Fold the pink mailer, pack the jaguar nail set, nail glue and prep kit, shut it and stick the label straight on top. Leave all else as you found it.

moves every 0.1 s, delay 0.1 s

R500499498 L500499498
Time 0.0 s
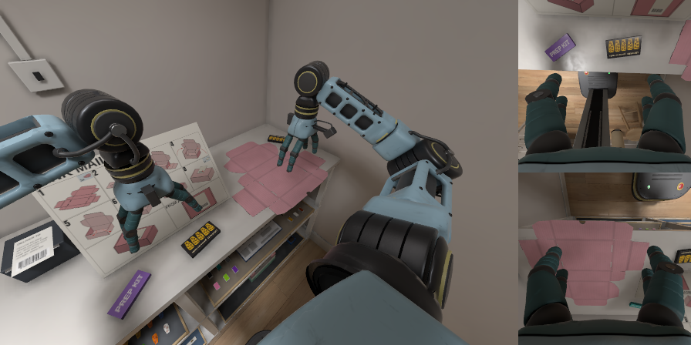C541 R532582364500600500428500430112t519434631i519566631m481566631r481434631e588559322 L452579304500600500571500570112t519566631i519434631m481434631r481566631e411535240 E456541

E508500
E530501
E562501
L500500499 E596502
E626503
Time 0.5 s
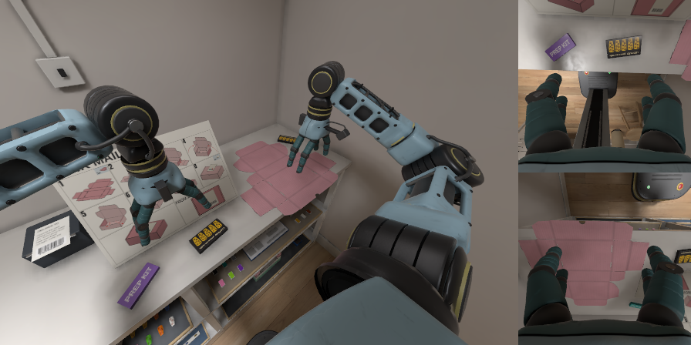C541 R551582358500600500419500441112t519434631i519566631m481566631r481434631e600559309 L463579310500600500581500559112t519566631i519434631m481434631r481566631e414535252 E464542

E646504
E655504
E651504
E636503
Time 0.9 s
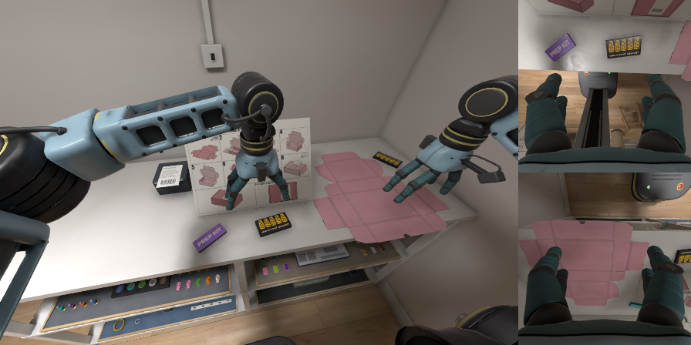C542 R615581308500600500400500496112t519434631i519566631m481566631r481434631e628559240 L515579318500600500600500504112t519566631i519434631m481434631r481566631e442535297 E498542

E610502
E575502
hold
hold
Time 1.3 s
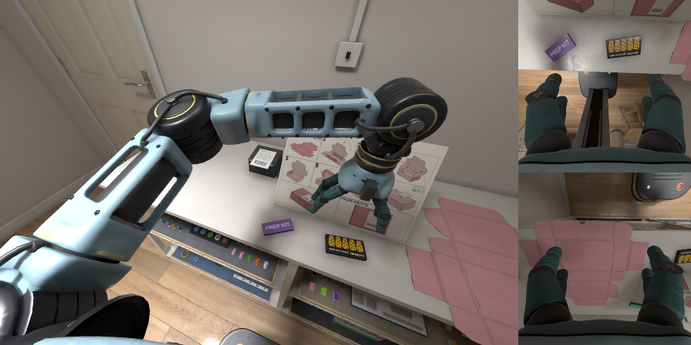C542 R638581251500600500408500540112t519434631i519566631m481566631r481434631e620559184 L552579303500600500592500460112t519566631i519434631m481434631r481566631e478535317 E524543

hold
hold
hold
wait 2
B497499500
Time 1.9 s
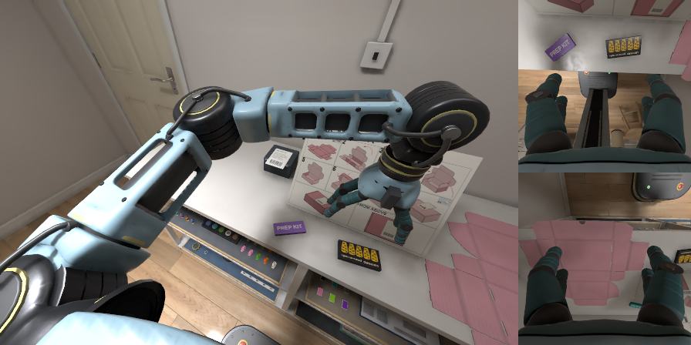C543 R639581246500600500410500544112t519434631i519566631m481566631r481434631e619559180 L555579302500600500590500457112t519566631i519434631m481434631r481566631e481535318 E526543

B488495499
B475490498
B462485498
B451482497
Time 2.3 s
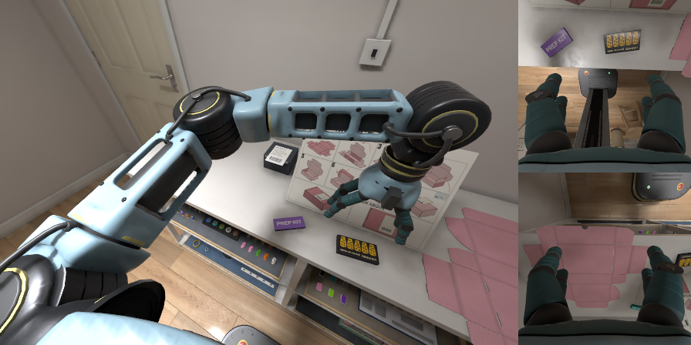C543 R638581245500600500410500544112t519434631i519566631m481566631r481434631e618559178 L555579300500600500590500457112t519566631i519434631m481434631r481566631e481534316 E526543

B444479496
B440477496
B440477496
B443478497
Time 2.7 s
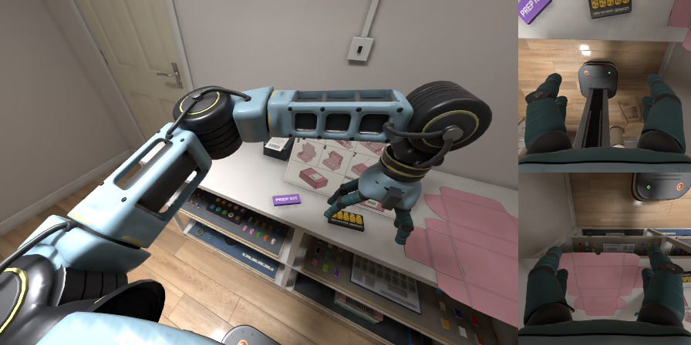C543 R639581246500600500410500544112t519434631i519566631m481566631r481434631e619559180 L555579301500600500590500457112t519566631i519434631m481434631r481566631e481535318 E526543

B449481497
B458484497
B470489498
B484494499
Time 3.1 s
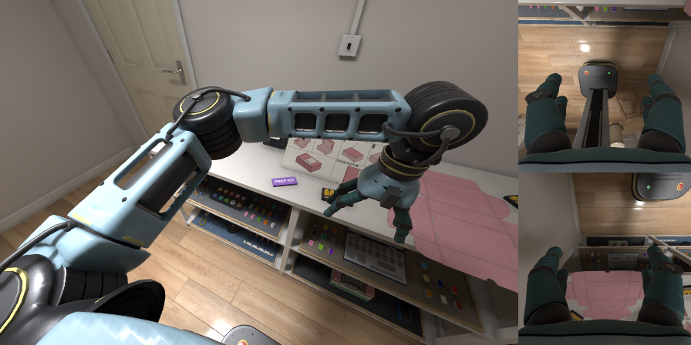C542 R639581247500600500410500544112t519434631i519566631m481566631r481434631e619558182 L555579302500600500590500457112t519566631i519434631m481434631r481566631e481535319 E526543

hold
hold
hold
hold
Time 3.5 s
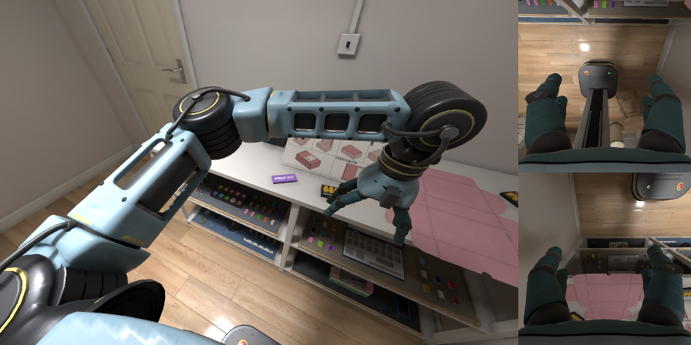C543 R639581246500600500410500544112t519434631i519566631m481566631r481434631e619558179 L555579302500600500590500457112t519566631i519434631m481434631r481566631e481535317 E526543

hold
hold
R499499500
hold
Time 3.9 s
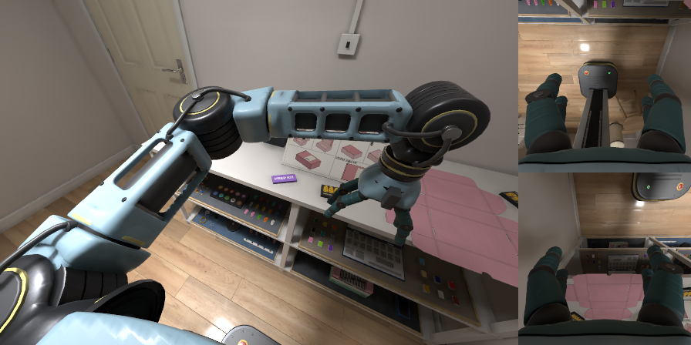C543 R639581246500600500410500544112t519434631i519566631m481566631r481434631e619559180 L555579302500600500590500457112t519566631i519434631m481434631r481566631e481535318 E526543

hold
hold
hold
E492499
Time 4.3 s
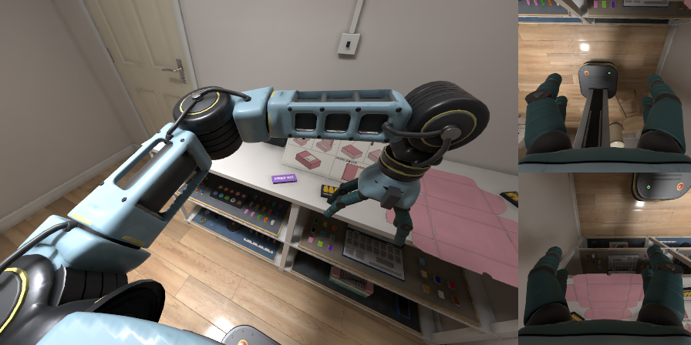C543 R639581246500600500410500544112t519434631i519566631m481566631r481434631e619558180 L555579302500600500590500457112t519566631i519434631m481434631r481566631e481535318 E526543

E470497
E437495
E402493
E375491
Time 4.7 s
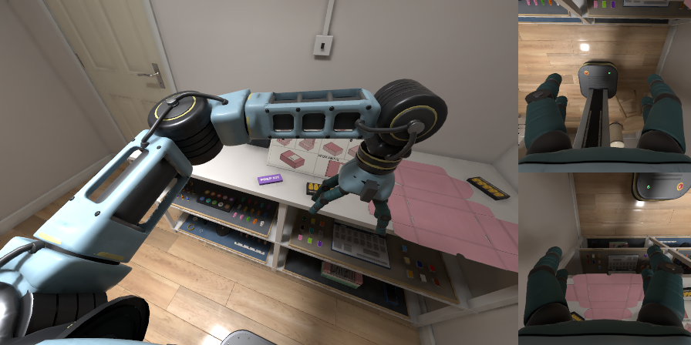C542 R633582273500600500403500525112t519434631i519566631m481566631r481434631e626559204 L540579311500600500597500476112t519566631i519434631m481434631r481566631e464535312 E514542

E361490
E363490
E380491
E410493
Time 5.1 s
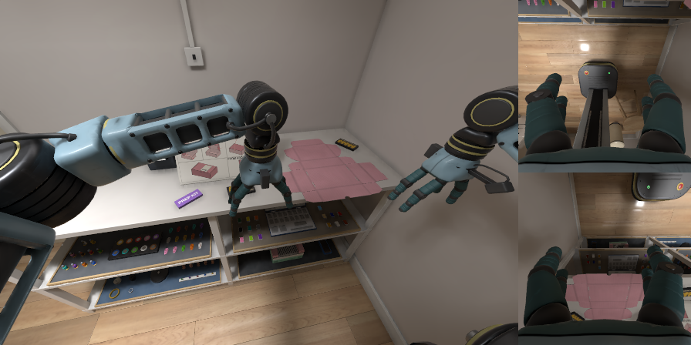C540 R595582330500600500403500475112t519434631i519566631m481566631r481434631e623559267 L496580318500600500597500525112t519566631i519434631m481434631r481566631e429536283 E486540

E446496
hold
hold
hold
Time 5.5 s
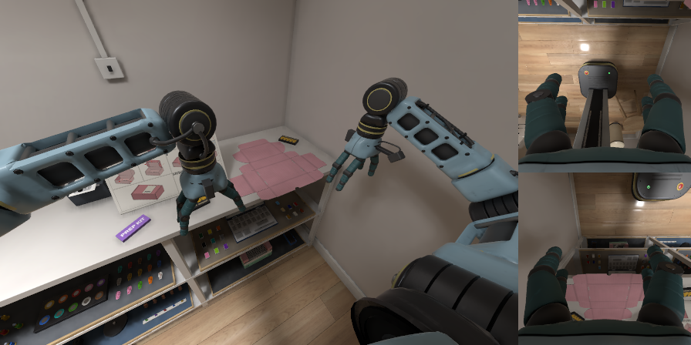C539 R568583350500600500412500452112t519434631i519566631m481566631r481434631e610560295 L474580314500600500588500548112t519566631i519434631m481434631r481566631e418536263 E472539

hold
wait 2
R496506503506496498500t500508500i500492500m500492500r500508500 L494500495500492500500
R492512507512491496500t500512500i500488500m500488500r500512500 L489501492500484500500
R489518510517488495500t500511500i500489500m500489500r500511500 L484501489500477500500
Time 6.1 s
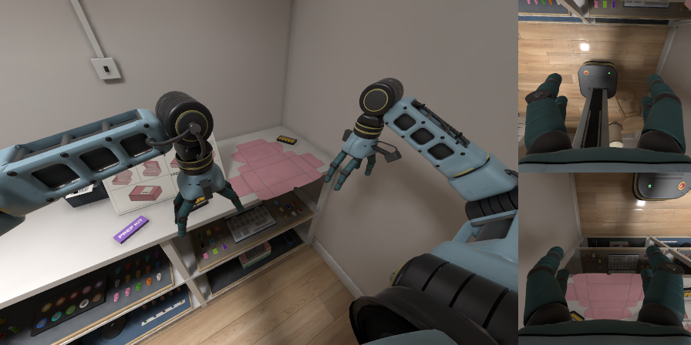C539 R567584351501600504414503449102t519441632i519559632m481559632r481441632e610561295 L473580313500600500585500553112t519566631i519434631m481434631r481566631e416536262 E471539

R487519511520486495500t500511499i500490499m500490499r500510499 L482501488500474500500
R487520511520485495500t500511500i500489500m500489500r500511500 L481501488500474500500
R487521512521485494500t500511500i500489500m500489500r500511500 L482501488500473500500
R488521512520485494500t500512500i500488500m500488500r500512500 L482501488500473500500
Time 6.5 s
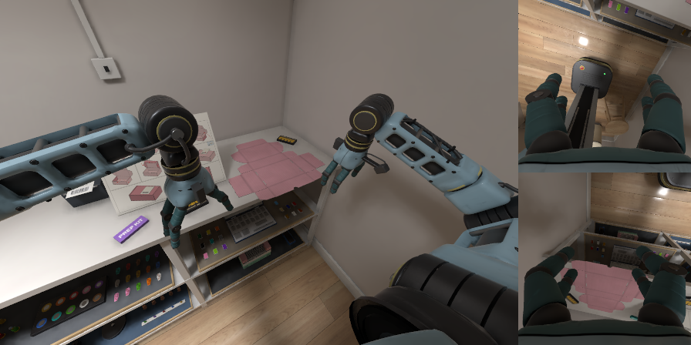C539 R563591356505597525423519439076t519455631i519547631m481547631r481453631e611566292 L467581310500600500567500574112t519566631i519434631m481434631r481566631e411536259 E471539

R488521512521485494500t500512500i500489500m500489500r500511500 L481501488500473500500
R488521512521485495500t500512500i500489500m500489500r500511500 L481502488500473500500
R487521511521485495500t500512500i500488500m500488500r500512500 L481502488500473500500
R487521511520486495500t500512500i500488500m500488500r500512500 L482502488500473500500
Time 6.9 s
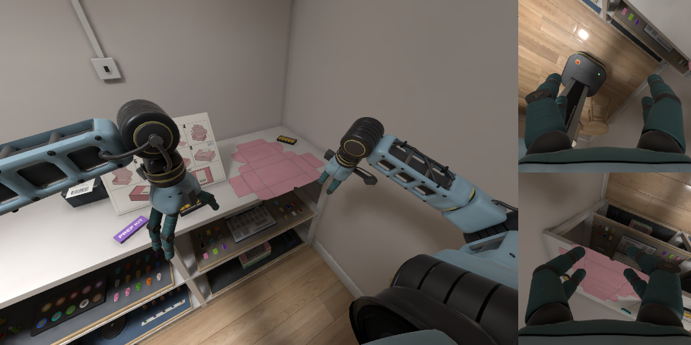C539 R559597360505589546435538434048t519470631i519534631m481534631r481466631e611572287 L462582307500600500542500591112t519566631i519434631m481434631r481566631e406535255 E471539

R488521512520486494500t500505500i500488500m500488500r500512500 L482501488500474500500
R488521512521486494500t500504500i500494500m500494500r500506500 L482501488499474500500
R488522512521485494500i500498499m500498499r500502499 L481501488499474500500
R488521511521485494500t500506499i500494498m500494498r500506498 L481502488499473500500
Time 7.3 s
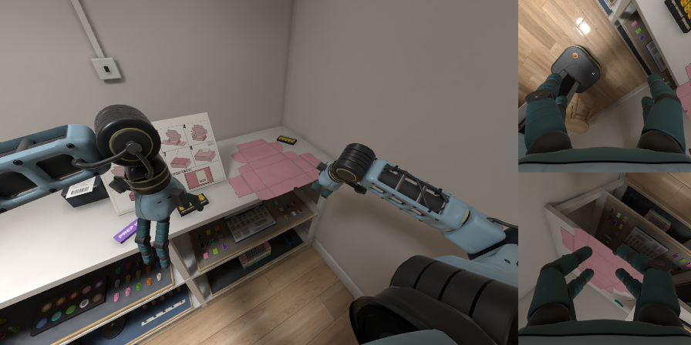C539 R556604365502577564448556435031t519477631i519524631m481524631r481476631e612577282 L456582304500600500516500599112t519566631i519434631m481434631r481566631e401535251 E471539

R489522511520485494500t500501500i500498500m500498500r500502500 L481502488500473500500
R490522510520485494500 L482502488500473500500
R491522510520485494500 L482501488500473500500
R492522508520484494500 L482501488500473501500
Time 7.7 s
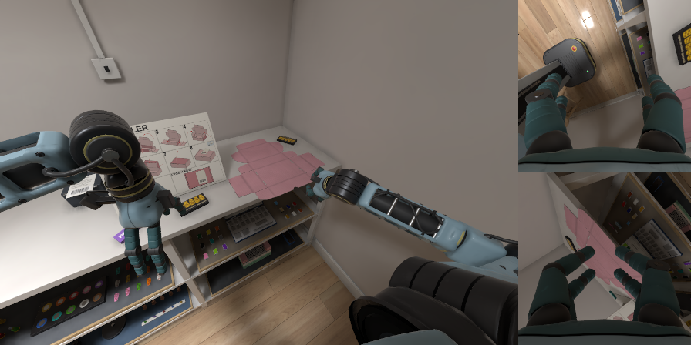C539 R552610369496562579462572442028t519478631i519522631m481522631r481478631e613580276 L451583301500600500487500599112t519566631i519434631m481434631r481566631e397535246 E471539

R493521507520484494500 L481501488500473501500
R494521506520484494500e498512480 L481501488500474501500
R495522505520484494500e496516479 L481502488500474500500
R496522504520484494500 L482502488499473500500
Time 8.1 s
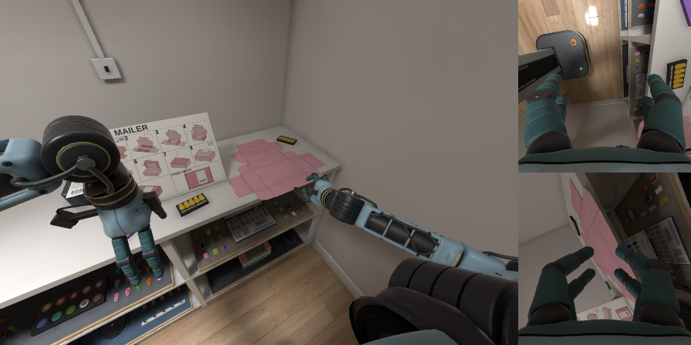C539 R550616372485544588476585453028t519478631i519522631m481522631r481478631e612584270 L445583297500600500459499591112t519566631i519434631m481434631r481566631e393535241 E471539

R496522503520484494500 L482502488499473500500
R497521502519484494500 L482501488500473500500e491497483
R498521502519484494500 L481501488500473500500
R498521502519484493500 L481501488500473500500
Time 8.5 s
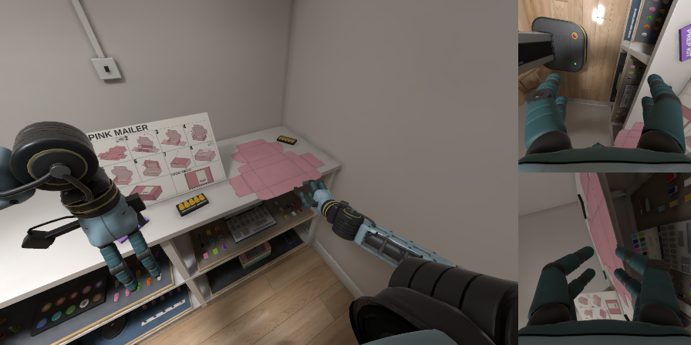C539 R549622374474529592487593467028t519478631i519522631m481522631r481478631e610590264 L440584294500600500437500578112t519566631i519434631m481434631r481566631e391535237 E471539

R498522503519485493500 L482501488500473500500
R496523504519485493500 L482502488500474500500
R494524507519486494500 L482502488500474500500
R490522512517488497500 L482502489500474500500
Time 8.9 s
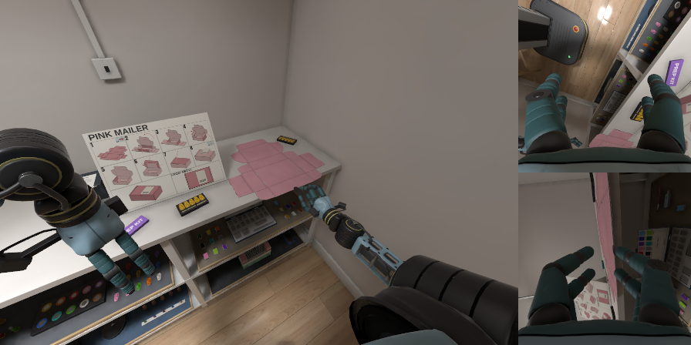C539 R548628376459510591499599488028t519478631i519522631m481522631r481478631e594608255 L434584291500600500416500554112t519566631i519434631m481434631r481566631e387535230 E471539

R487518516513492499500 L483501489500475500500
R489512514508495501500 L487501492499481500500
R493506508504498501500
hold
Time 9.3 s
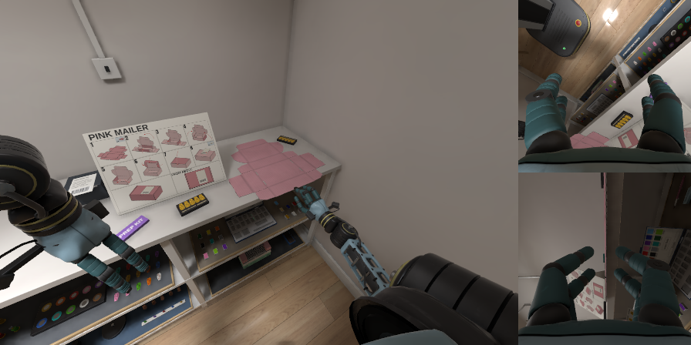C539 R545633380452500588500600500028t519478631i519522631m481522631r481478631e580617257 L430585288500600500406500534112t519566631i519434631m481434631r481566631e386535226 E471539

hold
hold
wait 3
R500498499 L500499498
hold
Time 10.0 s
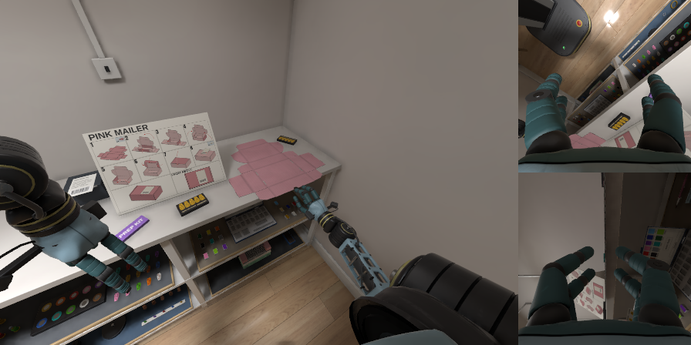C539 R545633380452500588500600500028t519478631i519522631m481522631r481478631e580617258 L429585288500600499406500533112t519566631i519434631m481434631r481566631e385535226 E471539

hold
hold
hold
R496499508
R491499517
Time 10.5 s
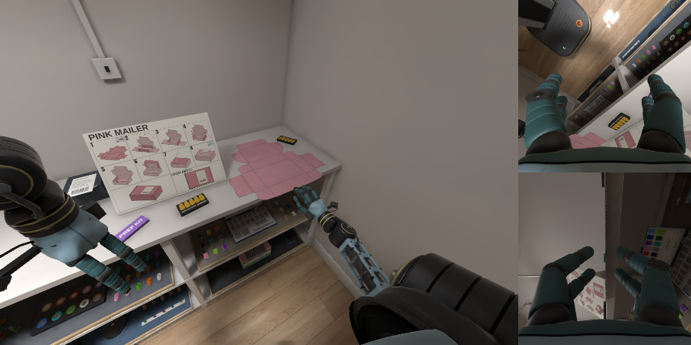C539 R544633381452500588500600500028t519478631i519522631m481522631r481478631e580617258 L429585288500600499406500533112t519566631i519434631m481434631r481566631e385535226 E471539

R489499522
R489500520
R492500514
hold
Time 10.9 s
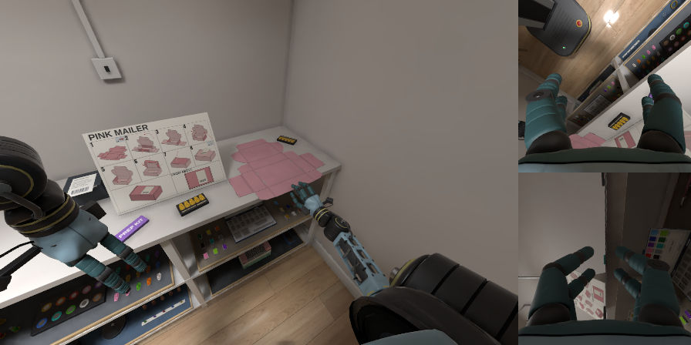C539 R541633387452500588499600500028t519478631i519522631m481522631r481478631e578618264 L429585288500600499406500533112t519566631i519434631m481434631r481566631e385535226 E471539

R498499503
hold
hold
hold
hold
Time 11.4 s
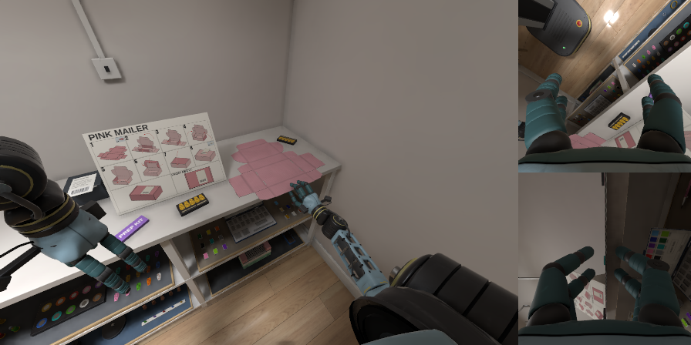C539 R541633388452500588500600500028t519478631i519522631m481522631r481478631e578618265 L429585288500600499406500533112t519566631i519434631m481434631r481566631e385535226 E471539

R499500500t500505500i500494500m500494500r500506500
R499500501501500499500
Rt500506500i500494500m500494500r500506500
Rt500506500i500494500m500494500r500506500
R500500499500500500500t500506500i500494500m500494500r500506500
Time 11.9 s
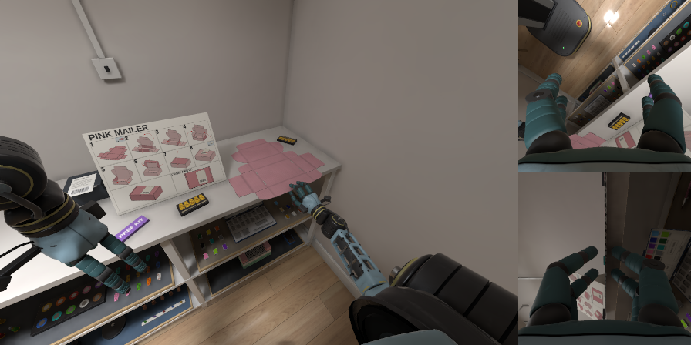C539 R540633389452500588500600500015t519485631i519516631m481516631r481484631e577618266 L429585288500600499406500533112t519566631i519434631m481434631r481566631e385535226 E471539

Rt500506500i500494500m500494500r500506500
Rt500506500i500494500m500494500r500506500
R500499499t500506500i500494500m500494500r500506500
Rt500505500i500494500m500494500r500506500
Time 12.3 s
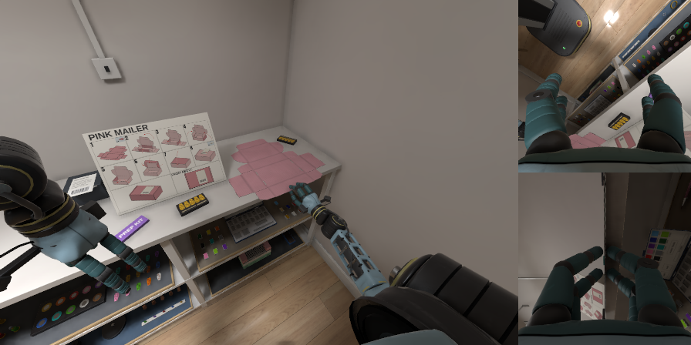C539 R540634389452500588500600500001t519492631i519509631m481509631r481491631e577618266 L429585288500600499406500533112t519566631i519434631m481434631r481566631e385535226 E471539

Rt500503499i500495498m500495498r500505498
Rt500509495i500486493m500486493r500513493
R501499499t500515491i500478486m500478486r500521487
R502499496t500516491i500476485m500476485r500523486
R505499492m500477486
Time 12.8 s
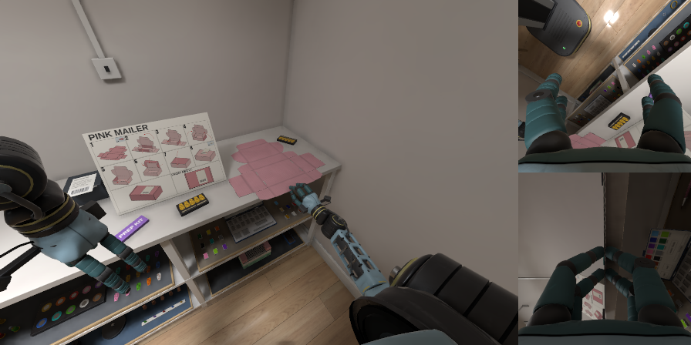C539 R540633389452500588500600500000t519494631i519507631m481507631r481494631e577618266 L429585288500600499406500533112t519566631i519434631m481434631r481566631e385535226 E471539

R509499485
R512498478
R515498473
R517499471
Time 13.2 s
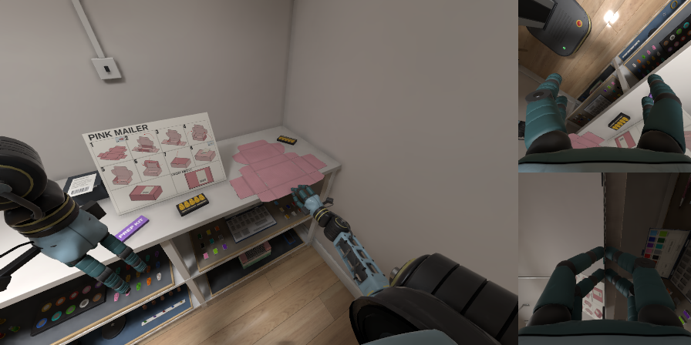C539 R542633385452500588500600500000t519494630i519506631m481506631r481494630e578617262 L429585288500600499406500533112t519566631i519434631m481434631r481566631e385535226 E471539

R516499473
R514500476
R510499482
R507499488
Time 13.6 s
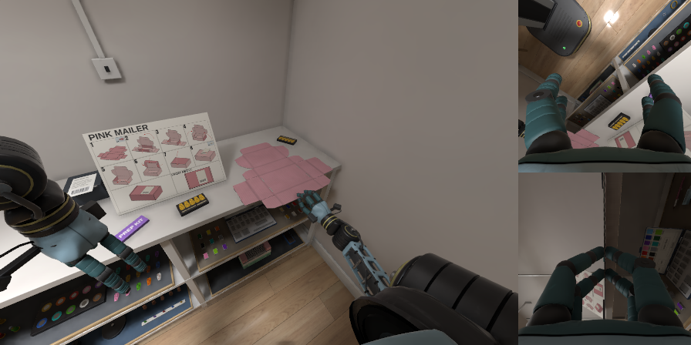C539 R548633376453500588500600500000t519494630i519506631m481506631r481494630e581616253 L429585288500600499406500533112t519566631i519434631m481434631r481566631e385535226 E471539

R504499493
R502500496
hold
hold
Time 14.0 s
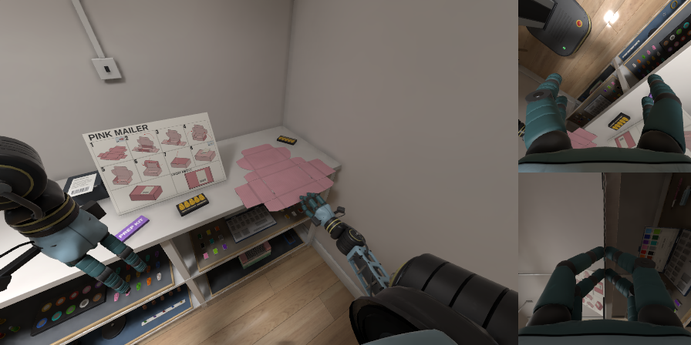C539 R549633374452500588500600500000t519494630i519506631m481506631r481494630e581616251 L429585288500600499406500533112t519566631i519434631m481434631r481566631e385535226 E471539

hold
Rt500511494i500482490m500483490r500517491
Rt500504498i500494497m500494497r500506497
Rt500499500i500501500m500501500r500499500
Rt500497500i500503500m500503500r500497500
Rt500495500i500505500m500505500r500495500
R500500500t500489500i500510500m500510500r500489500
R499500503t500491500i500508500m500508500r500491500
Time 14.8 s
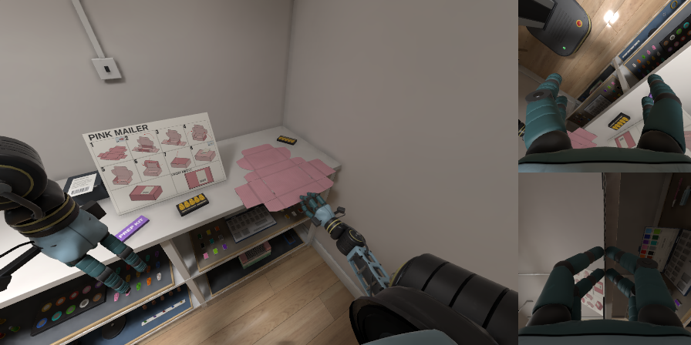C539 R549633374452500588500600500003t519491631i519510631m481510631r481491631e581616251 L429585288500600499406500533112t519566631i519434631m481434631r481566631e385535226 E471539

R496500507r500494500
R492500516
R487500523
R485499528
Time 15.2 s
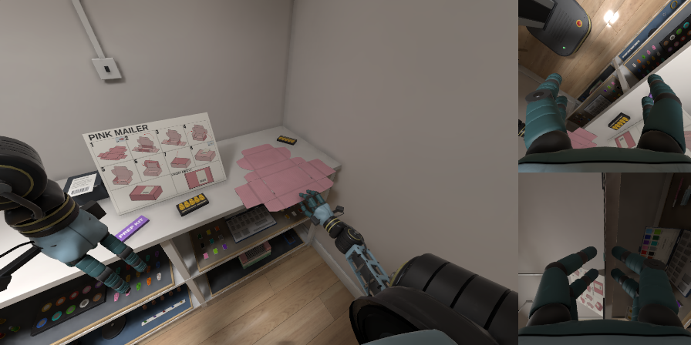C539 R548634377452500588500600500019t519482631i519518631m481518631r481483631e580617255 L429585288500600499406500533112t519566631i519434631m481434631r481566631e385535226 E471539

R484499528
R487499524
R489499518
R493499512
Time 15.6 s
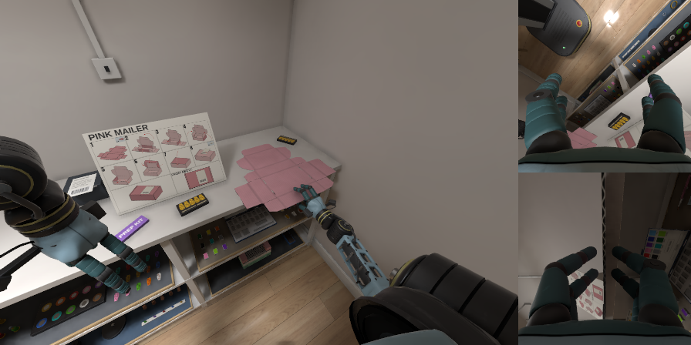C539 R543634386452500588500600500020t519482631i519518631m481518631r481482631e578618263 L429585288500600499406500533112t519566631i519434631m481434631r481566631e385535226 E471539

R496499507
hold
hold
hold
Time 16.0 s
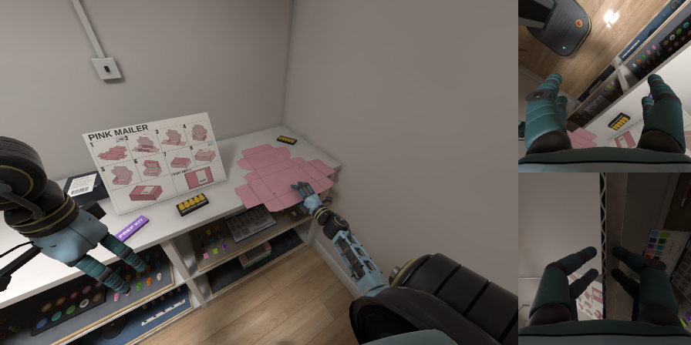C539 R542634388452500588500600500020t519482631i519518631m481518631r481482631e577618265 L429585288500600499406500533112t519566631i519434631m481434631r481566631e385535226 E471539

hold
Rt500504500i500495500m500495500r500504500
hold
Ri500495500r500504500
Rt500504500i500495500m500495500r500504500
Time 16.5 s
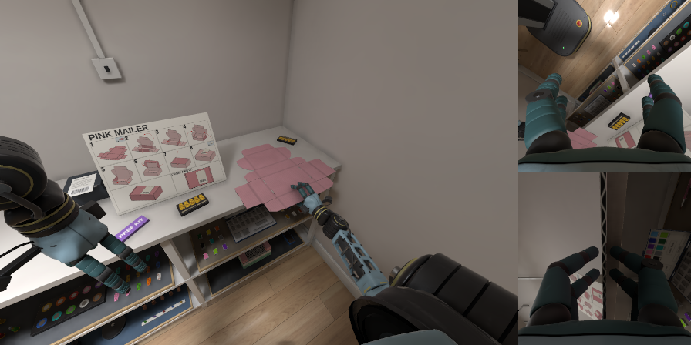C539 R542634388452500588500600500012t519486631i519514631m481514631r481486631e577618265 L429585288500600499406500533112t519566631i519434631m481434631r481566631e385535226 E471539

Ri500495500m500495500r500504500
Rt500504500i500495500r500504500
Rt500504500i500495500m500495500r500504500
Rt500504500i500495500m500495500r500504500
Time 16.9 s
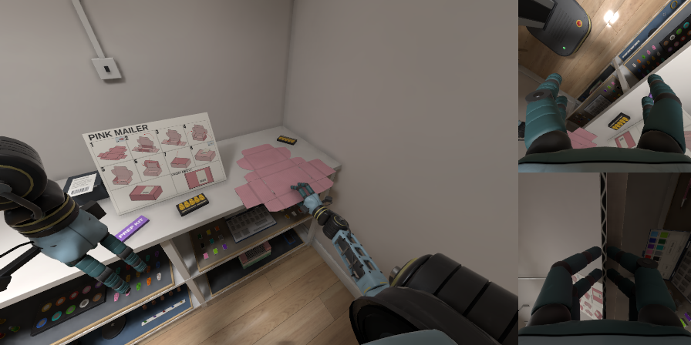C539 R542634388452500588500600500003t519489631i519509631m481509631r481490631e577618265 L429585288500600499406500533112t519566631i519434631m481434631r481566631e385535226 E471539

Rt500504500m500495500r500504500
Rt500499500i500498499m500499499r500501499
R500497499t500507496i500487493m500488493r500512494
R500495499501500500500t500514492i500477486m500477486r500523487
R500491498502500501500t500519489i500471480m500471481r500529481
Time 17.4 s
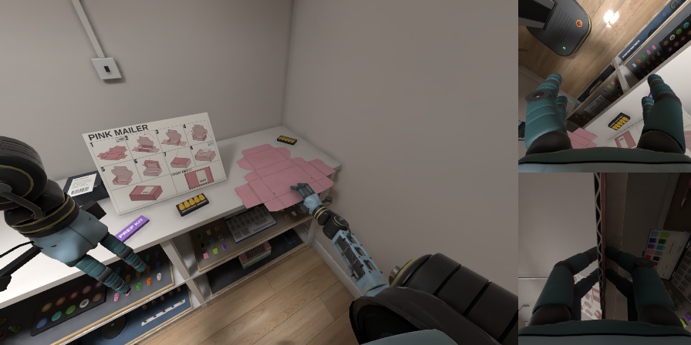C539 R542633388453500588500600500000t519492630i519506631m481506630r481492630e577618265 L429585288500600499406500533112t519566631i519434631m481434631r481566631e385535226 E471539

R500487498504500502500i500472481m500473482
R501482497506500503500m500473482r500528482
R501477497507500504500t500517491
R501472496509500505500
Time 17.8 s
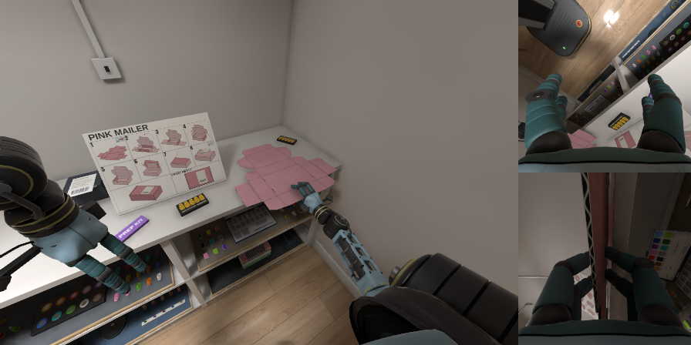C539 R542630388453496588498600504000t519493629i519505630m481505630r481493630e576618264 L429585288500600499406500533112t519566631i519434631m481434631r481566631e385535226 E471539

R502469496510500506500
R502466495512500506500
R503466494512500506500
R503467494512500506500
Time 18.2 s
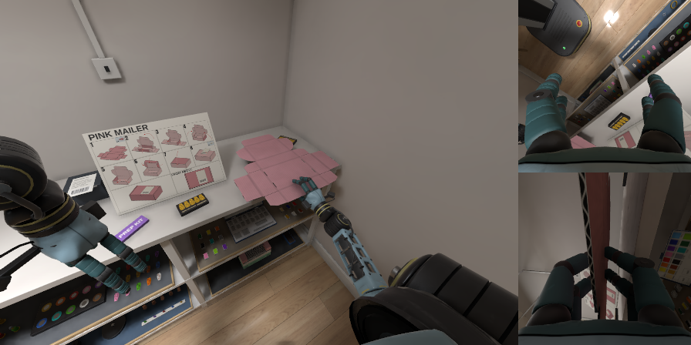C539 R542620387453484587493599514000t519493629i519505630m481505630r481493630e572620263 L429585288500600499406500533112t519566631i519434631m481434631r481566631e385535226 E471539

R503471494511500506500
R503476495509500505500
R502482495507500504500
hold
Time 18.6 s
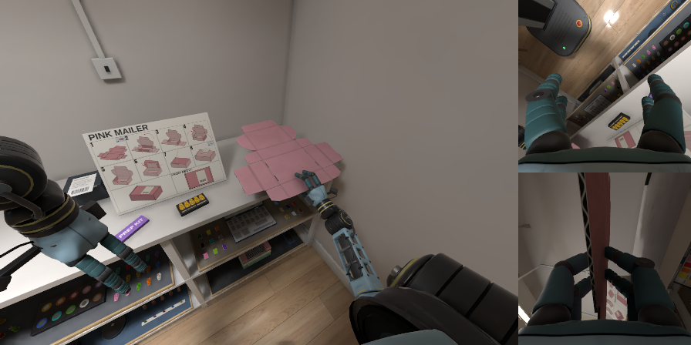C539 R543611385454472585487596524000t519493629i519505630m481505630r481493630e569621262 L429585288500600499406500533112t519566631i519434631m481434631r481566631e385535226 E471539

R501494497503500502500
hold
hold
R500499499
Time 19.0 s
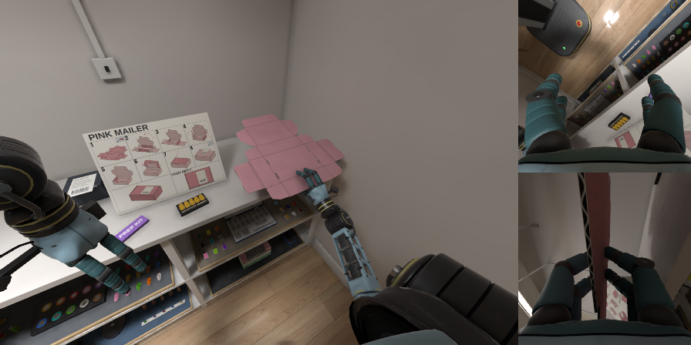C539 R543609385455469584485595527000t519493629i519505630m481505630r481493630e568621262 L429585288500600499406500533112t519566631i519434631m481434631r481566631e385535226 E471539

hold
R500499498
R501499492
R503499483
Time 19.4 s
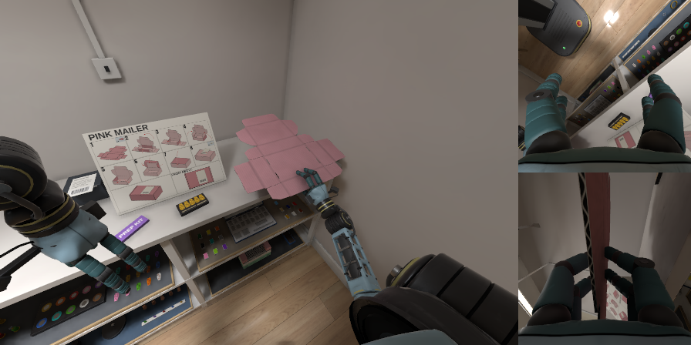C539 R543609385455469584485595527000t519493629i519505630m481505630r481493630e568621262 L429585288500600499406500533112t519566631i519434631m481434631r481566631e385535226 E471539

R505499469
R507499457
R508499446
R509499440
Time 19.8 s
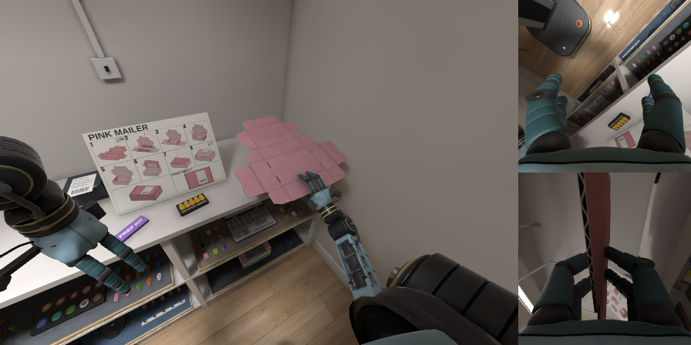C539 R545609377455469584485595527000t519493629i519505630m481505630r481493630e568621255 L429585288500600499406500533112t519566631i519434631m481434631r481566631e385535226 E471539

R510499438501499500500
R510499439e497482445
R509499446e496482452
R508499455
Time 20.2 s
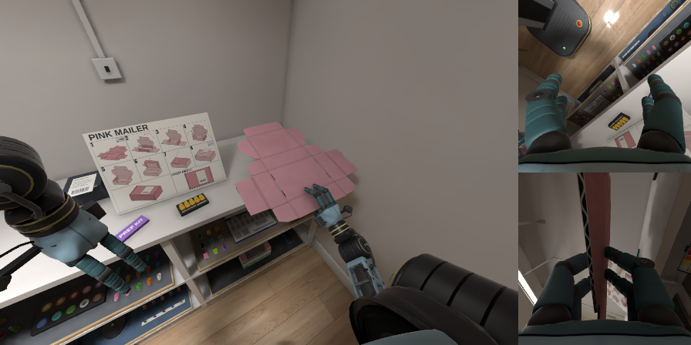C539 R548610357455470584486595527000t519493629i519505630m481505630r481493630e567616234 L429585288500600499406500533112t519566631i519434631m481434631r481566631e385535226 E471539

R506499467
R504499478
hold
R501499494
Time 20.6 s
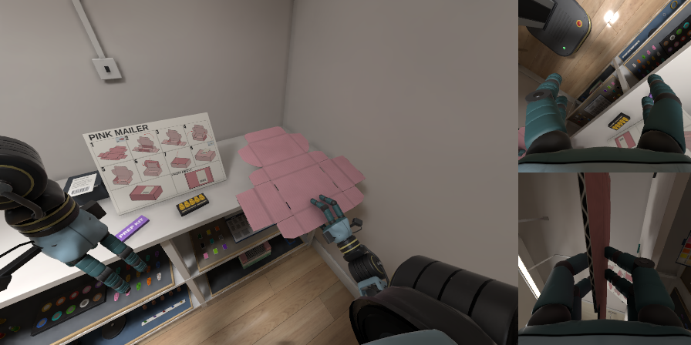C539 R550609347454469584485595527000t519493629i519505630m481505630r481493630e566612226 L429585288500600499406500533112t519566631i519434631m481434631r481566631e385535226 E471539

hold
hold
hold
hold
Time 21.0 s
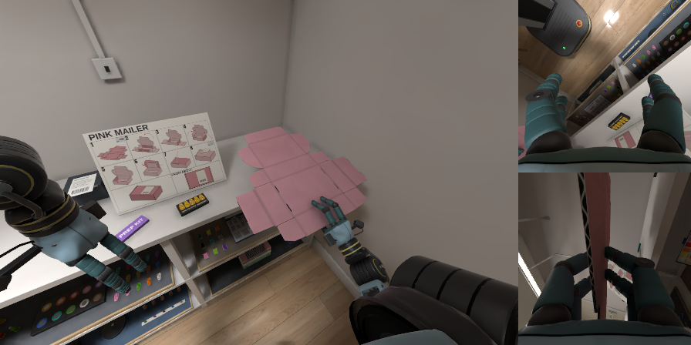C539 R550609346454469583485595527000t519493629i519505630m481505630r481493630e565612226 L429585288500600499406500533112t519566631i519434631m481434631r481566631e385535226 E471539

B500503500
B500507500
B500513500
B500518500
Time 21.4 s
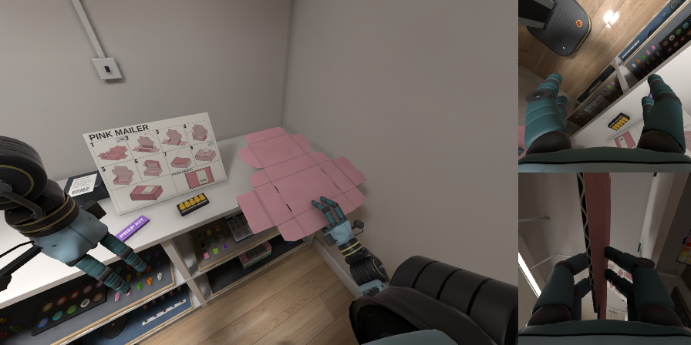C539 R549609346454469583485595527000t519493629i519505630m481505630r481493630e565612226 L429585288500600499406500533112t519566631i519434631m481434631r481566631e385535226 E471539

B500524500
Ri500473482r500528481 B500529500
B500533500
B500538499
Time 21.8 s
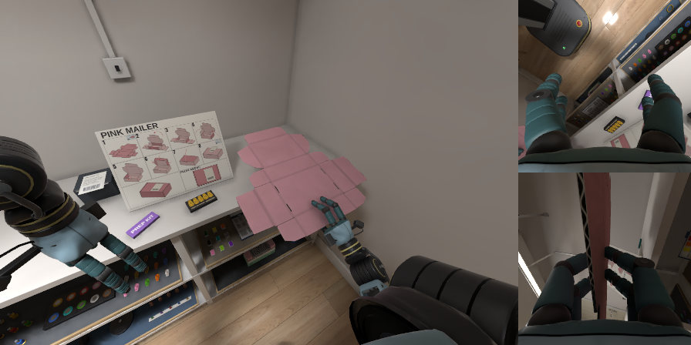C539 R549609346454469583485595527000t519493629i519505630m481505630r481493630e565612226 L429585288500600499406500533112t519566631i519434631m481434631r481566631e385535226 E471539

B500543499
B500548500
B500552500
B500556500
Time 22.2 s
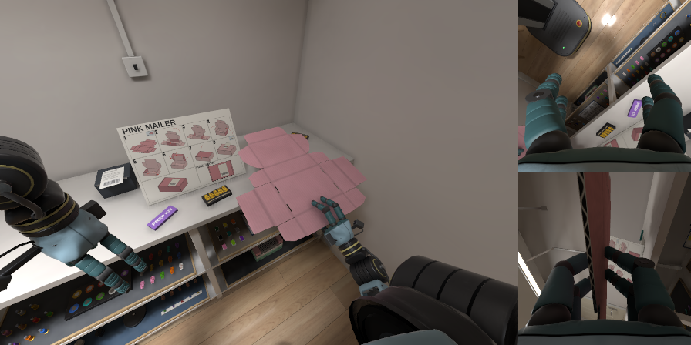C539 R549609346454469583485595527000t519493629i519505630m481505630r481493630e563612224 L429585288500600499406500533112t519566631i519434631m481434631r481566631e382535225 E471539

B500559499
B500562500
B500566500
B500569500
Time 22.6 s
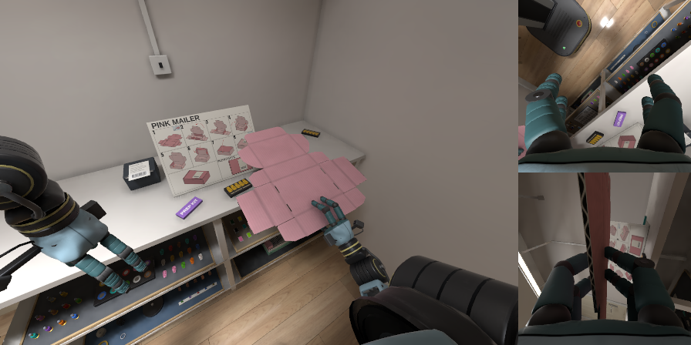C539 R549609346454469583485595527000t519493629i519505630m481505630r481493630e562612224 L429585288500600499406500533112t519566631i519434631m481434631r481566631e382535224 E471539

B500571499
B500573499
B500575499
B500576500
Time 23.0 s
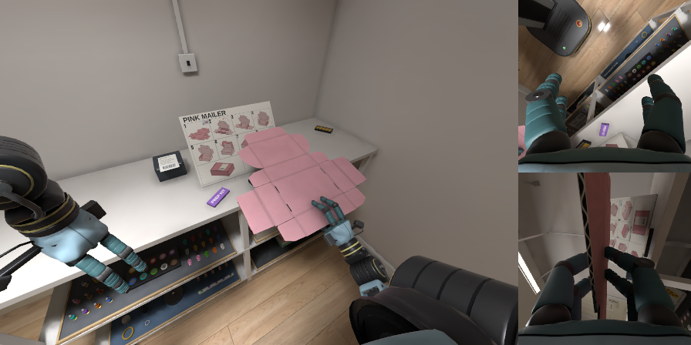C539 R550609346454469583485595527000t519493629i519505630m481505630r481493630e565612226 L429585288500600499406500533112t519566631i519434631m481434631r481566631e385535226 E471539

B500577500
B500578500
B500578499
B500578499
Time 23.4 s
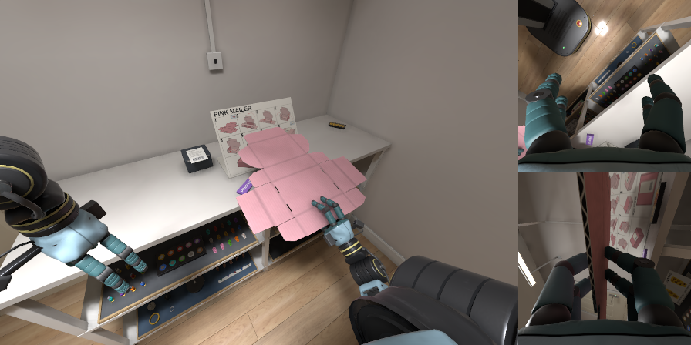C539 R550609346454469583485595527000t519493629i519505630m481505630r481493630e562612224 L429585288500600499406500533112t519566631i519434631m481434631r481566631e382535224 E471539

B500578499
B500577500
B500575500
B500574500
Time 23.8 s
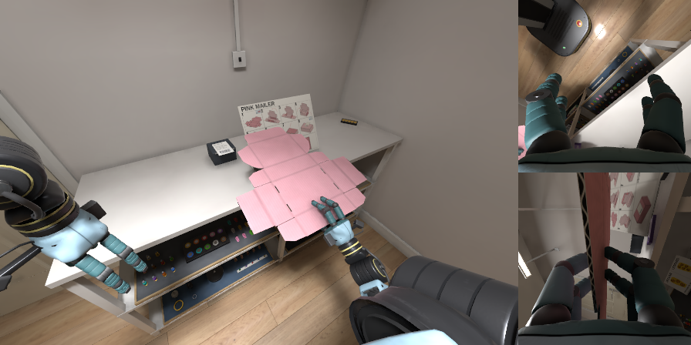C538 R550609346454469583485595527000t519493629i519505630m481505630r481493630e562612224 L429585288500600499406500533112t519566631i519434631m481434631r481566631e382535225 E471539

B500572499
B500569499
B500566500
B500564500
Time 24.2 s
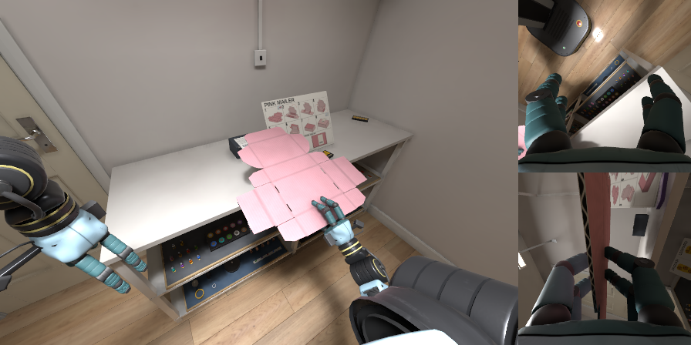C538 R550609346454469583485595527000t519493629i519505630m481505630r481493630e563612225 L429585288500600499406500533112t519566631i519434631m481434631r481566631e383535225 E471539

B500561500
B500557499
B500553500
B500549500
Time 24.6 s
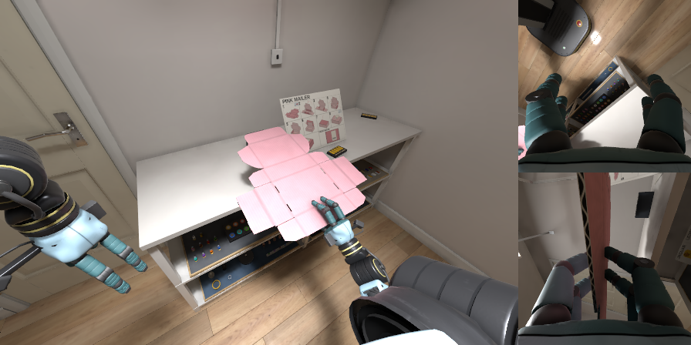C538 R550609346454469583485595527000t519493629i519505630m481505630r481493630e564612225 L429585288500600499406500533112t519566631i519434631m481434631r481566631e383535225 E471539

B500544500
B500540499
B500535499
Rr500529480 B500530500
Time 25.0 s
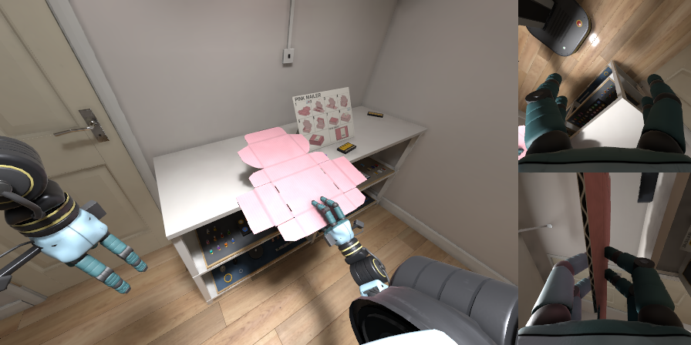C538 R550609346454469583485595527000t519493629i519505630m481505630r481493630e564612225 L429585288500600499406500533112t519566631i519434631m481434631r481566631e384535226 E471539

B500525500
B500520500
B500514500
B500509500
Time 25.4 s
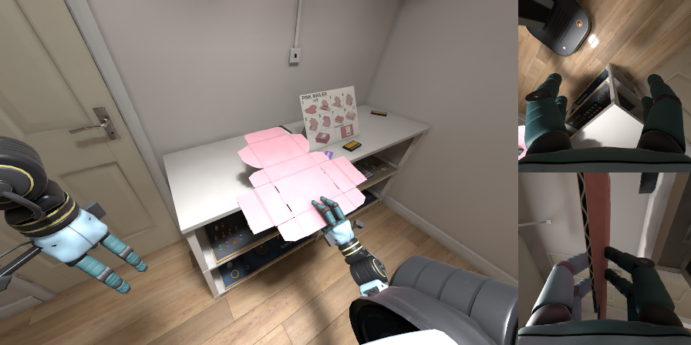C538 R550609346454469583485595527000t519493629i519505630m481505630r481493630e565612226 L429585288500600499406500533112t519566631i519434631m481434631r481566631e385535226 E471539

hold
hold
hold
R484503508499500500500
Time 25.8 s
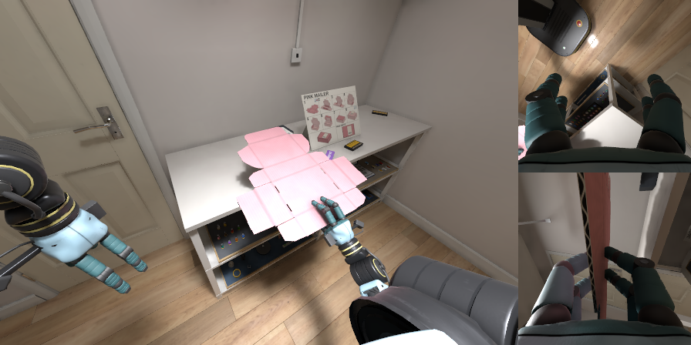C539 R550609346454469583485595527000t519493629i519505630m481505630r481493630e566612226 L429585288500600499406500533112t519566631i519434631m481434631r481566631e385535226 E471539

R466505515
R451508522498500499500
R445508525498499499500
R444509526497499498500
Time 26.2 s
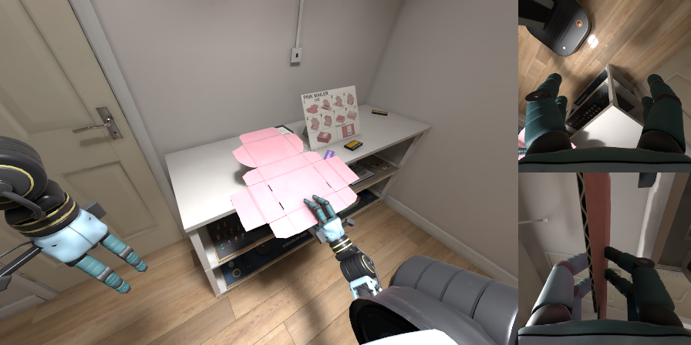C539 R540611351454470584486595526000t519493629i519505630m481505630r481493630e562615231 L429585288500600499406500533112t519566631i519434631m481434631r481566631e385535226 E471539

R444509526497499498500
R444509525497499498500
R444510525497499498500
R450515524496499497500
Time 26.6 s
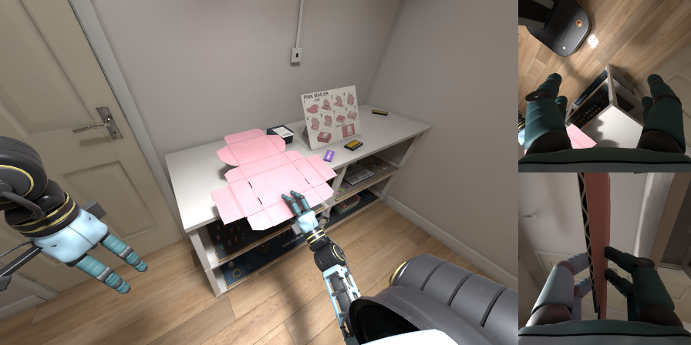C539 R523614359453473584487596523000t519493629i519505630m481505630r481493630e556619239 L429585288500600499406500533112t519566631i519434631m481434631r481566631e385535226 E471539

R458520523494500497500
R470526519492500496500
R481529515491500495500
R489530512491500495500
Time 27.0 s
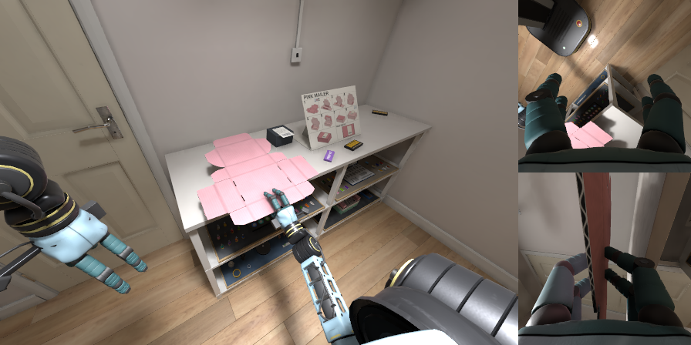C539 R510621366452480585490598518000t519493629i519505630m481505630r481493630e552621246 L429585288500600499406500533112t519566631i519434631m481434631r481566631e386535226 E471539

R494528509492500495500
R497524506493500496500
R499521502494500497500
R500516500495500497500
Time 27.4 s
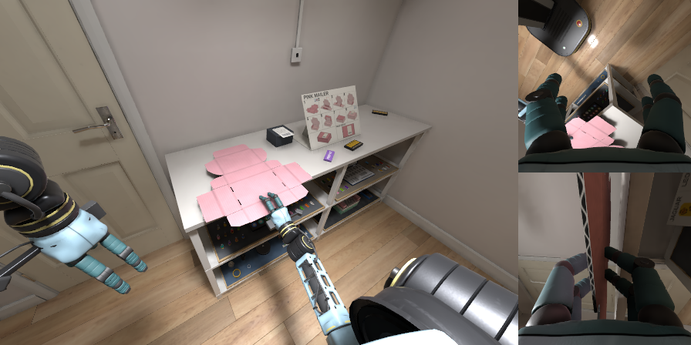C539 R508629369451489587494599509000t519493629i519505630m481505630r481493630e554622249 L429585288500600499406500533112t519566631i519434631m481434631r481566631e385535226 E471539

R501512500496500498500
R501507499
R501504499498500499500
R500502499
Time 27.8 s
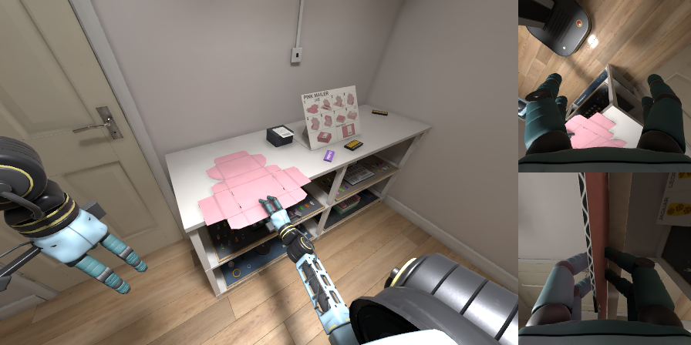C539 R508633370451494587497600505000t519493629i519505630m481505630r481493630e555622249 L429585288500600499406500533112t519566631i519434631m481434631r481566631e385535226 E471539

hold
hold
hold
R500499499t500512494i500479488m500479487r500523486
R499498499499500499500t500504498i500493496m500492496r500508496
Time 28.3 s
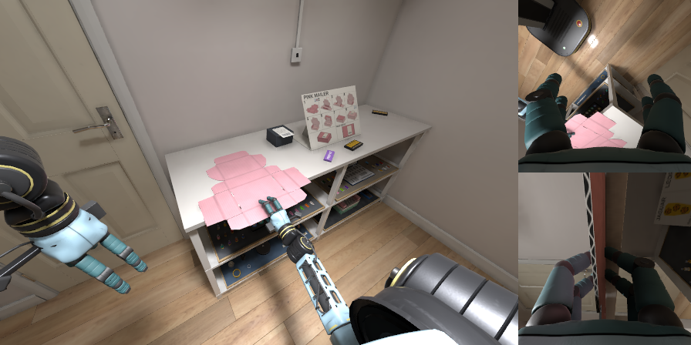C539 R508634369451495587497600504000t519493629i519505630m481505630r481493630e556622249 L429585288500600499406500533112t519566631i519434631m481434631r481566631e385535226 E471539

R499498499498500499500t500499500i500501500m500501500r500499500
R500498499497500498500t500497500i500503500m500503500r500497500
Rt500495500i500505500m500505500r500495500
R501499499497499498500t500482501i500520500m500520500r500482500
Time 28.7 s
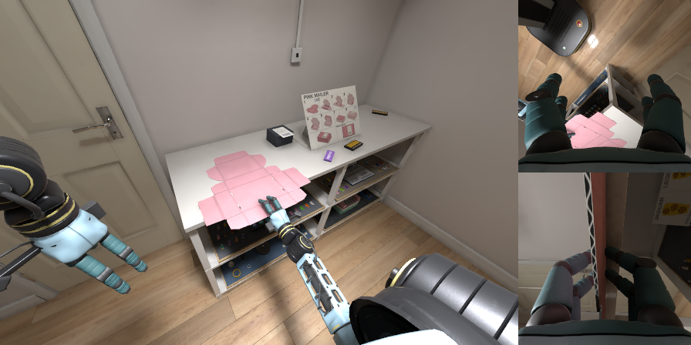C539 R507634369451498587499600502003t519490630i519508630m481508630r481490630e560622250 L429585288500600499406500533112t519566631i519434631m481434631r481566631e385535226 E471539

R502499496t500483501i500521500m500521500r500482500
R505499490i500516500m500516500r500486500
R512499479500500500500i500507500m500507500
R519500467
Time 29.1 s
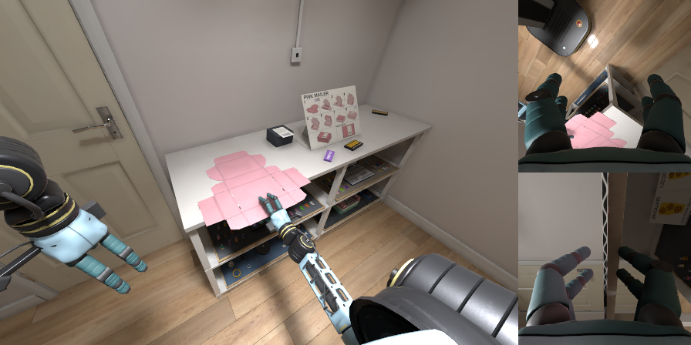C539 R509634367451500587500600500038t519473631i519527631m481527631r481473631e564621249 L429585288500600499406500533112t519566631i519434631m481434631r481566631e385535226 E471539

R525499457t500499500
R528499450
R527499452
R524499458
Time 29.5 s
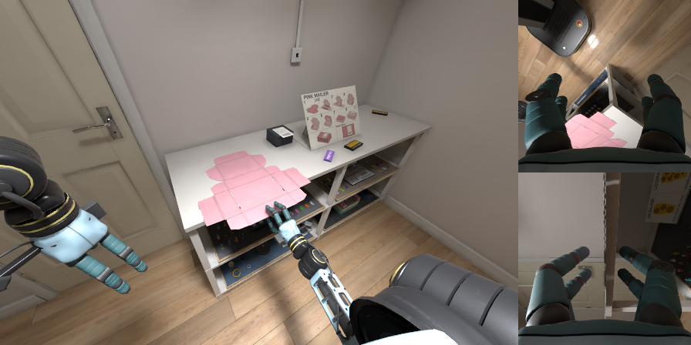C539 R516634353451500587500600500040t519472631i519528631m481528631r481472631e564616234 L429585288500600499406500533112t519566631i519434631m481434631r481566631e385535226 E471539

R517499472
hold
hold
hold
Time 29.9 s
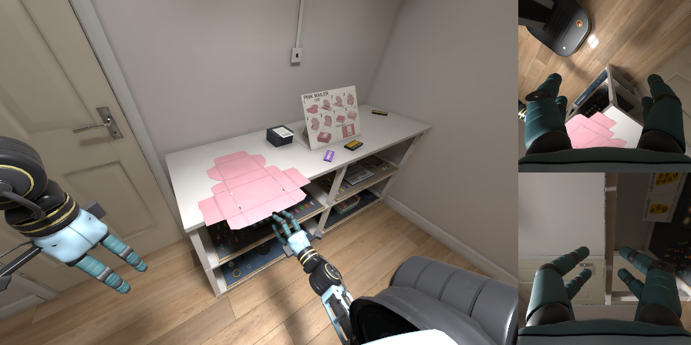C538 R520633347451500587500600500040t519472631i519528631m481528631r481472631e564613227 L429585288500600499406500533112t519566631i519434631m481434631r481566631e385535226 E471539

hold
hold
R514484507496501503500 L499501501500497500500
R526468516492501507500 L497502502500494500500
R532457524488502510500 L496503504500492500500
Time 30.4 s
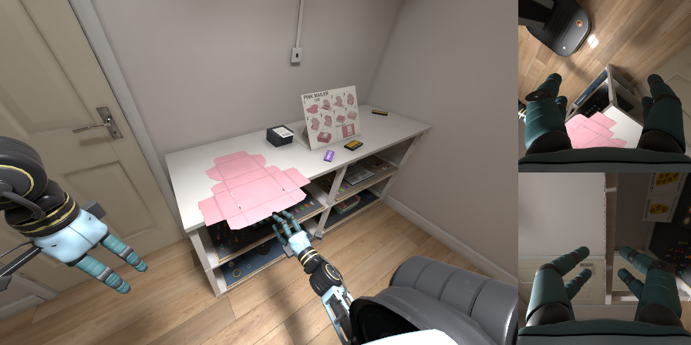C538 R522632348451501587499600499040t519472631i519528631m481528631r481472631e570612229 L429585288500600499405500532112t519566631i519434631m481434631r481566631e386535226 E471539

R527455528484503512500 L496504504500491500500
R512462528481505512500e590462570 L496504505500490500500
R497472527479506511500 L495504505500490500500
R484482524477507510500 L494504505500490500500
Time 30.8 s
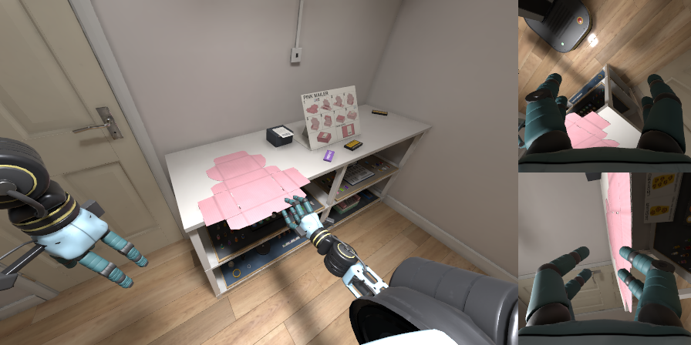C539 R529619356453509588486597482040t519472631i519528631m481528631r481472631e598602247 L427586290500600499403501523112t519566631i519434631m481434631r481566631e385536227 E471539

R479488522476507508500 L493504504501490501500
R476491521475506508500 L493504504501490501500
R476493521475506507500 L494504504501490500500
R476493521475506507500 L495504504500491500500
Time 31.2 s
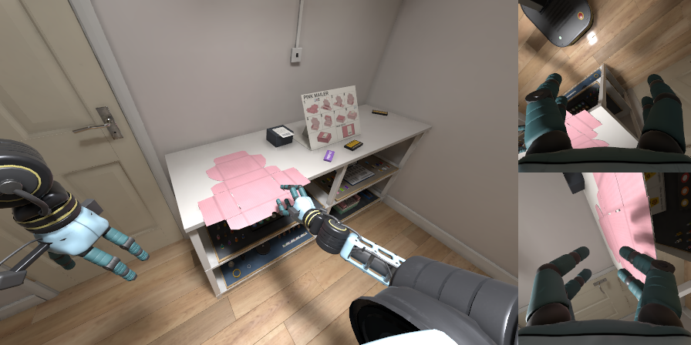C539 R523615364457527586474588460040t519472631i519528631m481528631r481472631e606595270 L426588291500600500401500512112t519566631i519434631m481434631r481566631e385536227 E471539

R476493521475507507500 L495504504500491500500
R476492519475507507500e482494553 L494504504500490500500
R477492516476508507500 L494504504500490500500
R476492510476509506500 L494504504500490500500
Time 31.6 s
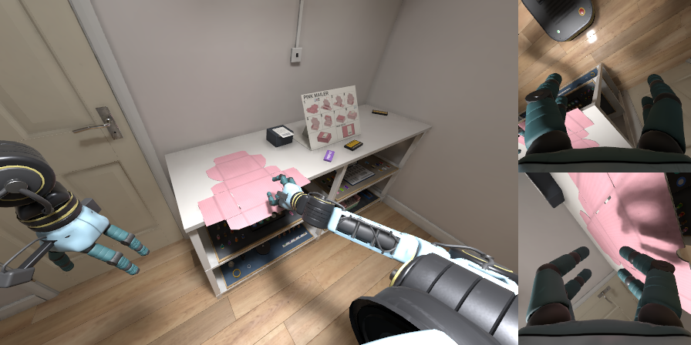C539 R516614370461545580464573441040t519472631i519528631m481528631r481472631e602592288 L424589293500600499400500502112t519566631i519434631m481434631r481566631e385537227 E471539

R476492504476510504500 L494504503500490500500
R475492498476512503500 L494505504500490500500
R475492492477513501500 L494505504501490500500
R475493487478514500500 L494505504501491500500
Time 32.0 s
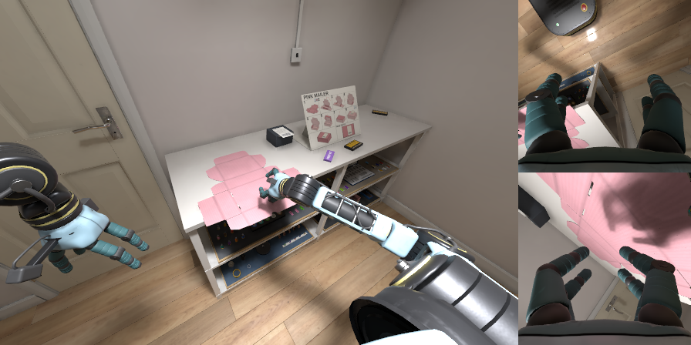C539 R510613372466561572455556431040t519472631i519528631m481528631r481472631e594595296 L422590294500600499400500492112t519566631i519434631m481434631r481566631e385537227 E471539

R476493483478514499500 L495504504501491500500
R477493481479515498500 L495504504500491500500
R477493480479515498500 L495503504500490500500
R477494480479515498500 L494504504500490500500
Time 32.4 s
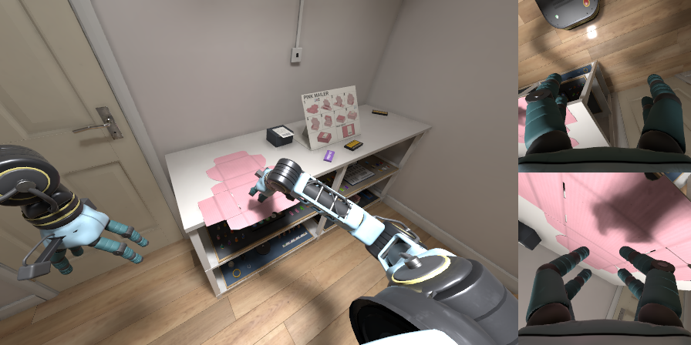C539 R502611367478578558442538428040t519472631i519528631m481528631r481472631e575600306 L420592296500600500402500481112t519566631i519434631m481434631r481566631e386538228 E471539

R477494480479515498500 L494504504500490500500
R478494479478515497500 L494504504500490500500
R478494480478516497500e454490519 L495504504500490500500
R478494480478516497500e464481522 L495504504501490500500
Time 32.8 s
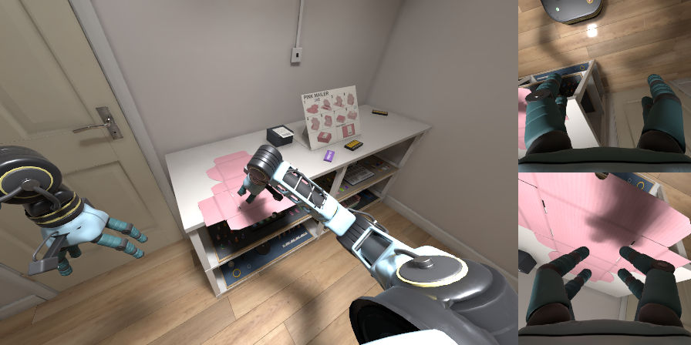C539 R496610362487589544433525430040t519472631i519528631m481528631r481472631e564600310 L419593297500600499404500472112t519566631i519434631m481434631r481566631e386538228 E471539

R478494481479516497500e476469527 L495504504501490500500
R479494481479516498500e483462527 L495504504500491501500
R480495481479516498500e486460525 L495504504500491501500
R481495481479516498500e485464520 L495504504500490500500
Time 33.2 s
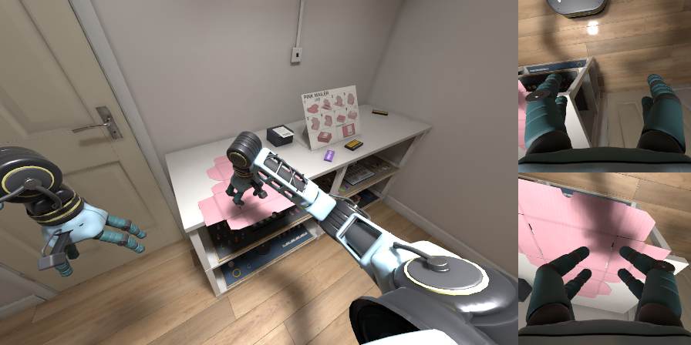C539 R488608354496597522421511440040t519472631i519528631m481528631r481472631e553589320 L417595299500600500408500461112t519566631i519434631m481434631r481566631e386539229 E471539

R482495482479515498500e483469516 L495504504500491500500
R486496487484511499500e486479510 L496502503500493500500
L498501501
hold
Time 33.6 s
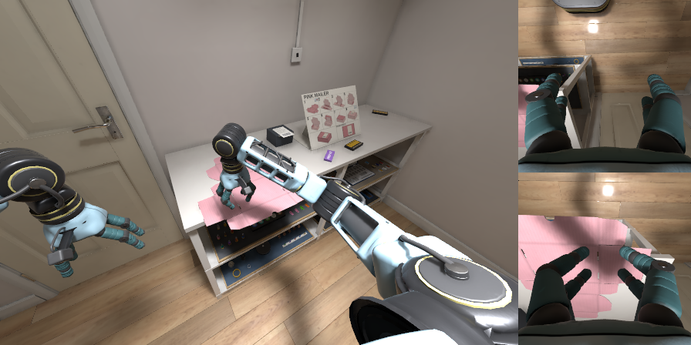C539 R484607349501600504413502450040t519472631i519528631m481528631r481472631e550582323 L415596300500600499411500453112t519566631i519434631m481434631r481566631e386539230 E471539

R500499498
hold
hold
hold
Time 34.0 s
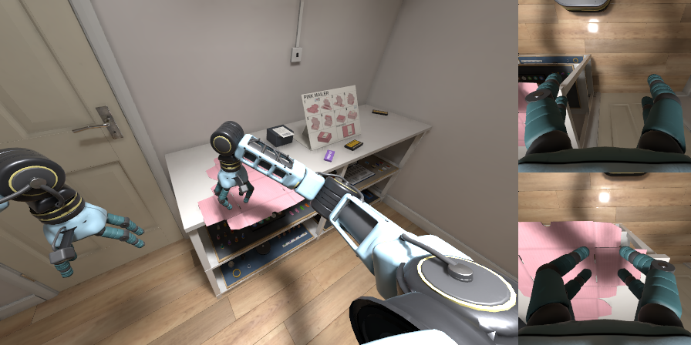C539 R483607349500600500412500452040t519472631i519528631m481528631r481472631e549581324 L415596300500600500412500452112t519566631i519434631m481434631r481566631e386539230 E471539

B503496500
B509488500
B516479501
B522470501
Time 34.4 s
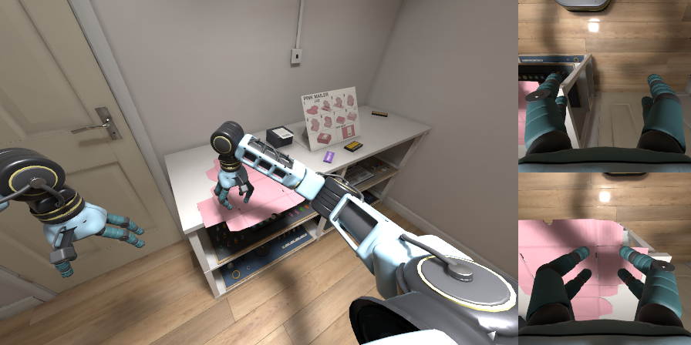C538 R483607349501600501412501452040t519472631i519528631m481528631r481472631e549581324 L415596301500600500412500452112t519566631i519434631m481434631r481566631e386539230 E471539

B528462501
B533456500
B536451501
B539447501
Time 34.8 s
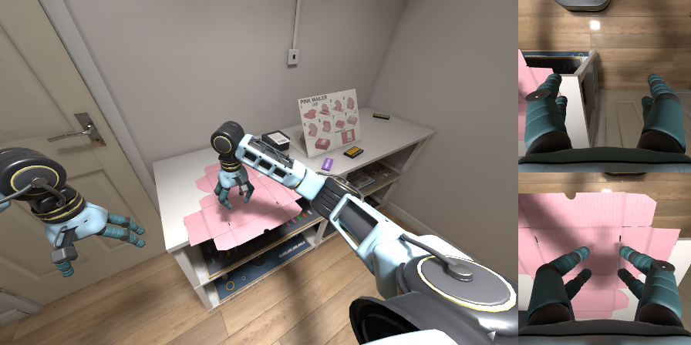C539 R483607349500600500412500452040t519472631i519528631m481528631r481472631e549581324 L415596301500600500412500452112t519566631i519434631m481434631r481566631e386539230 E471539

B541444501
B542443501
B541443501
B540446501
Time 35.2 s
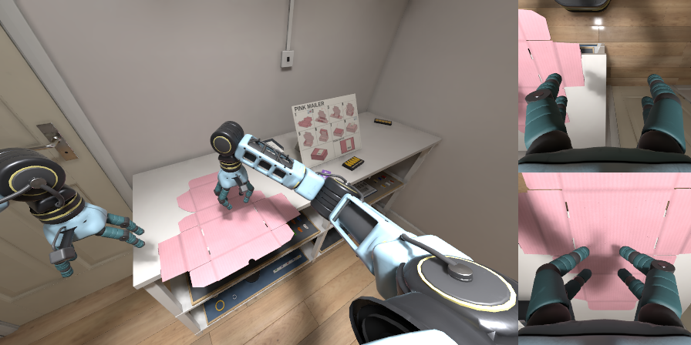C539 R482607349500600500412500452040t519472631i519528631m481528631r481472631e549581323 L415596300500600499412500452112t519566631i519434631m481434631r481566631e386539229 E471539

B537449501
B533454501
B529460501
B524468501
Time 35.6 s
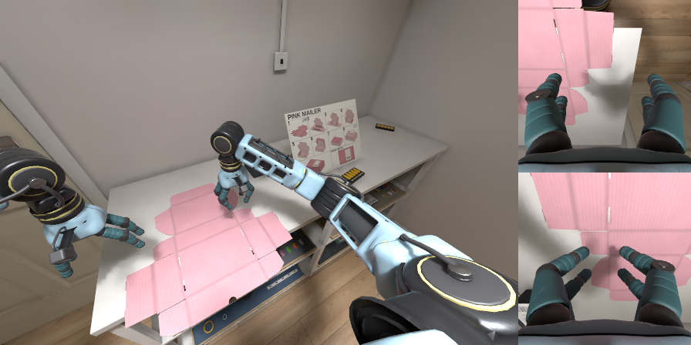C539 R482607348500600500412500452040t519472631i519528631m481528631r481472631e548581323 L415596300500600499412499452112t519566631i519434631m481434631r481566631e386539229 E471539

B518476501
B511485500
hold
hold
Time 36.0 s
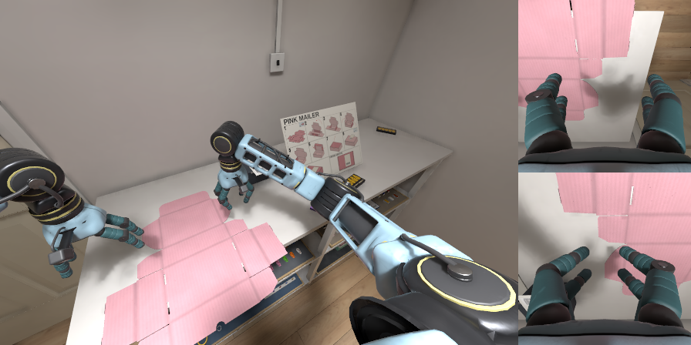C539 R482607348500600500412500452040t519472631i519528631m481528631r481472631e548581322 L415596300500600499412499452112t519566631i519434631m481434631r481566631e386539228 E471539

hold
hold
hold
hold
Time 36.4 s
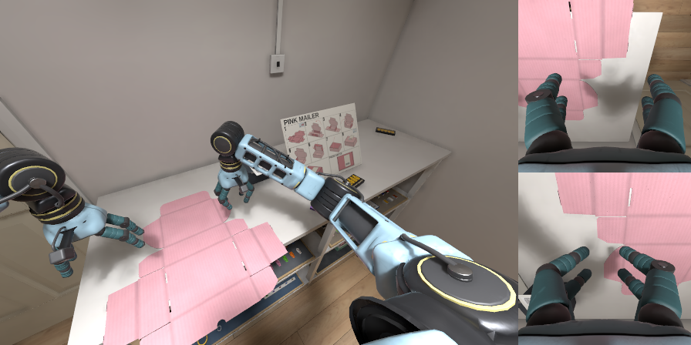C539 R483607349500600500412500452040t519472631i519528631m481528631r481472631e549581324 L415596301500600500412500452112t519566631i519434631m481434631r481566631e386539230 E471539

hold
hold
hold
hold
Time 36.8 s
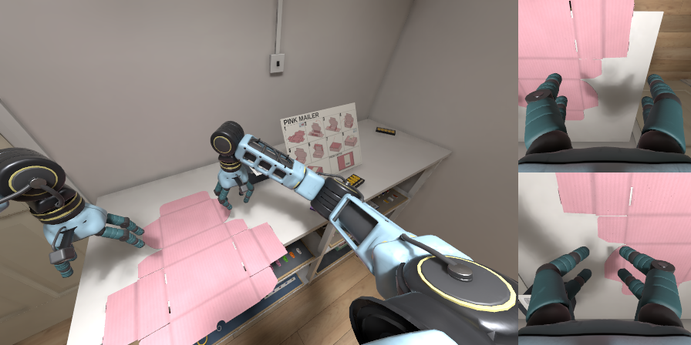C539 R483607349500600500412500452040t519472631i519528631m481528631r481472631e549581324 L415596300500600500412500452112t519566631i519434631m481434631r481566631e386539230 E471539

hold
E509504
E533516
E565531
E591544
E599547
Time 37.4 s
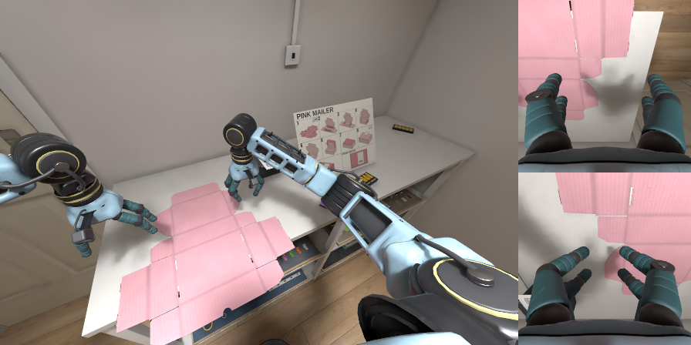C543 R501605351500600500406500466040t519472631i519528631m481528631r481472631e563579316 L427594313500600500406500466112t519566631i519434631m481434631r481566631e388537248 E480543

E584540
E554525
hold
hold
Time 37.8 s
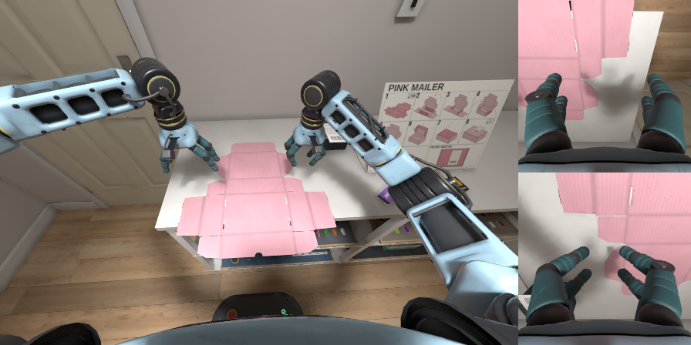C552 R540602347500600500400500498040t519472631i519528631m481528631r481472631e588576294 L458591335500600500400500498112t519566631i519434631m481434631r481566631e400534286 E499552

hold
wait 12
Rt500499501i500501501m500501501r500499501
Rt500492502i500508502m500508502r500492502
Rt500480503i500521503m500521503r500480503
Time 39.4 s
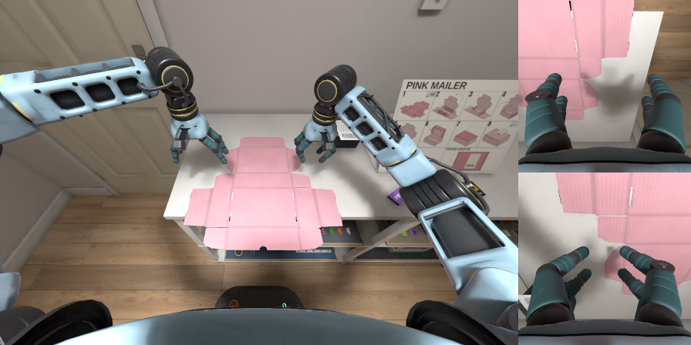C552 R543602346500600500400500500044t519470632i519530632m481530632r481470631e589576292 L461591336500600500400500500112t519566631i519434631m481434631r481566631e401534288 E500553

Rt500470501i500531501m500531501r500469501
Rt500471498i500531498m500531498r500469498
Rt500481497r500479497
hold
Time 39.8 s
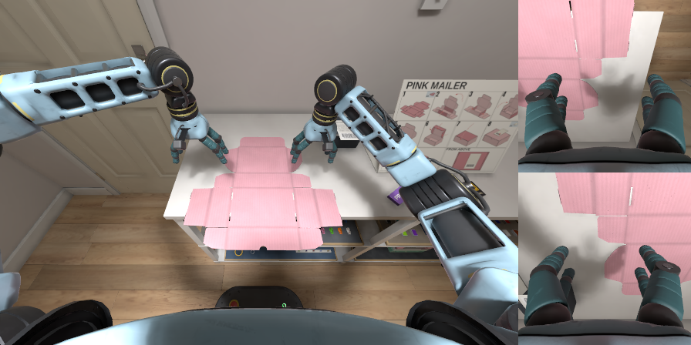C552 R543602346500600500400500500109t519437632i519562632m481562632r481438632e589576292 L461591336500600500400500500112t519566631i519434631m481434631r481566631e401534288 E500553

hold
hold
R497500494 L501503504500500499500t500492500i500508500m500508500r500492500
R494501489 L502506510500500498500t500488500i500512500m500512500r500488500
R492502485e504500498 L503509514t500489500i500512500m500512500r500488500
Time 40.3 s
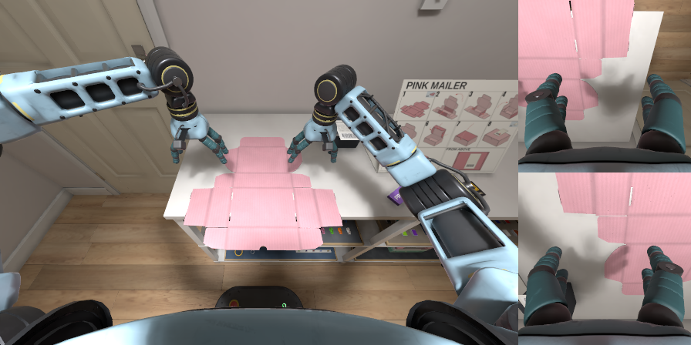C552 R542602346500600500400500500112t519434631i519566631m481566631r481434631e589577292 L461592337500600500400500500107t519561631i519438631m481438631r481562631e401535289 E500553

R491503483e505499498 L503510516500500497500t500489500i500511500m500511500r500489500
R491503483e506498498 L503511517501500497500t500489500i500511500m500511500r500489500
R491503483e506498498 L503511517501500497500t500489495i500511496m500511496r500489496
R491503483e505498498 L503511517501500497500t500489488i500511491m500511491r500489491
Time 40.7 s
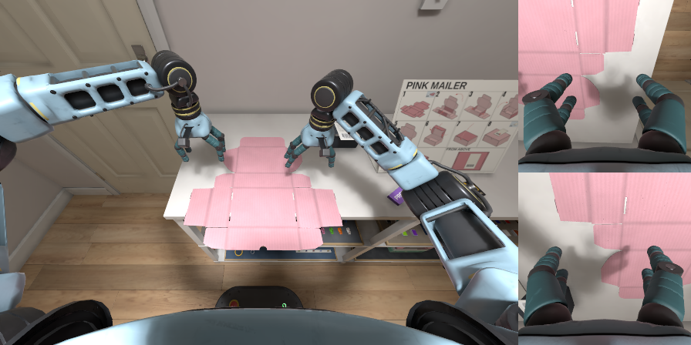C552 R540603341500600500400500500112t519434631i519566631m481566631r481434631e591576291 L462595342503600499400503500079t519547631i519452631m481452631r481548631e404537291 E500553

R490502482e505498498 L503511517501500497500t500484482i500515484m500515484r500485484
R490503483e504498499 L504511517500500497500t500486485i500515484m500515484r500485484
R490502483e504497499 L504511517501500497500t500490490i500512487m500512487r500488487
R490503483e504497499 L504511517500500497500t500496496i500505494m500505494r500495494
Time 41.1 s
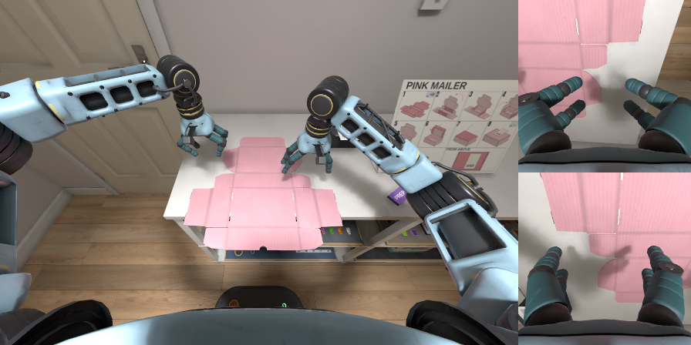C552 R537604336500600500400500500112t519434631i519566631m481566631r481434631e592576290 L463598348506600499400506500043t519529613i519469616m481469616r481531616e406539293 E500553

R491502483e504496499 L503511517501500497500t500498498i500503496m500503496r500497496
R491503482e504497499 L503511517501500497500i500501500m500501500r500499500
R491503482e503497500 L503511517501500497500t500497498i500505498m500505498r500495498
R491503482500501500500e503497500 L503511516501500497500t500500499i500501499m500501499r500499499
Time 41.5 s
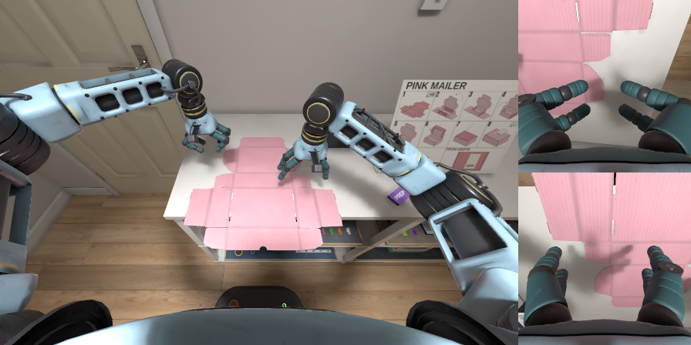C552 R534605332500600500400500500112t519434631i519566631m481566631r481434631e593575290 L464602352509600499400509500036t519526610i519473611m481473611r481527611e409541295 E500553

R490503483e502496501 L503511516500500497500t500498499i500504498m500504498r500496498
R490504483e501496501 L503511516501501497500t500501501i500499499m500499499r500501499
R490504483e501496501 L503512517501500497500t500501501
R491505483e502496500 L503513516501500497500
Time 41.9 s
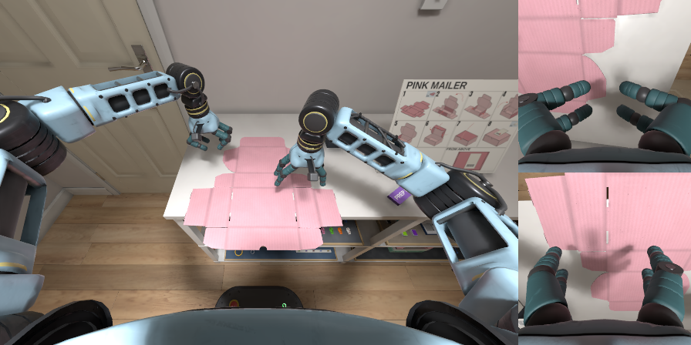C552 R531606326501600501400501501112t519434631i519566631m481566631r481434631e594574290 L465606359513599499401513501033t519525610i519476610m481476610r481524610e413544297 E500553

R491507484e503496500 L503513515501500497500
R492508485e502497500 L503514514
R493511486e502497500 L503515513501500498500
R494512488e502498500 L502517511500500498500
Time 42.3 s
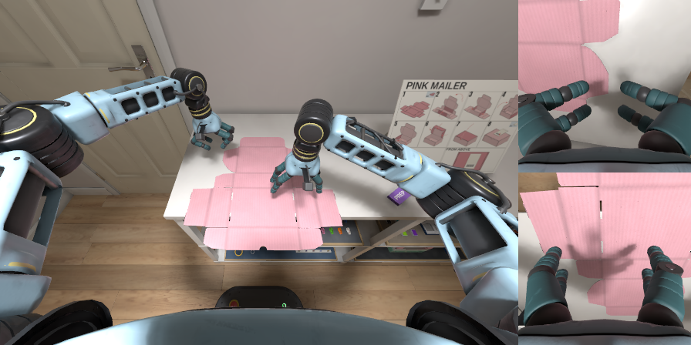C552 R528609321501600501400501501112t519434631i519566631m481566631r481434631e595573290 L466610364516599500401516501035t519525610i519474610m481474610r481526610e417547299 E500553

R495515491e502498500 L502518508
R497517494e501498500 L501519505
R498518496e503498499 L501520502501500499500
R499518498 L500521500
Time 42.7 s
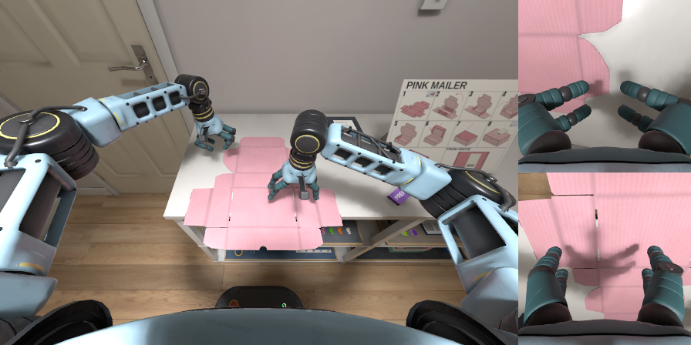C552 R526613319501600500400501501112t519434631i519566631m481566631r481434631e596572290 L466616366517599499401517501035t519525610i519474610m481474610r481526610e420550300 E500553

R500517498 L500520499
R500513499 L500515499
hold
hold
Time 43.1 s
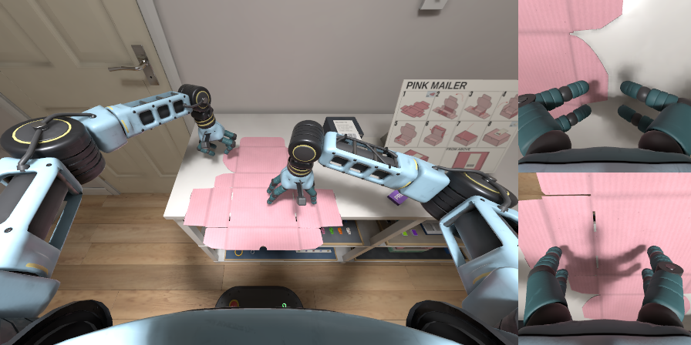C552 R526618319501600500400500501112t519434631i519566631m481566631r481434631e596573289 L466621367518598500402518501035t519525610i519474610m481474610r481526610e420553301 E500553

hold
hold
R500500499
R501505500
R501511500
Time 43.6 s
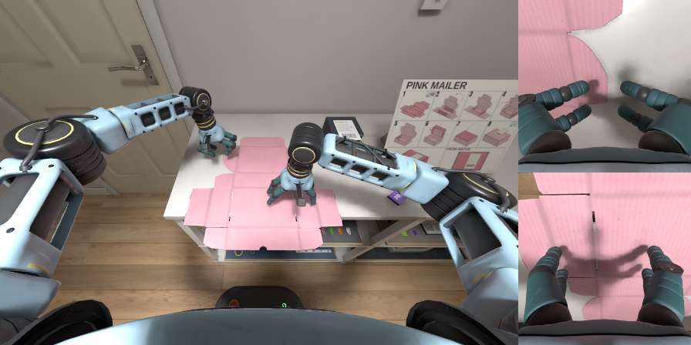C552 R526619319500600500400500501112t519434631i519566631m481566631r481434631e596573289 L466622367518598500402518501035t519525610i519474610m481474610r481526610e420553301 E500553

R501515500 L500499499
R501517499
R500514499
R500510499
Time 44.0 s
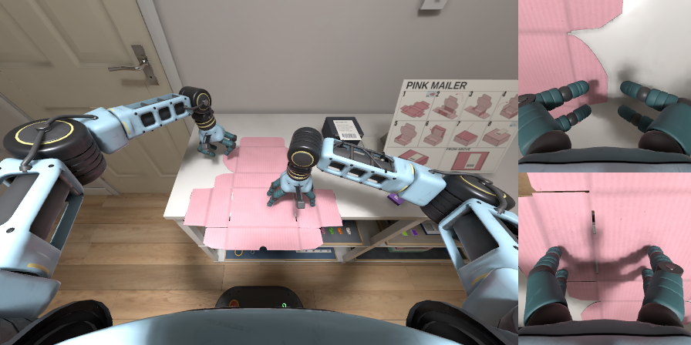C552 R526624319500600500400500501112t519434631i519566631m481566631r481434631e596575288 L466622367518598500402518501035t519525610i519474610m481474610r481526610e420553301 E500553

R500506499
hold
hold
hold
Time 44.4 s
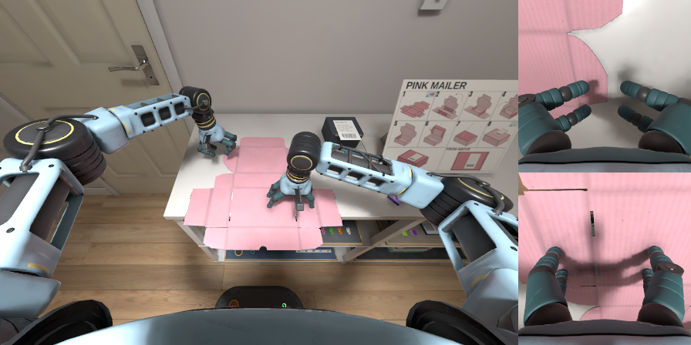C552 R526625319500600500400500501112t519434631i519566631m481566631r481434631e596575288 L466622367518598500402518501035t519525610i519474610m481474610r481526610e420553301 E500553

R500502503
R499502510
R499502518
R498503523500500500500i500499500
R498503525
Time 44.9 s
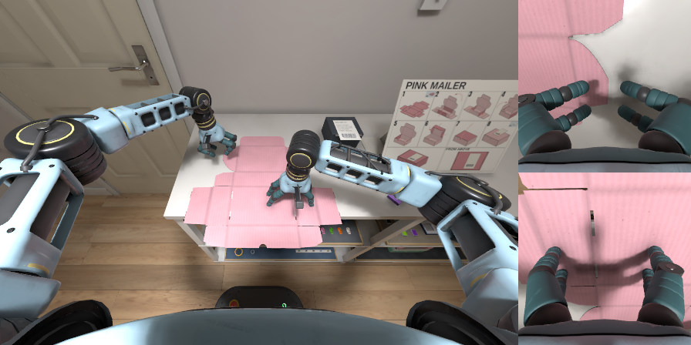C552 R526625322500600500400500501112t519434631i519567631m481567631r481434631e595575290 L466622367518598500402518501035t519525610i519474610m481474610r481526610e420553301 E500553

R498503525
R499503525m500499501r500500501
R498503526i500499501
R499503526t500501501
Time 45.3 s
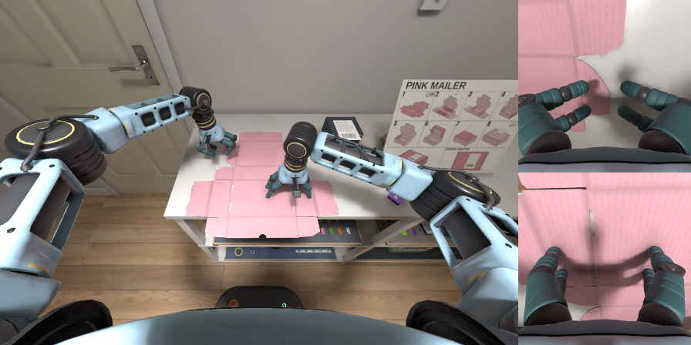C552 R526625330500600500400500501112t519433631i519566631m481567631r481433631e591574292 L466622367518598500402518501035t519525610i519474610m481474610r481526610e420553301 E500553

R498503526t500502501
R499503526m500498500r500501500
R498503526
R499503526
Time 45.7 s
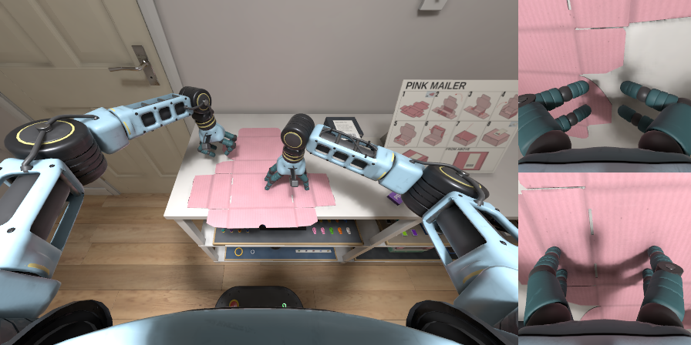C552 R525625338500600500400500501112t519433631i519567631m481567631r481433631e587573295 L466622367518598500402518501035t519525610i519474610m481474610r481526610e420553301 E500553

R498503525
R499503521m500497501r500502500
R499503514t499502500
Ri500498500
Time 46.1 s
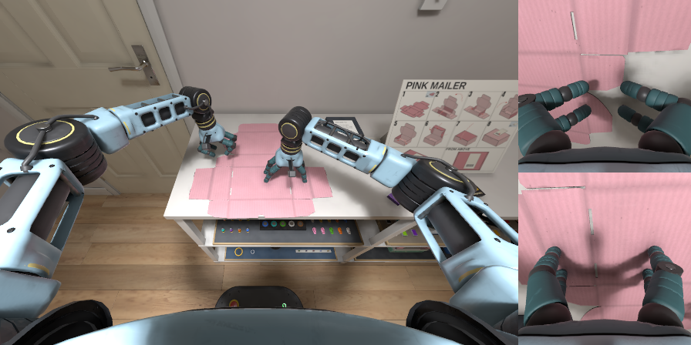C552 R524625345500600500400500501112t519433631i519567631m481567630r481434631e583572297 L466622367518598500402518501035t519525610i519474610m481474610r481526610e420553301 E500553

Rt499503501i500498501
Rm500497502r500502501
hold
Ri500497501
R500504500
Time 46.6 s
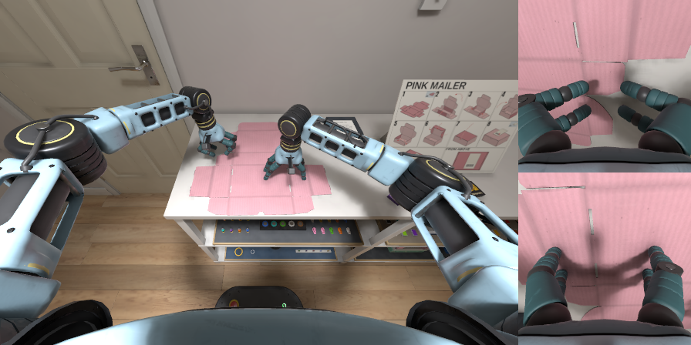C552 R524625346500600500400500501112t518434631i519566631m481567631r481434631e583572297 L466622367518598500402518501035t519525610i519474610m481474610r481526610e420553301 E500553

R500506500m500496501r500502501
R501507500
R501508500t500503501
hold
Ri500497501
Rm500496502r500503502
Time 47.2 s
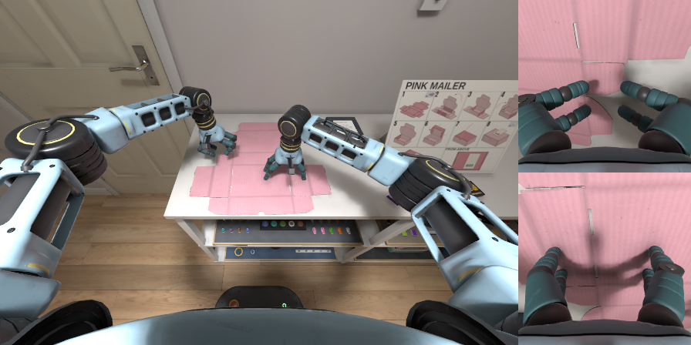C552 R524626346500600500400500501112t518434631i519567631m481567631r481433631e583573297 L466622367518598500402518501035t519525610i519474610m481474610r481526610e421553301 E500553

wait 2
R501509500i500496502m500495502 L498504498500499501500
L496508496499498501500
Rt501503502 L493512494
L493513494499498500500
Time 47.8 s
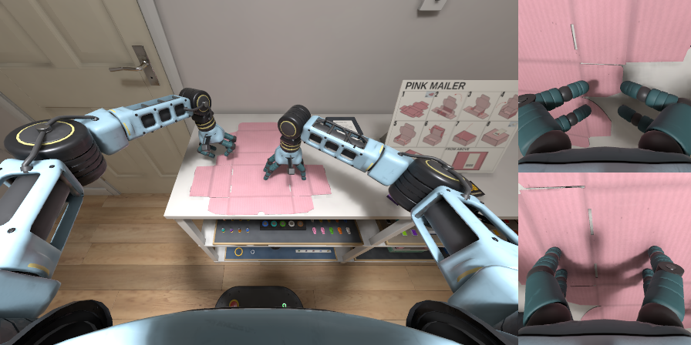C552 R524626346500600501400500501112t519433631i519567631m481567631r481433631e583573297 L465624366517599500401517500035t519525610i519474610m481474610r481526610e420554301 E500553

Rt500504502r500504501 L495515495
L498515497500499500500
L501513499
L503510500
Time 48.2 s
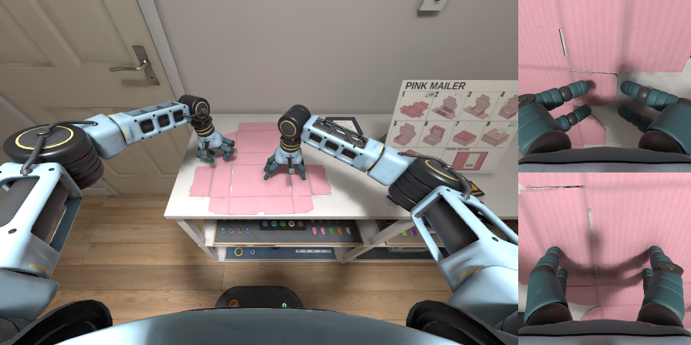C552 R524625346500600500400500501112t519433631i519567631m481566631r481433631e583573297 L464628365517599500401517499035t519525610i519474610m481474610r481526610e418555301 E500553

L504506500
Ri500495501 L505503500
L506501500
Rt500505501m500494501 L507501500
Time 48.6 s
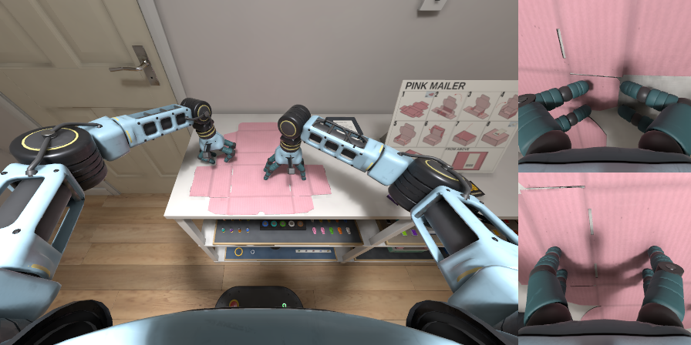C552 R524626347500600500400500501112t519433631i519566631m481566631r481433631e583573297 L465629365517599500401517499035t519525610i519474610m481474610r481526610e420556301 E500553

Rm500494502r500504502 L508501501
Rr500505502 L507500501t500501500
L506497501
Ri500495502 L505494500500500499500
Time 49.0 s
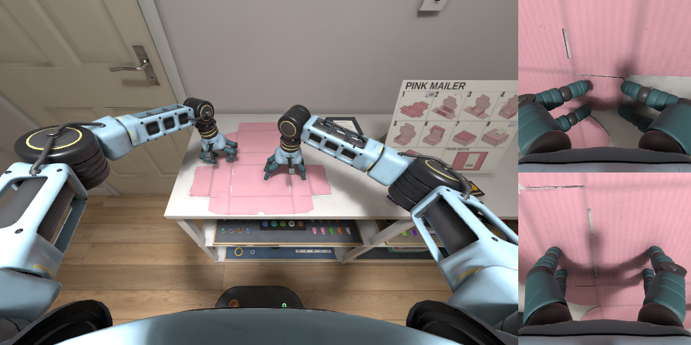C552 R525626347500600501400500501112t519434630i519566630m481566631r481433631e583573297 L467629365517599500401517498035t519526610i519474610m481474610r481526610e421556302 E500553

Rt500505502i500495503 L505490500500500498500
R501509500 L505486500500500497500
Rr500506502 L507482500500500497500
L510479500500500496500t500499499
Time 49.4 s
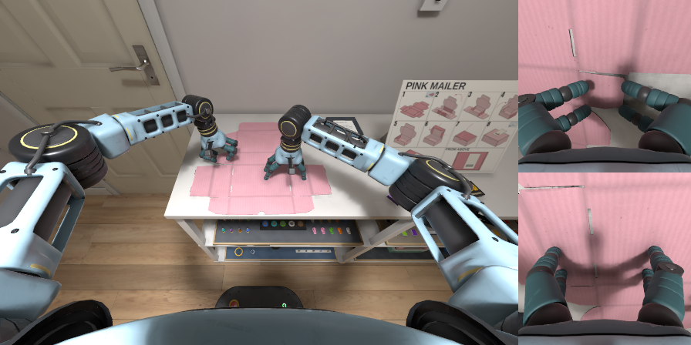C552 R525626347500600501400500501112t519433631i519566631m481566631r481433631e584573297 L467626365519598500402519498036t519527611i519474610m481474610r481527611e420555301 E500553

L514478500500500496500
Rt500506503r500506502 L517477500500500495500
L522479500500500495500
Rr500507502 L526481500500500495500t500499499r500499499
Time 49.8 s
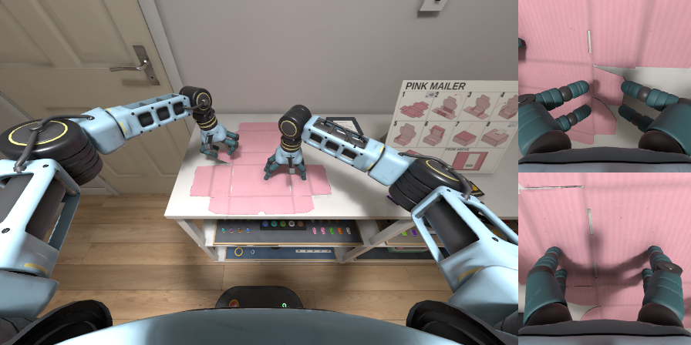C552 R525626347500600500400500501112t519433631i519566631m481566631r481433631e584573297 L470619366522597501403522498035t519526610i519474610m481474610r481526610e419553301 E500553

L529485500500500495500r500499499
L532489500500500495500
L533494500500500494500
L533499501500500494500r500501501
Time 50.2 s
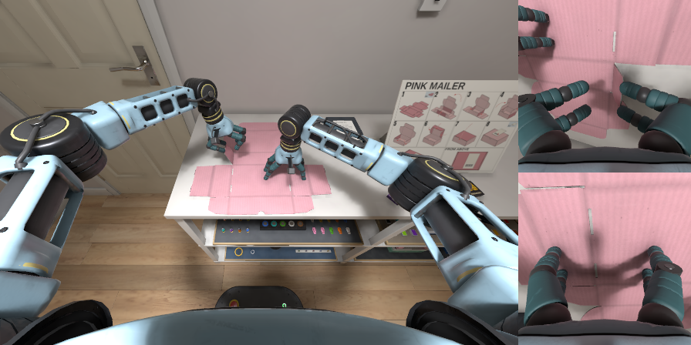C552 R524626347500600500400500501112t519434631i519567631m481566631r481434631e583573298 L479613366527596501404527498033t519524608i519474610m481474610r481524608e422551302 E500553

Rr500506503 L533504501500500494500t500502502
Rt500506502 L531509501500500494500r500502502
Ri500494502 L526515500t500503503r500503503
L521519500t500504503
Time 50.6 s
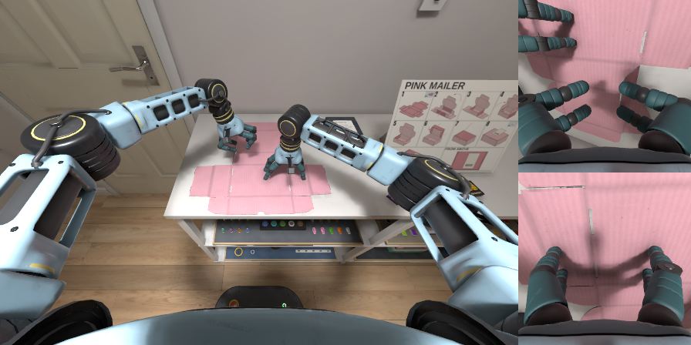C552 R524625347500600500400500501112t519434631i519567631m481566631r481434631e582573298 L489614366533595501405533498032t519523609i519474610m481474610r481523608e427553304 E500553

L516524500r500504503
Rm500494503 L513527501
Rt500505501 L512528501500500499500t500500499
L511528500t500499500i500501500m500501500r500499500
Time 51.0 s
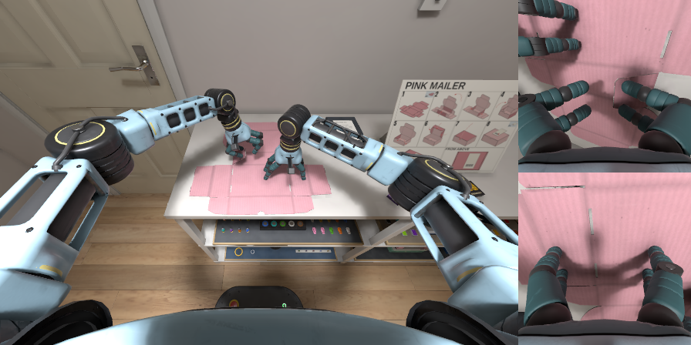C552 R524625347500600500400500501112t519434631i519567631m481567631r481434631e583573297 L493622366534594500406534498036t519527611i519474610m481474610r481527611e432557304 E500553

Rr500506502 L507522500t500497499i500504498m500504498r500496498
Rt499505502i500493502m500493502 L503512500t500500499i500499500m500499500r500499499
L495495500500500503500i500499500m500499500
L487483500500500506500i500498501m500498501
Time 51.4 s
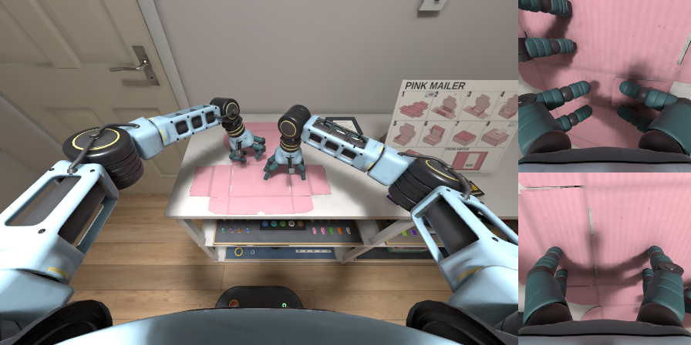C552 R524626347500600501400500501112t518434631i519566631m481566631r481434631e583573297 L495626366534594500406534498033t519525609i519476609m481476609r481524609e434559304 E500553

L477476500500500509500t500501501
L468477500500500511500
L463486500499500512500
L463494497499500512500
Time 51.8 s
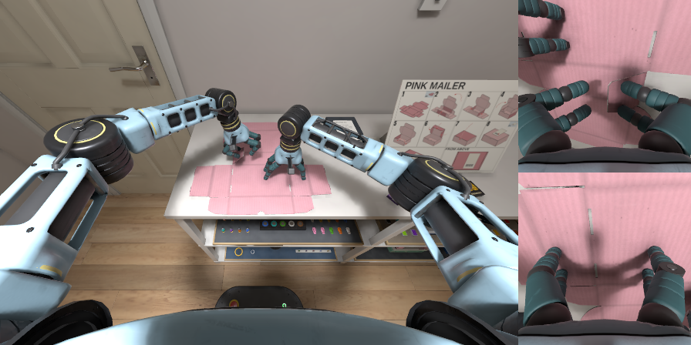C552 R524626347500600501400500501112t518434631i519566631m481566631r481434631e583573297 L486620366524597501403524498035t519526610i519474610m481474610r481525610e430554304 E500553

Rt500506502 L472500480499500510500
Rr500507502 L483502460500500507500
L490503444
L490503436e454486482
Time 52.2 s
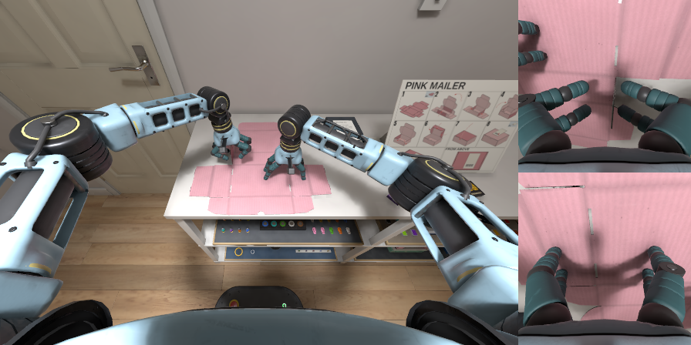C552 R524626346500600501400500501112t518434631i519566631m481566631r481434631e583573297 L479620357515599501401515498035t519526610i519474610m481474610r481525610e420550301 E500553

L485504434499500500500
Rm500493502 L480505435
Ri500493503 L476506436498500498500
L473508436498500497500
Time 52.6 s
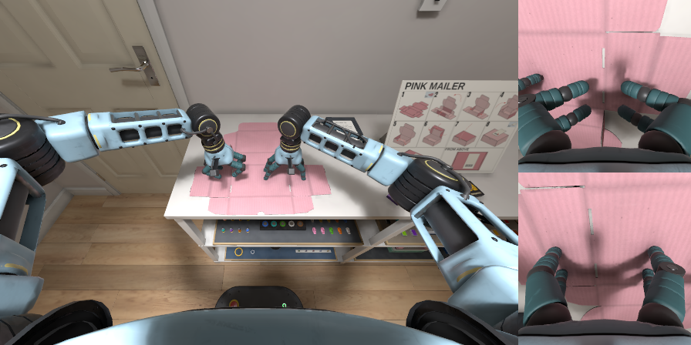C552 R524626347500600501400500501112t518434631i519566631m481566631r481434631e583573297 L474621340515599502401515498035t519526610i519474610m481474610r481525610e409547296 E500553

Rt500505503m500493503 L474513438
L476517442
Rr500507503 L483515458
Rt500506502 L491510475
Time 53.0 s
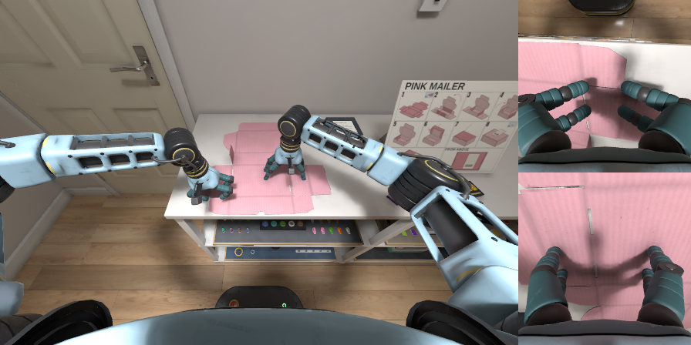C552 R524626347500600500400500501112t519433632i519566631m481566631r481434631e583573298 L466625320517598501402517498035t519526610i519474610m481474610r481525610e393549284 E500553

hold
hold
hold
L500500500
L500501500
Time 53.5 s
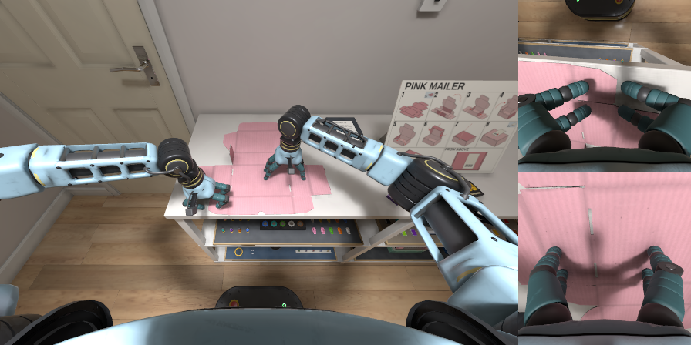C552 R524626347500600500400500501112t519434631i519566631m481566631r481434631e583573298 L465626317517599500402517498035t519526610i519474610m481474610r481525610e391549283 E500553

L501505500500501500500
L502510500
L503511501
Rt500506501m500493502 L503509501
L504505501
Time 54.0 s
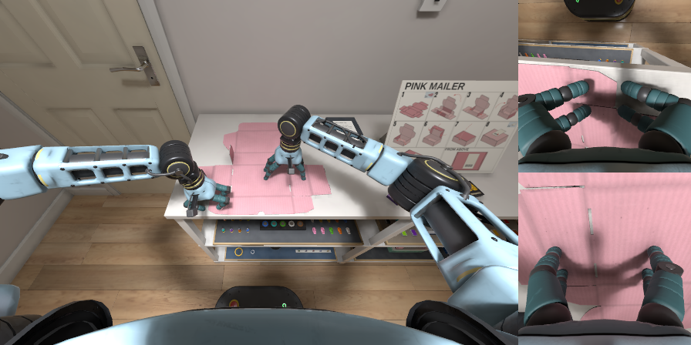C552 R524626347500600500400500501112t519434631i519566631m481566631r481434631e583573298 L465629317517598500402517499035t519526610i519474610m481474610r481525610e392550283 E500553

L505503500
L507501500
L508501500
Rr500507502 L508501501
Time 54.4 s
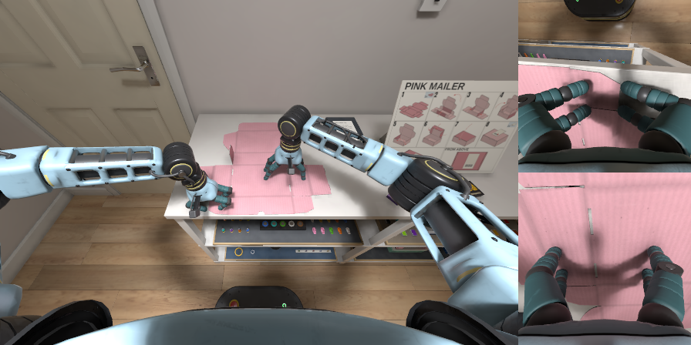C552 R524626347500600501400500501112t519434631i519566631m481566631r481434631e583573298 L466630317517599500401517499035t519526610i519474610m481474610r481525610e393551284 E500553

Rt500506502 L507500501
L505498501
L505495500500500499500
Rt499505503 L505490500500500498500
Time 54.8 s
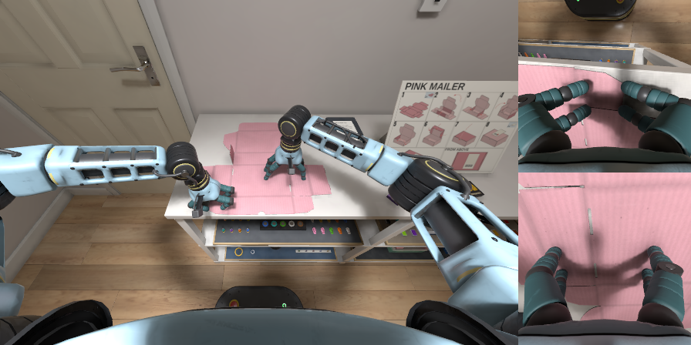C552 R525626347500600501400500501112t519434630i519566631m481566631r481434631e583573298 L468629317517599500401517498036t519527611i519474610m481474610r481527611e394551285 E500553

L505486500500500497500t500499499
Rm500494503e498503500 L507482501500500497500e498491498
L509479501500501497500t500498498r500498498
Ri500494502 L513477501500501496500
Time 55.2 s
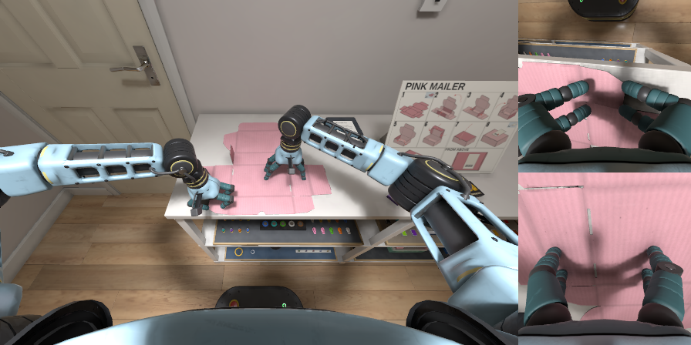C552 R525626347500600500400500501112t518433631i519565631m481565631r481434631e583573298 L469625317519598500402519498036t519527611i519474610m481474610r481527611e393549284 E500553

Rt500506502m500495502r500507503 L517477501500501495500
L522479501500500495500r500498498
L525481501500500495500t500499499
Rt500506502i500495502 L529485501500500495500
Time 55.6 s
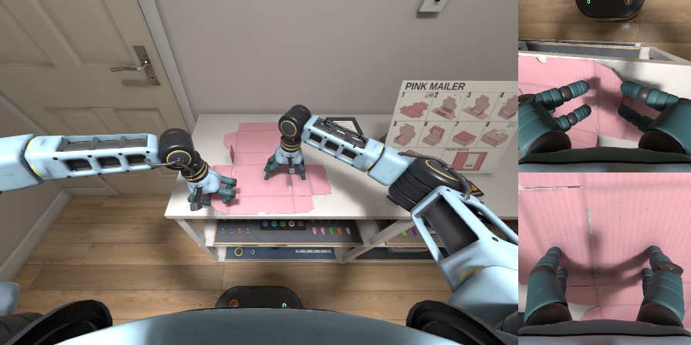C552 R525626347500600501400500501112t518434631i519565631m481565632r481434631e584573298 L473618317523597501403523498034t519525609i519474610m481474610r481525609e394546285 E500553

Rm500495501 L531489501500501494500
Rr500507503 L533494501500501494500t500501501
L533498501500501494500t500502502r500501502
L532504501499500494500r500502502
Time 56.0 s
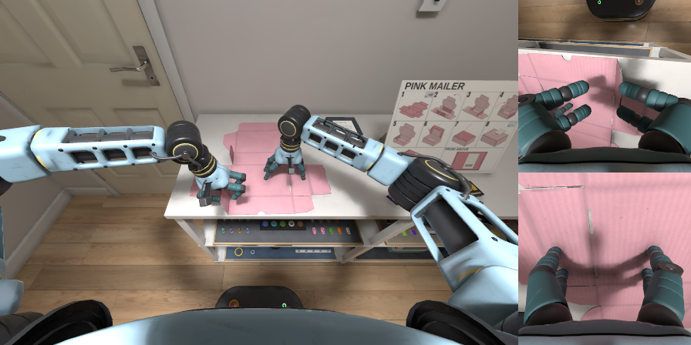C552 R524626347500600501400500501112t518434631i519566631m481566631r481434631e583573298 L481613317528596501404528499032t519523608i519474610m481474610r481524608e398546289 E500553

Rt501506502i500494502m500495502r500507502 L531508501499500494500t500503503r500503503
L526514501500500495500t500504503
L521519501t500505503r500504503
Rt500505502i500494502r500506502 L516524501t500506504r500505504e512509509
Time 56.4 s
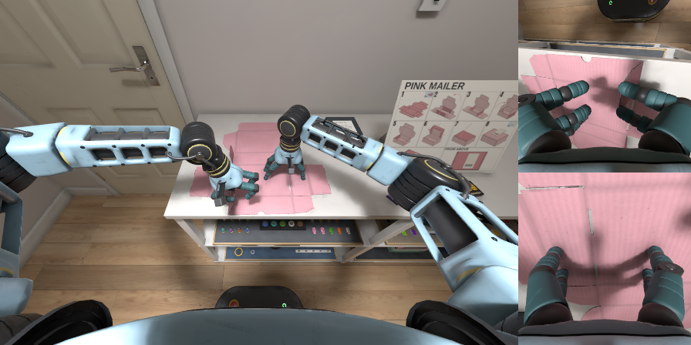C552 R524626347500600501400500500112t519435631i519567631m481567631r481435632e582572298 L490615317533594500406533499032t519523608i519474610m481474610r481523608e403548293 E500553

L513527501e513509509
Rt500504501 L512527501t500500499r500503502
Rr500505502 L511527500r500501500
Ri500494502 L508522500t500498498r500499499
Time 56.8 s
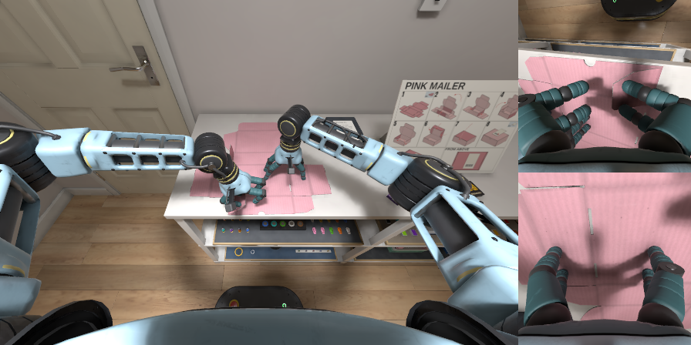C552 R524625347500600501400500501112t519434631i519566631m481566631r481435631e583572298 L495623317534594500406534499036t519527611i519474610m481474610r481527612e407551295 E500553

L503512500
Rm500494502 L495495500500500503500r500499499
L488483499499500506500
Rr500506502 L478476500499500509500t500501501
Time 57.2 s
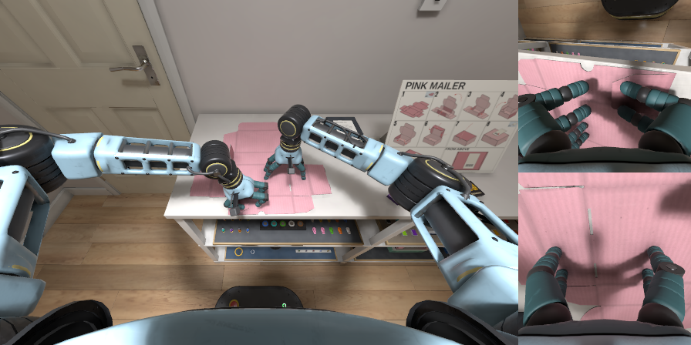C552 R524625347500600501400500501112t519434631i519566631m481566631r481434631e583572297 L495626317533594501406533499035t519525610i519474610m481474610r481525610e407551296 E500553

L469477500500500511500
L463486500500500512500
L463494503500500513500
Ri500494503 L471500517499500510500
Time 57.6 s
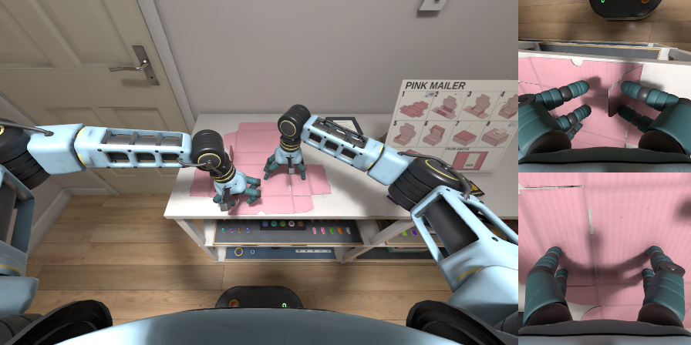C552 R524625347500600501400500501112t519434631i519566631m481566631r481434631e583572297 L486619317522597501403523499035t519526610i519474610m481474610r481526610e403546293 E500553

L482502533499500507500
L492502546e517499511
Rt500504502 L497502550500500503500
L499502539
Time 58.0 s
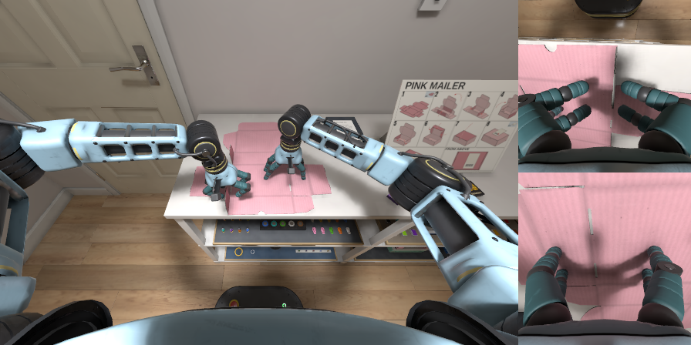C552 R524625347500600501400500500112t519434631i519566631m481566631r481434631e583572297 L480620327515599499401515499035t519526610i519474610m481474610r481526610e406546295 E500553

hold
Ri500494502m500495503
Rr500505502
hold
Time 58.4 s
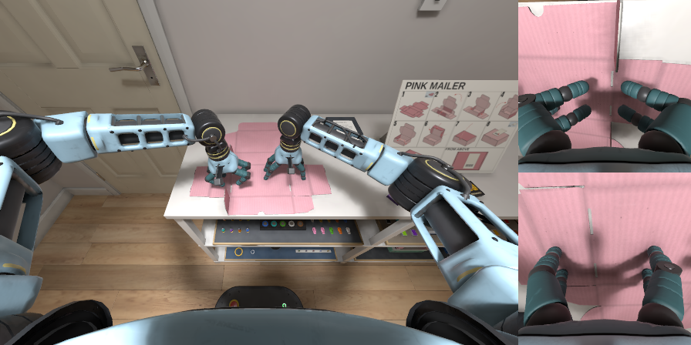C552 R524625347500600500400500501112t519434631i519566631m481566631r481434631e583572297 L479620334514599500401514499035t519526610i519474610m481474610r481526610e409546296 E500553

Rm500495502
hold
hold
Rm500495501 L501500501
Ri500494501 L501501502
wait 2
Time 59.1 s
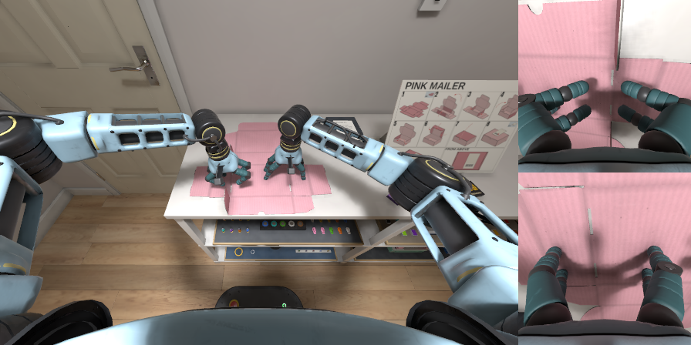C552 R524626347500600501400500501112t519434631i519566631m481566631r481434631e583572297 L480620334514599500401514499035t519526610i519474610m481474610r481526610e409546296 E500553

Ri500495502
Rt499504502
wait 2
R501505500t500513500i500486500m500487500r500513500 L501500502t500511509i500487511m500487511r500513511
R501500500i500487500 L501500503500500501500t500520519i500477521m500477521r500523521
R502495501i500486500 L501501505500500502500t500524519i500473519m500473519r500527519
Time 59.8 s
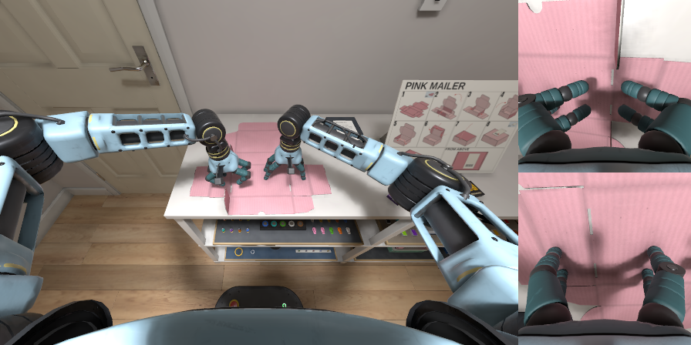C552 R524626347500600500400500501111t518436631i519564630m481564630r481436631e583572297 L480620335514599500401514499047t519532616i519469616m481468616r481532616e409546297 E500553

R502491501500500501500t500513500i500485501m500486501r500513500 L501501504t500516511
R504489503t500513500i500486498m500486500r500513500 L501500504500500502500t500509503i500491503m500491503r500509503
R506489505500500502500t500512495i500486492m500487496r500512496 L501500503500500502500
R508492508500500503500t500513488i500485486m500488489r500513489 L501500503500500502500
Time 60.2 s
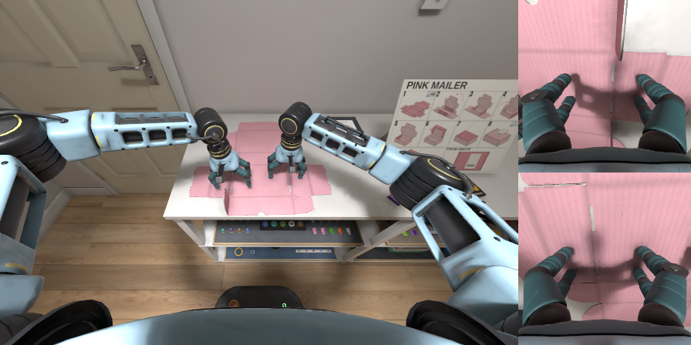C552 R525623346500600500400500501077t518453631i519546630m481548631r481452631e584571296 L480621335512599500401512499091t519553631i519446631m481446631r481554631e411546296 E500553

R509495510t500516483i500484484m500483483r500517483 L501501504500500502500
R509498511500499503500t500513485i500487486m500486484r500515484 L501501504500500502500
R510499511500499503500t500509490m500489488r500511488 L501501504
R510500511500499503500t500503496i500497496m500496495r500504495 L500501504500500502500
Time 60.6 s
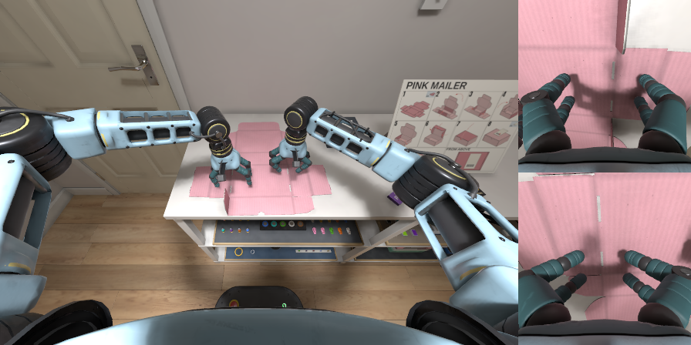C552 R528622350497600500400497500041t518471613i519528613m481530615r481470615e584571296 L480621337510600500400510499092t519554631i519446631m481446631r481554631e412546297 E500553

R510500511500500503500t500502498i500498498m500498497r500502497 L500501504
R510500511500500503500t500503498i500495498m500495498r500505498 L500501504500500502500
R510500511500500503500t500509495i500486493m500486493r500514493 L501501504
R510500511501499503500t500499500i500501500m500500499r500500499 L501500504501500502500
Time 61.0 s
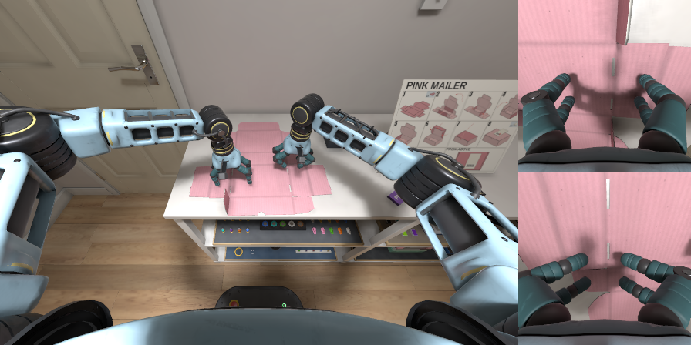C552 R530622353494600499400494500035t519475610i519525610m481526611r481474611e585570296 L480621338508600499400508499092t519554631i519446631m481446631r481554631e414546298 E500553

R510500511501499503500t500497502 L501500503501500502500
R510500511501499503500i500507503 L500500504
R510500511500500503500 L500501504500499502500
R510500511500500503500 L501501504500499502500
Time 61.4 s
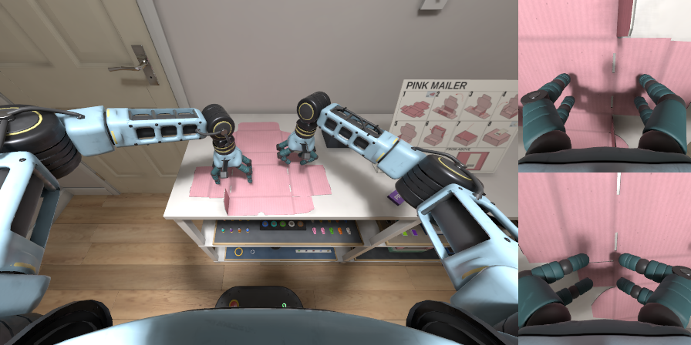C552 R533622357490599500401490499034t519474610i519525610m481525609r481475609e585570296 L480621340506600500400506499092t519554631i519446631m481446631r481554631e415546299 E500553

R510500511500500503500 L501501504500500502500
R510501511500500503500 L501500504500500502500
R510501511500499503500 L500500504500500502500
R510501511 L500500503500500502500
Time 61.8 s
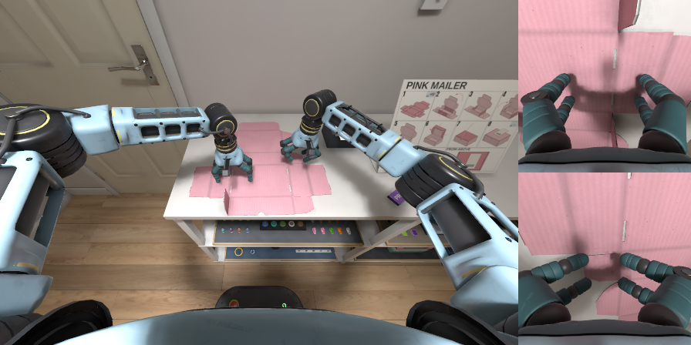C552 R536622360487599499401487499035t519474610i519525610m481525610r481475610e585570296 L480622341504600500400504498092t519554631i519446631m481446631r481554631e417546299 E500553

R510502511501499502500 L500501504500500502500
R509504510501500502500 L501501504500500502500
R507507508501500502500 L501501504
R504510505500500502500 L501500504501500502500
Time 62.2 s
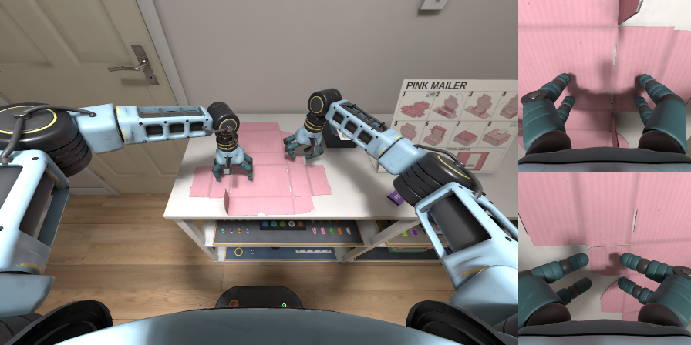C552 R539623365484599499401484498035t519474610i519525610m481525610r481475610e584570297 L480622343502600499400502498092t519554631i519446631m481446631r481554631e420546300 E500553

R502512502 L501500503
R501509500 L500500502
L500500501500500501500
R500502499
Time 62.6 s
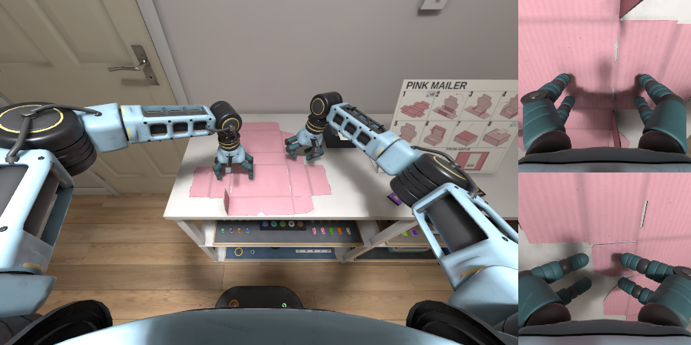C552 R540626366483598499402483498035t519474610i519525610m481525610r481475610e583571297 L481622344500600500400500498092t519554631i519446631m481446631r481554631e421546301 E500553

hold
hold
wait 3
L499499498
L499498497
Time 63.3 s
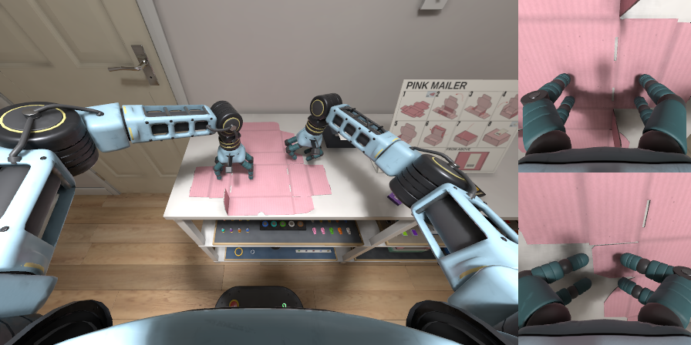C552 R540627366483598499402483498035t519474610i519525610m481525610r481475610e583571297 L481622344500600500400500498092t519554631i519446631m481446631r481554631e421546301 E500553

hold
hold
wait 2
L500503499
L500508500
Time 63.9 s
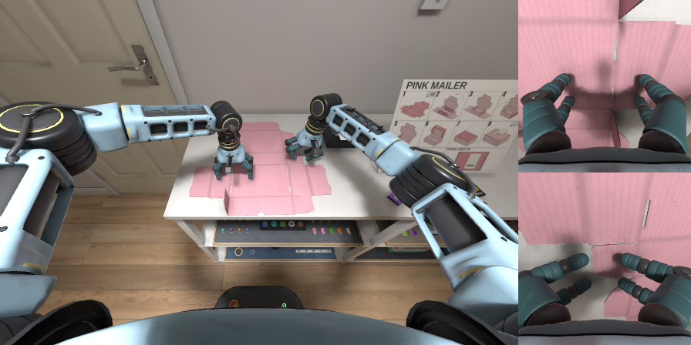C552 R540627366483598499402483498035t519474610i519525610m481525610r481475610e583571297 L480622344500600500400500498092t519554631i519446631m481446631r481554631e421546301 E500553

L500511500
L500510500
L500507499
hold
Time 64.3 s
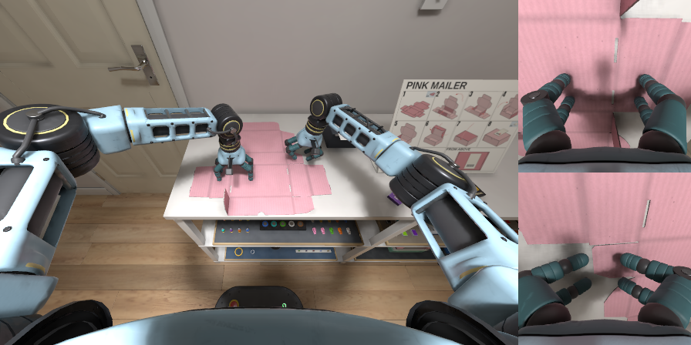C552 R540627366483598499402483498035t519474610i519525610m481525610r481475610e583571297 L480625344500600500400500498092t519554631i519446631m481446631r481554631e421548301 E500553

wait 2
L500503499
L500505499
L500506499m500499500
R500500499 L500507499i500499500
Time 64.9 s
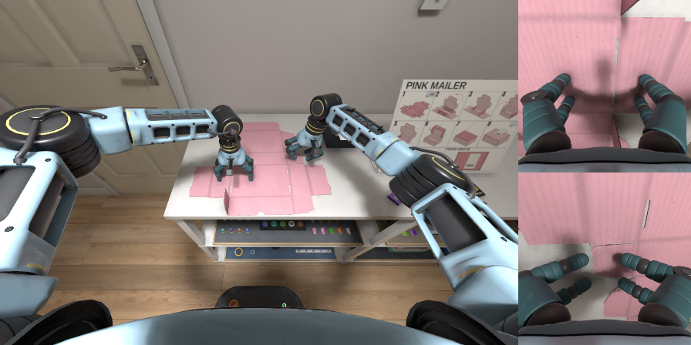C552 R540627366483598499402483498035t519474610i519525610m481525610r481475610e583571297 L481625345500600500400500498092t519554631i519446631m481446631r481555631e421548301 E500553

L500508499
Lt500500501r500500501
hold
hold
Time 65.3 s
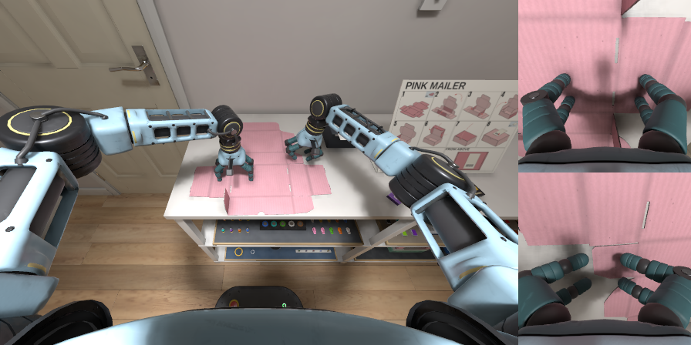C552 R540627366483598499402483498035t519474610i519525610m481525610r481475610e583571298 L481625345500600500400500498092t519555631i519446631m481446631r481555631e422548302 E500553

hold
Li500498500m500498500
hold
Lr500499500
R499503500 L499509499m500497501
R498506500501500500500 Li500497501
R497508500 Li500497500
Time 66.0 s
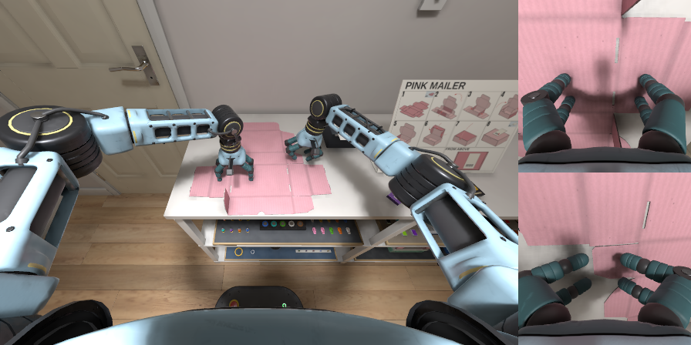C552 R540628366483598499402483498035t519474610i519525610m481525610r481475610e582571298 L481625345500600500400500498093t519555631i519445631m481446632r481555631e422548302 E500553

R497507500 Lm500497500
R496504500 Lt500498500i500504500m500502500r500496500
R495502500 Lt500494501i500510502m500509501r500490502
R494501500 L499508499t500490501i500516501m500515501r500485501
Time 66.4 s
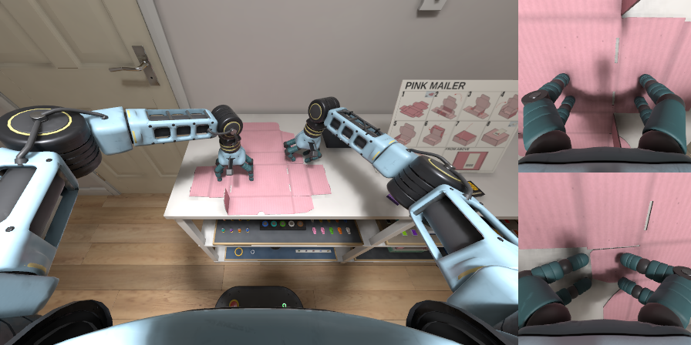C552 R539629366483598500402483498035t519474610i519525610m481525610r481475610e582572298 L481625345500600500400500498093t518555631i519445631m481446631r481554631e421548302 E500553

R493501500 Lt500492501i500513501m500512501r500487501
R492501500 Lt500494501i500510501m500509501r500491501
R492500500 Lt500497501i500504501m500504501r500496501
R494497500 Lt500499501i500502501m500502501r500498501
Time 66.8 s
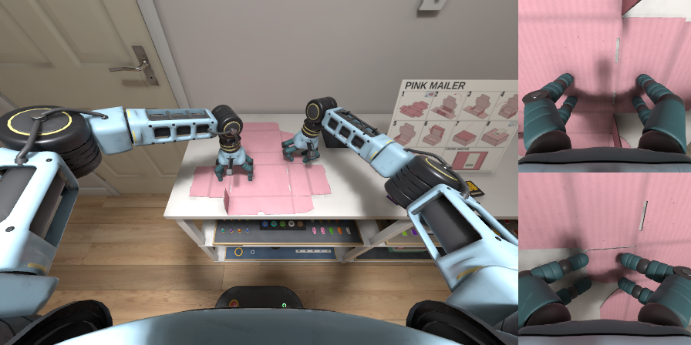C552 R537629366483599500401483498035t519474610i519525610m481525610r481474610e581572298 L481625345500600500400500498086t519552631i519449631m481449631r481551631e421548302 E500553

R495494500500500501500 L499509499t500499500i500501500m500501500r500499500
R495490500500500502500 Lt500499500i500499500m500499500r500500501
R495485500t500501499r500501499 Lt500500499
R493482500500500503500 Li500498500m500498500r500501500
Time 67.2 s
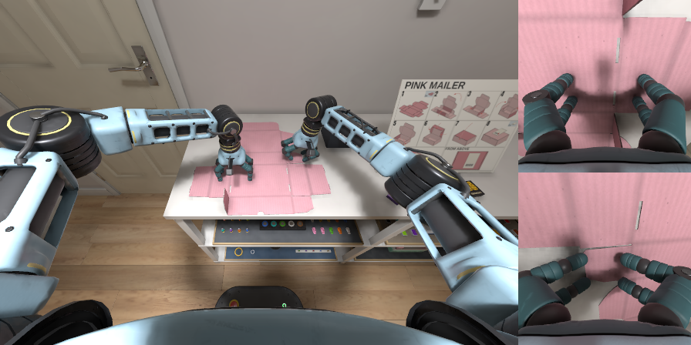C552 R537627366482598500402482498036t519473611i519525610m481525610r481473611e580572298 L480625345500600500400500498087t519553631i519450631m481450631r481551631e421548302 E500553

R490480500500500503500 Lt500501500
R486478500500500504500t500502498
R483477500500500505500 Lm500497500
R478478499500500505500t500502498r500502499 Li500497500r500501500
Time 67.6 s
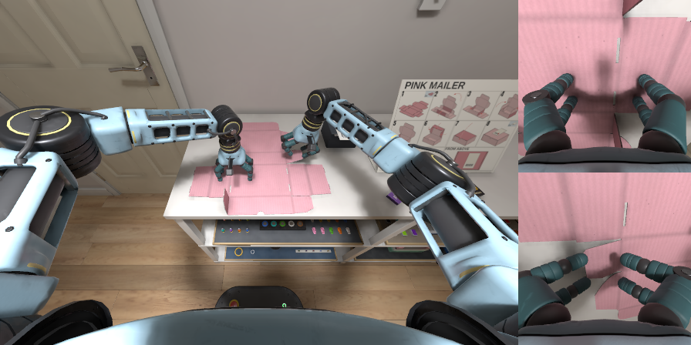C552 R534620367479598500402479498036t519474610i519525610m481525610r481474610e581569299 L480625345500600500400500498087t519553631i519450631m481450631r481551631e421548302 E500553

R474481499500500505500r500501499
R471485499500500505500r500501499e490494505 Lr500502500
R469489499499500506500
R467494499499500506500
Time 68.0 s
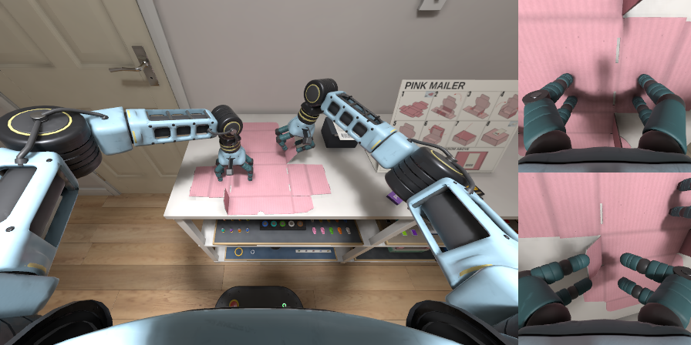C552 R528615366475597500403475498033t519476608i519525610m481525610r481476608e579568300 L481625345500600500400500498087t519553631i519450631m481450631r481551631e421548302 E500553

R467498499499500506500t500499502r500499502
R468504499500500506500t500498502r500498502
R470508500500500506500
R474514500t500497503r500497503
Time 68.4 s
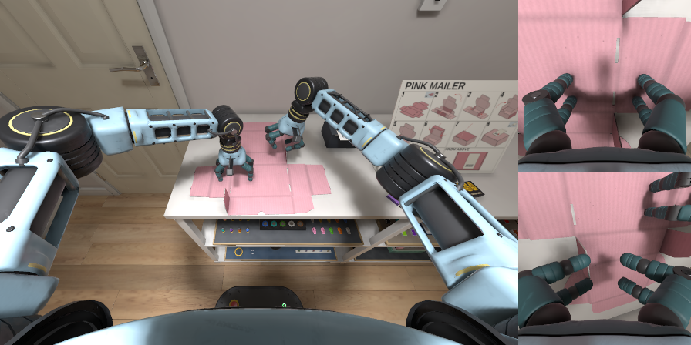C552 R517614366468595500405468498033t519477608i519525610m481525610r481476608e574568301 L481625345500600500400500498087t519552631i519449631m481449631r481551631e422548302 E500553

R479519500t500496503
R483524500t500495503r500496503
R487528500t500494503r500495503
R488528499t500499500r500498501
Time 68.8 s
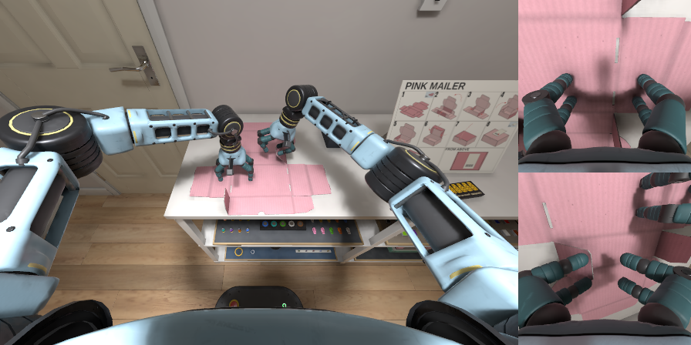C552 R511620366466594499406466498036t519473611i519525610m481525610r481474611e569570301 L481625345500600500400500498087t519552631i519449631m481449631r481551631e422548302 E500553

R490527499t500501499 L499508498
R493521500r500501499
R497512500
R504495500500500497500r500501499
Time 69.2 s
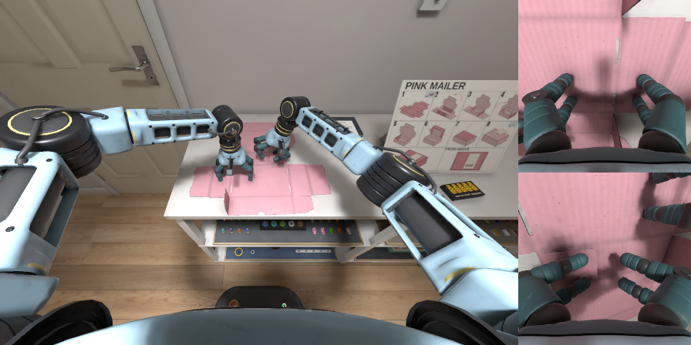C552 R509626366466594499406466498035t519474610i519525610m481525610r481474610e567573301 L481625345500600500400500498087t518552631i519449631m481449631r481551631e422548302 E500553

R512483500500500494500
R523476500500500491500
R531476500501500489500 L499509499
R537485500500500488500
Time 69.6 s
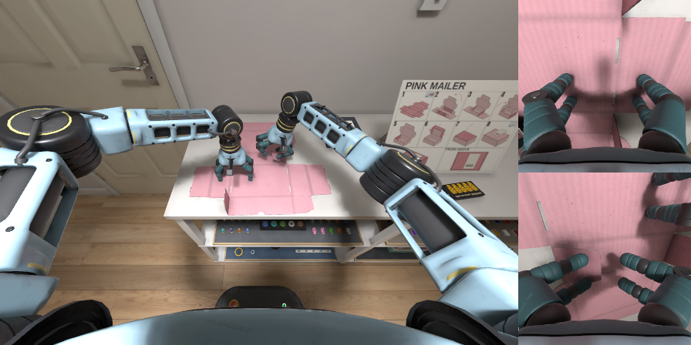C552 R515621366473596500404473498035t519474610i519525610m481525610r481474610e570570301 L481625345500600500400500498087t518552631i519449631m481449631r481551631e422548302 E500553

R537494497500500488500e518490500
R529500481500500490500
R519503461500500493500
R513504444
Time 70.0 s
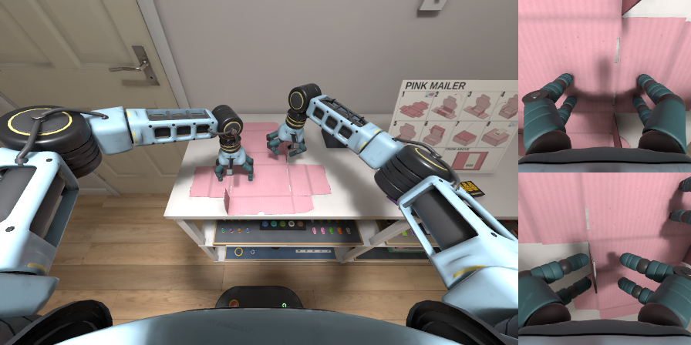C552 R524619364483599500401483498035t519474610i519525610m481525610r481474610e575568301 L481625345500600500400500498087t519552631i519449631m481449631r481551631e422548302 E500553

R512504436
R517504434499500500500
R522504435498500501500
R527506436498500502500
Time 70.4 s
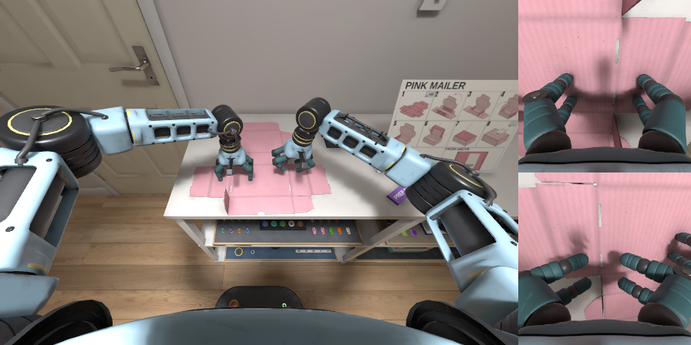C552 R529620343485599502401485498035t519474610i519525610m481525610r481474610e594573292 L481625345500600500400500498087t518552631i519449631m481449631r481551631e422548302 E500553

R529508437498500503500
R529513439
R526517443
R519515458
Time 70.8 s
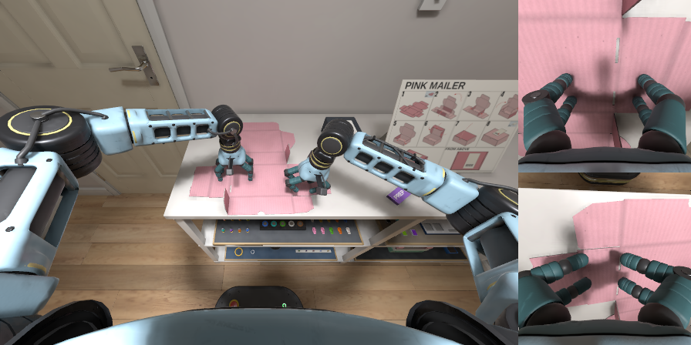C552 R538624324483599501401483499035t519474610i519525610m481525610r481474610e609574279 L481625345500600500400500498087t518552631i519449631m481449631r481551631e421548302 E500553

hold
hold
hold
hold
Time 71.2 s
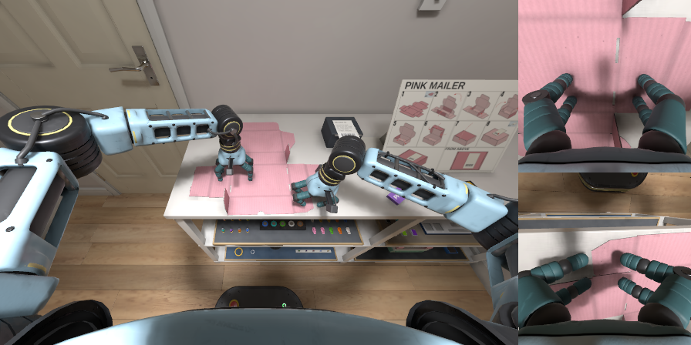C552 R541626318483598500402483498035t519474610i519525610m481525610r481474610e612574274 L481625345500600500400500498087t519552631i519449631m481449631r481551631e421548302 E500553

hold
hold
hold
R499501501
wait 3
R498506500
R497510500
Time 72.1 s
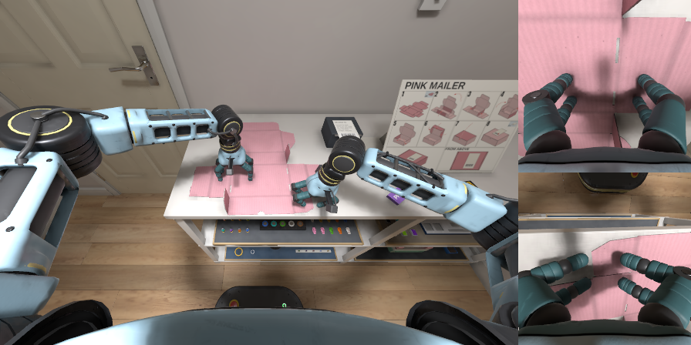C552 R541626318483598500402483499035t519474610i519525610m481525610r481474610e612574274 L481625345500600500400500498087t518552631i519449631m481449631r481551631e421548302 E500553

R497512500
R497509500e498500502
R496505500
R494502501
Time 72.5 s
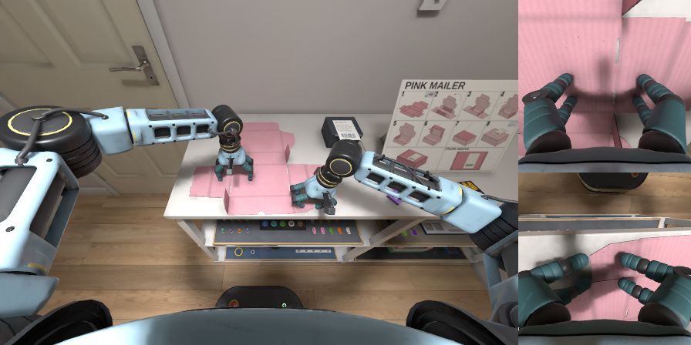C552 R540629318483599500402483498035t519474610i519525610m481525610r481474610e612575275 L481625345500600500400500498087t518552631i519449631m481449631r481551631e421548302 E500553

R493502500
R492502500
R492502500
R492501500
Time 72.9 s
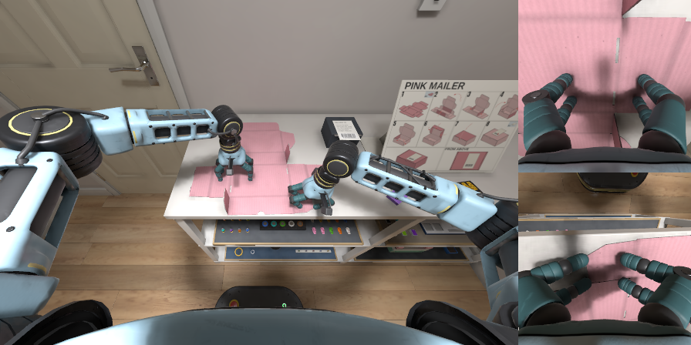C552 R538630318483599500401483499035t519474610i519525610m481525610r481474610e611575276 L481625345500600500400500498087t518552631i519449631m481449631r481552631e421548302 E500553

R493498500
R494495500500499501500
R494491500500499502500
R493486500500500503500
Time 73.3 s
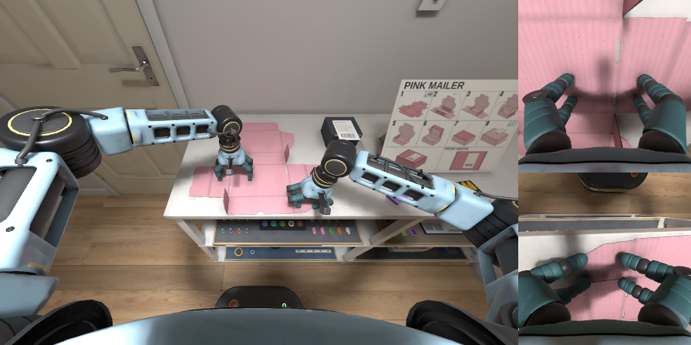C552 R537629318483599500401483498037t519473611i519525610m481525610r481473611e610575276 L480625345500600500400500498087t518553631i519450631m481450631r481552631e421548302 E500553

R492482501500500503500
R489479501500500504500t500502498r500502498
R486478501500499504500
R482477500500499505500
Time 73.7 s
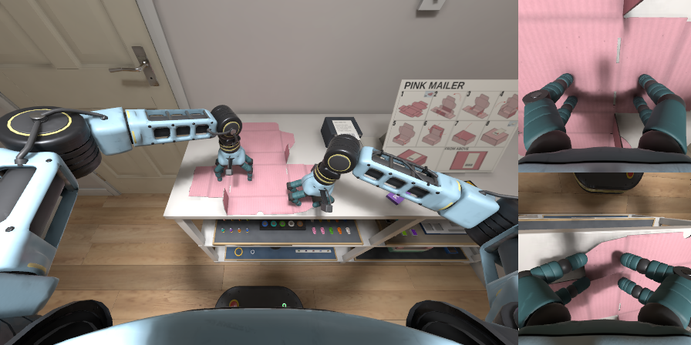C552 R536623318480598500402480499037t519473611i519525610m481525610r481473611e610573277 L480625346500600500400500499087t518554631i519450631m481450631r481553631e421548302 E500553

R479479500500499505500t500502498r500502498
R478480500500500505500t500501500r500501500
R476483499500500505500t500499501r500500501
R472486499500500505500t500499501r500499501
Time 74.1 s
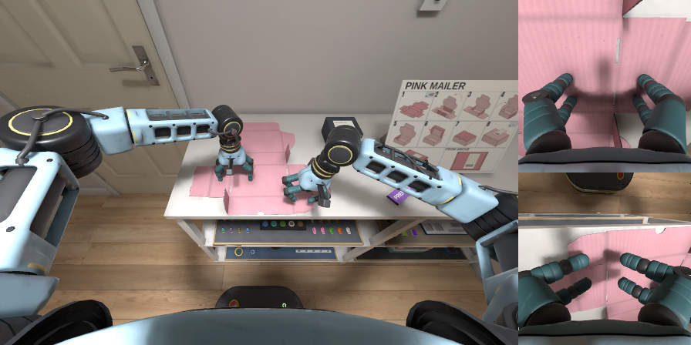C552 R530617318475597500403475498034t519475609i519525610m481525610r481475610e608573280 L481625345500600500400500499088t518553631i519449631m481449631r481552631e421548302 E500553

R470491499500500505500
R469495500500500506500
R469501500500500506500
R470506500500500505500
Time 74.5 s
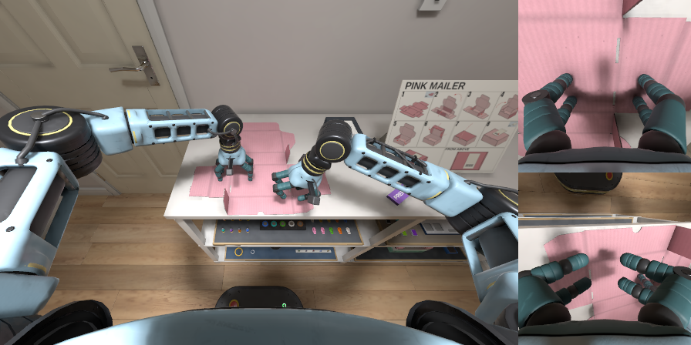C552 R521614318470595500405470498035t519474610i519525610m481525610r481474610e604575283 L481625345500600500400500499088t518553631i519449631m481449631r481552631e422548302 E500553

R474512499500500504500
R479517499
R484521499
R486524500
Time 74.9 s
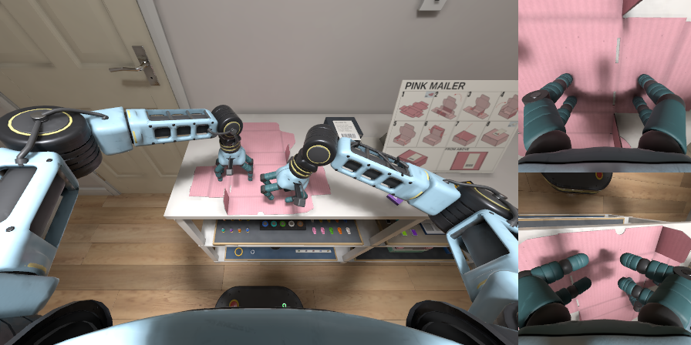C552 R514617318466594499406466498035t519474610i519525610m481525610r481474610e600578285 L481625345500600500400500499088t518553631i519449631m481449631r481552631e422548302 E500553

R488526500
R490527500
R493521500
R497512500500500499500
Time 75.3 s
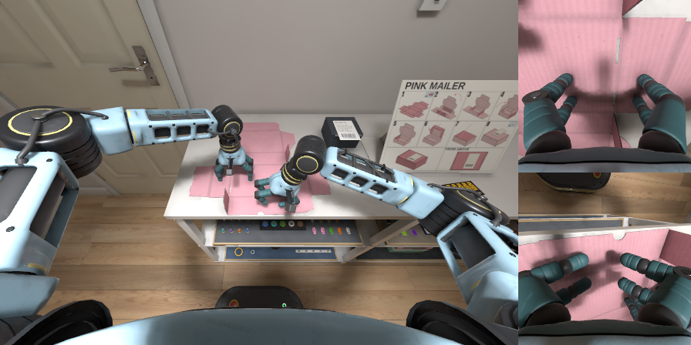C552 R510624318466594499406466498035t519474610i519525610m481525610r481474610e597581285 L481625345500600500400500499088t518553631i519449631m481449631r481552631e422548302 E500553

R504495500500500497500
R513481500500500494500
R523474500500500491500
R531476501500500489500
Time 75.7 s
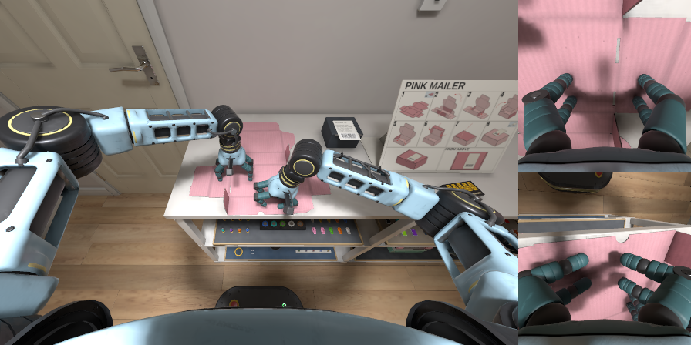C552 R512624318469595499405469498035t519474610i519525610m481525610r481474610e597580286 L481625345500600500400500499088t518553631i519449631m481449631r481552631e422548302 E500553

R536486501500500487500e514482500
R538496500500500487500
R530505494500500487500
R521511487500500489500
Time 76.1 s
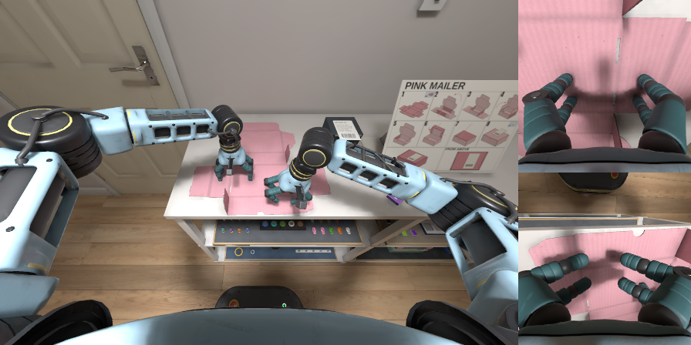C552 R523620318481598500402481498035t519474610i519525610m481525610r481474610e602575285 L481625345500600500400500499088t518553631i519449631m481449631r481552631e421548302 E500553

R512515481500500489500
R508517479500500490500
R506517478500500490500
R506516478500500490500
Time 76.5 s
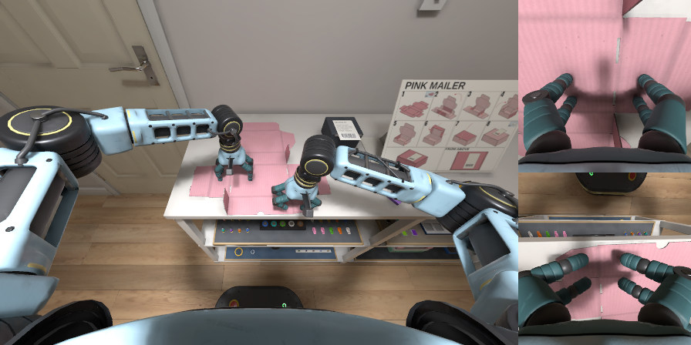C552 R527624312492600500400492498035t519474610i519525610m481525610r481474610e602576284 L481625345500600500400500499088t518553631i519449631m481449631r481552631e422548302 E500553

R504512484
hold
hold
R500501499
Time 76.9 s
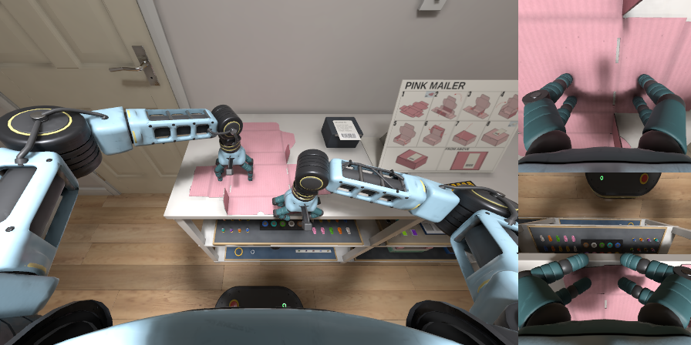C552 R529628308500600501400500498035t519474610i519525610m481525610r481474610e601577284 L481625345500600500400500499088t518553631i519449631m481449631r481552631e422548302 E500553

hold
hold
R501481501
R504463504500500501500
R513452513500500505500
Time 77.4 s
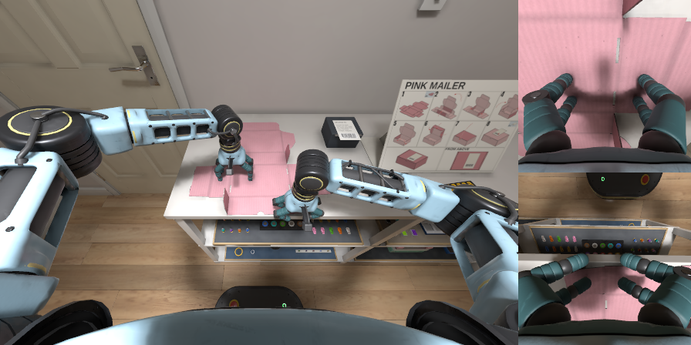C552 R529624308500600501400500498035t519474610i519525610m481525610r481474610e602576285 L481625345500600500400500499088t518553631i519449631m481449631r481552631e422548302 E500553

R524457522499500510500
R531478528499500513500
R532502529499501514500
R524528522500501510500
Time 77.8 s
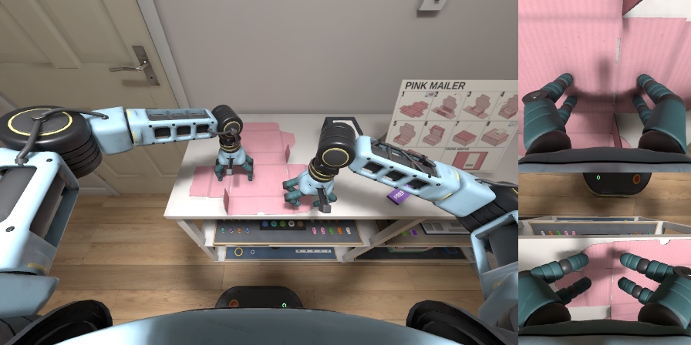C552 R537614315488599499401488498035t519474610i519525610m481525610r481474610e610571280 L481625345500600500400500499088t518553631i519449631m481449631r481552631e421548302 E500553

R514544513
R506539505
R502525501
R500511500
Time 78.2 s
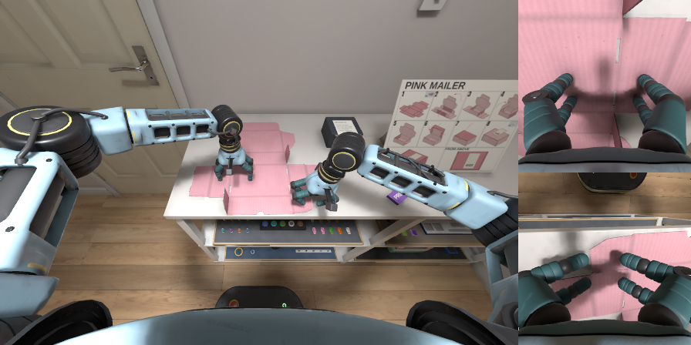C552 R540625318483599500401483499035t519474610i519525610m481525610r481474610e612573275 L481625345500600500400500499088t518553631i519449631m481449631r481552631e421548302 E500553

hold
hold
hold
R499505500500500501500
R498510500
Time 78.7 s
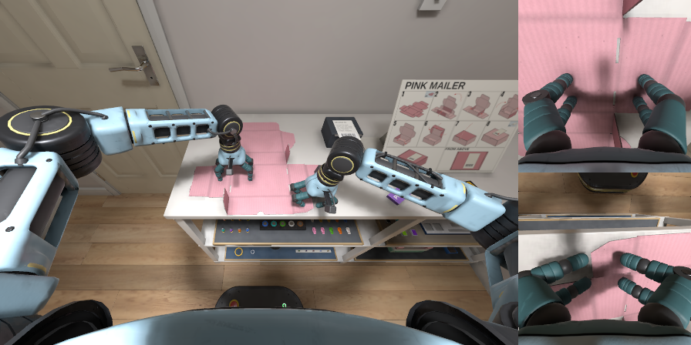C552 R540626318483599500401483499035t519474610i519525610m481525610r481474610e612574275 L481625345500600500400500499088t518553631i519449631m481449631r481552631e421548302 E500553

R498511500
R497509500
R496505500
R495503500
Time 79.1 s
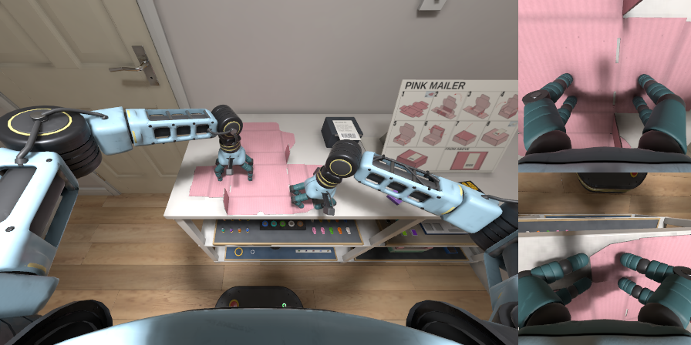C552 R540629318482598500402482499035t519474610i519525610m481525610r481474610e612575274 L481625345500600500400500499088t518553631i519449631m481449631r481552631e421548302 E500553

R493502500
R492502500
R491502500
R491501500
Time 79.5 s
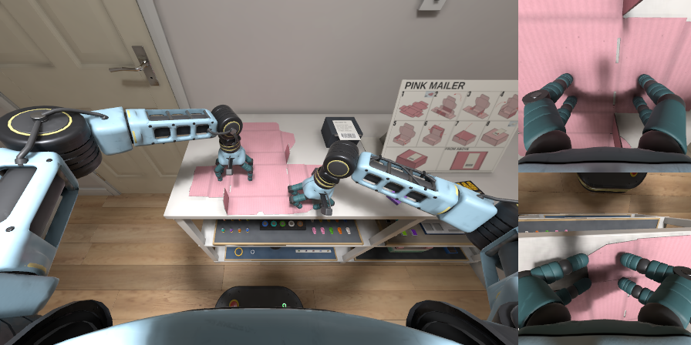C552 R538629318483598500402483499035t519474610i519525610m481525610r481474610e611575276 L480625345500600500400500499088t518553631i519449631m481449631r481552631e421548302 E500553

R492499500
R493495500500499501500
R493491500500499502500r500501499
R493486500500500503500
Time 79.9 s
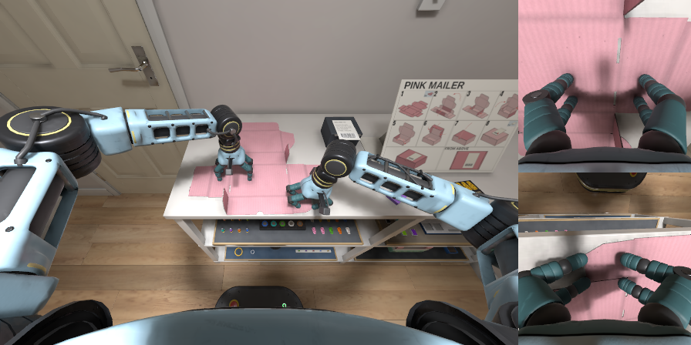C552 R537629318483598500402483499037t519473612i519525610m481525610r481472612e610575276 L480625346501600500400501499088t518554631i519450631m481450631r481553631e421548302 E500553

R491482500500500504500t500502498
R489480500500500504500
R485478500500499504500t500503497r500503497
R482478500500499505500e496494508
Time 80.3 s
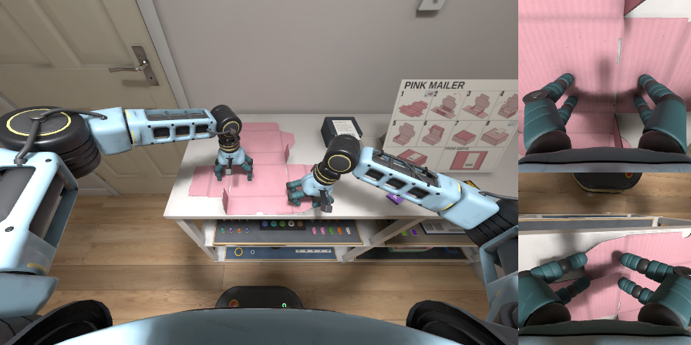C552 R536623318479598500402479499037t519473611i519525610m481525610r481473612e610574277 L480625346501600500400501499088t518554631i519450631m481450632r481553631e420548302 E500553

R477479500500499505500t500503497r500503497
R473482500499500506500
R470486500499500506500
R469490500499500506500
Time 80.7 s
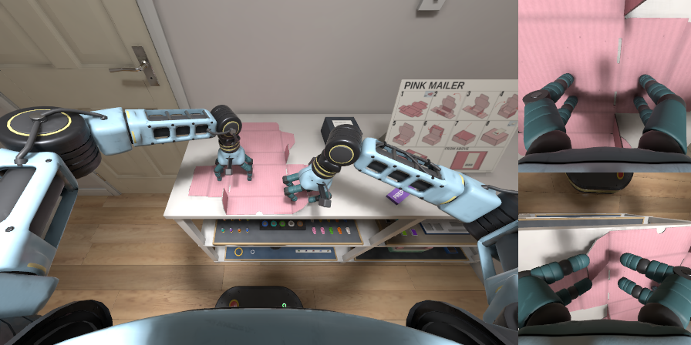C552 R530616318475597500403475499033t519476608i519525610m481525610r481476608e608573280 L480625346501600500400501499088t518554631i519450631m481450632r481553631e421548302 E500553

R468495500500499506500t500499502
R467499500500499506500t500498502r500498502
R468505500500500506500t500497503
R470509500500500506500r500497503
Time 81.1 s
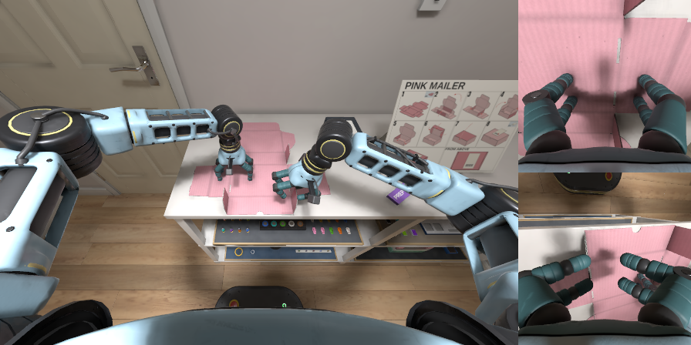C552 R521613318470595500405470498032t519477608i519525610m481525610r481477607e604574284 L481625346500600500400500499088t518554631i519449631m481450631r481553631e422548302 E500553

R474514500t500496504r500496504
R479518500t500495504
R484523500t500494504r500495504
R486527500t500494503r500495503
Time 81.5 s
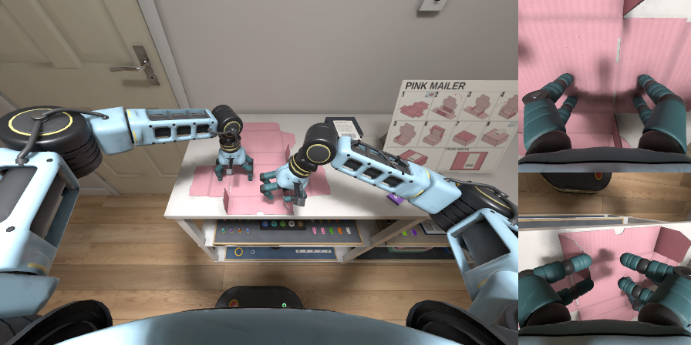C552 R513617318467594499406467498034t519475610i519525610m481525610r481476610e600578286 L481625346500600500400500499088t518553631i519449631m481449631r481552631e422548302 E500553

R488527500t500500499r500498501
R489527500r500499500
R493522500r500501499
R497512500
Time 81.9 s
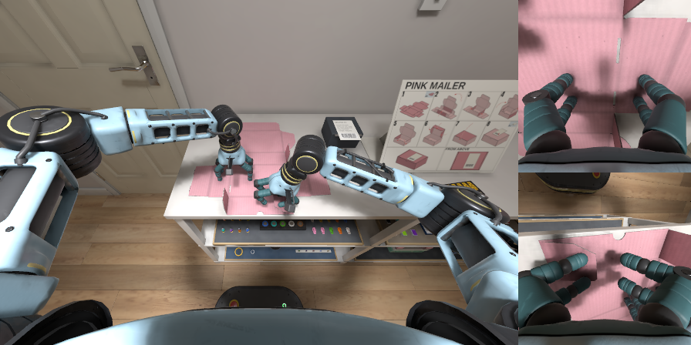C552 R510625318466594499406466498036t519474610i519525610m481525610r481473611e597581285 L481625345500600500400500499088t518553631i519449631m481449631r481552631e422548302 E500553

R505495500500500498500
R512483500500500495500
R522476500500500491500
R531477500500500489500
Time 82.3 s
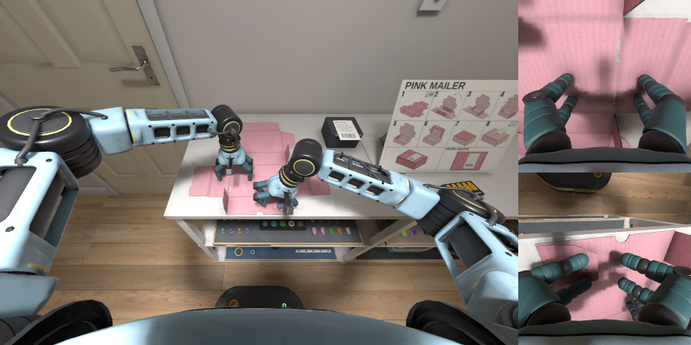C552 R511624318468595500405468498035t519474610i519525610m481525610r481474610e598579286 L481625345500600500400500499088t518554631i519449631m481450631r481553631e422548302 E500553

R537486500500500487500
R538495500500500487500
R530504494500500487500
R520511487500500488500
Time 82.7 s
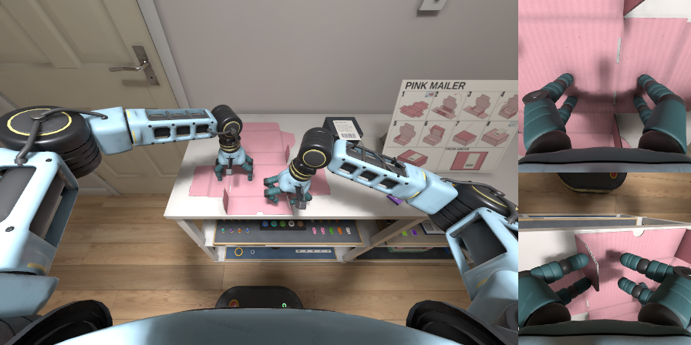C552 R522619318481598500402481498035t519474610i519525610m481525610r481474610e601575285 L481625345500600500400500499088t518554631i519449631m481450631r481553631e421548302 E500553

R513515481500500489500
R508517479500500490500
R507517478500500490500
R506516478500500490500
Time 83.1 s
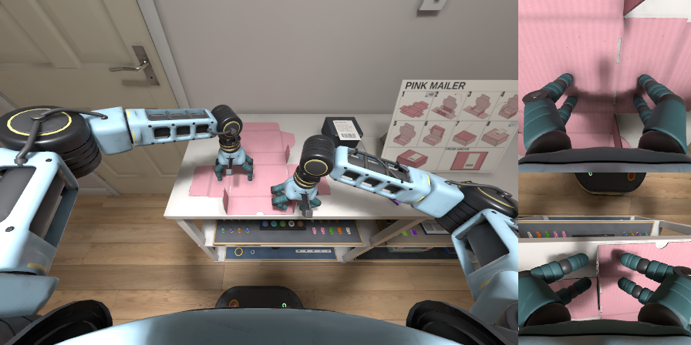C552 R527624312492600500400492498035t519474610i519525610m481525610r481474610e602576284 L481625345500600500400500499088t518554631i519449631m481450631r481553631e421548302 E500553

R504512484
hold
hold
hold
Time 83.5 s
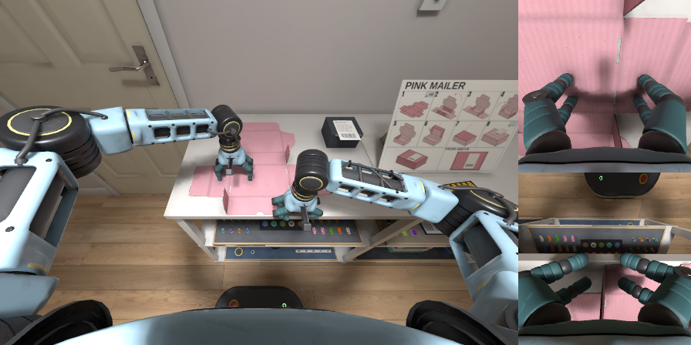C552 R528627307499600501400499498035t519474610i519525610m481525610r481474610e601577284 L481625345500600500400500499088t518554631i519449631m481450631r481553631e421548302 E500553

hold
hold
R499500499499501500500
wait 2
R499500500500500500500
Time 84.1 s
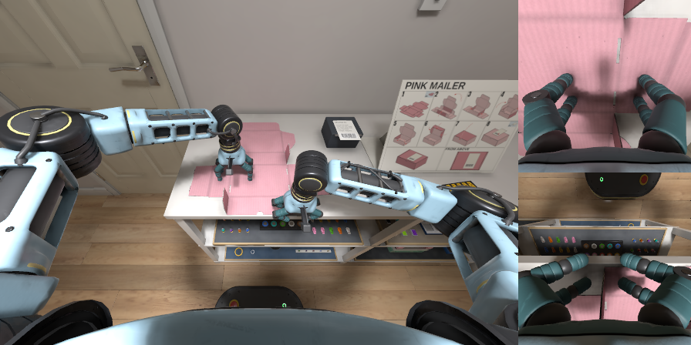C552 R528627307499600500400499499035t519474610i519525610m481525610r481474610e601578284 L481625345500600500400500499088t518554631i519449631m481450631r481553631e421548302 E500553

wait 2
Rm500495504r500505504
hold
Rm500495504r500505504
Rm500491500r500510499
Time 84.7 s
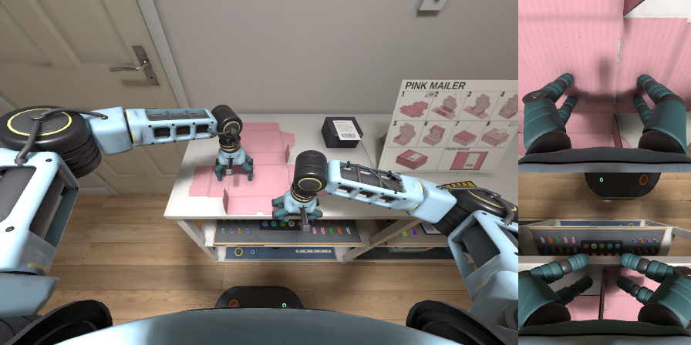C552 R528627307499600500400499499035t519474610i519525610m481523612r481477613e601578284 L481625345500600500400500499088t518554631i519449631m481450631r481553631e421548302 E500553

Rm500490498r500511497
Rm500490497r500511496
Rm500490497r500510497
Rm500490497r500510497
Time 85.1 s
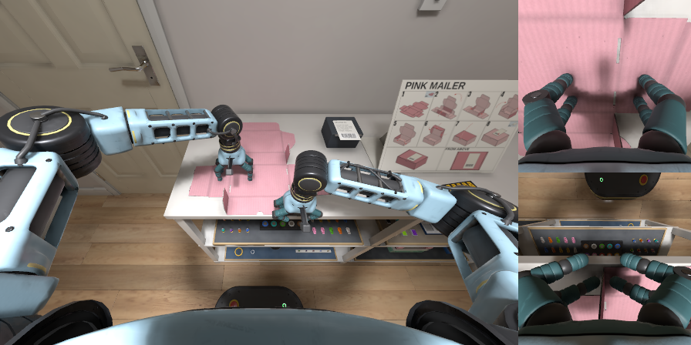C552 R528627307499600500400499499035t519474610i519525610m481512612r481489611e601578284 L481625345500600500400500499088t518554631i519449631m481450631r481553631e421548302 E500553

Rm500491497r500509497
Rm500491496r500509496
Rm500490495r500510494
hold
Rm500491494
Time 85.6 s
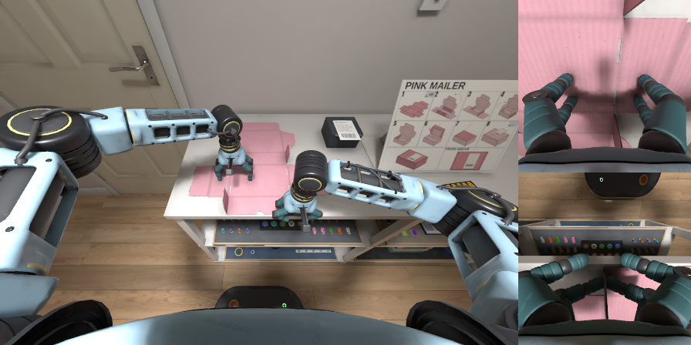C552 R528627307499600500400499499035t519474610i519525610m481506611r481494611e601578284 L481625345500600500400500499088t518554631i519449631m481450631r481553631e421548302 E500553

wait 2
R500498501
R500494502
R500490505e499492505
R499486508
R499484511
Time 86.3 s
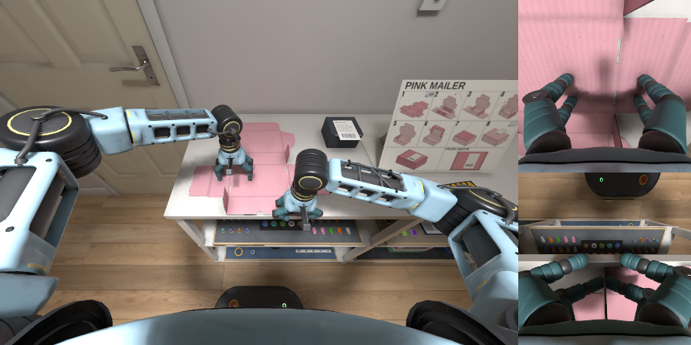C552 R528626307499600500400499499035t519474610i519525610m481506612r481493612e601577285 L481625345500600500400500499088t518554631i519449631m481450631r481553631e421548302 E500553

R499483514
R499484517
R499485519
R500488520
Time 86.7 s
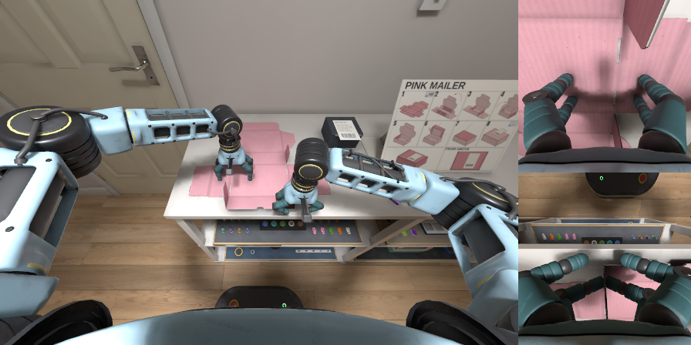C552 R528621312499600499400499499035t519474610i519525610m481506612r481493612e599574288 L481625345500600500400500499088t518554631i519449631m481450631r481553631e421548302 E500553

R500490521
R499493521
R499496522
R499498521
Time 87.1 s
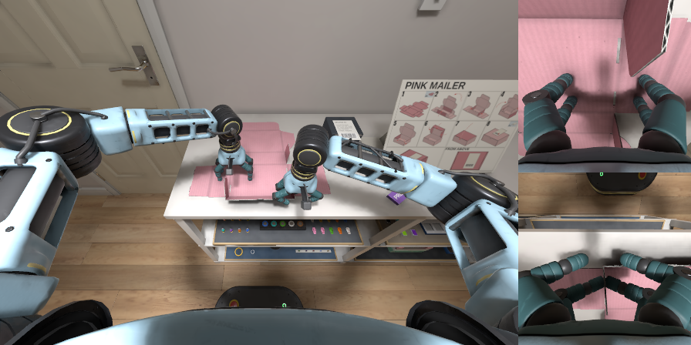C552 R528618318499600499400499499035t519474610i519525610m481506612r481494612e598573289 L481625345500600500400500498088t518554631i519449631m481450631r481553631e421548302 E500553

R500500519
R499502515
R499502512
hold
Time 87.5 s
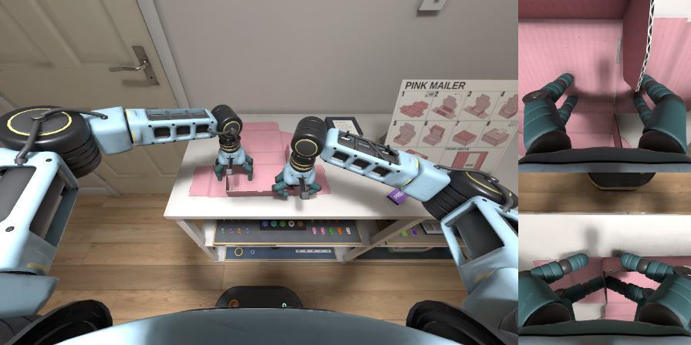C552 R528618323499600499400499499035t519474610i519525610m481506612r481494612e596572290 L481625345500600500400500498088t518553631i519449631m481450631r481553631e421548302 E500553

hold
hold
hold
hold
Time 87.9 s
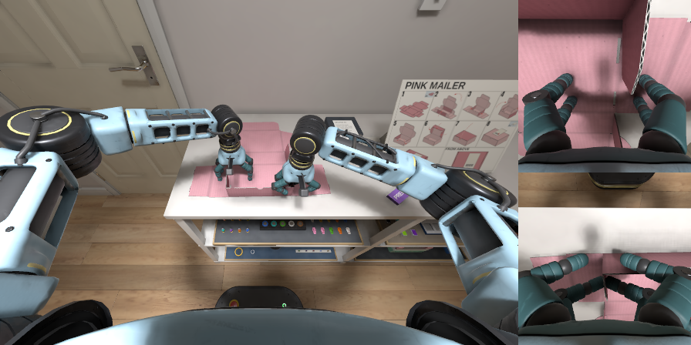C552 R528619325499600500400499499035t519474610i519525610m481506612r481494612e596572291 L481625345500600500400500498088t518553631i519449631m481450631r481553631e421548302 E500553

Rm500495497r500505497
Rm500501500r500501500
Rt500499501i500501501m500502500r500498500
Rt500497502i500503502m500504499r500496499
Rt500489509i500512510m500515498r500484498
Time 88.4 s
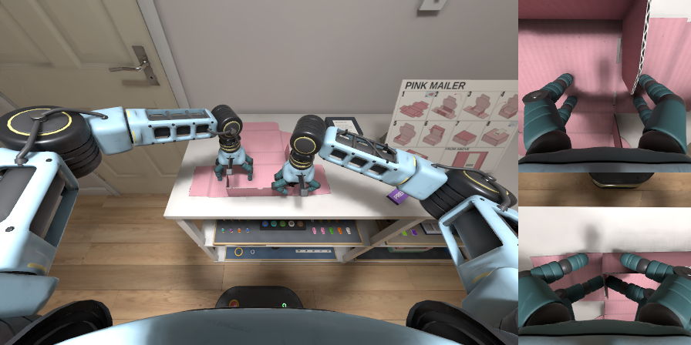C552 R528618325499600500400499499037t519473611i519526611m481509612r481491612e596572291 L481625345500600500400500498088t518553631i519449631m481450631r481552631e421548302 E500553

Rt500482517i500524521m500534509r500465509
Rt500468517i500541517m500542518r500458518
Rt500479511i500532511m500531517r500469517
Rt500490504i500518503m500516509r500484509
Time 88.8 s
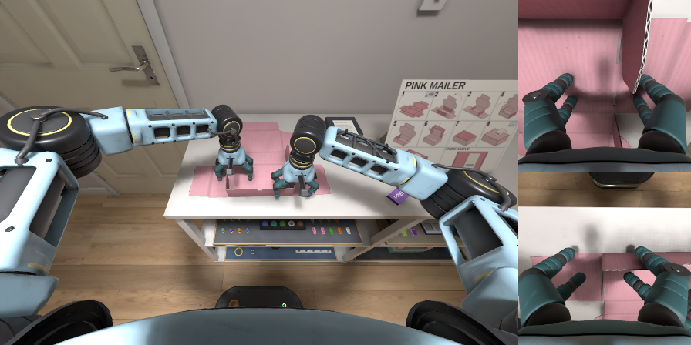C552 R528618325499600500400499499101t519443630i519561632m481547628r481453628e596572291 L481625345500600500400500498088t518553631i519449631m481450631r481552631e421548302 E500553

Rt500502501m500508503r500492503
Rm500504501r500496501
Ri500499500
R500499498i500498500
R500496494i500497499
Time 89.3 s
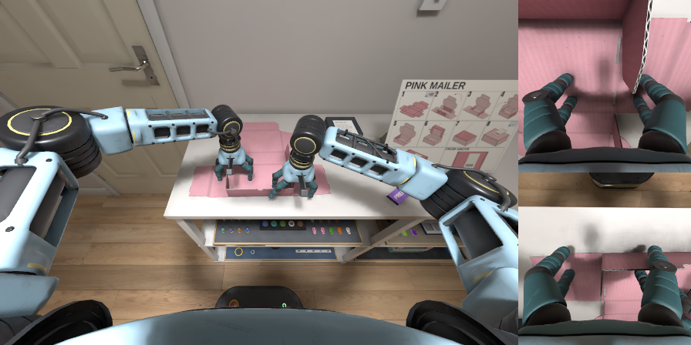C552 R528618325499600500400499499105t519445631i519567632m481555631r481445631e596572291 L481625345500600500400500498088t518553631i519449631m481449631r481552631e421548302 E500553

R501493490i500497499
R501490488
R501489487i500499499
R500488486
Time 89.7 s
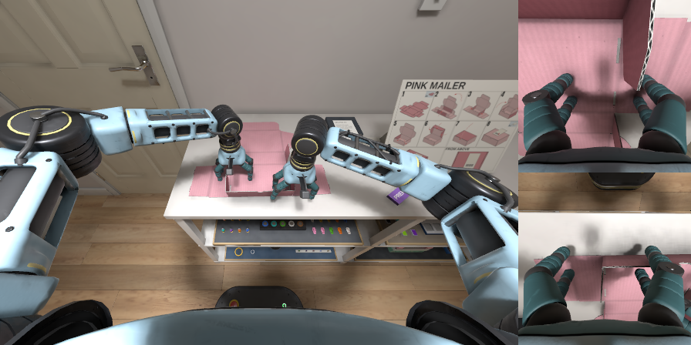C552 R528616322499600500400499499101t519445631i519562631m481555631r481445631e597572290 L481625345500600500400500498088t518553631i519449631m481449631r481552631e421548302 E500553

R499486484
R499484482
R498481480e503491501
R497479478i500499500e503484503
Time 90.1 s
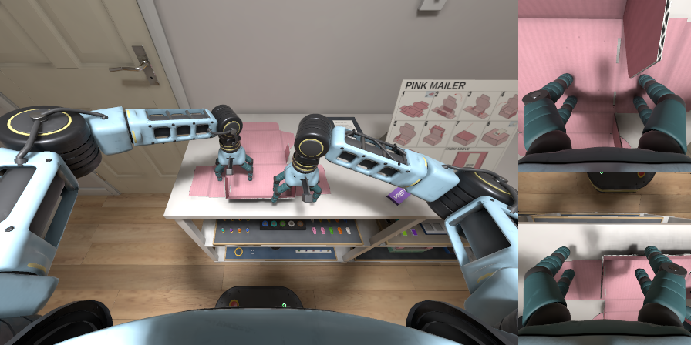C552 R528612317499600500400499499101t519445631i519562631m481555631r481445631e598570290 L481625345500600500400500498088t518553631i519449631m481449631r481552631e421548302 E500553

R492481480498499500500i500496500e497483507
R484485485497499500500i500493500e488485512
R475491493495499500500e479486517
R470496499494500500500i500496500e473488519
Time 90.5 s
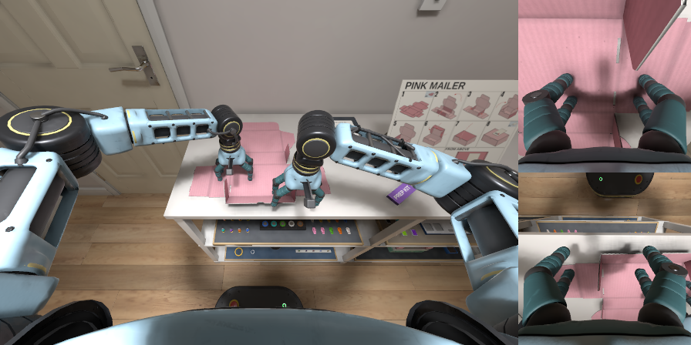C552 R525606311499600499400499498096t519445631i519557631m481555631r481445631e596566293 L481625345500600500400500498088t518553631i519449631m481449631r481552631e421548302 E500553

R467500504494500500500
R467503505495500500500
R467505507496500500500
R467507507
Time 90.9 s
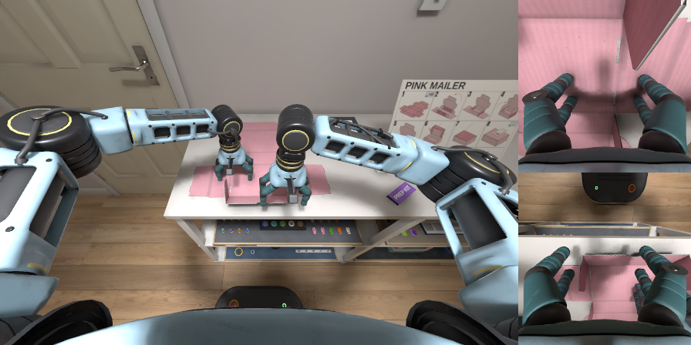C552 R515606312500600493400500498093t519445631i519555631m481555631r481445631e587564298 L481625345500600500400500498088t518553631i519449631m481449631r481552631e422548302 E500553

R472506507
R482505504
hold
hold
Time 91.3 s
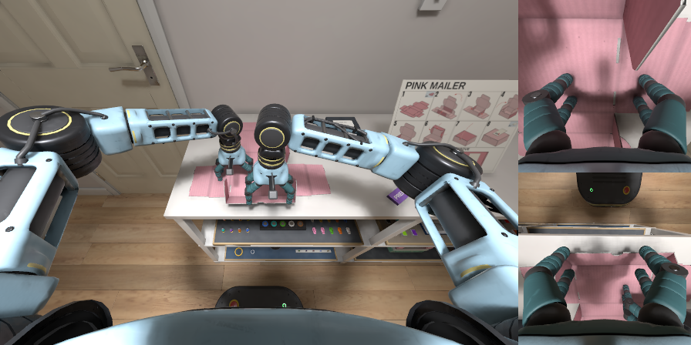C552 R507608314500600491400500498093t519445631i519555631m481555631r481445631e580565300 L481625345500600500400500498088t518553631i519449631m481449631r481552631e422548302 E500553

hold
hold
R500513499
R500525499
R500531504
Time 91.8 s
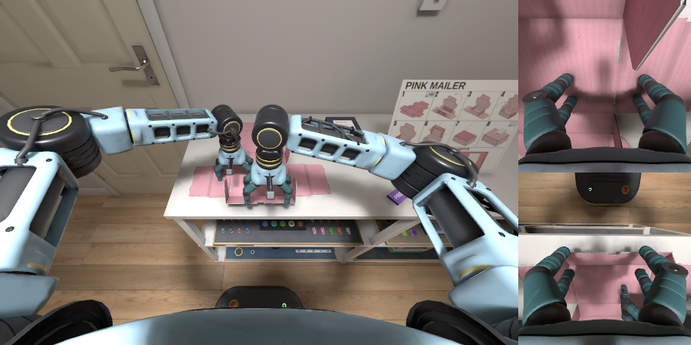C552 R507610313500600491400500498093t519445631i519555631m481555631r481445631e580566300 L481625345500600500400500498088t518553631i519449631m481449631r481552631e422548302 E500553

R500528511
R500521518
R499515523
R500512525
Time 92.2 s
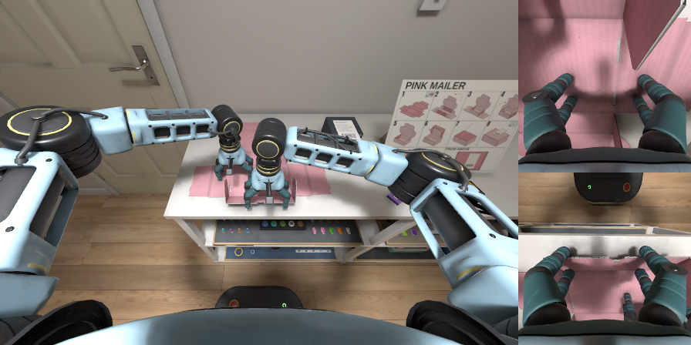C552 R507618317500600491400500498093t519445631i519555631m481555631r481445631e580569300 L481625345500600500400500498088t518553631i519449631m481449631r481552631e422548302 E500553

R500513525
R500515521
R500515516
R500512510
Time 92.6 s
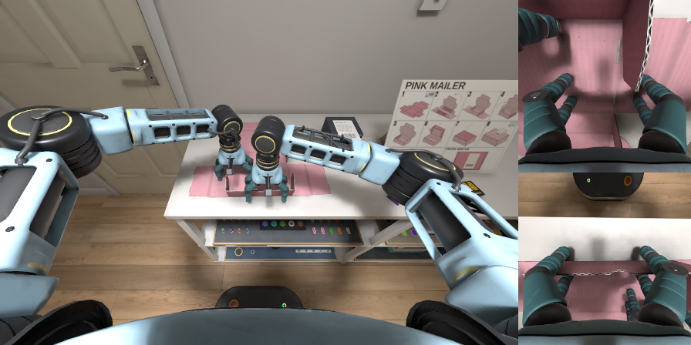C552 R507622324500600491400500498094t519445631i519555631m481555631r481445631e577570300 L481625345500600500400500498088t518553631i519449631m481449631r481552631e422548302 E500553

Ri500499500
hold
hold
Rt500501499
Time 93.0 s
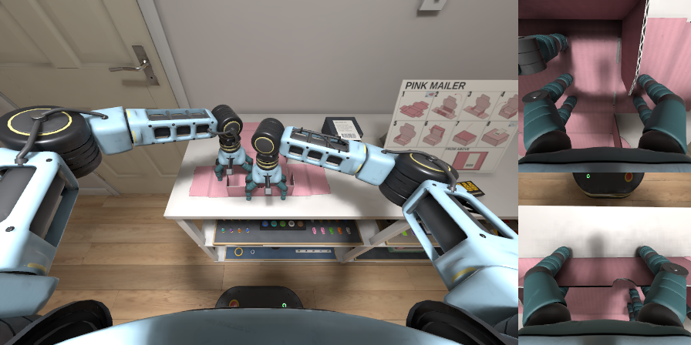C552 R507624325500600491400500498093t519445631i519554631m481555631r481445631e577570300 L481625345500600500400500498088t518553631i519449631m481449631r481552631e422548302 E500553

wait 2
R500503500
R500506500
R500508500t500500501
R500508500t500500501
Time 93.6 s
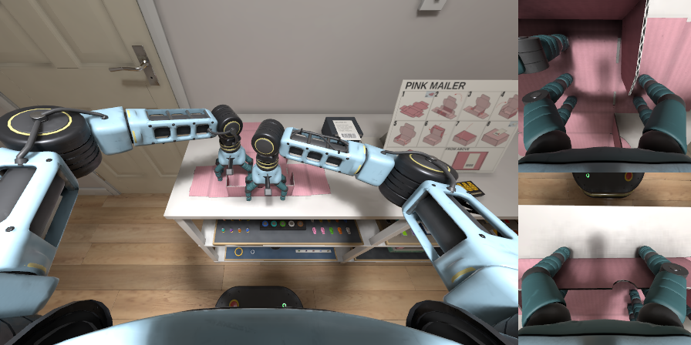C552 R507625326500600492400500498092t519446630i519554631m481555631r481445631e577570300 L481625345500600500400500498088t518553631i519449631m481449631r481552631e422548302 E500553

Rt500500501
Rr500501501
Rr500502501
hold
Ri500501500
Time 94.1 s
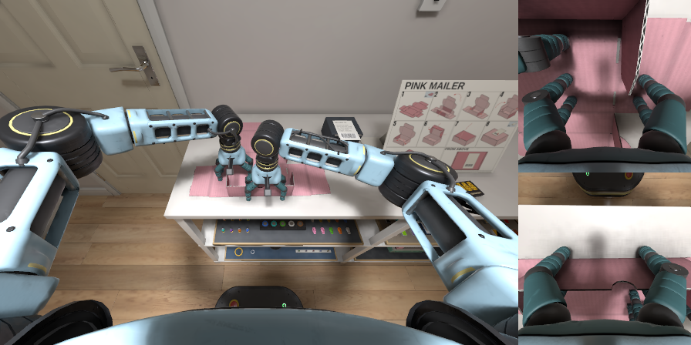C552 R507625326500600493400500498093t519446631i519555631m481555631r481444630e577571300 L481625346500600500400500498088t518553631i519449631m481449631r481552631e422548303 E500553

hold
Rr500503502 L500508498t500495500i500505500m500505500r500493500
R501509500 L498505498t500484501i500522500m500522500r500477500
Rm500500501 L497501498t500471499i500541495m500541495r500458495
L496497499t500462494i500554486m500554485r500446486
Rt500499499 L495494501t500467491i500545482m500545481r500456481
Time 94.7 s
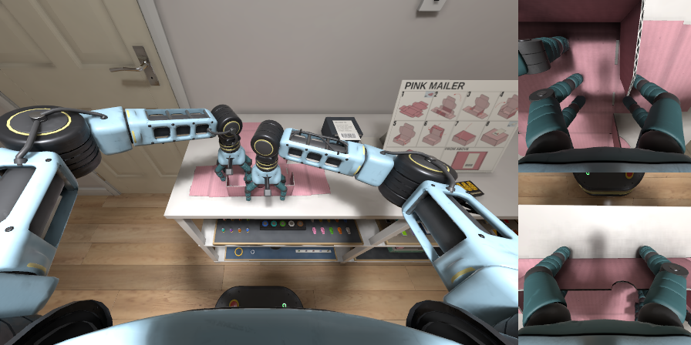C552 R507625326500600493400500498093t519446631i519555631m481555631r481444631e577570300 L480625345500600500400500498029t518528630i519482629m481482629r481518628e421548302 E500553

Rm500499501r500504501 L496489502t500481492i500523487m500523485r500477486
L496487501t500493492i500506489m500508486r500492486
R501509500i500499500 L496486501t500493481i500501474m500507470r500493470
L495486501t500496477i500497479m500503477r500497477
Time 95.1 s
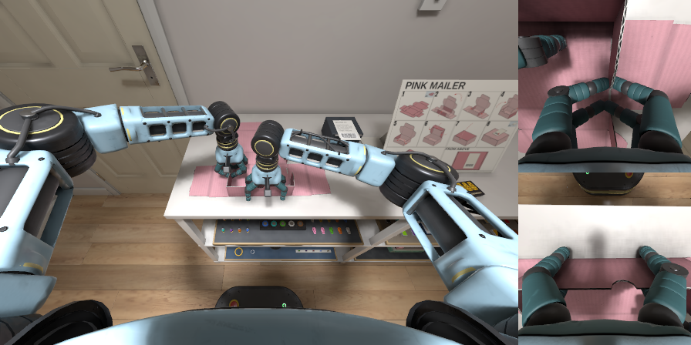C552 R507625326500600494400500498093t519445631i519555631m481554631r481444631e577570300 L479622345500600500400500498000t518511619i519499614m481495615r481505615e420547301 E500553

Rr500505501 L495487502t500488486i500507489m500513486r500487486
Rt500500501 L494490504t500487496i500507501m500512498r500488498
Rr500505502 L494496508t500502504i500491507m500494505r500506505
L495501511t500519501i500479504m500479502r500521502
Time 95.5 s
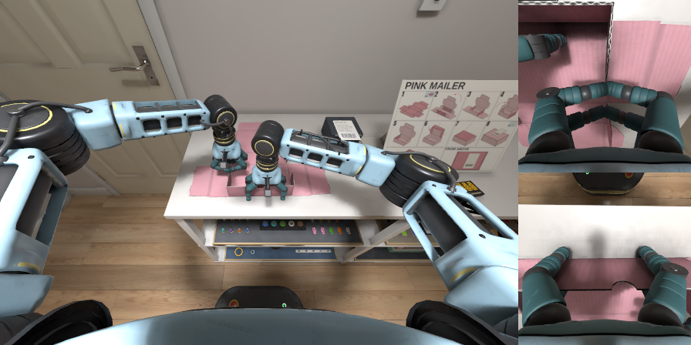C552 R507625326500600494400500498093t519445631i519554631m481555631r481444631e577571300 L477618347500600500400500498000t519507611i519496609m481494610r481506610e419545301 E500553

Rr500506502 L496503511t500519499i500479502m500480500
Li500483501
hold
Rt500501500 Lt500502500
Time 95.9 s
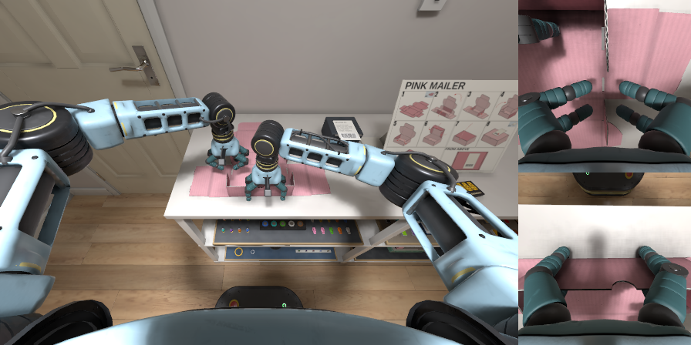C552 R507625326500600493400500498093t519445631i519554631m481555631r481445631e577570300 L476619349500600500400500498033t519525610i519475610m481475610r481525610e419546301 E500553

hold
Ri500501501r500507502
L501501505
L501501508
L500502512
Rt500500499i500501499 L500502513
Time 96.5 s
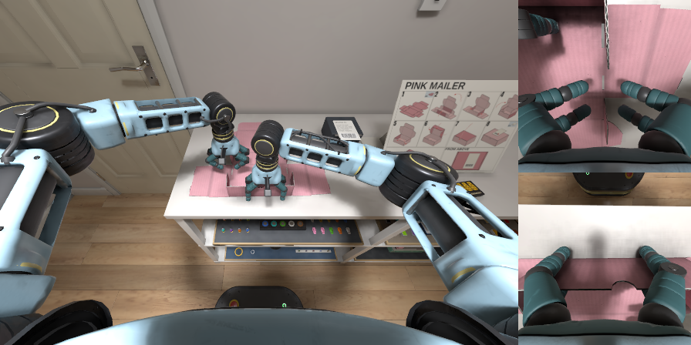C552 R507625326500600493400500498093t519446631i519555632m481555631r481445631e577570300 L476619350500600500400500498036t519526610i519474610m481474610r481526610e420546302 E500553

Rt500503500i500496500m500494501 L499502514
Rt500507501i500490502m500488502r500512502 L500501514
Rt500505501i500491501m500490501r500511501 L500501514
Rt500501500i500496500m500493501r500508501 L500500513
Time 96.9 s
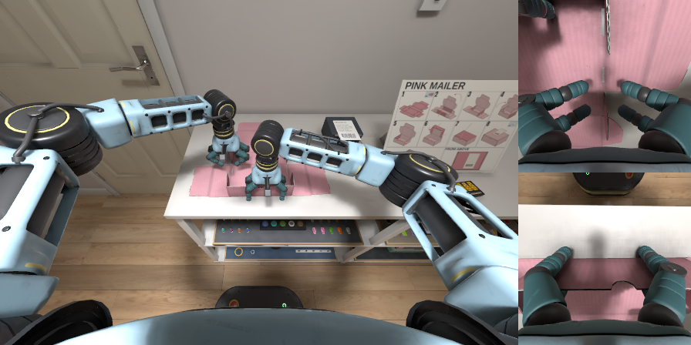C552 R507625326500600493400500498084t519450632i519550632m481554631r481444631e577570300 L476619354500600499400500498036t519526610i519474610m481474610r481526610e424547303 E500553

Rt500498500i500500499m500495501r500507501
Rt500497500i500503499m500496501r500506501 L500500505
Rm500497501r500505502
Rt500498500i500503500
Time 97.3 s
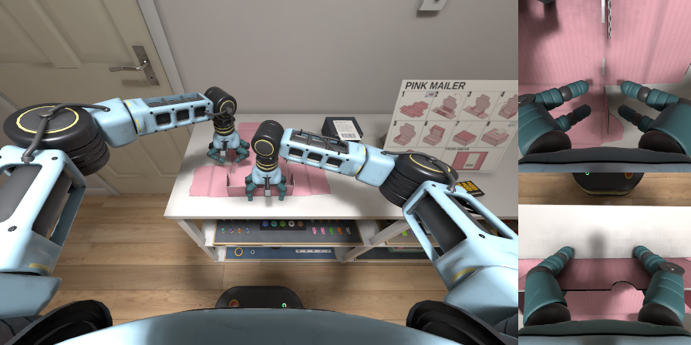C552 R507625326500600493400499498085t519448632i519549632m481554631r481444630e577571300 L476619357500600500400500498036t519526610i519474610m481474610r481526610e425548303 E500553

Rm500498501r500504502 L500501501
Ri500502500r500503501
Ri500502500
Lm500505504r500495504
hold
Rm500499501 Lm500505504r500495504
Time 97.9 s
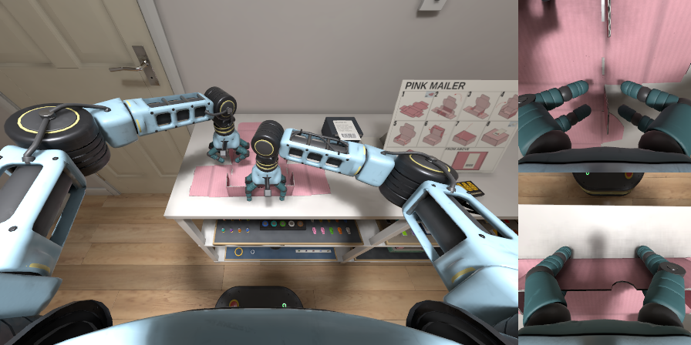C552 R507625326500600493400500498089t519447632i519552632m481554631r481444630e577571300 L476619357500600500400500498036t519526610i519474610m481475611r481525611e425548303 E500553

Lm500510499r500491499
Rt500499499 Lm500511497r500490497
Lm500511497r500489497
Lm500510497r500490497
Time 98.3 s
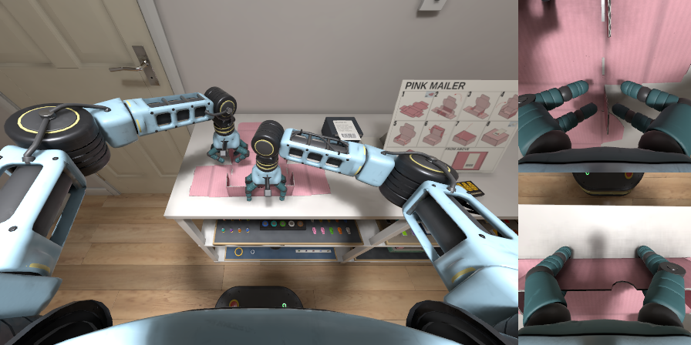C552 R507625326500600493400500498089t519447632i519552632m481554631r481444630e577571300 L476619357500600500400500498036t519526610i519474610m481484613r481516613e425548303 E500553

Lm500510497r500491497
Lm500509496r500491497
Ri500501499 Lm500510495r500491496
Lm500510494r500491496
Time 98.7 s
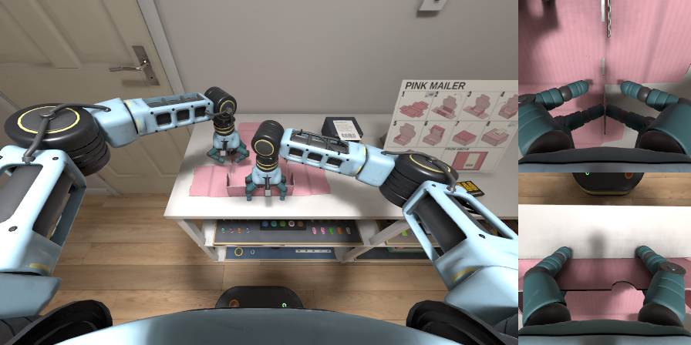C552 R507625326500600493400499498090t519447631i519552632m481554631r481444630e577571300 L476619357500600500400500498036t519526610i519474610m481494611r481507611e425548303 E500553

Lr500491495
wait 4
L500501501
L501502502
hold
hold
hold
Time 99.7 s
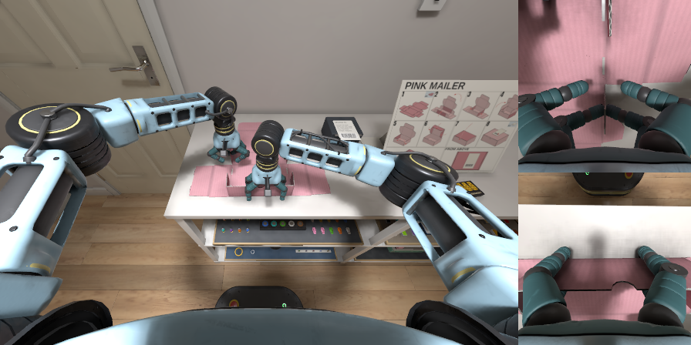C552 R507625326500600493400499498090t519447631i519553631m481554631r481444630e577571300 L476619358500600500400500498036t519526610i519474610m481494611r481507611e425548303 E500553

hold
L500501499
L500501496
L500500491
L500500486
L500501482
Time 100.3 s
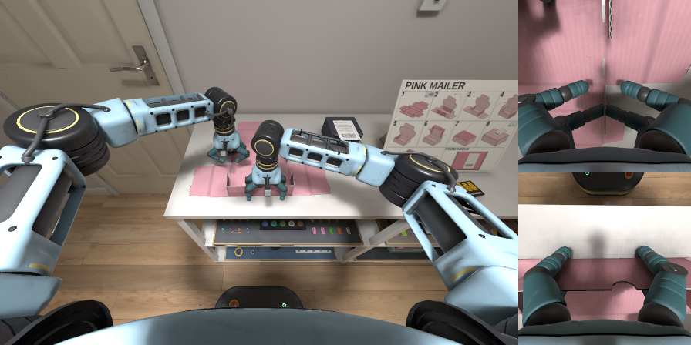C552 R507625326500600493400499498090t519447631i519553631m481554631r481444630e577571300 L476619356500600500400500498036t519526610i519474610m481494611r481507611e424547303 E500553

L500503480
L500506479
L500509479
L500512480
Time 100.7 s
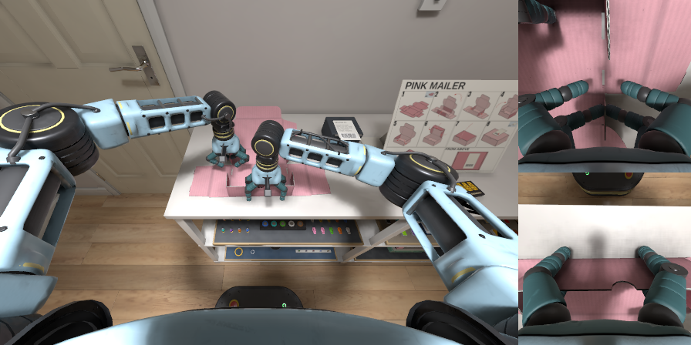C552 R507625326500600493400499498090t519447631i519553631m481554631r481444630e577571300 L476620351500600501400500498036t519526610i519474610m481494611r481507611e420547301 E500553

L501514481
L501516483
L500517485
L500517488
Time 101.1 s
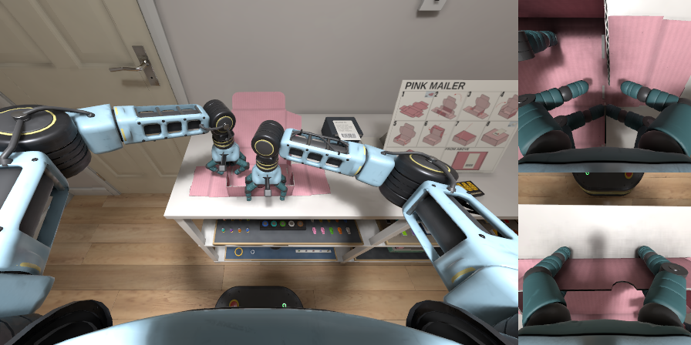C552 R507625326500600493400499498090t519447631i519553631m481554631r481444630e577571300 L476623345500600501400500498036t519526610i519474610m481495611r481507611e417547301 E500553

L500516491
L500513494
L500510496
hold
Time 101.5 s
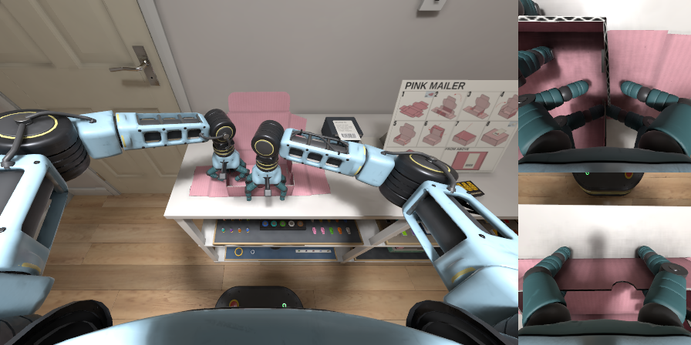C552 R507625326500600493400499498090t519447631i519553631m481554631r481444630e577571300 L476627343500600500400500498036t519526610i519474610m481495611r481507611e417549301 E500553

hold
hold
hold
L500503500t500496499i500504499m500502499r500497498
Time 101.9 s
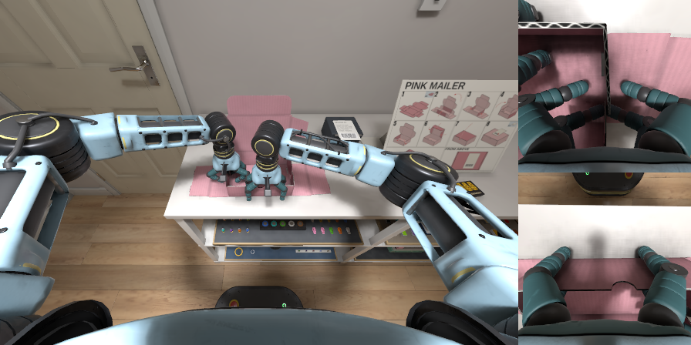C552 R507625326500600493400499498090t519447631i519553631m481554631r481444630e577571300 L476628342500600500400500498036t519526610i519474610m481494611r481507612e417549301 E500553

L500504499
L500505499m500502498
L500506499500500500500t500495499i500506499
Lt500495500
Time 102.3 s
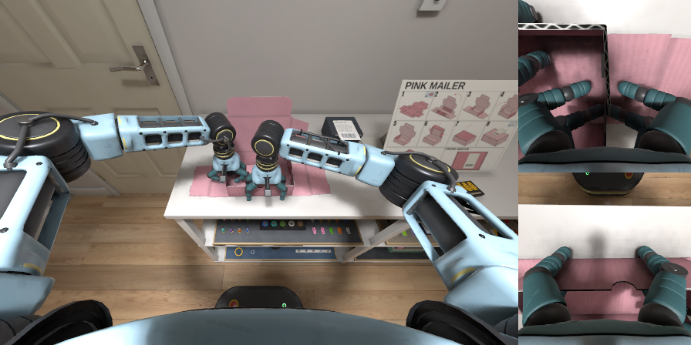C552 R507625326500600493400499498090t519447631i519553631m481554631r481444630e577571300 L476628342500600500400500498029t519522609i519477610m481494611r481507612e417549301 E500553

L500505500t500495500i500505499m500502498
L500504500t500495501i500505500r500497498
L500504500t500495500i500505500
L500504500t500495500i500505500m500502499
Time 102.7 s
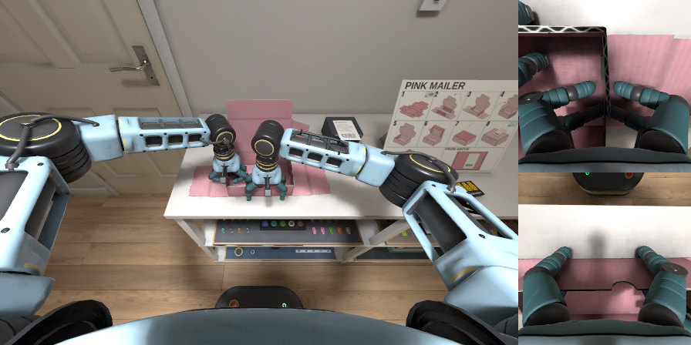C552 R507625326500600493400499498090t519447631i519553631m481554631r481444630e577571300 L476629342500600501400500499017t519516609i519483609m481493610r481507611e417550301 E500553

Lt500495500i500505500m500501499r500498498
L500503501t500495500i500505500
L500503501t500495500i500505500
Lt500495500i500505500
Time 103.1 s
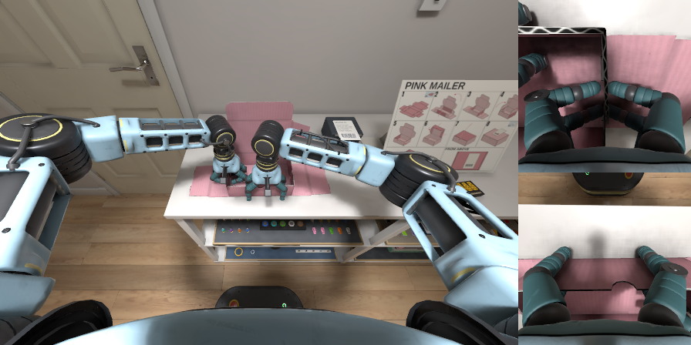C552 R507625326500600493400499498090t519447631i519553631m481554631r481444630e577571300 L476630342500600501400500498004t519509609i519489609m481493610r481507610e417550301 E500553

Lt500496500i500505500r500499499
Lt500499499i500502499m500503498r500497498
L501503500t500496495i500507493m500509493r500491493
Lt500492492i500512488m500514488r500486488
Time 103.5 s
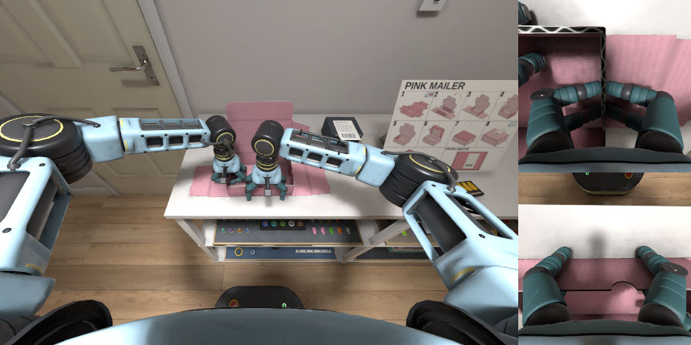C552 R507625326500600493400499498091t519447631i519553631m481554631r481444630e577571300 L476630342500600501400500498000t519506609i519492609m481493609r481507609e417550301 E500553

Lt500491492i500513488m500515488r500485487
Lt500492494i500512490m500514489
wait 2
L500504501
L500506501
L500508500
L500509500
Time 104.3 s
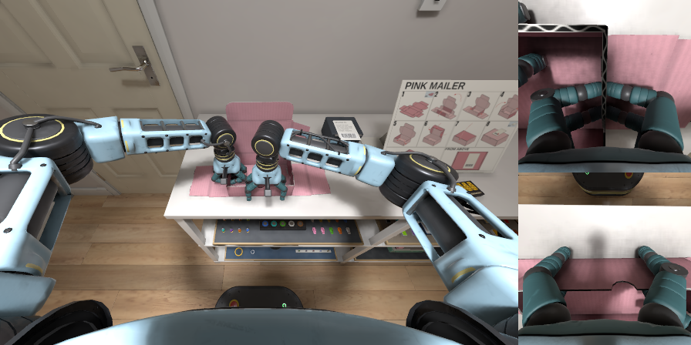C552 R507625326500600493400499498091t519447631i519553631m481554631r481444630e577571300 L476631342500600501400500498000t519505607i519493607m481494608r481506608e417551301 E500553

R501509500
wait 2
R501498499t500510501i500488501m500484501r500517502 L500509500
R501486499497500500500t500523500i500469499m500465498r500536499 L500510501
R501474499t500534497i500452492m500447491r500554492
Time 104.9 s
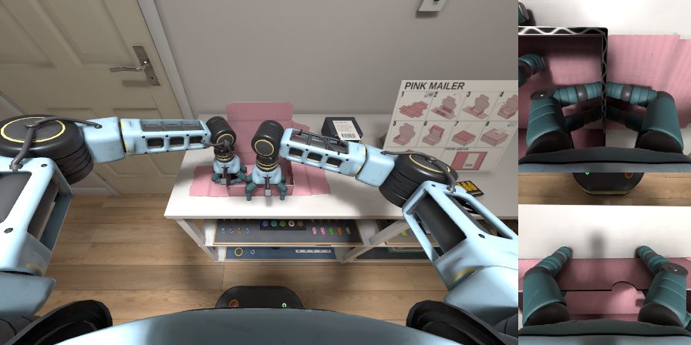C552 R507625326500600493400500498080t519452632i519548632m481551631r481448631e577570300 L476631342500600501400500498000t519505607i519493607m481494607r481506607e417551301 E500553

R501465499t500535491i500451483m500448482r500553482
R503461499t500524490i500466485m500468482r500534483 L500509500
R506462500t500479498i500531500m500531498r500469499
R506472501t500482490i500525489m500521487r500480487
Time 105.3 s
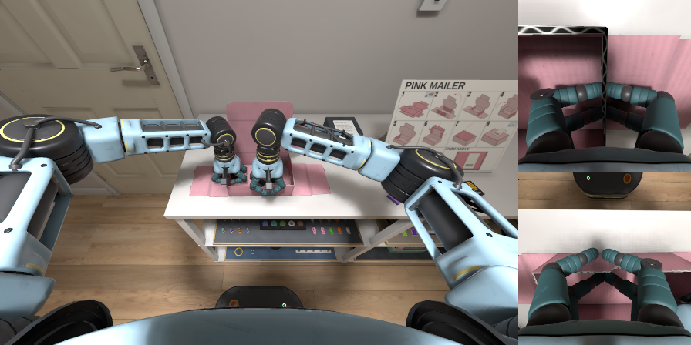C552 R507614325499600491400499498000t519488624i519500620m481506622r481494623e578566301 L476631342500600501400500498000t519505607i519493606m481495607r481506607e417551301 E500553

Rt500489487i500521488m500517488
Rt500503487i500505488r500496488
Rt500500498i500503499m500499497r500499498
Rt500511494i500487493m500486492r500514492
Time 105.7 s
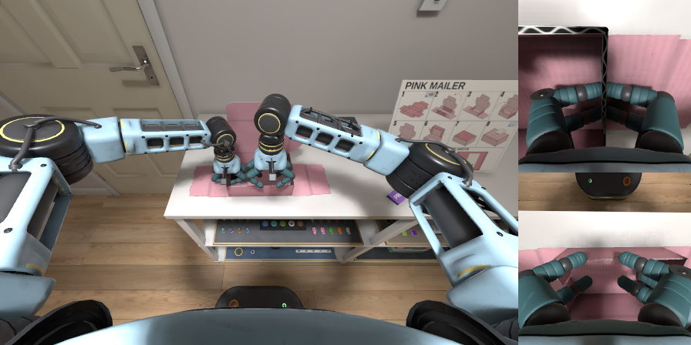C552 R509609325499600491400499498036t519473612i519525612m481525611r481475612e579565301 L476631342500600501400500498000t519505607i519493606m481495607r481506607e417551301 E500553

Rt500501499i500500499m500499499r500500499
Rt500507495i500491493m500492495r500508494
R504497502501500500500t500496500i500506500m500508502r500493501
R514488505503500500500
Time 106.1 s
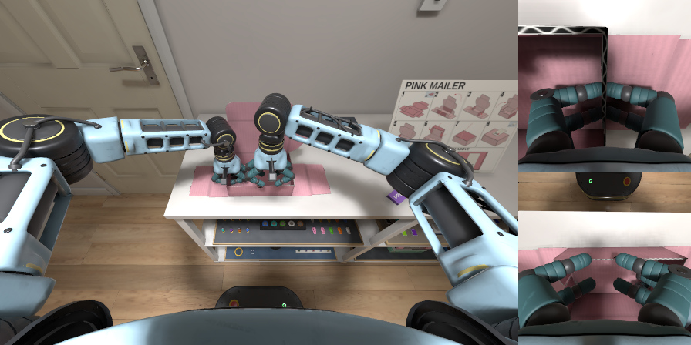C552 R509609325500600491400499498027t519477610i519520610m481519608r481480609e579565301 L476631342500600501400500498000t519505607i519493606m481495607r481506607e417551301 E500553

R527481510505500499500
R538480513506500500500
R545485515506500500500
R548493516505500502500
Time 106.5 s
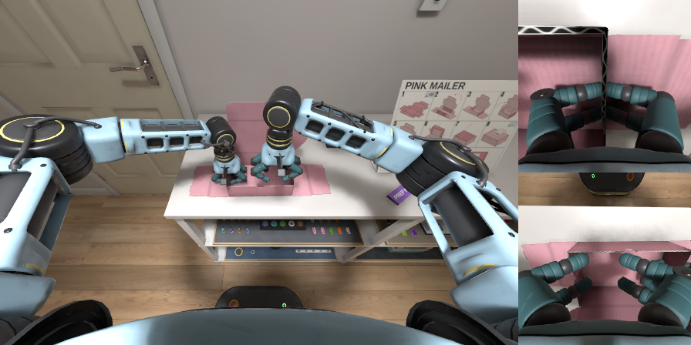C552 R515605328500600495400500498034t519475610i519525610m481525610r481475610e584563300 L476631342500600501400500498000t519505607i519493606m481495607r481506607e417551301 E500553

R549502517503500503500
R549511518502500505500
R548517518501500507500
R548521518500500507500
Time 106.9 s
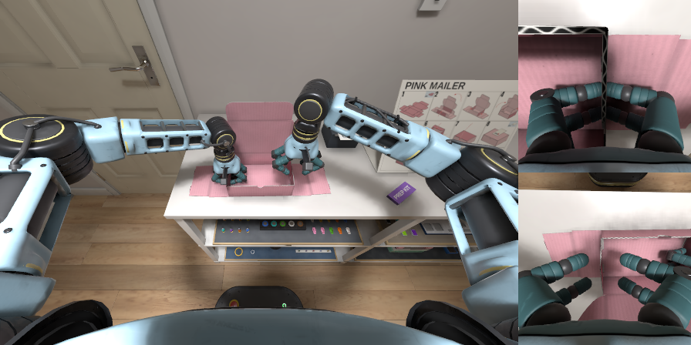C552 R531604333496600500400496498035t519474610i519525610m481526610r481475610e598563292 L476631342500600501400500498000t519505607i519493606m481495607r481506607e417551301 E500553

R548522517500500508500
R548522517500500507500
R547523516500500507500
R544525516500500505500
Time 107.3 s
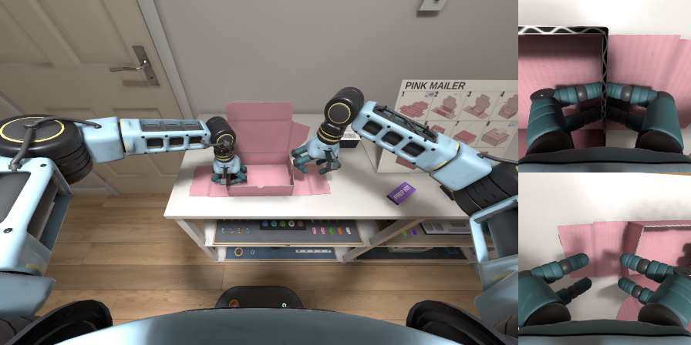C552 R545611339487599499401487498035t519474610i519525610m481526610r481475610e607565285 L476631342500600501400500498000t519505607i519493606m481495607r481506607e417551301 E500553

R538531514500500504500e514504484
R527539509
R516540505
R508530502
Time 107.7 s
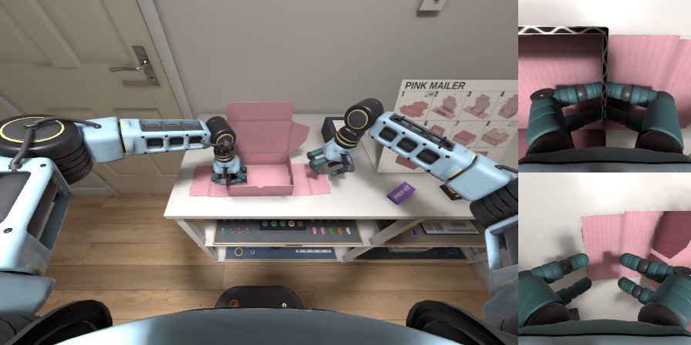C552 R556619342483598499402483498035t519474610i519525610m481526610r481475610e610566281 L476631342500600501400500498000t519505607i519493606m481495607r481506607e417551301 E500553

R503517501
hold
hold
hold
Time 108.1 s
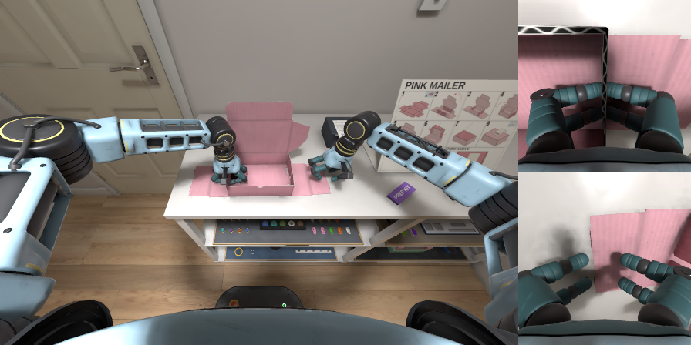C552 R558626343483598499402483498035t519474610i519525610m481526610r481475610e610568280 L476631342500600501400500498000t519505607i519493606m481495607r481506607e417551301 E500553

hold
R499506501
R499510501500501500500
R498512500
R498509500
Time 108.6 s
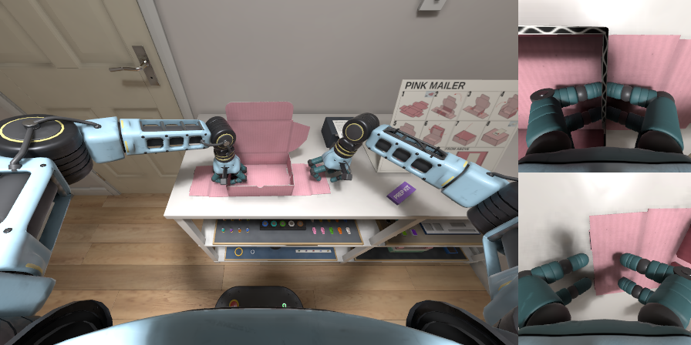C552 R558628343483598499402483498035t519474610i519525610m481526610r481475610e610569280 L476631342500600501400500498000t519505607i519493606m481495607r481506607e417551301 E500553

R496506500
R495503500
R493502500
R492502500
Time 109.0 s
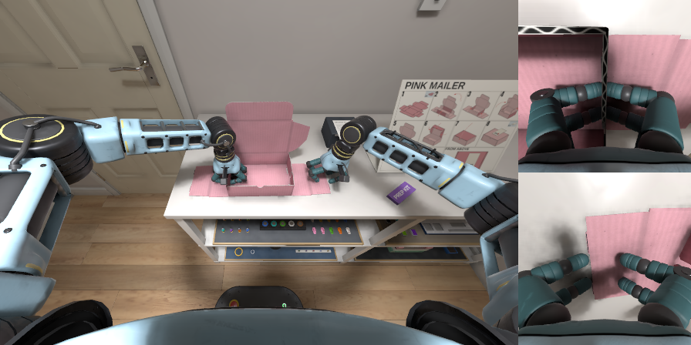C552 R556629343483599500401483499035t519475610i519525610m481526610r481475610e609570281 L476631342500600501400500498000t519505607i519493606m481495607r481506607e417551301 E500553

R492502500
R492502500
R493502500r500499500
R494501500
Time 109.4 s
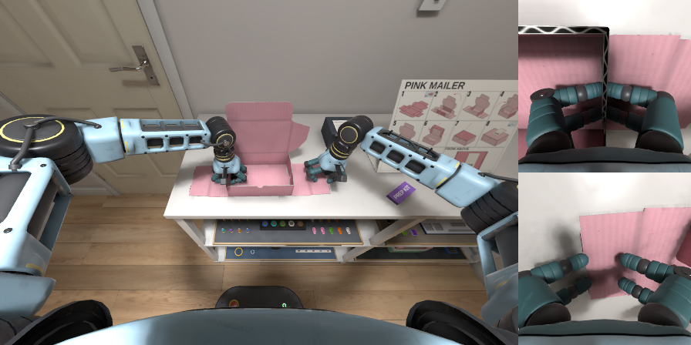C552 R555629343483599500401483499035t519474610i519525610m481526610r481474610e608570282 L476631342500600501400500498000t519505607i519493606m481495607r481506607e417551301 E500553

R494499500r500499500
R494495500500500501500r500499500
R494491500500500502500
R494487500500500503500
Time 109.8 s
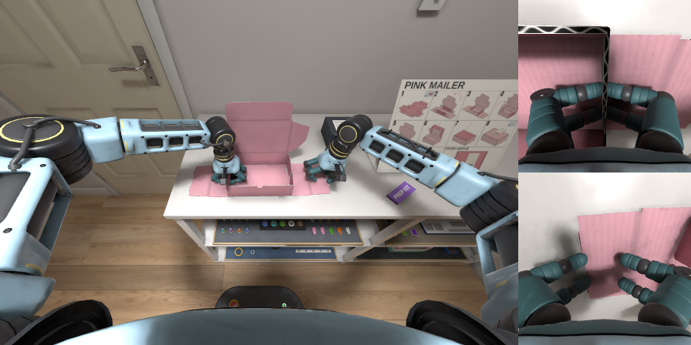C552 R554628343483599499402483499037t519472612i519525610m481526610r481473611e608570282 L476631342500600501400500498000t519505606i519493606m481495607r481506607e416551301 E500553

R492483500500500503500t500502498r500501499
R490481500500500504500
R487480500500500504500t500503497
R484480500500500504500r500502498
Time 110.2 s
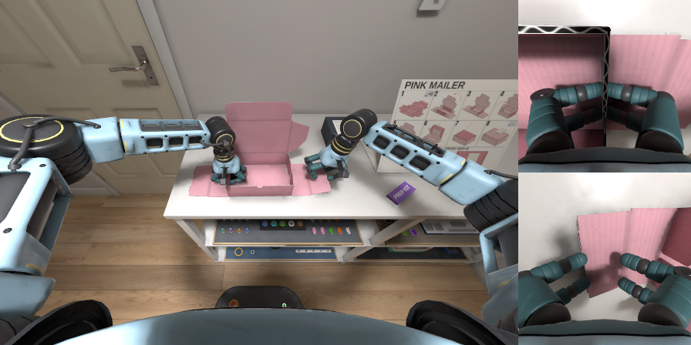C552 R553623343480598500402480499036t519473611i519525610m481526610r481473611e609568281 L476631342500600501400500498000t519505606i519493606m481495607r481506607e416551301 E500553

R481482500500500504500
R479484500500500504500t500503497
R476487500500500505500r500501499
R476490500500501505500
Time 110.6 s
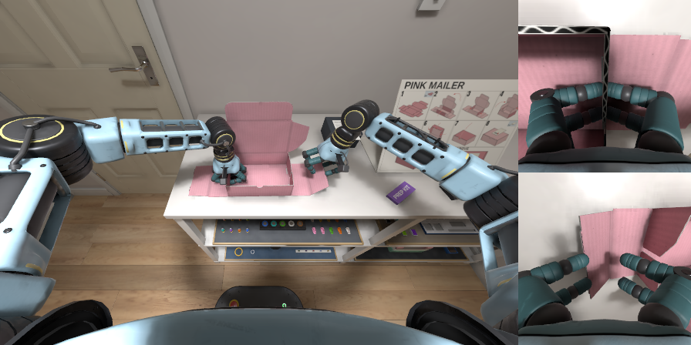C552 R549617343477597500403477498034t519475609i519525610m481526610r481475609e608567283 L476631342500600501400500498000t519505606i519493606m481495607r481506607e416551301 E500553

R476493500500501505500
R476495500500501505500t500499501
R476498500500500505500t500498502r500498502
R480499500
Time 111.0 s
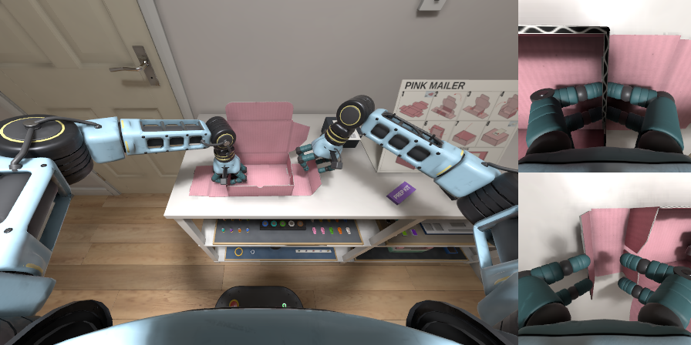C552 R542613343472596500404472499033t519476608i519525610m481526610r481476608e606567285 L476631342500600501400500498000t519505606i519493606m481495607r481506607e417551301 E500553

R496493500500500500500t500498503r500497503e499494503
R515488501500500495500t500497503r500497503
R534489501500500493500r500497503
R547493501500500491500r500499501
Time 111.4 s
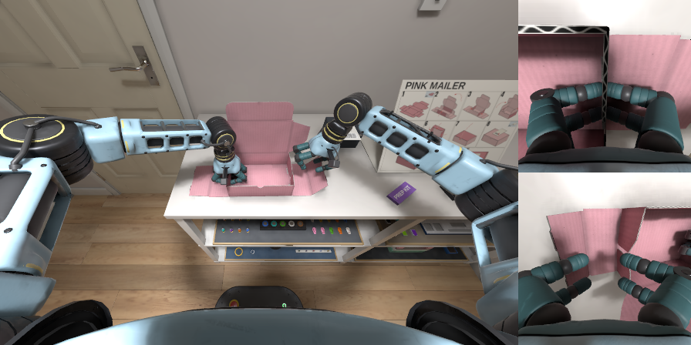C552 R544611343475597500403475499035t519474611i519525610m481526610r481473611e607565285 L476631342500600501400500498000t519505606i519493606m481495607r481506607e417551301 E500553

R554500501500500491500r500500499
R557503501500500491500t500501499r500501499
R557504501500500491500
R555504501500500491500
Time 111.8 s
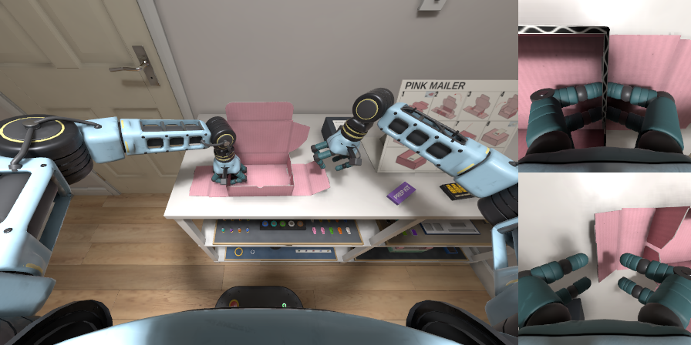C552 R561611343483599500401483499035t519474610i519525610m481526610r481474610e612563280 L476631342500600501400500498000t519505606i519493606m481495607r481506607e417551301 E500553

R540503501500500493500
R524502501
hold
hold
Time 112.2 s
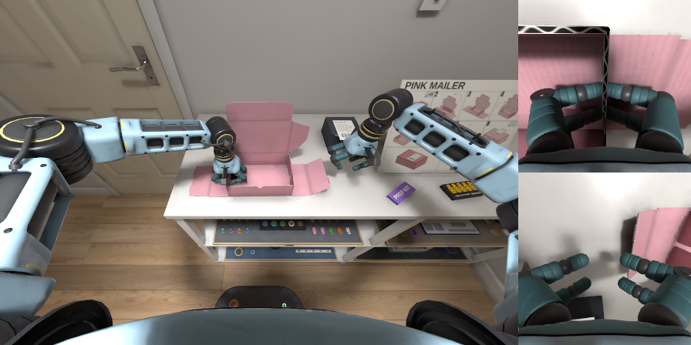C552 R571612343489599500401489499035t519475610i519525610m481526610r481474610e615562277 L476631342500600501400500498000t519505606i519493606m481495607r481506607e417551301 E500553

hold
hold
Rt500505506i500495504m500495504r500505504
Rt500508508
Rt500508508i500495504m500495504r500505504
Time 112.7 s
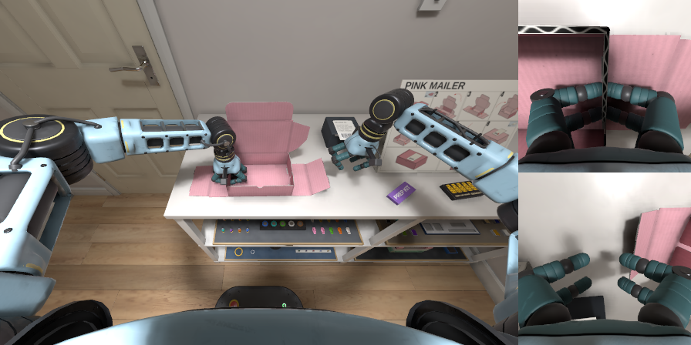C552 R571612343489599500401489499031t519477613i519523612m481524612r481476612e615562277 L476631342500600501400500498000t519505606i519493606m481495607r481506607e417551301 E500553

Rt500507507i500494504m500494504r500513494
Rt500501507i500494503m500494503r500513493
Rt500496508i500497504m500496504r500513493
Rt500492507i500500504m500500504r500511493
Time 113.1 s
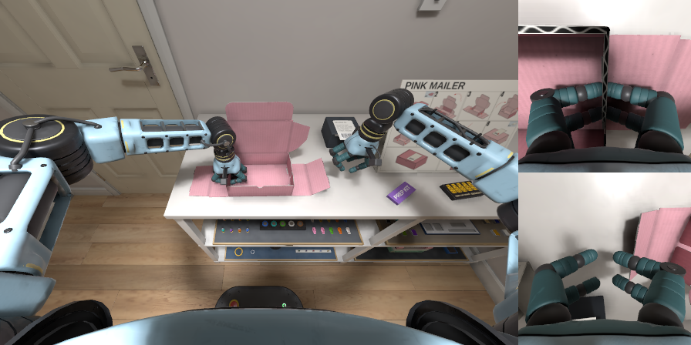C552 R571612343489599500401489499019t519482624i519517617m481517617r481490608e615562277 L476631342500600501400500498000t519505606i519493606m481495607r481506607e417551301 E500553

Rt500490507i500502504m500502504r500510494
Ri500504504m500504504r500509494
Ri500504504m500504504r500508495
Ri500505504m500504504r500508495
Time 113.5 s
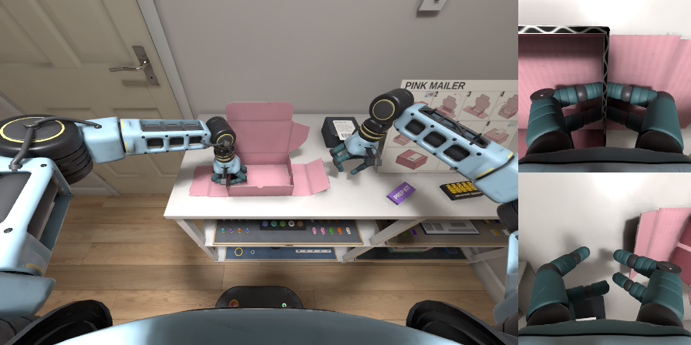C552 R571612343489599500401489499032t518472631i519520621m481520622r481500602e615562277 L476631342500600501400500498000t519505606i519493606m481495607r481506607e417551301 E500553

Ri500505504m500505504r500508495
Ri500505504m500505504r500507495
Ri500505504m500505504r500507495
R499502500i500505503m500505503r500507495
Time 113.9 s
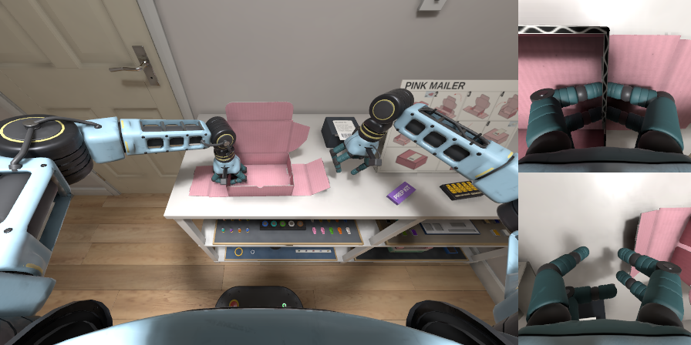C552 R571612343489599500401489499038t518472631i519526626m481526626r481509596e615562277 L476631342500600501400500498000t519505606i519493606m481495607r481506607e417551301 E500553

R499511500500500497500i500506503m500506503r500507494
R498521500500500496500i500506503m500506503r500507494
R495527500i500506503m500506503r500506494
R491526500500501499500i500506502m500506502r500506493
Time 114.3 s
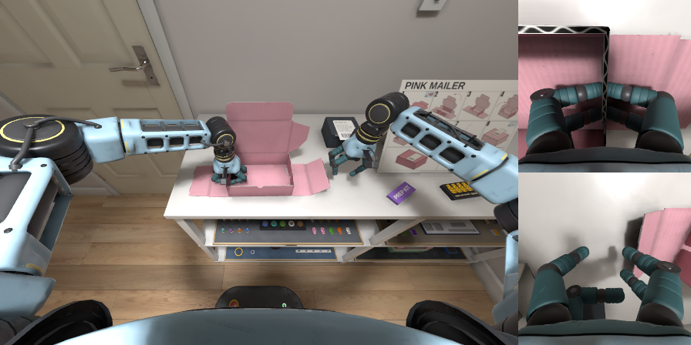C552 R571616343492600500400492498045t518472631i519533630m481533630r481517589e614564277 L476631342500600501400500498000t519505606i519493606m481495607r481506607e417551301 E500553

R484516500500501505500
R477507500500500510500
R473499500500500516500e500502499
R471497500499500519500i500505501m500505501
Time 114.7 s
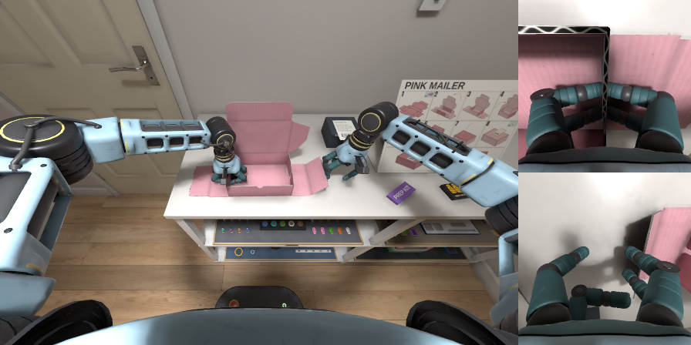C552 R565619343484599500401484499046t518472631i519533630m481534631r481521585e613566278 L476631342500600501400500498000t519505606i519493606m481495607r481506607e417551301 E500553

R474499500499500522500i500509502m500508501
R478498500499500524500i500510501m500509501
R483495500500500526500i500509500m500503500
R485494500500500527500i500504500m500498500
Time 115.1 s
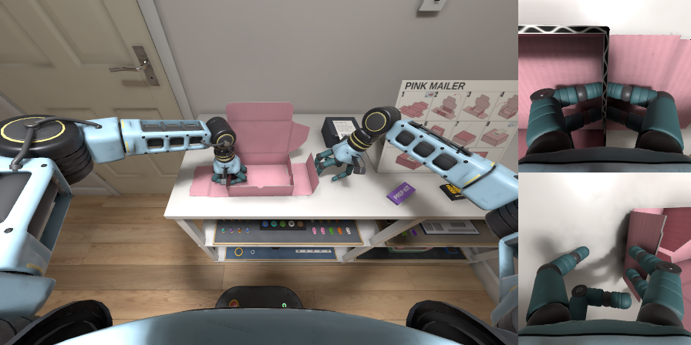C552 R558619343464593499407464499053t518472631i519541632m481541632r481521584e614567276 L476631342500600501400500498000t519505606i519493606m481495607r481506607e417551301 E500553

R484494501500500528500i500499499m500496499
R480493501500500528500i500494498
R476493501500500526500i500493499
R472493500500501524500i500492498m500499500
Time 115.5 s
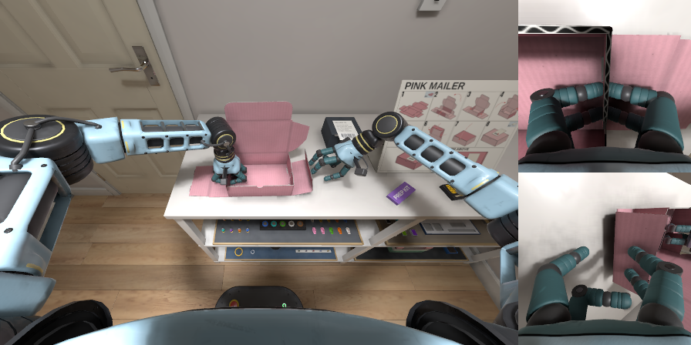C552 R551616343436577499423436499049t518472631i519537630m481537631r481521584e615571272 L476631342500600501400500498000t519505606i519493606m481495607r481506607e417551301 E500553

R467493500500501518500i500497500
R463494500500500512500i500501501
R460493500500500505500i500503501m500503501e491505510
R458492500500500500500i500503501m500503501e490501514
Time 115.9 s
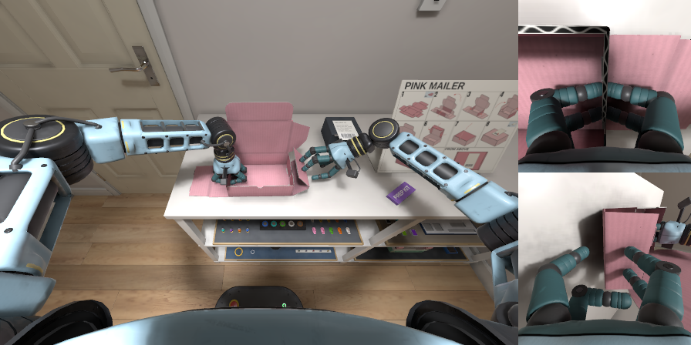C552 R542614342425566499434425500047t518472631i519535631m481536631r481521584e614574273 L476631342500600501400500498000t519505606i519493606m481495607r481506607e417551301 E500553

R458492500500500493500i500503501
R460494499500500486500i500504501m500499500
R468496500500500480500i500504501
R477499500501500475500i500503500
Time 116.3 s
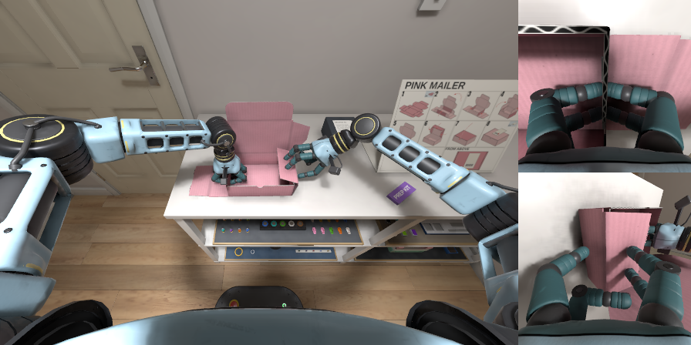C552 R529612342432573499427432499051t518472631i519539632m481538632r481521584e609572280 L476631342500600501400500498000t519505606i519493606m481495607r481506607e417551301 E500553

R486502500501500473500i500500499m500498499
R490503501501500472500i500498499
R493504501501500472500m500499499
R494505501500501472500i500498500m500501499
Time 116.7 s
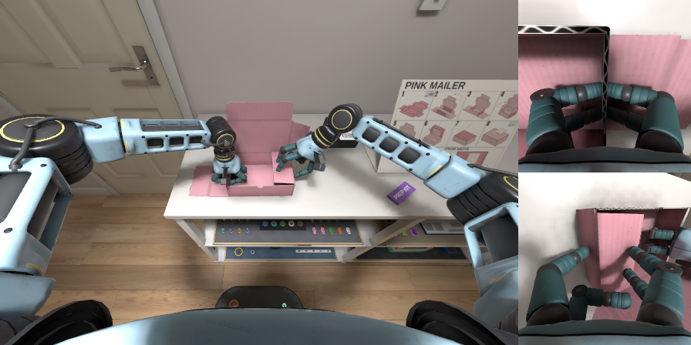C552 R526613342455590499411455499050t518472631i519538631m481536631r481521584e603568288 L476631342500600501400500498000t519505606i519493606m481495607r481506607e417551301 E500553

R495507501500501472500m500502500
R496508500500500472500m500504501
R500511500501500472500m500504502e470487521
R504512500501500474500e472489518
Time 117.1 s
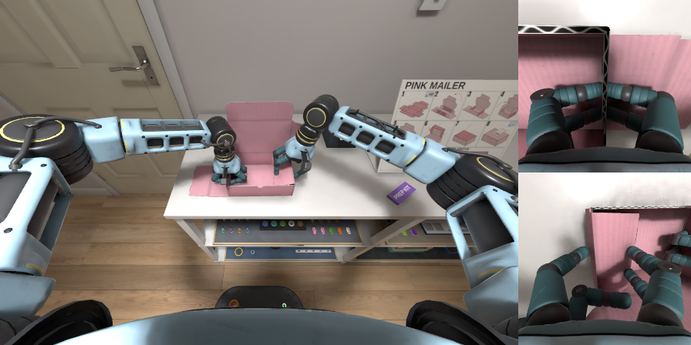C552 R525615342480598499402480499049t518472631i519537631m481538631r481521584e596566293 L476631342500600501400500498000t519505606i519493606m481495607r481506607e417551301 E500553

R506510501501500481500m500499500e481491512
hold
R503503501500500495500
Rm500499500
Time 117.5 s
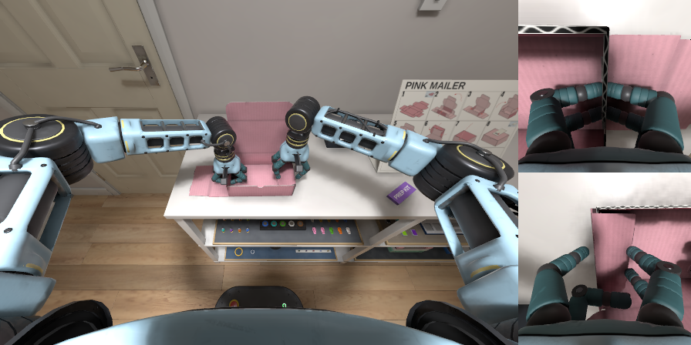C552 R527617342499600500400499499049t518472631i519537631m481538631r481521584e590563297 L476631342500600501400500498000t519505606i519493606m481495607r481506607e417551301 E500553

Rm500499500
hold
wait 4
Ri500499501
hold
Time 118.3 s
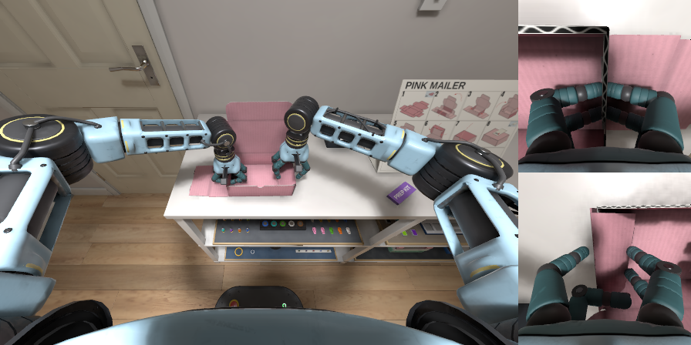C552 R527618342500600500400500499049t518472631i519537631m481538631r481521584e589562298 L476631342500600501400500498000t519505606i519493606m481495607r481506607e417551301 E500553

Ri500499500
hold
Ri500499499
Ri500499499
Rt500517500i500500499m500486500
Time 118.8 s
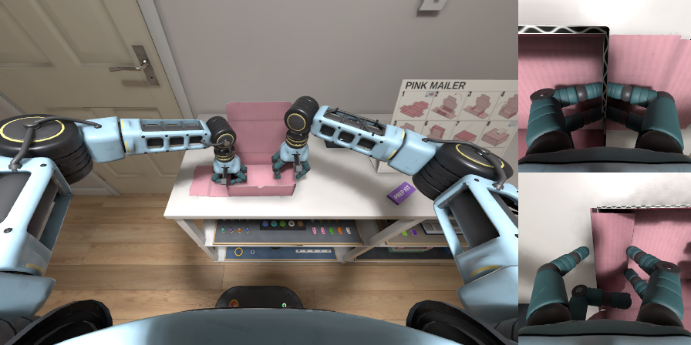C552 R527618342500600500400500499049t518472631i519537631m481538631r481521584e589562298 L476631342500600501400500498000t519505606i519493606m481495607r481506607e417551301 E500553

Ri500487500m500488501
Rt500517500i500488501m500488501
Rt500510499m500487500
Rt500513497m500486499
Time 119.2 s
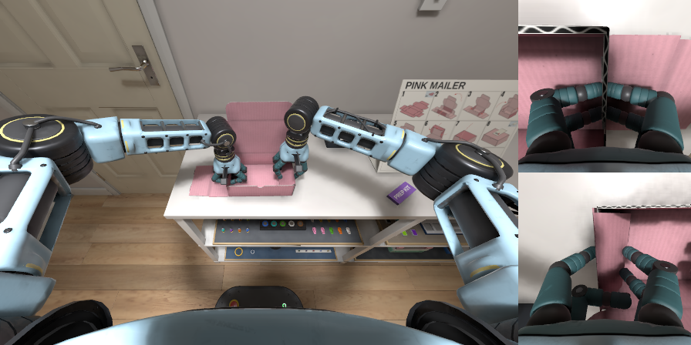C552 R527618342500600500400500499025t518487632i519528631m481528632r481521584e589562298 L476631342500600501400500498000t519505606i519493606m481495607r481506607e417551301 E500553

Rt500516495m500485497
Rt500518493m500484496
Rt500519491m500483495
Rt501519490m500483494
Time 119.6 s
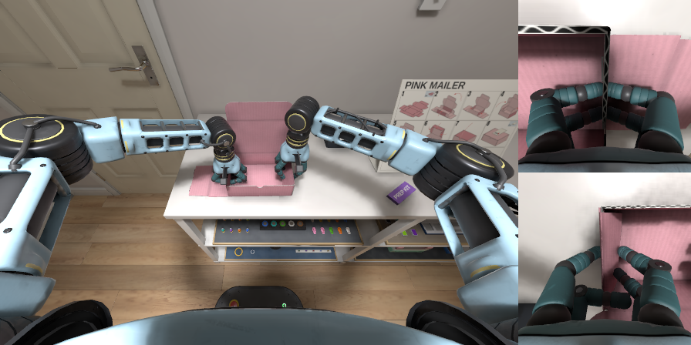C552 R528618342500600500400500499018t518491632i519525632m481520632r481521584e589562298 L476631342500600501400500498000t519505606i519493606m481495607r481506607e417551300 E500553

Rt501518489
hold
hold
hold
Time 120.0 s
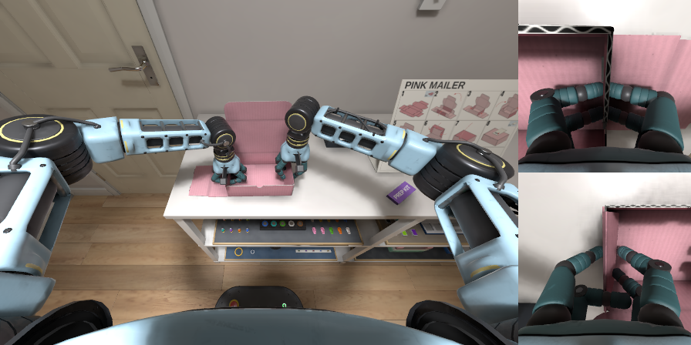C552 R528618342501600500400501498016t519493630i519525632m481518632r481521584e589562298 L476631342500600501400500498000t519505606i519494606m481495607r481506607e416551300 E500553

hold
R496501500
R498503500500501496500
R499506500500502490500
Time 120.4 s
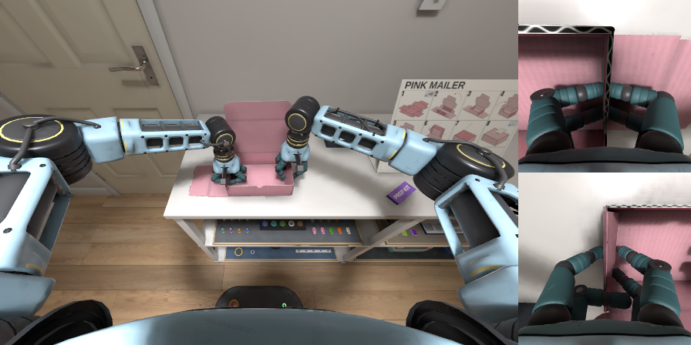C552 R528618342501600500400501498015t519494630i519525632m481518632r481521584e589562298 L476631342500600501400500498000t519505606i519494606m481495607r481506607e416551300 E500553

R500509500501502486500
R501510500501502484500t499497502
R501512500501501486500t498493504r500500502
R501512500500501488500t497489506r500500505
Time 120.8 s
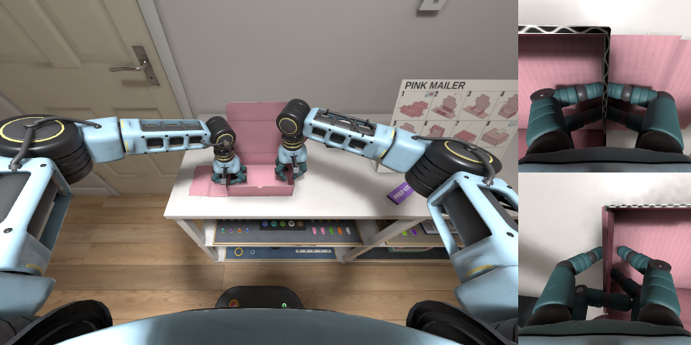C552 R529619342515599501401515499016t519493631i519525632m481514630r481520581e584562300 L476631342500600501400500499000t519505606i519493606m481495607r481506607e417551301 E500553

R501511500t498493503
R501510500t500501499r500501506
R501511500499500497500t502505497
hold
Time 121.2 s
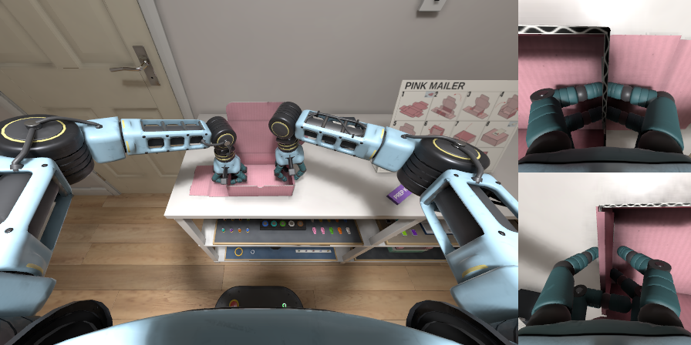C552 R529620343521598501402521499021t517488633i519525632m481514631r481520581e582562301 L476631342500600501400500499000t519505606i519493606m481495607r481506607e417551301 E500553

R501510500
L500510500
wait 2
L500509500t500494496i500509494m500510493r500489493
L500508500t500498499i500503498m500503498r500496498
L500507500t500501500i500499500m500499500r500501500
L500505500t500503500i500497500m500497500r500503500
L499503500t500505501i500495501m500495501r500505501
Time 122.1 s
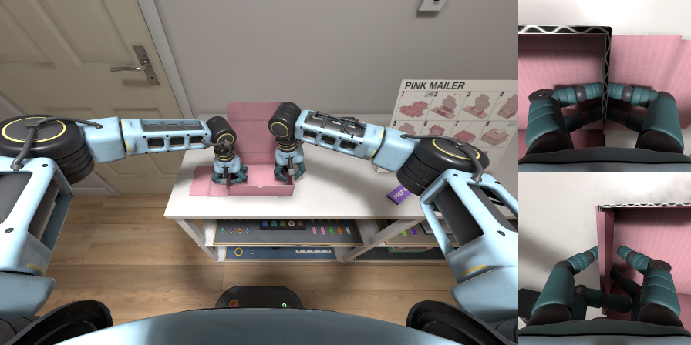C552 R529620343521598502402521499018t519491631i519525632m481514631r481520581e582561301 L476631342500600501400500498000t519506606i519492606m481493606r481507606e417551301 E500553

L499499500t500515502i500482503m500482502r500518502
L499491500t500523504i500478505m500477504r500523504
R501509500 L500484500t500523504i500477505m500476504r500524504
L500475501t500516502i500482503m500487502r500514502
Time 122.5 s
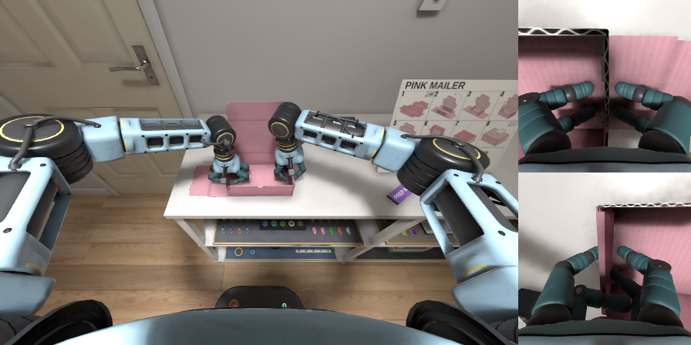C552 R529620343521598502402521499018t519491631i519525632m481514631r481520581e582561301 L476629342500600500400500499034t519525609i519475610m481475609r481525609e417550301 E500553

L500468500t500503501i500497501m500497501r500503501
L499464500t500501500i500500499m500499500r500501500
L496463500499500499500t500501500i500501499
L486467500499500498500t500500501m500500501r500500501
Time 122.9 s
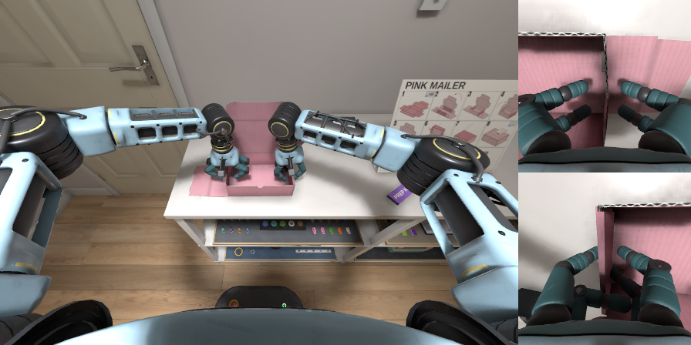C552 R529620342521598502402521499018t519491631i519525632m481514630r481520581e582561301 L476619342500600500400500498035t519526610i519474610m481474610r481526610e415545299 E500553

L475473500499501496500t500500501
L463483500499501494500t500499500
L454493500499500493500t500500499
L450502500500500492500m500500499r500500499
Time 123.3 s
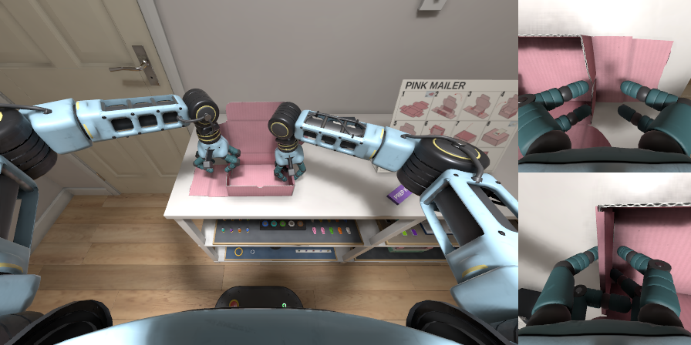C552 R529620342521598502402521499018t519491631i519525632m481514630r481520581e582561301 L467612342506600500400506499035t519525610i519474610m481474611r481526611e405543294 E500553

L449510500500500492500
L451519500500500492500
L456527500500500493500
L467536500500500495500e484513484
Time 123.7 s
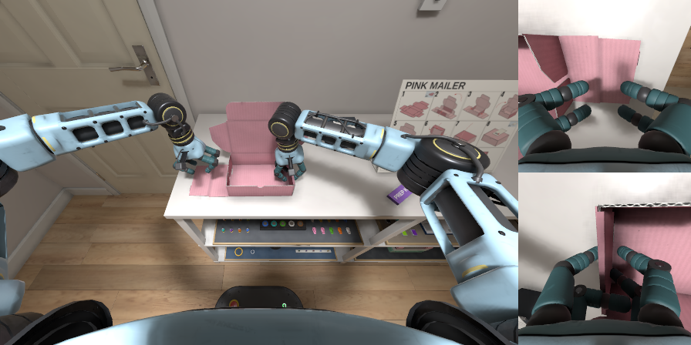C552 R529620342521598502402521499018t519491631i519525632m481514630r481520581e582561301 L452616341515599500401515499035t519526610i519474610m481475610r481526610e394547286 E500553

L479541500
L489533500
hold
L499509500
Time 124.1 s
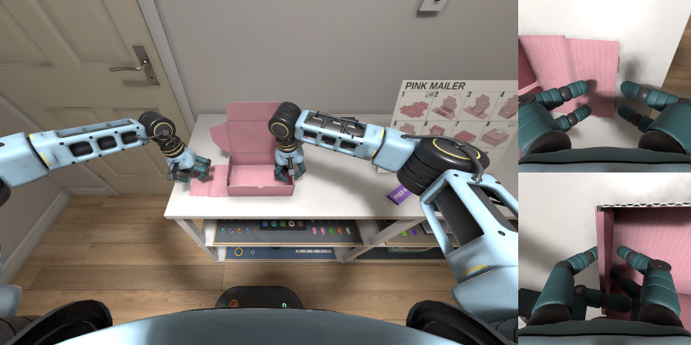C552 R529620342521598502402521499018t519491631i519525632m481514630r481520581e582561301 L446626341517599500401517499035t519526610i519474610m481475610r481525610e393550284 E500553

L500503500500500500500
hold
hold
L502503500500499500500
L503506500
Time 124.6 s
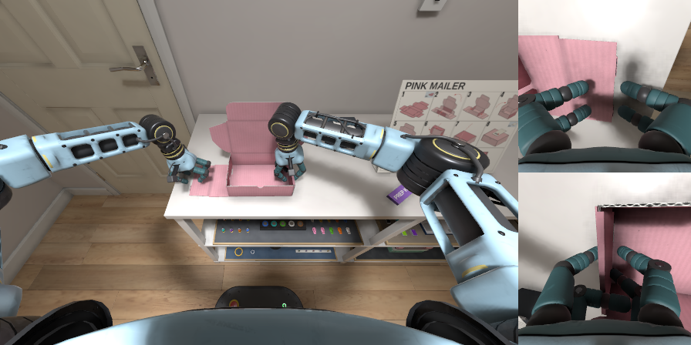C552 R529620342521598502402521499018t519491631i519525632m481514630r481520581e582561301 L446627341517599500401517499035t519526610i519474610m481475610r481525610e392551284 E500553

L503508500
L503507500
L505505500
L506502500
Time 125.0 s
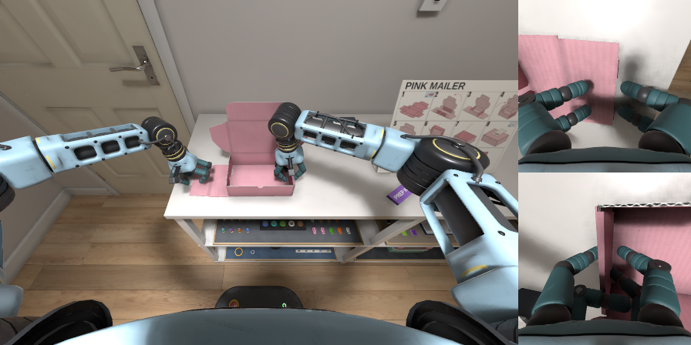C552 R529620342521598502402521499018t519491631i519525632m481514630r481520581e582561301 L447629341517599500402517498035t519526610i519474610m481475610r481525610e393552284 E500553

L508501500500500499500
L508501500t500501501r500501501
L508501501
L508501501
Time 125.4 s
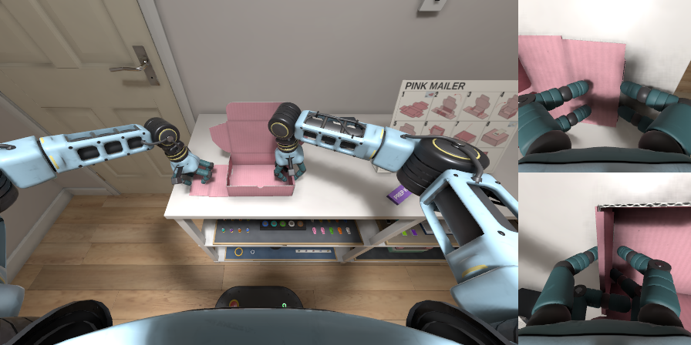C552 R529620343521598502402521499018t519491631i519525632m481514630r481520581e582561301 L449629341518598500402518498035t519525610i519474610m481475610r481525610e394552285 E500553

hold
L506501500
L505499500
L505496500
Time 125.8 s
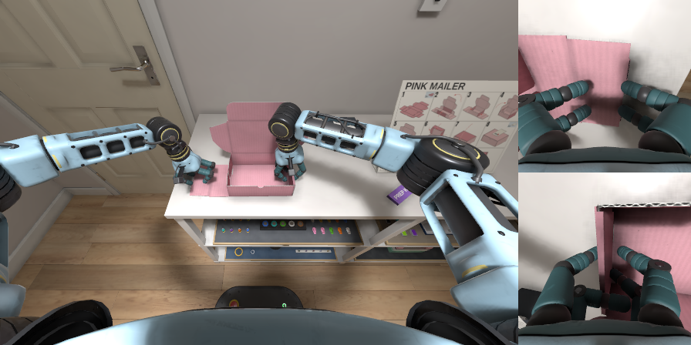C552 R529620343521598502402521500018t519491631i519525632m481514630r481519581e582562301 L450629341518598500402518498036t519526611i519474610m481475610r481526610e394552286 E500553

L505492500500499498500
L505487500t500499500i500501500m500501500
L507483501500500497500t500497498i500504498m500504498r500495498
L509480501500500497500t500494497i500507497m500507497r500491496
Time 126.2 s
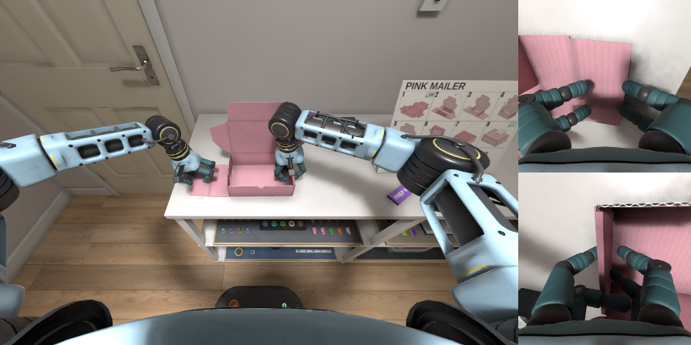C552 R530620343521598502402521500018t519491631i519525632m481514630r481519581e583561301 L450627341519598500402519498037t519528612i519475610m481475610r481527612e394551285 E500553

L512479501500500496500t500491496i500510495m500510495r500487494
L515479501500500496500t500493497i500507497m500507497r500489495
L519481501500500496500t500496499i500501500m500501500r500494498
L522484501500500496500t500499500i500496502m500496502r500498499
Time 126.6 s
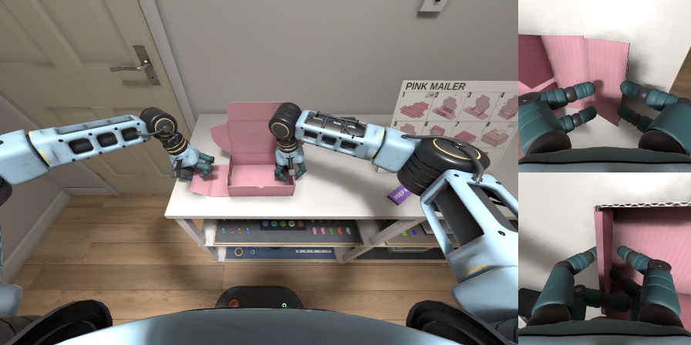C552 R530620343521598502402521500018t519491631i519525632m481514630r481519581e583562301 L452621341522598500402522498025t519524610i519483606m481483606r481524609e394550284 E500553

R502510500 L523487501500500496500t500501501m500495502r500500501
L524490501500500495500i500495502m500495502
L524493501500500495500m500496502
L525495501500500495500m500497502r500501501
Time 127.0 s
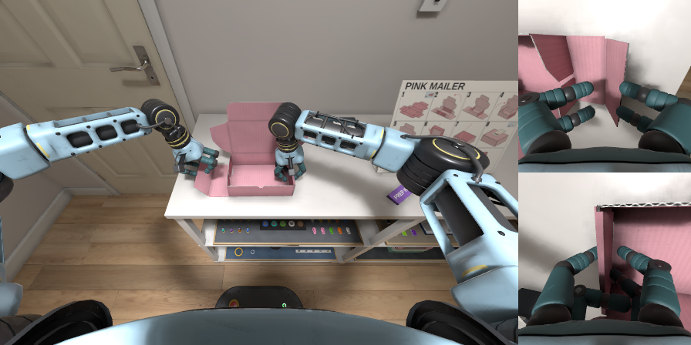C552 R529620343521598502402521499018t519491631i519525632m481514630r481519581e582562301 L458615342526597500403526498029t519524609i519479608m481479608r481523609e395548286 E500553

L524498501500500495500i500498501
L520499501i500498501m500498501
L504494501500500500500
L485488501500500505500t500502501r500502501
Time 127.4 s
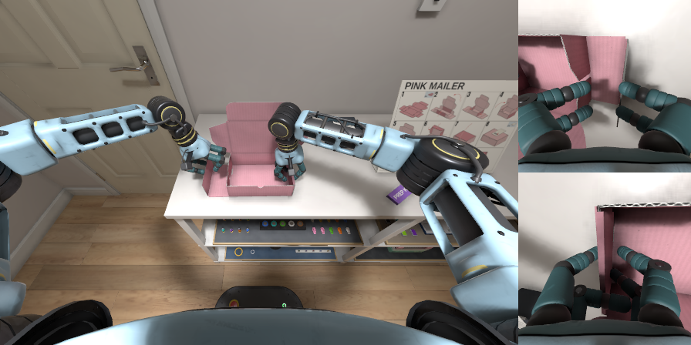C552 R529620343521598502402521499018t519491631i519525632m481514630r481520581e582562301 L464613342529596500404529498031t519523609i519476609m481476610r481523609e396548288 E500553

L466488500500500508500e489490489
L454493500500500509500i500498501m500498501r500502501e485490484
L447500500500500509500
L444503500500500509500m500499500
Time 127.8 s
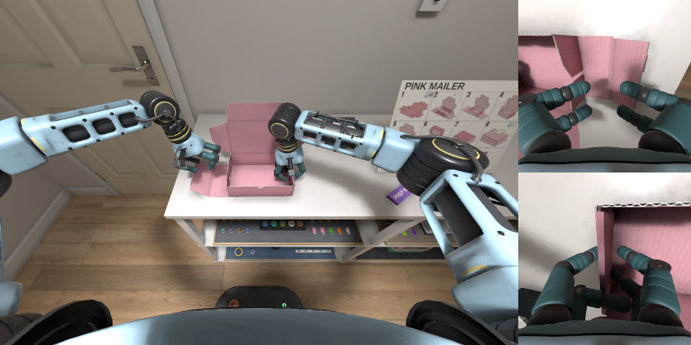C552 R529620343521598502402521499018t519491631i519525632m481514630r481520581e582562301 L455610341523597500403523498034t519525610i519475610m481475610r481525610e392546284 E500553

L443504500500500509500
R502509499 L445505499500500509500
L460504499500500507500
hold
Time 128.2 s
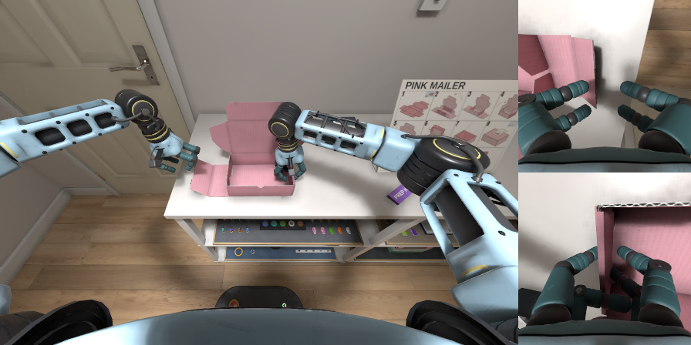C552 R529620343521598502402521499018t519491631i519525632m481514630r481520581e582561301 L437611341514599500401514498035t519525610i519474610m481474610r481525610e388546278 E500553

hold
hold
hold
hold
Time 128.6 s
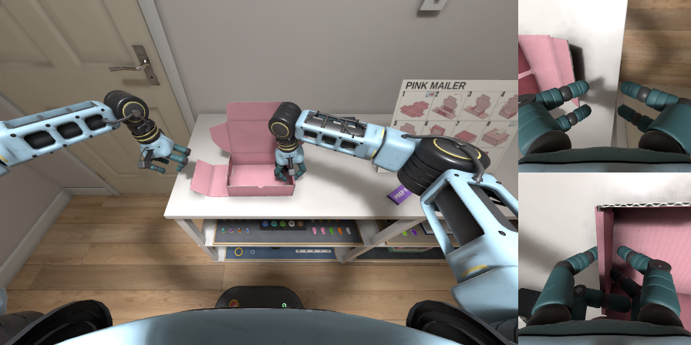C552 R529620342521598502402521499018t519491631i519525632m481514630r481520581e582561301 L433612341511599500401511498035t519525610i519474610m481474610r481525610e387546277 E500553

hold
hold
L501499500
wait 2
Lt500492508i500505504m500505504r500495504
hold
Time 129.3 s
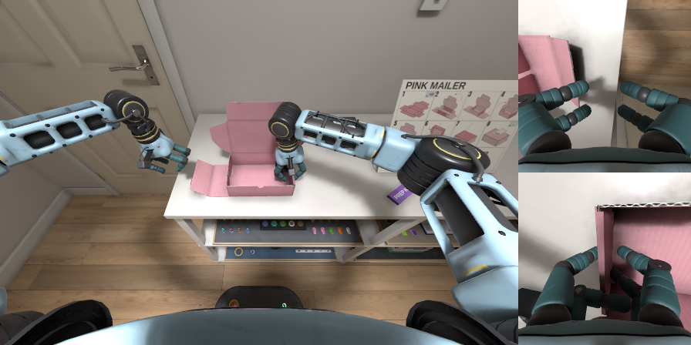C552 R529620342521598502402521499018t519491631i519525632m481514630r481520581e582561301 L433611341511599500401511498035t519525610i519474611m481474610r481525610e387545277 E500553

Lt500492507i500505504m500505504r500491500
Lt500496507i500506503m500506503r500487493
Lt500500507i500506503m500506503r500487493
Lt500504507i500504503m500504503r500488492
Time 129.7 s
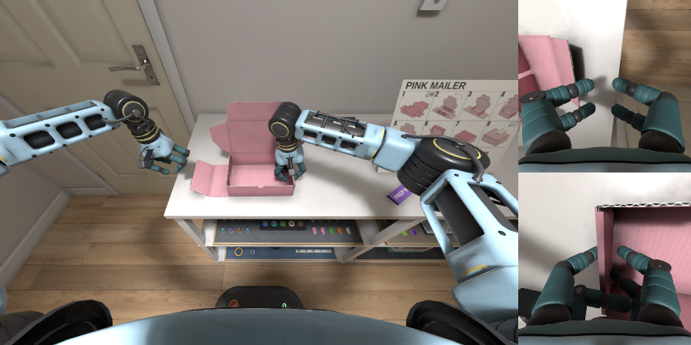C552 R529620342521598502402521499018t519491631i519525632m481514630r481520581e582561301 L433611341511599500401511498019t519517622i519482616m481482615r481512608e387545277 E500553

Lt500508507i500500504m500501504r500490494
Lt500509507i500498504m500498504r500491495
Lt500507505i500497504m500497504r500492496
Lt500504502i500496504m500496504r500492496
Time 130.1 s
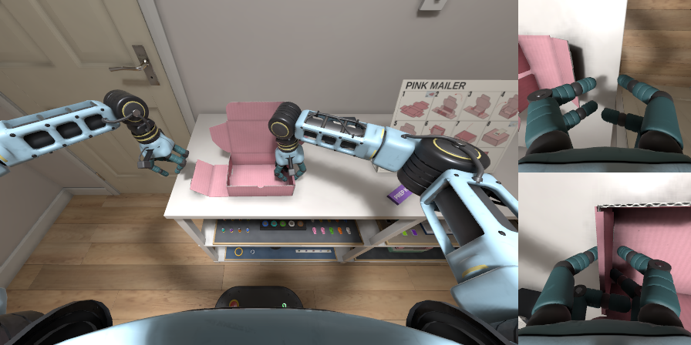C552 R529620342521598502402521499018t519491631i519525632m481514630r481520581e582561301 L433611341511599500401511498028t519526630i519481620m481482619r481502603e387545277 E500553

Li500495504m500495504r500492496
Li500495504m500495504r500492495
Li500495504m500495504r500493495
Li500495503m500495503r500493494
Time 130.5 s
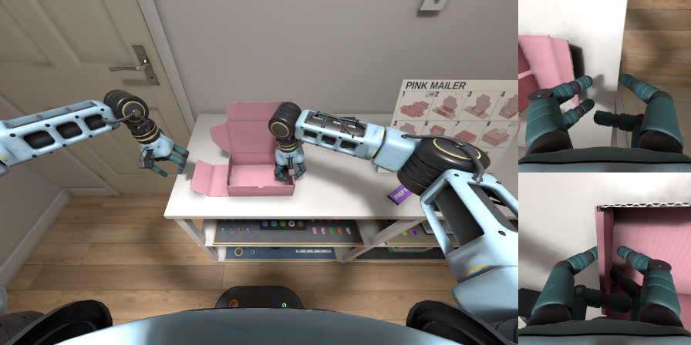C552 R529620342521598502402521499018t519491631i519525632m481514630r481520581e582561301 L433611341511599500401511498036t519528631i519476625m481477624r481493598e387545277 E500553

L502502501i500495503m500495503r500493494
L502510500500500503500i500494503m500495503r500493494
L504520500500500504500i500494503m500495503r500494494
L508525500i500494503m500494503r500494494
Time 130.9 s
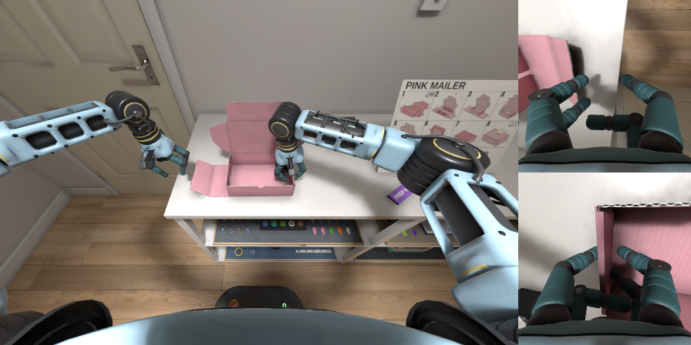C552 R529620342521598502402521499018t519491631i519525632m481514630r481520581e582561301 L433614341509600500400509498043t519528631i519469629m481470628r481485591e388546278 E500553

L513524500500500500500i500494502m500494502r500494494
L519515501500500494500m500495502
L524506501500500488500
L527499500500500483500i500497501m500498501r500499499
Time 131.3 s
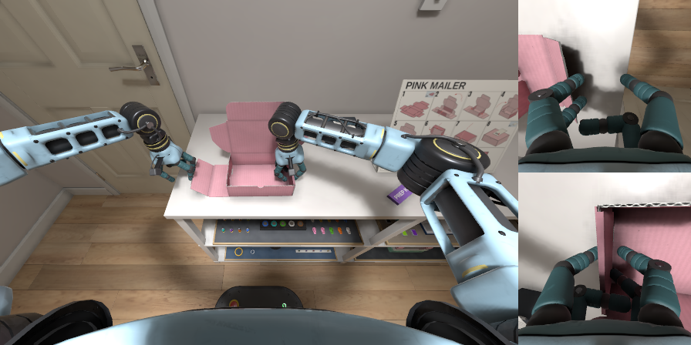C552 R529620342521598502402521499018t519491631i519525632m481514630r481519581e582561301 L438619341513599500401513498047t519528631i519465631m481465631r481479585e389548279 E500553

L527498500500500479500i500495501m500496501
L525498501500500477500i500492501m500493501
L520496501500500475500i500492501m500496501
L516494501501500473500m500500499
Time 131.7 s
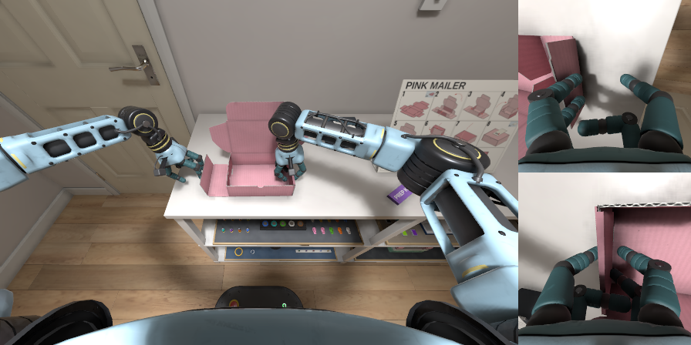C552 R529620342521598502402521499018t519491631i519525632m481514630r481520581e582561301 L445618341532595500405532498051t519528631i519461632m481461632r481479585e388550278 E500553

L515495501501500473500i500499500m500502499
L517494501501499472500i500504499
L520493501501499473500i500506498m500501500
L525492501500499475500i500506498
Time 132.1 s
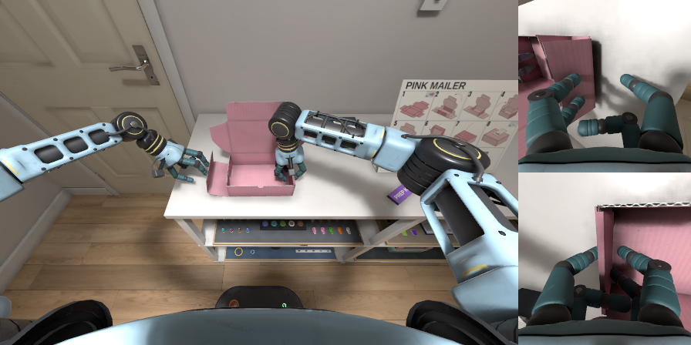C552 R529620342521598502402521499018t519491631i519525632m481514630r481520581e582561301 L451616341561580501420561498049t519528631i519463631m481463631r481479585e386555274 E500553

L529493501500500478500i500505498e502509501
L534494501500500484500i500501500
L538494501501500490500i500498501
L541493500500500496500i500497501m500498501
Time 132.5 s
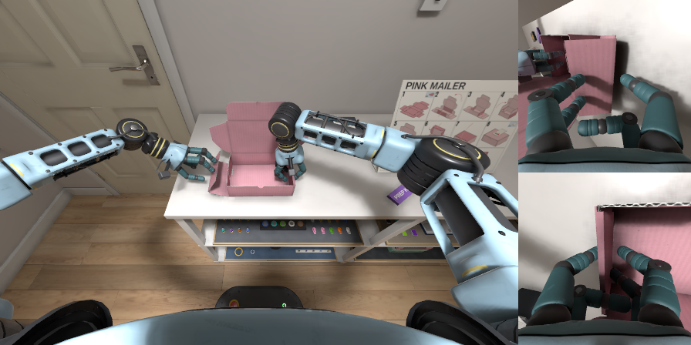C552 R529620342521598502402521499018t519491631i519525632m481514630r481520581e582561301 L460614341574567501433574498046t519528631i519466630m481464631r481479585e386557274 E500553

L542492500500500501500m500497501
L542492501500500508500t500498500m500499500
L540494500500500515500t500497501
L531496501500500521500t500497501m500501500
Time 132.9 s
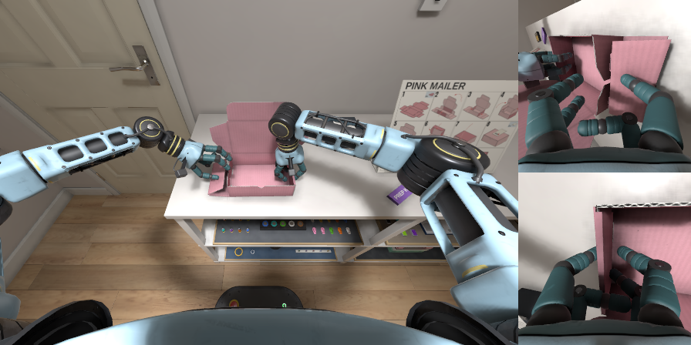C552 R529620342521598502402522499018t519491631i519525632m481514630r481520581e582561301 L473612341571570501430571498048t519528631i519464631m481462631r481479585e391556281 E500553

L522499500500500524500m500501500
L514502501500500526500t500499500
L509503501500500527500t500502499
L507504501500500528500t500504498
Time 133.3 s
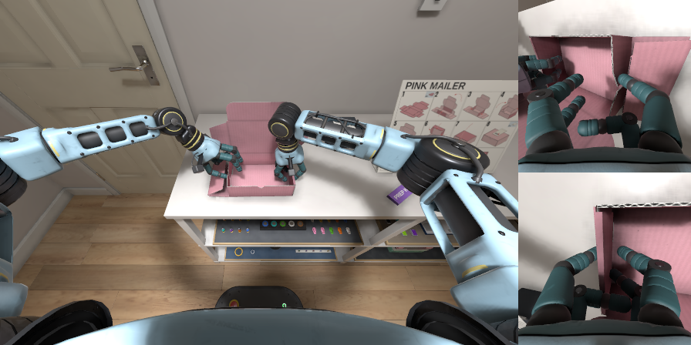C552 R529620342522598502402522499018t519491631i519525632m481514630r481520581e582561301 L478612341551586500414551499046t519526631i519464631m481463631r481479585e398549289 E500553

L506505501500500528500t500506498
L505507501500500528500t500506499
L503508501500499528500
L500510500500499527500t500499501
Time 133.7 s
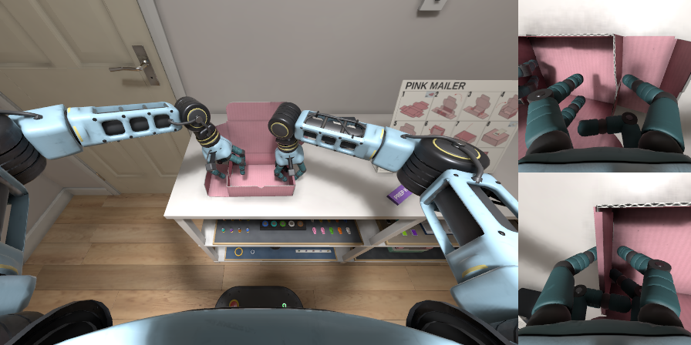C552 R529620342522598502402522499018t519491631i519525632m481514630r481520581e582561301 L479614341524597500403524498053t519533630i519464631m481463631r481479585e408543296 E500553

L496511500500500525500t500496502
L495510500500500519500t500496501
Le517493506
hold
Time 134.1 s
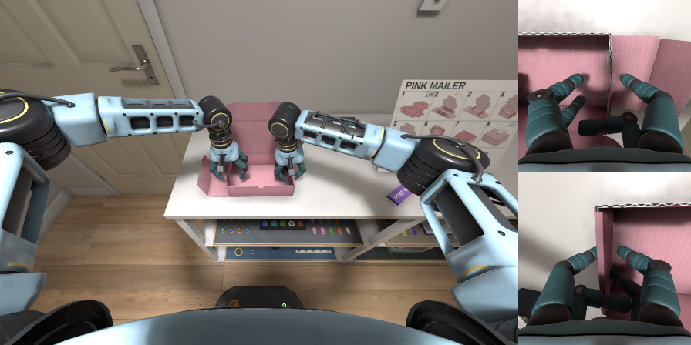C552 R529620342521598502402521499018t519491631i519525632m481514630r481520581e582561301 L477617341502600500400502498049t519529631i519464631m481463631r481479585e417540300 E500553

hold
hold
hold
L500486500
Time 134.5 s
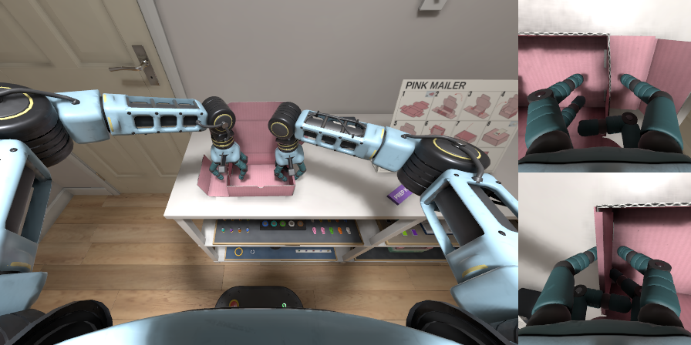C552 R529620342521598502402521499018t519491631i519525632m481514630r481520581e582561301 L477617341500600500400500498049t519529631i519464631m481463631r481479585e418539300 E500553

L499473500
L493463500
L484463499500500499500
L467473499500499498500
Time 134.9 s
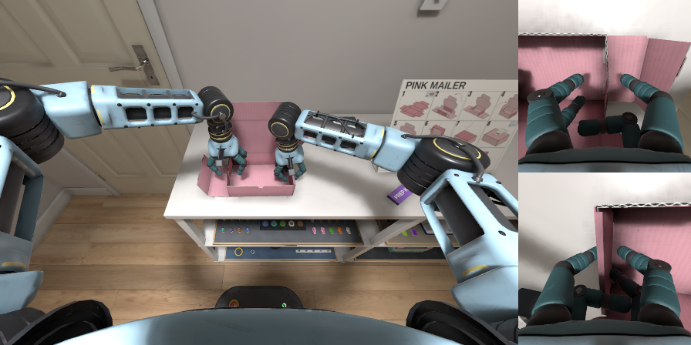C552 R529620342521598502402521499018t519491631i519525632m481514630r481520581e582561301 L476610341500600500400500498049t519529631i519464631m481463631r481479585e417536299 E500553

L451484499500499496500
L440493498499500495500
L436498498499500493500
L438502498500500490500
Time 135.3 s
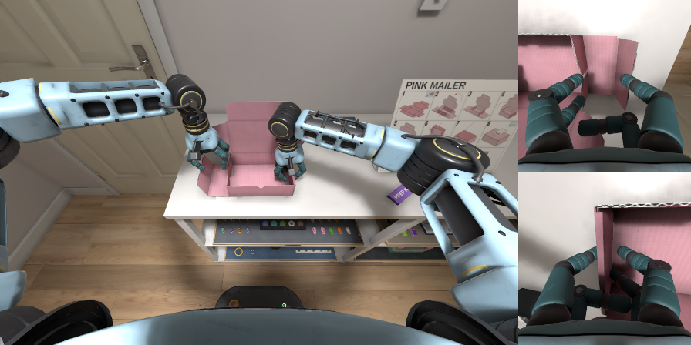C552 R529620342521598502402521499018t519491631i519525632m481514630r481520581e582561301 L462604341505600500400505497049t519529631i519464631m481463631r481479585e406534292 E500553

L442506499500500487500
L448511499500500484500
L456513499500500483500
L469512499
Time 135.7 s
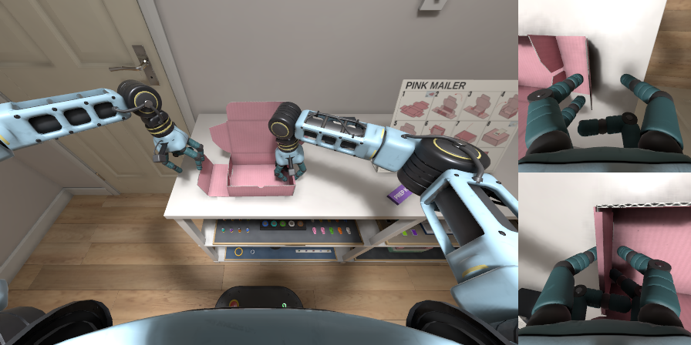C552 R529620342521598502402521499018t519491631i519525632m481514630r481520581e582561301 L445606341519598500402519498049t519529631i519464631m481463631r481479585e391539281 E500553

L483507500500500493500
hold
hold
hold
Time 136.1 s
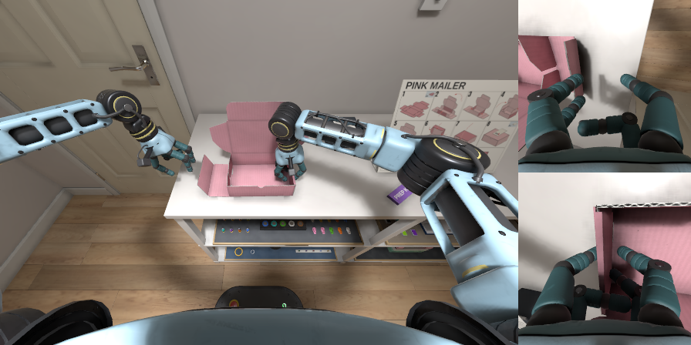C552 R529620342521598502402521499018t519491631i519525632m481514630r481520581e582561301 L439608340528596500404528498049t519529631i519464631m481463631r481479585e386543275 E500553

L501500500
L501502500
L502511501500500497500
L503521501500500495500e500506501
L506528502500500493500e501509503
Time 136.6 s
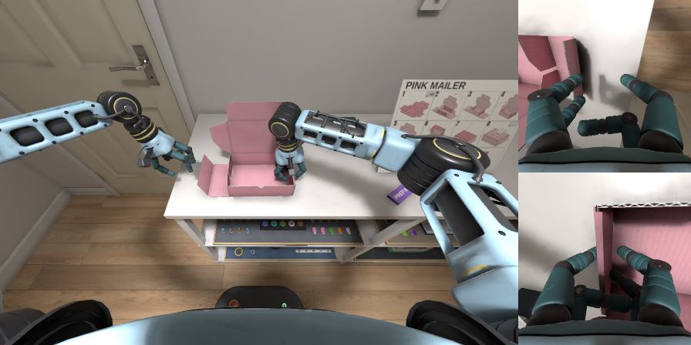C552 R529620342521598502402521499018t519491631i519525632m481514630r481520581e582561301 L439610341529596500404529498049t519529631i519464631m481463631r481479585e386543275 E500553

L511529501500500494500e503507505
L517525501501500494500e505508508
L521519501501500495500
L525511501501500492500
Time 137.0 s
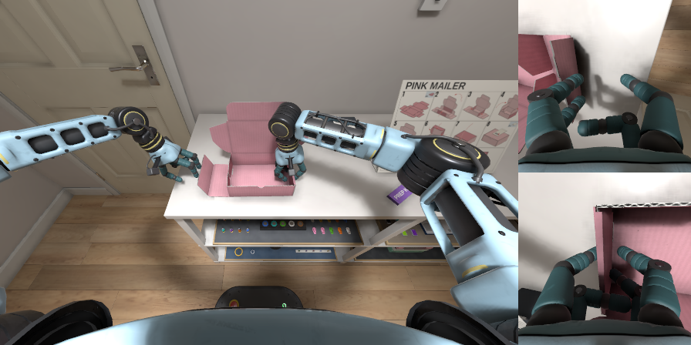C552 R529620342521598502402521499018t519491631i519525632m481513630r481520581e582561301 L443619341536593500407536498049t519529631i519464631m481463631r481479585e387546277 E500553

L527504500500500489500
L527497500500500485500
L526493500500500481500
L526489501501500480500m500500499
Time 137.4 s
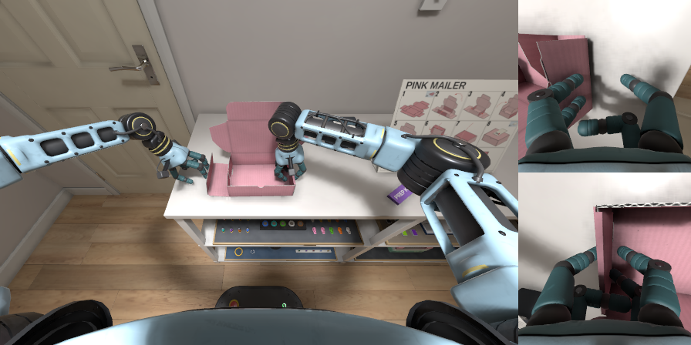C552 R529620342521598502402521499018t519491631i519525632m481513630r481520581e582561301 L451619341548588500412548498049t519529631i519464631m481464631r481479585e388548278 E500553

L527489501501500480500m500498499
L531489501501500482500m500497499
L535491501500500483500m500496500
L538490501500500486500m500496500
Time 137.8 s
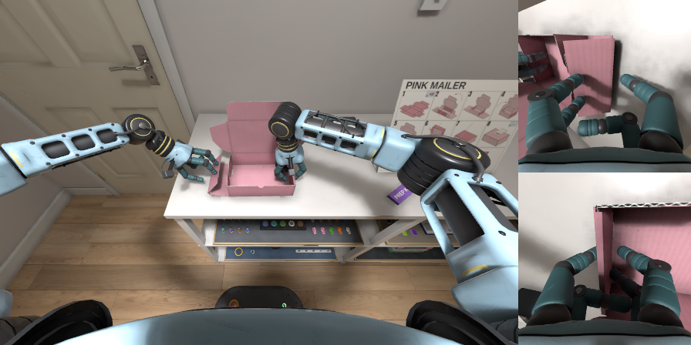C552 R529620342521598502402522499018t519491631i519525632m481513630r481520581e582561301 L461615341564576501424564499049t519529631i519464631m481462630r481479585e388552278 E500553

L539490501500500489500i500499501m500499501
L540488501500500496500m500501501
L539490501500500505500t500498500m500502500
L533494500500500514500t500497500m500502500
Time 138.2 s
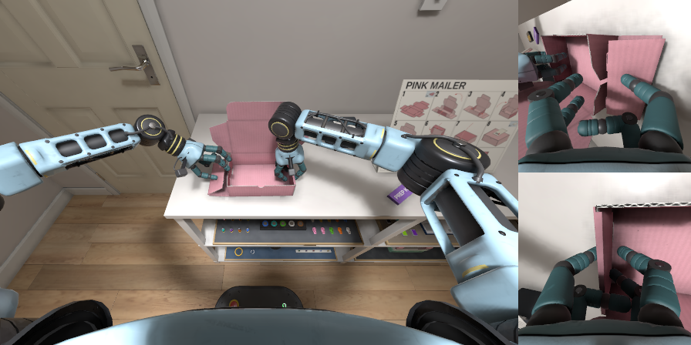C552 R529620342522598502402522499018t519491631i519525632m481513630r481520581e582561301 L473612342569572501428570499050t519529631i519463631m481461631r481479585e391552282 E500553

L524498500500500521500
L516501500500500525500
L510503501500500527500
L508504501500500528500t500502501
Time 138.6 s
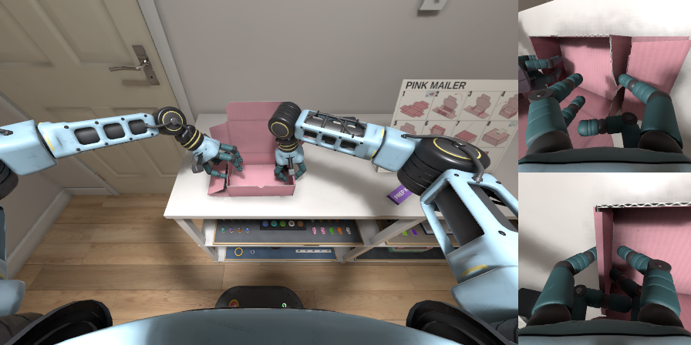C552 R529620342522598502402522499018t519491631i519525632m481514630r481520581e582561301 L478612341551586500414551499047t519526631i519463632m481462631r481479585e399545289 E500553

L506505501500499528500t500504501e538471523
L505506501500499528500t500506501
L503508501500500528500t500505500
L499510501500500527500t500500499
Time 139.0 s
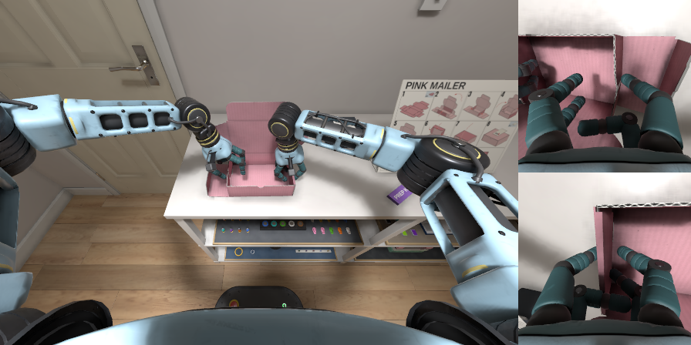C552 R529620342522598502402522499018t519491631i519525632m481514630r481520581e582561301 L479614341524597500403524498052t519531632i519463632m481462631r481479585e410537296 E500553

L495512500500500526500t500497499
L495509500500500519500
hold
hold
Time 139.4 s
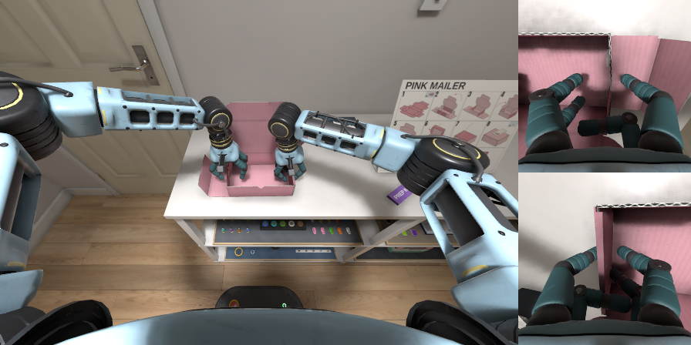C552 R529620342521598502402521499018t519491631i519525632m481514630r481520581e582561301 L477617341502600500400502498050t519529631i519463632m481462631r481479585e419534299 E500553

hold
hold
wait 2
L500486500
L498473500500499500500
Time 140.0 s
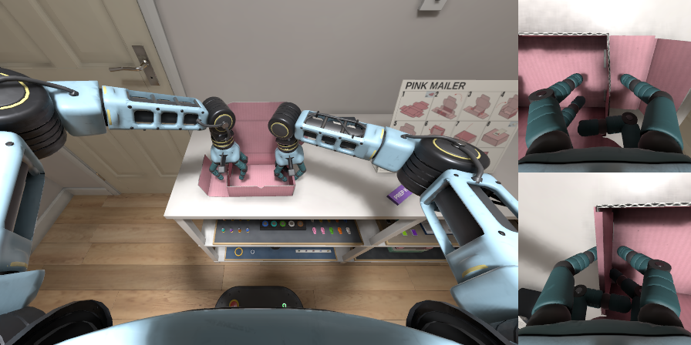C552 R529620342521598502402521499018t519491631i519525632m481514630r481520581e582561301 L477617341500600500400500498050t519529631i519463632m481462631r481479585e420534299 E500553

L491463500
L480464499500499498500
L463472499499499496500
L448483499500500493500
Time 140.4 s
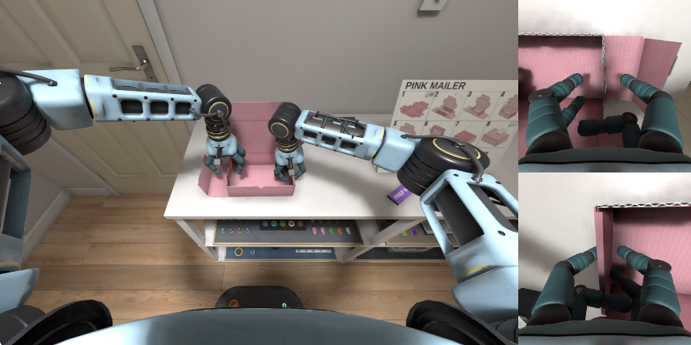C552 R529620342521598502402521499018t519491631i519525632m481514630r481520581e582561301 L475609341501600500400501498050t519529631i519463632m481462631r481479585e417530297 E500553

L443496498500500489500
L447505498500500485500
L463515499500500483500
L480523500500500483500
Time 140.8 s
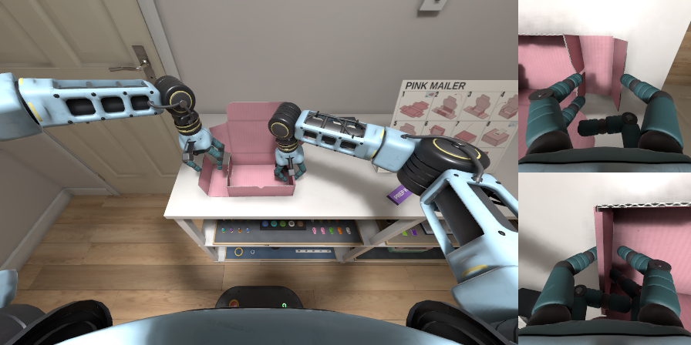C552 R529620342521598502402521499018t519491631i519525632m481514630r481520581e582561301 L458605341514599501401514497050t519529631i519463632m481462631r481479585e398533286 E500553

L494527500500500488500
L502526500500500493500
L504519500
hold
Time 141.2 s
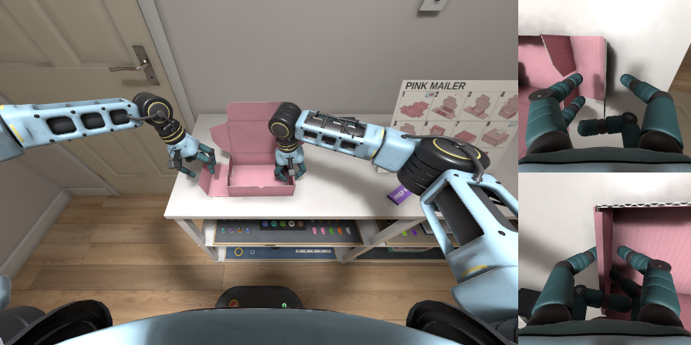C552 R529620342521598502402521499018t519491631i519525632m481514630r481520581e582561301 L455612341526597500403526497050t519529631i519463632m481462631r481479585e394538284 E500553

hold
hold
hold
hold
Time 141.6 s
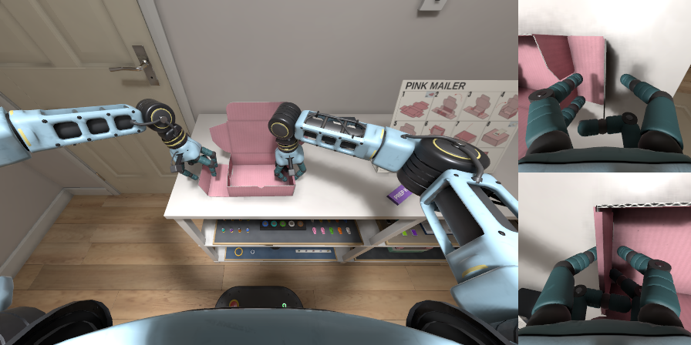C552 R529620342521598502402522499018t519491631i519525632m481514630r481520581e582561301 L456615341527596501404527497050t519529631i519463632m481462631r481479585e395539284 E500553

Lt500483500i500514500
Lt500480498
Lt500479497i500518497
Lt500482495i500517496
Li500517495
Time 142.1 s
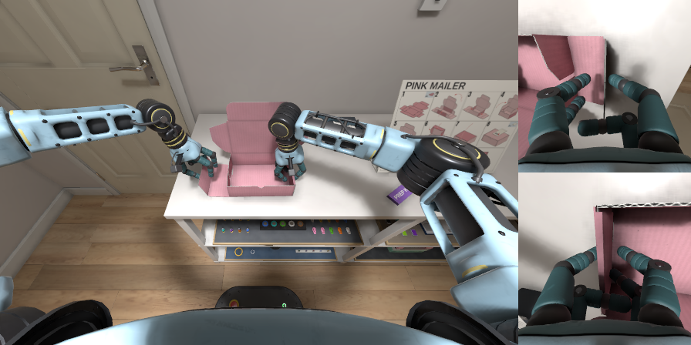C552 R529620342521598502402522499018t519491631i519525632m481514630r481520581e582561301 L456615341527596501404527497018t519510630i519476631m481462631r481479585e395539284 E500553

Li500516495
Lt500495498i500515494
Lt500493497i500516493
Lt500490494i500516492
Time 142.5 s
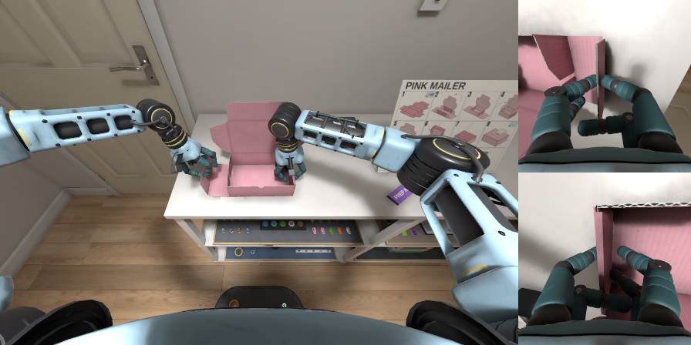C552 R529620342521598502402522499018t519491631i519525632m481514630r481520581e582561301 L456615341527596501404527497000t519501628i519488628m481462631r481479585e395539284 E500553

Lt500487492
Lt500485490
Lt500483489
hold
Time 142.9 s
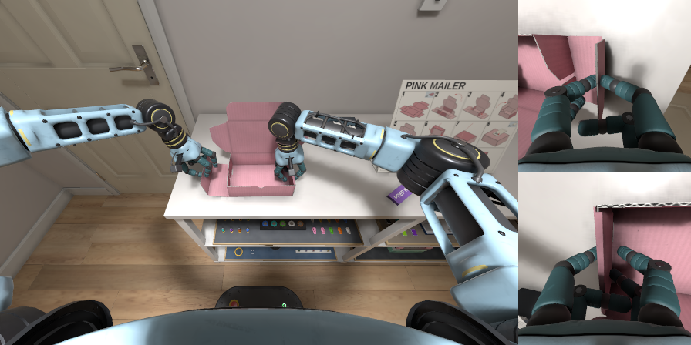C552 R529620342521598502402522499018t519491631i519525632m481514630r481520581e582561301 L456615341527596501404527497000t519499626i519487628m481462631r481479585e395539284 E500553

hold
hold
hold
L501498500500500502500
L501495500500500504500
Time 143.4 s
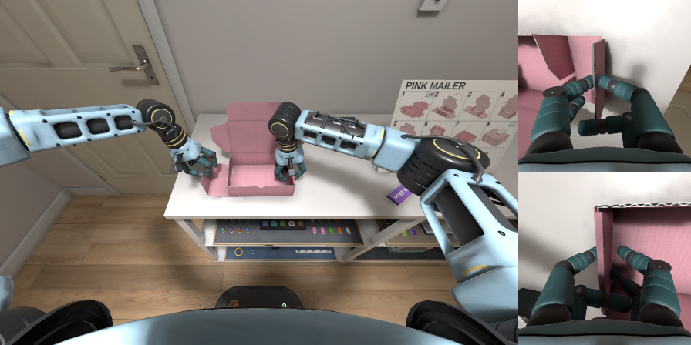C552 R529620342521598502402522499018t519491631i519525632m481514630r481520581e582561301 L456615341527596501404527497000t519497626i519485629m481462631r481479585e395539284 E500553

L504490500500500506500
L508485501500500508500
L513480501500500511500e519481512
L517478501499500514500e526477515
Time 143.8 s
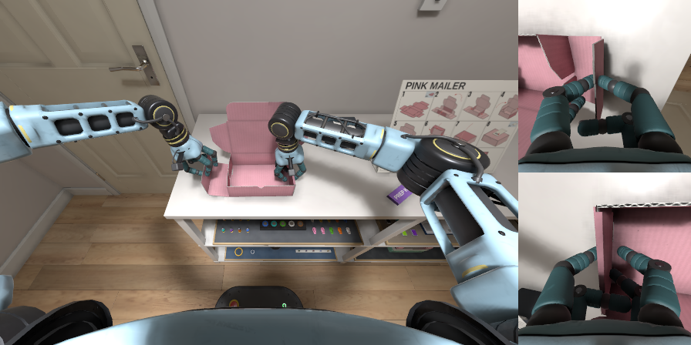C552 R529620342522598502402522499018t519491631i519525632m481514630r481520581e582561301 L457612341521598501402521497000t519497626i519485629m481462631r481479585e397536286 E500553

L522476501499500515500
L525477501499500516500
L529479501500500515500
L531482501500500514500
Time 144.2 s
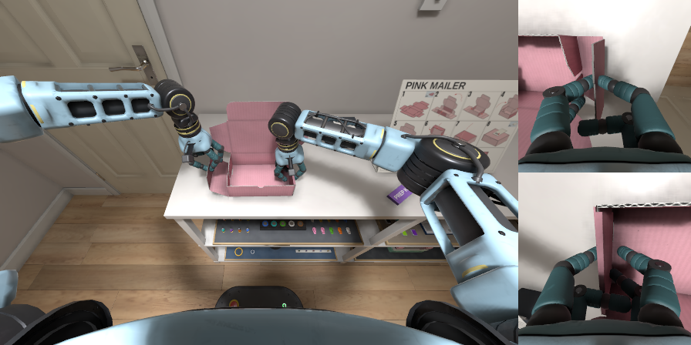C552 R529620342521598502402521499018t519491631i519525632m481514630r481520581e582561301 L463605341505600500400505497000t519497626i519485629m481462631r481479585e408529292 E500553

L531487501500500511500
L530490501
L525494500500500504500
L519497500
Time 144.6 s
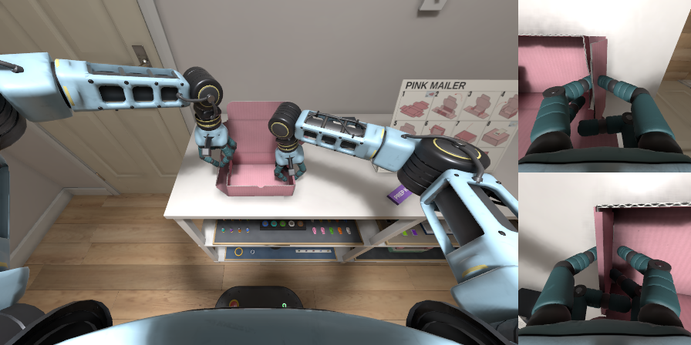C552 R529620342521598502402521499018t519491631i519525632m481514630r481520581e582561301 L471601341494600500400494497000t519497626i519485629m481462631r481479585e418526296 E500553

L512499500
hold
hold
hold
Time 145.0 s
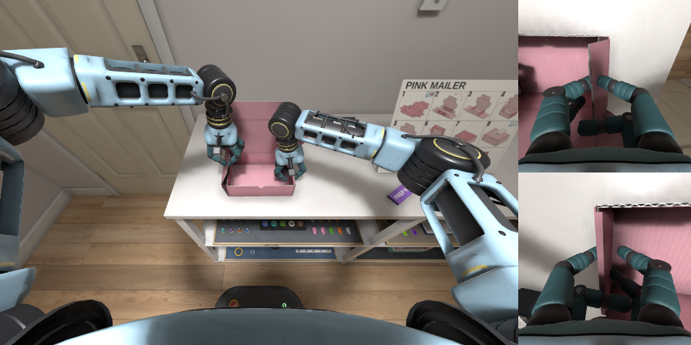C552 R529620342521598502402521499018t519491631i519525632m481514630r481520581e582561301 L475600341492600500400492497000t519497626i519485629m481462631r481479585e421525297 E500553

hold
L495500501
L489501502500501499500
L480503502500501498500
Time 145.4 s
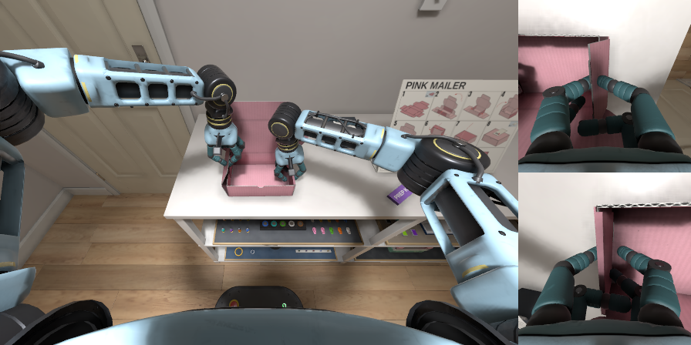C552 R529620342521598502402521499018t519491631i519525632m481514630r481520581e582561301 L474600341493600500400493498000t519497626i519485629m481462631r481479585e420526297 E500553

L474506502500501496500
L472510501499500495500
L473512501499500494500
L478512500500500495500
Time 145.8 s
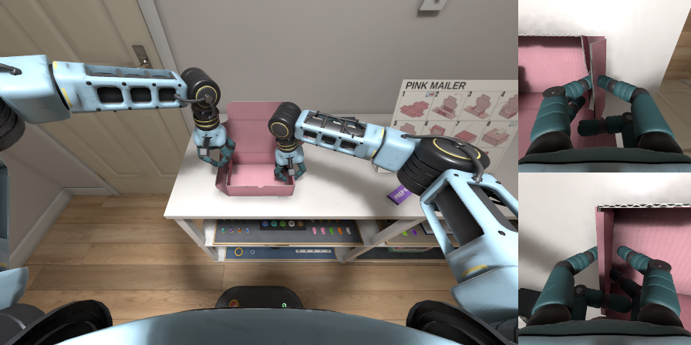C552 R529620342521598502402521499018t519491631i519525632m481514630r481520581e582561301 L466603342498600500400498498000t519497626i519485629m481462631r481479585e412528294 E500553

L484510500500500496500
L490507500
hold
hold
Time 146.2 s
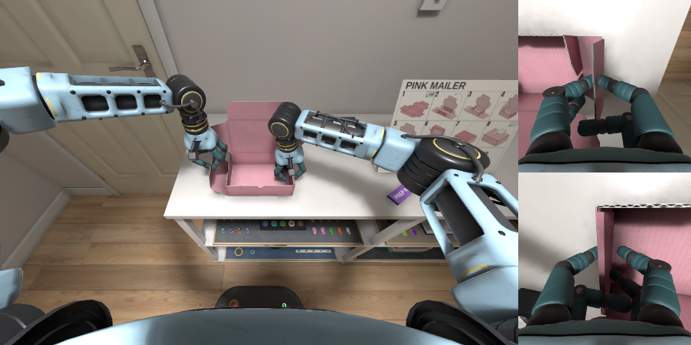C552 R529620342521598502402521499018t519491631i519525632m481514630r481520581e582561301 L462605342501600500400501498000t519497626i519485629m481462631r481479585e408529292 E500553

hold
hold
hold
Lt500508504i500499499
Lt500520505i500488501
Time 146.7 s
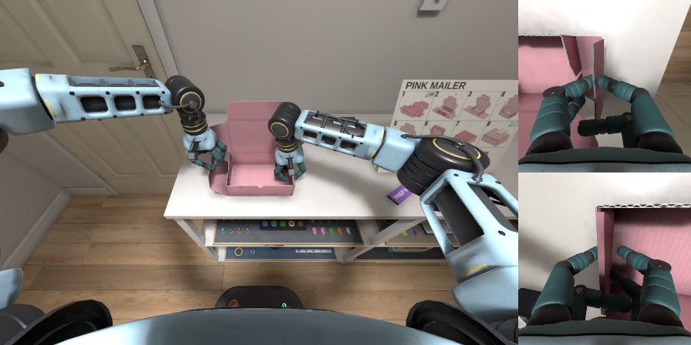C552 R529620342521598502402521499018t519491631i519525632m481514630r481520581e582561301 L462605342501600500400501498000t519498626i519484629m481462631r481479585e407530292 E500553

Lt500520505
Lt500519502i500487501
Lt500519501i500485501
Lt500512500
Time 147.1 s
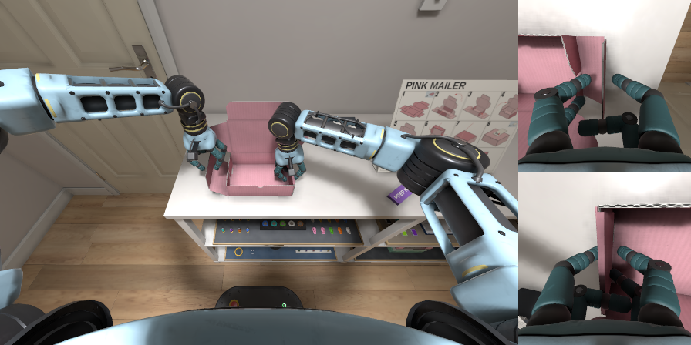C552 R529620342521598502402521499018t519491631i519525632m481514630r481520581e582561301 L462605342501600500400501498036t519523631i519471630m481462631r481479585e408530292 E500553

Lt500506500i500492501
hold
hold
L499489500500500499500t500499500
L496479501500500497500
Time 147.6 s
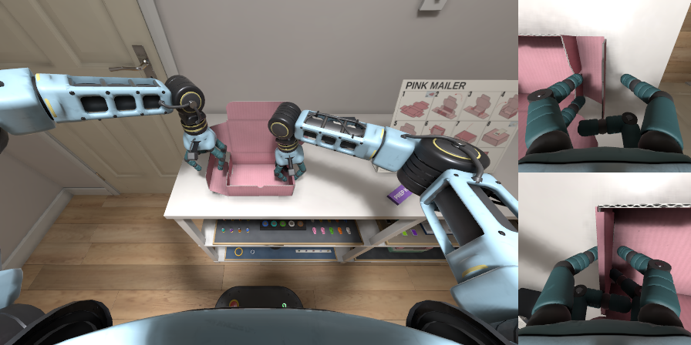C552 R529620342521598502402521499018t519491631i519525632m481514630r481520581e582561301 L462605342501600500400501498050t519529631i519463631m481462631r481479585e407529292 E500553

L488475501500500491500
L480479501500500486500
L473489500500500482500
L470499500500500480500
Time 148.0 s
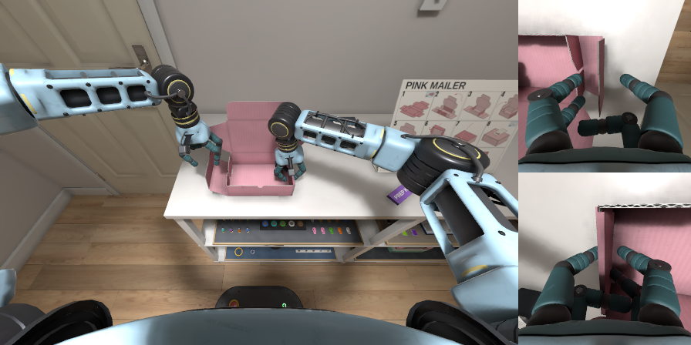C552 R529620342521598502402521499018t519491631i519525632m481514630r481520580e582561301 L458599342511599500401511498049t519528631i519463631m481462631r481479585e400530286 E500553

L471507500501500479500
L472511500501500480500
L480510500501500485500
L489506500500500491500
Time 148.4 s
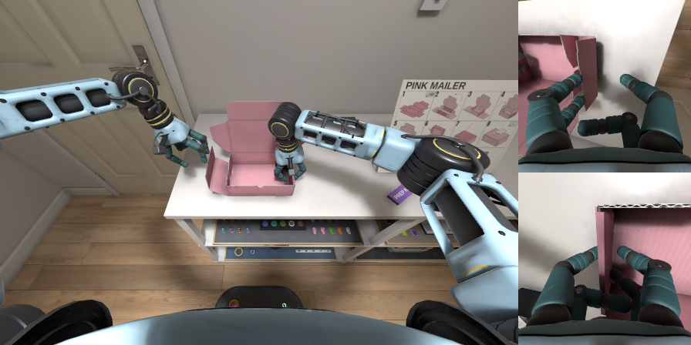C552 R529620342521598502402521499018t519491631i519525632m481514630r481520581e582561301 L450600342532595500405532499049t519528631i519463631m481462631r481479585e390537278 E500553

hold
hold
hold
hold
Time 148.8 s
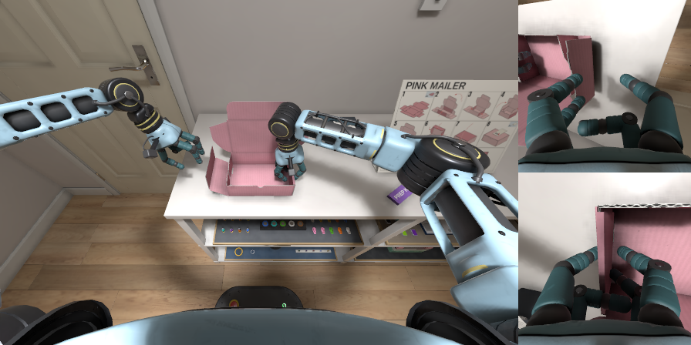C552 R529620342522598502402522499018t519491631i519525632m481514630r481520581e582561301 L448601342537593500407537499049t519528631i519463631m481462631r481479585e389538277 E500553

L503510500500500493500
L505520500500500486500
L508529501500500480500
L510531501500500477500
L515530501500500476500e498524500
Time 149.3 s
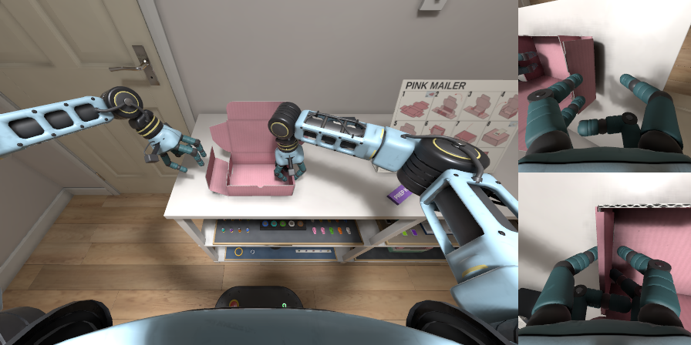C552 R529620342522598502402522499018t519491631i519525632m481514630r481520581e582561301 L450607342550587500413550499049t519528631i519463631m481462631r481479585e387544276 E500553

L519527500501500475500
L523524501501499475500
L525521501501499476500
L526515501500499480500
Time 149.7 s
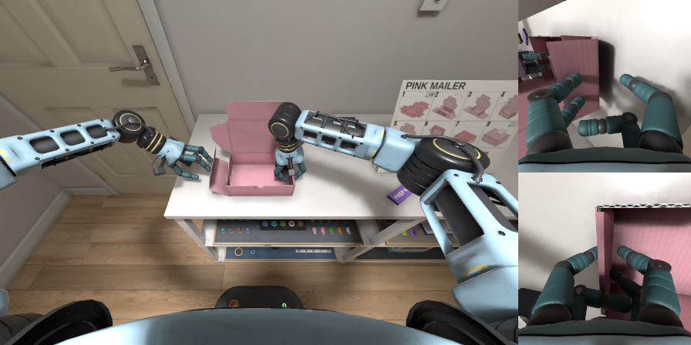C552 R529620342522598502402522499018t519491631i519525632m481514630r481520581e582561301 L456615342571571500429571499049t519528631i519463631m481463631r481479585e387552277 E500553

L527507501500499484500m500501500
L526497500
L525490500500500496500
L527485500500500505500m500501500
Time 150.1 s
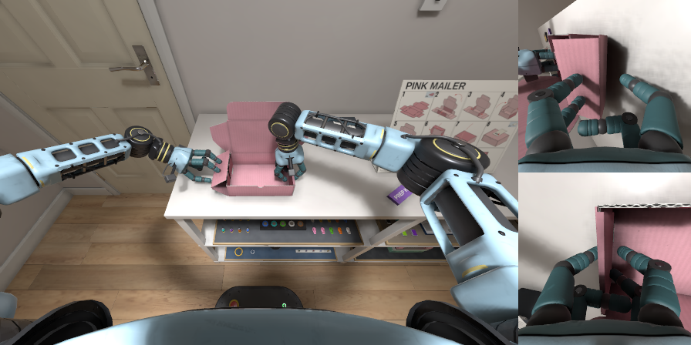C552 R529620342522598502402522499018t519491631i519525632m481514630r481520581e582561301 L464617342581558500442581499049t519528631i519463631m481463631r481479585e389556278 E500553

L529483500500500512500m500501500
L532486500500500519500
L532491500500500523500
L527496500500500525500m500499500
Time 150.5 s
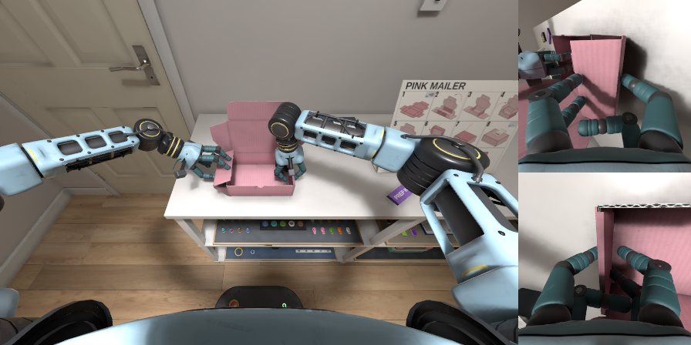C552 R529620342522598502402522499018t519491631i519525632m481514630r481520581e582561301 L472612342574568500432574499049t519528631i519463631m481464631r481479585e392549283 E500553

L520499501500500526500
L513502501500500527500
L509503501500500527500e535465521
L507505501500500528500
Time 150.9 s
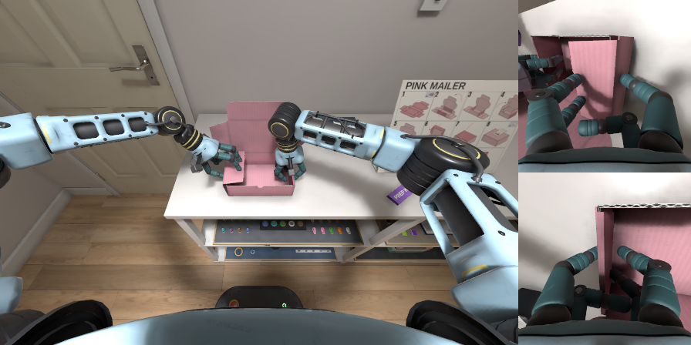C552 R529620342522598502402522499018t519491631i519525632m481514630r481520581e582561301 L478612342556583500417556499049t519528631i519463631m481463631r481479585e399542289 E500553

L506505501501500528500
L505507501501500528500t499501500
L504508500500500527500
L499510500500500526500t500501500
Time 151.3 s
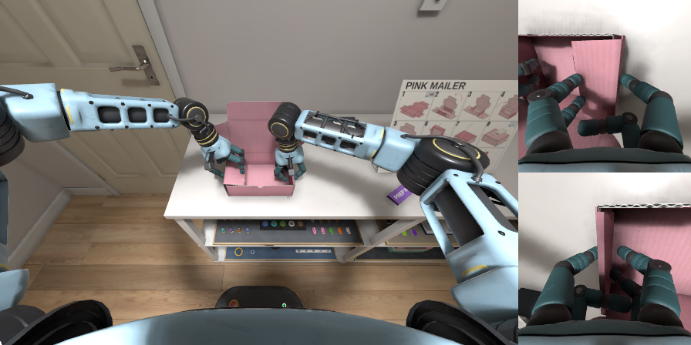C552 R529620342522598502402522499018t519491631i519525632m481514630r481520581e582561301 L479614342526597500403526499050t518529631i519463631m481463631r481479585e414530296 E500553

L496511500500500525500t501500500
L495509500500500519500
L495509500t500499500i500503501m500502501
Li500507501m500506501
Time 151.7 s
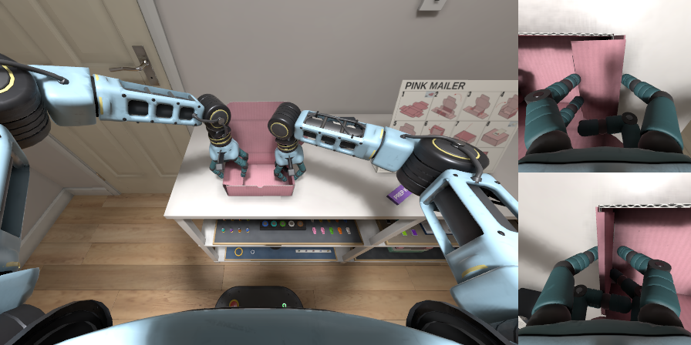C552 R529620343521598502402521499018t519491631i519525632m481514630r481520580e581561301 L478616342504600500400504499053t519529631i519459630m481459630r481479585e423527299 E500553

R501510499 L496510500i500511502m500510502
Lm500511502
Li500513501m500512501
L496510500
L496508500
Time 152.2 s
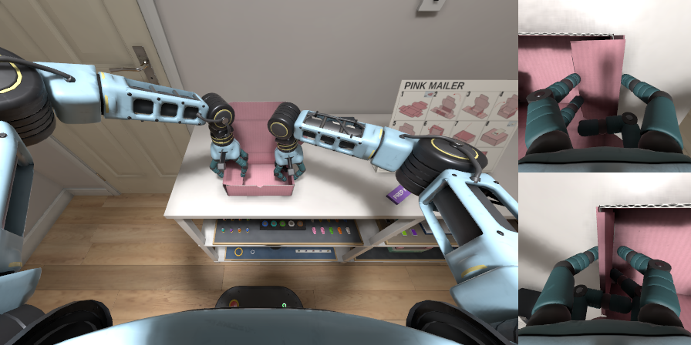C552 R529620343521598502402521499018t519491631i519525632m481514630r481520580e581562302 L478615343503600501400503499052t518528631i519460632m481461632r481479585e423527299 E500553

L495505500
L495504500
hold
hold
R501509499 Li500504499m500504499
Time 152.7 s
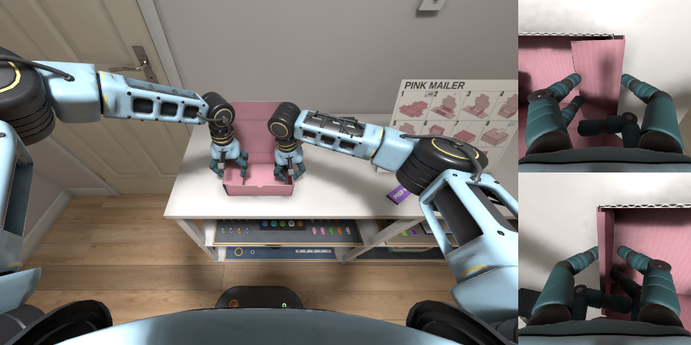C552 R529620343521598502402521499018t519491631i519525632m481514630r481520580e581561301 L478615342502600500400502499052t518528631i519460632m481460632r481479585e424526299 E500553

Li500506498m500506498
Li500507498m500507498
Lt500492500i500504499m500504499
Lt500484500i500507500m500507500
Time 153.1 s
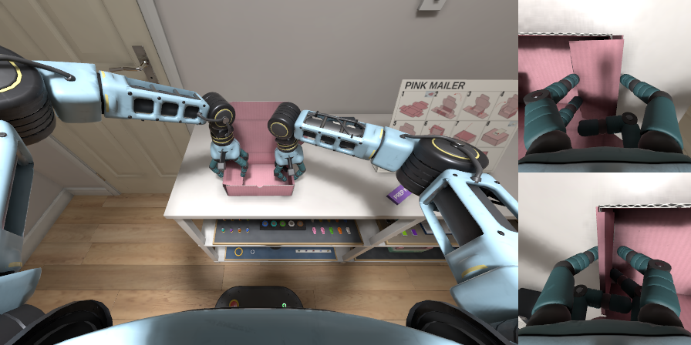C552 R529620343521598502402521499018t519491631i519525632m481514630r481520580e581561301 L477615342501600500400501499052t518527631i519458630m481458630r481479585e424526299 E500553

Li500512501m500512501
Lt500490500m500511502
Lt500485498
Lt501480495i500514501m500514501
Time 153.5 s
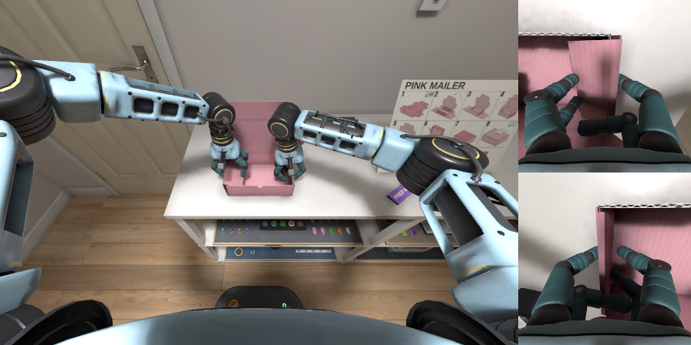C552 R529620343521598502402521499018t519491631i519525632m481514630r481520580e581561301 L477615342501600500400501499045t518519633i519458631m481458631r481479585e424526299 E500553

Lt501476491i500516500m500517500
hold
hold
Lt499497498
Lt499494495
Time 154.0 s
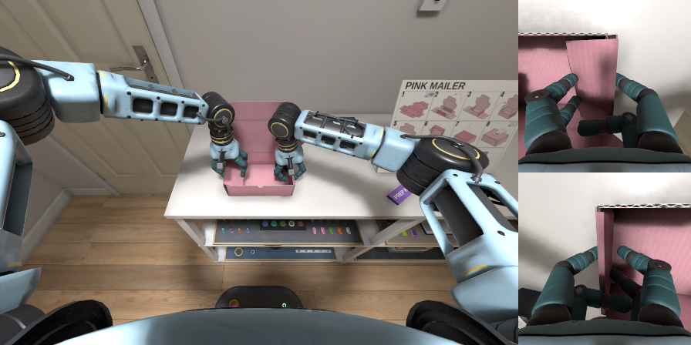C552 R529620343521598502402522499018t519491631i519525632m481514630r481520580e582561301 L477615342501600500400501500043t519515633i519456631m481456632r481479585e424526299 E500553

Lt499492493
Lt499487492i500515500m500516500
Lt500481490i500514500m500514500
Lt500476490
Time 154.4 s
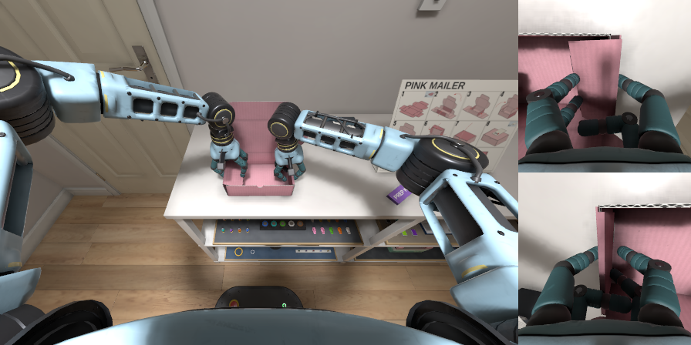C552 R529620343521598502402521499018t519491631i519525632m481514630r481520580e581561301 L477615342501600500400501500044t518518631i519458632m481458632r481479585e424526299 E500553

L499504500
L500503500499499502500
L502501500
L504501500
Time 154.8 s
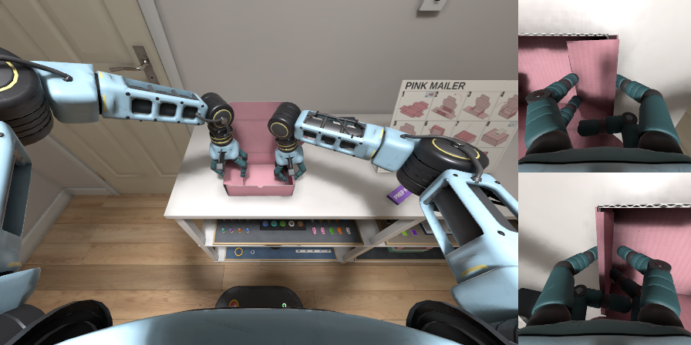C552 R529620343522598502402522499018t519491631i519525632m481514630r481520581e582561301 L477615342502600501400502500043t518516631i519457632m481457632r481479585e424526299 E500553

L505501500
L507500500
L508500500t500486493m500503500
Rt500501500r500503503 Lm500501500
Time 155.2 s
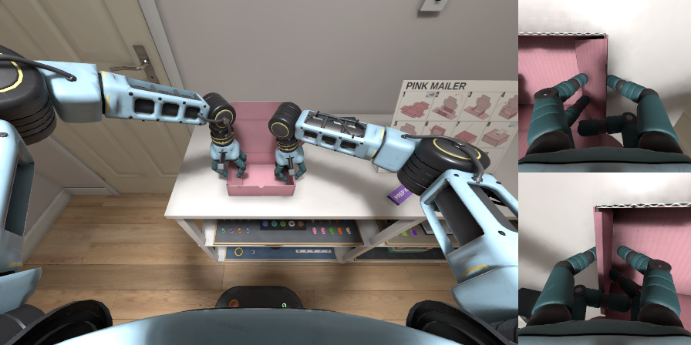C552 R530620343522598502402522500018t519491631i519525632m481513630r481519581e583561301 L477615342499600500400499499021t518508628i519470632m481470632r481479585e426526299 E500553

Rr500504502 Lm500499500
Rr500505500 Lm500503500
Rr500506499
Rr500506499 L506500501
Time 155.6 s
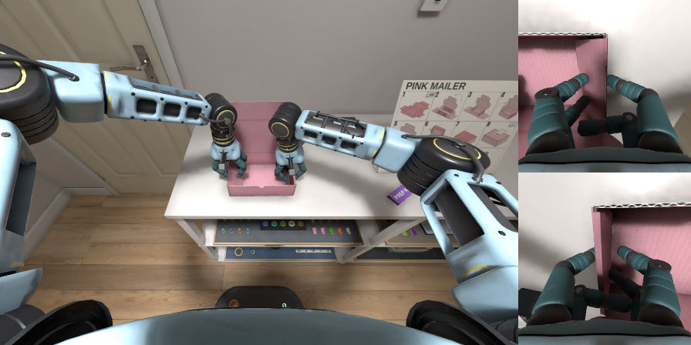C552 R530620343522598502402522500017t519492631i519525632m481512630r481520581e583561301 L478615342499600500400499499021t518508628i519471632m481470632r481479585e426526299 E500553

R501510499
L505501501
L503502501
L500504501500500499500
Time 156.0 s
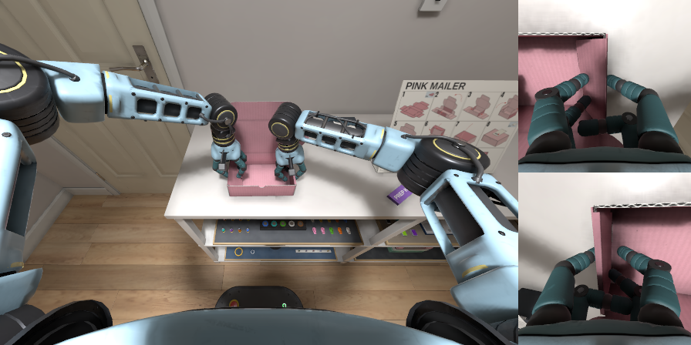C552 R530620343522598502402522500017t519492631i519525632m481512630r481521579e582561301 L478616342499600500400499499020t518508628i519471632m481471632r481479585e426527299 E500553

L501506501
L502507501
Rr500499509 L503507501
Rr500497510
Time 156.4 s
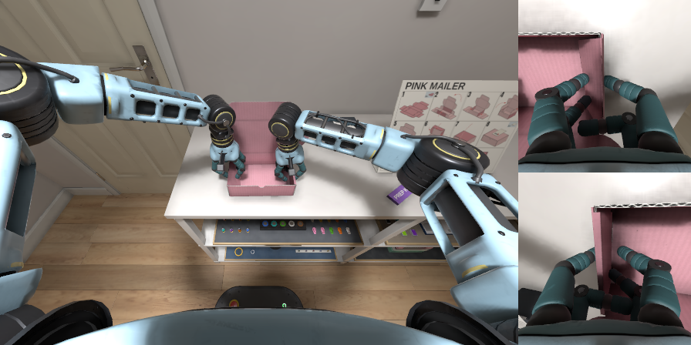C552 R530620343522598502402522500017t519492631i519525632m481512630r481521579e582562301 L476617342499600500400499500016t518504626i519472632m481472632r481479585e425527299 E500553

Rr500496511 L505505501
Rm500490496r500497511
Rt499503499m500489495r500498509
Rt499505498m500489494r500500507
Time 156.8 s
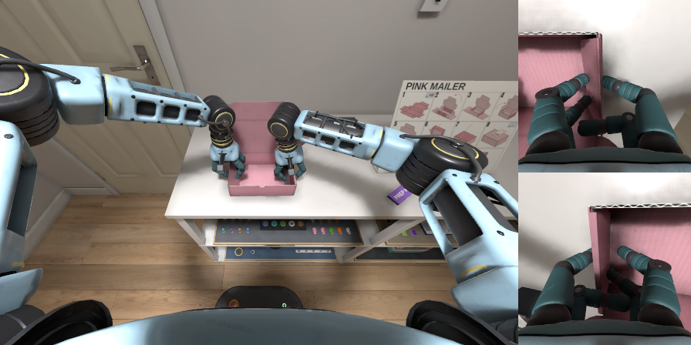C552 R530620343522597502403522499019t519490632i519525632m481509629r481519582e582561301 L477617343499600500400499500014t518502625i519472632m481472632r481479585e426527300 E500553

hold
Lt500508504i500507500m500508499
Rt501503499r500504502 Lt500526509i500510501m500511500
Rt501505498r500505500 Lt500531509
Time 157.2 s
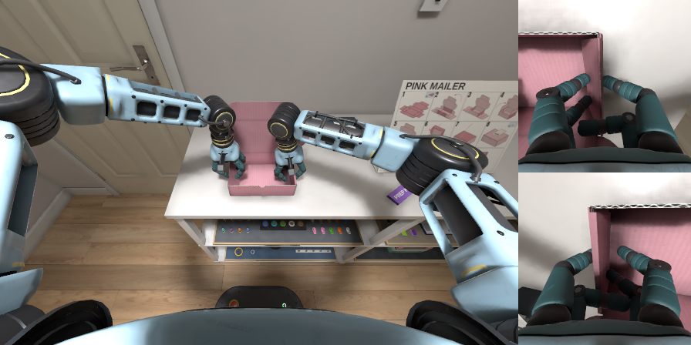C552 R529620343522597502403522499018t518491632i519525632m481509628r481519581e582561301 L477617342500600500400500500019t518511629i519476632m481477632r481479585e426528300 E500553

Rt501506498r500506500 Lt500532505i500505501
Rt501506498r500505500 Lt500507501m500502500
R501509499 Lt500493499
Rt500503498r500503503 Lt500487499
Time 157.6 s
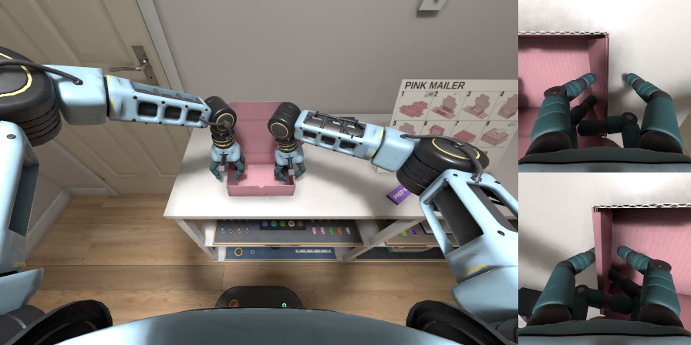C552 R529620343522598502402522499016t519493631i519525632m481511628r481522579e581561301 L477618342500600500400500499036t518532634i519480633m481480633r481479585e425528299 E500553

hold
hold
hold
L499502500500500503500
L498505500500500508500
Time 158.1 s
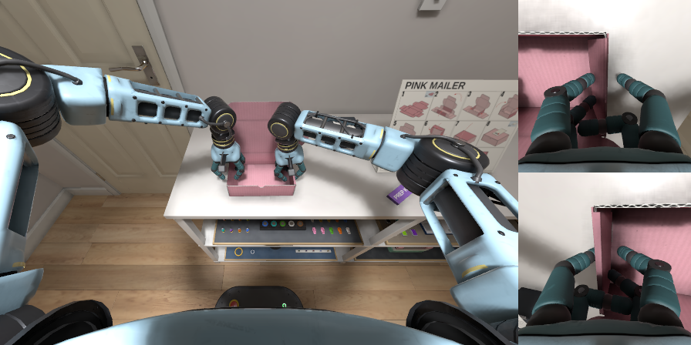C552 R529620343522598502402522499016t519492631i519525632m481511628r481522579e581561301 L477618342500600500400500499028t518524633i519479633m481480633r481479585e425528299 E500553

L498507500500500512500
L497508500500500516500
L496507501500500516500
L496507501500500514500
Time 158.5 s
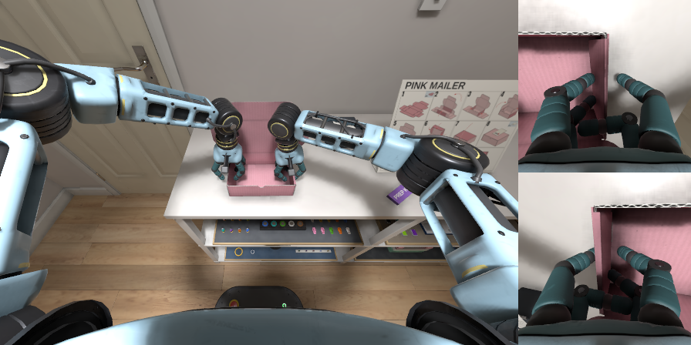C552 R529620343522598502402522499016t519492631i519525632m481511628r481522579e581561301 L476619342488599500401488499028t518524633i519479633m481480633r481479583e432527301 E500553

L496508501500500510500r500500503
L497509500r500501506
L498510500r500502509
Lm500503500r500503511
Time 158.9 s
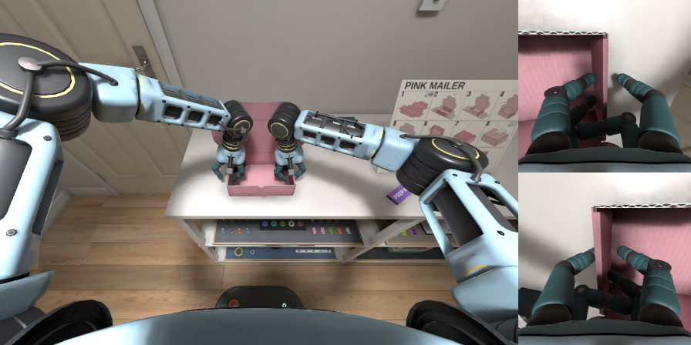C552 R529620343522598502402522499016t519492631i519525632m481511628r481522579e581561301 L476619343478598501402478499028t518524633i519480633m481480633r481478580e436527302 E500553

R500510499 Li500502500m500505500r500504512
Li500502500r500505513
Lm500505499r500505513
Lm500506499
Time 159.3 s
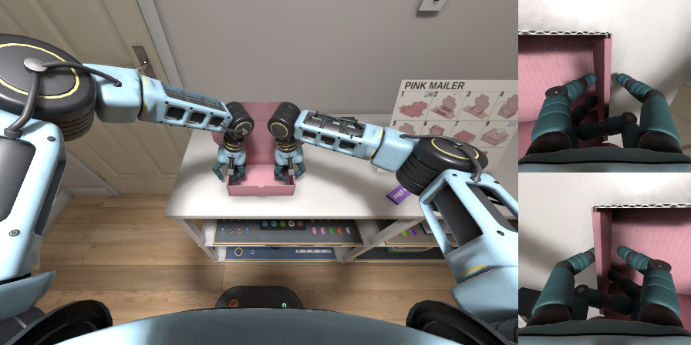C552 R529620343522598502402522499016t519492630i519525632m481511628r481522579e581562301 L476620343478597501403478499026t518524633i519482633m481483633r481480581e436527302 E500553

Lm500506499
Lm500506499r500504511
Lr500503510
Lr500502509
L496508500
L496509500
L496510500
L495511500
L495512500
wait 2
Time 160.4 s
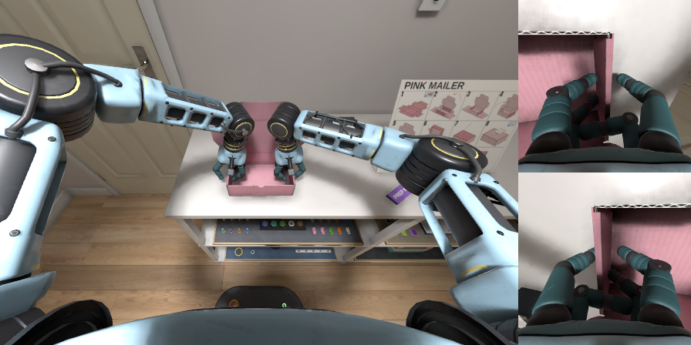C552 R529620343522598502402522499016t519492630i519525632m481511628r481522579e581562302 L476620343478598502402478499025t518524633i519482633m481484633r481480580e436528302 E500553

Lr500498505
Lr500498504
Lr500497504
Li500501500r500498505
Lr500499507
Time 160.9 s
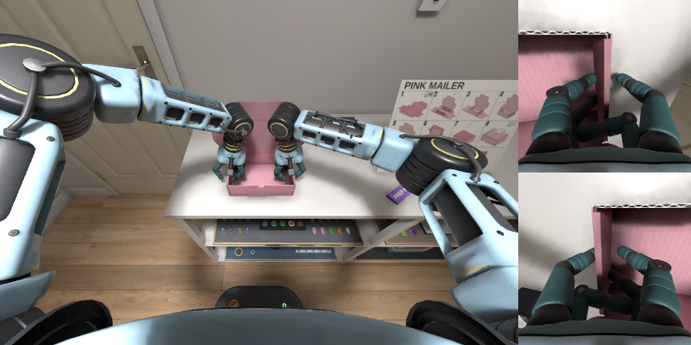C552 R529620343522598502402522499016t519492630i519525632m481511628r481522579e581562302 L476620343478598502402478499026t518524633i519482633m481483633r481479579e436528302 E500553

Lr500500508
hold
Lt500484498i500516494m500516494r500501508
Li500517494m500517494r500501509
Lr500502510
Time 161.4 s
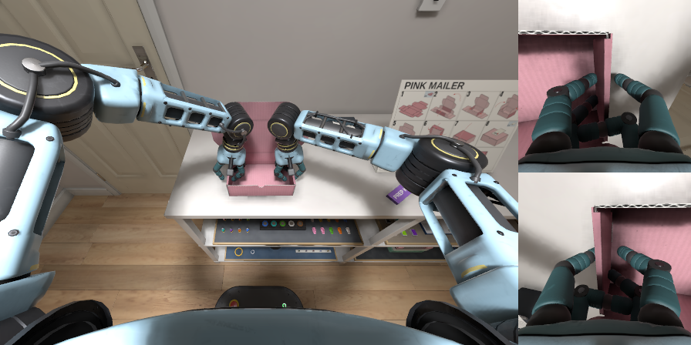C552 R529620343522598502402522499016t519492630i519525632m481511628r481522579e581562302 L476620343479598502402479499012t518513632i519484632m481485633r481480580e436527302 E500553

hold
L495511500497500502500
hold
Lr500501508
L495512500
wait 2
L496507500496500498500
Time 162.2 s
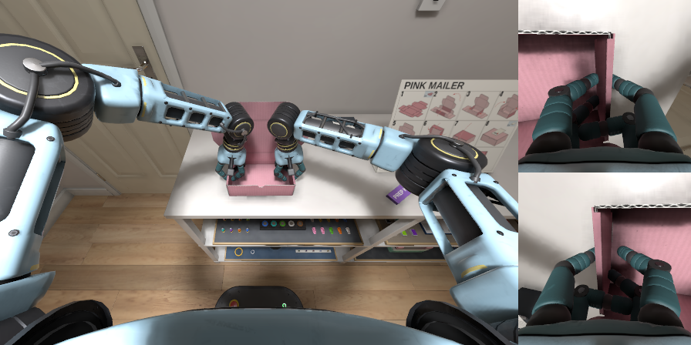C552 R529620343522598502402522499016t519493630i519525632m481511628r481522579e581562302 L476620343479598502402479499006t518508631i519485632m481486633r481480580e436528302 E500553

L496500500495500493500
L496499500495500494500
L494502500496500502500
L493506500497500509500r500498504
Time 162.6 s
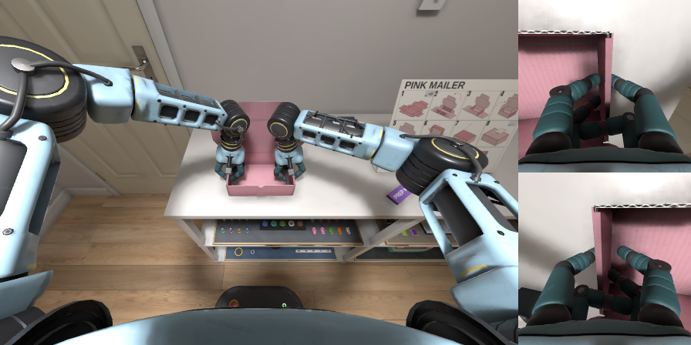C552 R529620343522598502402522499016t519493630i519525632m481511628r481522579e581561301 L476619342484599499401484500004t518508631i519488632m481488632r481480582e433528301 E500553

L492509499498500513500r500497503
R501509499 L492511499499500511500r500496502
L492512499499500508500r500496502
R501510499 Lr500496502
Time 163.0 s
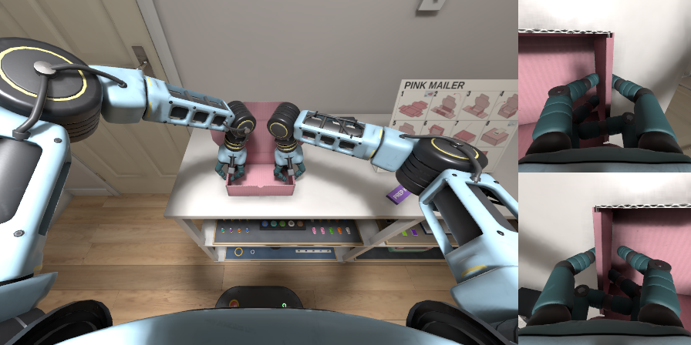C552 R529620343522598502402522499016t519493630i519525632m481511628r481522579e580561301 L475620343474597499403474499006t518508631i519485632m481486633r481479581e438528302 E500553

L493512499
hold
hold
hold
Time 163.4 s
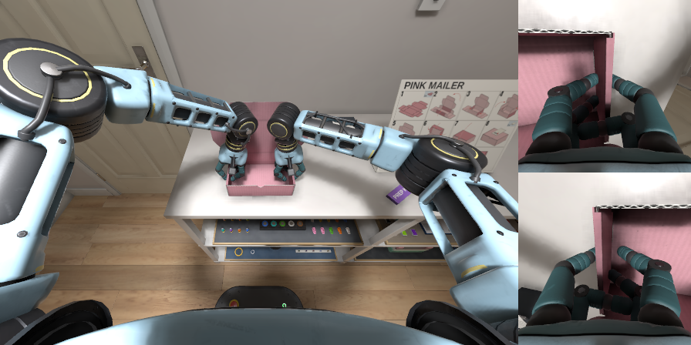C552 R529620343522598502402522499016t519493630i519525632m481511628r481522579e580562302 L475620343473596499404473499007t518508631i519485632m481485633r481479581e438529303 E500553

hold
hold
L494506500i500507498m500508498r500500502
L495501500i500499500m500499500r500501500e499506502
L496499500t500500495e498506502
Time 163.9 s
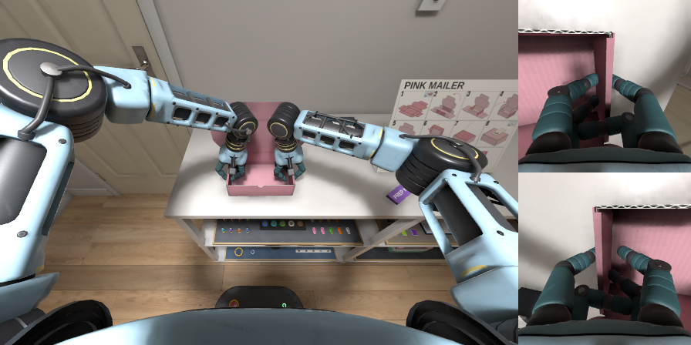C552 R529620343522598502402522499016t519493630i519525632m481511628r481522579e581561301 L475620343473596499404473499007t518508631i519485632m481485633r481479581e438529302 E500553

L496496500t500499489i500501500m500501500e495506502
L497493500t500499488i500502500m500502500
R501509499 L498490500t500501492i500501500m500501500r500501502
R502509499t499499501r500498510 L499484500t500514498i500489500m500489500r500515516
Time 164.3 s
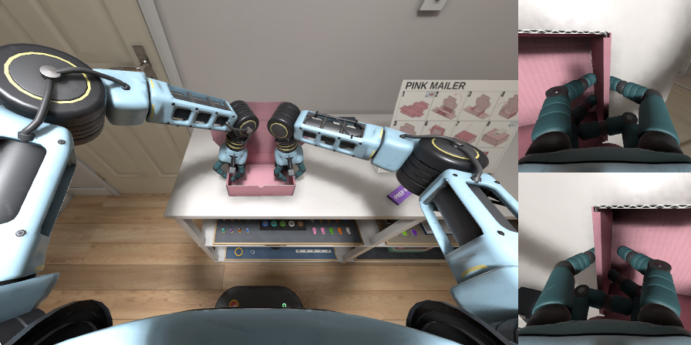C552 R529620343522598502402522499016t519493630i519525632m481511628r481522578e582561301 L475618342472596498404472500009t518507620i519481633m481481634r481480581e438530302 E500553

Rt498498502r500496512 L500478500i500488499m500488499r500515515
Rt498498502r500495513 L500470500t500510501i500489499m500489499r500514512
Rr500495512 L501467500t500510500i500492495m500492495r500520511
Rt500502499 L501473500t500512500i500495490m500495490r500531519
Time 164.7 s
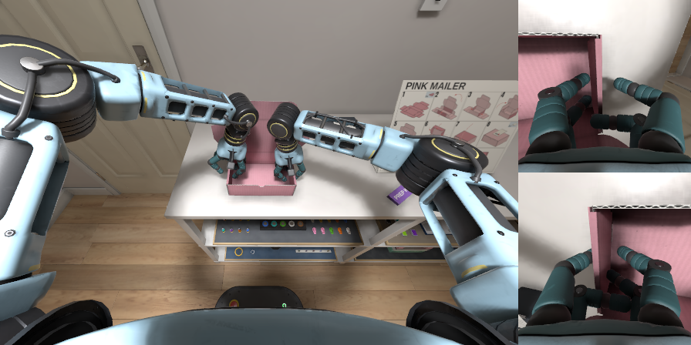C552 R529620342522597502403522499019t517490633i519525632m481508628r481519583e582561301 L475612342471596498404471500034t518520620i519470633m481470633r481494596e436526301 E500553

Rt501505498r500500507 L501484500t500512500i500497488m500497487r500533521
Lt500509499i500497490m500497490r500527514
Lt500506499i500497494m500497494r500519508
Rt501504497r500506499 Lr500512503
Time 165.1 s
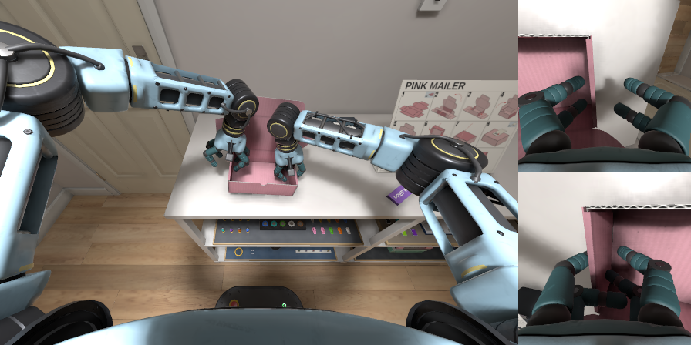C552 R529620343522597502403522499019t518490632i519525632m481508628r481517584e581561301 L475606342471596498404471500051t518534619i519466621m481466621r481527617e436524300 E500553

Rt501505496r500506499 Lt500502500
Rt501506495r500506499 Li500499500
Rt501507496r500506499 Lt500505504i500495504m500495504r500506504
Lt500514509i500486509m500486509r500515509
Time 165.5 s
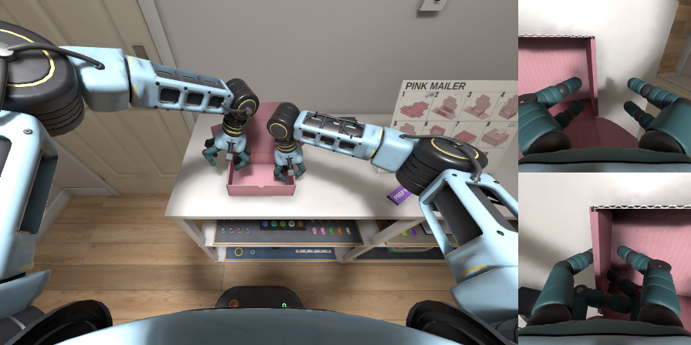C552 R529620342522597502403522499017t519492630i519525632m481510628r481521579e582561301 L475606342471596498404471500056t518536619i519464619m481464619r481536619e436524300 E500553

Rt500506499r500504502 Lt500520511i500481511m500481511r500519511
Lt500524508i500479509m500479509r500521509
Lt500516503
Li500489501m500488501r500511501
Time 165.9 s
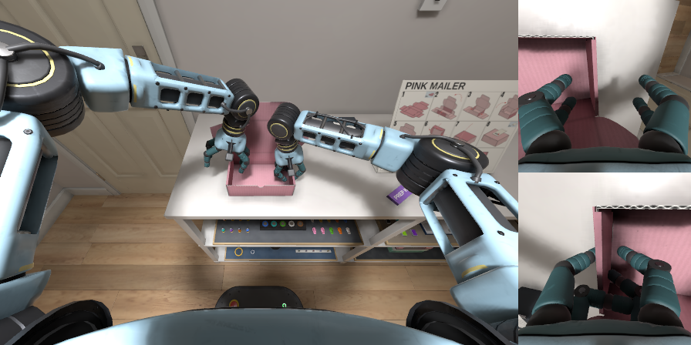C552 R529620342522598502402522499016t519493630i519525632m481511628r481523579e582561301 L475606342471596498404471500103t518562631i519442631m481442631r481558631e436524300 E500553

hold
Lm500496499r500504500
L500498498t500495500i500506500m500505500r500493500
L497487485t500488500i500512500m500512500r500487500
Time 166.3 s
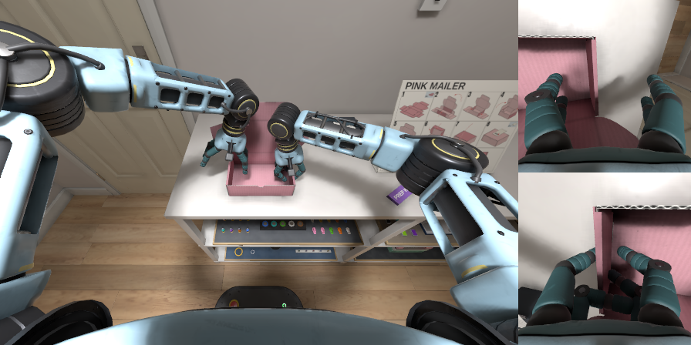C552 R529620343522598502402522499016t519493630i519525632m481511628r481523579e582561301 L475606342471596498404471500112t518565631i519435631m481434631r481566631e436524300 E500553

L493473471t500488500i500512500
L488461460500504499500t500489500i500511500m500510500r500489500
L485457458500509497500t500489500i500511500m500510500r500489500
L483462470499519495500t500488500i500511500m500510500r500488500
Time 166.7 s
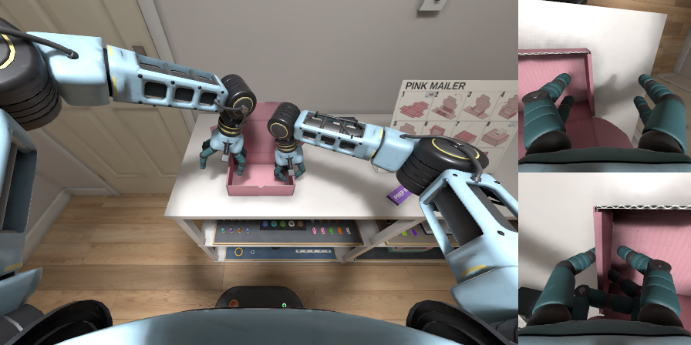C552 R529620342522598502402522499016t519493630i519525632m481511628r481523579e582561301 L473598334472596499404472501086t518551631i519449631m481447632r481551631e428516294 E500553

L482470485499527492500t500489500i500511500m500510500r500489500
L482479502499534491500t500489500i500511500m500510500r500489500
L482487512500537490500t500488500i500511500m500510500r500489500
L484492519500538490500t500488500i500511500m500510500r500488500
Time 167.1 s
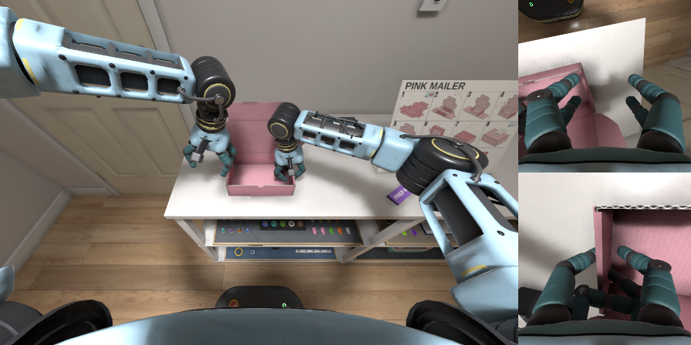C552 R529620343522598502402522499016t519493630i519525632m481511628r481523579e582561301 L468590329479598504405478523062t518538631i519460632m481457632r481540631e418513289 E500553

L484495521500538489500t500495500i500511500m500511500r500490500
L485495523500538489500t500496500i500505500m500511500r500495500
L485496524500539489500i500505500m500506500r500496500e473517490
L484496524501539489500i500503499m500502499r500497499
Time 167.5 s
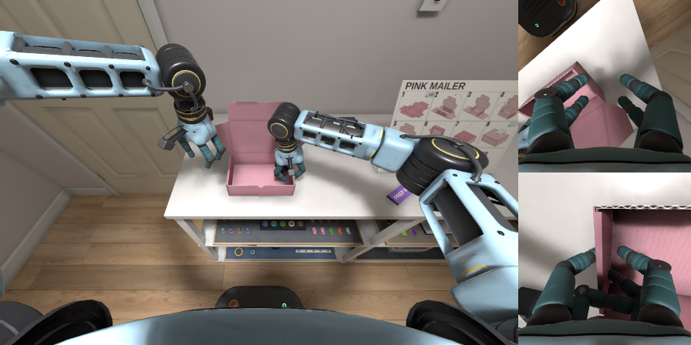C552 R529620343522598502402522499016t519493630i519525632m481511628r481523579e582561301 L463587335494599510420489559041t518528631i519471632m481469632r481528631e407518286 E500553

L485496524501539489500t500495499i500509498m500506498r500491498
L485496525501539489500t500499500i500501500m500502500r500499500
L485497527501539489500i500499500m500501500
L487497533501539489500
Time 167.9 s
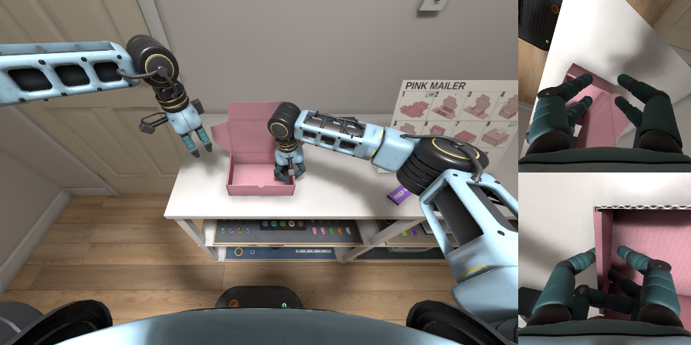C552 R529620343522598502402522499016t519493630i519525632m481511628r481523579e582561301 L459586342510599509450497587031t518524631i519477631m481474631r481523630e400523284 E500553

L489497539501537489500
L495497550501531491500
L502498559501524493500
L509499565501515496500
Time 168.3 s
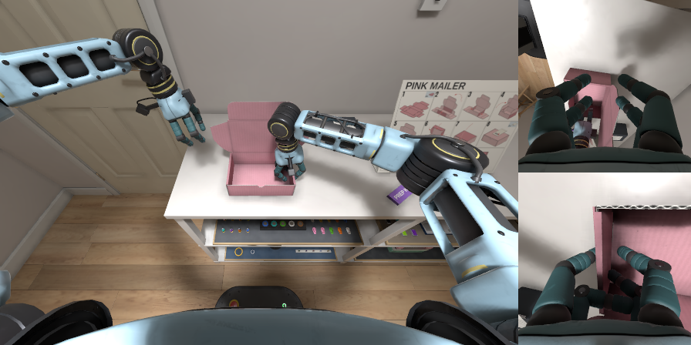C552 R529620343522598502402522499016t519493630i519525632m481511628r481523579e582561301 L455585355525597502490501600035t518526631i519474631m481474631r481525631e405531291 E500553

L514500564
L513501547
hold
hold
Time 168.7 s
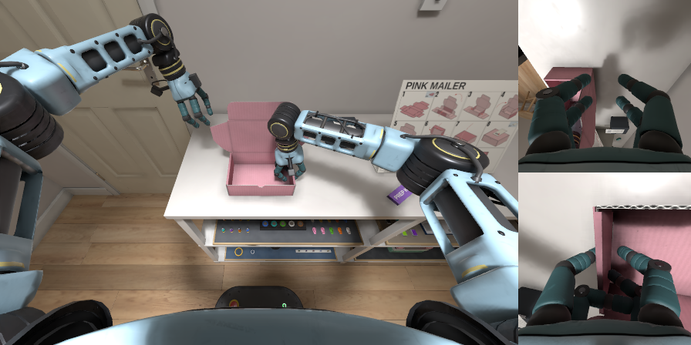C552 R529620342522598502402522499016t519493630i519525632m481511628r481523579e582561301 L458584372528596499500501600035t518526631i519474631m481474631r481526631e420535300 E500553

hold
hold
hold
L504507499
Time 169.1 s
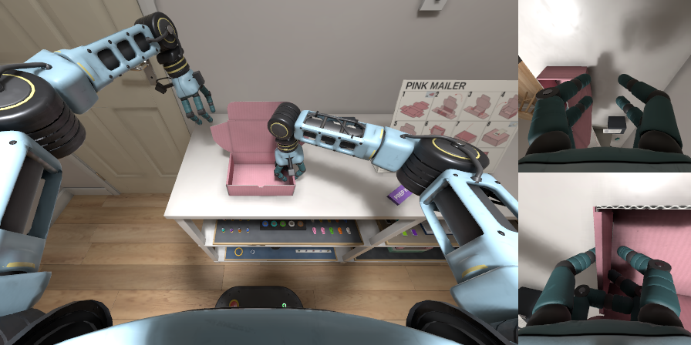C552 R529620342522598502402522499016t519493630i519525632m481511628r481523579e582561301 L459585374527596500500500600035t518526631i519474631m481474631r481526631e424536301 E500553

L506515498
L507521498
L507524497
L507525497
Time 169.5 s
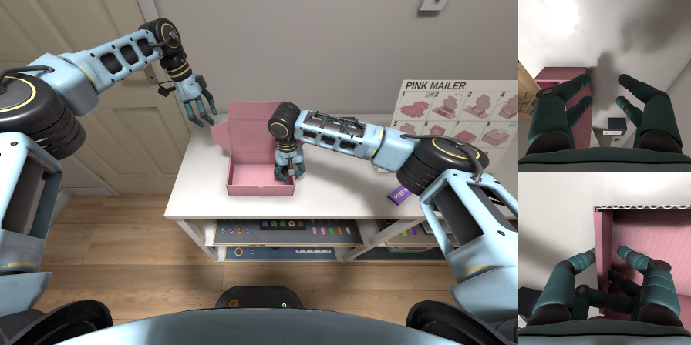C552 R529620342522598502402522499016t519493630i519525632m481511628r481523579e582561301 L460589374527596500500500600035t518526631i519474631m481474631r481526631e423537301 E500553

L507524495
L504519490
L501514484e481497492
L499508479
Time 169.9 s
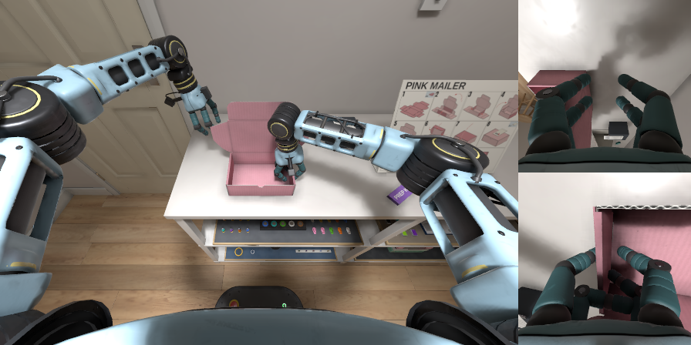C552 R529620342522598502402522499016t519493630i519525632m481511628r481523579e582561301 L462595373527596500500500600035t518526631i519474631m481474631r481526631e421539301 E500553

L499504477
L502501476500500498500
L506500476500500496500
L510499477500500492500
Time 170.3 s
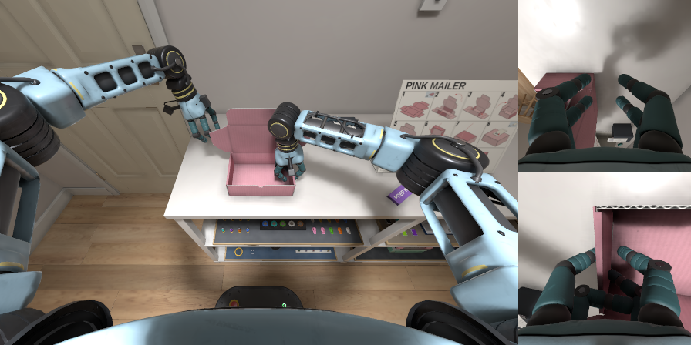C552 R529620342522598502402522499016t519493630i519525632m481511628r481523579e582561301 L461597366527596500500500600035t518526631i519474631m481474631r481526631e414537297 E500553

L514500479499500487500
L516500482499500482500
L518501486499500478500
L518501490500500476500
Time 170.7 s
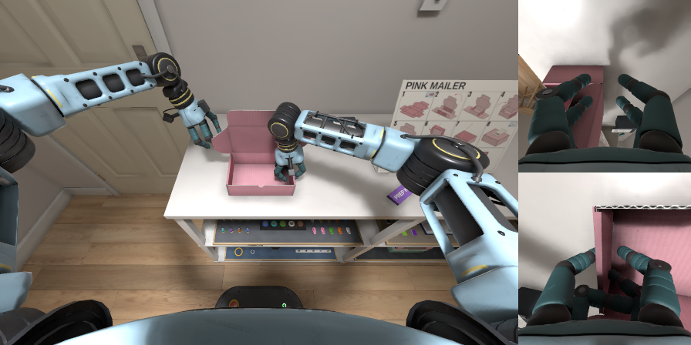C552 R529620342522598502402522499016t519493630i519525632m481511628r481523580e582561301 L465597359541591500500500600035t518526631i519474631m481474631r481526631e405539293 E500553

L518501494500500474500m500499500
L518501497500500474500
L516501499500500475500
L512501500500500481500m500498501
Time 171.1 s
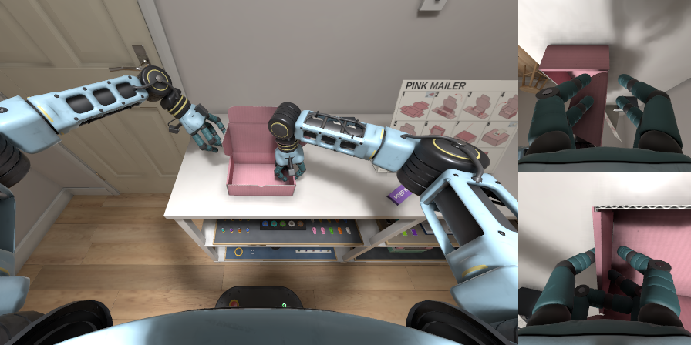C552 R529620343522598502402522499016t519493630i519525632m481511628r481523580e582561301 L471597357563578500500500600035t518526631i519474631m481476631r481526631e400546290 E500553

hold
Lm500498501
Lm500498501
Lm500498500
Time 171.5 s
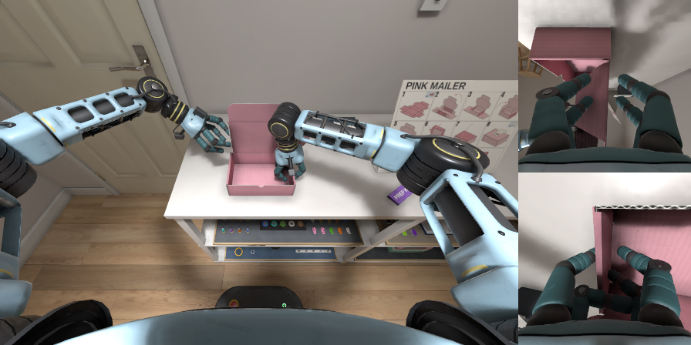C552 R529620343522598502402522499016t519493630i519525632m481511628r481523580e582561301 L474597357573569500500500600035t518526631i519474631m481474631r481526631e399549290 E500553

hold
L503500500t500494500i500505500m500505500r500495500
L508498501
L515495503t500494500i500505500m500505500r500495500
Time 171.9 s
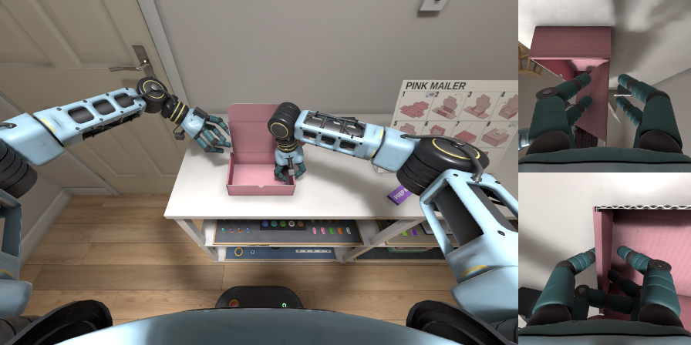C552 R529620343522598502402522499016t519493630i519525632m481511628r481523580e582561301 L474597357573568500500500600034t518525631i519475631m481474631r481525631e399549290 E500553

L518493504t500494500i500505500m500506500r500495500
L519493505t500494500i500505500m500506500r500495500
L517494505t500494500i500505500m500501500r500495500
L515495505t500494500i500505500r500495500
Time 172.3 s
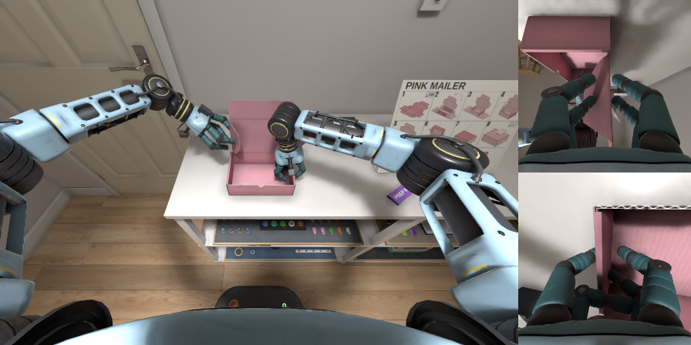C552 R529620343522598502402522499015t519493630i519525632m481511628r481523580e582561301 L478595358573569500500500600019t518516631i519481631m481480631r481519631e401549291 E500553

L512496504t500494500i500505500r500495500
L510497503t500499500i500505500r500495500
L508498502i500505500r500495500
L506499502i500505500r500495500
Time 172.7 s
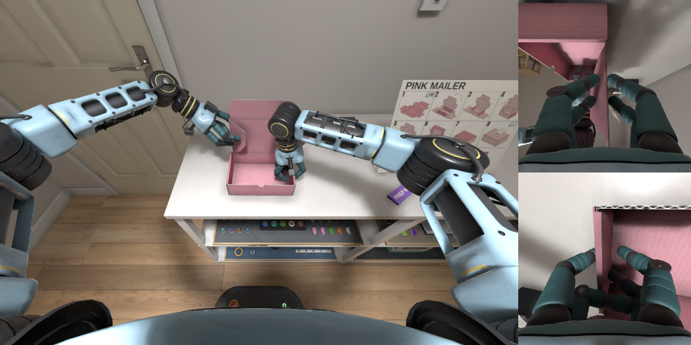C552 R529620343522598502402522499015t519493630i519525632m481511628r481523580e582561301 L482594359573569500500500600008t518511632i519487631m481479632r481512631e404548293 E500553

Li500505500r500497500
Li500505500r500500499
Lt500496498i500505498m500506498r500494497
Lt500490496i500512494m500515495r500485494
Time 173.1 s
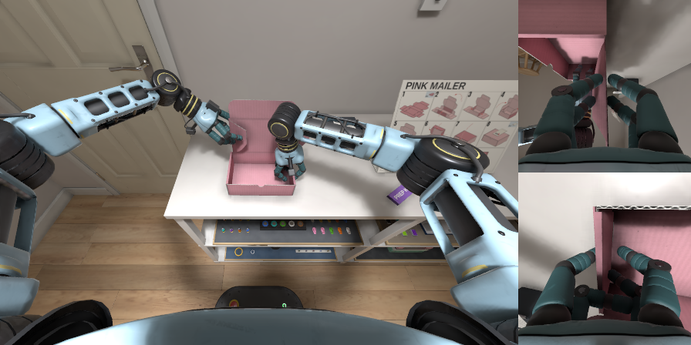C552 R529620343522598502402522499015t519493630i519525632m481511628r481523580e582561301 L483593359573569500500500600004t518512631i519491632m481479631r481511631e405548294 E500553

Lt500486493i500519489m500522491r500478489
Lt500487494i500521488m500519492r500479489
Lt500490495i500522487r500482490
hold
hold
Li500521488
hold
hold
L500499501
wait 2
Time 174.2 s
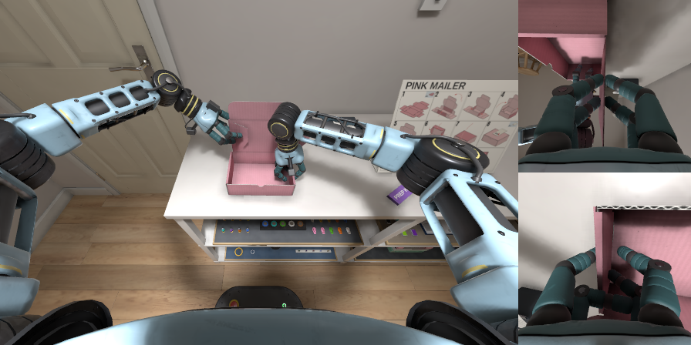C552 R529620343522598502402522499015t519494630i519525632m481511628r481523580e582561301 L483594359573569500500500600000t518506629i519492630m481488629r481505630e405548294 E500553

L498499499t500493497i500516491m500511495r500487493
L496499497t500498499i500506498m500504499r500495498
L495499496t500501500i500499500m500499500r500501500
L493498495t500503500i500497500m500497500r500503500
L492497493t500504500i500495500m500495500r500505500
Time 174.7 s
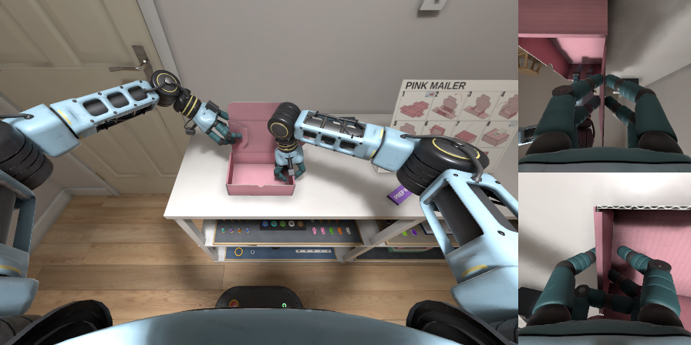C552 R529620342522598502402522499015t519494630i519525632m481511628r481523579e582561301 L482593359573569500500500600001t518508630i519491631m481487629r481507630e403548293 E500553

L490497491t500519501i500481500m500481501r500521500
L486493489500500503500t500532500i500474500m500468500r500534499
L479488489500500506500t500528499i500478500m500469499r500528499
L471480493500500512500t500512500m500485500r500514500e491478491
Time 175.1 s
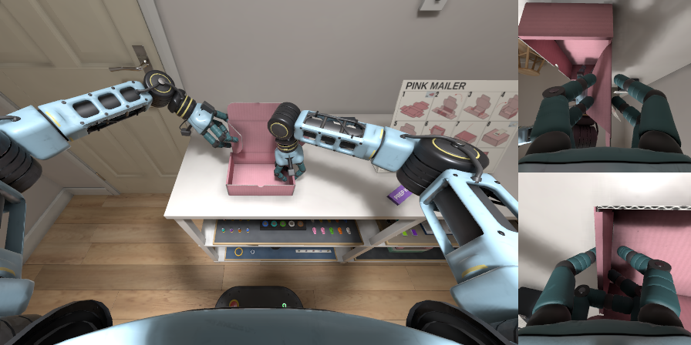C552 R529620342522598502402522499015t519494630i519525632m481511628r481523579e582561301 L479592356573569500500500600033t518526631i519477631m481470631r481525631e401547291 E500553

L467474497499500516500t500500501i500494500m500498501r500502501
L473478501499500514500t500497501m500506501r500498501
Lm500508501
hold
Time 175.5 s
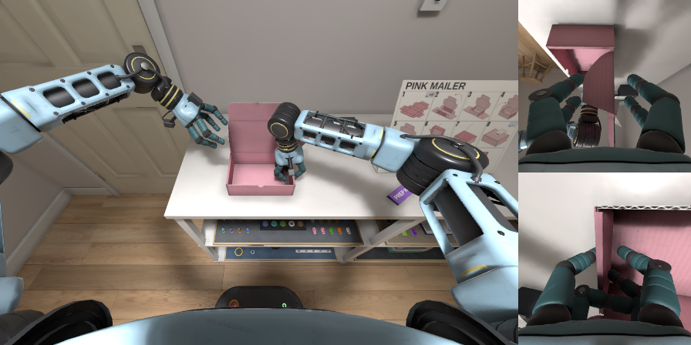C552 R529620343522598502402522499015t519494630i519525632m481511628r481523579e582561301 L470586355563578501500499600057t518538631i519464631m481457631r481538631e398541288 E500553

hold
hold
L501500500500500501500
hold
L501500500
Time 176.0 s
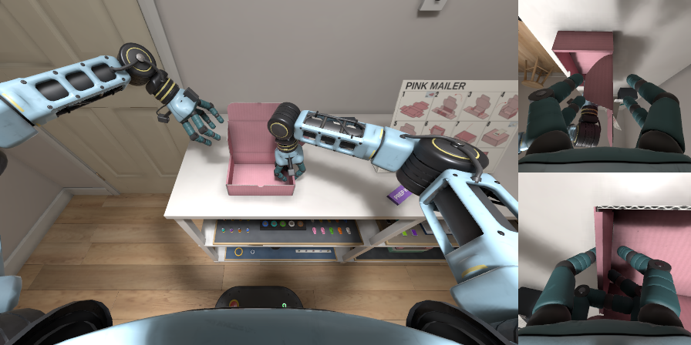C552 R529620343522598502402522499015t519494630i519525632m481511628r481523579e582561301 L468585355560580500500500600058t518537631i519463631m481463631r481537631e399539288 E500553

Rt500499500m500491496r500499504 L500501497500499501500
R502505498m500497499r500500501 L493508481498493503500
R502500498i500500498m500501500r500500501 L486516462495486505500
R501498498t500501500i500498492m500501500r500501500 L481522447493480507500
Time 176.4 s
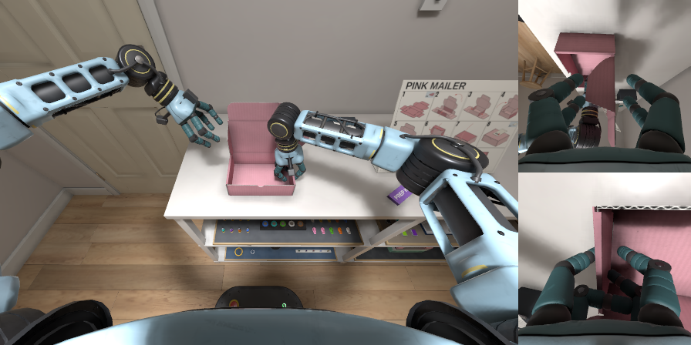C552 R529620342522597502403522499017t519492631i519525631m481511628r481522579e582561300 L466587351558581502494501600058t518537631i519463631m481463631r481537631e395539284 E500553

R501495498i500496487 L480523441492477507500
R501493499i500496488m500499500 L488520446492476508500
R501489499t500489501i500503493m500509502r500491511 L498517455491476508500
R501483499t500480502i500507498m500517504r500483518 L509513467491476508500
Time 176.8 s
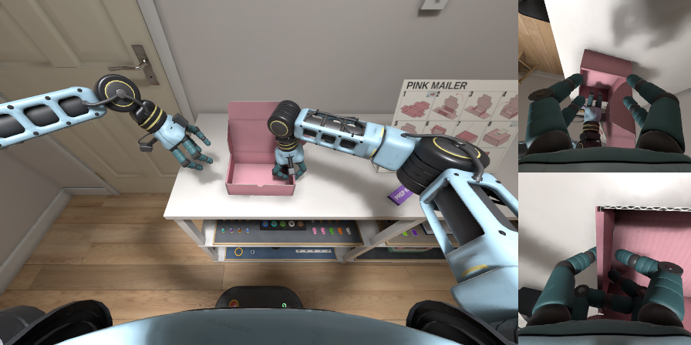C552 R529618342523597500403523499015t519490631i519521619m481514629r481521581e582561300 L461593334550586509469508595058t518537631i519463631m481463631r481537631e385539271 E500553

R501477499t500481500i500508500m500517502r500480518 L518510478491476508500e506486505
R501470499t500485493i500509501m500515495r500470519 L524508485491476508500e513483515
R502466499500499500500t500489489i500508500m500509488r500462524 L527506489492476508500
R507469498500494503500t500493489i500507500m500506489r500466519 L529505490492476508500
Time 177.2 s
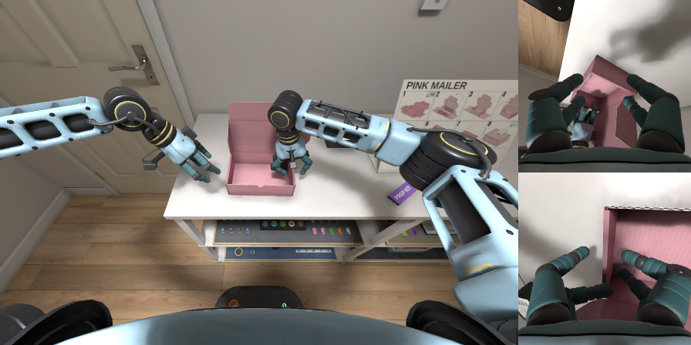C552 R529610341522597500403522499046t519469626i519531619m481531626r481491607e582557300 L467596329539591512445513583058t518537631i519463631m481463631r481537631e387535273 E500553

R512476497500487506500i500505500m500504493r500474512 L530505491492476508500
R517483496500482509500t499498497m500503497r500484505 L530505492492476508500
R520486496500479510500t499498499i500502500r500491502 L531505492492475508500
R521488496500478511500m500502499 L530505492492475509500
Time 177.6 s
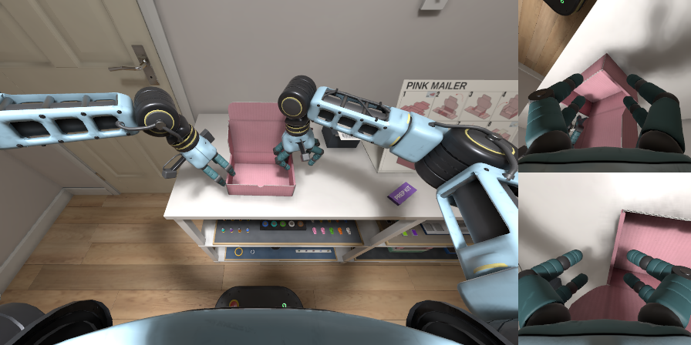C552 R533604341515599503403515484055t518465620i519536619m481535619r481466619e589555298 L475598326528595513425513565058t518537631i519463631m481463631r481537631e396529281 E500553

R521488495500478510500r500498500 L530505492492475508500
R520488495501478510500 L530505493492475508500
R520488495501478510500 L530505493492476508500
R520488496500478511500 L529505496492476508500e547488522
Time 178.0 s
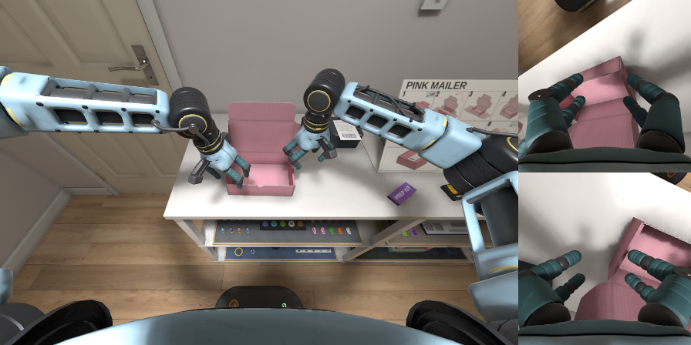C552 R539600340503600506408505461056t518464619i519536619m481537619r481464619e599555292 L484600324516598510410510541058t518537631i519463631m481463631r481537631e408524290 E500553

R520488496500478511500 L529505501492476508500
R520488496500478511500 L526506515492476508500
R520488496500478510500 L524507531493477507500
R520488496500478510500e519497482 L519507549494479506500
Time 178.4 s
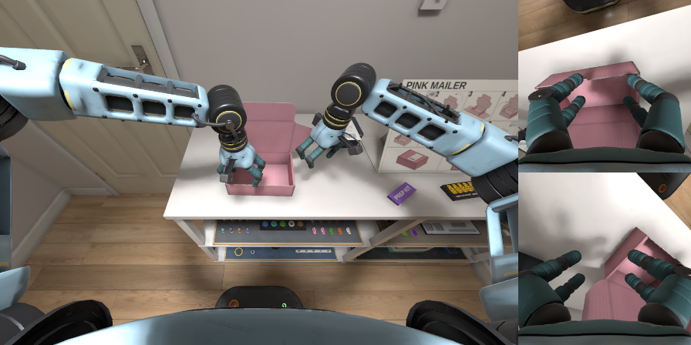C552 R544597339491599505418496443056t518464619i519536619m481537619r481464619e605555287 L491601326506600505402505520058t518537631i519463631m481463631r481537631e419522294 E500553

R520488497500478510500 L514506558495483505500
R520488497500478511500 L508504547497488503500
R519489497500479510500 L504503528
R513491497501484507500
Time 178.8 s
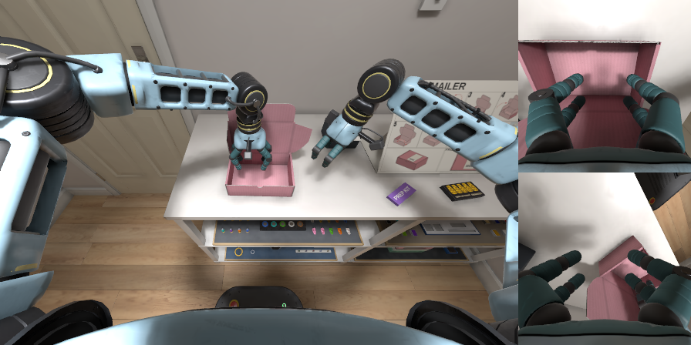C552 R551594338478597501437486424056t518464619i519536619m481537619r481464619e612555280 L496604342500600499400500501058t518537631i519463631m481463631r481537631e435529300 E500553

hold
hold
R500499499500499501500 L498500500500500500500
hold
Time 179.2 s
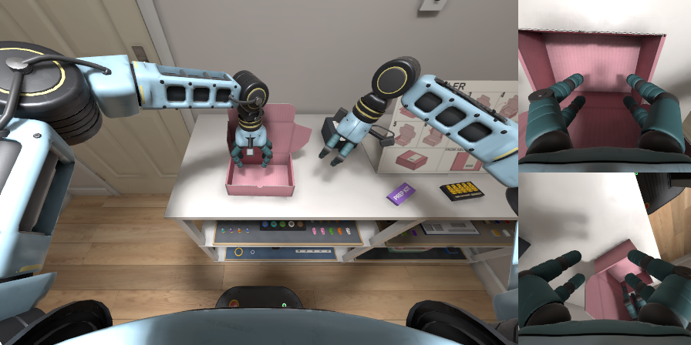C552 R553592338474597500444485419056t518464619i519536619m481537619r481464619e613555279 L496604344500600500400500500058t518537631i519463631m481463631r481537631e435529301 E500553

hold
hold
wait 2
R498499498
R498498497 L498499498
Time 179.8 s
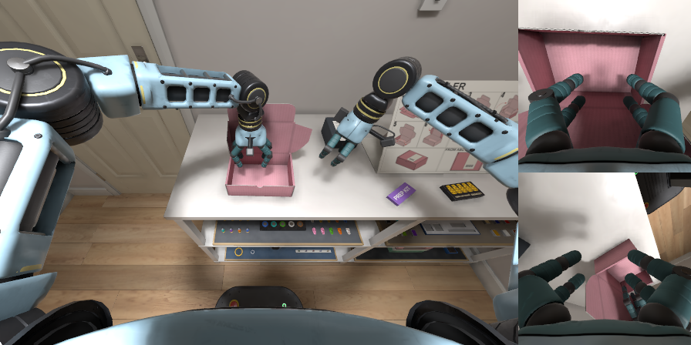C552 R553592338474596500444485419056t518464619i519536619m481537619r481464619e613555279 L496604344500600499400500500058t518537631i519463631m481463631r481537631e435529301 E500553

hold
R498498498
hold
hold
hold
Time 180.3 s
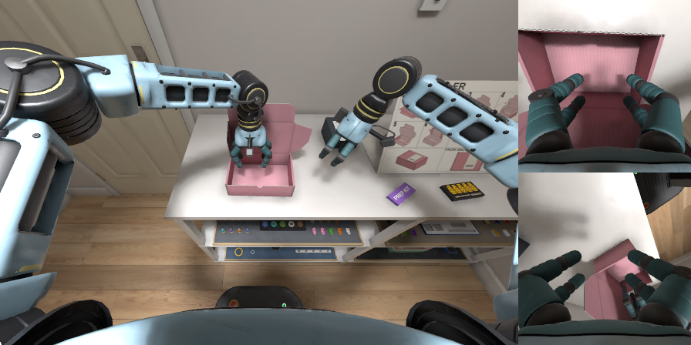C552 R552592337474596500444485419056t518464619i519536619m481537619r481464619e613555279 L496604343500600499400500500058t518537631i519463631m481463631r481537631e435529301 E500553

Rt500499501i500502501m500501501r500499501
Rt500492506i500508506m500507506r500492506
Rt500482510i500518511m500518511r500482511
Rt501475510i500521511m500521511r500479511
Rt501480505i500518507m500518507r500482507
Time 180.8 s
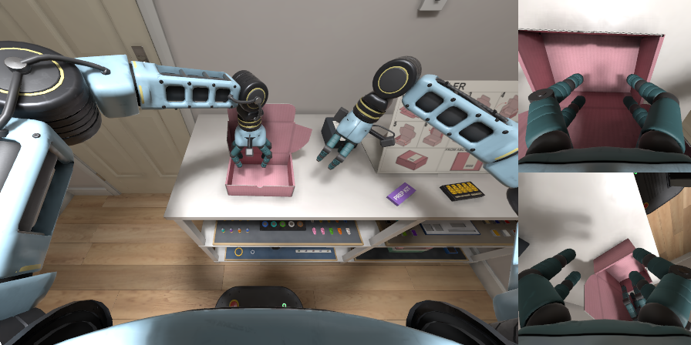C552 R552592337474596500444485419090t518446629i519552629m481552629r481448629e613555279 L496604343500600499400500500058t518537631i519463631m481463631r481537631e435529301 E500553

Rt500489502i500514502m500514503r500486502
Rt500496500
Rm500505500
Ri500502500r500498500
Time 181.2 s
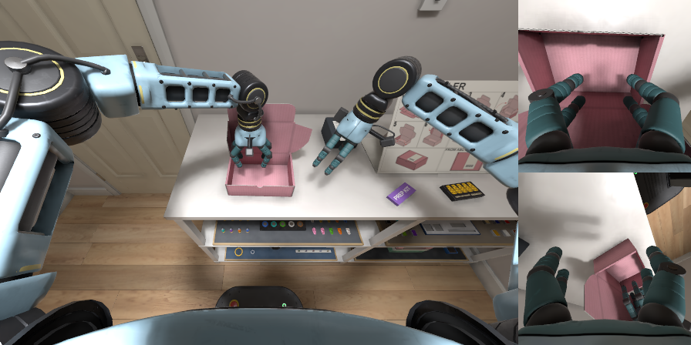C552 R552592337474596500444485419112t518434631i519566631m481566631r481435631e613555279 L496604343500600499400500500058t518537631i519463631m481463631r481537631e435529301 E500553

R497500500500498500500t500511500i500488500m500489500r500512500 L500508500500501500500
R492501503501496500500t500512500m500488500 L500524501500503500500
R489502508502493500500t500512500i500488500m500489500r500511500 L501540502500504500500
R489500514503491500500t500511500i500489500m500490500r500511500 L500548501
R493498519503491500500t500512500i500488500m500490500r500511500 L500547500
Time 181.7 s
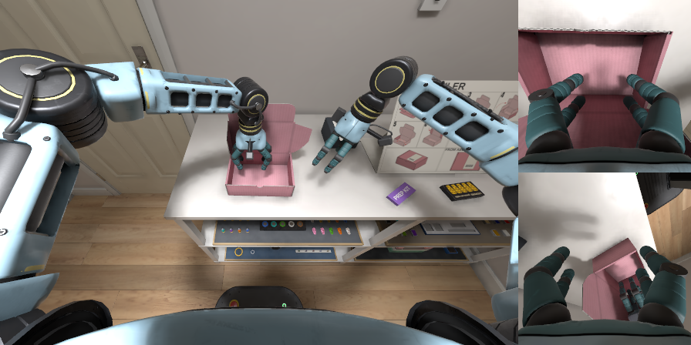C552 R550593339474596499448485416090t519447631i519553631m481554632r481447631e611556281 L496612344500600499400500503058t518537631i519463631m481463631r481537631e437534302 E500553

R498495523503491500500t500511500i500489500m500490500r500511500 L499538499
R502493525503491500500t500511500i500489500m500490500r500511500 L499526498
R505492526503491500500t500512500i500489500m500490500r500511500 L500514499
R506491527504491500500t500512500i500489500m500490500r500511500
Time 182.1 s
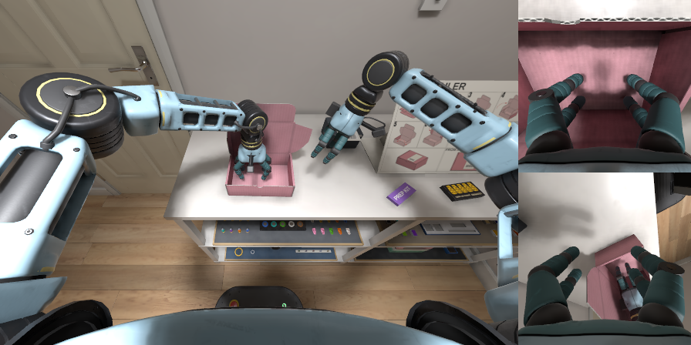C552 R550591346473596499456487411063t519462631i519540631m481543632r481459632e607555285 L496623344500600499400500504058t518537631i519463631m481463631r481537631e438539303 E500553

R506491527504491500500t500510500i500488500m500490500r500512500
R506491527504491500500t500505500i500495500m500489500r500506500
R506491527503491499500t500503500i500494500m500495500r500505500
R506491527503491499500m500494500r500504500
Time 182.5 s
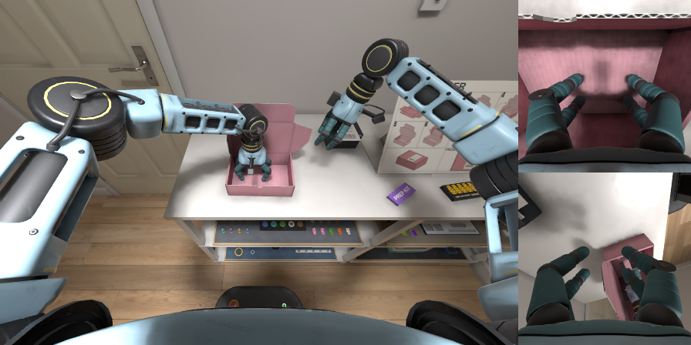C552 R552589355473596500466490407041t519473631i519530631m481531632r481470632e602554290 L496624344500600499400500504058t518537631i519463631m481463631r481537631e438539303 E500553

R506491527503491499500t500504499i500494499m500495499r500506499
R504491526504491500500t500501499i500498499m500496499r500503499
R502492525504491500500
R499493522504491500500t500499500i500501500
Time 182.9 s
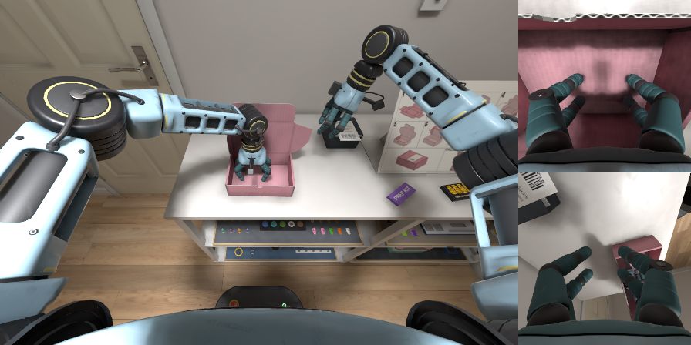C552 R554586363473596500475493403034t519475631i519525631m481526631r481475631e595551294 L496624344500600499400500504058t518537631i519463631m481463631r481537631e438539303 E500553

R496494519504491500500r500499500
R492496514504490500500
R488498511504490500500
R485499508504490500500
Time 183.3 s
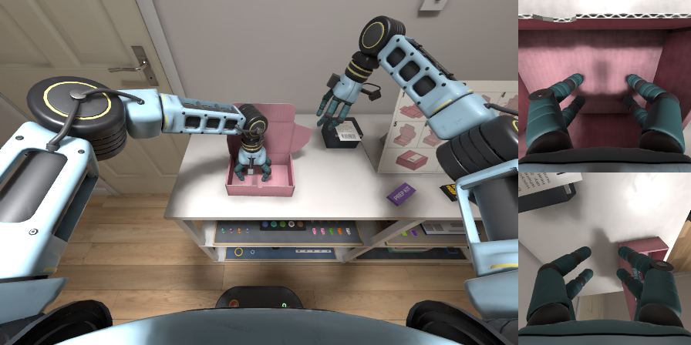C552 R553585369473596500484496401036t519474631i519526631m481526631r481474631e590550297 L496624344500600499400500504058t518537631i519463631m481463631r481537631e438539303 E500553

R483499506503491500500
R485499505503492500500
hold
hold
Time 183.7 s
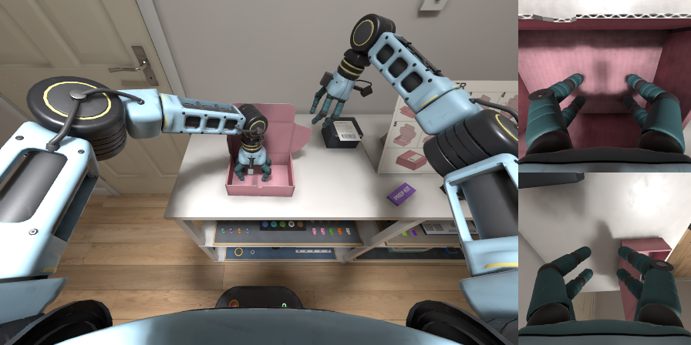C552 R548585372473596501495499400036t519474631i519526631m481526631r481474631e585549300 L496624344500600499400500504058t518537631i519463631m481463631r481537631e439539303 E500553

hold
hold
L499500498
L499503499
L499506499
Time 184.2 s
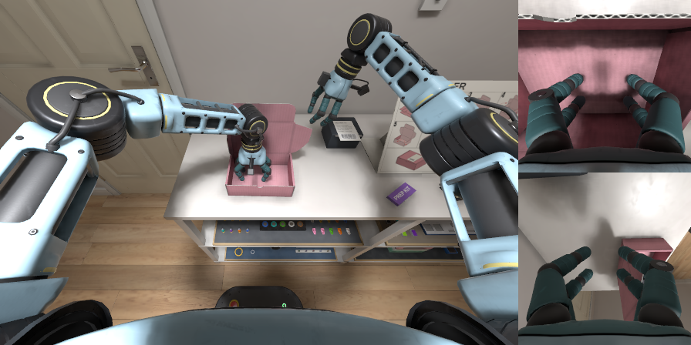C552 R548585372473596501496500400036t519474631i519526631m481526631r481474631e584549300 L496624344500600499400500504058t518537631i519463631m481463631r481537631e438539303 E500553

L499507499
L499506499
hold
R499500499 L499505499
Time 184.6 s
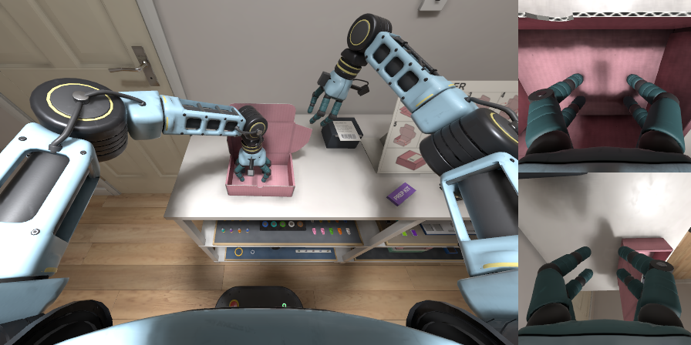C552 R548585372473596501496500400036t519474631i519526631m481526631r481474631e584549300 L496625344500600500400500504058t518537631i519463631m481463631r481537631e439540304 E500553

hold
hold
R497507499 L499506499i500499500
R495513498
R494519497 L499507499
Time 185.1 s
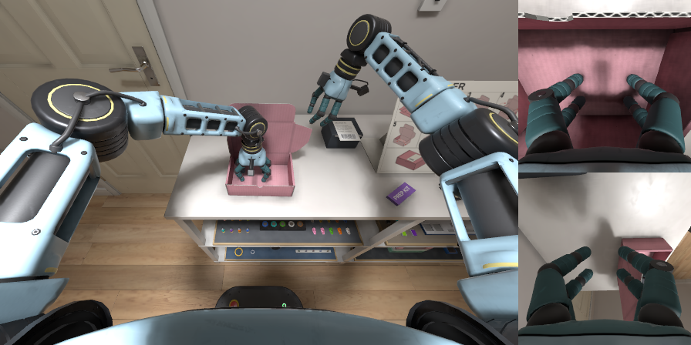C552 R547586373473596501496500400036t519474631i519526631m481526631r481474631e584550300 L496625345500600500400500504058t518537631i519463631m481463631r481537631e439540304 E500553

R493521497500499500500e502507500
R493522497
R493522497
R495520494
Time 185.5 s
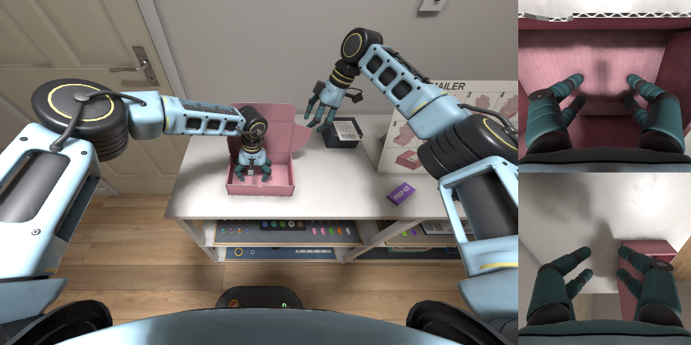C552 R546591372473596501497500400036t519474631i519526631m481526631r481474631e585551300 L496625345500600500400500504058t518537631i519463631m481463631r481537631e439540304 E500553

R497517489
R500511484 Lt501499500i500498500
R501506480
R500502478
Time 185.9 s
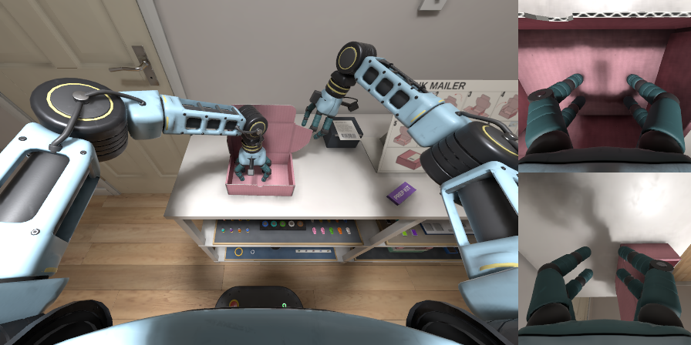C552 R545597369473596501497500400036t519474631i519526631m481526631r481474631e590555298 L496625345500600500400500504058t519537631i519463631m481463631r481537631e439540304 E500553

R497501477 Lm500501500
R494501478499500503500
R491501479500500506500
R488500481500500511500
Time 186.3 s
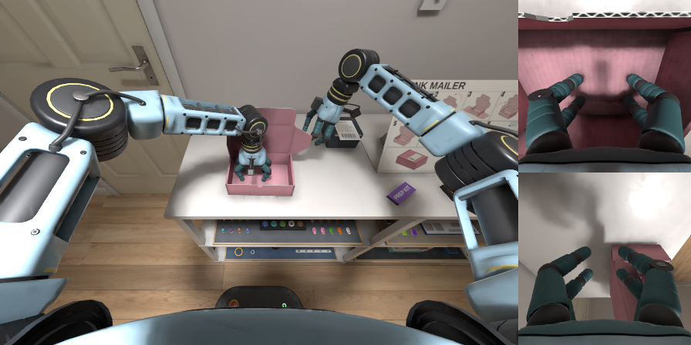C552 R544597363472596501497500400036t519474631i519526631m481526631r481474631e595556295 L496625345500600500400500504057t519537631i519463631m481463631r481537631e439540304 E500553

R485500483500500515500
R484501486500499519500 Lt499499501i500498501
R483501489500500522500
R483502493500500523500
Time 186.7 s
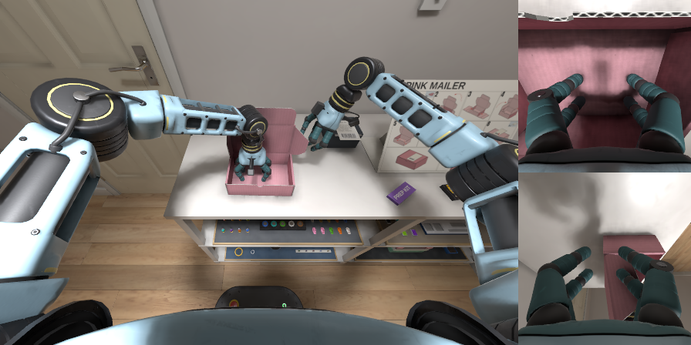C552 R539597357457590502497500400036t519474631i519526631m481525631r481474631e601561290 L496625345500600500400500504057t519537631i519463631m481463631r481537631e439540304 E500553

R483501495500500524500m500502501e510516488 Lr500499500
R483501497501500524500 Lm500501501
R484501499501500523500m500503501 Li500497501
R489501500501500517500
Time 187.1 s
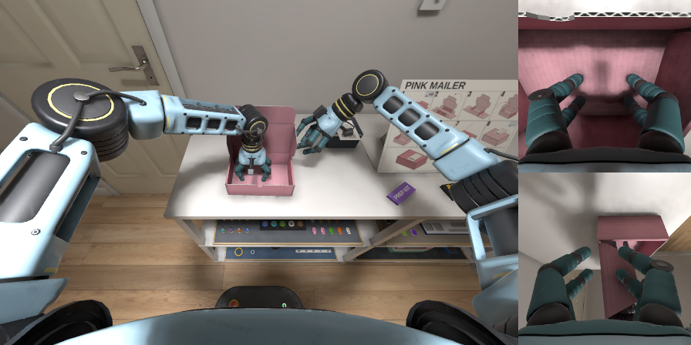C552 R535597355438579502497500400036t519474631i519526631m481525631r481474631e603565287 L496625345499600499400500503057t519537631i519463631m481463631r481537631e439540304 E500553

L499508499
Li500497500
L499507499
Lt499499499
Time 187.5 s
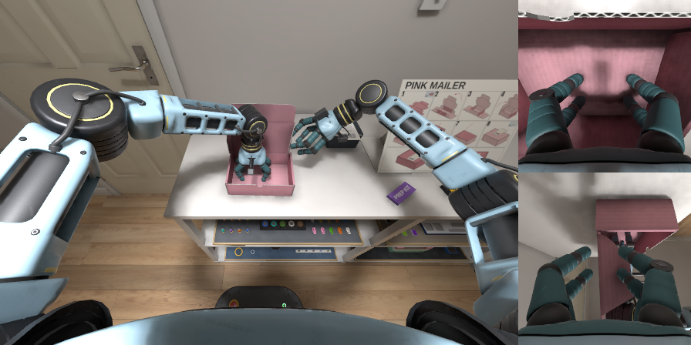C552 R532597355427569502497500400036t519474631i519526631m481526631r481474631e604568286 L496625345500600499400500503057t519537631i519463631m481463631r481537631e439540304 E500553

Li500497500
hold
hold
Lt501500500
R499500501 L499507499t501500501
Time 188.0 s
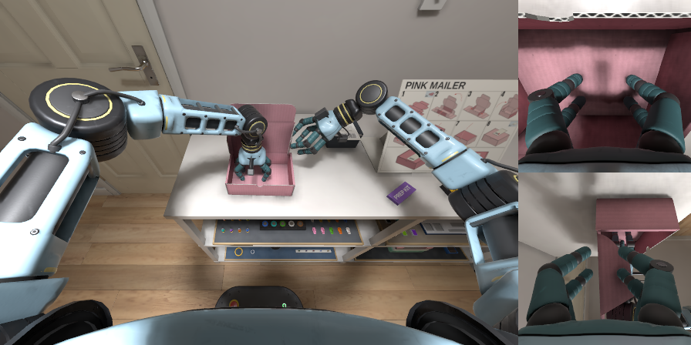C552 R532597355427569502497500400036t519474631i519526631m481527631r481474631e604568286 L496625345500600500400500503057t518536631i519463631m481463631r481537631e438540304 E500553

hold
hold
Rm500500499 Li500498500r500499501
Lt500501500
Rm500499499 Li500499500r500498501
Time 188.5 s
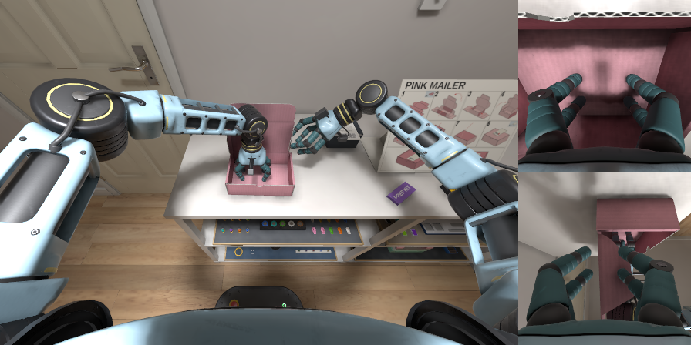C552 R532597356427569502497500400036t519474631i519526631m481527631r481474631e604568286 L496625345500600500400500504059t519537631i519462631m481463631r481537631e439540304 E500553

Rm500499500
hold
R495499501t500504500i500495500m500496500r500504500
R489496503 Li500501500
R484493504t500504500m500496500r500504500 Lm500499500
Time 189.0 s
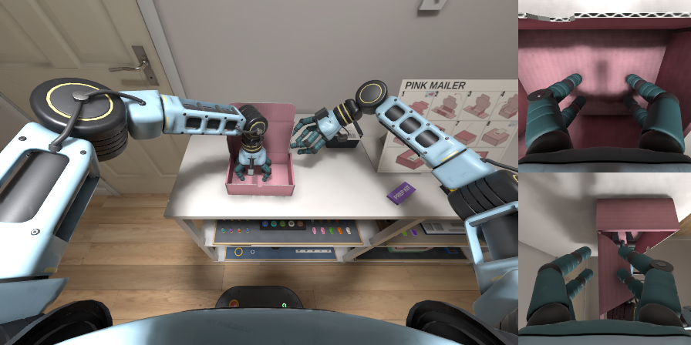C552 R531597356427569502497500400032t519476631i519524631m481525631r481476631e603568286 L496625345500600500400500504059t519537631i519462631m481464631r481538631e439540304 E500553

R482492505t500504500i500496500m500496500r500504500
R482492505t500504500i500496500m500496500r500504500
R484494505t500504500i500496500m500501500r500504500 Lr500497500
R487495505t500504500i500496500r500504500 Li500502500
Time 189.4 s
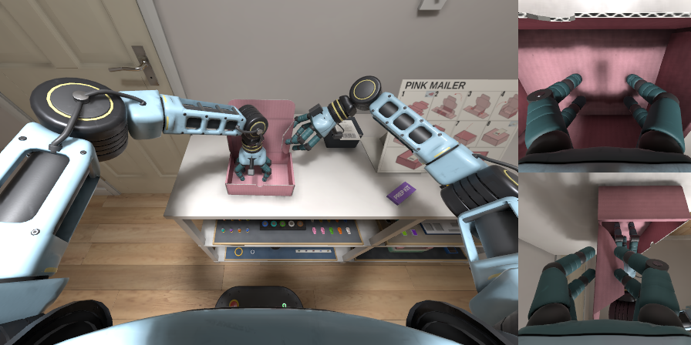C552 R527595357427569502497500400022t519481631i519519631m481521631r481480631e600568289 L496625345500600500400500504059t519537631i519462631m481464631r481538631e439540304 E500553

R489496504t500504500i500496500r500504500
R491498503t500504500i500496500r500504500
R493499502t500504500i500496500r500504500
Rt500504500i500496500r500504500 Li500503500
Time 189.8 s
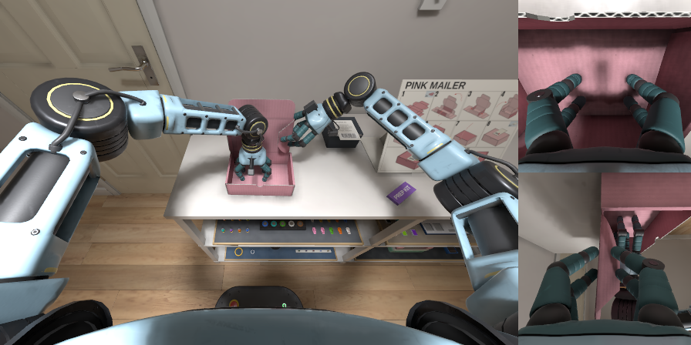C552 R523593358427569502497500400013t519486631i519515631m481524631r481484631e598567290 L496625345500600500400500504059t519537631i519462631m481463631r481537631e439540304 E500553

R497500501t500504500i500496500r500504500
Rt500499500i500501500r500499500 Lt500501501m500498501
Rt500503498i500494497m500491498r500507497
Rt500508496i500487494m500484495r500513494 Li500504501
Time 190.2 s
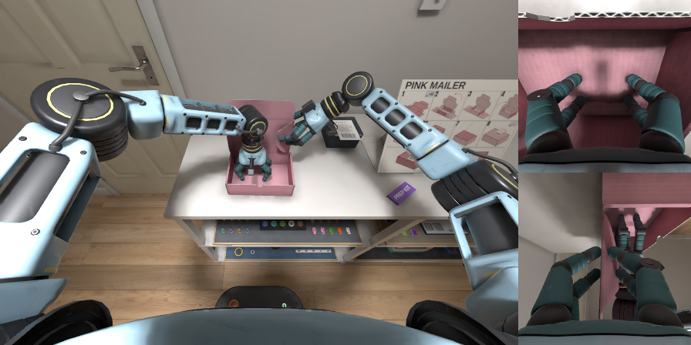C552 R523593359427569502497500400008t519488631i519512631m481524631r481487631e598567291 L496625345500600500400500504058t519537631i519462631m481463631r481537631e439540304 E500553

Rt500512494i500482491m500480493r500518491 Lr500497500
Rt500510496m500486495r500515493 Li500502500
Rt500508496i500483491m500490496r500513494 Li500502500
Rr500512494
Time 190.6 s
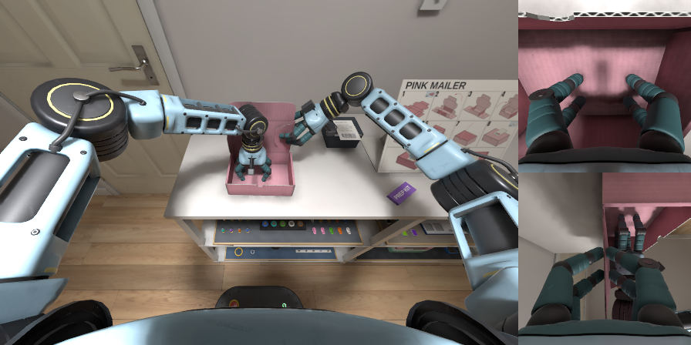C552 R523594359427569502497500400000t519493628i519508629m481512627r481494628e598567291 L496625345500600500400500504057t519537631i519464631m481463631r481536631e439540304 E500553

Lt501502500
hold
Lm500498500
Lt500502500
R501499499t500504498i500491496m500495498r500506497 Li500501500r500499500
R502499497t500499500i500499500m500499500r500499500
R504498496t500498500i500502500m500502500r500498500
R506498495t500496500i500504500m500504500r500496500 Lt500502500
R507498493t500488501i500513501m500513502r500487501 Lr500499501
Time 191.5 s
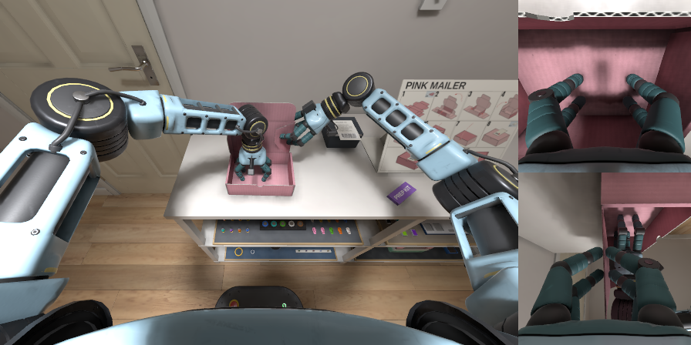C552 R523593358427569503497500400002t519491629i519509629m481514628r481491629e599567290 L496625345500600500400500504057t519537631i519464631m481463631r481536631e439540304 E500553

R507498491t500472501i500526501m500529502r500471501
R511496489500500499500t500472501i500524501m500533501r500470501 Lr500499501
R517491488499500496500t500484501m500522501r500482501
R525484489499500491500i500508500m500507500r500494500e514484493 Li500499500
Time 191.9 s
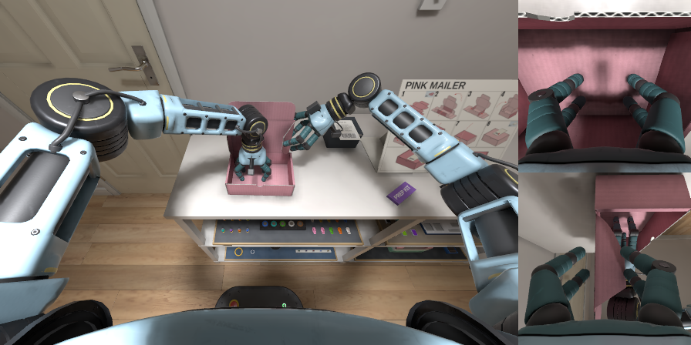C552 R527592355428569503497500400055t519462630i519533631m481545631r481463631e603567287 L496625345500600500400500504058t519538631i519464631m481463631r481536631e439540304 E500553

R533476494499500485500t500501501m500497501e510476498 Li500499500
R531475497499500485500m500493500r500501500e506476501
R522482500499500488500t500501500m500492500e502482502 Lr500500501
hold
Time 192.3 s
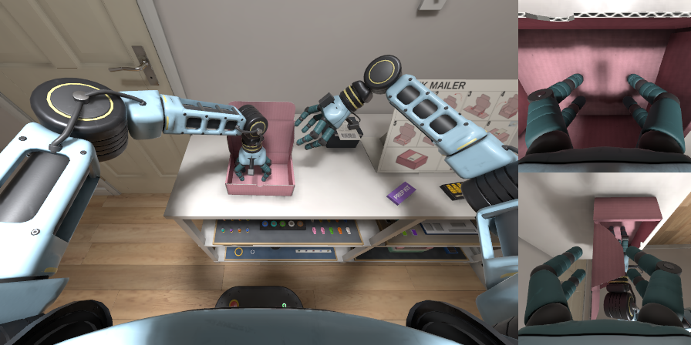C552 R536585353438579502497500400058t519463631i519536631m481540631r481463631e605560287 L496625345500600500400500504058t519538631i519464631m481463631r481536631e439540304 E500553

R503497500500500497500
Lt499500501
R499499500
Lr500501501
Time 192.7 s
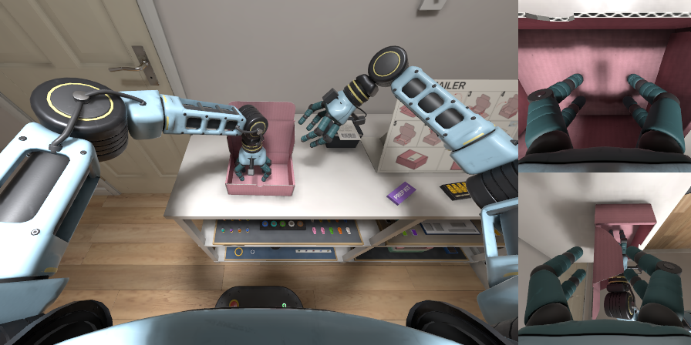C552 R537585353440580502497500400057t519463631i519536631m481537631r481463631e606559287 L496625345499600500400499504058t519538631i519463631m481463631r481536631e439540304 E500553

R502499494500500498500t500492500i500508500m500507500r500492500 L500496494t499499500
R506499482500499493500 L503475486t500499500m500498501r500501500
R510497470500499489500 L502455477500503499500m500498501r500501500
R513495461500499486500r500497500 L496438469500508499500m500501500
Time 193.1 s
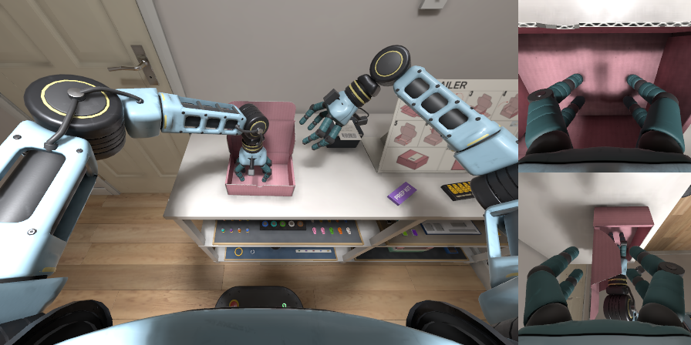C552 R539585349444583502497500400071t519456631i519543631m481543631r481456631e608558283 L497620341500600500400500504058t518537632i519463631m481461632r481537632e437536302 E500553

R514495457499499485500 L484438464500517500500
R514496458499499485500 L468447463500528500500
R513496459499499485500 L454459464499537500500
R514497460499499485500 L446468465499542500500
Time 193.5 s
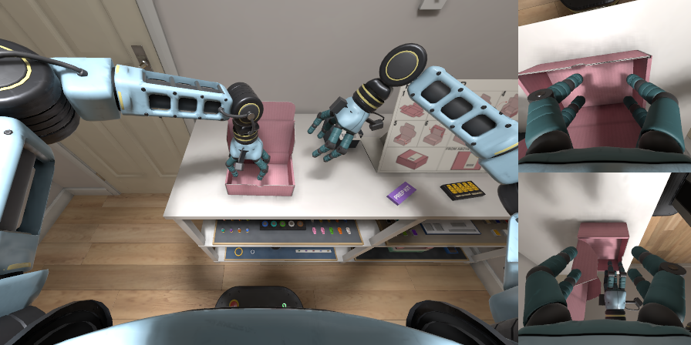C552 R544583337458591502498501400073t519455631i519544631m481544631r481455631e613556279 L490603331500600501404500527058t518537632i519463631m481462631r481537632e424525298 E500553

R514496459499499484500 L443472464499545501500
R515496458499499484500 L442474464499545501500
R515496458499499484500 L442475464500546501500
R515497458499499485500e508489488 L441475465500546501500
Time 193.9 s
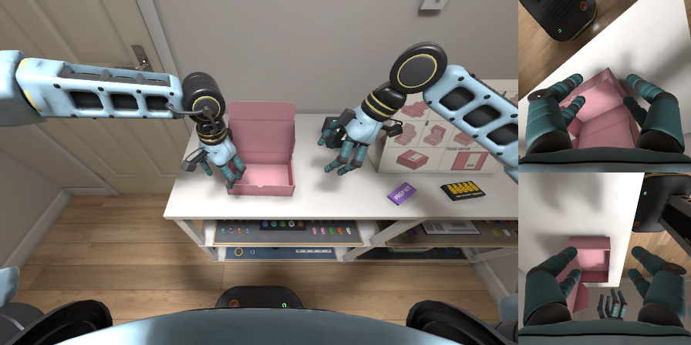C552 R549582325473596501499501400073t519455631i519544631m481544631r481455631e617553274 L473594321500600500426500568058t518537632i519463631m481462631r481537632e405524288 E500553

R515497459499500485500 L441476465500546501500
R515496458499500485500 L441476465499546501500
R515497458499499484500 L441476465499546501500
R515497458499499484500 L442476465499546501500
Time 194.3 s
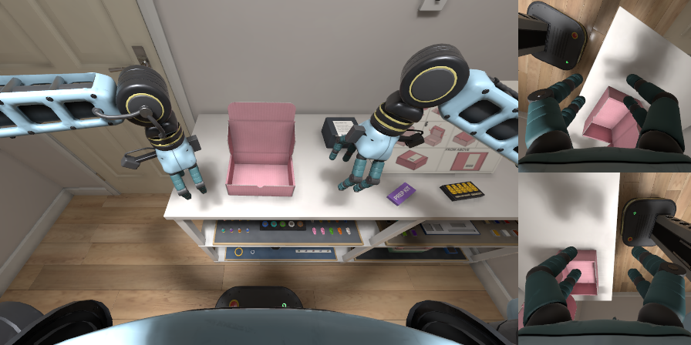C552 R554582312488599501499501400073t519455631i519544631m481544631r481455631e620551270 L455588311501600501466499594058t518537632i519463631m481462631r481537632e388528273 E500553

R513497465499499487500 L451480470499538501500
R508498477499500491500 L468487479499526501500
hold
L494497496
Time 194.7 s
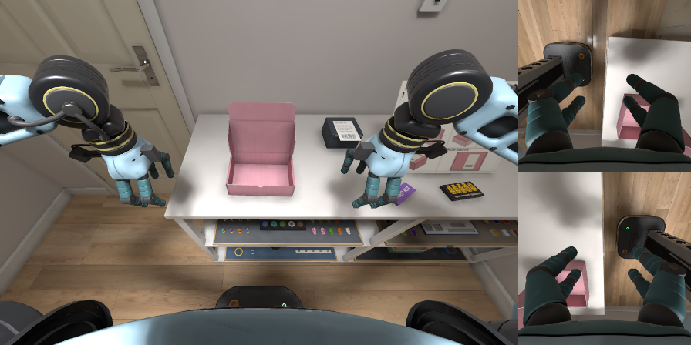C552 R557582304499600501499501400073t519455631i519544631m481544631r481455631e622550269 L444583304501600501497500600058t518537632i519463631m481462631r481537632e381534262 E500553

hold
L499499499500500501500
hold
R500499498
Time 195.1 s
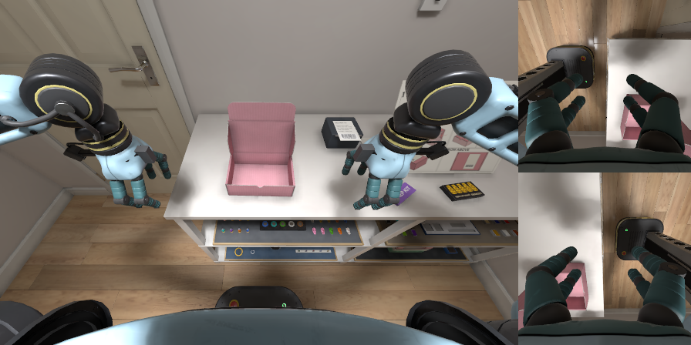C552 R557582304501600500499500400073t519455631i519544631m481544631r481455631e621550268 L443582303500600500500500600058t518537632i519463631m481462631r481537632e380534260 E500553

L500500499
R501499498
hold
R501499497
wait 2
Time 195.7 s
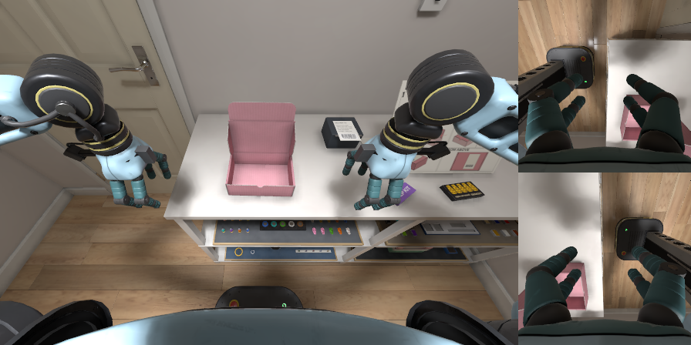C552 R558581303501600500499500400073t519455631i519544631m481544631r481455631e621550268 L443583303500600500500500600058t518537632i519463631m481462631r481537632e380534260 E500553

hold
hold
B500499500
B500496501
B500490502
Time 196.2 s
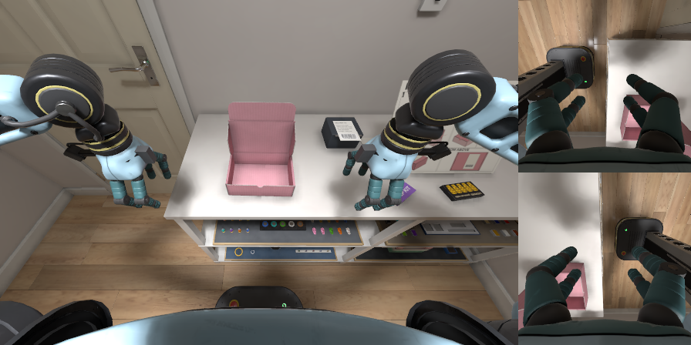C552 R558581303501600500499500400073t519455631i519544631m481544631r481455631e622550268 L443583303500600500500500600058t518537632i519463631m481462631r481537632e381534260 E500553

B500484502
B500477503
B500472504
B500466505
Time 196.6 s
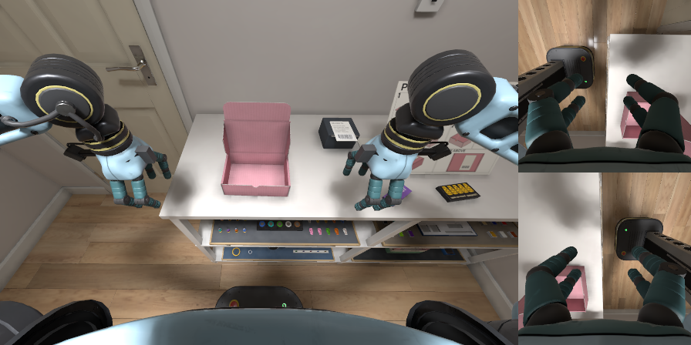C552 R558581303501600500499500400073t519455631i519544631m481544631r481455631e624550268 L443583303500600500500500600058t518537632i519463631m481462631r481537632e382534260 E500553

B500462505
B499457506
B499452507
B500447507
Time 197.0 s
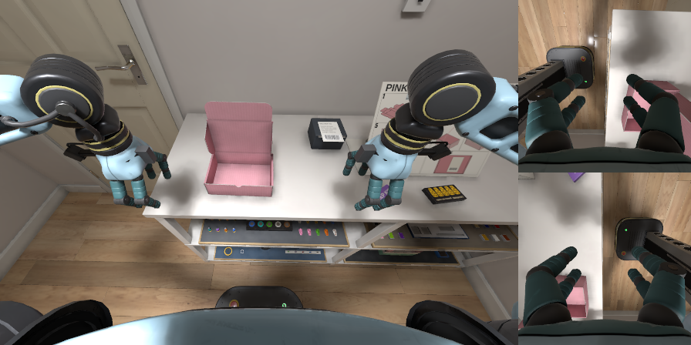C552 R558581303501600500499500400073t519455631i519544631m481544631r481455631e622550268 L443583303500600500500500600058t518537632i519463631m481462631r481537632e380534260 E500553

R502500499 B500443508
B500439508
B500436509
B500433509
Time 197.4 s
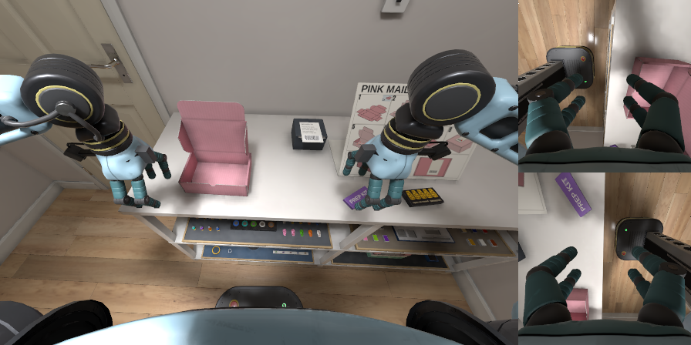C552 R558581303501600500499500400073t519455631i519544631m481544631r481455631e622550268 L443583304500600500500500600058t518537632i519463631m481462631r481537632e380534260 E500553

B500430510
B500428510
B500426511
B500425511
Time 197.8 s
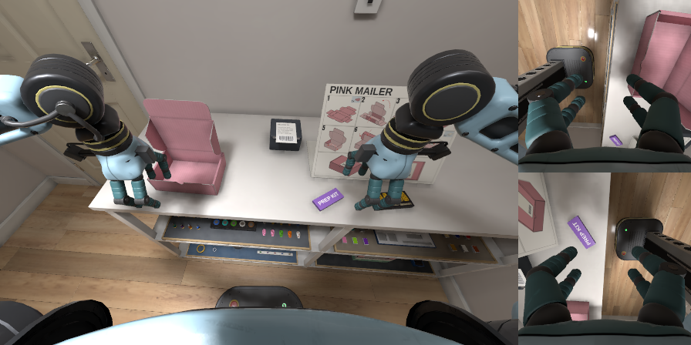C552 R558581303501600500499500400073t519455631i519544631m481544631r481455631e625550269 L443583304500600500500500600058t518537632i519463631m481462631r481537632e384534260 E500553

B500424511
B500424510
B500423510
B500424510
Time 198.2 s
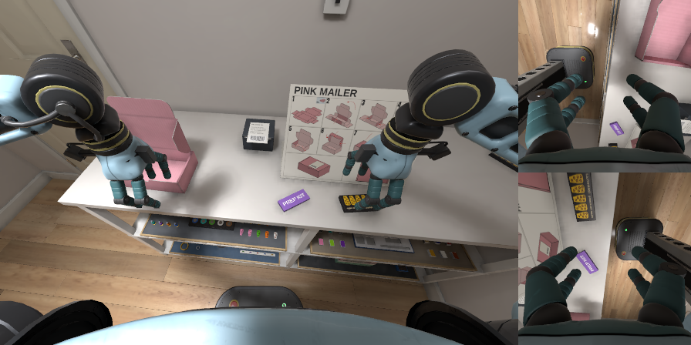C552 R558581303501600500499500400073t519455631i519544631m481544631r481455631e625550269 L443583304500600500500500600058t518537632i519463631m481462631r481537632e384534260 E500553

B500425511
B500427511
B500428510
B500430509
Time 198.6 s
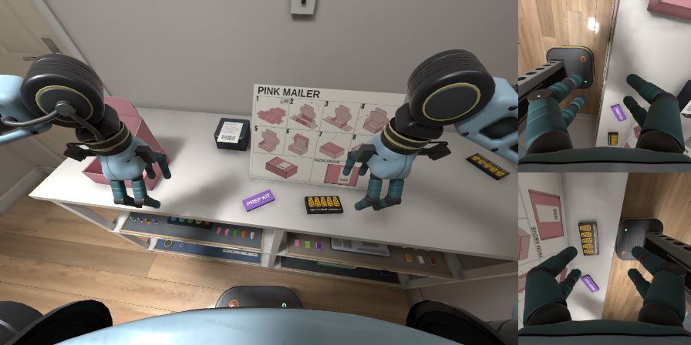C552 R558581303500600500499500400073t519455631i519544631m481544631r481455631e625550269 L442583304500600500500500600058t518537632i519463631m481462631r481537632e383534260 E500553

B500433509
B500437509
B500440509
B500444508
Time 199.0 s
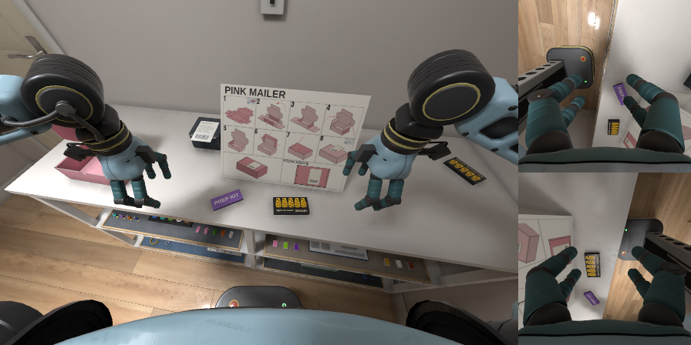C552 R558582303500600500499500400073t519455631i519544631m481544631r481455631e624550268 L442582304499600500500500600058t518537632i519463631m481462631r481537632e382534260 E500553

B500448507
B500453506
B500457506
B500462506
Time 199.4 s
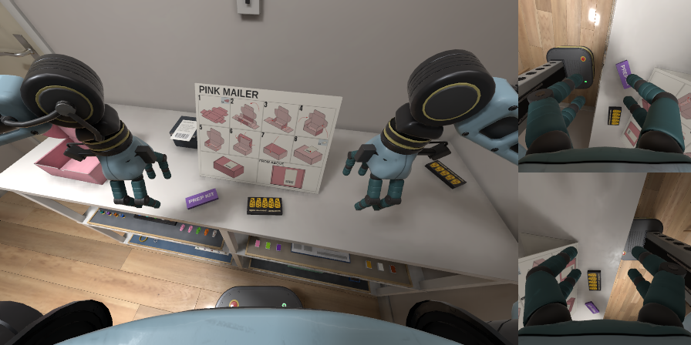C552 R558582303500600500499500400073t519455631i519544631m481544631r481455631e623550268 L442582304499600500500500600058t518537632i519463631m481462631r481537632e381534260 E500553

B500468505
B500474504
B500479503
B500485502
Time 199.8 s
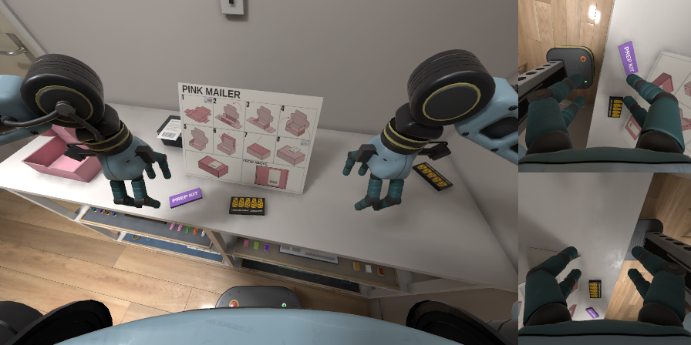C552 R558582303500600500499500400073t519455631i519544631m481544631r481455631e622550268 L442582303499600500500500600058t518537632i519463631m481462631r481537632e380534260 E500553

B500491501
hold
hold
hold
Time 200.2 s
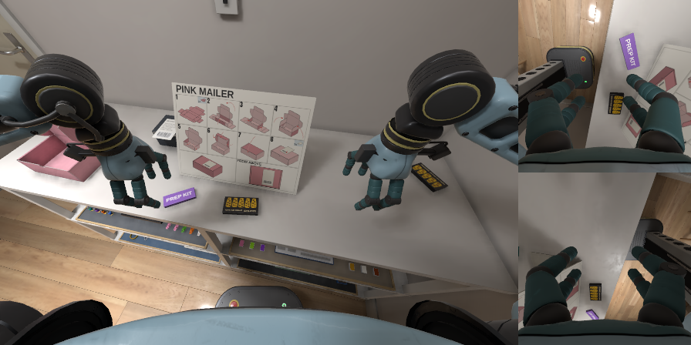C552 R558582303500600500499500400073t519455631i519544631m481544631r481455631e621550268 L442582303499600500500500600058t518537632i519463631m481462631r481537632e379534260 E500553

hold
hold
R504501500500501500500
R521506506500508501500
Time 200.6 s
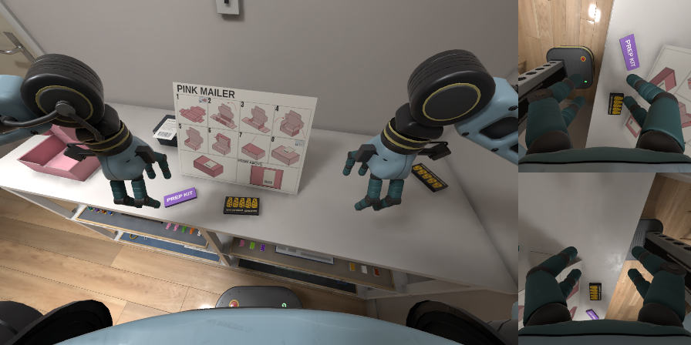C552 R558581303501600500499500400073t519455631i519544631m481544631r481455631e621550268 L443583303500600500500500600058t518537632i519463631m481462631r481537632e380534260 E500553

R541512514501515501500
R558517520501521501500
R567520523502524501500
R570521523502525501500
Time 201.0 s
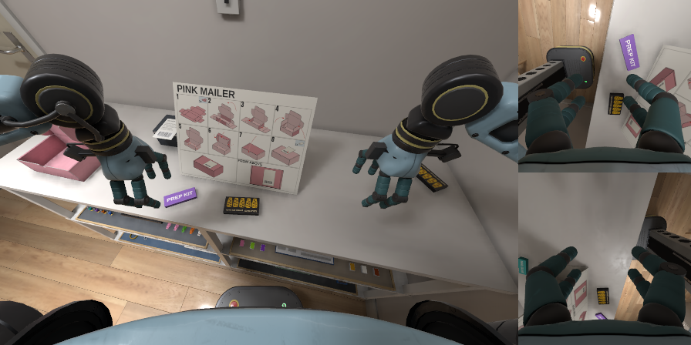C552 R569585307499600500485500401073t519455631i519544631m481544631r481455631e626550257 L443583303500600500500500600058t518537632i519463631m481462631r481537632e380534260 E500553

R570521524502526501500
R570521524502526501500
R571521524502526501500
R571521524502526500500
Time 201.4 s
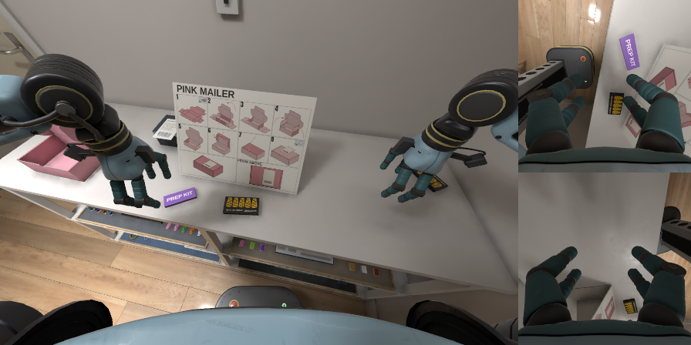C552 R590592315497600502459500409073t519455631i519544631m481544631r481455631e628550247 L443583304500600500500500600058t518537632i519463631m481462631r481537632e380534260 E500553

R571521524502526500500
R570521524502526500500
R571521524502526500500
R570521524502526501500
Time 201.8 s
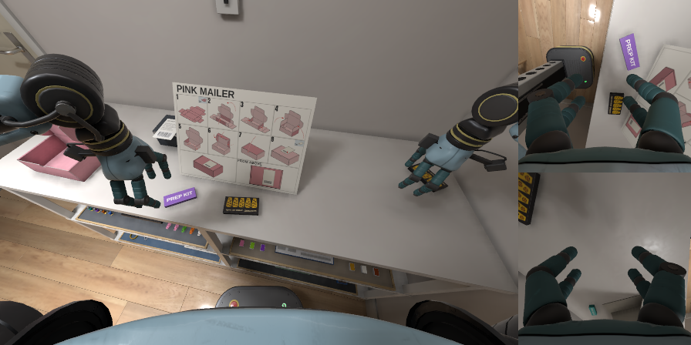C552 R612598323496600504436501423073t519455631i519544631m481544631r481455631e628550246 L443583304500600500500500600058t518537632i519463631m481462631r481537632e380534260 E500553

R570521524502526501500
R570521524502526500500
R570521524502526500500
R570521524502526500500e490508537
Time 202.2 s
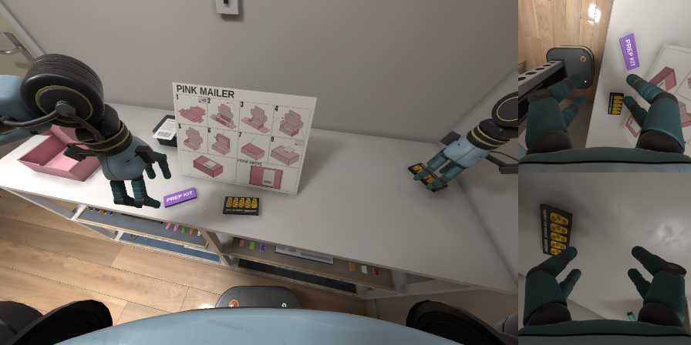C552 R633605331496600506417500444073t519455631i519544631m481544631r481455631e627553252 L442583304500600500500500600058t518537632i519463631m481462631r481537632e380534260 E500553

R566520523502525500500e485509542
R548514517502519499500e487505534
hold
hold
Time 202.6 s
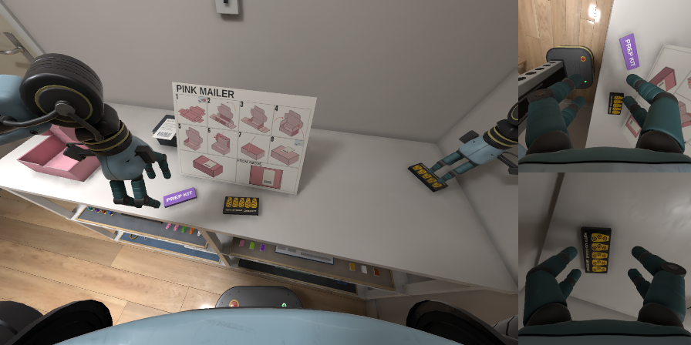C552 R652611337496600508406499465073t519455631i519544631m481544631r481455631e623555263 L442583303500600500500500600058t518537632i519463631m481462631r481537632e380534260 E500553

R502500501
hold
R500499500500500500500
hold
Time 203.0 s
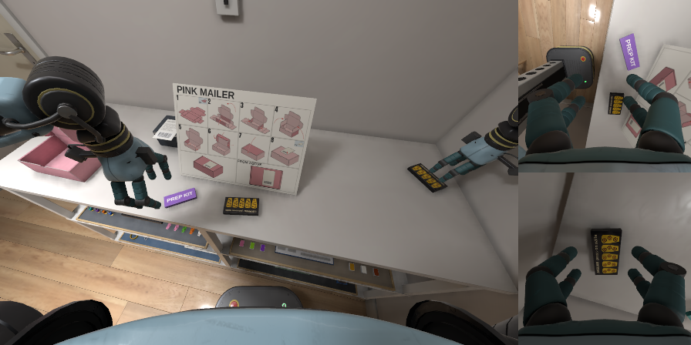C552 R654612338498600509405500468073t519455631i519544631m481544631r481455631e623556264 L442583303500600500500500600058t518537632i519463631m481462631r481537632e380534260 E500553

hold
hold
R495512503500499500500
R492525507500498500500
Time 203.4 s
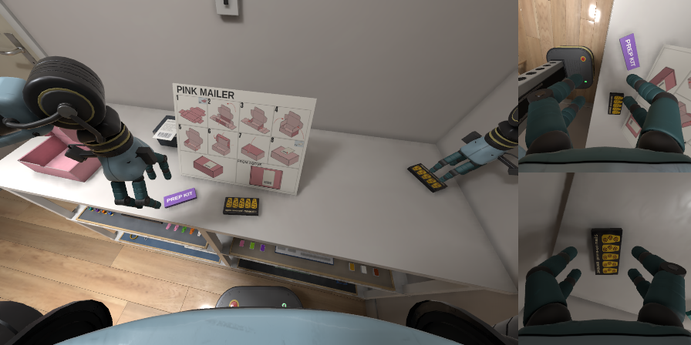C552 R654612338497600508405500468073t519455631i519544631m481544631r481455631e623556264 L442583303500600500500500600058t518537632i519463631m481462631r481537632e380534260 E500553

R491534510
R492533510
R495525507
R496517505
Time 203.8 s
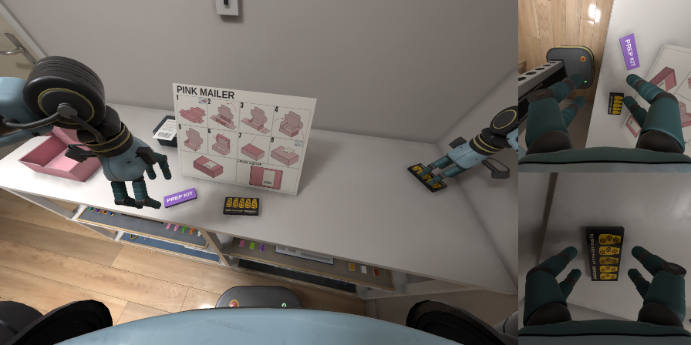C552 R652621341497600508406500466073t519455631i519544631m481544631r481455631e620560268 L442583303500600500500500600058t518537632i519463631m481462631r481537632e380534260 E500553

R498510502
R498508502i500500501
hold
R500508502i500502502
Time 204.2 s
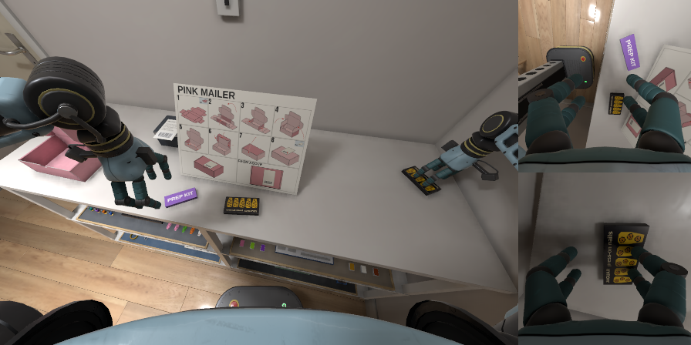C552 R651623342496600507406499466071t519455631i519543630m481544631r481455631e620560271 L443583304500600500500500600058t518537632i519463631m481462631r481537632e380535261 E500553

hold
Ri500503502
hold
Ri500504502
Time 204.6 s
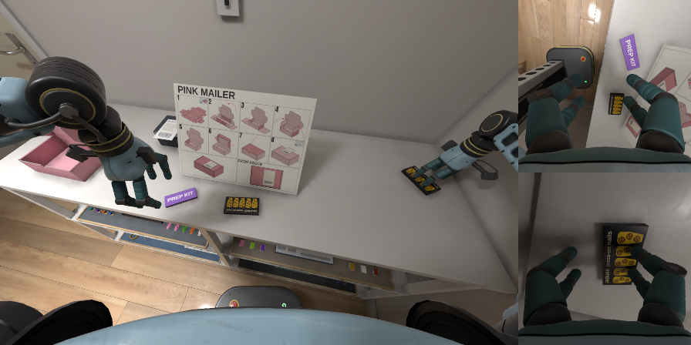C552 R651623342495600507406498465071t519455631i519542630m481544631r481455631e619560271 L443583304500600500500500600058t518537632i519463631m481462631r481537632e380535261 E500553

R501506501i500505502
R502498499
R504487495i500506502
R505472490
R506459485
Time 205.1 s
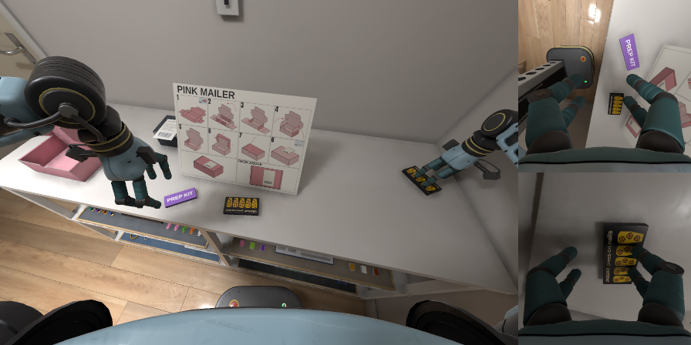C552 R651621341496600507406499466075t519455631i519547632m481544631r481455631e620559267 L442583303500600500500500600058t518537632i519463631m481462631r481537632e380534260 E500553

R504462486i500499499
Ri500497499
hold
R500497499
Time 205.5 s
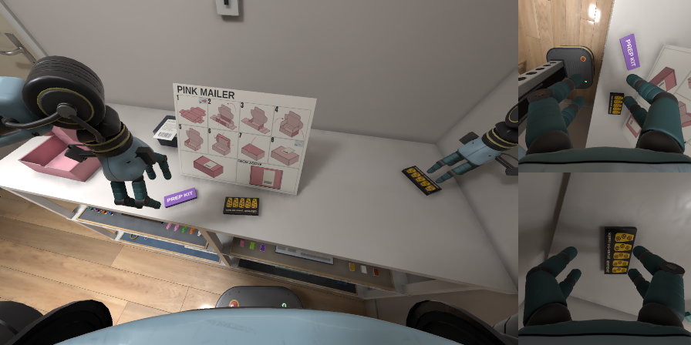C552 R653612338497600508406500466074t519455631i519545632m481544631r481455631e623556263 L443583304500600500500500600058t518537632i519463631m481462631r481537632e380534260 E500553

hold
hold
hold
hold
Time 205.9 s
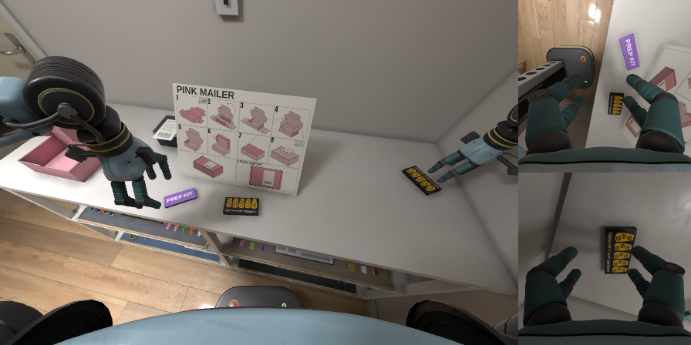C552 R653612338497600508406500466073t519455631i519545631m481544631r481455631e623556263 L442583303500600500500500600058t518537632i519463631m481462631r481537632e380534260 E500553

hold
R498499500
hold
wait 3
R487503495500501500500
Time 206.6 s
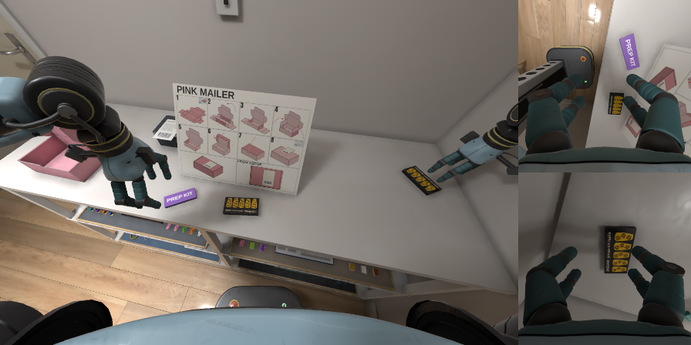C552 R652612338497600508406500466073t519455631i519545631m481544631r481455631e623556263 L442583303500600500500500600058t518537632i519463631m481462631r481537632e380534260 E500553

R476508491
R474517493
R481523499500501500500
R489528505
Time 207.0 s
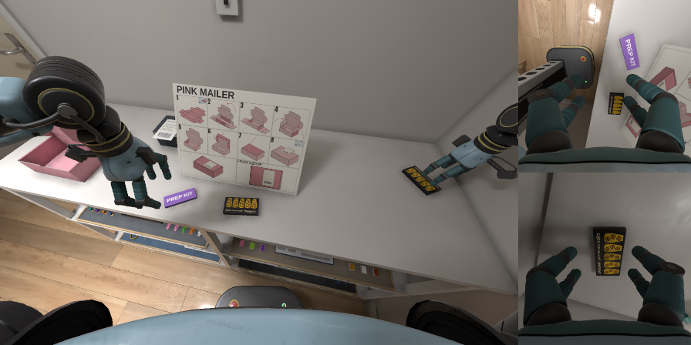C552 R646616337498600508406500467073t519455631i519545631m481544631r481455631e625557259 L442583303500600500500500600058t518537632i519463631m481462631r481537632e380534260 E500553

R493528508
R496524507
R497517505
R498510502
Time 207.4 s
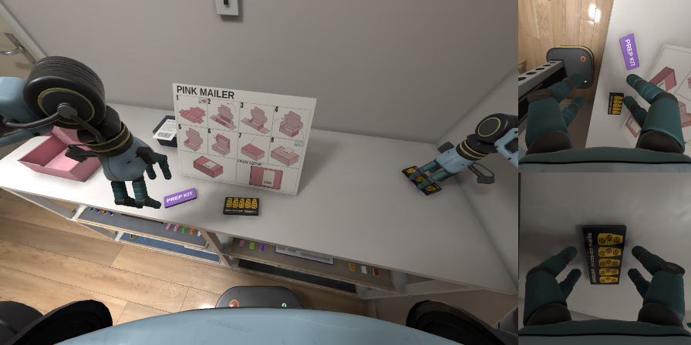C552 R645624339497600508405500467073t519455631i519545631m481544631r481455631e623559262 L442583303500600500500500600058t518537632i519463631m481462631r481537632e380534260 E500553

R498505501
hold
hold
hold
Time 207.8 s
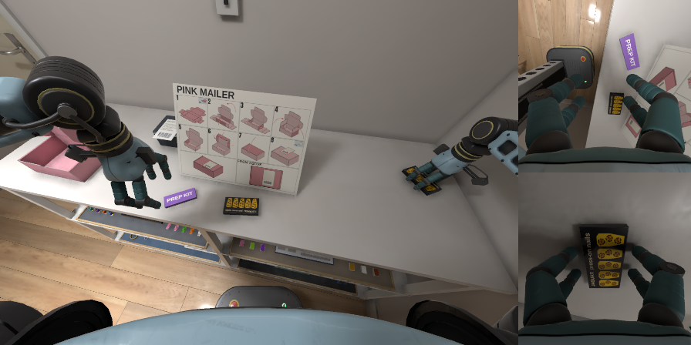C552 R644625339497600508405500467073t519455631i519545631m481544631r481455631e623560262 L442583303500600500500500600058t518537632i519463631m481462631r481537632e380534260 E500553

hold
R500499499t500505500i500496500m500494500r500506500
R501500498
Rt500505500i500496500
Rt500505500i500496500m500495500r500505500
R500499499t500505500i500495500m500495500r500505500
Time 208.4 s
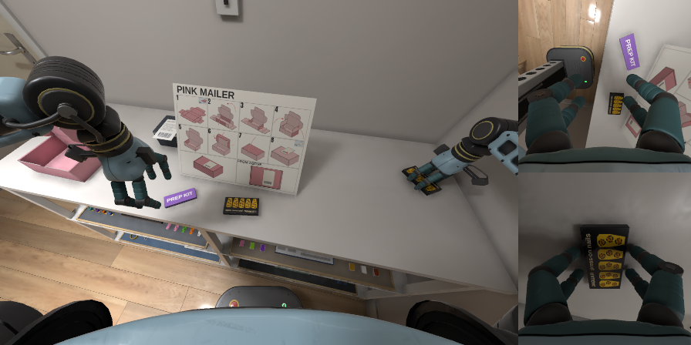C552 R645625339497600508405500467064t519461631i519541631m481539631r481461631e623560262 L442583303500600500500500600058t518537632i519463631m481462631r481537632e380534260 E500553

Rt500505500m500495500r500505500
Rt500505500i500495500m500495500r500505500
Rt500505500i500495500m500495500r500505500
Rt501500500i500495500m500500501r500500501
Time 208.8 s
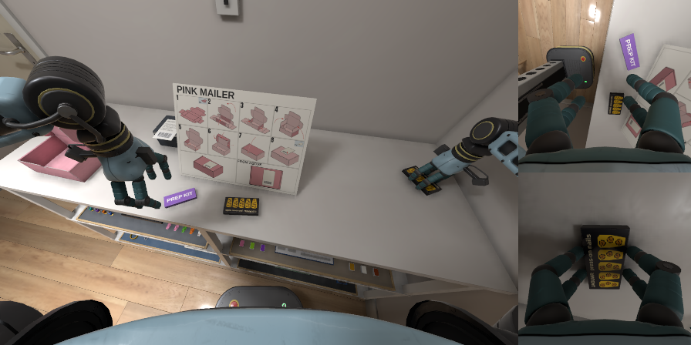C552 R645625339497600508405500467053t519467631i519536631m481535631r481466631e623560262 L442583303500600500500500600058t518537632i519463631m481462631r481537632e380534260 E500553

Rt500502500i500497500m500497500r500503500
Rt500505499i500492499m500491499r500509499
Rt500510498i500488497m500485497r500515497
Ri500486497m500485497
Ri500487498
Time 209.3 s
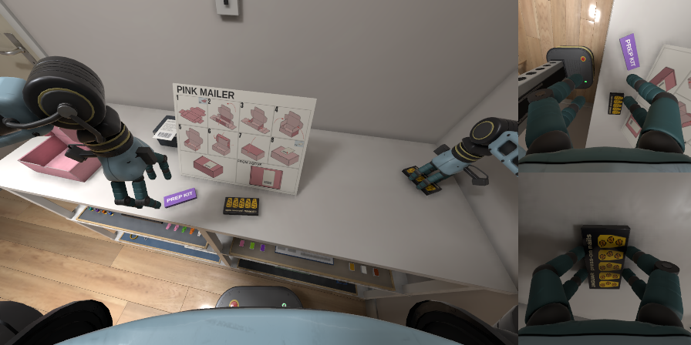C552 R645625339497600508405500467051t519468631i519534631m481533631r481467631e623560262 L442583303500600500500500600058t518537632i519463631m481462631r481537632e380534260 E500553

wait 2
R500491496
R501480493
R502464487
R500452483500501500500
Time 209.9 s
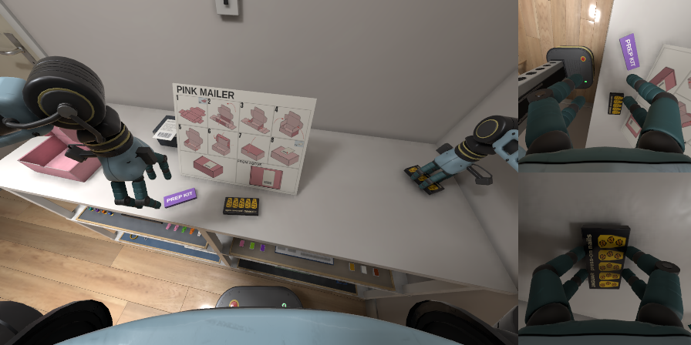C552 R645621338497600508406500467051t519468631i519534631m481533631r481467631e624558260 L442583303500600500500500600058t518537632i519463631m481462631r481537632e380534260 E500553

R485448480500504500500
R467452480500508500500
R448463483500511500500
R436474485500513500500
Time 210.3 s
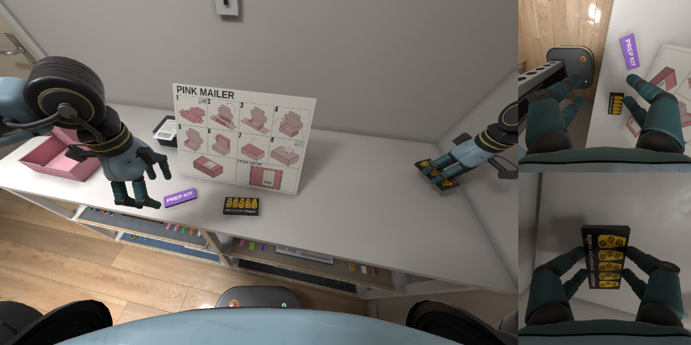C552 R640608333498600509404501472051t519468631i519534631m481533631r481467631e626554254 L442583303500600500500500600058t518537632i519463631m481462631r481537632e380534260 E500553

R430482487500515501500
R427486488499515501500
R426487488499516501500
R425487489500515501500
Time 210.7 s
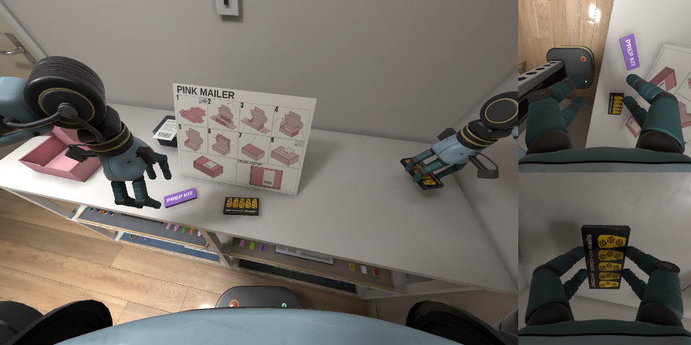C552 R617601329500600509401501489051t519468631i519534631m481533631r481467631e628552248 L442583304500600500500500600058t518537632i519463631m481462631r481537632e380534260 E500553

R425487489500515501500
R425487489500515501500e496502518 Le501500500
R425487489500516501500
R425487489500516501500
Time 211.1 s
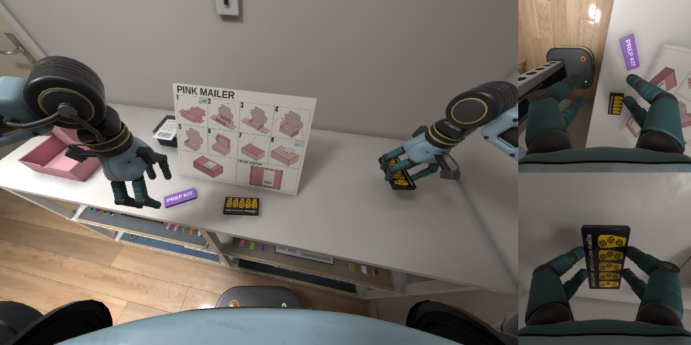C552 R595597326502600509400501505051t519468631i519534631m481533631r481467631e627552253 L443583303500600500500500600058t518537632i519463631m481462631r481537632e380534260 E500553

R426487488500516501500
R426487488499515501500
R426487489500515501500
R425487489500515501500
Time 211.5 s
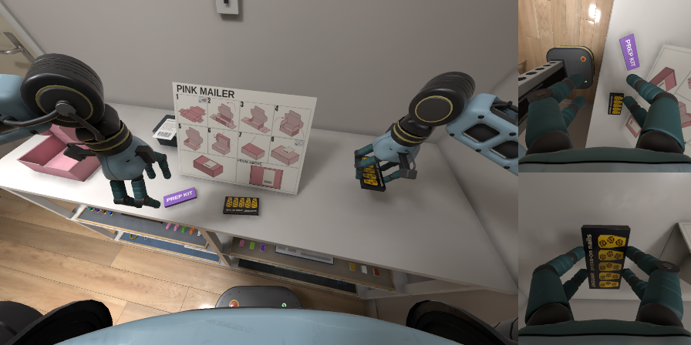C552 R572593323503600509402501521051t519468631i519534631m481533631r481467631e623553264 L443582303500600500500500600058t518537632i519463631m481462631r481537632e380534260 E500553

R425487489500515501500e469502552
R426487488500515501500e464498552
R426487488500515501500e459488551
R427487488500515501500e456481549
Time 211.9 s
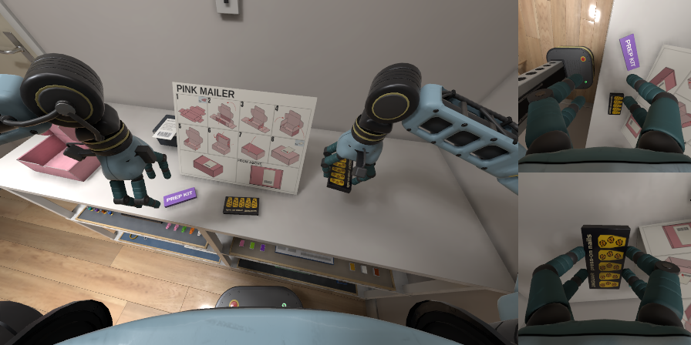C552 R553590320504600508406501535051t519468631i519534631m481533631r481467631e616554276 L443582303499600500500500600058t518537632i519463631m481462631r481537632e380534260 E500553

R426487489500515501500e451474545
R430488489500515501500e450470539
R449491492500511501500e462473526
R470494494e477483514
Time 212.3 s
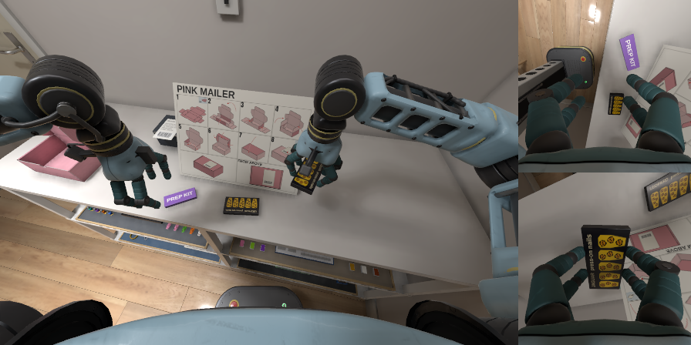C552 R529586317506600507414501551051t519468631i519534631m481533631r481467631e598545293 L443583303500600500500500600058t518537632i519463631m481462631r481537632e380534260 E500553

hold
hold
hold
hold
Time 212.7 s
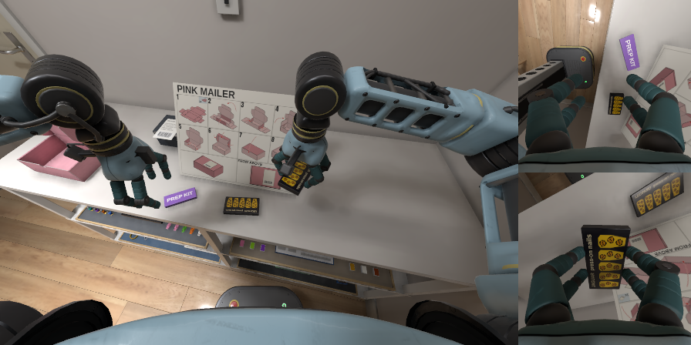C552 R525585316505600507415500553051t519468631i519534631m481533631r481467631e596543294 L443583303500600500500500600058t518537632i519463631m481462631r481537632e380534260 E500553

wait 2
R502500499
hold
R502500500
hold
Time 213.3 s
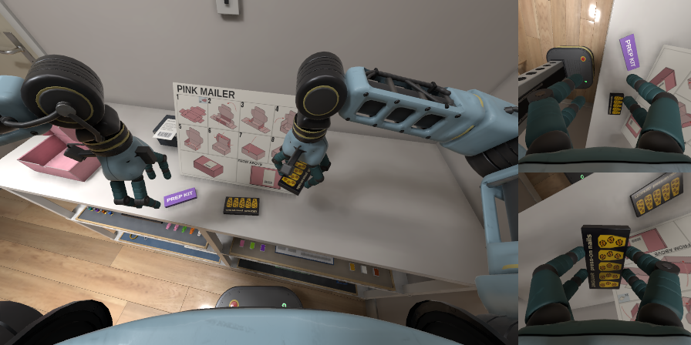C552 R526585316505600507415500553051t519468631i519534631m481533631r481467631e596543294 L443583303500600500500500600058t518537632i519463631m481462631r481537632e380534260 E500553

hold
hold
hold
B500503501
B501510503
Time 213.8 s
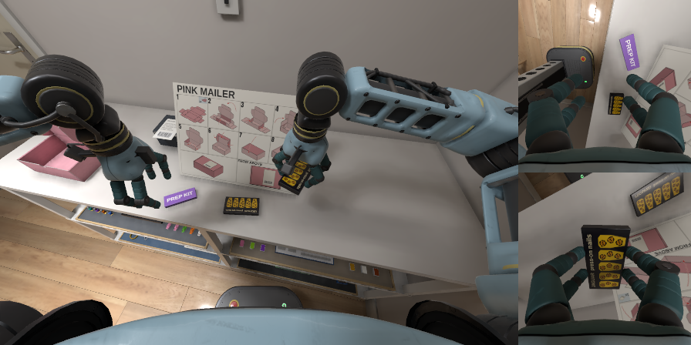C552 R526585317505600507415500553051t519468631i519534631m481533631r481467631e596543294 L443583303500600500500500600058t518537632i519463631m481462631r481537632e380534260 E500553

B503521507
B504533511
B505544514
B506553516
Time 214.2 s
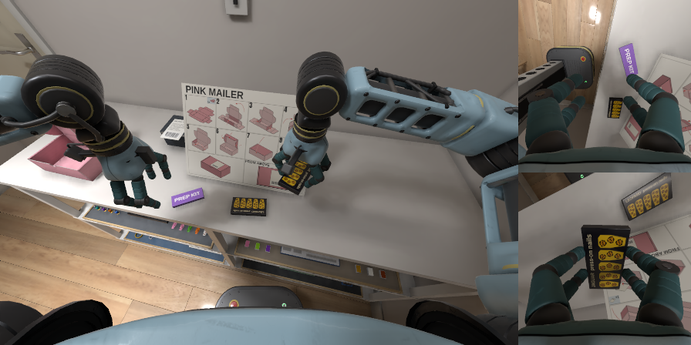C552 R525586317504600507415500553051t519468631i519534631m481533631r481467631e594544294 L442582303499600500500500600058t518537632i519463631m481462631r481537632e378534260 E500553

B507559519
B507563520
B507565521
Rt499508499i501487498m501486497r501513497 B507564520
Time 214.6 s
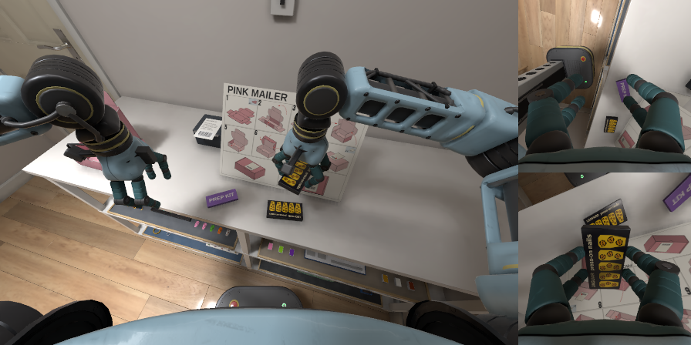C552 R526585317505600507415500553051t519468631i519534631m481533631r481467631e592543295 L443583303500600500500500600058t518537632i519463631m481462631r481537632e376534259 E500553

Ri501487498m501486497r501513497 B507562520
Ri501487498m501486497r501513497 B507557519
Ri501487498m501486497r501513498 B506550516
Ri501487498m501486497r501513498 B505541513
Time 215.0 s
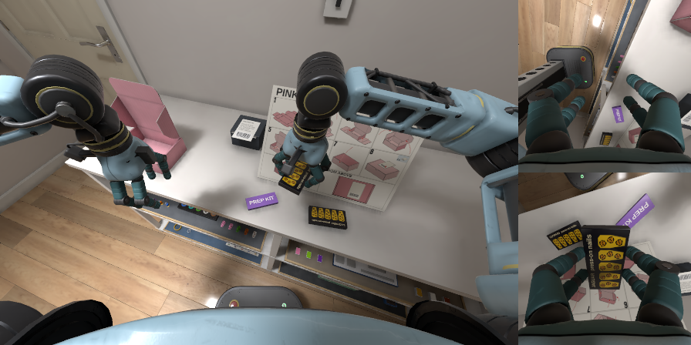C552 R526585317505600507415500553051t518468631i519534631m481534631r481467631e597543294 L443583303500600500500500600058t518537632i519463631m481462631r481537632e381534260 E500553

Ri501487498m501485497r501513498 B504532510
Ri501487498m501486497r501513498 B503520507
Ri501487498m501486497r501513498 B501509503
Ri501487498m501486497r501513498 B502507502
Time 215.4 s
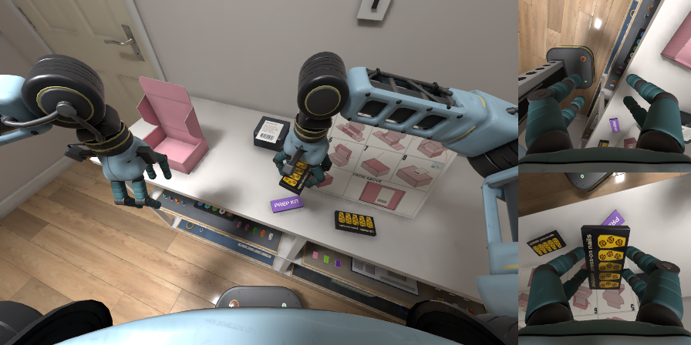C552 R527585317505600507415500553051t518468631i519534631m481533631r481467631e598544294 L443583303500600500500500600058t518537632i519463631m481462631r481537632e382534260 E500553

Ri501487498m501486497r501513498 B504515505
R499500499i501487499m501486498r501513498 B508528510
Ri501488499m501486498r501513498 B511539514
B515549517
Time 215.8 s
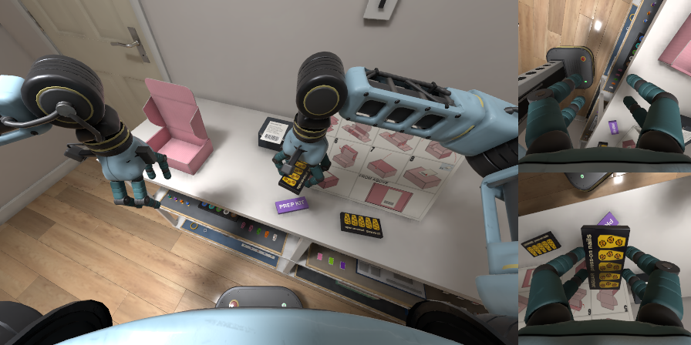C552 R525586317504600507415499553050t518468631i519534631m481533631r481467631e594544295 L442582304499600500500500600058t518537632i519463631m481462631r481537632e378534261 E500553

Ri501487498m501485498r501513498 B516556519
B518561521
B518563522
B518564522
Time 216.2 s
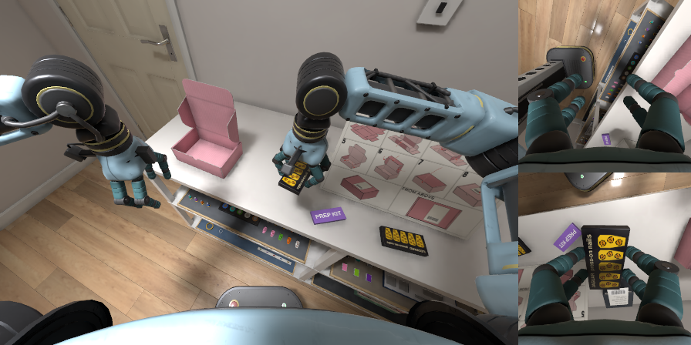C552 R526586317505600507415500553051t518468631i519534631m481533631r481467631e596544294 L443583303500600500500500600058t518537632i519463631m481462631r481537632e380534260 E500553

B517562521
B517558520
B515551518
B512543515
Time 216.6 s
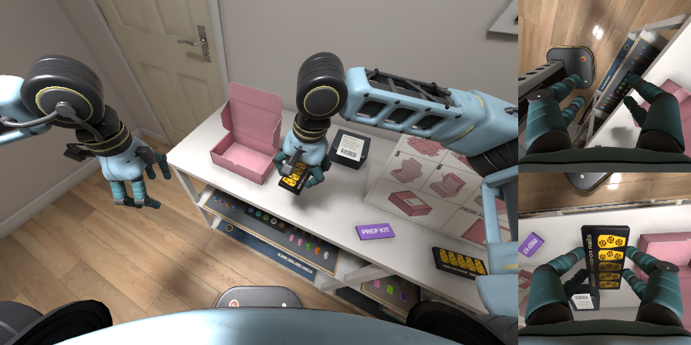C552 R526585316505600507415500553051t518468631i519534631m481533631r481467631e594543295 L443583303500600500500500600058t518537632i519463631m481462631r481537632e378534260 E500553

B509533512
B506521508
B503509503
hold
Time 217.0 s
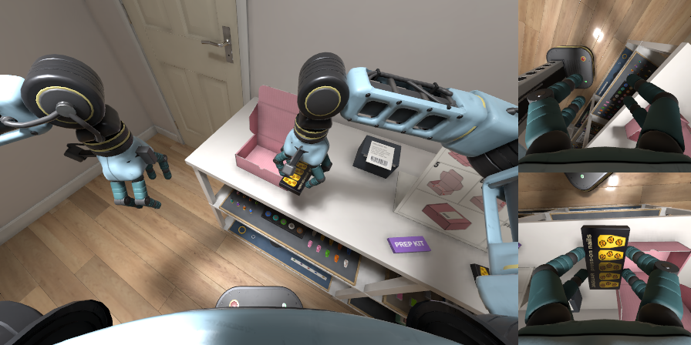C552 R527585316505600507415501553051t518468631i519534631m481533631r481467631e598544294 L443583303500600500500500600058t518537632i519463631m481462631r481537632e382534260 E500553

hold
hold
hold
hold
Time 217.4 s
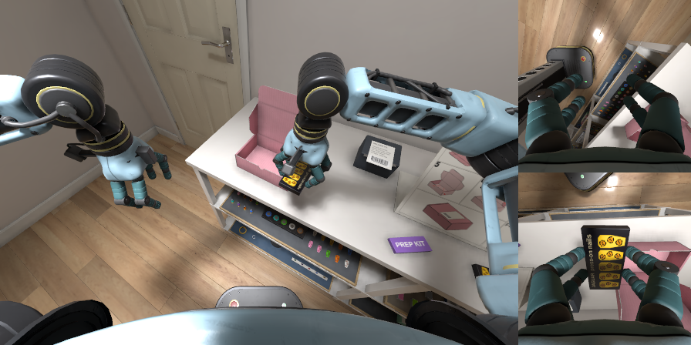C552 R526586317505600507415500553051t518468631i519534631m481533631r481467631e596544294 L442583303500600500500500600058t518537632i519463631m481462631r481537632e380534260 E500553

hold
hold
hold
R493488518
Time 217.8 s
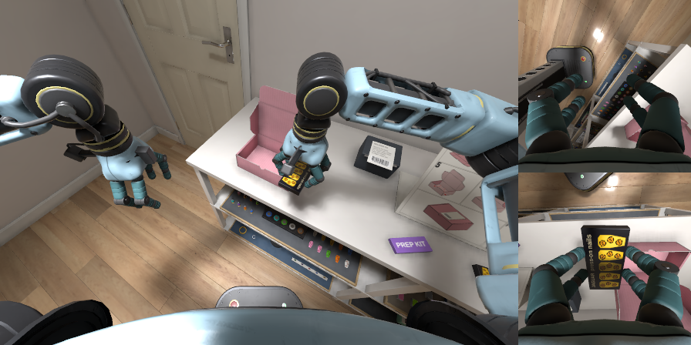C552 R526586317505600507415500553051t518468631i519534631m481533631r481467631e596544294 L443583303500600500500500600058t518537632i519463631m481462631r481537632e380534260 E500553

R484479537
R475478553
R471487559
R471509557
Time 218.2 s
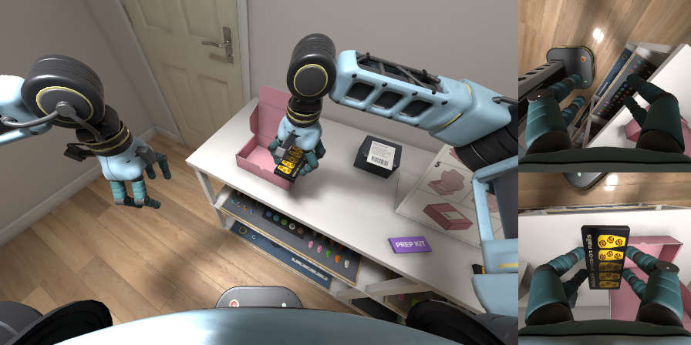C552 R521581327505600507415501553051t518468631i519534631m481533631r481467631e587541299 L443583303500600500500500600058t518537632i519463631m481462631r481537632e380534260 E500553

R473529552
R476544551
R479549552e459519510
R481550555e454518508
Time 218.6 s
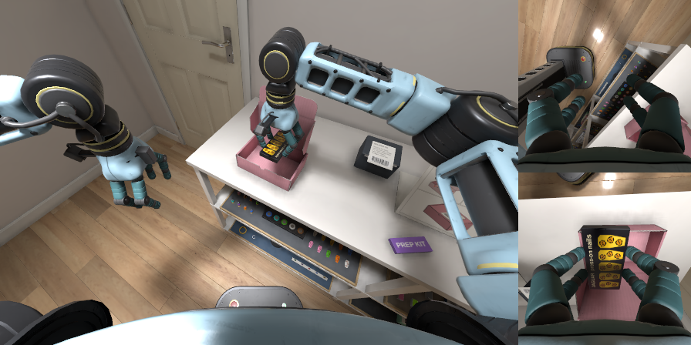C552 R513588344505600506415501553051t518468631i519534631m481533631r481467631e574545303 L443583303500600500500500600058t518537632i519463631m481462631r481537632e380534260 E500553

R483547554e451517505
R489535540
hold
hold
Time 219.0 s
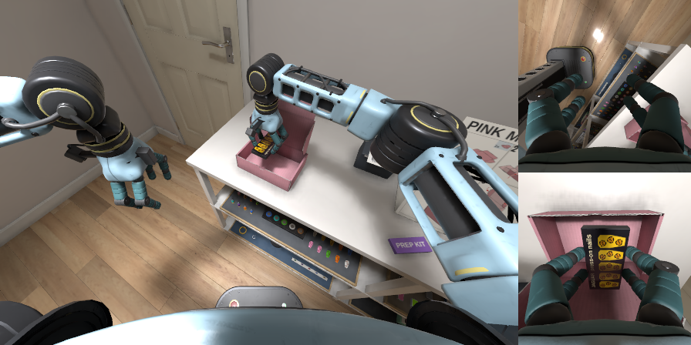C552 R508601358505600506415501553051t518468631i519534631m481533631r481467631e563549304 L443583303500600500500500600058t518537632i519463631m481462631r481537632e380534260 E500553

hold
hold
hold
R499513500
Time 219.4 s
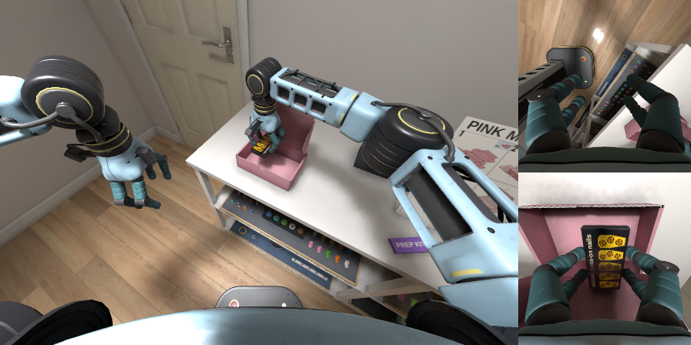C552 R507603361505600507415500553051t518468631i519534631m481533631r481467631e561550304 L443583303500600500500500600058t518537632i519463631m481462631r481537632e380534260 E500553

R499526501
R499539501
R500544500
R501543499
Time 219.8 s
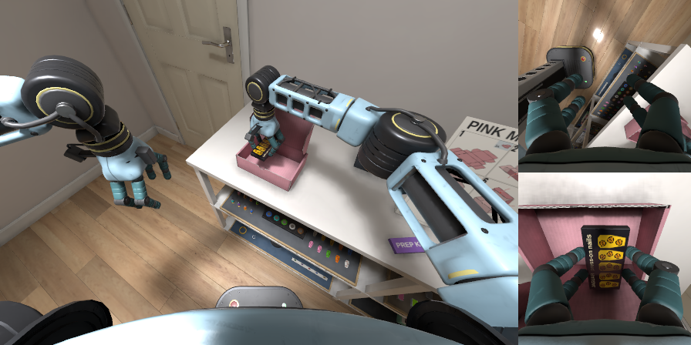C552 R507611361505600507415500553051t518468631i519534631m481533631r481467631e559554304 L443583303500600500500500600058t518537632i519463631m481462631r481537632e380534260 E500553

R501538499
R501529499
R501521499
hold
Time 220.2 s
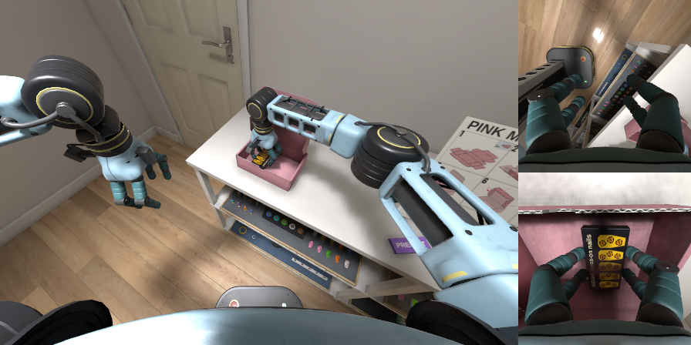C552 R507622362505600507415500553051t518468631i519534631m481533631r481467631e558560303 L443583303500600500500500600058t518537632i519463631m481462631r481537632e380534260 E500553

hold
hold
hold
hold
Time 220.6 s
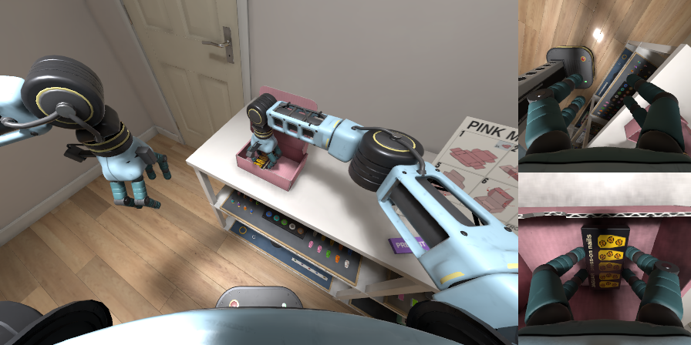C552 R507625362505600507415500553051t518468631i519534631m481533631r481467631e558560303 L443583303500600500500500600058t518537632i519463631m481462631r481537632e380534260 E500553

hold
hold
R502499498
hold
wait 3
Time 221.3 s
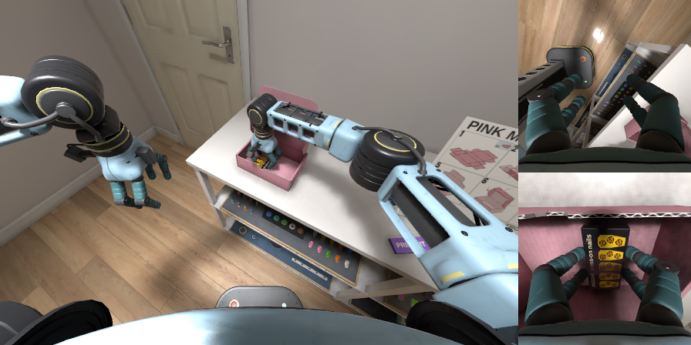C552 R507625361505600507415500553051t518468631i519534631m481533631r481467631e559560303 L443583303500600500500500600058t518537632i519463631m481462631r481537632e380534260 E500553

Rt500504500i500494499m500493499r500507499
Rt500499500i500499500m500499500r500499500
Rt500498500i500502500m500502500r500498500
Rt500496500i500504500m500504500r500496500
Rt500495500i500506500m500506500r500495500
Rt500495500
Ri500502500m500502500
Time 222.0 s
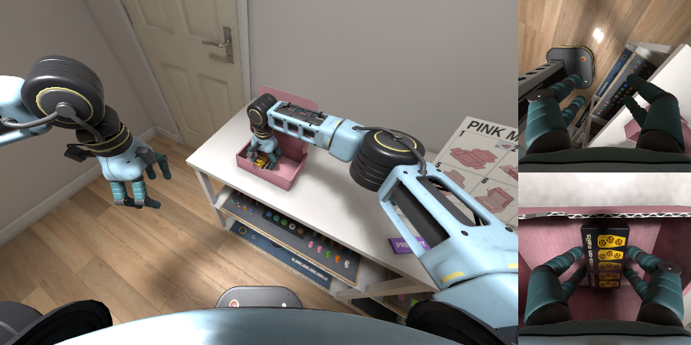C552 R507625361505600507415500553062t518462631i519540631m481539631r481461631e559560303 L443583303500600500500500600058t518537632i519463631m481462631r481537632e380534260 E500553

Rr500499500
Ri500499500
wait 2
R501498499
R501495499
R501489499
R501480499e502488501
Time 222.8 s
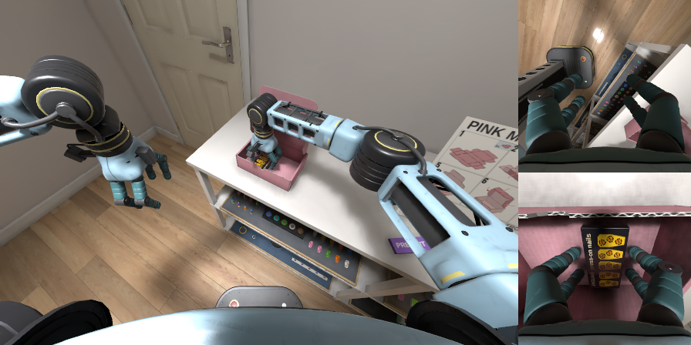C552 R507623361505600507415500553064t518460631i519540631m481540631r481461631e559560303 L443583303500600500500500600058t518537632i519463631m481462631r481537632e380534260 E500553

R501469499
R501456499
R501445499
R501448498
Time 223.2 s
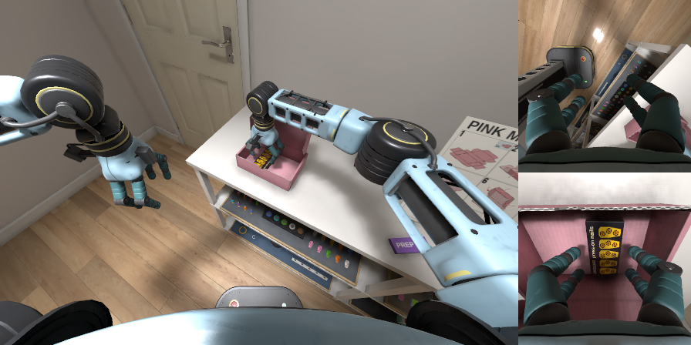C552 R507612361505600508415500553064t518460631i519540631m481540631r481461631e560554304 L443583303500600500500500600058t518537632i519463631m481462631r481537632e380534260 E500553

R501463498
hold
hold
R501497499
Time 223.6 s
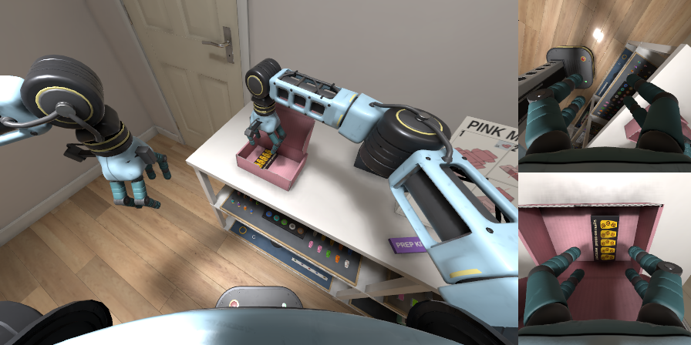C552 R507603361505600507415500553064t518460631i519540631m481540631r481461631e560550304 L443583303500600500500500600058t518537632i519463631m481462631r481537632e380534260 E500553

hold
R501499499
R504491492500496500500t500510500i500490500m500490500r500505500
R511476478499491500500
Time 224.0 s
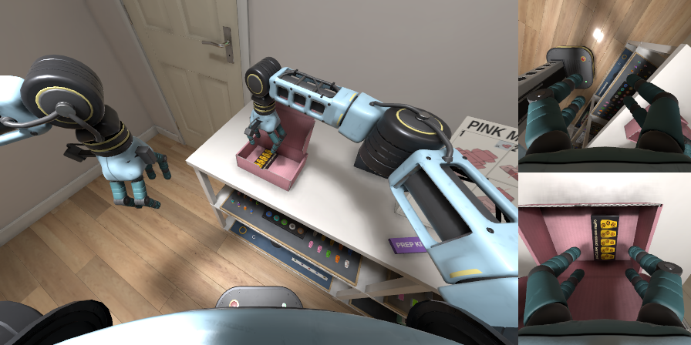C552 R507603361505600507415500552060t518462631i519538631m481538631r481461631e561550304 L443583303500600500500500600058t518537632i519463631m481462631r481537632e380534260 E500553

R517461465499485501500t500505500i500495500m500495500r500505500e540482497
R522452457498481501500t500503500i500496500m500496500r500505500
R524450451498479500500r500505500
R524453447497477500500t500501500i500498500m500499500r500501500
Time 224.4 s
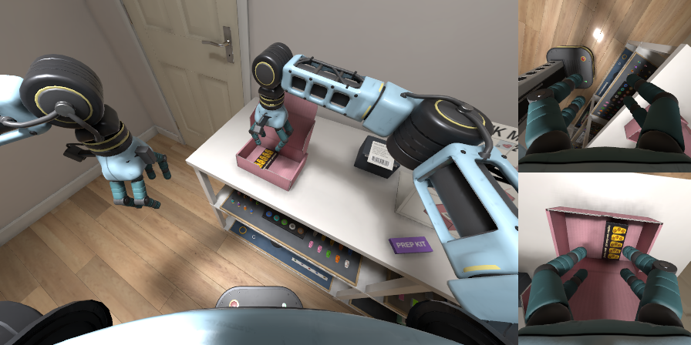C552 R511592352503600507408500539047t518469631i519531631m481531631r481467631e570546304 L443583303500600500500500600058t518537632i519463631m481462631r481537632e380534260 E500553

R523462442497475499500t500505499i500492498m500492498r500507499
R523474437497471499500t500501500i500499500m500499500r500502500
R525484434496469499500
R530491433496467500500e545502480
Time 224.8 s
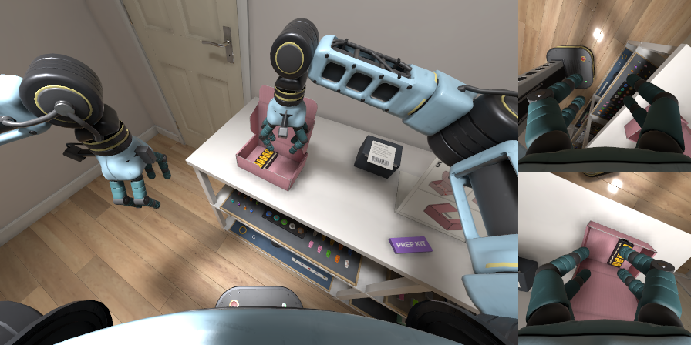C552 R518580335501600506401501513040t518472631i519527631m481527631r481471630e583542300 L443583303500600500500500600058t518537632i519463631m481462631r481537632e380534260 E500553

R536493434496467500500e546502476
R541494436496466500500i500501500e546502472
R543493438495466499500
R544493439495466499500
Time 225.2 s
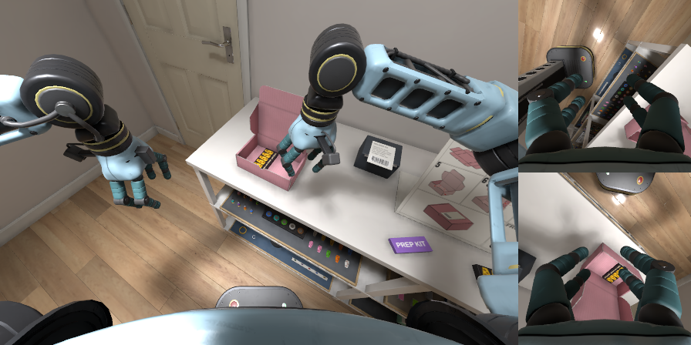C552 R528578315499600504402500478042t518471631i519529631m481529631r481470631e598542293 L443583303500600500500500600058t518537632i519463631m481462631r481537632e380534260 E500553

R538494449496472499500
R526497466497481499500
hold
hold
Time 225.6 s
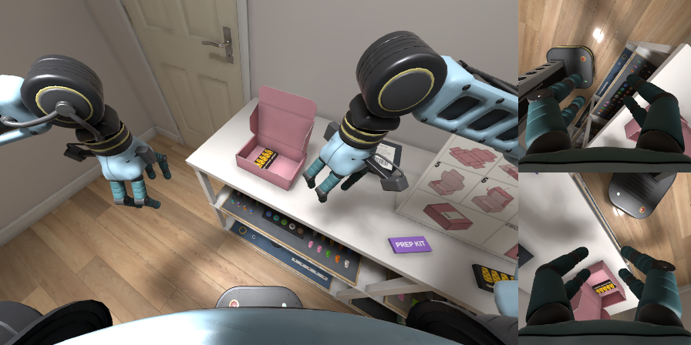C552 R539577301499600501412500452043t518471631i519530631m481529631r481470631e609544284 L443583303500600500500500600058t518537632i519463631m481462631r481537632e380534260 E500553

R501500497
hold
hold
B499498500
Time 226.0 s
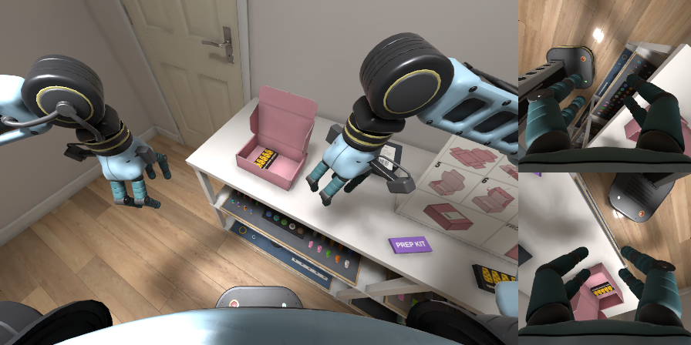C552 R539577300500600500413500450043t518471631i519530631m481529631r481470631e611544283 L443583303500600500500500600058t518537632i519463631m481462631r481537632e380534260 E500553

B497493500
B493484500
B489475501
B485467501
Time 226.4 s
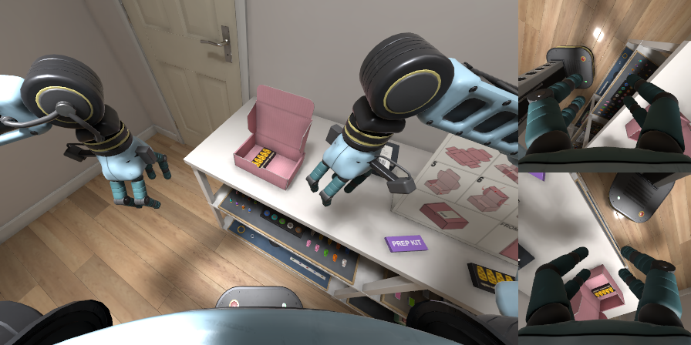C552 R540577300500600500413500450043t518471631i519530631m481529631r481470631e612544282 L443583303500600500500500600058t518537632i519463631m481462631r481537632e382534259 E500553

B482460501
B479453500
B477447501
B474442501
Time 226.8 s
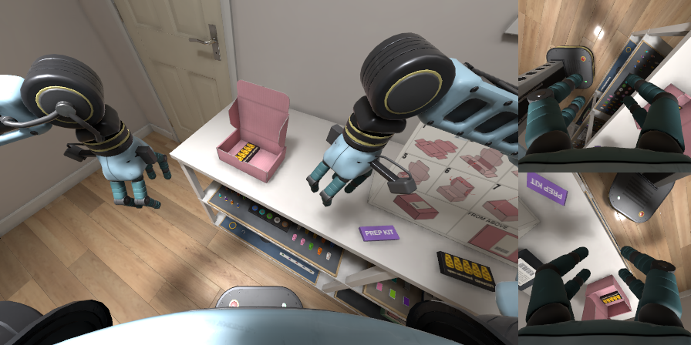C552 R540577300500600500413500450043t518471631i519530631m481529631r481470631e611544282 L443583303500600500500500600058t518537632i519463631m481462631r481537632e381534260 E500553

B472438501
B471435500
B471433501
B470433501
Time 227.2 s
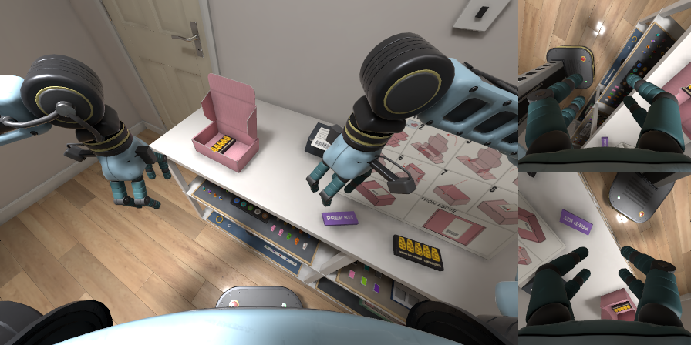C552 R539577300500600500413500450043t518471631i519530631m481529631r481470631e611544283 L443583303500600500500500600058t518537632i519463631m481462631r481537632e380534260 E500553

B470433501
B471435501
R500499499 B473438501
B474442501
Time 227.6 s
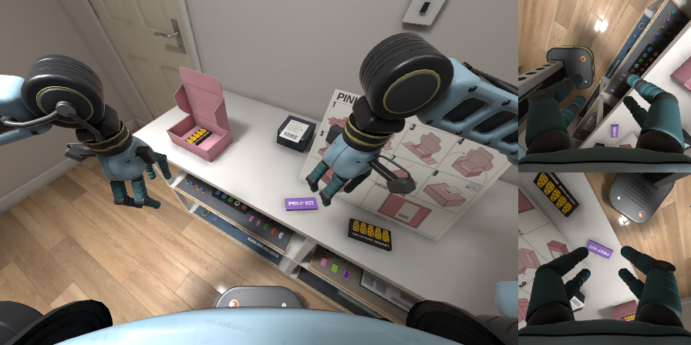C552 R539577300500600500413500450043t518471631i519530631m481529631r481470631e610544283 L442583304500600500500500600058t518537632i519463631m481462631r481537632e380534260 E500553

B476447501
B479452501
B482459500
B485466500
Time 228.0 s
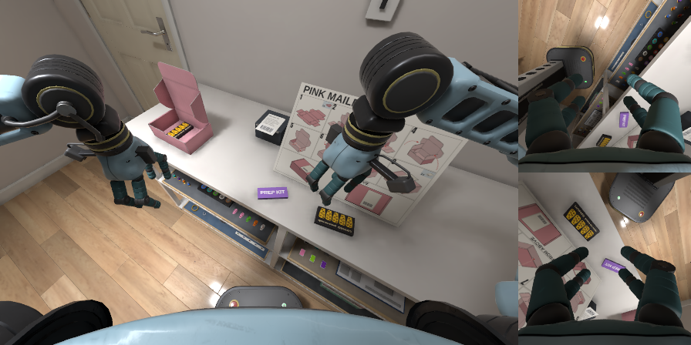C552 R539577300500600500413500450043t518471631i519530631m481529631r481470631e608544284 L442583304499600500500500600058t518537632i519463631m481462631r481537632e377534261 E500553

B488475500
B492483501
B496492501
hold
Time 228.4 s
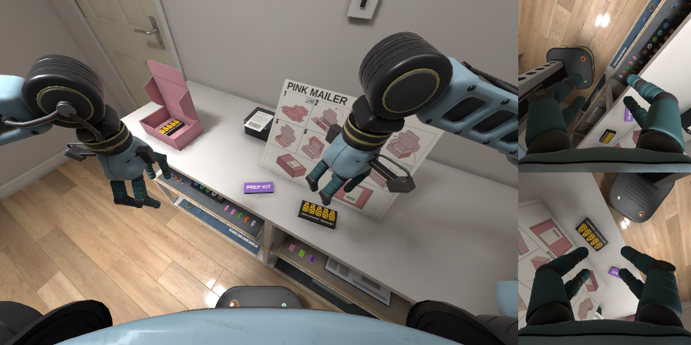C552 R539577300500600500413499450043t518471631i519530631m481529631r481470631e609544284 L442583304499600500500500600058t518537632i519463631m481462631r481537632e379534261 E500553

hold
R510489515501500500500e506493493
R522477530502499501500e509488489
R533468543e509482487
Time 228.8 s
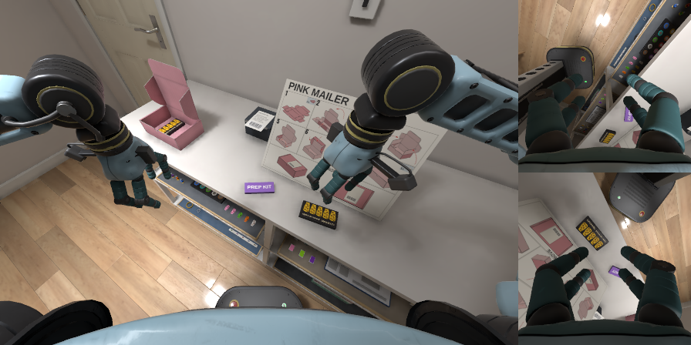C552 R541575302500600500413500450043t518471631i519530631m481529631r481470631e611543282 L443583303500600500500500600058t518537632i519463631m481462631r481537632e381534260 E500553

R536464549502499502500e506481489
R536463551502499502500e503479491
R537462552503499501500e499479495
R537462552504499501500e496478497
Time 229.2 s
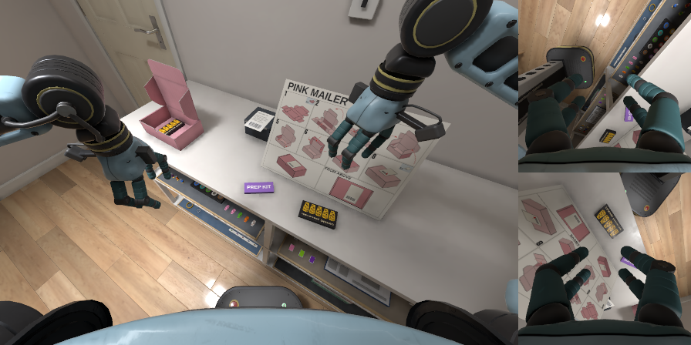C552 R552563319497600501414498449043t518471631i519530631m481529631r481470631e613536278 L443583303500600500500500600058t518537632i519463631m481462631r481537632e380534260 E500553

R538464552504499501500e493478500
R542468551504499501500
R546474550504499502500e493486502
R551484548505499502500e495489501
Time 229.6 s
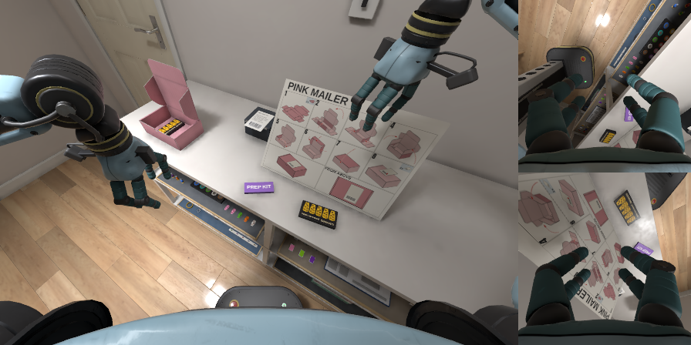C552 R564553335495600504415498448043t518471631i519530631m481529631r481470631e611531279 L443583303500600500500500600058t518537632i519463631m481462631r481537632e380534260 E500553

R556493546506499502500e498494500
R559500544506498502500e498499502
R561503543506498502500e496502505
R561506542506498502500e493502509
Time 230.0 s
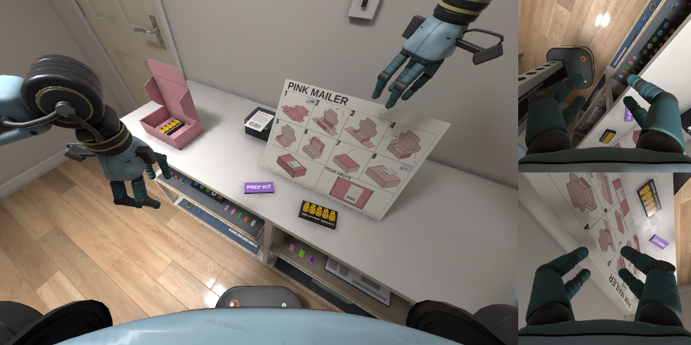C552 R581552349491599508416497446043t518471631i519530631m481529631r481470631e610529279 L443583303500600500500500600058t518537632i519463631m481462631r481537632e380534260 E500553

R561507542506498502500
R561510541507498502500
R560515538507498503500
R554528529508497504500
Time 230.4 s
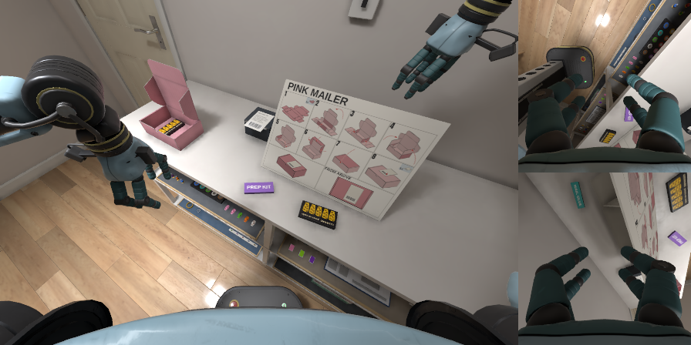C552 R599555362487598514417497444043t518471631i519530631m481529631r481470631e605530284 L443583303500600500500500600058t518537632i519463631m481462631r481537632e380534260 E500553

R546543518509497504500
R536557505510496505500
R527565495511496505500
R521569489511496506500
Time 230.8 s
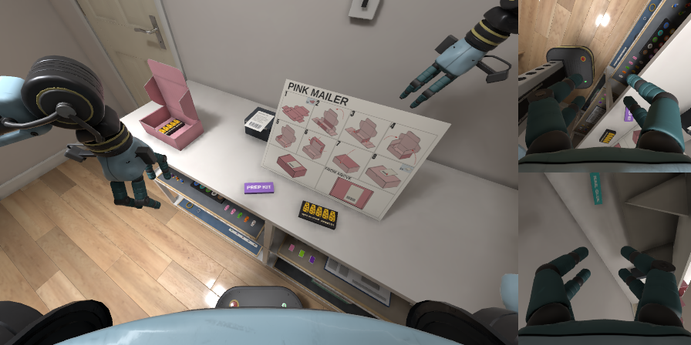C552 R612570367481596522420498440043t518471631i519530631m481529631r481470631e610538282 L443583303500600500500500600058t518537632i519463631m481462631r481537632e380534260 E500553

R517570486511496506500
R516571485510496507500
R515572484510496507500
R515572484510496507500
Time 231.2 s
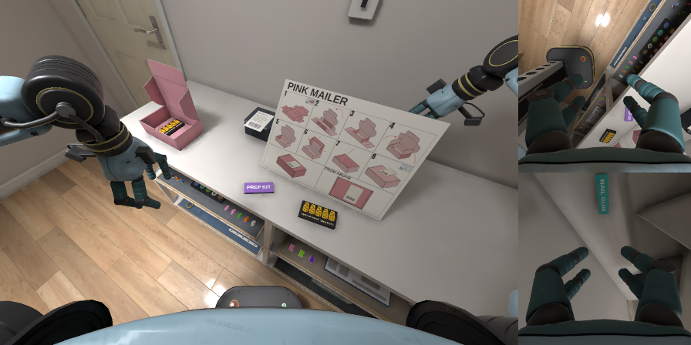C552 R617591363473591531423499437043t518471631i519530631m481529631r481470631e619549271 L442583303500600500500500600058t518537632i519463631m481462631r481537632e380534260 E500553

R514568485509496506500e512519477
R511550488507498504500e508512485
hold
R502511496502500501500
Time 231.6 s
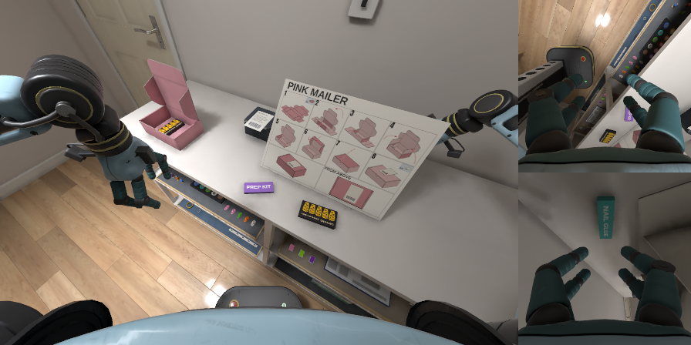C552 R620608360468587537425500434043t518471631i519530631m481529631r481470631e622553265 L442582303500600500500500600058t518537632i519463631m481462631r481537632e380534260 E500553

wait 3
R500499499
hold
R500503497
R502509493500499500500
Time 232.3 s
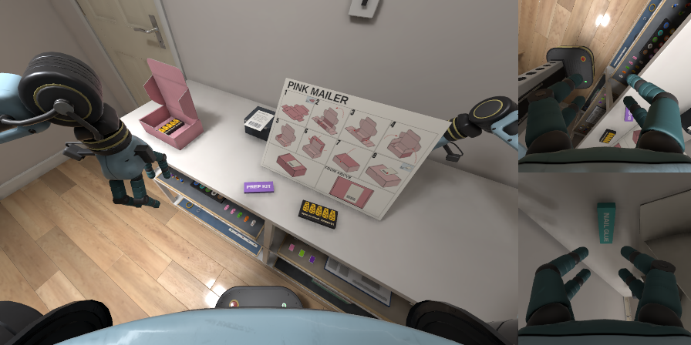C552 R621609360467587538425500434043t518471631i519530631m481529631r481470631e623553264 L442582303500600500500500600058t518537632i519463631m481462631r481537632e380534260 E500553

R502517492
R499522496
R496526501
R494526505
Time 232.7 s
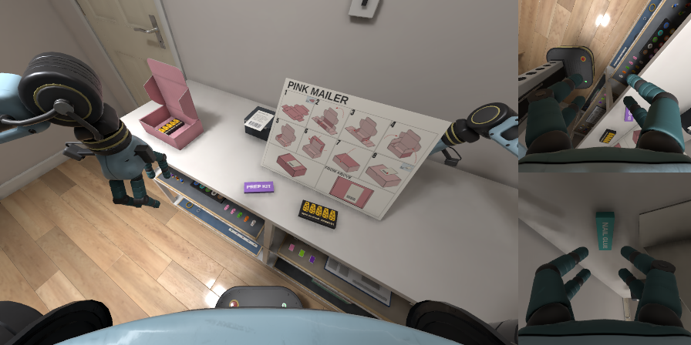C552 R621614358467587537425500434043t518471631i519530631m481529631r481470631e623555264 L442582303500600500500500600058t518537632i519463631m481462631r481537632e380534260 E500553

R494524505
R495519504
R496513502
hold
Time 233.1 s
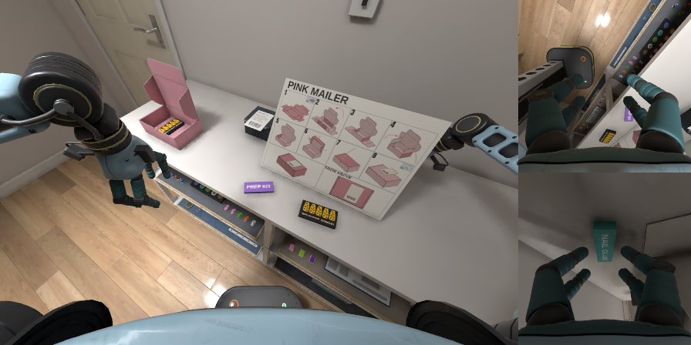C552 R620621360467587537425500433043t518471631i519530631m481529631r481470631e621557266 L443582303500600500500500600058t518537632i519463631m481462631r481537632e380534260 E500553

R498503500
hold
hold
hold
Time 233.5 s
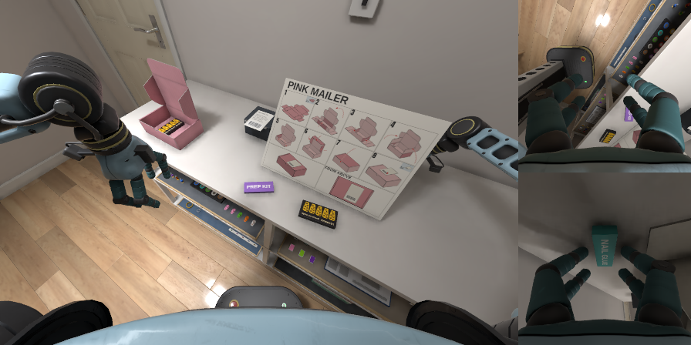C552 R619623360467587537425500434043t518471631i519529631m481529631r481470631e621558267 L443582303500600500500500600058t518537632i519463631m481462631r481537632e380534260 E500553

hold
hold
hold
R498499499
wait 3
Ri500501499
hold
Rt500506500i500494500m500494500r500506500
Rt500512500i500489500m500488500r500512500
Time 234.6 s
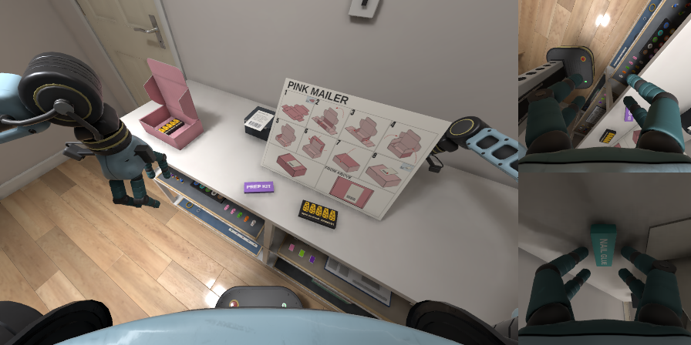C552 R619623360467587537425500434043t518471631i519530631m481529631r481470631e621558267 L443582303500600500500500600058t518537632i519463631m481462631r481537632e380534260 E500553

Rt500512500i500489500m500488500
Rt500512500i500488500m500487500r500511500
Rt500502500i500492500m500494500r500510500
Rt500499500i500501500m500494500r500504501
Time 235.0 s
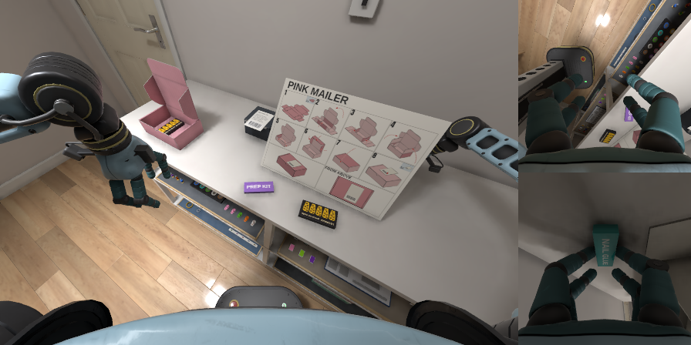C552 R619623360467587537425500434022t518482632i519521632m481515631r481483631e621558267 L443582303500600500500500600058t518537632i519463631m481462631r481537632e380534260 E500553

Rr500505500
Rt500507498i500494498m500495498r500503499
R500500499t500510497i500488496m500492496r500507496
Rt500512496i500483495m500489495r500510495
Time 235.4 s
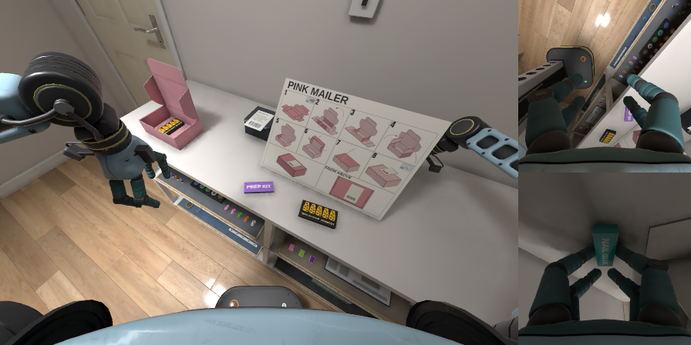C552 R619623360467587537425500434022t518483631i519521631m481510630r481488631e621558267 L443582303500600500500500600058t518537632i519463631m481462631r481537632e380534260 E500553

hold
hold
R502491497
R504480494
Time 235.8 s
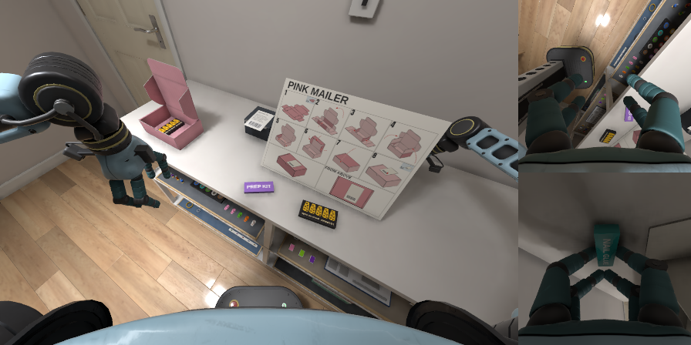C552 R619623360467587537425500434021t518484631i519520631m481505628r481493628e621558267 L443582303500600500500500600058t518537632i519463631m481462631r481537632e380534260 E500553

R507463491
R510448487
R510436488
R509429490500501500500
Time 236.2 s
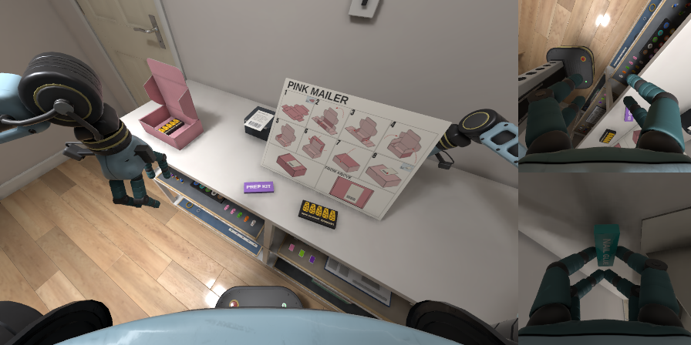C552 R621614358467587538425500434021t518484631i519520632m481505628r481493628e623555263 L442582303500600500500500600058t518537632i519463631m481462631r481537632e380534260 E500553

R506425495
R503424498e498481504
R501423501500502500500e496479510
R499423502
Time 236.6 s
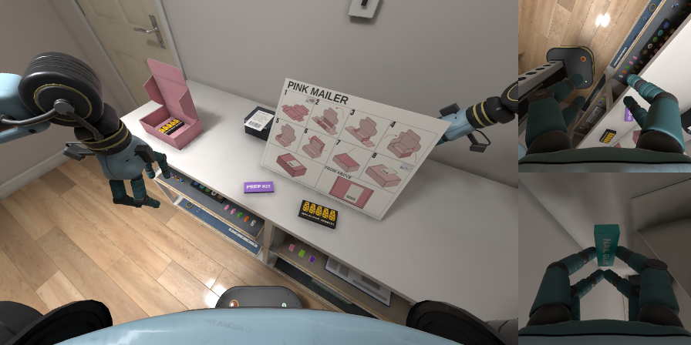C552 R623590356467587538424500434021t518484631i519520632m481505628r481493628e624549261 L442582303500600500500500600058t518537632i519463631m481462631r481537632e380534260 E500553

R495423503500503500500
R490424504500503500500
R482426505500505500500
R474428506500506500500
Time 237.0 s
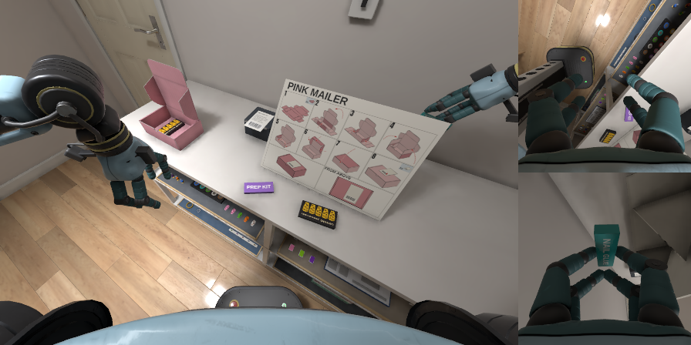C552 R622567358469587539423500437021t518484631i519520632m481505628r481493628e621543266 L442583303500600500500500600058t518537632i519463631m481462631r481537632e380534260 E500553

R465433506500507500500
R456439504500509500500e487475514
R446450499500511500500
R438461493500513500500
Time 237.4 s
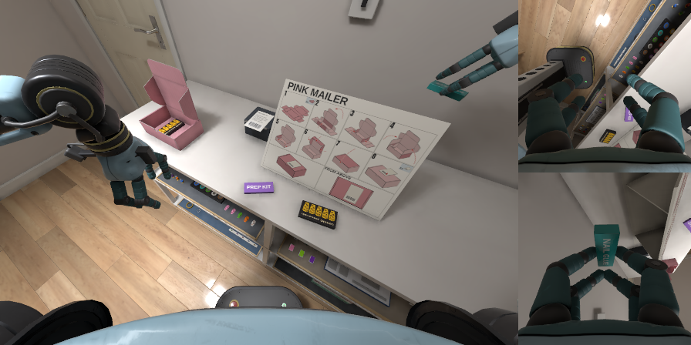C552 R612547360472587541418500443021t518484631i519520632m481505628r481493628e618536271 L443583303499600500500500600058t518537632i519463631m481462631r481537632e380534260 E500553

R432476485500515500500
R428488480500516501500
R427497476500516501500
R426501474500516501500e499496499
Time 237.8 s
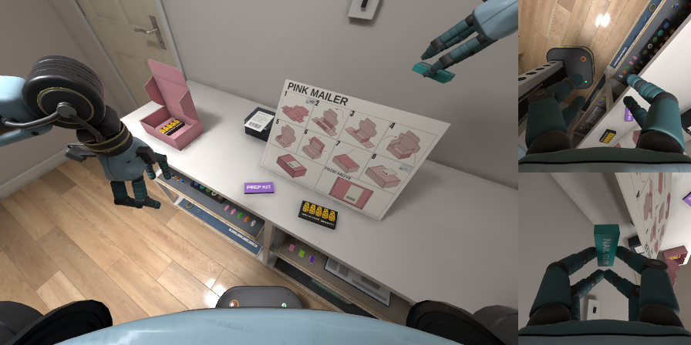C552 R592539356479587545410501457021t518484631i519520632m481505628r481493628e618534270 L443583303500600500500500600058t518537632i519463631m481462631r481537632e380534260 E500553

R426504473500516501500e495492504
R427506472500516501500
R428509471500515501500
R430514469500514501500
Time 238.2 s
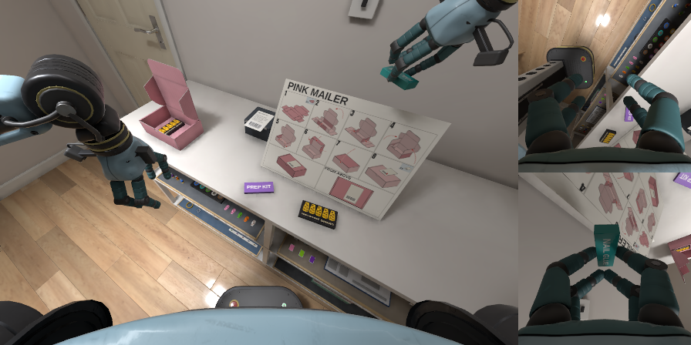C552 R570540349488587549403501474021t518484631i519520632m481505628r481493628e616532271 L443583303500600500500500600058t518537632i519463631m481462631r481537632e380534260 E500553

R433520467500512501500
R436526465499511501500
R440532463499509501500t500509497i500483494e483492518
R443536461499509501500e481492519
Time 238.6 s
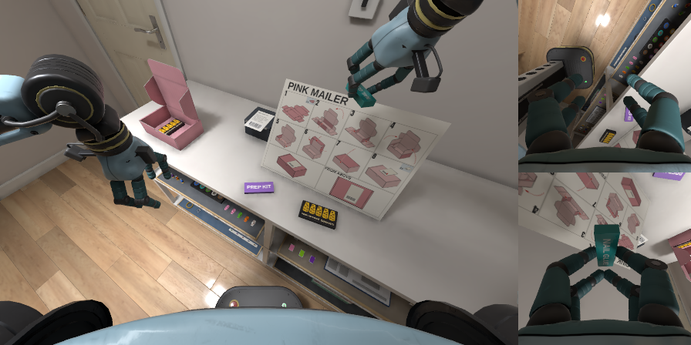C552 R552544341494586550401501486021t518484631i519520632m481505628r481493628e613530275 L443583303500600500500500600058t518537632i519463631m481462631r481537632e380534260 E500553

R444538461499508501500e477491521
R445539460499508501500
R445539461499507501500
R448537462499507501500
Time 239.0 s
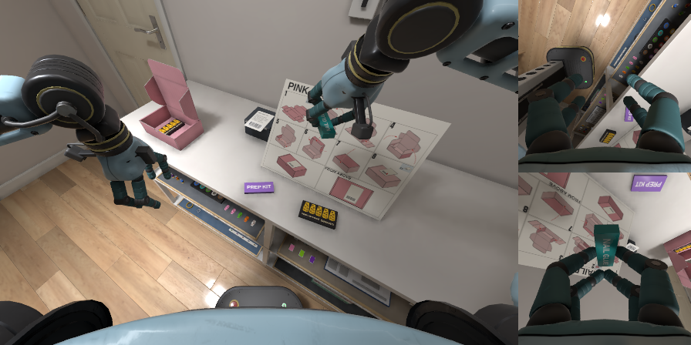C552 R532557328499586550400500497021t518484631i519520632m481505628r481493628e604526284 L443583303500600500500500600058t518537632i519463631m481462631r481537632e380534260 E500553

R462527472
R478516482
hold
hold
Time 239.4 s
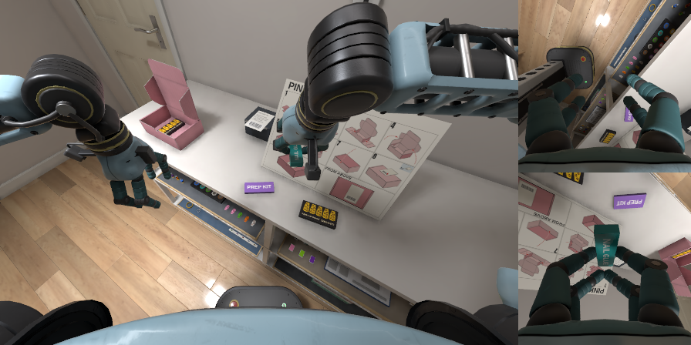C552 R521565320501587550400500502021t518484631i519520632m481505628r481493628e597525289 L443583303500600500500500600058t518537632i519463631m481462631r481537632e381534260 E500553

hold
R501500499500500500500
hold
B500502499
B502507496
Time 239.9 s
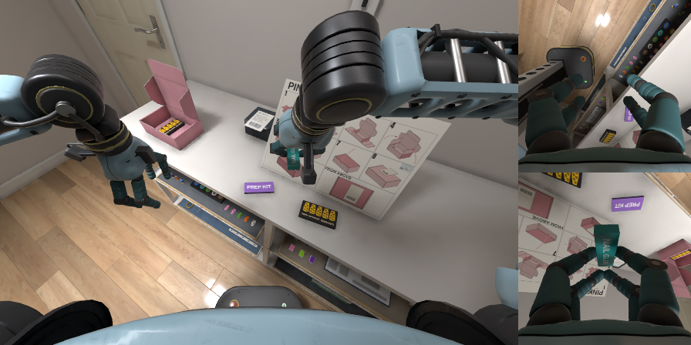C552 R520565319501587550400500502021t518484631i519520632m481505628r481493628e596525289 L443583303500600500500500600058t518537632i519463631m481462631r481537632e380534260 E500553

B503514493
B505521491
B506527488
B508533485
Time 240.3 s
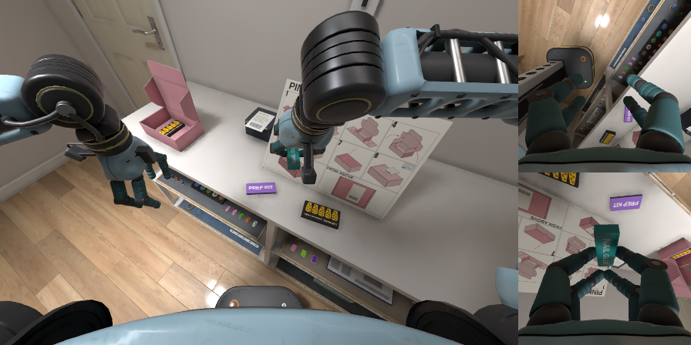C552 R520565320501587550400500502021t518484631i519520632m481505628r481493628e595525290 L442583304499600500500500600058t518537632i519463631m481462631r481537632e379534260 E500553

B509538483
B510543481
B511548478
B513552476
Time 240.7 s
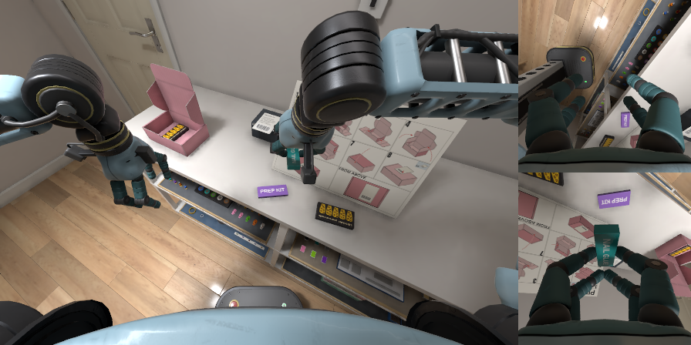C552 R520565320501587550400500502021t518484631i519520632m481505628r481493628e595525290 L442583304500600500500500600058t518537632i519463631m481462631r481537632e380534260 E500553

B514556474
B515560473
B516564471
B516566470
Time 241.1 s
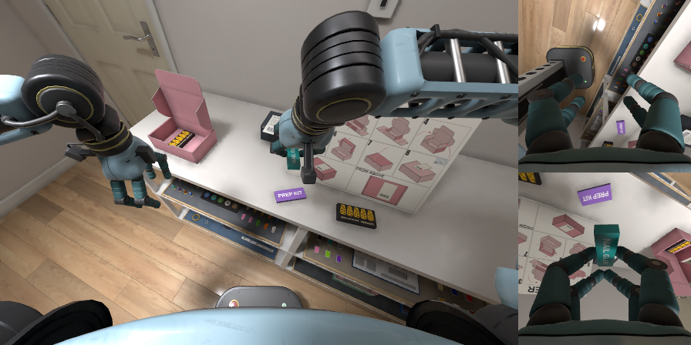C552 R520565320501587550400500502021t518484631i519520632m481505628r481493628e595525290 L442583304500600500500500600058t518537632i519463631m481462631r481537632e380534260 E500553

B517568469
B517570468
B518571467
B518572467
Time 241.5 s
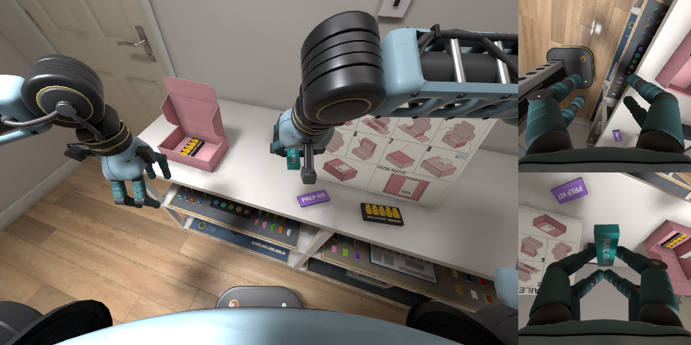C552 R520565320501587550400500502021t518484631i519520632m481505628r481493628e593525289 L443583304500600500500500600058t518537632i519463631m481462631r481537632e377534263 E500553

B519572467
B518572468
B518571468
B517569468
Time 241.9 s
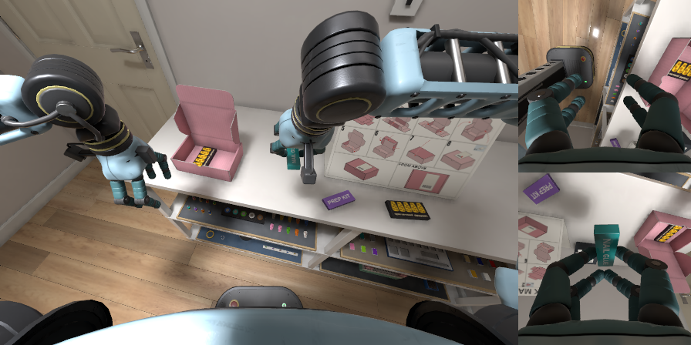C552 R520565320501587550400500502021t518484631i519520632m481505628r481493628e596525290 L443583304500600500500500600058t518537632i519463631m481462631r481537632e380534260 E500553

B517567469
B516565471
B516562472
B515559473
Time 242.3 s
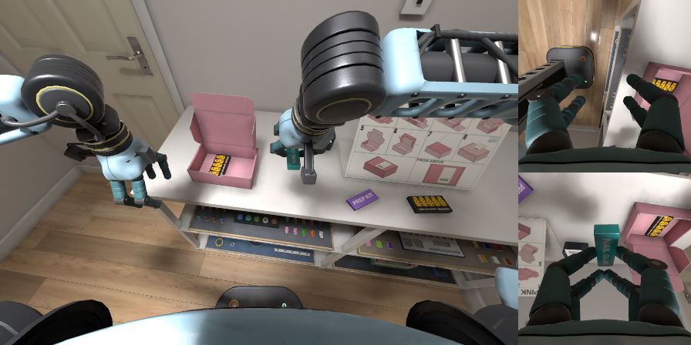C552 R520565320501587550400500502021t518484631i519520632m481505628r481493628e594525289 L443583303500600500500500600058t518537632i519463631m481462631r481537632e378534262 E500553

B513555475
B512551477
B511546479
B510541481
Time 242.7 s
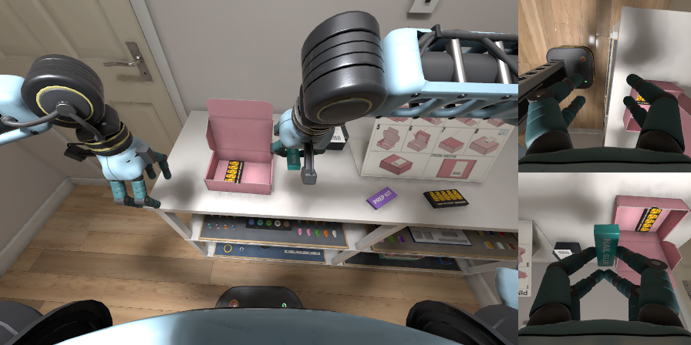C552 R521565319501587550400500502021t518484631i519520632m481505628r481493628e595525289 L443583303500600500500500600058t518537632i519463631m481462631r481537632e379534262 E500553

B508535484
B507530486
B506524489
B504518492
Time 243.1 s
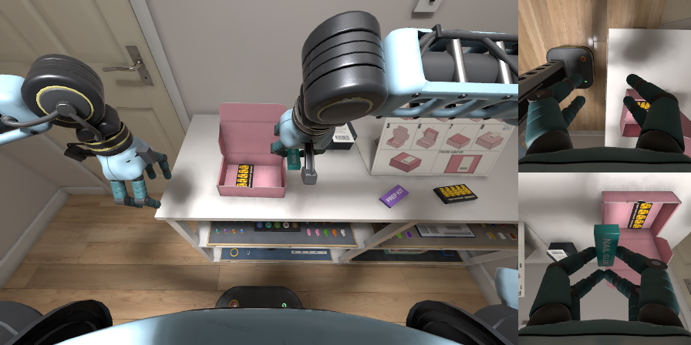C552 R521565319501587550400500502021t518484631i519520632m481505628r481493628e596525289 L443583303500600500500500600058t518537632i519463631m481462631r481537632e380534261 E500553

B503512495
B501506497
hold
hold
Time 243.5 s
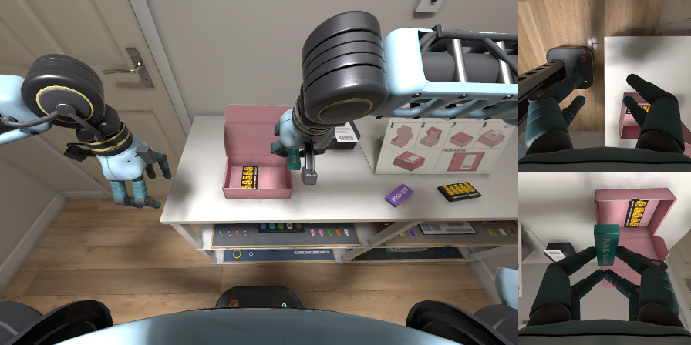C552 R521565319501587550400500502021t518484631i519520632m481505628r481493628e597525289 L443583303500600500500500600058t518537632i519463631m481462631r481537632e381534260 E500553

hold
hold
hold
R494518510
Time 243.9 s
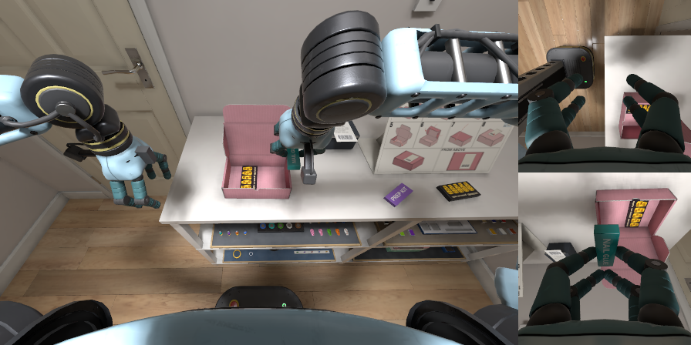C552 R520565320501587550400500502021t518484631i519520632m481505628r481493628e596525290 L443583303500600500500500600058t518537632i519463631m481462631r481537632e380534260 E500553

R490536520
R485552529t501508498
R483558533
R482560533501499500500
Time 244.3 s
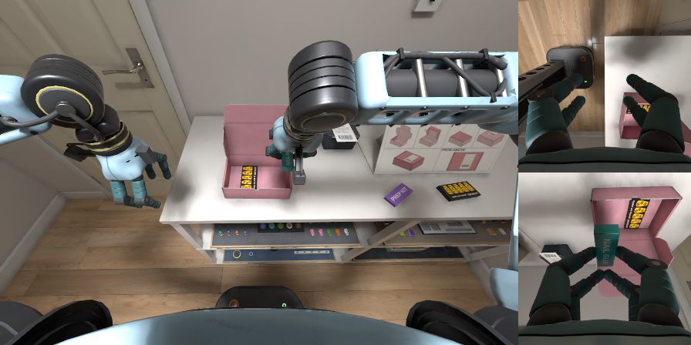C552 R518573324501587549400500503021t518483631i519520631m481505628r481493628e593529293 L443583303500600500500500600058t518537632i519463631m481462631r481537632e380534260 E500553

R482561533e478527517
R482561533e477528516
R483558532e477526514
R487543523
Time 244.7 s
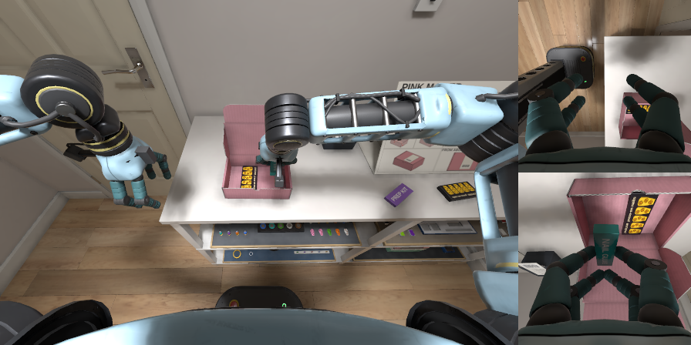C552 R511594336502587550400501502021t519483632i519519631m481505628r481493628e585539299 L443583303500600500500500600058t518537632i519463631m481462631r481537632e380534260 E500553

R493526513
hold
hold
hold
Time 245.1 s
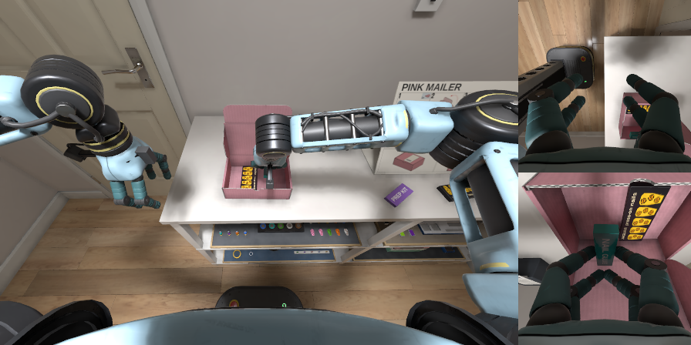C552 R509603341501587550400500502021t519483632i519519631m481505628r481493628e583542300 L443583303500600500500500600058t518537632i519463631m481462631r481537632e380534260 E500553

hold
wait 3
R501499499
Rt499510497i501484494
Ri501484494
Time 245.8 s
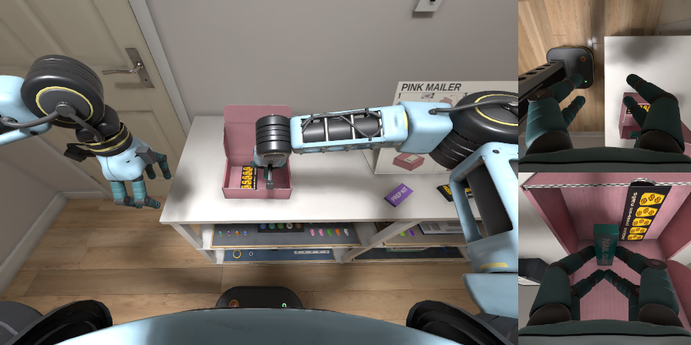C552 R509603341501586550400500502021t519483632i519519631m481505628r481493628e583542300 L443583303500600500500500600058t518537632i519463631m481462631r481537632e380534260 E500553

Ri501484494
Ri501484494
Ri501484494
Ri501484494
R502506499i501484494
R503518498500499500500i501484494
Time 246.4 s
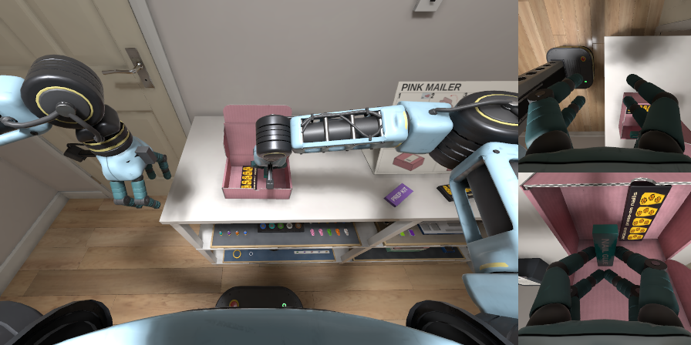C552 R509603341501586550400500502021t518483632i519519631m481505628r481493628e583542300 L443583303500600500500500600058t518537632i519463631m481462631r481537632e380534260 E500553

R503530498i501484494
R502538498i501484494
R502540498i501484494
R501537498i501484494
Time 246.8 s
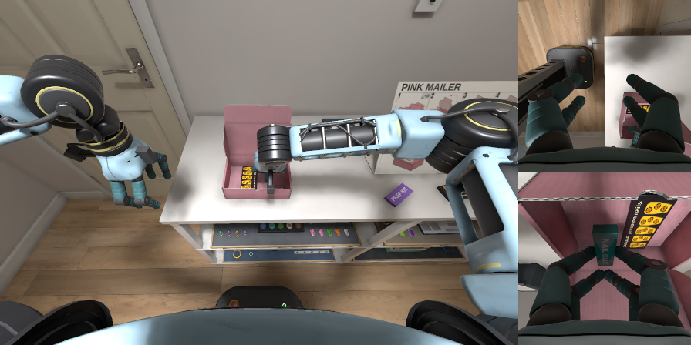C552 R509612341501587550400500501021t518483632i519519631m481505628r481493628e582547301 L443583303500600500500500600058t518537632i519463631m481462631r481537632e380534260 E500553

R501531498i501484494
R500522499i501484494
R501515499i501484494
Ri501484494
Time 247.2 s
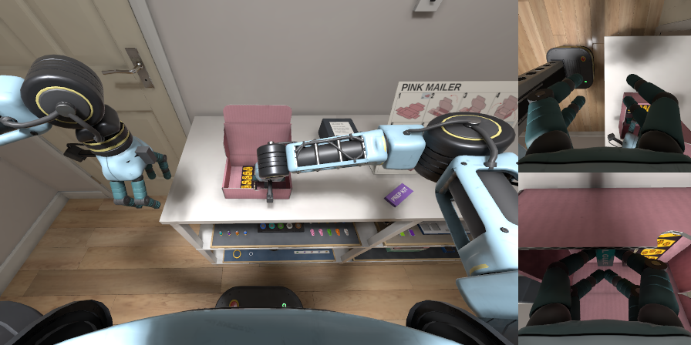C552 R509621341501587550400500501021t518483632i519519631m481505628r481493628e581551301 L443583303500600500500500600058t518537632i519463631m481462631r481537632e380534260 E500553

Ri501484494
Ri501484494
Ri501484494
Ri501484494
Ri501484494
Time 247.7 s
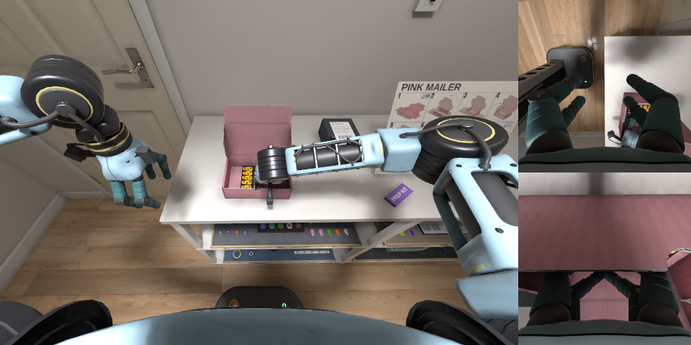C552 R510623341501587550400500501021t518482632i519520631m481506628r481492628e581552301 L443583303500600500500500600058t518537632i519463631m481462631r481537632e380534260 E500553

Rt500505498i501492497m500498499r500502499
Rt500499500i500499500m500499500r500499500
Rt500498500i500502500m500502500r500498500
Rt500496500i500504500m500504500r500496500
Rt500492499i500509499m500514501r500489501
Rt500494500m500515502r500488502
Rt500497500i500501500m500513502r500489502
Rm500508501r500493501
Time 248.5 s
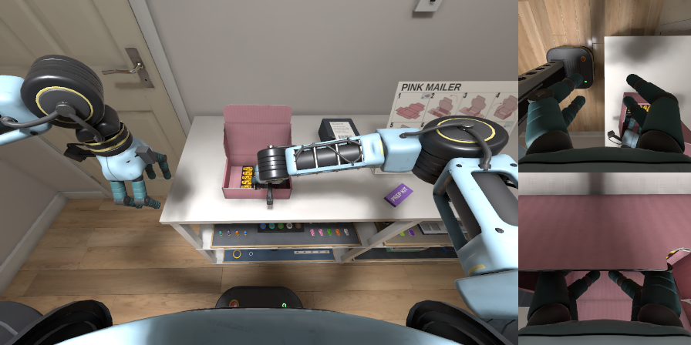C552 R510623341501587550400500501036t518475631i519527631m481516629r481483629e581552301 L443583303500600500500500600058t518537632i519463631m481462631r481537632e380534260 E500553

Rt500501500
Ri500498500m500503501r500497501
hold
R500498499
R500495499e498494501
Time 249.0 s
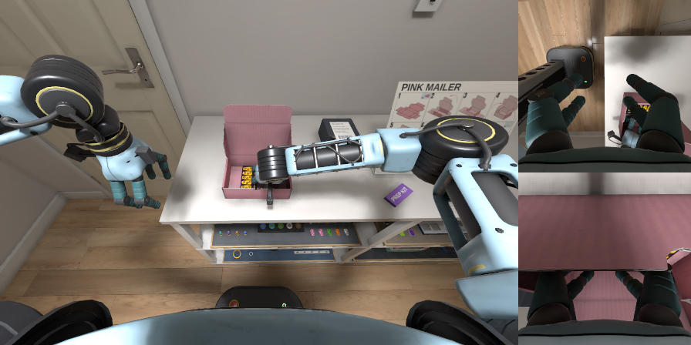C552 R510623341501587550400500501034t518475632i519525631m481525631r481476631e581552301 L443583303500600500500500600058t518537632i519463631m481462631r481537632e380534260 E500553

R500489499
R501482499
R501474499
R501463499
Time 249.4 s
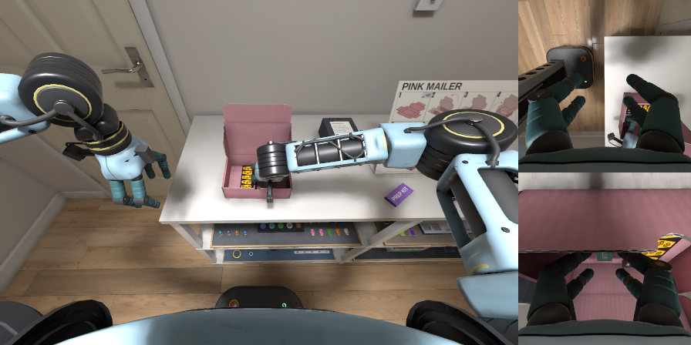C552 R510618341501587550400500501034t518475632i519525631m481525631r481475631e582549301 L443582303500600500500500600058t518537632i519463631m481462631r481537632e380534260 E500553

R501450499
R501451499
R501464499
hold
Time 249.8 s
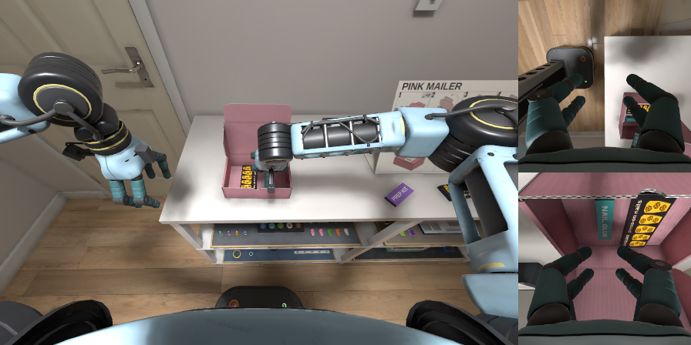C552 R510604341501587550400500501034t518475632i519525631m481525631r481475631e583543300 L443582303500600500500500600058t518537632i519463631m481462631r481537632e380534260 E500553

hold
hold
hold
R515491485496509502500t500495500i500505500m500505500r500495500
R530482471493517504500t500488500i500512500m500512500r500488500e522491490
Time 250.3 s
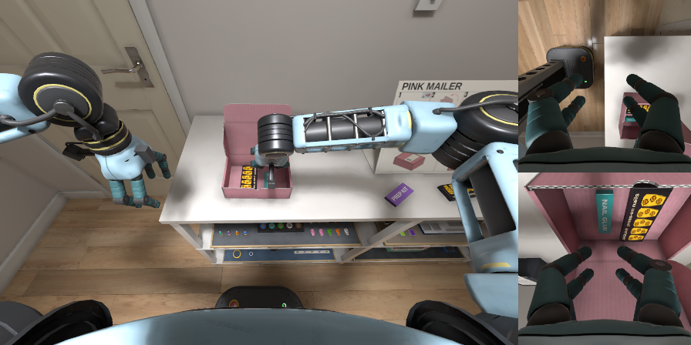C552 R509602341501587550400500501034t518475632i519525631m481525631r481475631e583542300 L443582303500600500500500600058t518537632i519463631m481462631r481537632e380534260 E500553

R544475459490526506500e533489484
R550476455488530507500e540489479
R555487460486534507500
R557499468484536508500
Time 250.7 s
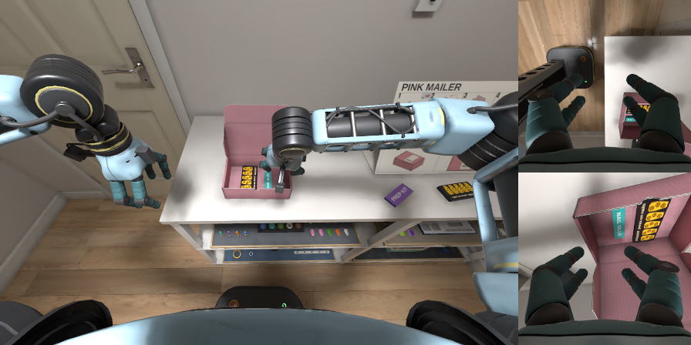C552 R522596329506591540404495526056t518464632i519536631m481536631r481464631e595539294 L443583303500600500500500600058t518537632i519463631m481462631r481537632e380534260 E500553

R561513479484536507500
R565521487485534507500
R570522493488527505500
R572519496491521504500
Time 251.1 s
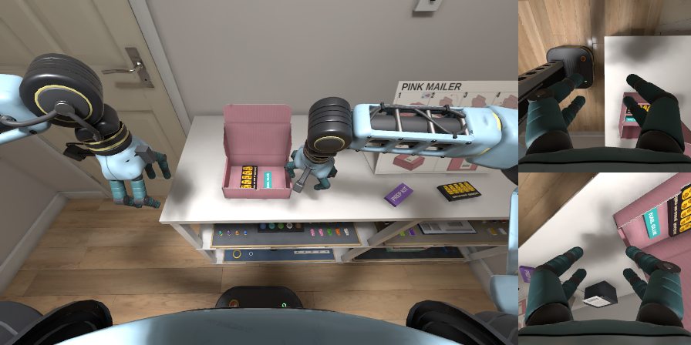C552 R540600323510597522420495560057t518463632i519536631m481536631r481464631e609544284 L443582303500600500500500600058t518537632i519463631m481462631r481537632e380534260 E500553

R574514497494514503500
R575511498495511502500e536508448
R575510499496508501500e531506448
R575509500497508501500e525505450
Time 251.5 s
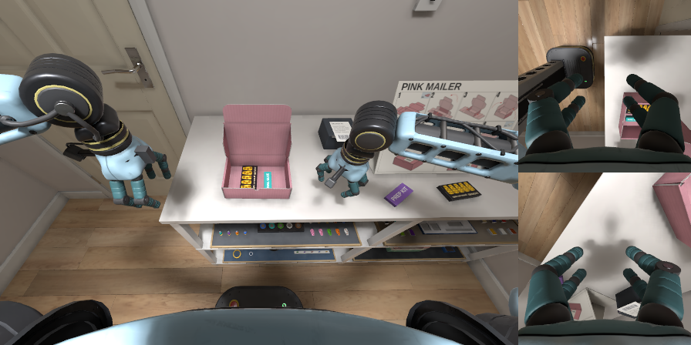C552 R562605322509599513431496572057t518463632i519536631m481536631r481464631e621547268 L443583303500600500500500600058t518537632i519463631m481462631r481537632e380534260 E500553

R575510500497507501500
R576509500497507501500
R576509500497507501500
R575509500497507500500
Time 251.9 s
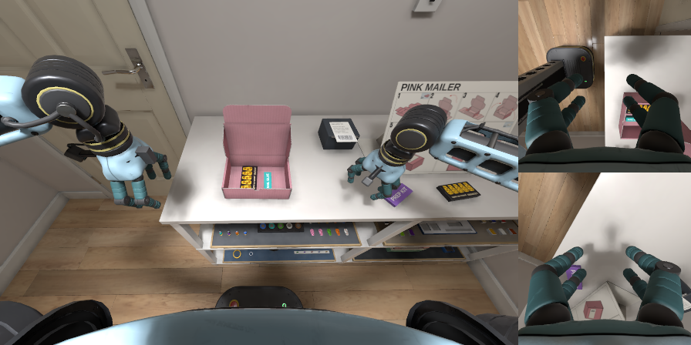C552 R585608322508599509437498577057t518463632i519536631m481536631r481464631e627549254 L443583303500600500500500600058t518537632i519463631m481462631r481537632e380534260 E500553

R575509500497508500500
R571509500497507500500
R553506499498505500500
hold
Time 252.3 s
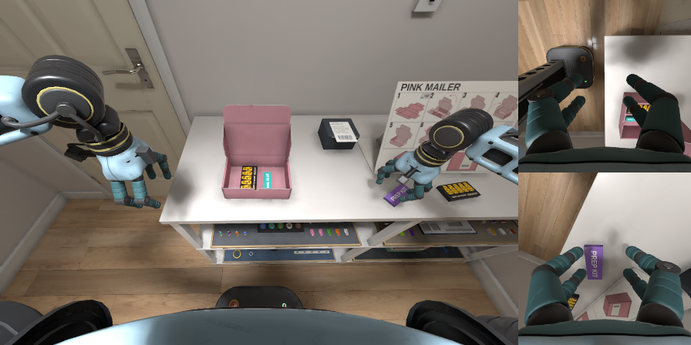C552 R605611322507600505442500582057t518463632i519536631m481536631r481464631e628550248 L443583304500600500500500600058t518537632i519463631m481462631r481537632e380534260 E500553

hold
R503499500
hold
R500499500
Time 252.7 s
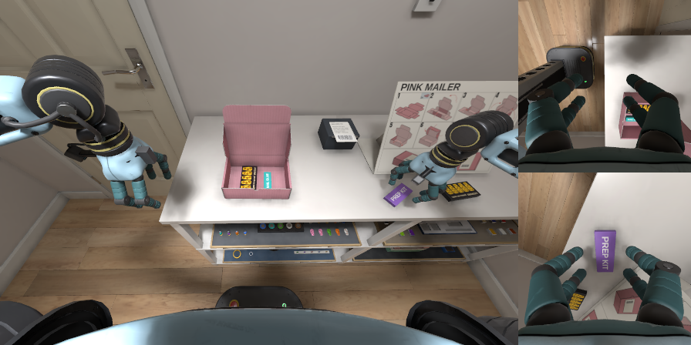C552 R613611322507600504444500583057t518463632i519536631m481536631r481464631e628550246 L443583304500600500500500600058t518537632i519463631m481462631r481537632e380534260 E500553

R501500500500500501500
R508505506498500504500
R514512511496500507500
R514520511495500507500
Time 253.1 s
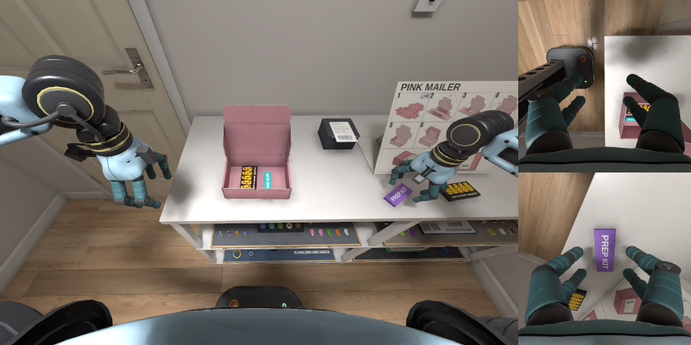C552 R615613324504600503444500583057t518463632i519536631m481536631r481464631e628550248 L443583304500600500500500600058t518537632i519463631m481462631r481537632e380534260 E500553

R509525508
R504527503
R501526500
R500522499
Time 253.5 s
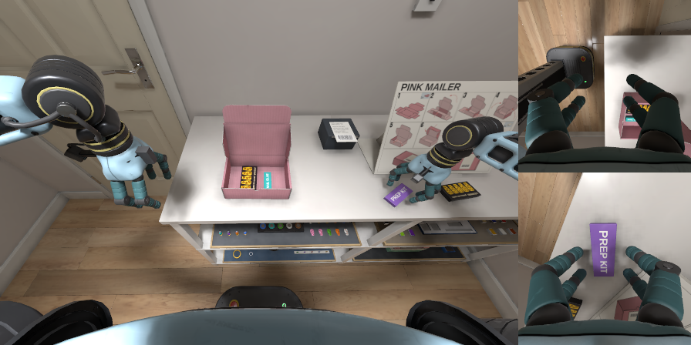C552 R617621326500600499444501583057t518463632i519536631m481536631r481464631e627551251 L442583303500600500500500600058t518537632i519463631m481462631r481537632e380534260 E500553

R499517499
R499511499
hold
hold
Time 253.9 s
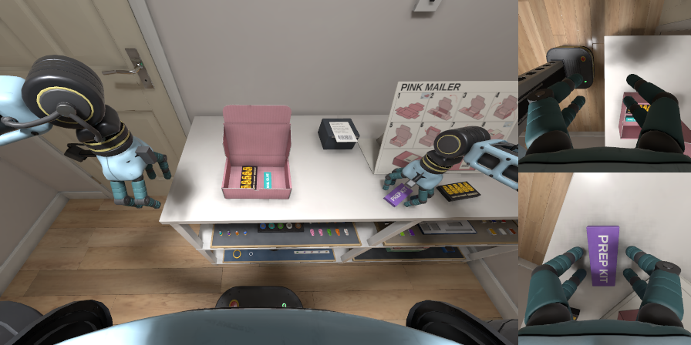C552 R617625326500600500444500583057t518463632i519536631m481536631r481464631e627552252 L442583303500600500500500600058t518537632i519463631m481462631r481537632e380534260 E500553

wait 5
R499499499
hold
hold
Rt500505500i500495500m500495500r500505500
hold
Rt500505500i500495500m500495500r500505500
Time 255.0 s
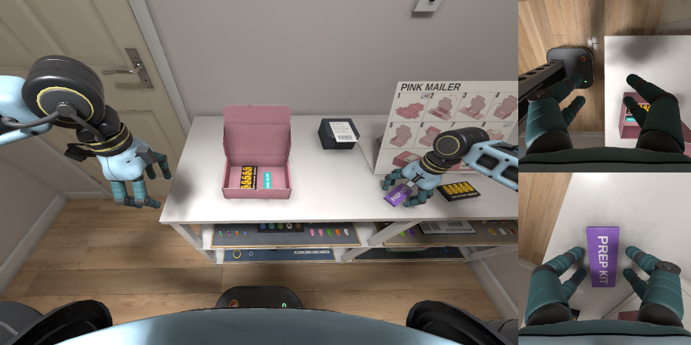C552 R617626326500600500444500583053t518466632i519535631m481535631r481465631e627552252 L443583303500600500500500600058t518537632i519463631m481462631r481537632e380534260 E500553

Rt500505500i500495500m500495500r500505500
Rt500506500i500495500m500495500r500505500
Rt500506500i500495500m500495500r500505500
Rt500506500i500495500m500494500r500506500
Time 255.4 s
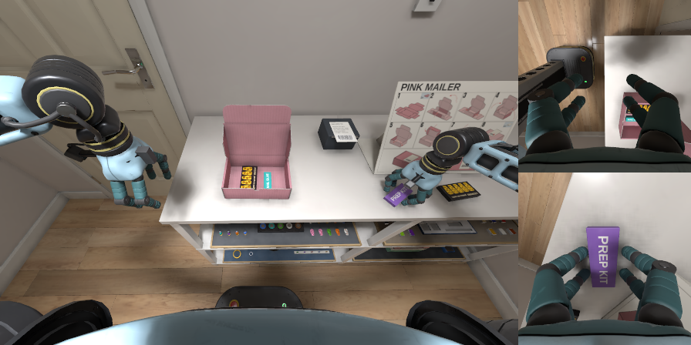C552 R617626326500600500444500583041t518472632i519529631m481529631r481471631e627552252 L443583303500600500500500600058t518537632i519463631m481462631r481537632e380534260 E500553

Rt500506500i500495500m500494500r500506500
Rt500502499i500498499m500498499r500502499
Rt500505498i500493498m500493498r500506498
Rt500508497i500487496m500488496r500511496
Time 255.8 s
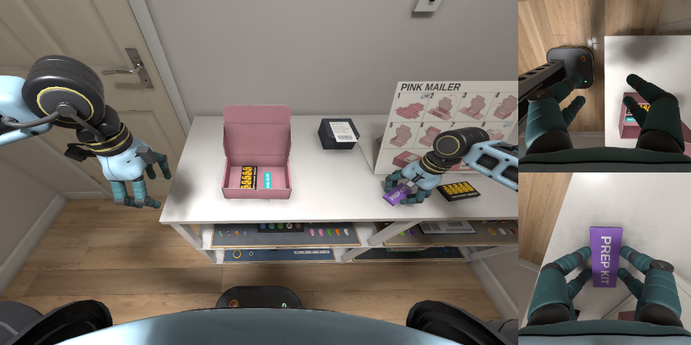C552 R617625326500600500444500583037t518475631i519528631m481527631r481474631e627552252 L443583303500600500500500600058t518537632i519463631m481462631r481537632e380534260 E500553

Rt500510497i500485496m500485496r500514496
hold
hold
R500489499
R499477499
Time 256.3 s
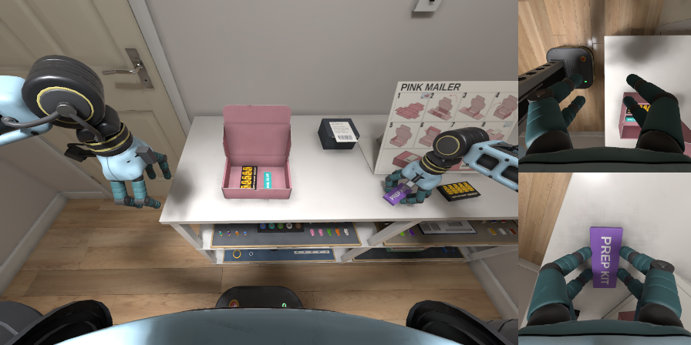C552 R617625326500600500444500583035t518476631i519527631m481526631r481475631e627552252 L443583303500600500500500600058t518537632i519463631m481462631r481537632e380534260 E500553

R497459498500498500500
R491447496500496500500
R479446490500489500500
R466453484500483500500
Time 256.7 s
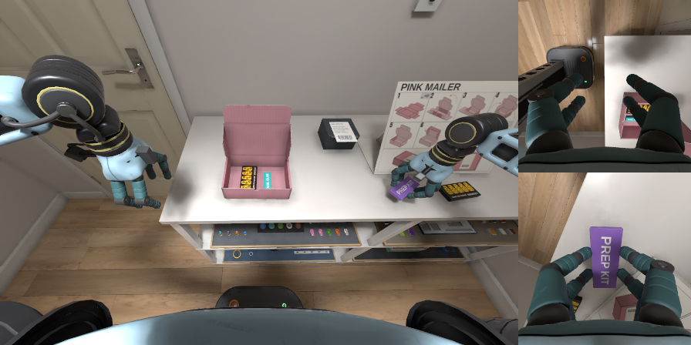C552 R616614325500600500442500582035t518476631i519527631m481526631r481475631e627551250 L442583303500600500500500600058t518537632i519463631m481462631r481537632e380534260 E500553

R456465480500477500500
R451475478500474500500
R448481478500473500500
R444485478499473500500
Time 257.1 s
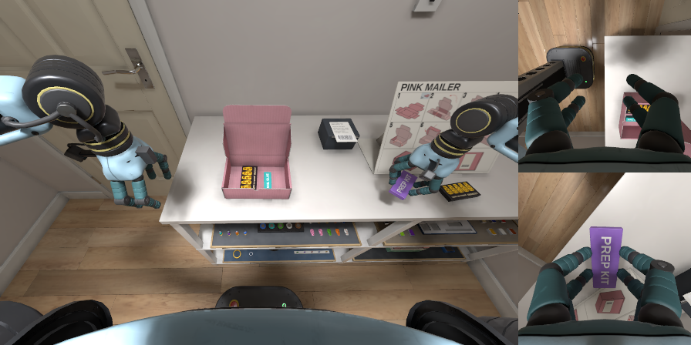C552 R603603320500600501425500566035t518476631i519527631m481526631r481475631e628549247 L443583304500600500500500600058t518537632i519463631m481462631r481537632e380534260 E500553

R438487480499474500500
R431489483499476501500e495493524 Le500501500
R426493487499479501500e491489534
R423495491500482501500e486488544
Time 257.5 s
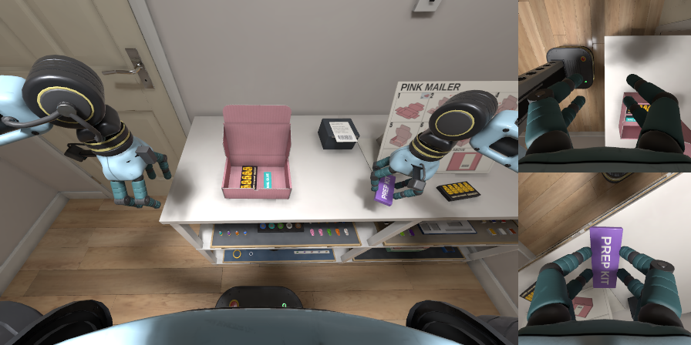C552 R584599315500600500410500544035t518476631i519527631m481526631r481475631e628549250 L443583304500600500500500600058t518537632i519463631m481462631r481537632e380534260 E500553

R422497494500484500500
R422498496500486501500
R421499496499486501500
R421499497499487501500
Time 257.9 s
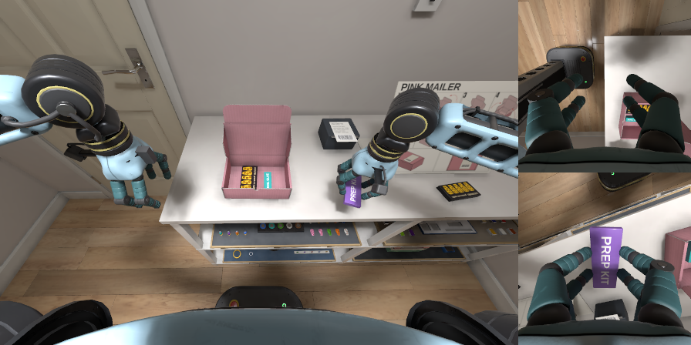C552 R558598313501600500404501527035t518476631i519527631m481526631r481475631e620544269 L443583304499600500500500600058t518537632i519463631m481462631r481537632e380534260 E500553

R421500500500487501500e453490560
R421501504500488501500
R424503513500489501500
R427505523500491501500
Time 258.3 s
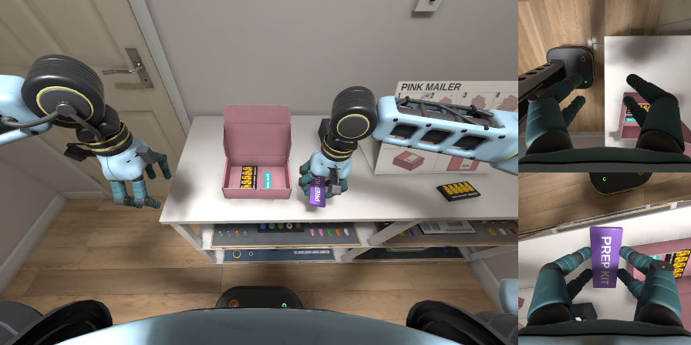C552 R535598314501600500401501514035t518476631i519527631m481526631r481475631e606542287 L443583303499600500500500600058t518537632i519463631m481462631r481537632e380534260 E500553

R430507532500492501500
R433508538501494501500e433503536
R435508542501495501500e433504529
R436509543501495501500e431505523
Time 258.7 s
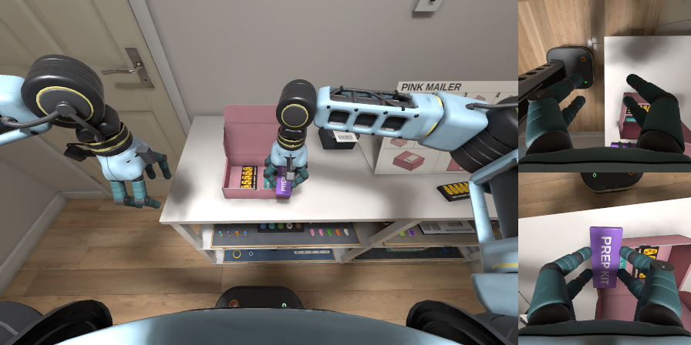C552 R517600324501600499400501508035t518476631i519527631m481526631r481475631e591542297 L443583303500600500500500600058t518537632i519463631m481462631r481537632e380534260 E500553

R436509544501495502500e427507518
R439509542501495502500e427508512
R455506530
R473504517502498501500
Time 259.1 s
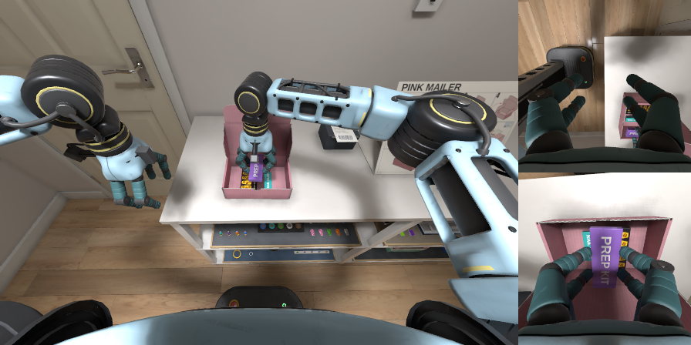C552 R496603338501600498400501502035t518476631i519527631m481526631r481475631e564544304 L443583303500600500500500600058t518537632i519463631m481462631r481537632e381534260 E500553

hold
hold
hold
hold
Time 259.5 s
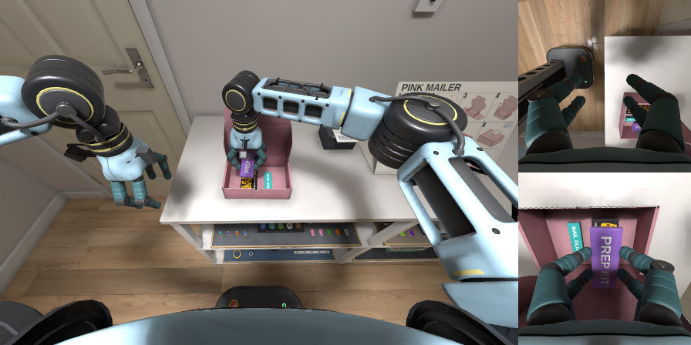C552 R493603340500600500400500502035t518476631i519527631m481526631r481475631e561545304 L443583303500600500500500600058t518537632i519463631m481462631r481537632e380534260 E500553

R501511499
R501523499
R502534499
R502539499
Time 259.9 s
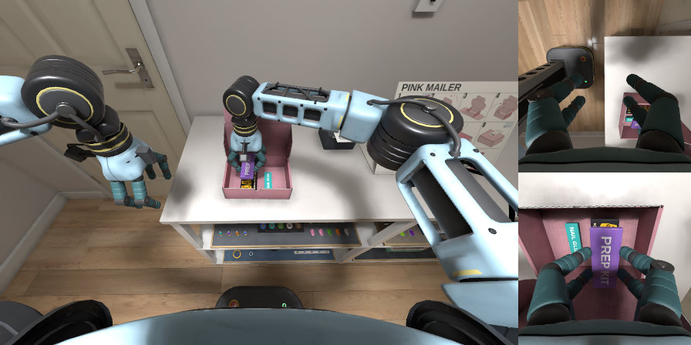C552 R493608340500600500400500502035t518476631i519527631m481526631r481475631e561547304 L443583303500600500500500600058t518537632i519463631m481462631r481537632e380534260 E500553

R501537499
R501532499
R501524499
R501517499
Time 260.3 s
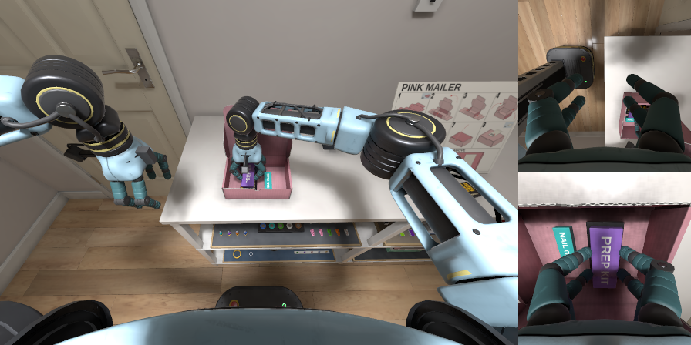C552 R493619340500600500400500502035t518476631i519527631m481526631r481475631e560553304 L443583303500600500500500600058t518537632i519463631m481462631r481537632e380534260 E500553

hold
hold
hold
R501500499
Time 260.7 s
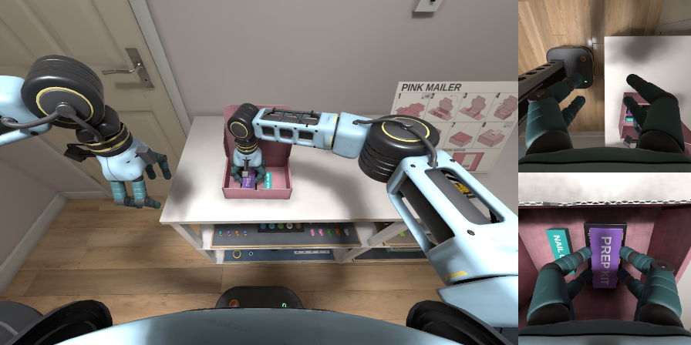C552 R493622340500600500400500502035t518476631i519527631m481526631r481475631e560554304 L443583303500600500500500600058t518537632i519463631m481462631r481537632e380534260 E500553

hold
hold
hold
hold
R502499499
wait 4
Rt500504499i500492498m500493498r500506498
Rt500499500i500499500m500499500r500499500
Rt500498500i500502500m500502500r500498500
Rt500496500i500504500m500504500r500496500
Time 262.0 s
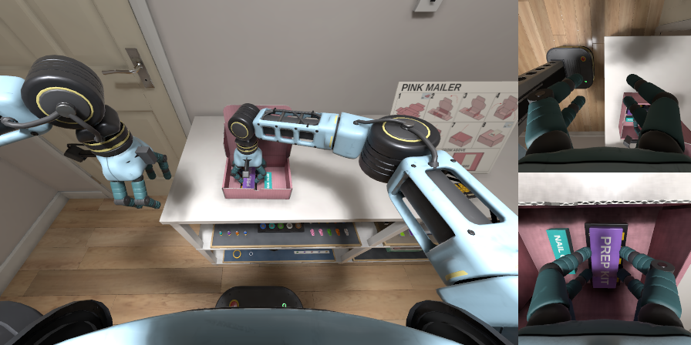C552 R494622340500600500400500502038t518474631i519528631m481527631r481473631e560554304 L443583303500600500500500600058t518537632i519463631m481462631r481537632e380534260 E500553

Rt500494500i500506500m500506500r500495500
hold
Ri500501500m500502500r500498500
hold
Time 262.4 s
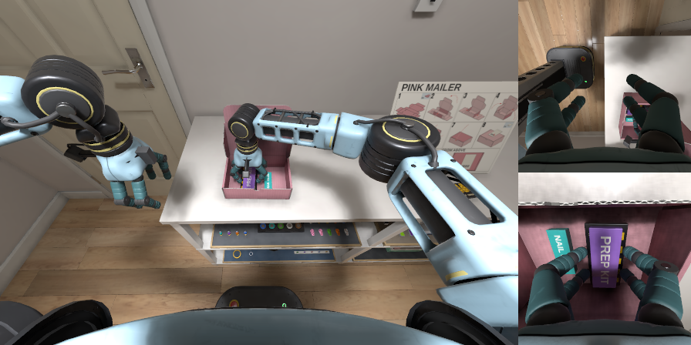C552 R494621340500600500400500502048t518468631i519532631m481532631r481469631e560554304 L443583303500600500500500600058t518537632i519463631m481462631r481537632e380534260 E500553

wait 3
R501498499
R501495499
R501489499
R501483499e499489501
R501478499
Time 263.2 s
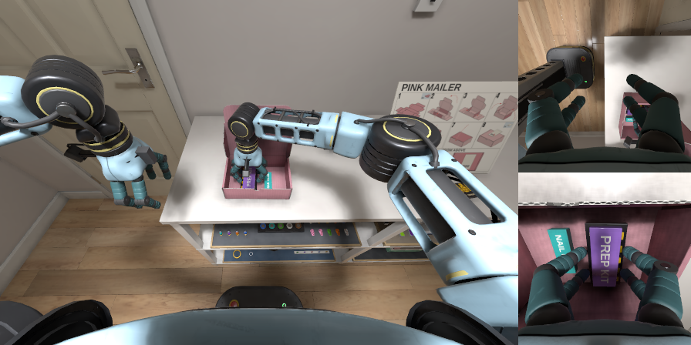C552 R494620340500600500400500502047t518468631i519532631m481532631r481469631e561553304 L443583303500600500500500600058t518537632i519463631m481462631r481537632e380534260 E500553

R501468499500501500500
R501454499
R501453499
R501465499
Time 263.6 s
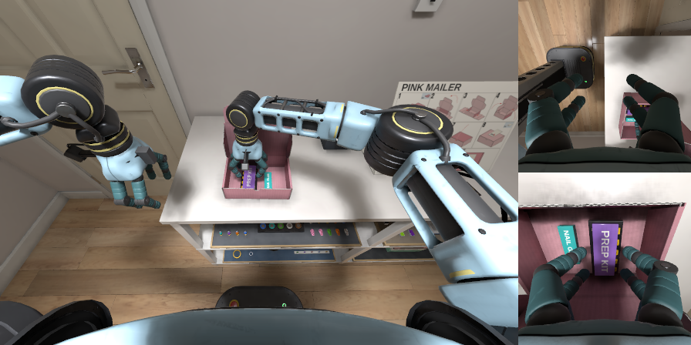C552 R493610340500600500400500502047t518468631i519532631m481532631r481469631e561547304 L443583303500600500500500600058t518537632i519463631m481462631r481537632e380534260 E500553

hold
R501493499
hold
hold
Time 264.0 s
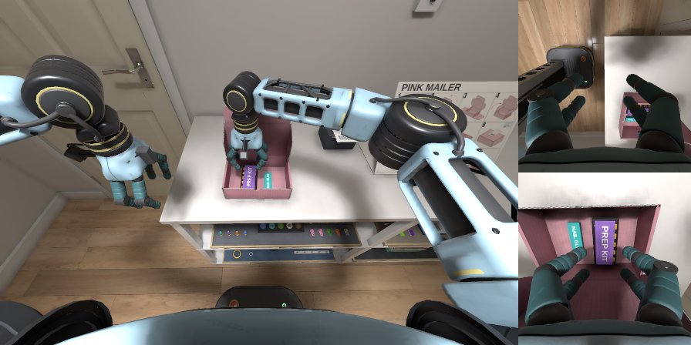C552 R493603340500600500400500502047t518468631i519532631m481532631r481469631e561545304 L443583303500600500500500600058t518537632i519463631m481462631r481537632e380534260 E500553

hold
R501481486502493498500t500495500i500505500m500505500r500494500 L506504506500500498500t500510500i500490500m500490500r500510500
R500463474503485497500e507477497 L512509514500499496500
R501445468505477495500 L516514520500499495500t500508499m500492500
R502438470506471494500 L518516522501499494500r500504499
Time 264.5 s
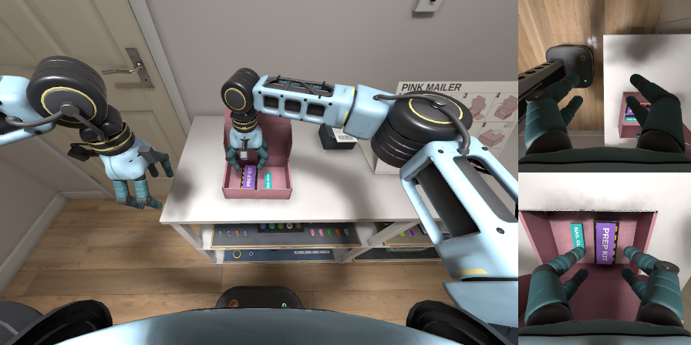C552 R493599337501600501400501497054t518465631i519535631m481535631r481465631e562543304 L444584305501600500500500600071t518544632i519457631m481456631r481543632e381534261 E500553

R505436482507466492500 L518516523501499493500
R507438496508463491500m500501500 L519516523501499493500
R509440509508460490500 L519516524501499493500
R510443517508460490500e497472491 L519517524501499493500
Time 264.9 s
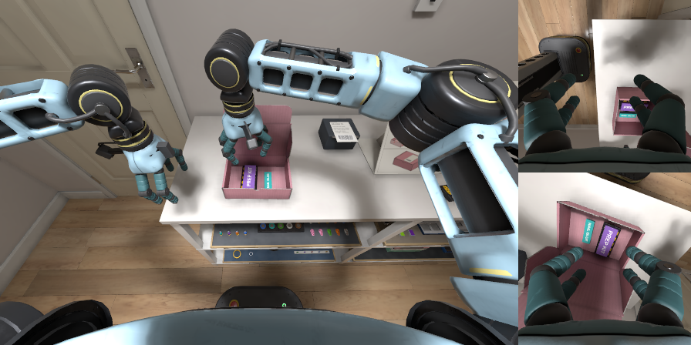C552 R494580331506599510407510465057t518464631i519536631m481536631r481463631e564532302 L449589312508600500499500600077t518547631i519453631m481453631r481547631e384533267 E500553

R512445522509459490500e498473491 L519517524501499493500
R512446524509459491500 L518516524501499493500
R513446524509459491500 L518516524501499493500
R513447525509459491500 L519516524501499493500
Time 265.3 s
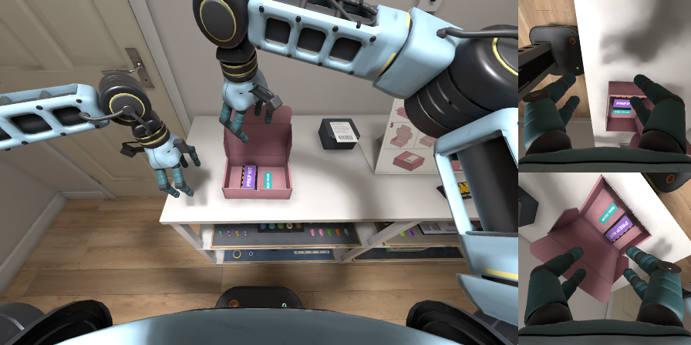C552 R498561339509597524435524428057t518464631i519537631m481537631r481463631e563523299 L455595321516599500498500600077t518547631i519453631m481453631r481547631e388534274 E500553

R514452530510460490500 L519516524501499493500
R515462537510461490500 L519517524501499493500
R515483546508466492500 L519517524501499493500
R515506553506473494500e501509504 L519517524501499493500
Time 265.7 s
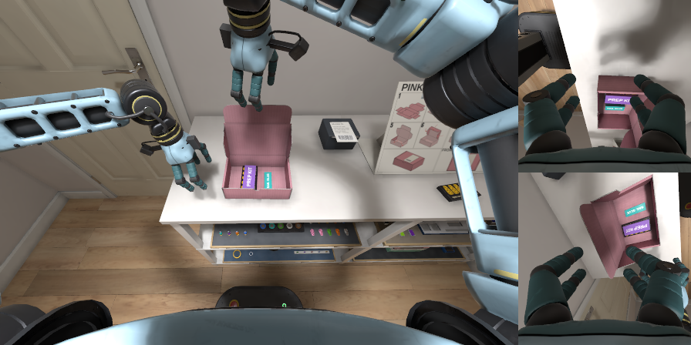C552 R502547349505593536473536411057t518464631i519537631m481537631r481463631e564519297 L461600328523597500497500600077t518547631i519453631m481453631r481547631e392536280 E500553

R514525558505480495500 L519516524501499493500
R513534557504486497500 L517515523501499494500e515507517
R510528541503491498500 L513511516e511504512
R506518523 L508506509501499497500e507501507
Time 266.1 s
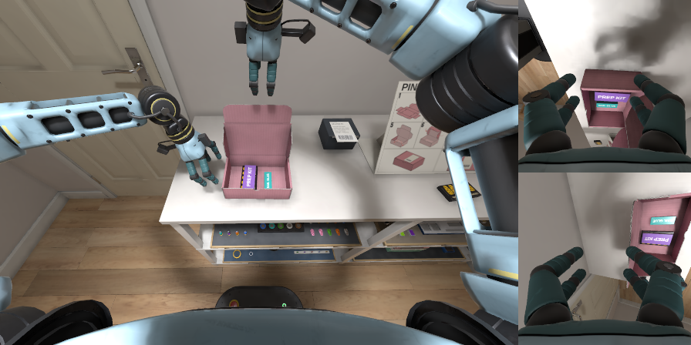C552 R505552364502592540494540409057t518464631i519537631m481537631r481463631e564523299 L466605335529596501496501600077t518547631i519453631m481453631r481547631e395538283 E500553

hold
hold
hold
hold
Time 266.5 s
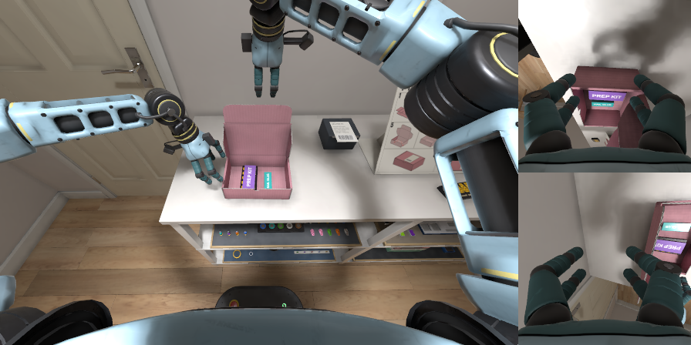C552 R506556370501591542498542409057t518464631i519537631m481537631r481463631e563525300 L468606337531595502495500600077t518547631i519453631m481453631r481547631e396538285 E500553

hold
hold
L502499499
hold
L503499499
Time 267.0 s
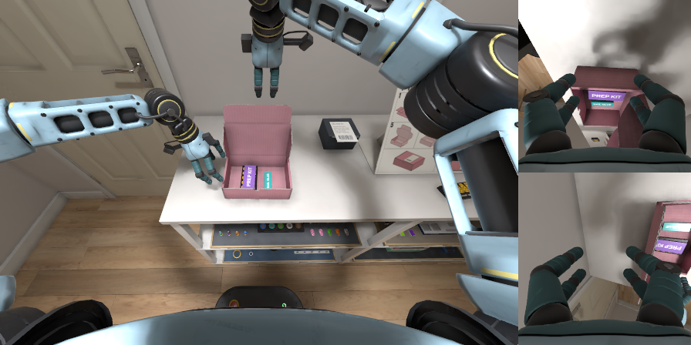C552 R506556370501591542498542409057t518464631i519537631m481537631r481463631e563525300 L468606337531595502495500600077t518547631i519453631m481453631r481547631e396538285 E500553

hold
hold
hold
hold
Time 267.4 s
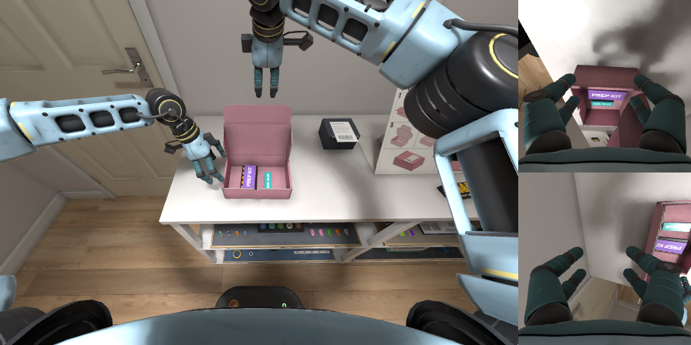C552 R506556370501591542498542409057t518464631i519537631m481537631r481463631e563525300 L468606337531595502495500600077t518547631i519453631m481453631r481547631e397538285 E500553

L503503498
L504506497
L505509497500499500500
L503509498
L502508498
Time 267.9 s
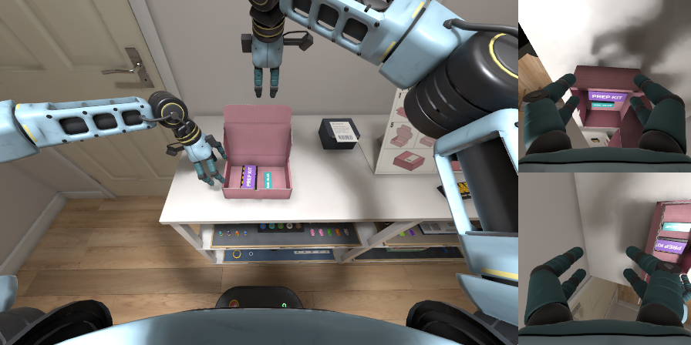C552 R506556370501591542498542409057t518464631i519537631m481537631r481463631e563525300 L469608337531595502495500600077t518547631i519453631m481453631r481547631e397539286 E500553

L501506498
hold
hold
hold
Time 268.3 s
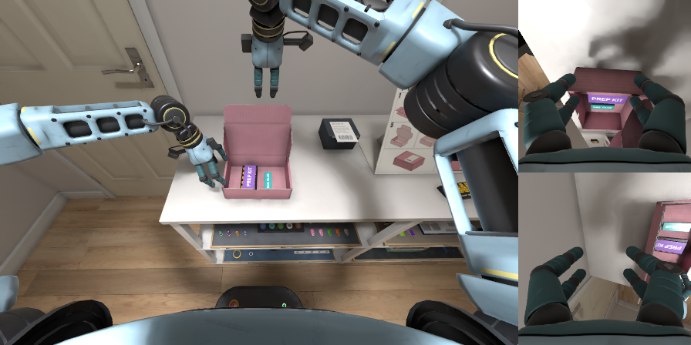C552 R506556370501591542498542409057t518464631i519537631m481537631r481463631e563525300 L470610337531595502494500600077t518547631i519453631m481453631r481547631e397539286 E500553

hold
L501500499
L501502499
L501503499
L500504499
L500504499
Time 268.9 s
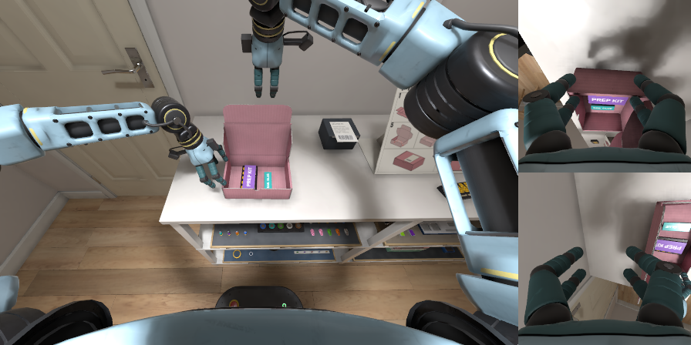C552 R506556370501591542498542409057t518464631i519537631m481537631r481463631e563525300 L470611337531595502494500600077t518547631i519453631m481453631r481547631e397540286 E500553

hold
hold
hold
hold
L501503499
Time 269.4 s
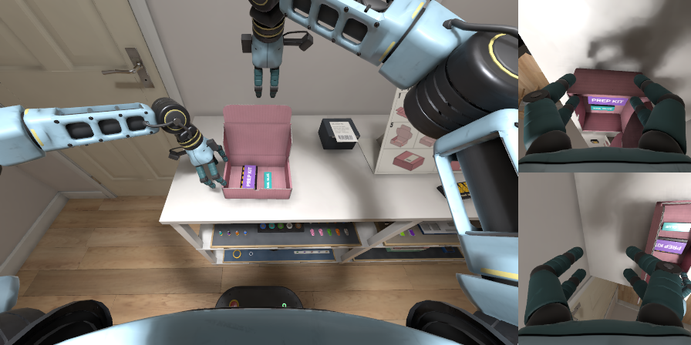C552 R506556370501591542498542409057t518464631i519537631m481537631r481463631e563525300 L469611337532595502494500600077t518547631i519453631m481453631r481547631e397540286 E500553

Lr500499501
L501504499
hold
L500504499
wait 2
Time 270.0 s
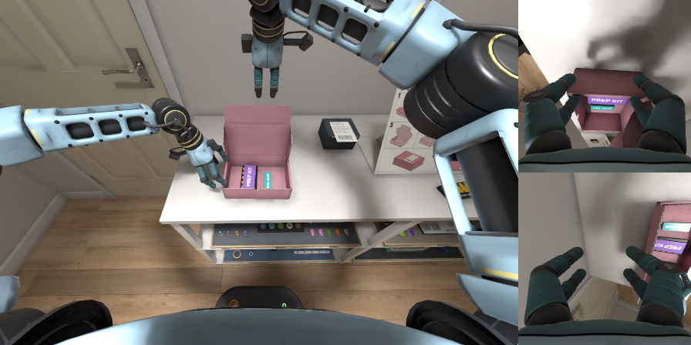C552 R506556371501591542498542409057t518464631i519537631m481537631r481463631e563526300 L470611337532595502494500600077t518547631i519453631m481453631r481547631e397540287 E500553

R501510499
R500520496500499500500 L500505499
R500522481499499500500
R500518463497499500500
R500513447495500500500e527500497 L500504499
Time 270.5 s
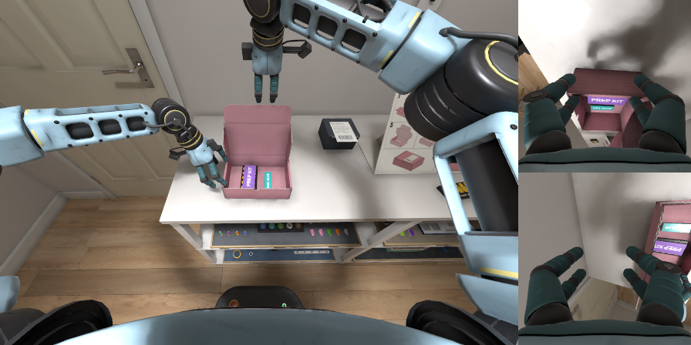C552 R506561368501591542498542409057t518464631i519537631m481537631r481463631e567528301 L470611337532595502494500600077t518547631i519453631m481453631r481547631e397540286 E500553

R500512439493500500500e526499496
R500516437492500500500e524501496
R500522437492500500500e521505497
R500530440492500500500e519509498 L500505499
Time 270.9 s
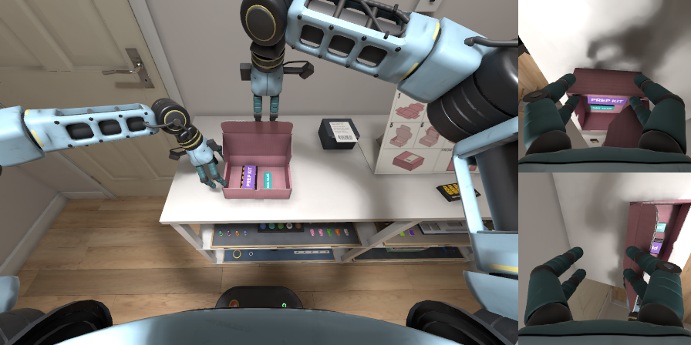C552 R506565353500593538498538407057t518464631i519537631m481537631r481463631e573528300 L470611337532595502494500600077t518547631i519453631m481453631r481547631e397540286 E500553

R500537444493500500500e517511499
R500543448
R500548452496500500500 L500504499
R500553458498500500500i500501500
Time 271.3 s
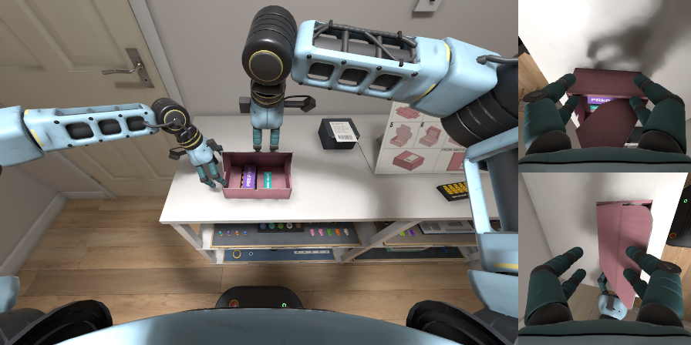C552 R505577334500595531498531405057t518464631i519536631m481537631r481463631e580532299 L470611338532595502494500600077t518547631i519453631m481453631r481547631e397540287 E500553

R500555463500500500500m500501500 L500505499
R500555470503500500500
R500551477507499500500
R500545487509499500500 Lm500501500r500500499
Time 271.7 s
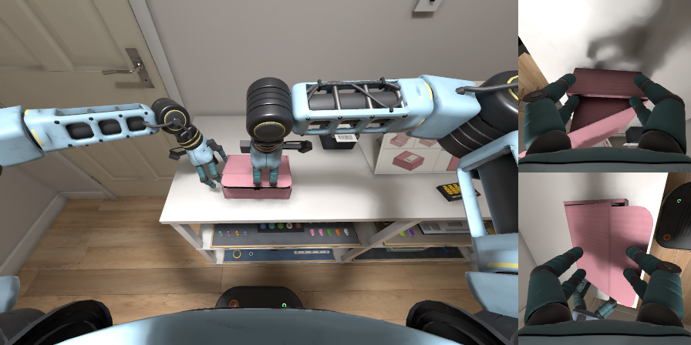C552 R505594323501595533498533405057t518464631i519537631m481537631r481463631e581538301 L470611338532595502494500600077t518547631i519453631m481453631r481547631e397540287 E500553

R500539496511499500500
R500532504511500500500
R501525511511500500500 Lr500500501
R501515515509500500500m500502500 L500504499
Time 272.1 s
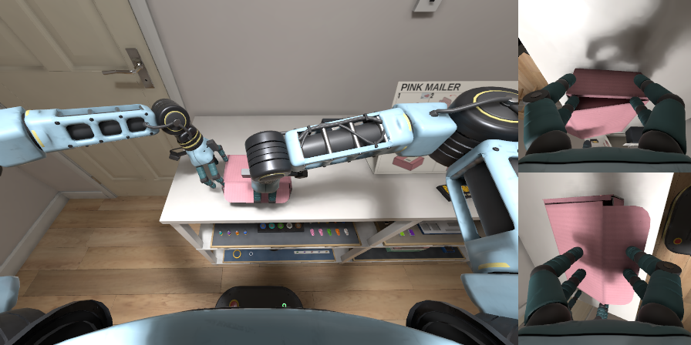C552 R505605322501590543499543410057t518464631i519536631m481536631r481463631e580542302 L470612338532595503494499600077t518547631i519453631m481453631r481547630e397540287 E500553

R501506517507500500500
R501496516505500500500m500502501e499493499 L500505499
R501488514i500499501m500500501e501492499 Lr500499501
R501482512501500500500m500498501e502489498
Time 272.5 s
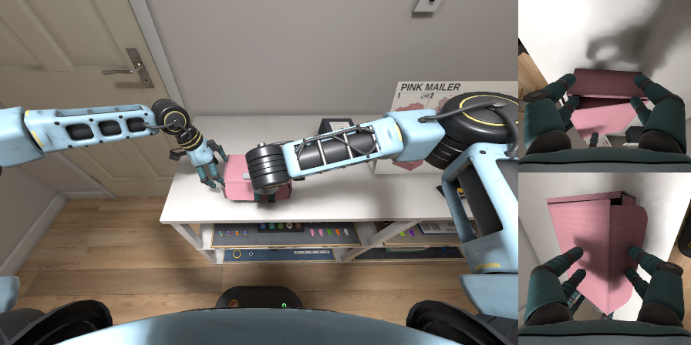C552 R505607326501587549499549413060t518464631i519540631m481540631r481463631e580543302 L470612338532595503494499600077t518547631i519453631m481453631r481548630e397540287 E500553

R500480512499500500500i500496500m500496500 Lm500501501
R500483513498500500500i500494500m500494500 Lr500499502
R500487514498500500500i500493500m500493500 Lr500498502
R501491512i500492500m500492500
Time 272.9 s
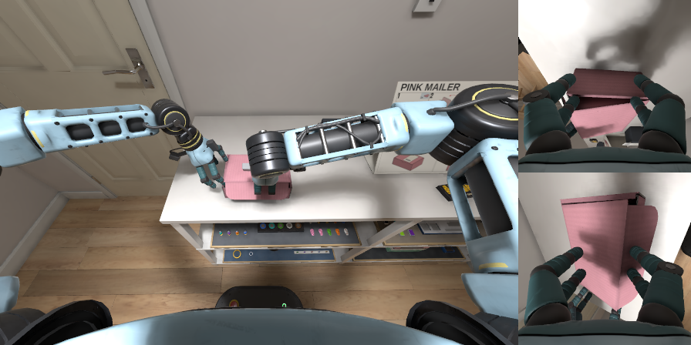C552 R505602330501588548499548412062t518464631i519541631m481542631r481463631e580539302 L470611338532595503493499600077t518547631i519453631m481454631r481548631e397540287 E500553

R501495509m500491499 Lm500499500
Ri500492499m500491499
Ri500491499m500491499
Rm500491499 Lr500496500
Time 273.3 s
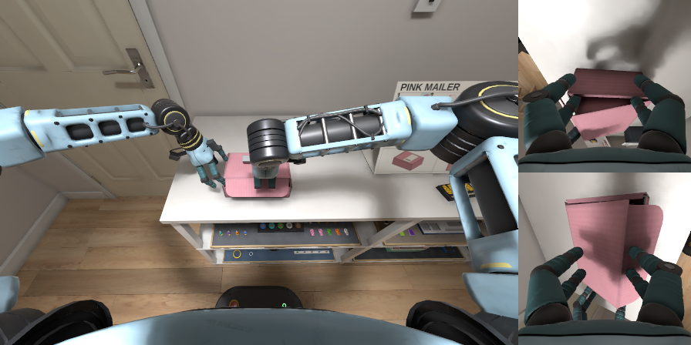C552 R505600332501588547499547412060t518464631i519540631m481540631r481463631e580539302 L470611338532595504492499600077t518547631i519453631m481454631r481549632e397540287 E500553

Ri500492500m500491500 Lm500498500
Lm500497500r500495500
hold
Ri500493500m500492500 Lr500494501
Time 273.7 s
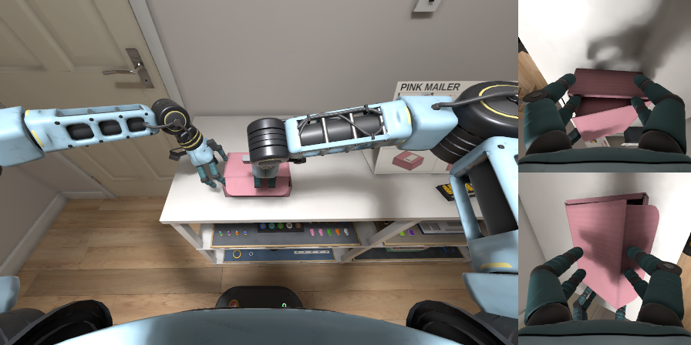C552 R505600332501588547499547412057t518464631i519537631m481538631r481463631e580539301 L469611338532595503492499600077t518547631i519453631m481454631r481549631e397540287 E500553

R500499501
R500496497m500492500 Lm500496499
R501491493500499500500 Lr500493501
R501485491
R501480490498499500500 Lm500496500
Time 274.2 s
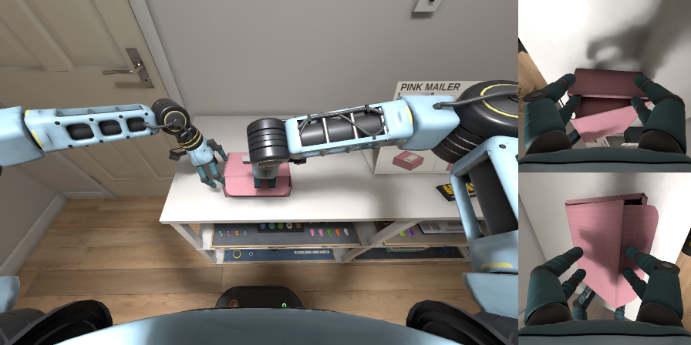C552 R505600331501588547499547412055t518464631i519534631m481535631r481463631e580539301 L470612338532595504492499600077t518547631i519453631m481454631r481549631e397540287 E500553

R500477490i500499500m500497500 Lr500493501
R500476492497500500500i500504500m500503500
R500482495i500506500m500506500 Lr500493502
Rm500506500
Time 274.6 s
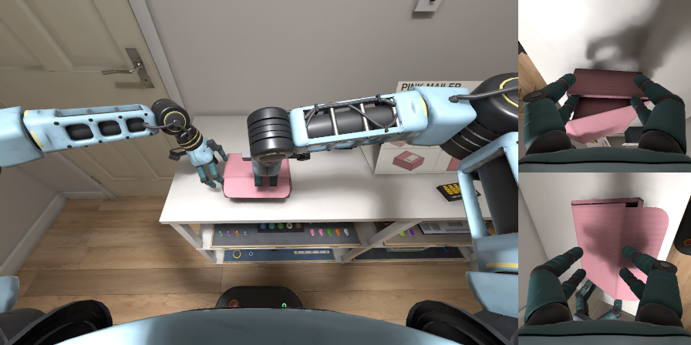C552 R506592328500589545500545411053t518464631i519533631m481532631r481463631e582535300 L469612338532595504493498600077t518547631i519453631m481451631r481548631e397540286 E500553

Lm500499500r500492502
hold
hold
Lm500500501
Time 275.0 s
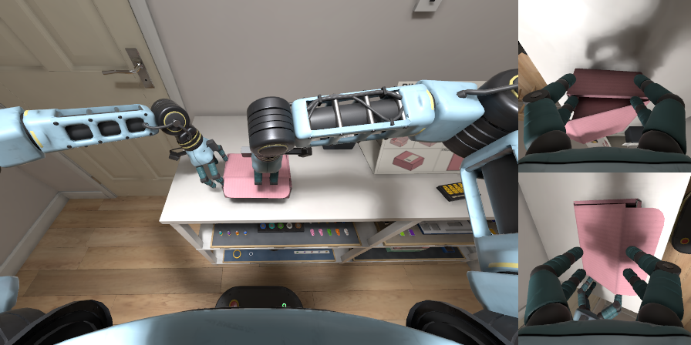C552 R506591327500590544500544410057t518464631i519537631m481536631r481463631e582535300 L469611338532595504494498600077t518547631i519453631m481451631r481548631e397540286 E500553

Lr500491501
Lm500501500
R500500500
hold
Lm500502500
hold
Lr500490501
Lm500503500
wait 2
L500502497r500490500
L499499497m500504500r500489500
L497497497m500504501
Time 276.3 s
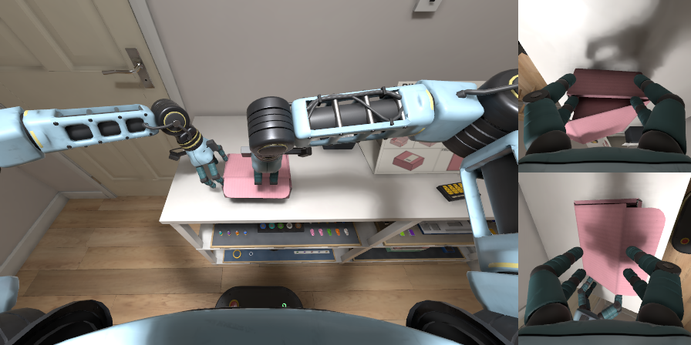C552 R506591327500590544500544410057t518464631i519537631m481536631r481463631e582535300 L469611337532595504494498600077t518547631i519453631m481452631r481547631e397540286 E500553

R500500499 L497495497498502501500
L499494499497505502500
L501493502497508502500r500501500
Lm500499500r500507500
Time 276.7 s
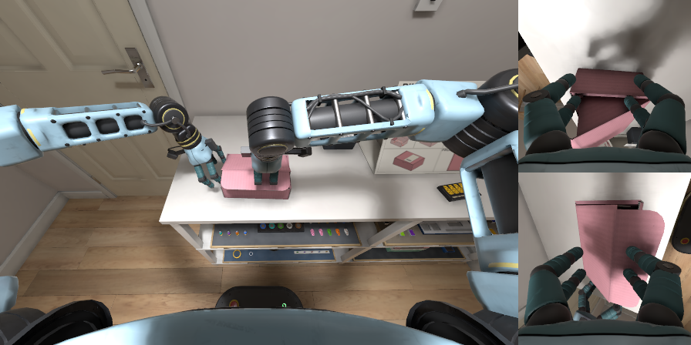C552 R506591327500590544500544410057t518464631i519537631m481536631r481463631e582535299 L469610337530595500497501600077t518547631i519453631m481455632r481538631e397540286 E500553

L502496502498505501500m500498500r500508500
Lr500507500
L501499499
hold
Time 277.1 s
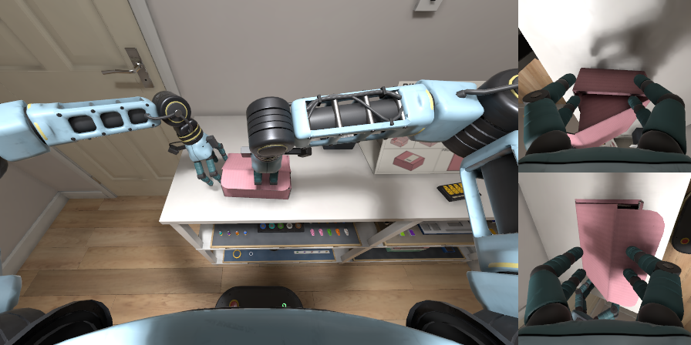C552 R506591327500590544500544410057t518464631i519537631m481536631r481463631e582535299 L469609338530595497502503600077t518547631i519453631m481454632r481546631e399540288 E500553

L501500499
L501500500501500500500
L501501503502501499500
L500501505503502499500
L500502505
L500503503
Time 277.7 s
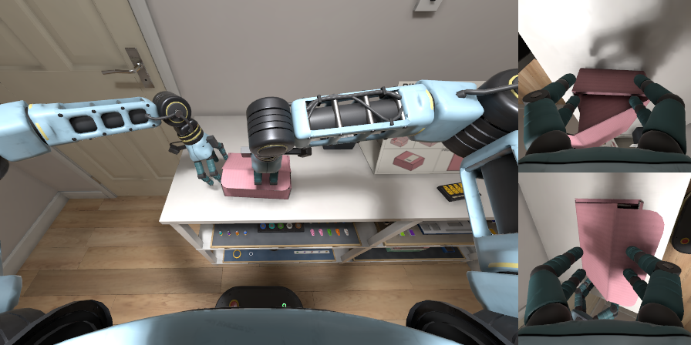C552 R506591327500590544500544410057t518464631i519537631m481536631r481463631e582535299 L469610338530595498502501600077t518547631i519453631m481454632r481547631e399540288 E500553

hold
hold
hold
hold
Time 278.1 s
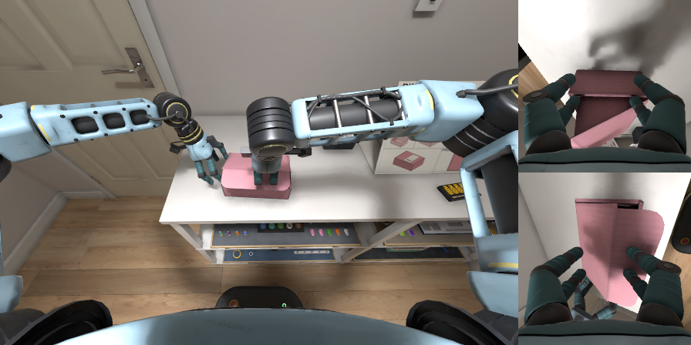C552 R506591327500590544500544410057t518464631i519537631m481536631r481463631e582535299 L469610339531595499503500600077t518547631i519453631m481454632r481547631e399540288 E500553

hold
L501502499
L501504499
L501505499
L500505499
Lm500499500
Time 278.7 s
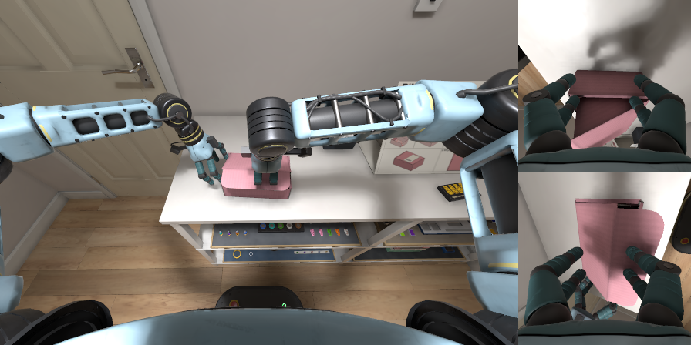C552 R506591327500590544500544410057t518464631i519537631m481536631r481463631e582535299 L469611340531595499503500600077t518547631i519453631m481454631r481547631e399541288 E500553

hold
Lm500499500
hold
L501504499
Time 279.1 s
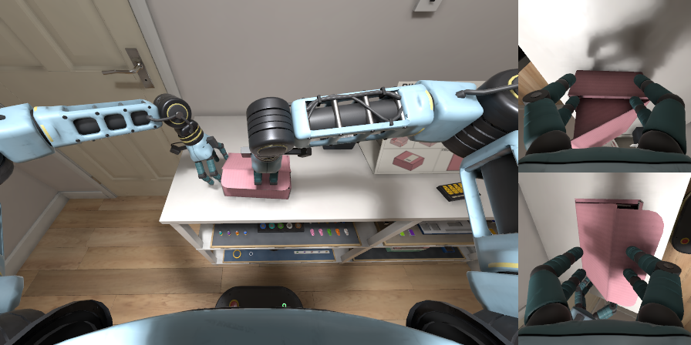C552 R506591327500590544500544410057t518464631i519537631m481536631r481463631e582535300 L469611340531595499503500600077t518547631i519453631m481453631r481547631e399541288 E500553

hold
R500500498
R499500494500502500500 L501505498
R498501490500504500500
R498504490501505500500
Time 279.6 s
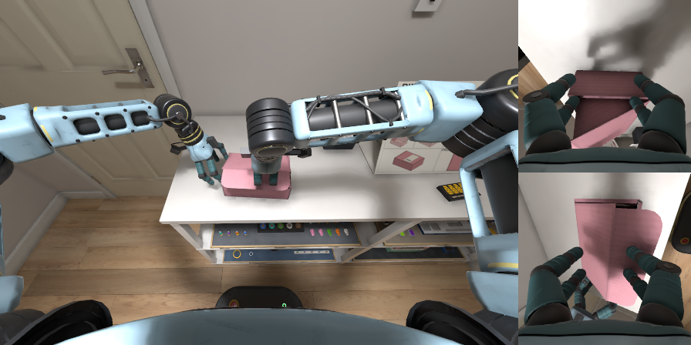C552 R505591326501590544499544410057t518464631i519537631m481536631r481463631e581535300 L469611340531595499503500600077t518547631i519453631m481453631r481547631e399541288 E500553

R498507492501505500500
R499511496 L501505499501500501500r500499500
R500514500502502500500 Lm500499501
R500515503
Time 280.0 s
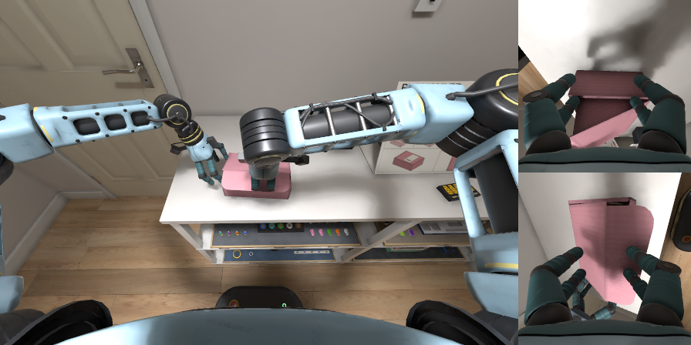C552 R505594324503589545495545411057t518464631i519537631m481537631r481463631e579536301 L469611340531595499503500600077t518547631i519453631m481453631r481547631e399541288 E500553

R501515506502500500500 Lm500499501
R501515507502500500500
R501514509502500500500 Lr500499500
R501514509502500500500 Lm500499501
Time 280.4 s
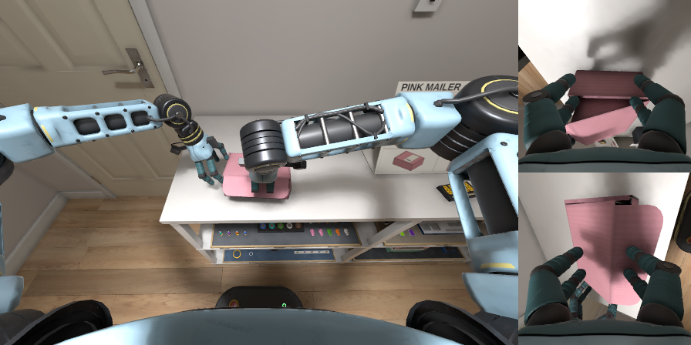C552 R505598327503588547495547412057t518464631i519537631m481537631r481463631e579538301 L469611340531595498503501600077t518547631i519453631m481453631r481547631e399541288 E500553

R502512509502500500500
R502509507502500500500
hold
hold
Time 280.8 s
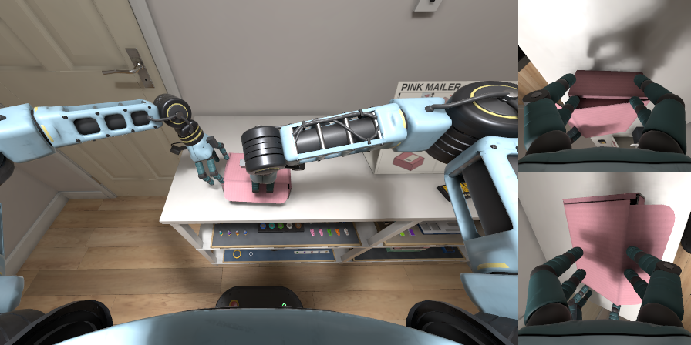C552 R505601329503588548495548412058t518464631i519537631m481538631r481463631e579540302 L469611340531595498503501600077t518547631i519453631m481453631r481547631e399541288 E500553

Lm500499501
hold
hold
R500496495502500500500m500498500
R500492490503500500500i500499500 Lr500498501
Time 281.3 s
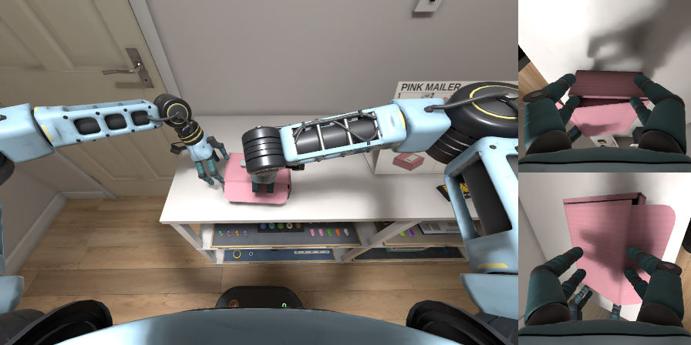C552 R505602329503588548495548413058t518464631i519538631m481538631r481463631e579540302 L469611340532595498503501600077t518547631i519453631m481453631r481547631e399541289 E500553

R499489484505500500500
R499487482505500500500 Lm500499501
R499487481506500500500e495489499
R500488482505500500500m500501500
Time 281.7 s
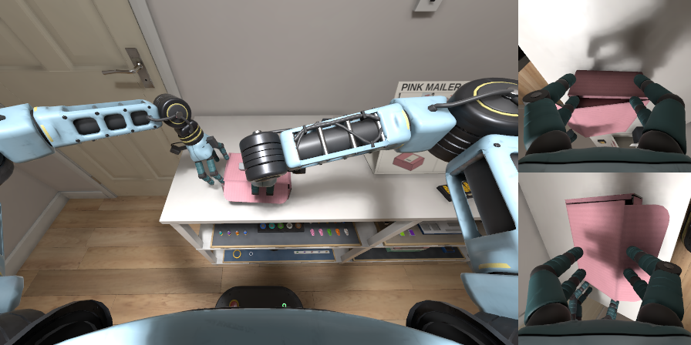C552 R505599326503586552495552415058t518464631i519537631m481537631r481463631e578538301 L469611340532595498503501600077t518547631i519453631m481453631r481547631e399541288 E500553

R500491486504500499500
hold
hold
hold
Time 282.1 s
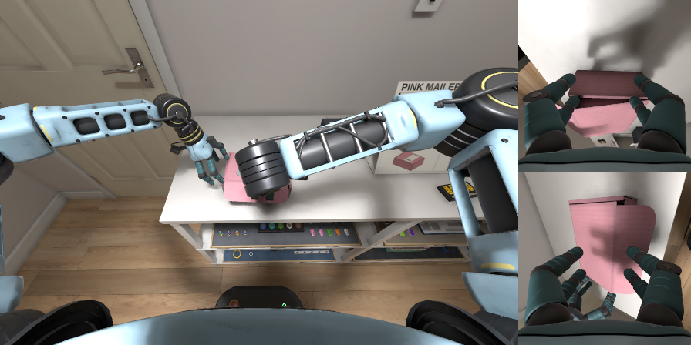C552 R504596321503583556495556417057t518464631i519537631m481537631r481463631e577535301 L469611340532595498503501600077t518547631i519453631m481453631r481547631e399541288 E500553

R501500500
hold
hold
hold
R496509499498500501500m500499500 Lr500499500
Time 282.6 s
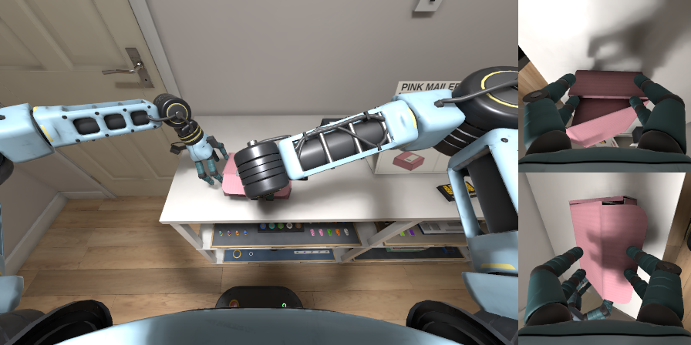C552 R504596321504583556495556417057t518464631i519537631m481537631r481463631e577535301 L469611340532595498503501600077t518547631i519453631m481453631r481547631e399541288 E500553

R492518499496501501500
R489524500494501501500
R488526501494500500500
R490524504495500500500
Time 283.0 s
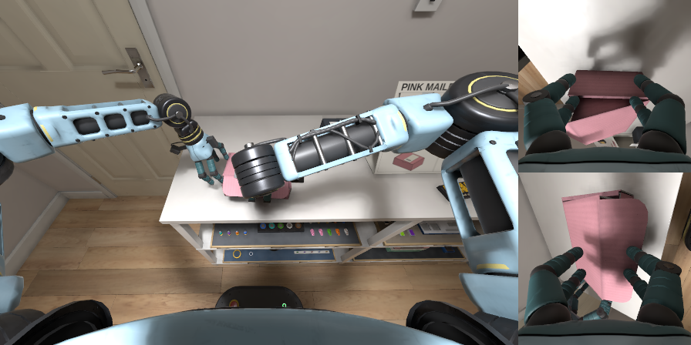C552 R502599321504585553494553415057t518464631i519537631m481537631r481463631e575537302 L469611340532595498503501600077t518547631i519453631m481453631r481547631e399541288 E500553

R492522507496500500500
R496518511
R499515513
R501511514 Lm500499500
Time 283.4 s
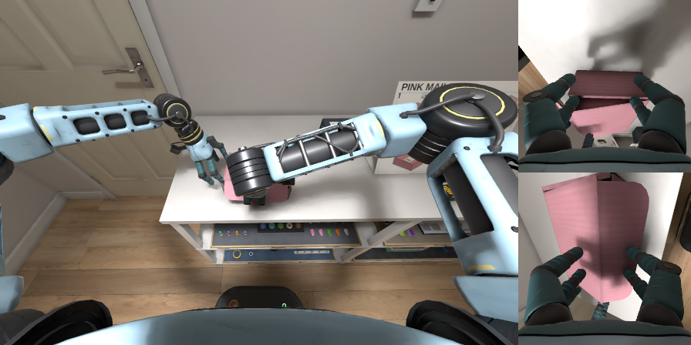C552 R500607323504587549494549413057t518464631i519537631m481537631r481463631e572541303 L469611340532595498503501600077t518547631i519453631m481453631r481547631e399541288 E500553

R501507514500500501500
R501501512498500501500
R501496510496500501500
R501492508495500501500
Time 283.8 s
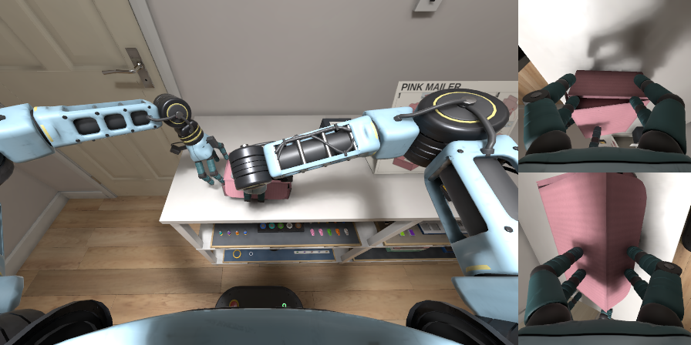C552 R500609327503588547494547412059t518464631i519538631m481538631r481463631e572543303 L469611340531595499503500600077t518547631i519453631m481453631r481547631e399541289 E500553

R501490506495500501500 Lr500498500
R501491504
Ri500497500
Rm500497500 Lm500499501
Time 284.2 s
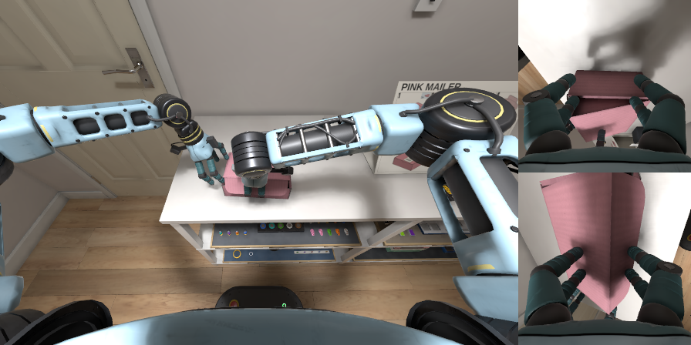C552 R500607329503590543494543410059t518464631i519539631m481539631r481463631e573542303 L469611340531595499503500600077t518547631i519453631m481453631r481547631e399541288 E500553

Rm500496500
R501500501500500500500
Ri500496500
Rm500496500
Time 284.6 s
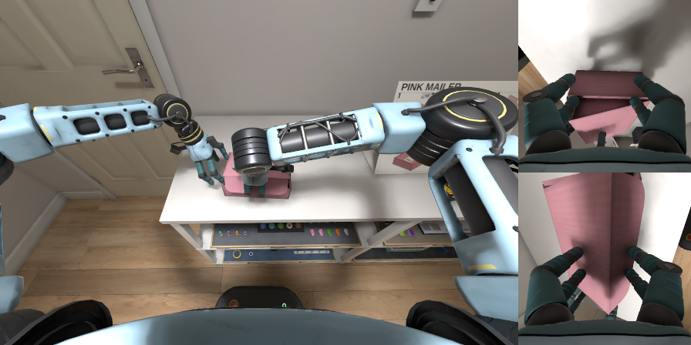C552 R500606329503591542494542410059t518464631i519538631m481538631r481463631e573542303 L469611340531595498503501600077t518547631i519453631m481453631r481547631e399541288 E500553

R500500500
Rm500496500
hold
hold
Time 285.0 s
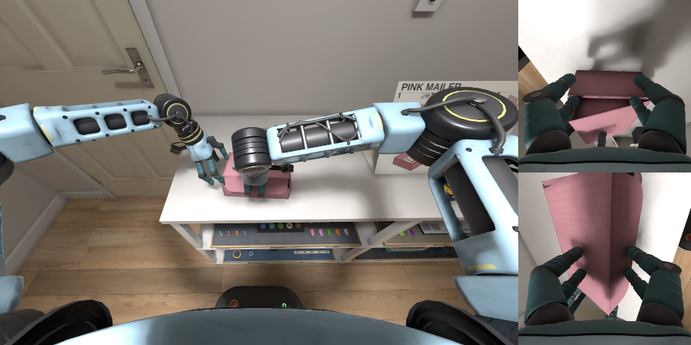C552 R500606329503591542494542410057t518464631i519537631m481537631r481463631e573542303 L469611340531595498503501600077t518547631i519453631m481453631r481547631e399541288 E500553

R500496501501499500500m500496500
R500491503503499500500
R500487506504499500500
R500485507504499500500
R501487510504499500500
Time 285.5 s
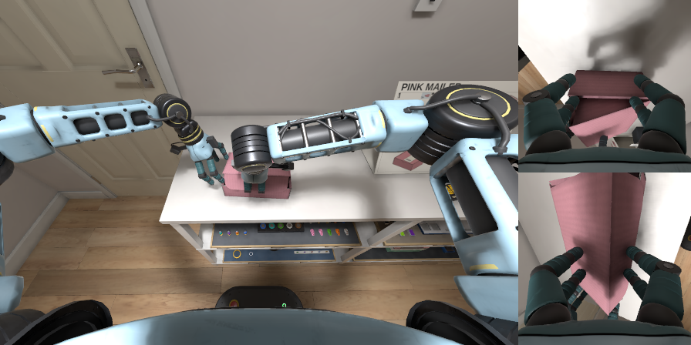C552 R499603330502590545495545411057t518464631i519537631m481537631r481463631e573541303 L469611340531595498503501600077t518547631i519453631m481453631r481547631e399541289 E500553

R501489511
R501493510
R501496507
Rm500497500
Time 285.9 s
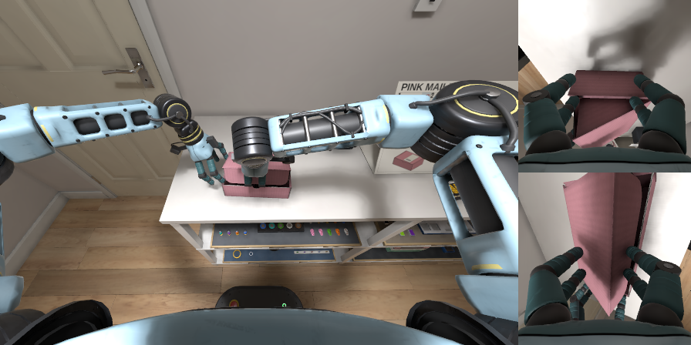C552 R500601333502589546496546411057t518464631i519536631m481536631r481463631e574540303 L469611340532595498503501600077t518547631i519453631m481453631r481547631e399541288 E500553

hold
Rm500498500
hold
Ri500499500 Lr500498501
R500503500500500500500m500499500
R500507501499500500500
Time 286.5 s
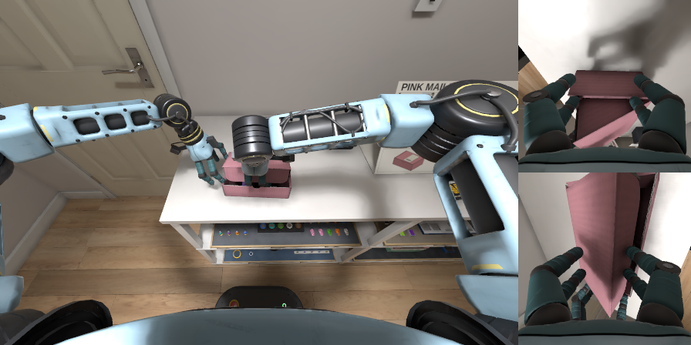C552 R500600333502588547496547412057t518464631i519536631m481536631r481463631e574539303 L469611340532595499503501600077t518547631i519453631m481453631r481547631e399541288 E500553

R501510500
R501511500498500500500
R501511500493500501500m500499500
R501510501486500501500
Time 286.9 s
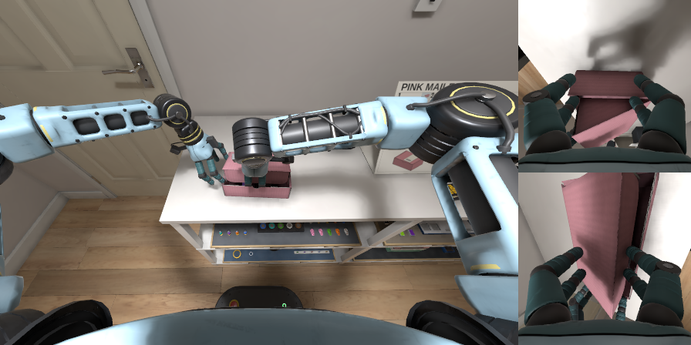C552 R500603333502589545496545411057t518464631i519536631m481536631r481463631e574541303 L469611340532595499503500600077t518547631i519453631m481453631r481547631e399541288 E500553

R501509501480500501500i500500501e499507501
R500508500477500501500 Lr500499500
R500507497479500501500m500499500 L499503499
R500505495483500501500i500499500m500499500 L496500499
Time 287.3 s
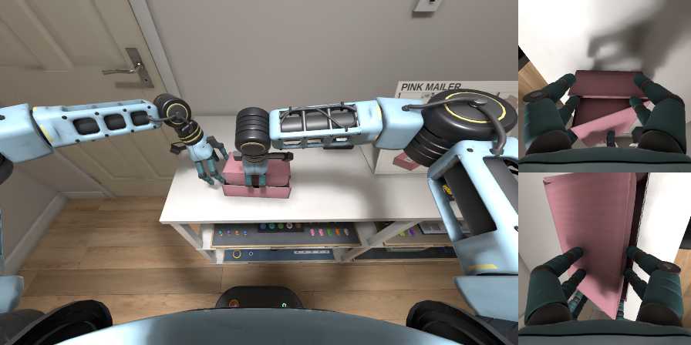C552 R500606333502596526496526404058t518463631i519537632m481537631r481463631e573544303 L469611340532595499503500600077t518547631i519453631m481453631r481547631e399541288 E500553

R500504493487500501500m500499499 L492496499
R500505492489500501500t501500500 L487493499
R500505491490500501500i500499499 L481485500
R500506492492500501500m500500501 L476478500m500501500r500501500
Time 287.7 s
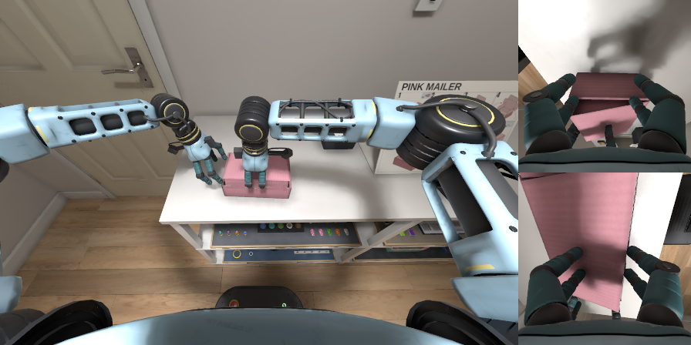C552 R500608331501599512496512401058t519463631i519537632m481536631r481463631e573546303 L466610339531595499503500600077t518547631i519453631m481452632r481546631e397540286 E500553

R501506493493500500500m500501501r500501501 L474470500
R501507494495500500500i500501500 L474463500
R501506496t500501501 L479462500
R501505497 L485463500
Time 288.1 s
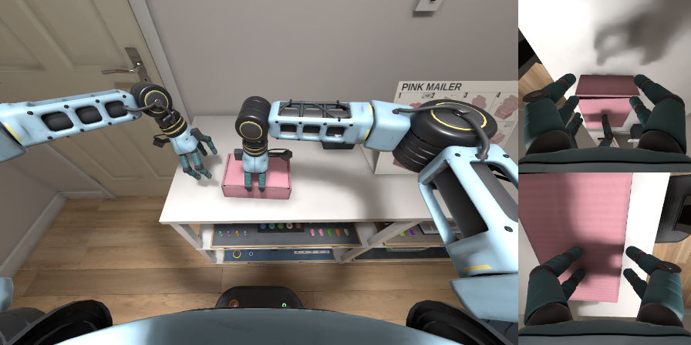C552 R499609329500600505495505400058t519463631i519537631m481537631r481462631e572547303 L458601340531595500503499600077t518547631i519453631m481452632r481547631e392538281 E500553

R501503498499500500500r500502500 L491473499
R501502499t499500500
Rt499500499 L499493499
Rr500502499
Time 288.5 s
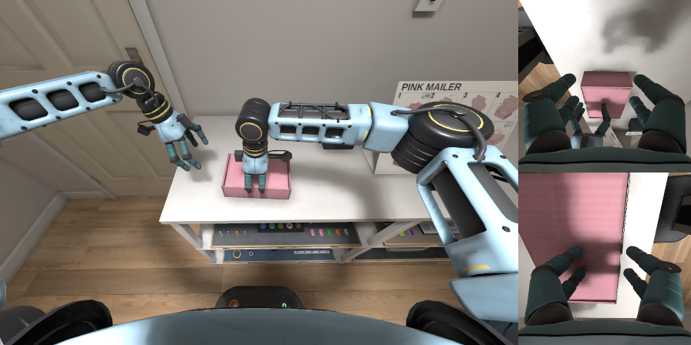C552 R499610329500600504495504400058t519463632i519537631m481537631r481462631e572548303 L455593340531595499503499600077t518547631i519453631m481452632r481547631e391537280 E500553

hold
hold
hold
R506484500t500510501i500490500m500491500r500510501 L505500502501500502500t500490500i500510500m500508499r500491500
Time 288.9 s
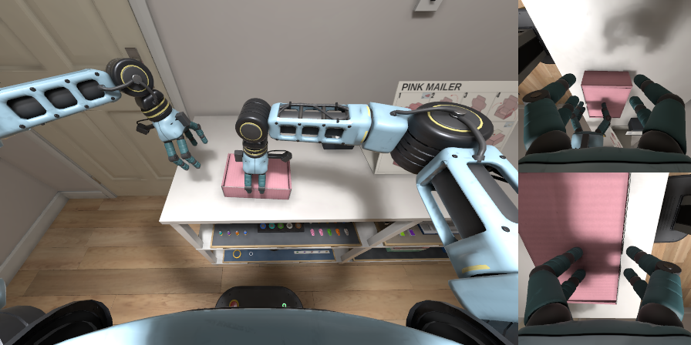C552 R499610329500600504495504400058t518463631i519537631m481537631r481463631e572548303 L455593340531595499503500600077t518547631i519453631m481452632r481547631e392537280 E500553

R512469503501500500500t500512501i500488500m500488500r500512501 L509501505502500503500t500487500i500512500m500510499r500489500
R527464508503500500500t500512500i500488500m500488500r500512500 L512501507502500505500t500487500i500512500m500511500r500489500
R541471513505499500500t500507499i500489498m500489498r500511498e535484490 L514501508503500505500t500488500i500512500m500512500r500489500
R553483516505499500500t500519493i500471489m500471489r500529489e544490486 L514500508503500506500t500488500i500512500m500512500r500488500
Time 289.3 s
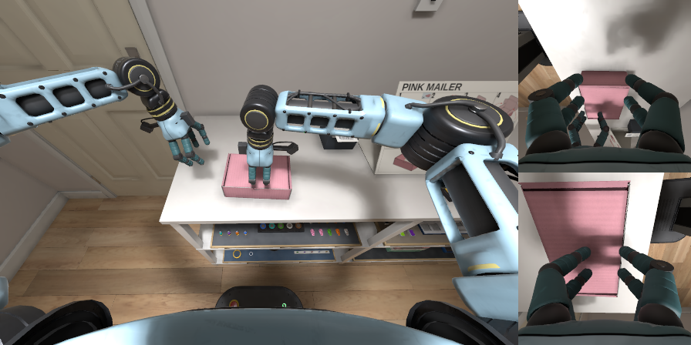C552 R506602330500600506496506400033t518476631i519525631m481525631r481476631e578544302 L458593342527596501504498600050t518532631i519466631m481464631r481535631e395536282 E500553

R558490519506499500500t500505499i500492498m500492498r500507498e546493483 L514500509503500506500t500488500i500512500m500512500r500488500
R560494519506500500500t500496502i500505502m500505502r500495502 L514501509503500506500t500495500i500511500m500512500r500487500
R560495520507500500500 L514501509503500506500t500495500i500505500m500507500r500494500e518492513
R560496519507500499500r500491503 L514501509503499506500i500505500m500505500r500494500
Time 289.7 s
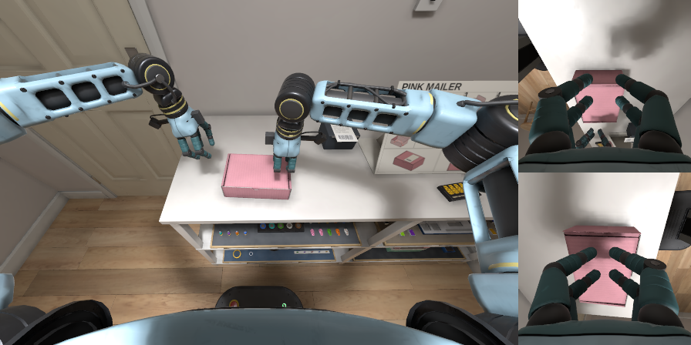C552 R523599337500599513496513401024t518478631i519519630m481519630r481481630e592542296 L461594345521598504504495600027t518522631i519478631m481477631r481522632e399534286 E500553

R560498520508500499500 L514501508503500506500i500504499m500504499r500495499
R559501521511499499500 L513501508503499506500t500492498i500513496m500513496r500486496
R558506522515499499500 L513501509503500505500t500497500i500505499m500505499r500495499
R556512523520499499500i500501500 L513501509503500505500t500501501i500498501m500499501r500502501
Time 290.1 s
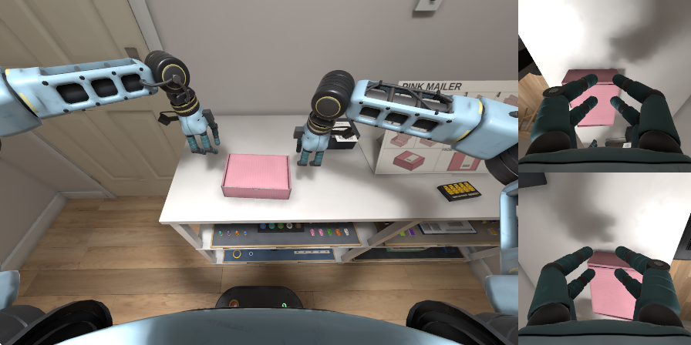C552 R541599344500597523497523403030t518477632i519522631m481523631r481477631e605544288 L465594348515599507504493600012t518515630i519487629m481486629r481513629e404532290 E500553

R554518525525499499500e537512464 L513501509503500505500
R553521525529499499500e535514461 L513501509504500506500r500505501e513498507
R552521525532499499500e533515458 L513501509504500506500t500501500e520497511
R554516521534498499500 L513501509503500506500e521496510
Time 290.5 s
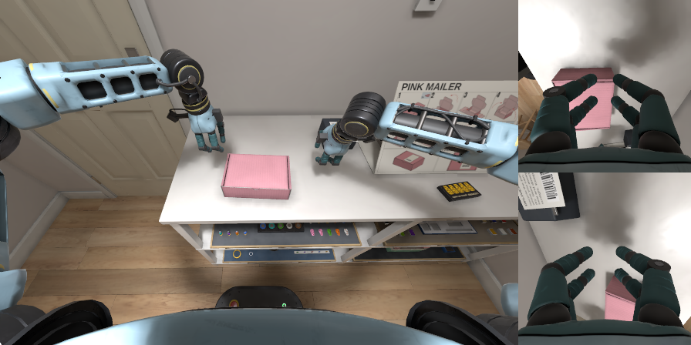C552 R556604352500589545498545411030t518477632i519523631m481523631r481477631e613547280 L469595351510599509504490599021t518519631i519482631m481481631r481518631e408531292 E500553

R556509516534498499500 L513501509503500506500
R558498510534498500500 L513500509503500506500
R556491505531498500500 L512500508503500505500
R541490500522498500500 L509500505
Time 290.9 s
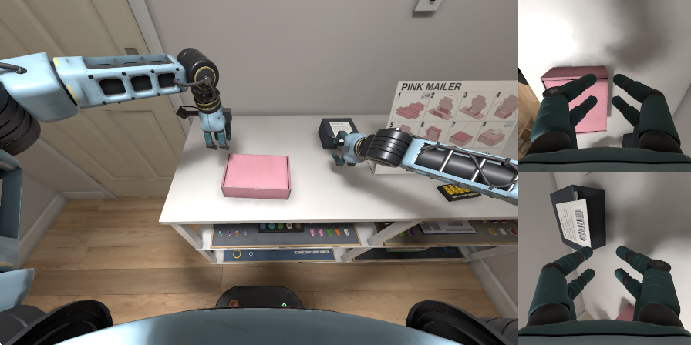C552 R575606358500565576499576435031t518477632i519523631m481523631r481477631e624552260 L473595355502599513505487599021t518519631i519481631m481481631r481519631e416529296 E500553

R524493498513499499500 L505500503502500502500
hold
L499501500
R500499500
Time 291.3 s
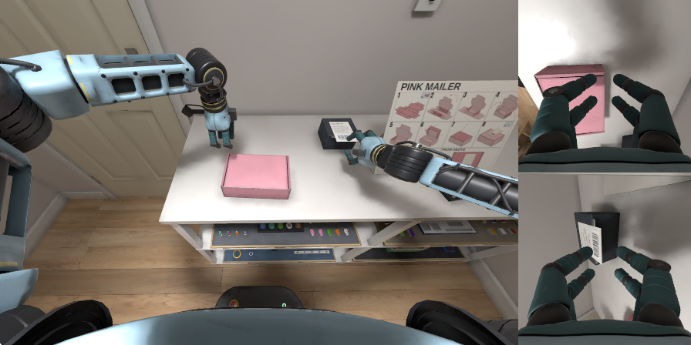C552 R581604358499556583501583444031t518477632i519523631m481523631r481477631e626553254 L474595356501599514505486599021t518519631i519481631m481481631r481519631e418529297 E500553

hold
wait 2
R498499499 L498499499
L497499499
hold
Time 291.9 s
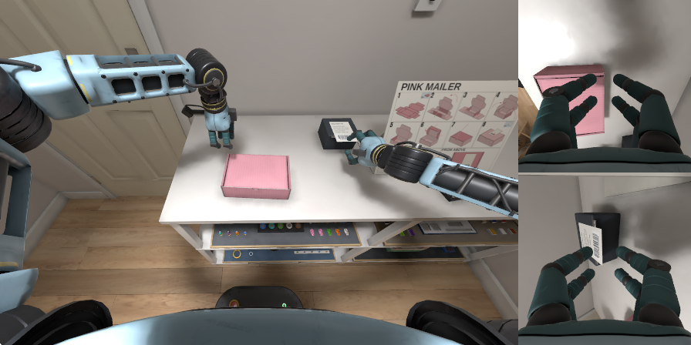C552 R581604358499556583500583444031t518477632i519523631m481523631r481477631e626553254 L474595356501599514505486599021t518519631i519481631m481481631r481519631e418529297 E500553

hold
hold
hold
R501506506503499500500
R502513513506499500500
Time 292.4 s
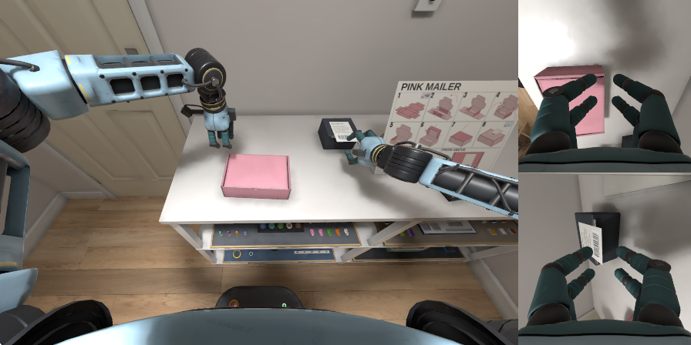C552 R581604358499556583501583444031t518477632i519523631m481523631r481477631e626553254 L474595356501599514505486599021t518519631i519481631m481481631r481519631e417529297 E500553

R502517520506499500500
R500515522505499500500
R500510522503500500500 L499500499
R499505520
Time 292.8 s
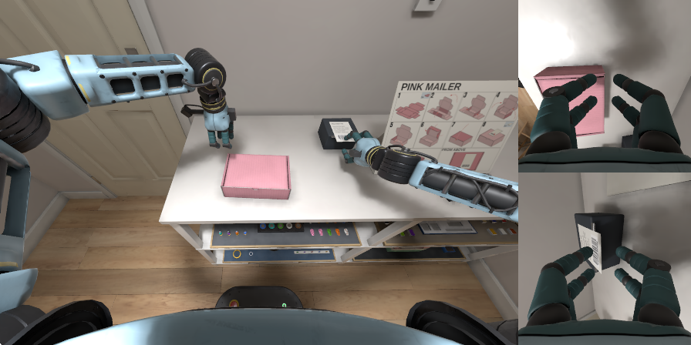C552 R582609365498551586501586449031t518477632i519523631m481523631r481477631e625554258 L474595356501599514505486599021t518519631i519481631m481481631r481519631e417529297 E500553

R499502514
hold
hold
hold
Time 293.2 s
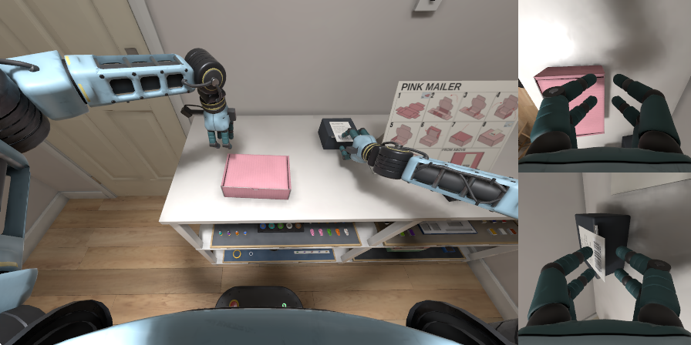C552 R582610369499550586501586450031t518477632i519523631m481523631r481477631e623556262 L474595356501599514505486599021t518519631i519481631m481481631r481519631e417529297 E500553

hold
R499499502t500506500i500495500m500495500r500505500
R499499504
R499499504t500506500i500495500m500495500
R499499503t500506500i500495500m500495500r500505500
Rt500506500i500495500m500495500r500505500
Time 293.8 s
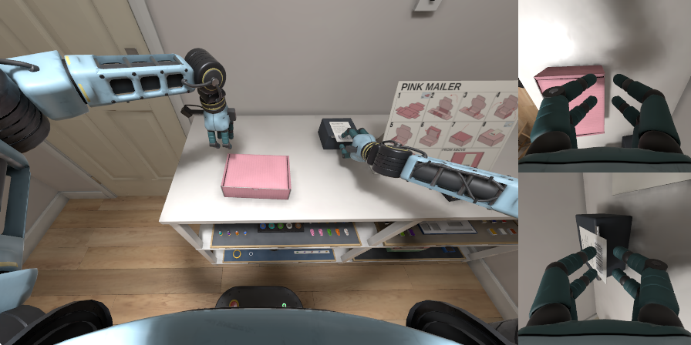C552 R582610370499550586501586450021t518482632i519519631m481519631r481481631e623556263 L474595356501599514505486599021t518519631i519481631m481481631r481519631e417529297 E500553

Rt500506499i500495500m500495500r500505500
Rt500506499i500495500m500495500r500505500
Rt500506500i500495500m500495500r500505500
Ri500495500m500495500r500505500
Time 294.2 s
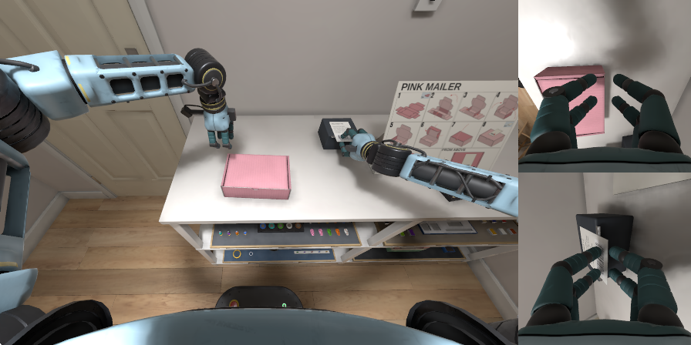C552 R582610371499550586501586450006t518490631i519513631m481512631r481487631e623556263 L474595356501599514505486599021t518519631i519481631m481481631r481519631e417529297 E500553

Rt501505500i500495500m500495500r500505500
Rt501500500i500495500m500494500r500505500
Ri500500499m500497500r500505500
Rt500508496i500491496m500490495r500509496
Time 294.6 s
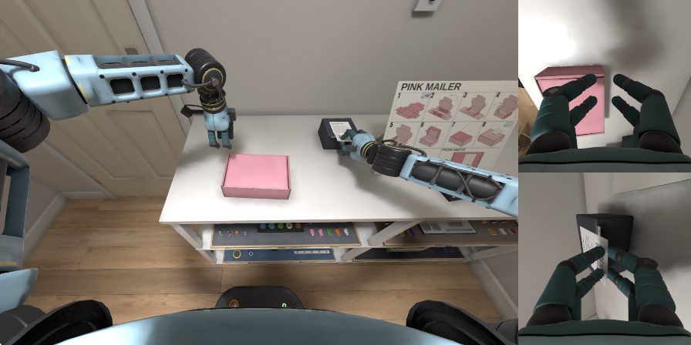C552 R582610371499550586501586450000t519492632i519509632m481508632r481492631e623556263 L474595356501599514505486599021t518519631i519481631m481481631r481519631e417529297 E500553

Rt500520489i500475485m500475484r500524485
Rt500529481i500463472m500462470r500536471
Rt500529480i500462469m500461467r500538468
hold
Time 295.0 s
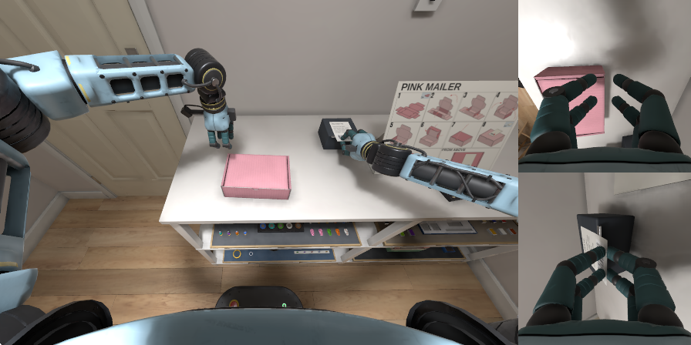C552 R582609371499550587501587450000t519495630i519506630m481506630r481495630e623556263 L474595356501599514505486599021t518519631i519481631m481481631r481519631e418529297 E500553

R499499498r500536470
R499495499t500527482
R499491500
R499487502
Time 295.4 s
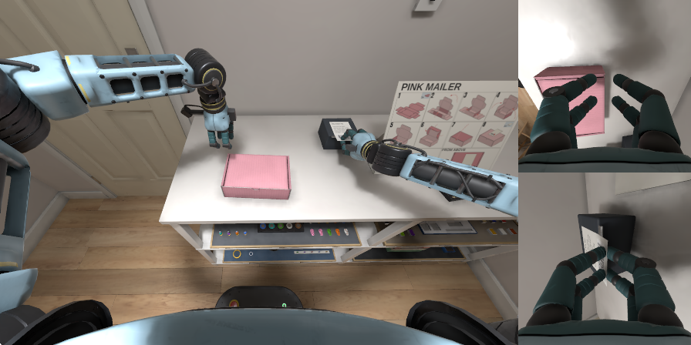C552 R582609371499550587501587450000t519496630i519506630m481506630r481495630e623556263 L474595356501599514505486599021t518519631i519481631m481481631r481519631e417529297 E500553

R499484504
R499481505
R499478507
R499477508
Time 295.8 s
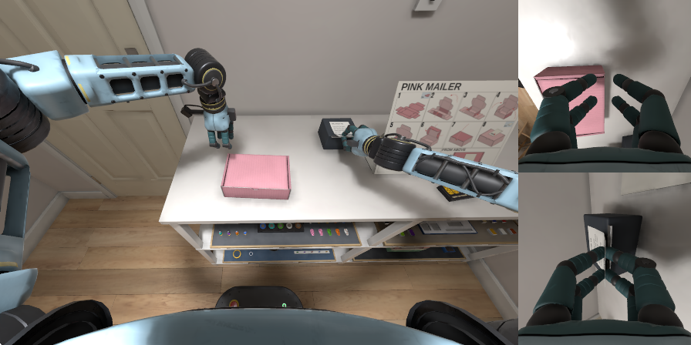C552 R582604372499550586501586450000t519496630i519505629m481505630r481495630e623554264 L474595356501599514505486599021t518519631i519481631m481481631r481519631e417529297 E500553

R499476509
R499474508
R499473507
R499471504
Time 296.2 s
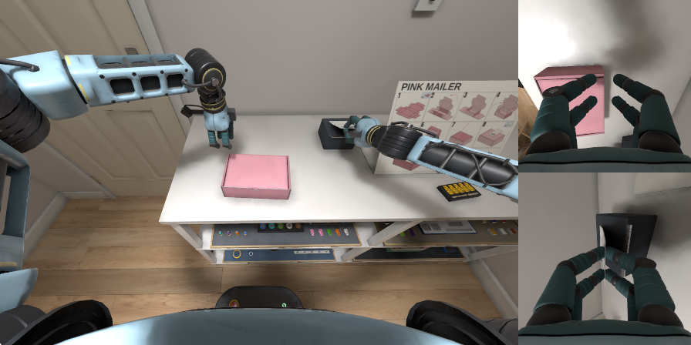C552 R582597375499550586501586450000t519496630i519505629m481505630r481495630e623552264 L474595356501599514505486599021t518519631i519481631m481481631r481519631e417529296 E500553

R499468499e501488499 Le501502501
R499466495
R499473494
hold
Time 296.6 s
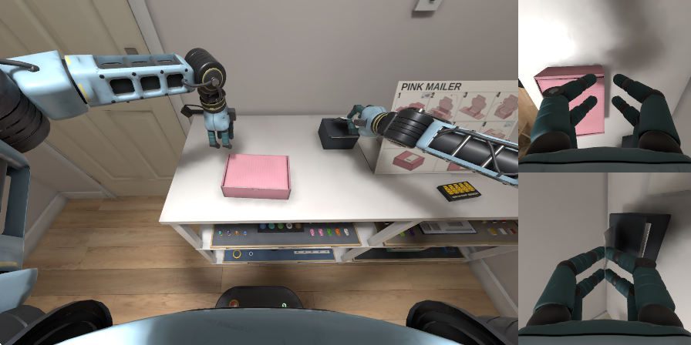C552 R582587376499550586501586450000t519496630i519505629m481505630r481495630e623548263 L474595356501599514505486599021t518519631i519481631m481481631r481519631e417529296 E500553

hold
hold
Rt499527482i500464471m500463469r500536469
hold
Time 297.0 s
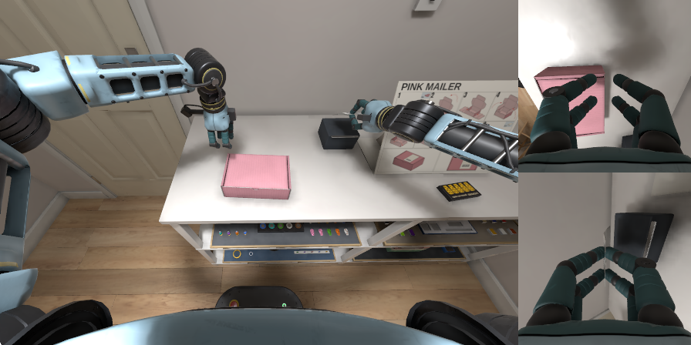C552 R582585375499550586501586450000t519496630i519505629m481505630r481495630e623548263 L474595356501599514505486599021t518519631i519481631m481481631r481519631e417529296 E500553

R496498497
R481494487 L501500499
R462489476 L502501499
R447484467501501500500 L503501498
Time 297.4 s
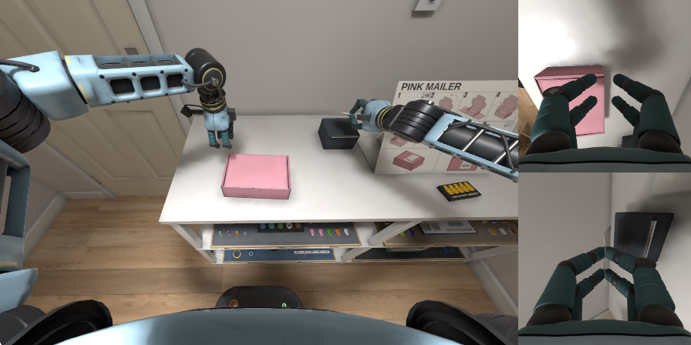C552 R579584373499550586501586450000t518496630i519505629m481505630r481495630e623548263 L474595356501599514505486599021t518519631i519481631m481481631r481519631e417530297 E500553

R439482463 L503501498
R436482461500501500500 L502502498
R436483460500501500500 L503502499
R435487460e480489533 L503502499
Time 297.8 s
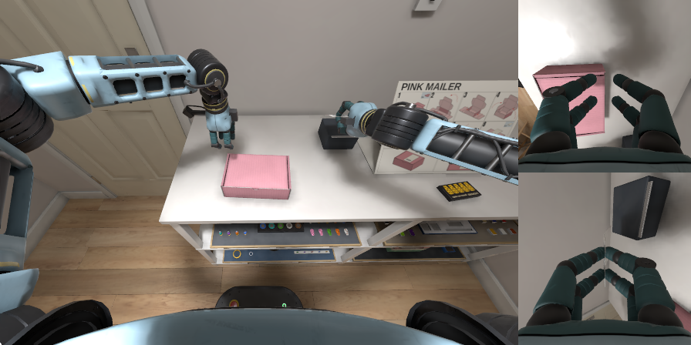C552 R562579363500550587500587450000t518496630i519505629m481505630r481495630e621547268 L475596356501599514505486599021t518519631i519481631m481481631r481519631e418530297 E500553

R435491460500501500500 L503502499
R435499460 L503501499
R434507461 L503501499
R434514462 L504501499
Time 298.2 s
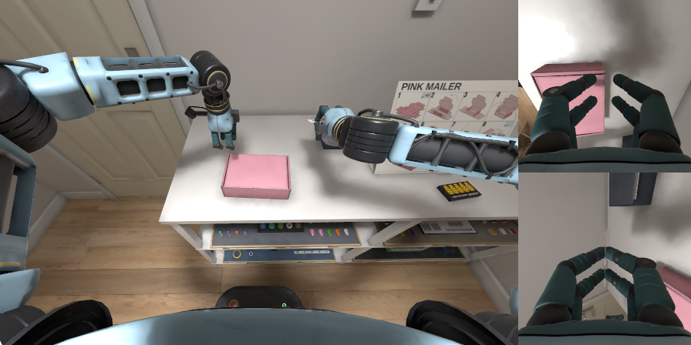C552 R545577352501550587500587450000t518496630i519505629m481505630r481495630e615544277 L476596356501599514505486599021t518519631i519481631m481481631r481519631e419530297 E500553

R435518463 L504502499
R435520464500501500500 L504502498
R435521466r500537468 L503502498
R434522469500503500500 L503501498
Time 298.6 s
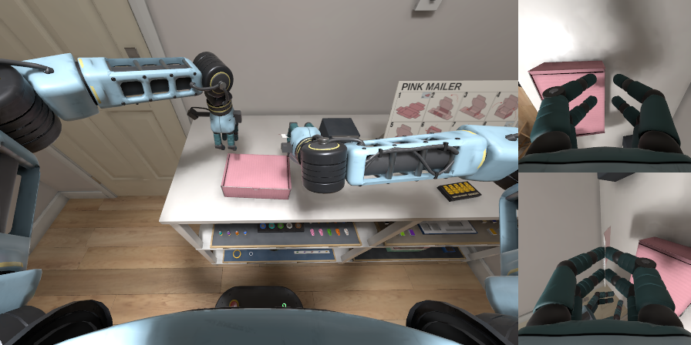C552 R525582341501550587500587450000t518496630i519505629m481505630r481495630e600545292 L478597356501599514505486599021t518519631i519481631m481481631r481519631e420530298 E500553

R436522472500504500500 L503501499
R452517479
L502500499
hold
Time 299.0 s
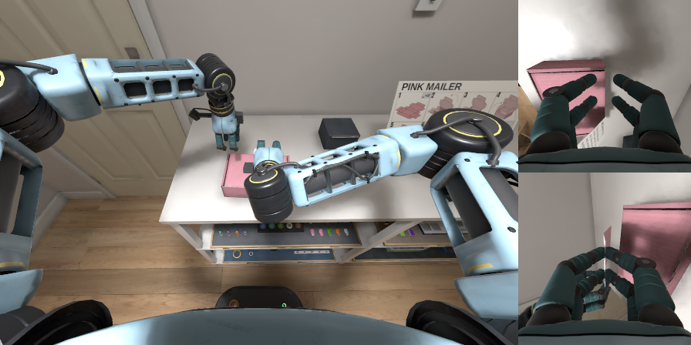C552 R505589332505550587498587450000t518496630i519505629m481505630r481495630e574551303 L479598355501599514505486599021t518519631i519481631m481481631r481519631e422530298 E500553

R497501497
hold
hold
hold
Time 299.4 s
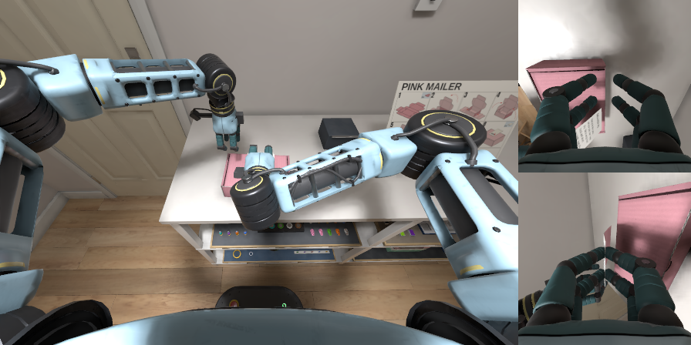C552 R503589332505550586498587450000t518496630i519505629m481505630r481495630e573551303 L479598355501599514505486599021t518519631i519481631m481481631r481519631e421530298 E500553

hold
hold
L501499499
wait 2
R500507499 L505500498
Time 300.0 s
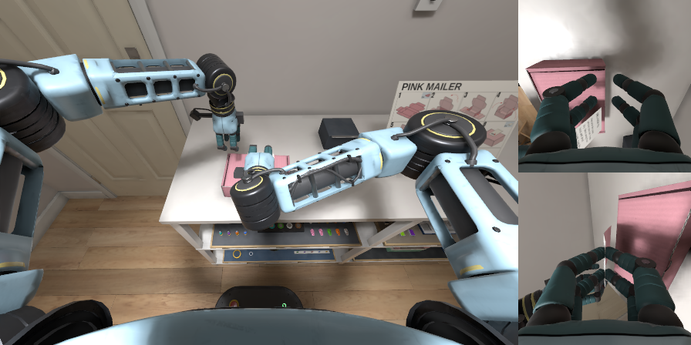C552 R503589332505550586498587450000t518496630i519505629m481505630r481495630e573551303 L479598355501599514505486599021t518519631i519481631m481481631r481519631e421530298 E500553

R500514499500501500500 L509502498500501500500
R500518499 L516503498
R500517499 L522504499
R500516497 L529505498
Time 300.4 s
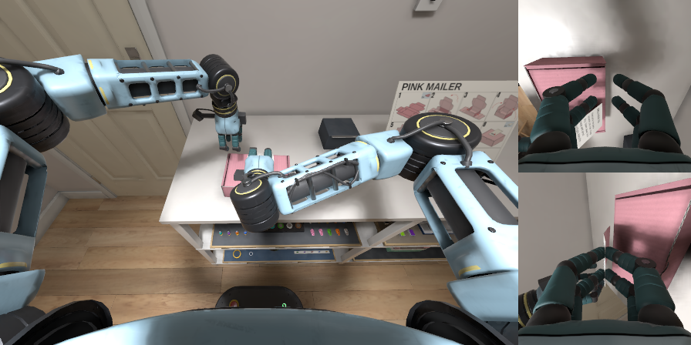C552 R503593332505550586497587450000t518496630i519505629m481505630r481495630e573553303 L481598355501599514506486599021t518519631i519481631m481481631r481519631e423531299 E500553

R500516496 L535506496
R501517494498500501500 L539508494
R500517493496500501500 L540509494
R500516492495500501500 L537511493
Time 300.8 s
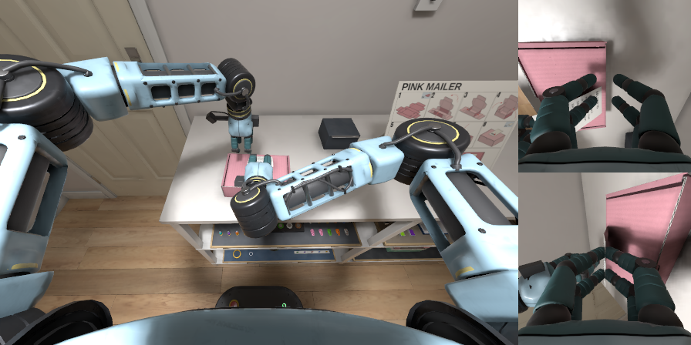C552 R503599331505551586497586449000t518496630i519505629m481505630r481495630e572556303 L492600354501599514506486599021t518519631i519481631m481481631r481519631e433532302 E500553

R500515493494500500500 L532514493
R500512494495500500500 L525515494
R500510495495500500500 L518515495
L511514496
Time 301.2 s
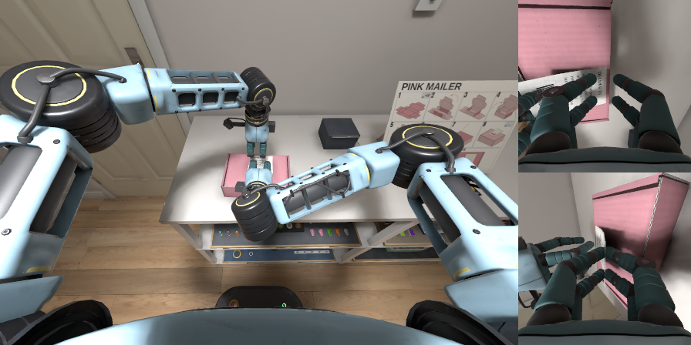C552 R502603329505555583497583445000t518496630i519505629m481505630r481495630e572558303 L502605353501599514506486599021t518519631i519481631m481481631r481519631e440535303 E500553

Rt500526482i500465472r500537467 L506512497
L502510498
L501508499
L500506499
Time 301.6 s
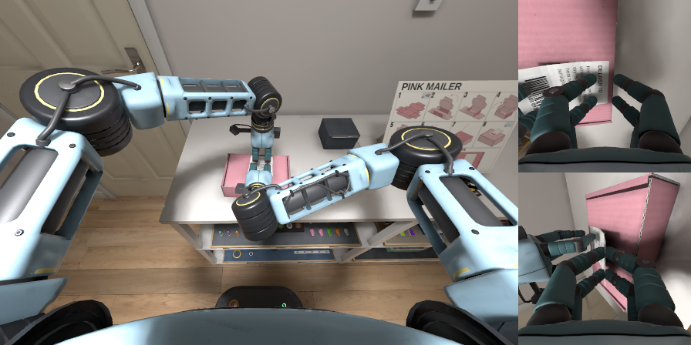C552 R503604328505557582497582443000t518496630i519505629m481505630r481495630e572558303 L504608352501599514506486599021t518519631i519482631m481481631r481519631e441537303 E500553

L500506499
hold
Li500498501
Lm500498501
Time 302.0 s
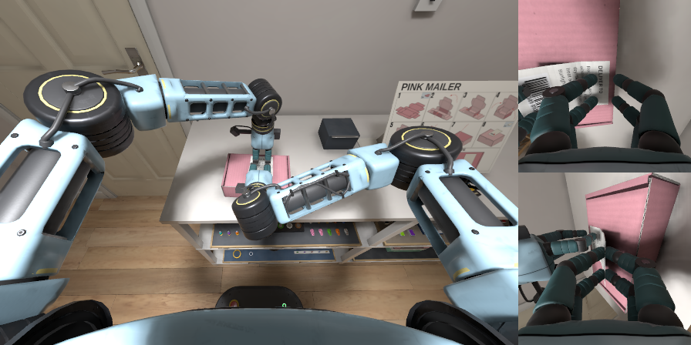C552 R503605329505557582497582443000t518496630i519505629m481505630r481495630e572559303 L504609352501599514506486599020t518519631i519483630m481482630r481519631e442537304 E500553

Li500497501
Lm500497501
Li500496502
Rt500521488i500472481m500470479r500530477
Rt500507496i500490495m500489494r500512494 Lm500497502
Rt500499500i500501500m500501500r500499500 Li500495502
Rt500497500i500503500m500503500r500497500 Lm500496502
R500500499t500496500i500505500m500505500r500495500
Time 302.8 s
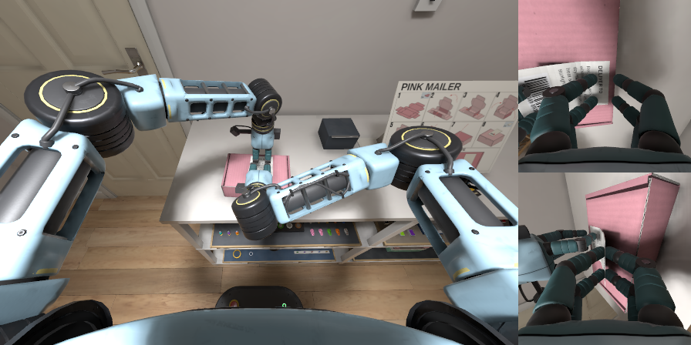C552 R503605329505557582497582443000t519494630i519507630m481506630r481493630e572559303 L504609353501599514506486599020t518519631i519482631m481482631r481519631e442537304 E500553

Rt500484500i500516500m500516500r500484500
Ri500515501m500518500r500486501 Li500494502
Rt500490501i500510501m500517500 Lm500495502
Rm500511499
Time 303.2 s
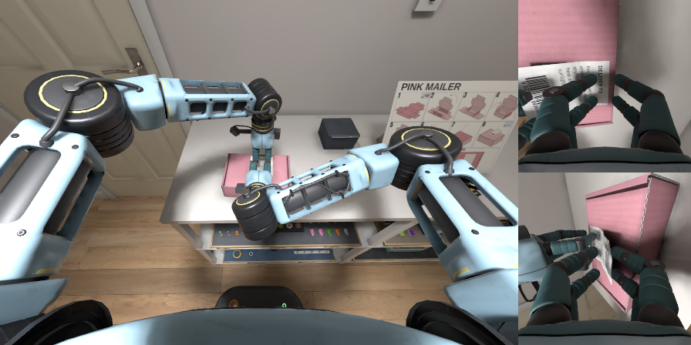C552 R503605329505557582496582443025t519479631i519521630m481521631r481481631e572559303 L504609353501599514506486599021t518519631i519482631m481482631r481519631e442537304 E500553

Rm500507499
Li500494502
Rm500502500
R499498498m500500501
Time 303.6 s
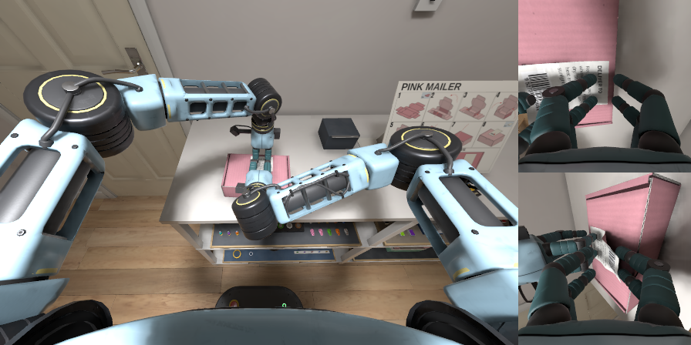C552 R503605329505557582496582443028t519478631i519522631m481528630r481478631e572559303 L504609352501599514506486599021t518519631i519482631m481481631r481519631e442537304 E500553

R499498497m500499500 Lm500495502
R499497497m500497500
Rm500497500
R500498496m500497500 Li500493503
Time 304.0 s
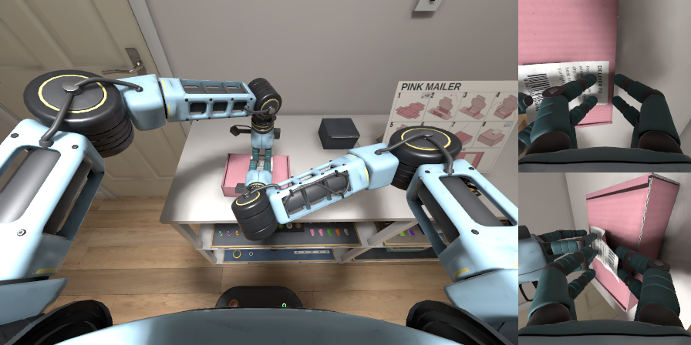C552 R502604328505557582496582443028t519478631i519522631m481526631r481478631e572558303 L504609353501599514506486599021t518519631i519482631m481481631r481519631e442537304 E500553

R500498493m500497500
R499498489
R498497482 Li500493502
R498497474m500499500
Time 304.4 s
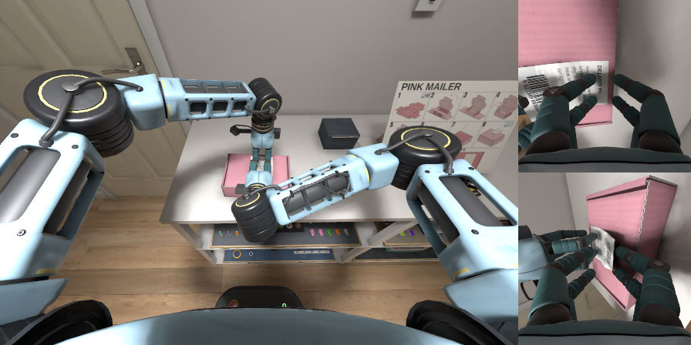C552 R502604327505557582497582443028t519478631i519522631m481522631r481478631e571559303 L504608353501599514506486599022t518519631i519481631m481481631r481519631e442537303 E500553

R498497467e486498502
R498497463e480492503
R498497470e482490503
R499498481e488493502
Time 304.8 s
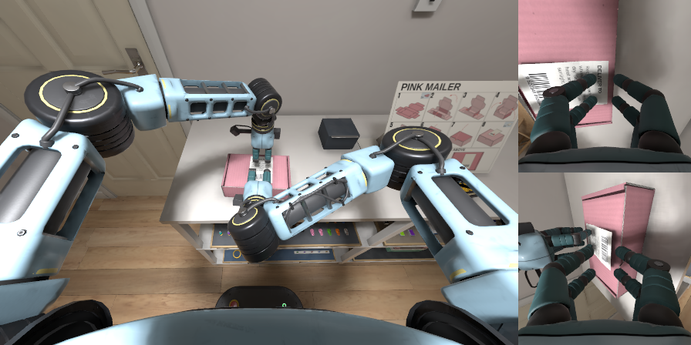C552 R502603317505557582496582443028t519478631i519522631m481522631r481478631e566558304 L504609353501599514506486599021t518519631i519481631m481481631r481519631e442537304 E500553

hold
hold
hold
hold
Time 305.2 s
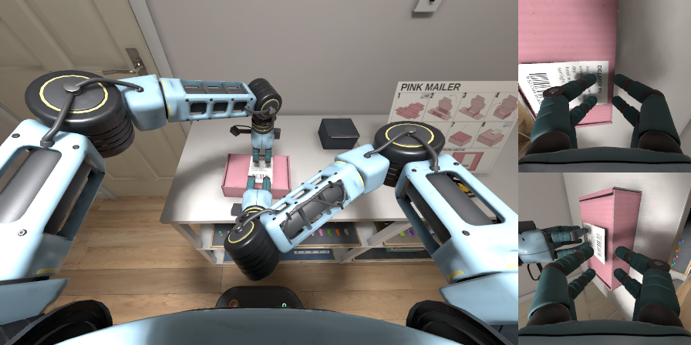C552 R502603314505557582497582443028t519478631i519522631m481522631r481478631e565557304 L504609353501599514506486599021t518519631i519481631m481481631r481519631e442537304 E500553

hold
Li500492502m500495501
R501501500
hold
hold
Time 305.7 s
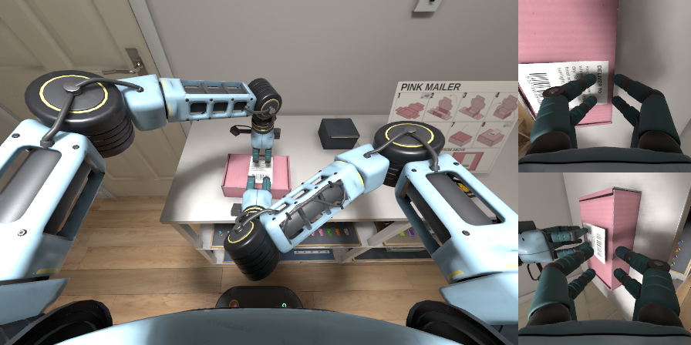C552 R502603314505557582497582443028t519478631i519522631m481522631r481478631e565557304 L504609353501599514506486599022t518519631i519481631m481481631r481519631e442537304 E500553

hold
R500497498498500500500t500494500i500505500m500506500r500494500e500496500 L500500499
R500493495496500500500t500483500i500517500m500518500r500482500e501490501 L500495498499500500500
R500490493495500501500t500483500i500517500e501486501 L500488491495500500500
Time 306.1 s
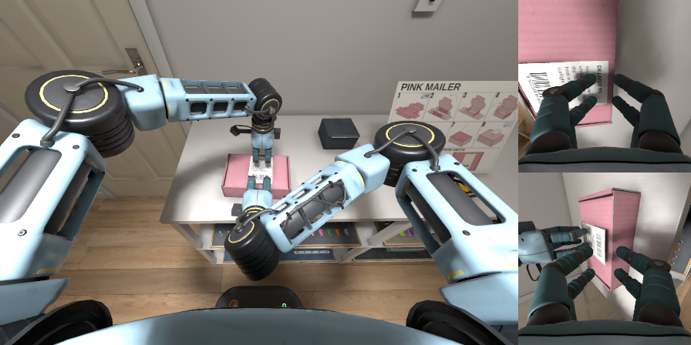C552 R502603314505558581497581442034t519475632i519525631m481524631r481476631e565557304 L504609353501599514506486599022t518519631i519481631m481480631r481519631e442537304 E500553

R500489490494500501500e501485501 L500481482491500500500
R499488489494500500500e500486501 L499480471487500501500i500501499m500502499
R498487489494500500500m500503500e500487501 L498485463485500501500i500505498m500504499
R497487489494500500500e498487501 L497494460486500501500i500506498
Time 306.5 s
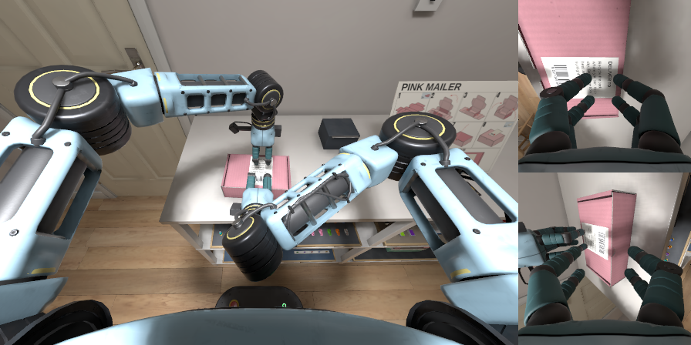C552 R502599311505563577496578437063t519460631i519539631m481539631r481461631e565553304 L504604347500600504506496600027t518519631i519475633m481478632r481519631e441536303 E500553

R495486490494500500500r500499500e497486500 L497503462488500501500e494499500
R494486490494500500500e493485499 L498511471
R492485490495500500500e493484500 L498516480495500500500
R492485491496501500500e492485500 L499517489
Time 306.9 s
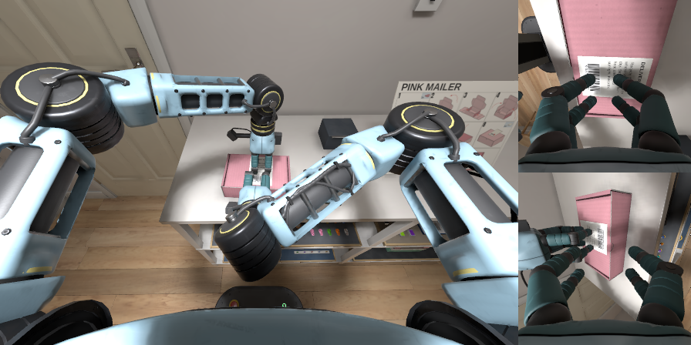C552 R500595307504568573496573432063t519460631i519540631m481540631r481460631e563547304 L503605336499600493506507600023t518519631i519480631m481480631r481519631e438535303 E500553

R492485491497500501500e492485499 L500515494
R494489493e495487499 L500512498
R496494496499500500500e498493500 L500509499
Re499497500
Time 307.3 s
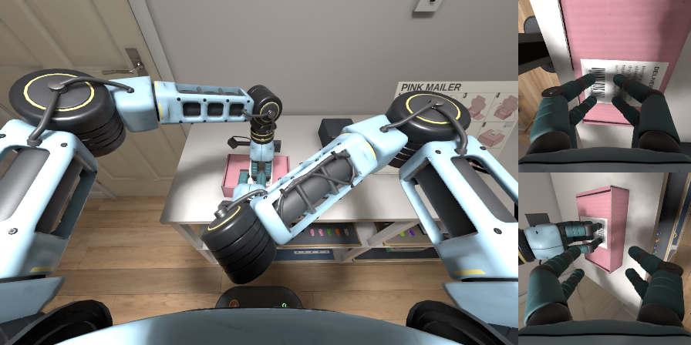C552 R498591305504570571496571430063t519460631i519540631m481540631r481460631e561543304 L503609335500600492506508599022t518519631i519480631m481480631r481519631e438537303 E500553

L500505498501500500500
L500506498505500500500
L500506497511500500500
L500505496515500499500
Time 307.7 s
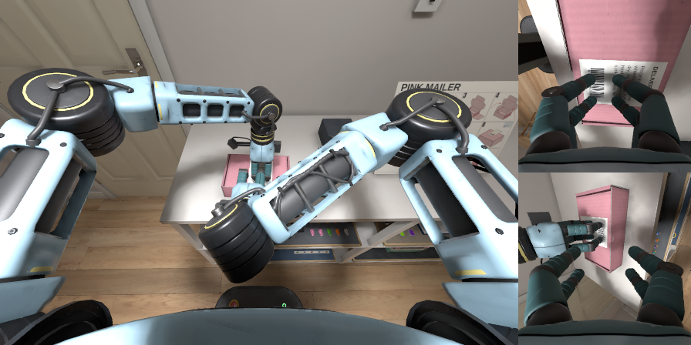C552 R498591305505570571496571430063t519460631i519540631m481540631r481460631e560543304 L503610335500600495506505600021t518518631i519480631m481480631r481518631e438536303 E500553

L500504495516500499500t500502501r500502501
L500503496512500498500
hold
L500503499
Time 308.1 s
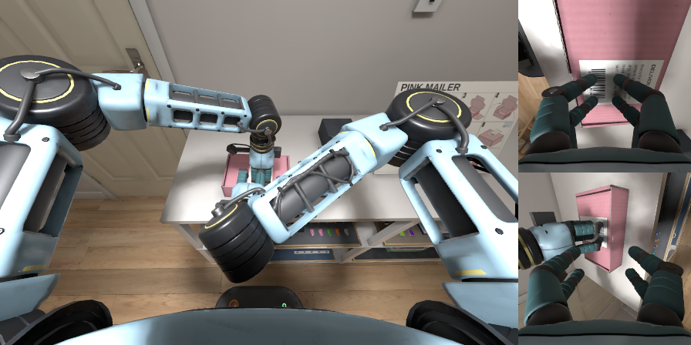C552 R498591306505570571496571430063t519460631i519540631m481540631r481460631e561543305 L504610334501599511506489599021t518519631i519482630m481483630r481519631e435532302 E500553

L500503500
Li500498502m500497502r500499500
Li500497502
Lm500496502
hold
L499501501t500505500i500491502m500490501r500506500
L491486505499500501500t500517500i500476501m500475500r500518500
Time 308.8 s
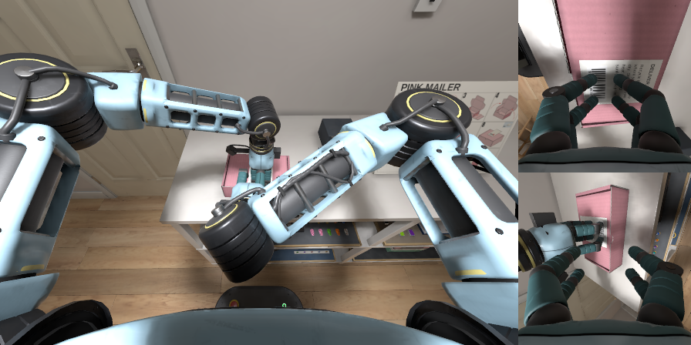C552 R498591306505570571496571430063t519460631i519540631m481540631r481460631e560543304 L503610334501599511506489599022t518520631i519482631m481482631r481520631e435532302 E500553

L481469511498500501500t500519500i500468500m500467499r500520500
L465461519i500472498m500474498
L452462524498500500500i500492499m500493499
L442469529i500503500m500504501
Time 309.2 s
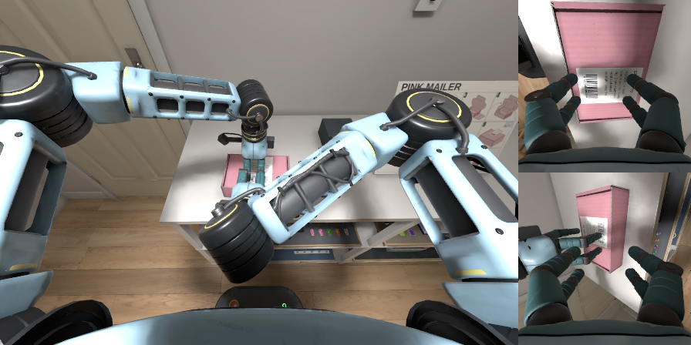C552 R498591305505570571496571430063t519460631i519540631m481540631r481460631e560543304 L495601339501600509506491599070t518539631i519453631m481453630r481538631e428529300 E500553

L437474530i500507501m500507501
L434479522498500500500r500501500
L431485510498500501500i500503500
L433493490496500501500
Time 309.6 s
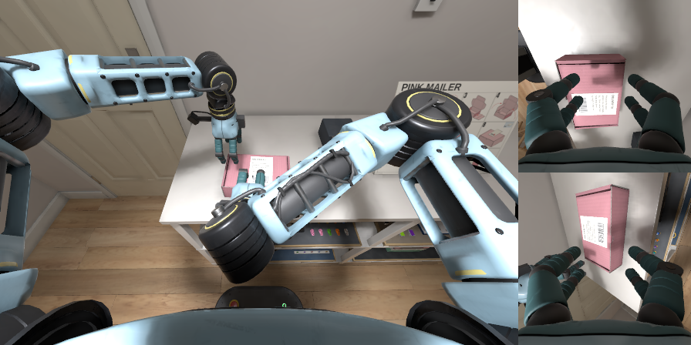C552 R498591305505571571496571430063t519460631i519540631m481540631r481460631e560543304 L475593346501600507506492600064t518539631i519459631m481460631r481539631e415528295 E500553

L438498471495500501500e451500470
L450494456494500501500
L466484448494500501500
L488469448
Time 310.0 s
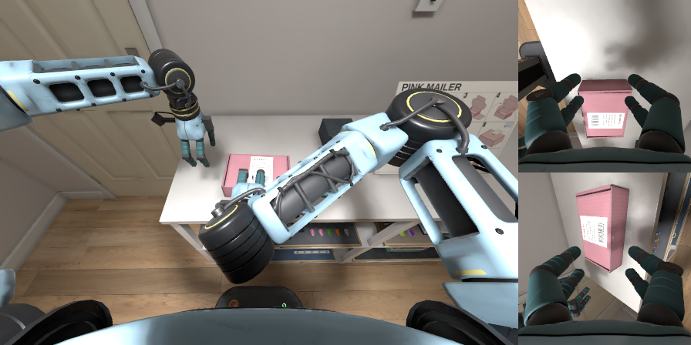C552 R498591305505570571496571430063t519460631i519540631m481540631r481460631e561543304 L458591336501600503506497600063t518539631i519460631m481460631r481539631e400528285 E500553

L507458454
L513464468
hold
hold
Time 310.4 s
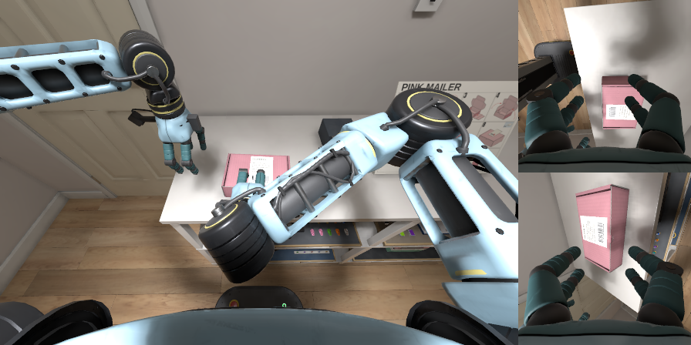C552 R498591305505570571496571430063t519460631i519540631m481540631r481460631e561543304 L460581325501600501506499600063t518539631i519460631m481460631r481539631e397524281 E500553

hold
hold
L502499498
hold
hold
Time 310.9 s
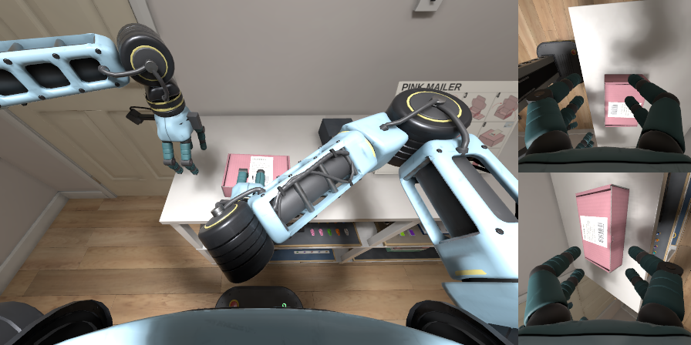C552 R498591305505570571496571430063t519460631i519540631m481540631r481460631e561543304 L460580325500600500506500600063t518539631i519460631m481460631r481539631e397524281 E500553

hold
hold
hold
hold
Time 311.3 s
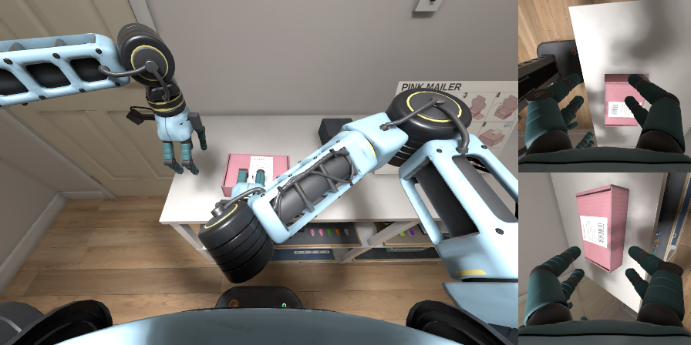C552 R498591305505570571496571430063t519460631i519540631m481540631r481460631e561543304 L460580325500600500506500600063t518539631i519460631m481460631r481539631e398524281 E500553

hold
hold
hold
hold
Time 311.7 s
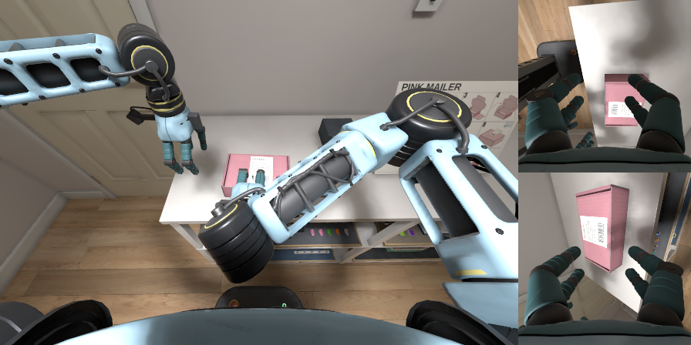C552 R498591305505570571496571430063t519460631i519540631m481540631r481460631e561543304 L460580325500600500506500600063t518539631i519460631m481460631r481539631e397524281 E500553

done
